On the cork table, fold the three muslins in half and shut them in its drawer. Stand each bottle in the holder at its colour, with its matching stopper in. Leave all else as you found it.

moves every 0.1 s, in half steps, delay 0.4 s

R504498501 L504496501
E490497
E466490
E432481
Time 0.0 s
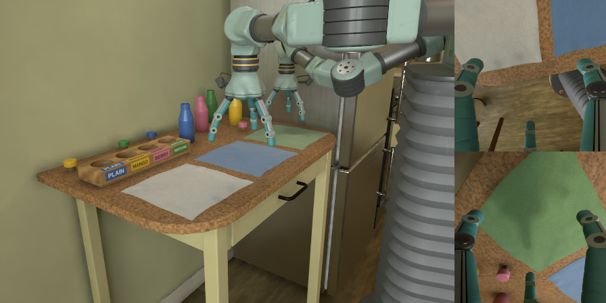C519 R552575574500600500467500406142t500418647i571541647m429541647e591535518 L509559452500600500532500595142t500582647i571459647m429459647e549497394

E399472
E377466
E371464
R503496501 L503498501 E384467
E413475
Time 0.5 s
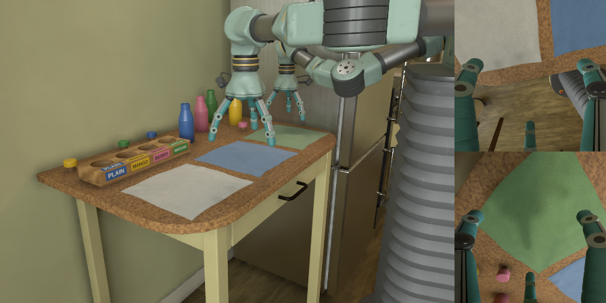C519 R552575574500600500467500406142t500418647i571541647m429541647e591535518 L509559452500600500533500595142t500582647i571459647m429459647e549497394

R503496500
hold
hold
hold
hold
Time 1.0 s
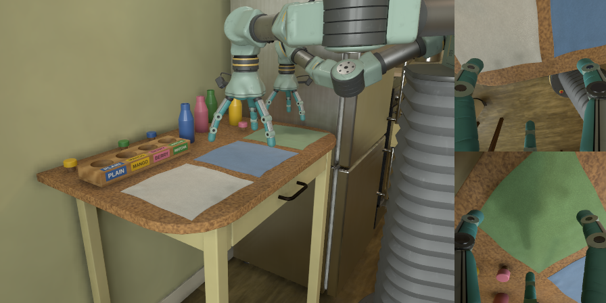C519 R552575574500600500467500406142t500418647i571541647m429541647e591535518 L509559452500600500532500595142t500582647i571459647m429459647e549497394

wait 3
Re509518522
Re518532533
Re522540541
Re520534540
Re518528536
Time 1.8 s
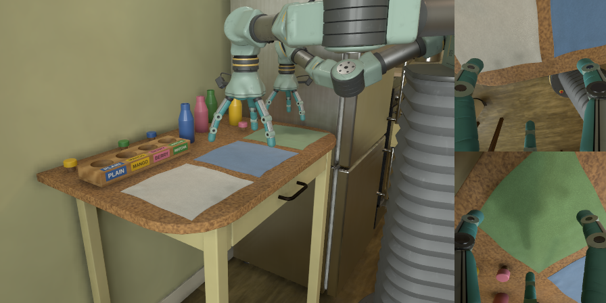C519 R552575574500600500467500406142t500418647i571541647m429541647e591535518 L509559452500600500532500595142t500582647i571459647m429459647e549497394

hold
hold
hold
hold
B501502499
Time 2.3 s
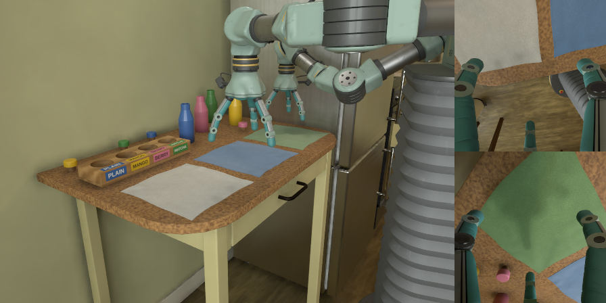C519 R552575574500600500467500406142t500418647i571541647m429541647e595542524 L509559452500600500533500595142t500582647i571459647m429459647e549497394

B504509493
B510521483
B517534473
B523544465
L492504490 B527551459
B529556455
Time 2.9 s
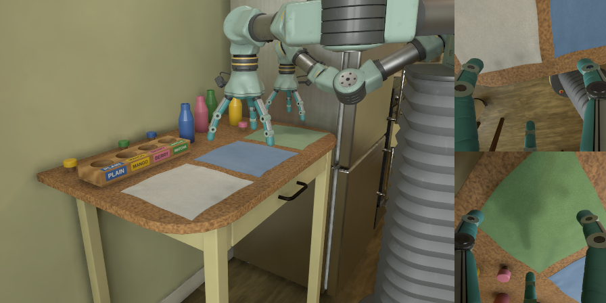C519 R552575574500600500466500406142t500418647i571541647m429541647e595542524 L508558453500600500534500594142t500582647i571459647m429459647e548497393

B530557454
B529555456
B526550459
B522543465
B517534473
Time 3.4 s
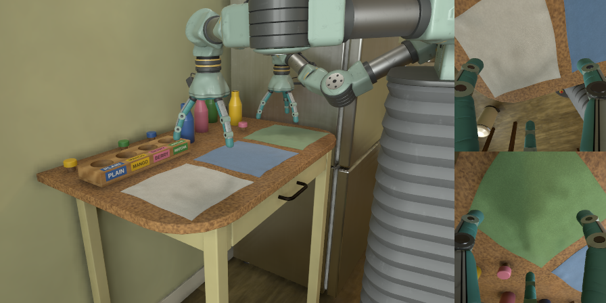C519 R547575570500600500455500411142t500418647i571541647m429541647e584542516 L488559455501600500545500589142t500582647i571459647m429459647e520497392

B511522483
B505510492
hold
hold
hold
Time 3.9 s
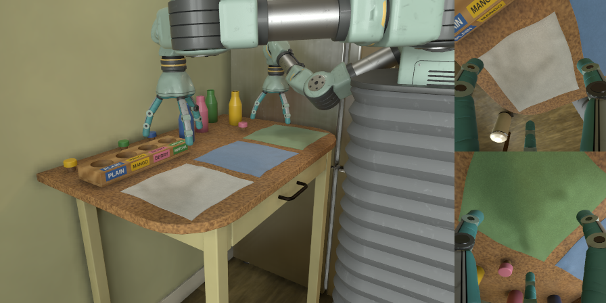C519 R541575566501600500442500418142t500418647i571541647m429541647e571542508 L466559461501600500557499582142t500582647i571459647m429459647e491497394

hold
hold
hold
hold
hold
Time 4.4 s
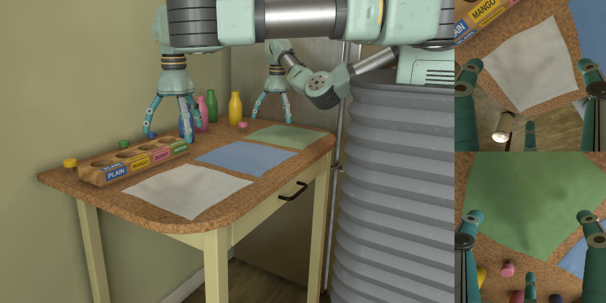C519 R543575567500600500441500419142t500418647i571541647m429541647e569542507 L466558462500600500558500581142t500582647i571459647m429459647e488497395

hold
hold
hold
E502501
E518503
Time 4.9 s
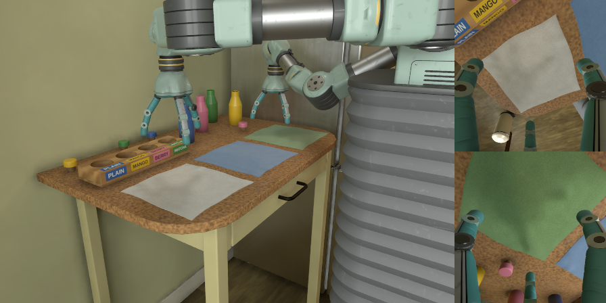C519 R542575566500600500442500419142t500418647i571541647m429541647e569542507 L465559462501600500558500582142t500582647i571459647m429459647e488497395

E548508
E582513
E605518
E610518
E593516
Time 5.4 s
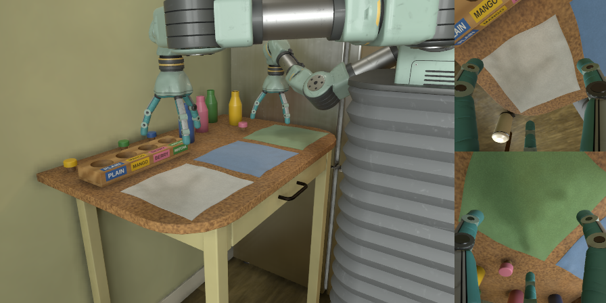C519 R542575566500600500442500419142t500418647i571541647m429541647e569542507 L465559462501600500558500582142t500582647i571459647m429459647e488497395

E560510
hold
hold
hold
hold
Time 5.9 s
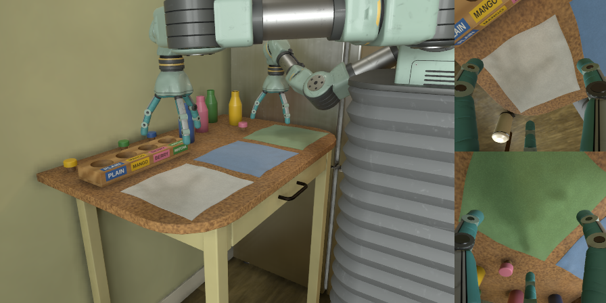C519 R542575566500600500442500419142t500418647i571541647m429541647e569542507 L465559462500600500558500582142t500582647i571459647m429459647e488497395

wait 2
R503496498500496500500t500504500i497498500m503498500 L506496505500496500500t500496500i496502500m504502500
R499492496500494500500t500512500i490494500m510494500 L507498513500492500500t500488500i489506500m511506500
R495490494500488500500i490494500m510494500e489486495 L508498521500484500500t500488500i490506500m510506500
R491488491500484500500t500510499i491495499m509495499e486482491 L510498527500480500500t500490500i491506500m509506500
R488488487500478500500t500506500i491495500m509495500e482478486 L512498533500474500500t500494500i491506500m509506500
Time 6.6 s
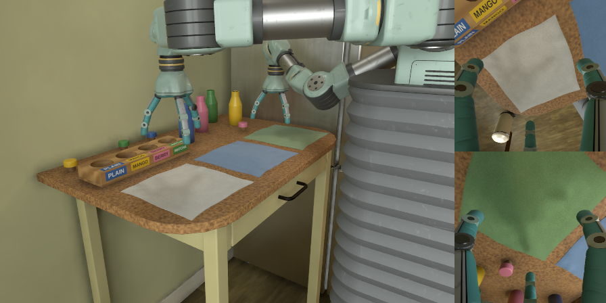C519 R542575566500600500442500419142t500418647i571541647m429541647e569542507 L465559462500600500558500582142t500582647i571459647m429459647e488497395

R487486485500476500500t500505500i490495500m510495500 L513500535500470500500t500495500i490505500m510505500
R486486483500474500500t500505500i490494500m510494500 L514502539500468500500t500495500i490505500m510505500
R487488485500474500500t500506500i490494500m510494500 L514504539500468503500t500494500i490505500m510505500
R484488484500472500500t500508500i490494500m510494500 L514504539500468503500t500492500i490506500m510506500
R485490486501472502500t500508500i490494500m510494500 L514504537500468500500t500492500i490506500m510506500
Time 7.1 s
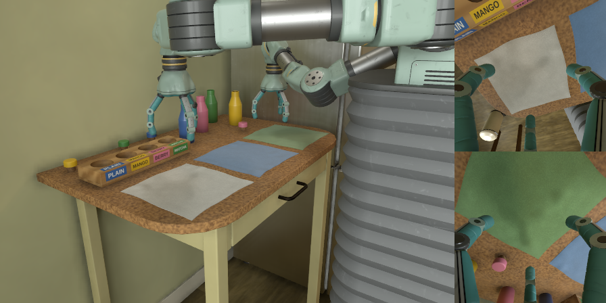C519 R539573565501600500451500413114t500434647i556532647m444532647e566539505 L467559467501600500546500589113t500566647i555469647m445468647e488498399

R484490484501474502500t500509500i490494500m510494500e498498501 L514504537500468500500t500491500i490506500m510506500
R486492483498474501500t500509500i490494500m510494500e505506506 L513506535500468500500t500492500i490506500m510506500
R483494483498474501500t500509500i489494500m511494500e507508510 L513506535501468502500t500492500i489506500m511506500
R484494484500474500500t500511500i489494500m511494500e506506508 L515508534500468500500t500489500i489506500m511506500
R484494484500474500500t500512500i495497500m505497500e505504506 L513508532500468500500t500488500i495503500m505503500
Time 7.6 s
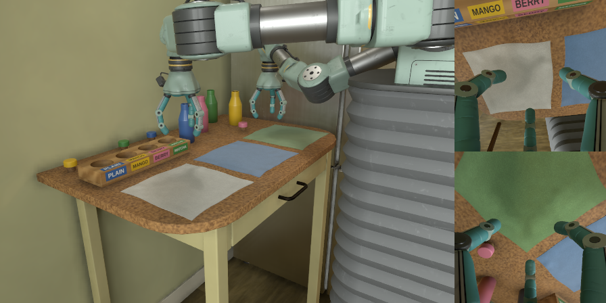C519 R535571561500600500471500404083t500445647i540523647m460523647e564536501 L469561476501600500522500598083t500555647i540477647m460477647e489499407

R483494483500474500500t500512500i495497500m505497500e503502508 L513510532500468500500t500488500i495503500m505503500
R483496483500472500500t500512500e504504509 L514508529501468502500t500487500
R483496483500472500500t500504499i493496498m507496498e503502508 L514508529501468502500t500496499i493505498m507505498
R483496483498474501500t500514495i480488491m520488491e504502509 L514508527498468501500t500486495i480512491m520512491
R483496483500474503500t500504499i496497499m504497499e504502509 L514510527500468500500t500495498i495503498m505503498
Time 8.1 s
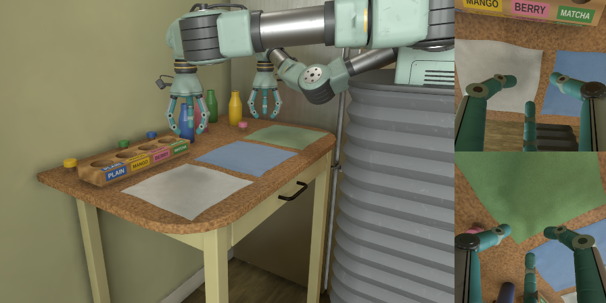C519 R531570558500600500491500400052t500461647i527516647m473516647e564537501 L471563484501600500497500600053t500539647i527484647m473484647e491502415

R483496483501472502500t500513496i488493494m512493494e503502510 L514510527500470500500t500487496i489506495m511506495
R483498483500470500500t500496502i511506504m489506504e505504511 L513512525501472502500t500504502i511493504m489493504
R483500483500470500500 L514512522500472500500t500505503i510494504m490494504
R483502483500470500500t500493503 L514514522500474500500
R483504483500468500500 L514514522500474500500
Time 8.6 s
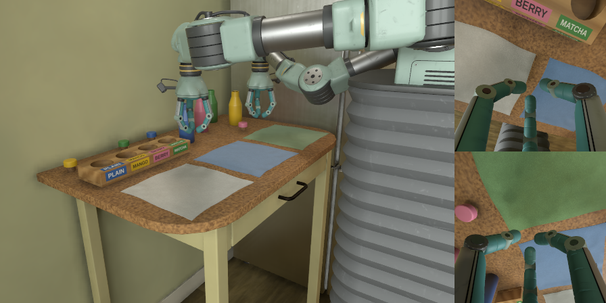C519 R526570554500600500512500401023t500475644i515508643m485508643e564537500 L474566490501600500472500596022t500524644i514492643m486492643e493505422

R483506483500468500500 L514516522501476502500
R482508481498468501500 L514516522501476502500
R482512481500468503500 L514518522500476500500
R482514481500468503500 L515520521500474500500
R482516481501468502500 L514522519500474500500
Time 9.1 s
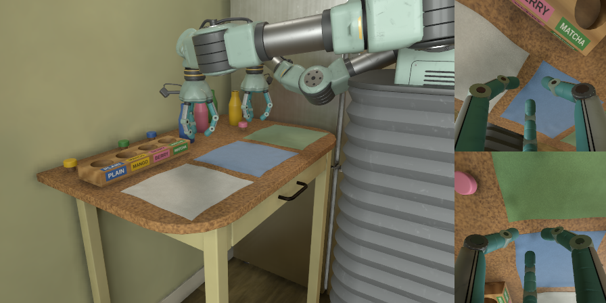C519 R521571551501600500533500406039t500472646i524513646m476513646e564537500 L476569495501600500454501589039t500528647i523486646m477486646e496508427

R482516481500468500500 L513522518500476500500
R480518480500468500500 L513522518500476500500
R479520481500468500500 L513524518500476500500
R479520481501468502500 L512524516501474502500
R482518481501470502500e502498513 L512522513501476502500
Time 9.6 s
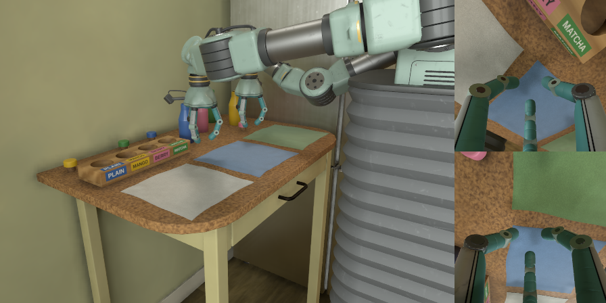C519 R516576547500600500558500418040t500472647i524514646m476514646e565538501 L479575501501600500436500577040t500528647i524486647m476486647e499512433

R486516483500474500500e506500518 L513520511500480500500
R489514488500480500500e504498519 L510516507500486500500
R494510492498486501500 L506510505500490500500
R498502494498492501500
L504498499500496500500
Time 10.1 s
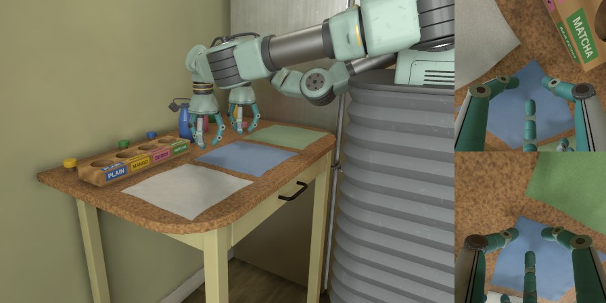C519 R510581543500600500576500435040t500472647i524514646m476514646e565539500 L481580505500600500423500563040t500528647i524486647m476486647e502516437

R505496496
hold
hold
hold
hold
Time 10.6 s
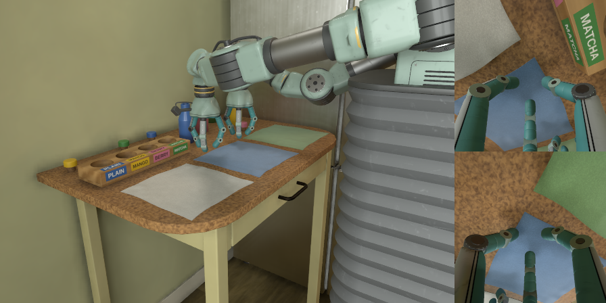C519 R508583542500600500581499441040t500472647i524514646m476514646e565539502 L481583506501600500419501558040t500528647i524486647m476486647e504517439

R506494498
R509492499 L505494496
hold
hold
R506496498
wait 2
R506500498 L503500498
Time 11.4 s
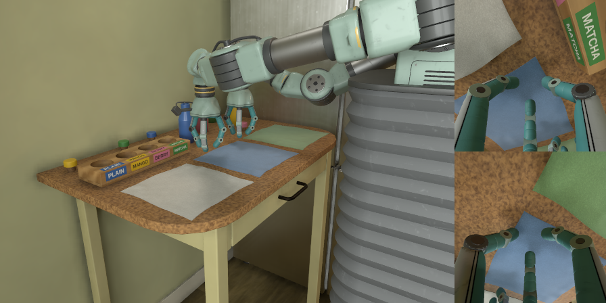C519 R509582541500600499581499441040t500472647i524514646m476514646e566539502 L482582506501600500419501558040t500528647i524486647m476486647e504517439

R508504497 L503506498
R508512497501500502500 L505514496500500503500
R509516496e508510504 L505518496
R509520496e510512507 L505522496
R509520496e511510512 L503520498
R508518497500498500500 L504518499
R508512497 L503512498
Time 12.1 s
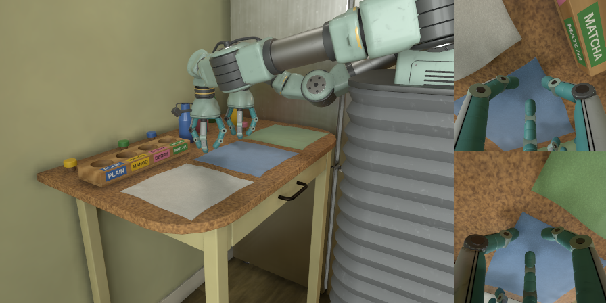C519 R509583541500600500581499441040t500472647i524514646m476514646e566540502 L482583506501600500419501558040t500528647i524486647m476486647e504518439

hold
hold
hold
R504498499
R504500499 L503500498
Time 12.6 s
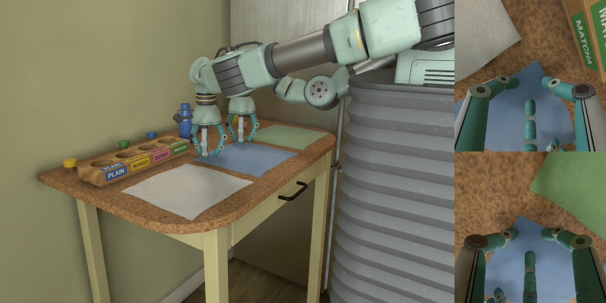C519 R510589541500600500581500442040t500472647i524514646m476514646e568543502 L482589505500600500419500558040t500528647i524486647m476486647e505521439

R504502499 L503502498
R504502499 L503504498
R503502498 L504504499
R504504499 L504504499
R504504499 L503504498
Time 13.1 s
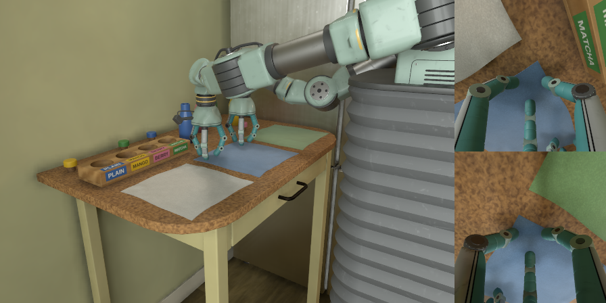C519 R510589541500600500582500442040t500472647i524514646m476514646e568544502 L482589505500600500419500558040t500528647i524486647m476486647e505521439

R506504498 L503506498
Rt500502500i498499500m502499500 L503504498500502500500t500499500i499500500m501500500
R503504498t500511496i487493495m513493495 L504504499t500491497i491505496m510505496
Rt500523490i473485485m527485485 Lt500483493i480511490m520511490
R504502495t500532482i463479473m536479473 L506504501t500474487i469518481m531518481
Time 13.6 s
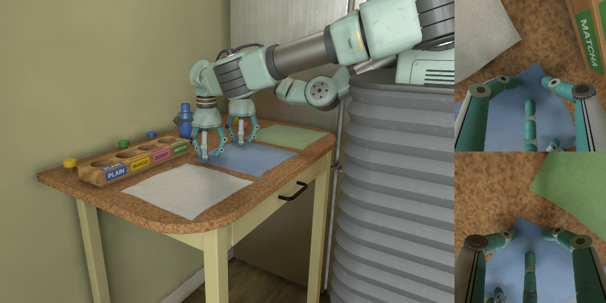C519 R510590541500600500582501442040t500472646i524514646m476514646e568544502 L482590505499600500419500558040t500528647i524486646m476486646e506522439

R505498494t500525486i472484478m528484478 L507500500t500473484i469518476m530518476
R505496494t500513494i482491489m519492489 L507496500t500482490i480512485m520512485
R506494498t500486508i514510510m486510510 L505496496t500513508i514490510m486490510
L502496496
Rt500489504m487509507 Lt500511505
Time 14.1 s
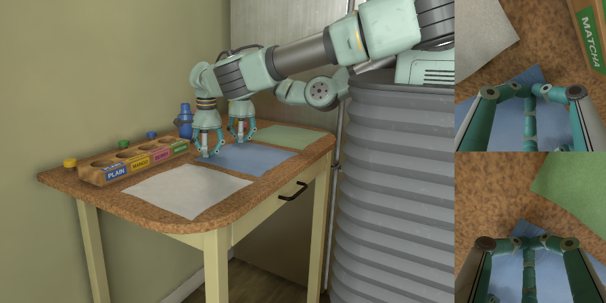C519 R510591541500600500581500442000t500492638i505501636m494501636e568544502 L482592506500600500419500559000t500509639i506498637m494499637e506522439

R503498500t500493502i507504503 Lt500508503
Rt500495501i505503502m495503502 Lt500506501i506496502m494496502
Rt500494501i505502502m496503502 Lt500508501i506496502
Rt500494501m495503502 Lt500507501i507496502m494496502
Rt500500502i501499502m500500502 Lt500500502i501500502m499500502
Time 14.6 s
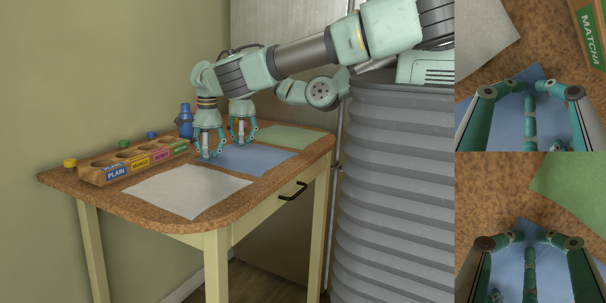C519 R510590540500600500582501442021t500482645i516509645m484509645e568544502 L483591505499600500419499559019t500517645i515491645m484491645e506522439

Ri500499501 Lm501501501
R504504499t500502501m501499501 Lt500497501i499501501
Rt500502499i498498499m503498499 Lt500497499i498502499m502502499
Rt500515493i482489490m518489489 Lt500484493i482511490m518511490
R506504498t500524486i471483479m529482478 Lt500474486i471518479m529517479
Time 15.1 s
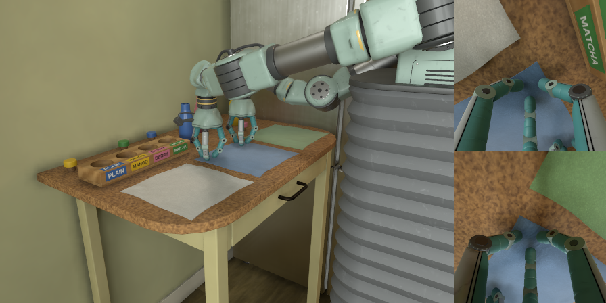C519 R510590540499600500581501442024t500478646i516510646m484510646e568543502 L482590506499600500419499559025t500522646i517490646m483490646e506522439

Rt500523486i473484479m527484478 Lt500476486i473516479m527515479
R506496498t500491505i510507506m490507506 L503498498t500509505i510493506m490493506
R506498498i509507506m491507506 L505498496i508494506m492493506
R506500498t500497503i500502502m500502502 L503500498t500504503i502498503m498497503
R504504499t500497503i503503503m497503503 Lt500504503i504497503m497497503
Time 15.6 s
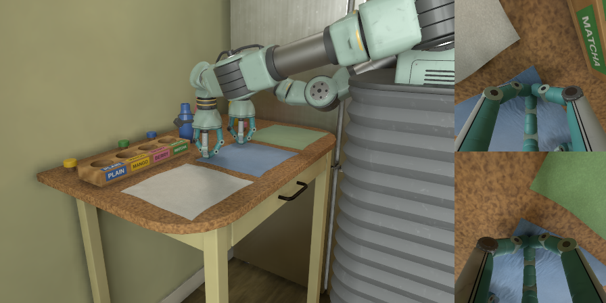C519 R510591540500600500581500442000t500491641i505501640m495501640e568544502 L482592506499600500419500559000t500509641i505499640m495499640e506522439

R503506500t500506498i491496495m510495495 Lt500494498i490505495m510505495
Rt500517490i477487483m523487483 Lt500484492i478512485m522512485
Rt500522486i472484476m528483476 L502506499t500482489i476514481m524514481
Rt500521486i473486476m527486476 Lt500485491i480510485m520511485
Rt500492505i507506505m494505505 Lt500507504i506495504m494496504
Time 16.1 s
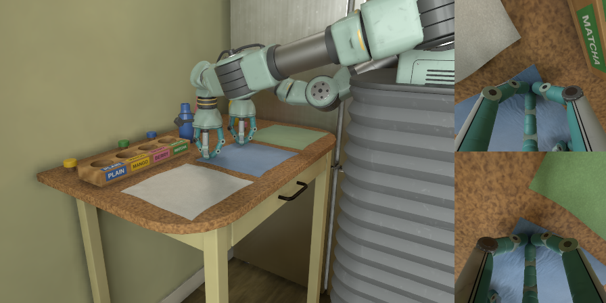C519 R510591540499600500582501442006t500488644i509505644m491506644e568544502 L482591505499600500419499559007t500512644i510495645m490494645e506522439

R506496498500500500500t500495503i502503503m499502502 L503496498500500500500t500503502i501498502m499499502
R504496499t500508496i487494492m513494491 Lt500495498i490504495m509505495
Rt500520487i473485477m527485477 Lt500486492i480511485m520511485
Rt500524484i470484472m530484472 Lt500484491i479511484m521511484
Rt500522485i471485473
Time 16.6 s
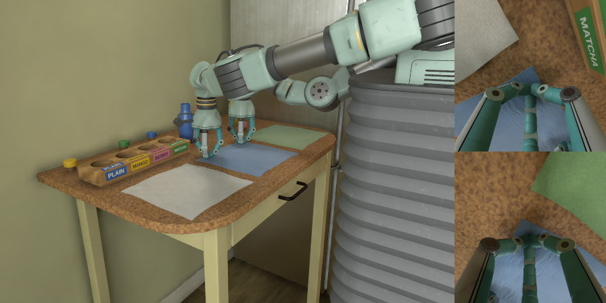C519 R510591541499600501582501442000t500491643i507503643m494503643e568544502 L482591506499600500419499559000t500509643i507497644m493497644e506522439

Rt500522485m529484473 L505496496t500481487i474514477m526514477
R505492496t500522484i470484472m530484472 L506492495t500477483i470517471m530516471
R508486497501500502500t500494504i504504504m495504504e504502509 L506486495501500502500t500476482i469517470m531517470
R508484497t500497504i501503504m498502504e505502511 L505484496t500502504i501498504m499498504
Ri500502503m499501503 Lt500503504
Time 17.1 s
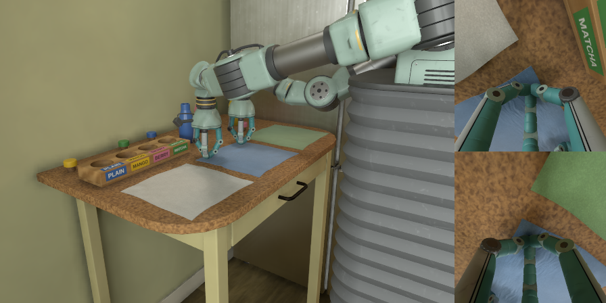C519 R510591541499600500582501442000t500493643i505501642m495502642e568544502 L482591506499600500419499559000t500507643i505498643m495498643e506522440

Rt500503501i498500501m502499501 L503494498t500501503i500499503m501499503
Rt500505500i496498500m504498500 Lt500496500i496502500m504502500
Rt500505500 Lt500494500
Rt500506497i492496496m508496496 Lt500491496i488506493m512507493
Rt500505497i493496496m507496496 L503496498t500495497i493504496m508504496
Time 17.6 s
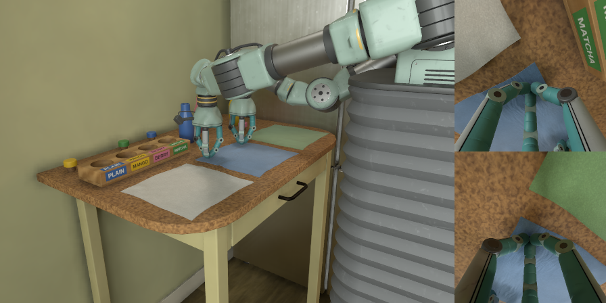C519 R510589540499600501582502442002t500489647i507504646m493504647e570545502 L482589505499600501419499559002t500510647i507496647m493496647e505521438

R506492498 L505492496t500495497i493504496m507504496
R508486497501500502500t500505498 L505488496501500502500
R509480496 L506480495502500503500
R510476493502500503500 L508476494
R511472495 L510472493502500503500
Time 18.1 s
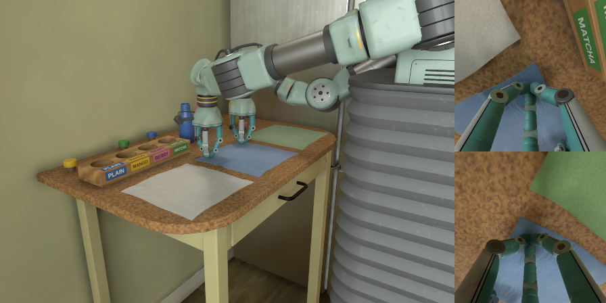C519 R510589541499600501582502442000t500492647i506503647m494503647e569545502 L482589505499600501419499559000t500508647i506497648m494497648e505521438

R511472492502500503500i494497497 L510472493502498503500
R511476495m506497497 L508476494i494504496m506504496
R508482494501502502500 L508482497
R506488498 L505490496501500502500
Lt500495498
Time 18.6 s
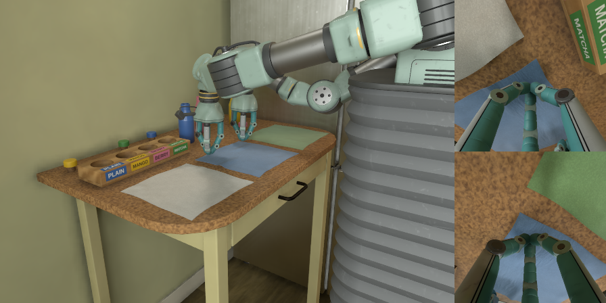C519 R511585540497600502581504442000t500492647i506503647m494503647e570546502 L483585505497600502419496559000t500508647i506497648m494497648e503520435

R504494499
hold
Ri495497497
Rt500504498m505497497 Lt500496498i495503497m505503497
R504496499500496500500t500492501i506503500m494503500 L503496500500504500500t500508500i506497500m494497500
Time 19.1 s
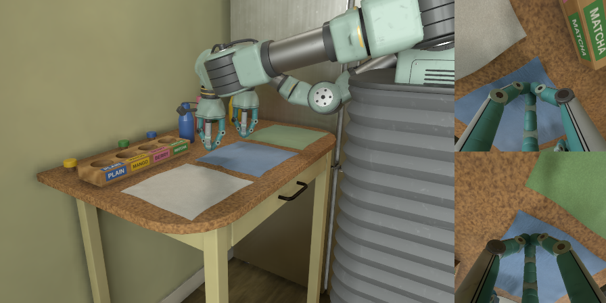C519 R512583539496600503581505441000t500492647i506503647m494503647e571547501 L484583504495600503419494558000t500508647i506497647m494497647e501519433

R504496499500492500500t500470502i527515502m473515502 L503496500500506500500t500530502i527485502m473485502
R502496499500488500500t500461501i534519501m466519501 L501496502499510498500t500539501i534480501m461477500
R500496500500486500500t500464498i534520499m466520499 L501496502499514498500t500536499i535480499m465480499
R500496500500482500500 L501496502499520498500t500521497m479488497
R500496500499478498500 L500498503499522498500t500509498i511493498
R500496500499476498500m496503499 L501498504499524498500m497498499
R498496501499476498500i501501499 L501498504499524498500i500499500m500499500
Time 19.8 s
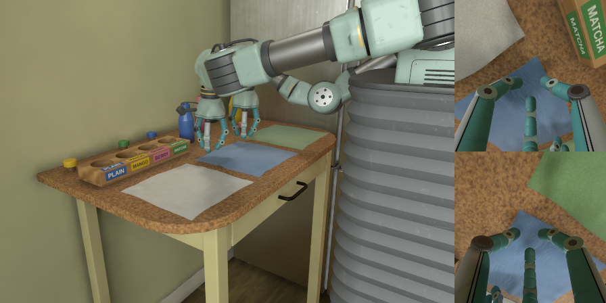C519 R512583539496600503583505445046t500466649i526514649m474514649e571547502 L484583504496600503421495561047t500534649i526486649m473485649e501519433

R498496501499476498500 L502496503498524501500
R498496501499476498500 L502498503497522500500
R500496500499478498500 L502498503497522500500
R500498500500478500500 L500498503499524498500
R499498498500478500500 L500496503499524498500
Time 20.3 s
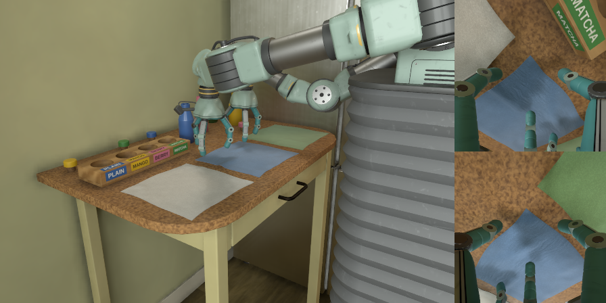C519 R510583540497600502591504459092t500446647i547527647m453527647e570545503 L483583505498600502432497573093t500554647i547473647m453473647e502517435

R499498498499476498500 L500498503499524498500
R499496498499476498500 L502498503499522498500
R498496501499476498500 L502498503499524498500
R500496500502476499500 L502498503499524498500
R500498500500476497500 L500498503498524501500
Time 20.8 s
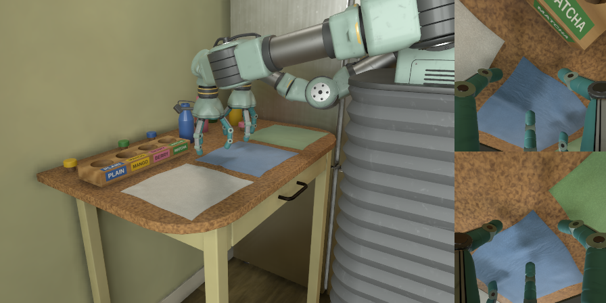C519 R509583540498600500597502476092t500446647i547527646m453527647e569544505 L483583506499600501446498584092t500554647i547473647m453473647e503516438

R499498498500476500500 L501500502500522500500
R499498498500478500500 L502500503500522500500
R499500498500478500500 L502502503500524500500
R499502498500476500500 L502502503500524500500
R499504498500476500500 L501504502500524500500
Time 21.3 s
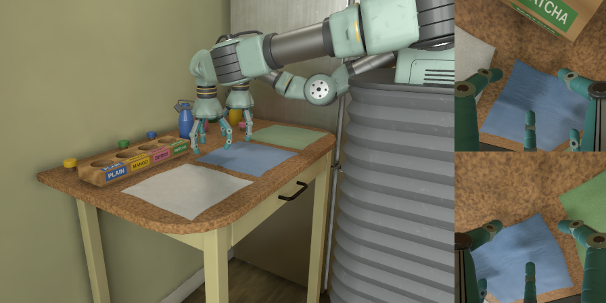C519 R508583540499600500600501495092t500446647i547527646m453527647e569541506 L483583507500600500463500593092t500554647i547473647m453473647e504515440

R500504500500476500500 L501504502500524500500
R499506498500476500500 L502506503500524500500
R499508498500476500500 L502508503500524500500
R499510498500476500500 L502510503500522500500
R499508498500478500500 L502510503500522500500
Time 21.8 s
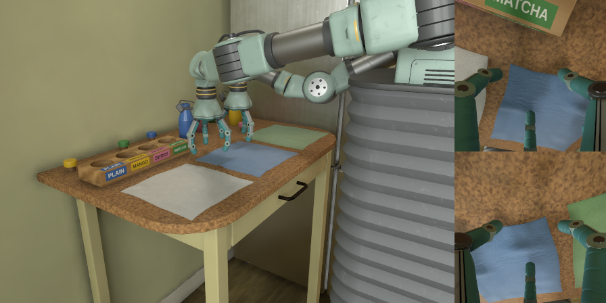C519 R507584540500600500599500513092t500446647i547527646m453527647e568540507 L482584509501600500480500598092t500554647i547473647m453473647e505514442

R499508498500480500500 L501510502501522502500
R500506497501482502500 L501508502501520502500
R502504496501486502500 L503506500500514500500
R503502498500488500500 L504502499500510500500
hold
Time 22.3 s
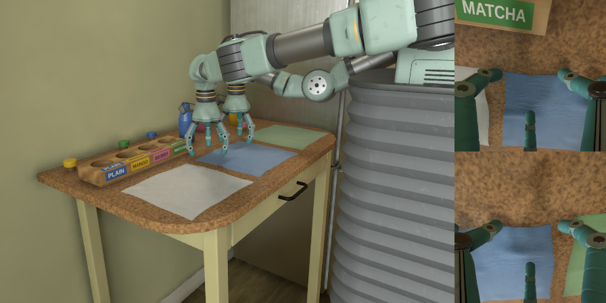C519 R505587540500600499595500531092t500446647i547527646m453527647e567539507 L482587510501600500499500600092t500554647i547473647m453473647e507515445

hold
L503498498
hold
hold
hold
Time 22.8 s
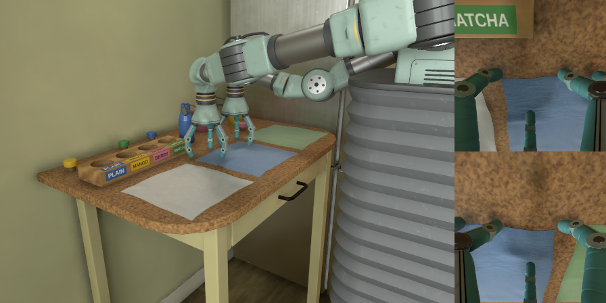C519 R505589540500600499591500541092t500446647i547527646m453527647e567538507 L482589511501600500510500600092t500554647i547473647m453473647e508516446

R504500499 L503498498
R504502499 L502502496
R505504496 L504504495
R505502496 L504504495
R505504496 L505504496
R506502498t500504500i496498500m503498500 L503504498t500496500i497502500m503502500
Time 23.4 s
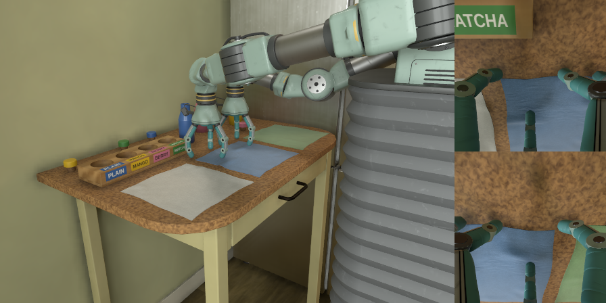C519 R505589540500600499591500541092t500446647i547527646m453527647e567538508 L482589511500600500510500600092t500554647i547473647m453473647e508516446

R508502497t500505500i495497500m504497500 L506502495t500495500m504502500
R509502496t500505500 L508502494
R509502496t500505500i495497500m504497500 L508502494t500495500i496502500m504503500
R511502495t500505500m504497500 L508502494t500495500m504503500
R511502495t500505500i495498500m504497500 L510502493t500495500i496502500m504503500
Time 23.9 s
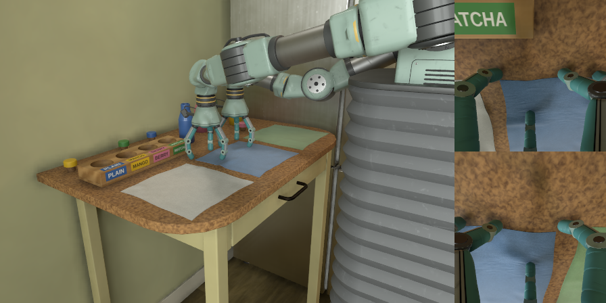C519 R504590540500600499591500541091t500447647i546527646m453527647e567538507 L482590510500600500510500600092t500553647i547473647m453473647e509517446

R513502493t500505500i495498500m505497500 L510502493t500495500i496502500m505503500
R513502493t500505500 L510502493500500500500t500495500i496501500
R513504493t500505500i496498500m504497500 L510502493t500495500i495501500m504503501
R511504495t500505500i496498500m504497500 L511504492t500495500i495501500m504503501
R511504495t500505500m504497501 L510504490t500495500i495502500m504503501
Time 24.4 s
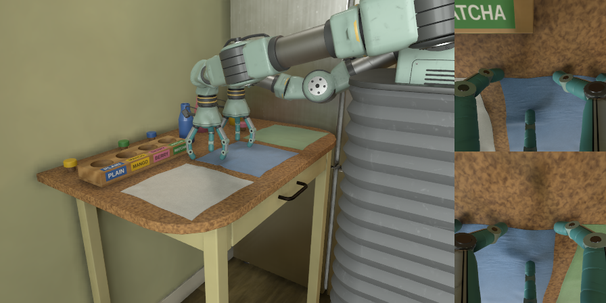C519 R506590539500600499591500541080t500454647i542523646m457525646e568540507 L483590510500600500510500600083t500546647i545475647m457475646e508517445

R513504493t500505500i495498501m504498501 L509504491t500494500i496502500m504503500
R513504493t500506499i495498500m504498500 L507504493t500494500i496503500m504503500
R513504493t500506500i495498500m504497500 L508504494t500494500i495503500m504503500
R513504493t500505500m504498500 L509504491t500498499m504503500
R513504493t500505500i495499500m504498500 L509504491i495502500m504503500
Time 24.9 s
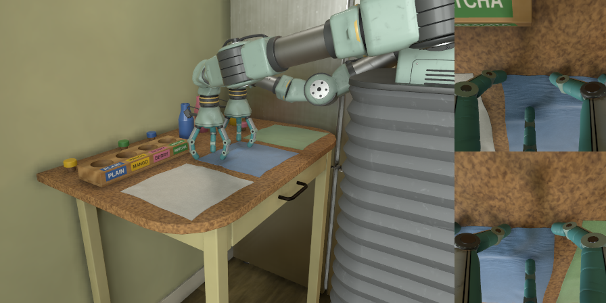C519 R507590539500600500591500541070t500460647i539521646m461522646e569542506 L485590509501600500510500599071t500541647i541477647m463478647e507517443

R513504493t500506499i495498500m504497500 L510504490i495502500m504503500
R513506493500500500500t500501499 L509504491i495502500m504503500
R514504495i495498500m503497500 L510504493i495502500m504503500
R513504493m503498500 L510504493i495502500m504502500
R513504493i495499500m503498500 L510504493i494502500m504502500
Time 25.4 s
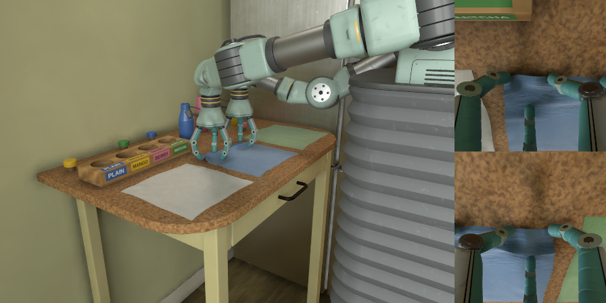C519 R508590538500600500591500541060t500465647i534519647m466520646e570544505 L486590508500600500510500599063t500538647i537480647m467480646e506517441

R513504493i495499500m503498501 L511504492m504502500
R513504493m503498501 L511504492i494502499m504502500
R514504492i495499500m503498501 L511504492m504502500
R513506493i495498500m504498501 L510504493i494502499m504502500
R513504493t500499500i495498500m503498500 L510502493i496502500
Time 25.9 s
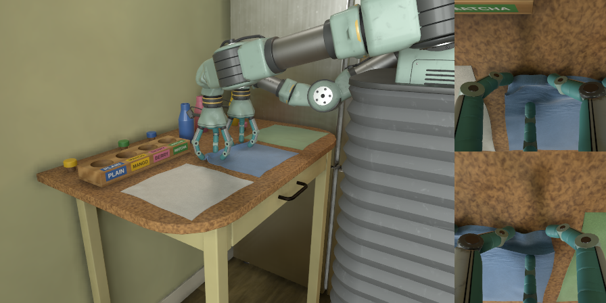C519 R509590537500600500591500541053t500466646i532516647m471517646e571546505 L487590507500600500510500600056t500538646i533483647m472484646e505517440

R513504493m504498501 L510504493i496502500m503502500
R513504493i494499500 L510504493i497502501m503502501
R513504493m504498500 L510504493i496502500
R513504493i494499499m504498500 L513504493m503501501
R513504493i494498499m504498500 L513506493i494501500m504502501
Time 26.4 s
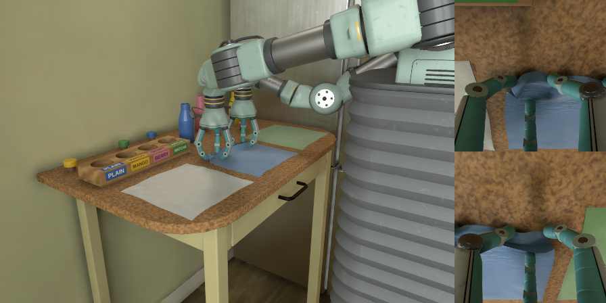C519 R511590536500600500591500541047t500465646i528514647m476513646e572548504 L488590506500600500510500600047t500538646i526485646m477487646e504518438

R513504493i495498500 L513504493t500501500i495501500
R513504493t500499500i496498500m503498500 L510504493i495502500m503502500
R511504495i496498501m503498501 L510504493i495502500m503502500
R513504493i495499500 L510504493i495502500m503502501
Ri494499500m504498501
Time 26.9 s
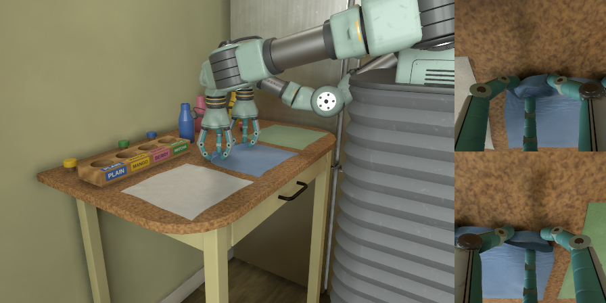C519 R512590535499600500591501541039t500464646i523513646m482511646e573549504 L490590505500600500510500600040t500537646i523488647m483490646e503518437

Ri493498499m505498500 Li494502499m504502500
Rm504498500 Li495502499m504502500
R504504499i495498499m504498500 Lt500501500i495502500m504502500
Ri496498500m499500500 Li496502500m504503500
R503502500i496498500 Li496502500m499500500
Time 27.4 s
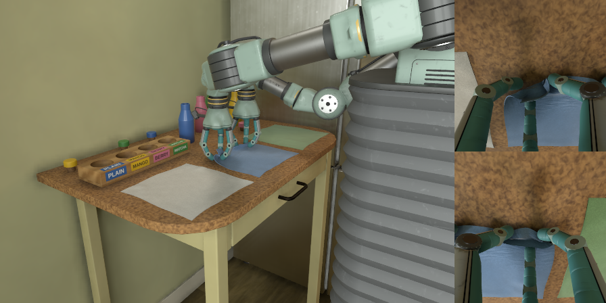C519 R513590534499600500591501541033t500463646i520509647m487507646e575551504 L491590504500600500510500600033t500538646i518490647m488493646e502518436

Ri496498500 Li496503500
Ri496498500 Li496503500
Ri496497500 Li496503500
Ri495497500 Li496503500
Ri495496499m500501500 Li495503499
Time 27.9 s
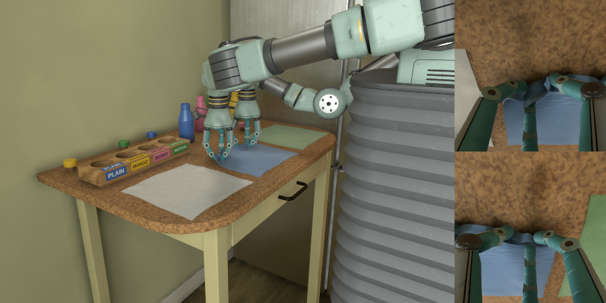C519 R514590534500600500591500541027t500463646i513507646m489506646e575551504 L491590504501600500510500600027t500539646i512493647m491494647e502518436

Ri494496499 Li495504499
Ri494496499 Li495504499
Ri494496499 Li495503499
Ri493495498 Li495504499
Ri493495498 Li494504499
Rt500505499i491494494m507497496 Lt500494499i491506494m509504496
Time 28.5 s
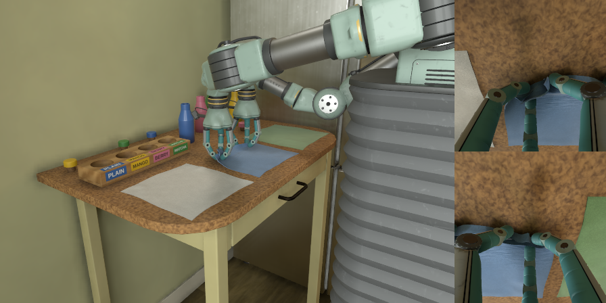C519 R514590534500600500591500541025t500463646i509506648m488506646e575551504 L491590504500600500510500600024t500539646i507495647m489494647e502518436

Rt500519494i477486481m523488485 Lt500480495i477514481m524512484
Rt500530488i466481466m534481472 Lt500469488i466520465m536519469
Rt500529486i463481461m538482467 Lt500470486i462520460m539518464
Rt500520490i461485463m538486468 Lt500481490i460515462m540514466
Lt500482491
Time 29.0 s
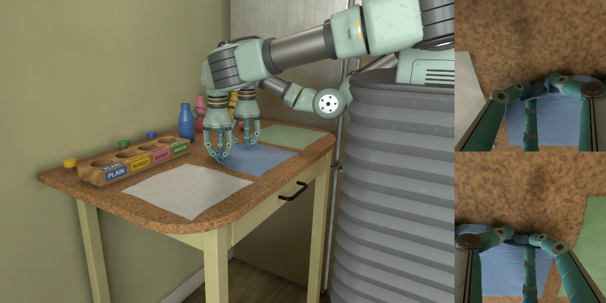C519 R514590534500600500591500541021t500464646i505502647m487506646e575551504 L490590504500600500510500600022t500538646i504497648m488495647e502518436

Ri461485462 Li460515462
Rt500520489i460485461m539486466 Lt500481490m541513465
Lt500480490i460514461
Lm541513464
Rm540486465 Lt500479489i460514460m542513464
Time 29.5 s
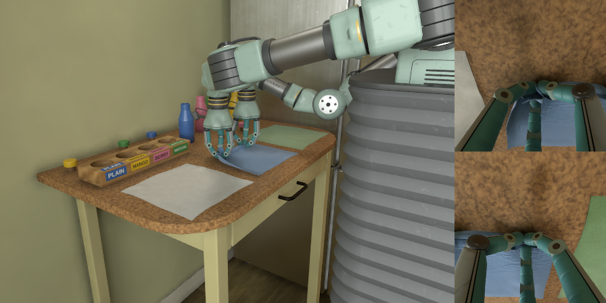C519 R514591534500600500591500541009t500480642i504494645m489498644e575551504 L491591504500600500510500600010t500521641i504506645m490504644e502518435

hold
R504498499 L502500499m542513463
Rt500521489
hold
hold
Ri460485460
Rm541485465
hold
hold
Rt500522488m541486464
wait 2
R504496499m541485464 L504496499
R504490499501500502500 L504492499501500502500
R506482498 L505484496502500503500
R509476496502500503500i460486459m541485463 L506476495
R511470495505500504500 L510468493504500505500
R513468493505500504500 L511466492504500505500
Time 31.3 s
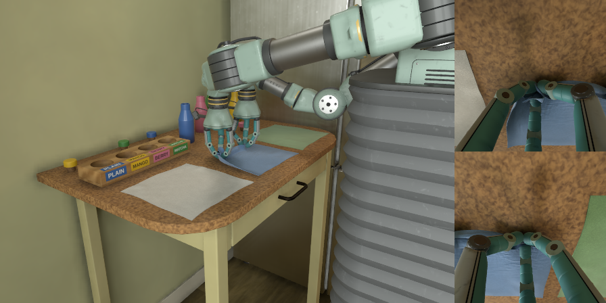C519 R514590534500600499591500541010t500480643i504494646m489497645e575551504 L491590504500600500510500600010t500521642i504506646m490505645e502518435

R513466493504500505500e514502529 L511468492505500506500
R514468492505500506500e524504547 L511470492505500506500
R513466493506502508500e534498571 L513474491503500508500
R517472490506500508500e541494581 L516474488506500508500
R522474486506500508500e537494569 L519474486506500508500
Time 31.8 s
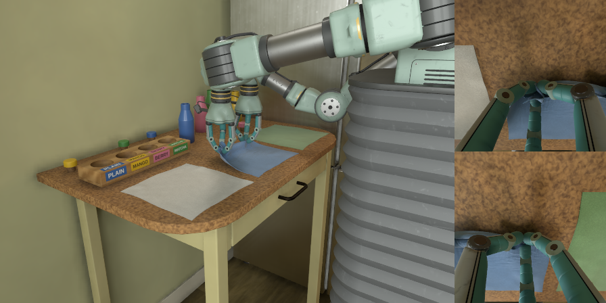C519 R515585533497600502591502541010t500480643i504494646m489497645e577553506 L492585503497600502510498599010t500520642i504506646m490505645e500516432

R527478483504500509500e533500545 L522476482507500510500
R526476481504500509500e528504529 L524478482507500510500
R526478481504500509500e526506523 L525480480507500510500
R526482481506500508500e522506521 L523482481506500508500
R524486482505500506500e520504518 L522486482505500506500
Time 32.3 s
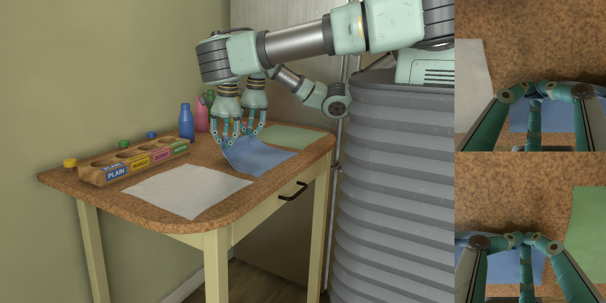C519 R517580532492599507591504542010t500480643i504494646m489497645e585553521 L495580501492599506510495599010t500520642i504506646m490505645e497513428

R519490486504500505500e515502514 L518490487504500505500
R516492491502500503500 L515492489
R510494493 L509494491501500502500
L504496495
hold
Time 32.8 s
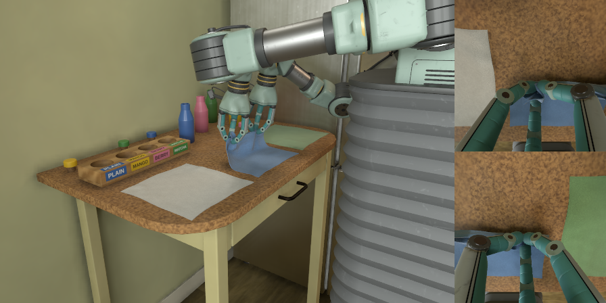C519 R523576527485598511590509542010t500480643i504494646m489497645e592554528 L500576497485598511511490599010t500520642i504506646m490505645e495512422

hold
hold
hold
hold
hold
R500496500
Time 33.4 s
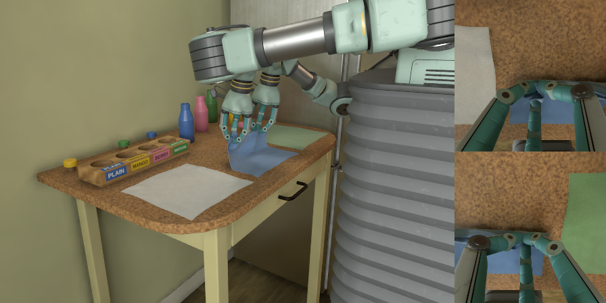C519 R524576526484598512590510542010t500480643i504494646m489497645e593553530 L501576496484598512511490599010t500520642i504506646m490505645e494512421

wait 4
R505498496502500503500 L505498496502500503500
R508498494504500505500 L508498494504500505500
R513500491505500506500 L513498491505500506500
R518500487506500508500 L518500487506500508500
R520502483507500510500 L520502483505500511500
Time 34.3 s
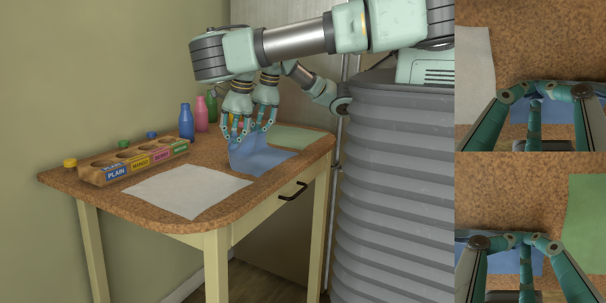C519 R524575527484598512590510542010t500480643i504494646m489497645e593553530 L501576496484598512511490599010t500520642i504506646m490505645e494512421

R522504482508500511500 L522506482507500513500e498500494
R523508481509500513500 L522506482508500514500e497496492
R523510481508500514500 L522508482509500513500e497494492
R523510481508502514500 L522508482509500513500e498498494
R523510481508502511500 L522510482508500511500e499496498
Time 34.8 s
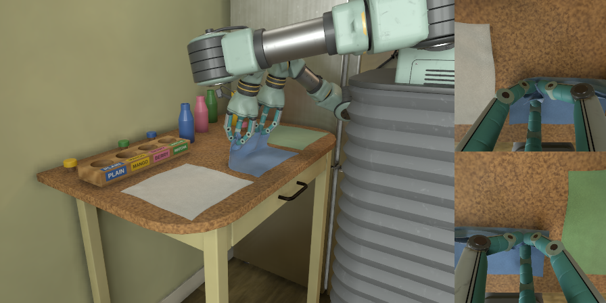C519 R527576524478596516590513542010t500480643i504494646m489497645e597557529 L504576494477596516512486598010t500520642i504506646m490505645e494512419

R523512481508500511500 L523514484508500511500e499500498
R523514484508500511500 L523516484507500510500e501496504
R523518484508500511500 L523518484507500510500e501486512
R523520484507500510500 L523520484507500510500e501468522
R520522483507500510500 L521520485507500510500e504450536
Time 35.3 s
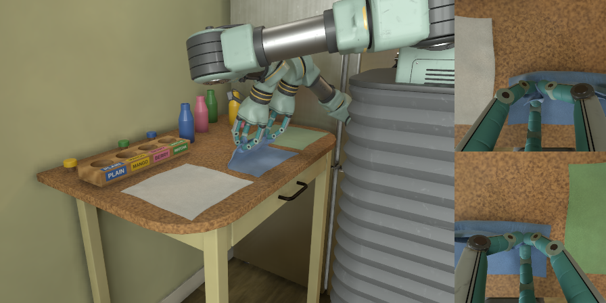C519 R531579521469593522588519543010t500480643i504494646m489497645e604565524 L507578491469593522513482597010t500520642i504506646m490505645e493511418

R518520487506500508500 L517520486506500508500e509444543
R513514488505500506500 L512516489505500506500e510448542
R511508492505500504500 L509510491504500505500e510456535
L505506494e508472524
R505502496501500502500
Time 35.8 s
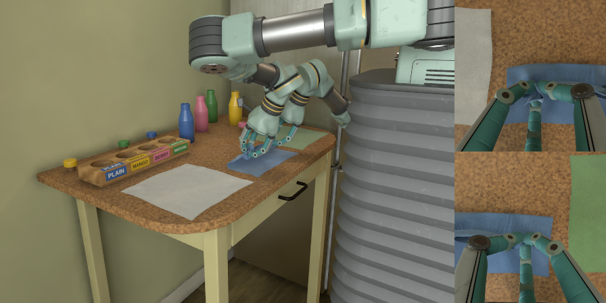C519 R535584517461588527586524544010t500480643i504494646m489497645e612573515 L512583487461588527515477596010t500520642i504506646m490505645e493506421

hold
hold
hold
R502496499
hold
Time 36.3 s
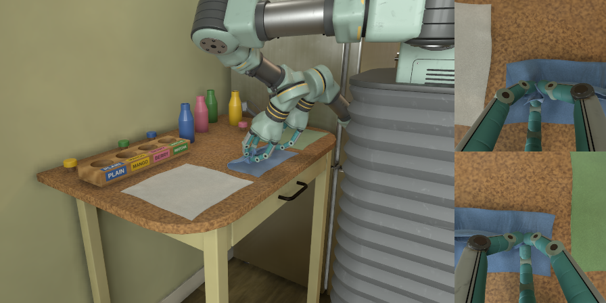C519 R537586516459586529586525545010t500480643i504494646m489497645e616577509 L513586486459586529516475596010t500520642i504506646m490505645e495497428

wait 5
Rt500520490i465488466m538488469 Lt500482491i464512466m538511469
Rt500508497i486500487m518499488 L503496498t500493497i485500487m518500488
R503494498499500498500t500493502i514516499m493513499 L505496496t500507503i513483500m492485500
R505494496t500487504i524522501m482518501 L505494496499500498500t500513504i524478501m481479501
R505492496499500498500t500483504i526523501m478519502 L505494496t500516505i526478501m478480502
R505494496499500498500t500491502i517512501m485510502 L505492496498500497500t500508502i518488501m484489502
R506492498499500498500t500498501i506504501m495503501 L506492495i506496501m494496501
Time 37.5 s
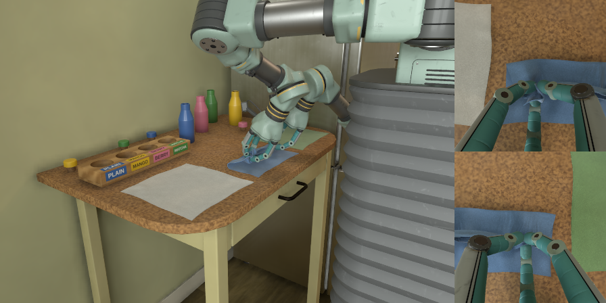C519 R537586516459586529586526545009t500480643i504494646m489498645e616577509 L513586486459586529516475596010t500520642i505506646m490504645e495497428

R508492497498500497500t500501500 Lt500499500m500500501
R508492497 L505494496499500498500m501501500
R505492496 L505494496i499501500
R505494496500500497500 L506492495498500497500
R506492495499500496500 L506492495
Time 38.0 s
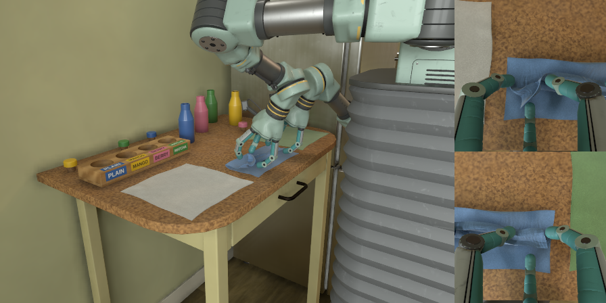C519 R538585515460587528586525545052t500466647i529518646m471517647e615576512 L514585485460587528515476596053t500534647i530482647m470482647e495496428

L506492495498500497500
R505492496 L505494496
R506492495497500500500 L504494495
R508492497498500497500 L504494495499498498500
R506492498 L505492496
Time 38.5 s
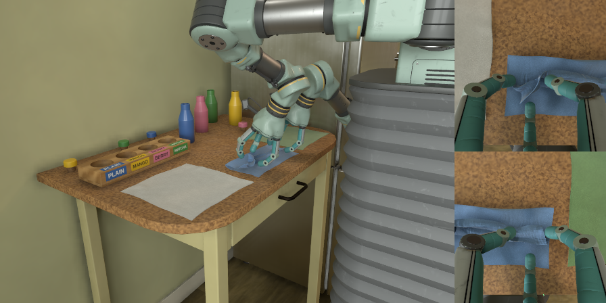C519 R539584515463589528587523544050t500467647i529517647m471517647e614574515 L515584485462588527515477596051t500533647i529483647m471483647e495495427

R504492499 L505494496498500497500
R505494496499500498500 L505494496
hold
hold
hold
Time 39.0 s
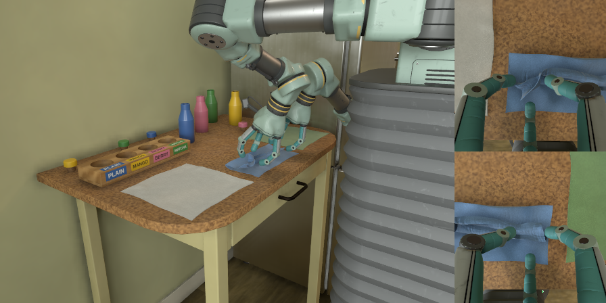C519 R540583514464589526587522544050t500467647i529517647m471517647e613572519 L516583484463589526514478597051t500533647i529483647m471483647e494495427

R502492499t500497500i502501500m498501500 L500494500500498497500t500504500i503498500m497498500
R504490499501500502500 L497488500499494496500t500510500i508495500m491495500
R507484500502500503500 L493482500499490491500
R510482500504500505500 L490476500496488488500
R510476500502500506500 L488470501496486484500i503499500
R512474499502500506500e500484527 L487466499494482482500
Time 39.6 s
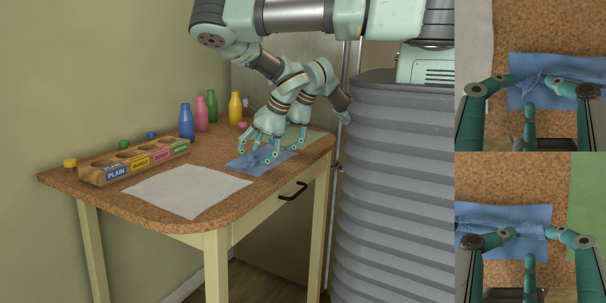C519 R540582514465590526587522544051t500467647i529517647m471517647e613571521 L516582484464590525514478597052t500534647i529483647m471483647e494494426

R511470502505500506500e497478534 L486464501496482481500
R511470502505500506500e498476538 L486466501496482481500
R511472502505500506500e499476533 L486468501496482484500
R510476500504500505500e498478531 L487472499495484486500
R508480501e498482524 L490476500496488488500
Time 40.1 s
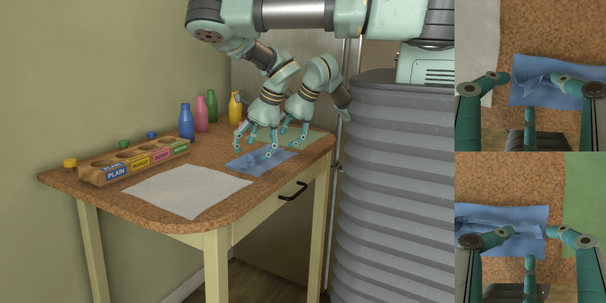C519 R541579514461588527586524544055t500464647i531518647m469518647e613569525 L514577484471594519502480598070t500543647i537479647m463478647e493491422

R507486500502500503500e497488517 L494482499499492491500
Re499494508
R503494498
hold
hold
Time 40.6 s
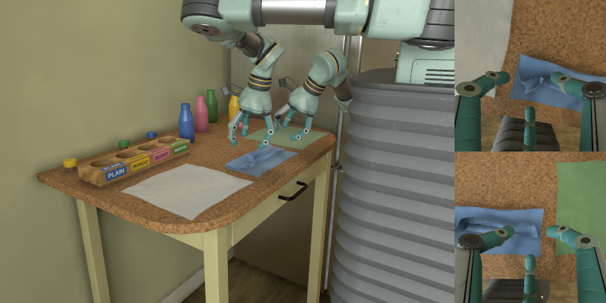C519 R543573515458585530585526545055t500464647i531518647m469518647e613563533 L511571484481597513487484598070t500543647i537479647m463478647e492488418

L502498499
hold
hold
L502498499
L500500500
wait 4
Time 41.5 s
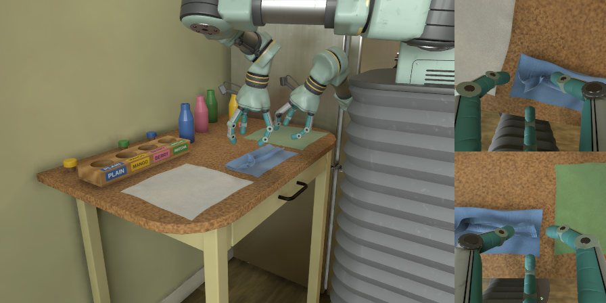C519 R544573515457585531585527545055t500464647i531518647m469518647e613561535 L510570484483598513485485598070t500543647i537479647m463478647e491488417

B497506500
B492517500
B486529499
B482540499
B477549500
L499496491 B474555500
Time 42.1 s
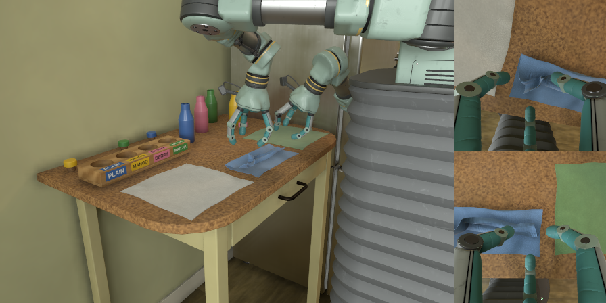C519 R544573515457585531585527545055t500464647i531518647m469518647e613561534 L510571484483598513485485598070t500543647i537479647m463478647e491488417

B472559499
B473560499
B473558499
B475553499
B478546499
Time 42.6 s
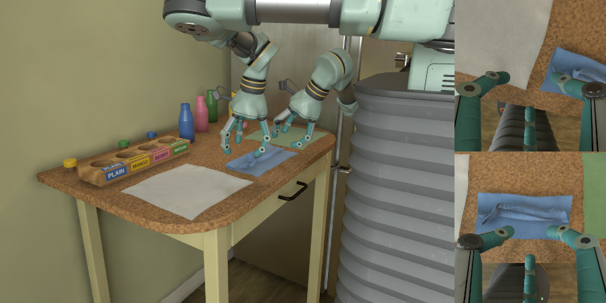C519 R539573491457585531585527545055t500464647i531518647m469518647e608561512 L506570460483598513485485598070t500543647i537479647m463478647e487488393

B483537500
B488527500
B493515500
hold
hold
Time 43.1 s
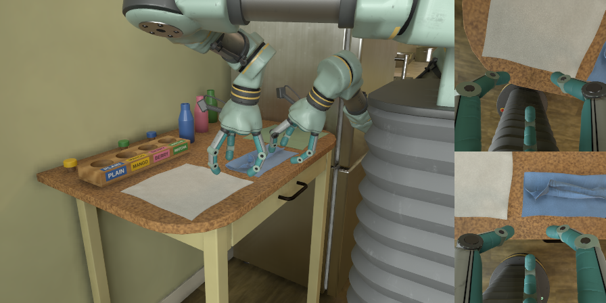C519 R533572460457585531585526545055t500464647i531518647m469518647e603561480 L500570429483598513486484598070t500543647i537479647m463478647e481488363

hold
hold
hold
hold
hold
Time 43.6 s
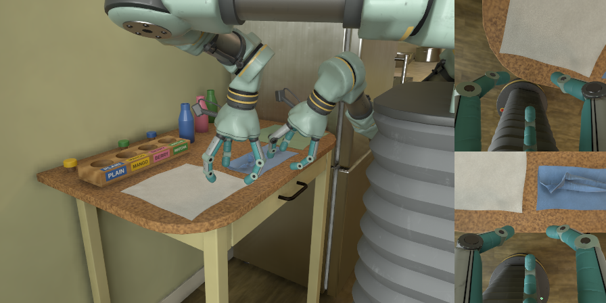C519 R532573453457585531585527545055t500464647i531518647m469518647e602562472 L498570422483598513486485598070t500543647i537479647m463478647e479488355

hold
hold
hold
hold
hold
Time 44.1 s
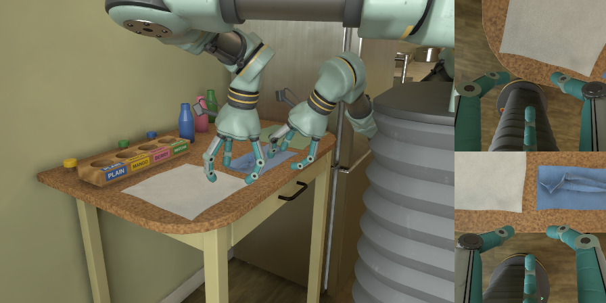C519 R532573452457585531585527545055t500464647i531518647m469518647e602561472 L498570421483598513486485598070t500543647i537479647m463478647e479488355

R508498504501500502500
R517498513502500503500e523510501
R528500524504500505500e543514501
R535502534505500506500e559522496
R542508541506500508500e576538479
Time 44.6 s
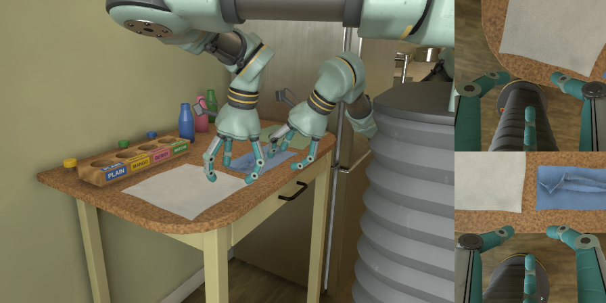C519 R532573453457585531585527545055t500464647i531518647m469518647e602561472 L498570422483598513486485598070t500543647i537479647m463478647e479488355

R546514543507500510500e588548465
R546518543508500511500e595548458
R545520541508500511500e595542453
R543524538510500510500
R539526533510500510500
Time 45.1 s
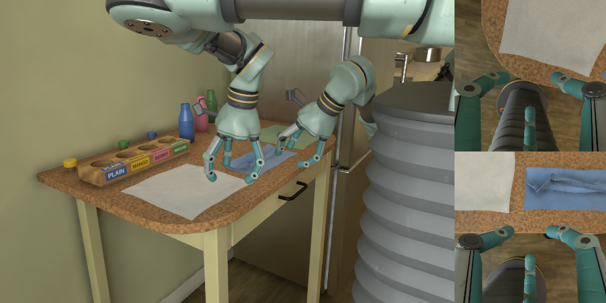C519 R538574460453582533584529546055t500464647i531518647m469518647e612565472 L499570422483598513486485598070t500543647i537479647m463478647e479488355

R536528529510500510500
R532530524509500513500
R530534520511500515500
R529538516512500516500
R528542514513500518500
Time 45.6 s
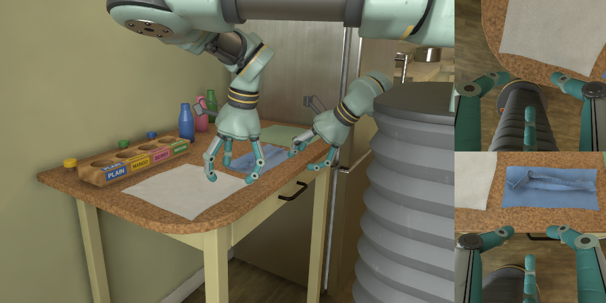C519 R548579469447575538581533548055t500464647i531518647m469518647e633574462 L499570422483598513486485598070t500543647i537479647m463478647e479488355

R525548511513500518500
R524554510514500519500
R523558508513500518500
R521558505513500518500
R517552503513500515500
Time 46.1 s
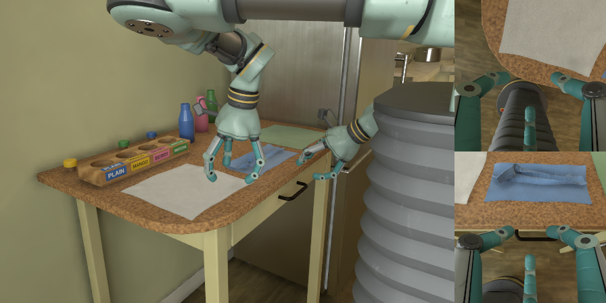C519 R554588474439566544577538551055t500464647i531518647m469518647e653577449 L499570422483598513486485598070t500543647i537479647m463478647e479488355

R512542499511500512500e521502450
R508528497506500508500e510502463
R503514498504500505500
hold
hold
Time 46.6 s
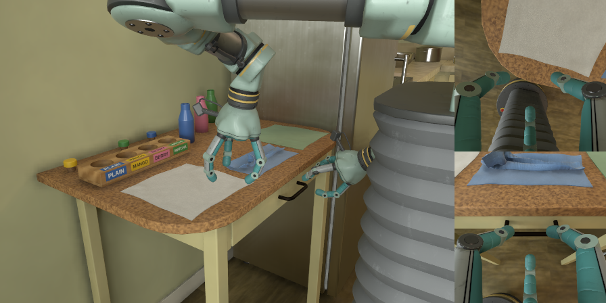C519 R558601476431553550572542555055t500464647i531518647m469518647e667576436 L499570422483598513486485598070t500543647i537479647m463478647e479488355

hold
R498500501t500504500i496497500m504498500
R495502504t500504499i494496498m506497498
R489506508t500515495i480488492m520489492
R485508511t500504499i494496498m506497498
R481514514t500513496i485491494m515491494
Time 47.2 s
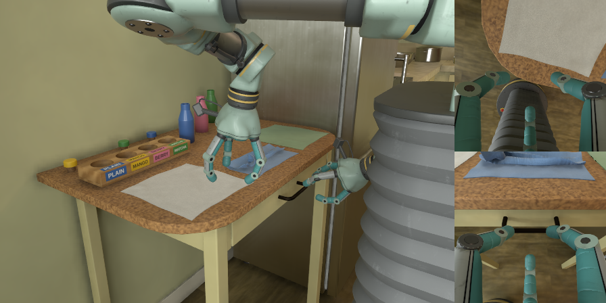C519 R559604475430550551571543556055t500464647i531518647m469518647e669576430 L499570422483598513486485598070t500543647i537479647m463478647e479488355

R476516515t500494503i510506504m491505504
R475516516500498500500i510506504
R476516518
R480514517
R481512514
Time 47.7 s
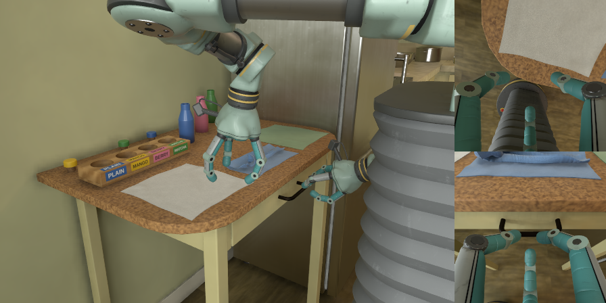C519 R556606478430550551571543555021t500478643i515508642m485509642e666577432 L499570422483598513486485598070t500543647i537479647m463478647e479488355

R485508511
R490506507
R495502504
hold
hold
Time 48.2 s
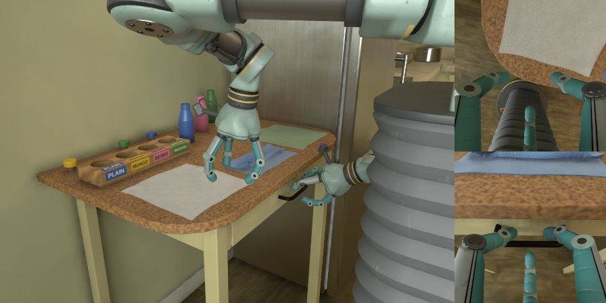C519 R550610482430550550571543556045t500469647i526515647m474515646e661579435 L499570422483598513486485598070t500543647i537479647m463478647e479488355

Rt500504500i496498500m503498500
Rt500505500m504498500
Rt500505500i495497500m504498500
Rt500505500i495497500m504498500
Rt500505500i495497500m504498500
Rt500505500i495497500m504498500
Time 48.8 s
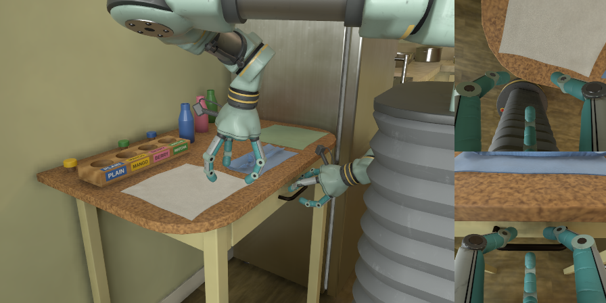C519 R549611483430550550571543556044t500470647i526515647m474515646e659579436 L499570422483598513486485598070t500543647i537479647m463478647e479488355

Rt500505500i495497500m504498500
Rt500505500i495497500m504497500
Rt500505500i495497500m504497500
Rt500505500i495497500m504497500
Rt500505500i495497500m502499500
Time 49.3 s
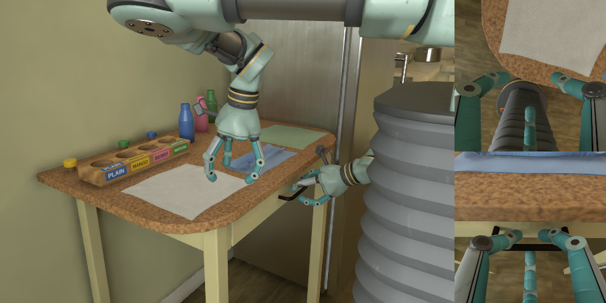C519 R549611483430550550571543556028t500478647i519511647m480512646e659579436 L499570422483598513486485598070t500543647i537479647m463478647e479488355

Rt500505500i495497500m499500500
Rt500505500i495497500
Rt500505500i495497500
Rt500505500i494497499
Ri497499499m501499500
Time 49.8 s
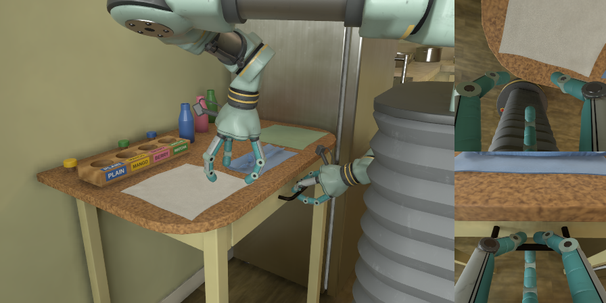C519 R549611483430550550571543556014t500486647i512507647m484509647e659579436 L499570422483598513486485598070t500543647i537479647m463478647e479488355

Rt500511494i486492491m515492493
Rt500517489i477487483m524487486
Rt500523483i470483473m530483478
Rt500525482i468481470m532482475
Rt500527480i466480466m534480471
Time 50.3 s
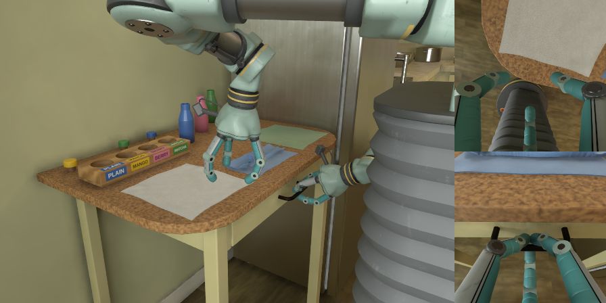C519 R549611483429550550571543556007t500492648i507504648m483509647e659579436 L499570422483598513486485598070t500543647i537479647m463478647e479488355

Rt500529477i464478461m536479467
hold
Rt500528478
Rm532482469
hold
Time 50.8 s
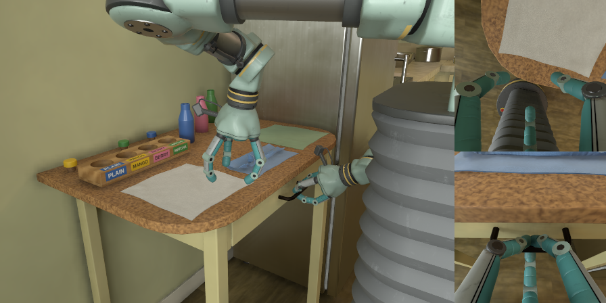C519 R549611483430550550571543556001t500495645i504504646m487507646e659579436 L498570422483598513486485598070t500543647i537479647m463478647e479488355

hold
R511490492
R515490489
R519490486
R523490484
R527490480
R532490476
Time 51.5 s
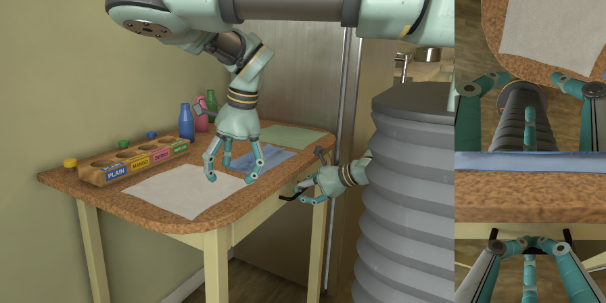C519 R548612483430550550571543556000t500496644i502505646m490505645e659579436 L498570422483598513486485598070t500543647i537479647m463478647e479488355

R536492474
R537492473
R537492473
R536492471
R536492471
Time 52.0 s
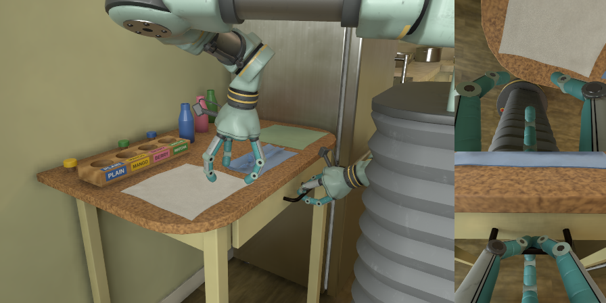C519 R552612481429550550571543556000t500496644i502505646m490505645e662578434 L498570422483598513486485598070t500543647i537479647m463478647e479488355

R537492473
R539492472
R539492472
R538492470
R536492471
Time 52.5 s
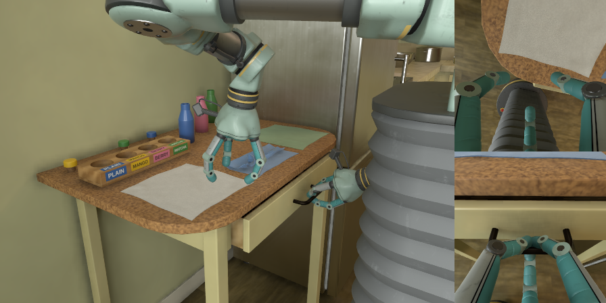C519 R558612476429550550571543556000t500496644i502505646m490505645e668577430 L498570422483598513486485598070t500543647i537479647m463478647e479488355

R537492473
R537492473
R536494471
R536494471
R538494470
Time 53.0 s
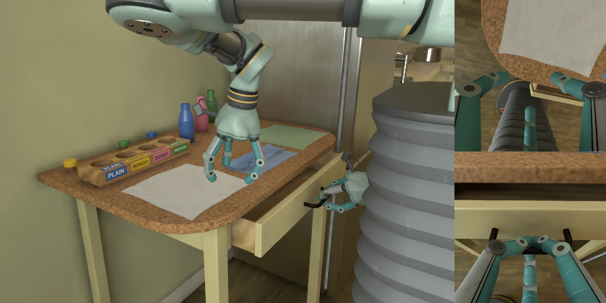C519 R564612472429550550571543556000t500496644i502505646m490505645e674574425 L498570422483598513486485598070t500543647i537479647m463478647e479488355

R538494470
R539494472
R537494473
R534494472
R533494474
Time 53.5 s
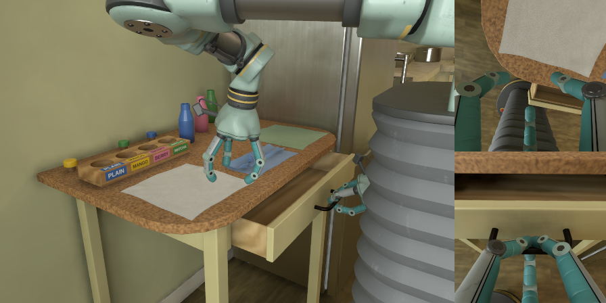C519 R570612467429550550571543556000t500496644i502505646m491505645e680571420 L498570422483598513486485598070t500543647i537479647m463478647e479488355

R528494477
R525494480
R518494484
hold
hold
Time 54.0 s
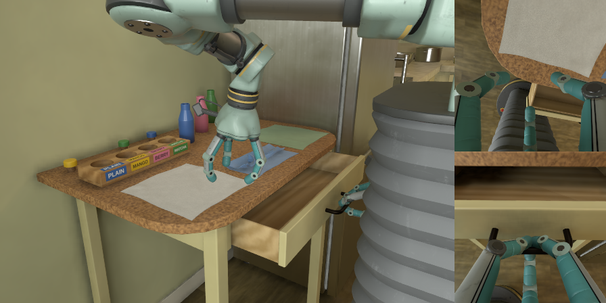C519 R576612463429550550571543556000t500496644i502505646m491505645e685568415 L498570422483598513486485598070t500543647i537479647m463478647e479488355

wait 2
R512494489
R515494487
R521494482
R526494478
R531494475
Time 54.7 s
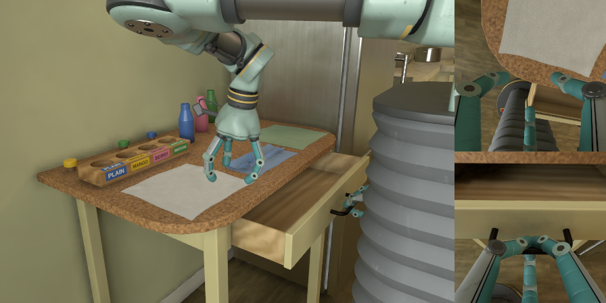C519 R579612461429550550571543556000t500496644i502505646m491505645e687567413 L498570422483598513486485598070t500543647i537479647m463478647e479488355

R534494472
R536494471
R538494470
R536494471
R536494471
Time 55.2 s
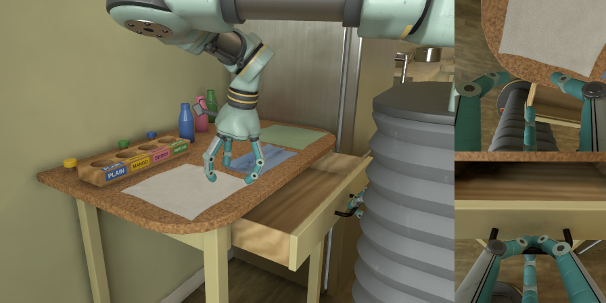C519 R581612459429550550571543556000t500496644i502505646m491505645e689565410 L498570422483598513486485598070t500543647i537479647m463478647e479488355

R536494471
R538494470
R534494472
R531494475
R525494480
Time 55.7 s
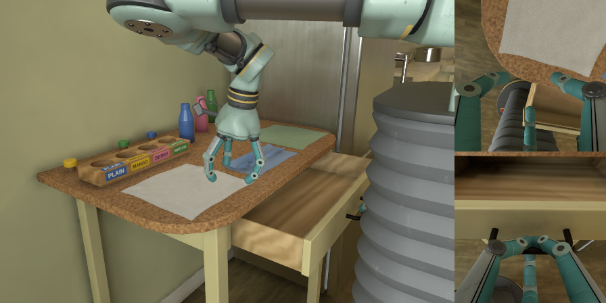C519 R588612455429550550571543556000t500496644i502505646m491505645e693560404 L498570422483598513486485598070t500543647i537479647m463478647e479488355

R521494482
hold
hold
hold
R502498499500500500500
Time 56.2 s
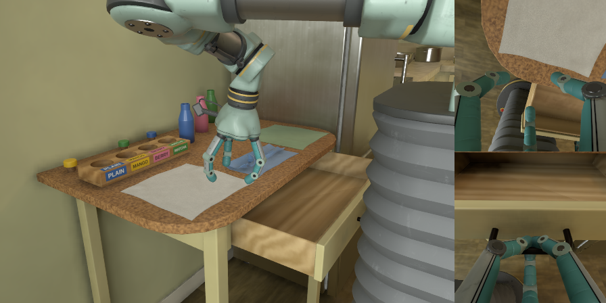C519 R593612451429550550571543556000t500496644i502505646m491505645e696556398 L498570422483598513486485598070t500543647i537479647m463478647e479488355

hold
hold
R505494494m531484471
R502498499
hold
Rt500526479i467477462m530484471
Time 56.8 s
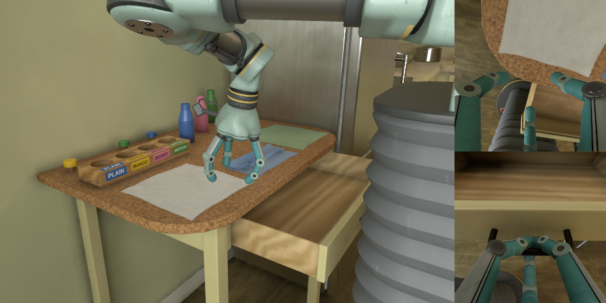C519 R593612451429550550570543556000t500497644i502506646m492503643e696556397 L499570422483598513486485598070t500543647i537479647m463478647e479488355

Rm530485472
R502498499t500525479i467478462m529485472
Rt500524479i468478463m529486472
Rt500523479i468479463
Rm528487473
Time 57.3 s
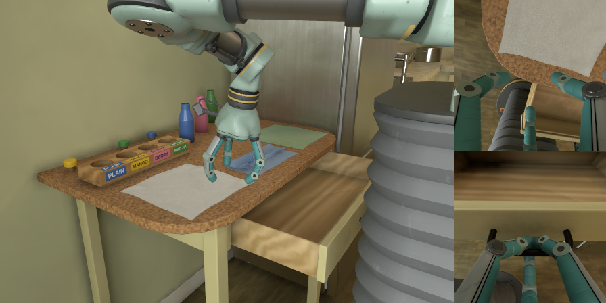C519 R593613451429550550571543556000t500497644i502506646m492503643e695556398 L499570422483598513486485598070t500543647i537479647m463478647e479488355

Rt500522480i469480464m528488473
Rt500518483i472483469m525490477
Rt500501494i490494487m510499491
Rt500477502i515510501m488511503
Rt500468505i527516505m478517507
Rt500473506m478516507
Rt500488502i517507503m487508503
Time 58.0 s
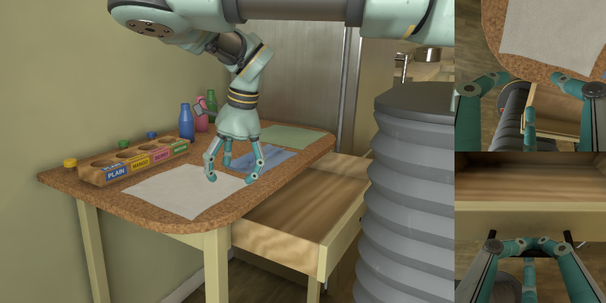C519 R593613451429550550571543556000t500496641i501506644m491502641e695556398 L498570422483598513486485598070t500543647i537479647m463478647e479488355

Rt500498501i507500500m496502500
Rt500502501i502498500m501499500
Ri500498500
Rt500502500m502498500
Ri499498500
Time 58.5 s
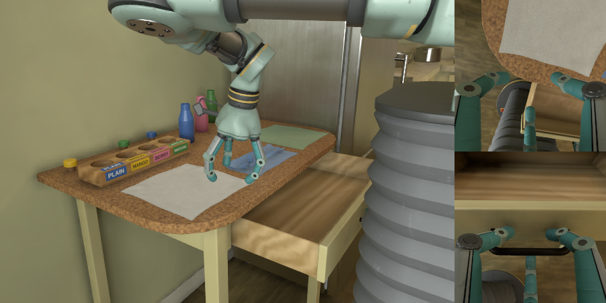C519 R593613451429550550571543556052t500465646i526520648m471518647e696556398 L499570422483598513486485598070t500543647i537479647m463478647e479488355

Rt500501500
Rt500501500i499499499
Ri499499499
hold
Rm501499500
Rt500501500i500499500
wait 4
R500500497
hold
hold
hold
R516490488 L499498498
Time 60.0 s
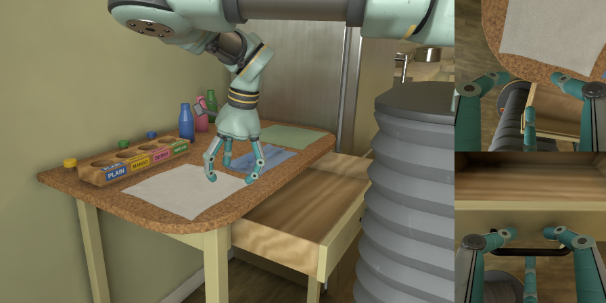C519 R593613451429550550571543556046t500469646i526515647m473516647e696556398 L499570422483598513486485598070t500543647i537479647m463478647e479488355

R531482478501500502500 L497498500
R544474468502500503500 L494498502499498498500
R545470467504502505500 L491498501
R540464476506502508500 L488498504497496500500
R531458485508502514500 L486498505
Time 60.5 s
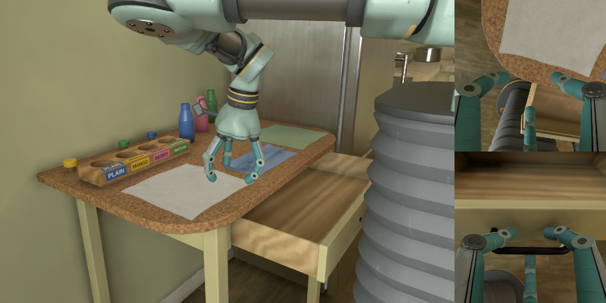C519 R594612450429550550571543556046t500469646i526515647m473516647e696556398 L498570422483598513486485598070t500543647i537479647m463478647e479488355

R516448495513500521500 L486498505497496500500
R510440503516500523500 L486498505
R503432508519500526500 L486498505499496498500
R501430509520500527500 L486498505497496500500
R500434510520500527500e454502447 L486498505
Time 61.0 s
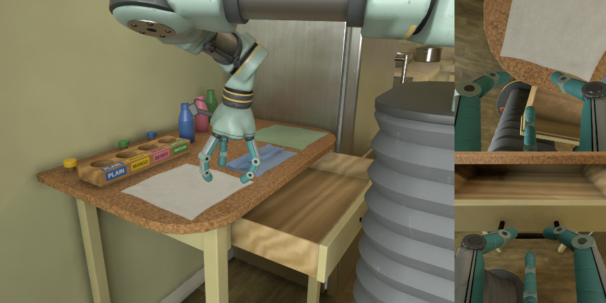C519 R603605445427543553568545557046t500469646i526515647m473516647e698546383 L496571423484598511484486598070t500543647i537479647m463478647e479489356

R498440514518500524500 L486498505497498500500
R491446521513500518500 L486500505499498498500
R481452529508500511500 L488500507497496500500
R468456538505500506500 L488500507497496500500
R460460547504500505500 L486498505497496500500
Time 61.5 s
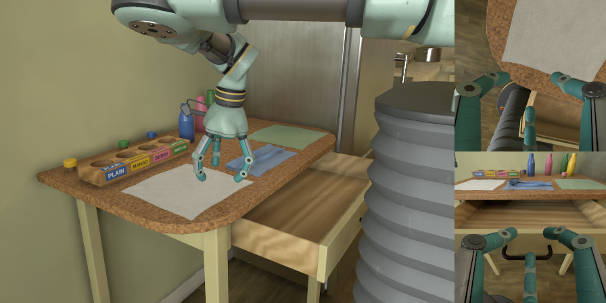C519 R603590447421521557559549564046t500469646i526515647m473516647e688543366 L492571424484598509481488597070t500543647i537479647m463478647e480489357

R452464553 L486500505499496498500
R447470553502500503500 L486500505499496498500
R445476550 L488500504497498500500
R447484546499502498500 L488498504497498500500
R447490543495502496500 L488500504497498500500
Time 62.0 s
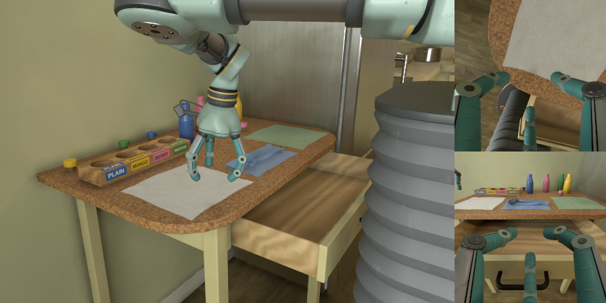C519 R597579455419511558555550567046t500469646i526515647m473516647e689547371 L489571425485599506478491597070t500543647i537479647m463478647e480489358

R447494543492500493500 L486500505497496500500
R446494544490500493500e495536650 L486500505496496498500
R444494546489500491500t500496500i504502500m496502499e479534644 L485500503
R444496546489502491500t500487500i511506500m489506499e464534630 L487500502499496498500
R445496543490500490500m490506500e455530622 L487500502499496498500
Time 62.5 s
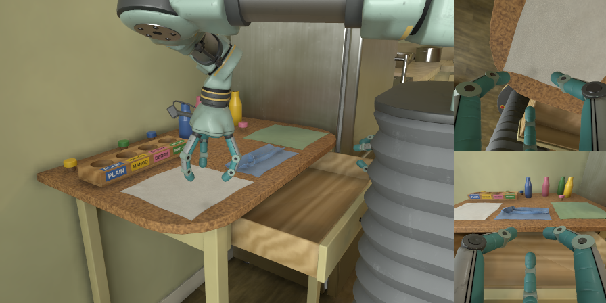C519 R584576466420512558556551566046t500469646i526515647m473516647e692558395 L486572426486599504476493597070t500543647i537479647m463478647e481489359

R445494540490500490500e448526612 L487500502499496498500
R445492540487500489500 L487500502497496500500
R444492538483504487500 L487500502497496500500
R444492536481506484500 L487500502
R442490530477508482500 L485502503497498500500
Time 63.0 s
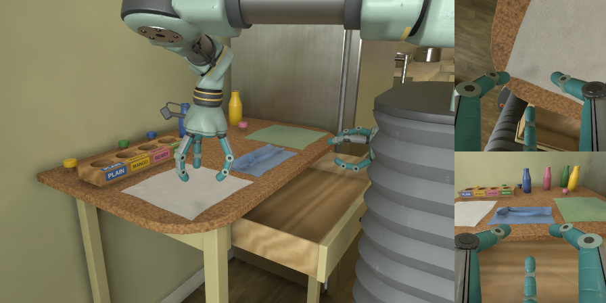C519 R571575477421522557559552562067t500458646i536520647m464521647e688565425 L482572428487599502473495596070t500543647i537479647m463478647e481490361

R440488526476508480500 L485502503497496500500
R439488522475508479500 L487502502
R437490519475508479500e374510572 L487500502499496498500
R439490515475508479500e373504563 L487500502
R439490512475508479500e372496559 L487500502497496500500
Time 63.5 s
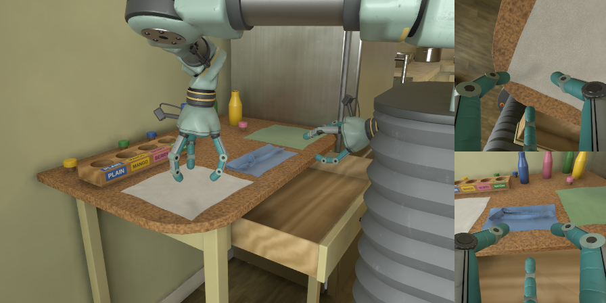C519 R558574485426538556567553552070t500457646i537521647m463522647e672570447 L479573429488599499471497596070t500543647i537479647m463478647e482491363

R443490510476508478500e378484559 L487502502
R445492506476510478500 L487502502497496500500
R448494503476510478500 L487502502
R448496500478512476500 L487502502497496500500
R450496499478512476500 L486502501497496500500
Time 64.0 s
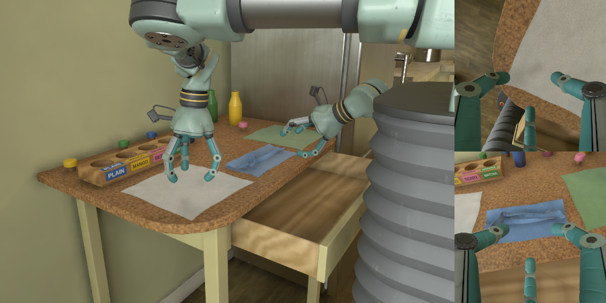C519 R545573489438560551578550538070t500457646i537521647m463522647e646572463 L476574430489599497468499595070t500543647i537479647m463478647e482492365

R449496495480512475500 L487502502497496500500
R450496492480512475500 L487502502
R451498491481512477500 L488502501499496498500
R450498489479512478500 L488504501
R449500488479512478500 L488504501497496500500
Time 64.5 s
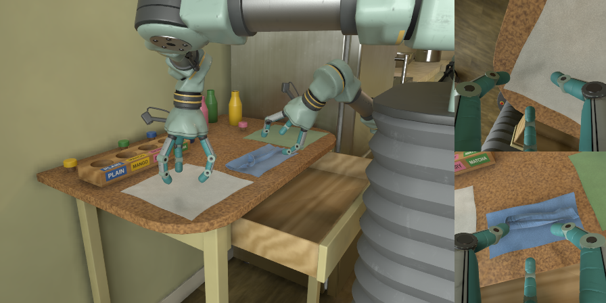C519 R533573490454578543589540523070t500457646i537521647m463522647e621565474 L472575431489599494465502594070t500543647i537479647m463478647e484493367

R448498486481512477500 L487504502
R449500488482512476500 L487502502497496500500
R449500485482512476500 L487502502497496500500
R447504482482514476500 L487502502497496500500
R446506480484514475500 L487504502
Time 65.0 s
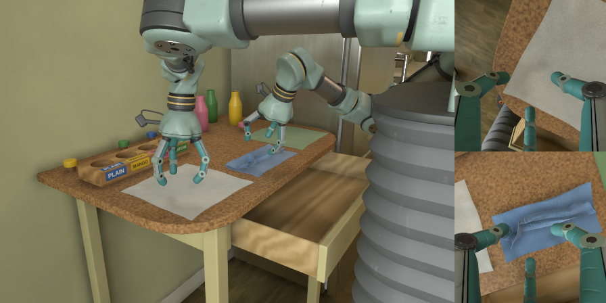C519 R522574488473590533596525508070t500457646i537521647m463522647e601555479 L469577432490599493463503593070t500543647i537479647m463478647e485494369

R446508480485514476500 L488504501497496500500
R450508479486512478500 L490504500
R457506479487510479500 L490502500
R468504484491508484500 L493502500500498500500
R478502486495506489500e450476455
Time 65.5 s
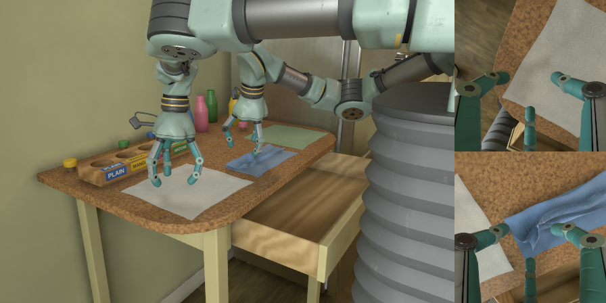C519 R510576485495597522600506496070t500457646i537521647m463522647e581544476 L466578433491599490461505592070t500543647i537479647m463478647e486496373

R489502491 L500498500
R498500494499500498500
hold
hold
hold
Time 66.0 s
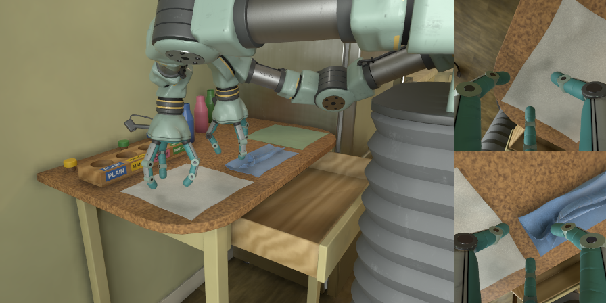C519 R502578481510598514599492489070t500457646i537521647m463522647e566535467 L463579433492599489459506591070t500543647i537479647m463478647e487497375

hold
hold
R504494499 L505496496
hold
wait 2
B501501500
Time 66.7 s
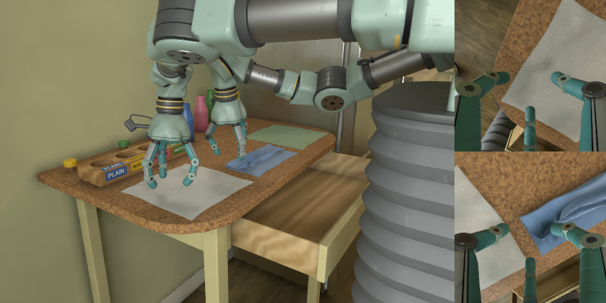C519 R501578481510599514599491489070t500457646i537521647m463522647e564535465 L463579433492599489459506591070t500543647i537479647m463478647e488497375

B505507500
B512517500
L496500495499500498500 B517524500
B515521500
B508511501
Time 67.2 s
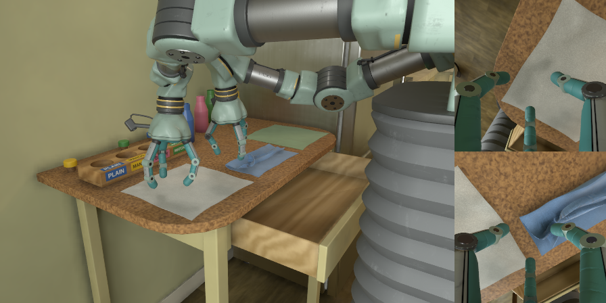C519 R501578481510599514599491489070t500457646i537521647m463522647e564535466 L463579433492599489459506591070t500543647i537479647m463478647e487497375

hold
hold
hold
hold
L493504493
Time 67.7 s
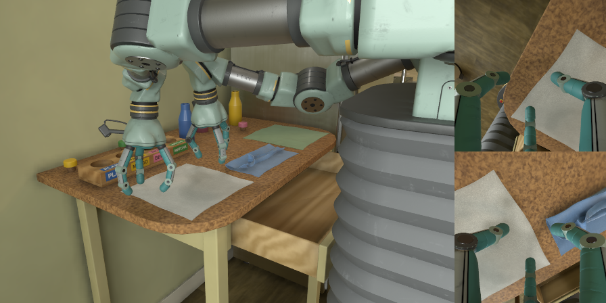C519 R488579476511598514599490490070t500456646i537521647m463522647e554535462 L451581428494599489458507591070t500543647i537479647m463478647e478498372

hold
hold
hold
hold
hold
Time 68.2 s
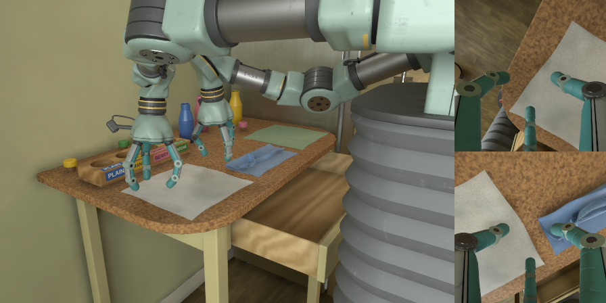C519 R492578478510599514599491490070t500457646i537521647m463522647e555535462 L454579430492599489459507591070t500543647i537479647m463478647e478497372

hold
R502502499 L502502499
R502506499 L503508498
R504514499 L504514499
R506520501 L506518498
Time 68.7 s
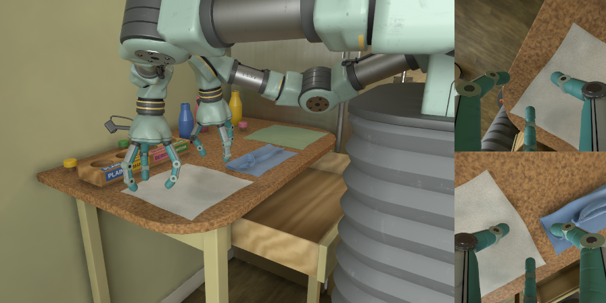C519 R492578477510599514599491490070t500457646i537521647m463522647e555535462 L454579430492599489459507591070t500543647i537479647m463478647e478497371

R504526502e493518473 L507524500
R504528502e490518470 L507528500
R503528500 L507528500
R504526499 L504522499
R504518502 L504518499
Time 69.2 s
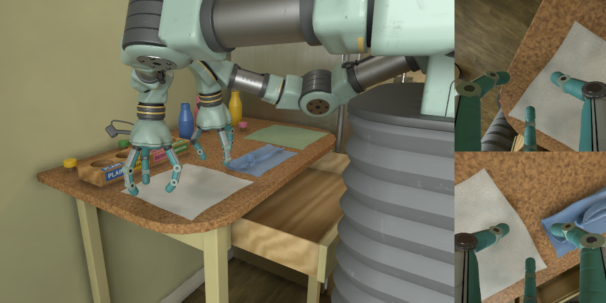C519 R492581478510599514599491489070t500457646i537521647m463522647e555536461 L454582430492599489459507591070t500543647i537479647m463478647e478499372

R504512502 L504512499
R503504500
R503500498 L504500499
hold
hold
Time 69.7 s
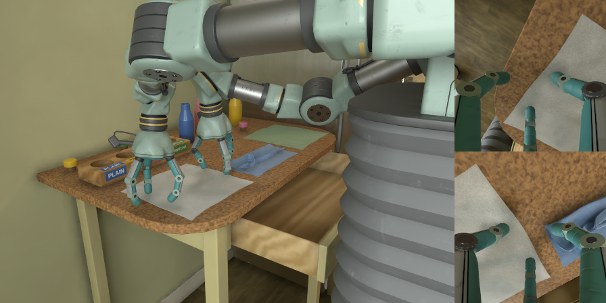C519 R492588478510598514599491490070t500457646i537521647m463522647e555540457 L454588430492599489459507591070t500543647i537479647m463478647e479503373

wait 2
R504498499 L503498498
L502500496
R504500499
L502500496
R504500499 L503500498
L503500498
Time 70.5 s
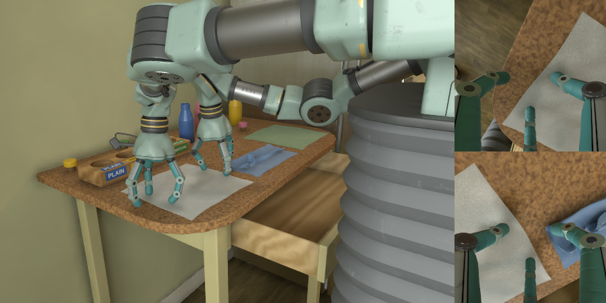C519 R492588478510598514599491490070t500457646i537521647m463522647e555541456 L455589430492599489459507591070t500543647i537479647m463478647e480504374

R504500499 L503500498
Rt500504500i496498500m504498500 L503500498t500495500i496502500m503502500
R503500498m504497500 Li495502500m504503500
R502500499t500505500i496498500m504497500 L504500499t500494500i495502500
R500500497t500505500i496497500m504497500 L506502501t500494500i495503500m504503500
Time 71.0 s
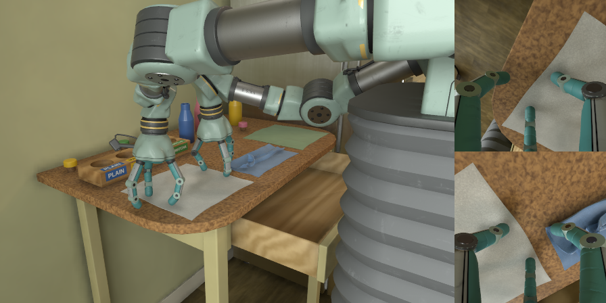C519 R492589478510599514599491490070t500457646i537521647m463522647e555541456 L455589430492599489459507591070t500543647i537479647m463478647e480505374

Rt500505500i496497500m504497500 Lt500494500i495503500m504502500
R500500497t500505500i495497500 L506504501t500494500i495503500m504502500
Rt500504500i495498500m499498500 Lt500494500i495503500m504503500
R500500497t500504500i495498500 L507504500t500493500i495503500m504503500
Rt500504500i495498500 Lt500498499i495503500m504503500
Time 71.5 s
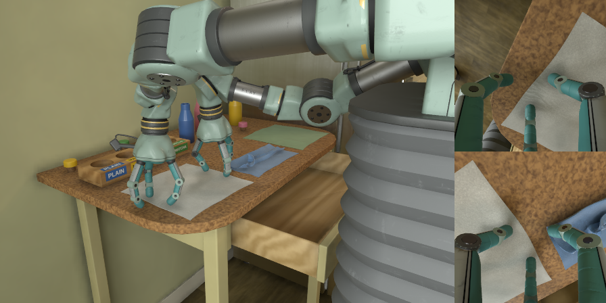C519 R492589478510599513599491490061t500463646i532519647m465522647e554541456 L455590430492599489458507591059t500538647i531482647m467481647e480505374

R500502497t500504500i496497500 L509504499i495503500m505503500
R500500497t500504500i496497500 L509502499i495503500m505503500
R499500496t500504500i496497500 L507502500i495503500
R499502496t500504500i495497500 L506504501i495503500m504503500
R499502496t500504500i495498500 Li495503500m505504500
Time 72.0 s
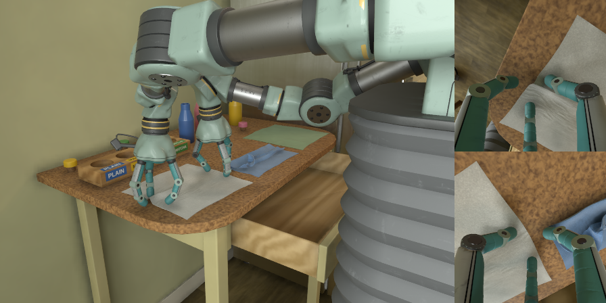C519 R491589477510599514599491490051t500469646i525515647m467523646e554541455 L455590431492599489458506591047t500533647i524486647m471483647e480505375

R499502496t500504500i495497500 L504504502i495503500
R498500494t500505500i495497500 L504502502i495503500m505505500
Rt500505500i495497500 Li495503499m505505499
R498502494t500505500i495497500 L504504502i495503499m505506499
Rt500505500i495497500 Li495503499m505506499
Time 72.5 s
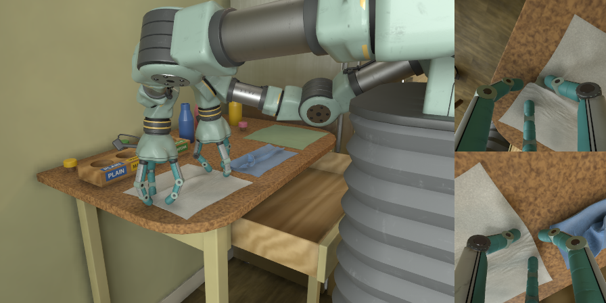C519 R491590477510599514599491490042t500475646i519511647m468524646e553541455 L456590432492599489458507591038t500533646i517490647m476484647e481505375

R500502493t500505500i495497500 L504502502
Rt500505500i495497500 L505502504t500502501i496502500m504504500
R500502493t500505500i495497500 Li497502501m504504500
Rt500505500i495497500 L507502503i496502501m504504500
R499502496t500505500i495497499 L507502503i496503500m504505500
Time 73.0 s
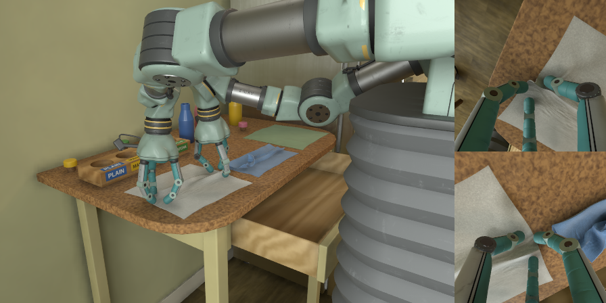C519 R490590476510599514599491490031t500483647i512507647m469524646e553540454 L456590432492599489458507591028t500532646i510494646m481487647e481506376

R499502496t500505500i494497499 Li495503500m505505500
Rt500506500i495497500 L507504503i495503499m505505499
R501502494t500506499 Lm505505499
Rt500507499i496497499 L504502502m505505499
Rt500508499 L506502501m505504500
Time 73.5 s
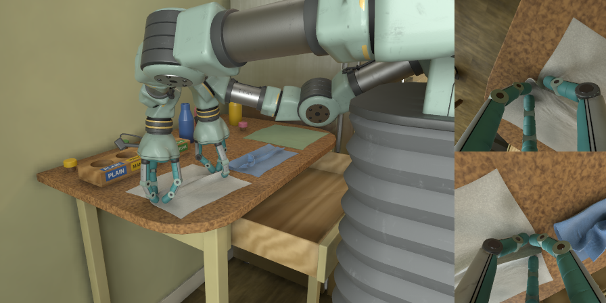C519 R490590476510598514599491490020t500489647i505503647m470524646e552540453 L457590433492599489458507591020t500531646i505497647m486490647e482506377

Rt500505498i496496497m498496500 Lm505505499
R504504495t500516490i481486485m515487495 Lm506505499
Rt500527480i468478469m531479485 Lm506506499
Rt500533473i462473455m538475476 L502502499m507506498
Ri466472458m526484483 Lt500499500i497500499m504504497
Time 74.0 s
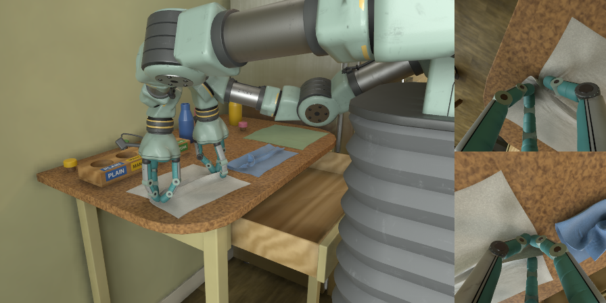C519 R489589475510598514599492490018t500493649i503505649m468522646e552540453 L457590433492599489458507591014t500531646i502500647m491493648e482506377

Rt500527480i468473463m521488488 L499502498t500486496i481508487m519513486
Rt500529477i466472458m524486485 Lt500474489i468516471m532520471
Lt500468483i462517459m539523459
L503496498t500477488i478507478m528520470
R504500499 L503494498t500494498i503494508m507510494
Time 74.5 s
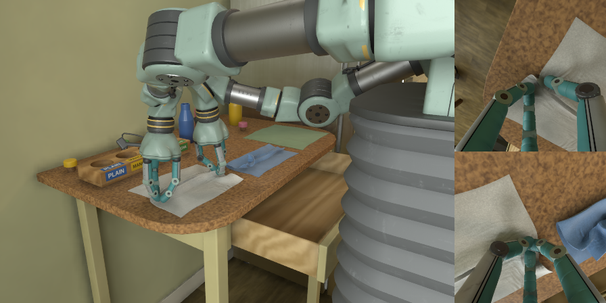C519 R489590475510599514599491490003t500499645i497507646m483509640e552540453 L458590434492599489458507591013t500532646i503501647m493494648e482506377

Lt500505505i518486527m492501511
Lt500508505i519484526m491501511
Lt500500503i514487518m495504504
Lt500494499i503493505m504510493
Lt500533510i519483516m485499508
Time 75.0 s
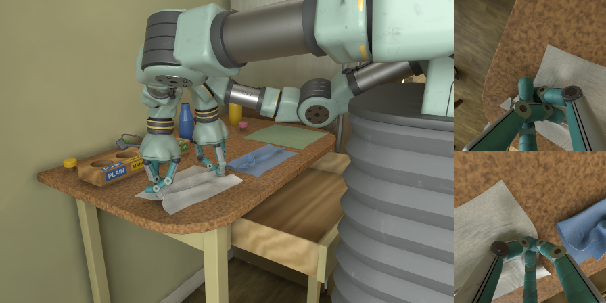C519 R489590475510598514599491490003t500499645i497507646m483510641e552541453 L457590434492599489459507591028t500504637i470522616m523507628e482506377

Lt500566506
hold
hold
Lt500524497
Lt500514498
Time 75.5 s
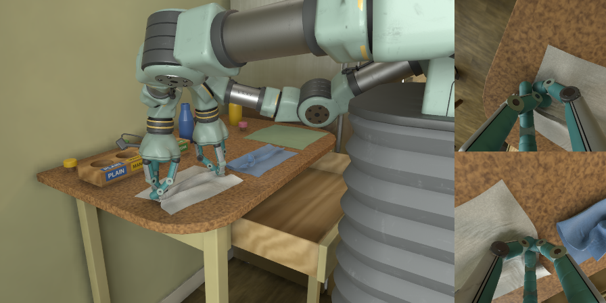C519 R489590475510598514599491490003t500499645i497507646m483510641e552541453 L457590434492599489458507591017t500521646i486513635m509498643e482506377

Lt500508499
Lt500504499
Lt500498499
Lt500494499
Lt500490500
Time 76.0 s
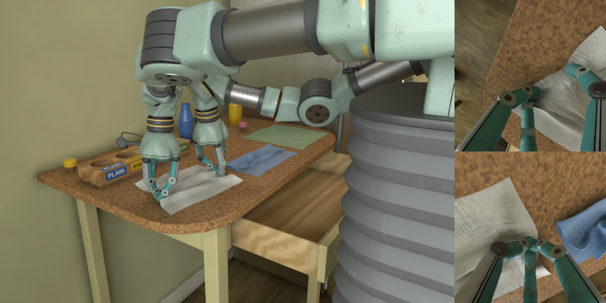C519 R489590475510598514599491490003t500499645i497507646m483510641e552540452 L457589434492599490459506591038t500567648i496507642m500494648e482505377

Lt500488500
Lt500489500
Lt500491500
Lt500493500
Lt500494500
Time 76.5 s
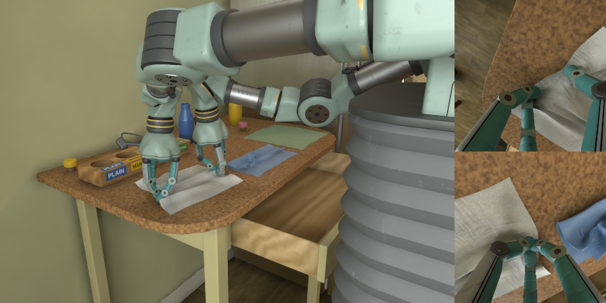C519 R489590475510599514599491489003t500499645i497508646m483510641e552540453 L457590434492599490459506591036t500563647i496507642m500494648e482505377

Lt500494500
hold
Lt500495500
Lt500495500
Lt500495500
Lt500495500
Lt500495500
hold
Lt500499500
Lt500488499i492500496m514514489
Lt500478496i483505486m524520478
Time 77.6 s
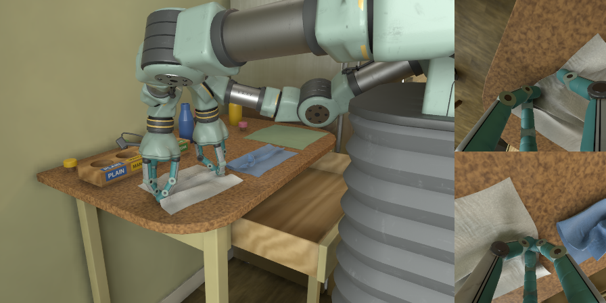C519 R489590475510599514599491490003t500499645i497508646m483510641e552540453 L457590434492599489459506591028t500551646i496507642m500494648e482505377

Li484505487m522518479
Lt500488498i493498497m513512487
Lt500497500i503492507m506507494
Lt500501501i506490510m501505498
Lt500501501i507490510m501505499
Li507490509m500505498
Lt500501500m500506498
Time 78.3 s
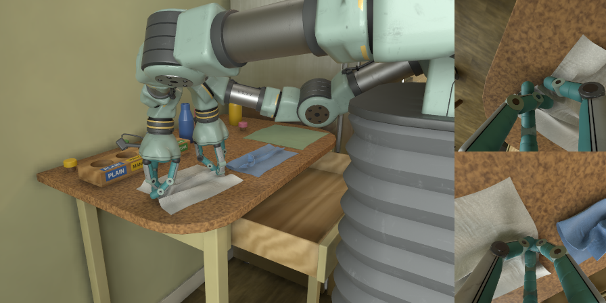C519 R489590475510599514599491490003t500499645i497508646m483510641e552541453 L457590434492599489459507591030t500530643i481518628m513503638e482506377

hold
Lt500501500i508492508m501504498
L502494499t500502501i519486512m490498503
L502492499503500500500t500504502i535477514m471487506
L500488497t500505502i542473511m465483504
L499486496503500498500t500504501i532478506m469486501
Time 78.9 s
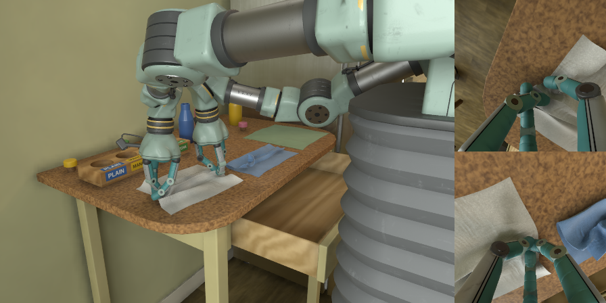C519 R489590475510599514599491490003t500499645i497508646m483510641e552541453 L457590434492599489459507591026t500531644i484514633m510500641e482506377

L499484496505500496500t500503501i520485501m479492500
L500482497505500496500t500502500
L500480497505500496500t500501500i505495500m495500500
L499480498505500496500
L499480498505500496500
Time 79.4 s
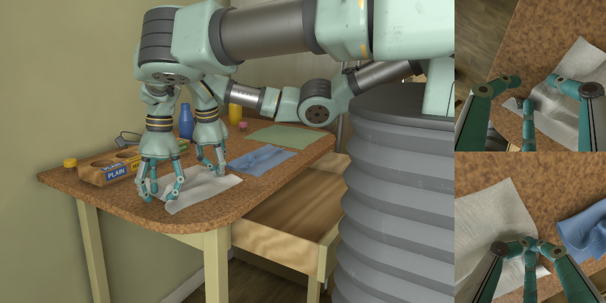C519 R489590475510599514599491490003t500499645i497508646m483510641e552541453 L457588434493599490459506591049t500537646i526488647m475482647e481505376

L500484497505500496500
L500486497
L500490497
L502494499502500499500
hold
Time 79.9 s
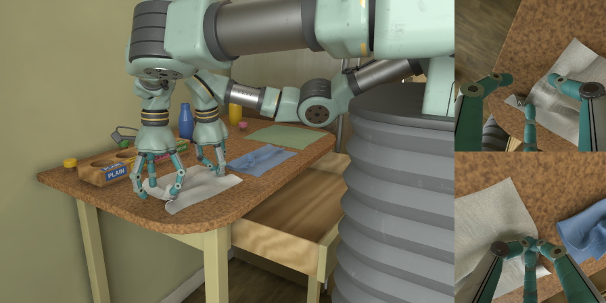C519 R489590475510599514599491490003t500499645i497508646m483510641e552541453 L456585434495600494459503591060t500538647i533481647m467481647e479503373

hold
hold
hold
L503498498498502501500t500505500i504498500m496497500
L505498496498504501500t500509500i508495500m492495500
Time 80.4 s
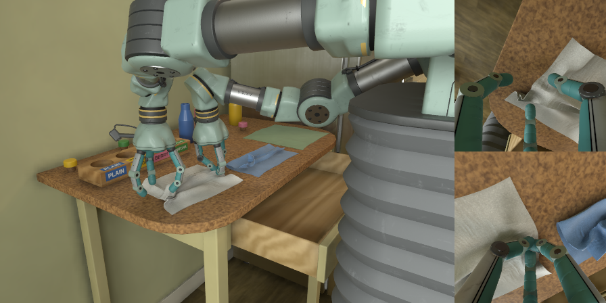C519 R489590475510598514599491490003t500499645i497508646m483510641e552541453 L456584434497600496459502591060t500538647i533481647m467481647e478502372

L508498494498508501500
L510498493498510501500i505497500
L510500493498514501500
L510502493497516500500
L508504494496516501500
L506508495496516501500
L506512498498512501500
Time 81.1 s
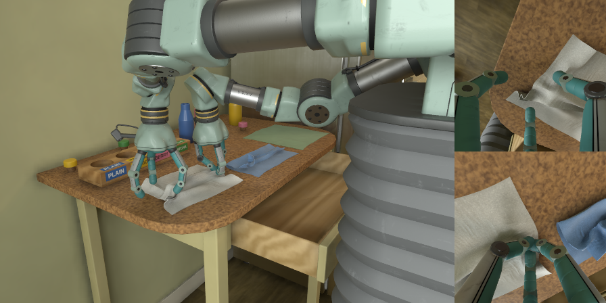C519 R489590475510599514599491490003t500499645i497508646m483510641e552540453 L457584433496600495463503593077t500547647i540477647m460477647e478501371

L503514498498508501500
L502516499
L502514499
hold
hold
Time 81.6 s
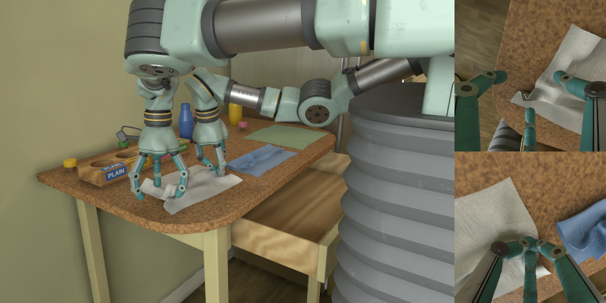C519 R489590475510599514599491490003t500499645i497508646m483510641e552541453 L458585432495600493474505596078t500547647i541476647m459476647e478502372

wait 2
L502498499
L502500499
hold
L503500498
hold
L503500498
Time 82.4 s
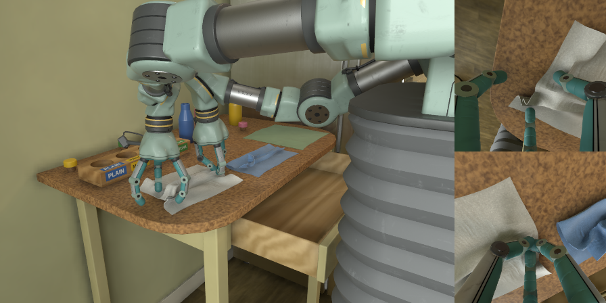C519 R489590475510598514599491490003t500499645i497508646m483510641e552541453 L458588432494600493475506597078t500547647i541476647m459476647e479504372

hold
L502500499t500503500i503499500m497499500
L502500496
L503500493t500504500i503498500m497498500
L503498490t500504500i503498500m497498500
L503498490t500504500i503498500m497498500
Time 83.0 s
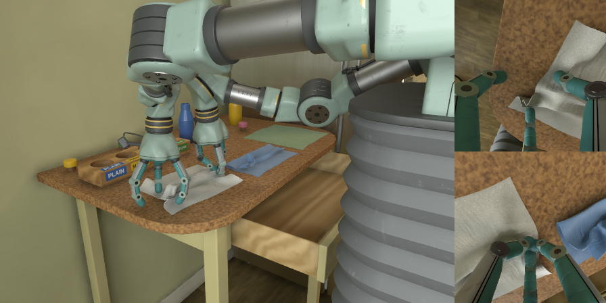C519 R489590475510598514599491490003t500499645i497508646m483510641e552541453 L458589432494600493475506597078t500547647i541476647m459476647e479504372

L503498490t500504500i504498500m496498500
L504500492t500503500i504498500m496498500
L503500493t500504500i504497500m496497500
L501500492t500504500i503498500m496498500
L503500490t500506500i504497500m495497500
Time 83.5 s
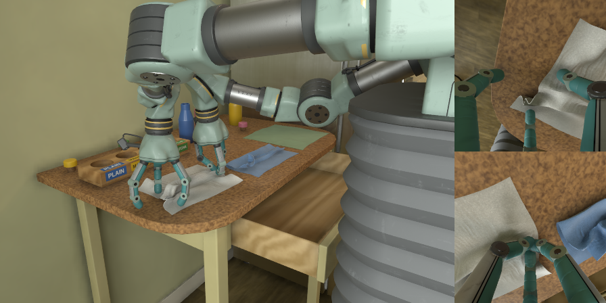C519 R489590475510598514599491490003t500499645i497508646m483510641e552540453 L458589431494600493475506597089t500553647i545474647m455474647e478504371

L503500490i503498500
L503500490t500508500i505497500m492494499
L501500492i503499500m494495499
L501500492t500510499i505497500m490493499
L501500492t500507499i503499500m496497500
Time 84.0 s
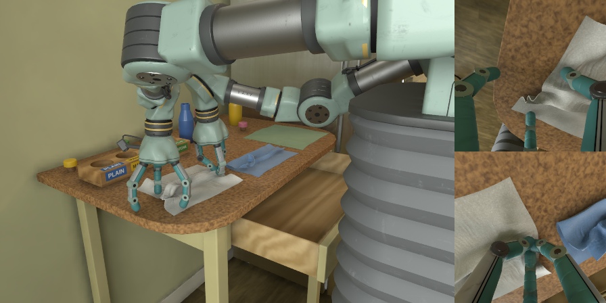C519 R489590475510599514599491490003t500499645i497508646m483510641e552540453 L458590429494600493475505597099t500558647i550471647m450472647e477504370

L501500492t500510498i505497499m496498500
L503500493i503498500m500501500
L504500492t500510499i505497500m497498500
L503500490t500506500i503498500m498498500
L503500490t500507499i505497500m494495500
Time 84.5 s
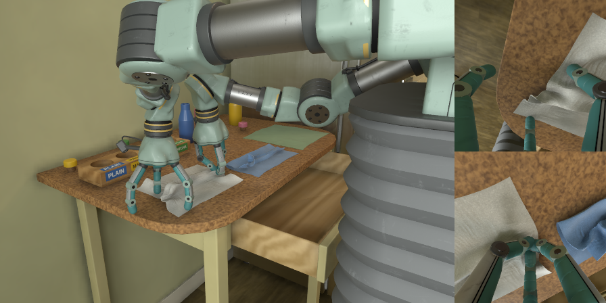C519 R489590475510598514599491490003t500499645i497508646m483510641e552540453 L459590428495600493475505597118t500567646i556468647m441465646e476504368

L503500490t500503500i503498500
L503500490t500504500i505497500m492493499
L503500490t500501501m493494499
Lt500499501m495495499
Lt500497502
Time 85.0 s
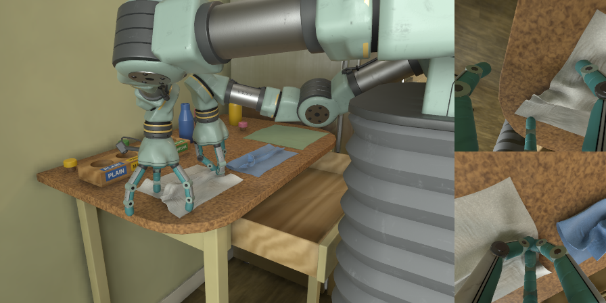C519 R489590475510599514599491490003t500499645i497508646m483510641e552540453 L459590426495600493475506597134t500580645i563464647m437465647e476503367

Lt500495502m503502501
Lt500494502
Lt500493502m503503501
Lt500493502
Li496502501m504503501
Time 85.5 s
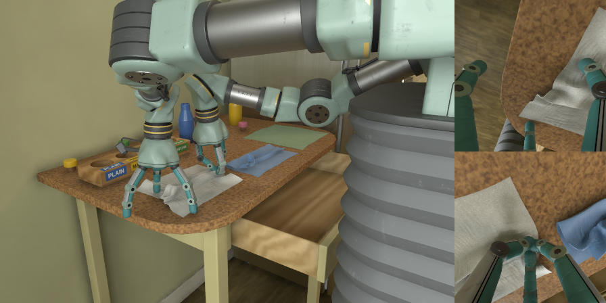C519 R489590475510598514599491490003t500499645i497508646m483510641e552540453 L459590425494600493475505597142t500583645i567461647m429458646e475503365

L502498499500500500500t500491503i491505503m509505503
L503496498t500488503i486508503m513508503
L502496496499500498500t500488503m512507503
L502494496i492505501
L500490497499498498500t500493501i495503500m507504501
L502486499t500493500m506503499
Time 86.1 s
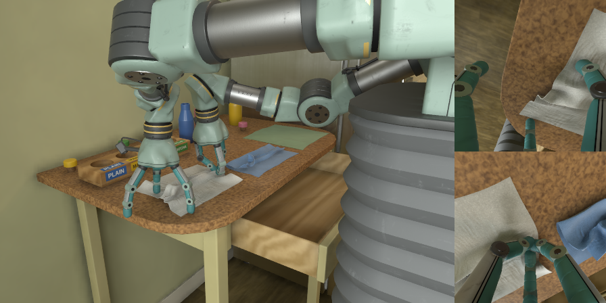C519 R489590475510599514599491490003t500499645i497508646m483510641e552540453 L459590425494600494475505597136t500579646i563463648m435463647e475503365

L502484499t500494499i496502499m505503499
L503482500t500494499i495503499m505503499
L503484500500498500500t500501498i507496497m494496497
L503488500t500494498i502499497m500500497
Lt500489499i495503498m505503498
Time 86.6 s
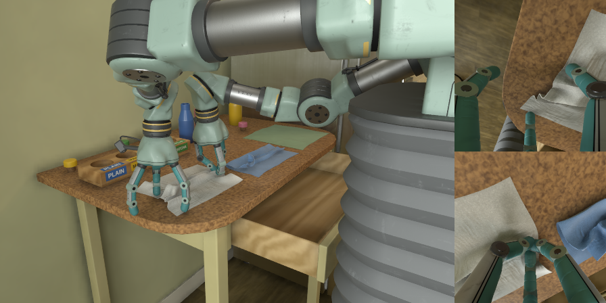C519 R489590475510598514599491490003t500499645i497508646m483510641e552540453 L459588425495600494475505597106t500565649i550471650m448470650e474502364

Lt500487499m509505499
R503496498 Lt500490500i490506500m510506500
Lt500494500i490506500m511506500
Lt500496500i490506500m510506500
R504498499 Lt500489500i490506500m510506500
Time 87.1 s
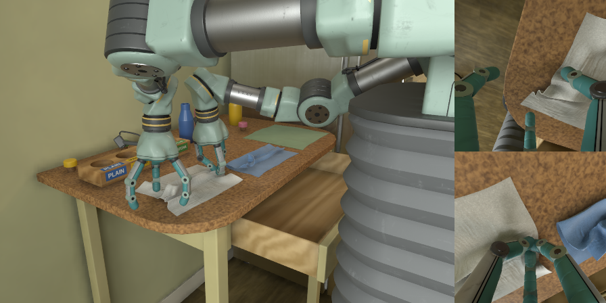C519 R489590475510598514599491490003t500499645i497508646m483510641e552540453 L459586425495600494474505596097t500556647i549472647m451472647e474500364

Lt500488500i495503500m504503500
Lt500490500i496503500m504502500
Li496502500m503502500
Lt500498499i495503499m505503499
Lt500499500i498501500m502501500
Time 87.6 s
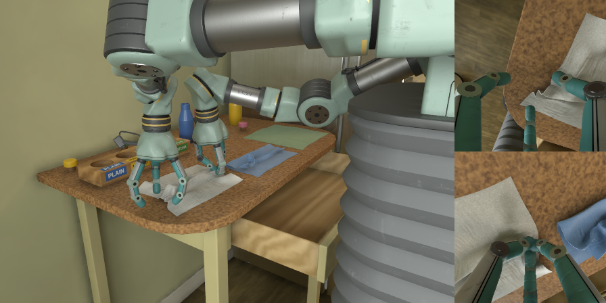C519 R489590475510598514599491490003t500499645i497508646m483510641e552541453 L459586425496600493474505596069t500545647i536479647m465480647e474500364

L503494500
L504492502502498499500
L502488506503496498500
L501486509503492498500
L502488513506492498500
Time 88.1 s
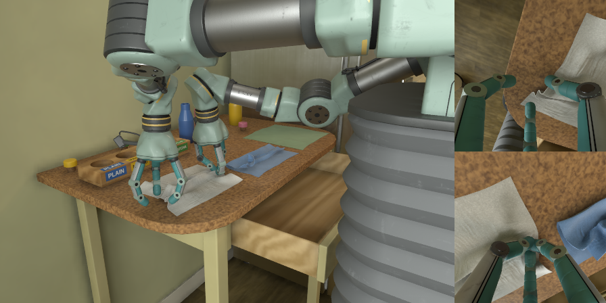C519 R489590475510598514599491490003t500499645i497507646m483510641e552541453 L459586425495600494474505596050t500533646i528484646m472484646e474500364

L503492518506492498500
L502496520505492496500
L500498524505492496500
L500498524503494498500
L502498523503494498500
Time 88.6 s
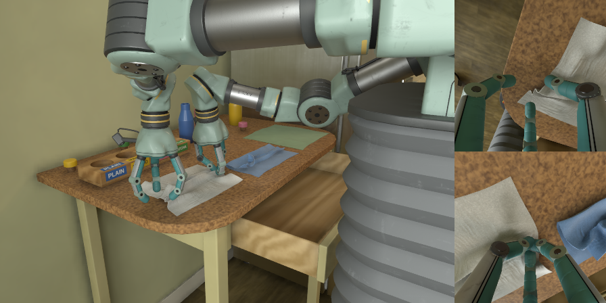C519 R489590475510598514599491490003t500499645i497507646m483510641e552541453 L459584427497600496470503595050t500533647i529484647m471483646e474500364

L503498518
L502498513502496499500
hold
L501496502
hold
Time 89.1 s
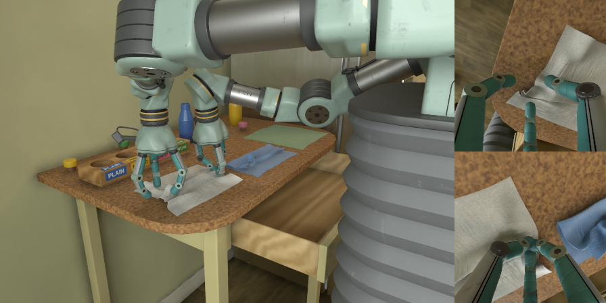C519 R489590475510598514599491490003t500499645i497507646m483510641e552541453 L458584432500600499465501594050t500533647i529484647m471483646e476502368

hold
L502500499
L502504499501500502500
L503510498
L503512498
L503514498
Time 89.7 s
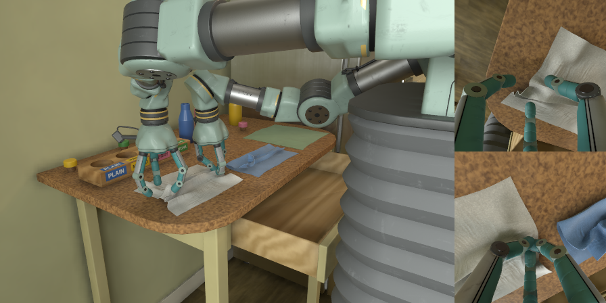C519 R489590475510598514599491490003t500499645i497507646m483510641e552541453 L458584434500600499464501593050t500533647i529484647m471483646e477502370

L503514500502500499500
L504512499
L503508498
L503504498
hold
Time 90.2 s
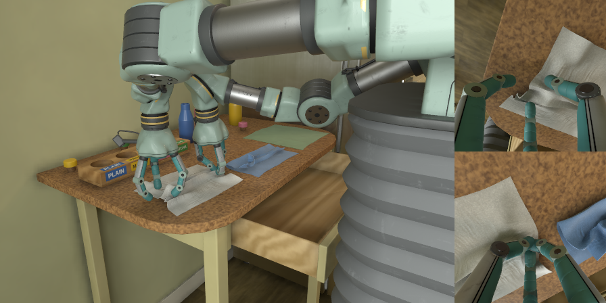C519 R489590475510598514599491490003t500499645i497507646m483510641e552541453 L458587434500600500464500593050t500533647i529484647m471483646e477504370

L502498499
hold
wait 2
L503498498
L503500498
L503502498
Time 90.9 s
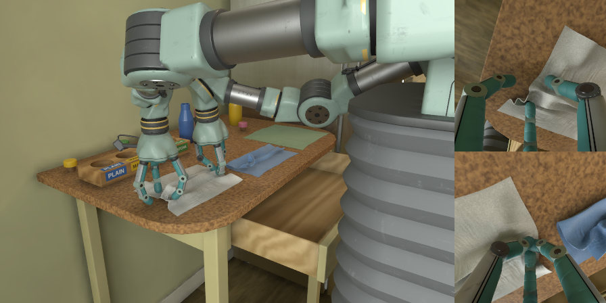C519 R489590475510598514599491490003t500499645i497507646m483510641e552541453 L458589434500600500464500593050t500533647i529484647m471483646e478506370

L502502499
L502502499
hold
L504502499
Lt500496500i496502500m503502500
L503502498t500495500m504502500
L503502498t500495500i496502500
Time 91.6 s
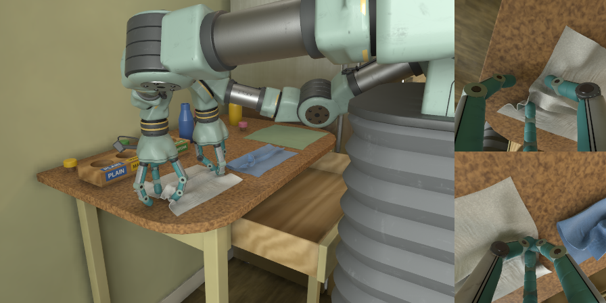C519 R489590475510598514599491490003t500499645i497507646m483510641e552541453 L458590434500600500464500593050t500533647i529484647m471483646e478506370

Lt500495500i496503500m504503500
Rt500526480i469473463m521488488 Lt500495500i496503500m504503500
Rt500529477i467472458m524486485 L500502497t500495500i496503500m504503500
Lt500495500i495502500m500501500
Lt500495500i495502500
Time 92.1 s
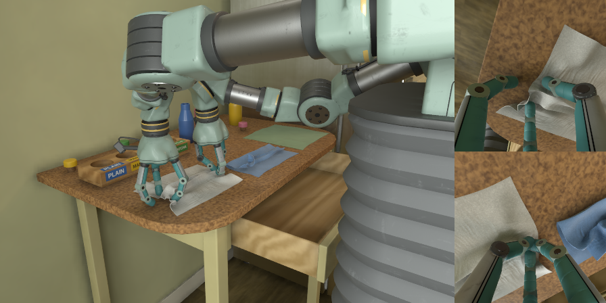C519 R489590475510598514599491490003t500499645i497507646m483510641e552541453 L459590434501600501464500593043t500528647i525486647m473484647e478507370

L500502497t500494500i495502500
Lt500494500i495503500
L502500496500500503500t500496500i496503500
Lt500499499i495503500
L503502493i495503500
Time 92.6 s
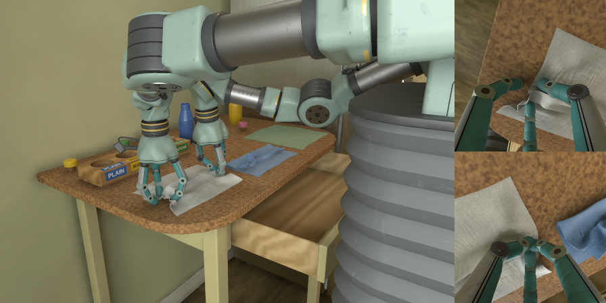C519 R489590475510599514599491490003t500499645i497507646m483510641e552541453 L459590434501600501464500593034t500522647i518489647m473484647e478507370

Li495503500
L502502496i495503500
Li495503500m501499500
Li495503500
Li495503500
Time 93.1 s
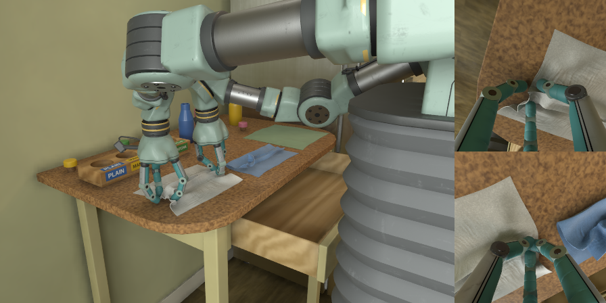C519 R489590475510599514599491490003t500499645i497507646m483510641e552541453 L458590435500600501464499593027t500520647i512493647m472485647e478506370

Li494503499
Lt500499500i497502499
Lt500495498i495503496m506502498
L502502496t500492497i492504494m510505497
hold
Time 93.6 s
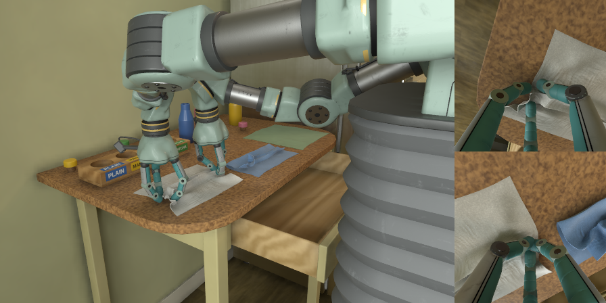C519 R489590475510599514599491490003t500499645i497507646m483510641e552541453 L458590434500600501464499593022t500520647i505497648m472485647e478507370

hold
L503500498t500497499m504502499
L503502498i498503499
hold
Lt500497499i497503499
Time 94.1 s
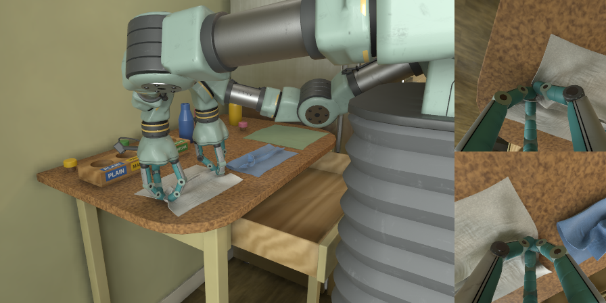C519 R489590475510598514599491490003t500499645i497507646m483510641e552541453 L458591434500600501464499593011t500514645i497501643m479489644e478507370

Lm502500500
hold
Lt500497499m502501500
hold
Lt500496499
Li497503497
Lm502501499
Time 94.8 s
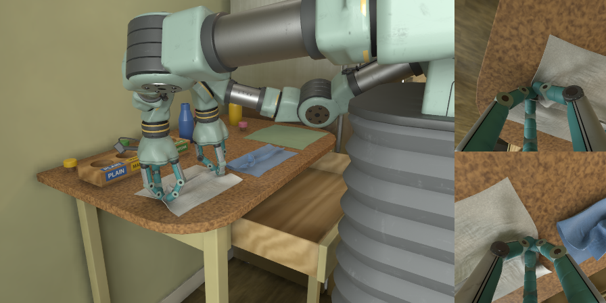C519 R489590475510599514599491490003t500499645i497507646m483510641e552541453 L458591435499600501464499593009t500513644i496501644m483490644e478507370

R503494500 L504498495i496503498
R503492500 L504496495
R504488499498500501500 L505492496
R504484499t500525482i471474467m519489490 L503486498
R504480499t500520487i476477476m512493495 L503480498t500495498m503501499
R504476499498500501500t500514492i483481484m505497499 L503476498i497504497
R504476499 L503476498
R503478498497500502500t500519488i478478478m510494496 L503476498t500500502i505499503m499499503
R503484498t500502500i502492499m491505505 Lt500498502m500499503
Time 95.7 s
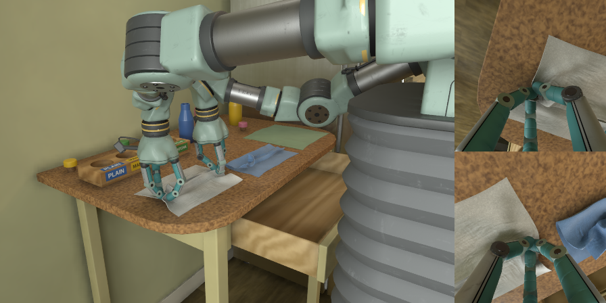C519 R489589475510599513599491490003t500499645i497507647m483510641e553540453 L458590434500600500464499593009t500512645i495501644m482491644e478506370

Rt500511493i486483487m507496499 Lt500497501m501500502
Rt500523484i473475471m522487489 Lt500494500m504502500
Rt500531474i466471457m533481476 Lt500493500m505503500
Lt500493499m505503500
Lt500492498m505503499
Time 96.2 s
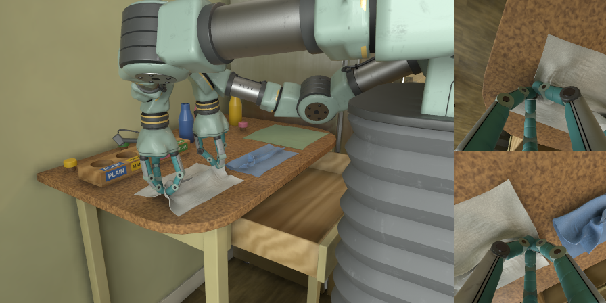C519 R489585475509599512599492490005t500498646i498508647m482510642e553539455 L458586434499600501464499593009t500513647i497500645m482490647e477503369

Rt500529476 Lt500491498m506504499
Lt500494498i504502500m506504499
Lt500493498i501504500m506504499
Li501505499m507504498
Lm508504498
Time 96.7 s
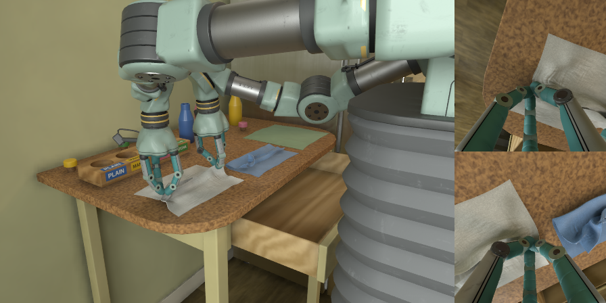C519 R489585475509599512599492490004t500499645i496507646m481510643e553539455 L458586434500600501464499593003t500508648i498497647m486492648e477503369

Lm509504498
Lm509505498
Lm510505497
Lm511506497
Lt500492496i497507497m510504495
Lt500488494i493509494m514506492
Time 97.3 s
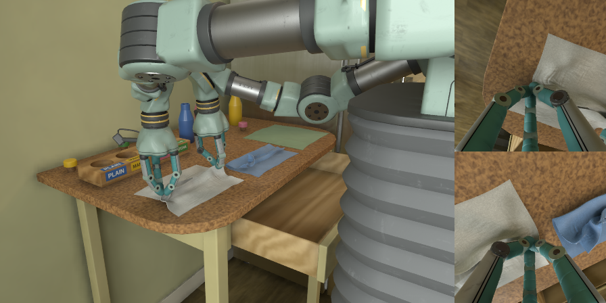C519 R489585475509599512599492490004t500499645i496507646m481510643e553539455 L458586434500600501464499593001t500506649i500495648m488494649e477503369

Lt500485492i489512491m518508489
Lt500485492i488512491m519508489
L503496498
R503492498 L503494498
R503490498498500501500 L503490498
R504484499 L503484498
R504482499497500502500 L503480498
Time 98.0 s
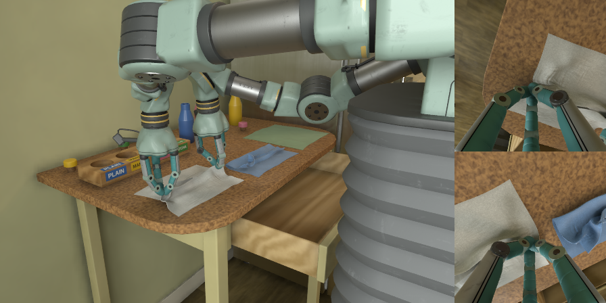C519 R489585475509599512599492490004t500499645i496507646m481510643e553539455 L458586434500600501464499593000t500505649i499494647m489498649e477503369

R504478499497500502500 L503478498
R504476499496500505500 L505476496
R504474499 L505476496
R504476499497500502500 L502474496t500499498i504504499m507500497
R504474499497500502500 L502474496t500500498m506500497
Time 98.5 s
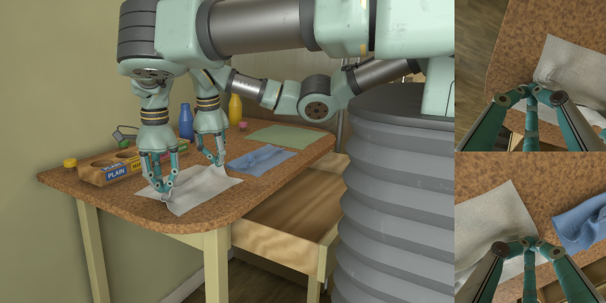C519 R489583474508599510599493490004t500499645i496507646m481510643e553539456 L458583434499600501464499593000t500505649i499494647m489498649e476502369

R504476499495500504500 L502476496t500500498i504503499
R504478499 L505478496t500498498i501504499m507501497
R504482499497500502500 L503480498t500495497i498505498m509503496
R503484500 L503484498t500494497i497506497
L502488499
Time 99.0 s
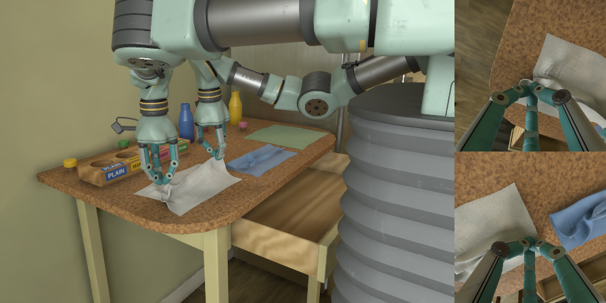C519 R489578475505600508599495490004t500499645i496507646m481510643e554537459 L459578434500600501464499593000t500507648i502494647m490498649e476498368

R503492498
Li497505498
hold
hold
L503498498500498500500t500497498i499504498m507501496
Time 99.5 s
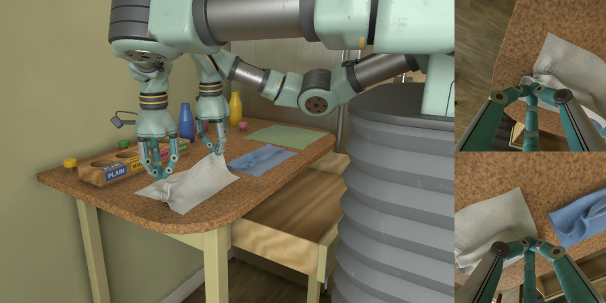C519 R489575475504600506599496490004t500499645i496507646m481510643e554536461 L459575434500600501464499593000t500507647i503495646m491498648e475496367

L506498498500496500500t500510500i511497501m495495499
L507498500500492500500t500524500i526488501m480486499
L507498500500490500500t500532499i531484500m473482499
L507498503500486500500t500525499
L507498503500486500500i513493499
L507500503500484500500
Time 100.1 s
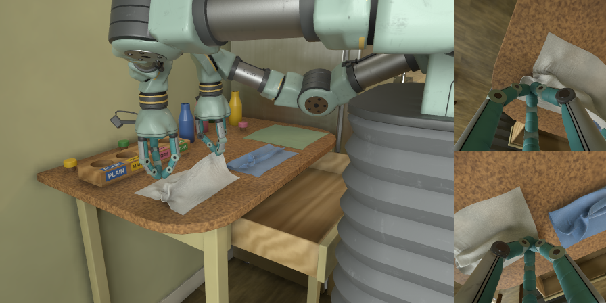C519 R489575474504600506599496490004t500499645i496507646m481510643e554536461 L459575434500600501462499593006t500512647i508494647m489496647e475496367

L508500501500484500500m499499500
L508502501500484500500t500499500i501500500
L510502503500484500500t500499500
L510504503500484500500
L508504504500484500500
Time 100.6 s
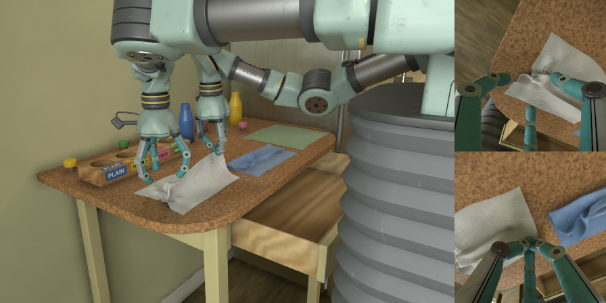C519 R489575475504600506599496490004t500499645i496507646m481510643e554536461 L460576434500600500453500588067t500542646i535479647m464480647e476496368

L507504503500484500500
L507504503500484500500
L508504501500484500500
L510504503500484500500
L510506503500484500500
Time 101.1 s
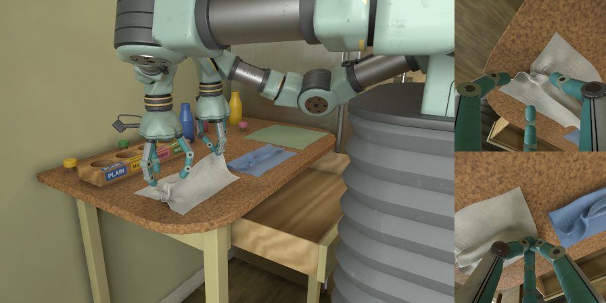C519 R489575474504600506599496490004t500499645i496507646m481510643e554536461 L461577435500600500442500581066t500541646i536479647m464480647e476498369

L510506503500484500500
L508506504500484500500
L508506504500484500500
L508510504500484500500
L510512503500484500500
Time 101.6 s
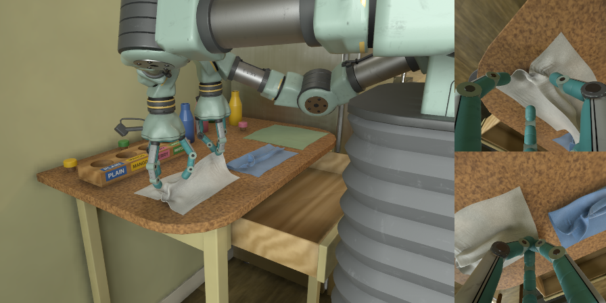C519 R489575474504600506599496490004t500499645i496507646m481510643e554536461 L462579436500600500432500574066t500541646i536479647m464480647e477499370

L510514503501484502500
L508516501501484502500
L506520501500488500500
L504522499500492500500
L503524500500496500500
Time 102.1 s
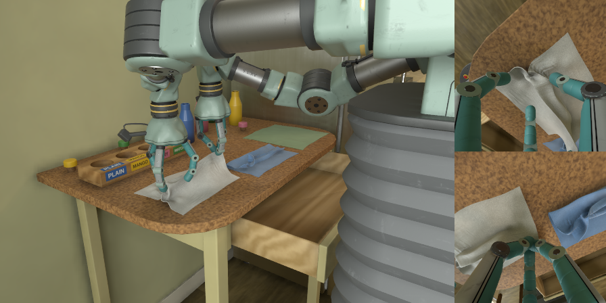C519 R489575474504600506599496490004t500499645i496507646m481510643e554536461 L464581438500600500424500564066t500541646i536479647m464480647e478501371

L503524498
L503520498
L502514496
L503508498
hold
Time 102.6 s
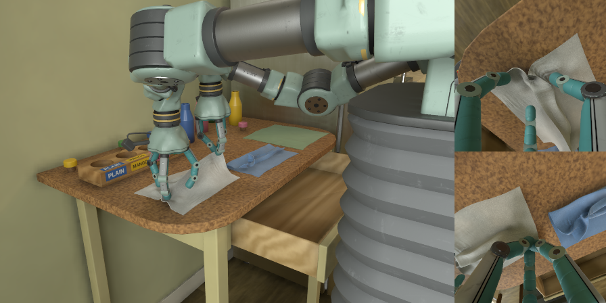C519 R489575475504600506599496490004t500499645i496507646m481510643e554536461 L464587438500600500419500558066t500541646i536479647m464480647e479505372

hold
hold
Lt500496500i497502500m504502500
L502496499t500495500i496503500
Lt500495500m505502500
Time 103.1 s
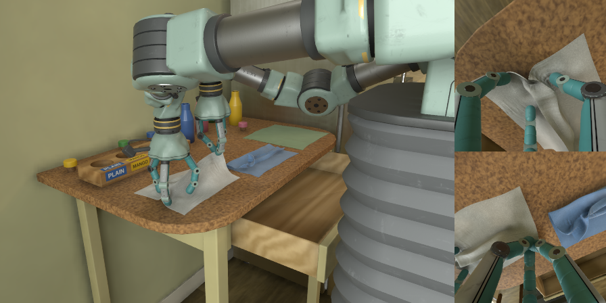C519 R489575474504600506599496490004t500499645i496507646m481510643e554536461 L464590438500600500419500558066t500541646i536479647m464480647e479507373

Lt500495500i496503500m505502500
Lt500495500i496502500m505502500
Lt500495500i496502500m504503500
Lt500495500i496502500m504503500
Lt500495500i496502500m504503500
Lt500495500i496502500m504502500
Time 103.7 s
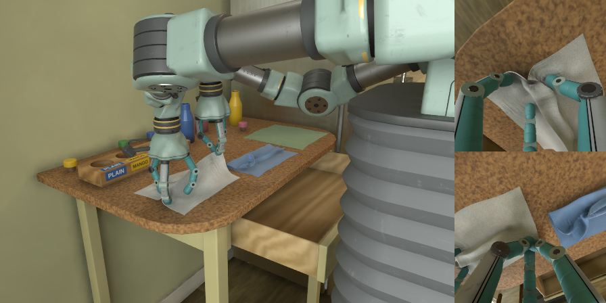C519 R489575475504600506599496490004t500499645i496507646m481510643e554536461 L464590438500600500419500558054t500534646i531482647m470482647e480507373

Lt500495500i496502500m504502500
Lt500495500i496502500m504502500
Lt500495500i496502500m504502500
Lt500495500i496503500m504502500
Lt500495500i496503500m505503500
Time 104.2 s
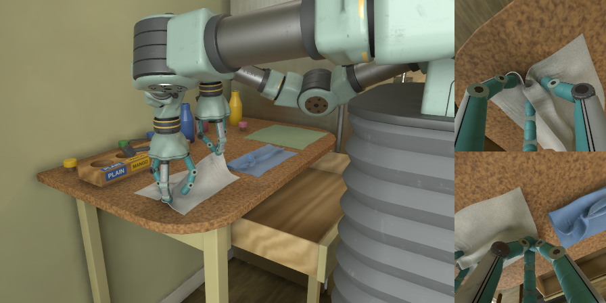C519 R489575475504600506599496490004t500499645i496507646m481510643e554536461 L464590438500600500419500558040t500526646i525485647m476486647e480507373

Lt500495500i496503500m505503500
Lt500495500i496502500m505503500
Lt500495500i495502500m505503500
Lt500495500i495502500m505503500
Lt500495500i495503500m505503500
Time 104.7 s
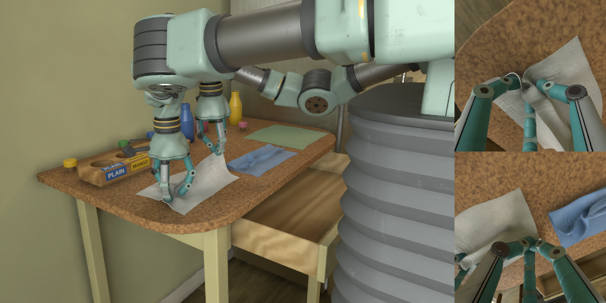C519 R489575475504600506599496490004t500499645i496507646m481510643e554536461 L464590438500600500419500558026t500519647i520489647m481489647e480507373

Lt500494500i495504500m505503500
Lt500494499i494504499m506503499
Lt500493499i497503498m506503499
Lt500498499m506503500
hold
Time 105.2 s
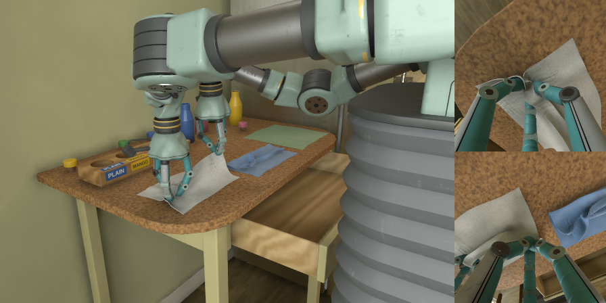C519 R489575474504600506599496490004t500499645i496507646m481510643e554536461 L464590438500600500419500558014t500512647i516490648m488493647e480507373

Lm507504498
Lt500496498
Lt500488494i487508493m513508491
Lt500481489i478514486m522513483
Lt500475485i472517480m528517476
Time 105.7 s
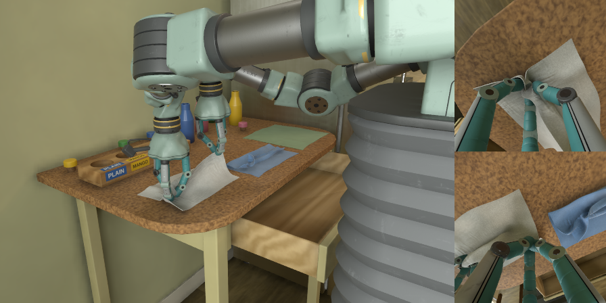C519 R489575475504600506599496490004t500499645i496507646m481510643e554536461 L464590438500600500419500558010t500512648i516490648m492496649e480507373

Lt500477486
L502498499
hold
L502496499
L502496499
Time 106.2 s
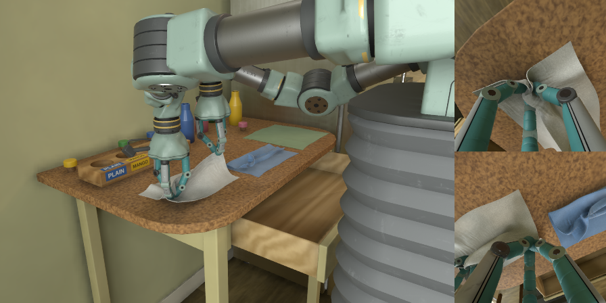C519 R489575475504600506599496490004t500499645i496507646m481510643e554536461 L464590438500600500419500558004t500509647i511493646m495496647e480507373

L500496500
hold
hold
L502498499
hold
hold
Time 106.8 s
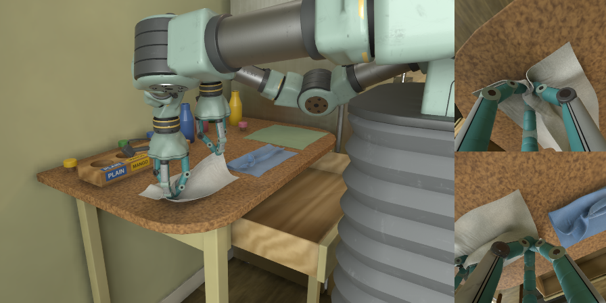C519 R489575475504600506599496490004t500499645i496507646m481510643e554536461 L464590439500600500419500558004t500509647i511493646m495496647e480507373

L502498499
hold
L500498500
Lm527517477
hold
L500496497
hold
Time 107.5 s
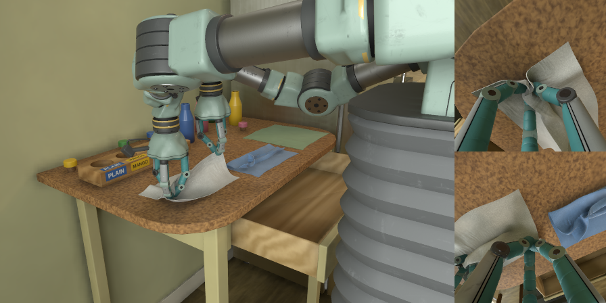C519 R489575475504600506599496490004t500499645i496507646m481510643e554536461 L464590439500600500419500558004t500509647i511493646m495496647e480507374

hold
L502498499
hold
hold
hold
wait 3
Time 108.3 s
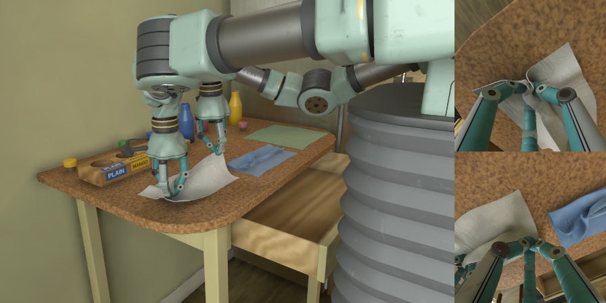C519 R489575474504600506599496490004t500499645i496507646m481510643e554536461 L463590439500600500419500558004t500509647i511493646m495496647e480507374

hold
L503492498
R503494500498500501500 L503488498
R502492499 L503480498
R502490499 L503474498
R503488498498502501500 L504468499
R503486498 L504464499
R504484499498500501500 L504462499
R504484499498500501500 L504460499
R504484499 L504460499
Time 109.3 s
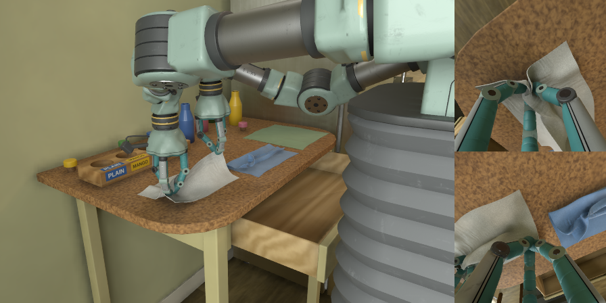C519 R489575475504600505599497490004t500499645i496507646m481510643e554536461 L463587439500600500419500558004t500509647i511493646m495496647e480506374

R503482498498500501500 L503460498
R503480498498500501500 L503462498
R503478498497500502500 L503462498
R504478499498500504500 L503464498500500503500
R504476499 L504464495
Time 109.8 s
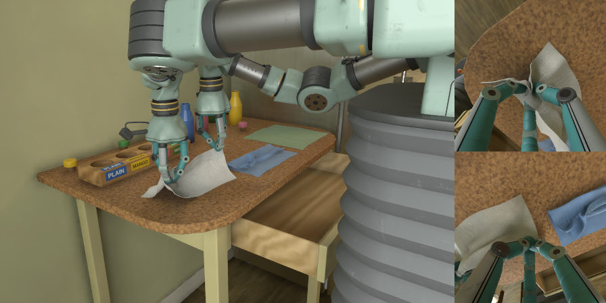C519 R489572475503600504599497490004t500499645i496507646m481510643e554534462 L464579440500600500419500558004t500509647i511493646m495496647e479500373

R506476498501500504500 L504462495502500503500
R508474494501500504500 L506462495502500503500
R510472493502500506500 L508462494502500503500
R510468493502500506500 L510462493502500503500
R511466495 L510464493502500503500
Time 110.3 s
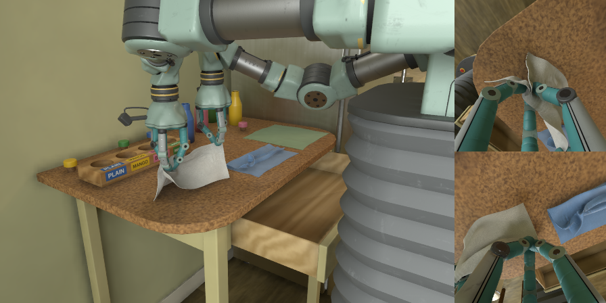C519 R489568475501600502599499490004t500499645i496507646m481510643e555533464 L464572440499600500419499558004t500509647i511493646m495496647e478495372

R511466495501500504500 L510464493504500505500
R513466493501500504500 L510466493
R511470492501500504500 L510470493502500503500
R510474493500500503500 L508476494
R506482495500500503500 L506482495501500502500
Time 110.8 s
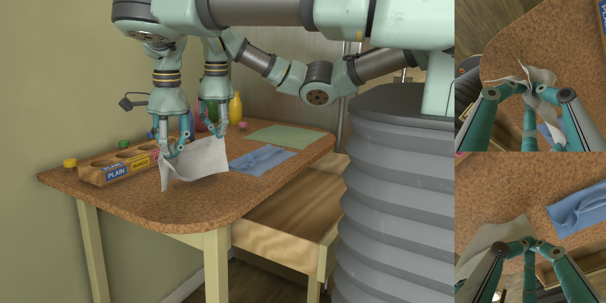C519 R490563474497600504599503490004t500499645i496507646m481510643e557531468 L465564439497600502419496558004t500509647i511493646m495496647e476489369

R505488496 L505488496
hold
R502496499
R502496499
hold
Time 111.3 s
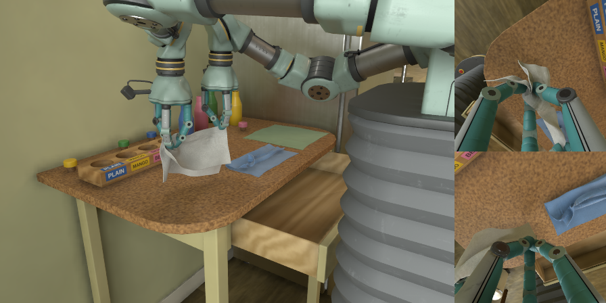C519 R492557472494600504599506490004t500499645i496507646m481510643e559529471 L466558438494600504419493558004t500509647i511493646m495496647e475485366

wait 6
R508496494501500502500 L508496494501500502500
R515496489502500503500 L515496489
R524494482505500506500 L524494482502500503500
R532494476507500510500 L531494478502500503500
R540494471508500511500 L539494472504500505500
R545494467509500513500 L544496468504500505500
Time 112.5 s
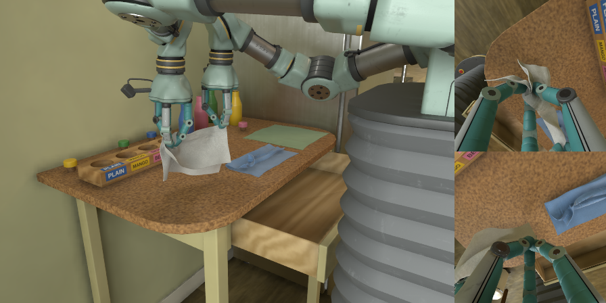C519 R492556472494600504599506490004t500499645i496507646m481510643e559529472 L467558438494600504419493558004t500509647i511493646m495496647e475485366

R547496466509500513500 L546496464504500505500
R547498466509500513500 L547496466504500505500
R547498466508500511500 L547498466
R548498468507500510500 L545500467504500502500
R547500466506500508500 L545502467502500503500
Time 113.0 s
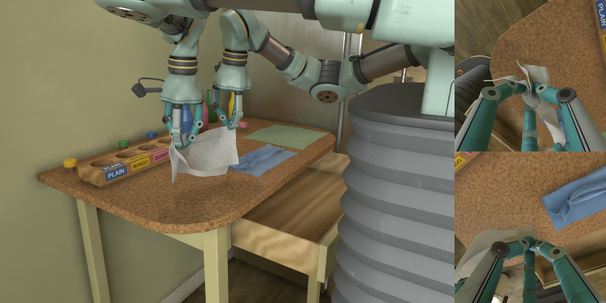C519 R499556468487599510599514491004t500499645i496507646m481510643e566532477 L473557433491599506419489558004t500509647i511493646m495496647e473483360

R545502467505500506500 L545504467
R545502467505500506500 L545508467501500502500
R544504468504500505500 L543510467501500502500
R540504471504500505500 L539512469
R537504473504500505500 L537510473501500502500
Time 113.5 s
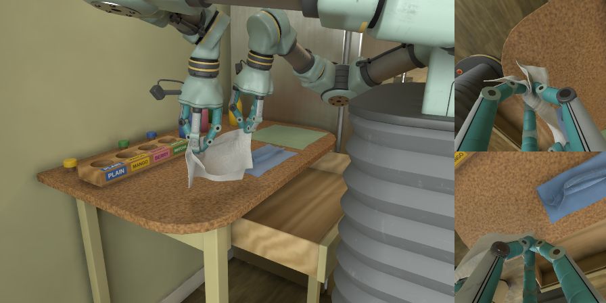C519 R508556461478596516597523492004t500499645i496507646m481510643e574535481 L482557426488599509420486558004t500509647i511493646m495496647e471483355

R529504479 L529510479
R521502485 L523506484501500502500
R513500491500500500500
L506500495
hold
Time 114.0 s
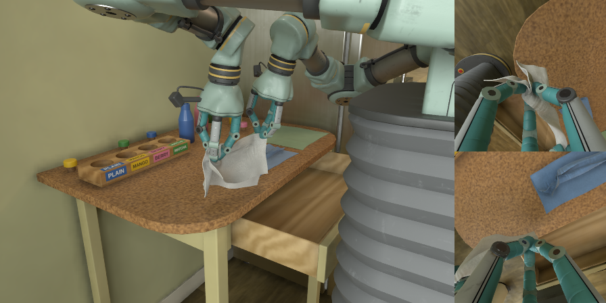C519 R517557454474595519596528493004t500499645i496507646m481510643e578535484 L491560420487599510420483558004t500509647i511493646m495496647e470484352

hold
hold
hold
hold
R500498497
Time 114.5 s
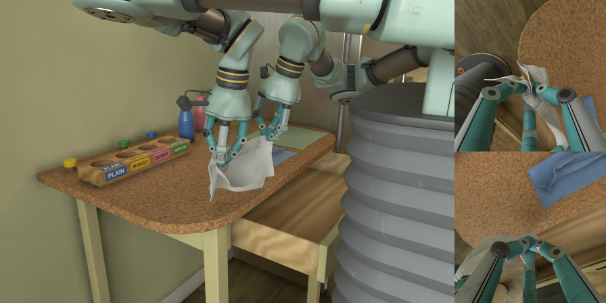C519 R521558452472594520595529493004t500499645i496507646m481510643e580535484 L495561417486598510420483557004t500509647i511493646m495496647e470484352

R499498498
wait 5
B499499500
B495492500
B487480501
B480470501
B479468501
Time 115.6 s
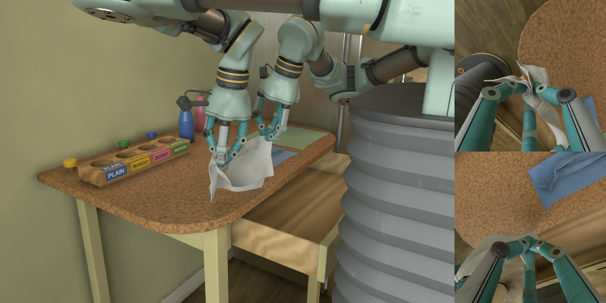C519 R520558452472594520595529493004t500499645i496507646m481510643e579535484 L495561417486598510420483557004t500509647i511493646m495496647e470484352

B485477501
B493487500
B499486500
B502474500
B502460501
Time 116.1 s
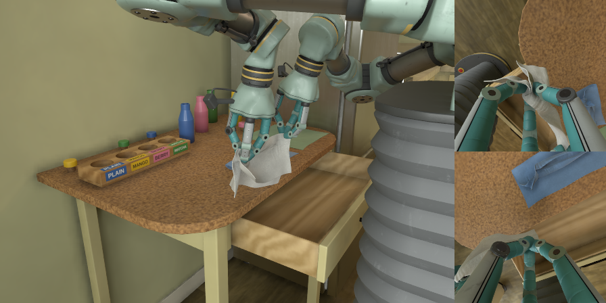C519 R535557457472594520595530493004t500499645i496507646m481510643e591535489 L509560422485598510420482557004t500509647i511493646m495496647e482484357

B500453499
B499454499
B499464499
B500482500
hold
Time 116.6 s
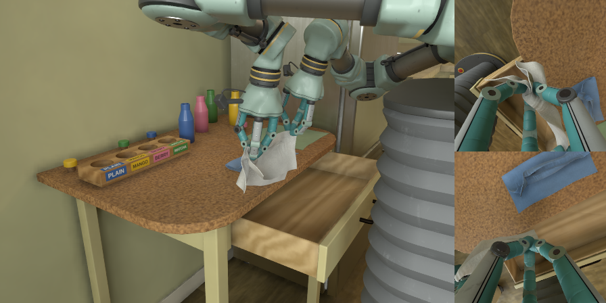C519 R539558466473594520596528494004t500499645i496507646m481510643e599536497 L513562431487599511419483557004t500509647i511493646m495496647e490485365

hold
hold
hold
hold
hold
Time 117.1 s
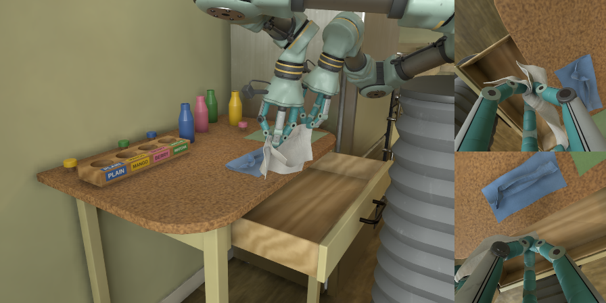C519 R549558477472594519595530493004t500499645i496507646m481510643e607535509 L523561443486598510420483557004t500509647i511493646m495496647e498484376

hold
hold
hold
hold
hold
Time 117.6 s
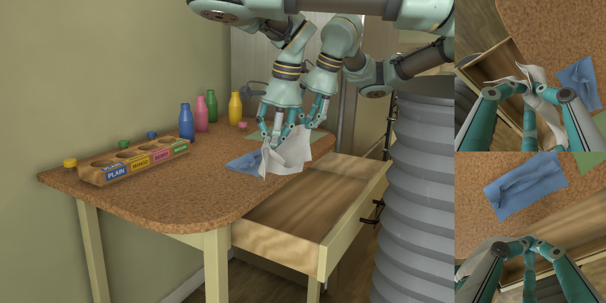C519 R549558478472594519595530493004t500499645i496507646m481510643e608535509 L524561443486598510420482557004t500509647i511493646m495496647e498484377

hold
hold
hold
hold
R504500495 L504500495
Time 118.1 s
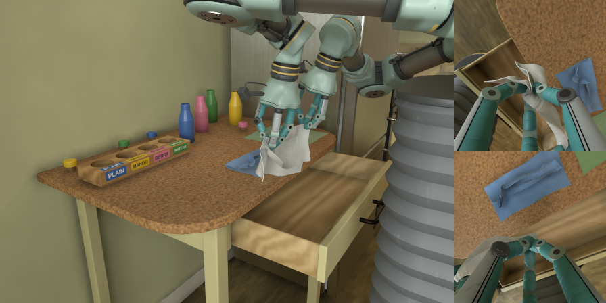C519 R548558477472594520595529493004t500499645i496507646m481510643e607535509 L523561442486598510420483557004t500509647i511493646m495496647e498484377

R507502493 L507502493
R515508489499500498500 L513508488
R518510487 L519510486
R523516484498500497500 L524514482
R524518482498500497500 L526516481
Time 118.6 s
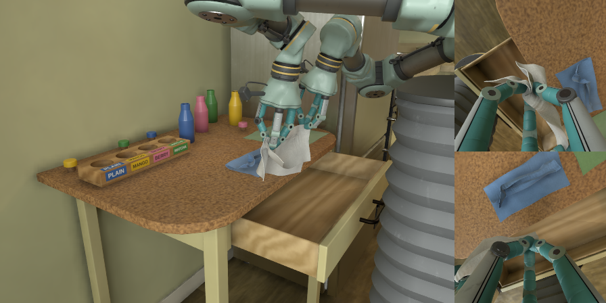C519 R549558477472594520595529493004t500499645i496507646m481510643e607535509 L523561442486598510420483557004t500509647i511493646m495496647e498484377

R526520481498500497500 L526518481
R526518481498500497500 L528520480
R526520481498500497500 L528520480
R526520481498500497500 L528520480
R526520481498500497500 L526520481
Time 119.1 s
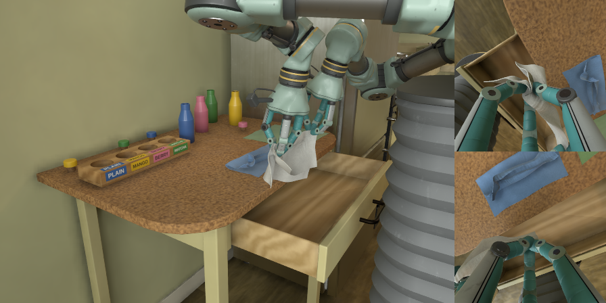C519 R553562474474595518596527493004t500499645i496507646m481510643e609537509 L527564439486598510420483557004t500509647i511493646m495496647e498487377

R526520481498500497500 L526522481
R526522481498500497500 L526522481
R526522481498500497500 L526520481
R524520482496500495500 L526520481499500498500
R524520482496500495500 L526522481
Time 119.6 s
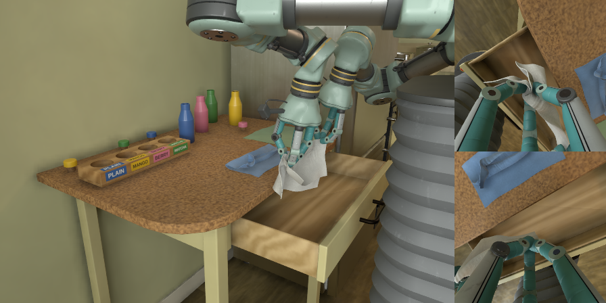C519 R558566470476596517596525492004t500499645i496507646m481510643e612540508 L533570435486598510420482557004t500509647i511493646m495496647e498490378

R523522481495500494500 L524522482498500497500
R523522481495500494500 L524522482498500497500
R523524481495500494500 L524524482496500495500
R524522482495500494500 L524524482
R524524482497500492500 L524524482496500495500
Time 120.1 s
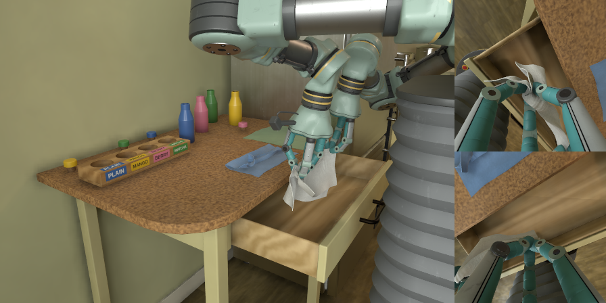C519 R564572466480597514597522492004t500499645i496507646m481510643e614544507 L539575431486599510420483557004t500509647i511493646m495496647e498495379

R523524484497500492500 L523524484
R523526484495500494500 L523526484496500495500
R521526485495500494500 L521528485496502495500
R519528486495500494500 L521528485496500495500
R518528487496500495500 L519528486498500497500
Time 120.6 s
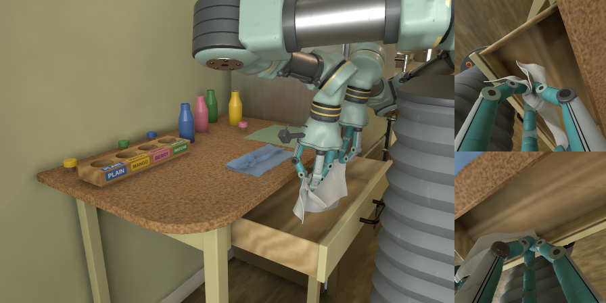C519 R569578462485598511598516491004t500499645i496507646m481510643e617549505 L544581427490599507419487558004t500509647i511493646m495496647e499500380

R513530488496500495500 L513530488498500497500
R508528494498500497500 L507530493
R500528500 L499530498e502514499
R494528505 L494528505e503514500
R487528509501500502500 L487528509501500502500
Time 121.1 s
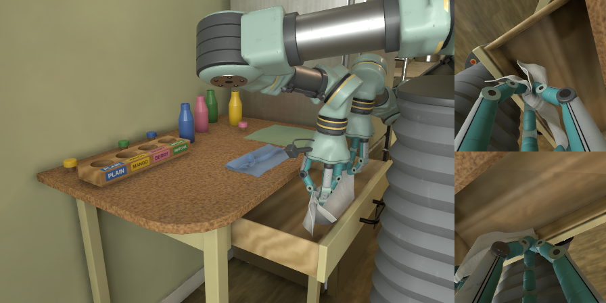C519 R573585459490599507599511490004t500499645i496507646m481510643e621554502 L548587424493600505419492558004t500509647i511493646m495496647e500507380

R484526512 L484528512
R479524515502500503500 L479526515502500503500
R476524515 L476524518
R475526516e508516484 L476524518
R476526518501500502500 L476526518501500502500
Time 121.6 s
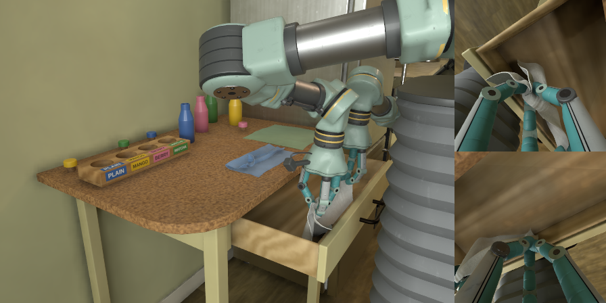C519 R572592460491599507599510490004t500499645i496507646m481510643e626560498 L547595425493600504419492558004t500509647i511493646m495496647e501511380

R477526516502500503500 L476524515502500503500
R479526515 L479524515
R482526513504500505500 L481522514504500505500
R482526513504500505500 L482522513
R484528512504500505500 L482522513504500505500
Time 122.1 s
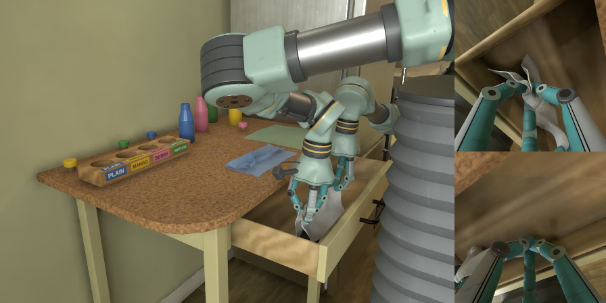C519 R566598464490599508599511490004t500499645i496507646m481510643e628563495 L541601429492600505419491558004t500509647i511493646m495496647e501514380

R481526511504500505500e509528461 L484520512504500505500
R484528512504500505500e510530459 L484520512504500505500
R484526512504500505500e510530456 L484518512504500505500
R485526511504500505500e508524460 L485518511
R487522509e505522462 L487514509502500503500
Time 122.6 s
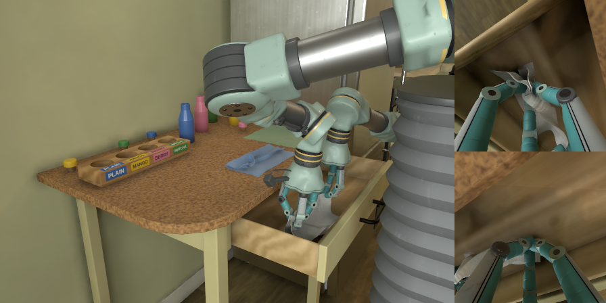C519 R562604467487599509599514491004t500499645i496507646m481510643e630568490 L537607432489599507420487558004t500509647i511493646m495496647e502517380

R490516507502500503500e503518466 L490510507
R494510505e500514473 L494506505504500502500
L497502502
R500500500501500502500
R502500499
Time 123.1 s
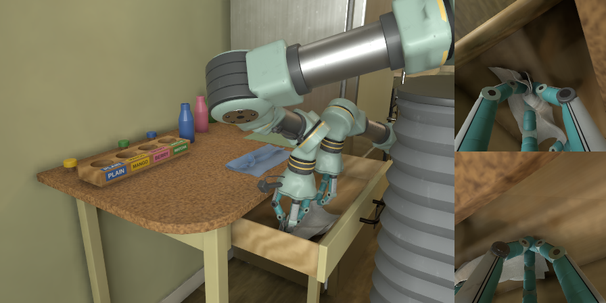C519 R558611470484598511598517491004t500499645i496507646m481510643e632573481 L533611435486599509420484558004t500509647i511493646m495496647e503520380

hold
hold
hold
hold
hold
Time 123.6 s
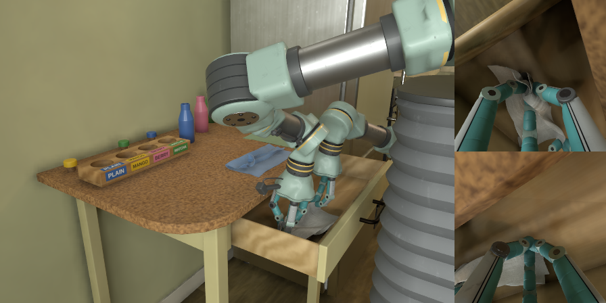C519 R557612470483598512598518491004t500499645i496507646m481510643e633575477 L532612435486598510420482558004t500509647i511493646m495496647e503521380

R498500501 L500502497
R498504504 L498504497
R496508505 L496506498498500501500
R498508504t500529477i467473459e498506484 L496506498t500478487i477515483
Rt500518485i477479472m526486485e497506485 Lt500486491i484511489m518511485
Rt500496497i501493492m512494497 Lt500502497i497503497m500501495
Rt500482501i520504500m500501503 Lt500513500i508497501m487494499
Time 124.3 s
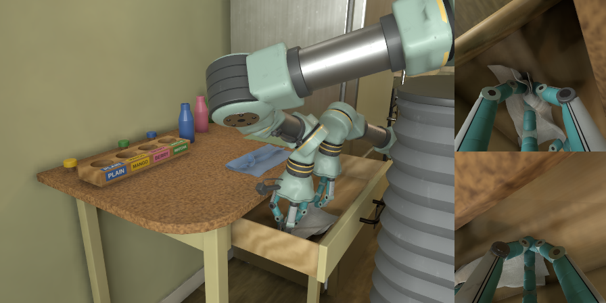C519 R557612471483598512598518491004t500499645i496507646m481510643e633576477 L532612435486598510420483558004t500509647i511493646m495496647e503521379

Rt500481501i522509500m497503504 Lt500514500i510495501m485492500
Rt500486502i522508502m494505504 Lt500512501i511495502m485491501
Ri511504502 Lt500504501i505497501m493496501
Ri503500501m499501500 Li501500501m499499501
Lt500496499i494503498m506503499
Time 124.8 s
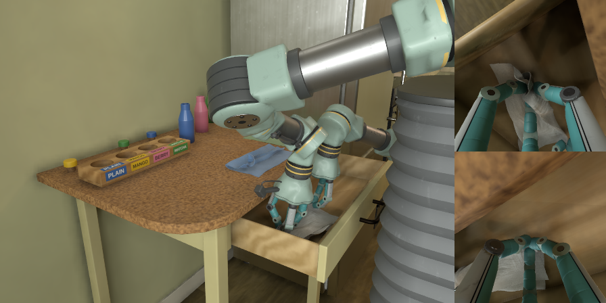C519 R556614471483598512598518491005t500491645i503505644m485507643e633577475 L531614435486598510420483558009t500513645i512493645m491496645e503522380

Lt500489496i485508494m515508494
Lt500486494i482510491m518510491
Lt500492497i491505496m510505496
Lt500499500i499501500m501500500
Lt500501502i501499502m499499502
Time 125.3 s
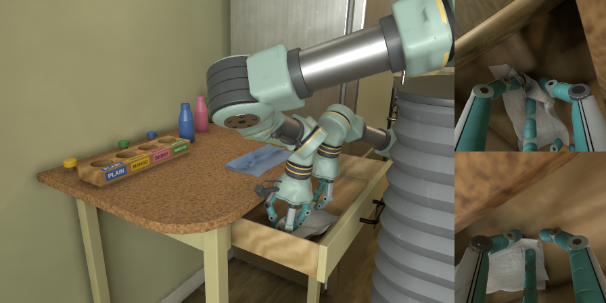C519 R556614471483598512598518491031t500477647i521512647m480512647e633577475 L531614435485598510420483558030t500523647i520489646m480489646e503522380

Lt500502502i502499502m497498502
Li502498502m497498502
hold
Li502499501m498499501
Lt500501501
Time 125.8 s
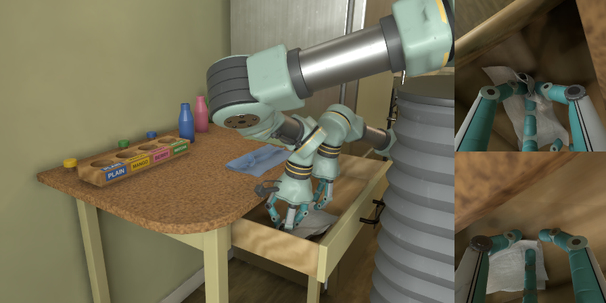C519 R556614471483598512598518491030t500477647i520512647m480512646e633577475 L531614435485598510420483558009t500515644i510494643m490495643e503522380

Li502499501m499499501
Lm499499501
L500498500
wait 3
R503494500t500496500i503502500m496502500 L502494499m499500501
R503488500t500495500i504502500 L502488499t500503500i503498501m497498501
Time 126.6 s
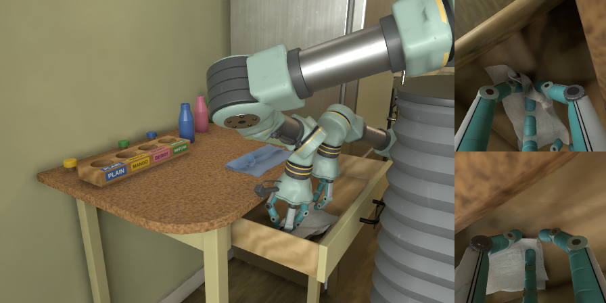C519 R556614471483598512598518491030t500477647i520512647m480512646e633577475 L531614435485598510420483558017t500517646i514492646m486492645e503522380

R503478500m496502500 L502478499t500508500i507496501m493496501
R503470500 L503472498t500510500i510494500m491495500
R503464500 L503466498502500499500i508496500m492496500
R506460501 L505462496i505497500m495497500
R506458501 L502458496
R506456498 L505458496
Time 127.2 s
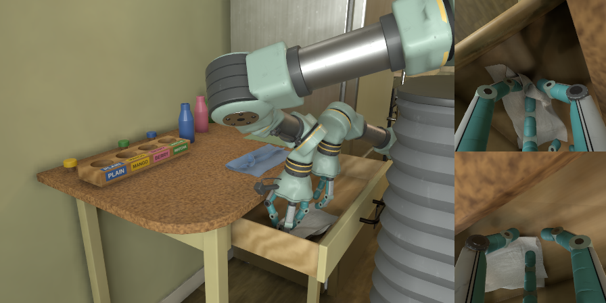C519 R557612472483598512598518491039t500472647i524514647m476514646e633576476 L531611435485598510420483558026t500522646i518490646m482490647e503521380

R505458496 L505458496e492466503
R508458497 L508458497
R509458496 L509458496
R511458495 L509458496
R510460493 L509460496
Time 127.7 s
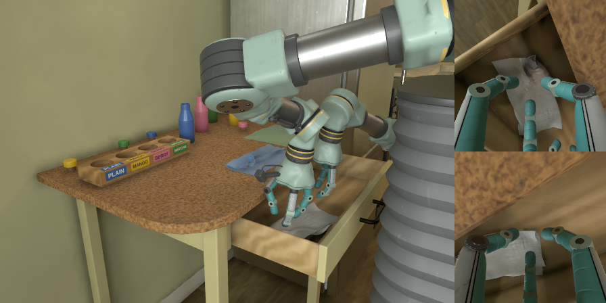C519 R557603472483598512598518491040t500472647i524514647m476514647e630572482 L531603435486598510420483557040t500527646i524486646m476486647e501516379

R508466494 L508466494
R508474494 L508474494
R506480495 L505480496
hold
hold
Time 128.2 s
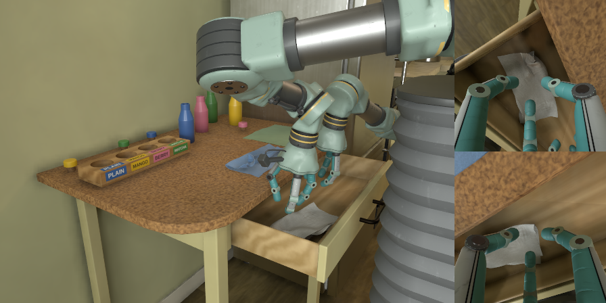C519 R559595471483598512598518491040t500472647i524514647m476514647e627567490 L533594434486598511420483558040t500527646i524486646m476486647e500509379

R502496499
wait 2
R504502495499502498500t500496500i504502500m497502500
R505506494498504497500
R509512489496508495500i503502500
R511518485495510496500
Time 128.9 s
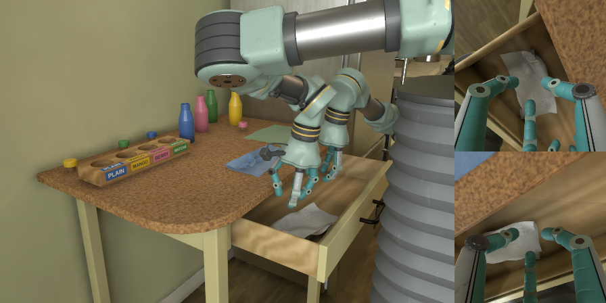C519 R560592471483598512598518491040t500472647i524514647m476514647e626564493 L534592434486598510420483558040t500527646i524486646m476486647e499507379

R513524483494514495500
R514530482493514493500
R513532483491516491500
R510534483493516493500
R509534486493516493500
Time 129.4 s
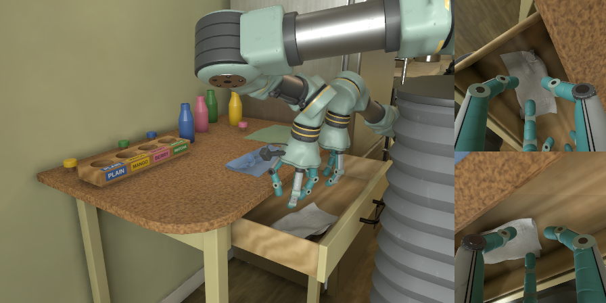C519 R561594469486598510598515486048t500468647i528516647m473516647e626565491 L534592434486598510420483558040t500527646i524486646m476486647e499507379

R511536487493516493500
R509536489493514493500
R507538490494512492500
R504536492494510492500
R505532494495508494500
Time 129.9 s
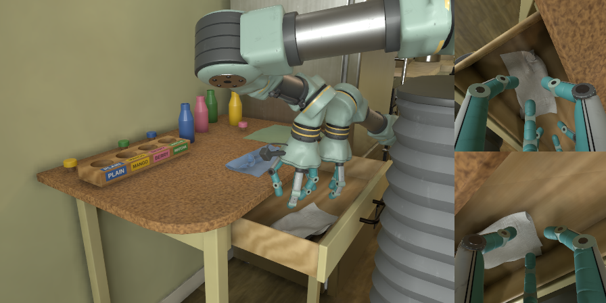C519 R564602465493600506596508473048t500468647i528516647m473516647e628570485 L534592434486598510420483558040t500527646i524486646m476486647e499507379

R502524496496506495500
R503518498498504497500
hold
hold
R502498499
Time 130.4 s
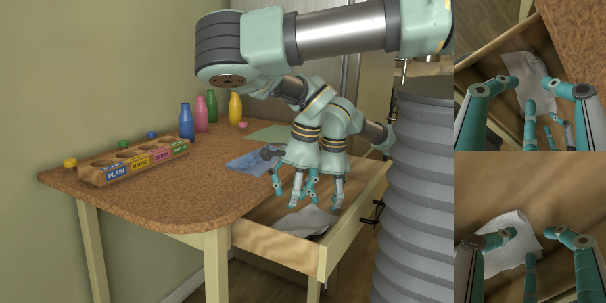C519 R565611463499600501594501465048t500468647i528516647m473516647e630574478 L534592434486598510420483558040t500527646i524486646m476486647e499507379

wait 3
R502500499
hold
R502502499
hold
R502500499
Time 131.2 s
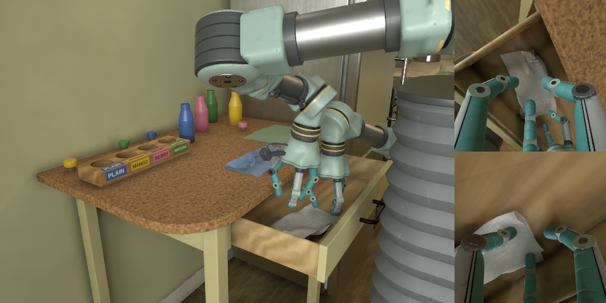C519 R565613463500600500593500464048t500468647i528516647m473516647e631576476 L534592434486598510420483558040t500527646i524486646m476486647e499507379

hold
R502500499
hold
R502500499
hold
hold
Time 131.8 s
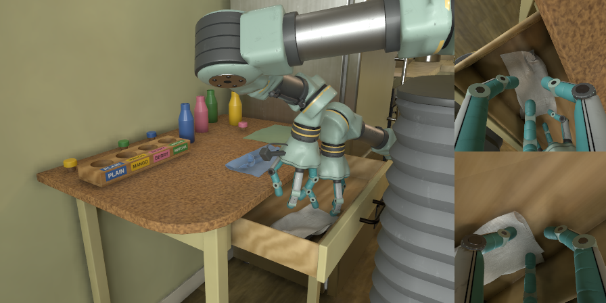C519 R565614463500600500593500464048t500468647i528516647m473516647e631576475 L534592434486598510420483558040t500527646i524486646m476486647e499507379

R502500499
hold
hold
R500498500
R500500500
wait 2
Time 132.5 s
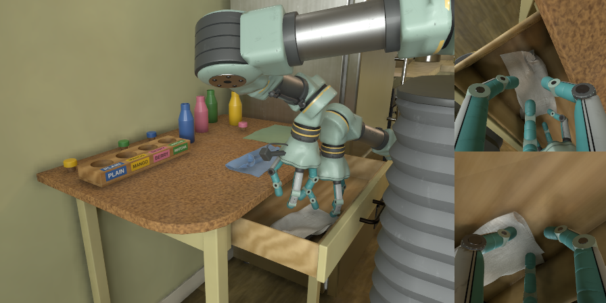C519 R565614463500600500593500464048t500468647i528516647m473516647e631576475 L534592434486598510420483558040t500527646i524486646m476486647e499507379

hold
R502498499
R502500499
R502504499
R502506499
R502506499
R502506499
R502506499
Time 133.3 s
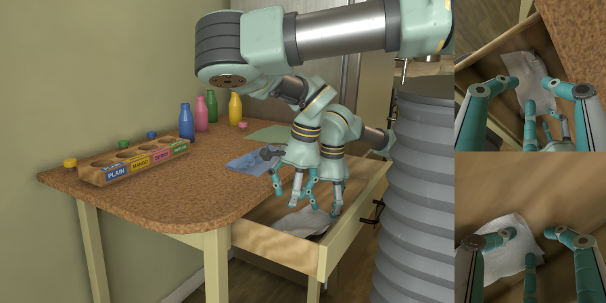C519 R565615463500600500593500464048t500468647i528516647m473516647e631577474 L534592434486598510420483558040t500527646i524486646m476486647e499507379

R502506499
R502498499m499500500
hold
Rt500499500
hold
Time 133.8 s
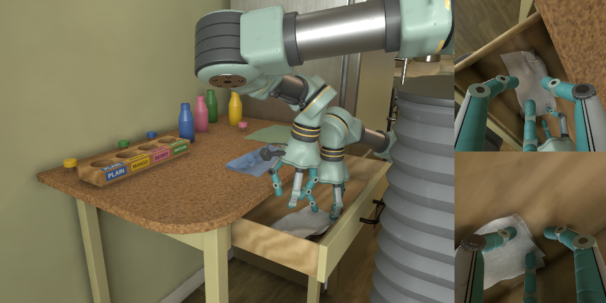C519 R565617463500600500593500464048t500468647i528516647m473516647e632577473 L534592434486598510420483558040t500527646i524486646m476486647e499507379

Rm499500501
hold
hold
hold
R503500500
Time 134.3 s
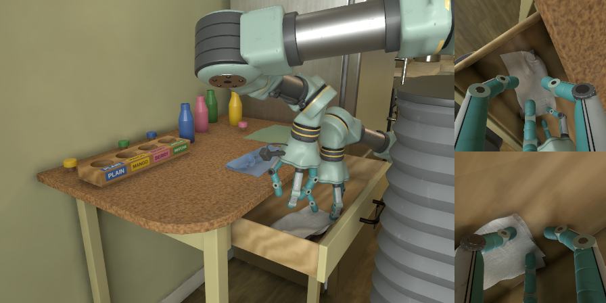C519 R565617463500600500593500464048t500468647i528516647m473516646e632577473 L534592434486598510420483558040t500527646i524486646m476486647e499507379

Rm498500500
hold
R502500499
hold
R503502500
R505502504
R509500509
R511500515m499501501
R513500518
R515502521
R518502524m501501501
R519500526m502501501
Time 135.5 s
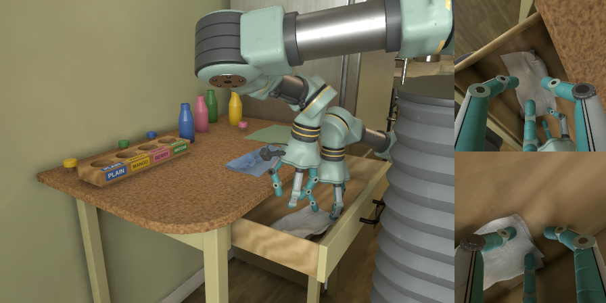C519 R566617464500600500593500464049t500468646i528516647m471515646e633577473 L534592434486598510420483558040t500527646i524486646m476486647e499507379

R518500524
R518502524
R518502524m502502500
R519502526
R518500524m502502500
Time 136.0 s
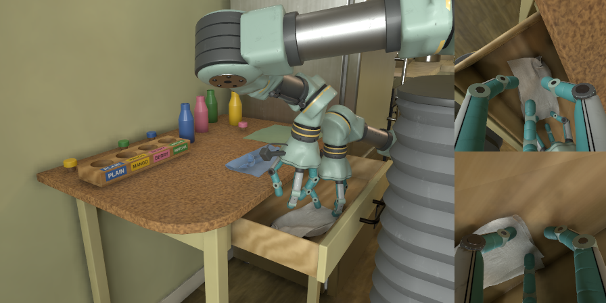C519 R569616469500600500593500464049t500468646i528516647m471515647e636577475 L534592434486598510420483558040t500527646i524486646m476486647e499507379

R518500524m502502500
R518500524
R518502524
R518500524
R518500524m501500500
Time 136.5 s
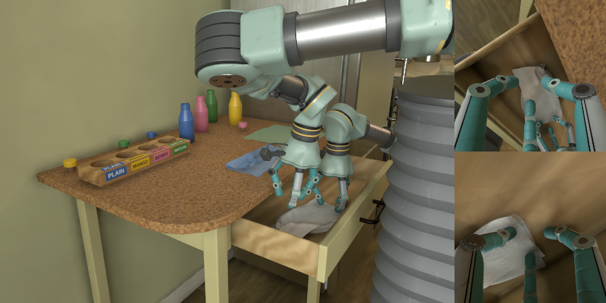C519 R572617474500600499593500463048t500468647i528516647m472516647e639577477 L534592434486598510420483558040t500527646i524486646m476486647e499507379

R518500524
R518500524
R516502523t500501500
R516500523
R518500524
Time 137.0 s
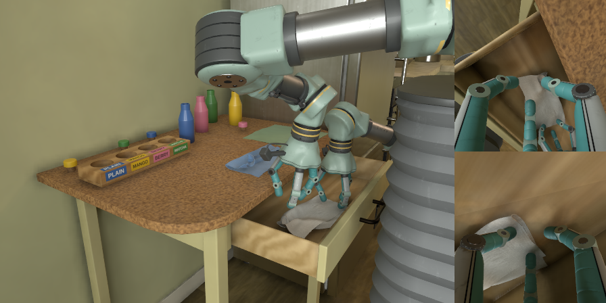C519 R576617479500600500593500464048t500468647i528516647m473517647e643576479 L534592434486598510420483558040t500527646i524486646m476486647e499507379

R518500524m500500501
R518500524
R518502524t500499501
R518502524
R518500524m501500500
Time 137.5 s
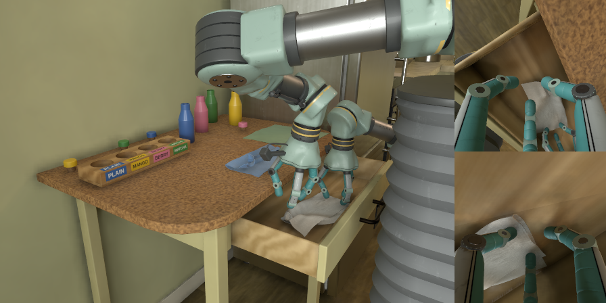C519 R579617485500600500593500464047t500469646i528516647m473516646e647575481 L534592434486598510420483558040t500527646i524486646m476486647e499507379

R518502524
R518502524
R518500524
R519500523t500500499
R518500524m500501500
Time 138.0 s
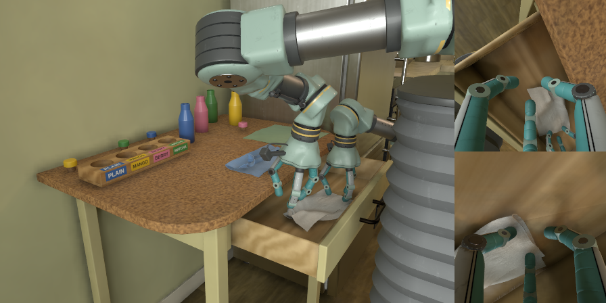C519 R582616490500600500593500464048t500468647i528516647m472516647e650575482 L534592434486598510420483558040t500527646i524486646m476486647e499507379

R518502524
R516500523
R518500522m501501500
R516500523
R518500524
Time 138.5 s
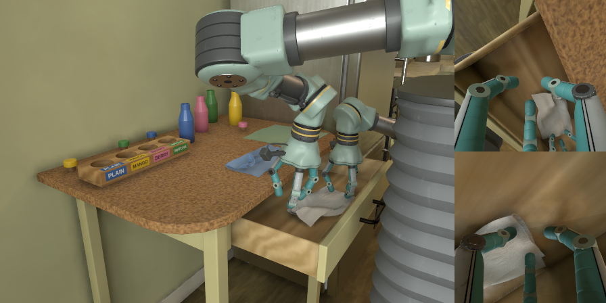C519 R586617495500600500593500464048t500468646i528516647m472516647e653574484 L534592434486598510420483558040t500527646i524486646m476486647e499507379

R518500524
R518500524t500500501
R515500521
R514500519
R512502513
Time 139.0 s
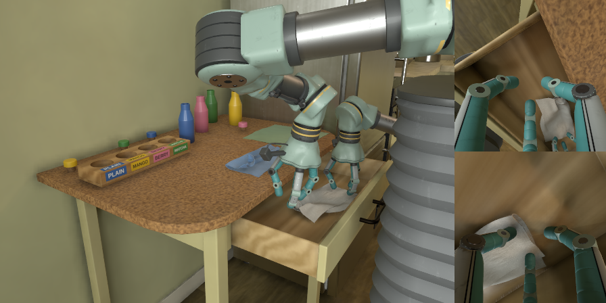C519 R589617500500600500593500463048t500468646i528516647m472516646e656573485 L534592434486598510420483558040t500527646i524486646m476486647e499507379

R510502510
Rt500499500
hold
hold
hold
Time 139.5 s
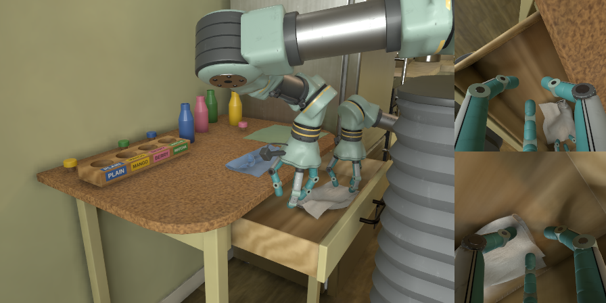C519 R592617505500600500593500464048t500468647i528516647m472516646e658572486 L534592434486598510420483558040t500527646i524486646m476486647e499507379

R503500500
R503500500502498499500
R502500499502496499500
R499500496500492500500
R500502493500490500500
R500500493500488500500
R499500491502488499500
R499500491500488500500m499502501
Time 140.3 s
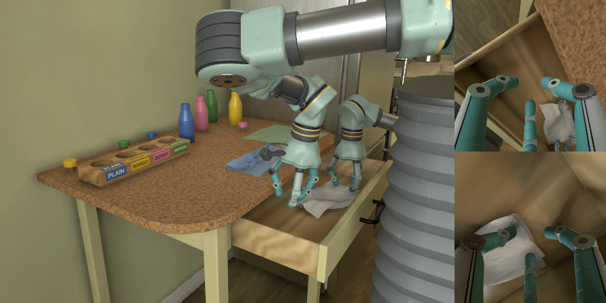C519 R592617505500600500593500464048t500468647i528516647m472516646e658572486 L534592434486598510420483558040t500527646i524486646m476486647e499507379

R497502490500488500500
R499500488499488498500m498501501
R499500488499488498500m497501501
R499502488500488500500
R499502491500488500500t500499500m496502501
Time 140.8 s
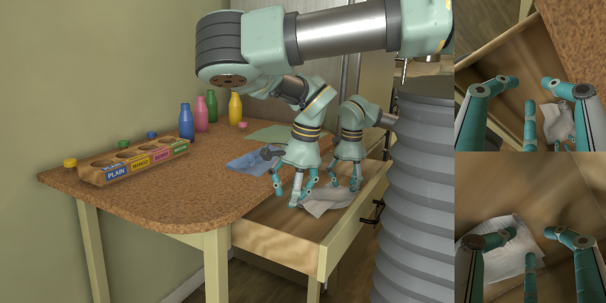C519 R592617504500600500596500472047t500468647i528516647m474516646e659572487 L534592434486598510420483558040t500527646i524486646m476486647e499507379

R499500491500488500500
R499500491
R500500493500494500500m496502501
hold
hold
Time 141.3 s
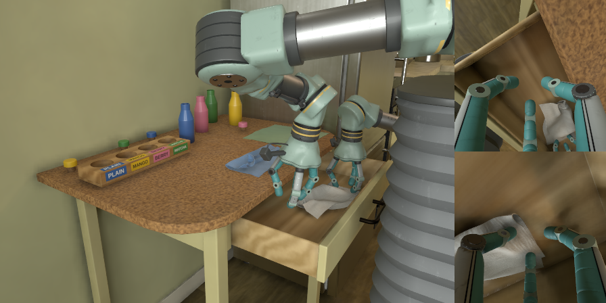C519 R591617503500600500598500481047t500468647i528516647m474516646e659571487 L534592434486598510420483558040t500527646i524486646m476486647e499507379

R500490497
R500482497e492498503
R500470497t500501500m497501501e490498507
R500460497t500504500i496498500m504498500e489496508
R499452496501506502500t500505500i495497500m505497500
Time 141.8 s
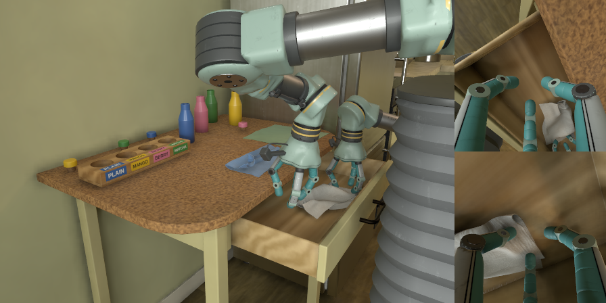C519 R591617502500600500599500485048t500468646i528516647m473516646e659571488 L534592434486598510420483558040t500527646i524486646m476486647e499507379

R498450497502514503500t500505500m506497499
R493452497502522503500t500504500i496498500m506497499
R489454495502524503500t500508497i490494496m511494496
R483456493504526505500t500501500i499499500m503498500
R479460491504526505500t500507497i490494496m509495496
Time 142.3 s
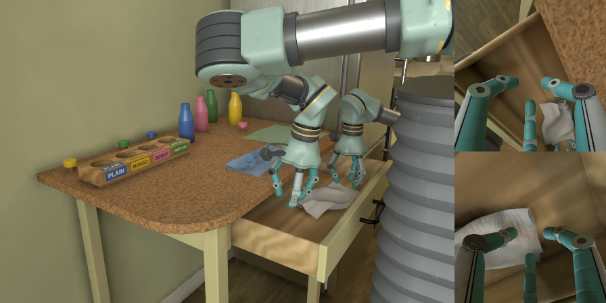C519 R591610502500600500599500484044t500471647i525515647m473516647e658570489 L534592434486598510420483558040t500527646i524486646m476486647e499507379

R477466492504526505500t500498502i504502502m497501502
R477472492502522503500
R480480492502518503500t500496502m495503502
R485486493501512502500
Ri501501500
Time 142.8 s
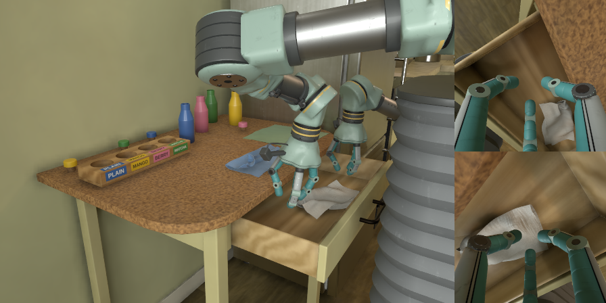C519 R588601501497600503594504466027t500477645i518510645m482511645e655567493 L534592434486598510420483558040t500527646i524486646m476486647e499507379

R498496497
hold
hold
R500498497
R498496494 B500498500
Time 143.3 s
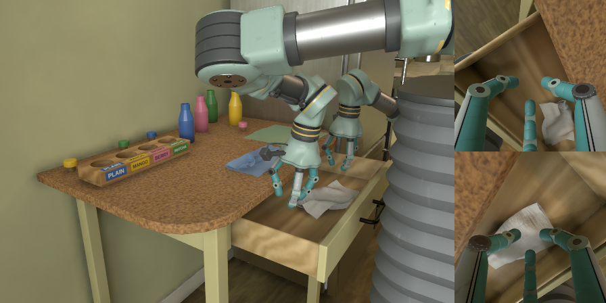C519 R584597500495600504589506455034t500475647i522512647m478513646e651566495 L534592434486598510420483558040t500527646i524486646m476486647e499507379

R496496491 B500496500
R495496489 B500495500
R493498487 B500493500
R489498485 B500491500
R486498481 B499489500
R485498479 B499488500
R484498475 B500487501
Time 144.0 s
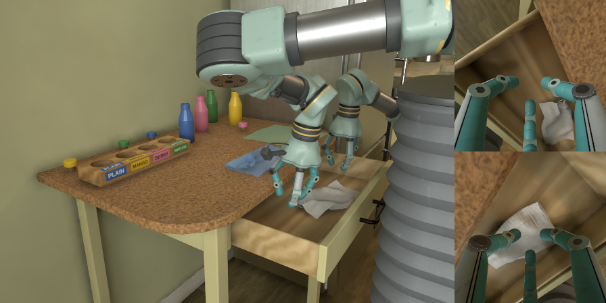C519 R584597500495600504589506455034t500475647i522513647m478513646e651566496 L534592435486598510420483558040t500527646i524486646m476486647e500507380

R483498473 B500486501
R480498472 B500485500
R481496470 B499484500
R481496470501502502500 B500483500
R479496468 B500483500
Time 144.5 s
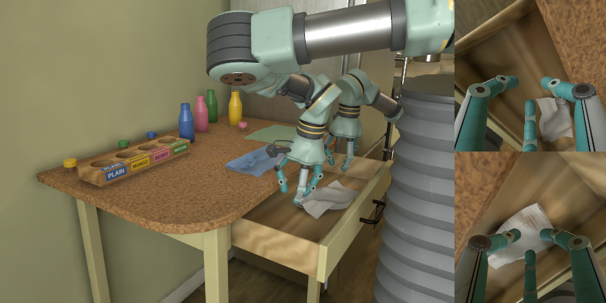C519 R584597500495600505589506455034t500475647i522513647m478513646e651567500 L538592439486598510420483557040t500527646i524486646m476486647e504507384

R478498466 B500483500
R477498468 B499483501
R478498466 B499483501
R479496468 B499484500
R481496470 B500485500
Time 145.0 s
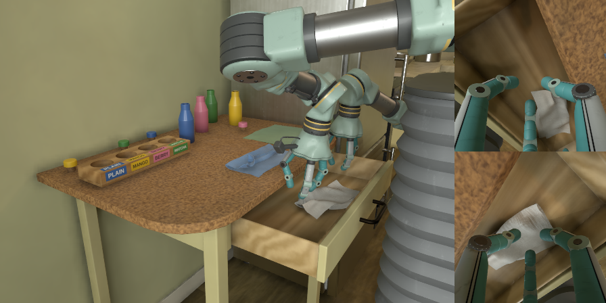C519 R584597501495600505589507454034t500475647i522513647m478513646e650567505 L542592445486598510420483557040t500527646i524486646m476486647e509507391

R480498472 B500486500
R481498474 B500486500
R484498477 B500487500
R486496478 B500489501
R489496481 B500491501
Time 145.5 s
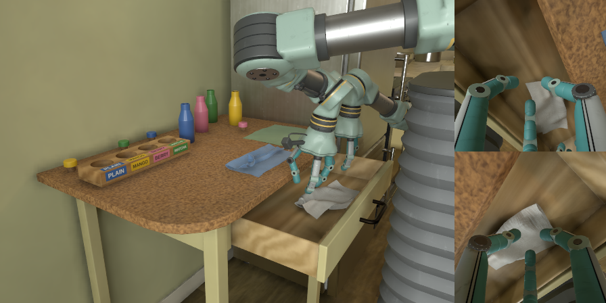C519 R584597501495600505589507454034t500475647i522513647m478513646e649568511 L548592453486598510420483557040t500527646i524486646m476486647e514507398

R489496481 B499492500
R492496486 B499494500
R495498489 B500496500
hold
hold
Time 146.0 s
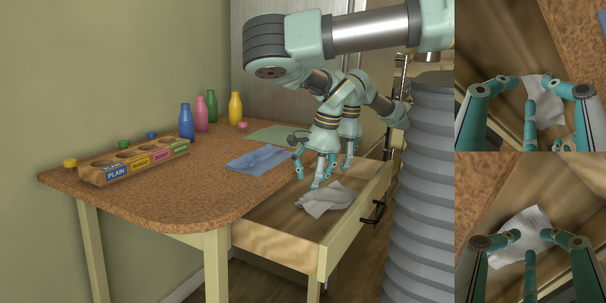C519 R584597501495600505589507454034t500475647i522513647m478513646e648568514 L552592458486598510420483557040t500527646i524486646m476486647e518507403

hold
hold
hold
hold
hold
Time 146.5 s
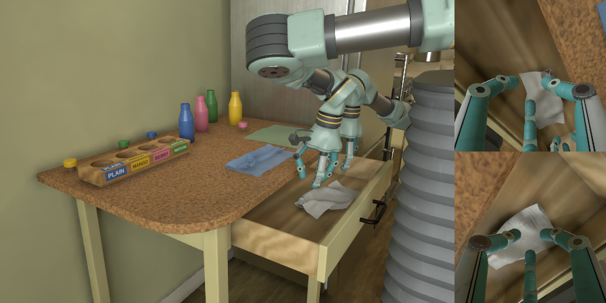C519 R584597501495600505589507454034t500475647i522513647m478513646e648568515 L553592459486598510420483557040t500527646i524486646m476486647e519507404

L506504505
L511510512
L518520522
L521528529
L526538536
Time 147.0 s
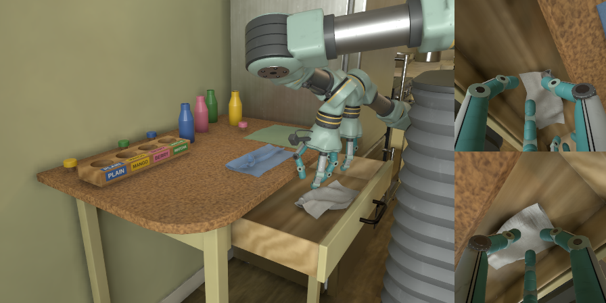C519 R584597500495600505589507454034t500475647i522513647m478513646e648568515 L553592459486598510420483557040t500527646i524486646m476486647e519507404

L527546537
L526552533
L521556529
L516554523
L513550518
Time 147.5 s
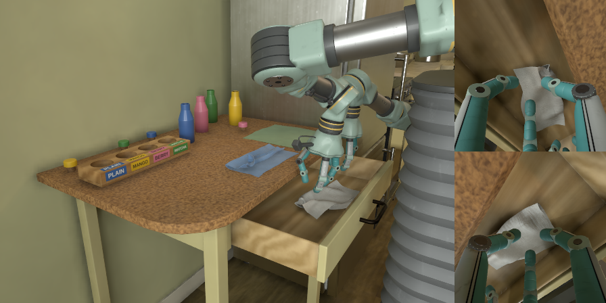C519 R584597500495600505589507454034t500475647i522513647m478513646e648568515 L557598465486599510420483557040t500527646i524486646m476486647e522511410

L510540510
L506528505
L503516500
hold
hold
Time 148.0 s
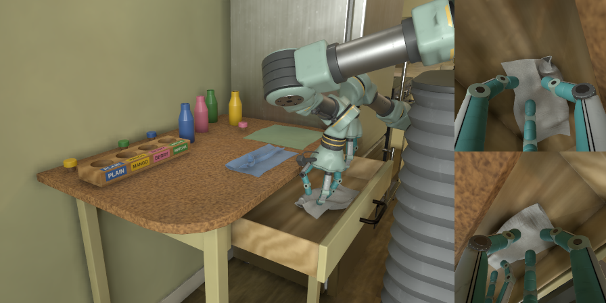C519 R584597500495600505589507454034t500475647i522513647m478513646e648568515 L561610471486599510420483557040t500527646i524486646m476486647e527521417

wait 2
L502502499
L502506499
L502510499
L502510499
L502512499
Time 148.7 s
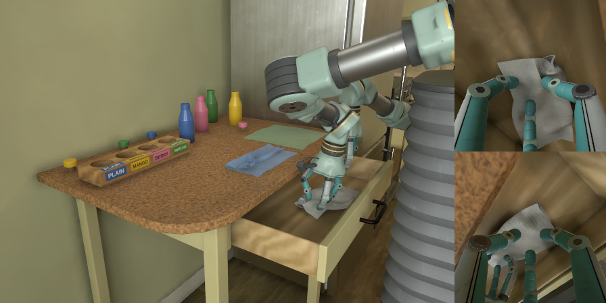C519 R584597500495600505589507454034t500475647i522513647m478513646e648568515 L561614472486598510420483557040t500527646i524486646m476486647e529525417

L502512499
L500512497
L500498497
hold
Li500499501
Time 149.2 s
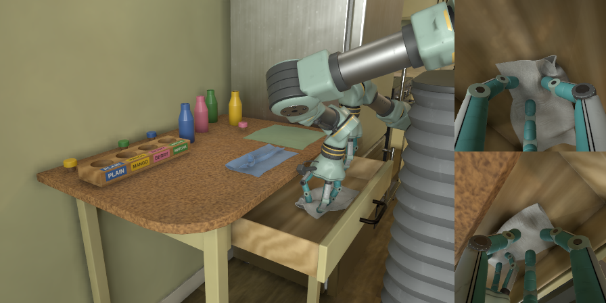C519 R584597500495600505589507454034t500475647i522513647m478513646e648568515 L561616472486598510420483557039t500527646i524486646m476486646e530526417

Lm499499501
L500498497
hold
Lm498499501
L504498495
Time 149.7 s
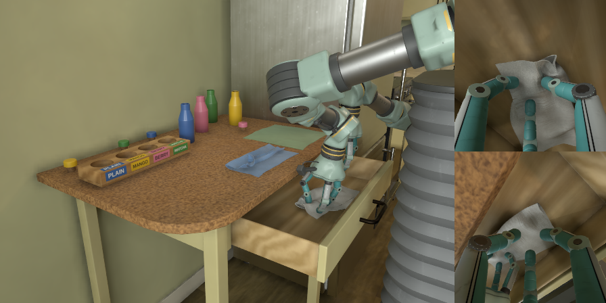C519 R584597500495600505589507454034t500475647i522513647m478513646e648568515 L561616472486599510420483557039t500527646i524486646m476486646e530527417

L507500490
L516500484
L522500479m499498501
L527500473
L529500472m499497501
L528500470
L526502474i501499500
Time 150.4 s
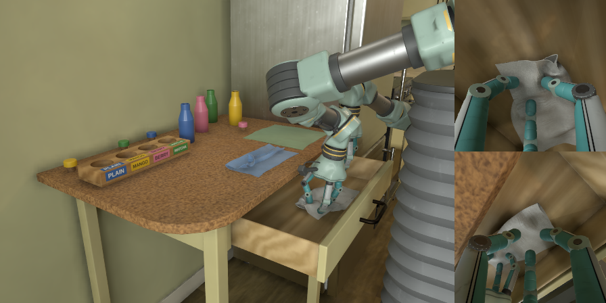C519 R584597500495600505589507454034t500475647i522513647m478513646e648568515 L562616471486598510420483557039t500527646i524486647m475487646e530527417

L521502478m499496501
L516500484
L509500489
hold
Lm499496501
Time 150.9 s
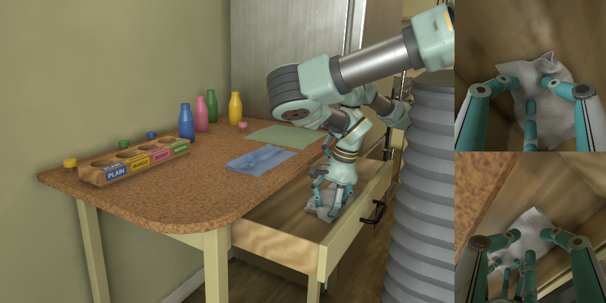C519 R584597500495600505589507454034t500475647i522513647m478513646e648568515 L568616466486598511420482557039t500527646i524486647m475487647e530528416

Lm499495501
hold
Rt500503500i497498500m503498500 Lt500497500i497502500m503500501
R502502499501502502500t500508497i491495496m508495496 L500492497t500496500i496502500m504502500
R500508500501506502500t500502500i498499500m502499500 L499482498t500496500i496502500m504502500
R497516500501508504500t500508497i490494496m510494496 L494468502t500497499i496502498m505503498
R496522501502512506500t500498501i503501502m498501502 L489460505498502501500t500489496i486508493m515509493
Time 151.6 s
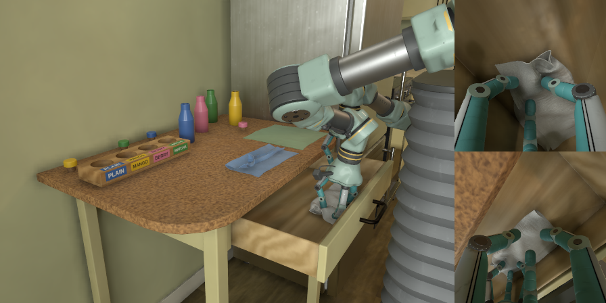C519 R584597500495600505589507454034t500475647i522513647m478513646e648568515 L570616464486598510420483557039t500527646i524486646m476486646e530529416

R497528502502514506500 L481464511t500482492i477513487m523513487
R498532504502514506500i505503502 L473472517499502498500t500482491i478513487m522513486
R498526504502510506500t500498501 L471482518498500497500t500509504i510494506m489494506
R498514501 Lt500513506m486491508
Li512492507
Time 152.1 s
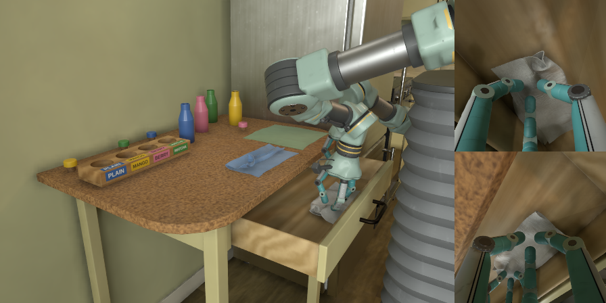C519 R583600501492600506586509449020t500481645i515509645m485509645e649571511 L568611465486599510420483558015t500517644i513492643m488493643e529526416

hold
hold
R500500500 L497498502
R498504501501502502500 L492498506
R500512503501504502500 L485498510499500498500
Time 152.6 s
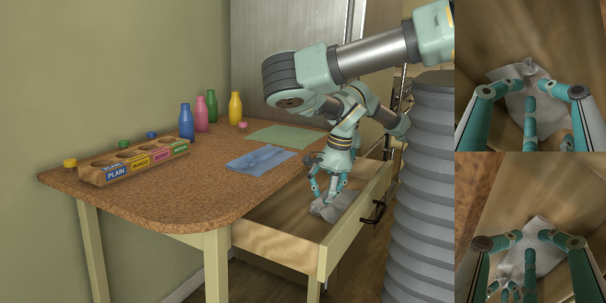C519 R582605502490599507582512445027t500478647i519511646m482511646e652576503 L564608467487599509420485558026t500522646i518490646m482490646e527522416

R498516504501504502500 L482500513
R499522506501504502500 L480506514
R498526504501504502500 L482510513
R500528503 L487518507502498499500
R501528502 L492522506
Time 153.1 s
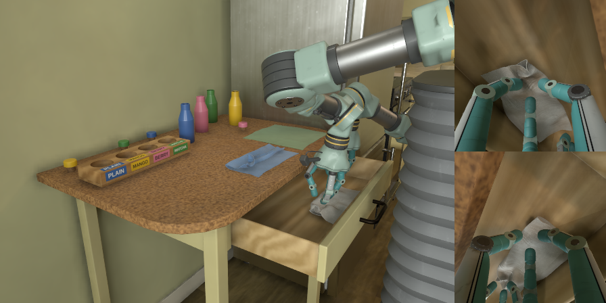C519 R582606502489599507582513444027t500478647i519511646m482511646e652577501 L562609469488599508420485558028t500522646i519489647m481490647e527522416

R501522502 L496522501
R503516500 L498518501500500500500
hold
hold
R500498497
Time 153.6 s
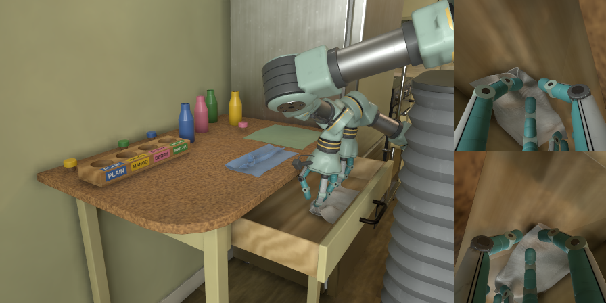C519 R581613503489599508580514442027t500478647i519511646m482511646e653580493 L559612471489599508419486557028t500522646i519489647m481490647e528524415

hold
hold
hold
R502500499498500497500 L502502499498500497500
R502504499495500493500 L502504499495500493500
R500506500494500492500 L500508500494500492500
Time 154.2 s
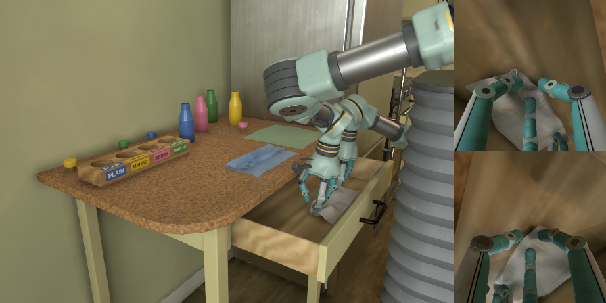C519 R581615504489599508580514442027t500478647i519511646m482511646e654580491 L559614471489599508419486558028t500522646i519489647m481490647e528526415

R500506500494500492500 L500508500494500492500
hold
L502500499498500497500
hold
Li501499500
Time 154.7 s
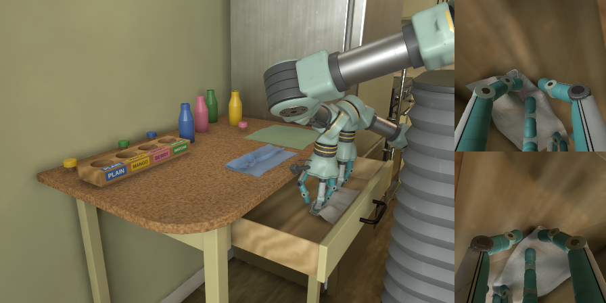C519 R582616503492600505581509442027t500478647i519511646m482511646e652580492 L559616471492600506419490558028t500522646i519489647m481490647e529526415

hold
Rt500505500i497498500m503498500 Lt500496500i497502500m504502500
Ri496498500m504498500 L500498497i496502500
R502498499t500505500i496498500m504498500 Lt500496500i496502500m505502500
Rt500505500i496498500m504498500 L502498496t500496500i496502500m505502500
Rt500505500i496498500m504498500 Lt500496500i496502500m505503500
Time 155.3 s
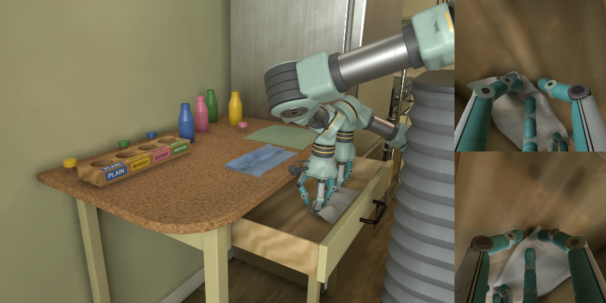C519 R582616503494600504581507442027t500478647i519511646m482511646e651579493 L559616471494600504419493558028t500522646i519489646m481490647e529527415

Rt500505500i496498500m504497500 Lt500496500i496503500m505503500
Rt500505500i496498500m504497500 Lt500496501i495503500m505503500
Rt500505500i496497500m504497500 Lt500496500i495503500m506503499
Rt500506500i495497500m505498500 Lt500495500i495503500m507503499
Rt500506500i495497500m505497500 Lt500494499i494503499m507504498
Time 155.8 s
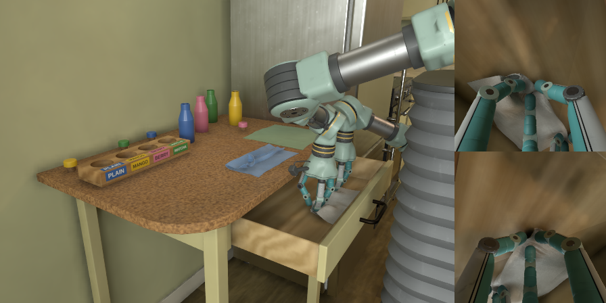C519 R582616504494600504581507442014t500486647i514508647m487508647e652579493 L559616471494600504419493558016t500516646i514492647m487492647e529527415

Rt500508498i494496499m506497499 Lt500494500i493504499m504502498
R502500499t500503498i498498499m506496499 Lt500497499i495503498m506503497
Rm507495498 Lt500489494i485509491m518510490
Rt500509496i491495495m508495495 Lt500481489i476514483m528515482
Rt500517492i481489488m517490488 Lt500477485i471517476m533517475
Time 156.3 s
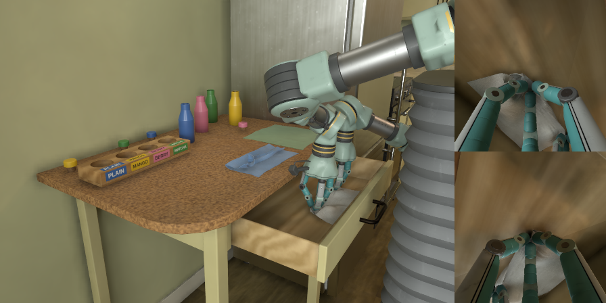C519 R582616503494600504581507442005t500490649i510506648m491505648e651579493 L559616471494600504419493558009t500511648i511494648m489494649e529527415

Rt500523487i474485481m524486480 Lm528516478
Rt500524485i474484479m526484477 Lt500478486
Rt500523485 Li472517477
Ri474485479
hold
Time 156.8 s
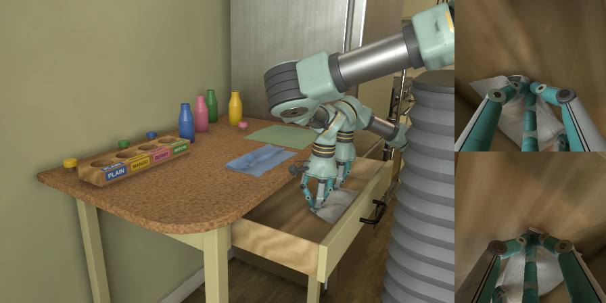C519 R582616503494600504581507442000t500494647i507504647m495504647e652579493 L559616471494600504419493558000t500509647i508494647m495497646e529527415

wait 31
L502500499
hold
R503498498
L503502498
hold
R502498496
hold
L502502496
R502498499
hold
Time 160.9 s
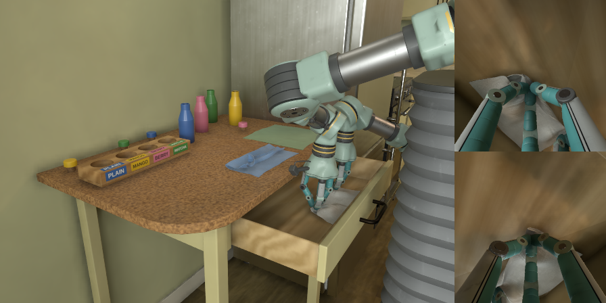C519 R582616503494600504581507442000t500495647i506504646m496505647e652580493 L559616471494600504419493558000t500509647i507494647m495497646e529527415

L503500498
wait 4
R502492499 L502494496
R502486499 L502488496
R502480499 L503482498
R502478499 L502480499
R502478499 L502480499
R502478499 L500480497
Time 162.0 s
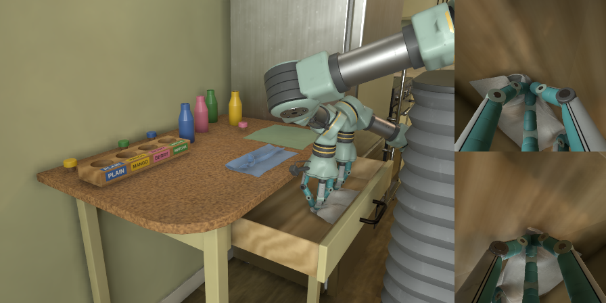C519 R582616503494600504581507442000t500495647i506504646m496505647e652580493 L559616471494600504419493558000t500509647i507494647m495497646e529527415

L502484499
Rt500522485
R500496497
Rt500516490i481488486m519487485
Rt500509494i489493492m511492491
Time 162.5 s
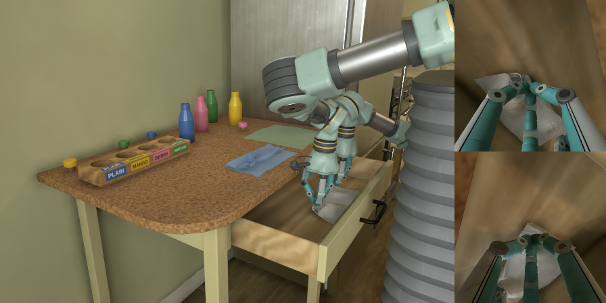C519 R582612503494600504581508442000t500495647i506504646m496505647e652578497 L559612471494600504419493558000t500508647i507495647m495498646e528524415

Rt500505497i494496496m506495495 Li473516478m525514479
R502496499500504500500t500497498i501500498m499500497 L502496499500496500500t500489492i484510487m515508488
R500494500499510498500t500482500i514508500m485508500 L502492499500490500500t500509499i505498497m493495498
R500490500499520498500t500472500i523513501m476513501 L503488498502482499500t500522500i520489499m477486500
R499488498497526500500t500475500m478512501 L502486496500474497500t500526501i523487500m474483501
R499488498497534500500 L501488494500466497500t500518501i518490502m480488502
R499490498497538500500t500496500i505503500 L500488497500462497500t500507500m491495501
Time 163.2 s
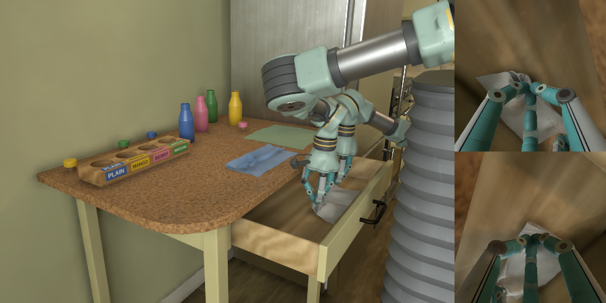C519 R582611503494600504581507441000t500493647i507504646m494505646e651578498 L559611471494600504419493558000t500509647i507495647m495498646e528524415

R498490501497540500500 L500490497500460497500t500501500
R498492504497540500500 L500490497500460497500
R498494501497542500500m500499500 L500492497500460497500
R498496501497542500500 L500494497500460497500
R500496500497542500500e489498498 L500496497500460497500
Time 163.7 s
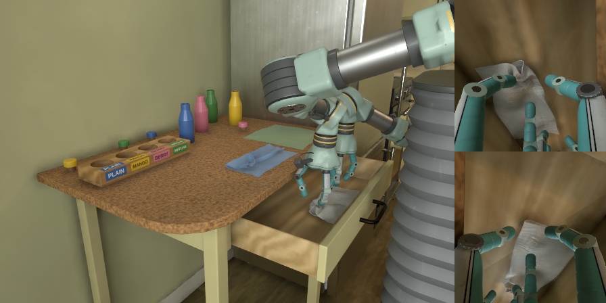C519 R582610503496600503567505426052t500466646i529517647m471518647e650577497 L559609470495600503408494540052t500534647i529483646m471483646e527525414

R500498500496540498500t500501500e492496506 L500498497500460497500
R497500500496540498500e491494509 L500502497500460497500
R497504500498540497500 L499506498500460497500
R497508500499540498500i499500500 L497512500499458498500
R497512500499540498500e488506477 L497516500499460498500
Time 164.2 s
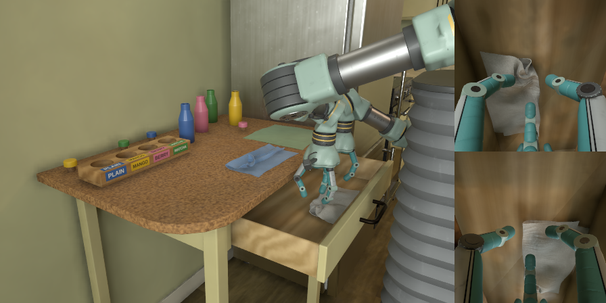C519 R581609503497600502540503408053t500465647i530517647m470517647e648578496 L559608470497600502400497509053t500534647i529483647m470483647e527527411

R497514500499538498500e487508472 L499518498499462498500
R498512501499532498500 L499516498500468497500
R498510501499526498500 L499514498500474497500
R500506500499518498500 L500508500499482498500
R500502500500510500500 L500504500
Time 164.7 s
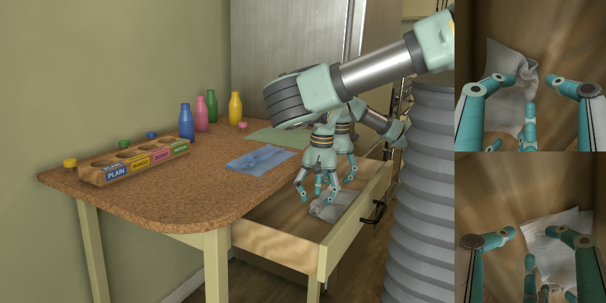C519 R581611504499600501509501400052t500466647i529517647m470517647e646578495 L559610470498600501403498477053t500534647i529483647m470483647e529532410

R502500499 L502500499500496500500
L502498499
R502498499500500500500
hold
hold
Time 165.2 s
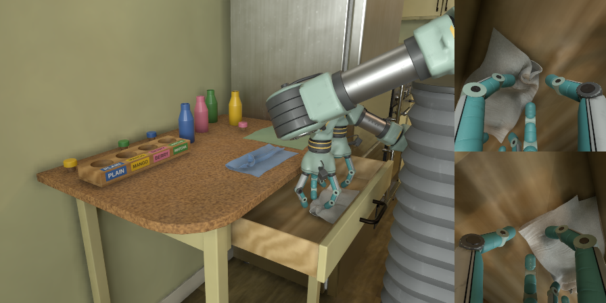C519 R580613504500600500491500400052t500466647i529517647m470517647e644579490 L558614470500600500408500460053t500534647i529483647m470483647e530536409

R500500500 L500502500
R500504500 L500506500
R502508499 L502508499
R500508497 L502508499
R500508497 L500508500
R502508499 L500508500
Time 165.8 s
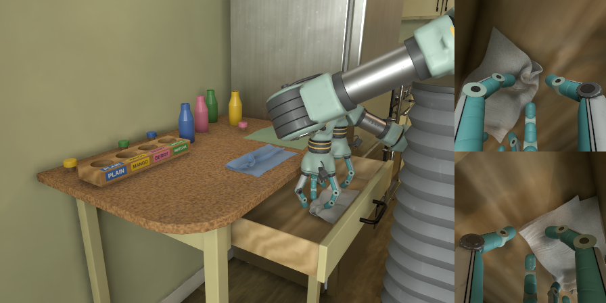C519 R580614504500600500490500400052t500466647i529517647m470517647e644579490 L558614470500600500409500459053t500534647i529483647m470483647e530536409

R502506499
L502502499
hold
hold
Ri501500500
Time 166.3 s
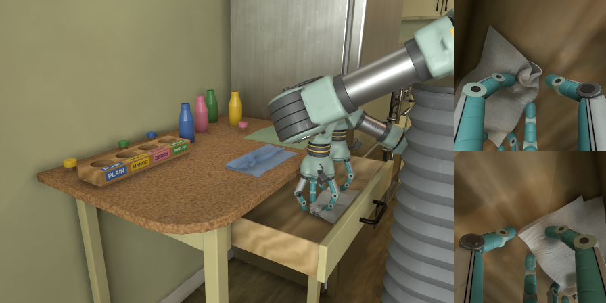C519 R580616504500600500490500400052t500466647i529517647m470517647e644580486 L558616470500600500409500459053t500534647i530483647m470483647e531538409

hold
L502500499
R502500499
L502502499
Rt500504500i496498500m504498500 Lt500496500i496502500m504502500
Rt500505500 Lt500495500m505502500
R501500502t500505500i496498500m504498500 L499500498t500495500i496502500m505502500
Rt500505500i496498500m504497500 Lt500495500i496502500m505502500
Rt500505500i496498500m504497500 Lt500495500i496502500m504503500
R500500500t500505500i496498500m504497500 Lt500495500i496502500m504503500
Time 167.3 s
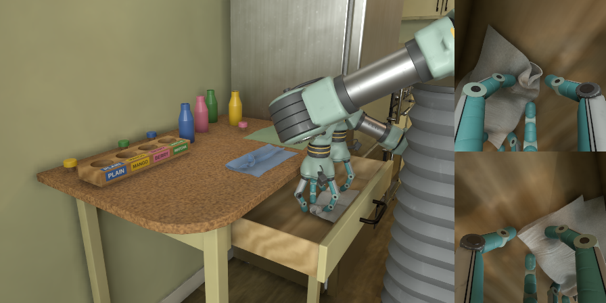C519 R580617504501600500490500400049t500468647i528516646m472516647e644580486 L558617470500600500409500459049t500532647i528484646m472484647e532538409

Rt500505500i496498500m504498500 Lt500495500i496502500m505503500
Rt500505500i497498500m505498500 Lt500495500m505503500
Rt500505500i497498501m505498500 L500502500t500495500i496502501m505503500
Rt500505500i497498501m505497500 Lt500495500m505503499
R502502499t500505500i497498501m505497500 Lt500495500i496502500m505503499
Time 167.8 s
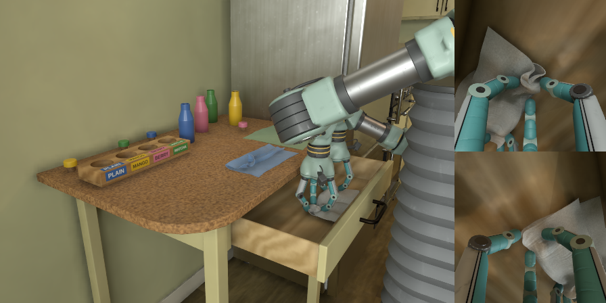C519 R580617504501600500490500400035t500476647i524514646m477513647e644580486 L558617470500600500409500459035t500524647i523487646m477487647e531538409

Rt500505500i496498500m505497500 Lt500495500i495502500m505503500
R503502500t500505500i496498500m505497500 Lt500495500i496502500
R503500500t500505500i496498500m505497499 Lt500495500i496502500m504503500
Rt500505500i496498500m506497499 Lt500495500i496502500m505503500
Rt500505500i496498500m505497499 Lt500495500i496502500m505503500
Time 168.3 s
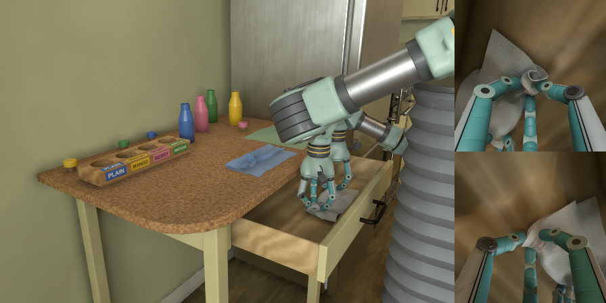C519 R580617504500600500490500400022t500484647i520511647m484509647e643580486 L558617471500600500409500459022t500516647i519489646m484491646e532538409

Rt500506499i496498500m505497499 L499504496t500494500i495503500m503502499
R501502502t500506499i496498500m505497499 Lt500494500i495503500m501501499
Rt500506499i496498500m505496499 L499504496t500493499i498501499
Rt500506499i501500500m506495499 L499502496t500492498
R503500500t500507496i494496497m508494495 Lt500493496i493505496m508505496
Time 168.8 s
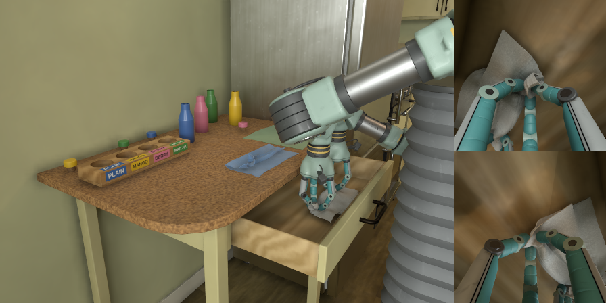C519 R580617504500600499490500400011t500491647i515509646m489507647e644580485 L558617471500600501409500459013t500510647i515491647m487492648e532538409

R503502500t500515491i483490491m518488488 L500502497t500486491i482511490m518512489
Rt500522485i475485483m527483479 Lt500479485i474516482m527517481
Rt500523485i476485483m528481477 Lt500478485i473517481m528518480
L502502496m527518480
R503500500 L500504497
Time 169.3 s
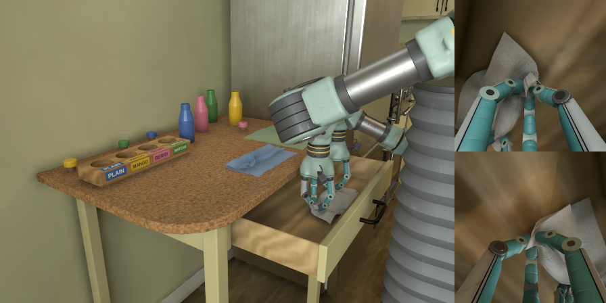C519 R579617504500600500490500400006t500494647i513508646m491508648e643580485 L558617471500600500409500459009t500506648i514491647m487491647e531538409

hold
R501500502 L499502498
R501502502
hold
R501502502m528481478 L497502500
R500502503
L497504500
R500500503 L497504500
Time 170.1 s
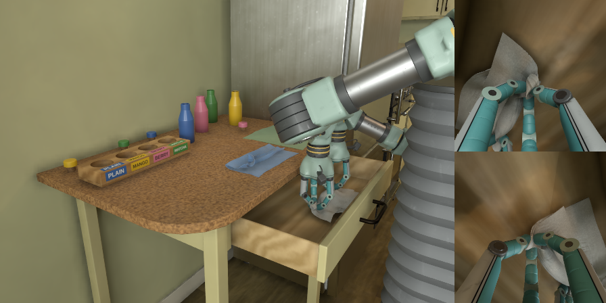C519 R579617504500600500490500400004t500495647i511507645m491508647e643580485 L558617471500600500409500459006t500505647i511493646m489491646e531538409

L497502500
R500502503 L496502501
hold
hold
R502502503 L497502500
R501500504
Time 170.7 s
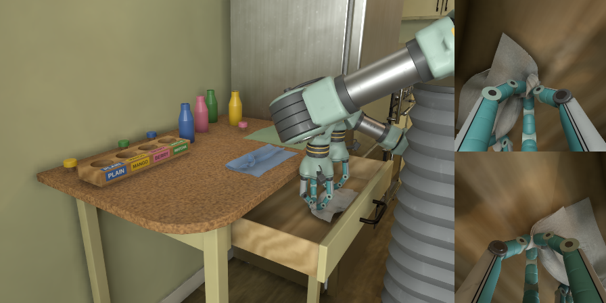C519 R579617504500600500490500400004t500495647i511507645m491508647e643580485 L558617471500600500409500459006t500505647i511493646m489491646e532538409

L496502501
R500502503
hold
L497504500
hold
L499502498
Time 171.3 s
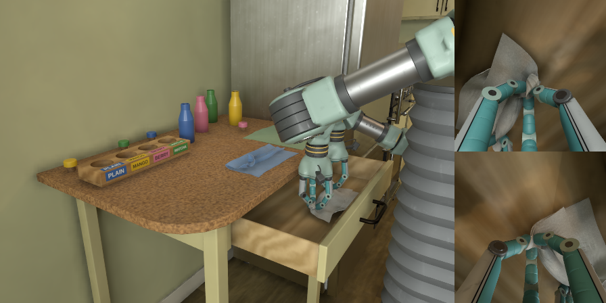C519 R578617505500600500490500400004t500495647i511507645m491508647e642579485 L557617471500600500409500459006t500505647i511493646m489491646e532538409

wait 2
R504496499501500502500 L499496498
R507488500502500503500 L499490498
R510478497503500505500 L500478497500498503500
R514466495506500505500 L502468496501498504500
R515456494509500509500 L505456494502500506500
R514450492508500511500 L505450494505500507500
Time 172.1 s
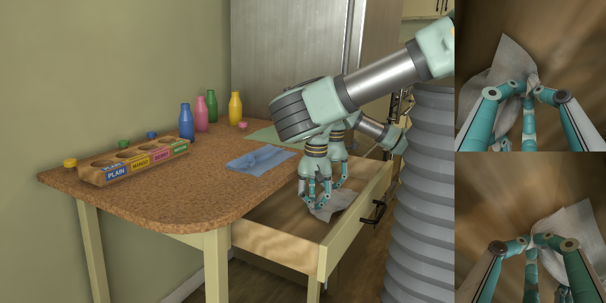C519 R578617505500600500490500400004t500495647i511507645m491508647e642579485 L556617472500600500409500459006t500505647i511493646m489491646e531538409

R514448492509500513500e522492541 L510448493505500507500
R511446492509500513500e521488549 L510448493505500507500
R510446493509500513500e519482560 L510446493505500507500
R508446494509500513500e513478562 L509446491505500507500
R508446497509500513500e509474565 L505446494506500508500
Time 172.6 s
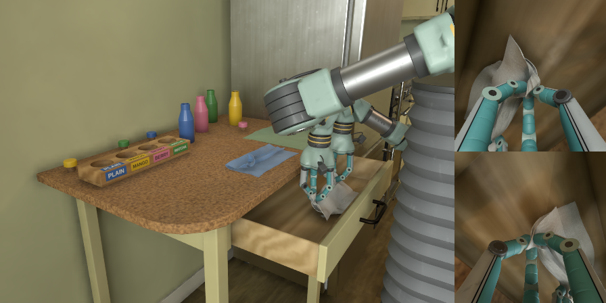C519 R581609504493600505490504401004t500495647i511507645m491508647e647580489 L557609471497600502409498459006t500505646i511493646m489490646e529534409

R503446498509500513500e504470564 L504446495506500508500
R502446499508500511500e497468561 L502446499506500508500
R500446500508500511500e493466559 L500446500505500507500i475515481
R498446501508500511500e489464557 L496448501503500508500
R497446502508500511500e487462554 L496448501503500508500
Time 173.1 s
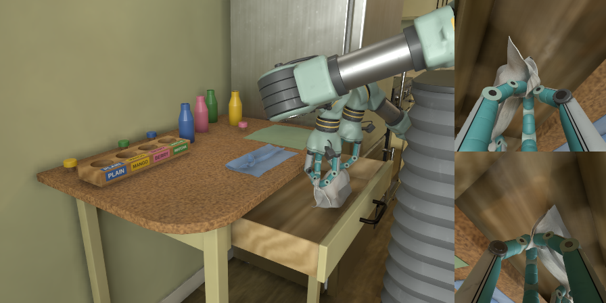C519 R582597503483598513489511401004t500495647i511507645m491508647e652576502 L558597470491599506409495459006t500505646i511493646m489490646e526527409

R495450503508500511500e485464545 L494452502505500507500
R495454503507500510500e485468538 L495456503505500507500
R495464503506500508500e487476527 L494466502
R497472502e490484517 L497474500502500503500
Re494492509 L499484498
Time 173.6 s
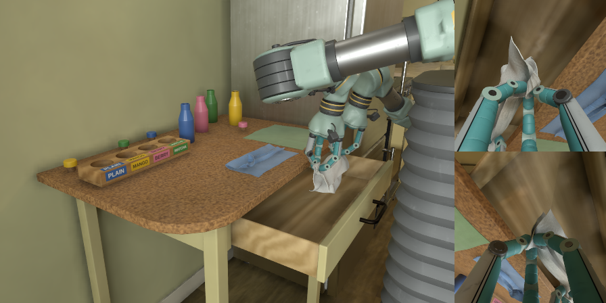C519 R581586503474595519488516402004t500495647i511507645m491508647e651568516 L558586471485598510410491458006t500505646i511493646m489490646e524519410

R500490500501500502500
hold
hold
hold
hold
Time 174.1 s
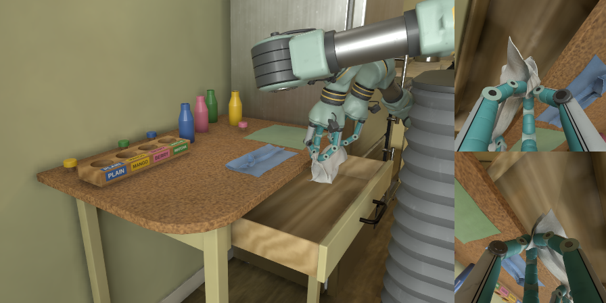C519 R580580504470593522487519403004t500495647i510507645m491508647e648562522 L557580471483598512410489458006t500505646i511493646m489490646e523514411

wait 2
R499504498499500498500 L500504500
R497512500 L498510501
R494520502498500497500 L493520505
R488524504497500495500 L490526507e503504505
R483528507495500493500 L485528510e503498508
R478528511494500492500 L482526513
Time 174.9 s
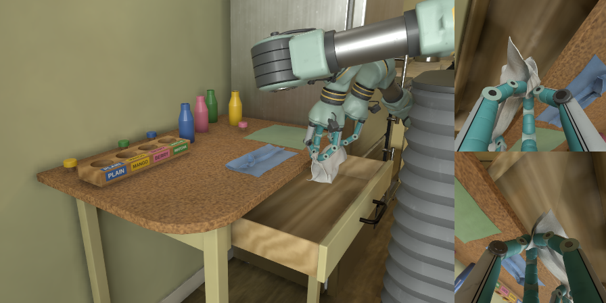C519 R580580504470593522487519403004t500495647i510507645m491508647e648562522 L557580471483598512410489458006t500505646i511493646m489490646e523514411

R476524515495500493500 L477522516
R471518518495500493500 L474518519
R468512521497500495500 L469512522
R466504524497500495500 L467508523
R466498524 L466500524
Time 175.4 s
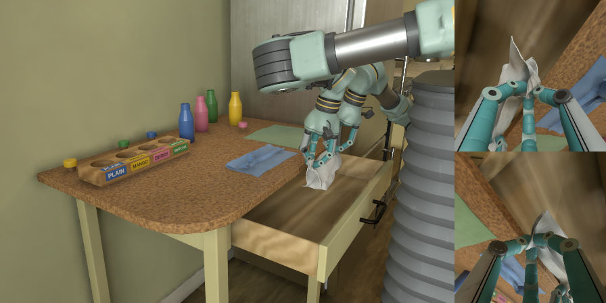C519 R577586506474595519488516402004t500495647i510507645m491508647e648567516 L554586474483598512410489458006t500505646i511493646m490490646e523515411

R466492524 L466494524
R466488524 L466488524
R467484523e468486503 L466484522
R469482522502500503500e471484504 L468482521
R468478521 L469478522
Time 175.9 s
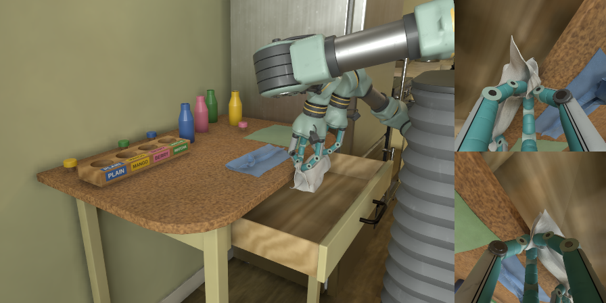C519 R570589511478596516488513402004t500495647i510507645m491508647e642567513 L547589479483598512410489458006t500505646i511493646m490490646e524517412

R470474519503500505500 L469474522
R472470520 L471470521
R474468519503500505500 L473470517
R476466517503500505500 L474468516
R477466516503500505500 L477464516501500502500
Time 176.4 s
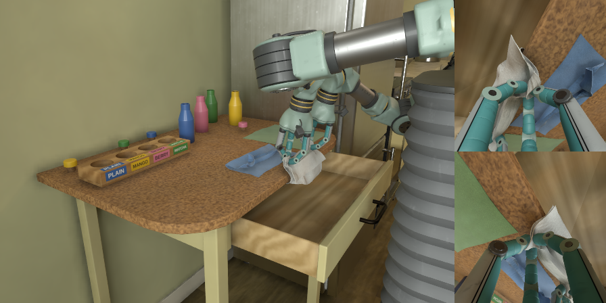C519 R562586516477596516488514402004t500495647i510507645m491508647e636565513 L539586484483598512410490458006t500505646i511493646m490490646e524515413

R479462515503500505500 L479462515
R480460514505500507500 L479460515
R482458513505500507500 L481458511501500502500
R487458509505500507500 L487458509
R492456506505500507500 L492456506502500503500
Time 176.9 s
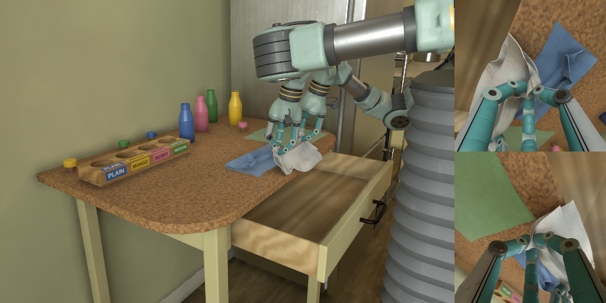C519 R556580521474595518488515402004t500495647i510507645m491508647e631561515 L533580489483598512410489458006t500505646i511493646m490490646e524510415

R498454501505500507500 L497456502502500503500
R502454499506500508500 L500454497503500505500
R503456498507500507500 L502456496
R502462496506500505500 L502462496502500503500
R500470497503500505500 L502470499
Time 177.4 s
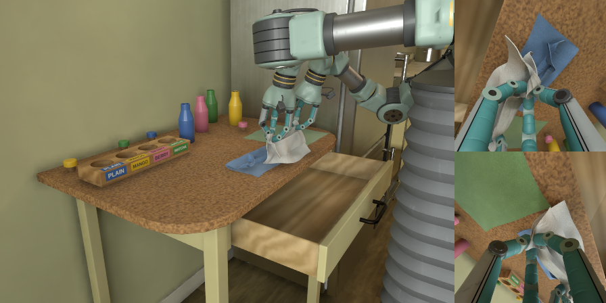C519 R552571524470593521487518403004t500495647i510507645m491508647e627556518 L528571492482597513410489458006t500505646i511493646m490490646e523504416

R500476497 L502478499
R502486499 L502486499
hold
hold
hold
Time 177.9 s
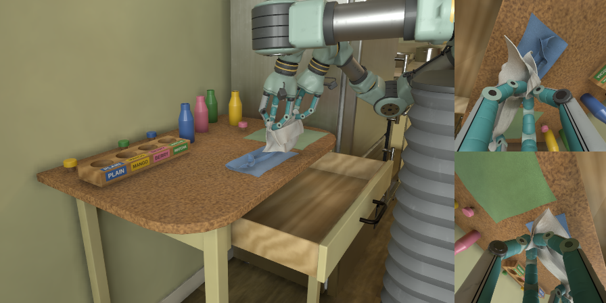C519 R551562524465590525486521403004t500495647i510507645m491507647e626552522 L528563492479597515410487458006t500505646i511493646m490490646e522499416

hold
hold
hold
hold
hold
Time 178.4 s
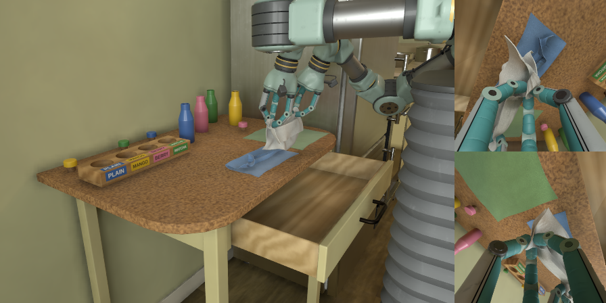C519 R551561524465590525486521403004t500495647i510507645m491507647e626551522 L528561492479597515410487458006t500505646i511493646m490490646e522498416

hold
hold
hold
R508496494 L508496494
R516496491501500502500 L514498492
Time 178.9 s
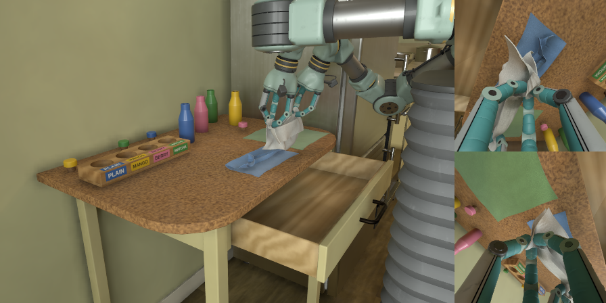C519 R551561524465590525486521403004t500495647i510507645m491507647e626551522 L528561492479597515410487458006t500505646i511493646m490490646e522498416

R526498489 L525498487
R534498486 L533500484499500498500
R543500481 L542500480
R546502479503500500500 L546502479498500497500
R548504478 L549504479498500497500
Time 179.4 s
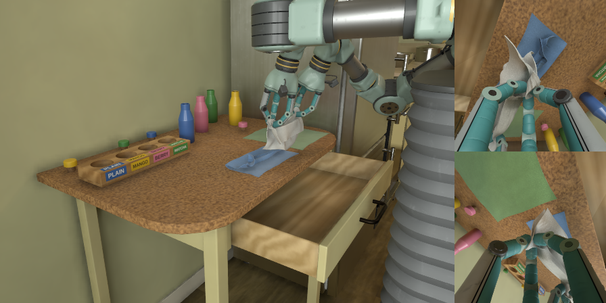C519 R552561524465590525486521403004t500495647i510507645m491507647e627551523 L529561492479597515410487458006t500505646i511493646m490490646e522498416

R549504479 L549504479498500497500
R549506479501500502500 L549506479498500497500
R549506479 L548506481498500497500
R548508481 L548510481498500497500
R546510482 L546510482498500497500
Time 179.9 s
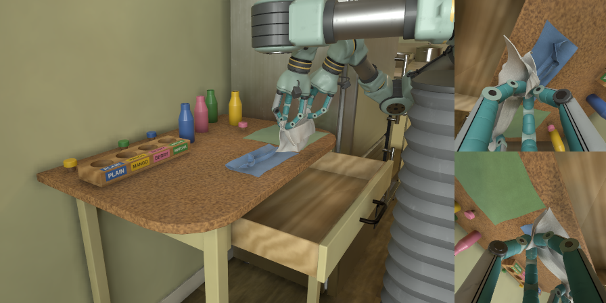C519 R561562520464589526486523404004t500495647i510507645m491507647e633552527 L538562488481597514410488458006t500505646i511493646m490490646e522498415

R547514483499500498500 L547514483497500495500
R547518483 L546518485
R547520486 L547522483498500497500
R546524485 L546524485498500497500
R544526486499500498500 L546526485498500497500
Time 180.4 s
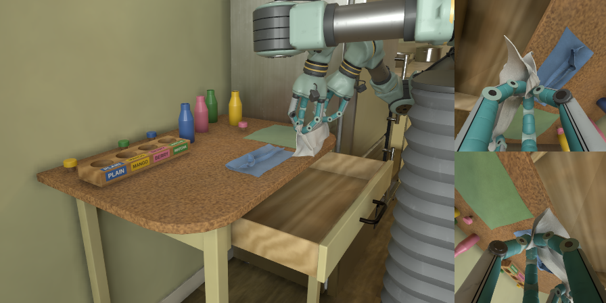C519 R572564516463589527485523404004t500495647i510507645m491507647e642553530 L549564484483598512410489458006t500505646i511493646m490490646e523500417

R543528484 L544528486497500495500
R541530485 L541530485
R541530485e545528480 L538532485498500497500
R540532484499500496500e543524481 L538532485498500497500
R540532484e542522480 L539532482497500495500
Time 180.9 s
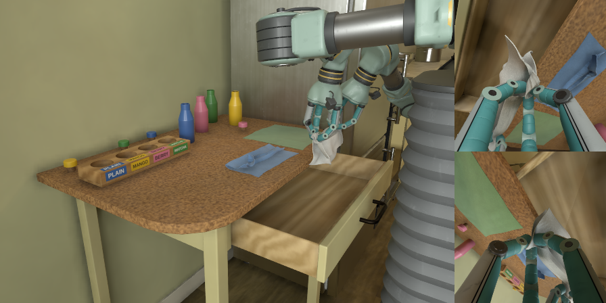C519 R582569513463589526486522404004t500495647i510507645m491507647e651557529 L559569481486598510409491458006t500505646i511493646m490490646e525505420

R539532482497500495500 L539532482497500495500
R539534482495500493500 L539536482497500495500
R536536482495500493500 L537538483497500495500
R531540485495500493500 L533540484497500495500
R523542488495500493500 L523542488497500495500
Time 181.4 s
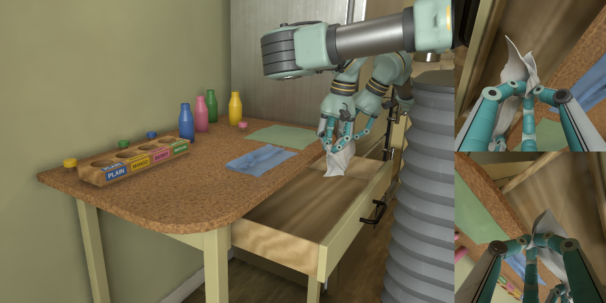C519 R590576510465590525486522403004t500495647i510507645m491507647e662562525 L567576479488599508409493459006t500505646i511493646m490490646e528511422

R514542492495500493500 L516544491497500495500
R503544498496500491500 L503544498
R494546502495500489500 L494546502498500497500
R484544509491500487500 L484544509
R481542511491500487500 L481542511498500497500
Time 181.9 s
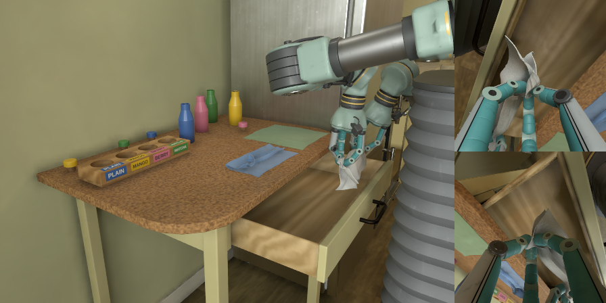C519 R599586507469593522487519403004t500495647i510507645m491507647e671569517 L576586475492600505409495459006t500505646i511493646m490490646e531519424

R477534516491500487500 L478536514
R476528515492500489500 L478530514500500497500
R478518514494500492500 L479520512500500497500
R484512509495500493500e476496507 L484512509
R492504506 L491504504
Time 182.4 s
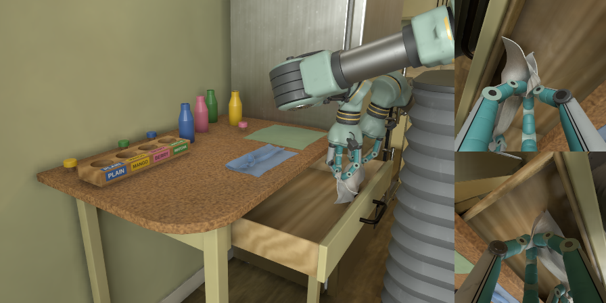C519 R598597508478596516489514402004t500495647i510507645m491507647e671573510 L574597476495600503409496459006t500505646i511493646m490490646e533526422

hold
hold
hold
hold
hold
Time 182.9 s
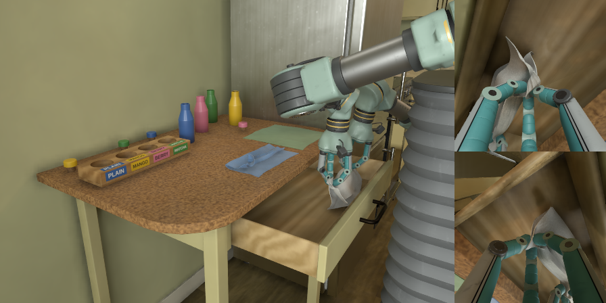C519 R593602511484598511490510401004t500495647i510507645m491508647e666573511 L570602479497600502409498459006t500505646i511493646m490490646e533529421

L499498496
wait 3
R499498498499500498500 L500498497499500498500
R497500500 L499500498497500495500
R496502501498500497500 L499502498494500492500
R494506502497500495500 L500506500493500490500
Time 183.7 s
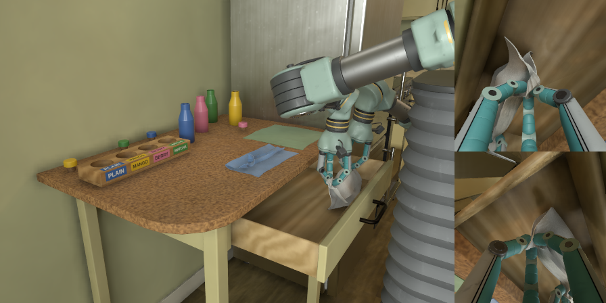C519 R593602511484598511489510401004t500495647i510507645m491508647e666573511 L570602479497600502409498459006t500505646i511493646m490490646e533529421

R491510504495500493500 L498510501492500489500
R487514507495500493500 L497516502492500489500
R484520509494500492500 L489520508495500493500
R483526510496500491500 L482524513501500502500
R481530511496500491500 L477526516505500507500
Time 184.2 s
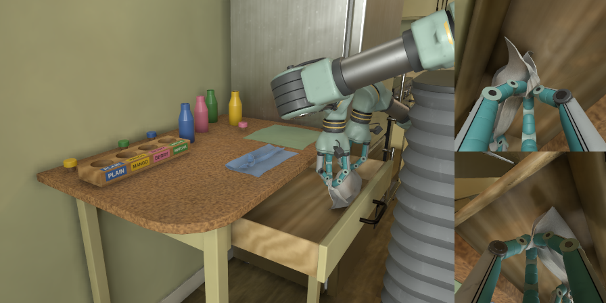C519 R593603512486599510490509401004t500495647i510507645m491508647e665573511 L570603479501600499409500459006t500505646i511493646m490490646e533529421

R483530510495500493500 L477528516507500510500
R486528508497500495500 L479528512506500508500
R491524504498500497500 L484528509506500508500
R494520502498500497500 L489522505
R497514502 L495516503503500505500
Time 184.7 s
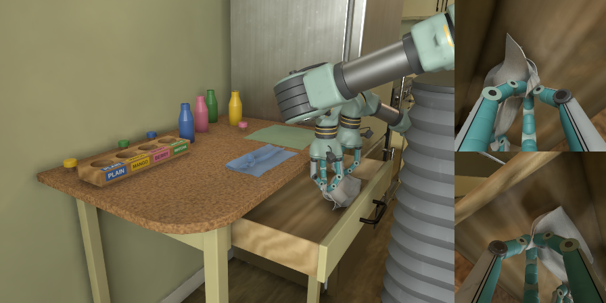C519 R589609514493600505490505401004t500495647i510507645m491507647e660573510 L567608482503600497409502459006t500505646i511493646m490490646e535532422

hold
L499502498
hold
hold
Rt500518488i480487486m524484481 Lt500483488i478513484m522516483
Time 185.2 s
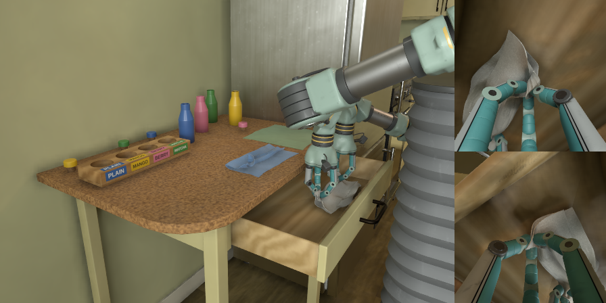C519 R587614516496600503490503401004t500495647i510507645m491507647e657574507 L563614484498600500409499459006t500505646i511493646m490490646e537535422

Rt500501496i494495495m507493492 Lt500500496i493505494m507508493
Rt500480499i512505500m488505498 Lt500520500i511494500m489497499
Rt500474500i518510502m481510500 Lt500525501i517489501m482492501
Rt500474501i521512503m478512501 Lt500526501i520488502m480490502
Rt500488501i511507502m487507502 Lt500513500i511493501m488494501
Rt500497500m495502500 Lt500504500m496498501
Ri499500500 Lt500499500i501500500m500499500
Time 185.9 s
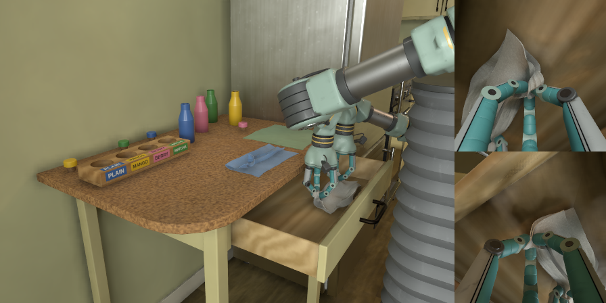C519 R587614516496600503490503401007t500490645i511506644m490506645e657575506 L563614484498600501409499459009t500511645i511494644m489493644e537535422

Ri499500500m501500500 Lt500496499i495503499m505503499
L502496499t500491497i488507496m512507496
R500496497 Lt500489497i485509495m515508495
Lt500493499i492505498m508505498
Lt500507502i509495503m491494503
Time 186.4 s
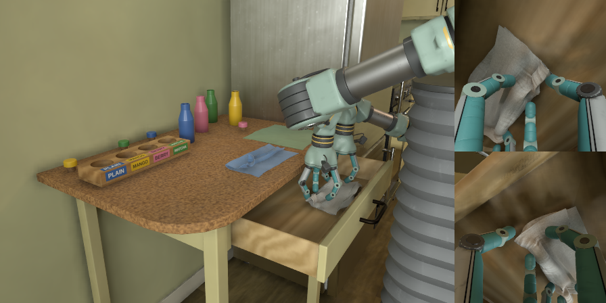C519 R587614516496600503490503401051t500466647i529517647m471516646e657575506 L563614484498600501409498459051t500534647i529483646m471483647e537535422

hold
Lt500508502
L500496497i505497501
hold
Lm499500500
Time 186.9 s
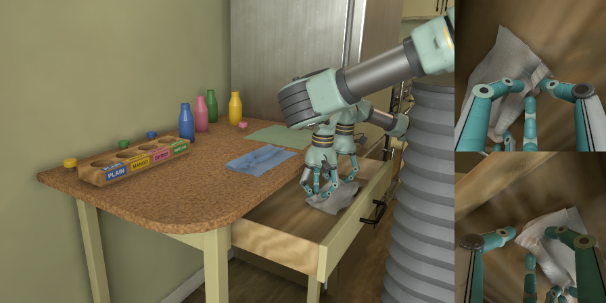C519 R587614516496600503490503401050t500467646i528517647m472517647e657575507 L563614484498600501409498459029t500525645i518490644m482490644e537535422

R500496497
hold
hold
R502496499
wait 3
R500488497 L500488497
R500478497502500503500 L502478499e492482503
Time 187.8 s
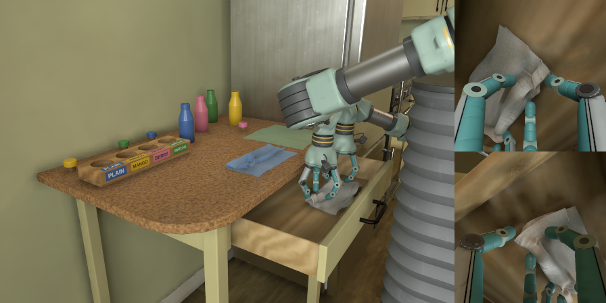C519 R587614516496600503490503401050t500467646i528517647m472517647e657575507 L563614484498600501409499459050t500533647i529484646m472484646e537535422

R499462498503500505500 L502462499504500502500
R500452500506500508500 L500450500
R498438501509500509500 L499440498503502505500
R497430500510496510500 L496430498505504507500
R493426500510494510500e491468546 L494426495506508508500
R490426500510490510500e489466547 L491424494506510508500
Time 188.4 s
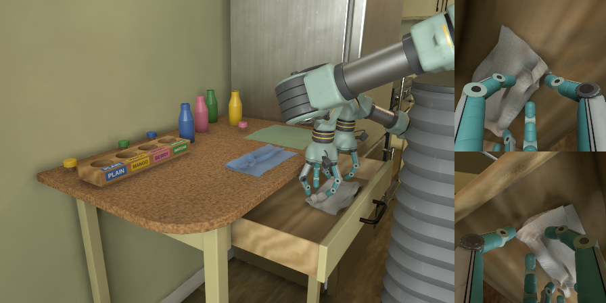C519 R587610516494600504490504401050t500467646i528517647m472517647e657574508 L563610485498600502409499459050t500533647i529484646m472484646e536533423

R486428498510490510500e483466544 L487428492504510509500
R483430497510488510500 L483430493504512509500
R480434497510484510500 L477436489504516509500
R475438496512480506500 L472438488503522508500
R469442495513476505500 L463442487501524509500
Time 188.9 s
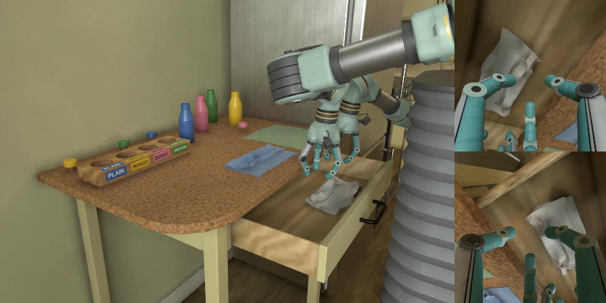C519 R585595516485598511494511401050t500467646i528517647m472517647e657568517 L562595485492600506407495463050t500533647i529484646m472484646e531523422

R464446494512474503500 L457446484500526510500
R461452494511476505500 L454452484500524507500
R463458492510478503500 L456460483500522507500
R468468493508484504500 L462470485501518504500
R477476495507488503500 L472478488501512504500
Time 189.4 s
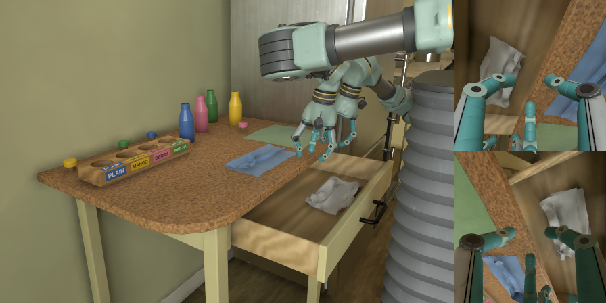C519 R579581516477596518507520402050t500467646i528517647m472517647e651560525 L555581483486599510403489477050t500533647i529484646m472484646e526511420

L484488492500506503500
R496492498
hold
hold
hold
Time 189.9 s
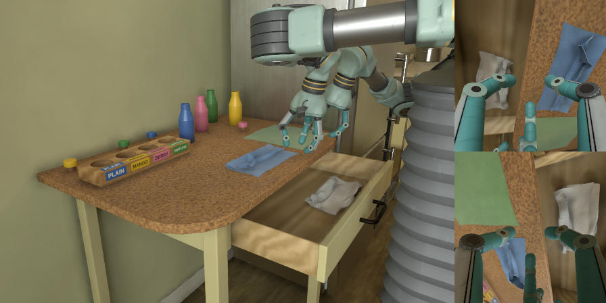C519 R572574515473594520520526406050t500467646i528517647m472517647e643555528 L546574480484598512402485491050t500533647i529484646m472484646e522503413

R492498499499496498500t500504500i497497500m504498500 L493496500500504500500t500496500i497502500m503502500
R481496501499492496500t500512500i490494500m510494500 L483494504499508498500t500488500i490506500m510506500
R469494505500488493500i490494500m510494500 L471494508497512500500t500488500i490506500m510506500
R459492507500484493500t500512500i489494500m511494500 L462494512496516498500t500488500i490506500m510506500
R449494507499480491500t500503499i496498498m504498498 L453494514494520499500t500498499i497501499m503502499
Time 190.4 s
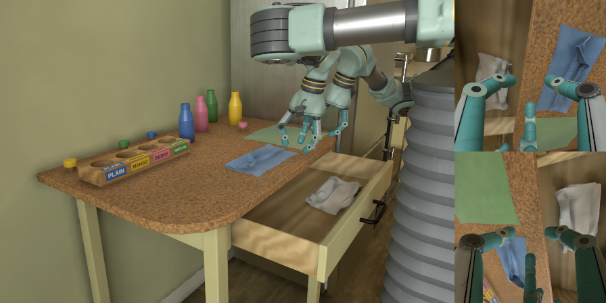C519 R571574515472594520520526406050t500467646i528517647m472517647e642554529 L546574480483598512402484491050t500533647i529484646m472484646e522502413

R440492509499478488500t500509496i488493494m512493494 L447494516494522499500t500491496i489506495m511506495
R438494510499478488500t500503500i498498500m502499500 L446494517494524499500t500496500i496502500m504502500
R438494510499476488500t500507498i491495497m508495497 L446494517493524497500t500498501i498501501
R440496506499476488500t500511495i486492492m514491492e439484473 L447496518493524497500t500502502i502499502m498499502
R441494508499476488500t500499501i501501501m499500501e437484467 L450496519494524499500t500493497i491505495m509506495
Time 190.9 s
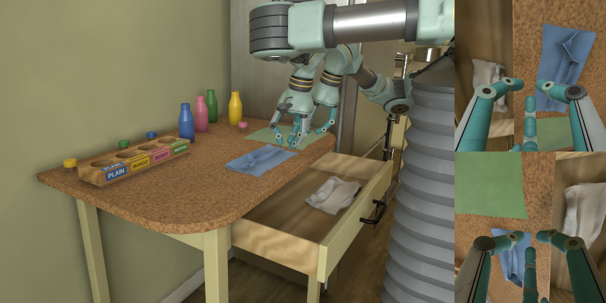C519 R563573517476596516533524408022t500481646i516510646m484509646e636552528 L538573483486598511401485503023t500519646i517490646m483490646e521501412

R445496505499476488500t500503499i496498498m505497498e436484462 L451496521494524499500t500499500i499501500m501500500
R443496506499474488500t500495504i506504505m494505505e437478464 L451496521494526499500t500494498i493504497m507504497
R442500505497474490500t500502499i497498499m503499499e435478458 L449498522493526497500t500490495i488507493m512507493
R440500506497474490500t500496502i505503503m494504503e432474453 L448502520494526495500t500503501i503498502m496498502
R439506504496476488500e430470447 L446506521493526493500
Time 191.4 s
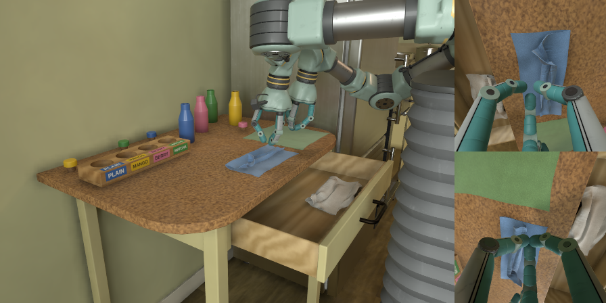C519 R549573519483598511551518416003t500489644i508504643m492504643e622547524 L526573487489599508403488522007t500512645i510494644m490495644e522499414

R442510505496474488500e429468442 L446512521493526493500t500506503
R450516502495474489500e434466442 L455516520494526495500
R460518502496476491500t500499501i501501501e442466446 L466520517494524495500
R473524500497480492500e452472451 L479524512495522496500
R486532498497484492500e463482455 L489532508496516498500
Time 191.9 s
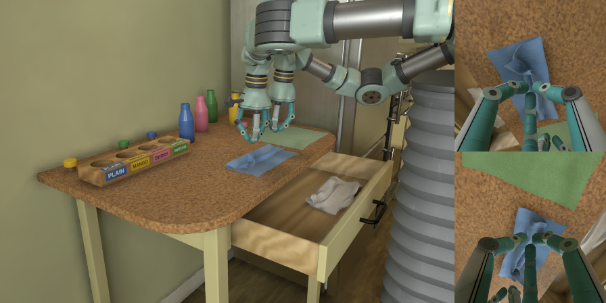C519 R535574521491599506568510427011t500486646i511506646m488507646e608541515 L514574492495600504409493542010t500514646i511494645m489494646e524498420

R493542497497490495500e473492458 L497540502499510498500
R498544497498494497500e479494464 L499544498499506498500
R500540497499496498500e485496472 L500542497499504498500
R503530498 L500530497
R504516499500498500500 L503518498500502500500
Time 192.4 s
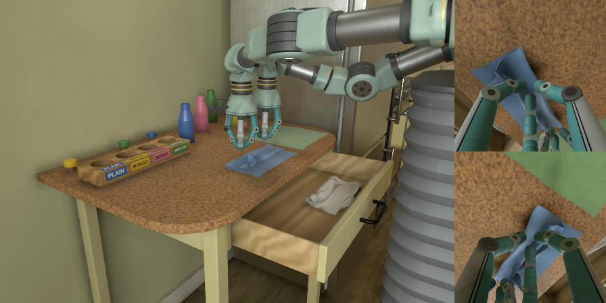C519 R527580521498600501580502440014t500485647i513508647m487508646e596535504 L507580496499600501417499556014t500515647i512493646m487493646e531503430

hold
hold
hold
hold
hold
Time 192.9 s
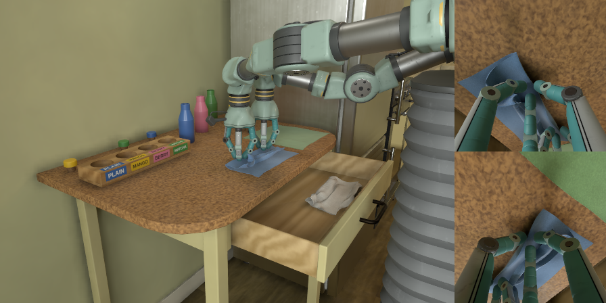C519 R527588521500600500581500442014t500485647i513508647m487508646e594536498 L506588496500600500419500559014t500515647i512493646m487493646e535509433

R507496500 L505496494
L508496494
R509496499
hold
hold
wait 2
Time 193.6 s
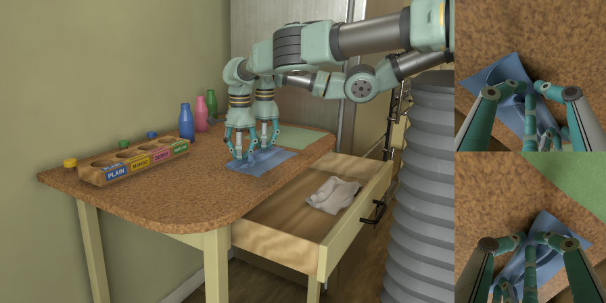C519 R527588521500600500581500442014t500485647i513508647m487508646e594536499 L507588496500600500419500559014t500515647i512493646m487493646e535510433

R508496497 L507498493
R511498495 L511498492
R516500491 L513500488
R516498491 L516500488
R517500490 L515500487
R513500491 L513500491
R510502493 L508502494
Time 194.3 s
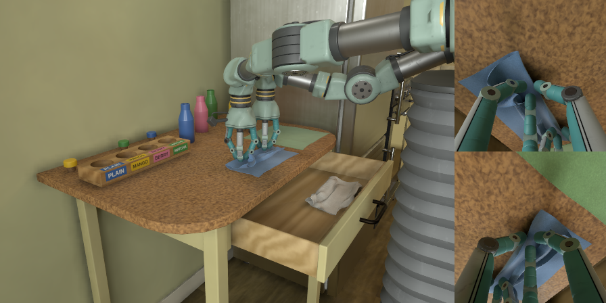C519 R528588521500600500581500442014t500485647i513508647m487508646e595537499 L507588495500600500419500559014t500515647i512493646m487493646e534509432

R506502498 L505504497
R504502499 L505504497
R504502499 L505502497
hold
hold
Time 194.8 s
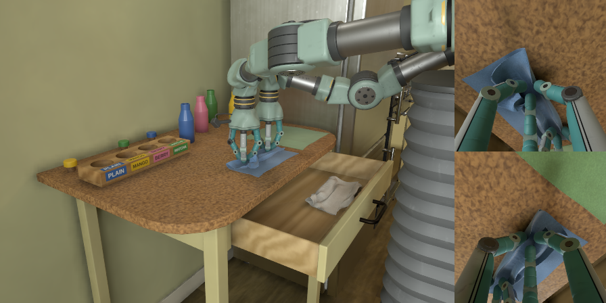C519 R530589519500600500581500442014t500485647i513508647m487508646e597541499 L510589494500600500419500559014t500515647i512493646m487493646e532509429

Rt500501500
hold
R503498498i501500500
L503498498
Lt500503499i503498500m498498500
L505500497
L507500495t500505500i503498500m497498500
Rt500500499 L508500494t500504501i503498501m496498501
L510500493t500504501i505497501m494497501
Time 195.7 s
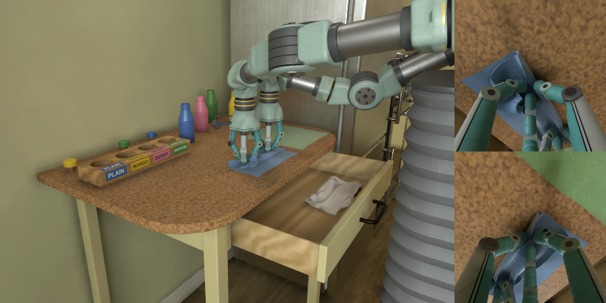C519 R530590519500600500581500442014t500485647i513507646m487508646e597541499 L510590494500600500419500559014t500515647i512493646m487493646e532510429

L509500491t500504500i507496501m493496501
L509500491t500504500i507496501m493495501
Rt500502499i497498499m503498499 L510500493t500506500i509495501m491494501
Rt500507497i491495495m509495495 L510500493t500506500i509495501m491494501
Rt500511495i485492492m514492492 L510502493t500506500i510494501m490493501
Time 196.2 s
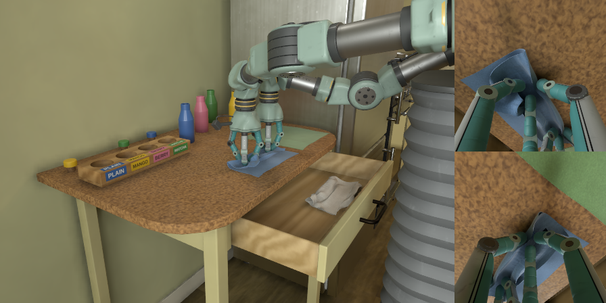C519 R530590519500600500581500442014t500485646i513508646m487508646e597541499 L511590493500600500419500559022t500520646i516491646m484492646e531510428

Rm512493493 L510502493i510493501m490493501
Rt500506498i493495496m506496497 L511500492i510493501m490493501
Rt500504499i496497498m502498499 L511500492t500504500i511492501m489493501
Rt500502499i498498499m499499500 L510502493t500503500i510494501m490494501
Rt500501500i499499500m498500501 L509502491t500505500i510494501m490494501
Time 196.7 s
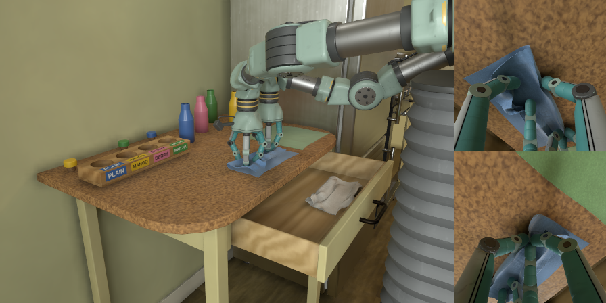C519 R530590519500600500581500442002t500489644i507505643m494504643e597541499 L512590492500600500419500559039t500529646i524487646m476487646e530510427

Rt500500501i500500501m497500501 L509502491i509495501
Rt500499501i501500501m497501502 L510502493t500505500i510494501m491495501
L510502493
L510502493t500505500i510494501m492495501
Ri501501501 L511502492
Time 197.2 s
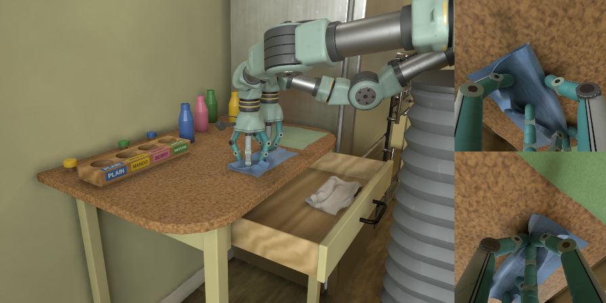C519 R530590519500600500581500442002t500489645i507505644m494504643e597541499 L513590491500600500419500559057t500534646i532481646m467481646e529509426

Rm499501501 L511502492t500505500i511494500m492495500
Ri501501501 L509502491i510494501m492495500
L509502491t500505500i510494500m491494500
L510502493
L510502493t500505500i510493500m493496500
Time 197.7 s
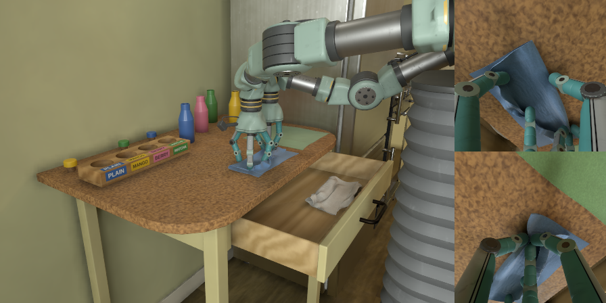C519 R530590519500600500581500442005t500488646i508505645m491505645e597541499 L515590490500600500419500559070t500541646i538478646m462478646e528509424

Ri501500500 L510500493
L509502491t500505500i510493500m493496500
L509502491
L509500491t500505500i510494500m494496500
L510500493m495497500
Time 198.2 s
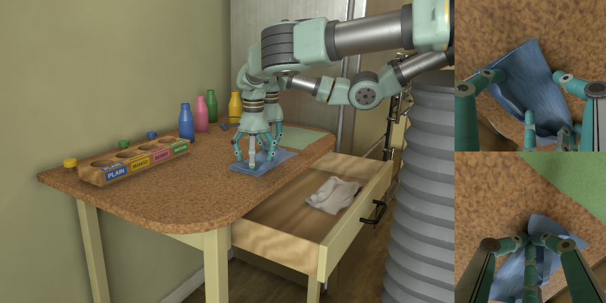C519 R530590519500600500581500442006t500488646i509505646m490506646e597541499 L516590489500600500419500559084t500547646i544475646m455474646e528509423

L507502493t500505500i510494500m494496500
L507502493
L507502493t500505500i510494499m494497499
L509502491
L509502491t500504500i511494499m494497499
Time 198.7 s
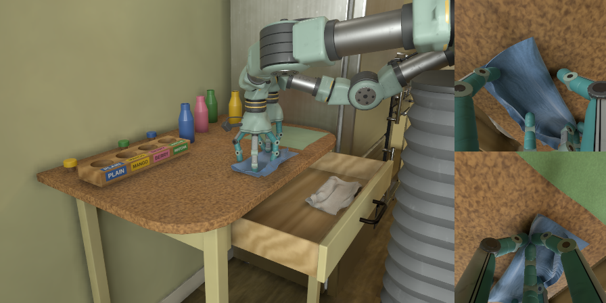C519 R530590519500600500581500442007t500488646i509505646m490506646e597541499 L518590488500600500419500559098t500554647i550471646m449470646e527508422

L509500491t500504500i511494499m494497500
L509500491i511494499m494497500
L509502491t500504500i512493498m492497500
L508500494t500504500i508495498m492496499
L509500496t500505500m492496499
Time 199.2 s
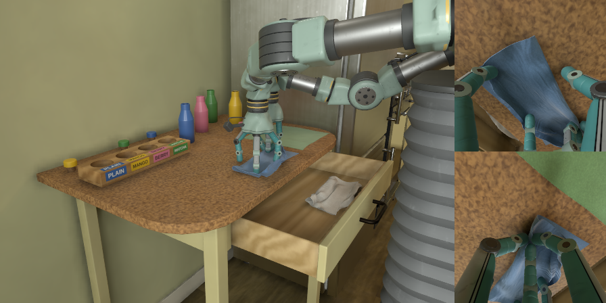C519 R530590519500600500581500442007t500488646i509505646m490506646e597541499 L519590488500600500419500559107t500560647i553469647m446468646e526508421

L509500496t500505500i497502501m493495499
L509498496t500504500i495503502m495497499
L508498494t500505500i497502502m495496500
L508500494m497497500
L508500494i498500501
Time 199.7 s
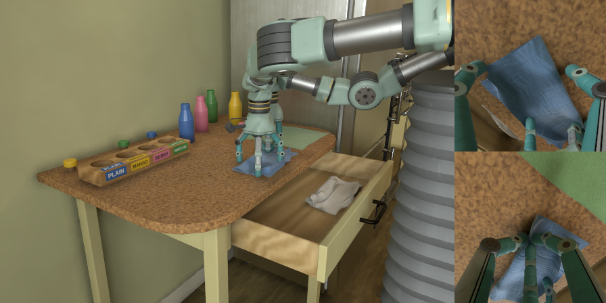C519 R530590519500600500581500442007t500488646i510505646m490506646e597541499 L520590486501600500419500559128t500566647i567461645m437465646e525508419

Lm501500500
L507502495i498498500m503500500
hold
Li498497500m504500501
Lm505501501
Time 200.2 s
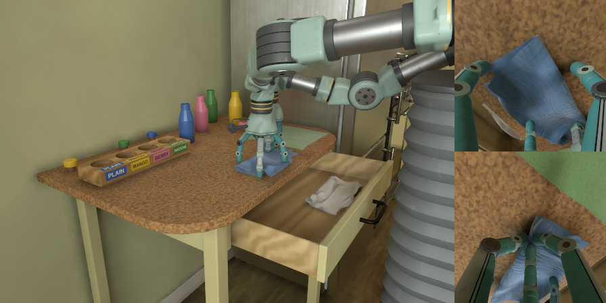C519 R530590519500600500581500442007t500488646i510505646m490506646e597541499 L521591486500600500419500559134t500573647i564465647m431461646e525508419

L503500498t500501500i498496500
R504490499500502500500t500496501i504502501m496501501 L503494498500498500500m505500501
R504482499500504500500t500488501i511506501m490505501 L503486498500496500500i499496500m505500502
R504470499500508500500t500484501i515509501m485508501 L503472498501492502500m505500502
R504462499502512499500t500487500i513508500 L500460497501488502500t500497500i497503500m505503501
R506462498502514499500 L500460497501486502500t500489500i490508500m509507500
R506468498500516500500 L502466496500484500500t500489500i490508500
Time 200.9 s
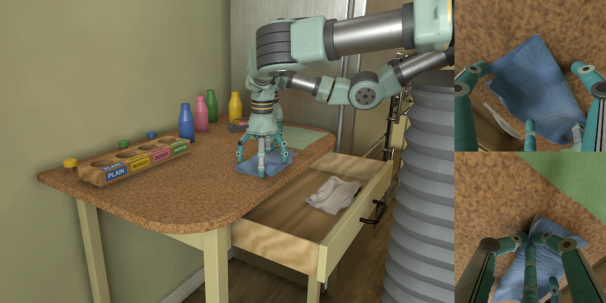C519 R530590519500600500581500442009t500487646i510506646m489507646e597541499 L522590485500600500419501559133t500574647i563463646m434462646e525508419

R507476500500520500500t500499500 L502476496500480500500t500491500i490507500m508506499
R507484500501522502500 L502482496500478500500t500495500i490507500m509505499
R510488500501522502500 L502488496500478500500t500495500i489507500m510506500
R513490498501522502500 L504490495500478500500t500494500i490507500m511506500
R513488498500522503500 L505490494500478500500t500492500i489506500m511506500
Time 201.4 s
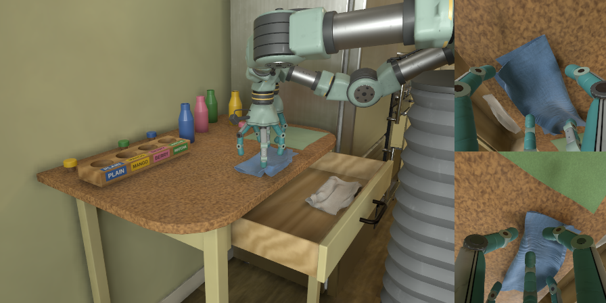C519 R530583519500600500575500434043t500471647i526515647m475515647e597539500 L522583485500600500413500550110t500564647i554468646m445468647e524504417

R514490495501524502500 L505492494500476500500t500492500i490506500m510506500
R514492495500524500500 L505492494500476500500t500492500i490506500m510506500
R517494496500524500500 L505494494500478500500t500492500i490506500m510506500
R515492497500522503500 L505494494500478500500t500488500i496502500m509506500
R515492497501522502500 L505494494500478500500t500488500i496502500m504503500
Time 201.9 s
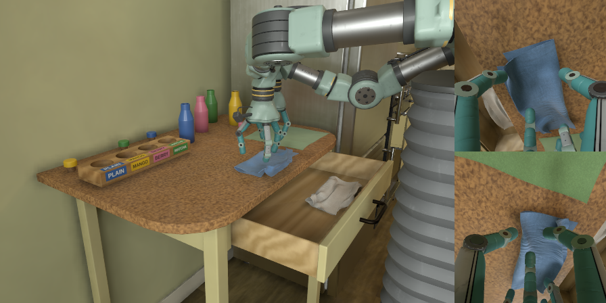C519 R532581519499600501562501422044t500470647i526515647m475515647e598541501 L522581484500600500406500534080t500554647i538478646m460477646e523503416

R515492497501522502500 L505494494500476500500t500488500i497502500m504502500
R515494494500522500500 L507496493500478500500t500498499i496502499m504502499
R514496495501522502500 L505496494500478500500t500493498i487507496m513507496
R513496493501522502500 L505496494500478500500t500498500i499500500m501500500
R512496496500524500500 L504496495500476500500t500491498i492505497m508504497
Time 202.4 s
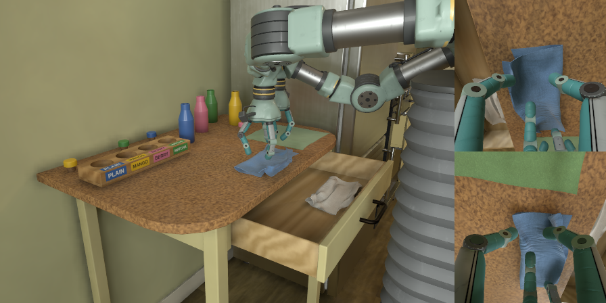C519 R534580518498600501547502412044t500470647i526515647m475515647e600544501 L522580483500600500401500517053t500538647i529484647m472484647e522503415

R512498496497524500500e501500502 L505498494500476500500t500500501i505497502m494497502
R510500497497524500500 L505500497500478500500t500499501
R509502496499522498500 L505502497500478500500
R509502496499522498500 L505504497500478500500
R511502495499522498500 L504504495500478500500
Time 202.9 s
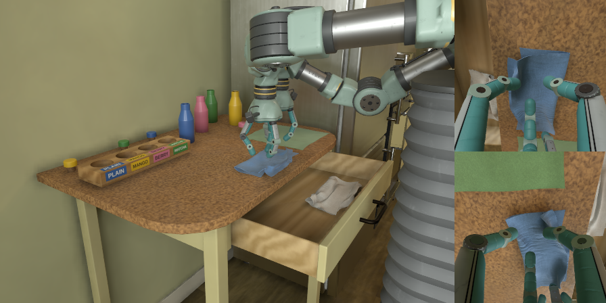C519 R536580517498600502531503405044t500470647i526515647m475515647e602546502 L523580482500600500400500499034t500529645i520488644m480488644e522504413

R511504495499524498500 L504506495501478502500
R511506495500522500500 L504506495501476502500
R509506496500522500500 L507508495500476500500
R509506496499522498500 L507508495500478500500
R509506496499522498500 L505508497500480500500
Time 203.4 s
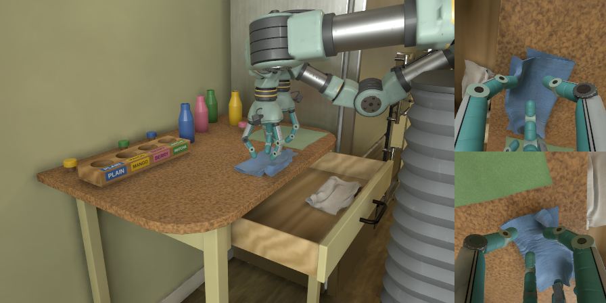C519 R538581517499600501513501401044t500470647i526515647m475515647e603547502 L523581481500600500402500481043t500530647i525485646m474485647e522505412

R509508496499520498500 L503508498500482500500
R508506497500514500500 L502506496500484500500
R505502497500510500500 L503504498500488500500
L503502498
R504498499
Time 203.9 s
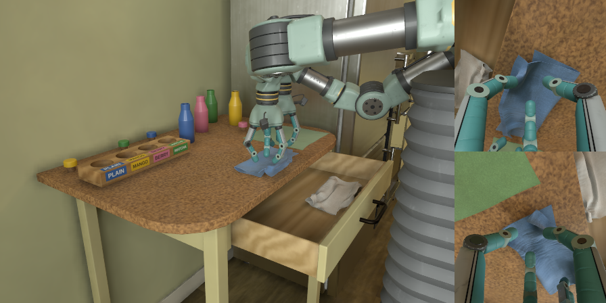C519 R539583516500600500496500400044t500470647i526515647m475515647e604549500 L524584480500600500406500465043t500530647i525485646m474485647e522508412

hold
hold
hold
hold
hold
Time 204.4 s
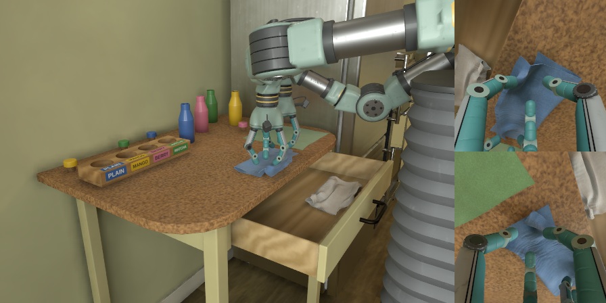C519 R540585516500600500490500401044t500470647i526515647m475515647e604550498 L524585480500600500409500459043t500530647i525485646m474485647e522509411

hold
L501496502
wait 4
R503498498 L502502499
R504502499 L503506498
R505506497 L503510498
R506510498 L502510499
R505510497 L502510499
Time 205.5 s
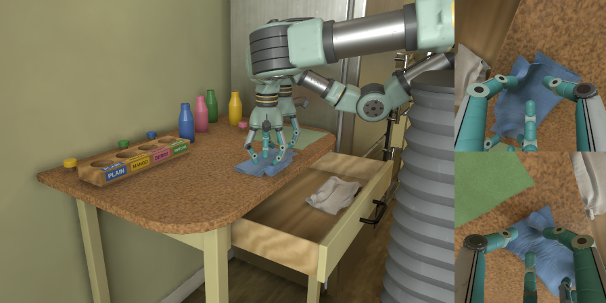C519 R540585516500600500490500400044t500470647i526515647m475515647e604550498 L524585480500600500409500459043t500530647i525485646m474485647e522509412

R505510497 L502510499
R503510498 L503510498
R504510499 L503512500
R504508499 L503512500
R504506499 L503510500
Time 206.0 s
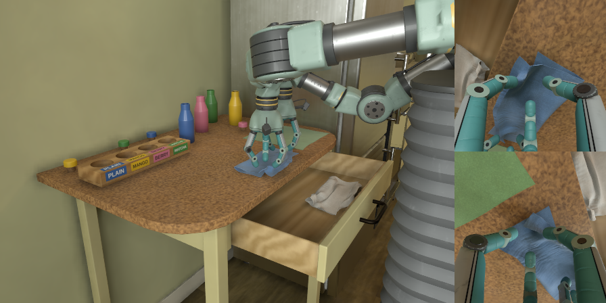C519 R540587516500600500490500400044t500470647i526515647m475515647e604551496 L524587480500600500409500459043t500530647i525485646m474485647e522510412

R504504499 Li501500500
hold
Rm499500499 L502502499
Lm500499500
Lt500501500
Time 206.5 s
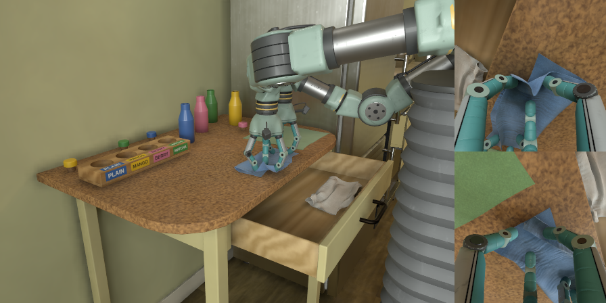C519 R540590515500600500490500400044t500470647i526515647m475515647e604552494 L524590480500600500409500459043t500530647i526485646m474485647e523512412

hold
Rt500499500
R503500498 Li500500501
hold
Rt500497500i503501501m498502501 Lt500503501i502498501m497498501
R504500499t500496500i503502501 L500502500t500504501i503498501
Rt500495500i505503501m497502500 L498502501t500505500i504497500m496497500
R504502502t500494500i506504501m495503500 L497502502t500507500i505496500m494496500
Rt500496500i507505501m495503500 L495502503
R503500500t500496500i510506501m493504500 L495502503t500509501i506495501m492496501
R503500500t500498500i511506501m493504500 L494502502t500509501i507495501m492496501
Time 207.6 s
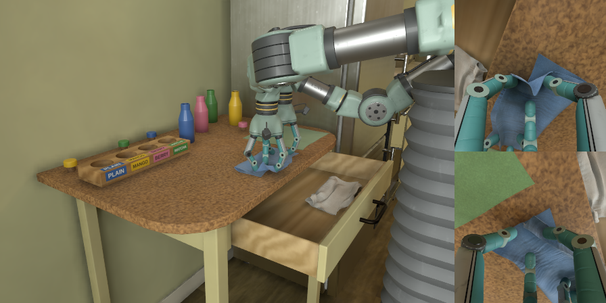C519 R540590515500600500490500400046t500468646i526515646m473515647e604552494 L524590480500600500409500459045t500530647i527485647m474485646e523512412

Rt500497500i513507501m491505500 L494502502t500510501i507495501m491496501
Rt500497500i512506500m492504500 L494502502t500510500i507495500m491496500
R506502501t500496500i513507500m492505500 L494502502t500510500i508495500m491496500
Rt500496500i512506500m493504500 L494502502t500510500i509494500m490495500
R504500502t500495500i511505500m493504500 L497502502i508495500m491496500
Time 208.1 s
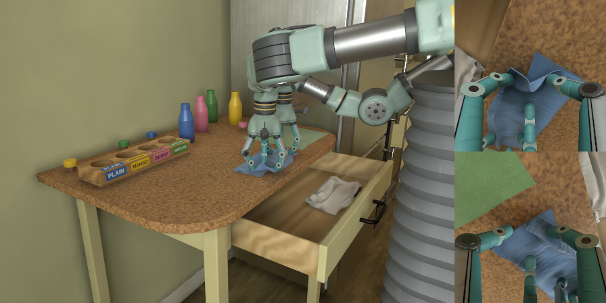C519 R540590516500600500490500400059t500461647i531519646m467519646e603552494 L523590481500600500409500459058t500537646i532481647m468481646e523512413

Rt500495500i510505500m492504500 L497502502t500507500i509495500m491495500
R503500500t500495500i508504500m491505500 L497502502t500503500i504499500m496498500
R503500500t500495500i507503500m490505500 L496502501t500496500i495503500m505503500
R503500500t500496500i497498501m491504501 L496502501t500496500i495504500m505503500
Rt500495500i496498501m490505501 L494502502t500492500i490506500m509506500
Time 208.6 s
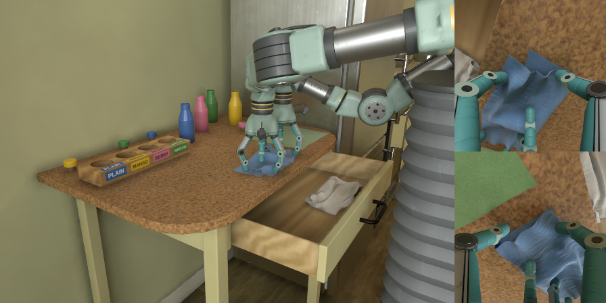C519 R540590516500600500490500400078t500456647i544526646m460524646e604552494 L521590482500600500409500459079t500550646i539476646m459476646e524512414

R501502502 L495502503t500495500i494504500m505503500
Ri498499500 L495502503t500500501i501500500m499500500
L497502502t500504500i506497500m493496500
Ri498499500m495501500 Lt500505500i507497500m492496501
Rm496501500 Lt500506500i507496500m492496501
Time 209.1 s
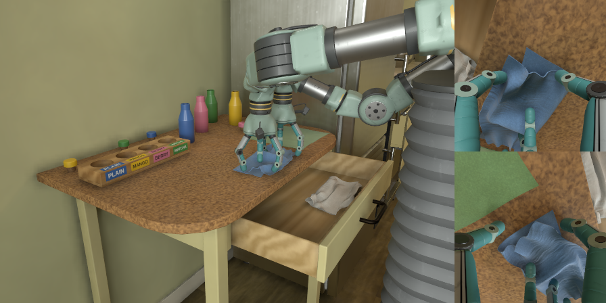C519 R540590517500600500490500400093t500449647i549528647m452528646e604552494 L520590483500600500409500459077t500548646i539477646m461477646e524512415

Rm496500500 Li506497501m493497501
Rm497500500 Li505497501
Rm497499501 Lt500502500m493497500
Ri498500500 Li504498500
Rm497499501
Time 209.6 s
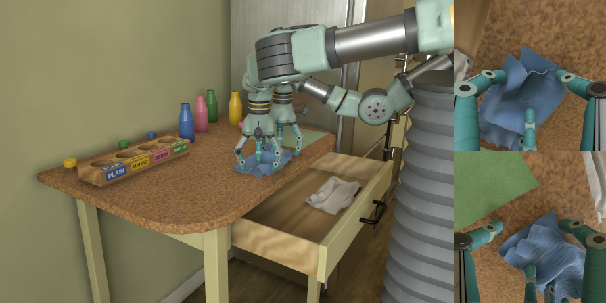C519 R540590517499600500490500400094t500446647i548527647m451529646e603552494 L519590484500600500409500459081t500550646i542476646m459476646e524512416

Rm498499500 Li505498500
R504502499500502497500i501500500m498498500
Lt500500501m497499501
hold
R503500500 L503500498498500501500m498499501
R503498500502500496500m499498501 L502500499496500501500t500498500i497502500m502501500
R503496500503500493500 L502498499t500490499i486508499m513507499
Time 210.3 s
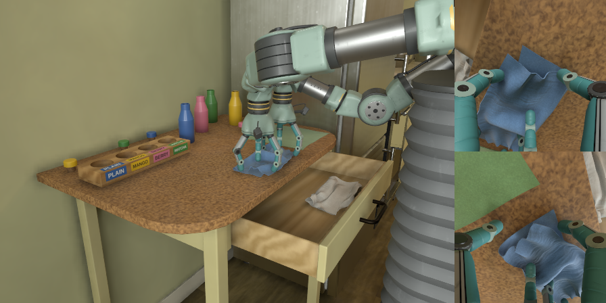C519 R540590517499600500490499400093t500446647i546527647m452528646e603552494 L519590484500600500409500459088t500552646i544474646m455474646e524512416

R503496500504500492500m499497501 L502498499493500500500t500482497i475514496m524513496
R503496500504502492500 L502498499491500501500t500479496i474515494m527515494
R506496501506502491500m500497500 L502496499491500501500t500485497i484509496m517510496
L502496499493500500500t500503502i507496503m493496503
R506498505503500493500 L500498497t500516503i520489505m481489504
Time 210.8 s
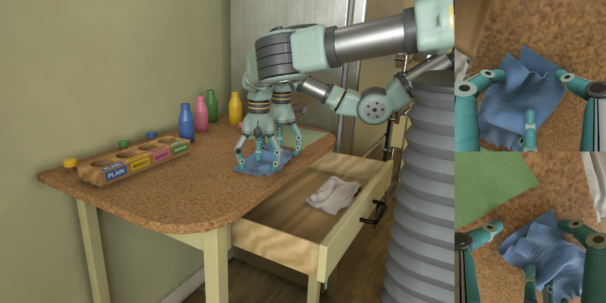C519 R540590517501600500490500400093t500446647i547527647m452528647e603551494 L519590484500600499409499459075t500546647i539478646m460477646e525512416

R510500510502500496500 L498500494t500521502i523487503m478487503
R513500515m501497500 L495502489498500501500i515491501m481489502
R516498518 L491502487m483491501
R514498520m503496500 L491502487t500502500m484492501
R512498516 L490502490m484494501
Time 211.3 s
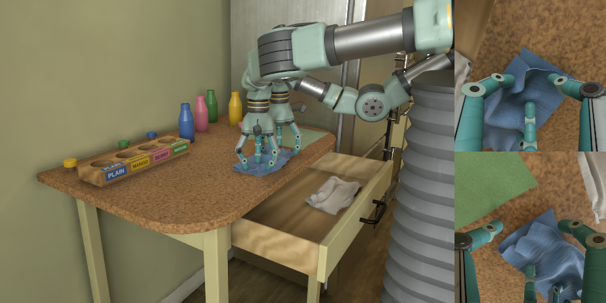C519 R540589517505600502490502401093t500446647i547527647m452528647e601549494 L519590483499600494409497459060t500541646i533481646m470482645e526511419

R509500513 L494502492m485496501
Rm503498501 L497502495
Lm489499500
Lm490500500
Lm492501500
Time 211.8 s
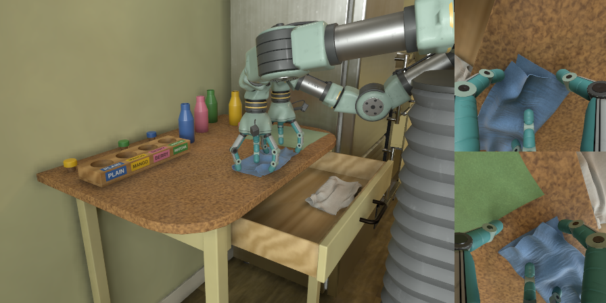C519 R542589520506600502490503401092t500446647i547527647m452526646e602549497 L517589481499600494409497459086t500551646i544474647m457472646e525511417

Rm503498500 Lm494502500
R506498501 L502502499m495502501
R506494501 L502498499498498501500m497502501
R506488501500500500500m503498500 L500492497500498500500m497503501
R503480500500500503500 L499484498503498500500m498503500
R502474499499500506500t500505500i495497500m506497500 L500476500504498499500t500494500i495503500m503502500
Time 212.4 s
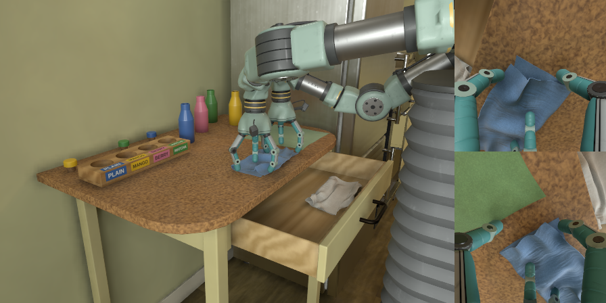C519 R542589521506600502490503401092t500446647i547527647m452527647e603549497 L516589480499600494409497459090t500551646i544474647m451472646e524510417

R500472497497500507500t500511500i490494500m511494500 L501470502506500501500t500488501i490506500m510503500
R499472498497500507500t500512500i490494500m511494500 L501472502507500500500t500488500i490506500m511503500
R497478500t500512500i490494500m511494500 L498480504t500488500i490506500m511504500
R493486500498502504500t500511500i489494500m505498500 L493488507t500495500i495503500m511505500
R486492500t500505500i495498500m505498500 L487492512t500495500i495503500m511506500
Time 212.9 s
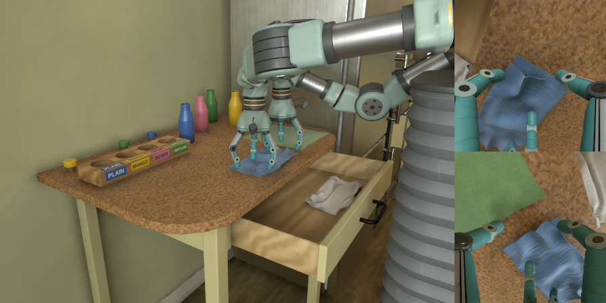C519 R542587521504600502490503401085t500449647i545526647m458524647e604549499 L516587481500600496409498458085t500548646i542476647m451475647e524509415

R480494502t500504500i495497500 L482492516t500496499i495503499m504502499
R475492503t500504499i495497499m506496499 L480494520t500499500i499501500m501501500
R472492503t500501500i499499500m501499500 L478494521t500498499i497502499m504502499
R472494503t500501500i499500500 L478496521t500491497i488507496m514508496
R474494501 L480494520t500500501i499500500m503502500
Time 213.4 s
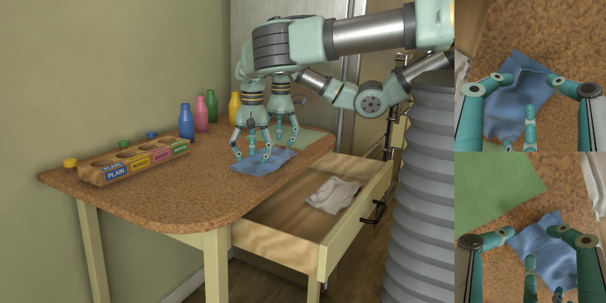C519 R539584521501600500489500401055t500465647i531518647m470518647e602548499 L514584483500600499409499458056t500534647i531482647m468481647e523508415

R477494502 L483496517t500503501i503498501
R482496503 L486498515
R487504502 L488504511
R491510501 L493512507
R494516499 L496518505
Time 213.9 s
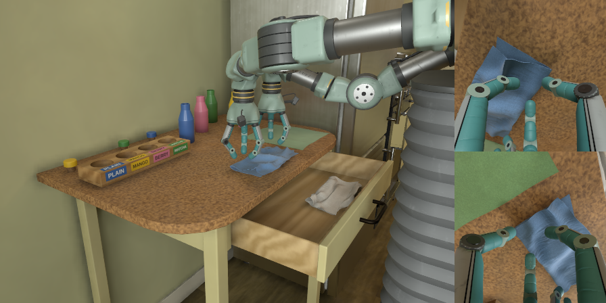C519 R532583522501600500489500401050t500467646i529517647m472516647e596541495 L508583487500600499409499459042t500530646i524486645m475486645e526507421

R496518498 L498520504
R499514498 L501516502
R502510499 L502510499
hold
hold
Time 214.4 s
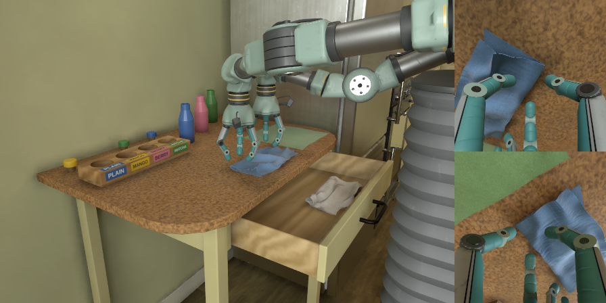C519 R529585523501600500489500401050t500467646i529517647m472516647e592536493 L506585490500600499409499458050t500533646i528484646m472484647e529509426

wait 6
R504498499 L505498497
R504502499 L505502497
R506506498 L505506497
R506508498 L505508497
R506508498 L505508497
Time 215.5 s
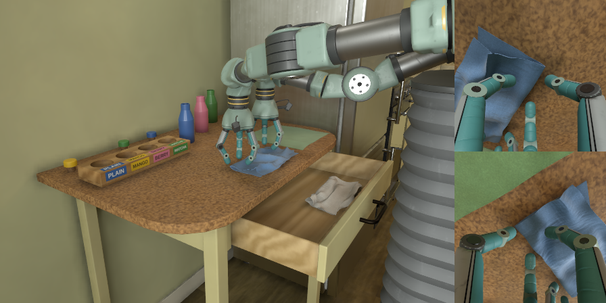C519 R528588523501600500489500401050t500467646i529517647m472516647e591536493 L505588490500600499409499459050t500533646i528484646m472484647e531511427

hold
hold
Ri500499500
hold
hold
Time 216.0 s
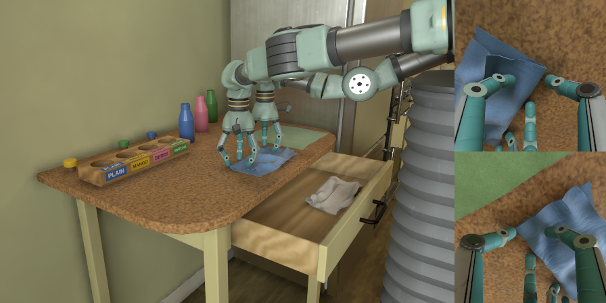C519 R528590523501600500489500401050t500467646i529517647m472516647e591536492 L505590490500600499409499459050t500533646i528484646m472484647e531512427

hold
R506500498 L503500498i501500501
hold
L503502498
Rt500505500i496498500m504498500 Lt500496500i496502500m504502500
hold
Rt500505500m504497500 Lt500496500i496502500m504502500
Rt500505500i496498500m504497500 Lt500496500i496502500m504502500
Rt500505500i496498500m504497500 Lt500496500i496502500m504502500
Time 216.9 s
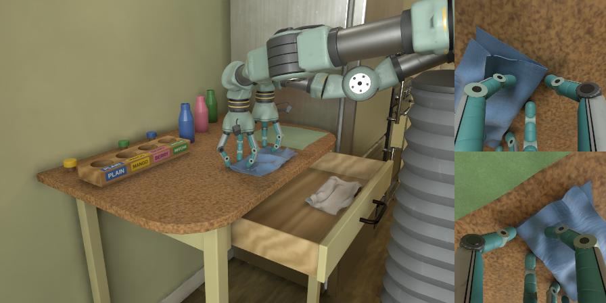C519 R528590523501600500489500401049t500468646i528516646m472516647e591536492 L506590490500600499409499458049t500533646i528484646m472484647e531512427

R504502499t500505500m505498500 Lt500496500i500499500m504502500
Rt500505500i496497500m505498500 Lt500496500m504502500
Rt500505500m505498500 Lt500496500m504502500
R504500499t500505500i500499500m505497500 Lt500496500m504503500
Rt500505500m505497500 Lt500496500m504503500
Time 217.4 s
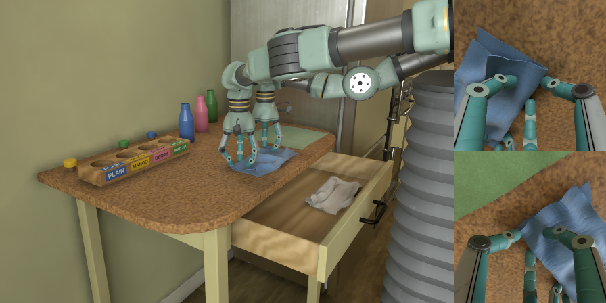C519 R528590523501600500489500401037t500476646i526515646m478512647e591535492 L506590490500600498409499458039t500526646i526485647m477487647e531512428

Rt500505500m505497500 L502504496t500496500i500499500m505503499
Rt500505500m505497500 Lt500496500
Rt500505500i500499500m505497500 L502502496t500496500m505503499
R504502499t500505500i500500501m505497500 Lt500496500i501499501m504502500
Rt500505500m505497500 Lt500496500m503502500
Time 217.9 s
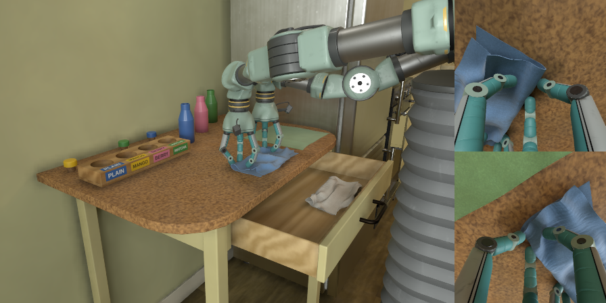C519 R528590523501600500489500401027t500483647i526515646m485509647e591535492 L506590490500600499409499459033t500520646i527485646m481489647e531512428

Rt500506500m506496499 Lt500496500m504502500
Rt500506500m506496499 L502502496t500496500m504503500
R507502500t500506500i499500500m506496499 Lt500496500m504503500
Rt500506500m506496499 Lt500496500m505503500
R507502500t500505499m507496498 Lt500496500
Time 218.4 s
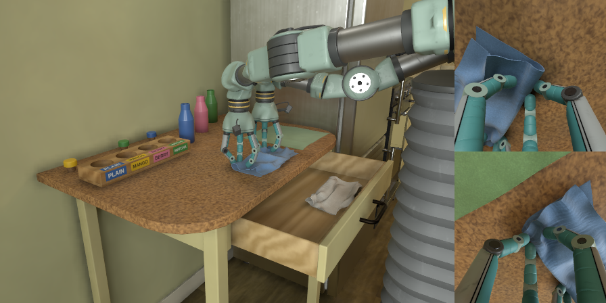C519 R528590523501600500489500401018t500491647i527515647m491506648e591535492 L506590490500600499409499458025t500514646i527484646m486492647e531512428

Rt500508495i490494497m511493493 Lt500495500m506504499
Rt500517489i479488491m522487484 Lt500495500m506504499
Rt500524484i473484485m530481475 Lt500495500m506504499
Rm529481475 L503504493t500494500m507504499
R508500497i486492491m529480475 L503504493m507505498
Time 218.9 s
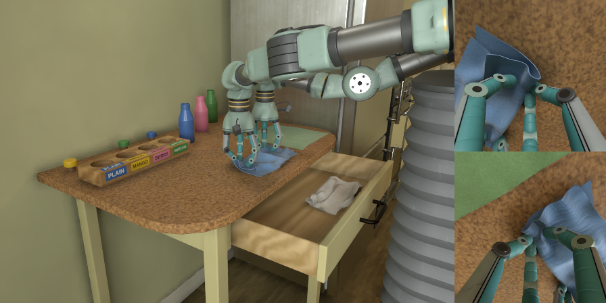C519 R527590523500600500489500401013t500495649i526515647m493505649e591536492 L506590491500600499409499459019t500508647i528484647m489493648e531512427

L503504493m508505498
R507502495 Lt500496498i496502499m507505496
L503504493t500487493i485508495m518511489
Lt500480487i476514489m527516479
L504502492t500477484i476514487m531519474
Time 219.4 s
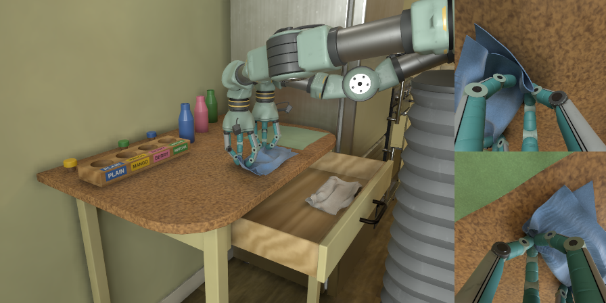C519 R528590523500600501489501401000t500498646i512507642m495507648e591536492 L506590491500600499409499459014t500502648i528484647m492495649e531512427

Li484510491m531520474
Li487508493m531521474
L505504494t500480486
hold
hold
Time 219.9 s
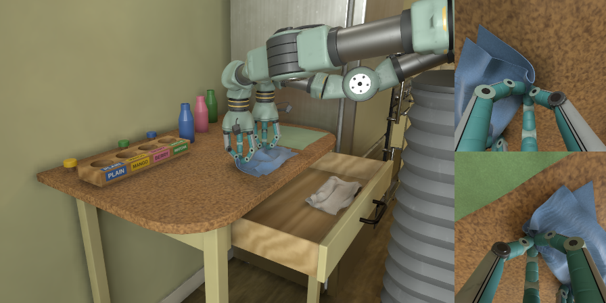C519 R528590523500600501489501401000t500498646i512507642m496507648e591536492 L505590491499600499409499459002t500499646i513492641m493493649e531512427

L505502494
hold
R508502494
L505504494
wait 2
L505502494
hold
R508502494 L505504494
hold
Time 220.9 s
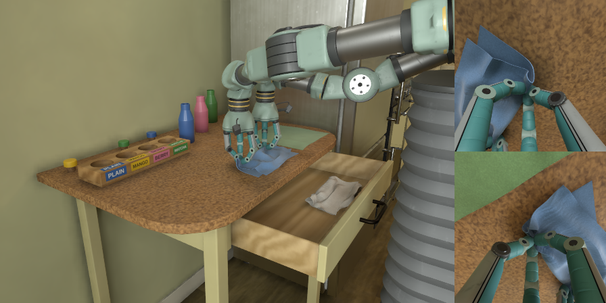C519 R528590523500600501489501401000t500498646i512507642m496507648e592536492 L506590490499600499409499459001t500499646i513492641m494493649e531512427

hold
L505502494
hold
hold
L505504494
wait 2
R509500496 L505500494
R509496496 L505496494
R509490496 L507490493
R507482495 L505484494
R508474497 L505476494
R508472497 L505472497
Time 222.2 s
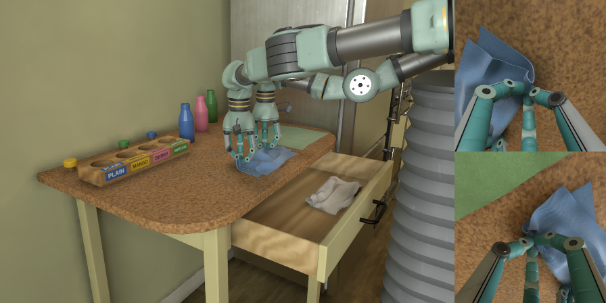C519 R528590523500600501489501401000t500498646i512507642m496507648e592537492 L506590490499600499409499459001t500499646i513492641m494493649e531512427

R508472497 L505472497
R508476497 L506474498
R506480498 L505480497
R506484498 L505486497
L503490498
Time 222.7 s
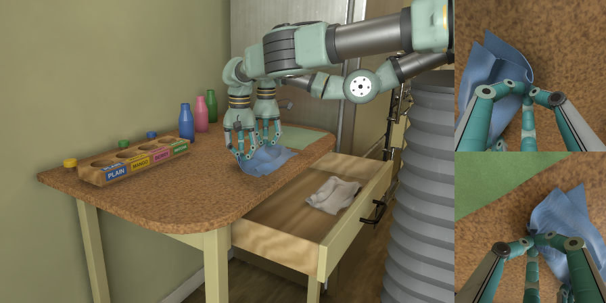C519 R528587522501600500489501401000t500499646i512508642m496507648e592537492 L506587489500600499409499458001t500499646i513492641m494492649e529510425

hold
hold
hold
hold
R509490499501500502500 L505492497
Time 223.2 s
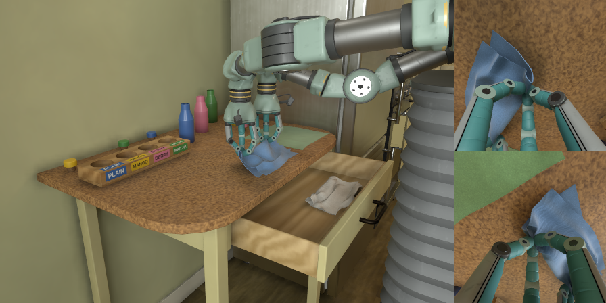C519 R529583522501600500489501401000t500499646i512508642m496507648e592537493 L507583489500600499409499459001t500499646i513492641m494492649e528508424

R509482496502498503500 L507484495503500500500
R514472492506498508500 L507472493
R516464488507500510500 L510464490
R520456486509500513500 L515458490503500500500
R523450484509500513500 L518454487
R524448483510498515500e531530519 L520450486504500502500
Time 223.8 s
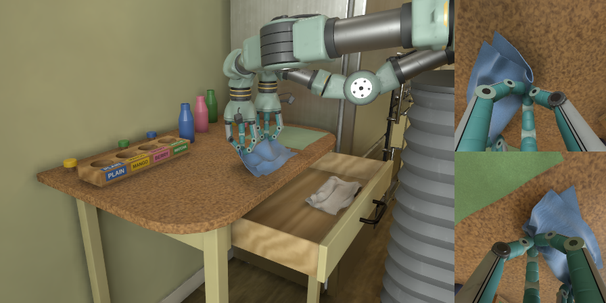C519 R529582522499600501490501401000t500499646i512508642m496507648e593538493 L507582489500600499409499459001t500499646i513492641m494492649e528507424

R523446481510500517500e532522534 L522450482
R524448478510500517500e539512561 L522450479502502503500
R524448475510500517500e540500572 L521450475
R526454471512500516500e537494569 L522454472502500503500
R527458469510500515500e530492552 L522458469502500503500
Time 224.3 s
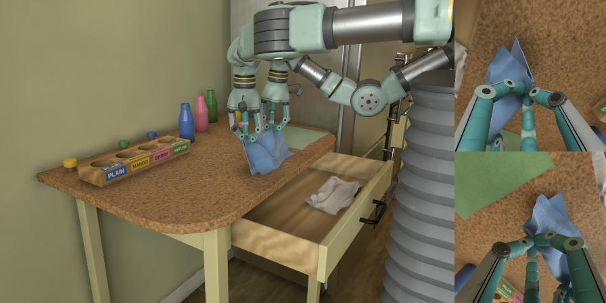C519 R532572519489599509490508401000t500499646i512508642m496507648e598546494 L510573487499600502409499459001t500499646i513492641m494492649e524501418

R525464463510500515500e524492540 L523464464502500503500
R522468459509500513500e518492532 L522468459502500503500
R520472456509500513500e513492525 L522472455502500503500
R519474452508500514500e508490519 L519476452503500505500
R522480448508500514500e507494513 L520480449503500505500
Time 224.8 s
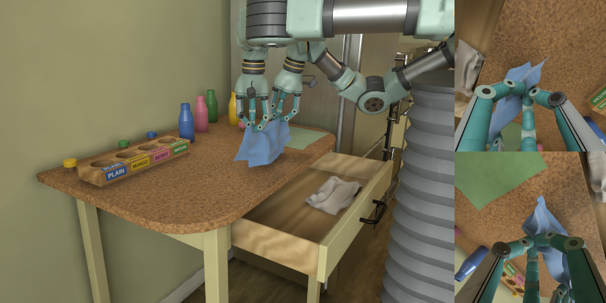C519 R537563514477596517488515402000t500499646i512508642m496507648e608547509 L513563482496600503409498459001t500499646i513492641m494492649e520495410

R522486448509500513500e504494509 L522486448
R522492448507498510500e500494507 L522492448502500503500
R523496449505498507500e496488508 L523496449
R523502449503500505500e495488506 L523502449
R526504450e493488505 L523504449
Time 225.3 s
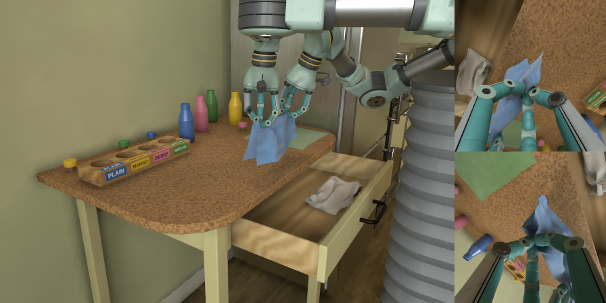C519 R541557503466591525486521403000t500499646i512508642m496507648e611544516 L518557471493600506409496459002t500499646i513492641m494492649e516491399

R526506450502500503500e493490500 L524506451
R526508450502500503500e492492499 L526508450500500500500
R527508451503500505500e489490498 L527510451
R527510451e488490497 L525510453
R526510454e488490497 L526512454
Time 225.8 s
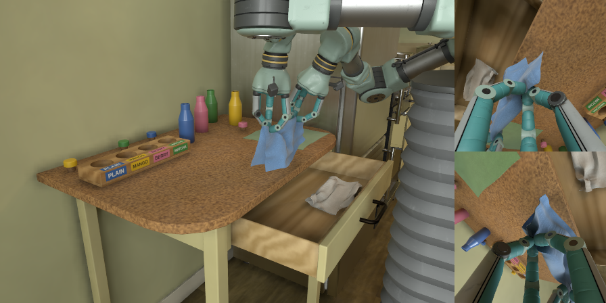C519 R545557493461588528485525404000t500499646i512508642m496507648e611541519 L522558461491599507409495459002t500499646i513492641m494492649e514491388

R525514455e487492492 L526514457
R524518458e489498488 L524518458499500498500
R524522458e492506486 L525522460498500497500
R524526458e493512483 L524526458
R525528460e496518481 L525530460496500498500
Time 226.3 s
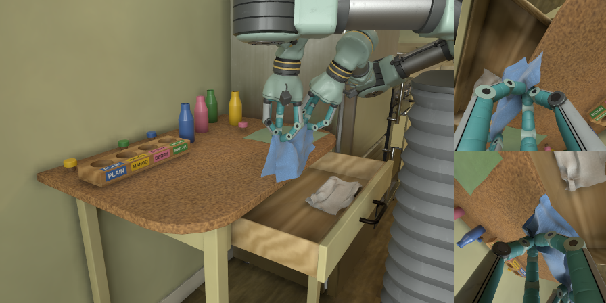C519 R551560481459586530484526405000t500499646i512508642m496507648e608537519 L528561449491599507409495459002t500499646i513492641m494492649e514493379

R525532463497500500500e499522481 L524532461496500498500
R526534464e501524477 L524532465
R524534465 L524534468498500497500
R524534468498500497500 L522534469498500497500
R523534471497500495500 L523536471498500497500
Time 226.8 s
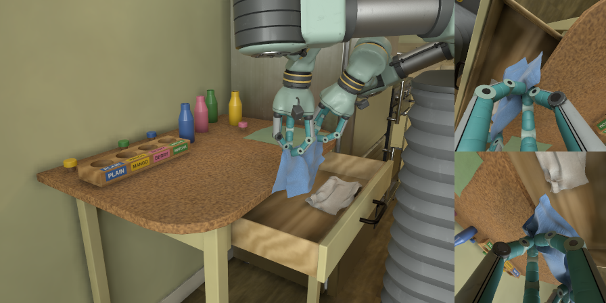C519 R556566472459586530484526405000t500499646i512508642m496507648e605537516 L533567439493600506409496459002t500499646i513492641m494492649e514496372

R523536471495500493500 L523536471498500497500
R525538473495500493500 L525538473498500497500
R523538474495500493500 L523538474497500495500
R521538478497500495500 L521538478
R517532483497500495500 L519534482498500497500
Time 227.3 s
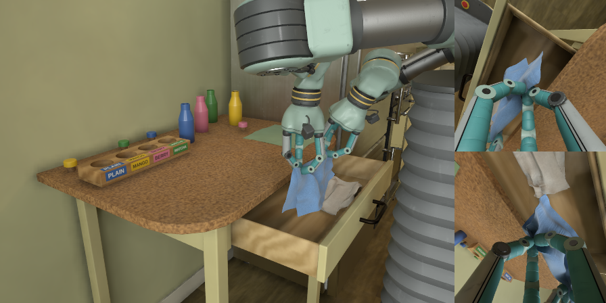C519 R560574465461587529485525404000t500499646i512508642m496507648e605542511 L537574433495600504409497459002t500499646i513492641m494492649e514501367

R515526487 L515526487
R511518492498500497500 L511518492499500498500
R508510494 L507508495
hold
R503498500
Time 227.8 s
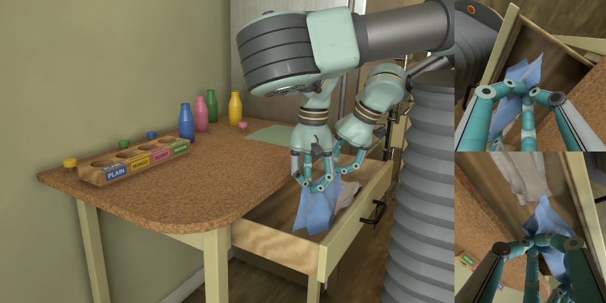C519 R565584459465590526486522403000t500499646i512508642m496507648e609550506 L542584427498600502409499459002t500499646i513492641m494492649e515507364

hold
hold
hold
L504498502
R501498502 L502498503
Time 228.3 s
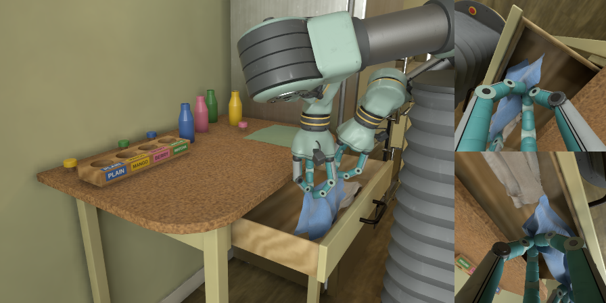C519 R566586458466591525486521403000t500499646i512508642m496507648e610553505 L542586426499600502409500459002t500499646i513492641m494492649e516509363

hold
hold
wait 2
L504498499499500498500
R504500499 L506498498498500497500
R504502499497500500500 L508500497495500493500
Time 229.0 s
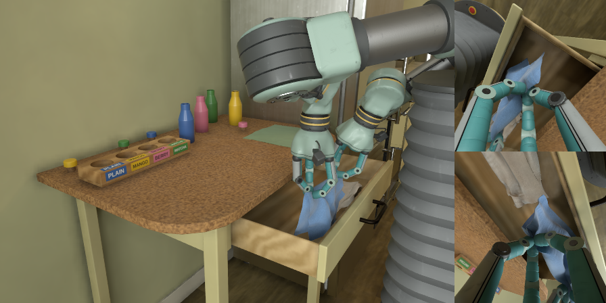C519 R565586458466591525486521403000t500499646i512508642m496507648e611553505 L542586426499600502409500459002t500499646i513492641m494492649e516509364

R506504498 L509504496493500493500
R506508498498500497500 L510508497490500490500
R503512498498500497500 L509512499489500488500
R502516499498500497500 L506516498490500485500
R502520499495500496500 L504520499491500487500
R501524502494498495500 L501526502492500489500
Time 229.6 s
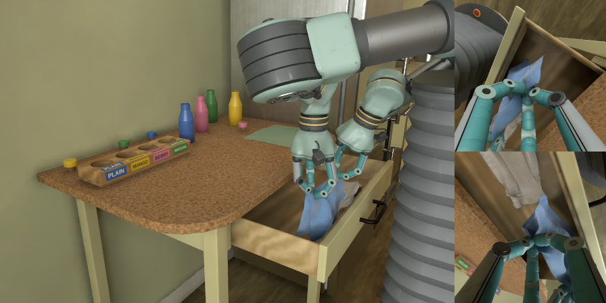C519 R566587458467591524486520403000t500499646i512508642m496507648e612554505 L543586426502600499409502459001t500499646i513492641m494492649e516510364

R496528505493498490500 L498530504494500492500
R491528509493500490500e522524486 L496530505495500493500
R488524511492500489500e518520487 L493526507
R485520513493500490500e513516488 L487520509
R483516514493500490500e511514487 L482516513500500503500
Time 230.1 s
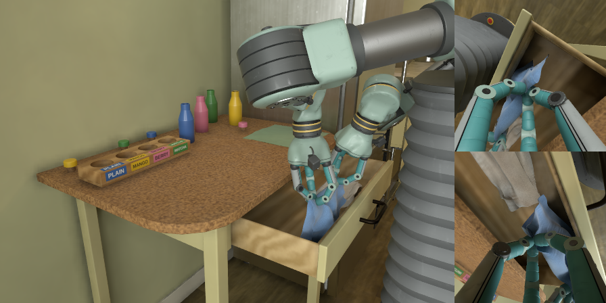C519 R566591457470593521487518402000t500499646i512508642m496507648e616559502 L544591425512599491409507459001t500499646i513492641m494492649e516512367

R480514517493500490500e503510488 L478510518502500503500
R478512518491500491500e502506489 L475508520502500503500
R478508518493500493500 L474506521502500503500
R482504516493500493500 L474504521
R485502513 L477500519
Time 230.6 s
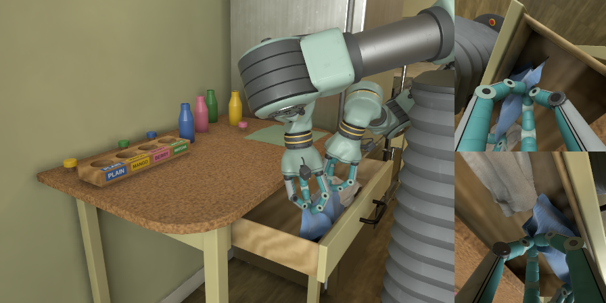C519 R563597460477596516489514402000t500499646i512508642m496507648e620564500 L542597427515598489410509458001t500499646i513492641m494492649e516515369

R488500511497500495500 L483498514501500502500
L491496509
R498496501
hold
hold
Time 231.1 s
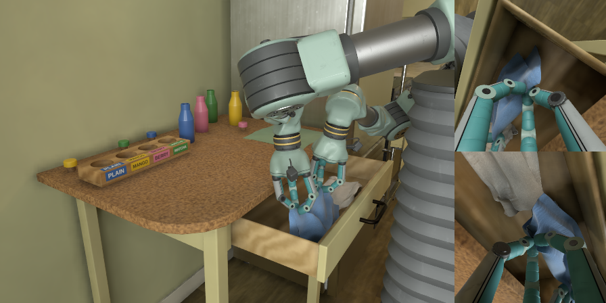C519 R558599463484598510490509401000t500499646i512508642m496507648e620564498 L535599431513599490409508459001t500499646i513492641m494492649e516516372

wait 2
R500500503 L500502503501500502500
R498504504499500498500 L498506504
R493510507497500495500 L493510507503500505500
R491516509495500493500 L490514510505500507500
R488522511495500493500e502514472 L487520509506500508500
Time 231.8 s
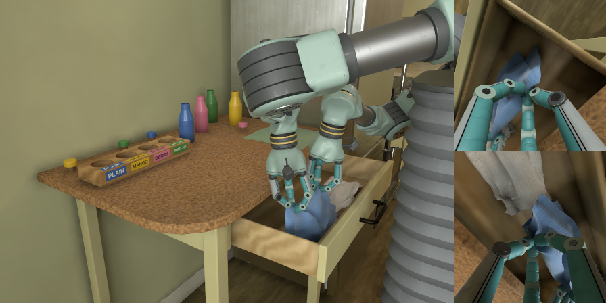C519 R557600464485598510490508401000t500499646i512508642m496507648e619564498 L534599433513599491409508459001t500499646i513492641m494492649e516516373

R490526510495500493500e503518463 L487526509506500508500
R490526510495500493500e504518460 L491528509506500508500
R491528509497500492500e502514464 L493530507506500508500
R493530507e501512467 L495530506507500510500
R496530505498500497500e504514468 L496532505507500510500
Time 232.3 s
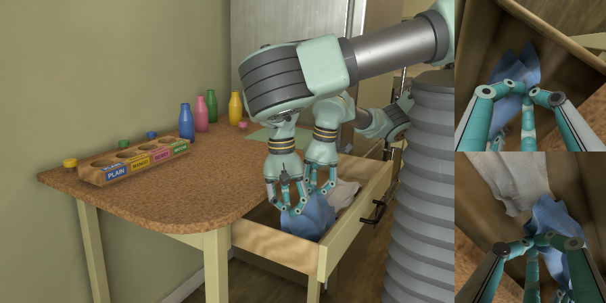C519 R554603466490599507490506401000t500499646i512508642m496507648e619565495 L531603434509599494409505459001t500499646i513492641m494492649e517517373

R498528504498500497500e505514469 L498530504506500508500
R500524503e505512469 L500526503506500508500e503514505
R501518502499500498500e503508473 L501520502
R501514502e504506478 L501512502503500505500
Re500504483 L503506500
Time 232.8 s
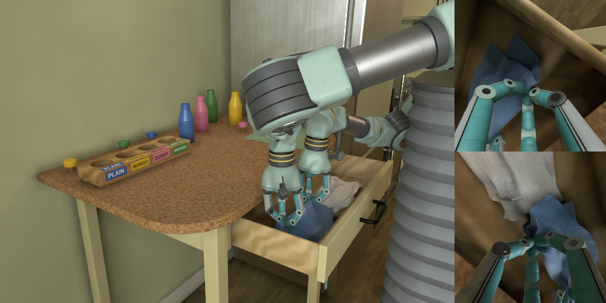C519 R552610467494600504490504401000t500499646i512508642m496507648e620568488 L529610436502600499409502459001t500499646i513492641m494492649e518522373

hold
hold
hold
Rm528480476 Lt500481487m530521475
Rt500511491i491494495m518485484 Lt500491492i492505496m520516483
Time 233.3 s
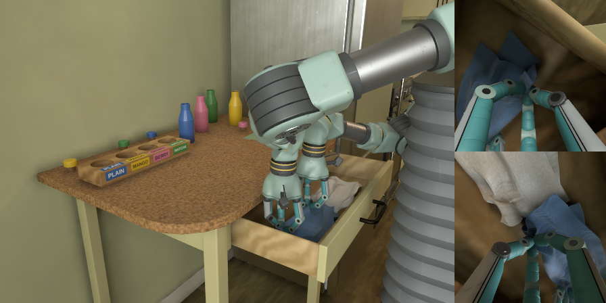C519 R552614467496600504490503401000t500499646i512508642m496507648e621571482 L529614436499600501409499459002t500499646i513492641m494492649e519524374

Rt500491499i502500502m499497495 Lt500512499i502500502m500504494
Rt500477501i509505504m484505498 Lt500523501i508495505m486496498
Rt500477501i510507506m482507500 Lt500520500i510493505m484493499
Rt500484501i508506504 Lt500517501
Rt500495500i504502501m493504501 Lt500507501i504498502m493497501
Rm498501500 Lt500503501i501499501
hold
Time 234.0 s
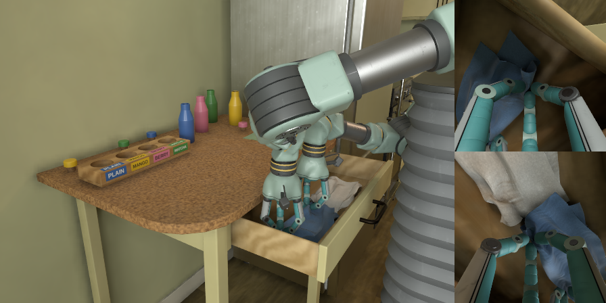C519 R552614467496600504490503401016t500484646i517509644m489508645e621571482 L529614436499600501409499459016t500515646i517490644m489492645e519524373

hold
R501496502
L501496502
hold
L502496503
R503496500
hold
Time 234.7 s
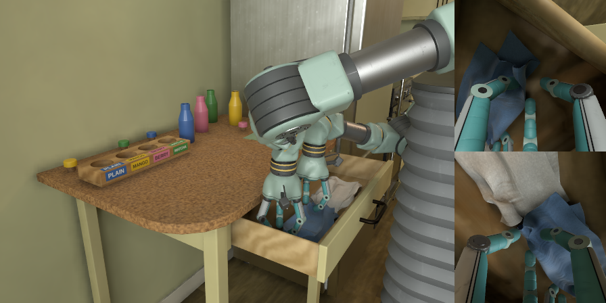C519 R552614467496600504490503401035t500474647i522513646m478512647e621571482 L529614436499600501409499459035t500525647i522487647m478487647e519524373

L503496500
R501496502
L501496502
L501496502
hold
hold
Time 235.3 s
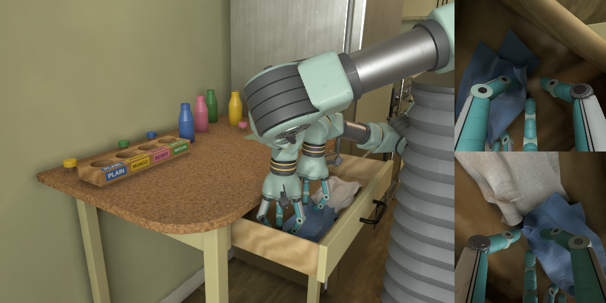C519 R552614468496600504490503401035t500474647i522513646m478512647e621571482 L529614437499600501409499459035t500525647i522487647m478487647e519524374

R504492499 L506492498500500503500
R505488497501500502500 L512486496501500504500
R507484495503500505500 L518482494503500508500
R510484493505500507500 L525482494506500508500
R515488490503500508500 L534486496507500510500
R517494486503500508500 L538494498507500510500
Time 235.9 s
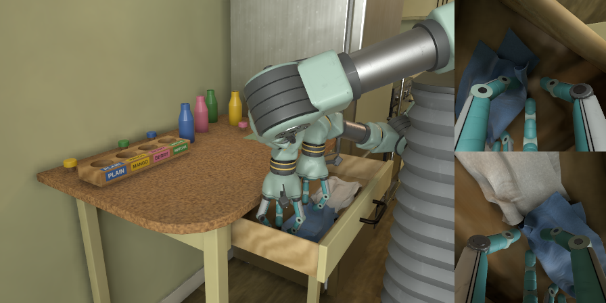C519 R552614468496600504490503401035t500474647i522513646m478512647e621571482 L529614437498600501409499459035t500525647i522487647m478487647e519524374

R515502487505500507500 L535504497507500510500
R510508490503500505500 L527510500506500508500
R507512495502500503500 L517514500
R503512498 L510514500
R503508500
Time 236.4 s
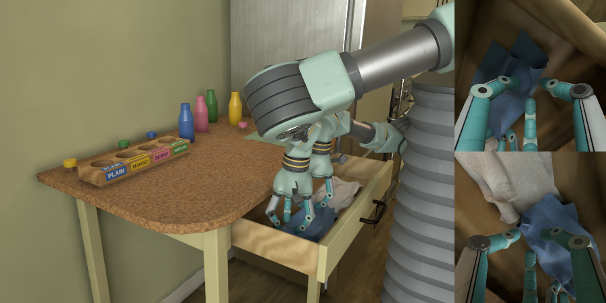C519 R553612466492599506490505401035t500474647i522513646m478512647e624572483 L533611436493600505409495459035t500525647i522487647m478488647e519524372

hold
hold
hold
hold
L502498499
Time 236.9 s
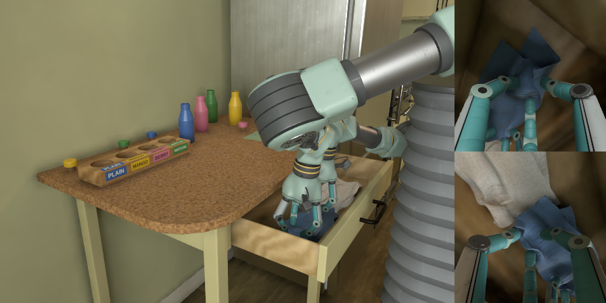C519 R554614465489599508490507401035t500474647i522513646m478512647e626574480 L537614436489599508409493459035t500525647i522487647m478488647e520527372

R503500500 L502500499
R503504500 L502504499
R503506500 L503506500
R502506499 L503506500
hold
L501500502
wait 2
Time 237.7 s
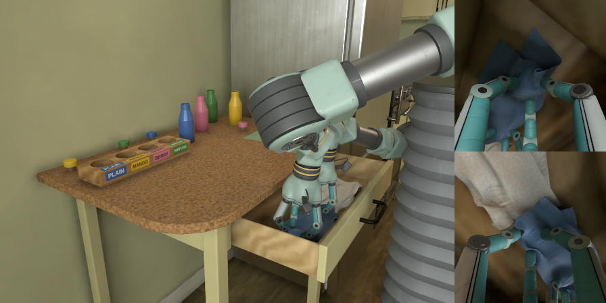C519 R555615465489599508490507401035t500474647i522513646m478512647e627574480 L537615436489599508409493459035t500525647i522487647m478488647e520528372

Ri500500501
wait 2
L500500500i500501500
R503500500i500501500
R503500498 L496500498
R504500492 L493498497
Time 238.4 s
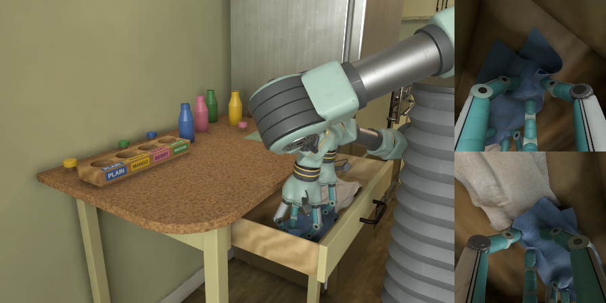C519 R555616464489599508490507401034t500475647i522512647m478512646e627574479 L537616436489599508409493459035t500525647i522487647m478488647e520528372

R506498488 L490498497
R507498485 L489500495i501500500
R507498485 L489500495
R508500484 L488498497
R508500484i502501501 L488498497
R508498487 L488498497
R505498489 L492500496
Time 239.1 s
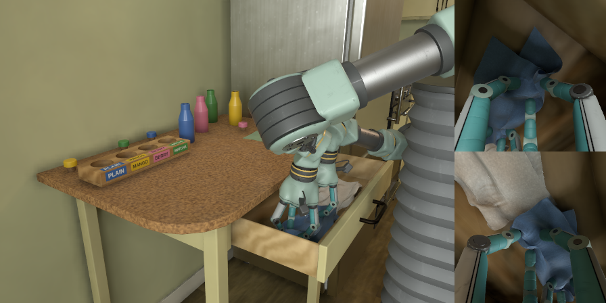C519 R555616463489599508490507401034t500475647i521512646m478512647e627575478 L535616435489599508409493459034t500525647i521488646m478488647e520528371

R504500492m500501500 L493500497
R504500495i503502501
hold
Li502500501
hold
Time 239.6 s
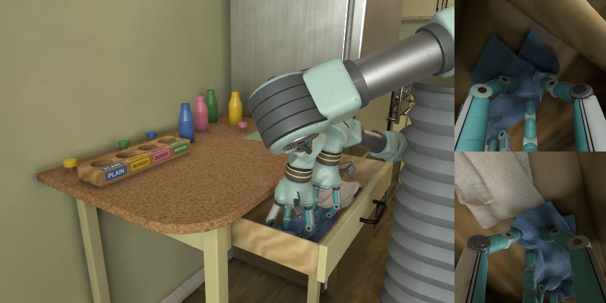C519 R556616460489599508490507401034t500475647i521512646m478512647e627575477 L532616435489599508409493459034t500525647i522487646m478488647e520527370

Ri504503502
hold
R501496502 L501496502
R498490504i505503502 L500490503
R494482509 L496480505501500502500
R489470513501500502500 L495470506
R490460517i499499499 L493458507i499500500
R492450520502500503500i497498499 L493450507
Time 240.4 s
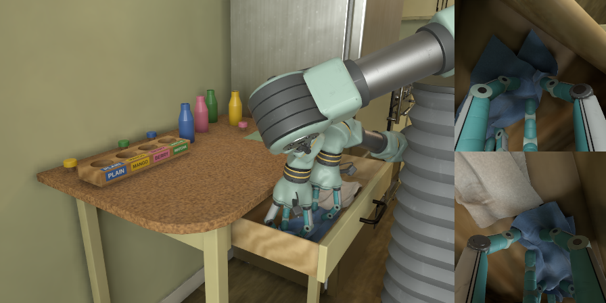C519 R556616459489599508490507401034t500475647i521512646m478513647e627575476 L532616434489599508409493459035t500525647i522487646m478488647e520527369

R497446524503500505500i497498499 L495444506
R501444526505500507500 L500446503
R505448524 L501448502
R507452524503500505500e485476548 L503454500
R508460521 L503460500
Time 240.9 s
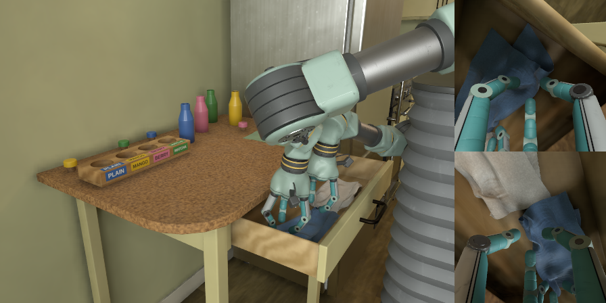C519 R554611461488599508490507401037t500475647i524514648m478513647e624573480 L530611435488599508409493458035t500525647i523487647m478488647e519523369

R510470517502500503500 L500470500
R507480510 L503478500
hold
R504494502
hold
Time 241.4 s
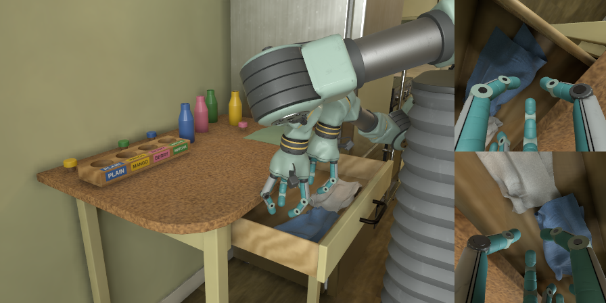C519 R554600467484598511489510401035t500475647i522513647m478513647e621568491 L529600436488599508409493458035t500525647i522487647m478488647e517517368

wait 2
R501502494 L503498500t500503500i502499500m498498500
R499508488 L506500498499500498500
R498516480499500498500 L509502496498500497500m498499500
R497522475 L513504493497500495500
R496530471499500498500 L517508493495500493500
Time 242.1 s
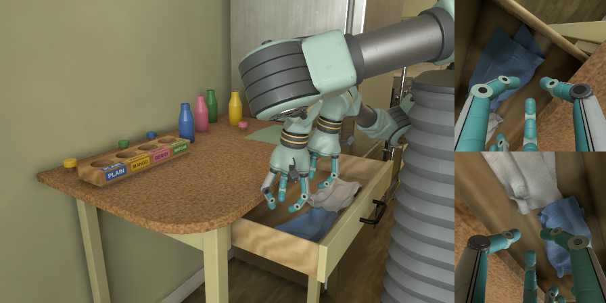C519 R555597469483598512489510401035t500475647i522513647m478513647e621567494 L529597436488599508409493459035t500525647i522487647m478487647e517516368

R497536468499500498500 L520514493495500493500e500504510
R499540471498500497500 L523518491494500492500
R501542474 L523520491494500492500
R503540480 L522522489494500492500
R503538483e516514464 L522522489494500492500
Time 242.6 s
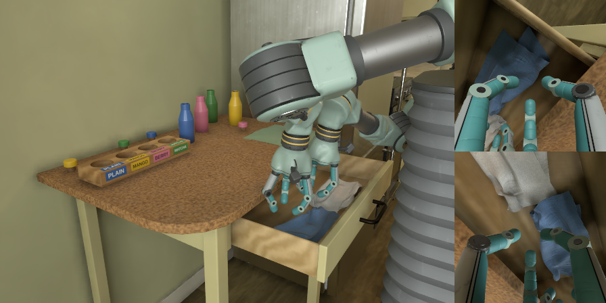C519 R554602464485598511489510401035t500475647i522513647m478513647e621569487 L531598435492599506409495459040t500528647i524486647m476486647e517517368

R505530489 L517520493495500493500
R503522493 L514514495497500495500
hold
L506502498
R504498499
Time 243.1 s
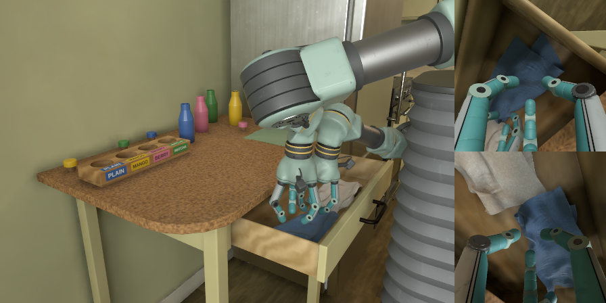C519 R554612459486598510489509401035t500475647i522513647m478513647e624574477 L536603432498600502409499459040t500528647i524486647m476486647e517519369

R504498499
hold
hold
hold
R503502500
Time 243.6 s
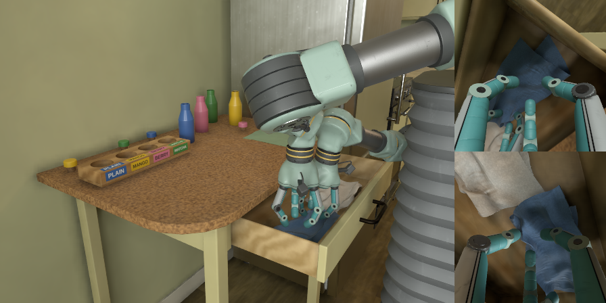C519 R554614458486598510489509401035t500475647i522513647m478513647e626575475 L537605432500600500409500459040t500528647i524486647m476486647e518520370

R503506500e498498504
R503510500e500498503
R501508502e498500501
Re499500496
R503502500
R503496500
hold
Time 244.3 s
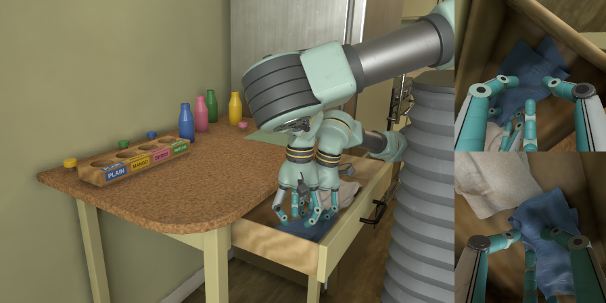C519 R554616458486598511490509401035t500475647i522513647m478513647e626575475 L537605432500600501409500459040t500528647i524486647m476486647e518520370

hold
Ri501501500
R503498500
hold
hold
R504498502
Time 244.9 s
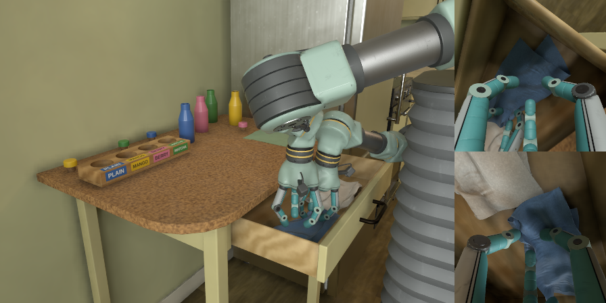C519 R554616458486598510489509401035t500475647i522512647m478513647e626575475 L537605432500600500409500459040t500528647i524486647m476486647e518520370

R505498504
R507500510i501501501
R508498511i502500501
R510498515
R513500518
R514500520
R514500520
R513498518
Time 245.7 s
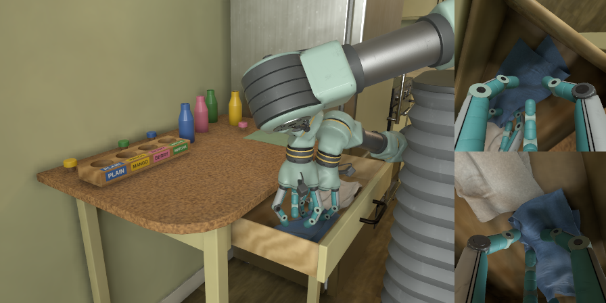C519 R554616459486598510489509401035t500475647i521513646m478513647e627575476 L537605432500600501409500459040t500528647i524486647m476486647e518520370

R510500515i503500501
R508498511
R507498510
hold
hold
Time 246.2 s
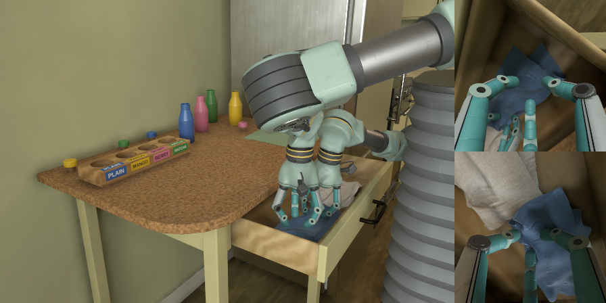C519 R557616463486598510489509401035t500475647i521513646m478513647e629576479 L537605432500600501409500459040t500528647i524486647m476486647e518520370

Ri503499501
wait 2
Ri503500501 L503500498503498500500t500501500i501499500m499499500
R501496502 L504502495504496499500
R501492502 L504506492507492500500
R501488502 L504506492507492500500
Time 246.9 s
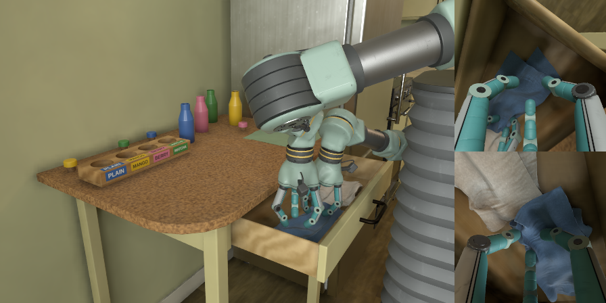C519 R558616465486598510489509401035t500475647i522512646m478513647e631576480 L537605432500600501409500459040t500528647i524486647m476486647e518520370

R501486502 L504508492507490500500
R500484500i499500500 L504508492507490500500
R498484501i498500499 L504510492507490500500
R498484501 L504510492508492501500
R500484503 L503508493507492500500
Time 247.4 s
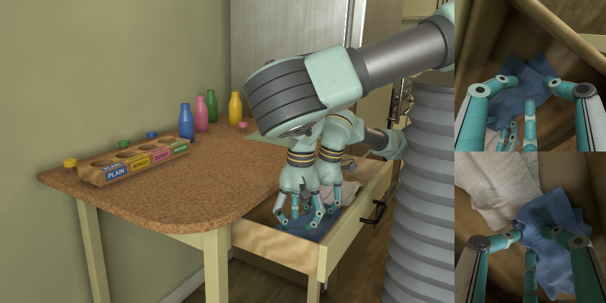C519 R558615465486598510489509401036t500475647i524512647m478513647e630576481 L537607431500600504411502455042t500529647i525485647m475485647e518522366

R501484504 L504508495
R501484504 L503506498503498500500
R503484505 L503506498
R503484505 L503506498503498500500
R503484505 L503506498
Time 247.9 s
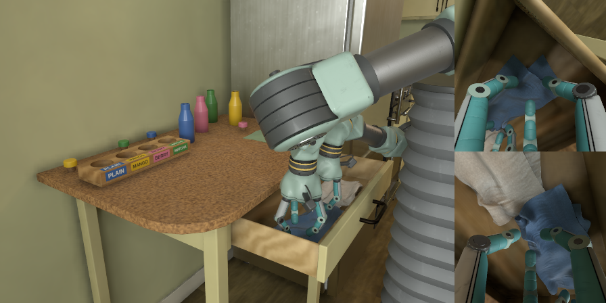C519 R557612465486598510489509401035t500475647i522512646m478513647e629575482 L538609429500599510414505449042t500529647i525485647m475485647e520524361

R501484504 L502506499
R501484504 L502506499
R501484504 L503506498
R502486506 L504506499500498500500
R502484506 L504504499
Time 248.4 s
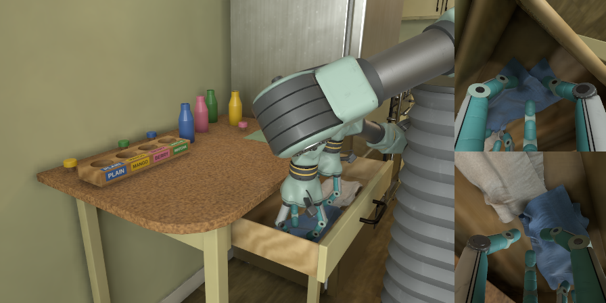C519 R557609466486598510489509401035t500475647i522512646m478513647e627573485 L538611429500599512415506448042t500529647i525485647m475485647e521526359

R502484506 L503504500
R502484506 L502504499
R502486506 L502504499
R503486505 L503504500
hold
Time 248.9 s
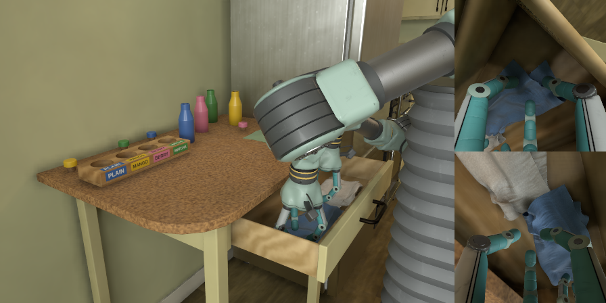C519 R557606467486598510489509401035t500475647i522512646m478513647e626572487 L538613428500599512415506447042t500529647i525485647m475485647e522527359

R502492503
hold
hold
R503498500
hold
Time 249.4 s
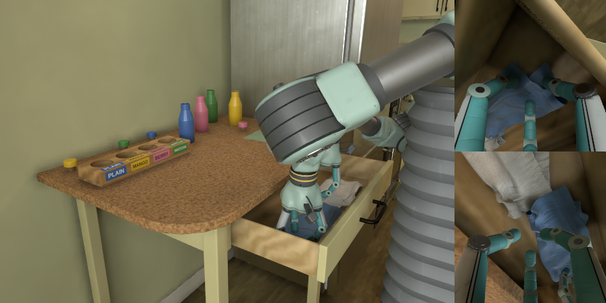C519 R557604468486598510489509401035t500475647i522512646m478513647e625571489 L538615428500599512415506447042t500529647i525485647m475485647e522528359

L502500499
L502506499
L502510499
L503510500
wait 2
L503498500i501500500
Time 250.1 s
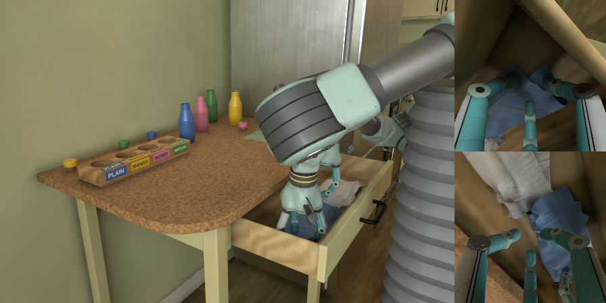C519 R557603468486598510489509401035t500475647i522512646m478513647e625571490 L538615428500599512415506447042t500529647i525485647m475485647e522528359

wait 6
Li501499500
Lt500497499i498501500m503502499
L503500500t500489496i487507495m514508494
Lt500481492i478513489m523513488
Lt500480491i476514486m524514486
Lt500508504i509495505m490495505
L501498502t500516507i515490508m483489509
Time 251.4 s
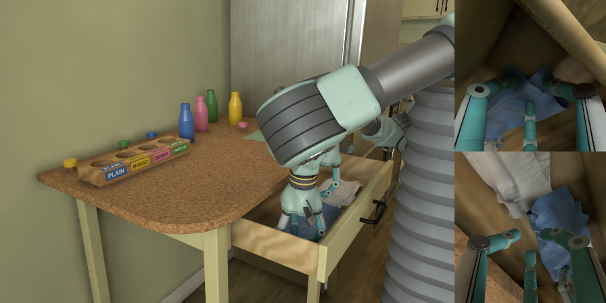C519 R557603468486598510489509401035t500475647i522512646m478513647e625571490 L538616428500599512415506447041t500529647i525486646m476486647e522529359

L503498500t500517507i517488508m482488508
Lt500506502i507496503m493495503
Li503498501m499499500
Lt500502501
hold
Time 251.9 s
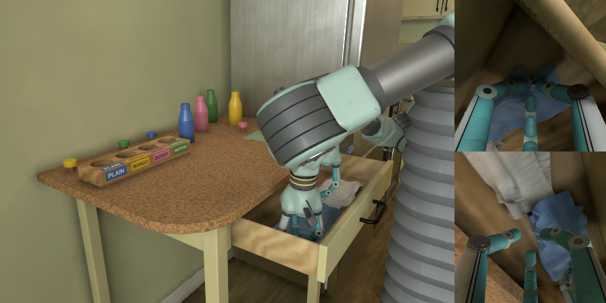C519 R557603468486598510489509401035t500475647i522512646m478513647e625571490 L538617428500599512415506447024t500522645i517491645m484491644e522529359

Lt500493500i494504500m507504499
L502500499t500488500i490506500m511506500
Lt500488500i490506500m510506500
Lt500495500m509505500
Lt500496500i495503500m505503500
Lt500496498i495503497m505503497
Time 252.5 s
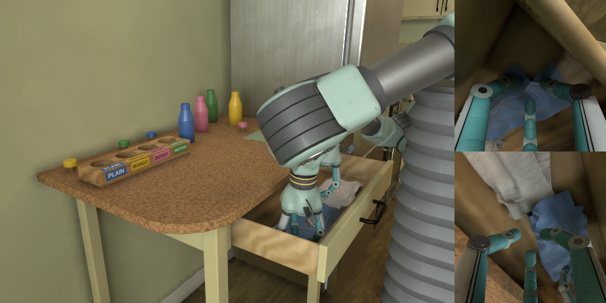C519 R557603468486598510489509401035t500475647i522512646m478513647e625571489 L538616428499599512415506447030t500522647i520488647m480488646e522529359

Lt500487494i485509491m514508491
Lt500481489i478513484m522513484
L503498500t500481489i478513483m522513483
L503500500
hold
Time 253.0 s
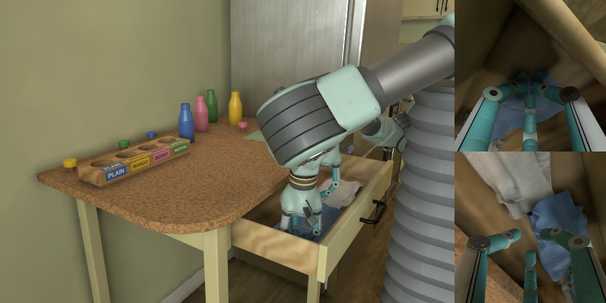C519 R557603468486598510489509401035t500475647i522512646m478513647e625571489 L538617428500599512415506447006t500511646i509494645m491495645e522529359

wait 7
L501500502
hold
hold
hold
L502500503
hold
hold
L501498502
hold
hold
L503494500
L501492502
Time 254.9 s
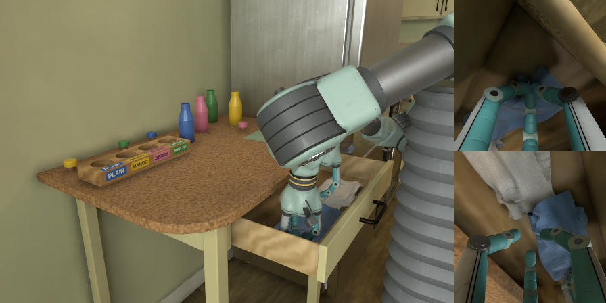C519 R557603468486598510489509401035t500475647i522512646m478513647e625571489 L538617429500599512415506447002t500508645i508495644m492496644e522530360

L501490502
L501490502i479513484m522512484
L503490500t500490494i485509490m515508490
Lt500503499i500500498m501500498
L503492500t500512502i510494502m490494502
Lt500513502i512493503m488492503
L502494499t500511502i511493503m489493503
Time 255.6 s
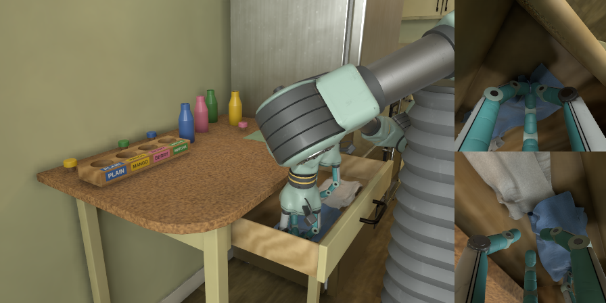C519 R557603468486598510489509401035t500475647i522512646m478513647e625571490 L537616429500599512415506447002t500508645i508495644m492496644e522529360

L502494499t500504500i505497501m495497501
Li501499500m499499500
L503492500
L502476503
L503458508
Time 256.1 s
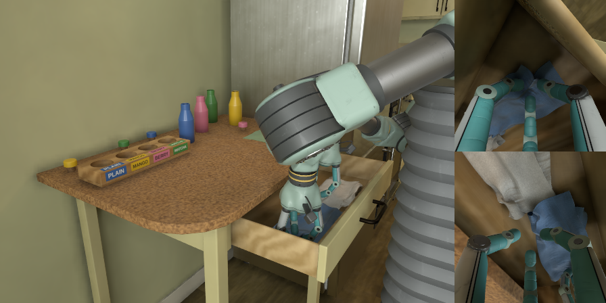C519 R557603468486598510489509401035t500475647i522512646m478513647e625571490 L538615429500599512415506447026t500522647i518490647m482490646e522528360

L501446512
L503444510
L500448510
L500454507
L502464506
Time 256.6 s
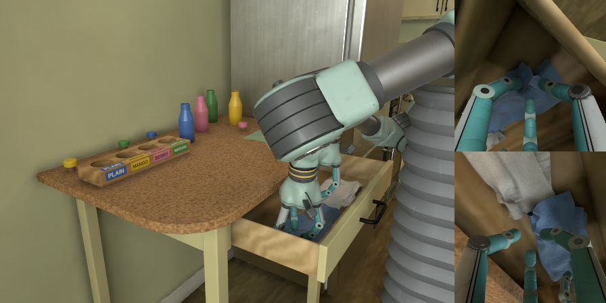C519 R557603468486598510489509401035t500475647i522512646m478513647e625571490 L537611429500599512415506447029t500522646i519489647m481489647e521527359

L502474503
L502484503
hold
hold
hold
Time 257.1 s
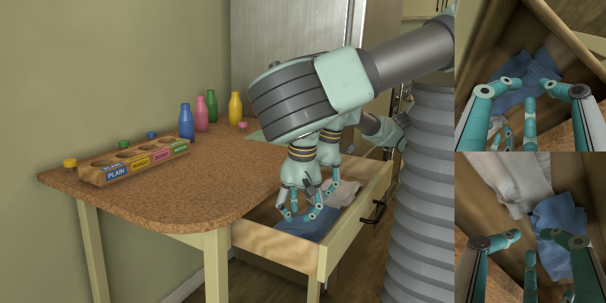C519 R557603468486598510489509401035t500475647i522512646m478513647e625571490 L537601431500599512415506447029t500522646i519489647m481489647e519522360

hold
R503500493
R502502486501500502500
R503508473
R504512468502500503500
R506520464502500503500
R507526465503500505500
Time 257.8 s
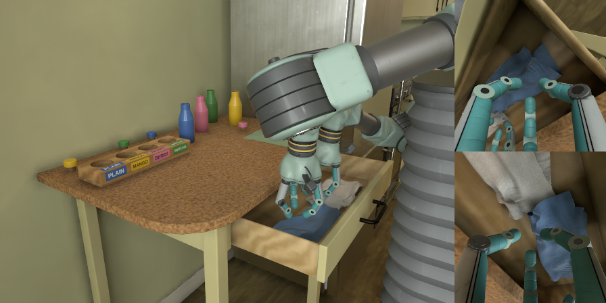C519 R557604468486598510489509401035t500475647i522512646m478513647e625571489 L537599432500599512415506447029t500522646i519489647m481489647e519521360

R507530473
R506532478500500503500
R506528488
R507522493
hold
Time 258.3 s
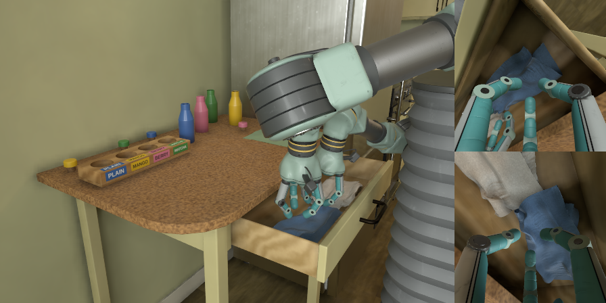C519 R557607462484598512489510401035t500475647i522512646m478513647e626573482 L537599432500599512415506447029t500522646i519489647m481489647e519521360

hold
hold
hold
R503500500e495496506
R503504500e494496509
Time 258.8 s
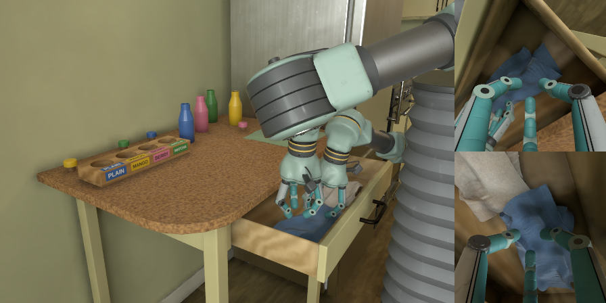C519 R558614458483598512489510401035t500475647i522512646m478513647e631577476 L537599432500599512415506447029t500522646i519489647m481489647e519521360

R501506502e496496508
R503508500e498500501
R503506500
hold
hold
hold
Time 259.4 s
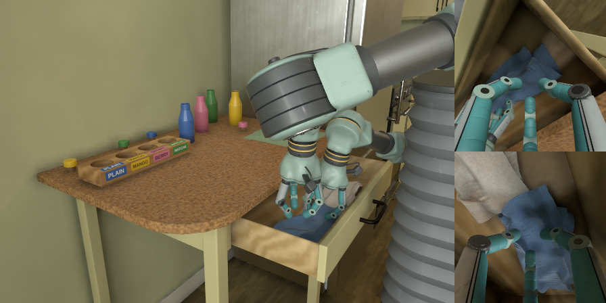C519 R558615458483598512489510401035t500475647i522512646m478513647e630576477 L537599432500599512415506447029t500522646i519489647m481489647e519521360

R500498500i500501501
R497498502
R493500505
R493500507
R490500510
R487498512i501501501
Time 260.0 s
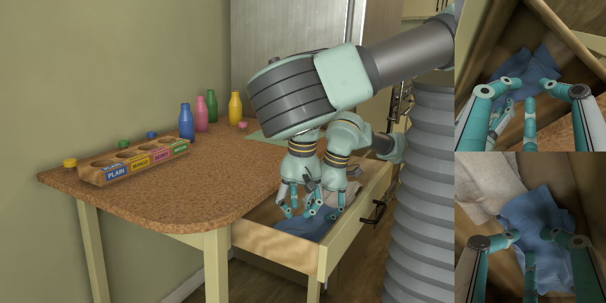C519 R558616458483598512489510401035t500475647i522512646m478513647e631577477 L537599432500599512415506447029t500522646i519489647m481489647e519521360

R482498513
R482498513
R482500513
R482500513
R482498513i502501500
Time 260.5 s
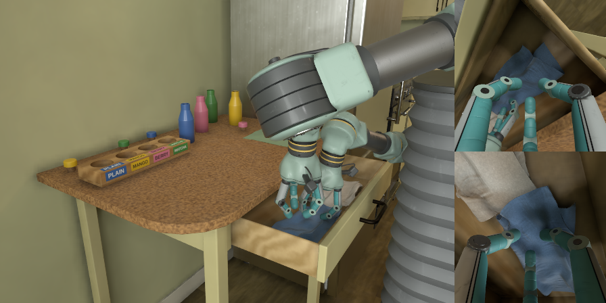C519 R555616460483598512489510401034t500475647i521513647m478513647e629576477 L537599432500599512415506447029t500522646i519489647m481489647e519521360

R485498513
R490498510
R493500507
R496500505
Ri501500501
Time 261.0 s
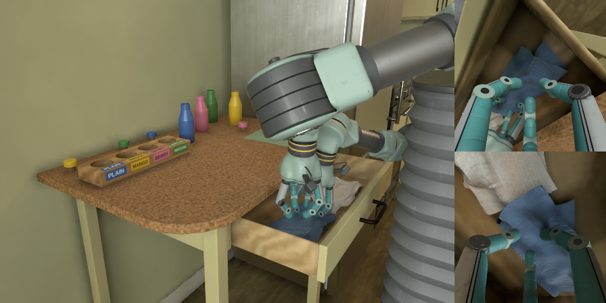C519 R551615463483598512489510401035t500475647i522513647m478513647e626575476 L537599432500599512415506447029t500522646i519489647m481489647e519521360

R501498502i501500501
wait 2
R501494502i500500501 L504498502500502503500
R501490502 L507500503499504506500
R503482500500500500500 L511504505499508508500
R504476502 L512506506499510513500
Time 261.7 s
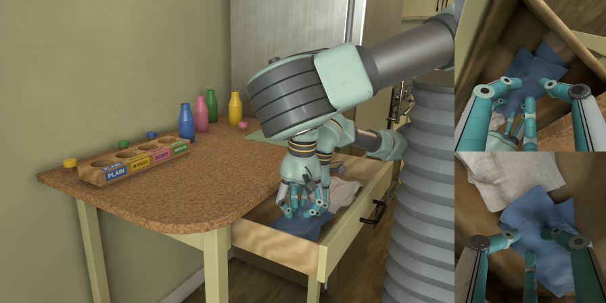C519 R549616464483598512489510401035t500475647i523513646m478513647e625574476 L537599432500599512415506447029t500522646i519489647m481489647e519521360

R506472501i499500499 L513510508499512516500e497502530
R506472501499500498500 L514512510498512518500
R507478500 L516514508497512517500
R513482501 L516516508499510516500
R532488497 L513520508500508510500
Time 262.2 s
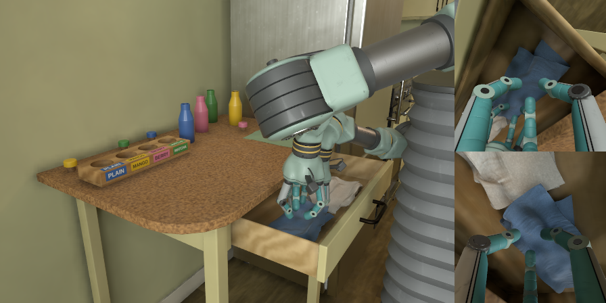C519 R549613464483598512489510401035t500475647i523513647m478513647e624573477 L538601432495599511413501451029t500522646i519489647m481489647e519521362

R548490495 L513522508499504506500
R557494494e528508529 L511524505
R553496494e526508526 L509528506
R538510495 L505530504
R523522498 L504532502
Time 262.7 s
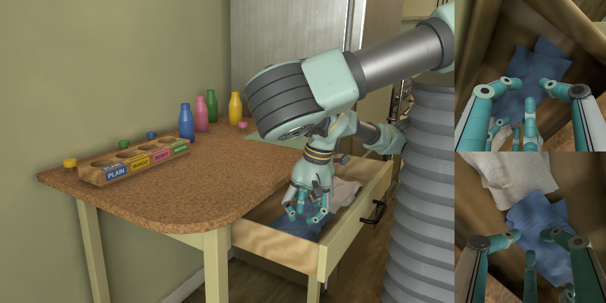C519 R552609464484598511489510401035t500475647i522513646m478513647e624572480 L541605434485598511410491458029t500522646i519489647m481489647e519523369

R510528497 L502526499
R504524499e509506491 L502520499
R504516499
hold
R503500500500500500500
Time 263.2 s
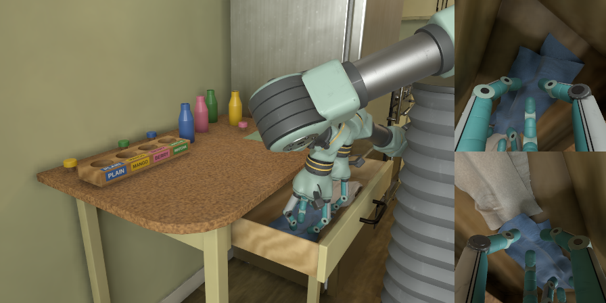C519 R561611463484598511489510401035t500475647i522513646m478513647e631575484 L542612435484598511410490459029t500522646i519489647m481489647e520528371

hold
L503498500
hold
hold
R503498500 L503498500
R503502500 L503502500
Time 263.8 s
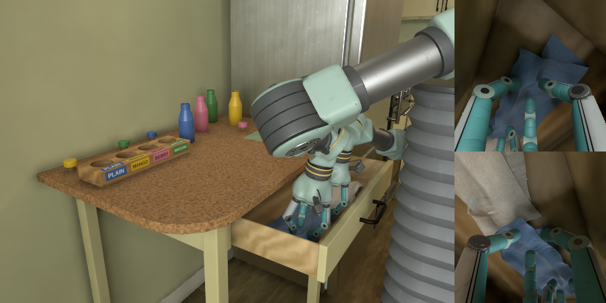C519 R561614463484598511489510401035t500475647i522513646m478513647e632576483 L542614435484598511410490459029t500522646i519489647m481489647e521530371

R503506500 L503506500
R503508500e498498501 L503508500
Re496498505 L501506502
R501502502
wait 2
Ri501500501
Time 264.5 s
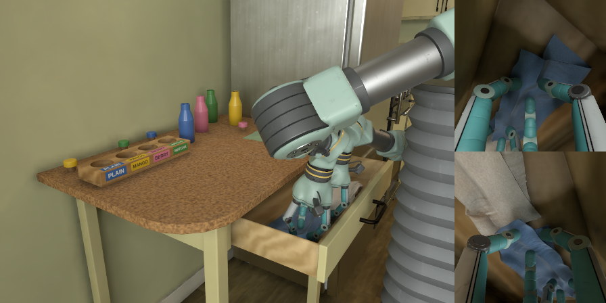C519 R561615462484598511489510401035t500475647i522513646m478513647e633577482 L542615435484598511410490459029t500522646i519489647m481489647e521531371

hold
Ri502500501
L503500500
hold
R503500500
L502500499
hold
R504500502i503501501 L499498496i500500501
L497498495i501500501
R503500505 L494500492
Ri503501502 L494500492
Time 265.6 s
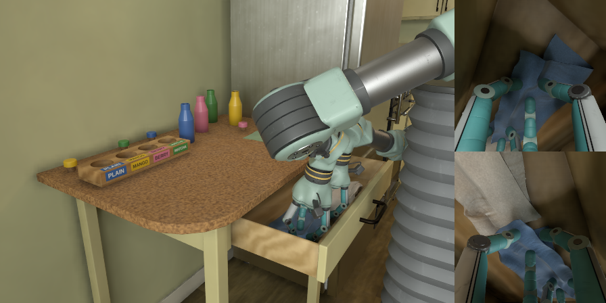C519 R561616462484598511489510401034t500475647i521512646m478513647e633576483 L542616435484598511409490459028t500522646i519489646m481489647e522531371

R503500505 L493500490i502500501
R503500505i504500502 L493500490
R505500507 L492500489i503500501
R505500507 L492500489
R505500507 L493500490i504500501
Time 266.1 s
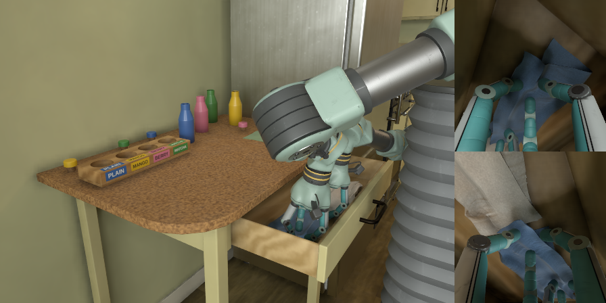C519 R561616463484598511489509401034t500475647i521513646m478513647e633576483 L540616434484598511409490459028t500522646i517489646m481489647e522531370

R506500505 L493500490
R506500505i504500501 L493500490
Ri505500501 L493500490i505499502
R503500505 L494500492
Ri505499501
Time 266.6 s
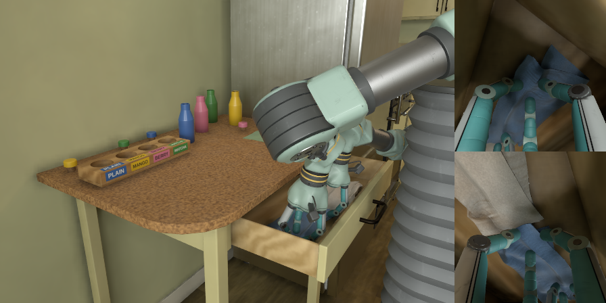C519 R561616464484598511489509401035t500475647i521513647m478513647e633576484 L538616432484598511409490459028t500522646i518489646m481489647e522530367

L499500496
L500500497i505499502
R504502502
Ri503500501
Li506499502
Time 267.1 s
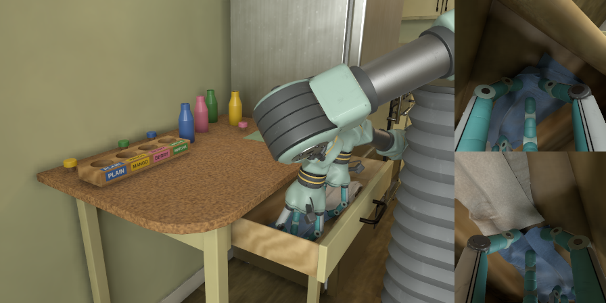C519 R562616464484598511489509401035t500475647i522513647m478513647e633577484 L537616430484598511410490459028t500522646i518489646m481489647e522530365

hold
R502496503 L502496499
R502490503i503501501 L502490499
R501480504 L500482500
R499468506 L500470503
R497456507i498500499 L500460503i498500499
R496446508 L500450503i496501499
R496444508 L500448503i496501499
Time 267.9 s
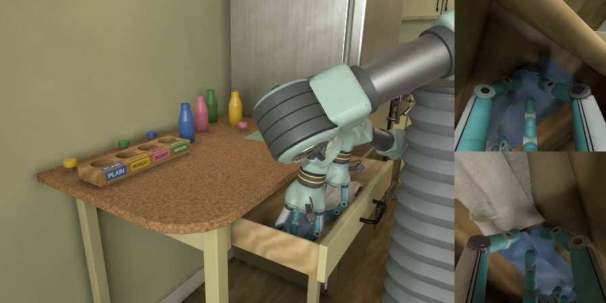C519 R562615465485598511489510401036t500475647i524512647m478513647e633576484 L537616430484598511410490458030t500522646i521489647m481489647e521529364

R497448510 L498452504
R499458508i499500500 L500460503
R499468506 L500470503
R500478503 L501480502
hold
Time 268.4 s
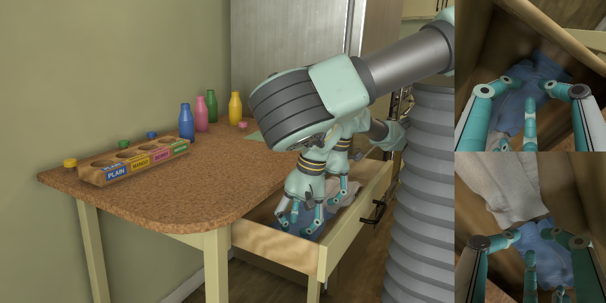C519 R561606466484598511489510401036t500475647i523513647m478513647e628572490 L536607430484598511410490459029t500522646i521489647m481489647e520525364

R503494500 L502494499
hold
L503496500
hold
R504492502t500491500i507504500m493504500 L504492502t500509500i507495499m492496500
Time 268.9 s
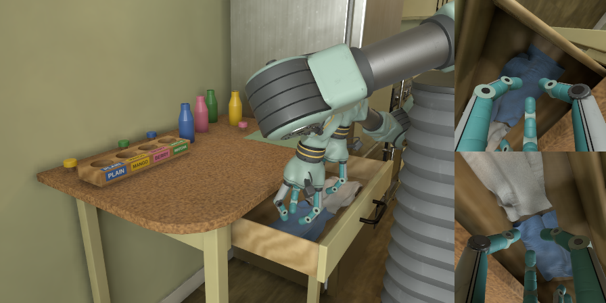C519 R560600467484598511489510401035t500475647i522513647m478513647e624569495 L535602431484598511410490459029t500522646i520489647m481489647e519521363

R503484505501502502500 L503482505500498500500t500512500i510494499m490494500e495486506
R505472511503504505500m494503500 L504468509m491495500
R506460518503504508500t500498500e488476535 L503454515502496499500i505497500
R507450527504506509500 L502444520502494499500
R507444534505506511500 L500436527502492499500
R505444538505508511500 L500438534502492499500
R503452542504508509500 L500448537500492500500
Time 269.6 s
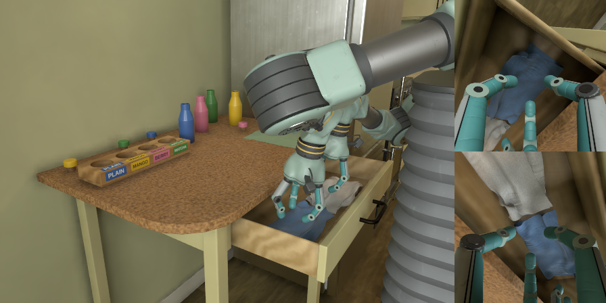C519 R560598468484598512488510401050t500466647i528516647m472516647e624567497 L535599431484598511410490458048t500533646i527484646m473484647e518519364

R499460547502510506500 L496456542500490497500
R496464552498512504500 L492464550499488496500
R491468560496514501500 L488468558499486496500
R487472564494514499500 L484472563499484496500
R484476570493514497500 L480474568499484496500
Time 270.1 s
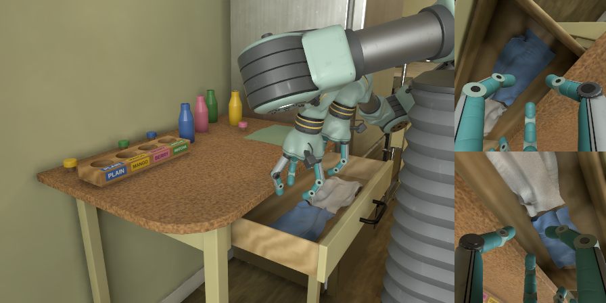C519 R561587475477596517482513402052t500466647i529517647m471517647e622560508 L535587437485598511412492453052t500534646i529483646m471483647e516514369

R482478572493514497500 L477478571499484496500
R482480572494516499500 L476482573499486496500e503488566
R481484570494516499500 L475484572499486496500
R480490571494516499500 L476488569498486494500
R480494568494514495500 L476492566498484494500
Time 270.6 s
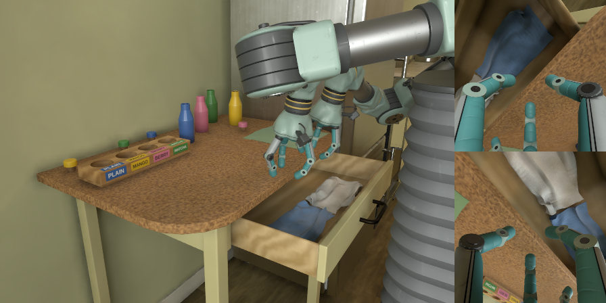C519 R559581487477596517473510404052t500466647i529517647m471517647e622556514 L532581449487599509417494445052t500534646i529483646m471483647e515511380

R480496568493514493500 L477496564498484494500
R479496567493514493500e483480507 L475498562498484494500
R481498566493516493500 L474498560498484494500
R479498567493516493500 L474498560497484495500
R480498568491516491500 L474500560497484495500
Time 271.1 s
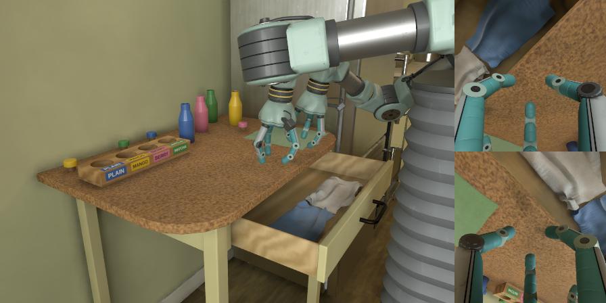C519 R553578505482597514461506408052t500466647i529517647m471517647e623554517 L526578466491599506424497435052t500534646i529483646m471483647e517509394

R479500567491516491500 L474500560495486493500
R479500564493516493500 L474500556498486494500
R480500558493514493500 L477500551498486494500
R483500549494512495500 L479500540498488497500
R488500535 L487500529498492497500
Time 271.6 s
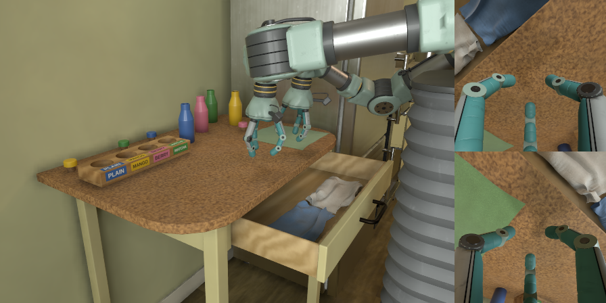C519 R548578520489599509451502413052t500466647i529517647m471517647e619549518 L520578480495600503433499426052t500534646i529483646m471483647e521509409

R494498522499506498500 L490498517
L497498507
L501498502501498502500
hold
hold
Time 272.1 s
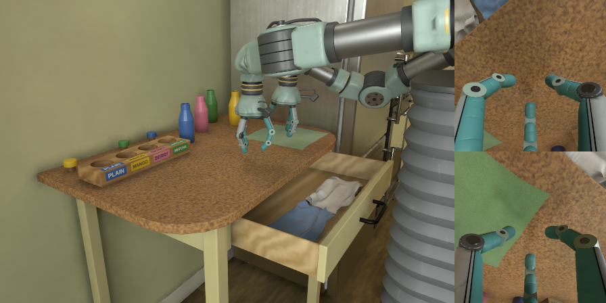C519 R544579533496600503442500418052t500466647i529517647m471517647e612544518 L514579491500600500441500419052t500534646i529483646m471483647e527509422

R502498499
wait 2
R503496498
L502496496
L501496494
hold
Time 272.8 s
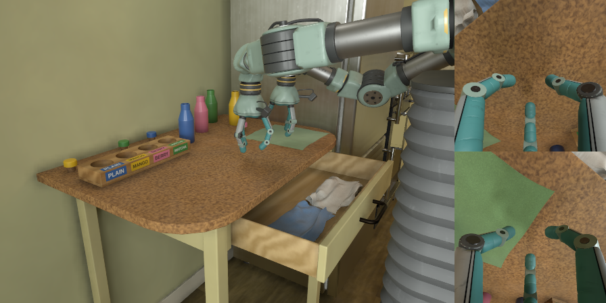C519 R543579534496600503441500419052t500466647i529517647m471517647e611543517 L514579493500600500442500419052t500534646i529483646m471483647e528509424

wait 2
B500499500
B500491500
B501476500
B502462500
B503455500
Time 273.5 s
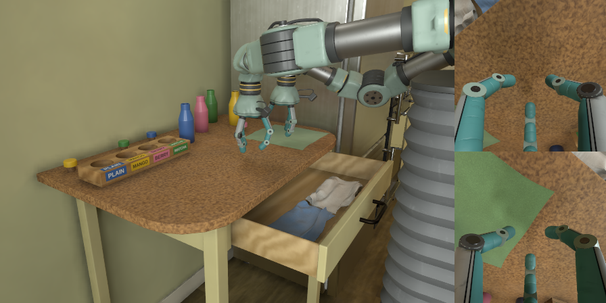C519 R544579534496600503441500419052t500466647i529517647m471517647e611543517 L514579492500600500442500419052t500534646i529483646m471483647e528509423

B503457500
B502468500
L493498487502500499500 B500485500
hold
B500502500
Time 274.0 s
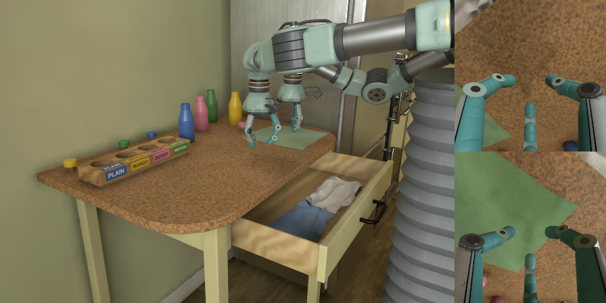C519 R552579548496600503441500419052t500466647i529517647m471517647e619543529 L523579506500600500442500419052t500534646i529483646m471483647e536509435

B500500500
B500497500
B500494500
B501493500
B501492500
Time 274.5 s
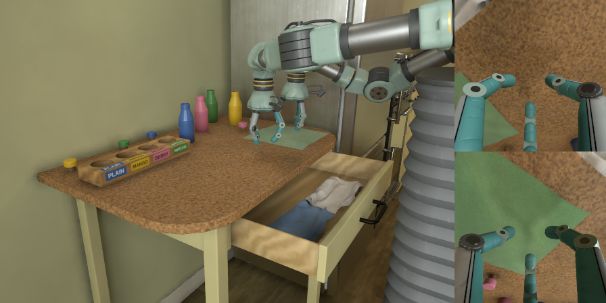C519 R554578550496600504442501419052t500466647i529517647m471517647e623543535 L524579509500600501442501419052t500534646i529483646m471483647e539509441

B501492500
B500492500
B500492500
B500491500
B501490500
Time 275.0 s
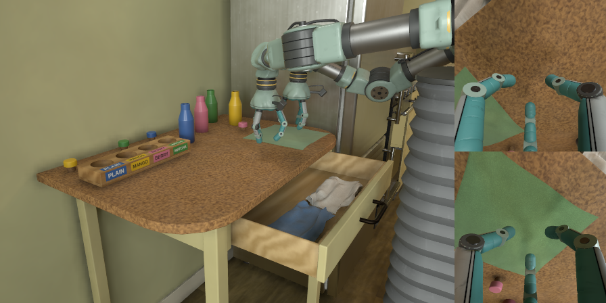C519 R557579556496600503441500419052t500466647i529517647m471517647e625543538 L527579514500600500442500419052t500534646i529483646m471483647e541509444

B501489500
B501489500
B500489500
B500489500
B501489500
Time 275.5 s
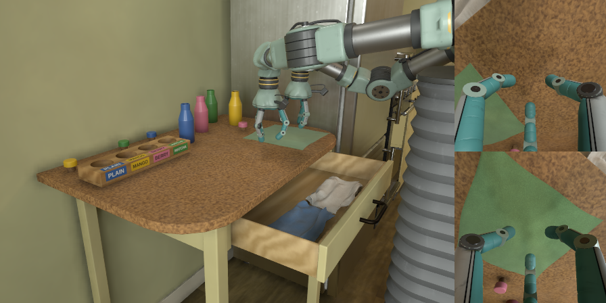C519 R559579559496600504441500419052t500466647i529517647m471517647e627543542 L529579517500600500442500419052t500534646i529483646m471483647e543509448

B501489500
B501489500
B500489500
B500490500
B500491500
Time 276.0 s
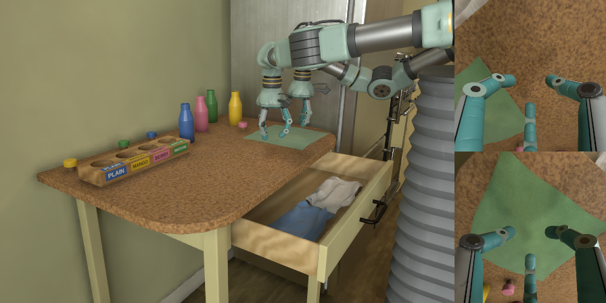C519 R563579564496600503441500419052t500466647i529517647m471517647e630543547 L533579522500600500442500419052t500534646i529483646m471483647e547509453

B501491500
B501491500
B500492500
B500494500
B500495500
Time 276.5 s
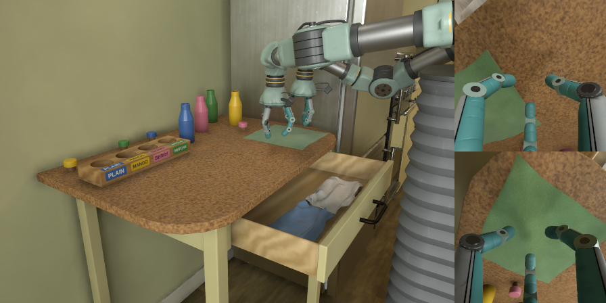C519 R566579568496600503441500419052t500466647i529517647m471517647e633543551 L536579527500600500442500419052t500534646i529483646m471483647e550509457

B501495500
B500496500
B500497500
hold
hold
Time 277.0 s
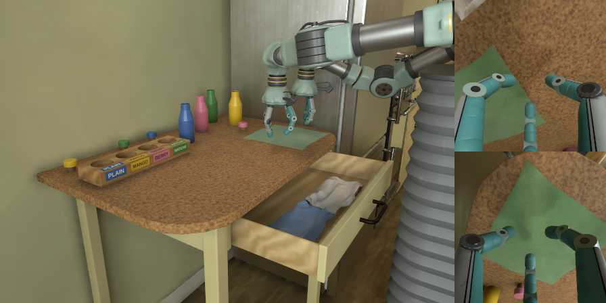C519 R567579571496600503441500419052t500466647i529517647m471517647e635543554 L537579530500600500442500419052t500534646i529483646m471483647e552509460

hold
B500499500
B500498500
B500497500
B500496500
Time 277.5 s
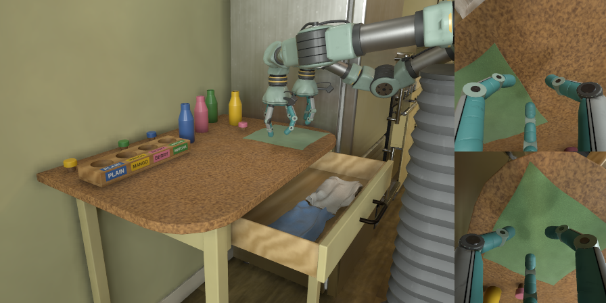C519 R568579572496600503441500419052t500466647i529517647m471517647e636543555 L538579530500600500442500419052t500534646i529483646m471483647e552509462

B501496500
B501495500
B500495500
B500495500
B500495500
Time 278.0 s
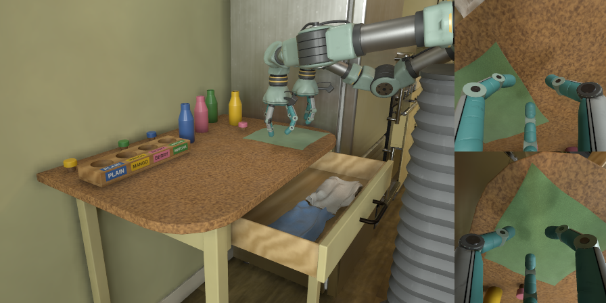C519 R568579573496600503441500419052t500466647i529517647m471517647e636543556 L538579531500600500442500419052t500534646i529483646m471483647e553509462

B500495500
B500495500
B501495500
B501495500
B500495499
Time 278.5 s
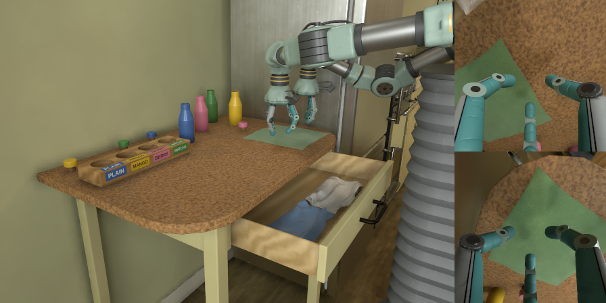C519 R570579575496600503441500419052t500466647i529517647m471517647e638543559 L540579533500600500442500419052t500534646i529483646m471483647e554509465

R506498505500500500500 L505498504 B500503500
B500511500
B500513500
R499498496500500500500
hold
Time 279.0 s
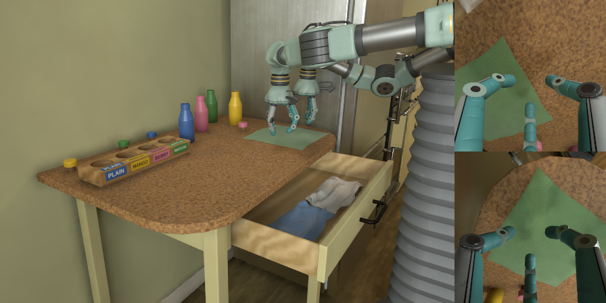C519 R570579575496600503442501418052t500466647i529517647m471517647e638543560 L540579534500600501442501419052t500534646i529483646m471483647e556509467

R504496499
hold
hold
hold
hold
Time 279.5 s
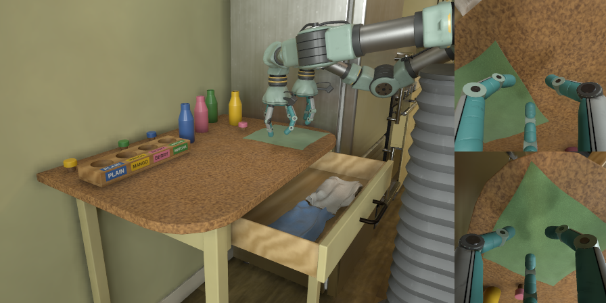C519 R568579573496600503442501418052t500466647i529517647m471517647e636543557 L538579532500600500442500419052t500534646i529483646m471483647e553509463

hold
hold
hold
hold
hold
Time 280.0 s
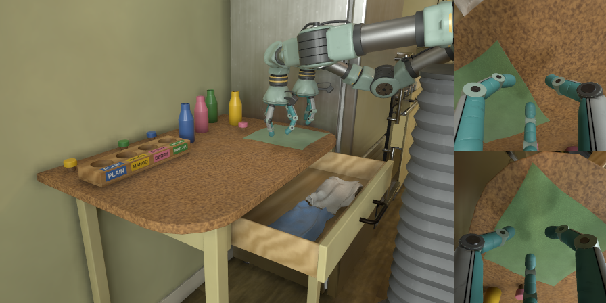C519 R568579573496600503442500418052t500466647i529517647m471517647e636543557 L539579532500600500442500419052t500534646i529483646m471483647e553509463

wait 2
R501496494 L500498503t500501500i501499500m499500500
R499498491 L499500508
R494498487 L497502517500502500500
R491498487499500498500 L495506523500504500500
R487498485 L494510526
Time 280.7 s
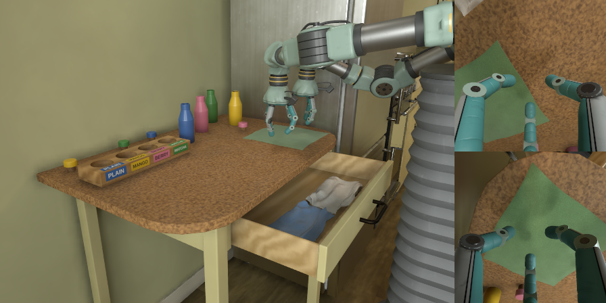C519 R568579573496600503442500418052t500466647i529517647m471517647e636543557 L539579532500600500442500419052t500534646i529483646m471483647e553509463

R483498483 L493514525500504500500
R481500484499502498500e469492470 L493518522501504502500
R480498485e467490467 L496520518501504502500
R479500488 L496522512
R479500491499500498500 L497522507
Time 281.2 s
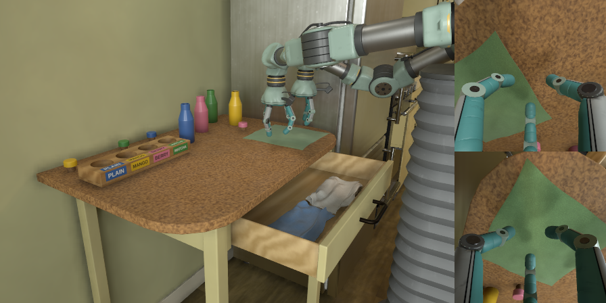C519 R567580571497600503442500418052t500466647i529517647m471517647e634543555 L537581536500600500441500420054t500535646i530482646m470483647e557510469

R484500494 L500520503
R488498496 L504514499
R493498497500500500500 L504506495
L504500495
hold
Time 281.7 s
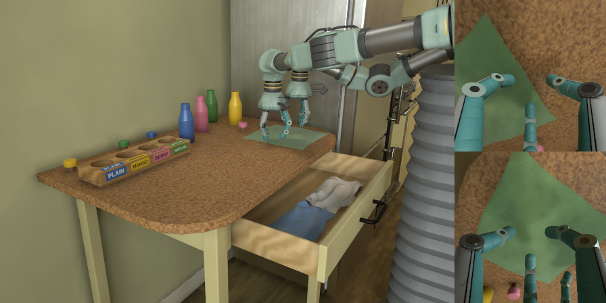C519 R561580568498600502441500419052t500466647i529517647m471517647e629541550 L535586541500600500439500421054t500535646i530482646m470483647e565513477

hold
L505496494
hold
hold
hold
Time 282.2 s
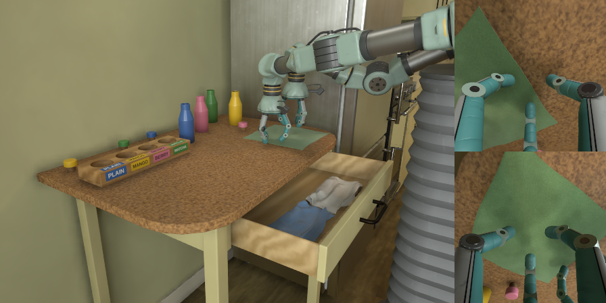C519 R559581568498600501442500419052t500466647i529517647m471517647e626539548 L535588542500600500439500421054t500535646i530482646m470483647e567514479

hold
hold
R505496497
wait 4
L505498494
L505504494
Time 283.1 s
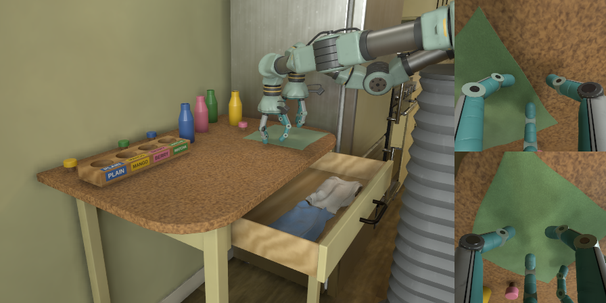C519 R559581568498600501442500419052t500466647i529517647m471517647e626539548 L535588542500600500439500421054t500535646i530482646m470483647e567514479

L505508494
L507508493
L507504493
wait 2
Lm500499500
L505500494
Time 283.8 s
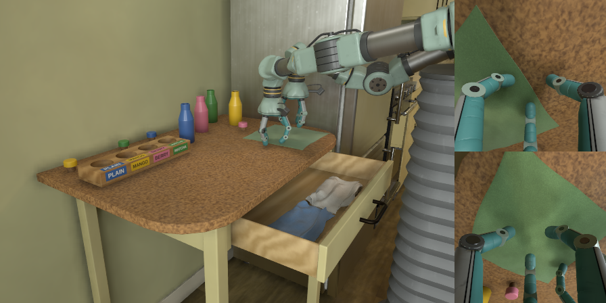C519 R559581568498600501442500419052t500466647i529517647m471517647e626539548 L535590541500600500439500421054t500535646i530482646m470483647e568515480

L505502494i501500501
hold
Lt500496500i497502500m504502500
L507502495i496502500
Lt500496500i496502500
L507502495t500496500i496502500m505502500
L507502495t500496500
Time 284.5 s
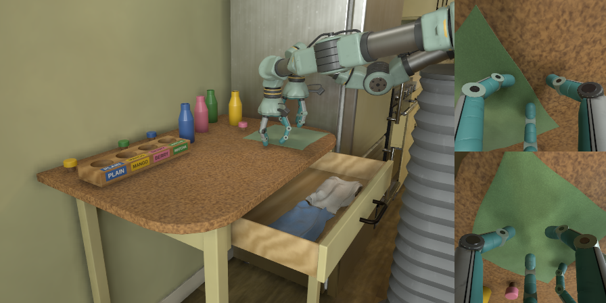C519 R559581568498600501442500419052t500466647i529517647m471517647e626539548 L535590541500600500439500421054t500535646i530482646m469483646e568515480

R502496499 L508502497t500496500i495502500m505502500
Lt500496501i499499500m506501500
L508502497t500496501m506501500
Lt500496500m506501500
L509502496t500494500i499498500m506502500
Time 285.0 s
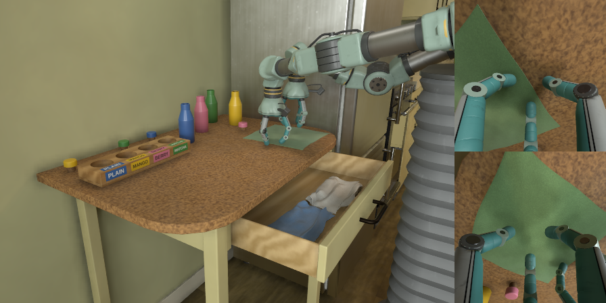C519 R560581568498600501442500419052t500466647i529517647m471517647e626539548 L536590542500600501439500421047t500529646i529484647m471485647e568515480

L509502496t500494500m504500500
L511502495t500495500m502499499
L511502495t500494500
L512502496t500494500
Lt500495500m501498500
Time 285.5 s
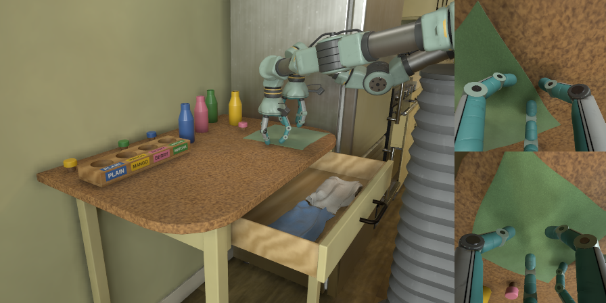C519 R559581568498600501442500419052t500466647i529517647m471517647e626539548 L536590543500600501439500421041t500522647i529485647m473487647e569515481

L510500497t500494500
L512500499t500494499
Lt500493499
L512500499t500494499
Lt500495500
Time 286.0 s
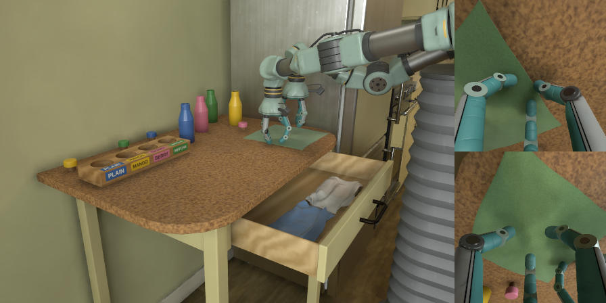C519 R559581568498600501442500419052t500466647i529517647m471517647e626539548 L536590543500600500439500421034t500514647i529485646m475487646e571515483

L513500498t500495500
Lt500495500
L509502496t500495497i492502498m508503498
L509502496t500487492i481508494m518509493
Lt500481487i472514487m527514486
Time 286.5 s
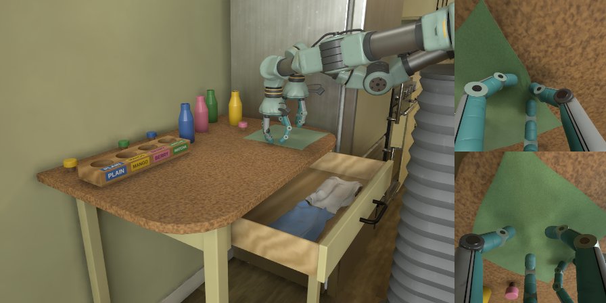C519 R559581568498600501442500419052t500466647i529517647m471517647e626539548 L537590544500600500439500421027t500505647i528486646m475487646e572515484

Lm522512487
Lt500489493m515509491
Li489506494m515508492
Lt500498500
Lt500502503i491503497m510503496
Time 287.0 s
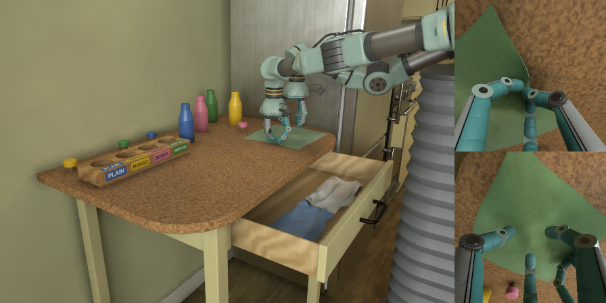C519 R559581568498600501442500419052t500466647i529517647m471517647e626539548 L537591544500600500439500421008t500492640i513493641m488493641e573515485

Lt500502502m510503495
Lt500520514i507493508m494494508
R503496498 L506496491i506494507m495494507
L506498491i504495506m497495506
L505502487i500496503m502498502
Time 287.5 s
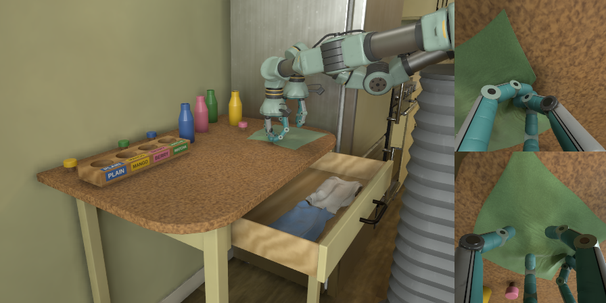C519 R559581568498600501442500419052t500466647i529517647m471517647e626539548 L537591544500600500439500421006t500480633i507499639m495500639e573515485

L503502483i498497502m504498501
L497502478t500511506i497497502m505498501
L492502471i496497502m506499500
L488502467i496498501m507499500
L486502463i494499501m508499500
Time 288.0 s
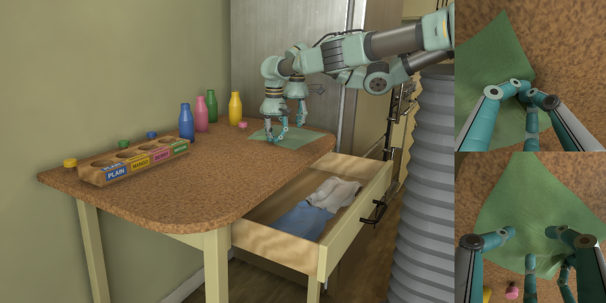C519 R560581568498600501442500419052t500466647i529517647m471517647e626539548 L537591544500600500439500421005t500489640i510499645m490499646e573515485

L484502464m509500499
L505498497500500500500i493499500
Li491499499
Lt500507504i491499498m509498497
Lt500499499i483501491m520503489
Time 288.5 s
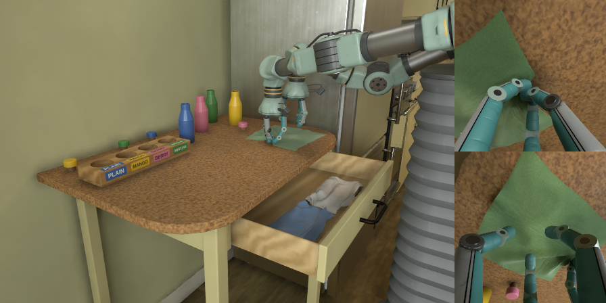C519 R560581568498600501441500419052t500466647i529517647m471517647e626539548 L536590541500600501439501421003t500491641i510500647m491500648e566515478

Lt500491494i474506482m530509480
Lt500487491i468510476m535512474
Lm533512475
Lt500495497i473509480
Lt500500501
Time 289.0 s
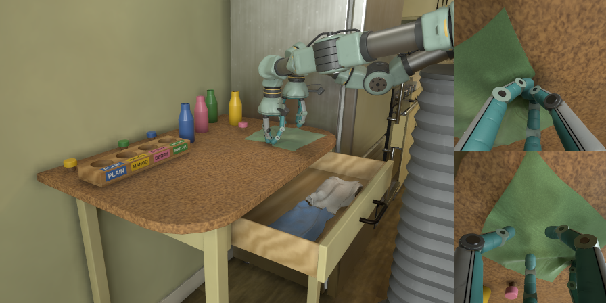C519 R559581568498600501442500419052t500466647i529517647m471517647e626539548 L535590541500600501439500421002t500493643i509503648m491503649e567515479

Lt500501501
hold
Lm530504479
hold
hold
hold
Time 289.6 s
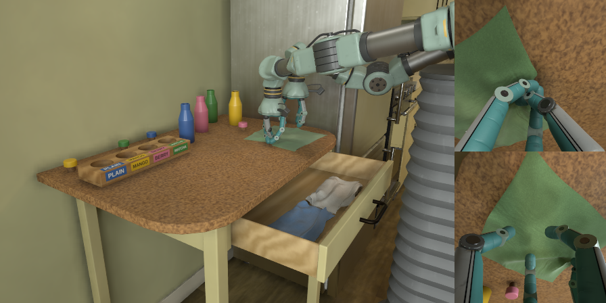C519 R559581568498600501442500419052t500466647i529517647m471517647e626539548 L536590541500600501439500421011t500482635i505509644m496511645e567515479

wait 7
Lm529504479
hold
hold
hold
L503492493t500499499i474505482m528505479
L503488493t500507502i481501487m521501485
L501484492t500529511i502489499m499489498
L504484492t500549512i522477503m478476502
L504484492t500541509i526476504m474475503
L504484492t500536508m479479502
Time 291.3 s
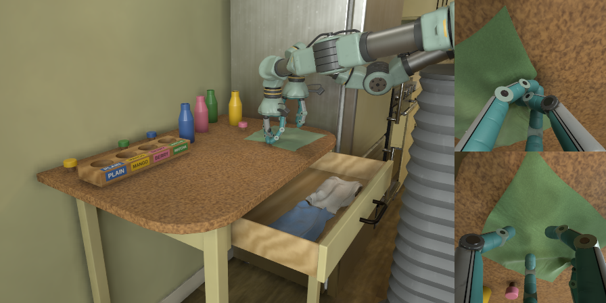C519 R559581568498600501442500419052t500466647i529517647m471517647e626539548 L536590541500600501439501421011t500482635i505509644m496511645e567515479

L501488492t500514501i510490501m489488501
L501490492
L501494492t500502499i501497500m499497500
L503494493
L503494493
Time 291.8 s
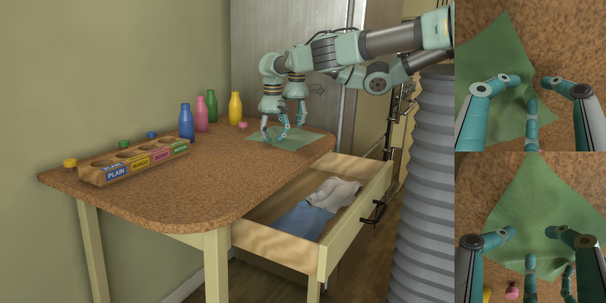C519 R559581568498600501442500419052t500466647i529517647m471517647e626539548 L535588541500600501439500421044t500530647i528487647m473488647e565514477

L503492493
L501492492
hold
L501494492
L501494492
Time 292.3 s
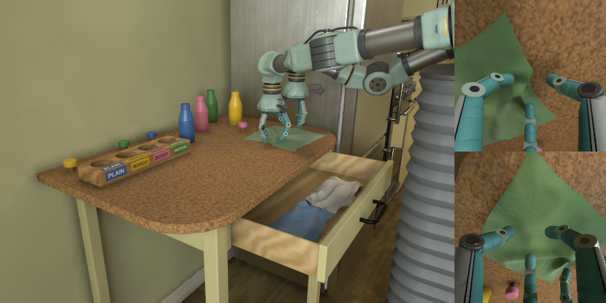C519 R559581568498600501442500419052t500466647i529517647m471517647e626539548 L535587540500600501439501421056t500535646i531482647m469482647e564513476

L501492492
hold
L503492493
L503494493
L501494492
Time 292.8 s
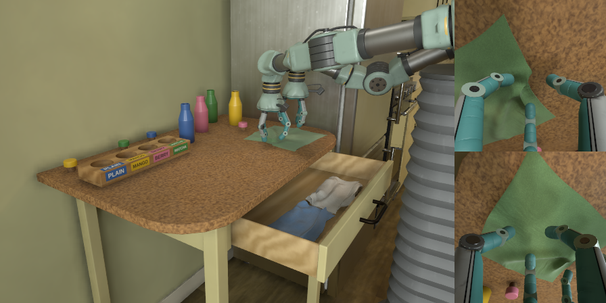C519 R559581568498600501442500419052t500466647i529517647m471517647e626539548 L534586540500600501439501421056t500535646i531482647m469482647e563513475

L503494493
L503494493
hold
hold
hold
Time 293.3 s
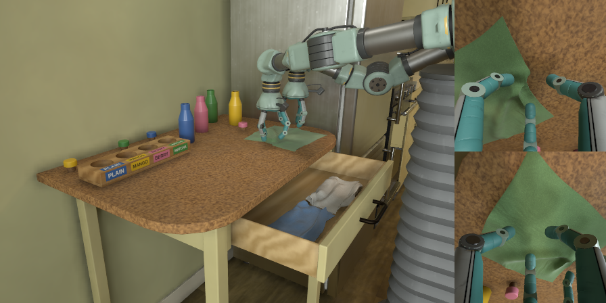C519 R559581568498600501442500419052t500466647i529517647m471517647e626539548 L534585539500600501439501421056t500535646i531482647m469482647e562512474

hold
hold
hold
L507496495
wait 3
L504496495500506500500t500502500i501500500m499499500
L502496496500512500500
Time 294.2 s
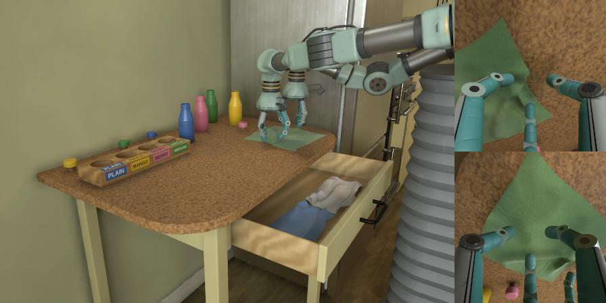C519 R559581568498600501442500419052t500466647i529517647m471517647e626539548 L534585539500600501439501421056t500535646i531482647m469482647e561512474

L502496496500522500500
L502496496500530500500
L504496495500538500500
L505496497500544500500
L505496497500546500500
L503496498500548500500
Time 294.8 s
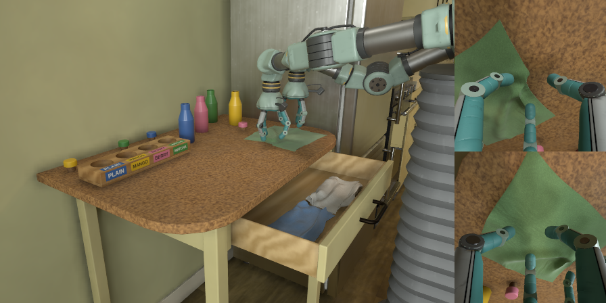C519 R559581568498600501442500419052t500466647i529517647m471517647e626539548 L534585538500600501434501425058t500537646i532482647m468482647e561512474

L502496496501546502500
L502498496501546502500
L504500495500546500500
L505502497500548500500
L503504498500548500500
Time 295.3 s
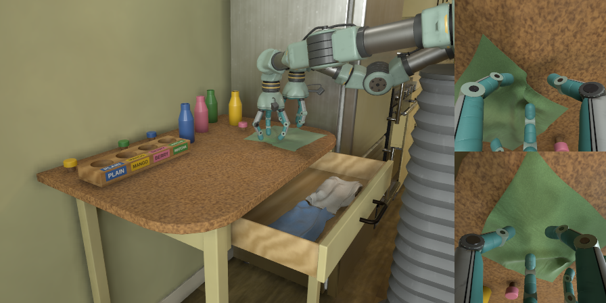C519 R559581568498600501442500419052t500466647i529517647m471517647e626539548 L534585538500600500413501451058t500537646i532482647m468481647e562511474

L503508498500546500500
L503510498500542500500
L503510498500538500500
L502506496501530502500
L504502495501522502500
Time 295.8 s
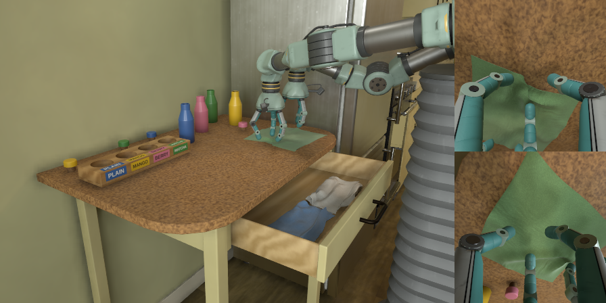C519 R559581568498600501442500419052t500466647i529517647m471517647e626539548 L534586539500600501401500486058t500537646i532482647m468481647e562511475

hold
L504498495
hold
L505496497500500500500
hold
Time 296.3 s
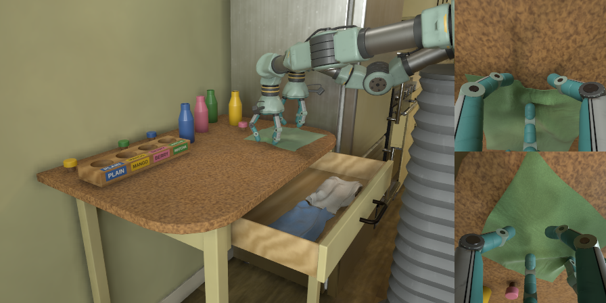C519 R559581568498600501442500419052t500466647i529517647m471517647e626539548 L533588539500600501401500513058t500537646i532482647m468481647e564512476

hold
hold
hold
L505498494
L505502494
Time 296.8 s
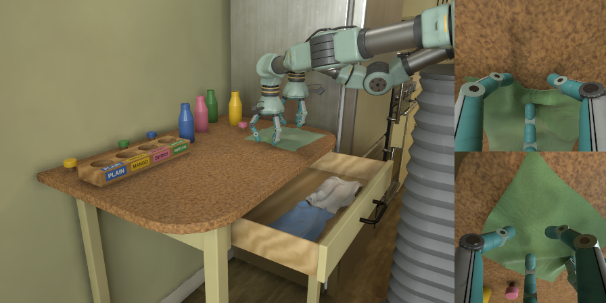C519 R559581568498600501442500419052t500466647i529517647m471517647e626539548 L533588539500600501401500515058t500537646i532482647m468481647e564513476

L504506495
L504508495
L505506497
hold
hold
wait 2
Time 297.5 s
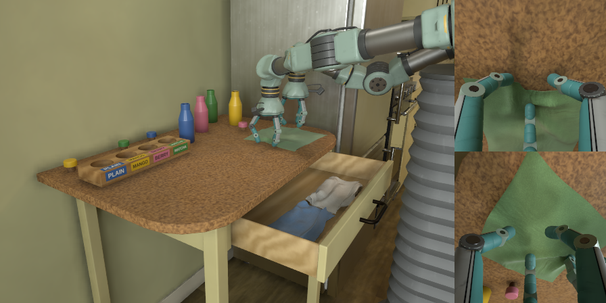C519 R559581568498600501442500419052t500466647i529517647m471517647e626539548 L533590539500600501401500515058t500537646i532482647m468481647e565513477

hold
L504496492
Lm499500500
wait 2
L505498494
hold
L505500494t500496500i496502500m504502500
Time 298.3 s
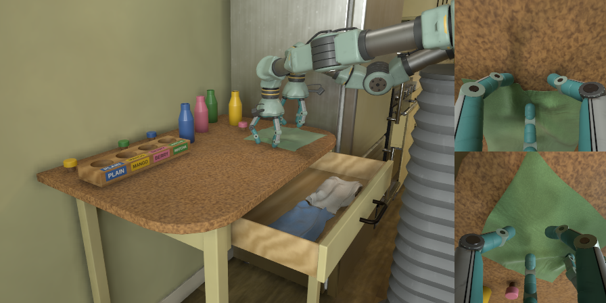C519 R559581568498600501442500419052t500466647i529517647m471517647e626539548 L534590539500600501401500515058t500537646i532482647m468481647e565514477

Lt500489500i489506500m511506500
L503500493t500489500
L501500492t500489500i488506499m512506499
Lt500489500i488506499m499499499
L499500488498500501500t500489500i490506500
L499500488t500499499i498501499m506503498
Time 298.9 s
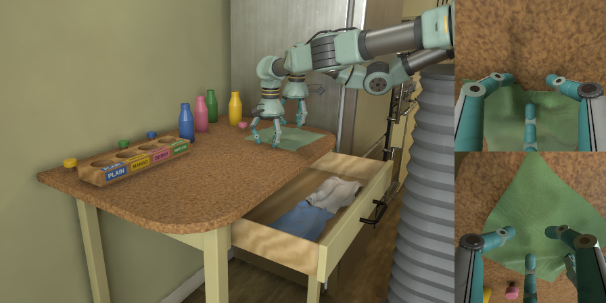C519 R559581568498600501442500419052t500466647i529517647m471517647e626539548 L534590539500600501401500515052t500533646i529484647m469483647e564514477

Lt500494497i491505495m518511495
L503498490t500487493i483510488m529516489
L503498490t500482490i478513484m529517484
L503496490t500502504i504498505m496498504
L501496492t500505505i510493507m491493506
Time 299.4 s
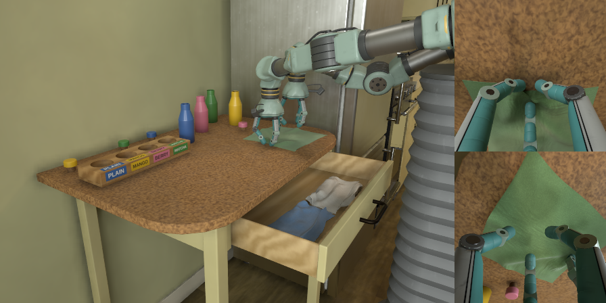C519 R559581568498600501442500419052t500466647i529517647m471517647e626539548 L533590539500600501401500515029t500517646i514492647m471483647e564514476

L501496492
L501496492t500495498i493504497m507503498
Lt500487492i480511488m518510490
L503500493t500482489i474515482m524514484
L503500493i481511486m518511488
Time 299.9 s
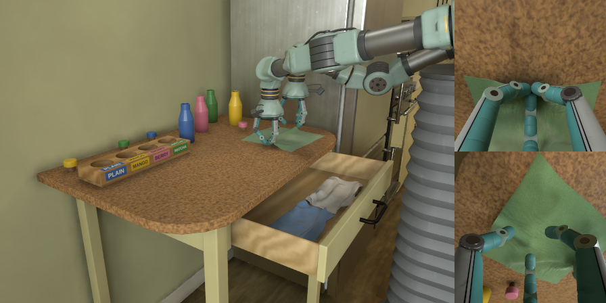C519 R559581568498600501442500419052t500466647i529517647m471517647e626539548 L533591538500600500401500515009t500512645i509495645m487493644e563514475

L503500493t500505503i504498503m495497504
L501500492t500498499i495503497m504501499
L503500490t500490495i486508490m513507492
L503502490t500504502i505497502m495497504
Lt500505503i506496503m494495505
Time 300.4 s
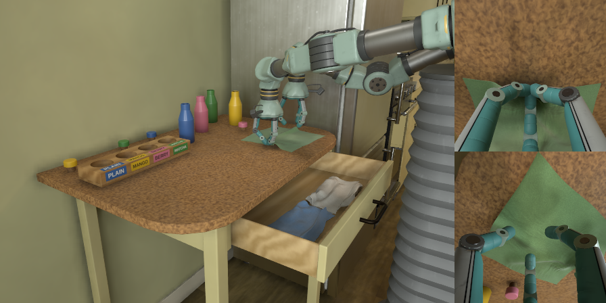C519 R559581568498600501442500419052t500466647i529517647m471517647e626539548 L532591537500600500401500515000t500507643i505498643m494497641e563514475

Lm493495506
Lt500504502m492494505
Lt500504502i503498502m492494505
Lt500504502i503498502m491493505
L505496497t500504502m491493505
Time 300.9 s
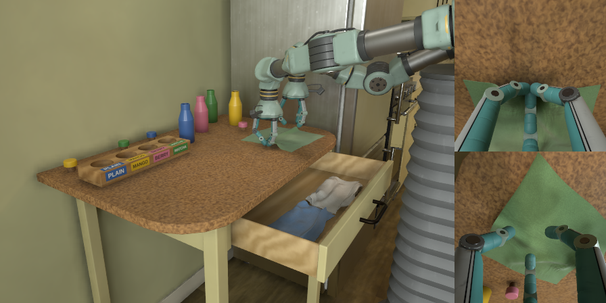C519 R560581568498600501442500419052t500466647i529517647m471517647e626539548 L532591536500600500401500515002t500509644i508496645m493496644e562514474

Lt500505502i504499502m490493505
L508494497t500504502i503499502m490493505
L508490497t500500501i500501500
L509486499t500502499i503498499m487492503
Lt500510499i509494499m480488502
L506490498t500518499i517490500m474485498
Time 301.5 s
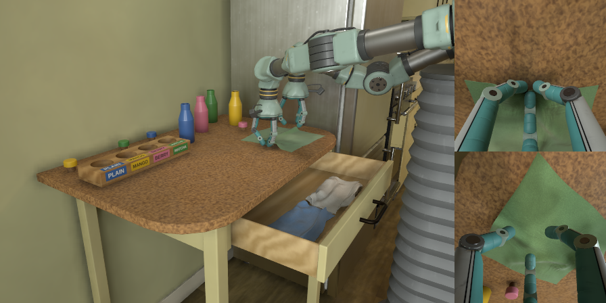C519 R559581568498600501442500419052t500466647i529517647m471517647e626539548 L531590536500600500401500515010t500514647i512493647m490494646e562514474

Lt500520499i518490500m485492497
Lm495498498
Lt500506500m502502499
hold
hold
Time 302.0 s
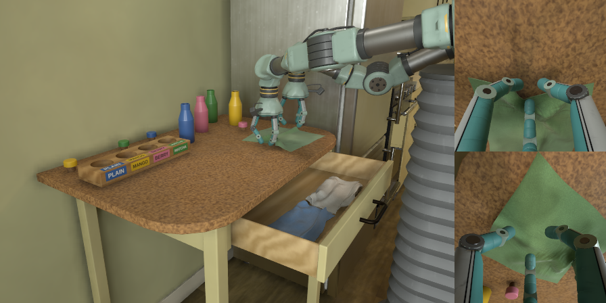C519 R559581568498600501442500419052t500466647i529517647m471517647e626539548 L532589537500600500401500515039t500525647i520488647m471482649e562513474

L505496497
hold
hold
L506496498
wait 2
L505496497
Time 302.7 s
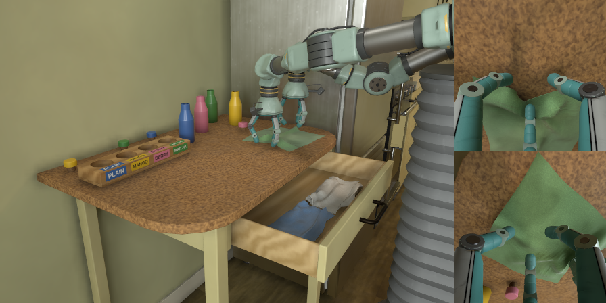C519 R559581568498600501442500419052t500466647i529517647m471517647e626539548 L532589537500600500401500515060t500538647i533481647m467481647e561513474

hold
L505496497
L505496497
hold
L508494497
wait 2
L505496497
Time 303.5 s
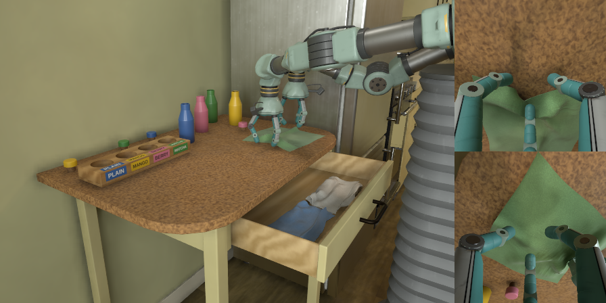C519 R559581568498600501442500419052t500466647i529517647m471517647e626539548 L532589537500600500401500515060t500538647i533481647m467481647e562512474

hold
hold
hold
L503492493
L501488492
L499482491
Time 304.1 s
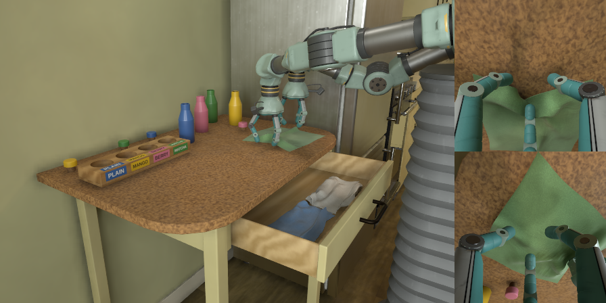C519 R559581568498600501442500419052t500466647i529517647m471517647e626539548 L533588537500600500401500515060t500538647i533481647m467481647e562512474

L500478490
L504470495
L507466500
L511470509
L516478513
L519490516
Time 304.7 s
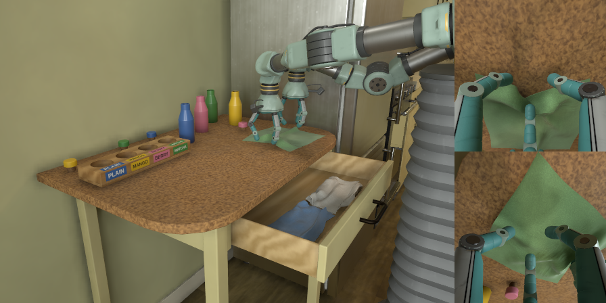C519 R559581568498600501442500419052t500466647i529517647m471517647e626539548 L532587537500600500401500515060t500538647i533481647m467481647e561511473

L518496514
L515500511
L513502508
hold
hold
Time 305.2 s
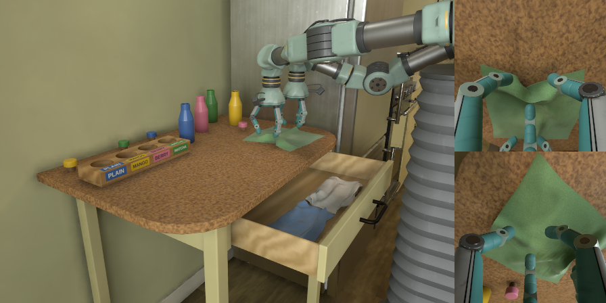C519 R559581568498600501442500419052t500466647i529517647m471517647e626539548 L534581539500600500401500515060t500538647i533481647m467481647e561508475

hold
hold
hold
R504496499500496500500 L507498500t500495500i496502500m505503500
R506496501500492500500 L511498505
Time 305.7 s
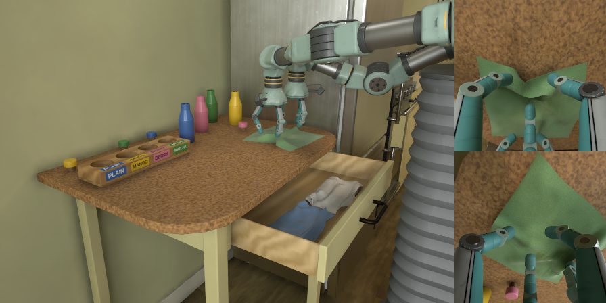C519 R559581568498600501442500419052t500466647i529517647m471517647e626539548 L536582542500600500401500515060t500538647i533481647m467481647e564508478

R505496504500484500500e493496493 L515498511t500495500i496502500m505503500
R506496505500478500500 L518500512500498500500t500498499i497501499m503502499
R506496505500472500500 L518504512t500491497i489507496m512507496
R507494507502470499500 L516506508498498501500t500497499i496502499m504503499
R507494507502468499500e494494495 L512510506t500491498i490506497m511506496
R506494505502468499500 L511516502t500504502i504497502m495497502
R505496504500470500500 L509520496i505497502
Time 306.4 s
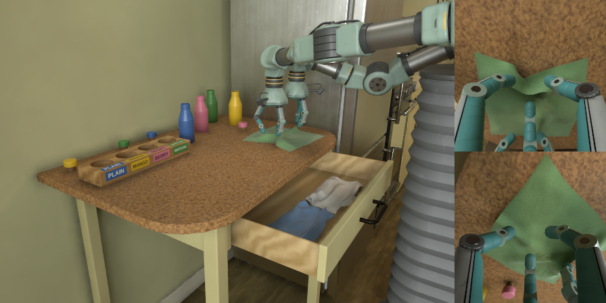C519 R560581568498600501449500414052t500466647i529517647m471517647e626539548 L538582544500600500401500515049t500532647i529483646m472484647e567509481

R504496502500474500500 L510520493
R504496502500480500500 L507512490503498500500
R503494500501484502500
Le498504497
R502496496
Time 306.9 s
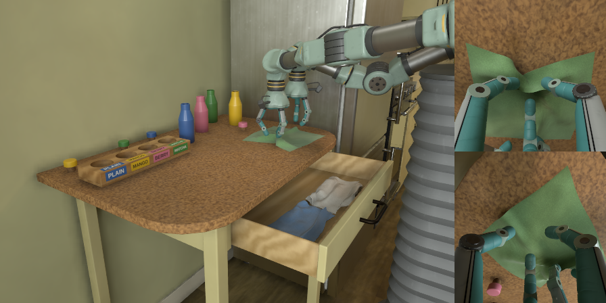C519 R561580570499600501471500404052t500466647i529517647m471517647e627539549 L539586547500600499401500514040t500529646i524486646m476486646e576512488

L507496490500500500500
hold
hold
L507494490t500495500i497502500m504502500
Li496502500e506500505
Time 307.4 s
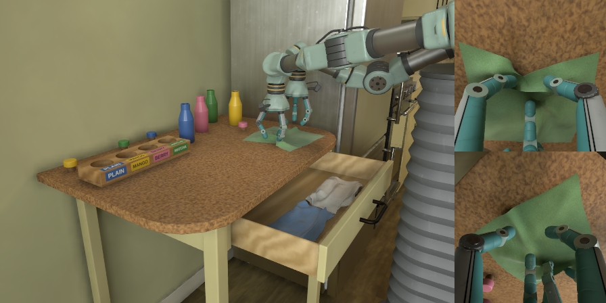C519 R560580571498600501481501402052t500466647i529517647m471517647e627539549 L539588547500600500401500513046t500531647i527484646m474485647e577513488

Lt500495500i496502500m504503500
L507496490t500495500i496502500m504503500
Lt500495500i496502500m504503500
R503496498 Lt500495500i496502500m505502500
Lt500495500i496502500m505502500
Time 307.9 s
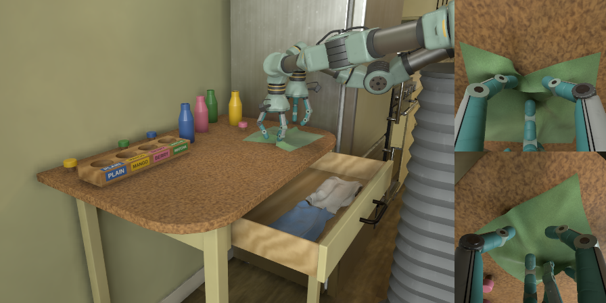C519 R561580571498600501481500402052t500466647i529517647m471517647e627539549 L539588547500600500401500513040t500527647i525486646m476486647e577513488

Lt500495500i496502500m505502500
Lt500495500i496503500m505503500
Lt500495500i496503500m505503500
Lt500495500i496503500m505503500
Lt500495500i496502500m505503500
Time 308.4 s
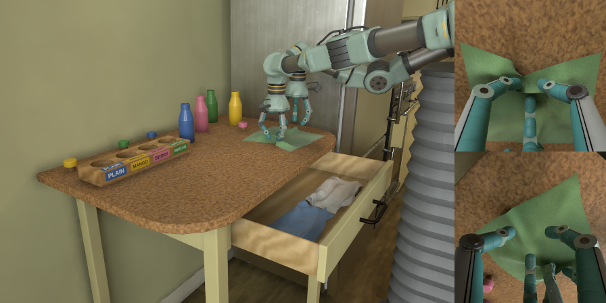C519 R561580571498600501481500402052t500466647i529517647m471517647e627538549 L539588547500600500401500513026t500520647i519488646m482489647e578513489

Lt500495500i496502500m505503500
Lt500495500i496502500m505503500
Lt500495500i496503500m505503500
Lt500494500i495503500m506504499
Lt500493499i495503500m507505499
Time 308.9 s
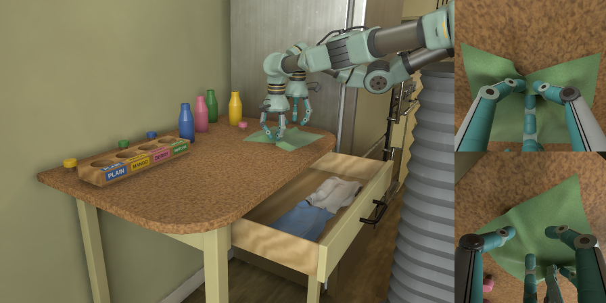C519 R561580571498600501481500402052t500466647i529517647m471517647e627538549 L539588547500600500401500513011t500512647i514492647m489493647e578513489

Li494503499m503503498
Lt500497498i493503499
Li493503499
Li493503499
Lt500492496i493504495m510507494
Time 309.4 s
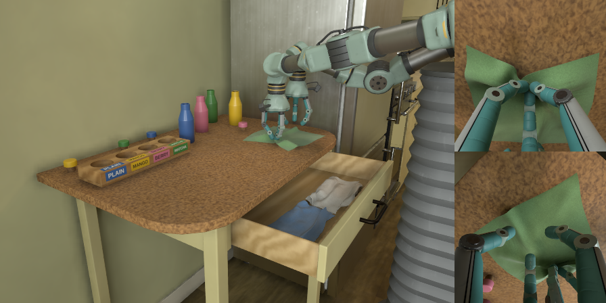C519 R561580571498600501481500402052t500466647i529517647m471517647e627538549 L539588547500600500401500513003t500508649i509495648m492494649e578513489

Lt500484492i484509488m521512487
Lt500477486i475514479m530517477
Lt500476484i473516476m532519474
Li473516477
hold
Lm531519475
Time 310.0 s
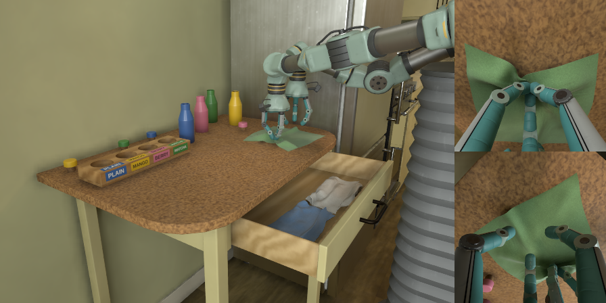C519 R561580571498600501481500402052t500466647i529517647m471517647e627538549 L539588547500600500401500513000t500506648i505497648m490494649e578513489

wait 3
L504496488e484504487
L502496482e463510472
L496496473e452508463
L492494469e455508461
L488496462t500477485
L485496459
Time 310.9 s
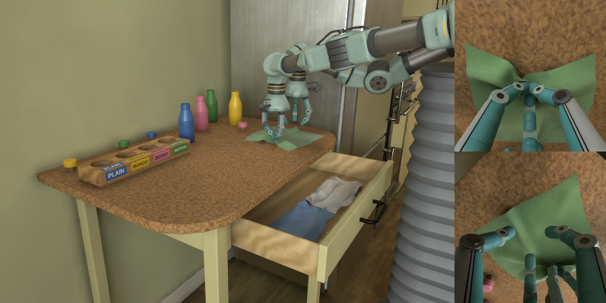C519 R561580571498600501481500402052t500466647i529517647m471517647e627538549 L539588547500600500401500513000t500505647i505497647m491494649e578513488

L483496458
L481496460
L482496461
L482496461
L484496464
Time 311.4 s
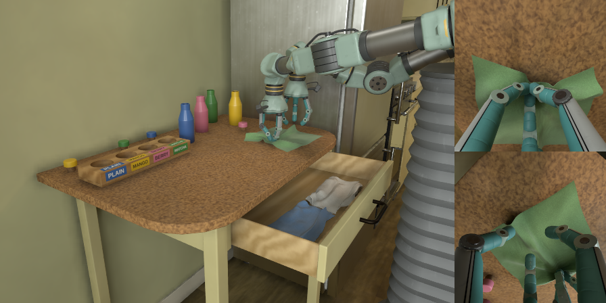C519 R561580571498600501481501402052t500466647i529517647m471517647e627539549 L536588540500600500401500513000t500505647i505497647m491494649e566515477

L485496469
L490496475
L494496482
L499496488
hold
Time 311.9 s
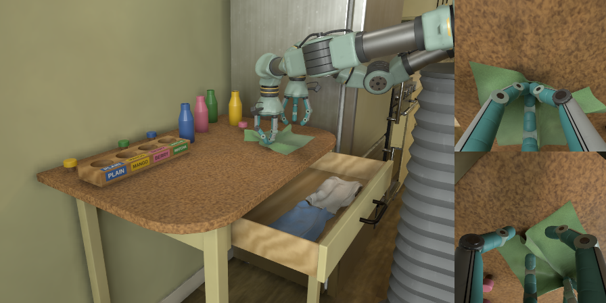C519 R561580571498600501481501402052t500466647i529517647m471517647e627539549 L532588533500600500401500513000t500505647i505497647m491494649e558515468

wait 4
L502498499
hold
hold
L502496499
hold
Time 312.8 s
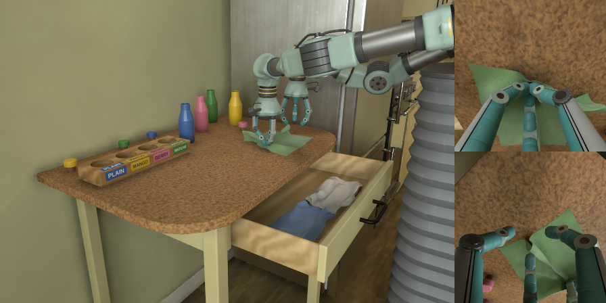C519 R561580571498600501481501402052t500466647i529517647m471517647e627539549 L530588530500600500401500513000t500505647i505497647m491494649e556515465

hold
hold
R498494501499498498500t500505500i496497500m504497500
R492492503
R485488506500494497500t500505500i496498500m504498500e467466482
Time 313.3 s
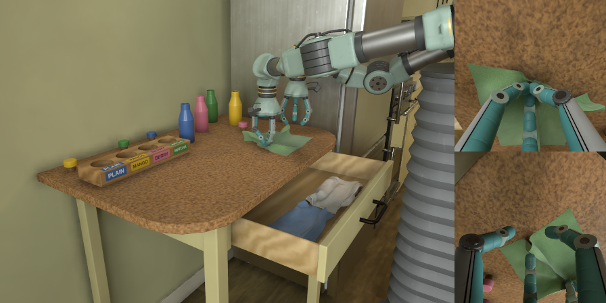C519 R561580571498600501481501402052t500466647i529517647m471517647e627539549 L530588530500600500401500513000t500505647i505497647m491494649e556515466

R481488504500494497500t500506499i493496498m507496498e462460478
R479490498500492497500t500501500i499500500m501500500
R479492488499492498500
R481498477500492500500i502501501
R481500470
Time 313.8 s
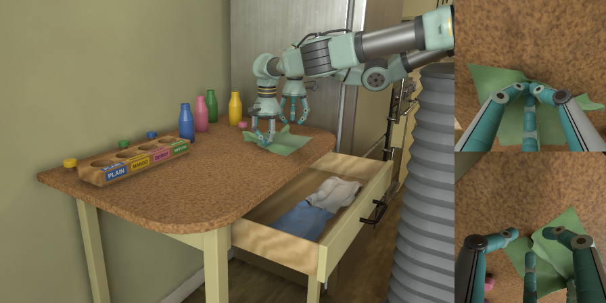C519 R559580572499600500483500402043t500471647i526514647m474514647e625536548 L530588530500600500401500513000t500505647i505497647m491494649e556515466

R484506470500496500500
R487508475500496500500
R493514483
R498520487
R504524492
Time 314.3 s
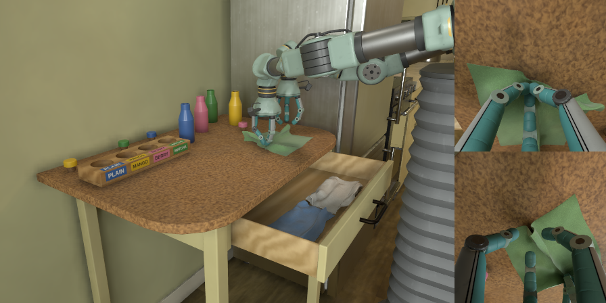C519 R553580568500600500489500401040t500472647i524514647m476514646e619530543 L530588530500600500401500513000t500505647i505497647m491494649e556515466

R507526493
R507522495
R507516495
R508508497
hold
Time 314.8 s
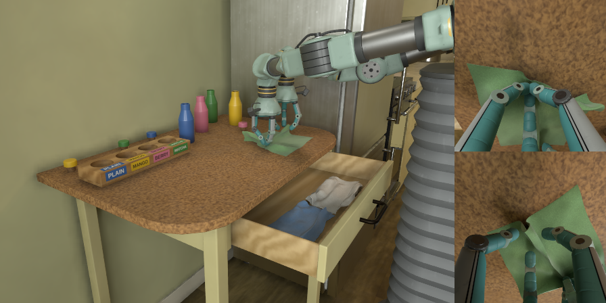C519 R551584565501600500490500400040t500472647i524514647m476514647e616529540 L529588530500600500401500513000t500505647i505497647m491494649e556515466

hold
hold
hold
R506496498
Rt500505500i496498500m504498500
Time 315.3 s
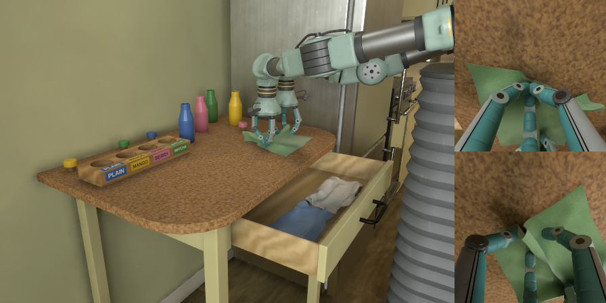C519 R551588565501600500490500400040t500472647i524514647m476514647e617530538 L530588530500600500401500513000t500505647i505497647m491494649e556515466

hold
Rt500505500i495498500m504497500
Rt500505500i495497500m504497500
Rt500505500i496497500m504497500
Rt500505500i495497500m504498500
Rt500505500i495497500m505498500
Rt500505500i495497500m505498500
Rt500505500i495497500m505497500
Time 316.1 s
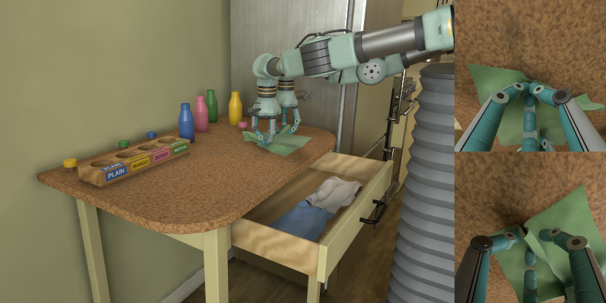C519 R551588565501600500490500400029t500478647i519512647m480511647e617530538 L530588530500600500401500513000t500505647i505497647m491494649e556515466

Rt500505500i495497500m505497500
Rt500505500i495497500m505497500
Rt500505500i495497500m505497500
Rt500505500i494497500m505497500
Rt500506500i493496499m506497500
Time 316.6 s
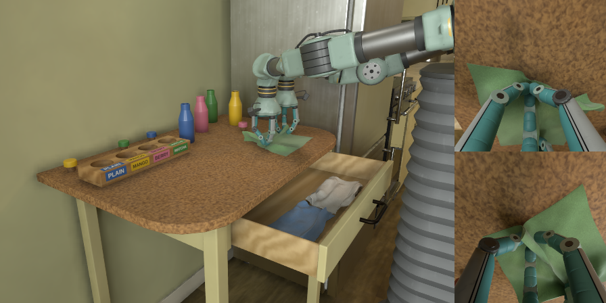C519 R551588565501600500490500400013t500486647i513507647m487508647e617530538 L530588530500600500401500513000t500505647i505497647m491494649e556515466

Rt500506499i492495498m507496499
Rt500508499i496497497m508496498
Rt500508496i489493494m510495494
Rt500516491i478486486m521489487
Rt500523485i469480476m529484477
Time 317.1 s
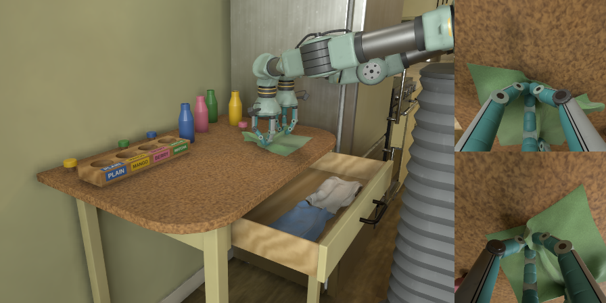C519 R551588565501600500490500400004t500492648i509506649m491505649e617530538 L530588530500600500401500513000t500505647i505496647m491494649e556515466

Rt500524484i466479473m531483475
hold
R508496497t500524484
hold
R509496496
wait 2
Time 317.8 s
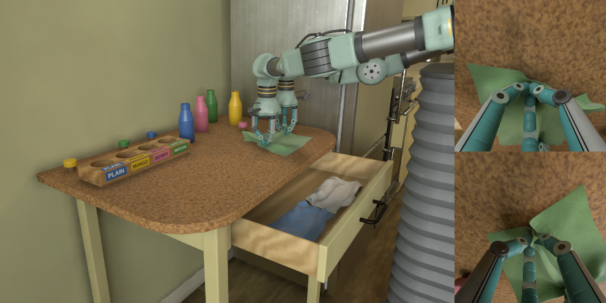C519 R551588565501600500490500400000t500495648i508507649m493502648e617530538 L530588530500600500401500513000t500505647i505496647m491494649e556515466

hold
R508494497
hold
R509496499
hold
R508496497
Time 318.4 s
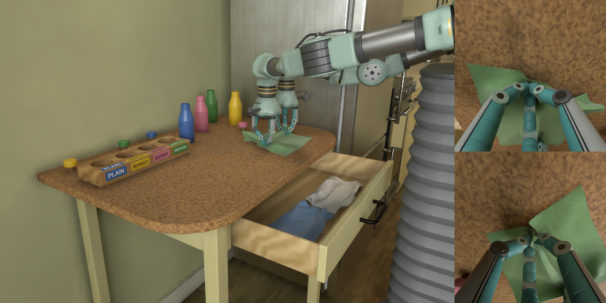C519 R551588564501600500490500400000t500495648i508506649m493502648e617531538 L530588530500600500401500513000t500505647i505496647m491494649e556515466

R508496497
R508496497
hold
hold
hold
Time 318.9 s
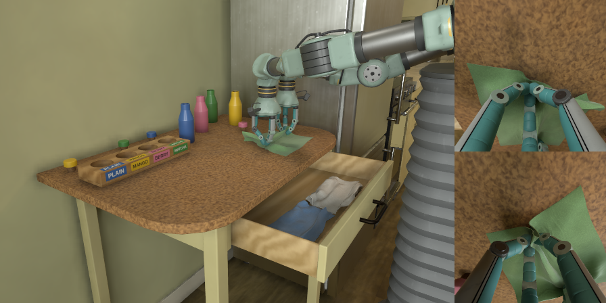C519 R551588564501600500490500400000t500495648i508507649m493502648e617532538 L530588530500600500401500513000t500505647i505496647m491494649e556515466

hold
hold
R508496497
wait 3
R506490498 L505492497
R506484498501500502500 L505488497
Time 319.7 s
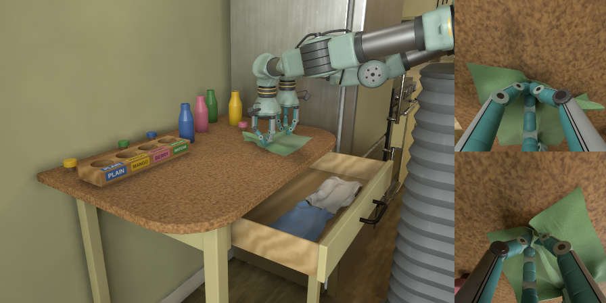C519 R552588564501600500490500400000t500495648i508507649m493502648e618532538 L530588530500600500401500513000t500505647i505496647m491494649e556515466

R506476498 L503480498
R508472497502500503500 L504472499
R508466497502500503500 L504466499
R508462497503500505500 L504462499
R508460497 L503460498
R507460495503500505500 L505458497
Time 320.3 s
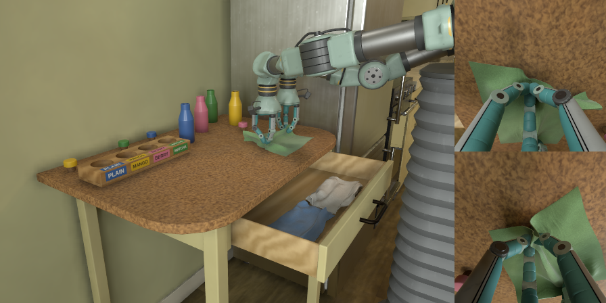C519 R552586564500600500490500400000t500495648i508507649m493502648e618533539 L530586530500600500401500513000t500505647i505497647m491494649e556514465

R507460495503500505500e505494514 L505458497
R507462495505500507500 L505460497501500502500
R508462497503502505500 L502460496
R507464495502500506500 L502460496501500504500
R507464495505500507500 L504460495
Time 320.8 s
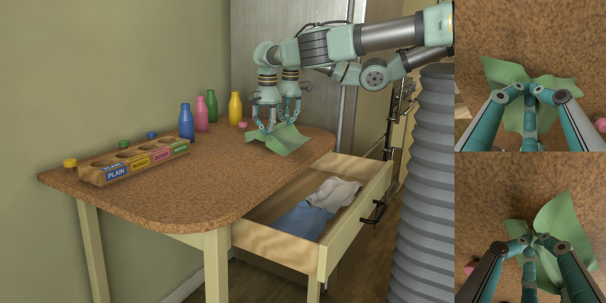C519 R552578564496600503490502401000t500495648i508507649m493502648e620535540 L530578531500600500401500513000t500505647i505497647m491494649e554510464

R507464495505500507500 L504460495502500503500
R505464494505500507500 L503458493
R505462494505500507500 L503460493
R506460491505500507500 L503460493501500502500
R506462491503500505500 L501462492
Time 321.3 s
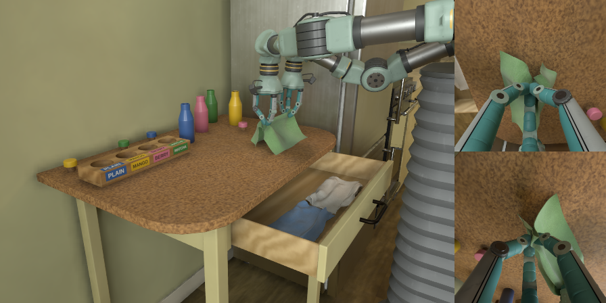C519 R553570563492599506490505401000t500495648i508507649m493502648e622536544 L530570530498600501401497514000t500505647i505497647m491494649e552504462

R506464491503500505500 L503464490501500502500
R505468489503500505500 L503468490501500502500
R504472492 L503474493
R504478495502500503500 L503480493
R503486498
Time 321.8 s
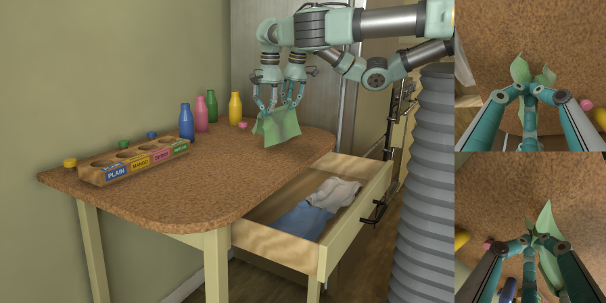C519 R553563562487599509490508401000t500495648i508507649m493502648e624535547 L530561529497600502401496513000t500505647i505496647m491494649e550499459

hold
hold
hold
hold
hold
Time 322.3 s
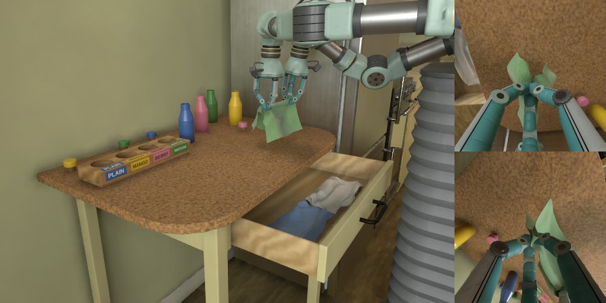C519 R553558560485598511489510401000t500495648i508507649m493502648e624534548 L530557528496600503401496513000t500505647i505497647m491494649e549496457

R502498499
hold
hold
hold
hold
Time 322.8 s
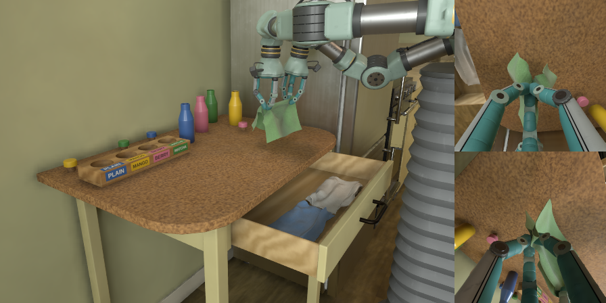C519 R553558560485598511489510401000t500495648i508507649m493502648e624534548 L530557528496600503401496513000t500505647i505496647m491494649e549496457

hold
hold
R499496496 L497496495
R491496491 L490498490
R482496486 L481498484501500502500
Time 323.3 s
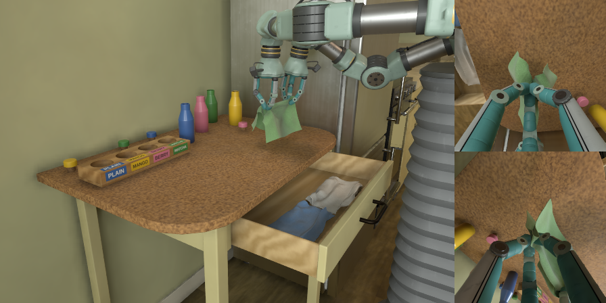C519 R553559560485598511489510401000t500495648i508507649m493502648e624534548 L530557528496600503401496513000t500505647i505497647m491494649e549496457

R478498479 L476500480
R473500473 L473502475
R472502471e472486461 L471506474501500502500
R473502473e476486463 L472508471
R476504473 L476510473502500503500
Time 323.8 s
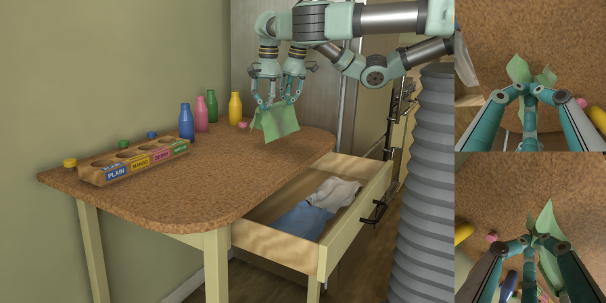C519 R550559559485598511489510401000t500495648i508507649m493502648e622534546 L527557526496600503401495513000t500505647i505496647m491494649e548496456

R480510472 L480516472
R483518473 L483524473
R487526475 L487530475501500502500
R492528479501500502500 L489532478502500503500
R504526482502502503500 L503528480503500505500
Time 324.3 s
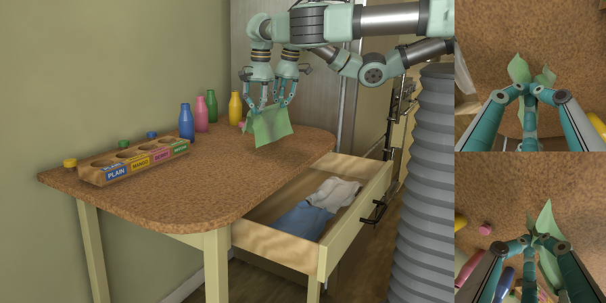C519 R544560553485598511490510401000t500495648i508507649m493502648e617531539 L520559521494600504401494513000t500505647i505497647m491494649e546497451

R519520482505500507500 L518522480505500507500
R532512480506500508500 L533512477506500508500
R541506475506500508500 L540504474504500509500
R545500473504500509500 L545500473505500507500
R543498474504500509500e533540516 L540498474505500507500
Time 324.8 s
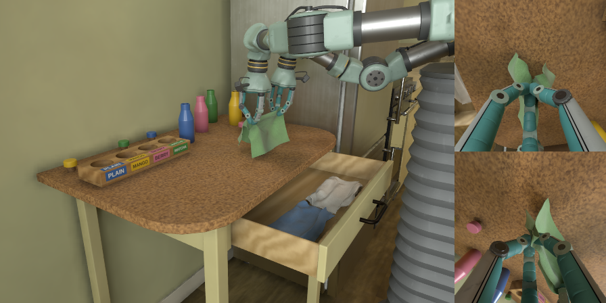C519 R541566548484598512489510401000t500495648i508507649m493502648e615533531 L518567516492600506401492513000t500505647i505496647m491494649e544502446

R541498475506500508500 L537498473503500505500
R540498474506500508500 L539498475503500505500
R540498474505500507500 L540498474503500505500
R541498471505500507500 L540498474503500505500
R540498474505500507500 L539498472
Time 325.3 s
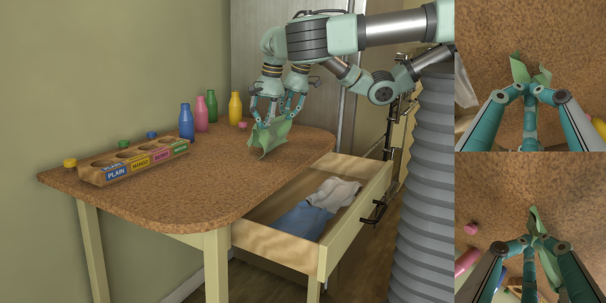C519 R549568542477596516488514402000t500495648i508507649m493502648e623545533 L526568510486599510402485513000t500505647i505496647m491494649e542504435

R540500474505500507500 L537500473502500503500
R538504478503500505500 L539504475502500503500
R537506476503500505500 L537508476502500503500
R537510476503500505500 L537510476502500503500
R537512476503500505500 L537512476502500503500
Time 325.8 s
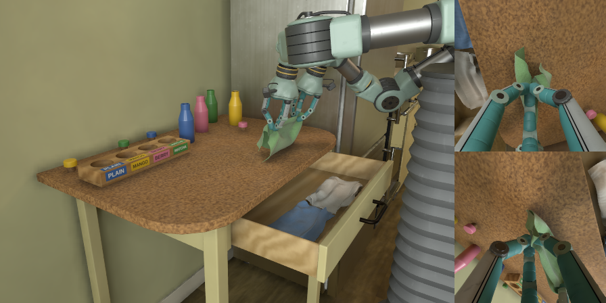C519 R557568536471594521487518402000t500495648i508507649m493502648e630552536 L534568504483598512403481512000t500505647i505496647m491494649e541505427

R535512477503500505500 L535512477502500503500
R532512480 L530512481
R524508485502500503500 L524508485501500502500
R517506490 L517506490
R511502495501500502500 L511504495
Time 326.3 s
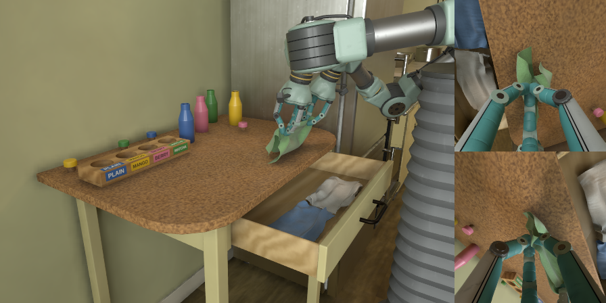C519 R565571531468592523487520403000t500495648i508507649m493502648e636556539 L541571499480597514403478512000t500505647i505496647m491494649e540508422

hold
hold
hold
hold
hold
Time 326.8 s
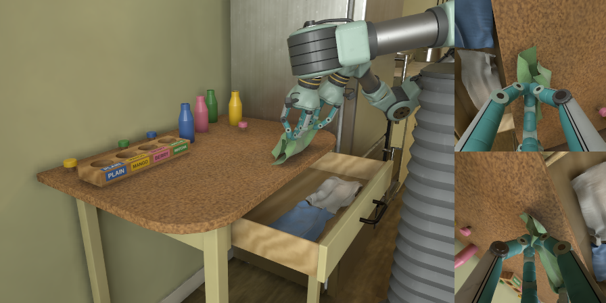C519 R568573528466591525486521403000t500495648i508507649m493502648e640559539 L545573496479597515403477512000t500505647i505496647m491494649e541510419

hold
L502496503
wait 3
R503496500
hold
hold
R508498497 L508500497500500503500
R513502494 L513504494
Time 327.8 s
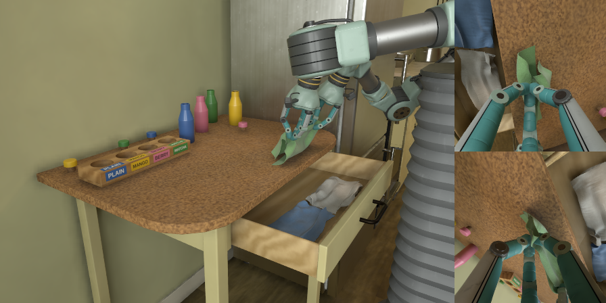C519 R568573528466591525486521403000t500495648i508507649m493502648e640560539 L545573496479597515403478512000t500505647i505496647m491494649e541510420

R522508489 L521508488
R527512483e517512500 L527512483501500502500
R532518480e521512505 L531518478
R535520477e523512508 L535520477502500503500
R535524477e524516503 L537524476
R535524477e525520494 L537526476502500503500
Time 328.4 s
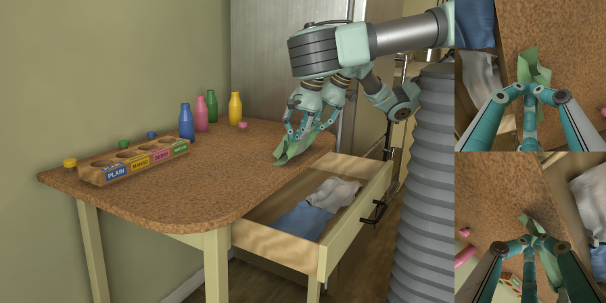C519 R570574527466591525486521403000t500495648i508507649m493502648e641560539 L547574495478596515404476512000t500505647i505496647m491494649e541510419

R535526477e528526487 L534526476
R534526478e530528484 L533528477
R534528478499500498500e527526483 L532528480
R532530480498500497500e526524481 L532530480
R530532481497500495500 L532530480
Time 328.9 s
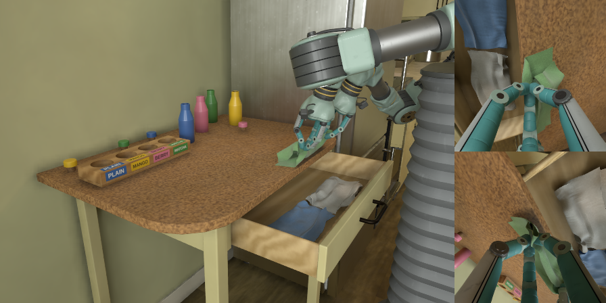C519 R577579522466591525486521403000t500495648i508507649m493502648e646563541 L554580490476596517404474511000t500505647i505496647m491494649e542514416

R530532481495500493500 L530532481
R529532479495500493500 L530534481e503508500
R528534480495500493500 L528536480499500498500e497490510
R527536483495502493500 L526536481e494478519
R526538484495500493500 L527536483e492478520
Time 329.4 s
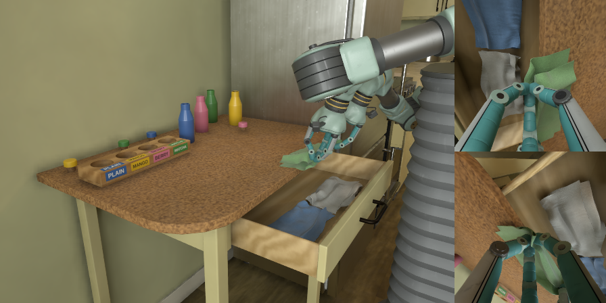C519 R584587517468592523487520403000t500495648i508507649m493502648e652568537 L561587485476596517404474511000t500505647i505496647m491494649e543519414

R526536484495500493500 L526536484498500497500e496482525
R524536485495500493500 L526538484e497486527
R524538485494500492500 L523540484498500497500e498488528
R522540487493500493500 L521540485498500497500e500494527
R519542489491500491500 L518540487497500495500e502504520
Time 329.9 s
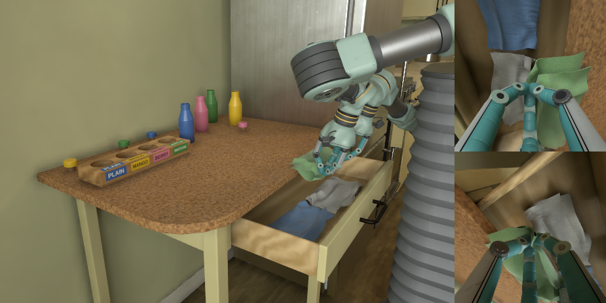C519 R590595513473594520487517402000t500495648i508507649m493502648e659574532 L567595481477596516404475512000t500505647i505496647m491494649e543518416

R516542488493500490500e518512480 L517540490494500495500e506520513
R513538491494500492500e509504496 L516538491495500493500e508526504
R513534494495500493500e509502499 L513534494495500493500
R509526496495500493500e506502498 L511528495
R508518497e502500499 L508520497498500497500
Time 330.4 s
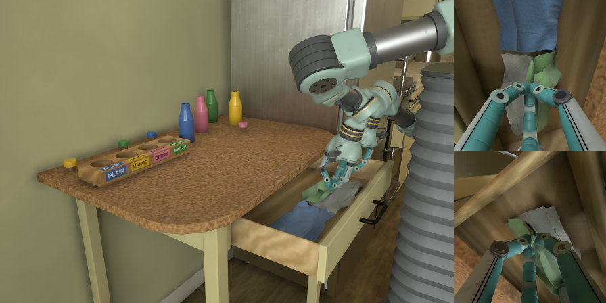C519 R594605510479597515488513401000t500495648i508507649m493502648e666578524 L571605477480597514403478512000t500505647i505496647m491494649e542516421

R506508498 L506510498
R504502499
hold
hold
hold
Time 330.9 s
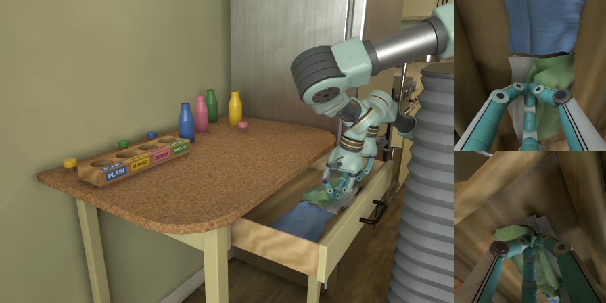C519 R596612508484598512489510401000t500495648i508507649m493502648e668579523 L573612476484598512402482513000t500505647i505496647m491494649e544521422

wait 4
R500498500t500521486i470481476m528486478 L502496499t500480487i477514480m528517478
R498498501t500506493i485490488m513495489 L500496500t500494494i491506491m514509489
R498496504t500489498i504500496m495505497 L500494500t500511498i508496497m497499496
Rt500484500i511505498m488509499 L498494501t500516500i514492500m490495498
R500494503t500483501i512506499m486511501 Lt500517501i515491501m489494499
R500494503t500491500i509505500m490507501 L500494500t500509501i510494502m491495501
R500494503t500498500i503502500m497503500 Lt500502500i504498501m497498501
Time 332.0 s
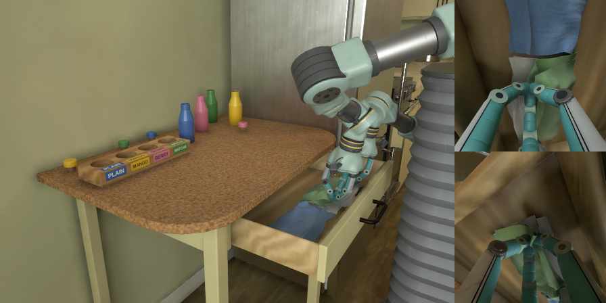C519 R596612508484598512489510401001t500493646i509506648m493501647e668579523 L573612476484598511402483513000t500507646i505497646m490494648e544521422

R500494503 L500494500
R500494503m501500500
R498494501 L498494501t500496499i495503498m505503498
R498488501 L498488501t500492497i489506495m511506495
R498480501 L498480501t500490496i487508494m513507494
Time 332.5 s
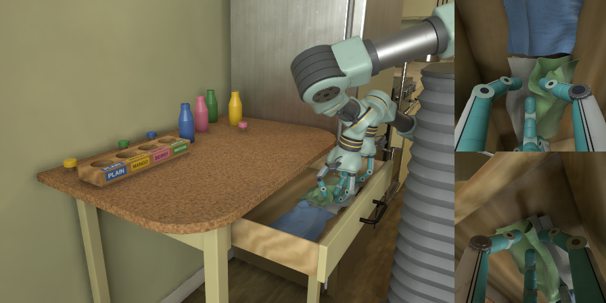C519 R596612509484598512489510401029t500477646i519511646m480512646e667579524 L573612476484598511402483513030t500523646i520489646m480489646e543521421

R498468504 L498468501t500495498i493504497m507504497
R496460505 L497460502t500507503i508495504m491495504
R495448506 L495448503m489494505
R493442507499500498500 L492442503
R493442507 L492442503
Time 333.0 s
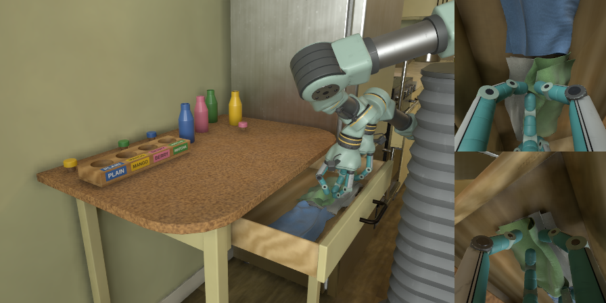C519 R595609509484598512489510401029t500478647i519511646m481511646e666578525 L572610476484598512402483513007t500514643i509495642m491495642e543519421

R495450506e456458556 L494450502e491460501
R496460505e466464546 L497460502e495468503
R500470503e476470535 L498470501
R501482502e486484518 L501482502
R503490500 L502490499
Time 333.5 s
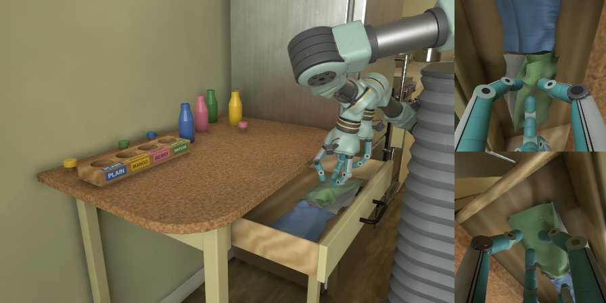C519 R593598511484598511489510401028t500478647i519511646m481511646e658572535 L570598477484598512402483513027t500522647i518489646m482489647e541512419

hold
hold
hold
L500504503497500500500
L497510507
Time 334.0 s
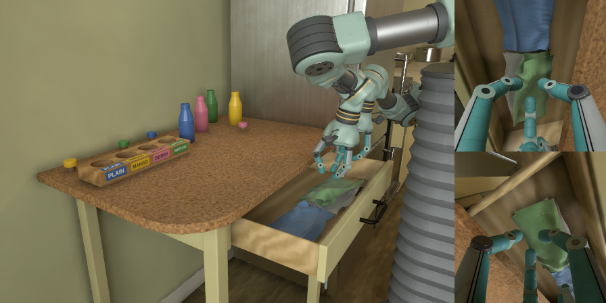C519 R592594511485598511489510401028t500478647i519511646m481511646e652566542 L569594477484598512402483513028t500522647i519489647m481489647e540507419

L493520510497500495500
L489528513495500493500
L488538514494500492500
L489542513494500492500
L493546510
L495546506498500497500
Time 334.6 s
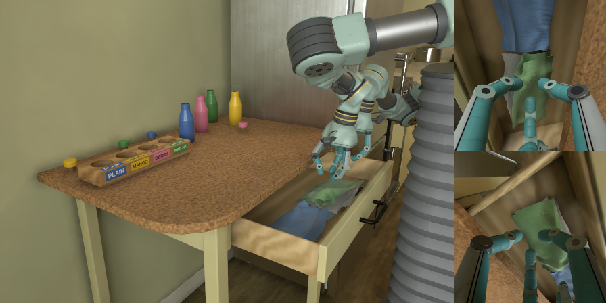C519 R592594511485598511489510401028t500478647i519511646m481511646e652566542 L568595478485598510402484513028t500522647i519489647m481489647e540508420

L497544502
L498540501499500498500
L501532502e505518511
L501522502
L503510500
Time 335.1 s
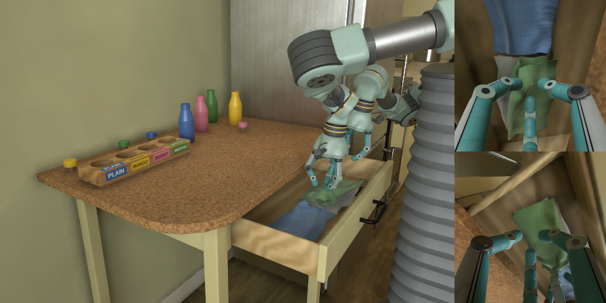C519 R592594511485598511489510401028t500478647i519511646m481511646e652566542 L566606480490599506401490513028t500522647i519489647m481489647e542514422

hold
hold
hold
hold
L503500500
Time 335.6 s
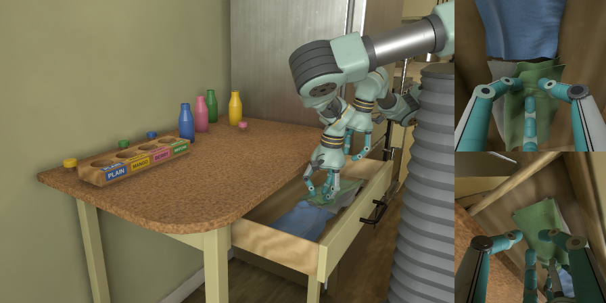C519 R592594511485598511489510401028t500478647i519511646m481511646e652566543 L565613480491599506401491513028t500522647i519489647m481489647e543518423

L503506500
L503510500
L502512499
L502510499
L502510499
L503502500
L503494500
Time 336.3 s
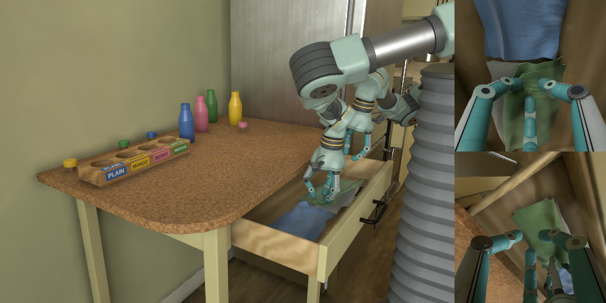C519 R592594511485598511489510401028t500478647i519511646m481511646e652566543 L565614480491599506401491513028t500522647i519489647m481489647e543519424

L503498500
hold
L502500499i501500500
hold
Li501499501
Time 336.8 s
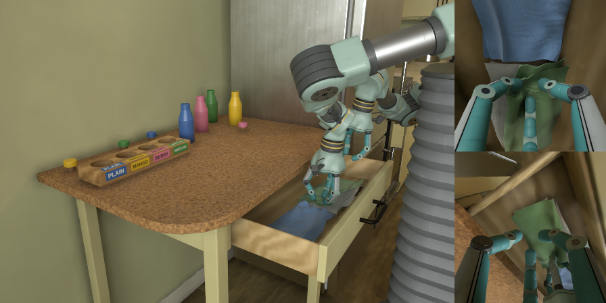C519 R592594511484598511489510401028t500478647i519511646m481511646e652566543 L565615480491599506401491513027t500522647i518489646m481489647e543520424

hold
L502492499
L503474498
L504456495
L504444495
L505440494
L505440494
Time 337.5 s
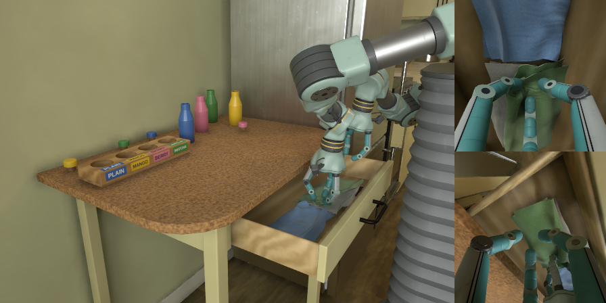C519 R592594511485598511489510401028t500478647i519511646m481511646e652566543 L565615480491599506401491513028t500522647i519489647m481489647e543520423

L504448495
L503468498
hold
hold
hold
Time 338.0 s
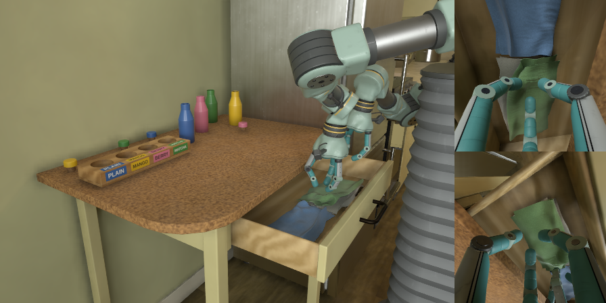C519 R592594511485598511489510401028t500478647i519511646m481511646e652566543 L566603479491599506401490513028t500522647i519489647m481489647e541514421

R503494500 L502488499500498500500t500498499i497502498m502501499
R506490501 L500476497502496499500t500491496i488507494m511506495
R507482503501500502500 L501462494503494498500t500496499i494503498m505503498e495474486
R508478504 L500452490505492497500t500491496i488507494m512507494
R509476506501500502500 L501446484507488495500t500503502i505497503m496497503
R512476506501500502500 L500448480507486495500t500498499i497502499m503502499
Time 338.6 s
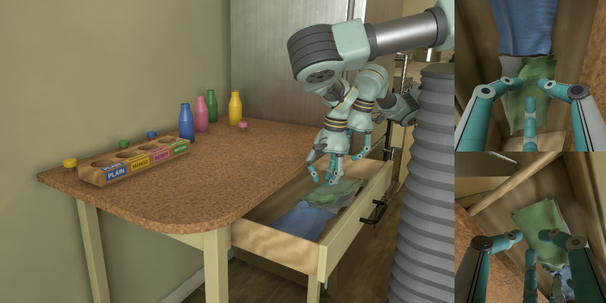C519 R592594511485598511489510401028t500478647i519511646m481511646e652566543 L566600479491599506401491513025t500521646i518490646m482490646e541511420

R513478508 L501460474509486491500t500505503i508496504m493496504
R514482510501500502500 L502474469512486489500
R514486510501500502500 L504484460514486485500
R514486510502500503500 L507490451516486484500
R513488511 L511492443514486482500
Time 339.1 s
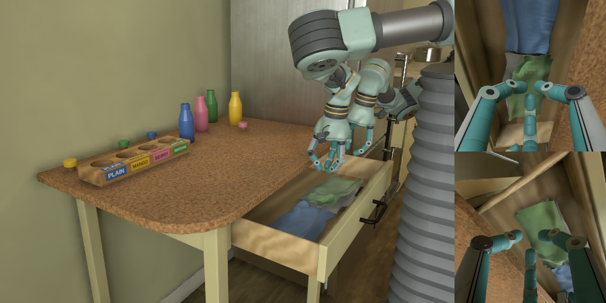C519 R594589512483598512489511401028t500478647i519511646m481511646e650562548 L565590476494599510400493504011t500515644i511494644m489494644e540505413

R513488511 L514492436514486482500
R513490511501500502500 L517492431514486482500
R514490512502500503500 L519494430517486483500
R515492511 L523496432517486483500
R515490511502500503500 L527496434516486484500
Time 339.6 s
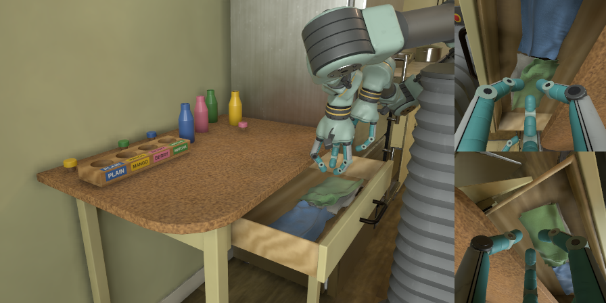C519 R596587515482597514489512401028t500478647i519511646m481511646e650559553 L567587466504598520400505493021t500519647i516491646m484491646e543505394

R513492511 L530496439514486482500
R514492512502500503500 L531498444513486484500
R513494511 L534500448511488485500
R515494511 L539502448511488487500
R514494512501500502500 L544506449509490489500
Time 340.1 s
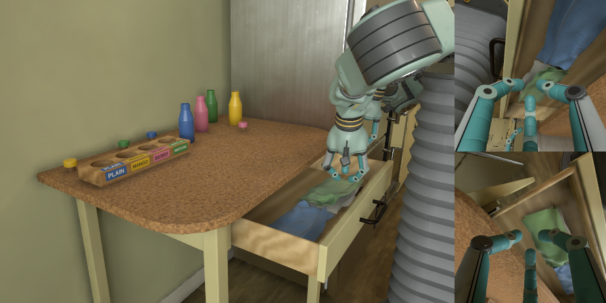C519 R599585517480597515489513401028t500478647i519511646m481511646e652557556 L571586451514593533403520484021t500519647i517491646m484491646e553505369

R515492511 L546510448508490487500
R515492511502500503500 L548514451508490487500
R515494511 L545516453506490488500
R514496512 L543520457507490490500
R513496511501500502500 L538522463507490490500
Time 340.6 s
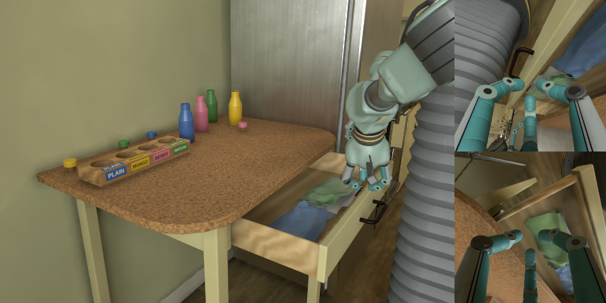C519 R601584520478596516489514402028t500478647i519511646m481511646e655557559 L579587439520588543408532477021t500519647i517491646m484491646e566502353

R511496509 L534524471506492491500
R510496507 L529526482505494494500
R510496507501500502500 L529532492
R509496506 L527538500
R509496506 L529546506
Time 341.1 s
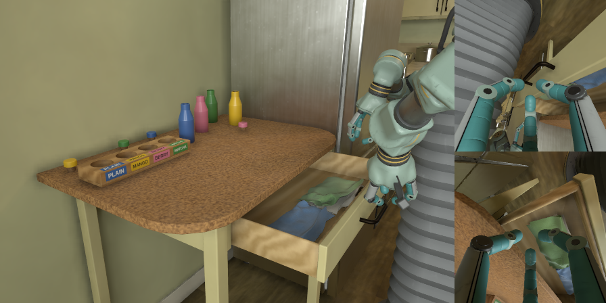C519 R604583522477596517488515402028t500478647i519511646m481511646e657556561 L588591429524583550413541472021t500519647i517491646m484491646e574499345

R509498506501500502500 L531550512
R508498504 L530552515
R507498503 L527548517
R504498502501500502500 L520538518
R504498502 L515528514
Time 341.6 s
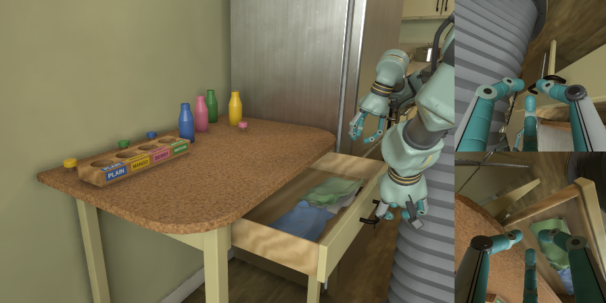C519 R605583524476595518488515402028t500478647i519511646m481511646e659556563 L594600428525582552415544472021t500519647i517491646m484491646e572503347

L510514510
L506504505500500500500
hold
L503498500
hold
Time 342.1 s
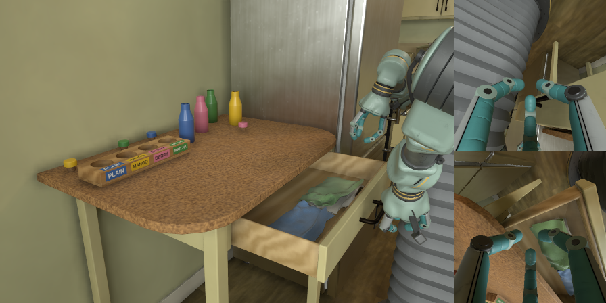C519 R606583524475595518488516402028t500478647i519511646m481511646e660556563 L599609431525582552415544472021t500519647i517491646m484491646e568513353

hold
L504502502
L503508505
L503514508
L504518512
L502520516e499528513
L498520518e501530512
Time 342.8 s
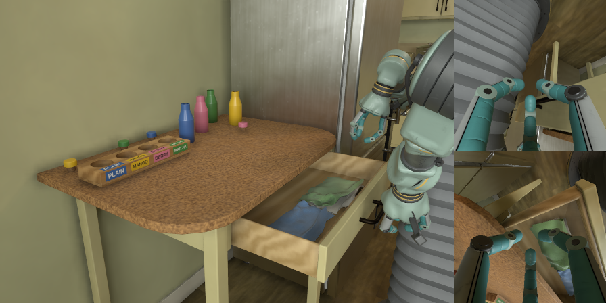C519 R606583524475595518488516402028t500478647i519511646m481511646e660556563 L599610432525582552415544472021t500519647i517491646m484491646e568514353

L494514519
L491510521500498503500
R503496500 L485504523499498506500
L481502526499498506500e501518509
L479502525499498506500
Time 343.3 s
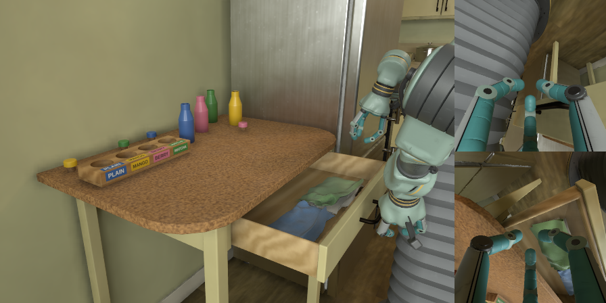C519 R606583524475595518488516402028t500478647i519511646m481511646e660556563 L599615435525582552415544472021t500519647i517491646m484491646e568519355

L477500523501498504500
L474500526500498507500m495501501
L471500528500498507500
L468500530500498510500m486505504
L466500532500496510500m482507506
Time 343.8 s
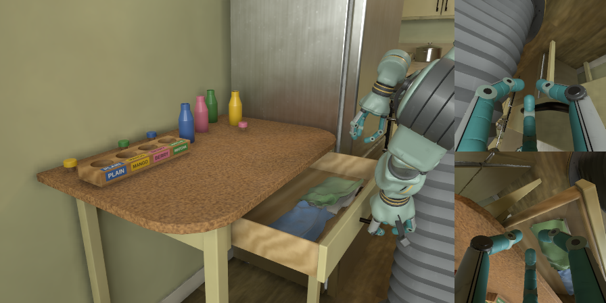C519 R606583524475595518488516402028t500478647i519511646m481511646e660556563 L595617440523583551414542471020t500519647i517491646m487489646e568523357

L466500532500496510500m479507506
L467500533499496508500m477507506
L469500532499496508500m476507506
L469500532499496508500m475506506
L469500532500496507500m475505506
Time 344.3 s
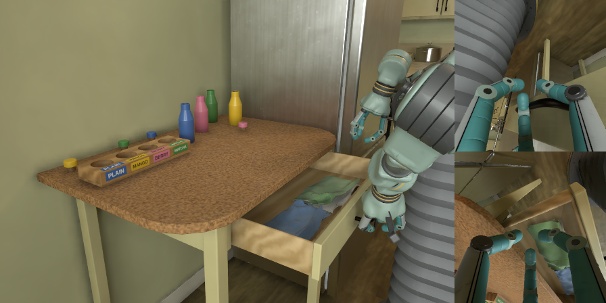C519 R606583524475595519488516402028t500478647i519511646m481511646e661556563 L590616443518583552412537470020t500519647i517491646m497485642e567525359

L469498532500496507500m476503506
L467498533500496510500m476504505e486510522
L469498532500496510500m476504504
L469498532500498510500m476503504
L469498532500498507500
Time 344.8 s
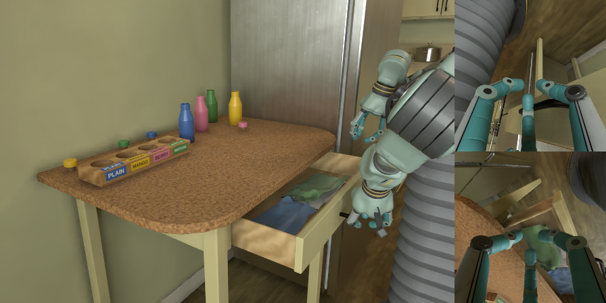C519 R606583524475595518488516402028t500478647i519511646m481511646e661556563 L584617448512584552411533468019t500519647i517491646m489490645e566527361

L467496533499498508500
L467496533499496508500m479501503
L469496532499496508500m480500503
L469496532499496508500
L470494534499498508500
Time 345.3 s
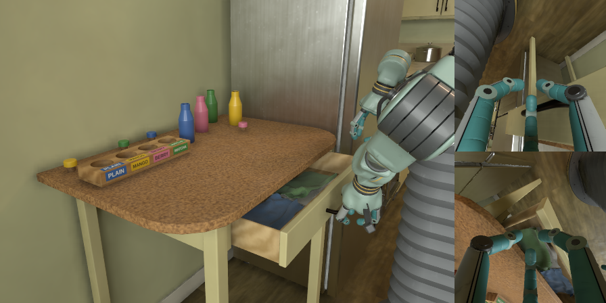C519 R606583524475595518488516402028t500478647i519511646m481511646e660556563 L578617453506585553410527467022t500519647i517491646m483492647e564529365

L468494535499498508500m481499503
L467494533499498508500
L467494533499498508500
L470494534499498508500m482499503
L470494534499496508500e483506532
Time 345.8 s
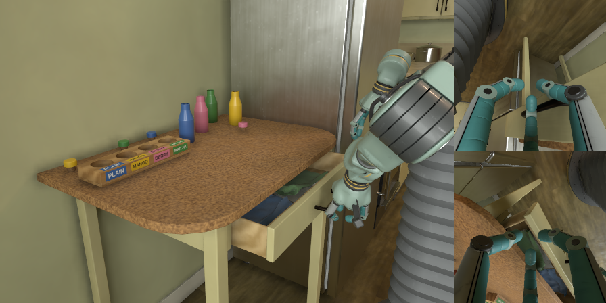C519 R606583524475595519488516402028t500478647i519511646m481511646e660556563 L572617458501586552409522465022t500519647i517491646m482492647e563531368

L469494532497496507500m482499503
L467494533497496507500m482499503
L467494533497498507500m482499503
L469494532499498508500
L470494531499498508500m482499503
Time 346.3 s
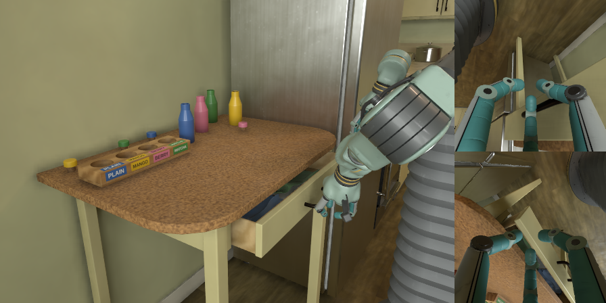C519 R606583524475595519488516402028t500478647i519511646m481511646e660556563 L567617463496586550408517464022t500519647i517491646m483491647e561533372

L474494529499498508500
L477494526m482498503
L482496523
L487496516500498503500
hold
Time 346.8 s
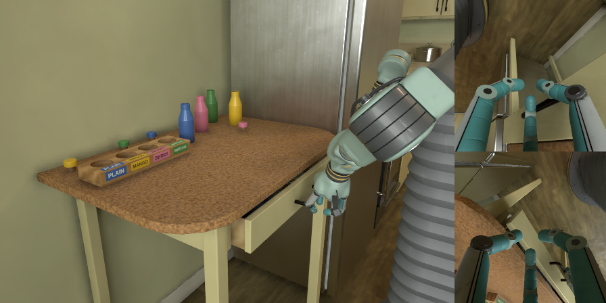C519 R606583524475595518488516402028t500478647i519511646m481511646e660556563 L561617467491587549408512462022t500519647i517491646m483491647e559534377

L495494511
Lm482500503
hold
Lm483500503
L492494513
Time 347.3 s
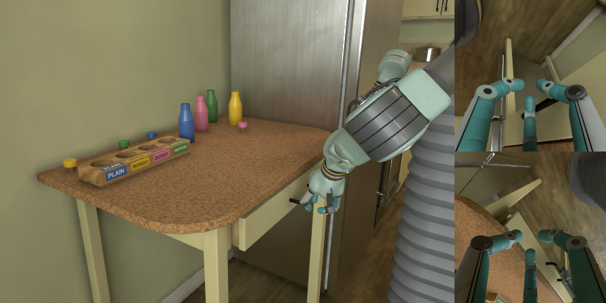C519 R606583524475595518488516402028t500478647i519511646m481511646e660556563 L558617470488587548408509462023t500519647i517491646m483490647e558535379

L489494515m483501503
L486494518
L484494519
L484494519
L483494517
L483494517m483502503
L484494519
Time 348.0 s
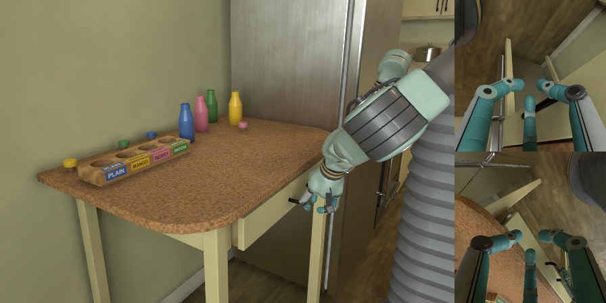C519 R606583524475595519488516402028t500478647i519511646m481511646e660556563 L557617470488587548408509461022t500519647i517491646m483490647e558535380

L484494519
L484494519
L483496517m483502503
L483496517
L483494517
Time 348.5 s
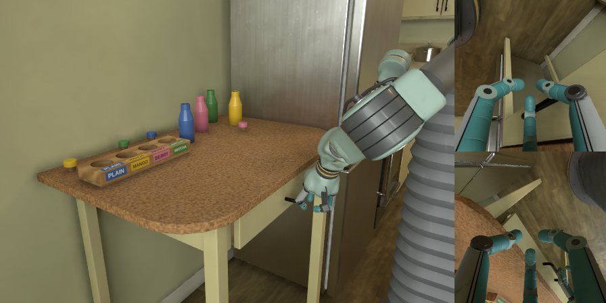C519 R606583524475595518488516402028t500478647i519511646m481511646e660556563 L555617472488587548408509462022t500519647i517491646m483490647e557535381

L483494517m483503503
L483494517e488494518
L483494517
L483494517
L486494518
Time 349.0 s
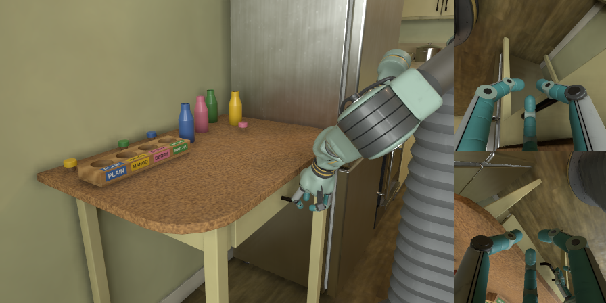C519 R606583524475595518488516402028t500478647i519511646m481511646e660556563 L553617474488587548408509462022t500519647i517491646m484490647e556535383

L483496517
L481496518m482504503
L481496518m481504503
L501498502500500500500t500501500
L502498503m480506503
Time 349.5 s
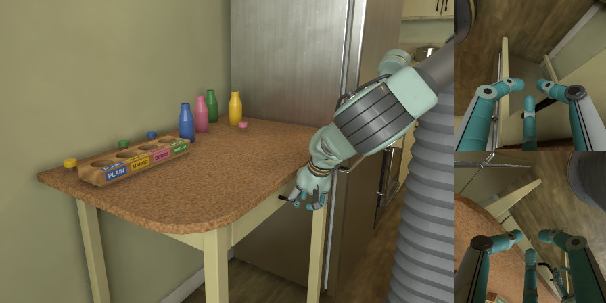C519 R606583524475595518488516402028t500478647i519511646m481511646e660556563 L551617475489587548408509462022t500519647i517491646m485489646e555534384

Lt500502500m480506503
L497494507498498501500t500501500
hold
Lt500499500m484503503
L496492505
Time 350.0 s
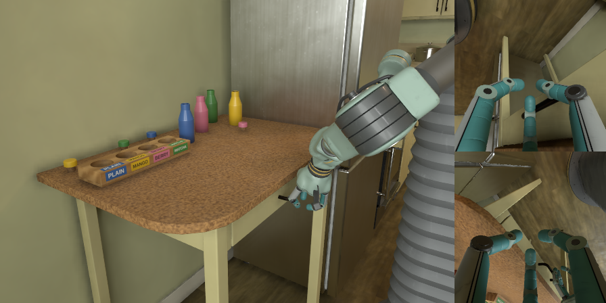C519 R606583524475595518488516402028t500478647i519511646m481511646e660556563 L551617475489587549408510462023t500519646i517491646m482491647e556534384

L500490497501498502500
L508484487500496503500m486502502
L515476470498494501500
L522466455497494500500m492503500
L521458443495492496500m498501500
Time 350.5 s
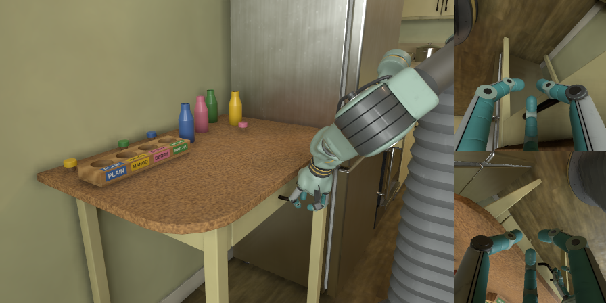C519 R606583524475595518488516402028t500478647i519511646m481511646e660556563 L552617475489587548408509462023t500519646i517491646m481492647e556534384

L517448441492490496500t500503500i502499500m508497498
L511436443490488493500m511496498
L506428447489490491500t500504500i504498500m508495498e496438463
L500424448489490491500i503498500e497436465
L497424448489488491500t500504500i504497500m499497499e502438464
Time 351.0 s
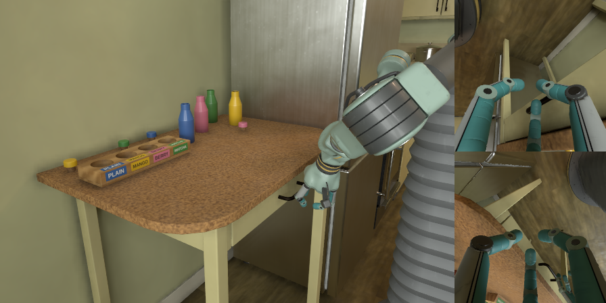C519 R606583524475595518488516402028t500478647i519511646m481511646e660555564 L555612467487588546409509458030t500519646i517491646m469494649e557531376

L496426446489484491500e506442464
L496428446487480492500t500504500i504498500m497498500
L493430446487478492500
L491432445488476494500t500504500i503498500m497498500
L487432443488476494500
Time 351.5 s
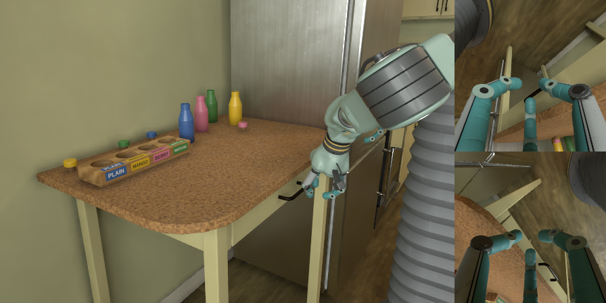C519 R606583524475595518488516402028t500478647i519511646m481511646e660556563 L555597455489592538414510450032t500524646i521488646m479488647e558518367

L485434442488474494500t500504500i503498500m496498500
L485434442487476492500
L485436442487476492500t500504500i504498500m496498500
L485436442487476492500
L486438439488474494500t500504500i504498500m497498500
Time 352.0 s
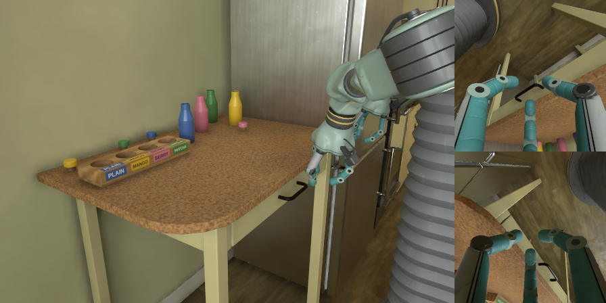C519 R606583524475595518488516402028t500478647i519511646m481511646e660556564 L553582442489595527425510435042t500529646i525486646m475485647e561506358

L488438438490468493500
L489440437490464493500
L489440437491462491500
L491442435491462491500
L491442435493462493500
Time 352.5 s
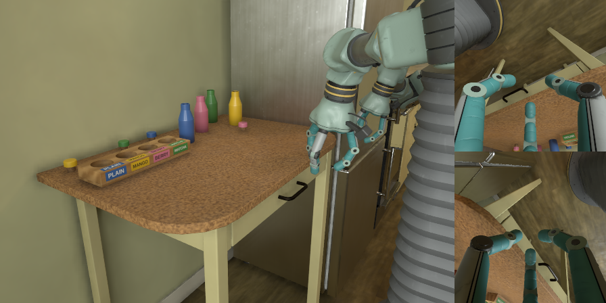C519 R606583524475595518488516402028t500478647i519511646m481511646e660556563 L549568428490598516439507421053t500534646i530483646m470483647e567498350

L491444435491464494500
L493450439491466494500
L494456447493470493500
L495466459494476495500
L497476472496484498500
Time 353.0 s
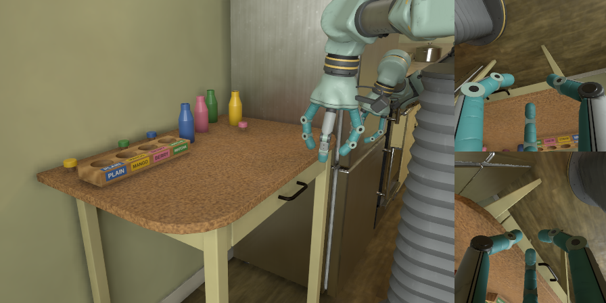C519 R606583524475595518488516402028t500478647i519511646m481511646e660556563 L546555413493599507465504406056t500536646i531482646m469482647e576492343

L501486484497492500500
hold
hold
L503498500500500500500
hold
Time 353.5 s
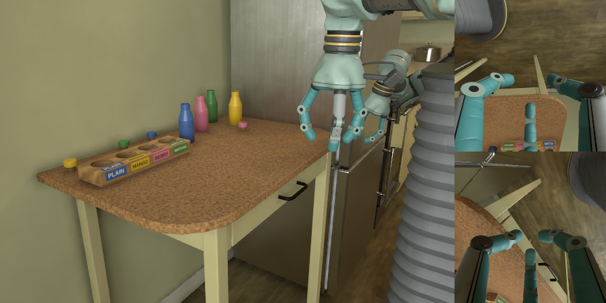C519 R606583524475595518488516402028t500478647i519511646m481511646e660556563 L545546402497600501486501401056t500536646i531482646m469482647e581489340

hold
B500502495
B501506487
B503510477
B504513469
B505516461
B505519454
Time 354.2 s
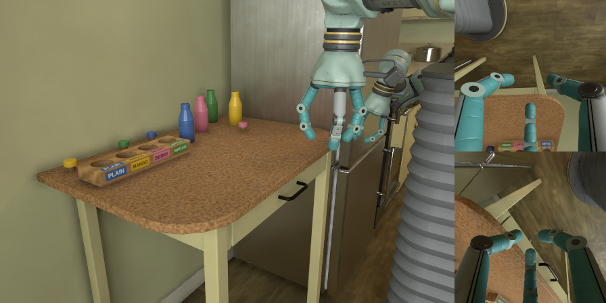C519 R606583524475595519488516402028t500478647i519511646m481511646e661556563 L544546401497600501487500401056t500536646i531482646m469482647e581489340

B506522447
B507525440
B509527434
B509529428
B510531424
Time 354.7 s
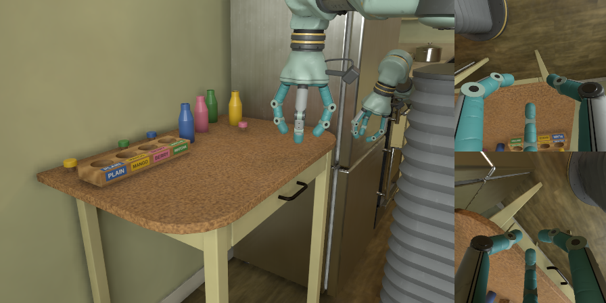C519 R609583527478595522474516405028t500478647i519511646m481511646e667556559 L531546414497600501473500404056t500536646i531482646m469482647e562489347

B511533420
B511534417
B511534415
B511535414
B512535414
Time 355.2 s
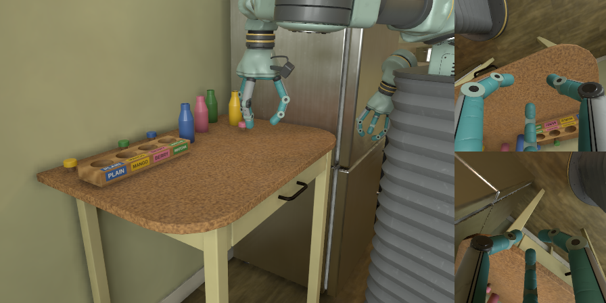C519 R617583532484595527451516414028t500478647i519511646m481511646e681556548 L512546442497600502450500413056t500536646i531482646m469482647e526489368

B512535415
B511534416
B510534418
B510532421
B510530426
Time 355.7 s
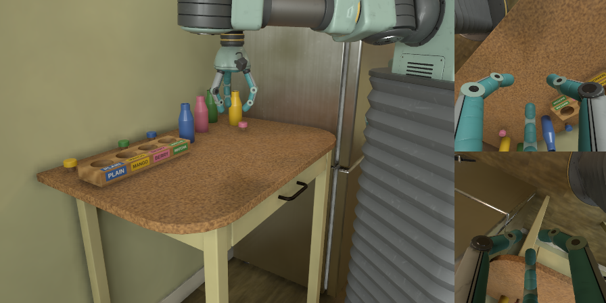C519 R627583534493595530427516433028t500478647i519511646m481511646e693556530 L500546480498600503426500433056t500536646i531482646m469482647e491489406

B509528431
B508526436
B507524442
B506521449
B505518457
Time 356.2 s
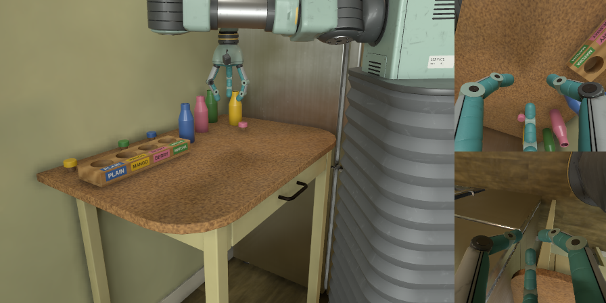C519 R636583534502595531411516457028t500478647i519511646m481511646e698556511 L499546518499600503410500457056t500536646i531482646m469482647e469489450

B504515465
B503511473
B502508481
B501504490
hold
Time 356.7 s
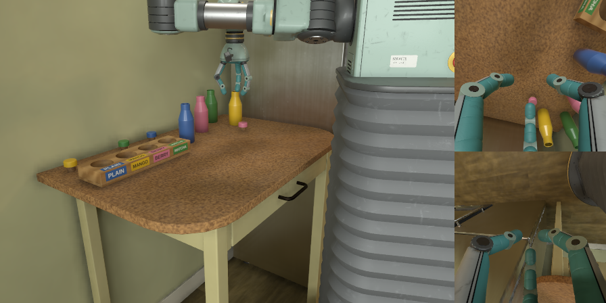C519 R642583532508595530405516474028t500478647i519511646m481511646e699556497 L505546543500600503403500475056t500536646i531482646m469482647e462489483

hold
hold
hold
hold
E502500
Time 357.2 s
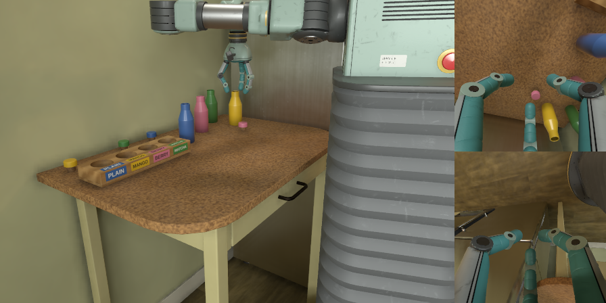C519 R644583531509595530404516479028t500478647i519511646m481511646e699556493 L507546549500600503402500479056t500536646i531482646m469482647e461489493

E516497
E542492
E575485
E607478
E633473
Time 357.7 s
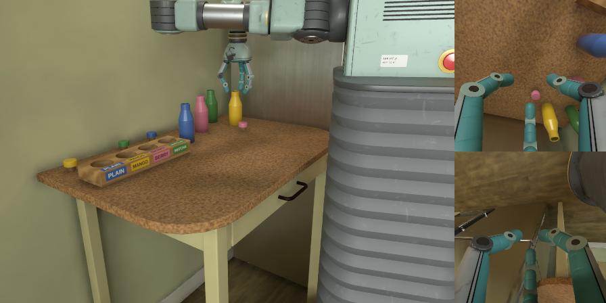C519 R643583531509595530404516479028t500478647i519511646m481511646e698556493 L507546549500600503402500479056t500536646i531482646m469482647e461489493

E650470
E655469
E648471
E630474
E602480
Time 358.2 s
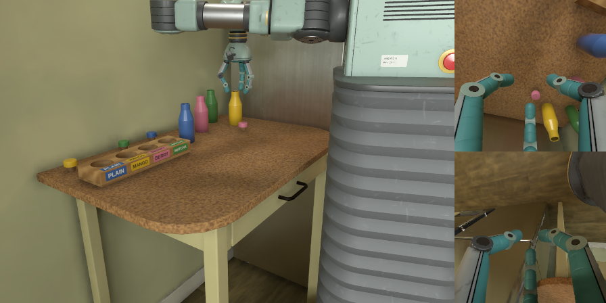C519 R644583531509595530404516479028t500478647i519511646m481511646e698556493 L507546548500600503402500479056t500536646i531482646m469482647e461489493

E566487
hold
hold
hold
hold
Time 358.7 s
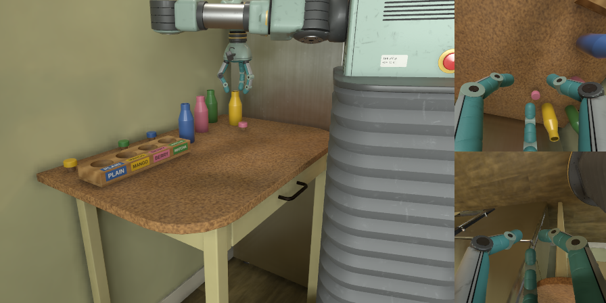C519 R643583531509595530404516479028t500478647i519511646m481511646e698556493 L507546548500600503402500479056t500536646i531482646m469482647e461489493

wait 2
L493496497
L483496500500498500500
L467498501500496500500
L455498502498492501500
L443500502497492499500
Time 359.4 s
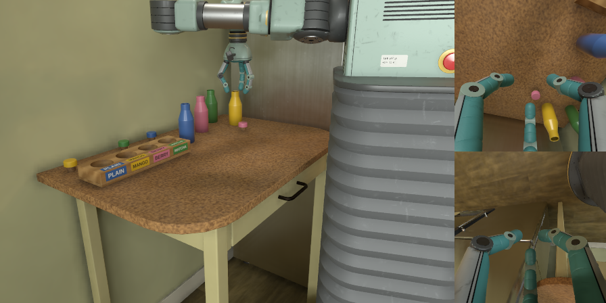C519 R643583531509595530404516479028t500478647i519511646m481511646e698556493 L507546548500600503402500479056t500536646i531482646m469482647e461489493

L436500502497490499500
L432502503497492499500
L431502501498490501500
L431502501498490501500
L432502503500490500500
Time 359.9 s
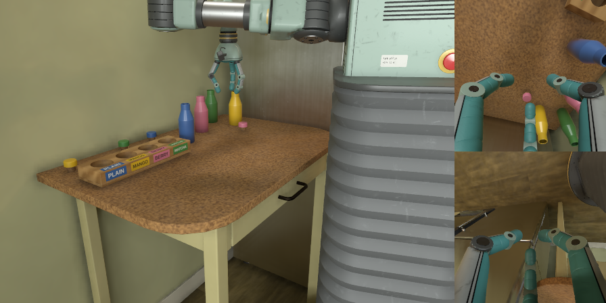C519 R643583531509595530404516479028t500478647i519511646m481511646e698556493 L498546549500600502403500475056t500536646i531482646m469482647e460488489

L432504503500492500500
L433506502500492500500
L432510500498490501500e499502491
L432512500500490500500e499504496
L438512501501492502500e499508498
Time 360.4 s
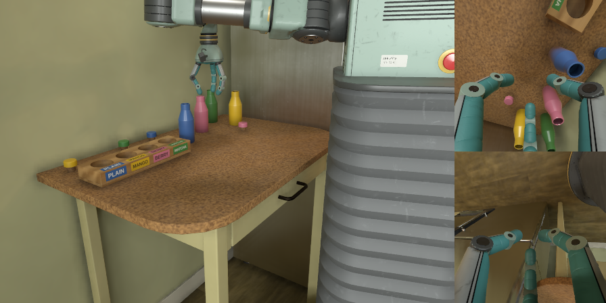C519 R643583531509595530404516479028t500478647i519511646m481511646e698556493 L482547550500600501405500468056t500536646i531482646m469482647e460485484

L447510500501492502500
L458508499
L470506499500496500500
L484502499500498500500
L496498498
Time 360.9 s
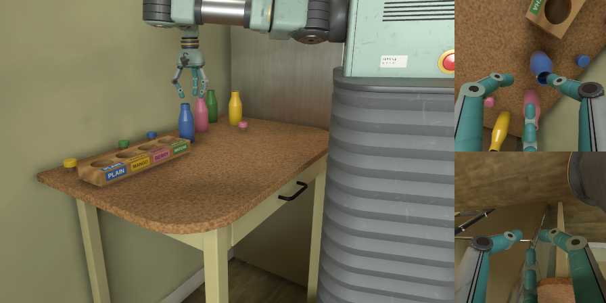C519 R643583531509595530404516479028t500478647i519511646m481511646e699556493 L467550551500600500408500462056t500536646i531482646m469482647e459485481

hold
hold
L501500497t500499500i499500500
L501506497t500500501m501500500
L501512497t500495499i493504498m507504498
L502516496t500497500i497502500m503502500
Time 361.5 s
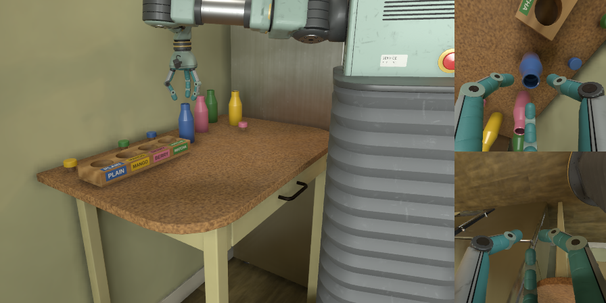C519 R643583531509595530404516479028t500478647i519511646m481511646e699556493 L461552551500600500409500459056t500536646i531482646m469482647e459485481

L502520496t500495499i495503499m505503499
L502524496t500490498i490506497m511506497
L501524497t500497499i497502499m503502499
L501522497t500493499i492505498m508505498
L501516497t500504501i505497502m494497502
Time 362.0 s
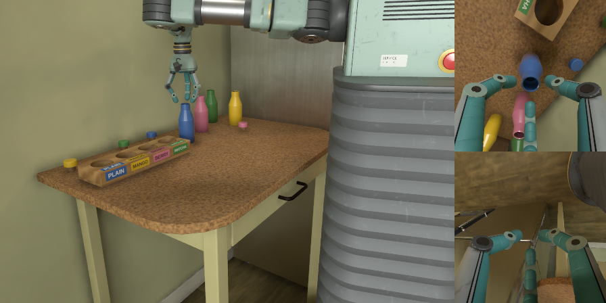C519 R643583531509595530404516479028t500478647i519511646m481511646e699556493 L461555551500600500409500459048t500533646i527484646m473484646e459486481

L501510497
L501504497t500505501i507496502
Lt500502501i503498501
hold
hold
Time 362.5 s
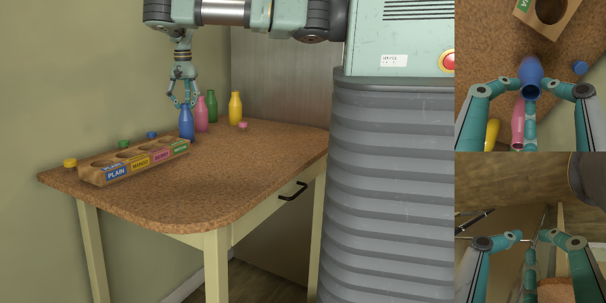C519 R643583531509595530404516479028t500478647i519511646m481511646e698556493 L461560551500600500409500459036t500527646i522487645m478488645e459486482

Lt500495500i496502500m504502500
hold
Lt500495500i496502500
Lt500495500i496502500m504502500
Lt500495500i496502500
Lt500495500i496502500m504502500
Lt500500499i501500500m504502500
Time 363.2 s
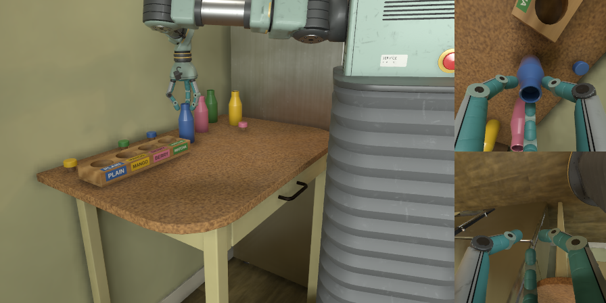C519 R643583531509595530404516479028t500478647i519511646m481511646e698556493 L461561551500600500409500459039t500527647i524486646m476486646e459487482

Lt500501500i501500500m501501500
Lt500492497i491506496m508505496
Lt500484494i483510492m514509492
Lt500486494i485509493m513508493
Lt500485493i484511491m515509492
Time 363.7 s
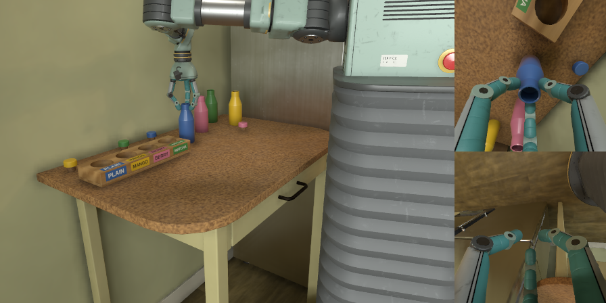C519 R643583531509595530404516479028t500478647i519511646m481511646e698556493 L461561551500600500409500459031t500523647i521487647m481489647e459487482

Lt500486494i484511492
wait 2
L501486497
L499476496498498501500
L498462494
L499452491
L494440480t500485494i483512491m516510492
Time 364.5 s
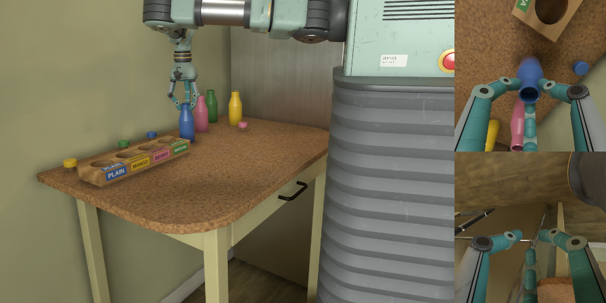C519 R643583531509595530404516479028t500478647i519511646m481511646e699556493 L461561551500600500409500459027t500521646i519488646m482489646e459487482

L489436469t500483492i481514489m518512490
L482446459t500481491i479515487m520513488
L477462453t500480490i478515486m521513487
L474478448e500492451
L473486446
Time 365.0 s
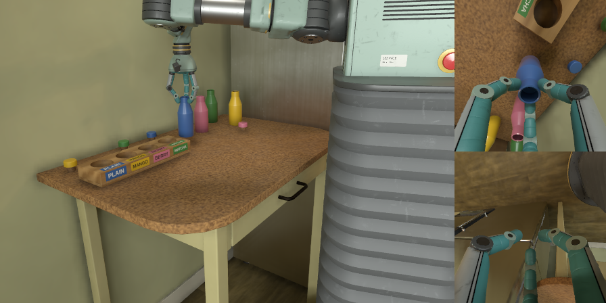C519 R643583531509595530404516479028t500478647i519511646m481511646e699556493 L460553550500600499409499458027t500521646i519488646m482489646e459485480

L470492443
L469492441
L467492438
L464492437
L462494434
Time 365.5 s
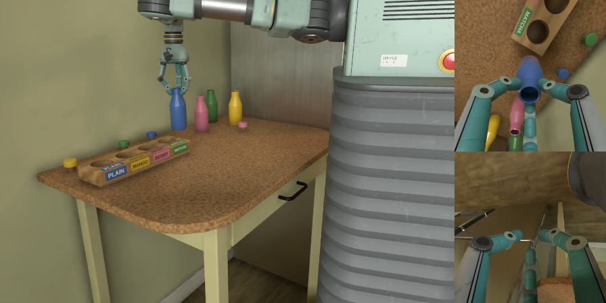C519 R644583531509595530404516479028t500478647i519511646m481511646e699556493 L456546541500600500409499458027t500521646i519488646m483489645e459481470

L461494432
L462494434e510496452
L462494434
L462496434
L462496434
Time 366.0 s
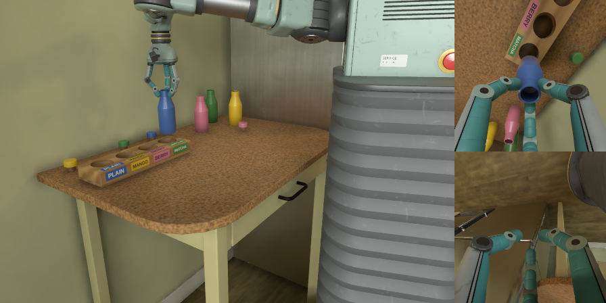C519 R643583531509595530404516479028t500478647i519511646m481511646e699556493 L447545527500600499409500458027t500521646i519488646m483489645e461478458

L463496436i478516487m520514488
L464496437
L463496438
L463496438e510506469
L464498440e510506472
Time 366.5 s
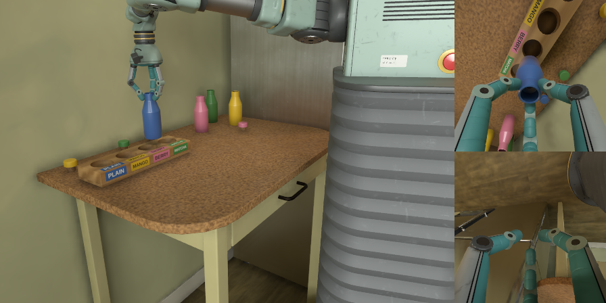C519 R643583531509595530404516479028t500478647i519511646m481511646e699556493 L438545512500600499409500458027t500521646i519488646m483489645e464476447

L465500439
L463500438
L463500438
L464502440
L464504440
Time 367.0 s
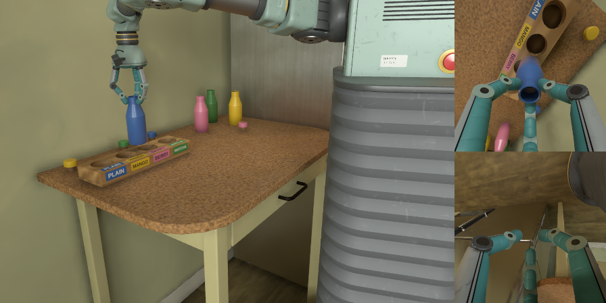C519 R643583531509595530404516479028t500478647i519511646m481511646e699556493 L429545499500600500409500458027t500521646i520489646m482490645e466476439

L464504440
L464502440
L467502445
L471502450
L478502461
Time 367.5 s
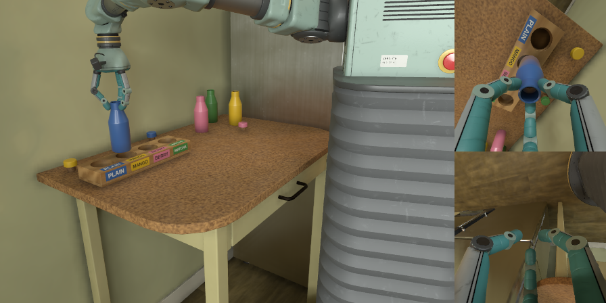C519 R643583531509595530404516479028t500478647i519511646m481511646e698556493 L421546486500600500409500458027t500521646i520489646m482490645e468476435

L482500471
L490498482
hold
hold
L503496498
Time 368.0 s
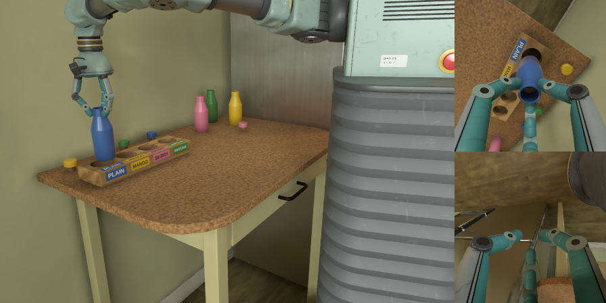C519 R643583531509595530404516479028t500478647i519511646m481511646e698556493 L414548475500600500409500458027t500521646i520489646m482490645e469477433

Le499510498
hold
hold
hold
hold
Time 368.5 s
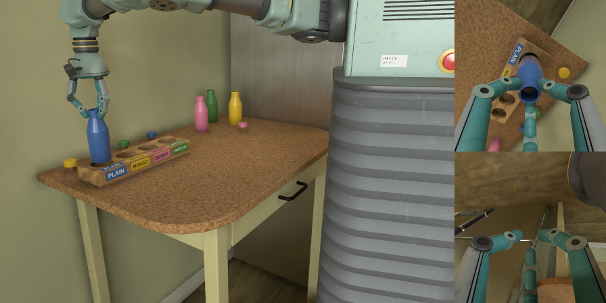C519 R643583531509595530404516479028t500478647i519511646m481511646e698556493 L412548472500600499409499458027t500521646i520489646m482490645e469477433

L502498496
L504500495
L503502493i479517487m519514488
L503502493
L503504493
L502506496
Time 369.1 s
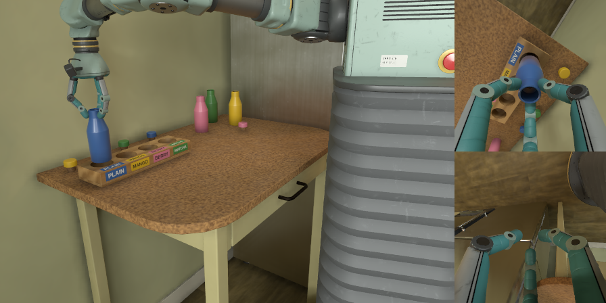C519 R643583531509595530404516479028t500478647i519511646m481511646e698556493 L412548472500600499409499458027t500521646i520489646m482490645e469478432

L502508496
L502510499
L501510497
L502510499
L502508496
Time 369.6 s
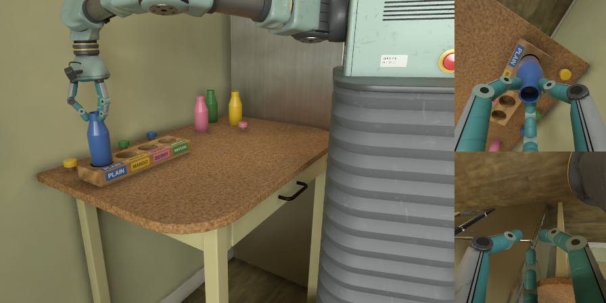C519 R643583531509595530404516479028t500478647i519511646m481511646e698556493 L412550472500600499409499458027t500521646i520489646m482490645e469479432

L503508498
L502510496
L502510499
L502510499
L502510499
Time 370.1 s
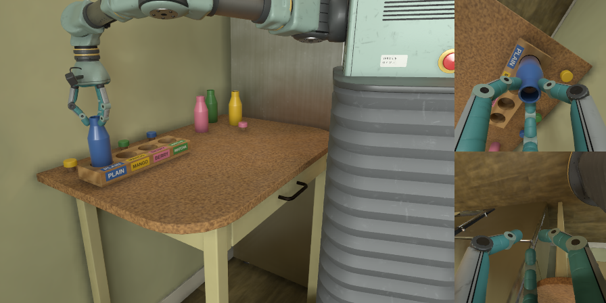C519 R643583531509595530404516479028t500478647i519511646m481511646e698556493 L412553472500600499409499458027t500521646i520489646m482490645e469481432

L501510497
L501508497
L502508496
L503510498
L503510498
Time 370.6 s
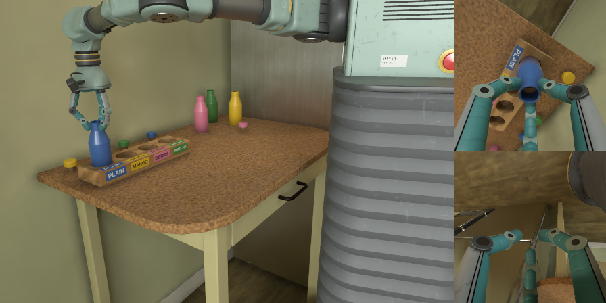C519 R643583531509595530404516479028t500478647i519511646m481511646e698556493 L412556472500600499409499458027t500521646i520489646m482490645e469483432

L501496497
L501494497
hold
hold
hold
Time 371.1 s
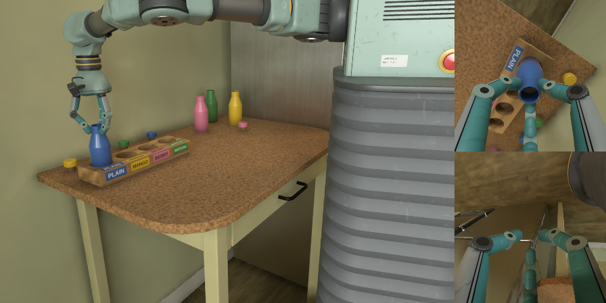C519 R644583531509595530404516479028t500478647i519511646m481511646e698556493 L412558472499600499409499458027t500521646i520489646m482490645e468484432

hold
L502498496t500482491i480514488m517512490
Lt500491497i490507496m508506497
Lt500501500i501500500m499500500
Lt500502500i502499500m499499500
Lt500502500i503499500m498499500
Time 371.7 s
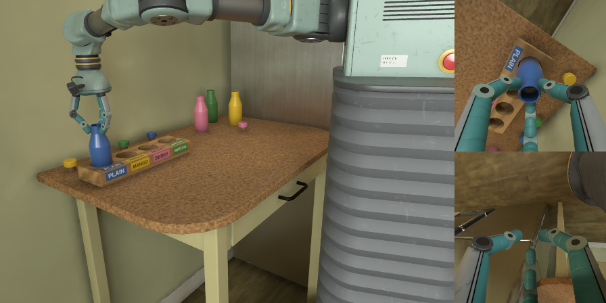C519 R643583531509595530404516479028t500478647i519511646m481511646e698556493 L412558472500600499409499458027t500521646i520490646m482490645e468484432

Lt500503500i503499500m497498500
Lt500510500i507496500m491495500
Lt500509500i505496500m490494500
Lm493496500
Lm497498500
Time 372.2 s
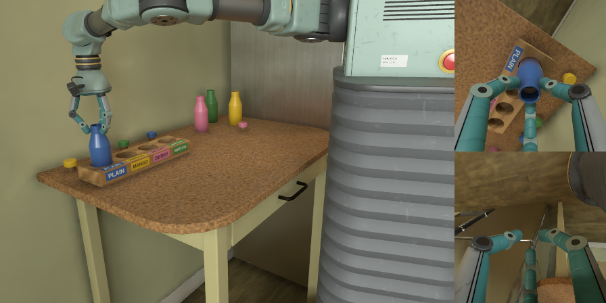C519 R643583531509595530404516479028t500478647i519511646m481511646e698556493 L412558471500600499409499458033t500524647i523488646m480489646e468484432

hold
Lm501500500
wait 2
L502482499t500503499i503498500m498499500
L502468499
L505450504t500502500
L513444513502500499500
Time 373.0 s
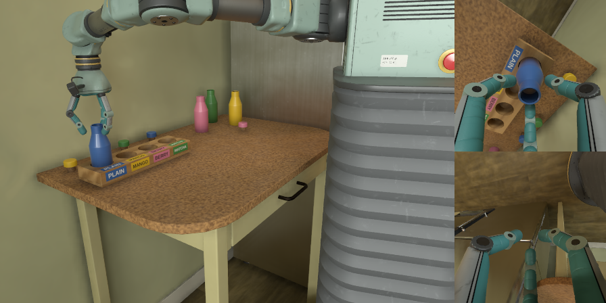C519 R643583531509595530404516479028t500478647i519511646m481511646e698556493 L412558471500600499409499458050t500533647i528484646m471483646e468484432

L529446538
L543454563
L552470579e495486518
L554482582e492496520
L555492581
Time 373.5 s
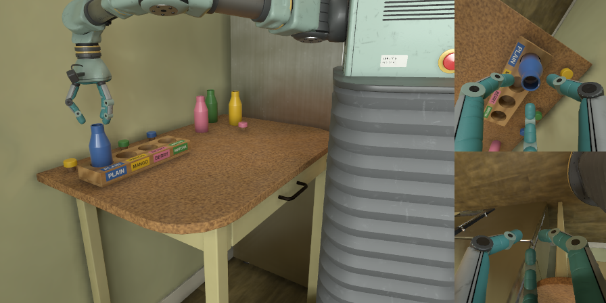C519 R643583531509595530404516479028t500478647i519511646m481511646e698556493 L413550473500600500409500458056t500536647i531482647m469482646e469479432

L557492580
L557492580
L558492581
L558494581e484508540
L559496583
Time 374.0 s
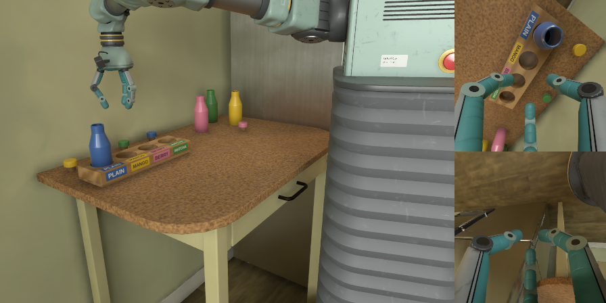C519 R643583531509595530404516479028t500478647i519511646m481511646e698556493 L424545491500600500409500458056t500536647i531482647m469482646e468475436

L559496583
L560494585
L562494584
L562494584e483514567
L562496584e484520569
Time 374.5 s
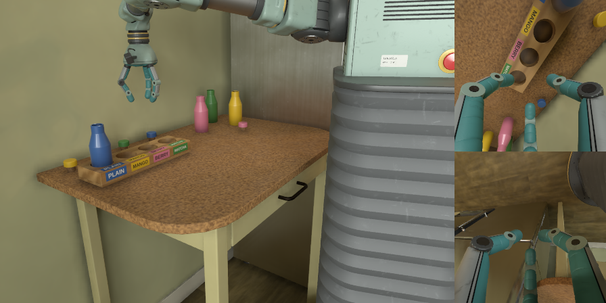C519 R643583531509595530404516479028t500478647i519511646m481511646e698556493 L436545508500600500409500458056t500536647i531482647m469482646e465476444

L560496585
L560496585
L560496585
L560496585
L559496583
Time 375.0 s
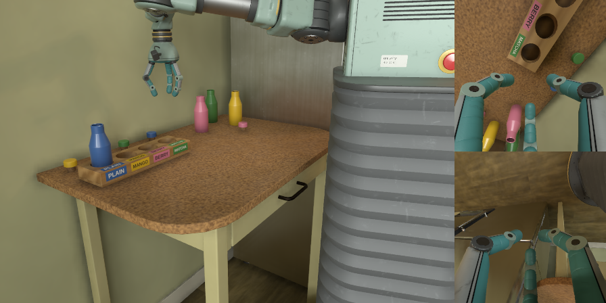C519 R643583531509595530404516479028t500478647i519511646m481511646e698556493 L451544530500600500409500458056t500536647i531482647m469482646e461478458

L559498583
L561498582
L559498583
L559498583
L559498583
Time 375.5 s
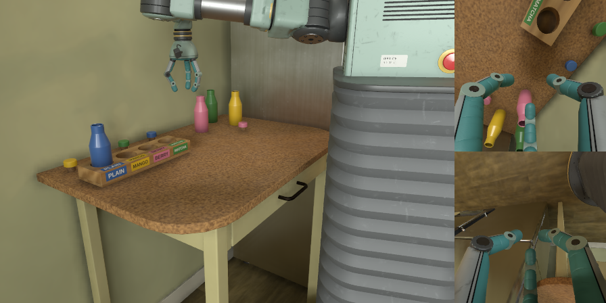C519 R643583531509595530404516479028t500478647i519511646m481511646e699556493 L463544547500600500409500458056t500536647i531482647m469482646e459481477

L559500583
L559500583
L559500583
L559500583e546534595
L559502583
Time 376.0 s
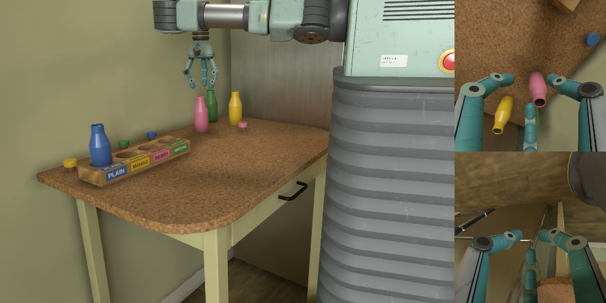C519 R643583531509595530404516479028t500478647i519511646m481511646e699556493 L477544569500600500409500458056t500536647i531482647m469482646e462489498

L558502581
L559502579501502502500
L556506578
L556510578
L551518571
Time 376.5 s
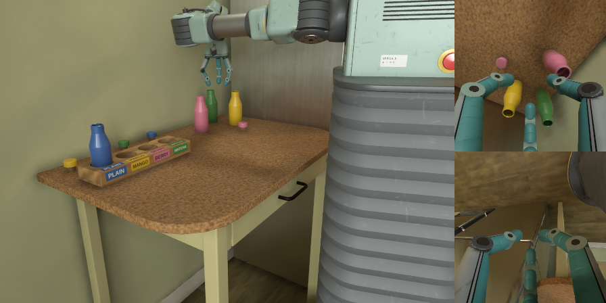C519 R643583531509595530404516479028t500478647i519511646m481511646e699556493 L490545588501600500409500458056t500536647i531482647m469482646e471498519

L545522562
L533522545
L524518532e536502528
L514508517
L506500505
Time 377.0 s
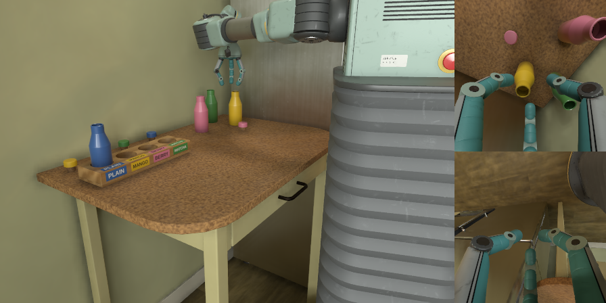C519 R644583531509595530404516479028t500478647i519511646m481511646e699555493 L502549606500600499409500459056t500536647i531482647m469482646e485501537

hold
hold
L502500496t500499500i499501500
L502506496i499500500
L502512496t500494499i493504499m506504499
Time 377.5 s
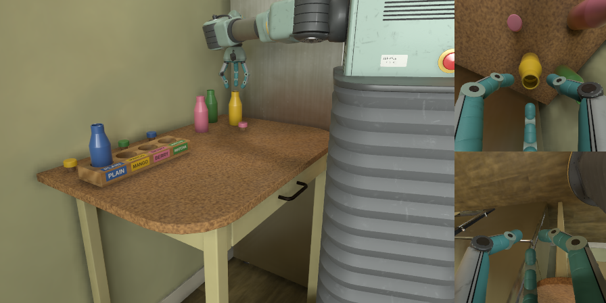C519 R643583531509595530404516479028t500478647i519511646m481511646e699555493 L506552612500600500409500459056t500536647i531482647m469482646e492501543

L501516497t500497500i498501500m502501501
L502520499t500496499i495503499m504503499
L502524499t500490497i489507496m511506496
L503524498t500498499i497502499m503502499
L501520497t500495499i493504498m507504498
L501516497503498501500t500505502i506496503m495497503
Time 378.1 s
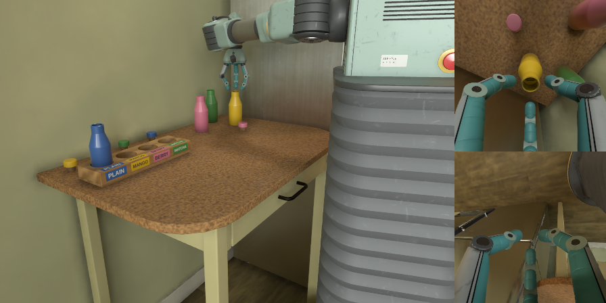C519 R644583531509595530404516479028t500478647i519511646m481511646e699555493 L506554612500600500409500459048t500532646i527484646m472484646e492503543

L501510497i505497502
L501504497i506496502
Li502499501
hold
hold
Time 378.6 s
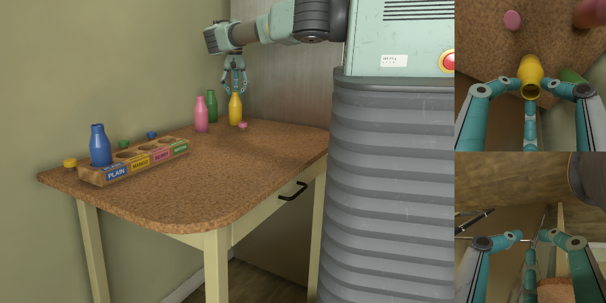C519 R644583531509595530404516479028t500478647i519511646m481511646e699555493 L506560612500600500409500459034t500527645i521488645m479488644e493506543

Lt500495500i495503500m505503500
hold
Lt500495500i495503500
Lt500495500i495503500m505503500
Lt500495500i495503500m505503500
Lt500495500i499500499m505503500
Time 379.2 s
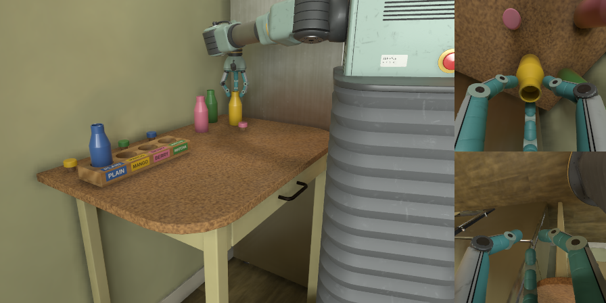C519 R644583531509595530404516479028t500478647i519511646m481511646e699555493 L506561612500600501409500458040t500528646i524486647m476486647e492506542

Lt500501500i500500499m502501500
Lt500493497i489507495m509505495
Lt500487494i481512491m516509491
Lt500485493i480512490m517510490
hold
Lt500486494i482511491
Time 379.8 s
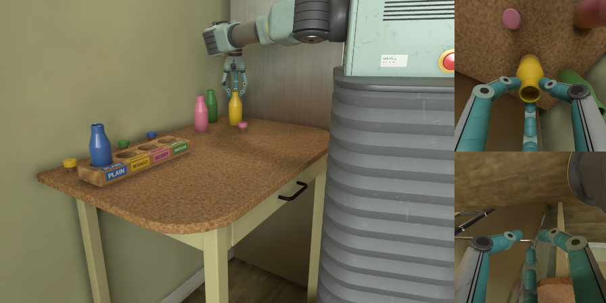C519 R644583531509595530404516479028t500478647i519511646m481511646e699555493 L506561612500600501409500458030t500524647i521488647m481489647e492506542

hold
hold
hold
L502484496
L502470496499502498500
L503454493
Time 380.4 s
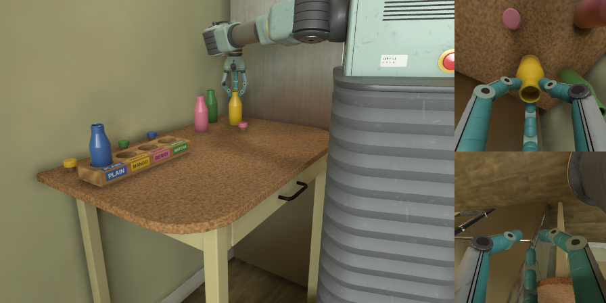C519 R643583531509595530404516479028t500478647i519511646m481511646e699555493 L506561612500600501409500458027t500522646i519489647m483490646e492506542

L504444488
L501438470498500501500t500485494i481512490m518509491
L499438452t500483493i478514488m520510489
L490448432t500481491i476515486m522512487
L485460421i475516485m523513486
L480474417
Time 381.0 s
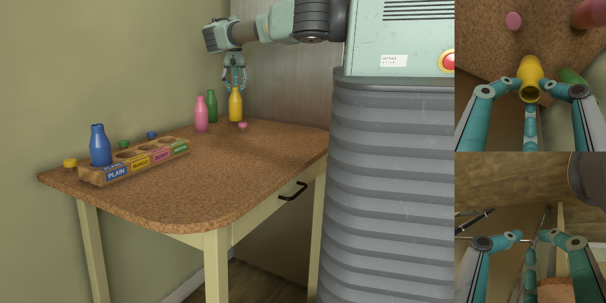C519 R643583531509595530404516479028t500478647i519511646m481511646e699555493 L506556612501600500409501459027t500522646i519489647m483490646e492503542

L476484419t500481491
L473490419
L471492418
L468492418
L466494419
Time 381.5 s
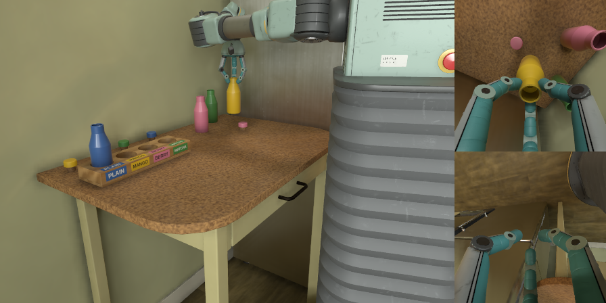C519 R643583531509595530404516479028t500478647i519511646m481511646e699555493 L503545598500600500409500459027t500522646i519489647m483490646e481499532

L462494420
L458494425
L455496427
L454496430
L451498429
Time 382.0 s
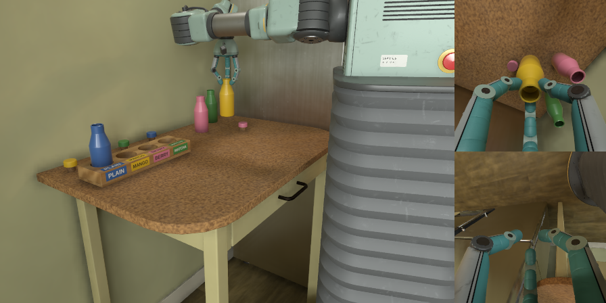C519 R643583531509595530404516479028t500478647i519511646m481511646e699556493 L496544581500600500409500459026t500522646i519489647m483490646e470496516

L450496430
L450496430
L451496432
L451496432
L449496433e493484430
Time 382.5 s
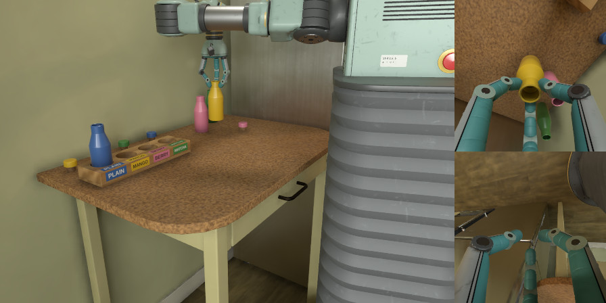C519 R643583531509595530404516479028t500478647i519511646m481511646e699556493 L486544565500600500409500459026t500522646i519489647m483490646e462490498

L448496431e496486430
L449498433e499484431
L448498431e502478433
L449498433e504482432
L448498431e506486438
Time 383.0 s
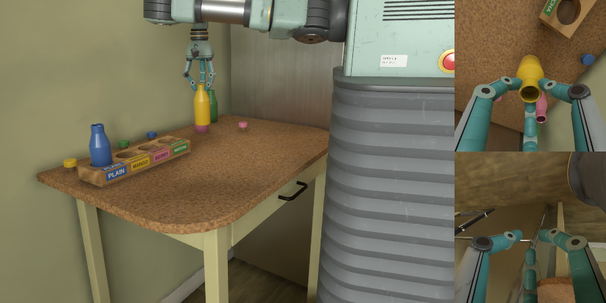C519 R643583531509595530404516479028t500478647i519511646m481511646e699556493 L474544550500600500409500459026t500522646i519489647m483490646e459483481

L449496433
L446496432m522512487
L448498431
L449498433
L449498433
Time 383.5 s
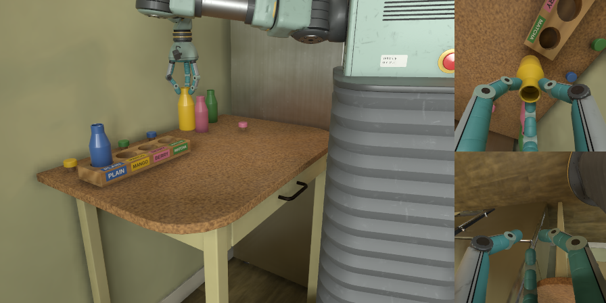C519 R643583531509595530404516479028t500478647i519511646m481511646e699556493 L462545535500600500409500459026t500522646i519489647m483490646e460480465

L449498433e512500453
L448500431e513500455
L448502431
L449502433
L449502433
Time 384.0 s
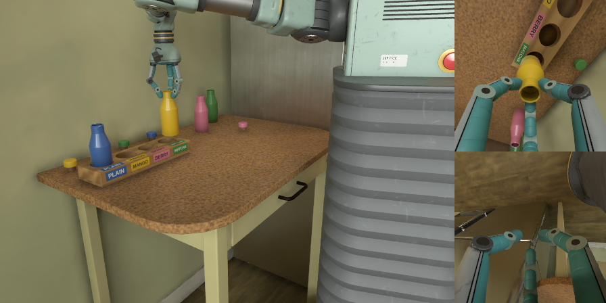C519 R643583531509595530404516479028t500478647i519511646m481511646e698556493 L450545520500600500409500459026t500522646i519489647m483490646e463476451

L449502433
L449502433
L450502435
L453502438e507508478
L460502445
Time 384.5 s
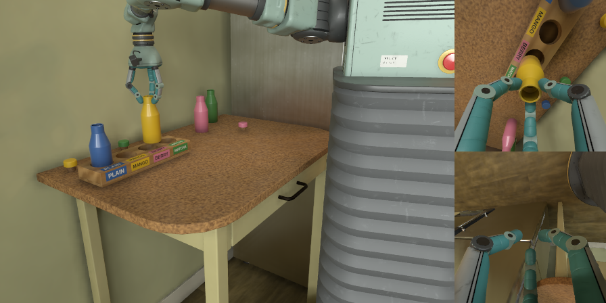C519 R643583531509595530404516479028t500478647i519511646m481511646e699556493 L438546506500600500409500459026t500522646i519489647m483490646e466476441

L469502455
L479500469
L488498482
hold
hold
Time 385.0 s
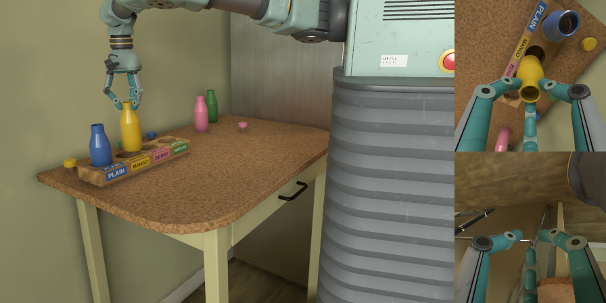C519 R643583531509595530404516479028t500478647i519511646m481511646e698556493 L427547492500600500409500459026t500522646i519489647m483490646e468476436

L503496498
hold
hold
L502498499
L502500499
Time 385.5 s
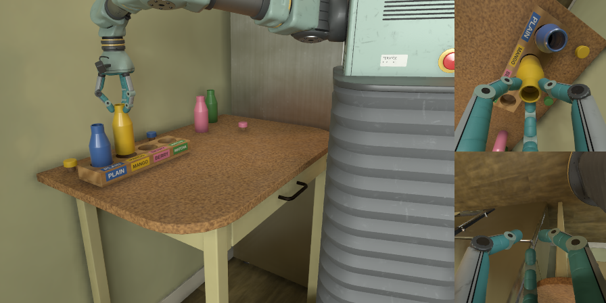C519 R643583531509595530404516479028t500478647i519511646m481511646e698556493 L424548488500600500409500459026t500522646i519489647m483490646e468476435

L504502499t501480490m522511487
L504502499
L503504498
L501506497
L501508497
L503510498
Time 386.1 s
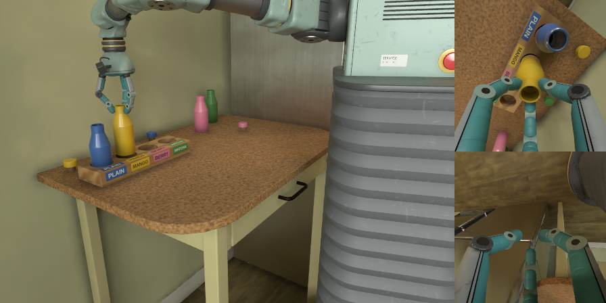C519 R643583531509595530404516479028t500478647i519511646m481511646e698556493 L424549488500600500409500459026t500522646i519489647m483490646e468477435

L503510498
L503510498
L501508497
L501510497
L501510497
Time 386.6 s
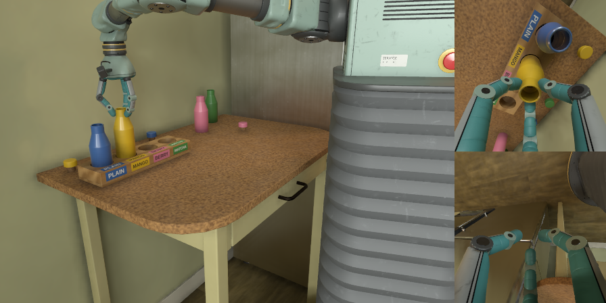C519 R643583531509595530404516479028t500478647i519511646m481511646e698556493 L425551488500600500409500459026t500522646i519489647m483490646e468478435

L502510496
L503508498
L503508498
L502508499
L501510497
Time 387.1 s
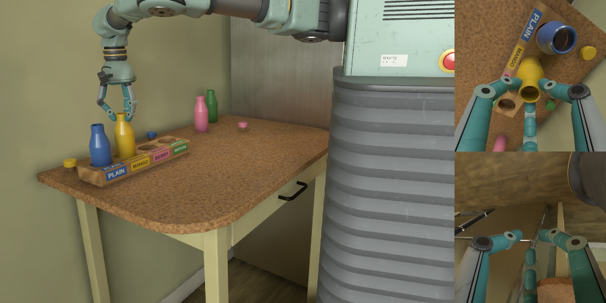C519 R643583531509595530404516479028t500478647i519511646m481511646e698556493 L424555488500600500409500459026t500522646i519489647m483490646e468480435

L501510497
L501510497
L502510499
L502496496t501481491m521512488
hold
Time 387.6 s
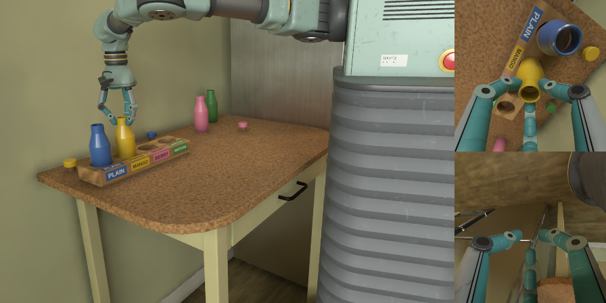C519 R643583531509595530404516479028t500478647i519511646m481511646e698556493 L424557488500600500409500459026t500522646i519489647m483490646e467481435

hold
L502496499
hold
hold
L502498496t501483492i478514487m518510490
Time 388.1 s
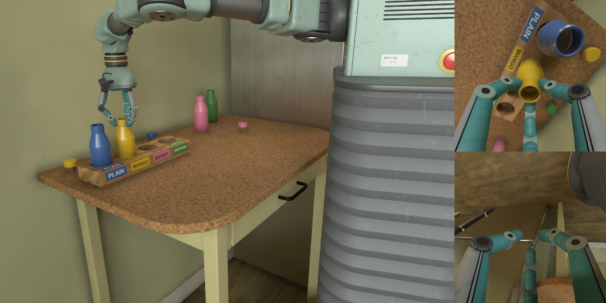C519 R644583531509595530404516479028t500478647i519511646m481511646e698556493 L424558488500600500409500459026t500522646i519489647m483490646e467482435

Lt500493497i490506496m508504497
Lt500501500i501500500m499500500
Lt500502500i502499500m499499500
L502498499t500502500i503499500m498499500
Lt500503500i503498500m497498500
Lt500510500i508495500m490494500
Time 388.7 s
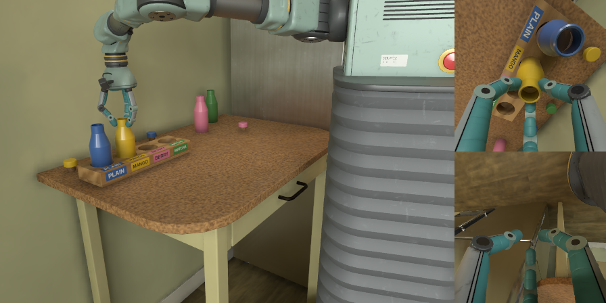C519 R643583531509595530404516479028t500478647i519511646m481511646e698556493 L424558488500600500409500459027t500522646i519489647m483490646e467482435

Lt500511500i506496500m491495500
Lt500505500
hold
hold
hold
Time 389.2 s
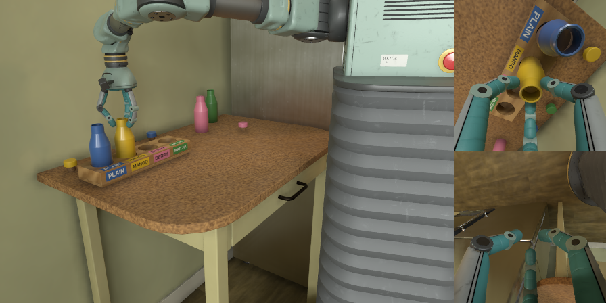C519 R643583531509595530404516479028t500478647i519511646m481511646e698556493 L424558488500600500409500459039t500528646i524486647m478487647e467482435

L501484497t500503500i503498499m497498500
L501470497
L503454501t500502500
L508448509
L520448532502500499500
L531452556
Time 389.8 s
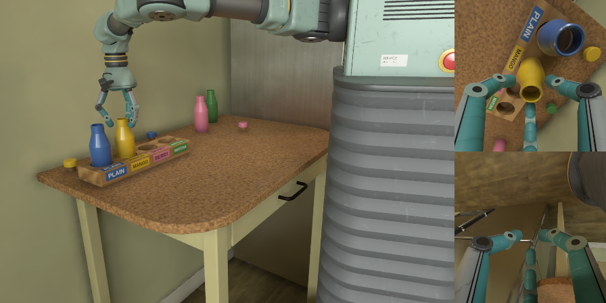C519 R643583531509595530404516479028t500478647i519511646m481511646e698556493 L425558488500600500409500459050t500533646i528483647m471484647e467482435

L538466573e486492539
L542480578
L543490577
L543494577
L543494577
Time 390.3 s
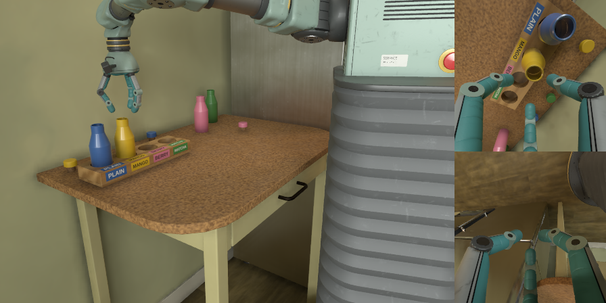C519 R644583531509595530404516479028t500478647i519511646m481511646e698556493 L426549492500600500409500459057t500536646i531482646m469482647e467475437

L544494579
L545494580e483512560
L547494582e484516565
L547494582e486514568
L544496582e488514571
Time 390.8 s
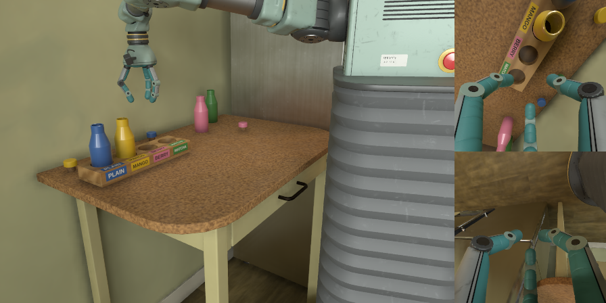C519 R643583531509595530404516479028t500478647i519511646m481511646e698556493 L436545512500600500409500459057t500536646i531482646m468482647e464475448

L544496582e490514574
L544496582e492520576
L544496582
L543498580
L541500581
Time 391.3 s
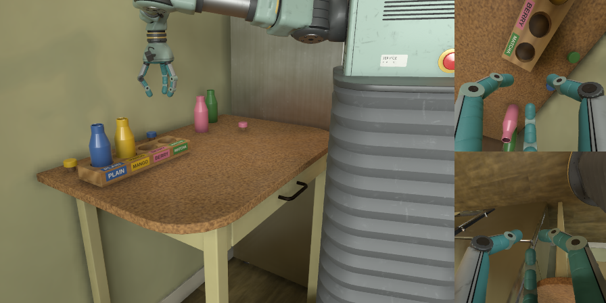C519 R643583531509595530404516479028t500478647i519511646m481511646e698556493 L446545531500600500409500459057t500536646i531482646m468482647e461477462

L539500582
L539502582
L539502582
L541504581
L541504581
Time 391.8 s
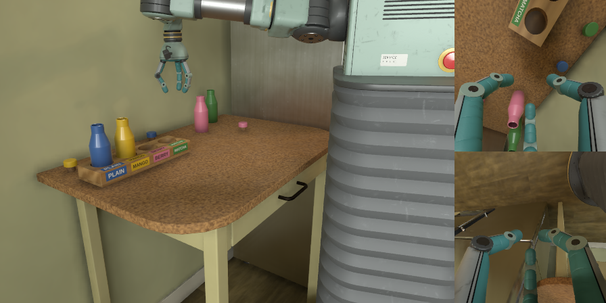C519 R643583531509595530404516479028t500478647i519511646m481511646e698556493 L455545549500600500409500459057t500536646i531482646m468482647e459481479

L540508579
L538510576
L535516568
L529520560
L523522545
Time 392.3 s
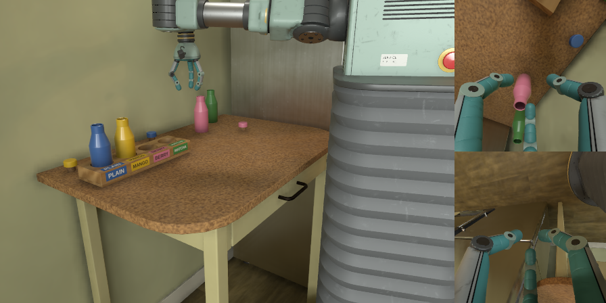C519 R643583531509595530404516479028t500478647i519511646m481511646e698556493 L464546569501600500409501459057t500536646i531482646m469482647e462489498

L517516532
L510508515
hold
hold
hold
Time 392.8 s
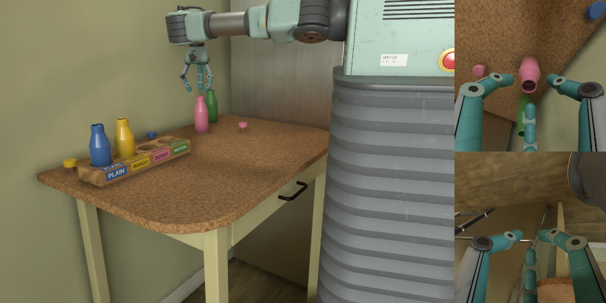C519 R643583531509595530404516479028t500478647i519511646m481511646e698556493 L471551584501600500409501459057t500536646i531482646m468482647e468497514

hold
L502500499t500498500i498502500m503502500
L502504499t500494499i492505499m508505498
L502512499t500497499i497502499m504502499
L501516497t500491498i490506497m510506497
L499522498t500501501i501499501m498499501
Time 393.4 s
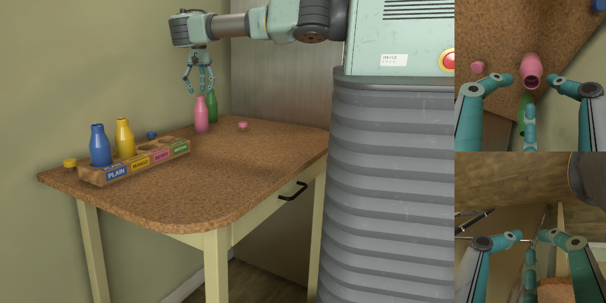C519 R644583531509595530404516479028t500478647i519511646m481511646e699556493 L472552586501600500409501459057t500536646i531482646m468482647e470498516

L499524498t500501501m498499501
L499524498i503498502
L501520497m499500500
L501514497501500502500t500496499i495503498m505503499
L501510497t500500501i499500500m500499500
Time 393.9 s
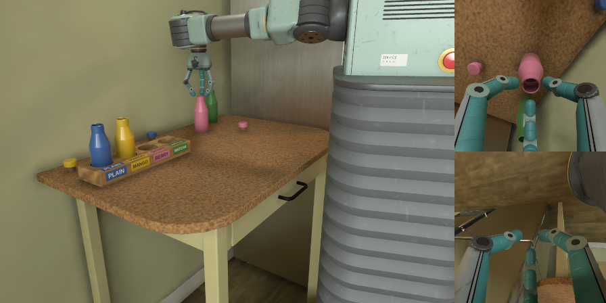C519 R643583531509595530404516479028t500478647i519511646m481511646e698556493 L472556587501600500409501459042t500530646i525486645m475486645e470499516

Lt500495499i493504498m506503499
Lt500501501i502499501m498499501
Lt500501500
Lt500497500i499501501m501501501
Lt500495500m503502500
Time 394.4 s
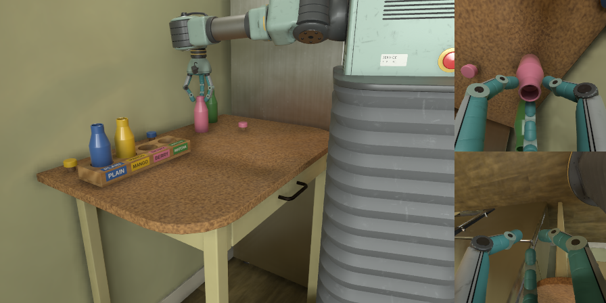C519 R643583531509595530404516479028t500478647i519511646m481511646e698556493 L471561587500600500409500459042t500530646i524486646m475486646e470501516

Li496502500m504502500
Lt500496500i496502500m504502500
Lt500495500i498501500m504502500
Lt500500501i501500500m504502500
Lt500501500i501500500m504502500
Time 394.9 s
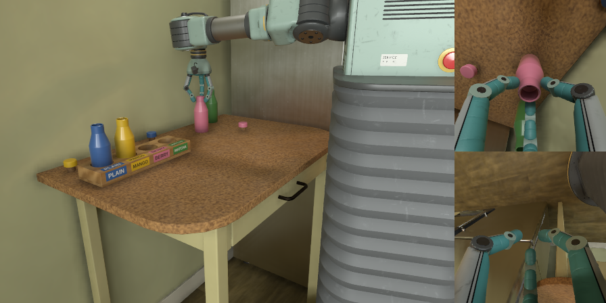C519 R643583531509595530404516479028t500478647i519511646m481511646e698556493 L471561587500600500409500459036t500525646i523487647m477487646e470501516

Lm504502500
Lm502501500
Lt500491497i490506496m508505496
Lt500486495i484509493m513508493
Lt500489496i486508494m511507494
Lt500488495i485510493m513508493
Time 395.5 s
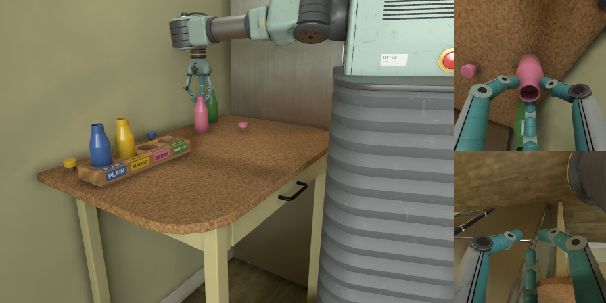C519 R643583531509595530404516479028t500478647i519511646m481511646e698556493 L471561587500600500409500459031t500525647i523487647m483490647e470501516

Lt500486494i483511491m516509491
Li483512491
Lm516509491
Lt500485493i482512490m517509490
hold
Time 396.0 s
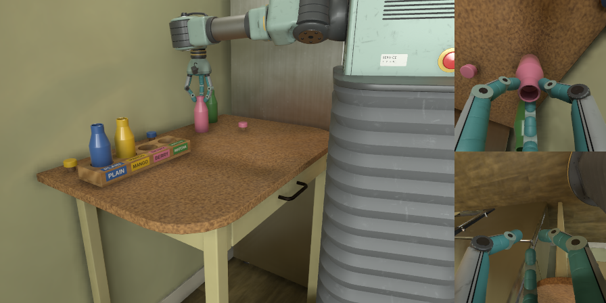C519 R643583531509595530404516479028t500478647i519511646m481511646e698556493 L471561587500600500409500459027t500522646i521487647m484491646e470501516

L503494498t500484493i481513490m518509490
L502486496i480513489
L502476496i480514489
L500460493t500483492m519510489
L499450488500500500500i479514488
L496446476t500482492i478515487m520511488
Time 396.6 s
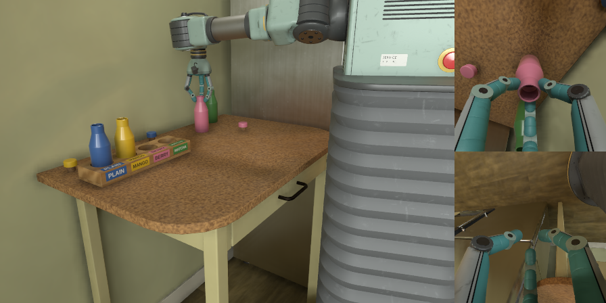C519 R643583531509595530404516479028t500478647i519511646m481511646e699556493 L471561587500600500409500459027t500522646i521487646m485491646e470501516

L492448464t500481491i477515486m521512487
L485452447
L482460435
L479472430
L479482430
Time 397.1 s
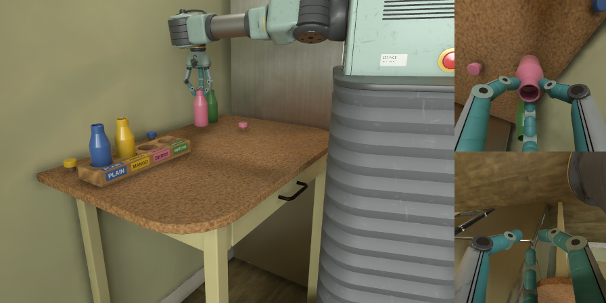C519 R643583531509595530404516479028t500478647i519511646m481511646e699556493 L471553586500600500409500459026t500521646i521487646m485491645e469498515

L477488431
L477492431e482476442
L475492432e486478441
L475494432
L474494430
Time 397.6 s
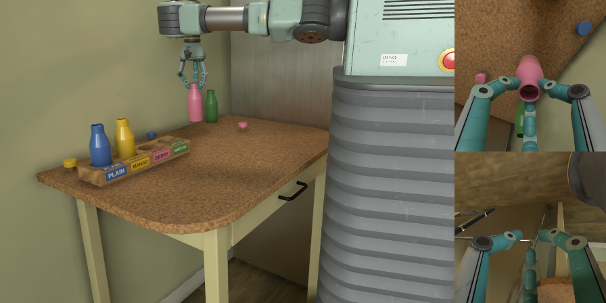C519 R643583531509595530404516479028t500478647i519511646m481511646e699556493 L467546573500600500409500459026t500521646i521487646m485491645e463491502

L476494429
L474494430
L474494430
L473494429
L473494429
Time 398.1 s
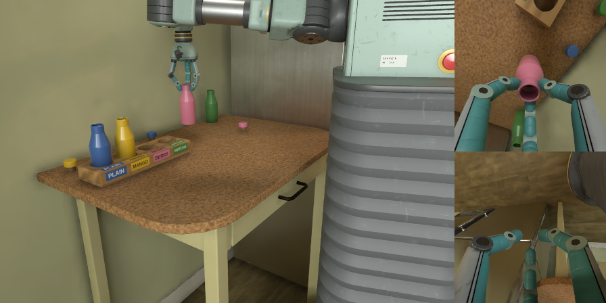C519 R643583531509595530404516479028t500478647i519511646m481511646e699556493 L462545559500600500409500459026t500521646i521487646m485491645e460484487

L472494432i477516486m521511488e502488443
L472496432e503494447
L472496432
L472498432
L471498433
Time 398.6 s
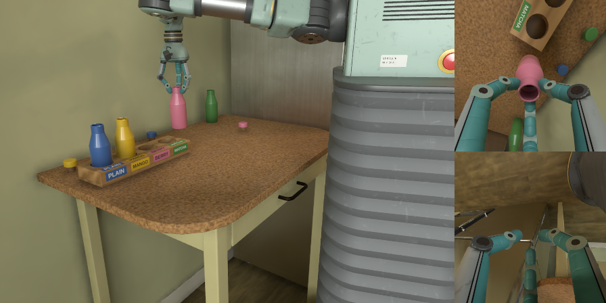C519 R643583531509595530404516479028t500478647i519511646m481511646e699556493 L455545543500600500409500459026t500521646i521487646m485491645e460479472

L472500434
L472502434
L472502434
L469504434
L469504434e511502459
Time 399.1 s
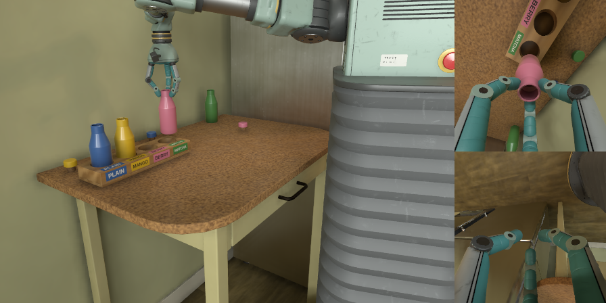C519 R643583531509595530404516479028t500478647i519511646m481511646e699556493 L448545528500600500409500459026t500521646i521488646m485491646e461476459

L471504440e510504462
L475504447e508504470
L482502456e507500478
L487502467
hold
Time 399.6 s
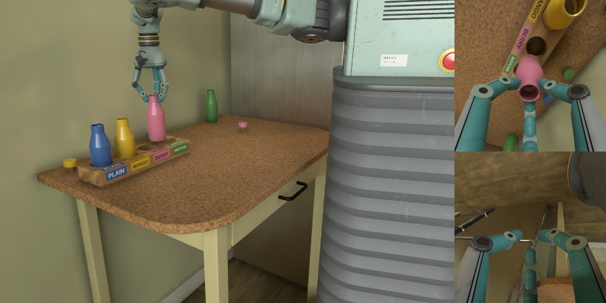C519 R643583531509595530404516479028t500478647i519511646m481511646e698556493 L441547514500600500409500459026t500521646i521488646m485491646e464475448

hold
L501496497
hold
hold
hold
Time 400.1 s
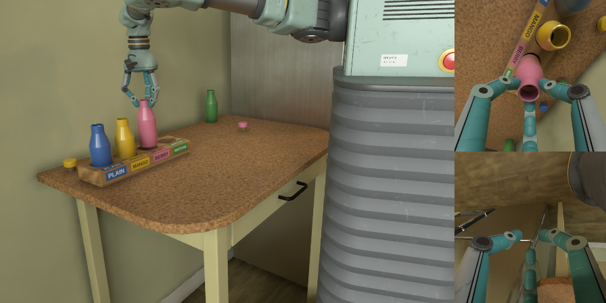C519 R643583531509595530404516479028t500478647i519511646m481511646e698556493 L437548505500600500409500459026t500521646i521488646m485491646e466475442

L499498498
L497500499
L498502501
L498502501
L500506500
L501508497
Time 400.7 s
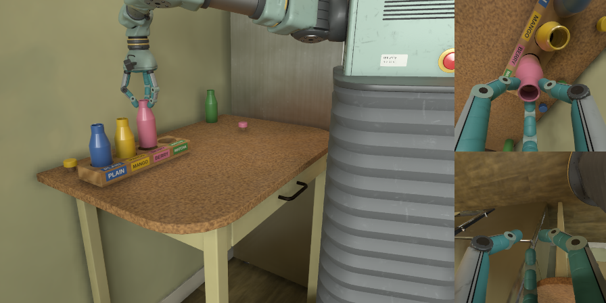C519 R643583531509595530404516479028t500478647i519511646m481511646e698556493 L436548505500600500409500459026t500521646i521488646m485491646e466475442

L503510498t500480490m520510488
L502508496
L503508498
L501508497
L502510499
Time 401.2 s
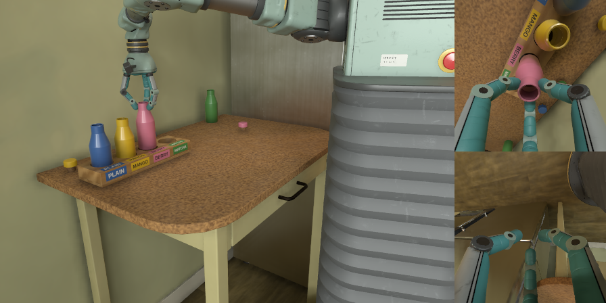C519 R643583531509595530404516479028t500478647i519511646m481511646e698556493 L436551505500600500409500459026t500521646i521488646m485491646e465476443

L501510497
L502510496
L502508496
L503508498
L503510498
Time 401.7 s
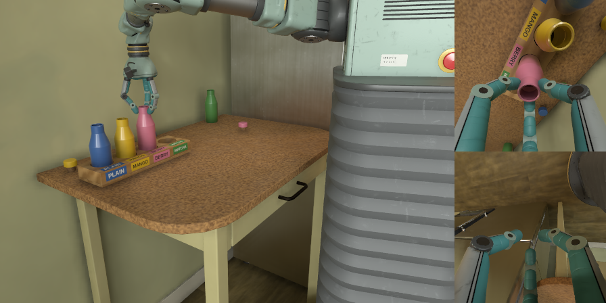C519 R643583531509595530404516479028t500478647i519511646m481511646e698556493 L436554505500600500409500459026t500521646i521488646m485491646e465478443

L502510499
L501510497
L501508497
L502510496
L503510498
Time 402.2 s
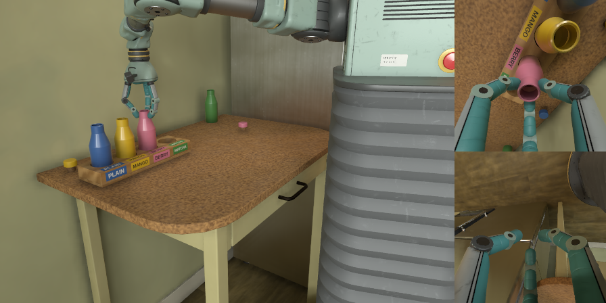C519 R643583531509595530404516479028t500478647i519511646m481511646e698556493 L436556505500600500409500459026t500521646i521488646m485491646e464479443

L502496496
L501494497
hold
hold
hold
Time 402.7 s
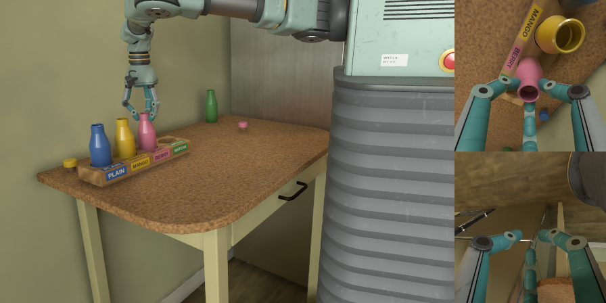C519 R644583531509595530404516479028t500478647i519511646m481511646e698556493 L436558505500600500409500459026t500521646i521487646m485490646e464480443

hold
Lt500487494i484511492m513507493
L502498496t500497499i496503499m503502499
Lt500501500i501500500m499500500
Lt500502500i502499500m498499500
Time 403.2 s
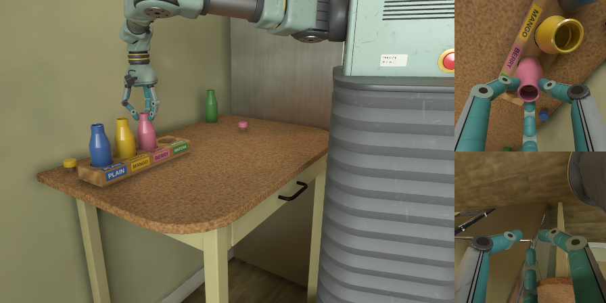C519 R643583531509595530404516479028t500478647i519511646m481511646e698556493 L436558505500600500409500459026t500521646i521487646m486490646e464480444

Lt500503500i503499500m498498500
Lt500505500i504498500m494496500
Lt500509500i507496500m489494500
Lt500507500i504498500
hold
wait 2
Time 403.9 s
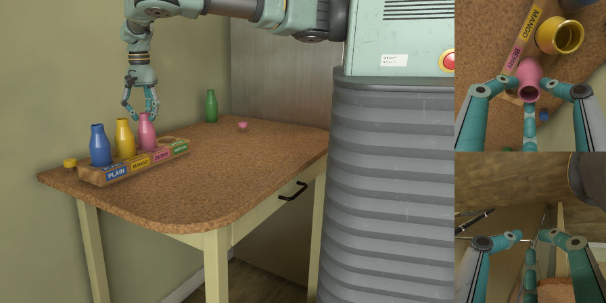C519 R643583531509595530404516479028t500478647i519511646m481511646e698556493 L436558505500600500409500459035t500526646i525485647m481488646e464480443

hold
L502484499t500502500i502499499m498499500
L502472499
L503456501t500502500i501499500
L506448505
L516446528
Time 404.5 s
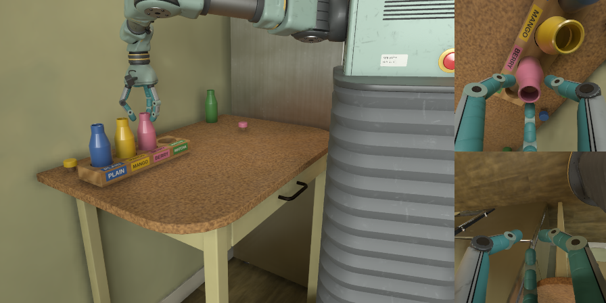C519 R643583531509595530404516479028t500478647i519511646m481511646e698556493 L436558505500600500409500459050t500533646i529483647m472483646e464480443

L528450551
L535464568e487496548
L537478572501500502500
L535488573504500502500
L537492572505500504500
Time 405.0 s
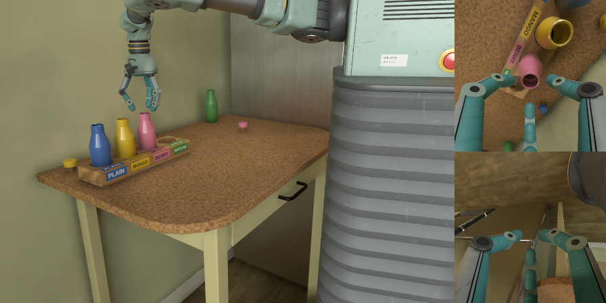C519 R643583531509595530404516479028t500478647i519511646m481511646e698556493 L437550507500600500409500459054t500535646i530482647m470482646e465475444

L538492573505500504500
L538492576505500504500
L537492579505500504500
L537494579505500504500e490520567
L537494579505500504500e492524566
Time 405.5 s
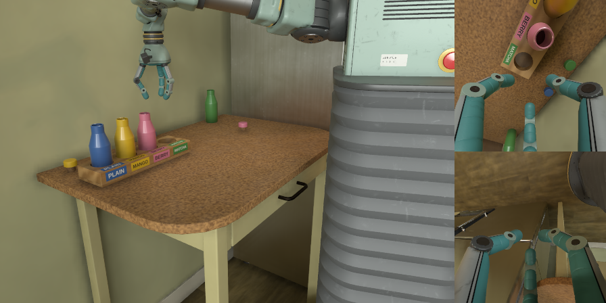C519 R643583531509595530404516479028t500478647i519511646m481511646e698556493 L444545523499600501409499459054t500535646i530482647m470482646e462475455

L538496580507500503500
L538494580507500503500
L537496579505500504500
L537496579505500504500
L537496579505500504500
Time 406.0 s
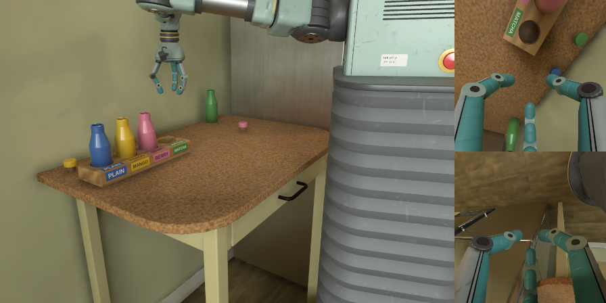C519 R644583531509595530404516479028t500478647i519511646m481511646e698556493 L452544542496600505409498459054t500535646i530482647m470482646e460478469

L537496579505500504500
L536496577505500504500
L534498578505500504500
L534498578505500504500
L535500580505500504500
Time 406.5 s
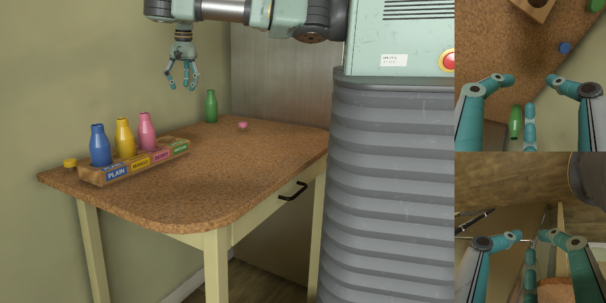C519 R643583531509595530404516479028t500478647i519511646m481511646e698556493 L460544560493599509409497459054t500535646i530482647m470482646e460483485

L535500580
L534500581505500504500
L534500581507500503500
L533502579507500503500
L532502578505500504500e546522578
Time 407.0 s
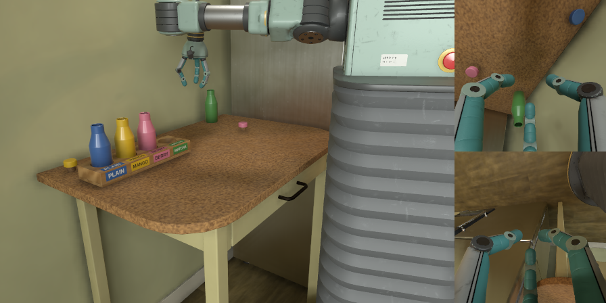C519 R643583531509595530404516479028t500478647i519511646m481511646e699556493 L468544579491599512409496459054t500535646i530482647m470482646e464491502

L529504577505500504500
L529504577505500504500
L526506577505500504500
L525508575
L519514570
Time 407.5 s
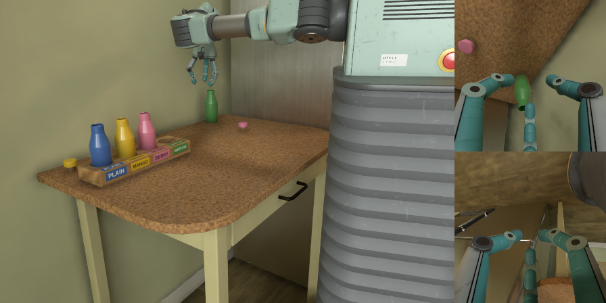C519 R643583531509595530404516479028t500478647i519511646m481511646e699555493 L475545598489598515409496458054t500535646i530482647m470482646e472499520

L516520562e562500562
L510518546e551496545
L507514532e539494536
L504504517
hold
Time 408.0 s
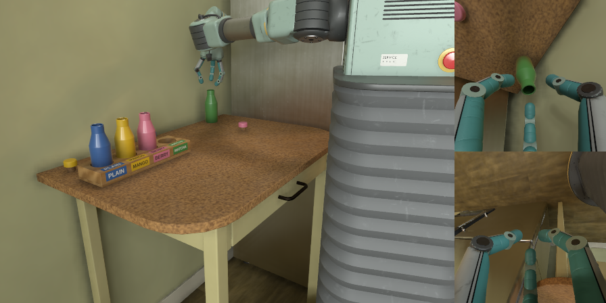C519 R644583531509595530404516479028t500478647i519511646m481511646e699555493 L480548616487598517409495458054t500535646i530482647m470482646e484501536

hold
hold
L502500496501500502500i499501500
L501506497i500501500m499500500
L499512498t500495499i493504498m506504499
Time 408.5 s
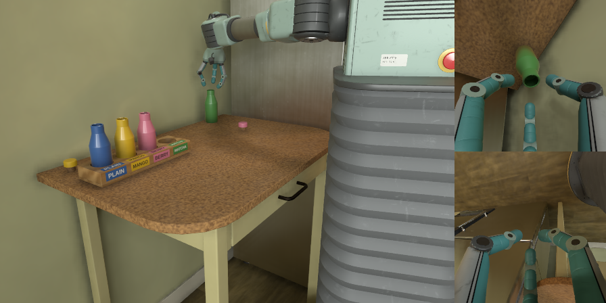C519 R643583531509595530404516479028t500478647i519511646m481511646e699555493 L482552623487598517409495458054t500535646i530482647m470482646e492500542

L497516499t500497500i498501500m502502500
L497522499t500496499i495503499m504503499
L498524501503500501500t500491498i489506497m510506497
L498524501t500498500i497502500m503502500
L498520501t500494499i492505498m508505498
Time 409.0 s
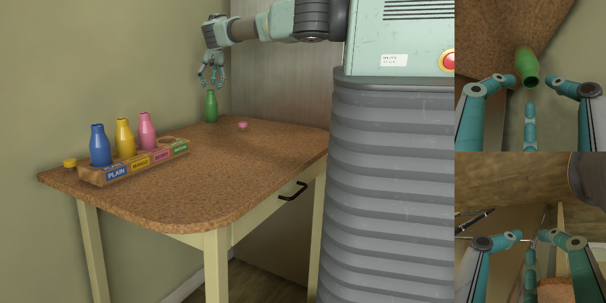C519 R644583531509595530404516479028t500478647i519511646m481511646e699555493 L481553624486598518409495458048t500533646i527484646m472484646e492501542

L499516498t500504502i506496502m495497502
L499510498i507496502
Li508495502
Li504498501
L502496496i501500500
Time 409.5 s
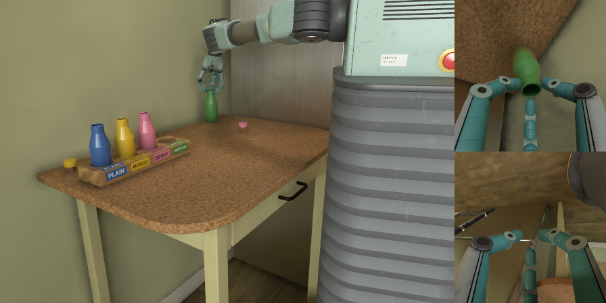C519 R643583531509595530404516479028t500478647i519511646m481511646e699555493 L480559625486597519409495458032t500526645i519489645m480489644e492504543

L502496496t500495500i496502500m503502500
Li495503500m504502500
Lt500494500
Lt500494500i495503500m504502500
Lt500495500i495503500m504502500
Lt500500499i499500500
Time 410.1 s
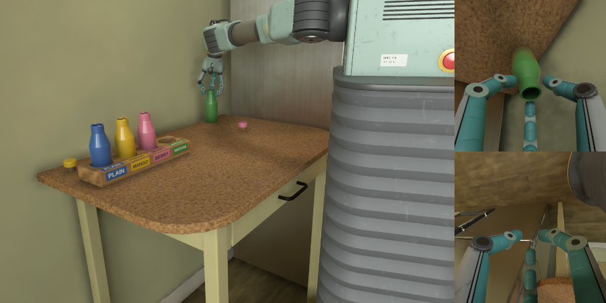C519 R643583531509595530404516479028t500478647i519511646m481511646e699555493 L480561625486597519409495458044t500529647i526485647m474485646e493505543

Lt500501499m504502500
Li501500499m504502500
Lm504502500
Lt500492498i490506496m507504497
Lt500486494i483510492m513508492
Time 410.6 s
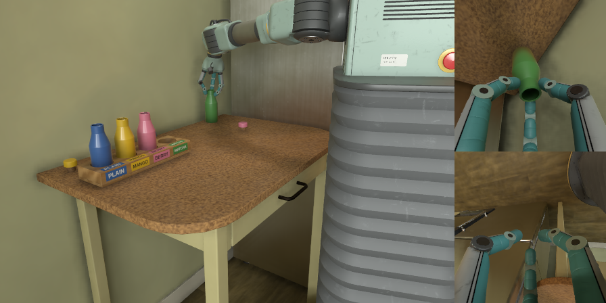C519 R644583531509595530404516479028t500478647i519511646m481511646e699555493 L480560625486597519409495458032t500523647i521487647m480488646e493505543

Lt500487495
Lt500486494i483510492m514509492
Li484511492
hold
hold
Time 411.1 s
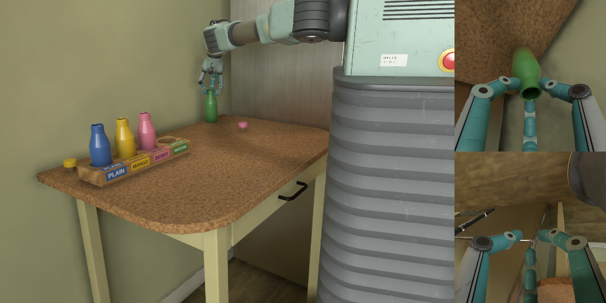C519 R643583531509595530404516479028t500478647i519511646m481511646e699555493 L480561625486597519409495458028t500523646i520488646m483490646e493505543

hold
hold
hold
hold
L504486492
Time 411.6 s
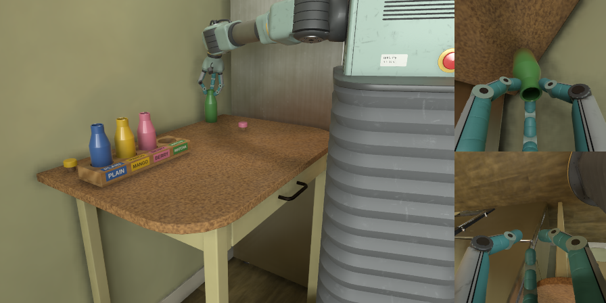C519 R643583531509595530404516479028t500478647i519511646m481511646e699555493 L480561625486597519409495458027t500523646i519488646m483490646e493505543

L506474491
L507458485i485512492m513510492
L508450480
L505448468t500485494i484512492m514511492
L498450455499500498500t500483492i481513490m516512490
L491454441t500481491i479515488m518513489
L483460429496500498500t500480490i478515487m520513488
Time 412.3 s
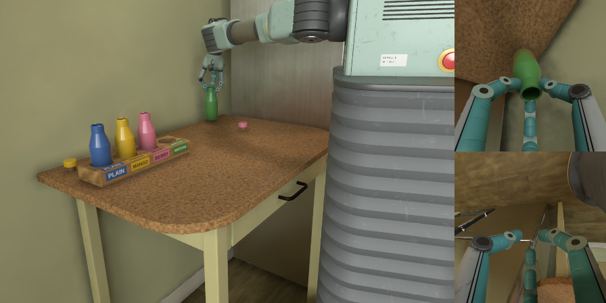C519 R643583531509595530404516479028t500478647i519511646m481511646e699555493 L481556624486597519409495458027t500523646i520488646m483490645e492504542

L480470424i479515487
L478478423496500498500m519513488
L481486426
L484490426
L482492428
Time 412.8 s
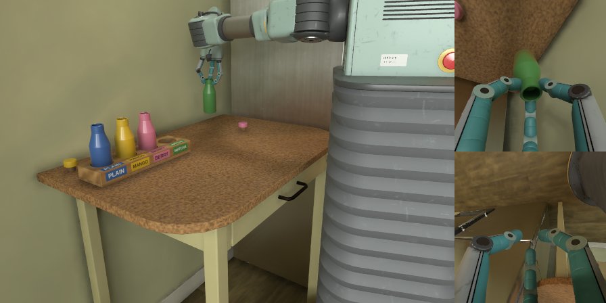C519 R643583531509595530404516479028t500478647i519511646m481511646e699555493 L479547613487598518409495458027t500523646i519489646m484491645e482499533

L481494426
L479494427
L481494426
L480494424
L480494424
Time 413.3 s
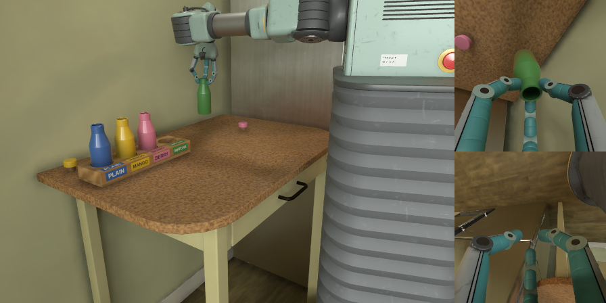C519 R643583531509595530404516479028t500478647i519511646m481511646e699555493 L474545597487598517409495458027t500523646i519489646m484491645e471497519

L478494425
L478494425
L478496425t500481491i479516487m518514488
L478496425
L478496425
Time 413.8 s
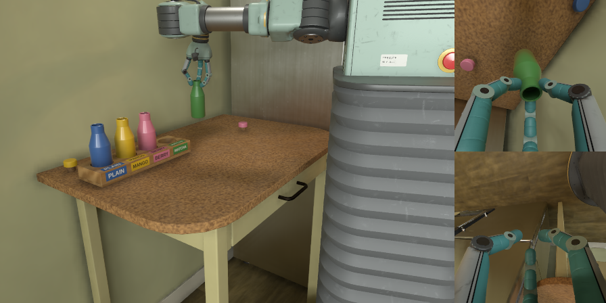C519 R643583531509595530404516479028t500478647i519511646m481511646e699556493 L469545580487598517409495458027t500523646i519489646m484491645e464492503

L478494425e491482431
L478494425
L478496425
L476498427
L477498428
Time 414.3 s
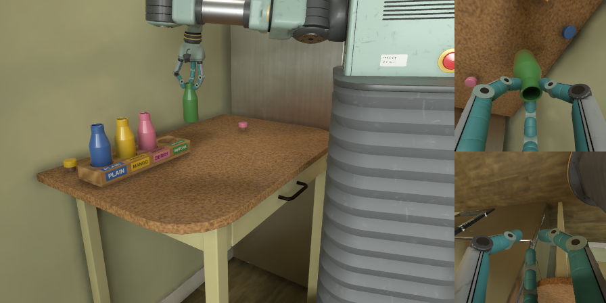C519 R643583531509595530404516479028t500478647i519511646m481511646e699556493 L464545564487598516409495458027t500523646i519489646m483491645e460485486

L477498428
L479500427i480517487
L476502427
L476502427e510500433
L476504427e512500436
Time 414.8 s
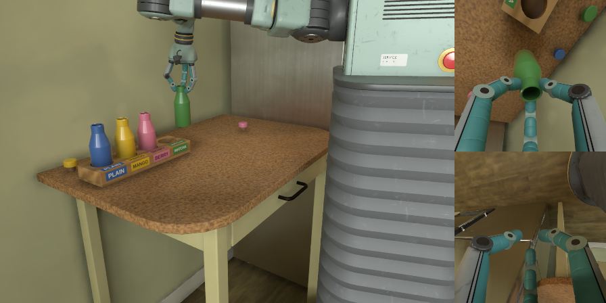C519 R643583531509595530404516479028t500478647i519511646m481511646e698556493 L459545550487598517409495458027t500523646i519489646m483491645e459481470

L476504429m517514489e513502438
L478504435
L482504442
L487502453
L491500465
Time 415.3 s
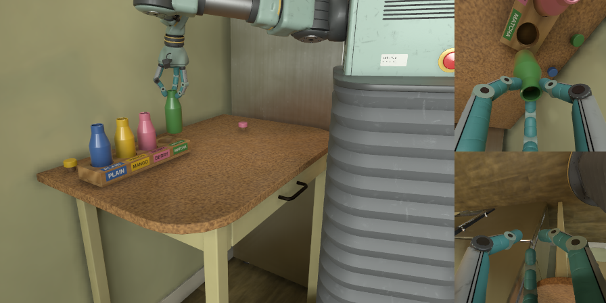C519 R643583531509595530404516479028t500478647i519511646m481511646e698556493 L453546532487598517409495458027t500523646i520490646m484491645e461479454

L494498480
hold
hold
hold
hold
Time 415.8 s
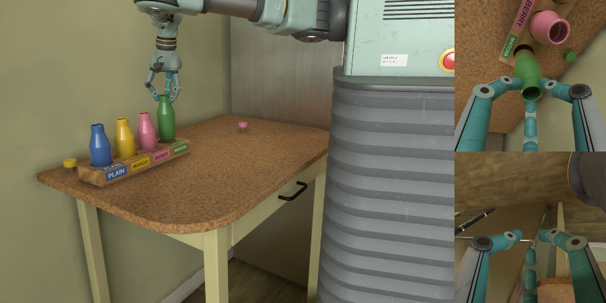C519 R643583531509595530404516479028t500478647i519511646m481511646e698556493 L449548522488598516409495458027t500523646i520490646m484491645e464479443

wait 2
L503496498499500498500t500480490m516514490
L503498498497500499500
L502500499
L502502499496500501500
L502506496
L502508496
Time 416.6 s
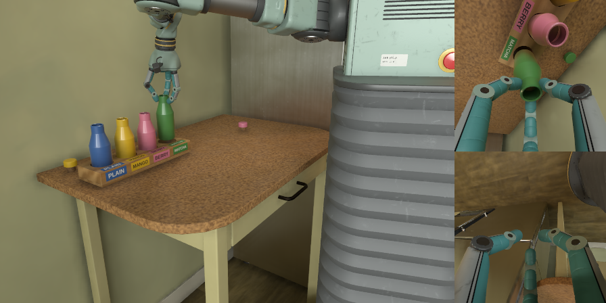C519 R643583531509595530404516479028t500478647i519511646m481511646e698556493 L449548521488598516409496458027t500523646i520490646m483491645e465478443

L502508496
L502508499
L502510499
L502510499
L502510496
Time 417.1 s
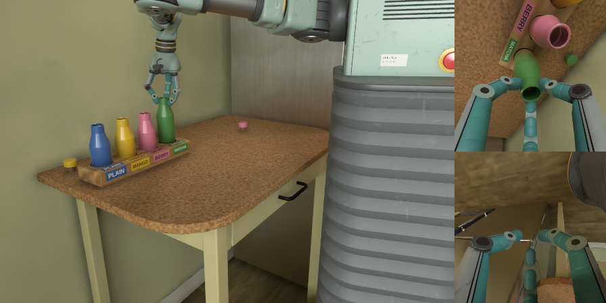C519 R643583531509595530404516479028t500478647i519511646m481511646e698556493 L449550521488598513409495458027t500523646i520490646m483492645e464478444

L502508496
L502508496
L501508497
L502510499
L501510497
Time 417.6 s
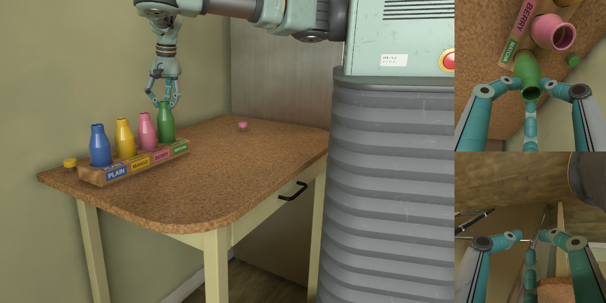C519 R643583531509595530404516479028t500478647i519511646m481511646e698556493 L449553521488598514409495458027t500523646i520490646m483492645e464479445

L502510496
L502508496
L503508498
L502508499
L501510497
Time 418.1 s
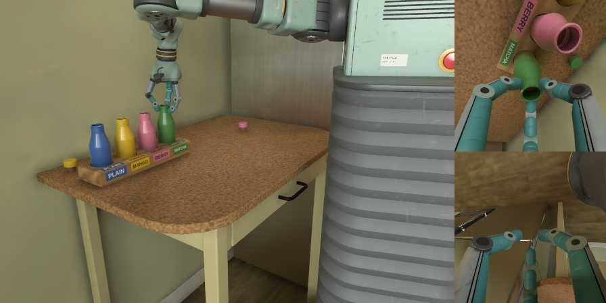C519 R643583531509595530404516479028t500478647i519511646m481511646e698556493 L449556521488598514409495458027t500523646i520490646m483492645e463481445

L501510497
L502494496i481517488m516514490
hold
hold
hold
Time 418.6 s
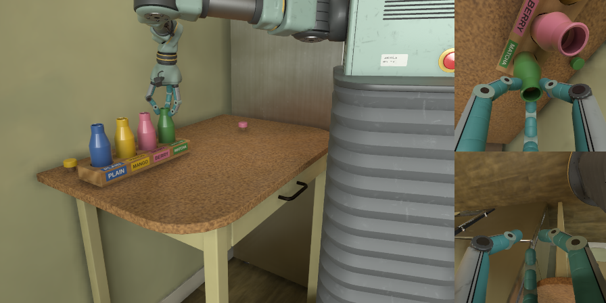C519 R644583531509595530404516479028t500478647i519511646m481511646e698556493 L449558522488598514409494459027t500523646i519490646m483492645e463482446

hold
L502496496
Lt500487495i488510494m510508495
L501498497t500498499i498502499m502502499
Lt500501500i501500500m499500500
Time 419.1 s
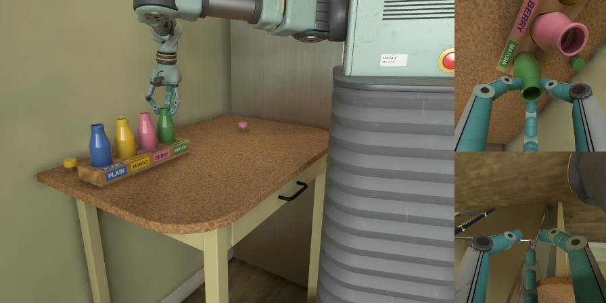C519 R643583531509595530404516479028t500478647i519511646m481511646e698556493 L449558521488598514409495458027t500523646i519490646m483492645e463481446

Lt500502500i502499500m498499500
Lt500503500i503499500m497498500
Lt500506500i506497500m493496500
Lt500507500i507496500m490493500
Lt500504500i505496500
Lm496496501
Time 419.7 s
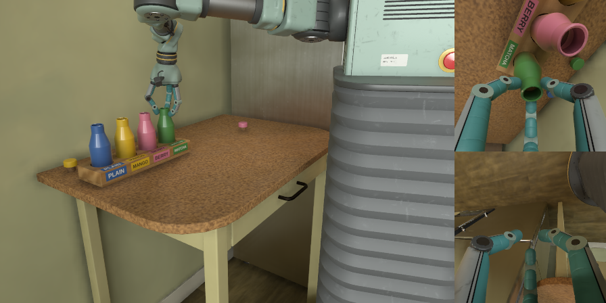C519 R643583531509595530404516479028t500478647i519511646m481511646e698556493 L449558521488598514409495458032t500526647i521489646m481491646e463481446

hold
hold
hold
hold
hold
hold
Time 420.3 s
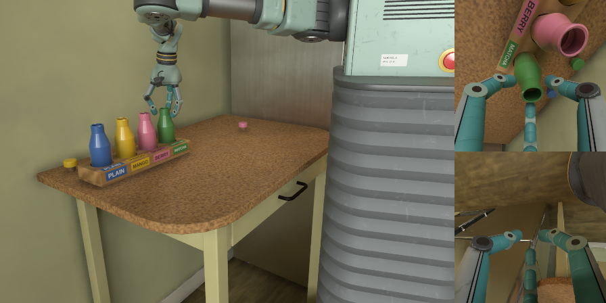C519 R643583531509595530404516479028t500478647i519511646m481511646e698556493 L449558521488598514409495458050t500533647i528484646m471483647e463481446

hold
L502488499t500502500i502499500m498499500
L502480499
L501468497t500502500i502499500
L501460497
L493456500
L483460504498500501500
L466466511497500502500
L452474516494500502500
L442482518
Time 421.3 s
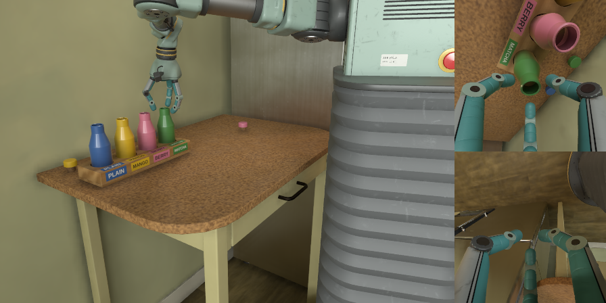C519 R643583531509595530404516479028t500478647i519511646m481511646e698556493 L448554522488598514409494459054t500535647i530483646m470483647e464479445

L442490518497500502500
L441500514e492510530
L443506512e490518531
L442512508
L445516508
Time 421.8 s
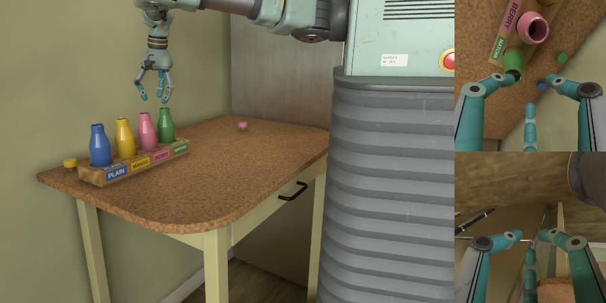C519 R643583531509595530404516479028t500478647i519511646m481511646e698556493 L441547524487599511409493459054t500535647i530483646m469482647e463476450

L448522506
L453524506
L461528503
L467534501
L473542499
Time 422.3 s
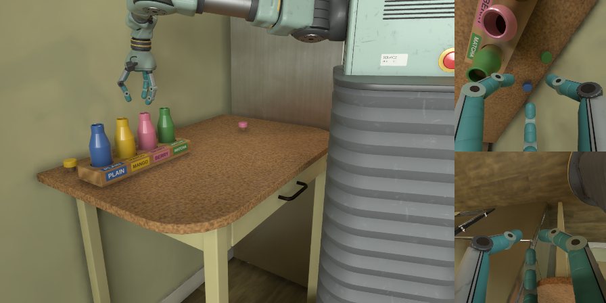C519 R643583531509595530404516479028t500478647i519511646m481511646e698556493 L427549527487599510409492459054t500535647i530483646m469482647e461478457

L476548497
L479552498
L483554500
L487554502e495534525
L488552503
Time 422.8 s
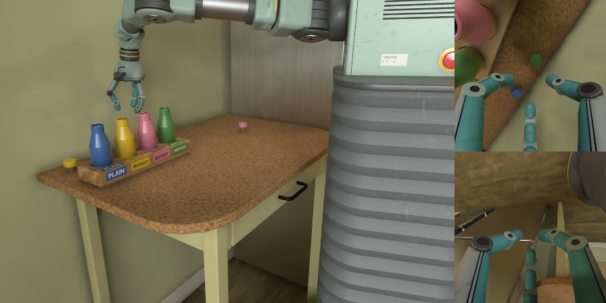C519 R643583531509595530404516479028t500478647i519511646m481511646e698556492 L418557529486599510409492459054t500535647i530483646m469482647e460483463

L491548501
L493542500
L496532501
L497522499
hold
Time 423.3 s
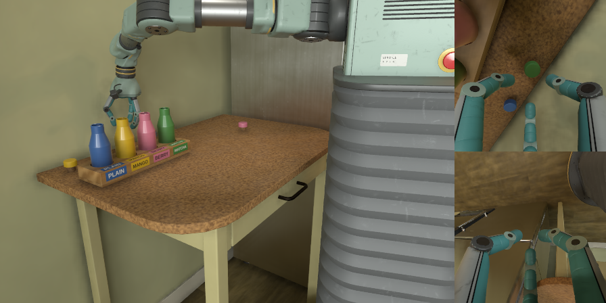C519 R643583531509595530404516479028t500478647i519511646m481511646e698556493 L414570529486599510409492459054t500535647i530483646m469482647e459489467

L502502499
hold
hold
hold
L501500497m501500500
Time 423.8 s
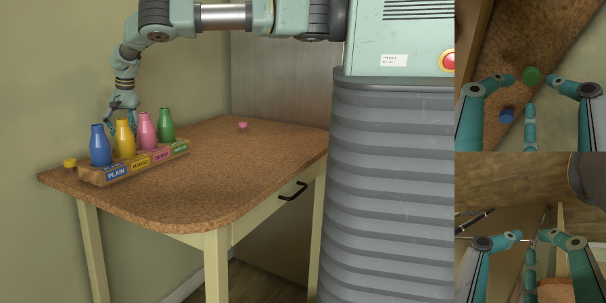C519 R643583531509595530404516479028t500478647i519511646m481511646e699556493 L412577530486599510409492459054t500535647i530483646m469482647e459492471

L501506497t500499500i499500500m501501500
L499512496t500496499i495503499m506503498
L498514497t500498500i498501500m502501500
L495518496t500497499i496502499m504502499
L495522496t500501500i501500500m499500500
L495522496t500497499i496502499m504502499
L498520497t500501501i501500501m500500501
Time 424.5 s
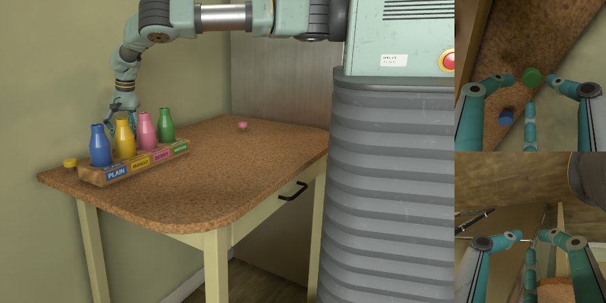C519 R643583531509595530404516479028t500478647i519511646m481511646e699556493 L412579530486599510409492459051t500534646i529483646m471483646e459493471

L499514498t500497499i496502499m504502499
L499510496t500500501i501499501m498499501
hold
Lt500501501
L502496499
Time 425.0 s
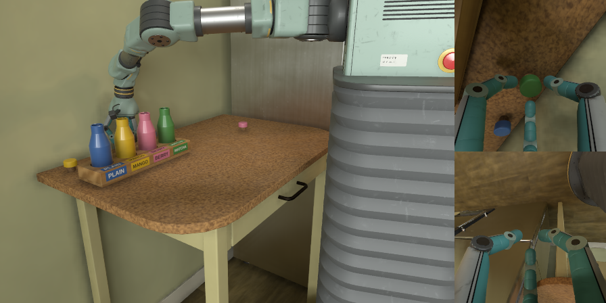C519 R643583531509595530404516479028t500478647i519511646m481511646e698556493 L411584530486599510409492459045t500531646i526485646m474485646e459495474

Lt500496500i496502500m504502500
Lt500495500
Lt500495500i496503500m505503500
Lt500495500i496503500m504503500
Lt500495500i496503500m504503500
Lt500495500i495502500m505503500
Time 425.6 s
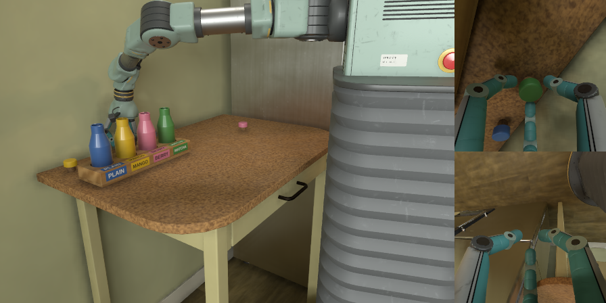C519 R643583531509595530404516479028t500478647i519511646m481511646e699556493 L410586529486599510409491459045t500530647i526485647m474485647e459496475

Lt500498499i497501499m503501499
Lt500495498i493504497m507504497
Lt500492496i490506495m510506495
hold
hold
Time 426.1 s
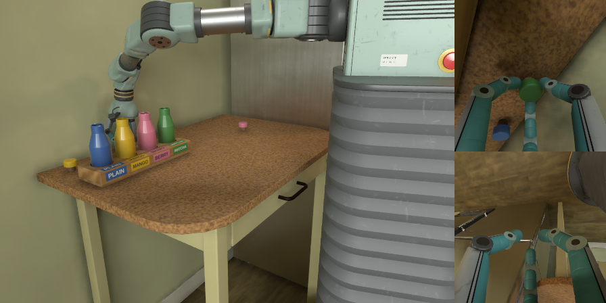C519 R643583531509595530404516479028t500478647i519511646m481511646e699556493 L410586529486599510409491459032t500524647i521488647m479488647e459496475

hold
L502490496t500486494i483510491m517510491
L504480495t500478489i473516482m527516482
L505470494t500475486i469518478m531518478
L507460493e499490484
L507450493i470518479m530518479e497488478
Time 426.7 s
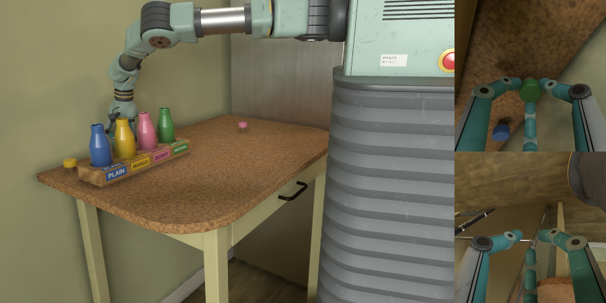C519 R643583531509595530404516479028t500478647i519511646m481511646e699556493 L410586529486599510409491459030t500523646i520488647m480488647e459496475

L510444493
L512440492t500476487
L512440497
L512440497
L512440497
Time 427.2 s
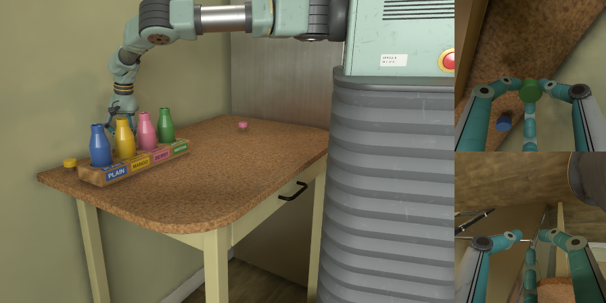C519 R643583531509595530404516479028t500478647i519511646m481511646e699556493 L411580529486599510409491459028t500522645i519489646m481488646e459493471

L514442495
L515442494
L519444496
L523444494
L527442494e505478479
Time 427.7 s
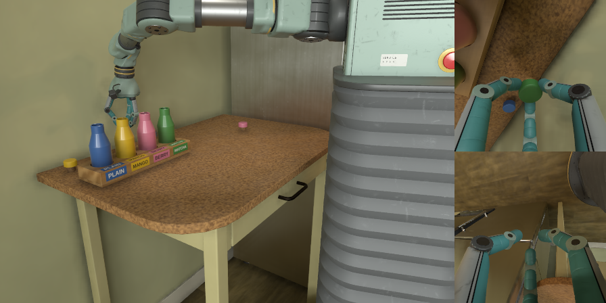C519 R643583531509595530404516479028t500478647i519511646m481511646e698556493 L413567528486598510409491459028t500522645i519489646m481488646e459487466

L532442493e505480479
L535444491
L540452492
L542462491
L545474491
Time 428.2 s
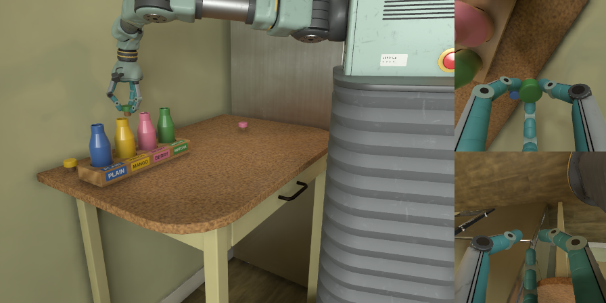C519 R643583531509595530404516479028t500478647i519511646m481511646e698556493 L418555528486598510409491459028t500522645i519489646m481488646e460481462

L548486489
L553492488
L559496486
L560496485
L560498485e504504478
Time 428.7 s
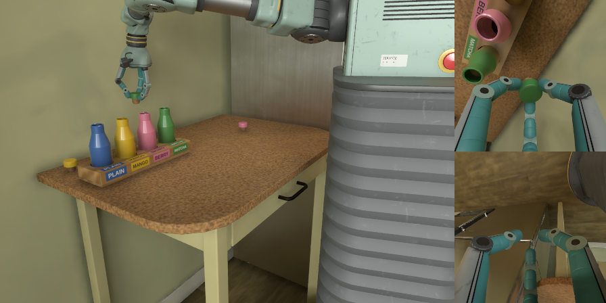C519 R643583531509595530404516479028t500478647i519511646m481511646e699556493 L425546526486598510409491459028t500522645i519489646m481488646e462476456

L557500488e504504481
L551506489
L544510489
L533512492
L524510493
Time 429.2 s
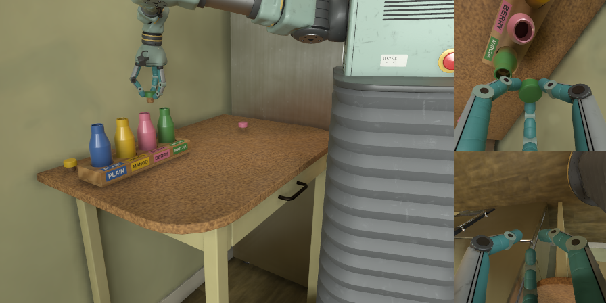C519 R643583531509595530404516479028t500478647i519511646m481511646e698556493 L439545524486598510409491459028t500522645i519489646m481488646e463474450

L514506495
hold
hold
hold
L502496496499500498500
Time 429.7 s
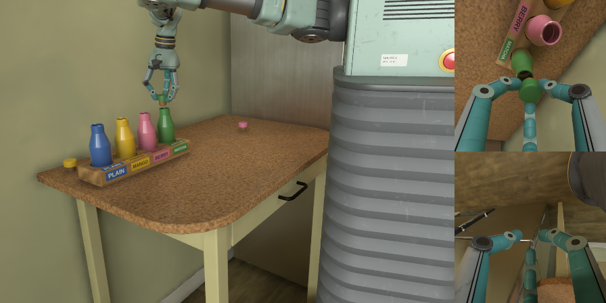C519 R643583531509595530404516479028t500478647i519511646m481511646e698556493 L448547522486598510409491459028t500522645i519489646m481488646e464475448

L501496494498500497500
L500498493497500495500i470519478m529519479
L500498493497500495500
L500498493
L501498494499500498500
hold
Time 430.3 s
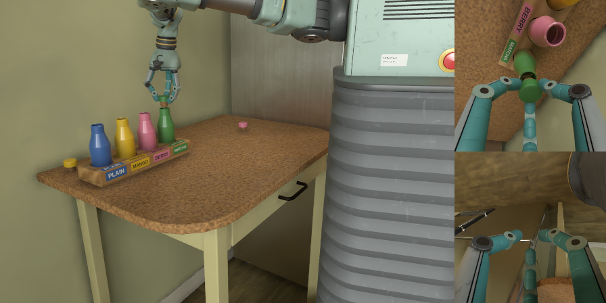C519 R643583531509595530404516479028t500478647i519511646m481511646e698556493 L448548522487599509409492459028t500522645i519489646m481488646e464475448

L502500496
L503504498
L502506499
L502506499
L501504497
L502504496
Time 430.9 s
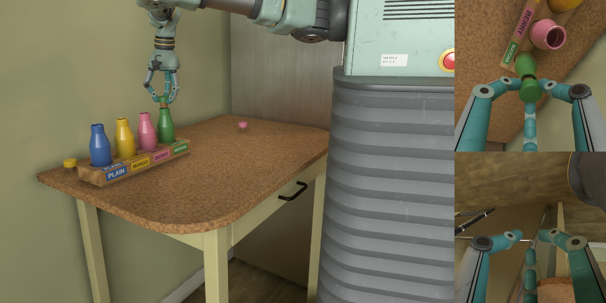C519 R643583531509595530404516479028t500478647i519511646m481511646e698556493 L448548521489599508409493459028t500522645i519489646m481489646e464475448

L502504496
L501506497
L501508497
L501510497
L501510497
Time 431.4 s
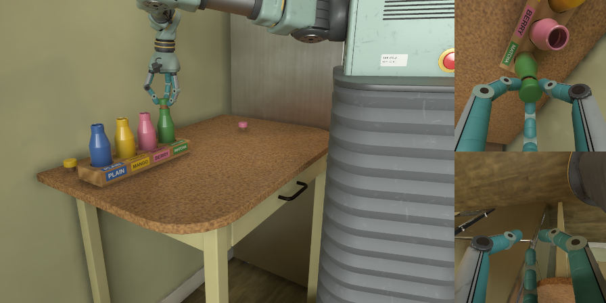C519 R643583531509595530404516479028t500478647i519511646m481511646e698556493 L448550521489599508409494459028t500522645i519489646m481489646e463476448

L501496497
hold
hold
hold
hold
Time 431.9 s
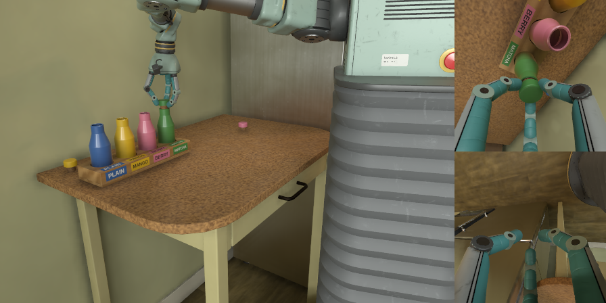C519 R644583531509595530404516479028t500478647i519511646m481511646e698556493 L448551521489599508409493459028t500522645i519489645m481489645e463476448

hold
L503496498t500471483i466522473m534521473
L502500499t500470482i465522471m536522471
L502502499t500469482i464522471
L501504497
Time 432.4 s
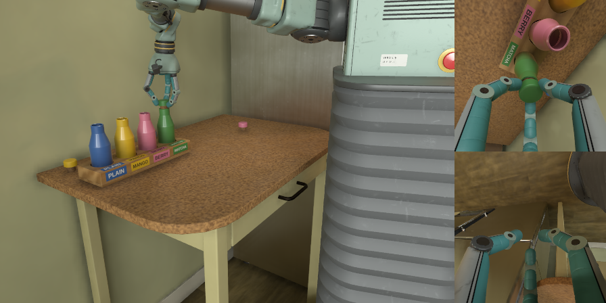C519 R643583531509595530404516479028t500478647i519511646m481511646e698556493 L448551521489599508409494459028t500522646i519489645m481489645e463476448

L501508497
L502510499
L502512499
L502514499
L501516497
L501516497
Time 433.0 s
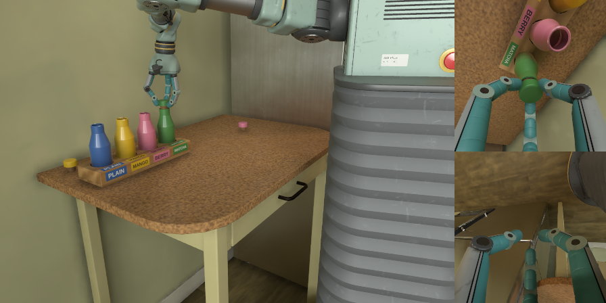C519 R644583531509595530404516479028t500478647i519511646m481511646e698556493 L448551521489599508409493459028t500522645i519489645m481489645e463476448

L502516499
L502516499
L502516499
L501516497
L501516497
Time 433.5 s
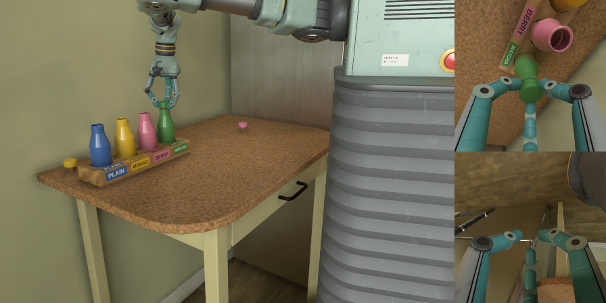C519 R644583531509595530404516479028t500478647i519511646m481511646e698556493 L448553521489599508409493459028t500522645i519489645m481489645e463477449

L501516497
L501518497
L501520497
L501522497
hold
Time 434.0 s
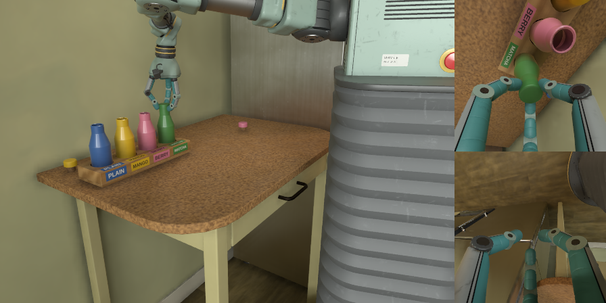C519 R644583531509595530404516479028t500478647i519511646m481511646e698556493 L448554521489599508409493459028t500522645i519489645m481489645e463477449

hold
L501522497
L499524498
L499526498
L499528498
L501530497
L499532498498500497500t500468481i464520473m537520472
hold
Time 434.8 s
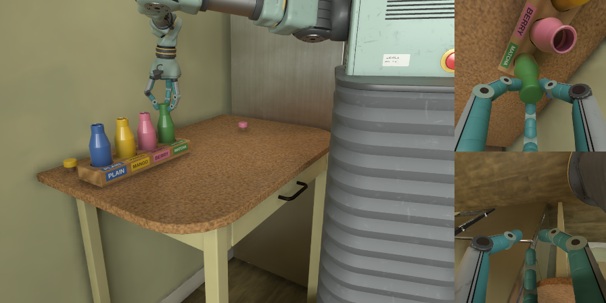C519 R644583531509595530404516479028t500478647i519511646m481511646e698556493 L448554521488599509409493459028t500522645i519489644m481490645e463477449

hold
hold
hold
hold
L499526498
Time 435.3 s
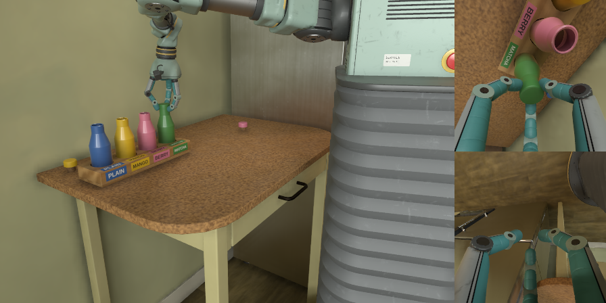C519 R644583531509595530404516479028t500478647i519511646m481511646e698556493 L448555521489599509409493459028t500523646i518490644m481490644e463478449

L499524498
L499518498
L499514498
L499506498
L499500498
L501494497
L501490497
L501488497
L502486496
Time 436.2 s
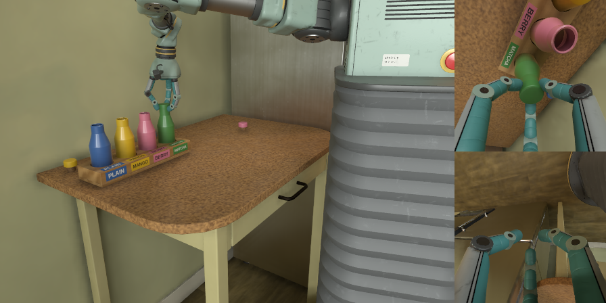C519 R644583531509595530404516479028t500478647i519511646m481511646e698556493 L448555521489599508409493459028t500523646i518490644m481490645e463477450

hold
hold
hold
L501496497i464521471m536521471
hold
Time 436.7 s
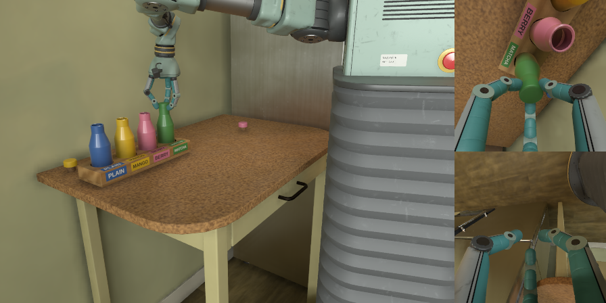C519 R643583531509595530404516479028t500478647i519511646m481511646e698556493 L448553521490599507409494459028t500522646i519489645m481489645e463476449

hold
L501498497
L501500497
L501504497
L503504498
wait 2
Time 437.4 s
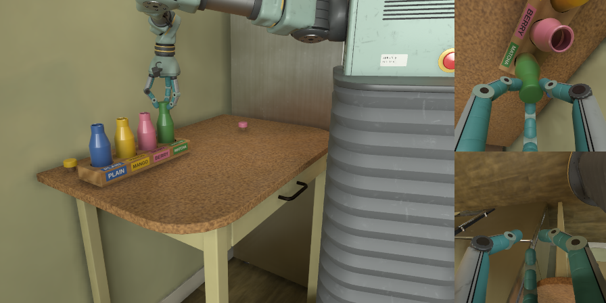C519 R643583531509595530404516479028t500478647i519511646m481511646e698556493 L448553521490599508409494459028t500523646i519490645m481489645e463476449

hold
L501496497t500476487i471516480m529517480
Lt500491496i489506495m511507495
Lt500501500i501500500m499500500
Lt500502500i502499500m499499500
Lt500502500i502499500m498498500
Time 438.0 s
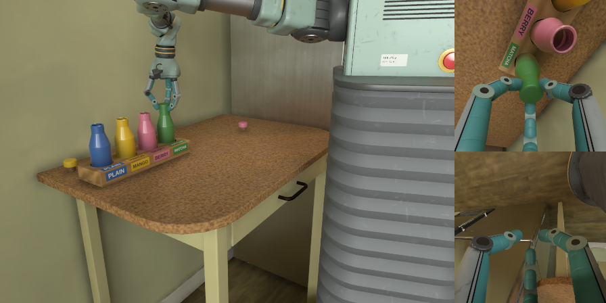C519 R643583531509595530404516479028t500478647i519511646m481511646e698556493 L448554521490599508409494459028t500523646i519490645m481489645e463477449

Lt500503500i503498500m498498500
Lt500507500i506496501m493496501
Li506496501
hold
hold
Lm499499500
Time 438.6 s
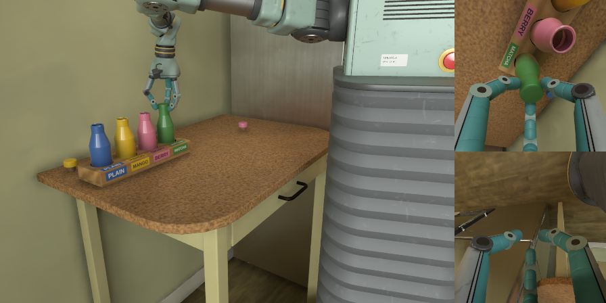C519 R643583531509595530404516479028t500478647i519511646m481511646e698556493 L448554521490599508409494459035t500527646i522488645m478488646e463477449

Li501499500
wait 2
L501488497t500502500i502499500m498499500
L501478497
L501466497
L502460499e502492496
L497460507501500502500
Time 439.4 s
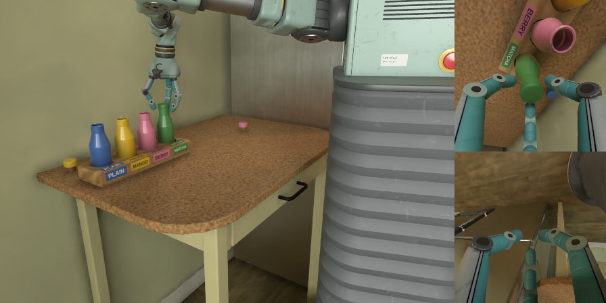C519 R643583531509595530404516479028t500478647i519511646m481511646e698556493 L448554521490599508409494459050t500533646i528484646m472484646e463477449

L492464517503500505500
L485472535505500507500
L478480549505500507500
L474492554
L473500552
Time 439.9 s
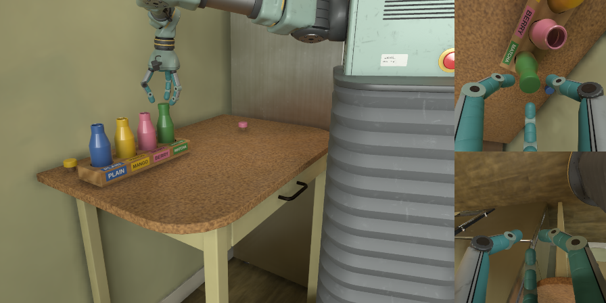C519 R643583531509595530404516479028t500478647i519511646m481511646e698556493 L448548522489599508409494459053t500535646i530483646m470483647e464475448

L475508549
L475514549
L477520547
L476524546
L478528542
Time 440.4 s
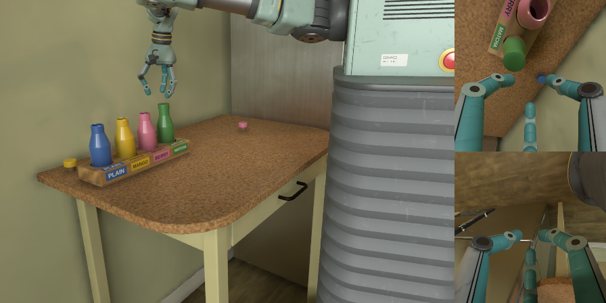C519 R643583531509595530404516479028t500478647i519511646m481511646e698556493 L443545532486599510409491459053t500535646i530483646m470483647e462475457

L482530537
L484534533
L485538527
L485544525
L487548523
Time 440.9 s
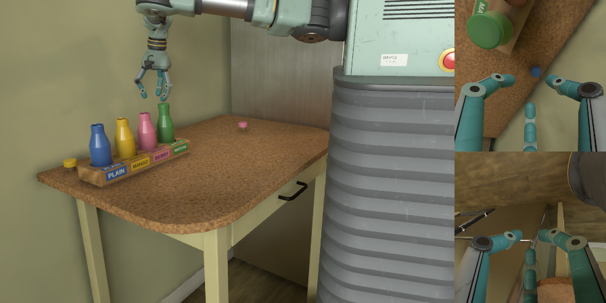C519 R643583531509595530404516479028t500478647i519511646m481511646e698556493 L437550543486599510409492458053t500535646i530483646m470483647e460479469

L489550522
L490552517
L489552512
L492552510
L493548507
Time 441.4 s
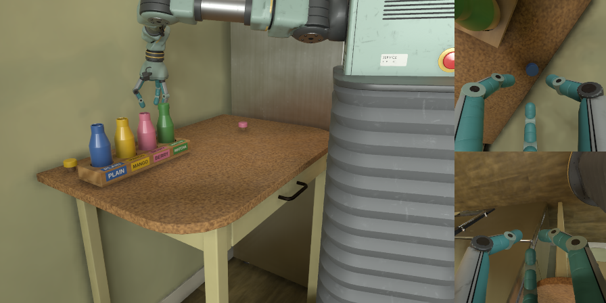C519 R643583531509595530404516479028t500478647i519511646m481511646e698556493 L433560550486599510409491459053t500535646i530483646m470483647e459483478

L496542505
L497532502
L498522501
L499512498
Le499510503
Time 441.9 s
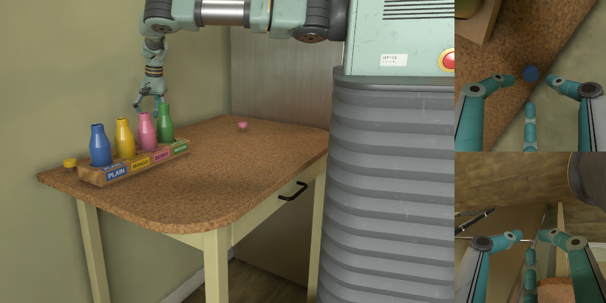C519 R643583531509595530404516479028t500478647i519511646m481511646e698556493 L431572554486599510409491459053t500535646i530483646m470483647e460488485

hold
hold
L502496496
Lm501500500
L502500499m501500500
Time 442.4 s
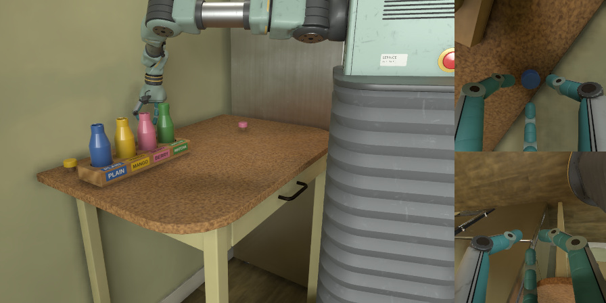C519 R643583531509595530404516479028t500478647i519511646m481511646e698556493 L430578554486599510409491458053t500535646i530483646m470483647e460490488

L502504499t500501500
L499510498t500497500i496502499m504503499
L499514498t500498500i498501500m501501500
L497520499t500498500i497502500m503502499
L497522499t500499501i500500501m500500501
L498522501t500497499i497502499m504502499
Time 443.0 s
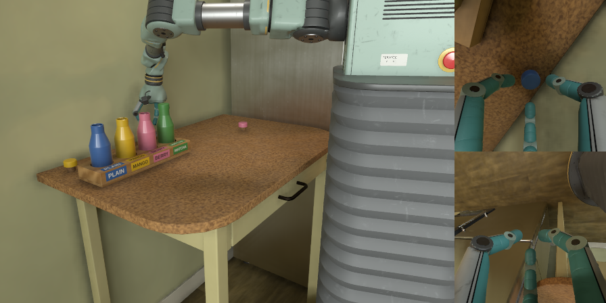C519 R644583531509595530404516479028t500478647i519511646m481511646e698556492 L430578554486598510409491459053t500535646i530483646m471483647e460490488

L497518499t500499500i500500501m500500501
L500514500
L499510498i501499501
hold
hold
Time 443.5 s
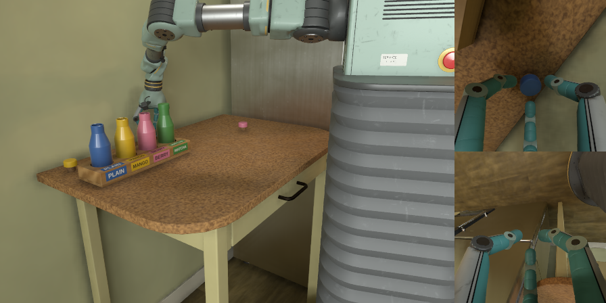C519 R643583531509595530404516479028t500478647i519511646m481511646e698556493 L429583555486599510409491458047t500532646i527484646m473485646e460492491

hold
Lt500497501i496503500m504503500
Lt500496501i495503500m505503500
Lt500495500i495503500m505503500
Lt500494500i495503500m505503500
Lt500494500i495503500m505503500
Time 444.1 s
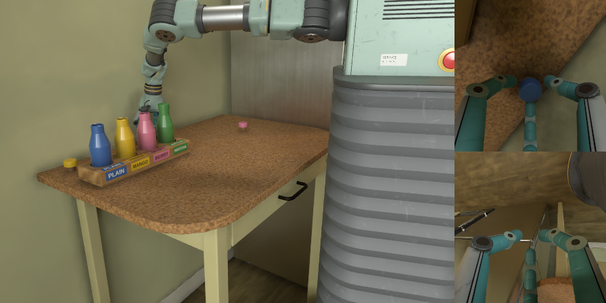C519 R643583531509595530404516479028t500478647i519511646m481511646e698556493 L428586555486598510409491458047t500532646i527484647m473484647e461493492

Lt500494500i495503500m505503500
Lt500497498i496502498m504502498
Lt500494497i492504496m508504496
Lt500492496i489507494m511506494
hold
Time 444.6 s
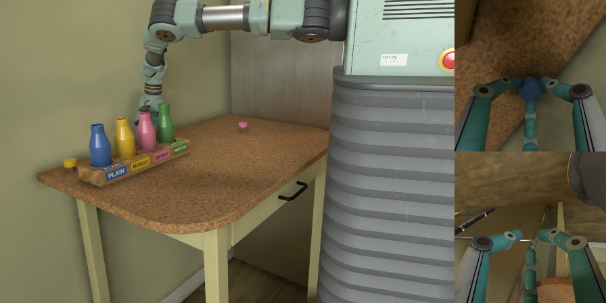C519 R643583531509595530404516479028t500478647i519511646m481511646e698556493 L429586555486598510409491459033t500525647i521488647m479488647e461493492

Li490506495
hold
hold
L502488496t500485493i481511490m519511490
L504478495t500475487i469518479m530518479
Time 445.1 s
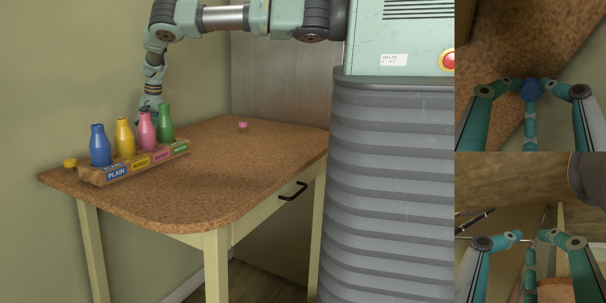C519 R643583531509595530404516479028t500478647i519511646m481511646e698556493 L428586555486598510409491458030t500524647i520489647m481489647e461493492

L505462494t500470483i464521472m536521472
L509450492t500470483
L509438489
L507430485
L504426481
L499426474
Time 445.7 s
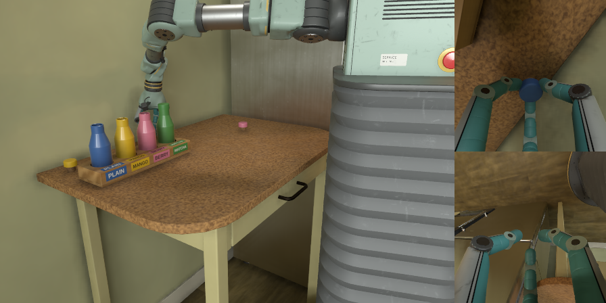C519 R643583531509595530404516479028t500478647i519511646m481511646e698556493 L429582555486598510409491458028t500523646i519489646m482489646e460492491

L497428468e498480458
L495432465e497486461
L494438463
L493444461
L491450455499500498500
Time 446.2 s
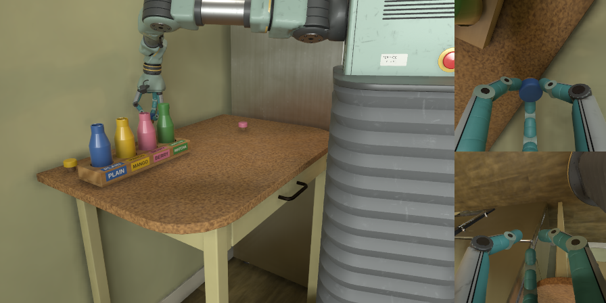C519 R644583531509595530404516479028t500478647i519511646m481511646e698556493 L430567551486598510409491458028t500522646i519489646m482489646e459487482

L488454450
L483456444499500498500
L481458438499500498500
L481460433498500497500
L480464431
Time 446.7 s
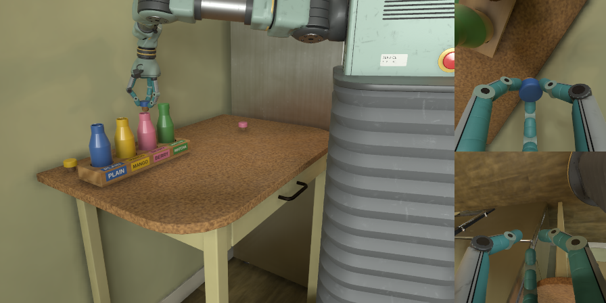C519 R643583531509595530404516479028t500478647i519511646m481511646e698556493 L428555543486599510409492459028t500522646i519489646m482489646e459482472

L479470430
L477476431499500498500e508490458
L479484430e508496458
L479488430499500498500
L480494429
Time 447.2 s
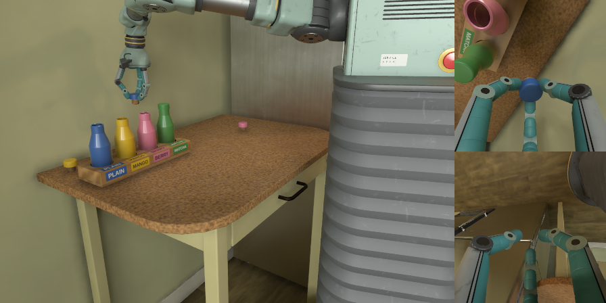C519 R643583531509595530404516479028t500478647i519511646m481511646e698556493 L423546529488599509409493459028t500522646i519489646m482489646e461476462

L480496429
L480496429
L480496429
L480496429
L480498429e511506463
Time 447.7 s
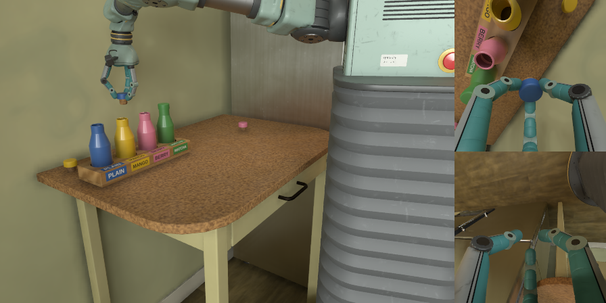C519 R643583531509595530404516479028t500478647i519511646m481511646e698556493 L418544513489599508409493459028t500522646i519489646m482489646e463474451

L482498428
L485498428
L489498427
L493498430i464521471m535522472
L499504431
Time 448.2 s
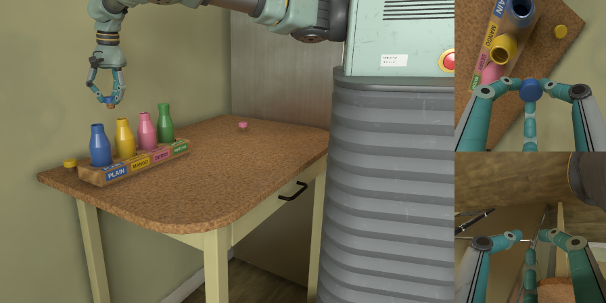C519 R643583531509595530404516479028t500478647i519511646m481511646e698556493 L413544498489599508409493459028t500522646i519489646m482489646e466473442

L503508430
L506512435
L508514441e519516460
L507512454
L508508466
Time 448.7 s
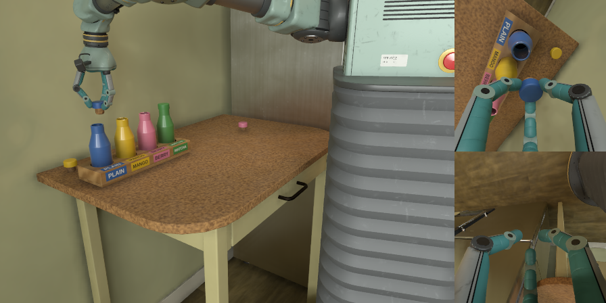C519 R643583531509595530404516479028t500478647i519511646m481511646e698556493 L411545482489599508409493459028t500522646i518489646m481489646e470474433

L506504481
L503500491i465522472
hold
hold
hold
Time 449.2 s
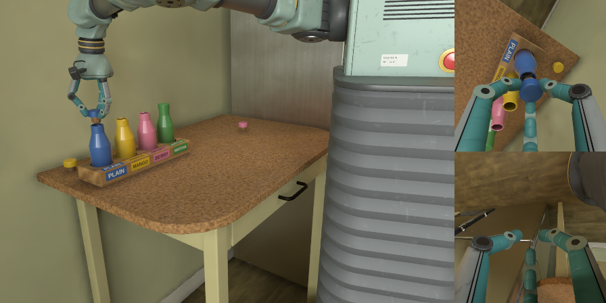C519 R643583531509595530404516479028t500478647i519511646m481511646e698556493 L412548472489599508409493459028t500522646i518489646m481490646e474476425

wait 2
L502498499
L503498501499500498500
hold
L502500499
L501504497
L502506496
L502506496
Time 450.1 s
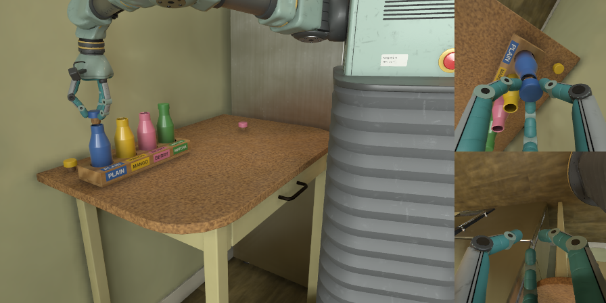C519 R643583531509595530404516479028t500478647i519511646m481511646e698556493 L413548471489599508409493459028t500522646i519489646m481490646e474476425

L503504498
L502504499
L502506499
L501506497
L501508497
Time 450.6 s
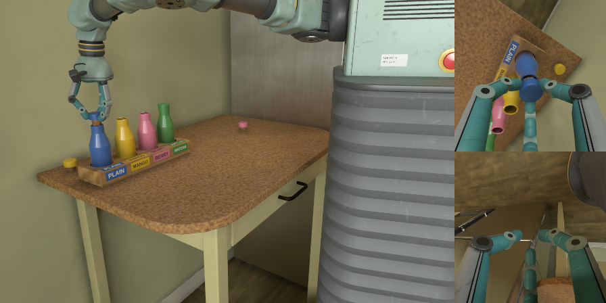C519 R643583531509595530404516479028t500478647i519511646m481511646e698556493 L413549472490599507409494459028t500522646i519489646m481490646e473477425

L501510497
L501498497
hold
hold
hold
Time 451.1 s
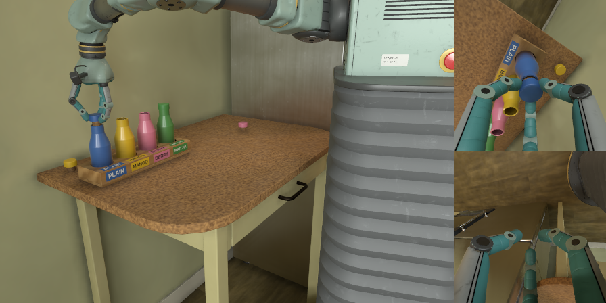C519 R644583531509595530404516479028t500478647i519511646m481511646e698556493 L413550472489599507409493459028t500523646i519489646m481490646e473478425

hold
hold
hold
L502500499t500469482i464523470m536522471
L502502499
L502506499t500469481i464523469m537522470
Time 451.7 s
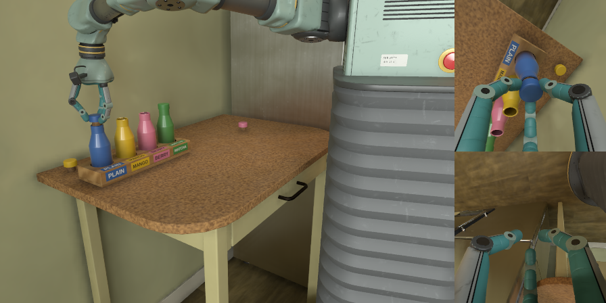C519 R643583531509595530404516479028t500478647i519511646m481511646e698556493 L413551472490599507409494459028t500523646i519489646m481490646e473477425

L501510497
L501514497
L502516499
L502518499
L502520499
L502520499
L502520499
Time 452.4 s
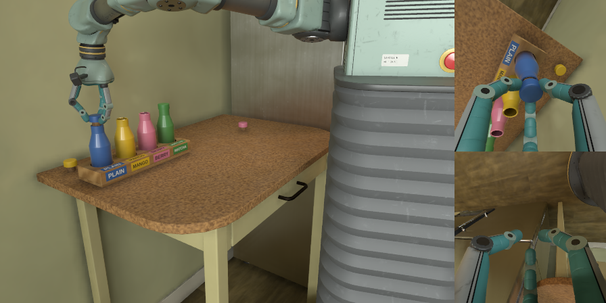C519 R644583531509595530404516479028t500478647i519511646m481511646e698556493 L413551472489599507409493459028t500522646i518489646m481490646e473478425

L502520499
L502520499
L502520499
L501522497
L501526497i463521471m538521470
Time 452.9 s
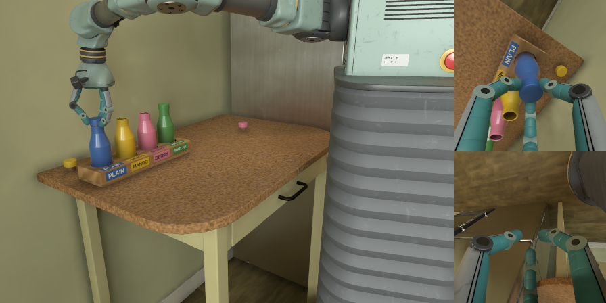C519 R644583531509595530404516479028t500478647i519511646m481511646e698556493 L413553472489599507409493459028t500522645i518489646m481490646e473479425

L501528497
L501530497
hold
L500530500
hold
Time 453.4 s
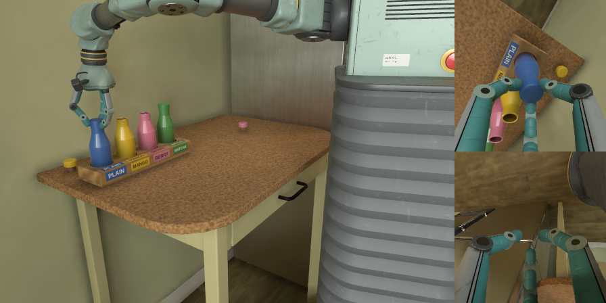C519 R644583531509595530404516479028t500478647i519511646m481511646e698556493 L413554472488599508409493459028t500523645i518489645m481490645e473480425

hold
L499530498
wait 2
L499528498
L499524498
L499520498
L499516498
L500508500
L502502499
L502498499
L501494497
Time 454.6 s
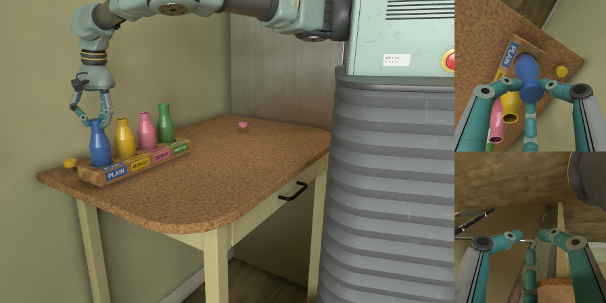C519 R644583531509595530404516479028t500478647i519511646m481511646e698556493 L413554472488599508409493459028t500523645i518489645m481490645e473480425

L502490499
L502490499
L503490498
hold
hold
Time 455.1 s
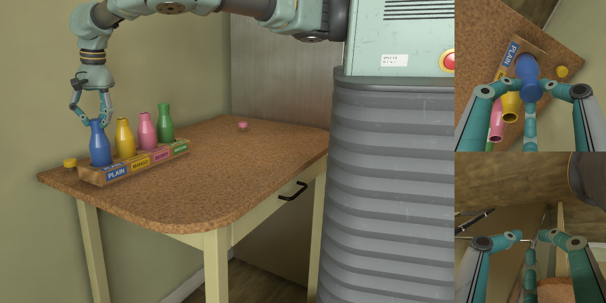C519 R643583531509595530404516479028t500478647i519511646m481511646e698556493 L413554472490599507409494459028t500523645i518489645m481490646e473479425

hold
Li463522470
hold
hold
L502498499
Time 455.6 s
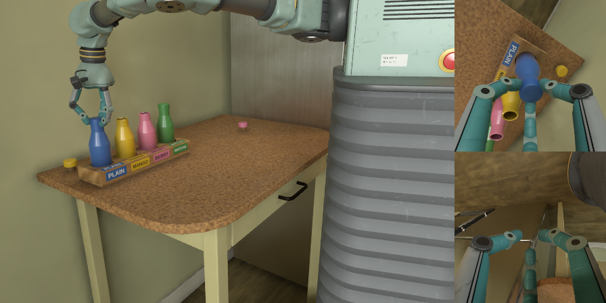C519 R643583531509595530404516479028t500478647i519511646m481511646e698556493 L413553472490599507409494459028t500523645i518489646m481489646e473478425

L502500499
L501502497
L502502496
hold
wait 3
Lt500483493i479512488m521513488
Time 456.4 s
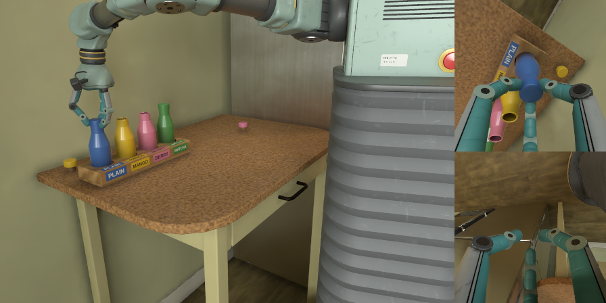C519 R643583531509595530404516479028t500478647i519511646m481511646e698556493 L413554472490599507409494459028t500523645i518489646m482489646e473479425

Lt500499500i499500500m501500500
Lt500501500i501499500m499499500
Lt500502500i502499500m499499500
Lt500503499i502499499m498499499
Lt500507500i507496500m493496500
Lt500509500i508496500m492495500
Lt500505501i506497501m494496501
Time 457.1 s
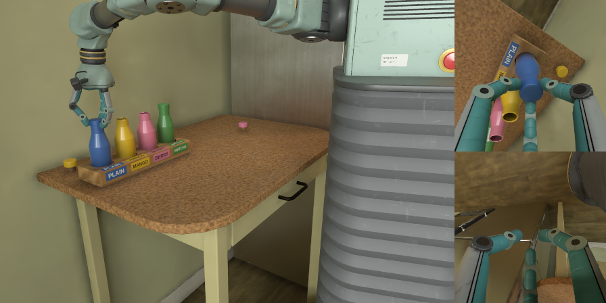C519 R644583531509595530404516479028t500478647i519511646m481511646e698556493 L413554472490599507409493459032t500525646i520488646m480489646e473479425

hold
hold
hold
hold
L501490497t500501500i502499500m499499500
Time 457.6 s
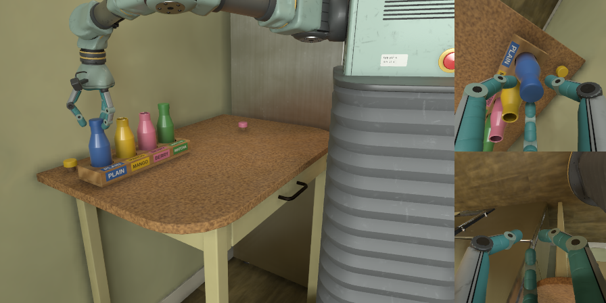C519 R643583531509595530404516479028t500478647i519511646m481511646e698556493 L413554472490599507409494459048t500533646i527484646m473485646e473479425

L501480497
L501466497
L502458499
L494454502498498501500
L484456509495498503500e493478522
L470464516492498506500e483482539
L457474525492500506500e473494552
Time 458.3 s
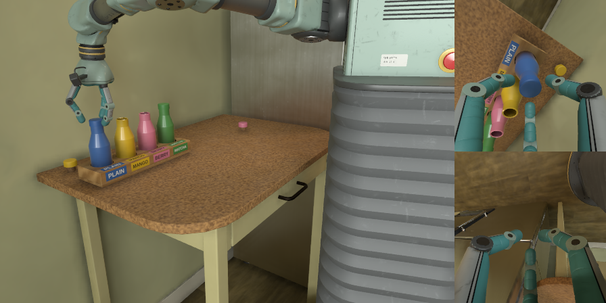C519 R643583531509595530404516479028t500478647i519511646m481511646e698556493 L413550472490599507409493459053t500534647i530483647m471483647e473477425

L449486532492500506500
L448496533491500504500
L448504533489500505500
L449508532489500505500
L454512529490498507500
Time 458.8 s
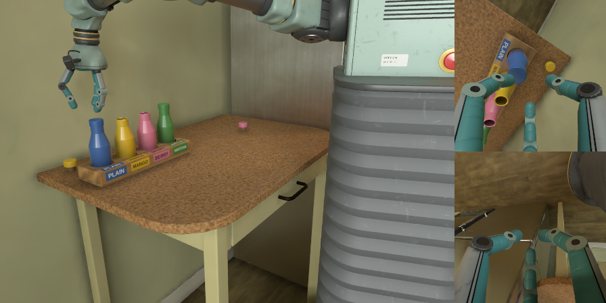C519 R644583531509595530404516479028t500478647i519511646m481511646e698556493 L407543475487599503410489458053t500534647i530482647m471483647e471472431

L461516524492498506500
L469526519
L475536513497500502500
L480548509
L481556508
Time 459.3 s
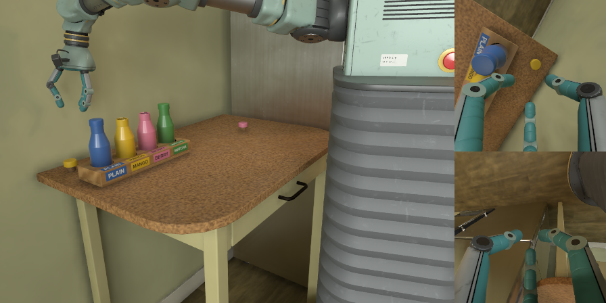C519 R643583531509595530404516479028t500478647i519511646m481511646e698556493 L395545483483598495410483459053t500534647i530482647m471483647e464474447

L486560505
L489558502
L494556499
L496556498
L498556497
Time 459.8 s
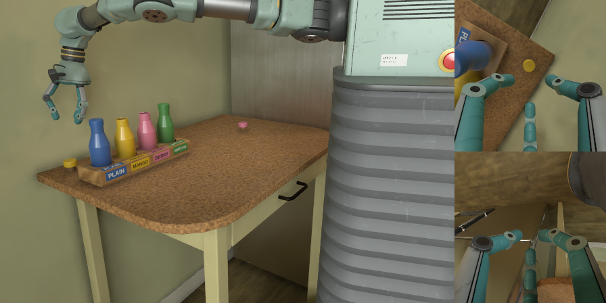C519 R643583531509595530404516479028t500478647i519511646m481511646e698556493 L389555486482598493411481459053t500534647i530482647m471483647e461481457

L497554495
L497550495e500548514
L499544496
L499534496
L501524494
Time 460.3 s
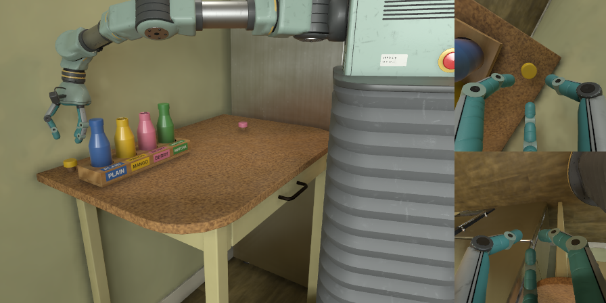C519 R643583531509595530404516479028t500478647i519511646m481511646e698556493 L387569486482598493411481459053t500534647i530482647m471483647e459490461

hold
hold
L503498498
hold
hold
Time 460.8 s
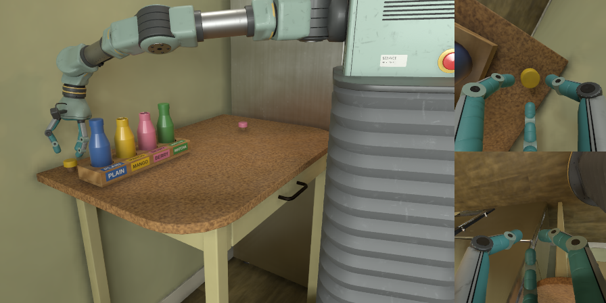C519 R643583531509595530404516479028t500478647i519511646m481511646e699556493 L386577486482598493411481459053t500534647i530482647m471483647e459499463

L501500497
L501504497i499501500m501501500
L501510497t500499500
L499514496t500499500
L497520495t500496499i495503498m505503498
L497522495t500498500i498501500m501501500
L497520495t500497499i496502499m504503499
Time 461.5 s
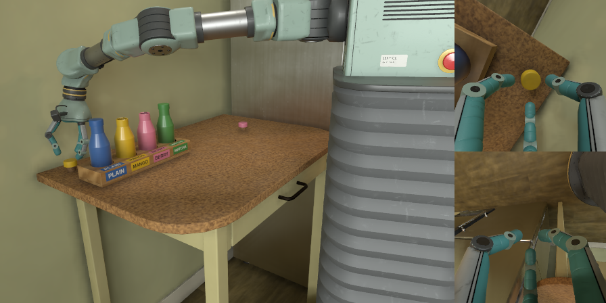C519 R643583531509595530404516479028t500478647i519511646m481511646e699556493 L386579485482598493411481459052t500534647i530483647m471483647e459500464

L498516494500502500500t500500501i501499501m499499501
L499512496
L501510497
hold
hold
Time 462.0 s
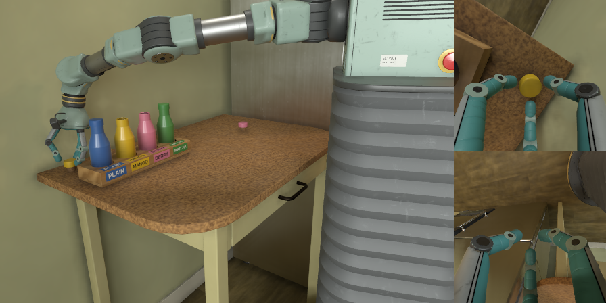C519 R643583531509595530404516479028t500478647i519511646m481511646e699556493 L385584485482598493411481459044t500531646i526485646m474485646e459504467

hold
Lt500495500i496502500m504503500
Lt500494500i496503500m505503500
Lt500494500i496503500m505503500
Lt500494500i496503500m505503500
Lt500494500i496502500m505503500
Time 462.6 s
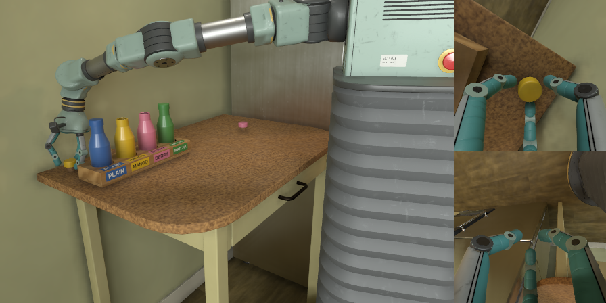C519 R643583531509595530404516479028t500478647i519511646m481511646e699556493 L385586485482598493410481460047t500531647i527484647m473484647e460507469

Lt500494500i495503500m505503500
Lt500497499i497502499m503502499
Lt500494497i493504497m507504496
Lt500491495i489506494m511506494
hold
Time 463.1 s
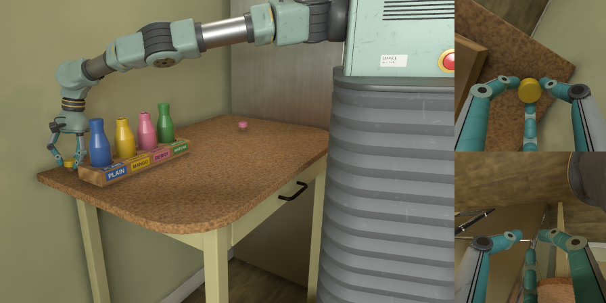C519 R643583531509595530404516479028t500478647i519511646m481511646e699556493 L385586485482598493410481460033t500523647i522487647m479488647e460507469

Lt500492497
Li490506496
hold
hold
hold
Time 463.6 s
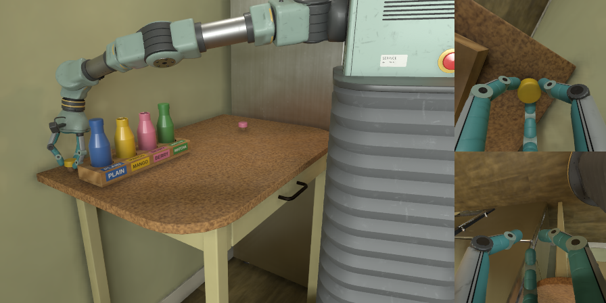C519 R643583531509595530404516479028t500478647i519511646m481511646e699556493 L385586485482598493410481460030t500522646i521487646m480489646e460507469

hold
L505496497e502508496
hold
hold
hold
hold
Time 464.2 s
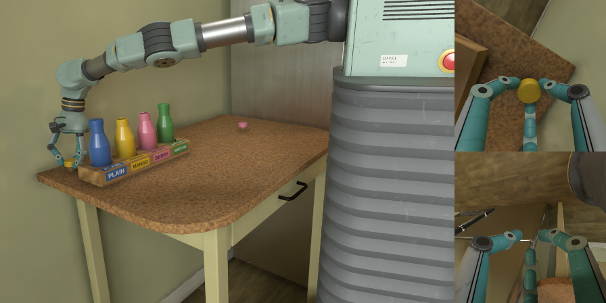C519 R643583531509595530404516479028t500478647i519511646m481511646e699556493 L385586485482598493410481460030t500522647i522487646m481489646e460507469

L503490498t500485493i481512490m519511490
L506480498t500475486i469518479m530517479
L509470499t500470482i463522473m536521472
L512460499i464522472
L510452500
L511444502
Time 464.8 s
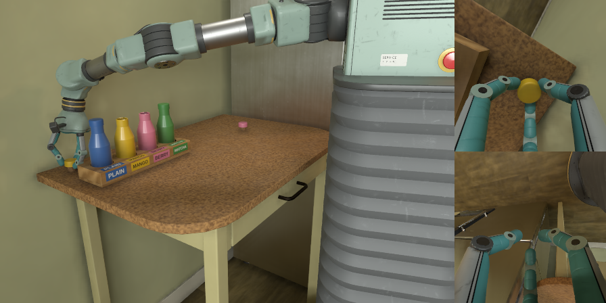C519 R643583531509595530404516479028t500478647i519511646m481511646e698556492 L385586485482598493410481460030t500521646i521488646m481489646e460508468

L509442503
L511440502
L509440503
L508440502
L508440502
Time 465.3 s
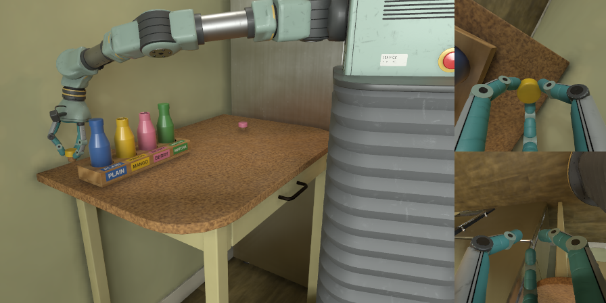C519 R643583531509595530404516479028t500478647i519511646m481511646e699556493 L386578485482598493410481460028t500520646i521488646m482489646e459500463

L511442502
L513444505502500499500
L516446506
L519444506
L526444509502500496500e507468488
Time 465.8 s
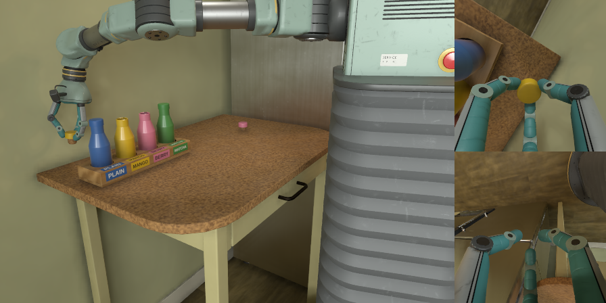C519 R643583531509595530404516479028t500478647i519511646m481511646e698556493 L388565486482598493410481460028t500520646i521488646m482489646e460490459

L533444509e506470484
L538448510502498496500
L540458509502498496500
L543468509
L546480507
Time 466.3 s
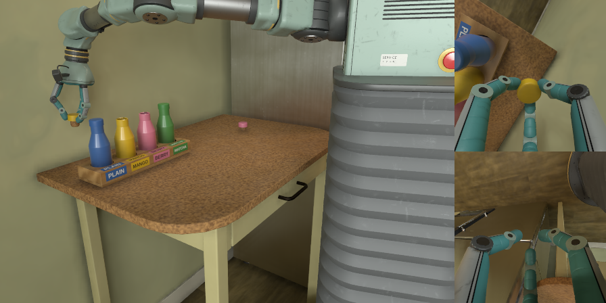C519 R643583531509595530404516479028t500478647i519511646m481511646e698556493 L392553488483598493410482460028t500520646i521488646m482489646e461481456

L549488505
L556494503
L560496500
L561496497
L560496493
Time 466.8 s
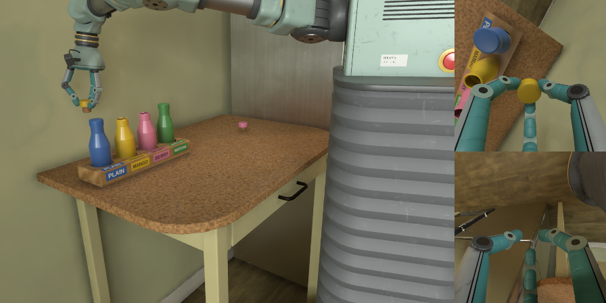C519 R643583531509595530404516479028t500478647i519511646m481511646e699556493 L400544491485599494410484459028t500520646i521488646m482489646e463475450

L556500490e514498464
L554504487
L548512484
L540516484
L531516486501500497500i463521472m535520473
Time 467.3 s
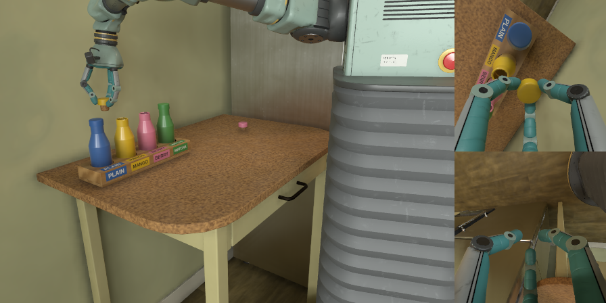C519 R643583531509595530404516479028t500478647i519511646m481511646e699556493 L412544492485599494410484459028t500520646i521488646m482489646e466471442

L524512489
L514506493
L507500495
hold
hold
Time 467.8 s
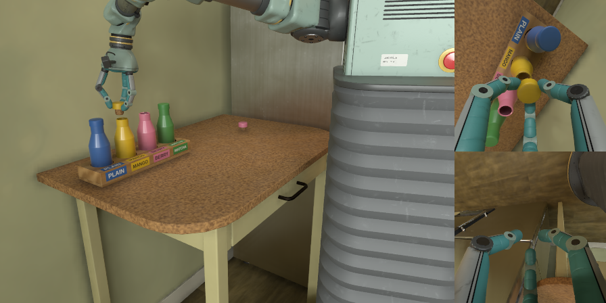C519 R643583531509595530404516479028t500478647i519511646m481511646e698556493 L423547489486599494410485459028t500520646i521488646m482489646e469472435

hold
hold
L501496497
hold
hold
L501498497
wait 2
L501496497
L498496497502500499500
L498498497
L495498496502500496500
L498500497m536519473
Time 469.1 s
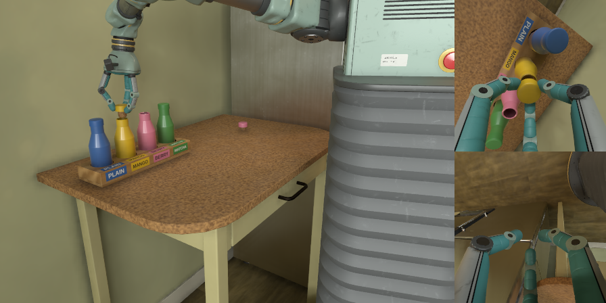C519 R643583531509595530404516479028t500478647i519511646m481511646e698556493 L424548488487599494410486459028t500520646i521488646m482489646e470472434

L498502497
L501504497
L501506497
L502506496
L503506498
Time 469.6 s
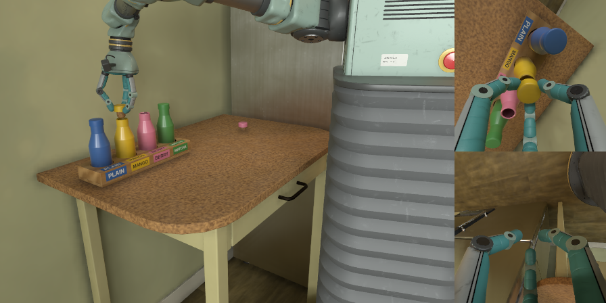C519 R643583531509595530404516479028t500478647i519511646m481511646e698556493 L424548488489599495410488459028t500520646i521488646m482489646e469472434

L503504498
L502504499
L501506497t501472484i463522471m536520472
L501506497
L501510497
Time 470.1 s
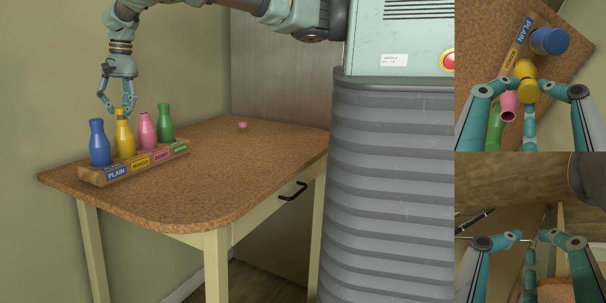C519 R643583531509595530404516479028t500478647i519511646m481511646e698556493 L424550488489599495410488459028t500520645i521488646m482488646e469473434

L501510497
L501498497
hold
hold
hold
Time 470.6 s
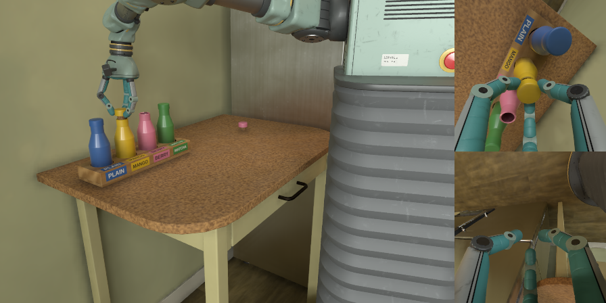C519 R644583531509595530404516479028t500478647i519511646m481511646e698556493 L424551488488599496410488459028t500520646i521488646m482488646e469474435

hold
hold
Lt501471483i462521470m536520471
L501500497t501471483i461522469m537521470
L501502497
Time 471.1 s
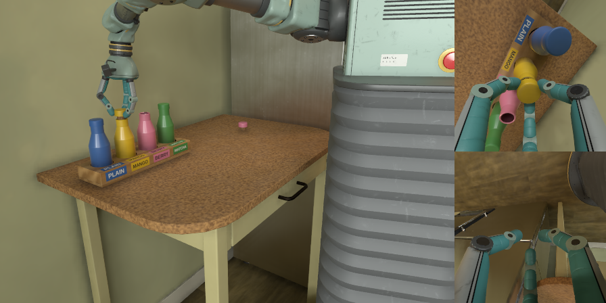C519 R643583531509595530404516479028t500478647i519511646m481511646e698556493 L423551488489599495410488459028t500520646i521488646m482488646e469474435

L501506497
L501510497
L501514497
L501516497
L501518497
L501518497
L501518497
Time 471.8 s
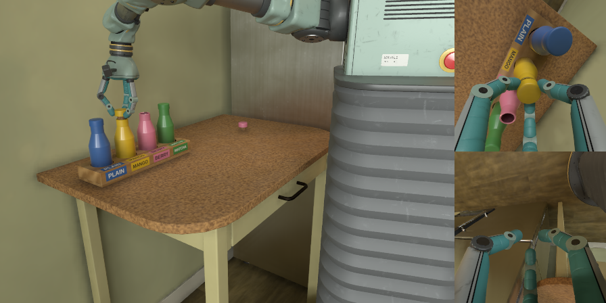C519 R644583531509595530404516479028t500478647i519511646m481511646e698556493 L424551488488599496410488459028t500520645i521488646m482489646e469474435

L501518497
L501518497
L501518497
L501520497
L501524497t500469481i462522471m537522470
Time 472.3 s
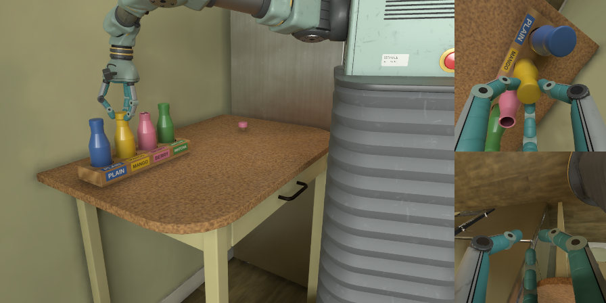C519 R644583531509595530404516479028t500478647i519511646m481511646e698556493 L424554488488599496410488459028t500520645i521488646m482489646e468476435

L501526497
L501528497
L499530498
L498530497
L498530497
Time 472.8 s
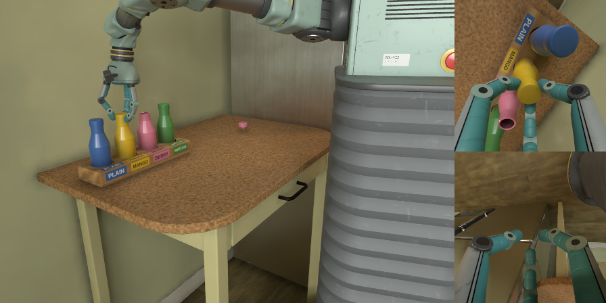C519 R644583531509595530404516479028t500478647i519511646m481511646e698556493 L424554488488599496410487459028t500520646i521488645m482489645e468476435

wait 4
L498526497
L498524497
L498520497
L498514497
L498508497
L498500497
L498496497
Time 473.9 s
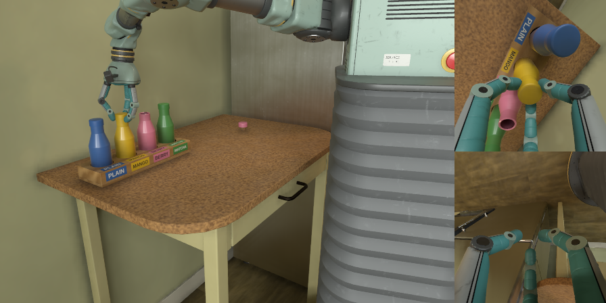C519 R644583531509595530404516479028t500478647i519511646m481511646e698556493 L424555488488599496410487459028t500521646i521489644m482491645e468476435

L499492496
L499490496
L502488496
hold
hold
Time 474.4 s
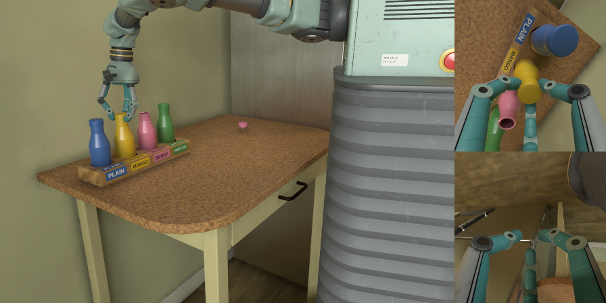C519 R643583531509595530404516479028t500478647i519511646m481511646e698556493 L423554488489599495410488459028t500521646i521489645m482490645e468476435

hold
hold
hold
hold
L501500497
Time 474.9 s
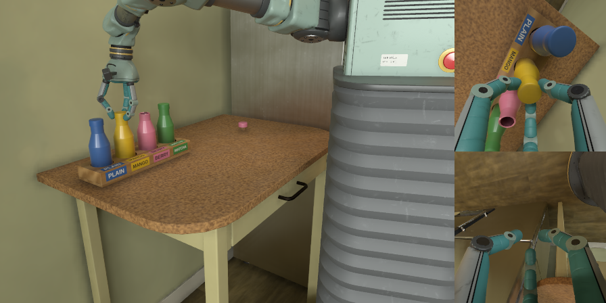C519 R643583531509595530404516479028t500478647i519511646m481511646e698556493 L423553488489599496410488459028t500521646i521489645m482490645e469475435

L501502497
L501502497
L503500498
hold
hold
L501496497
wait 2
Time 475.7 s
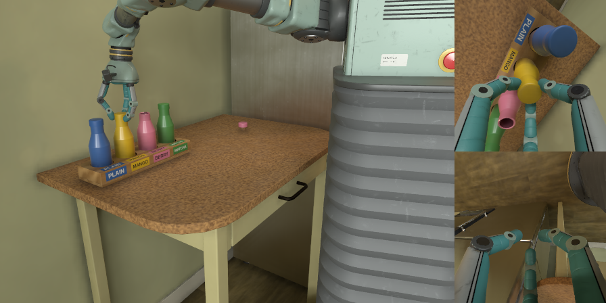C519 R643583531509595530404516479028t500478647i519511646m481511646e698556493 L423554488489599496410488459028t500521646i521489645m482490645e468475435

hold
Lt500483492i479512489m521512488
Lt500500501i499500500m501500500
Lt500501500i501499500m499499500
Lt500502500i502499500m498499500
Lt500503499i502499500m498499500
Lt500508499i506496500m493496500
Lt500508500i507496501m493495501
Li504497500
Li501499500
hold
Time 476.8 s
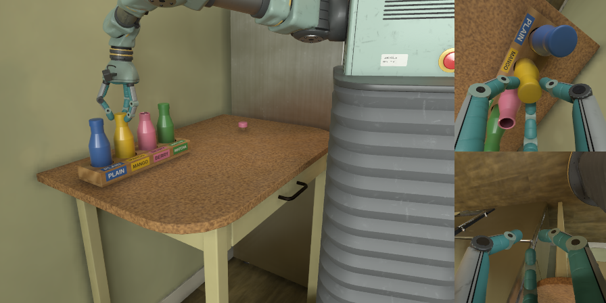C519 R643583531509595530404516479028t500478647i519511646m481511646e698556493 L423554488489599495410488459035t500525646i523487646m479489646e468475435

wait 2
L501484497t500503500i502499501m498499500
L502470496
L503454498502500499500t500502500m498499500e505484497
L508448502
L530446516504502495500
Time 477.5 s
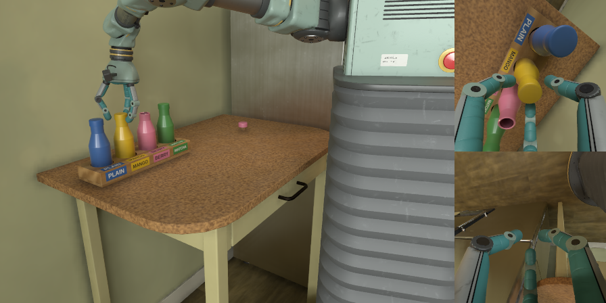C519 R643583531509595530404516479028t500478647i519511646m481511646e698556493 L423554488489599495410488459049t500532646i529484646m472484647e468475435

L553452531503502493500
L568468546503502491500
L571482553503500493500
L568494557503500493500
L565498560
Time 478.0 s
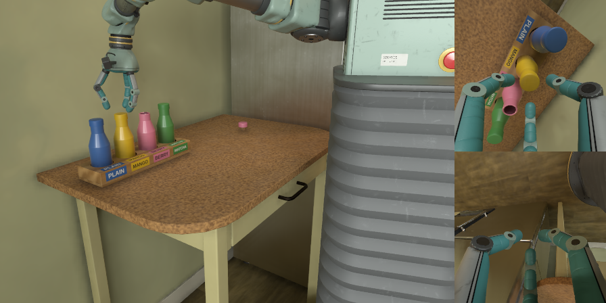C519 R643583531509595530404516479028t500478647i519511646m481511646e698556493 L425545489490599496410489459054t500535646i530483647m470483647e470471434

L565502560502500496500e482514534
L566502561502500496500e482516537
L566502564502500496500e481516542
L564502565502500496500e480516548
L564502565502500496500
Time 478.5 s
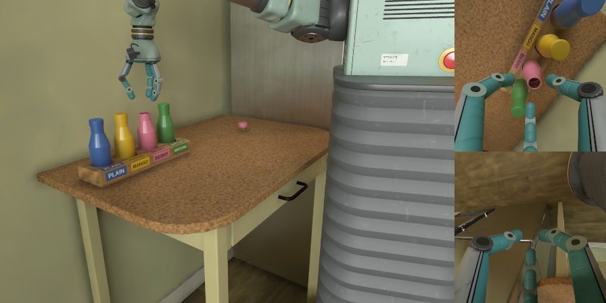C519 R644583531509595530404516479028t500478647i519511646m481511646e698556493 L439542500494600498409494459054t500535646i530483647m470483647e469468438

L564502565502500496500
L564504565502500496500
L562504566502500496500
L561506565
L560508566
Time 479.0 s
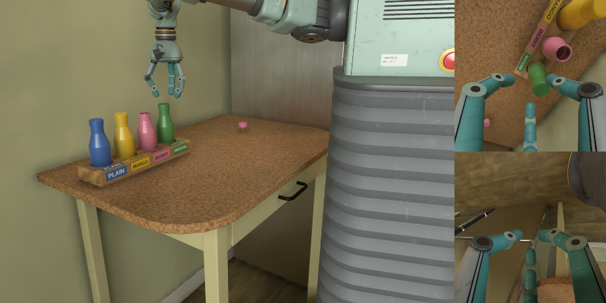C519 R643583531509595530404516479028t500478647i519511646m481511646e698556493 L454543516497600499409497459054t500535646i530483647m470483647e465472447

L560512566
L560514566e489532580
L559518564e492538581
L559520564
L557524565
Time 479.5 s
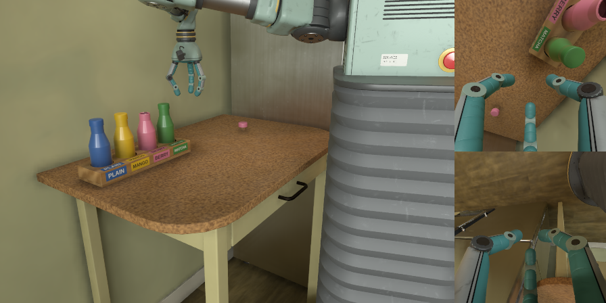C519 R643583531509595530404516479028t500478647i519511646m481511646e698556493 L467544530499600500409500459054t500535646i530483647m470483647e461475462

L558526567
L557528565
L556532564
L556532564
L555534562
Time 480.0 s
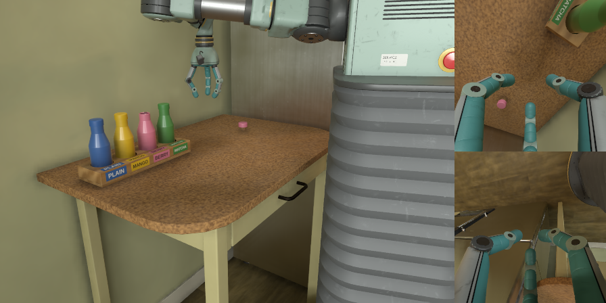C519 R643583531509595530404516479028t500478647i519511646m481511646e698556493 L481549547500600500409500459054t500535646i530483647m470483647e459482480

L553534560
L552536559
L552538559
L551542557
L547546555
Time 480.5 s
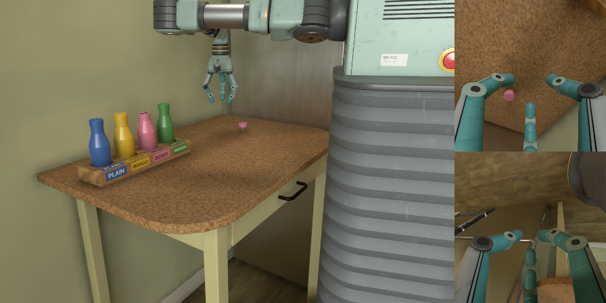C519 R643583531509595530404516479028t500478647i519511646m481511646e699555493 L493557562500600500409500459054t500535646i530483647m470483647e463491499

L545550552
L542550547
L537546540
L529534531
L522524521
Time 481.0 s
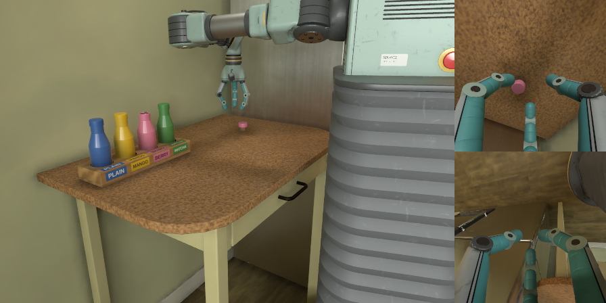C519 R644583531509595530404516479028t500478647i519511646m481511646e699555493 L505567576500600500409500459054t500535646i530483647m470483647e469500515

L512512511
hold
hold
hold
L501500497
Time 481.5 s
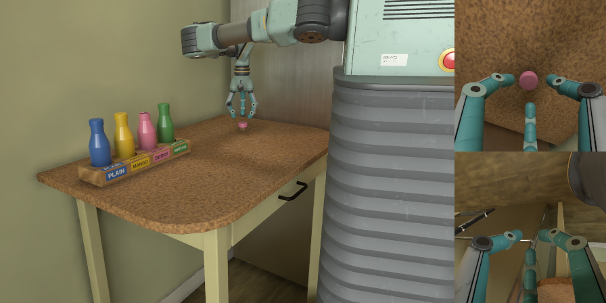C519 R644583531509595530404516479028t500478647i519511646m481511646e699555493 L512577585500600500409500459054t500535646i530483647m470483647e476507525

L501504497i498501499m501501499
L501510497t500499500i499500500m501500500
L501514497t500500501
L501518497t500497499i495503499m505502499
L501522497t500497500i498501500m502501500
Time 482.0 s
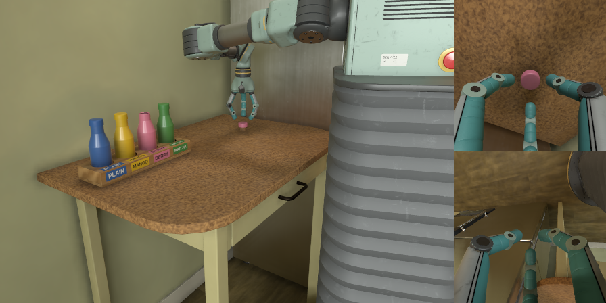C519 R643583531509595530404516479028t500478647i519511646m481511646e699555493 L513578586500600500409500459054t500535646i530483647m470483647e477508525

L501522497t500496499i496502499m504502499
L502520499t500499500i501500500m500500501
L502514499
L501510497
hold
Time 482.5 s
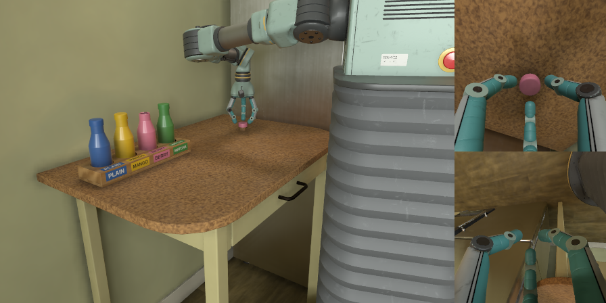C519 R643583531509595530404516479028t500478647i519511646m481511646e699555493 L512583585500600500409500459047t500532646i527484646m473484646e477510526

hold
hold
Lt500497500i497501500m504503499
Lt500496500i496502500m505503499
hold
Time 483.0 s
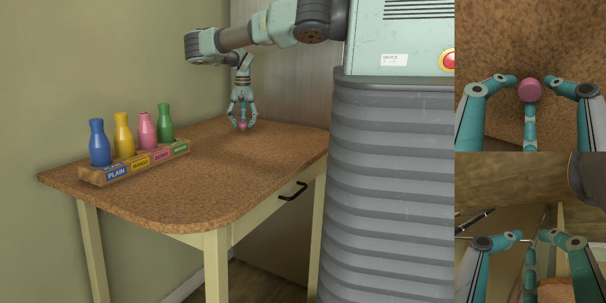C519 R643583531509595530404516479028t500478647i519511646m481511646e699555493 L512586586500600500409500459047t500532646i527484646m473484647e478511526

Lt500496500i496502500m504502500
Lt500496500i496502500m504502500
Lt500496500m504502500
Lt500496500i496502500m504502500
Lt500501500i500501500m500501500
Lt500498499i496503498m504503498
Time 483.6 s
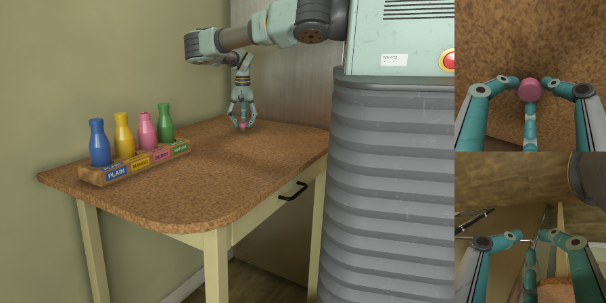C519 R643583531509595530404516479028t500478647i519511646m481511646e699555493 L512586586500600500409500459036t500526646i523487646m478487646e478511526

Lt500494498i492505496m509505496
Lt500492497i490505496m510505496
hold
hold
L502486496499500498500t500486494i482510491m518510490
L502474496t500476488i471517481m529516480
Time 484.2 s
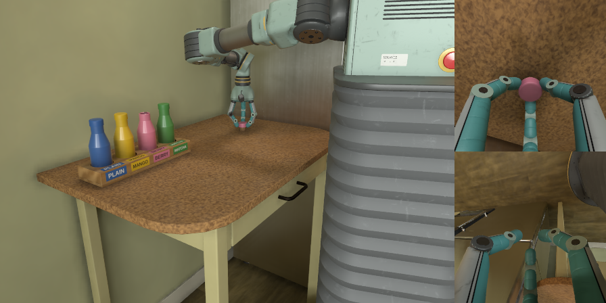C519 R644583531509595530404516479028t500478647i519511646m481511646e699555493 L512586586500600500409500459030t500524646i521489646m481489646e478511526

L499458496t500471484i465520474m535520473
L498448494
L495442489i465520474
L491440484
L483440475
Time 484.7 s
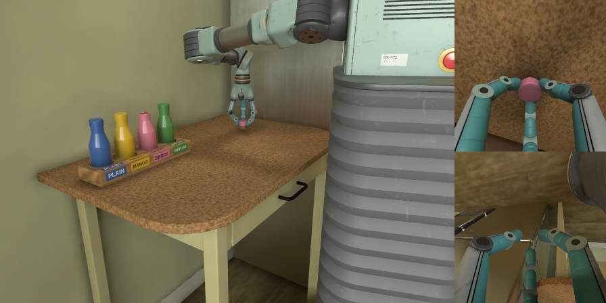C519 R643583531509595530404516479028t500478647i519511646m481511646e699555493 L512584585500600500409500459028t500522646i520489646m482490645e478511526

L477442467
L469446455
L465450449
L459452443
L457454440
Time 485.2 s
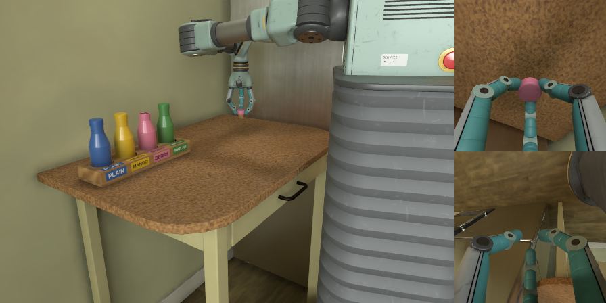C519 R644583531509595530404516479028t500478647i519511646m481511646e699555493 L510572583500600500409500459028t500522645i519488646m482490645e475505523

L454456437
L453460435
L453462438
L454464440
L456466443e483472439
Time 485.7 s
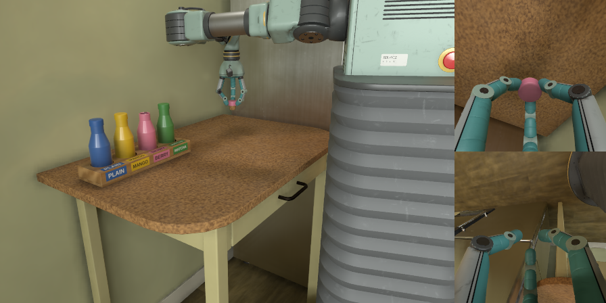C519 R643583531509595530404516479028t500478647i519511646m481511646e699555493 L501561571500600500409500459028t500522645i519488646m482490645e467497511

L458466442t500472484m535518474e486474437
L459468443e488478436
L458468442
L456468443
L455468441
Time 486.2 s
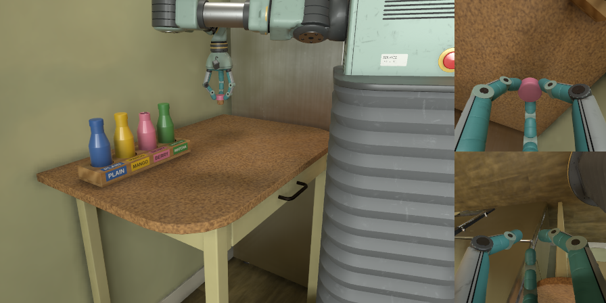C519 R643583531509595530404516479028t500478647i519511646m481511646e699555493 L490553558500600500409500459028t500522645i519488646m482490645e462488495

L455470441
L455472441
L455474441
L452478441
L452482441
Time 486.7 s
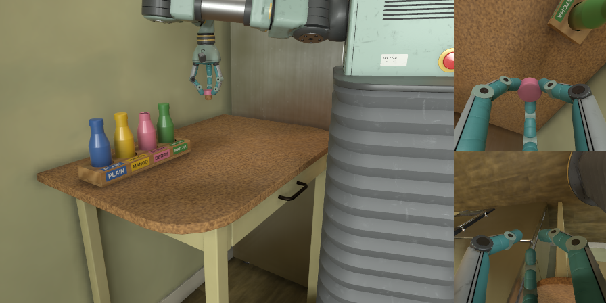C519 R643583531509595530404516479028t500478647i519511646m481511646e699555493 L480547545500600500409500459028t500521645i520488646m482489645e459482480

L452486441e508488441
L452488443
L450492442
L447496444
L446498442
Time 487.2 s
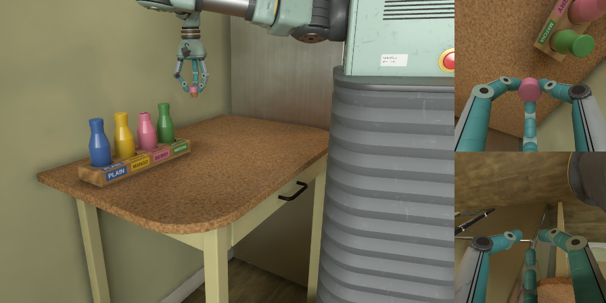C519 R643583531509595530404516479028t500478647i519511646m481511646e698556493 L469542533500600500409500459028t500521645i520488646m482489645e460476464

L443498445
L440498444
L439498447
L441498449e508500473
L442498455
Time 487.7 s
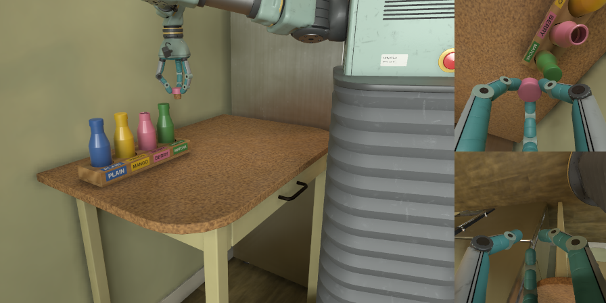C519 R643583531509595530404516479028t500478647i519511646m481511646e698556493 L458542520501600500409501459028t500521645i520488646m482489645e463473452

L447502459
L456514467
L463524474
L473528482
L479524488
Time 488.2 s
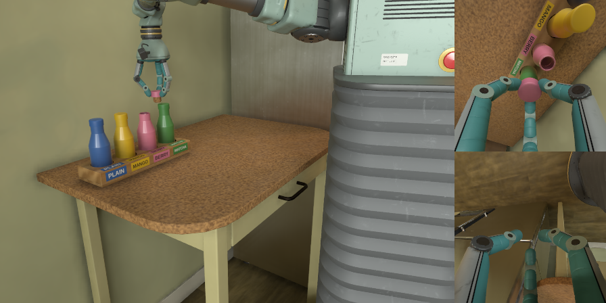C519 R643583531509595530404516479028t500478647i519511646m481511646e698556493 L444542509501600500409501459028t500521645i520488646m482489645e466472444

L490516492
hold
hold
L503496498
hold
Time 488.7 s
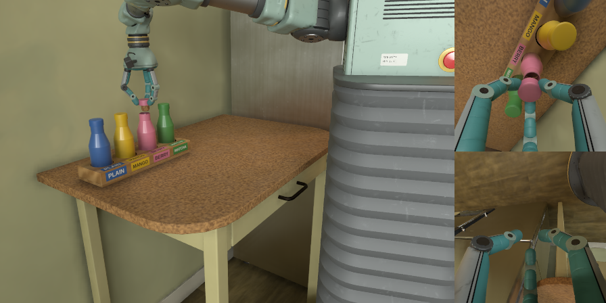C519 R643583531509595530404516479028t500478647i519511646m481511646e698556492 L436547505501600500409500459028t500521645i520488646m482489645e466474442

hold
Li465521473m535518474
hold
L501498497499500503500
L501498497499500506500
L501498497500500507500
L501498497
L501502497
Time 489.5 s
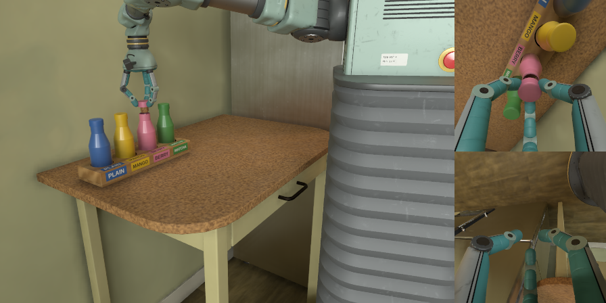C519 R643583531509595530404516479028t500478647i519511646m481511646e698556492 L436548505500600500409500459028t500521645i520489646m482489645e465475442

L501504497
L502506499
L502506499
L503506498
L502504496
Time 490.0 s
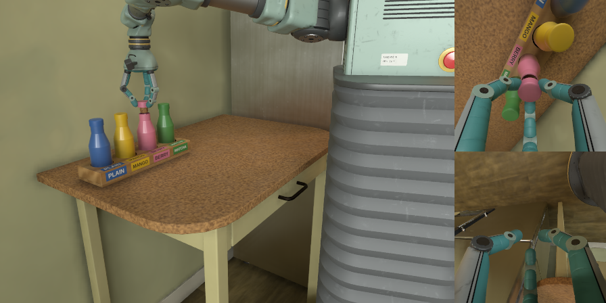C519 R644583531509595530404516479028t500478647i519511646m481511646e698556492 L436548505497600500409497459028t500521645i520489646m482489645e466475442

L502504496
L502508496
L503510498
L501510497
L501496497
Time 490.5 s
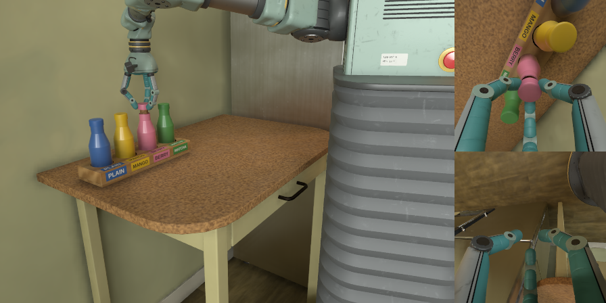C519 R643583531509595530404516479028t500478647i519511646m481511646e698556492 L436550505497600500409497459028t500522645i520489646m482489645e465475442

hold
hold
hold
hold
hold
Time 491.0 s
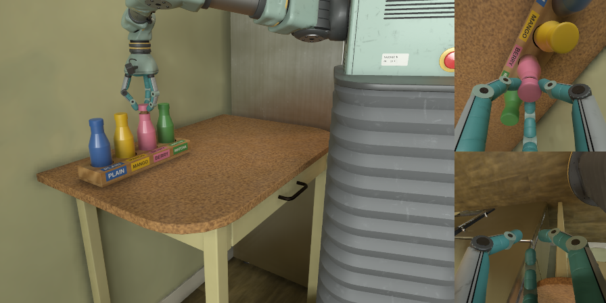C519 R644583531509595530404516479028t500478647i519511646m481511646e698556493 L436551505497600500409497459028t500521645i520489646m482489645e465476442

L502498499t500472483i463521471m536519473
L502500499
L502504499
L501508497
L501512497
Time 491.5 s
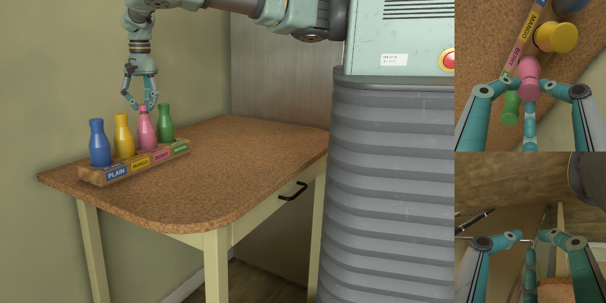C519 R643583531509595530404516479028t500478647i519511646m481511646e698556492 L436551505497600500409497459028t500521645i520488646m482489645e465475442

L502514499
L502516499
L502518499t500472483i463522470m536519472
L502518499
L502518499
L502518499
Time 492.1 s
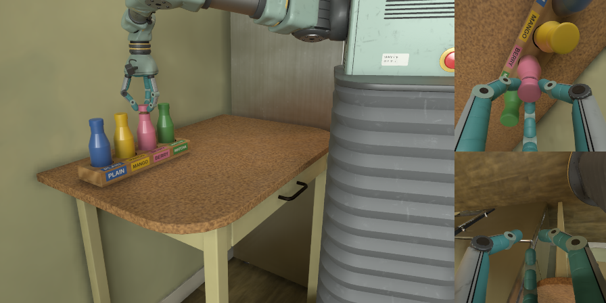C519 R644583531509595530404516479028t500478647i519511646m481511646e698556493 L436551505497600500409497459027t500521645i520488646m482489645e465476442

L502518499
L501520497
L501522497i464521472m536521471
L501526497
L501528497
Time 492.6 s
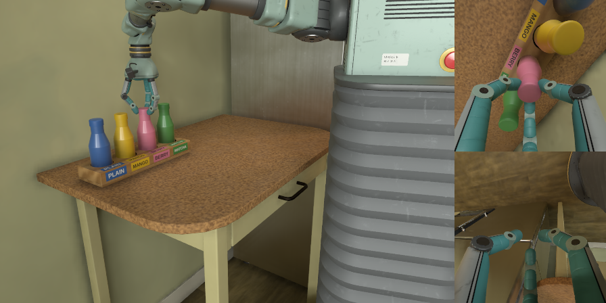C519 R644583531509595530404516479028t500478647i519511646m481511646e698556493 L436554505497600500409497459027t500521645i520488645m482489645e465477443

L501530497
hold
L499530498
hold
hold
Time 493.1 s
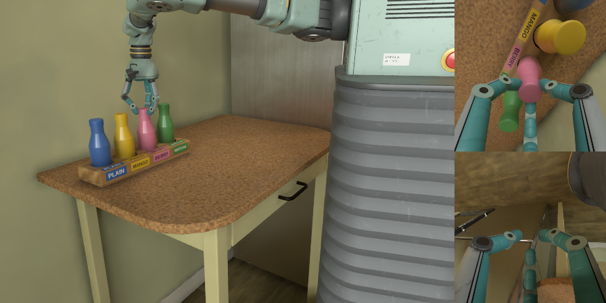C519 R644583531509595530404516479028t500478647i519511646m481511646e698556493 L436554505496600500409497459027t500522645i519489644m482490644e465478443

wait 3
L499528498
L499524498
L499520498
L498514497
L499508496
L501502497
L501496497
L501492497
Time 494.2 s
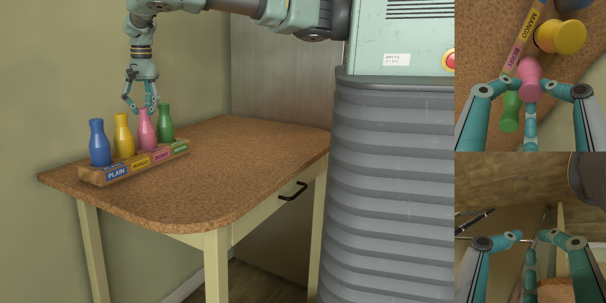C519 R644583531509595530404516479028t500478647i519511646m481511646e698556493 L436554505496600500409497459027t500523645i520490644m482491644e465477443

L501490497
L502488496
hold
hold
hold
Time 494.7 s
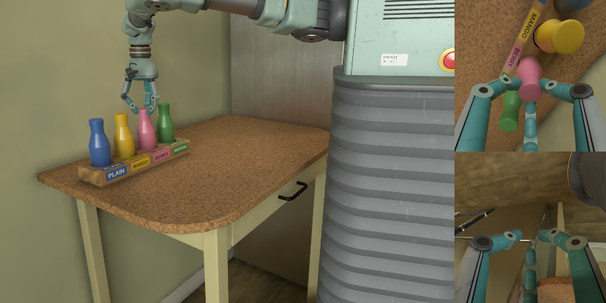C519 R643583531509595530404516479028t500478647i519511646m481511646e698556493 L436554505497600500409497459027t500523645i520490644m482491645e465477443

hold
hold
L501498497
L501500497
L501502497
L502502499
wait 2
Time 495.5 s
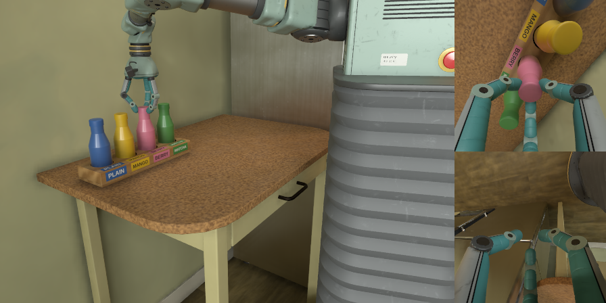C519 R643583531509595530404516479028t500478647i519511646m481511646e698556493 L436553505497600500409497459027t500522645i520489645m482491645e465476442

L502498496
hold
hold
hold
hold
hold
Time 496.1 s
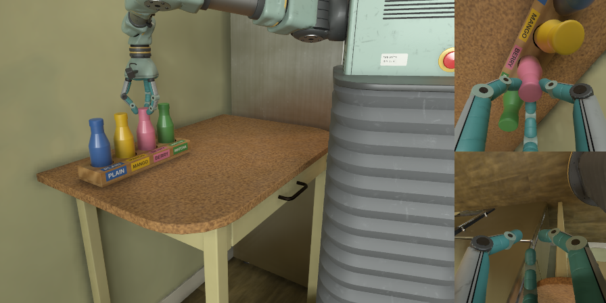C519 R643583531509595530404516479028t500478647i519511646m481511646e698556492 L436554505497600500409497459027t500522645i520489644m482491645e465476443

Lt500484493i480512489m520511489
Lt500499500i499500500m501500500
Lt500501500i501499500m499499500
Lt500502500i502499500m498499500
Lt500503500i502499500m498499500
L502498499t500506500i505497500m493496500
Lt500508501i505496501m492495501
Lt500505501i505497501m494496501
Li503498501m497497501
hold
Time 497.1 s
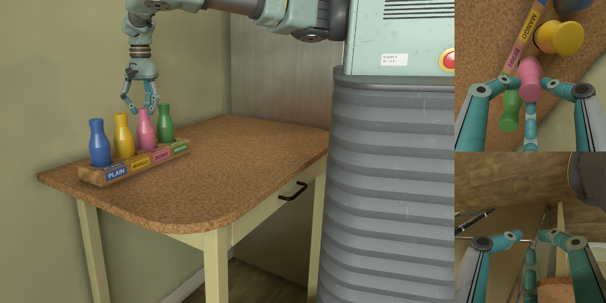C519 R643583531509595530404516479028t500478647i519511646m481511646e698556493 L436554505497600500409497459034t500526646i522488645m479489645e465476442

hold
hold
Rt500491500i508504500m492504500e505496514 L501490497t500501500i501499500m499499500
Rt500483500i515508500m485508500 L501482497
Rt500476500i521512500m479512500 L501472497
Rt500478500i520512500m480512500 L502462496m499500500
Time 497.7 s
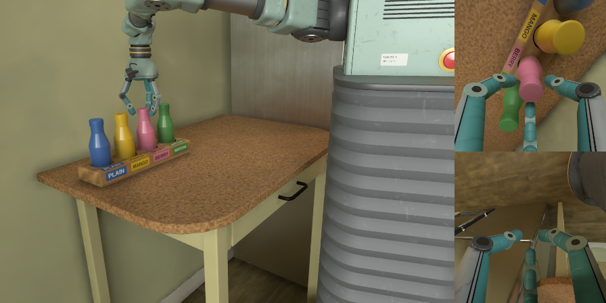C519 R643583531509595530404516479028t500478647i519511646m481511646e698556492 L436554505497600500409497459049t500533647i528484646m472484646e465476443

Rm486508500 L502458496501498502500
L505458494501494502500
L516458489503490501500
L526458485503486501500t500504500i504498500m497498500
L537464480506484501500
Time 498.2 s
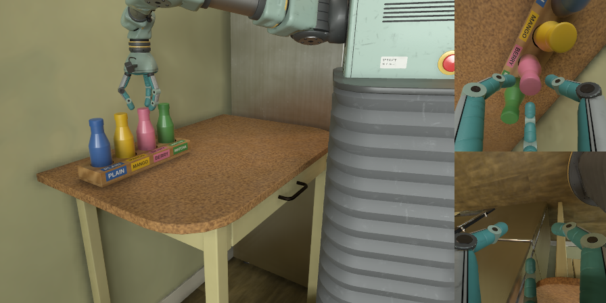C519 R643583531509595530404516479080t500451647i541524647m459524647e699555494 L436549505497600500409497459051t500534647i529483646m471483647e466475442

L543470478506482501500t500504500m497498500
L545478477506480501500t500505500i504497500m496497500e517502461
L543484478503480501500m496498500e515506465
L540490480503478501500t500506500i506497500m494497500e515506468
L541492482504478502500t500503500i504498500m496498500e516502470
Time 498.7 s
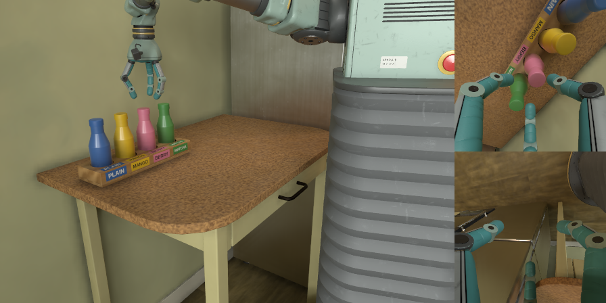C519 R643583531509595530404516479089t500448647i545526646m455526646e699555494 L441541502496600502413497451058t500537647i532482646m468482647e469470438

L542492483506478501500t500506500i506497500m494496500e516504470
L544490482506478501500t500504500i504498500m497498500e516506470
L544492479503478501500t500507500i506496500m494496500e514508474
L545494481503478501500t500503500i503498500m497498500
L546494483503478501500t500507500i507496500m493496500
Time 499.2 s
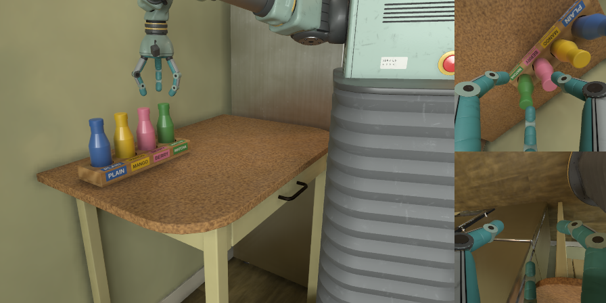C519 R643583531509595530404516479089t500448647i545526646m455526646e699555494 L450538498494600504422498437071t500544647i538478646m462478647e473471430

L546494483504478502500t500504500i503498500m497498500e508536473
L546494483504478502500t500508500i507496500m493496500e501570473
L548494482506478501500t500503500i503498500m497498500e497598478
L548496482504476499500t500505500i505497500m495497500e495596486
L549496483503478501500e496582491
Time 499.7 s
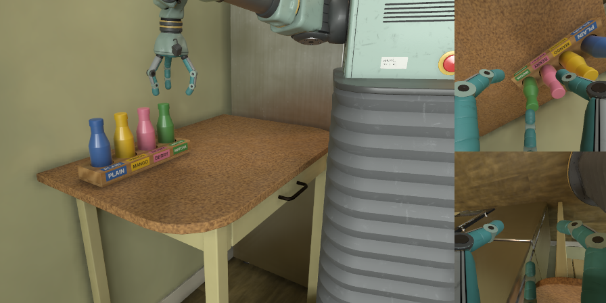C519 R643583531509595530404516479089t500448647i545526646m455526646e699555494 L459537495492600506435499424088t500552647i545474646m455474647e476472423

L548496484503480501500e497562499
L543498488503482501500e498550501
L534496489503486501500e500534500
L526498492501490502500e498520501
L515496494e498508504
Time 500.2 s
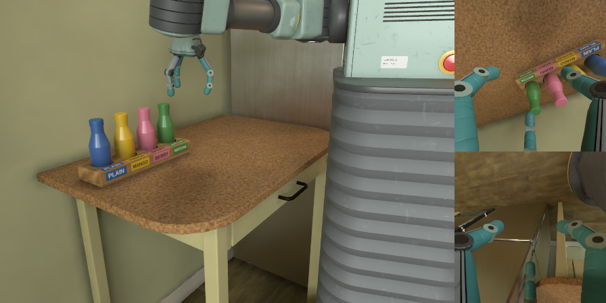C519 R643582531509595530404516479089t500448647i545526646m455526646e699555494 L470536491490599507449501414102t500559647i551470647m449470647e476490418

L507498495500498500500
hold
hold
hold
hold
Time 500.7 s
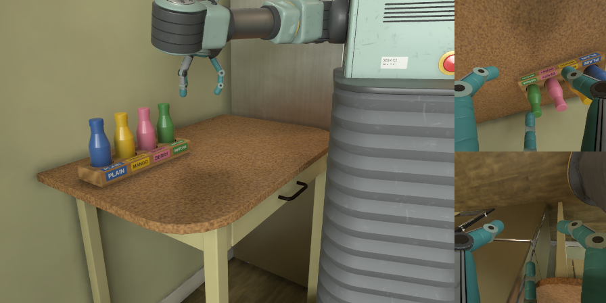C519 R644583531509595530404516479089t500448647i545526646m455526646e699555494 L476536490488599508456502410103t500559647i551470647m449470647e476497418

hold
hold
hold
hold
hold
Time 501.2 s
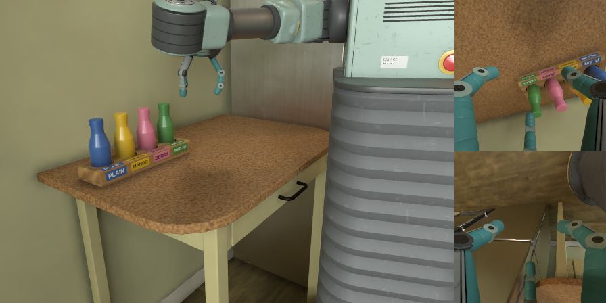C519 R643583531509595530404516479089t500448647i545526646m455526646e699555494 L476536490488599508456502410103t500559647i551470647m449470647e476498418

hold
hold
hold
hold
hold
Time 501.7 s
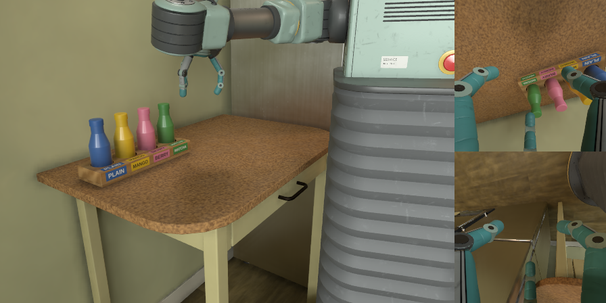C519 R643583531509595530404516479089t500448647i545526646m455526646e699555494 L476536490488599508456502410103t500559647i551470647m449470647e476498418

done
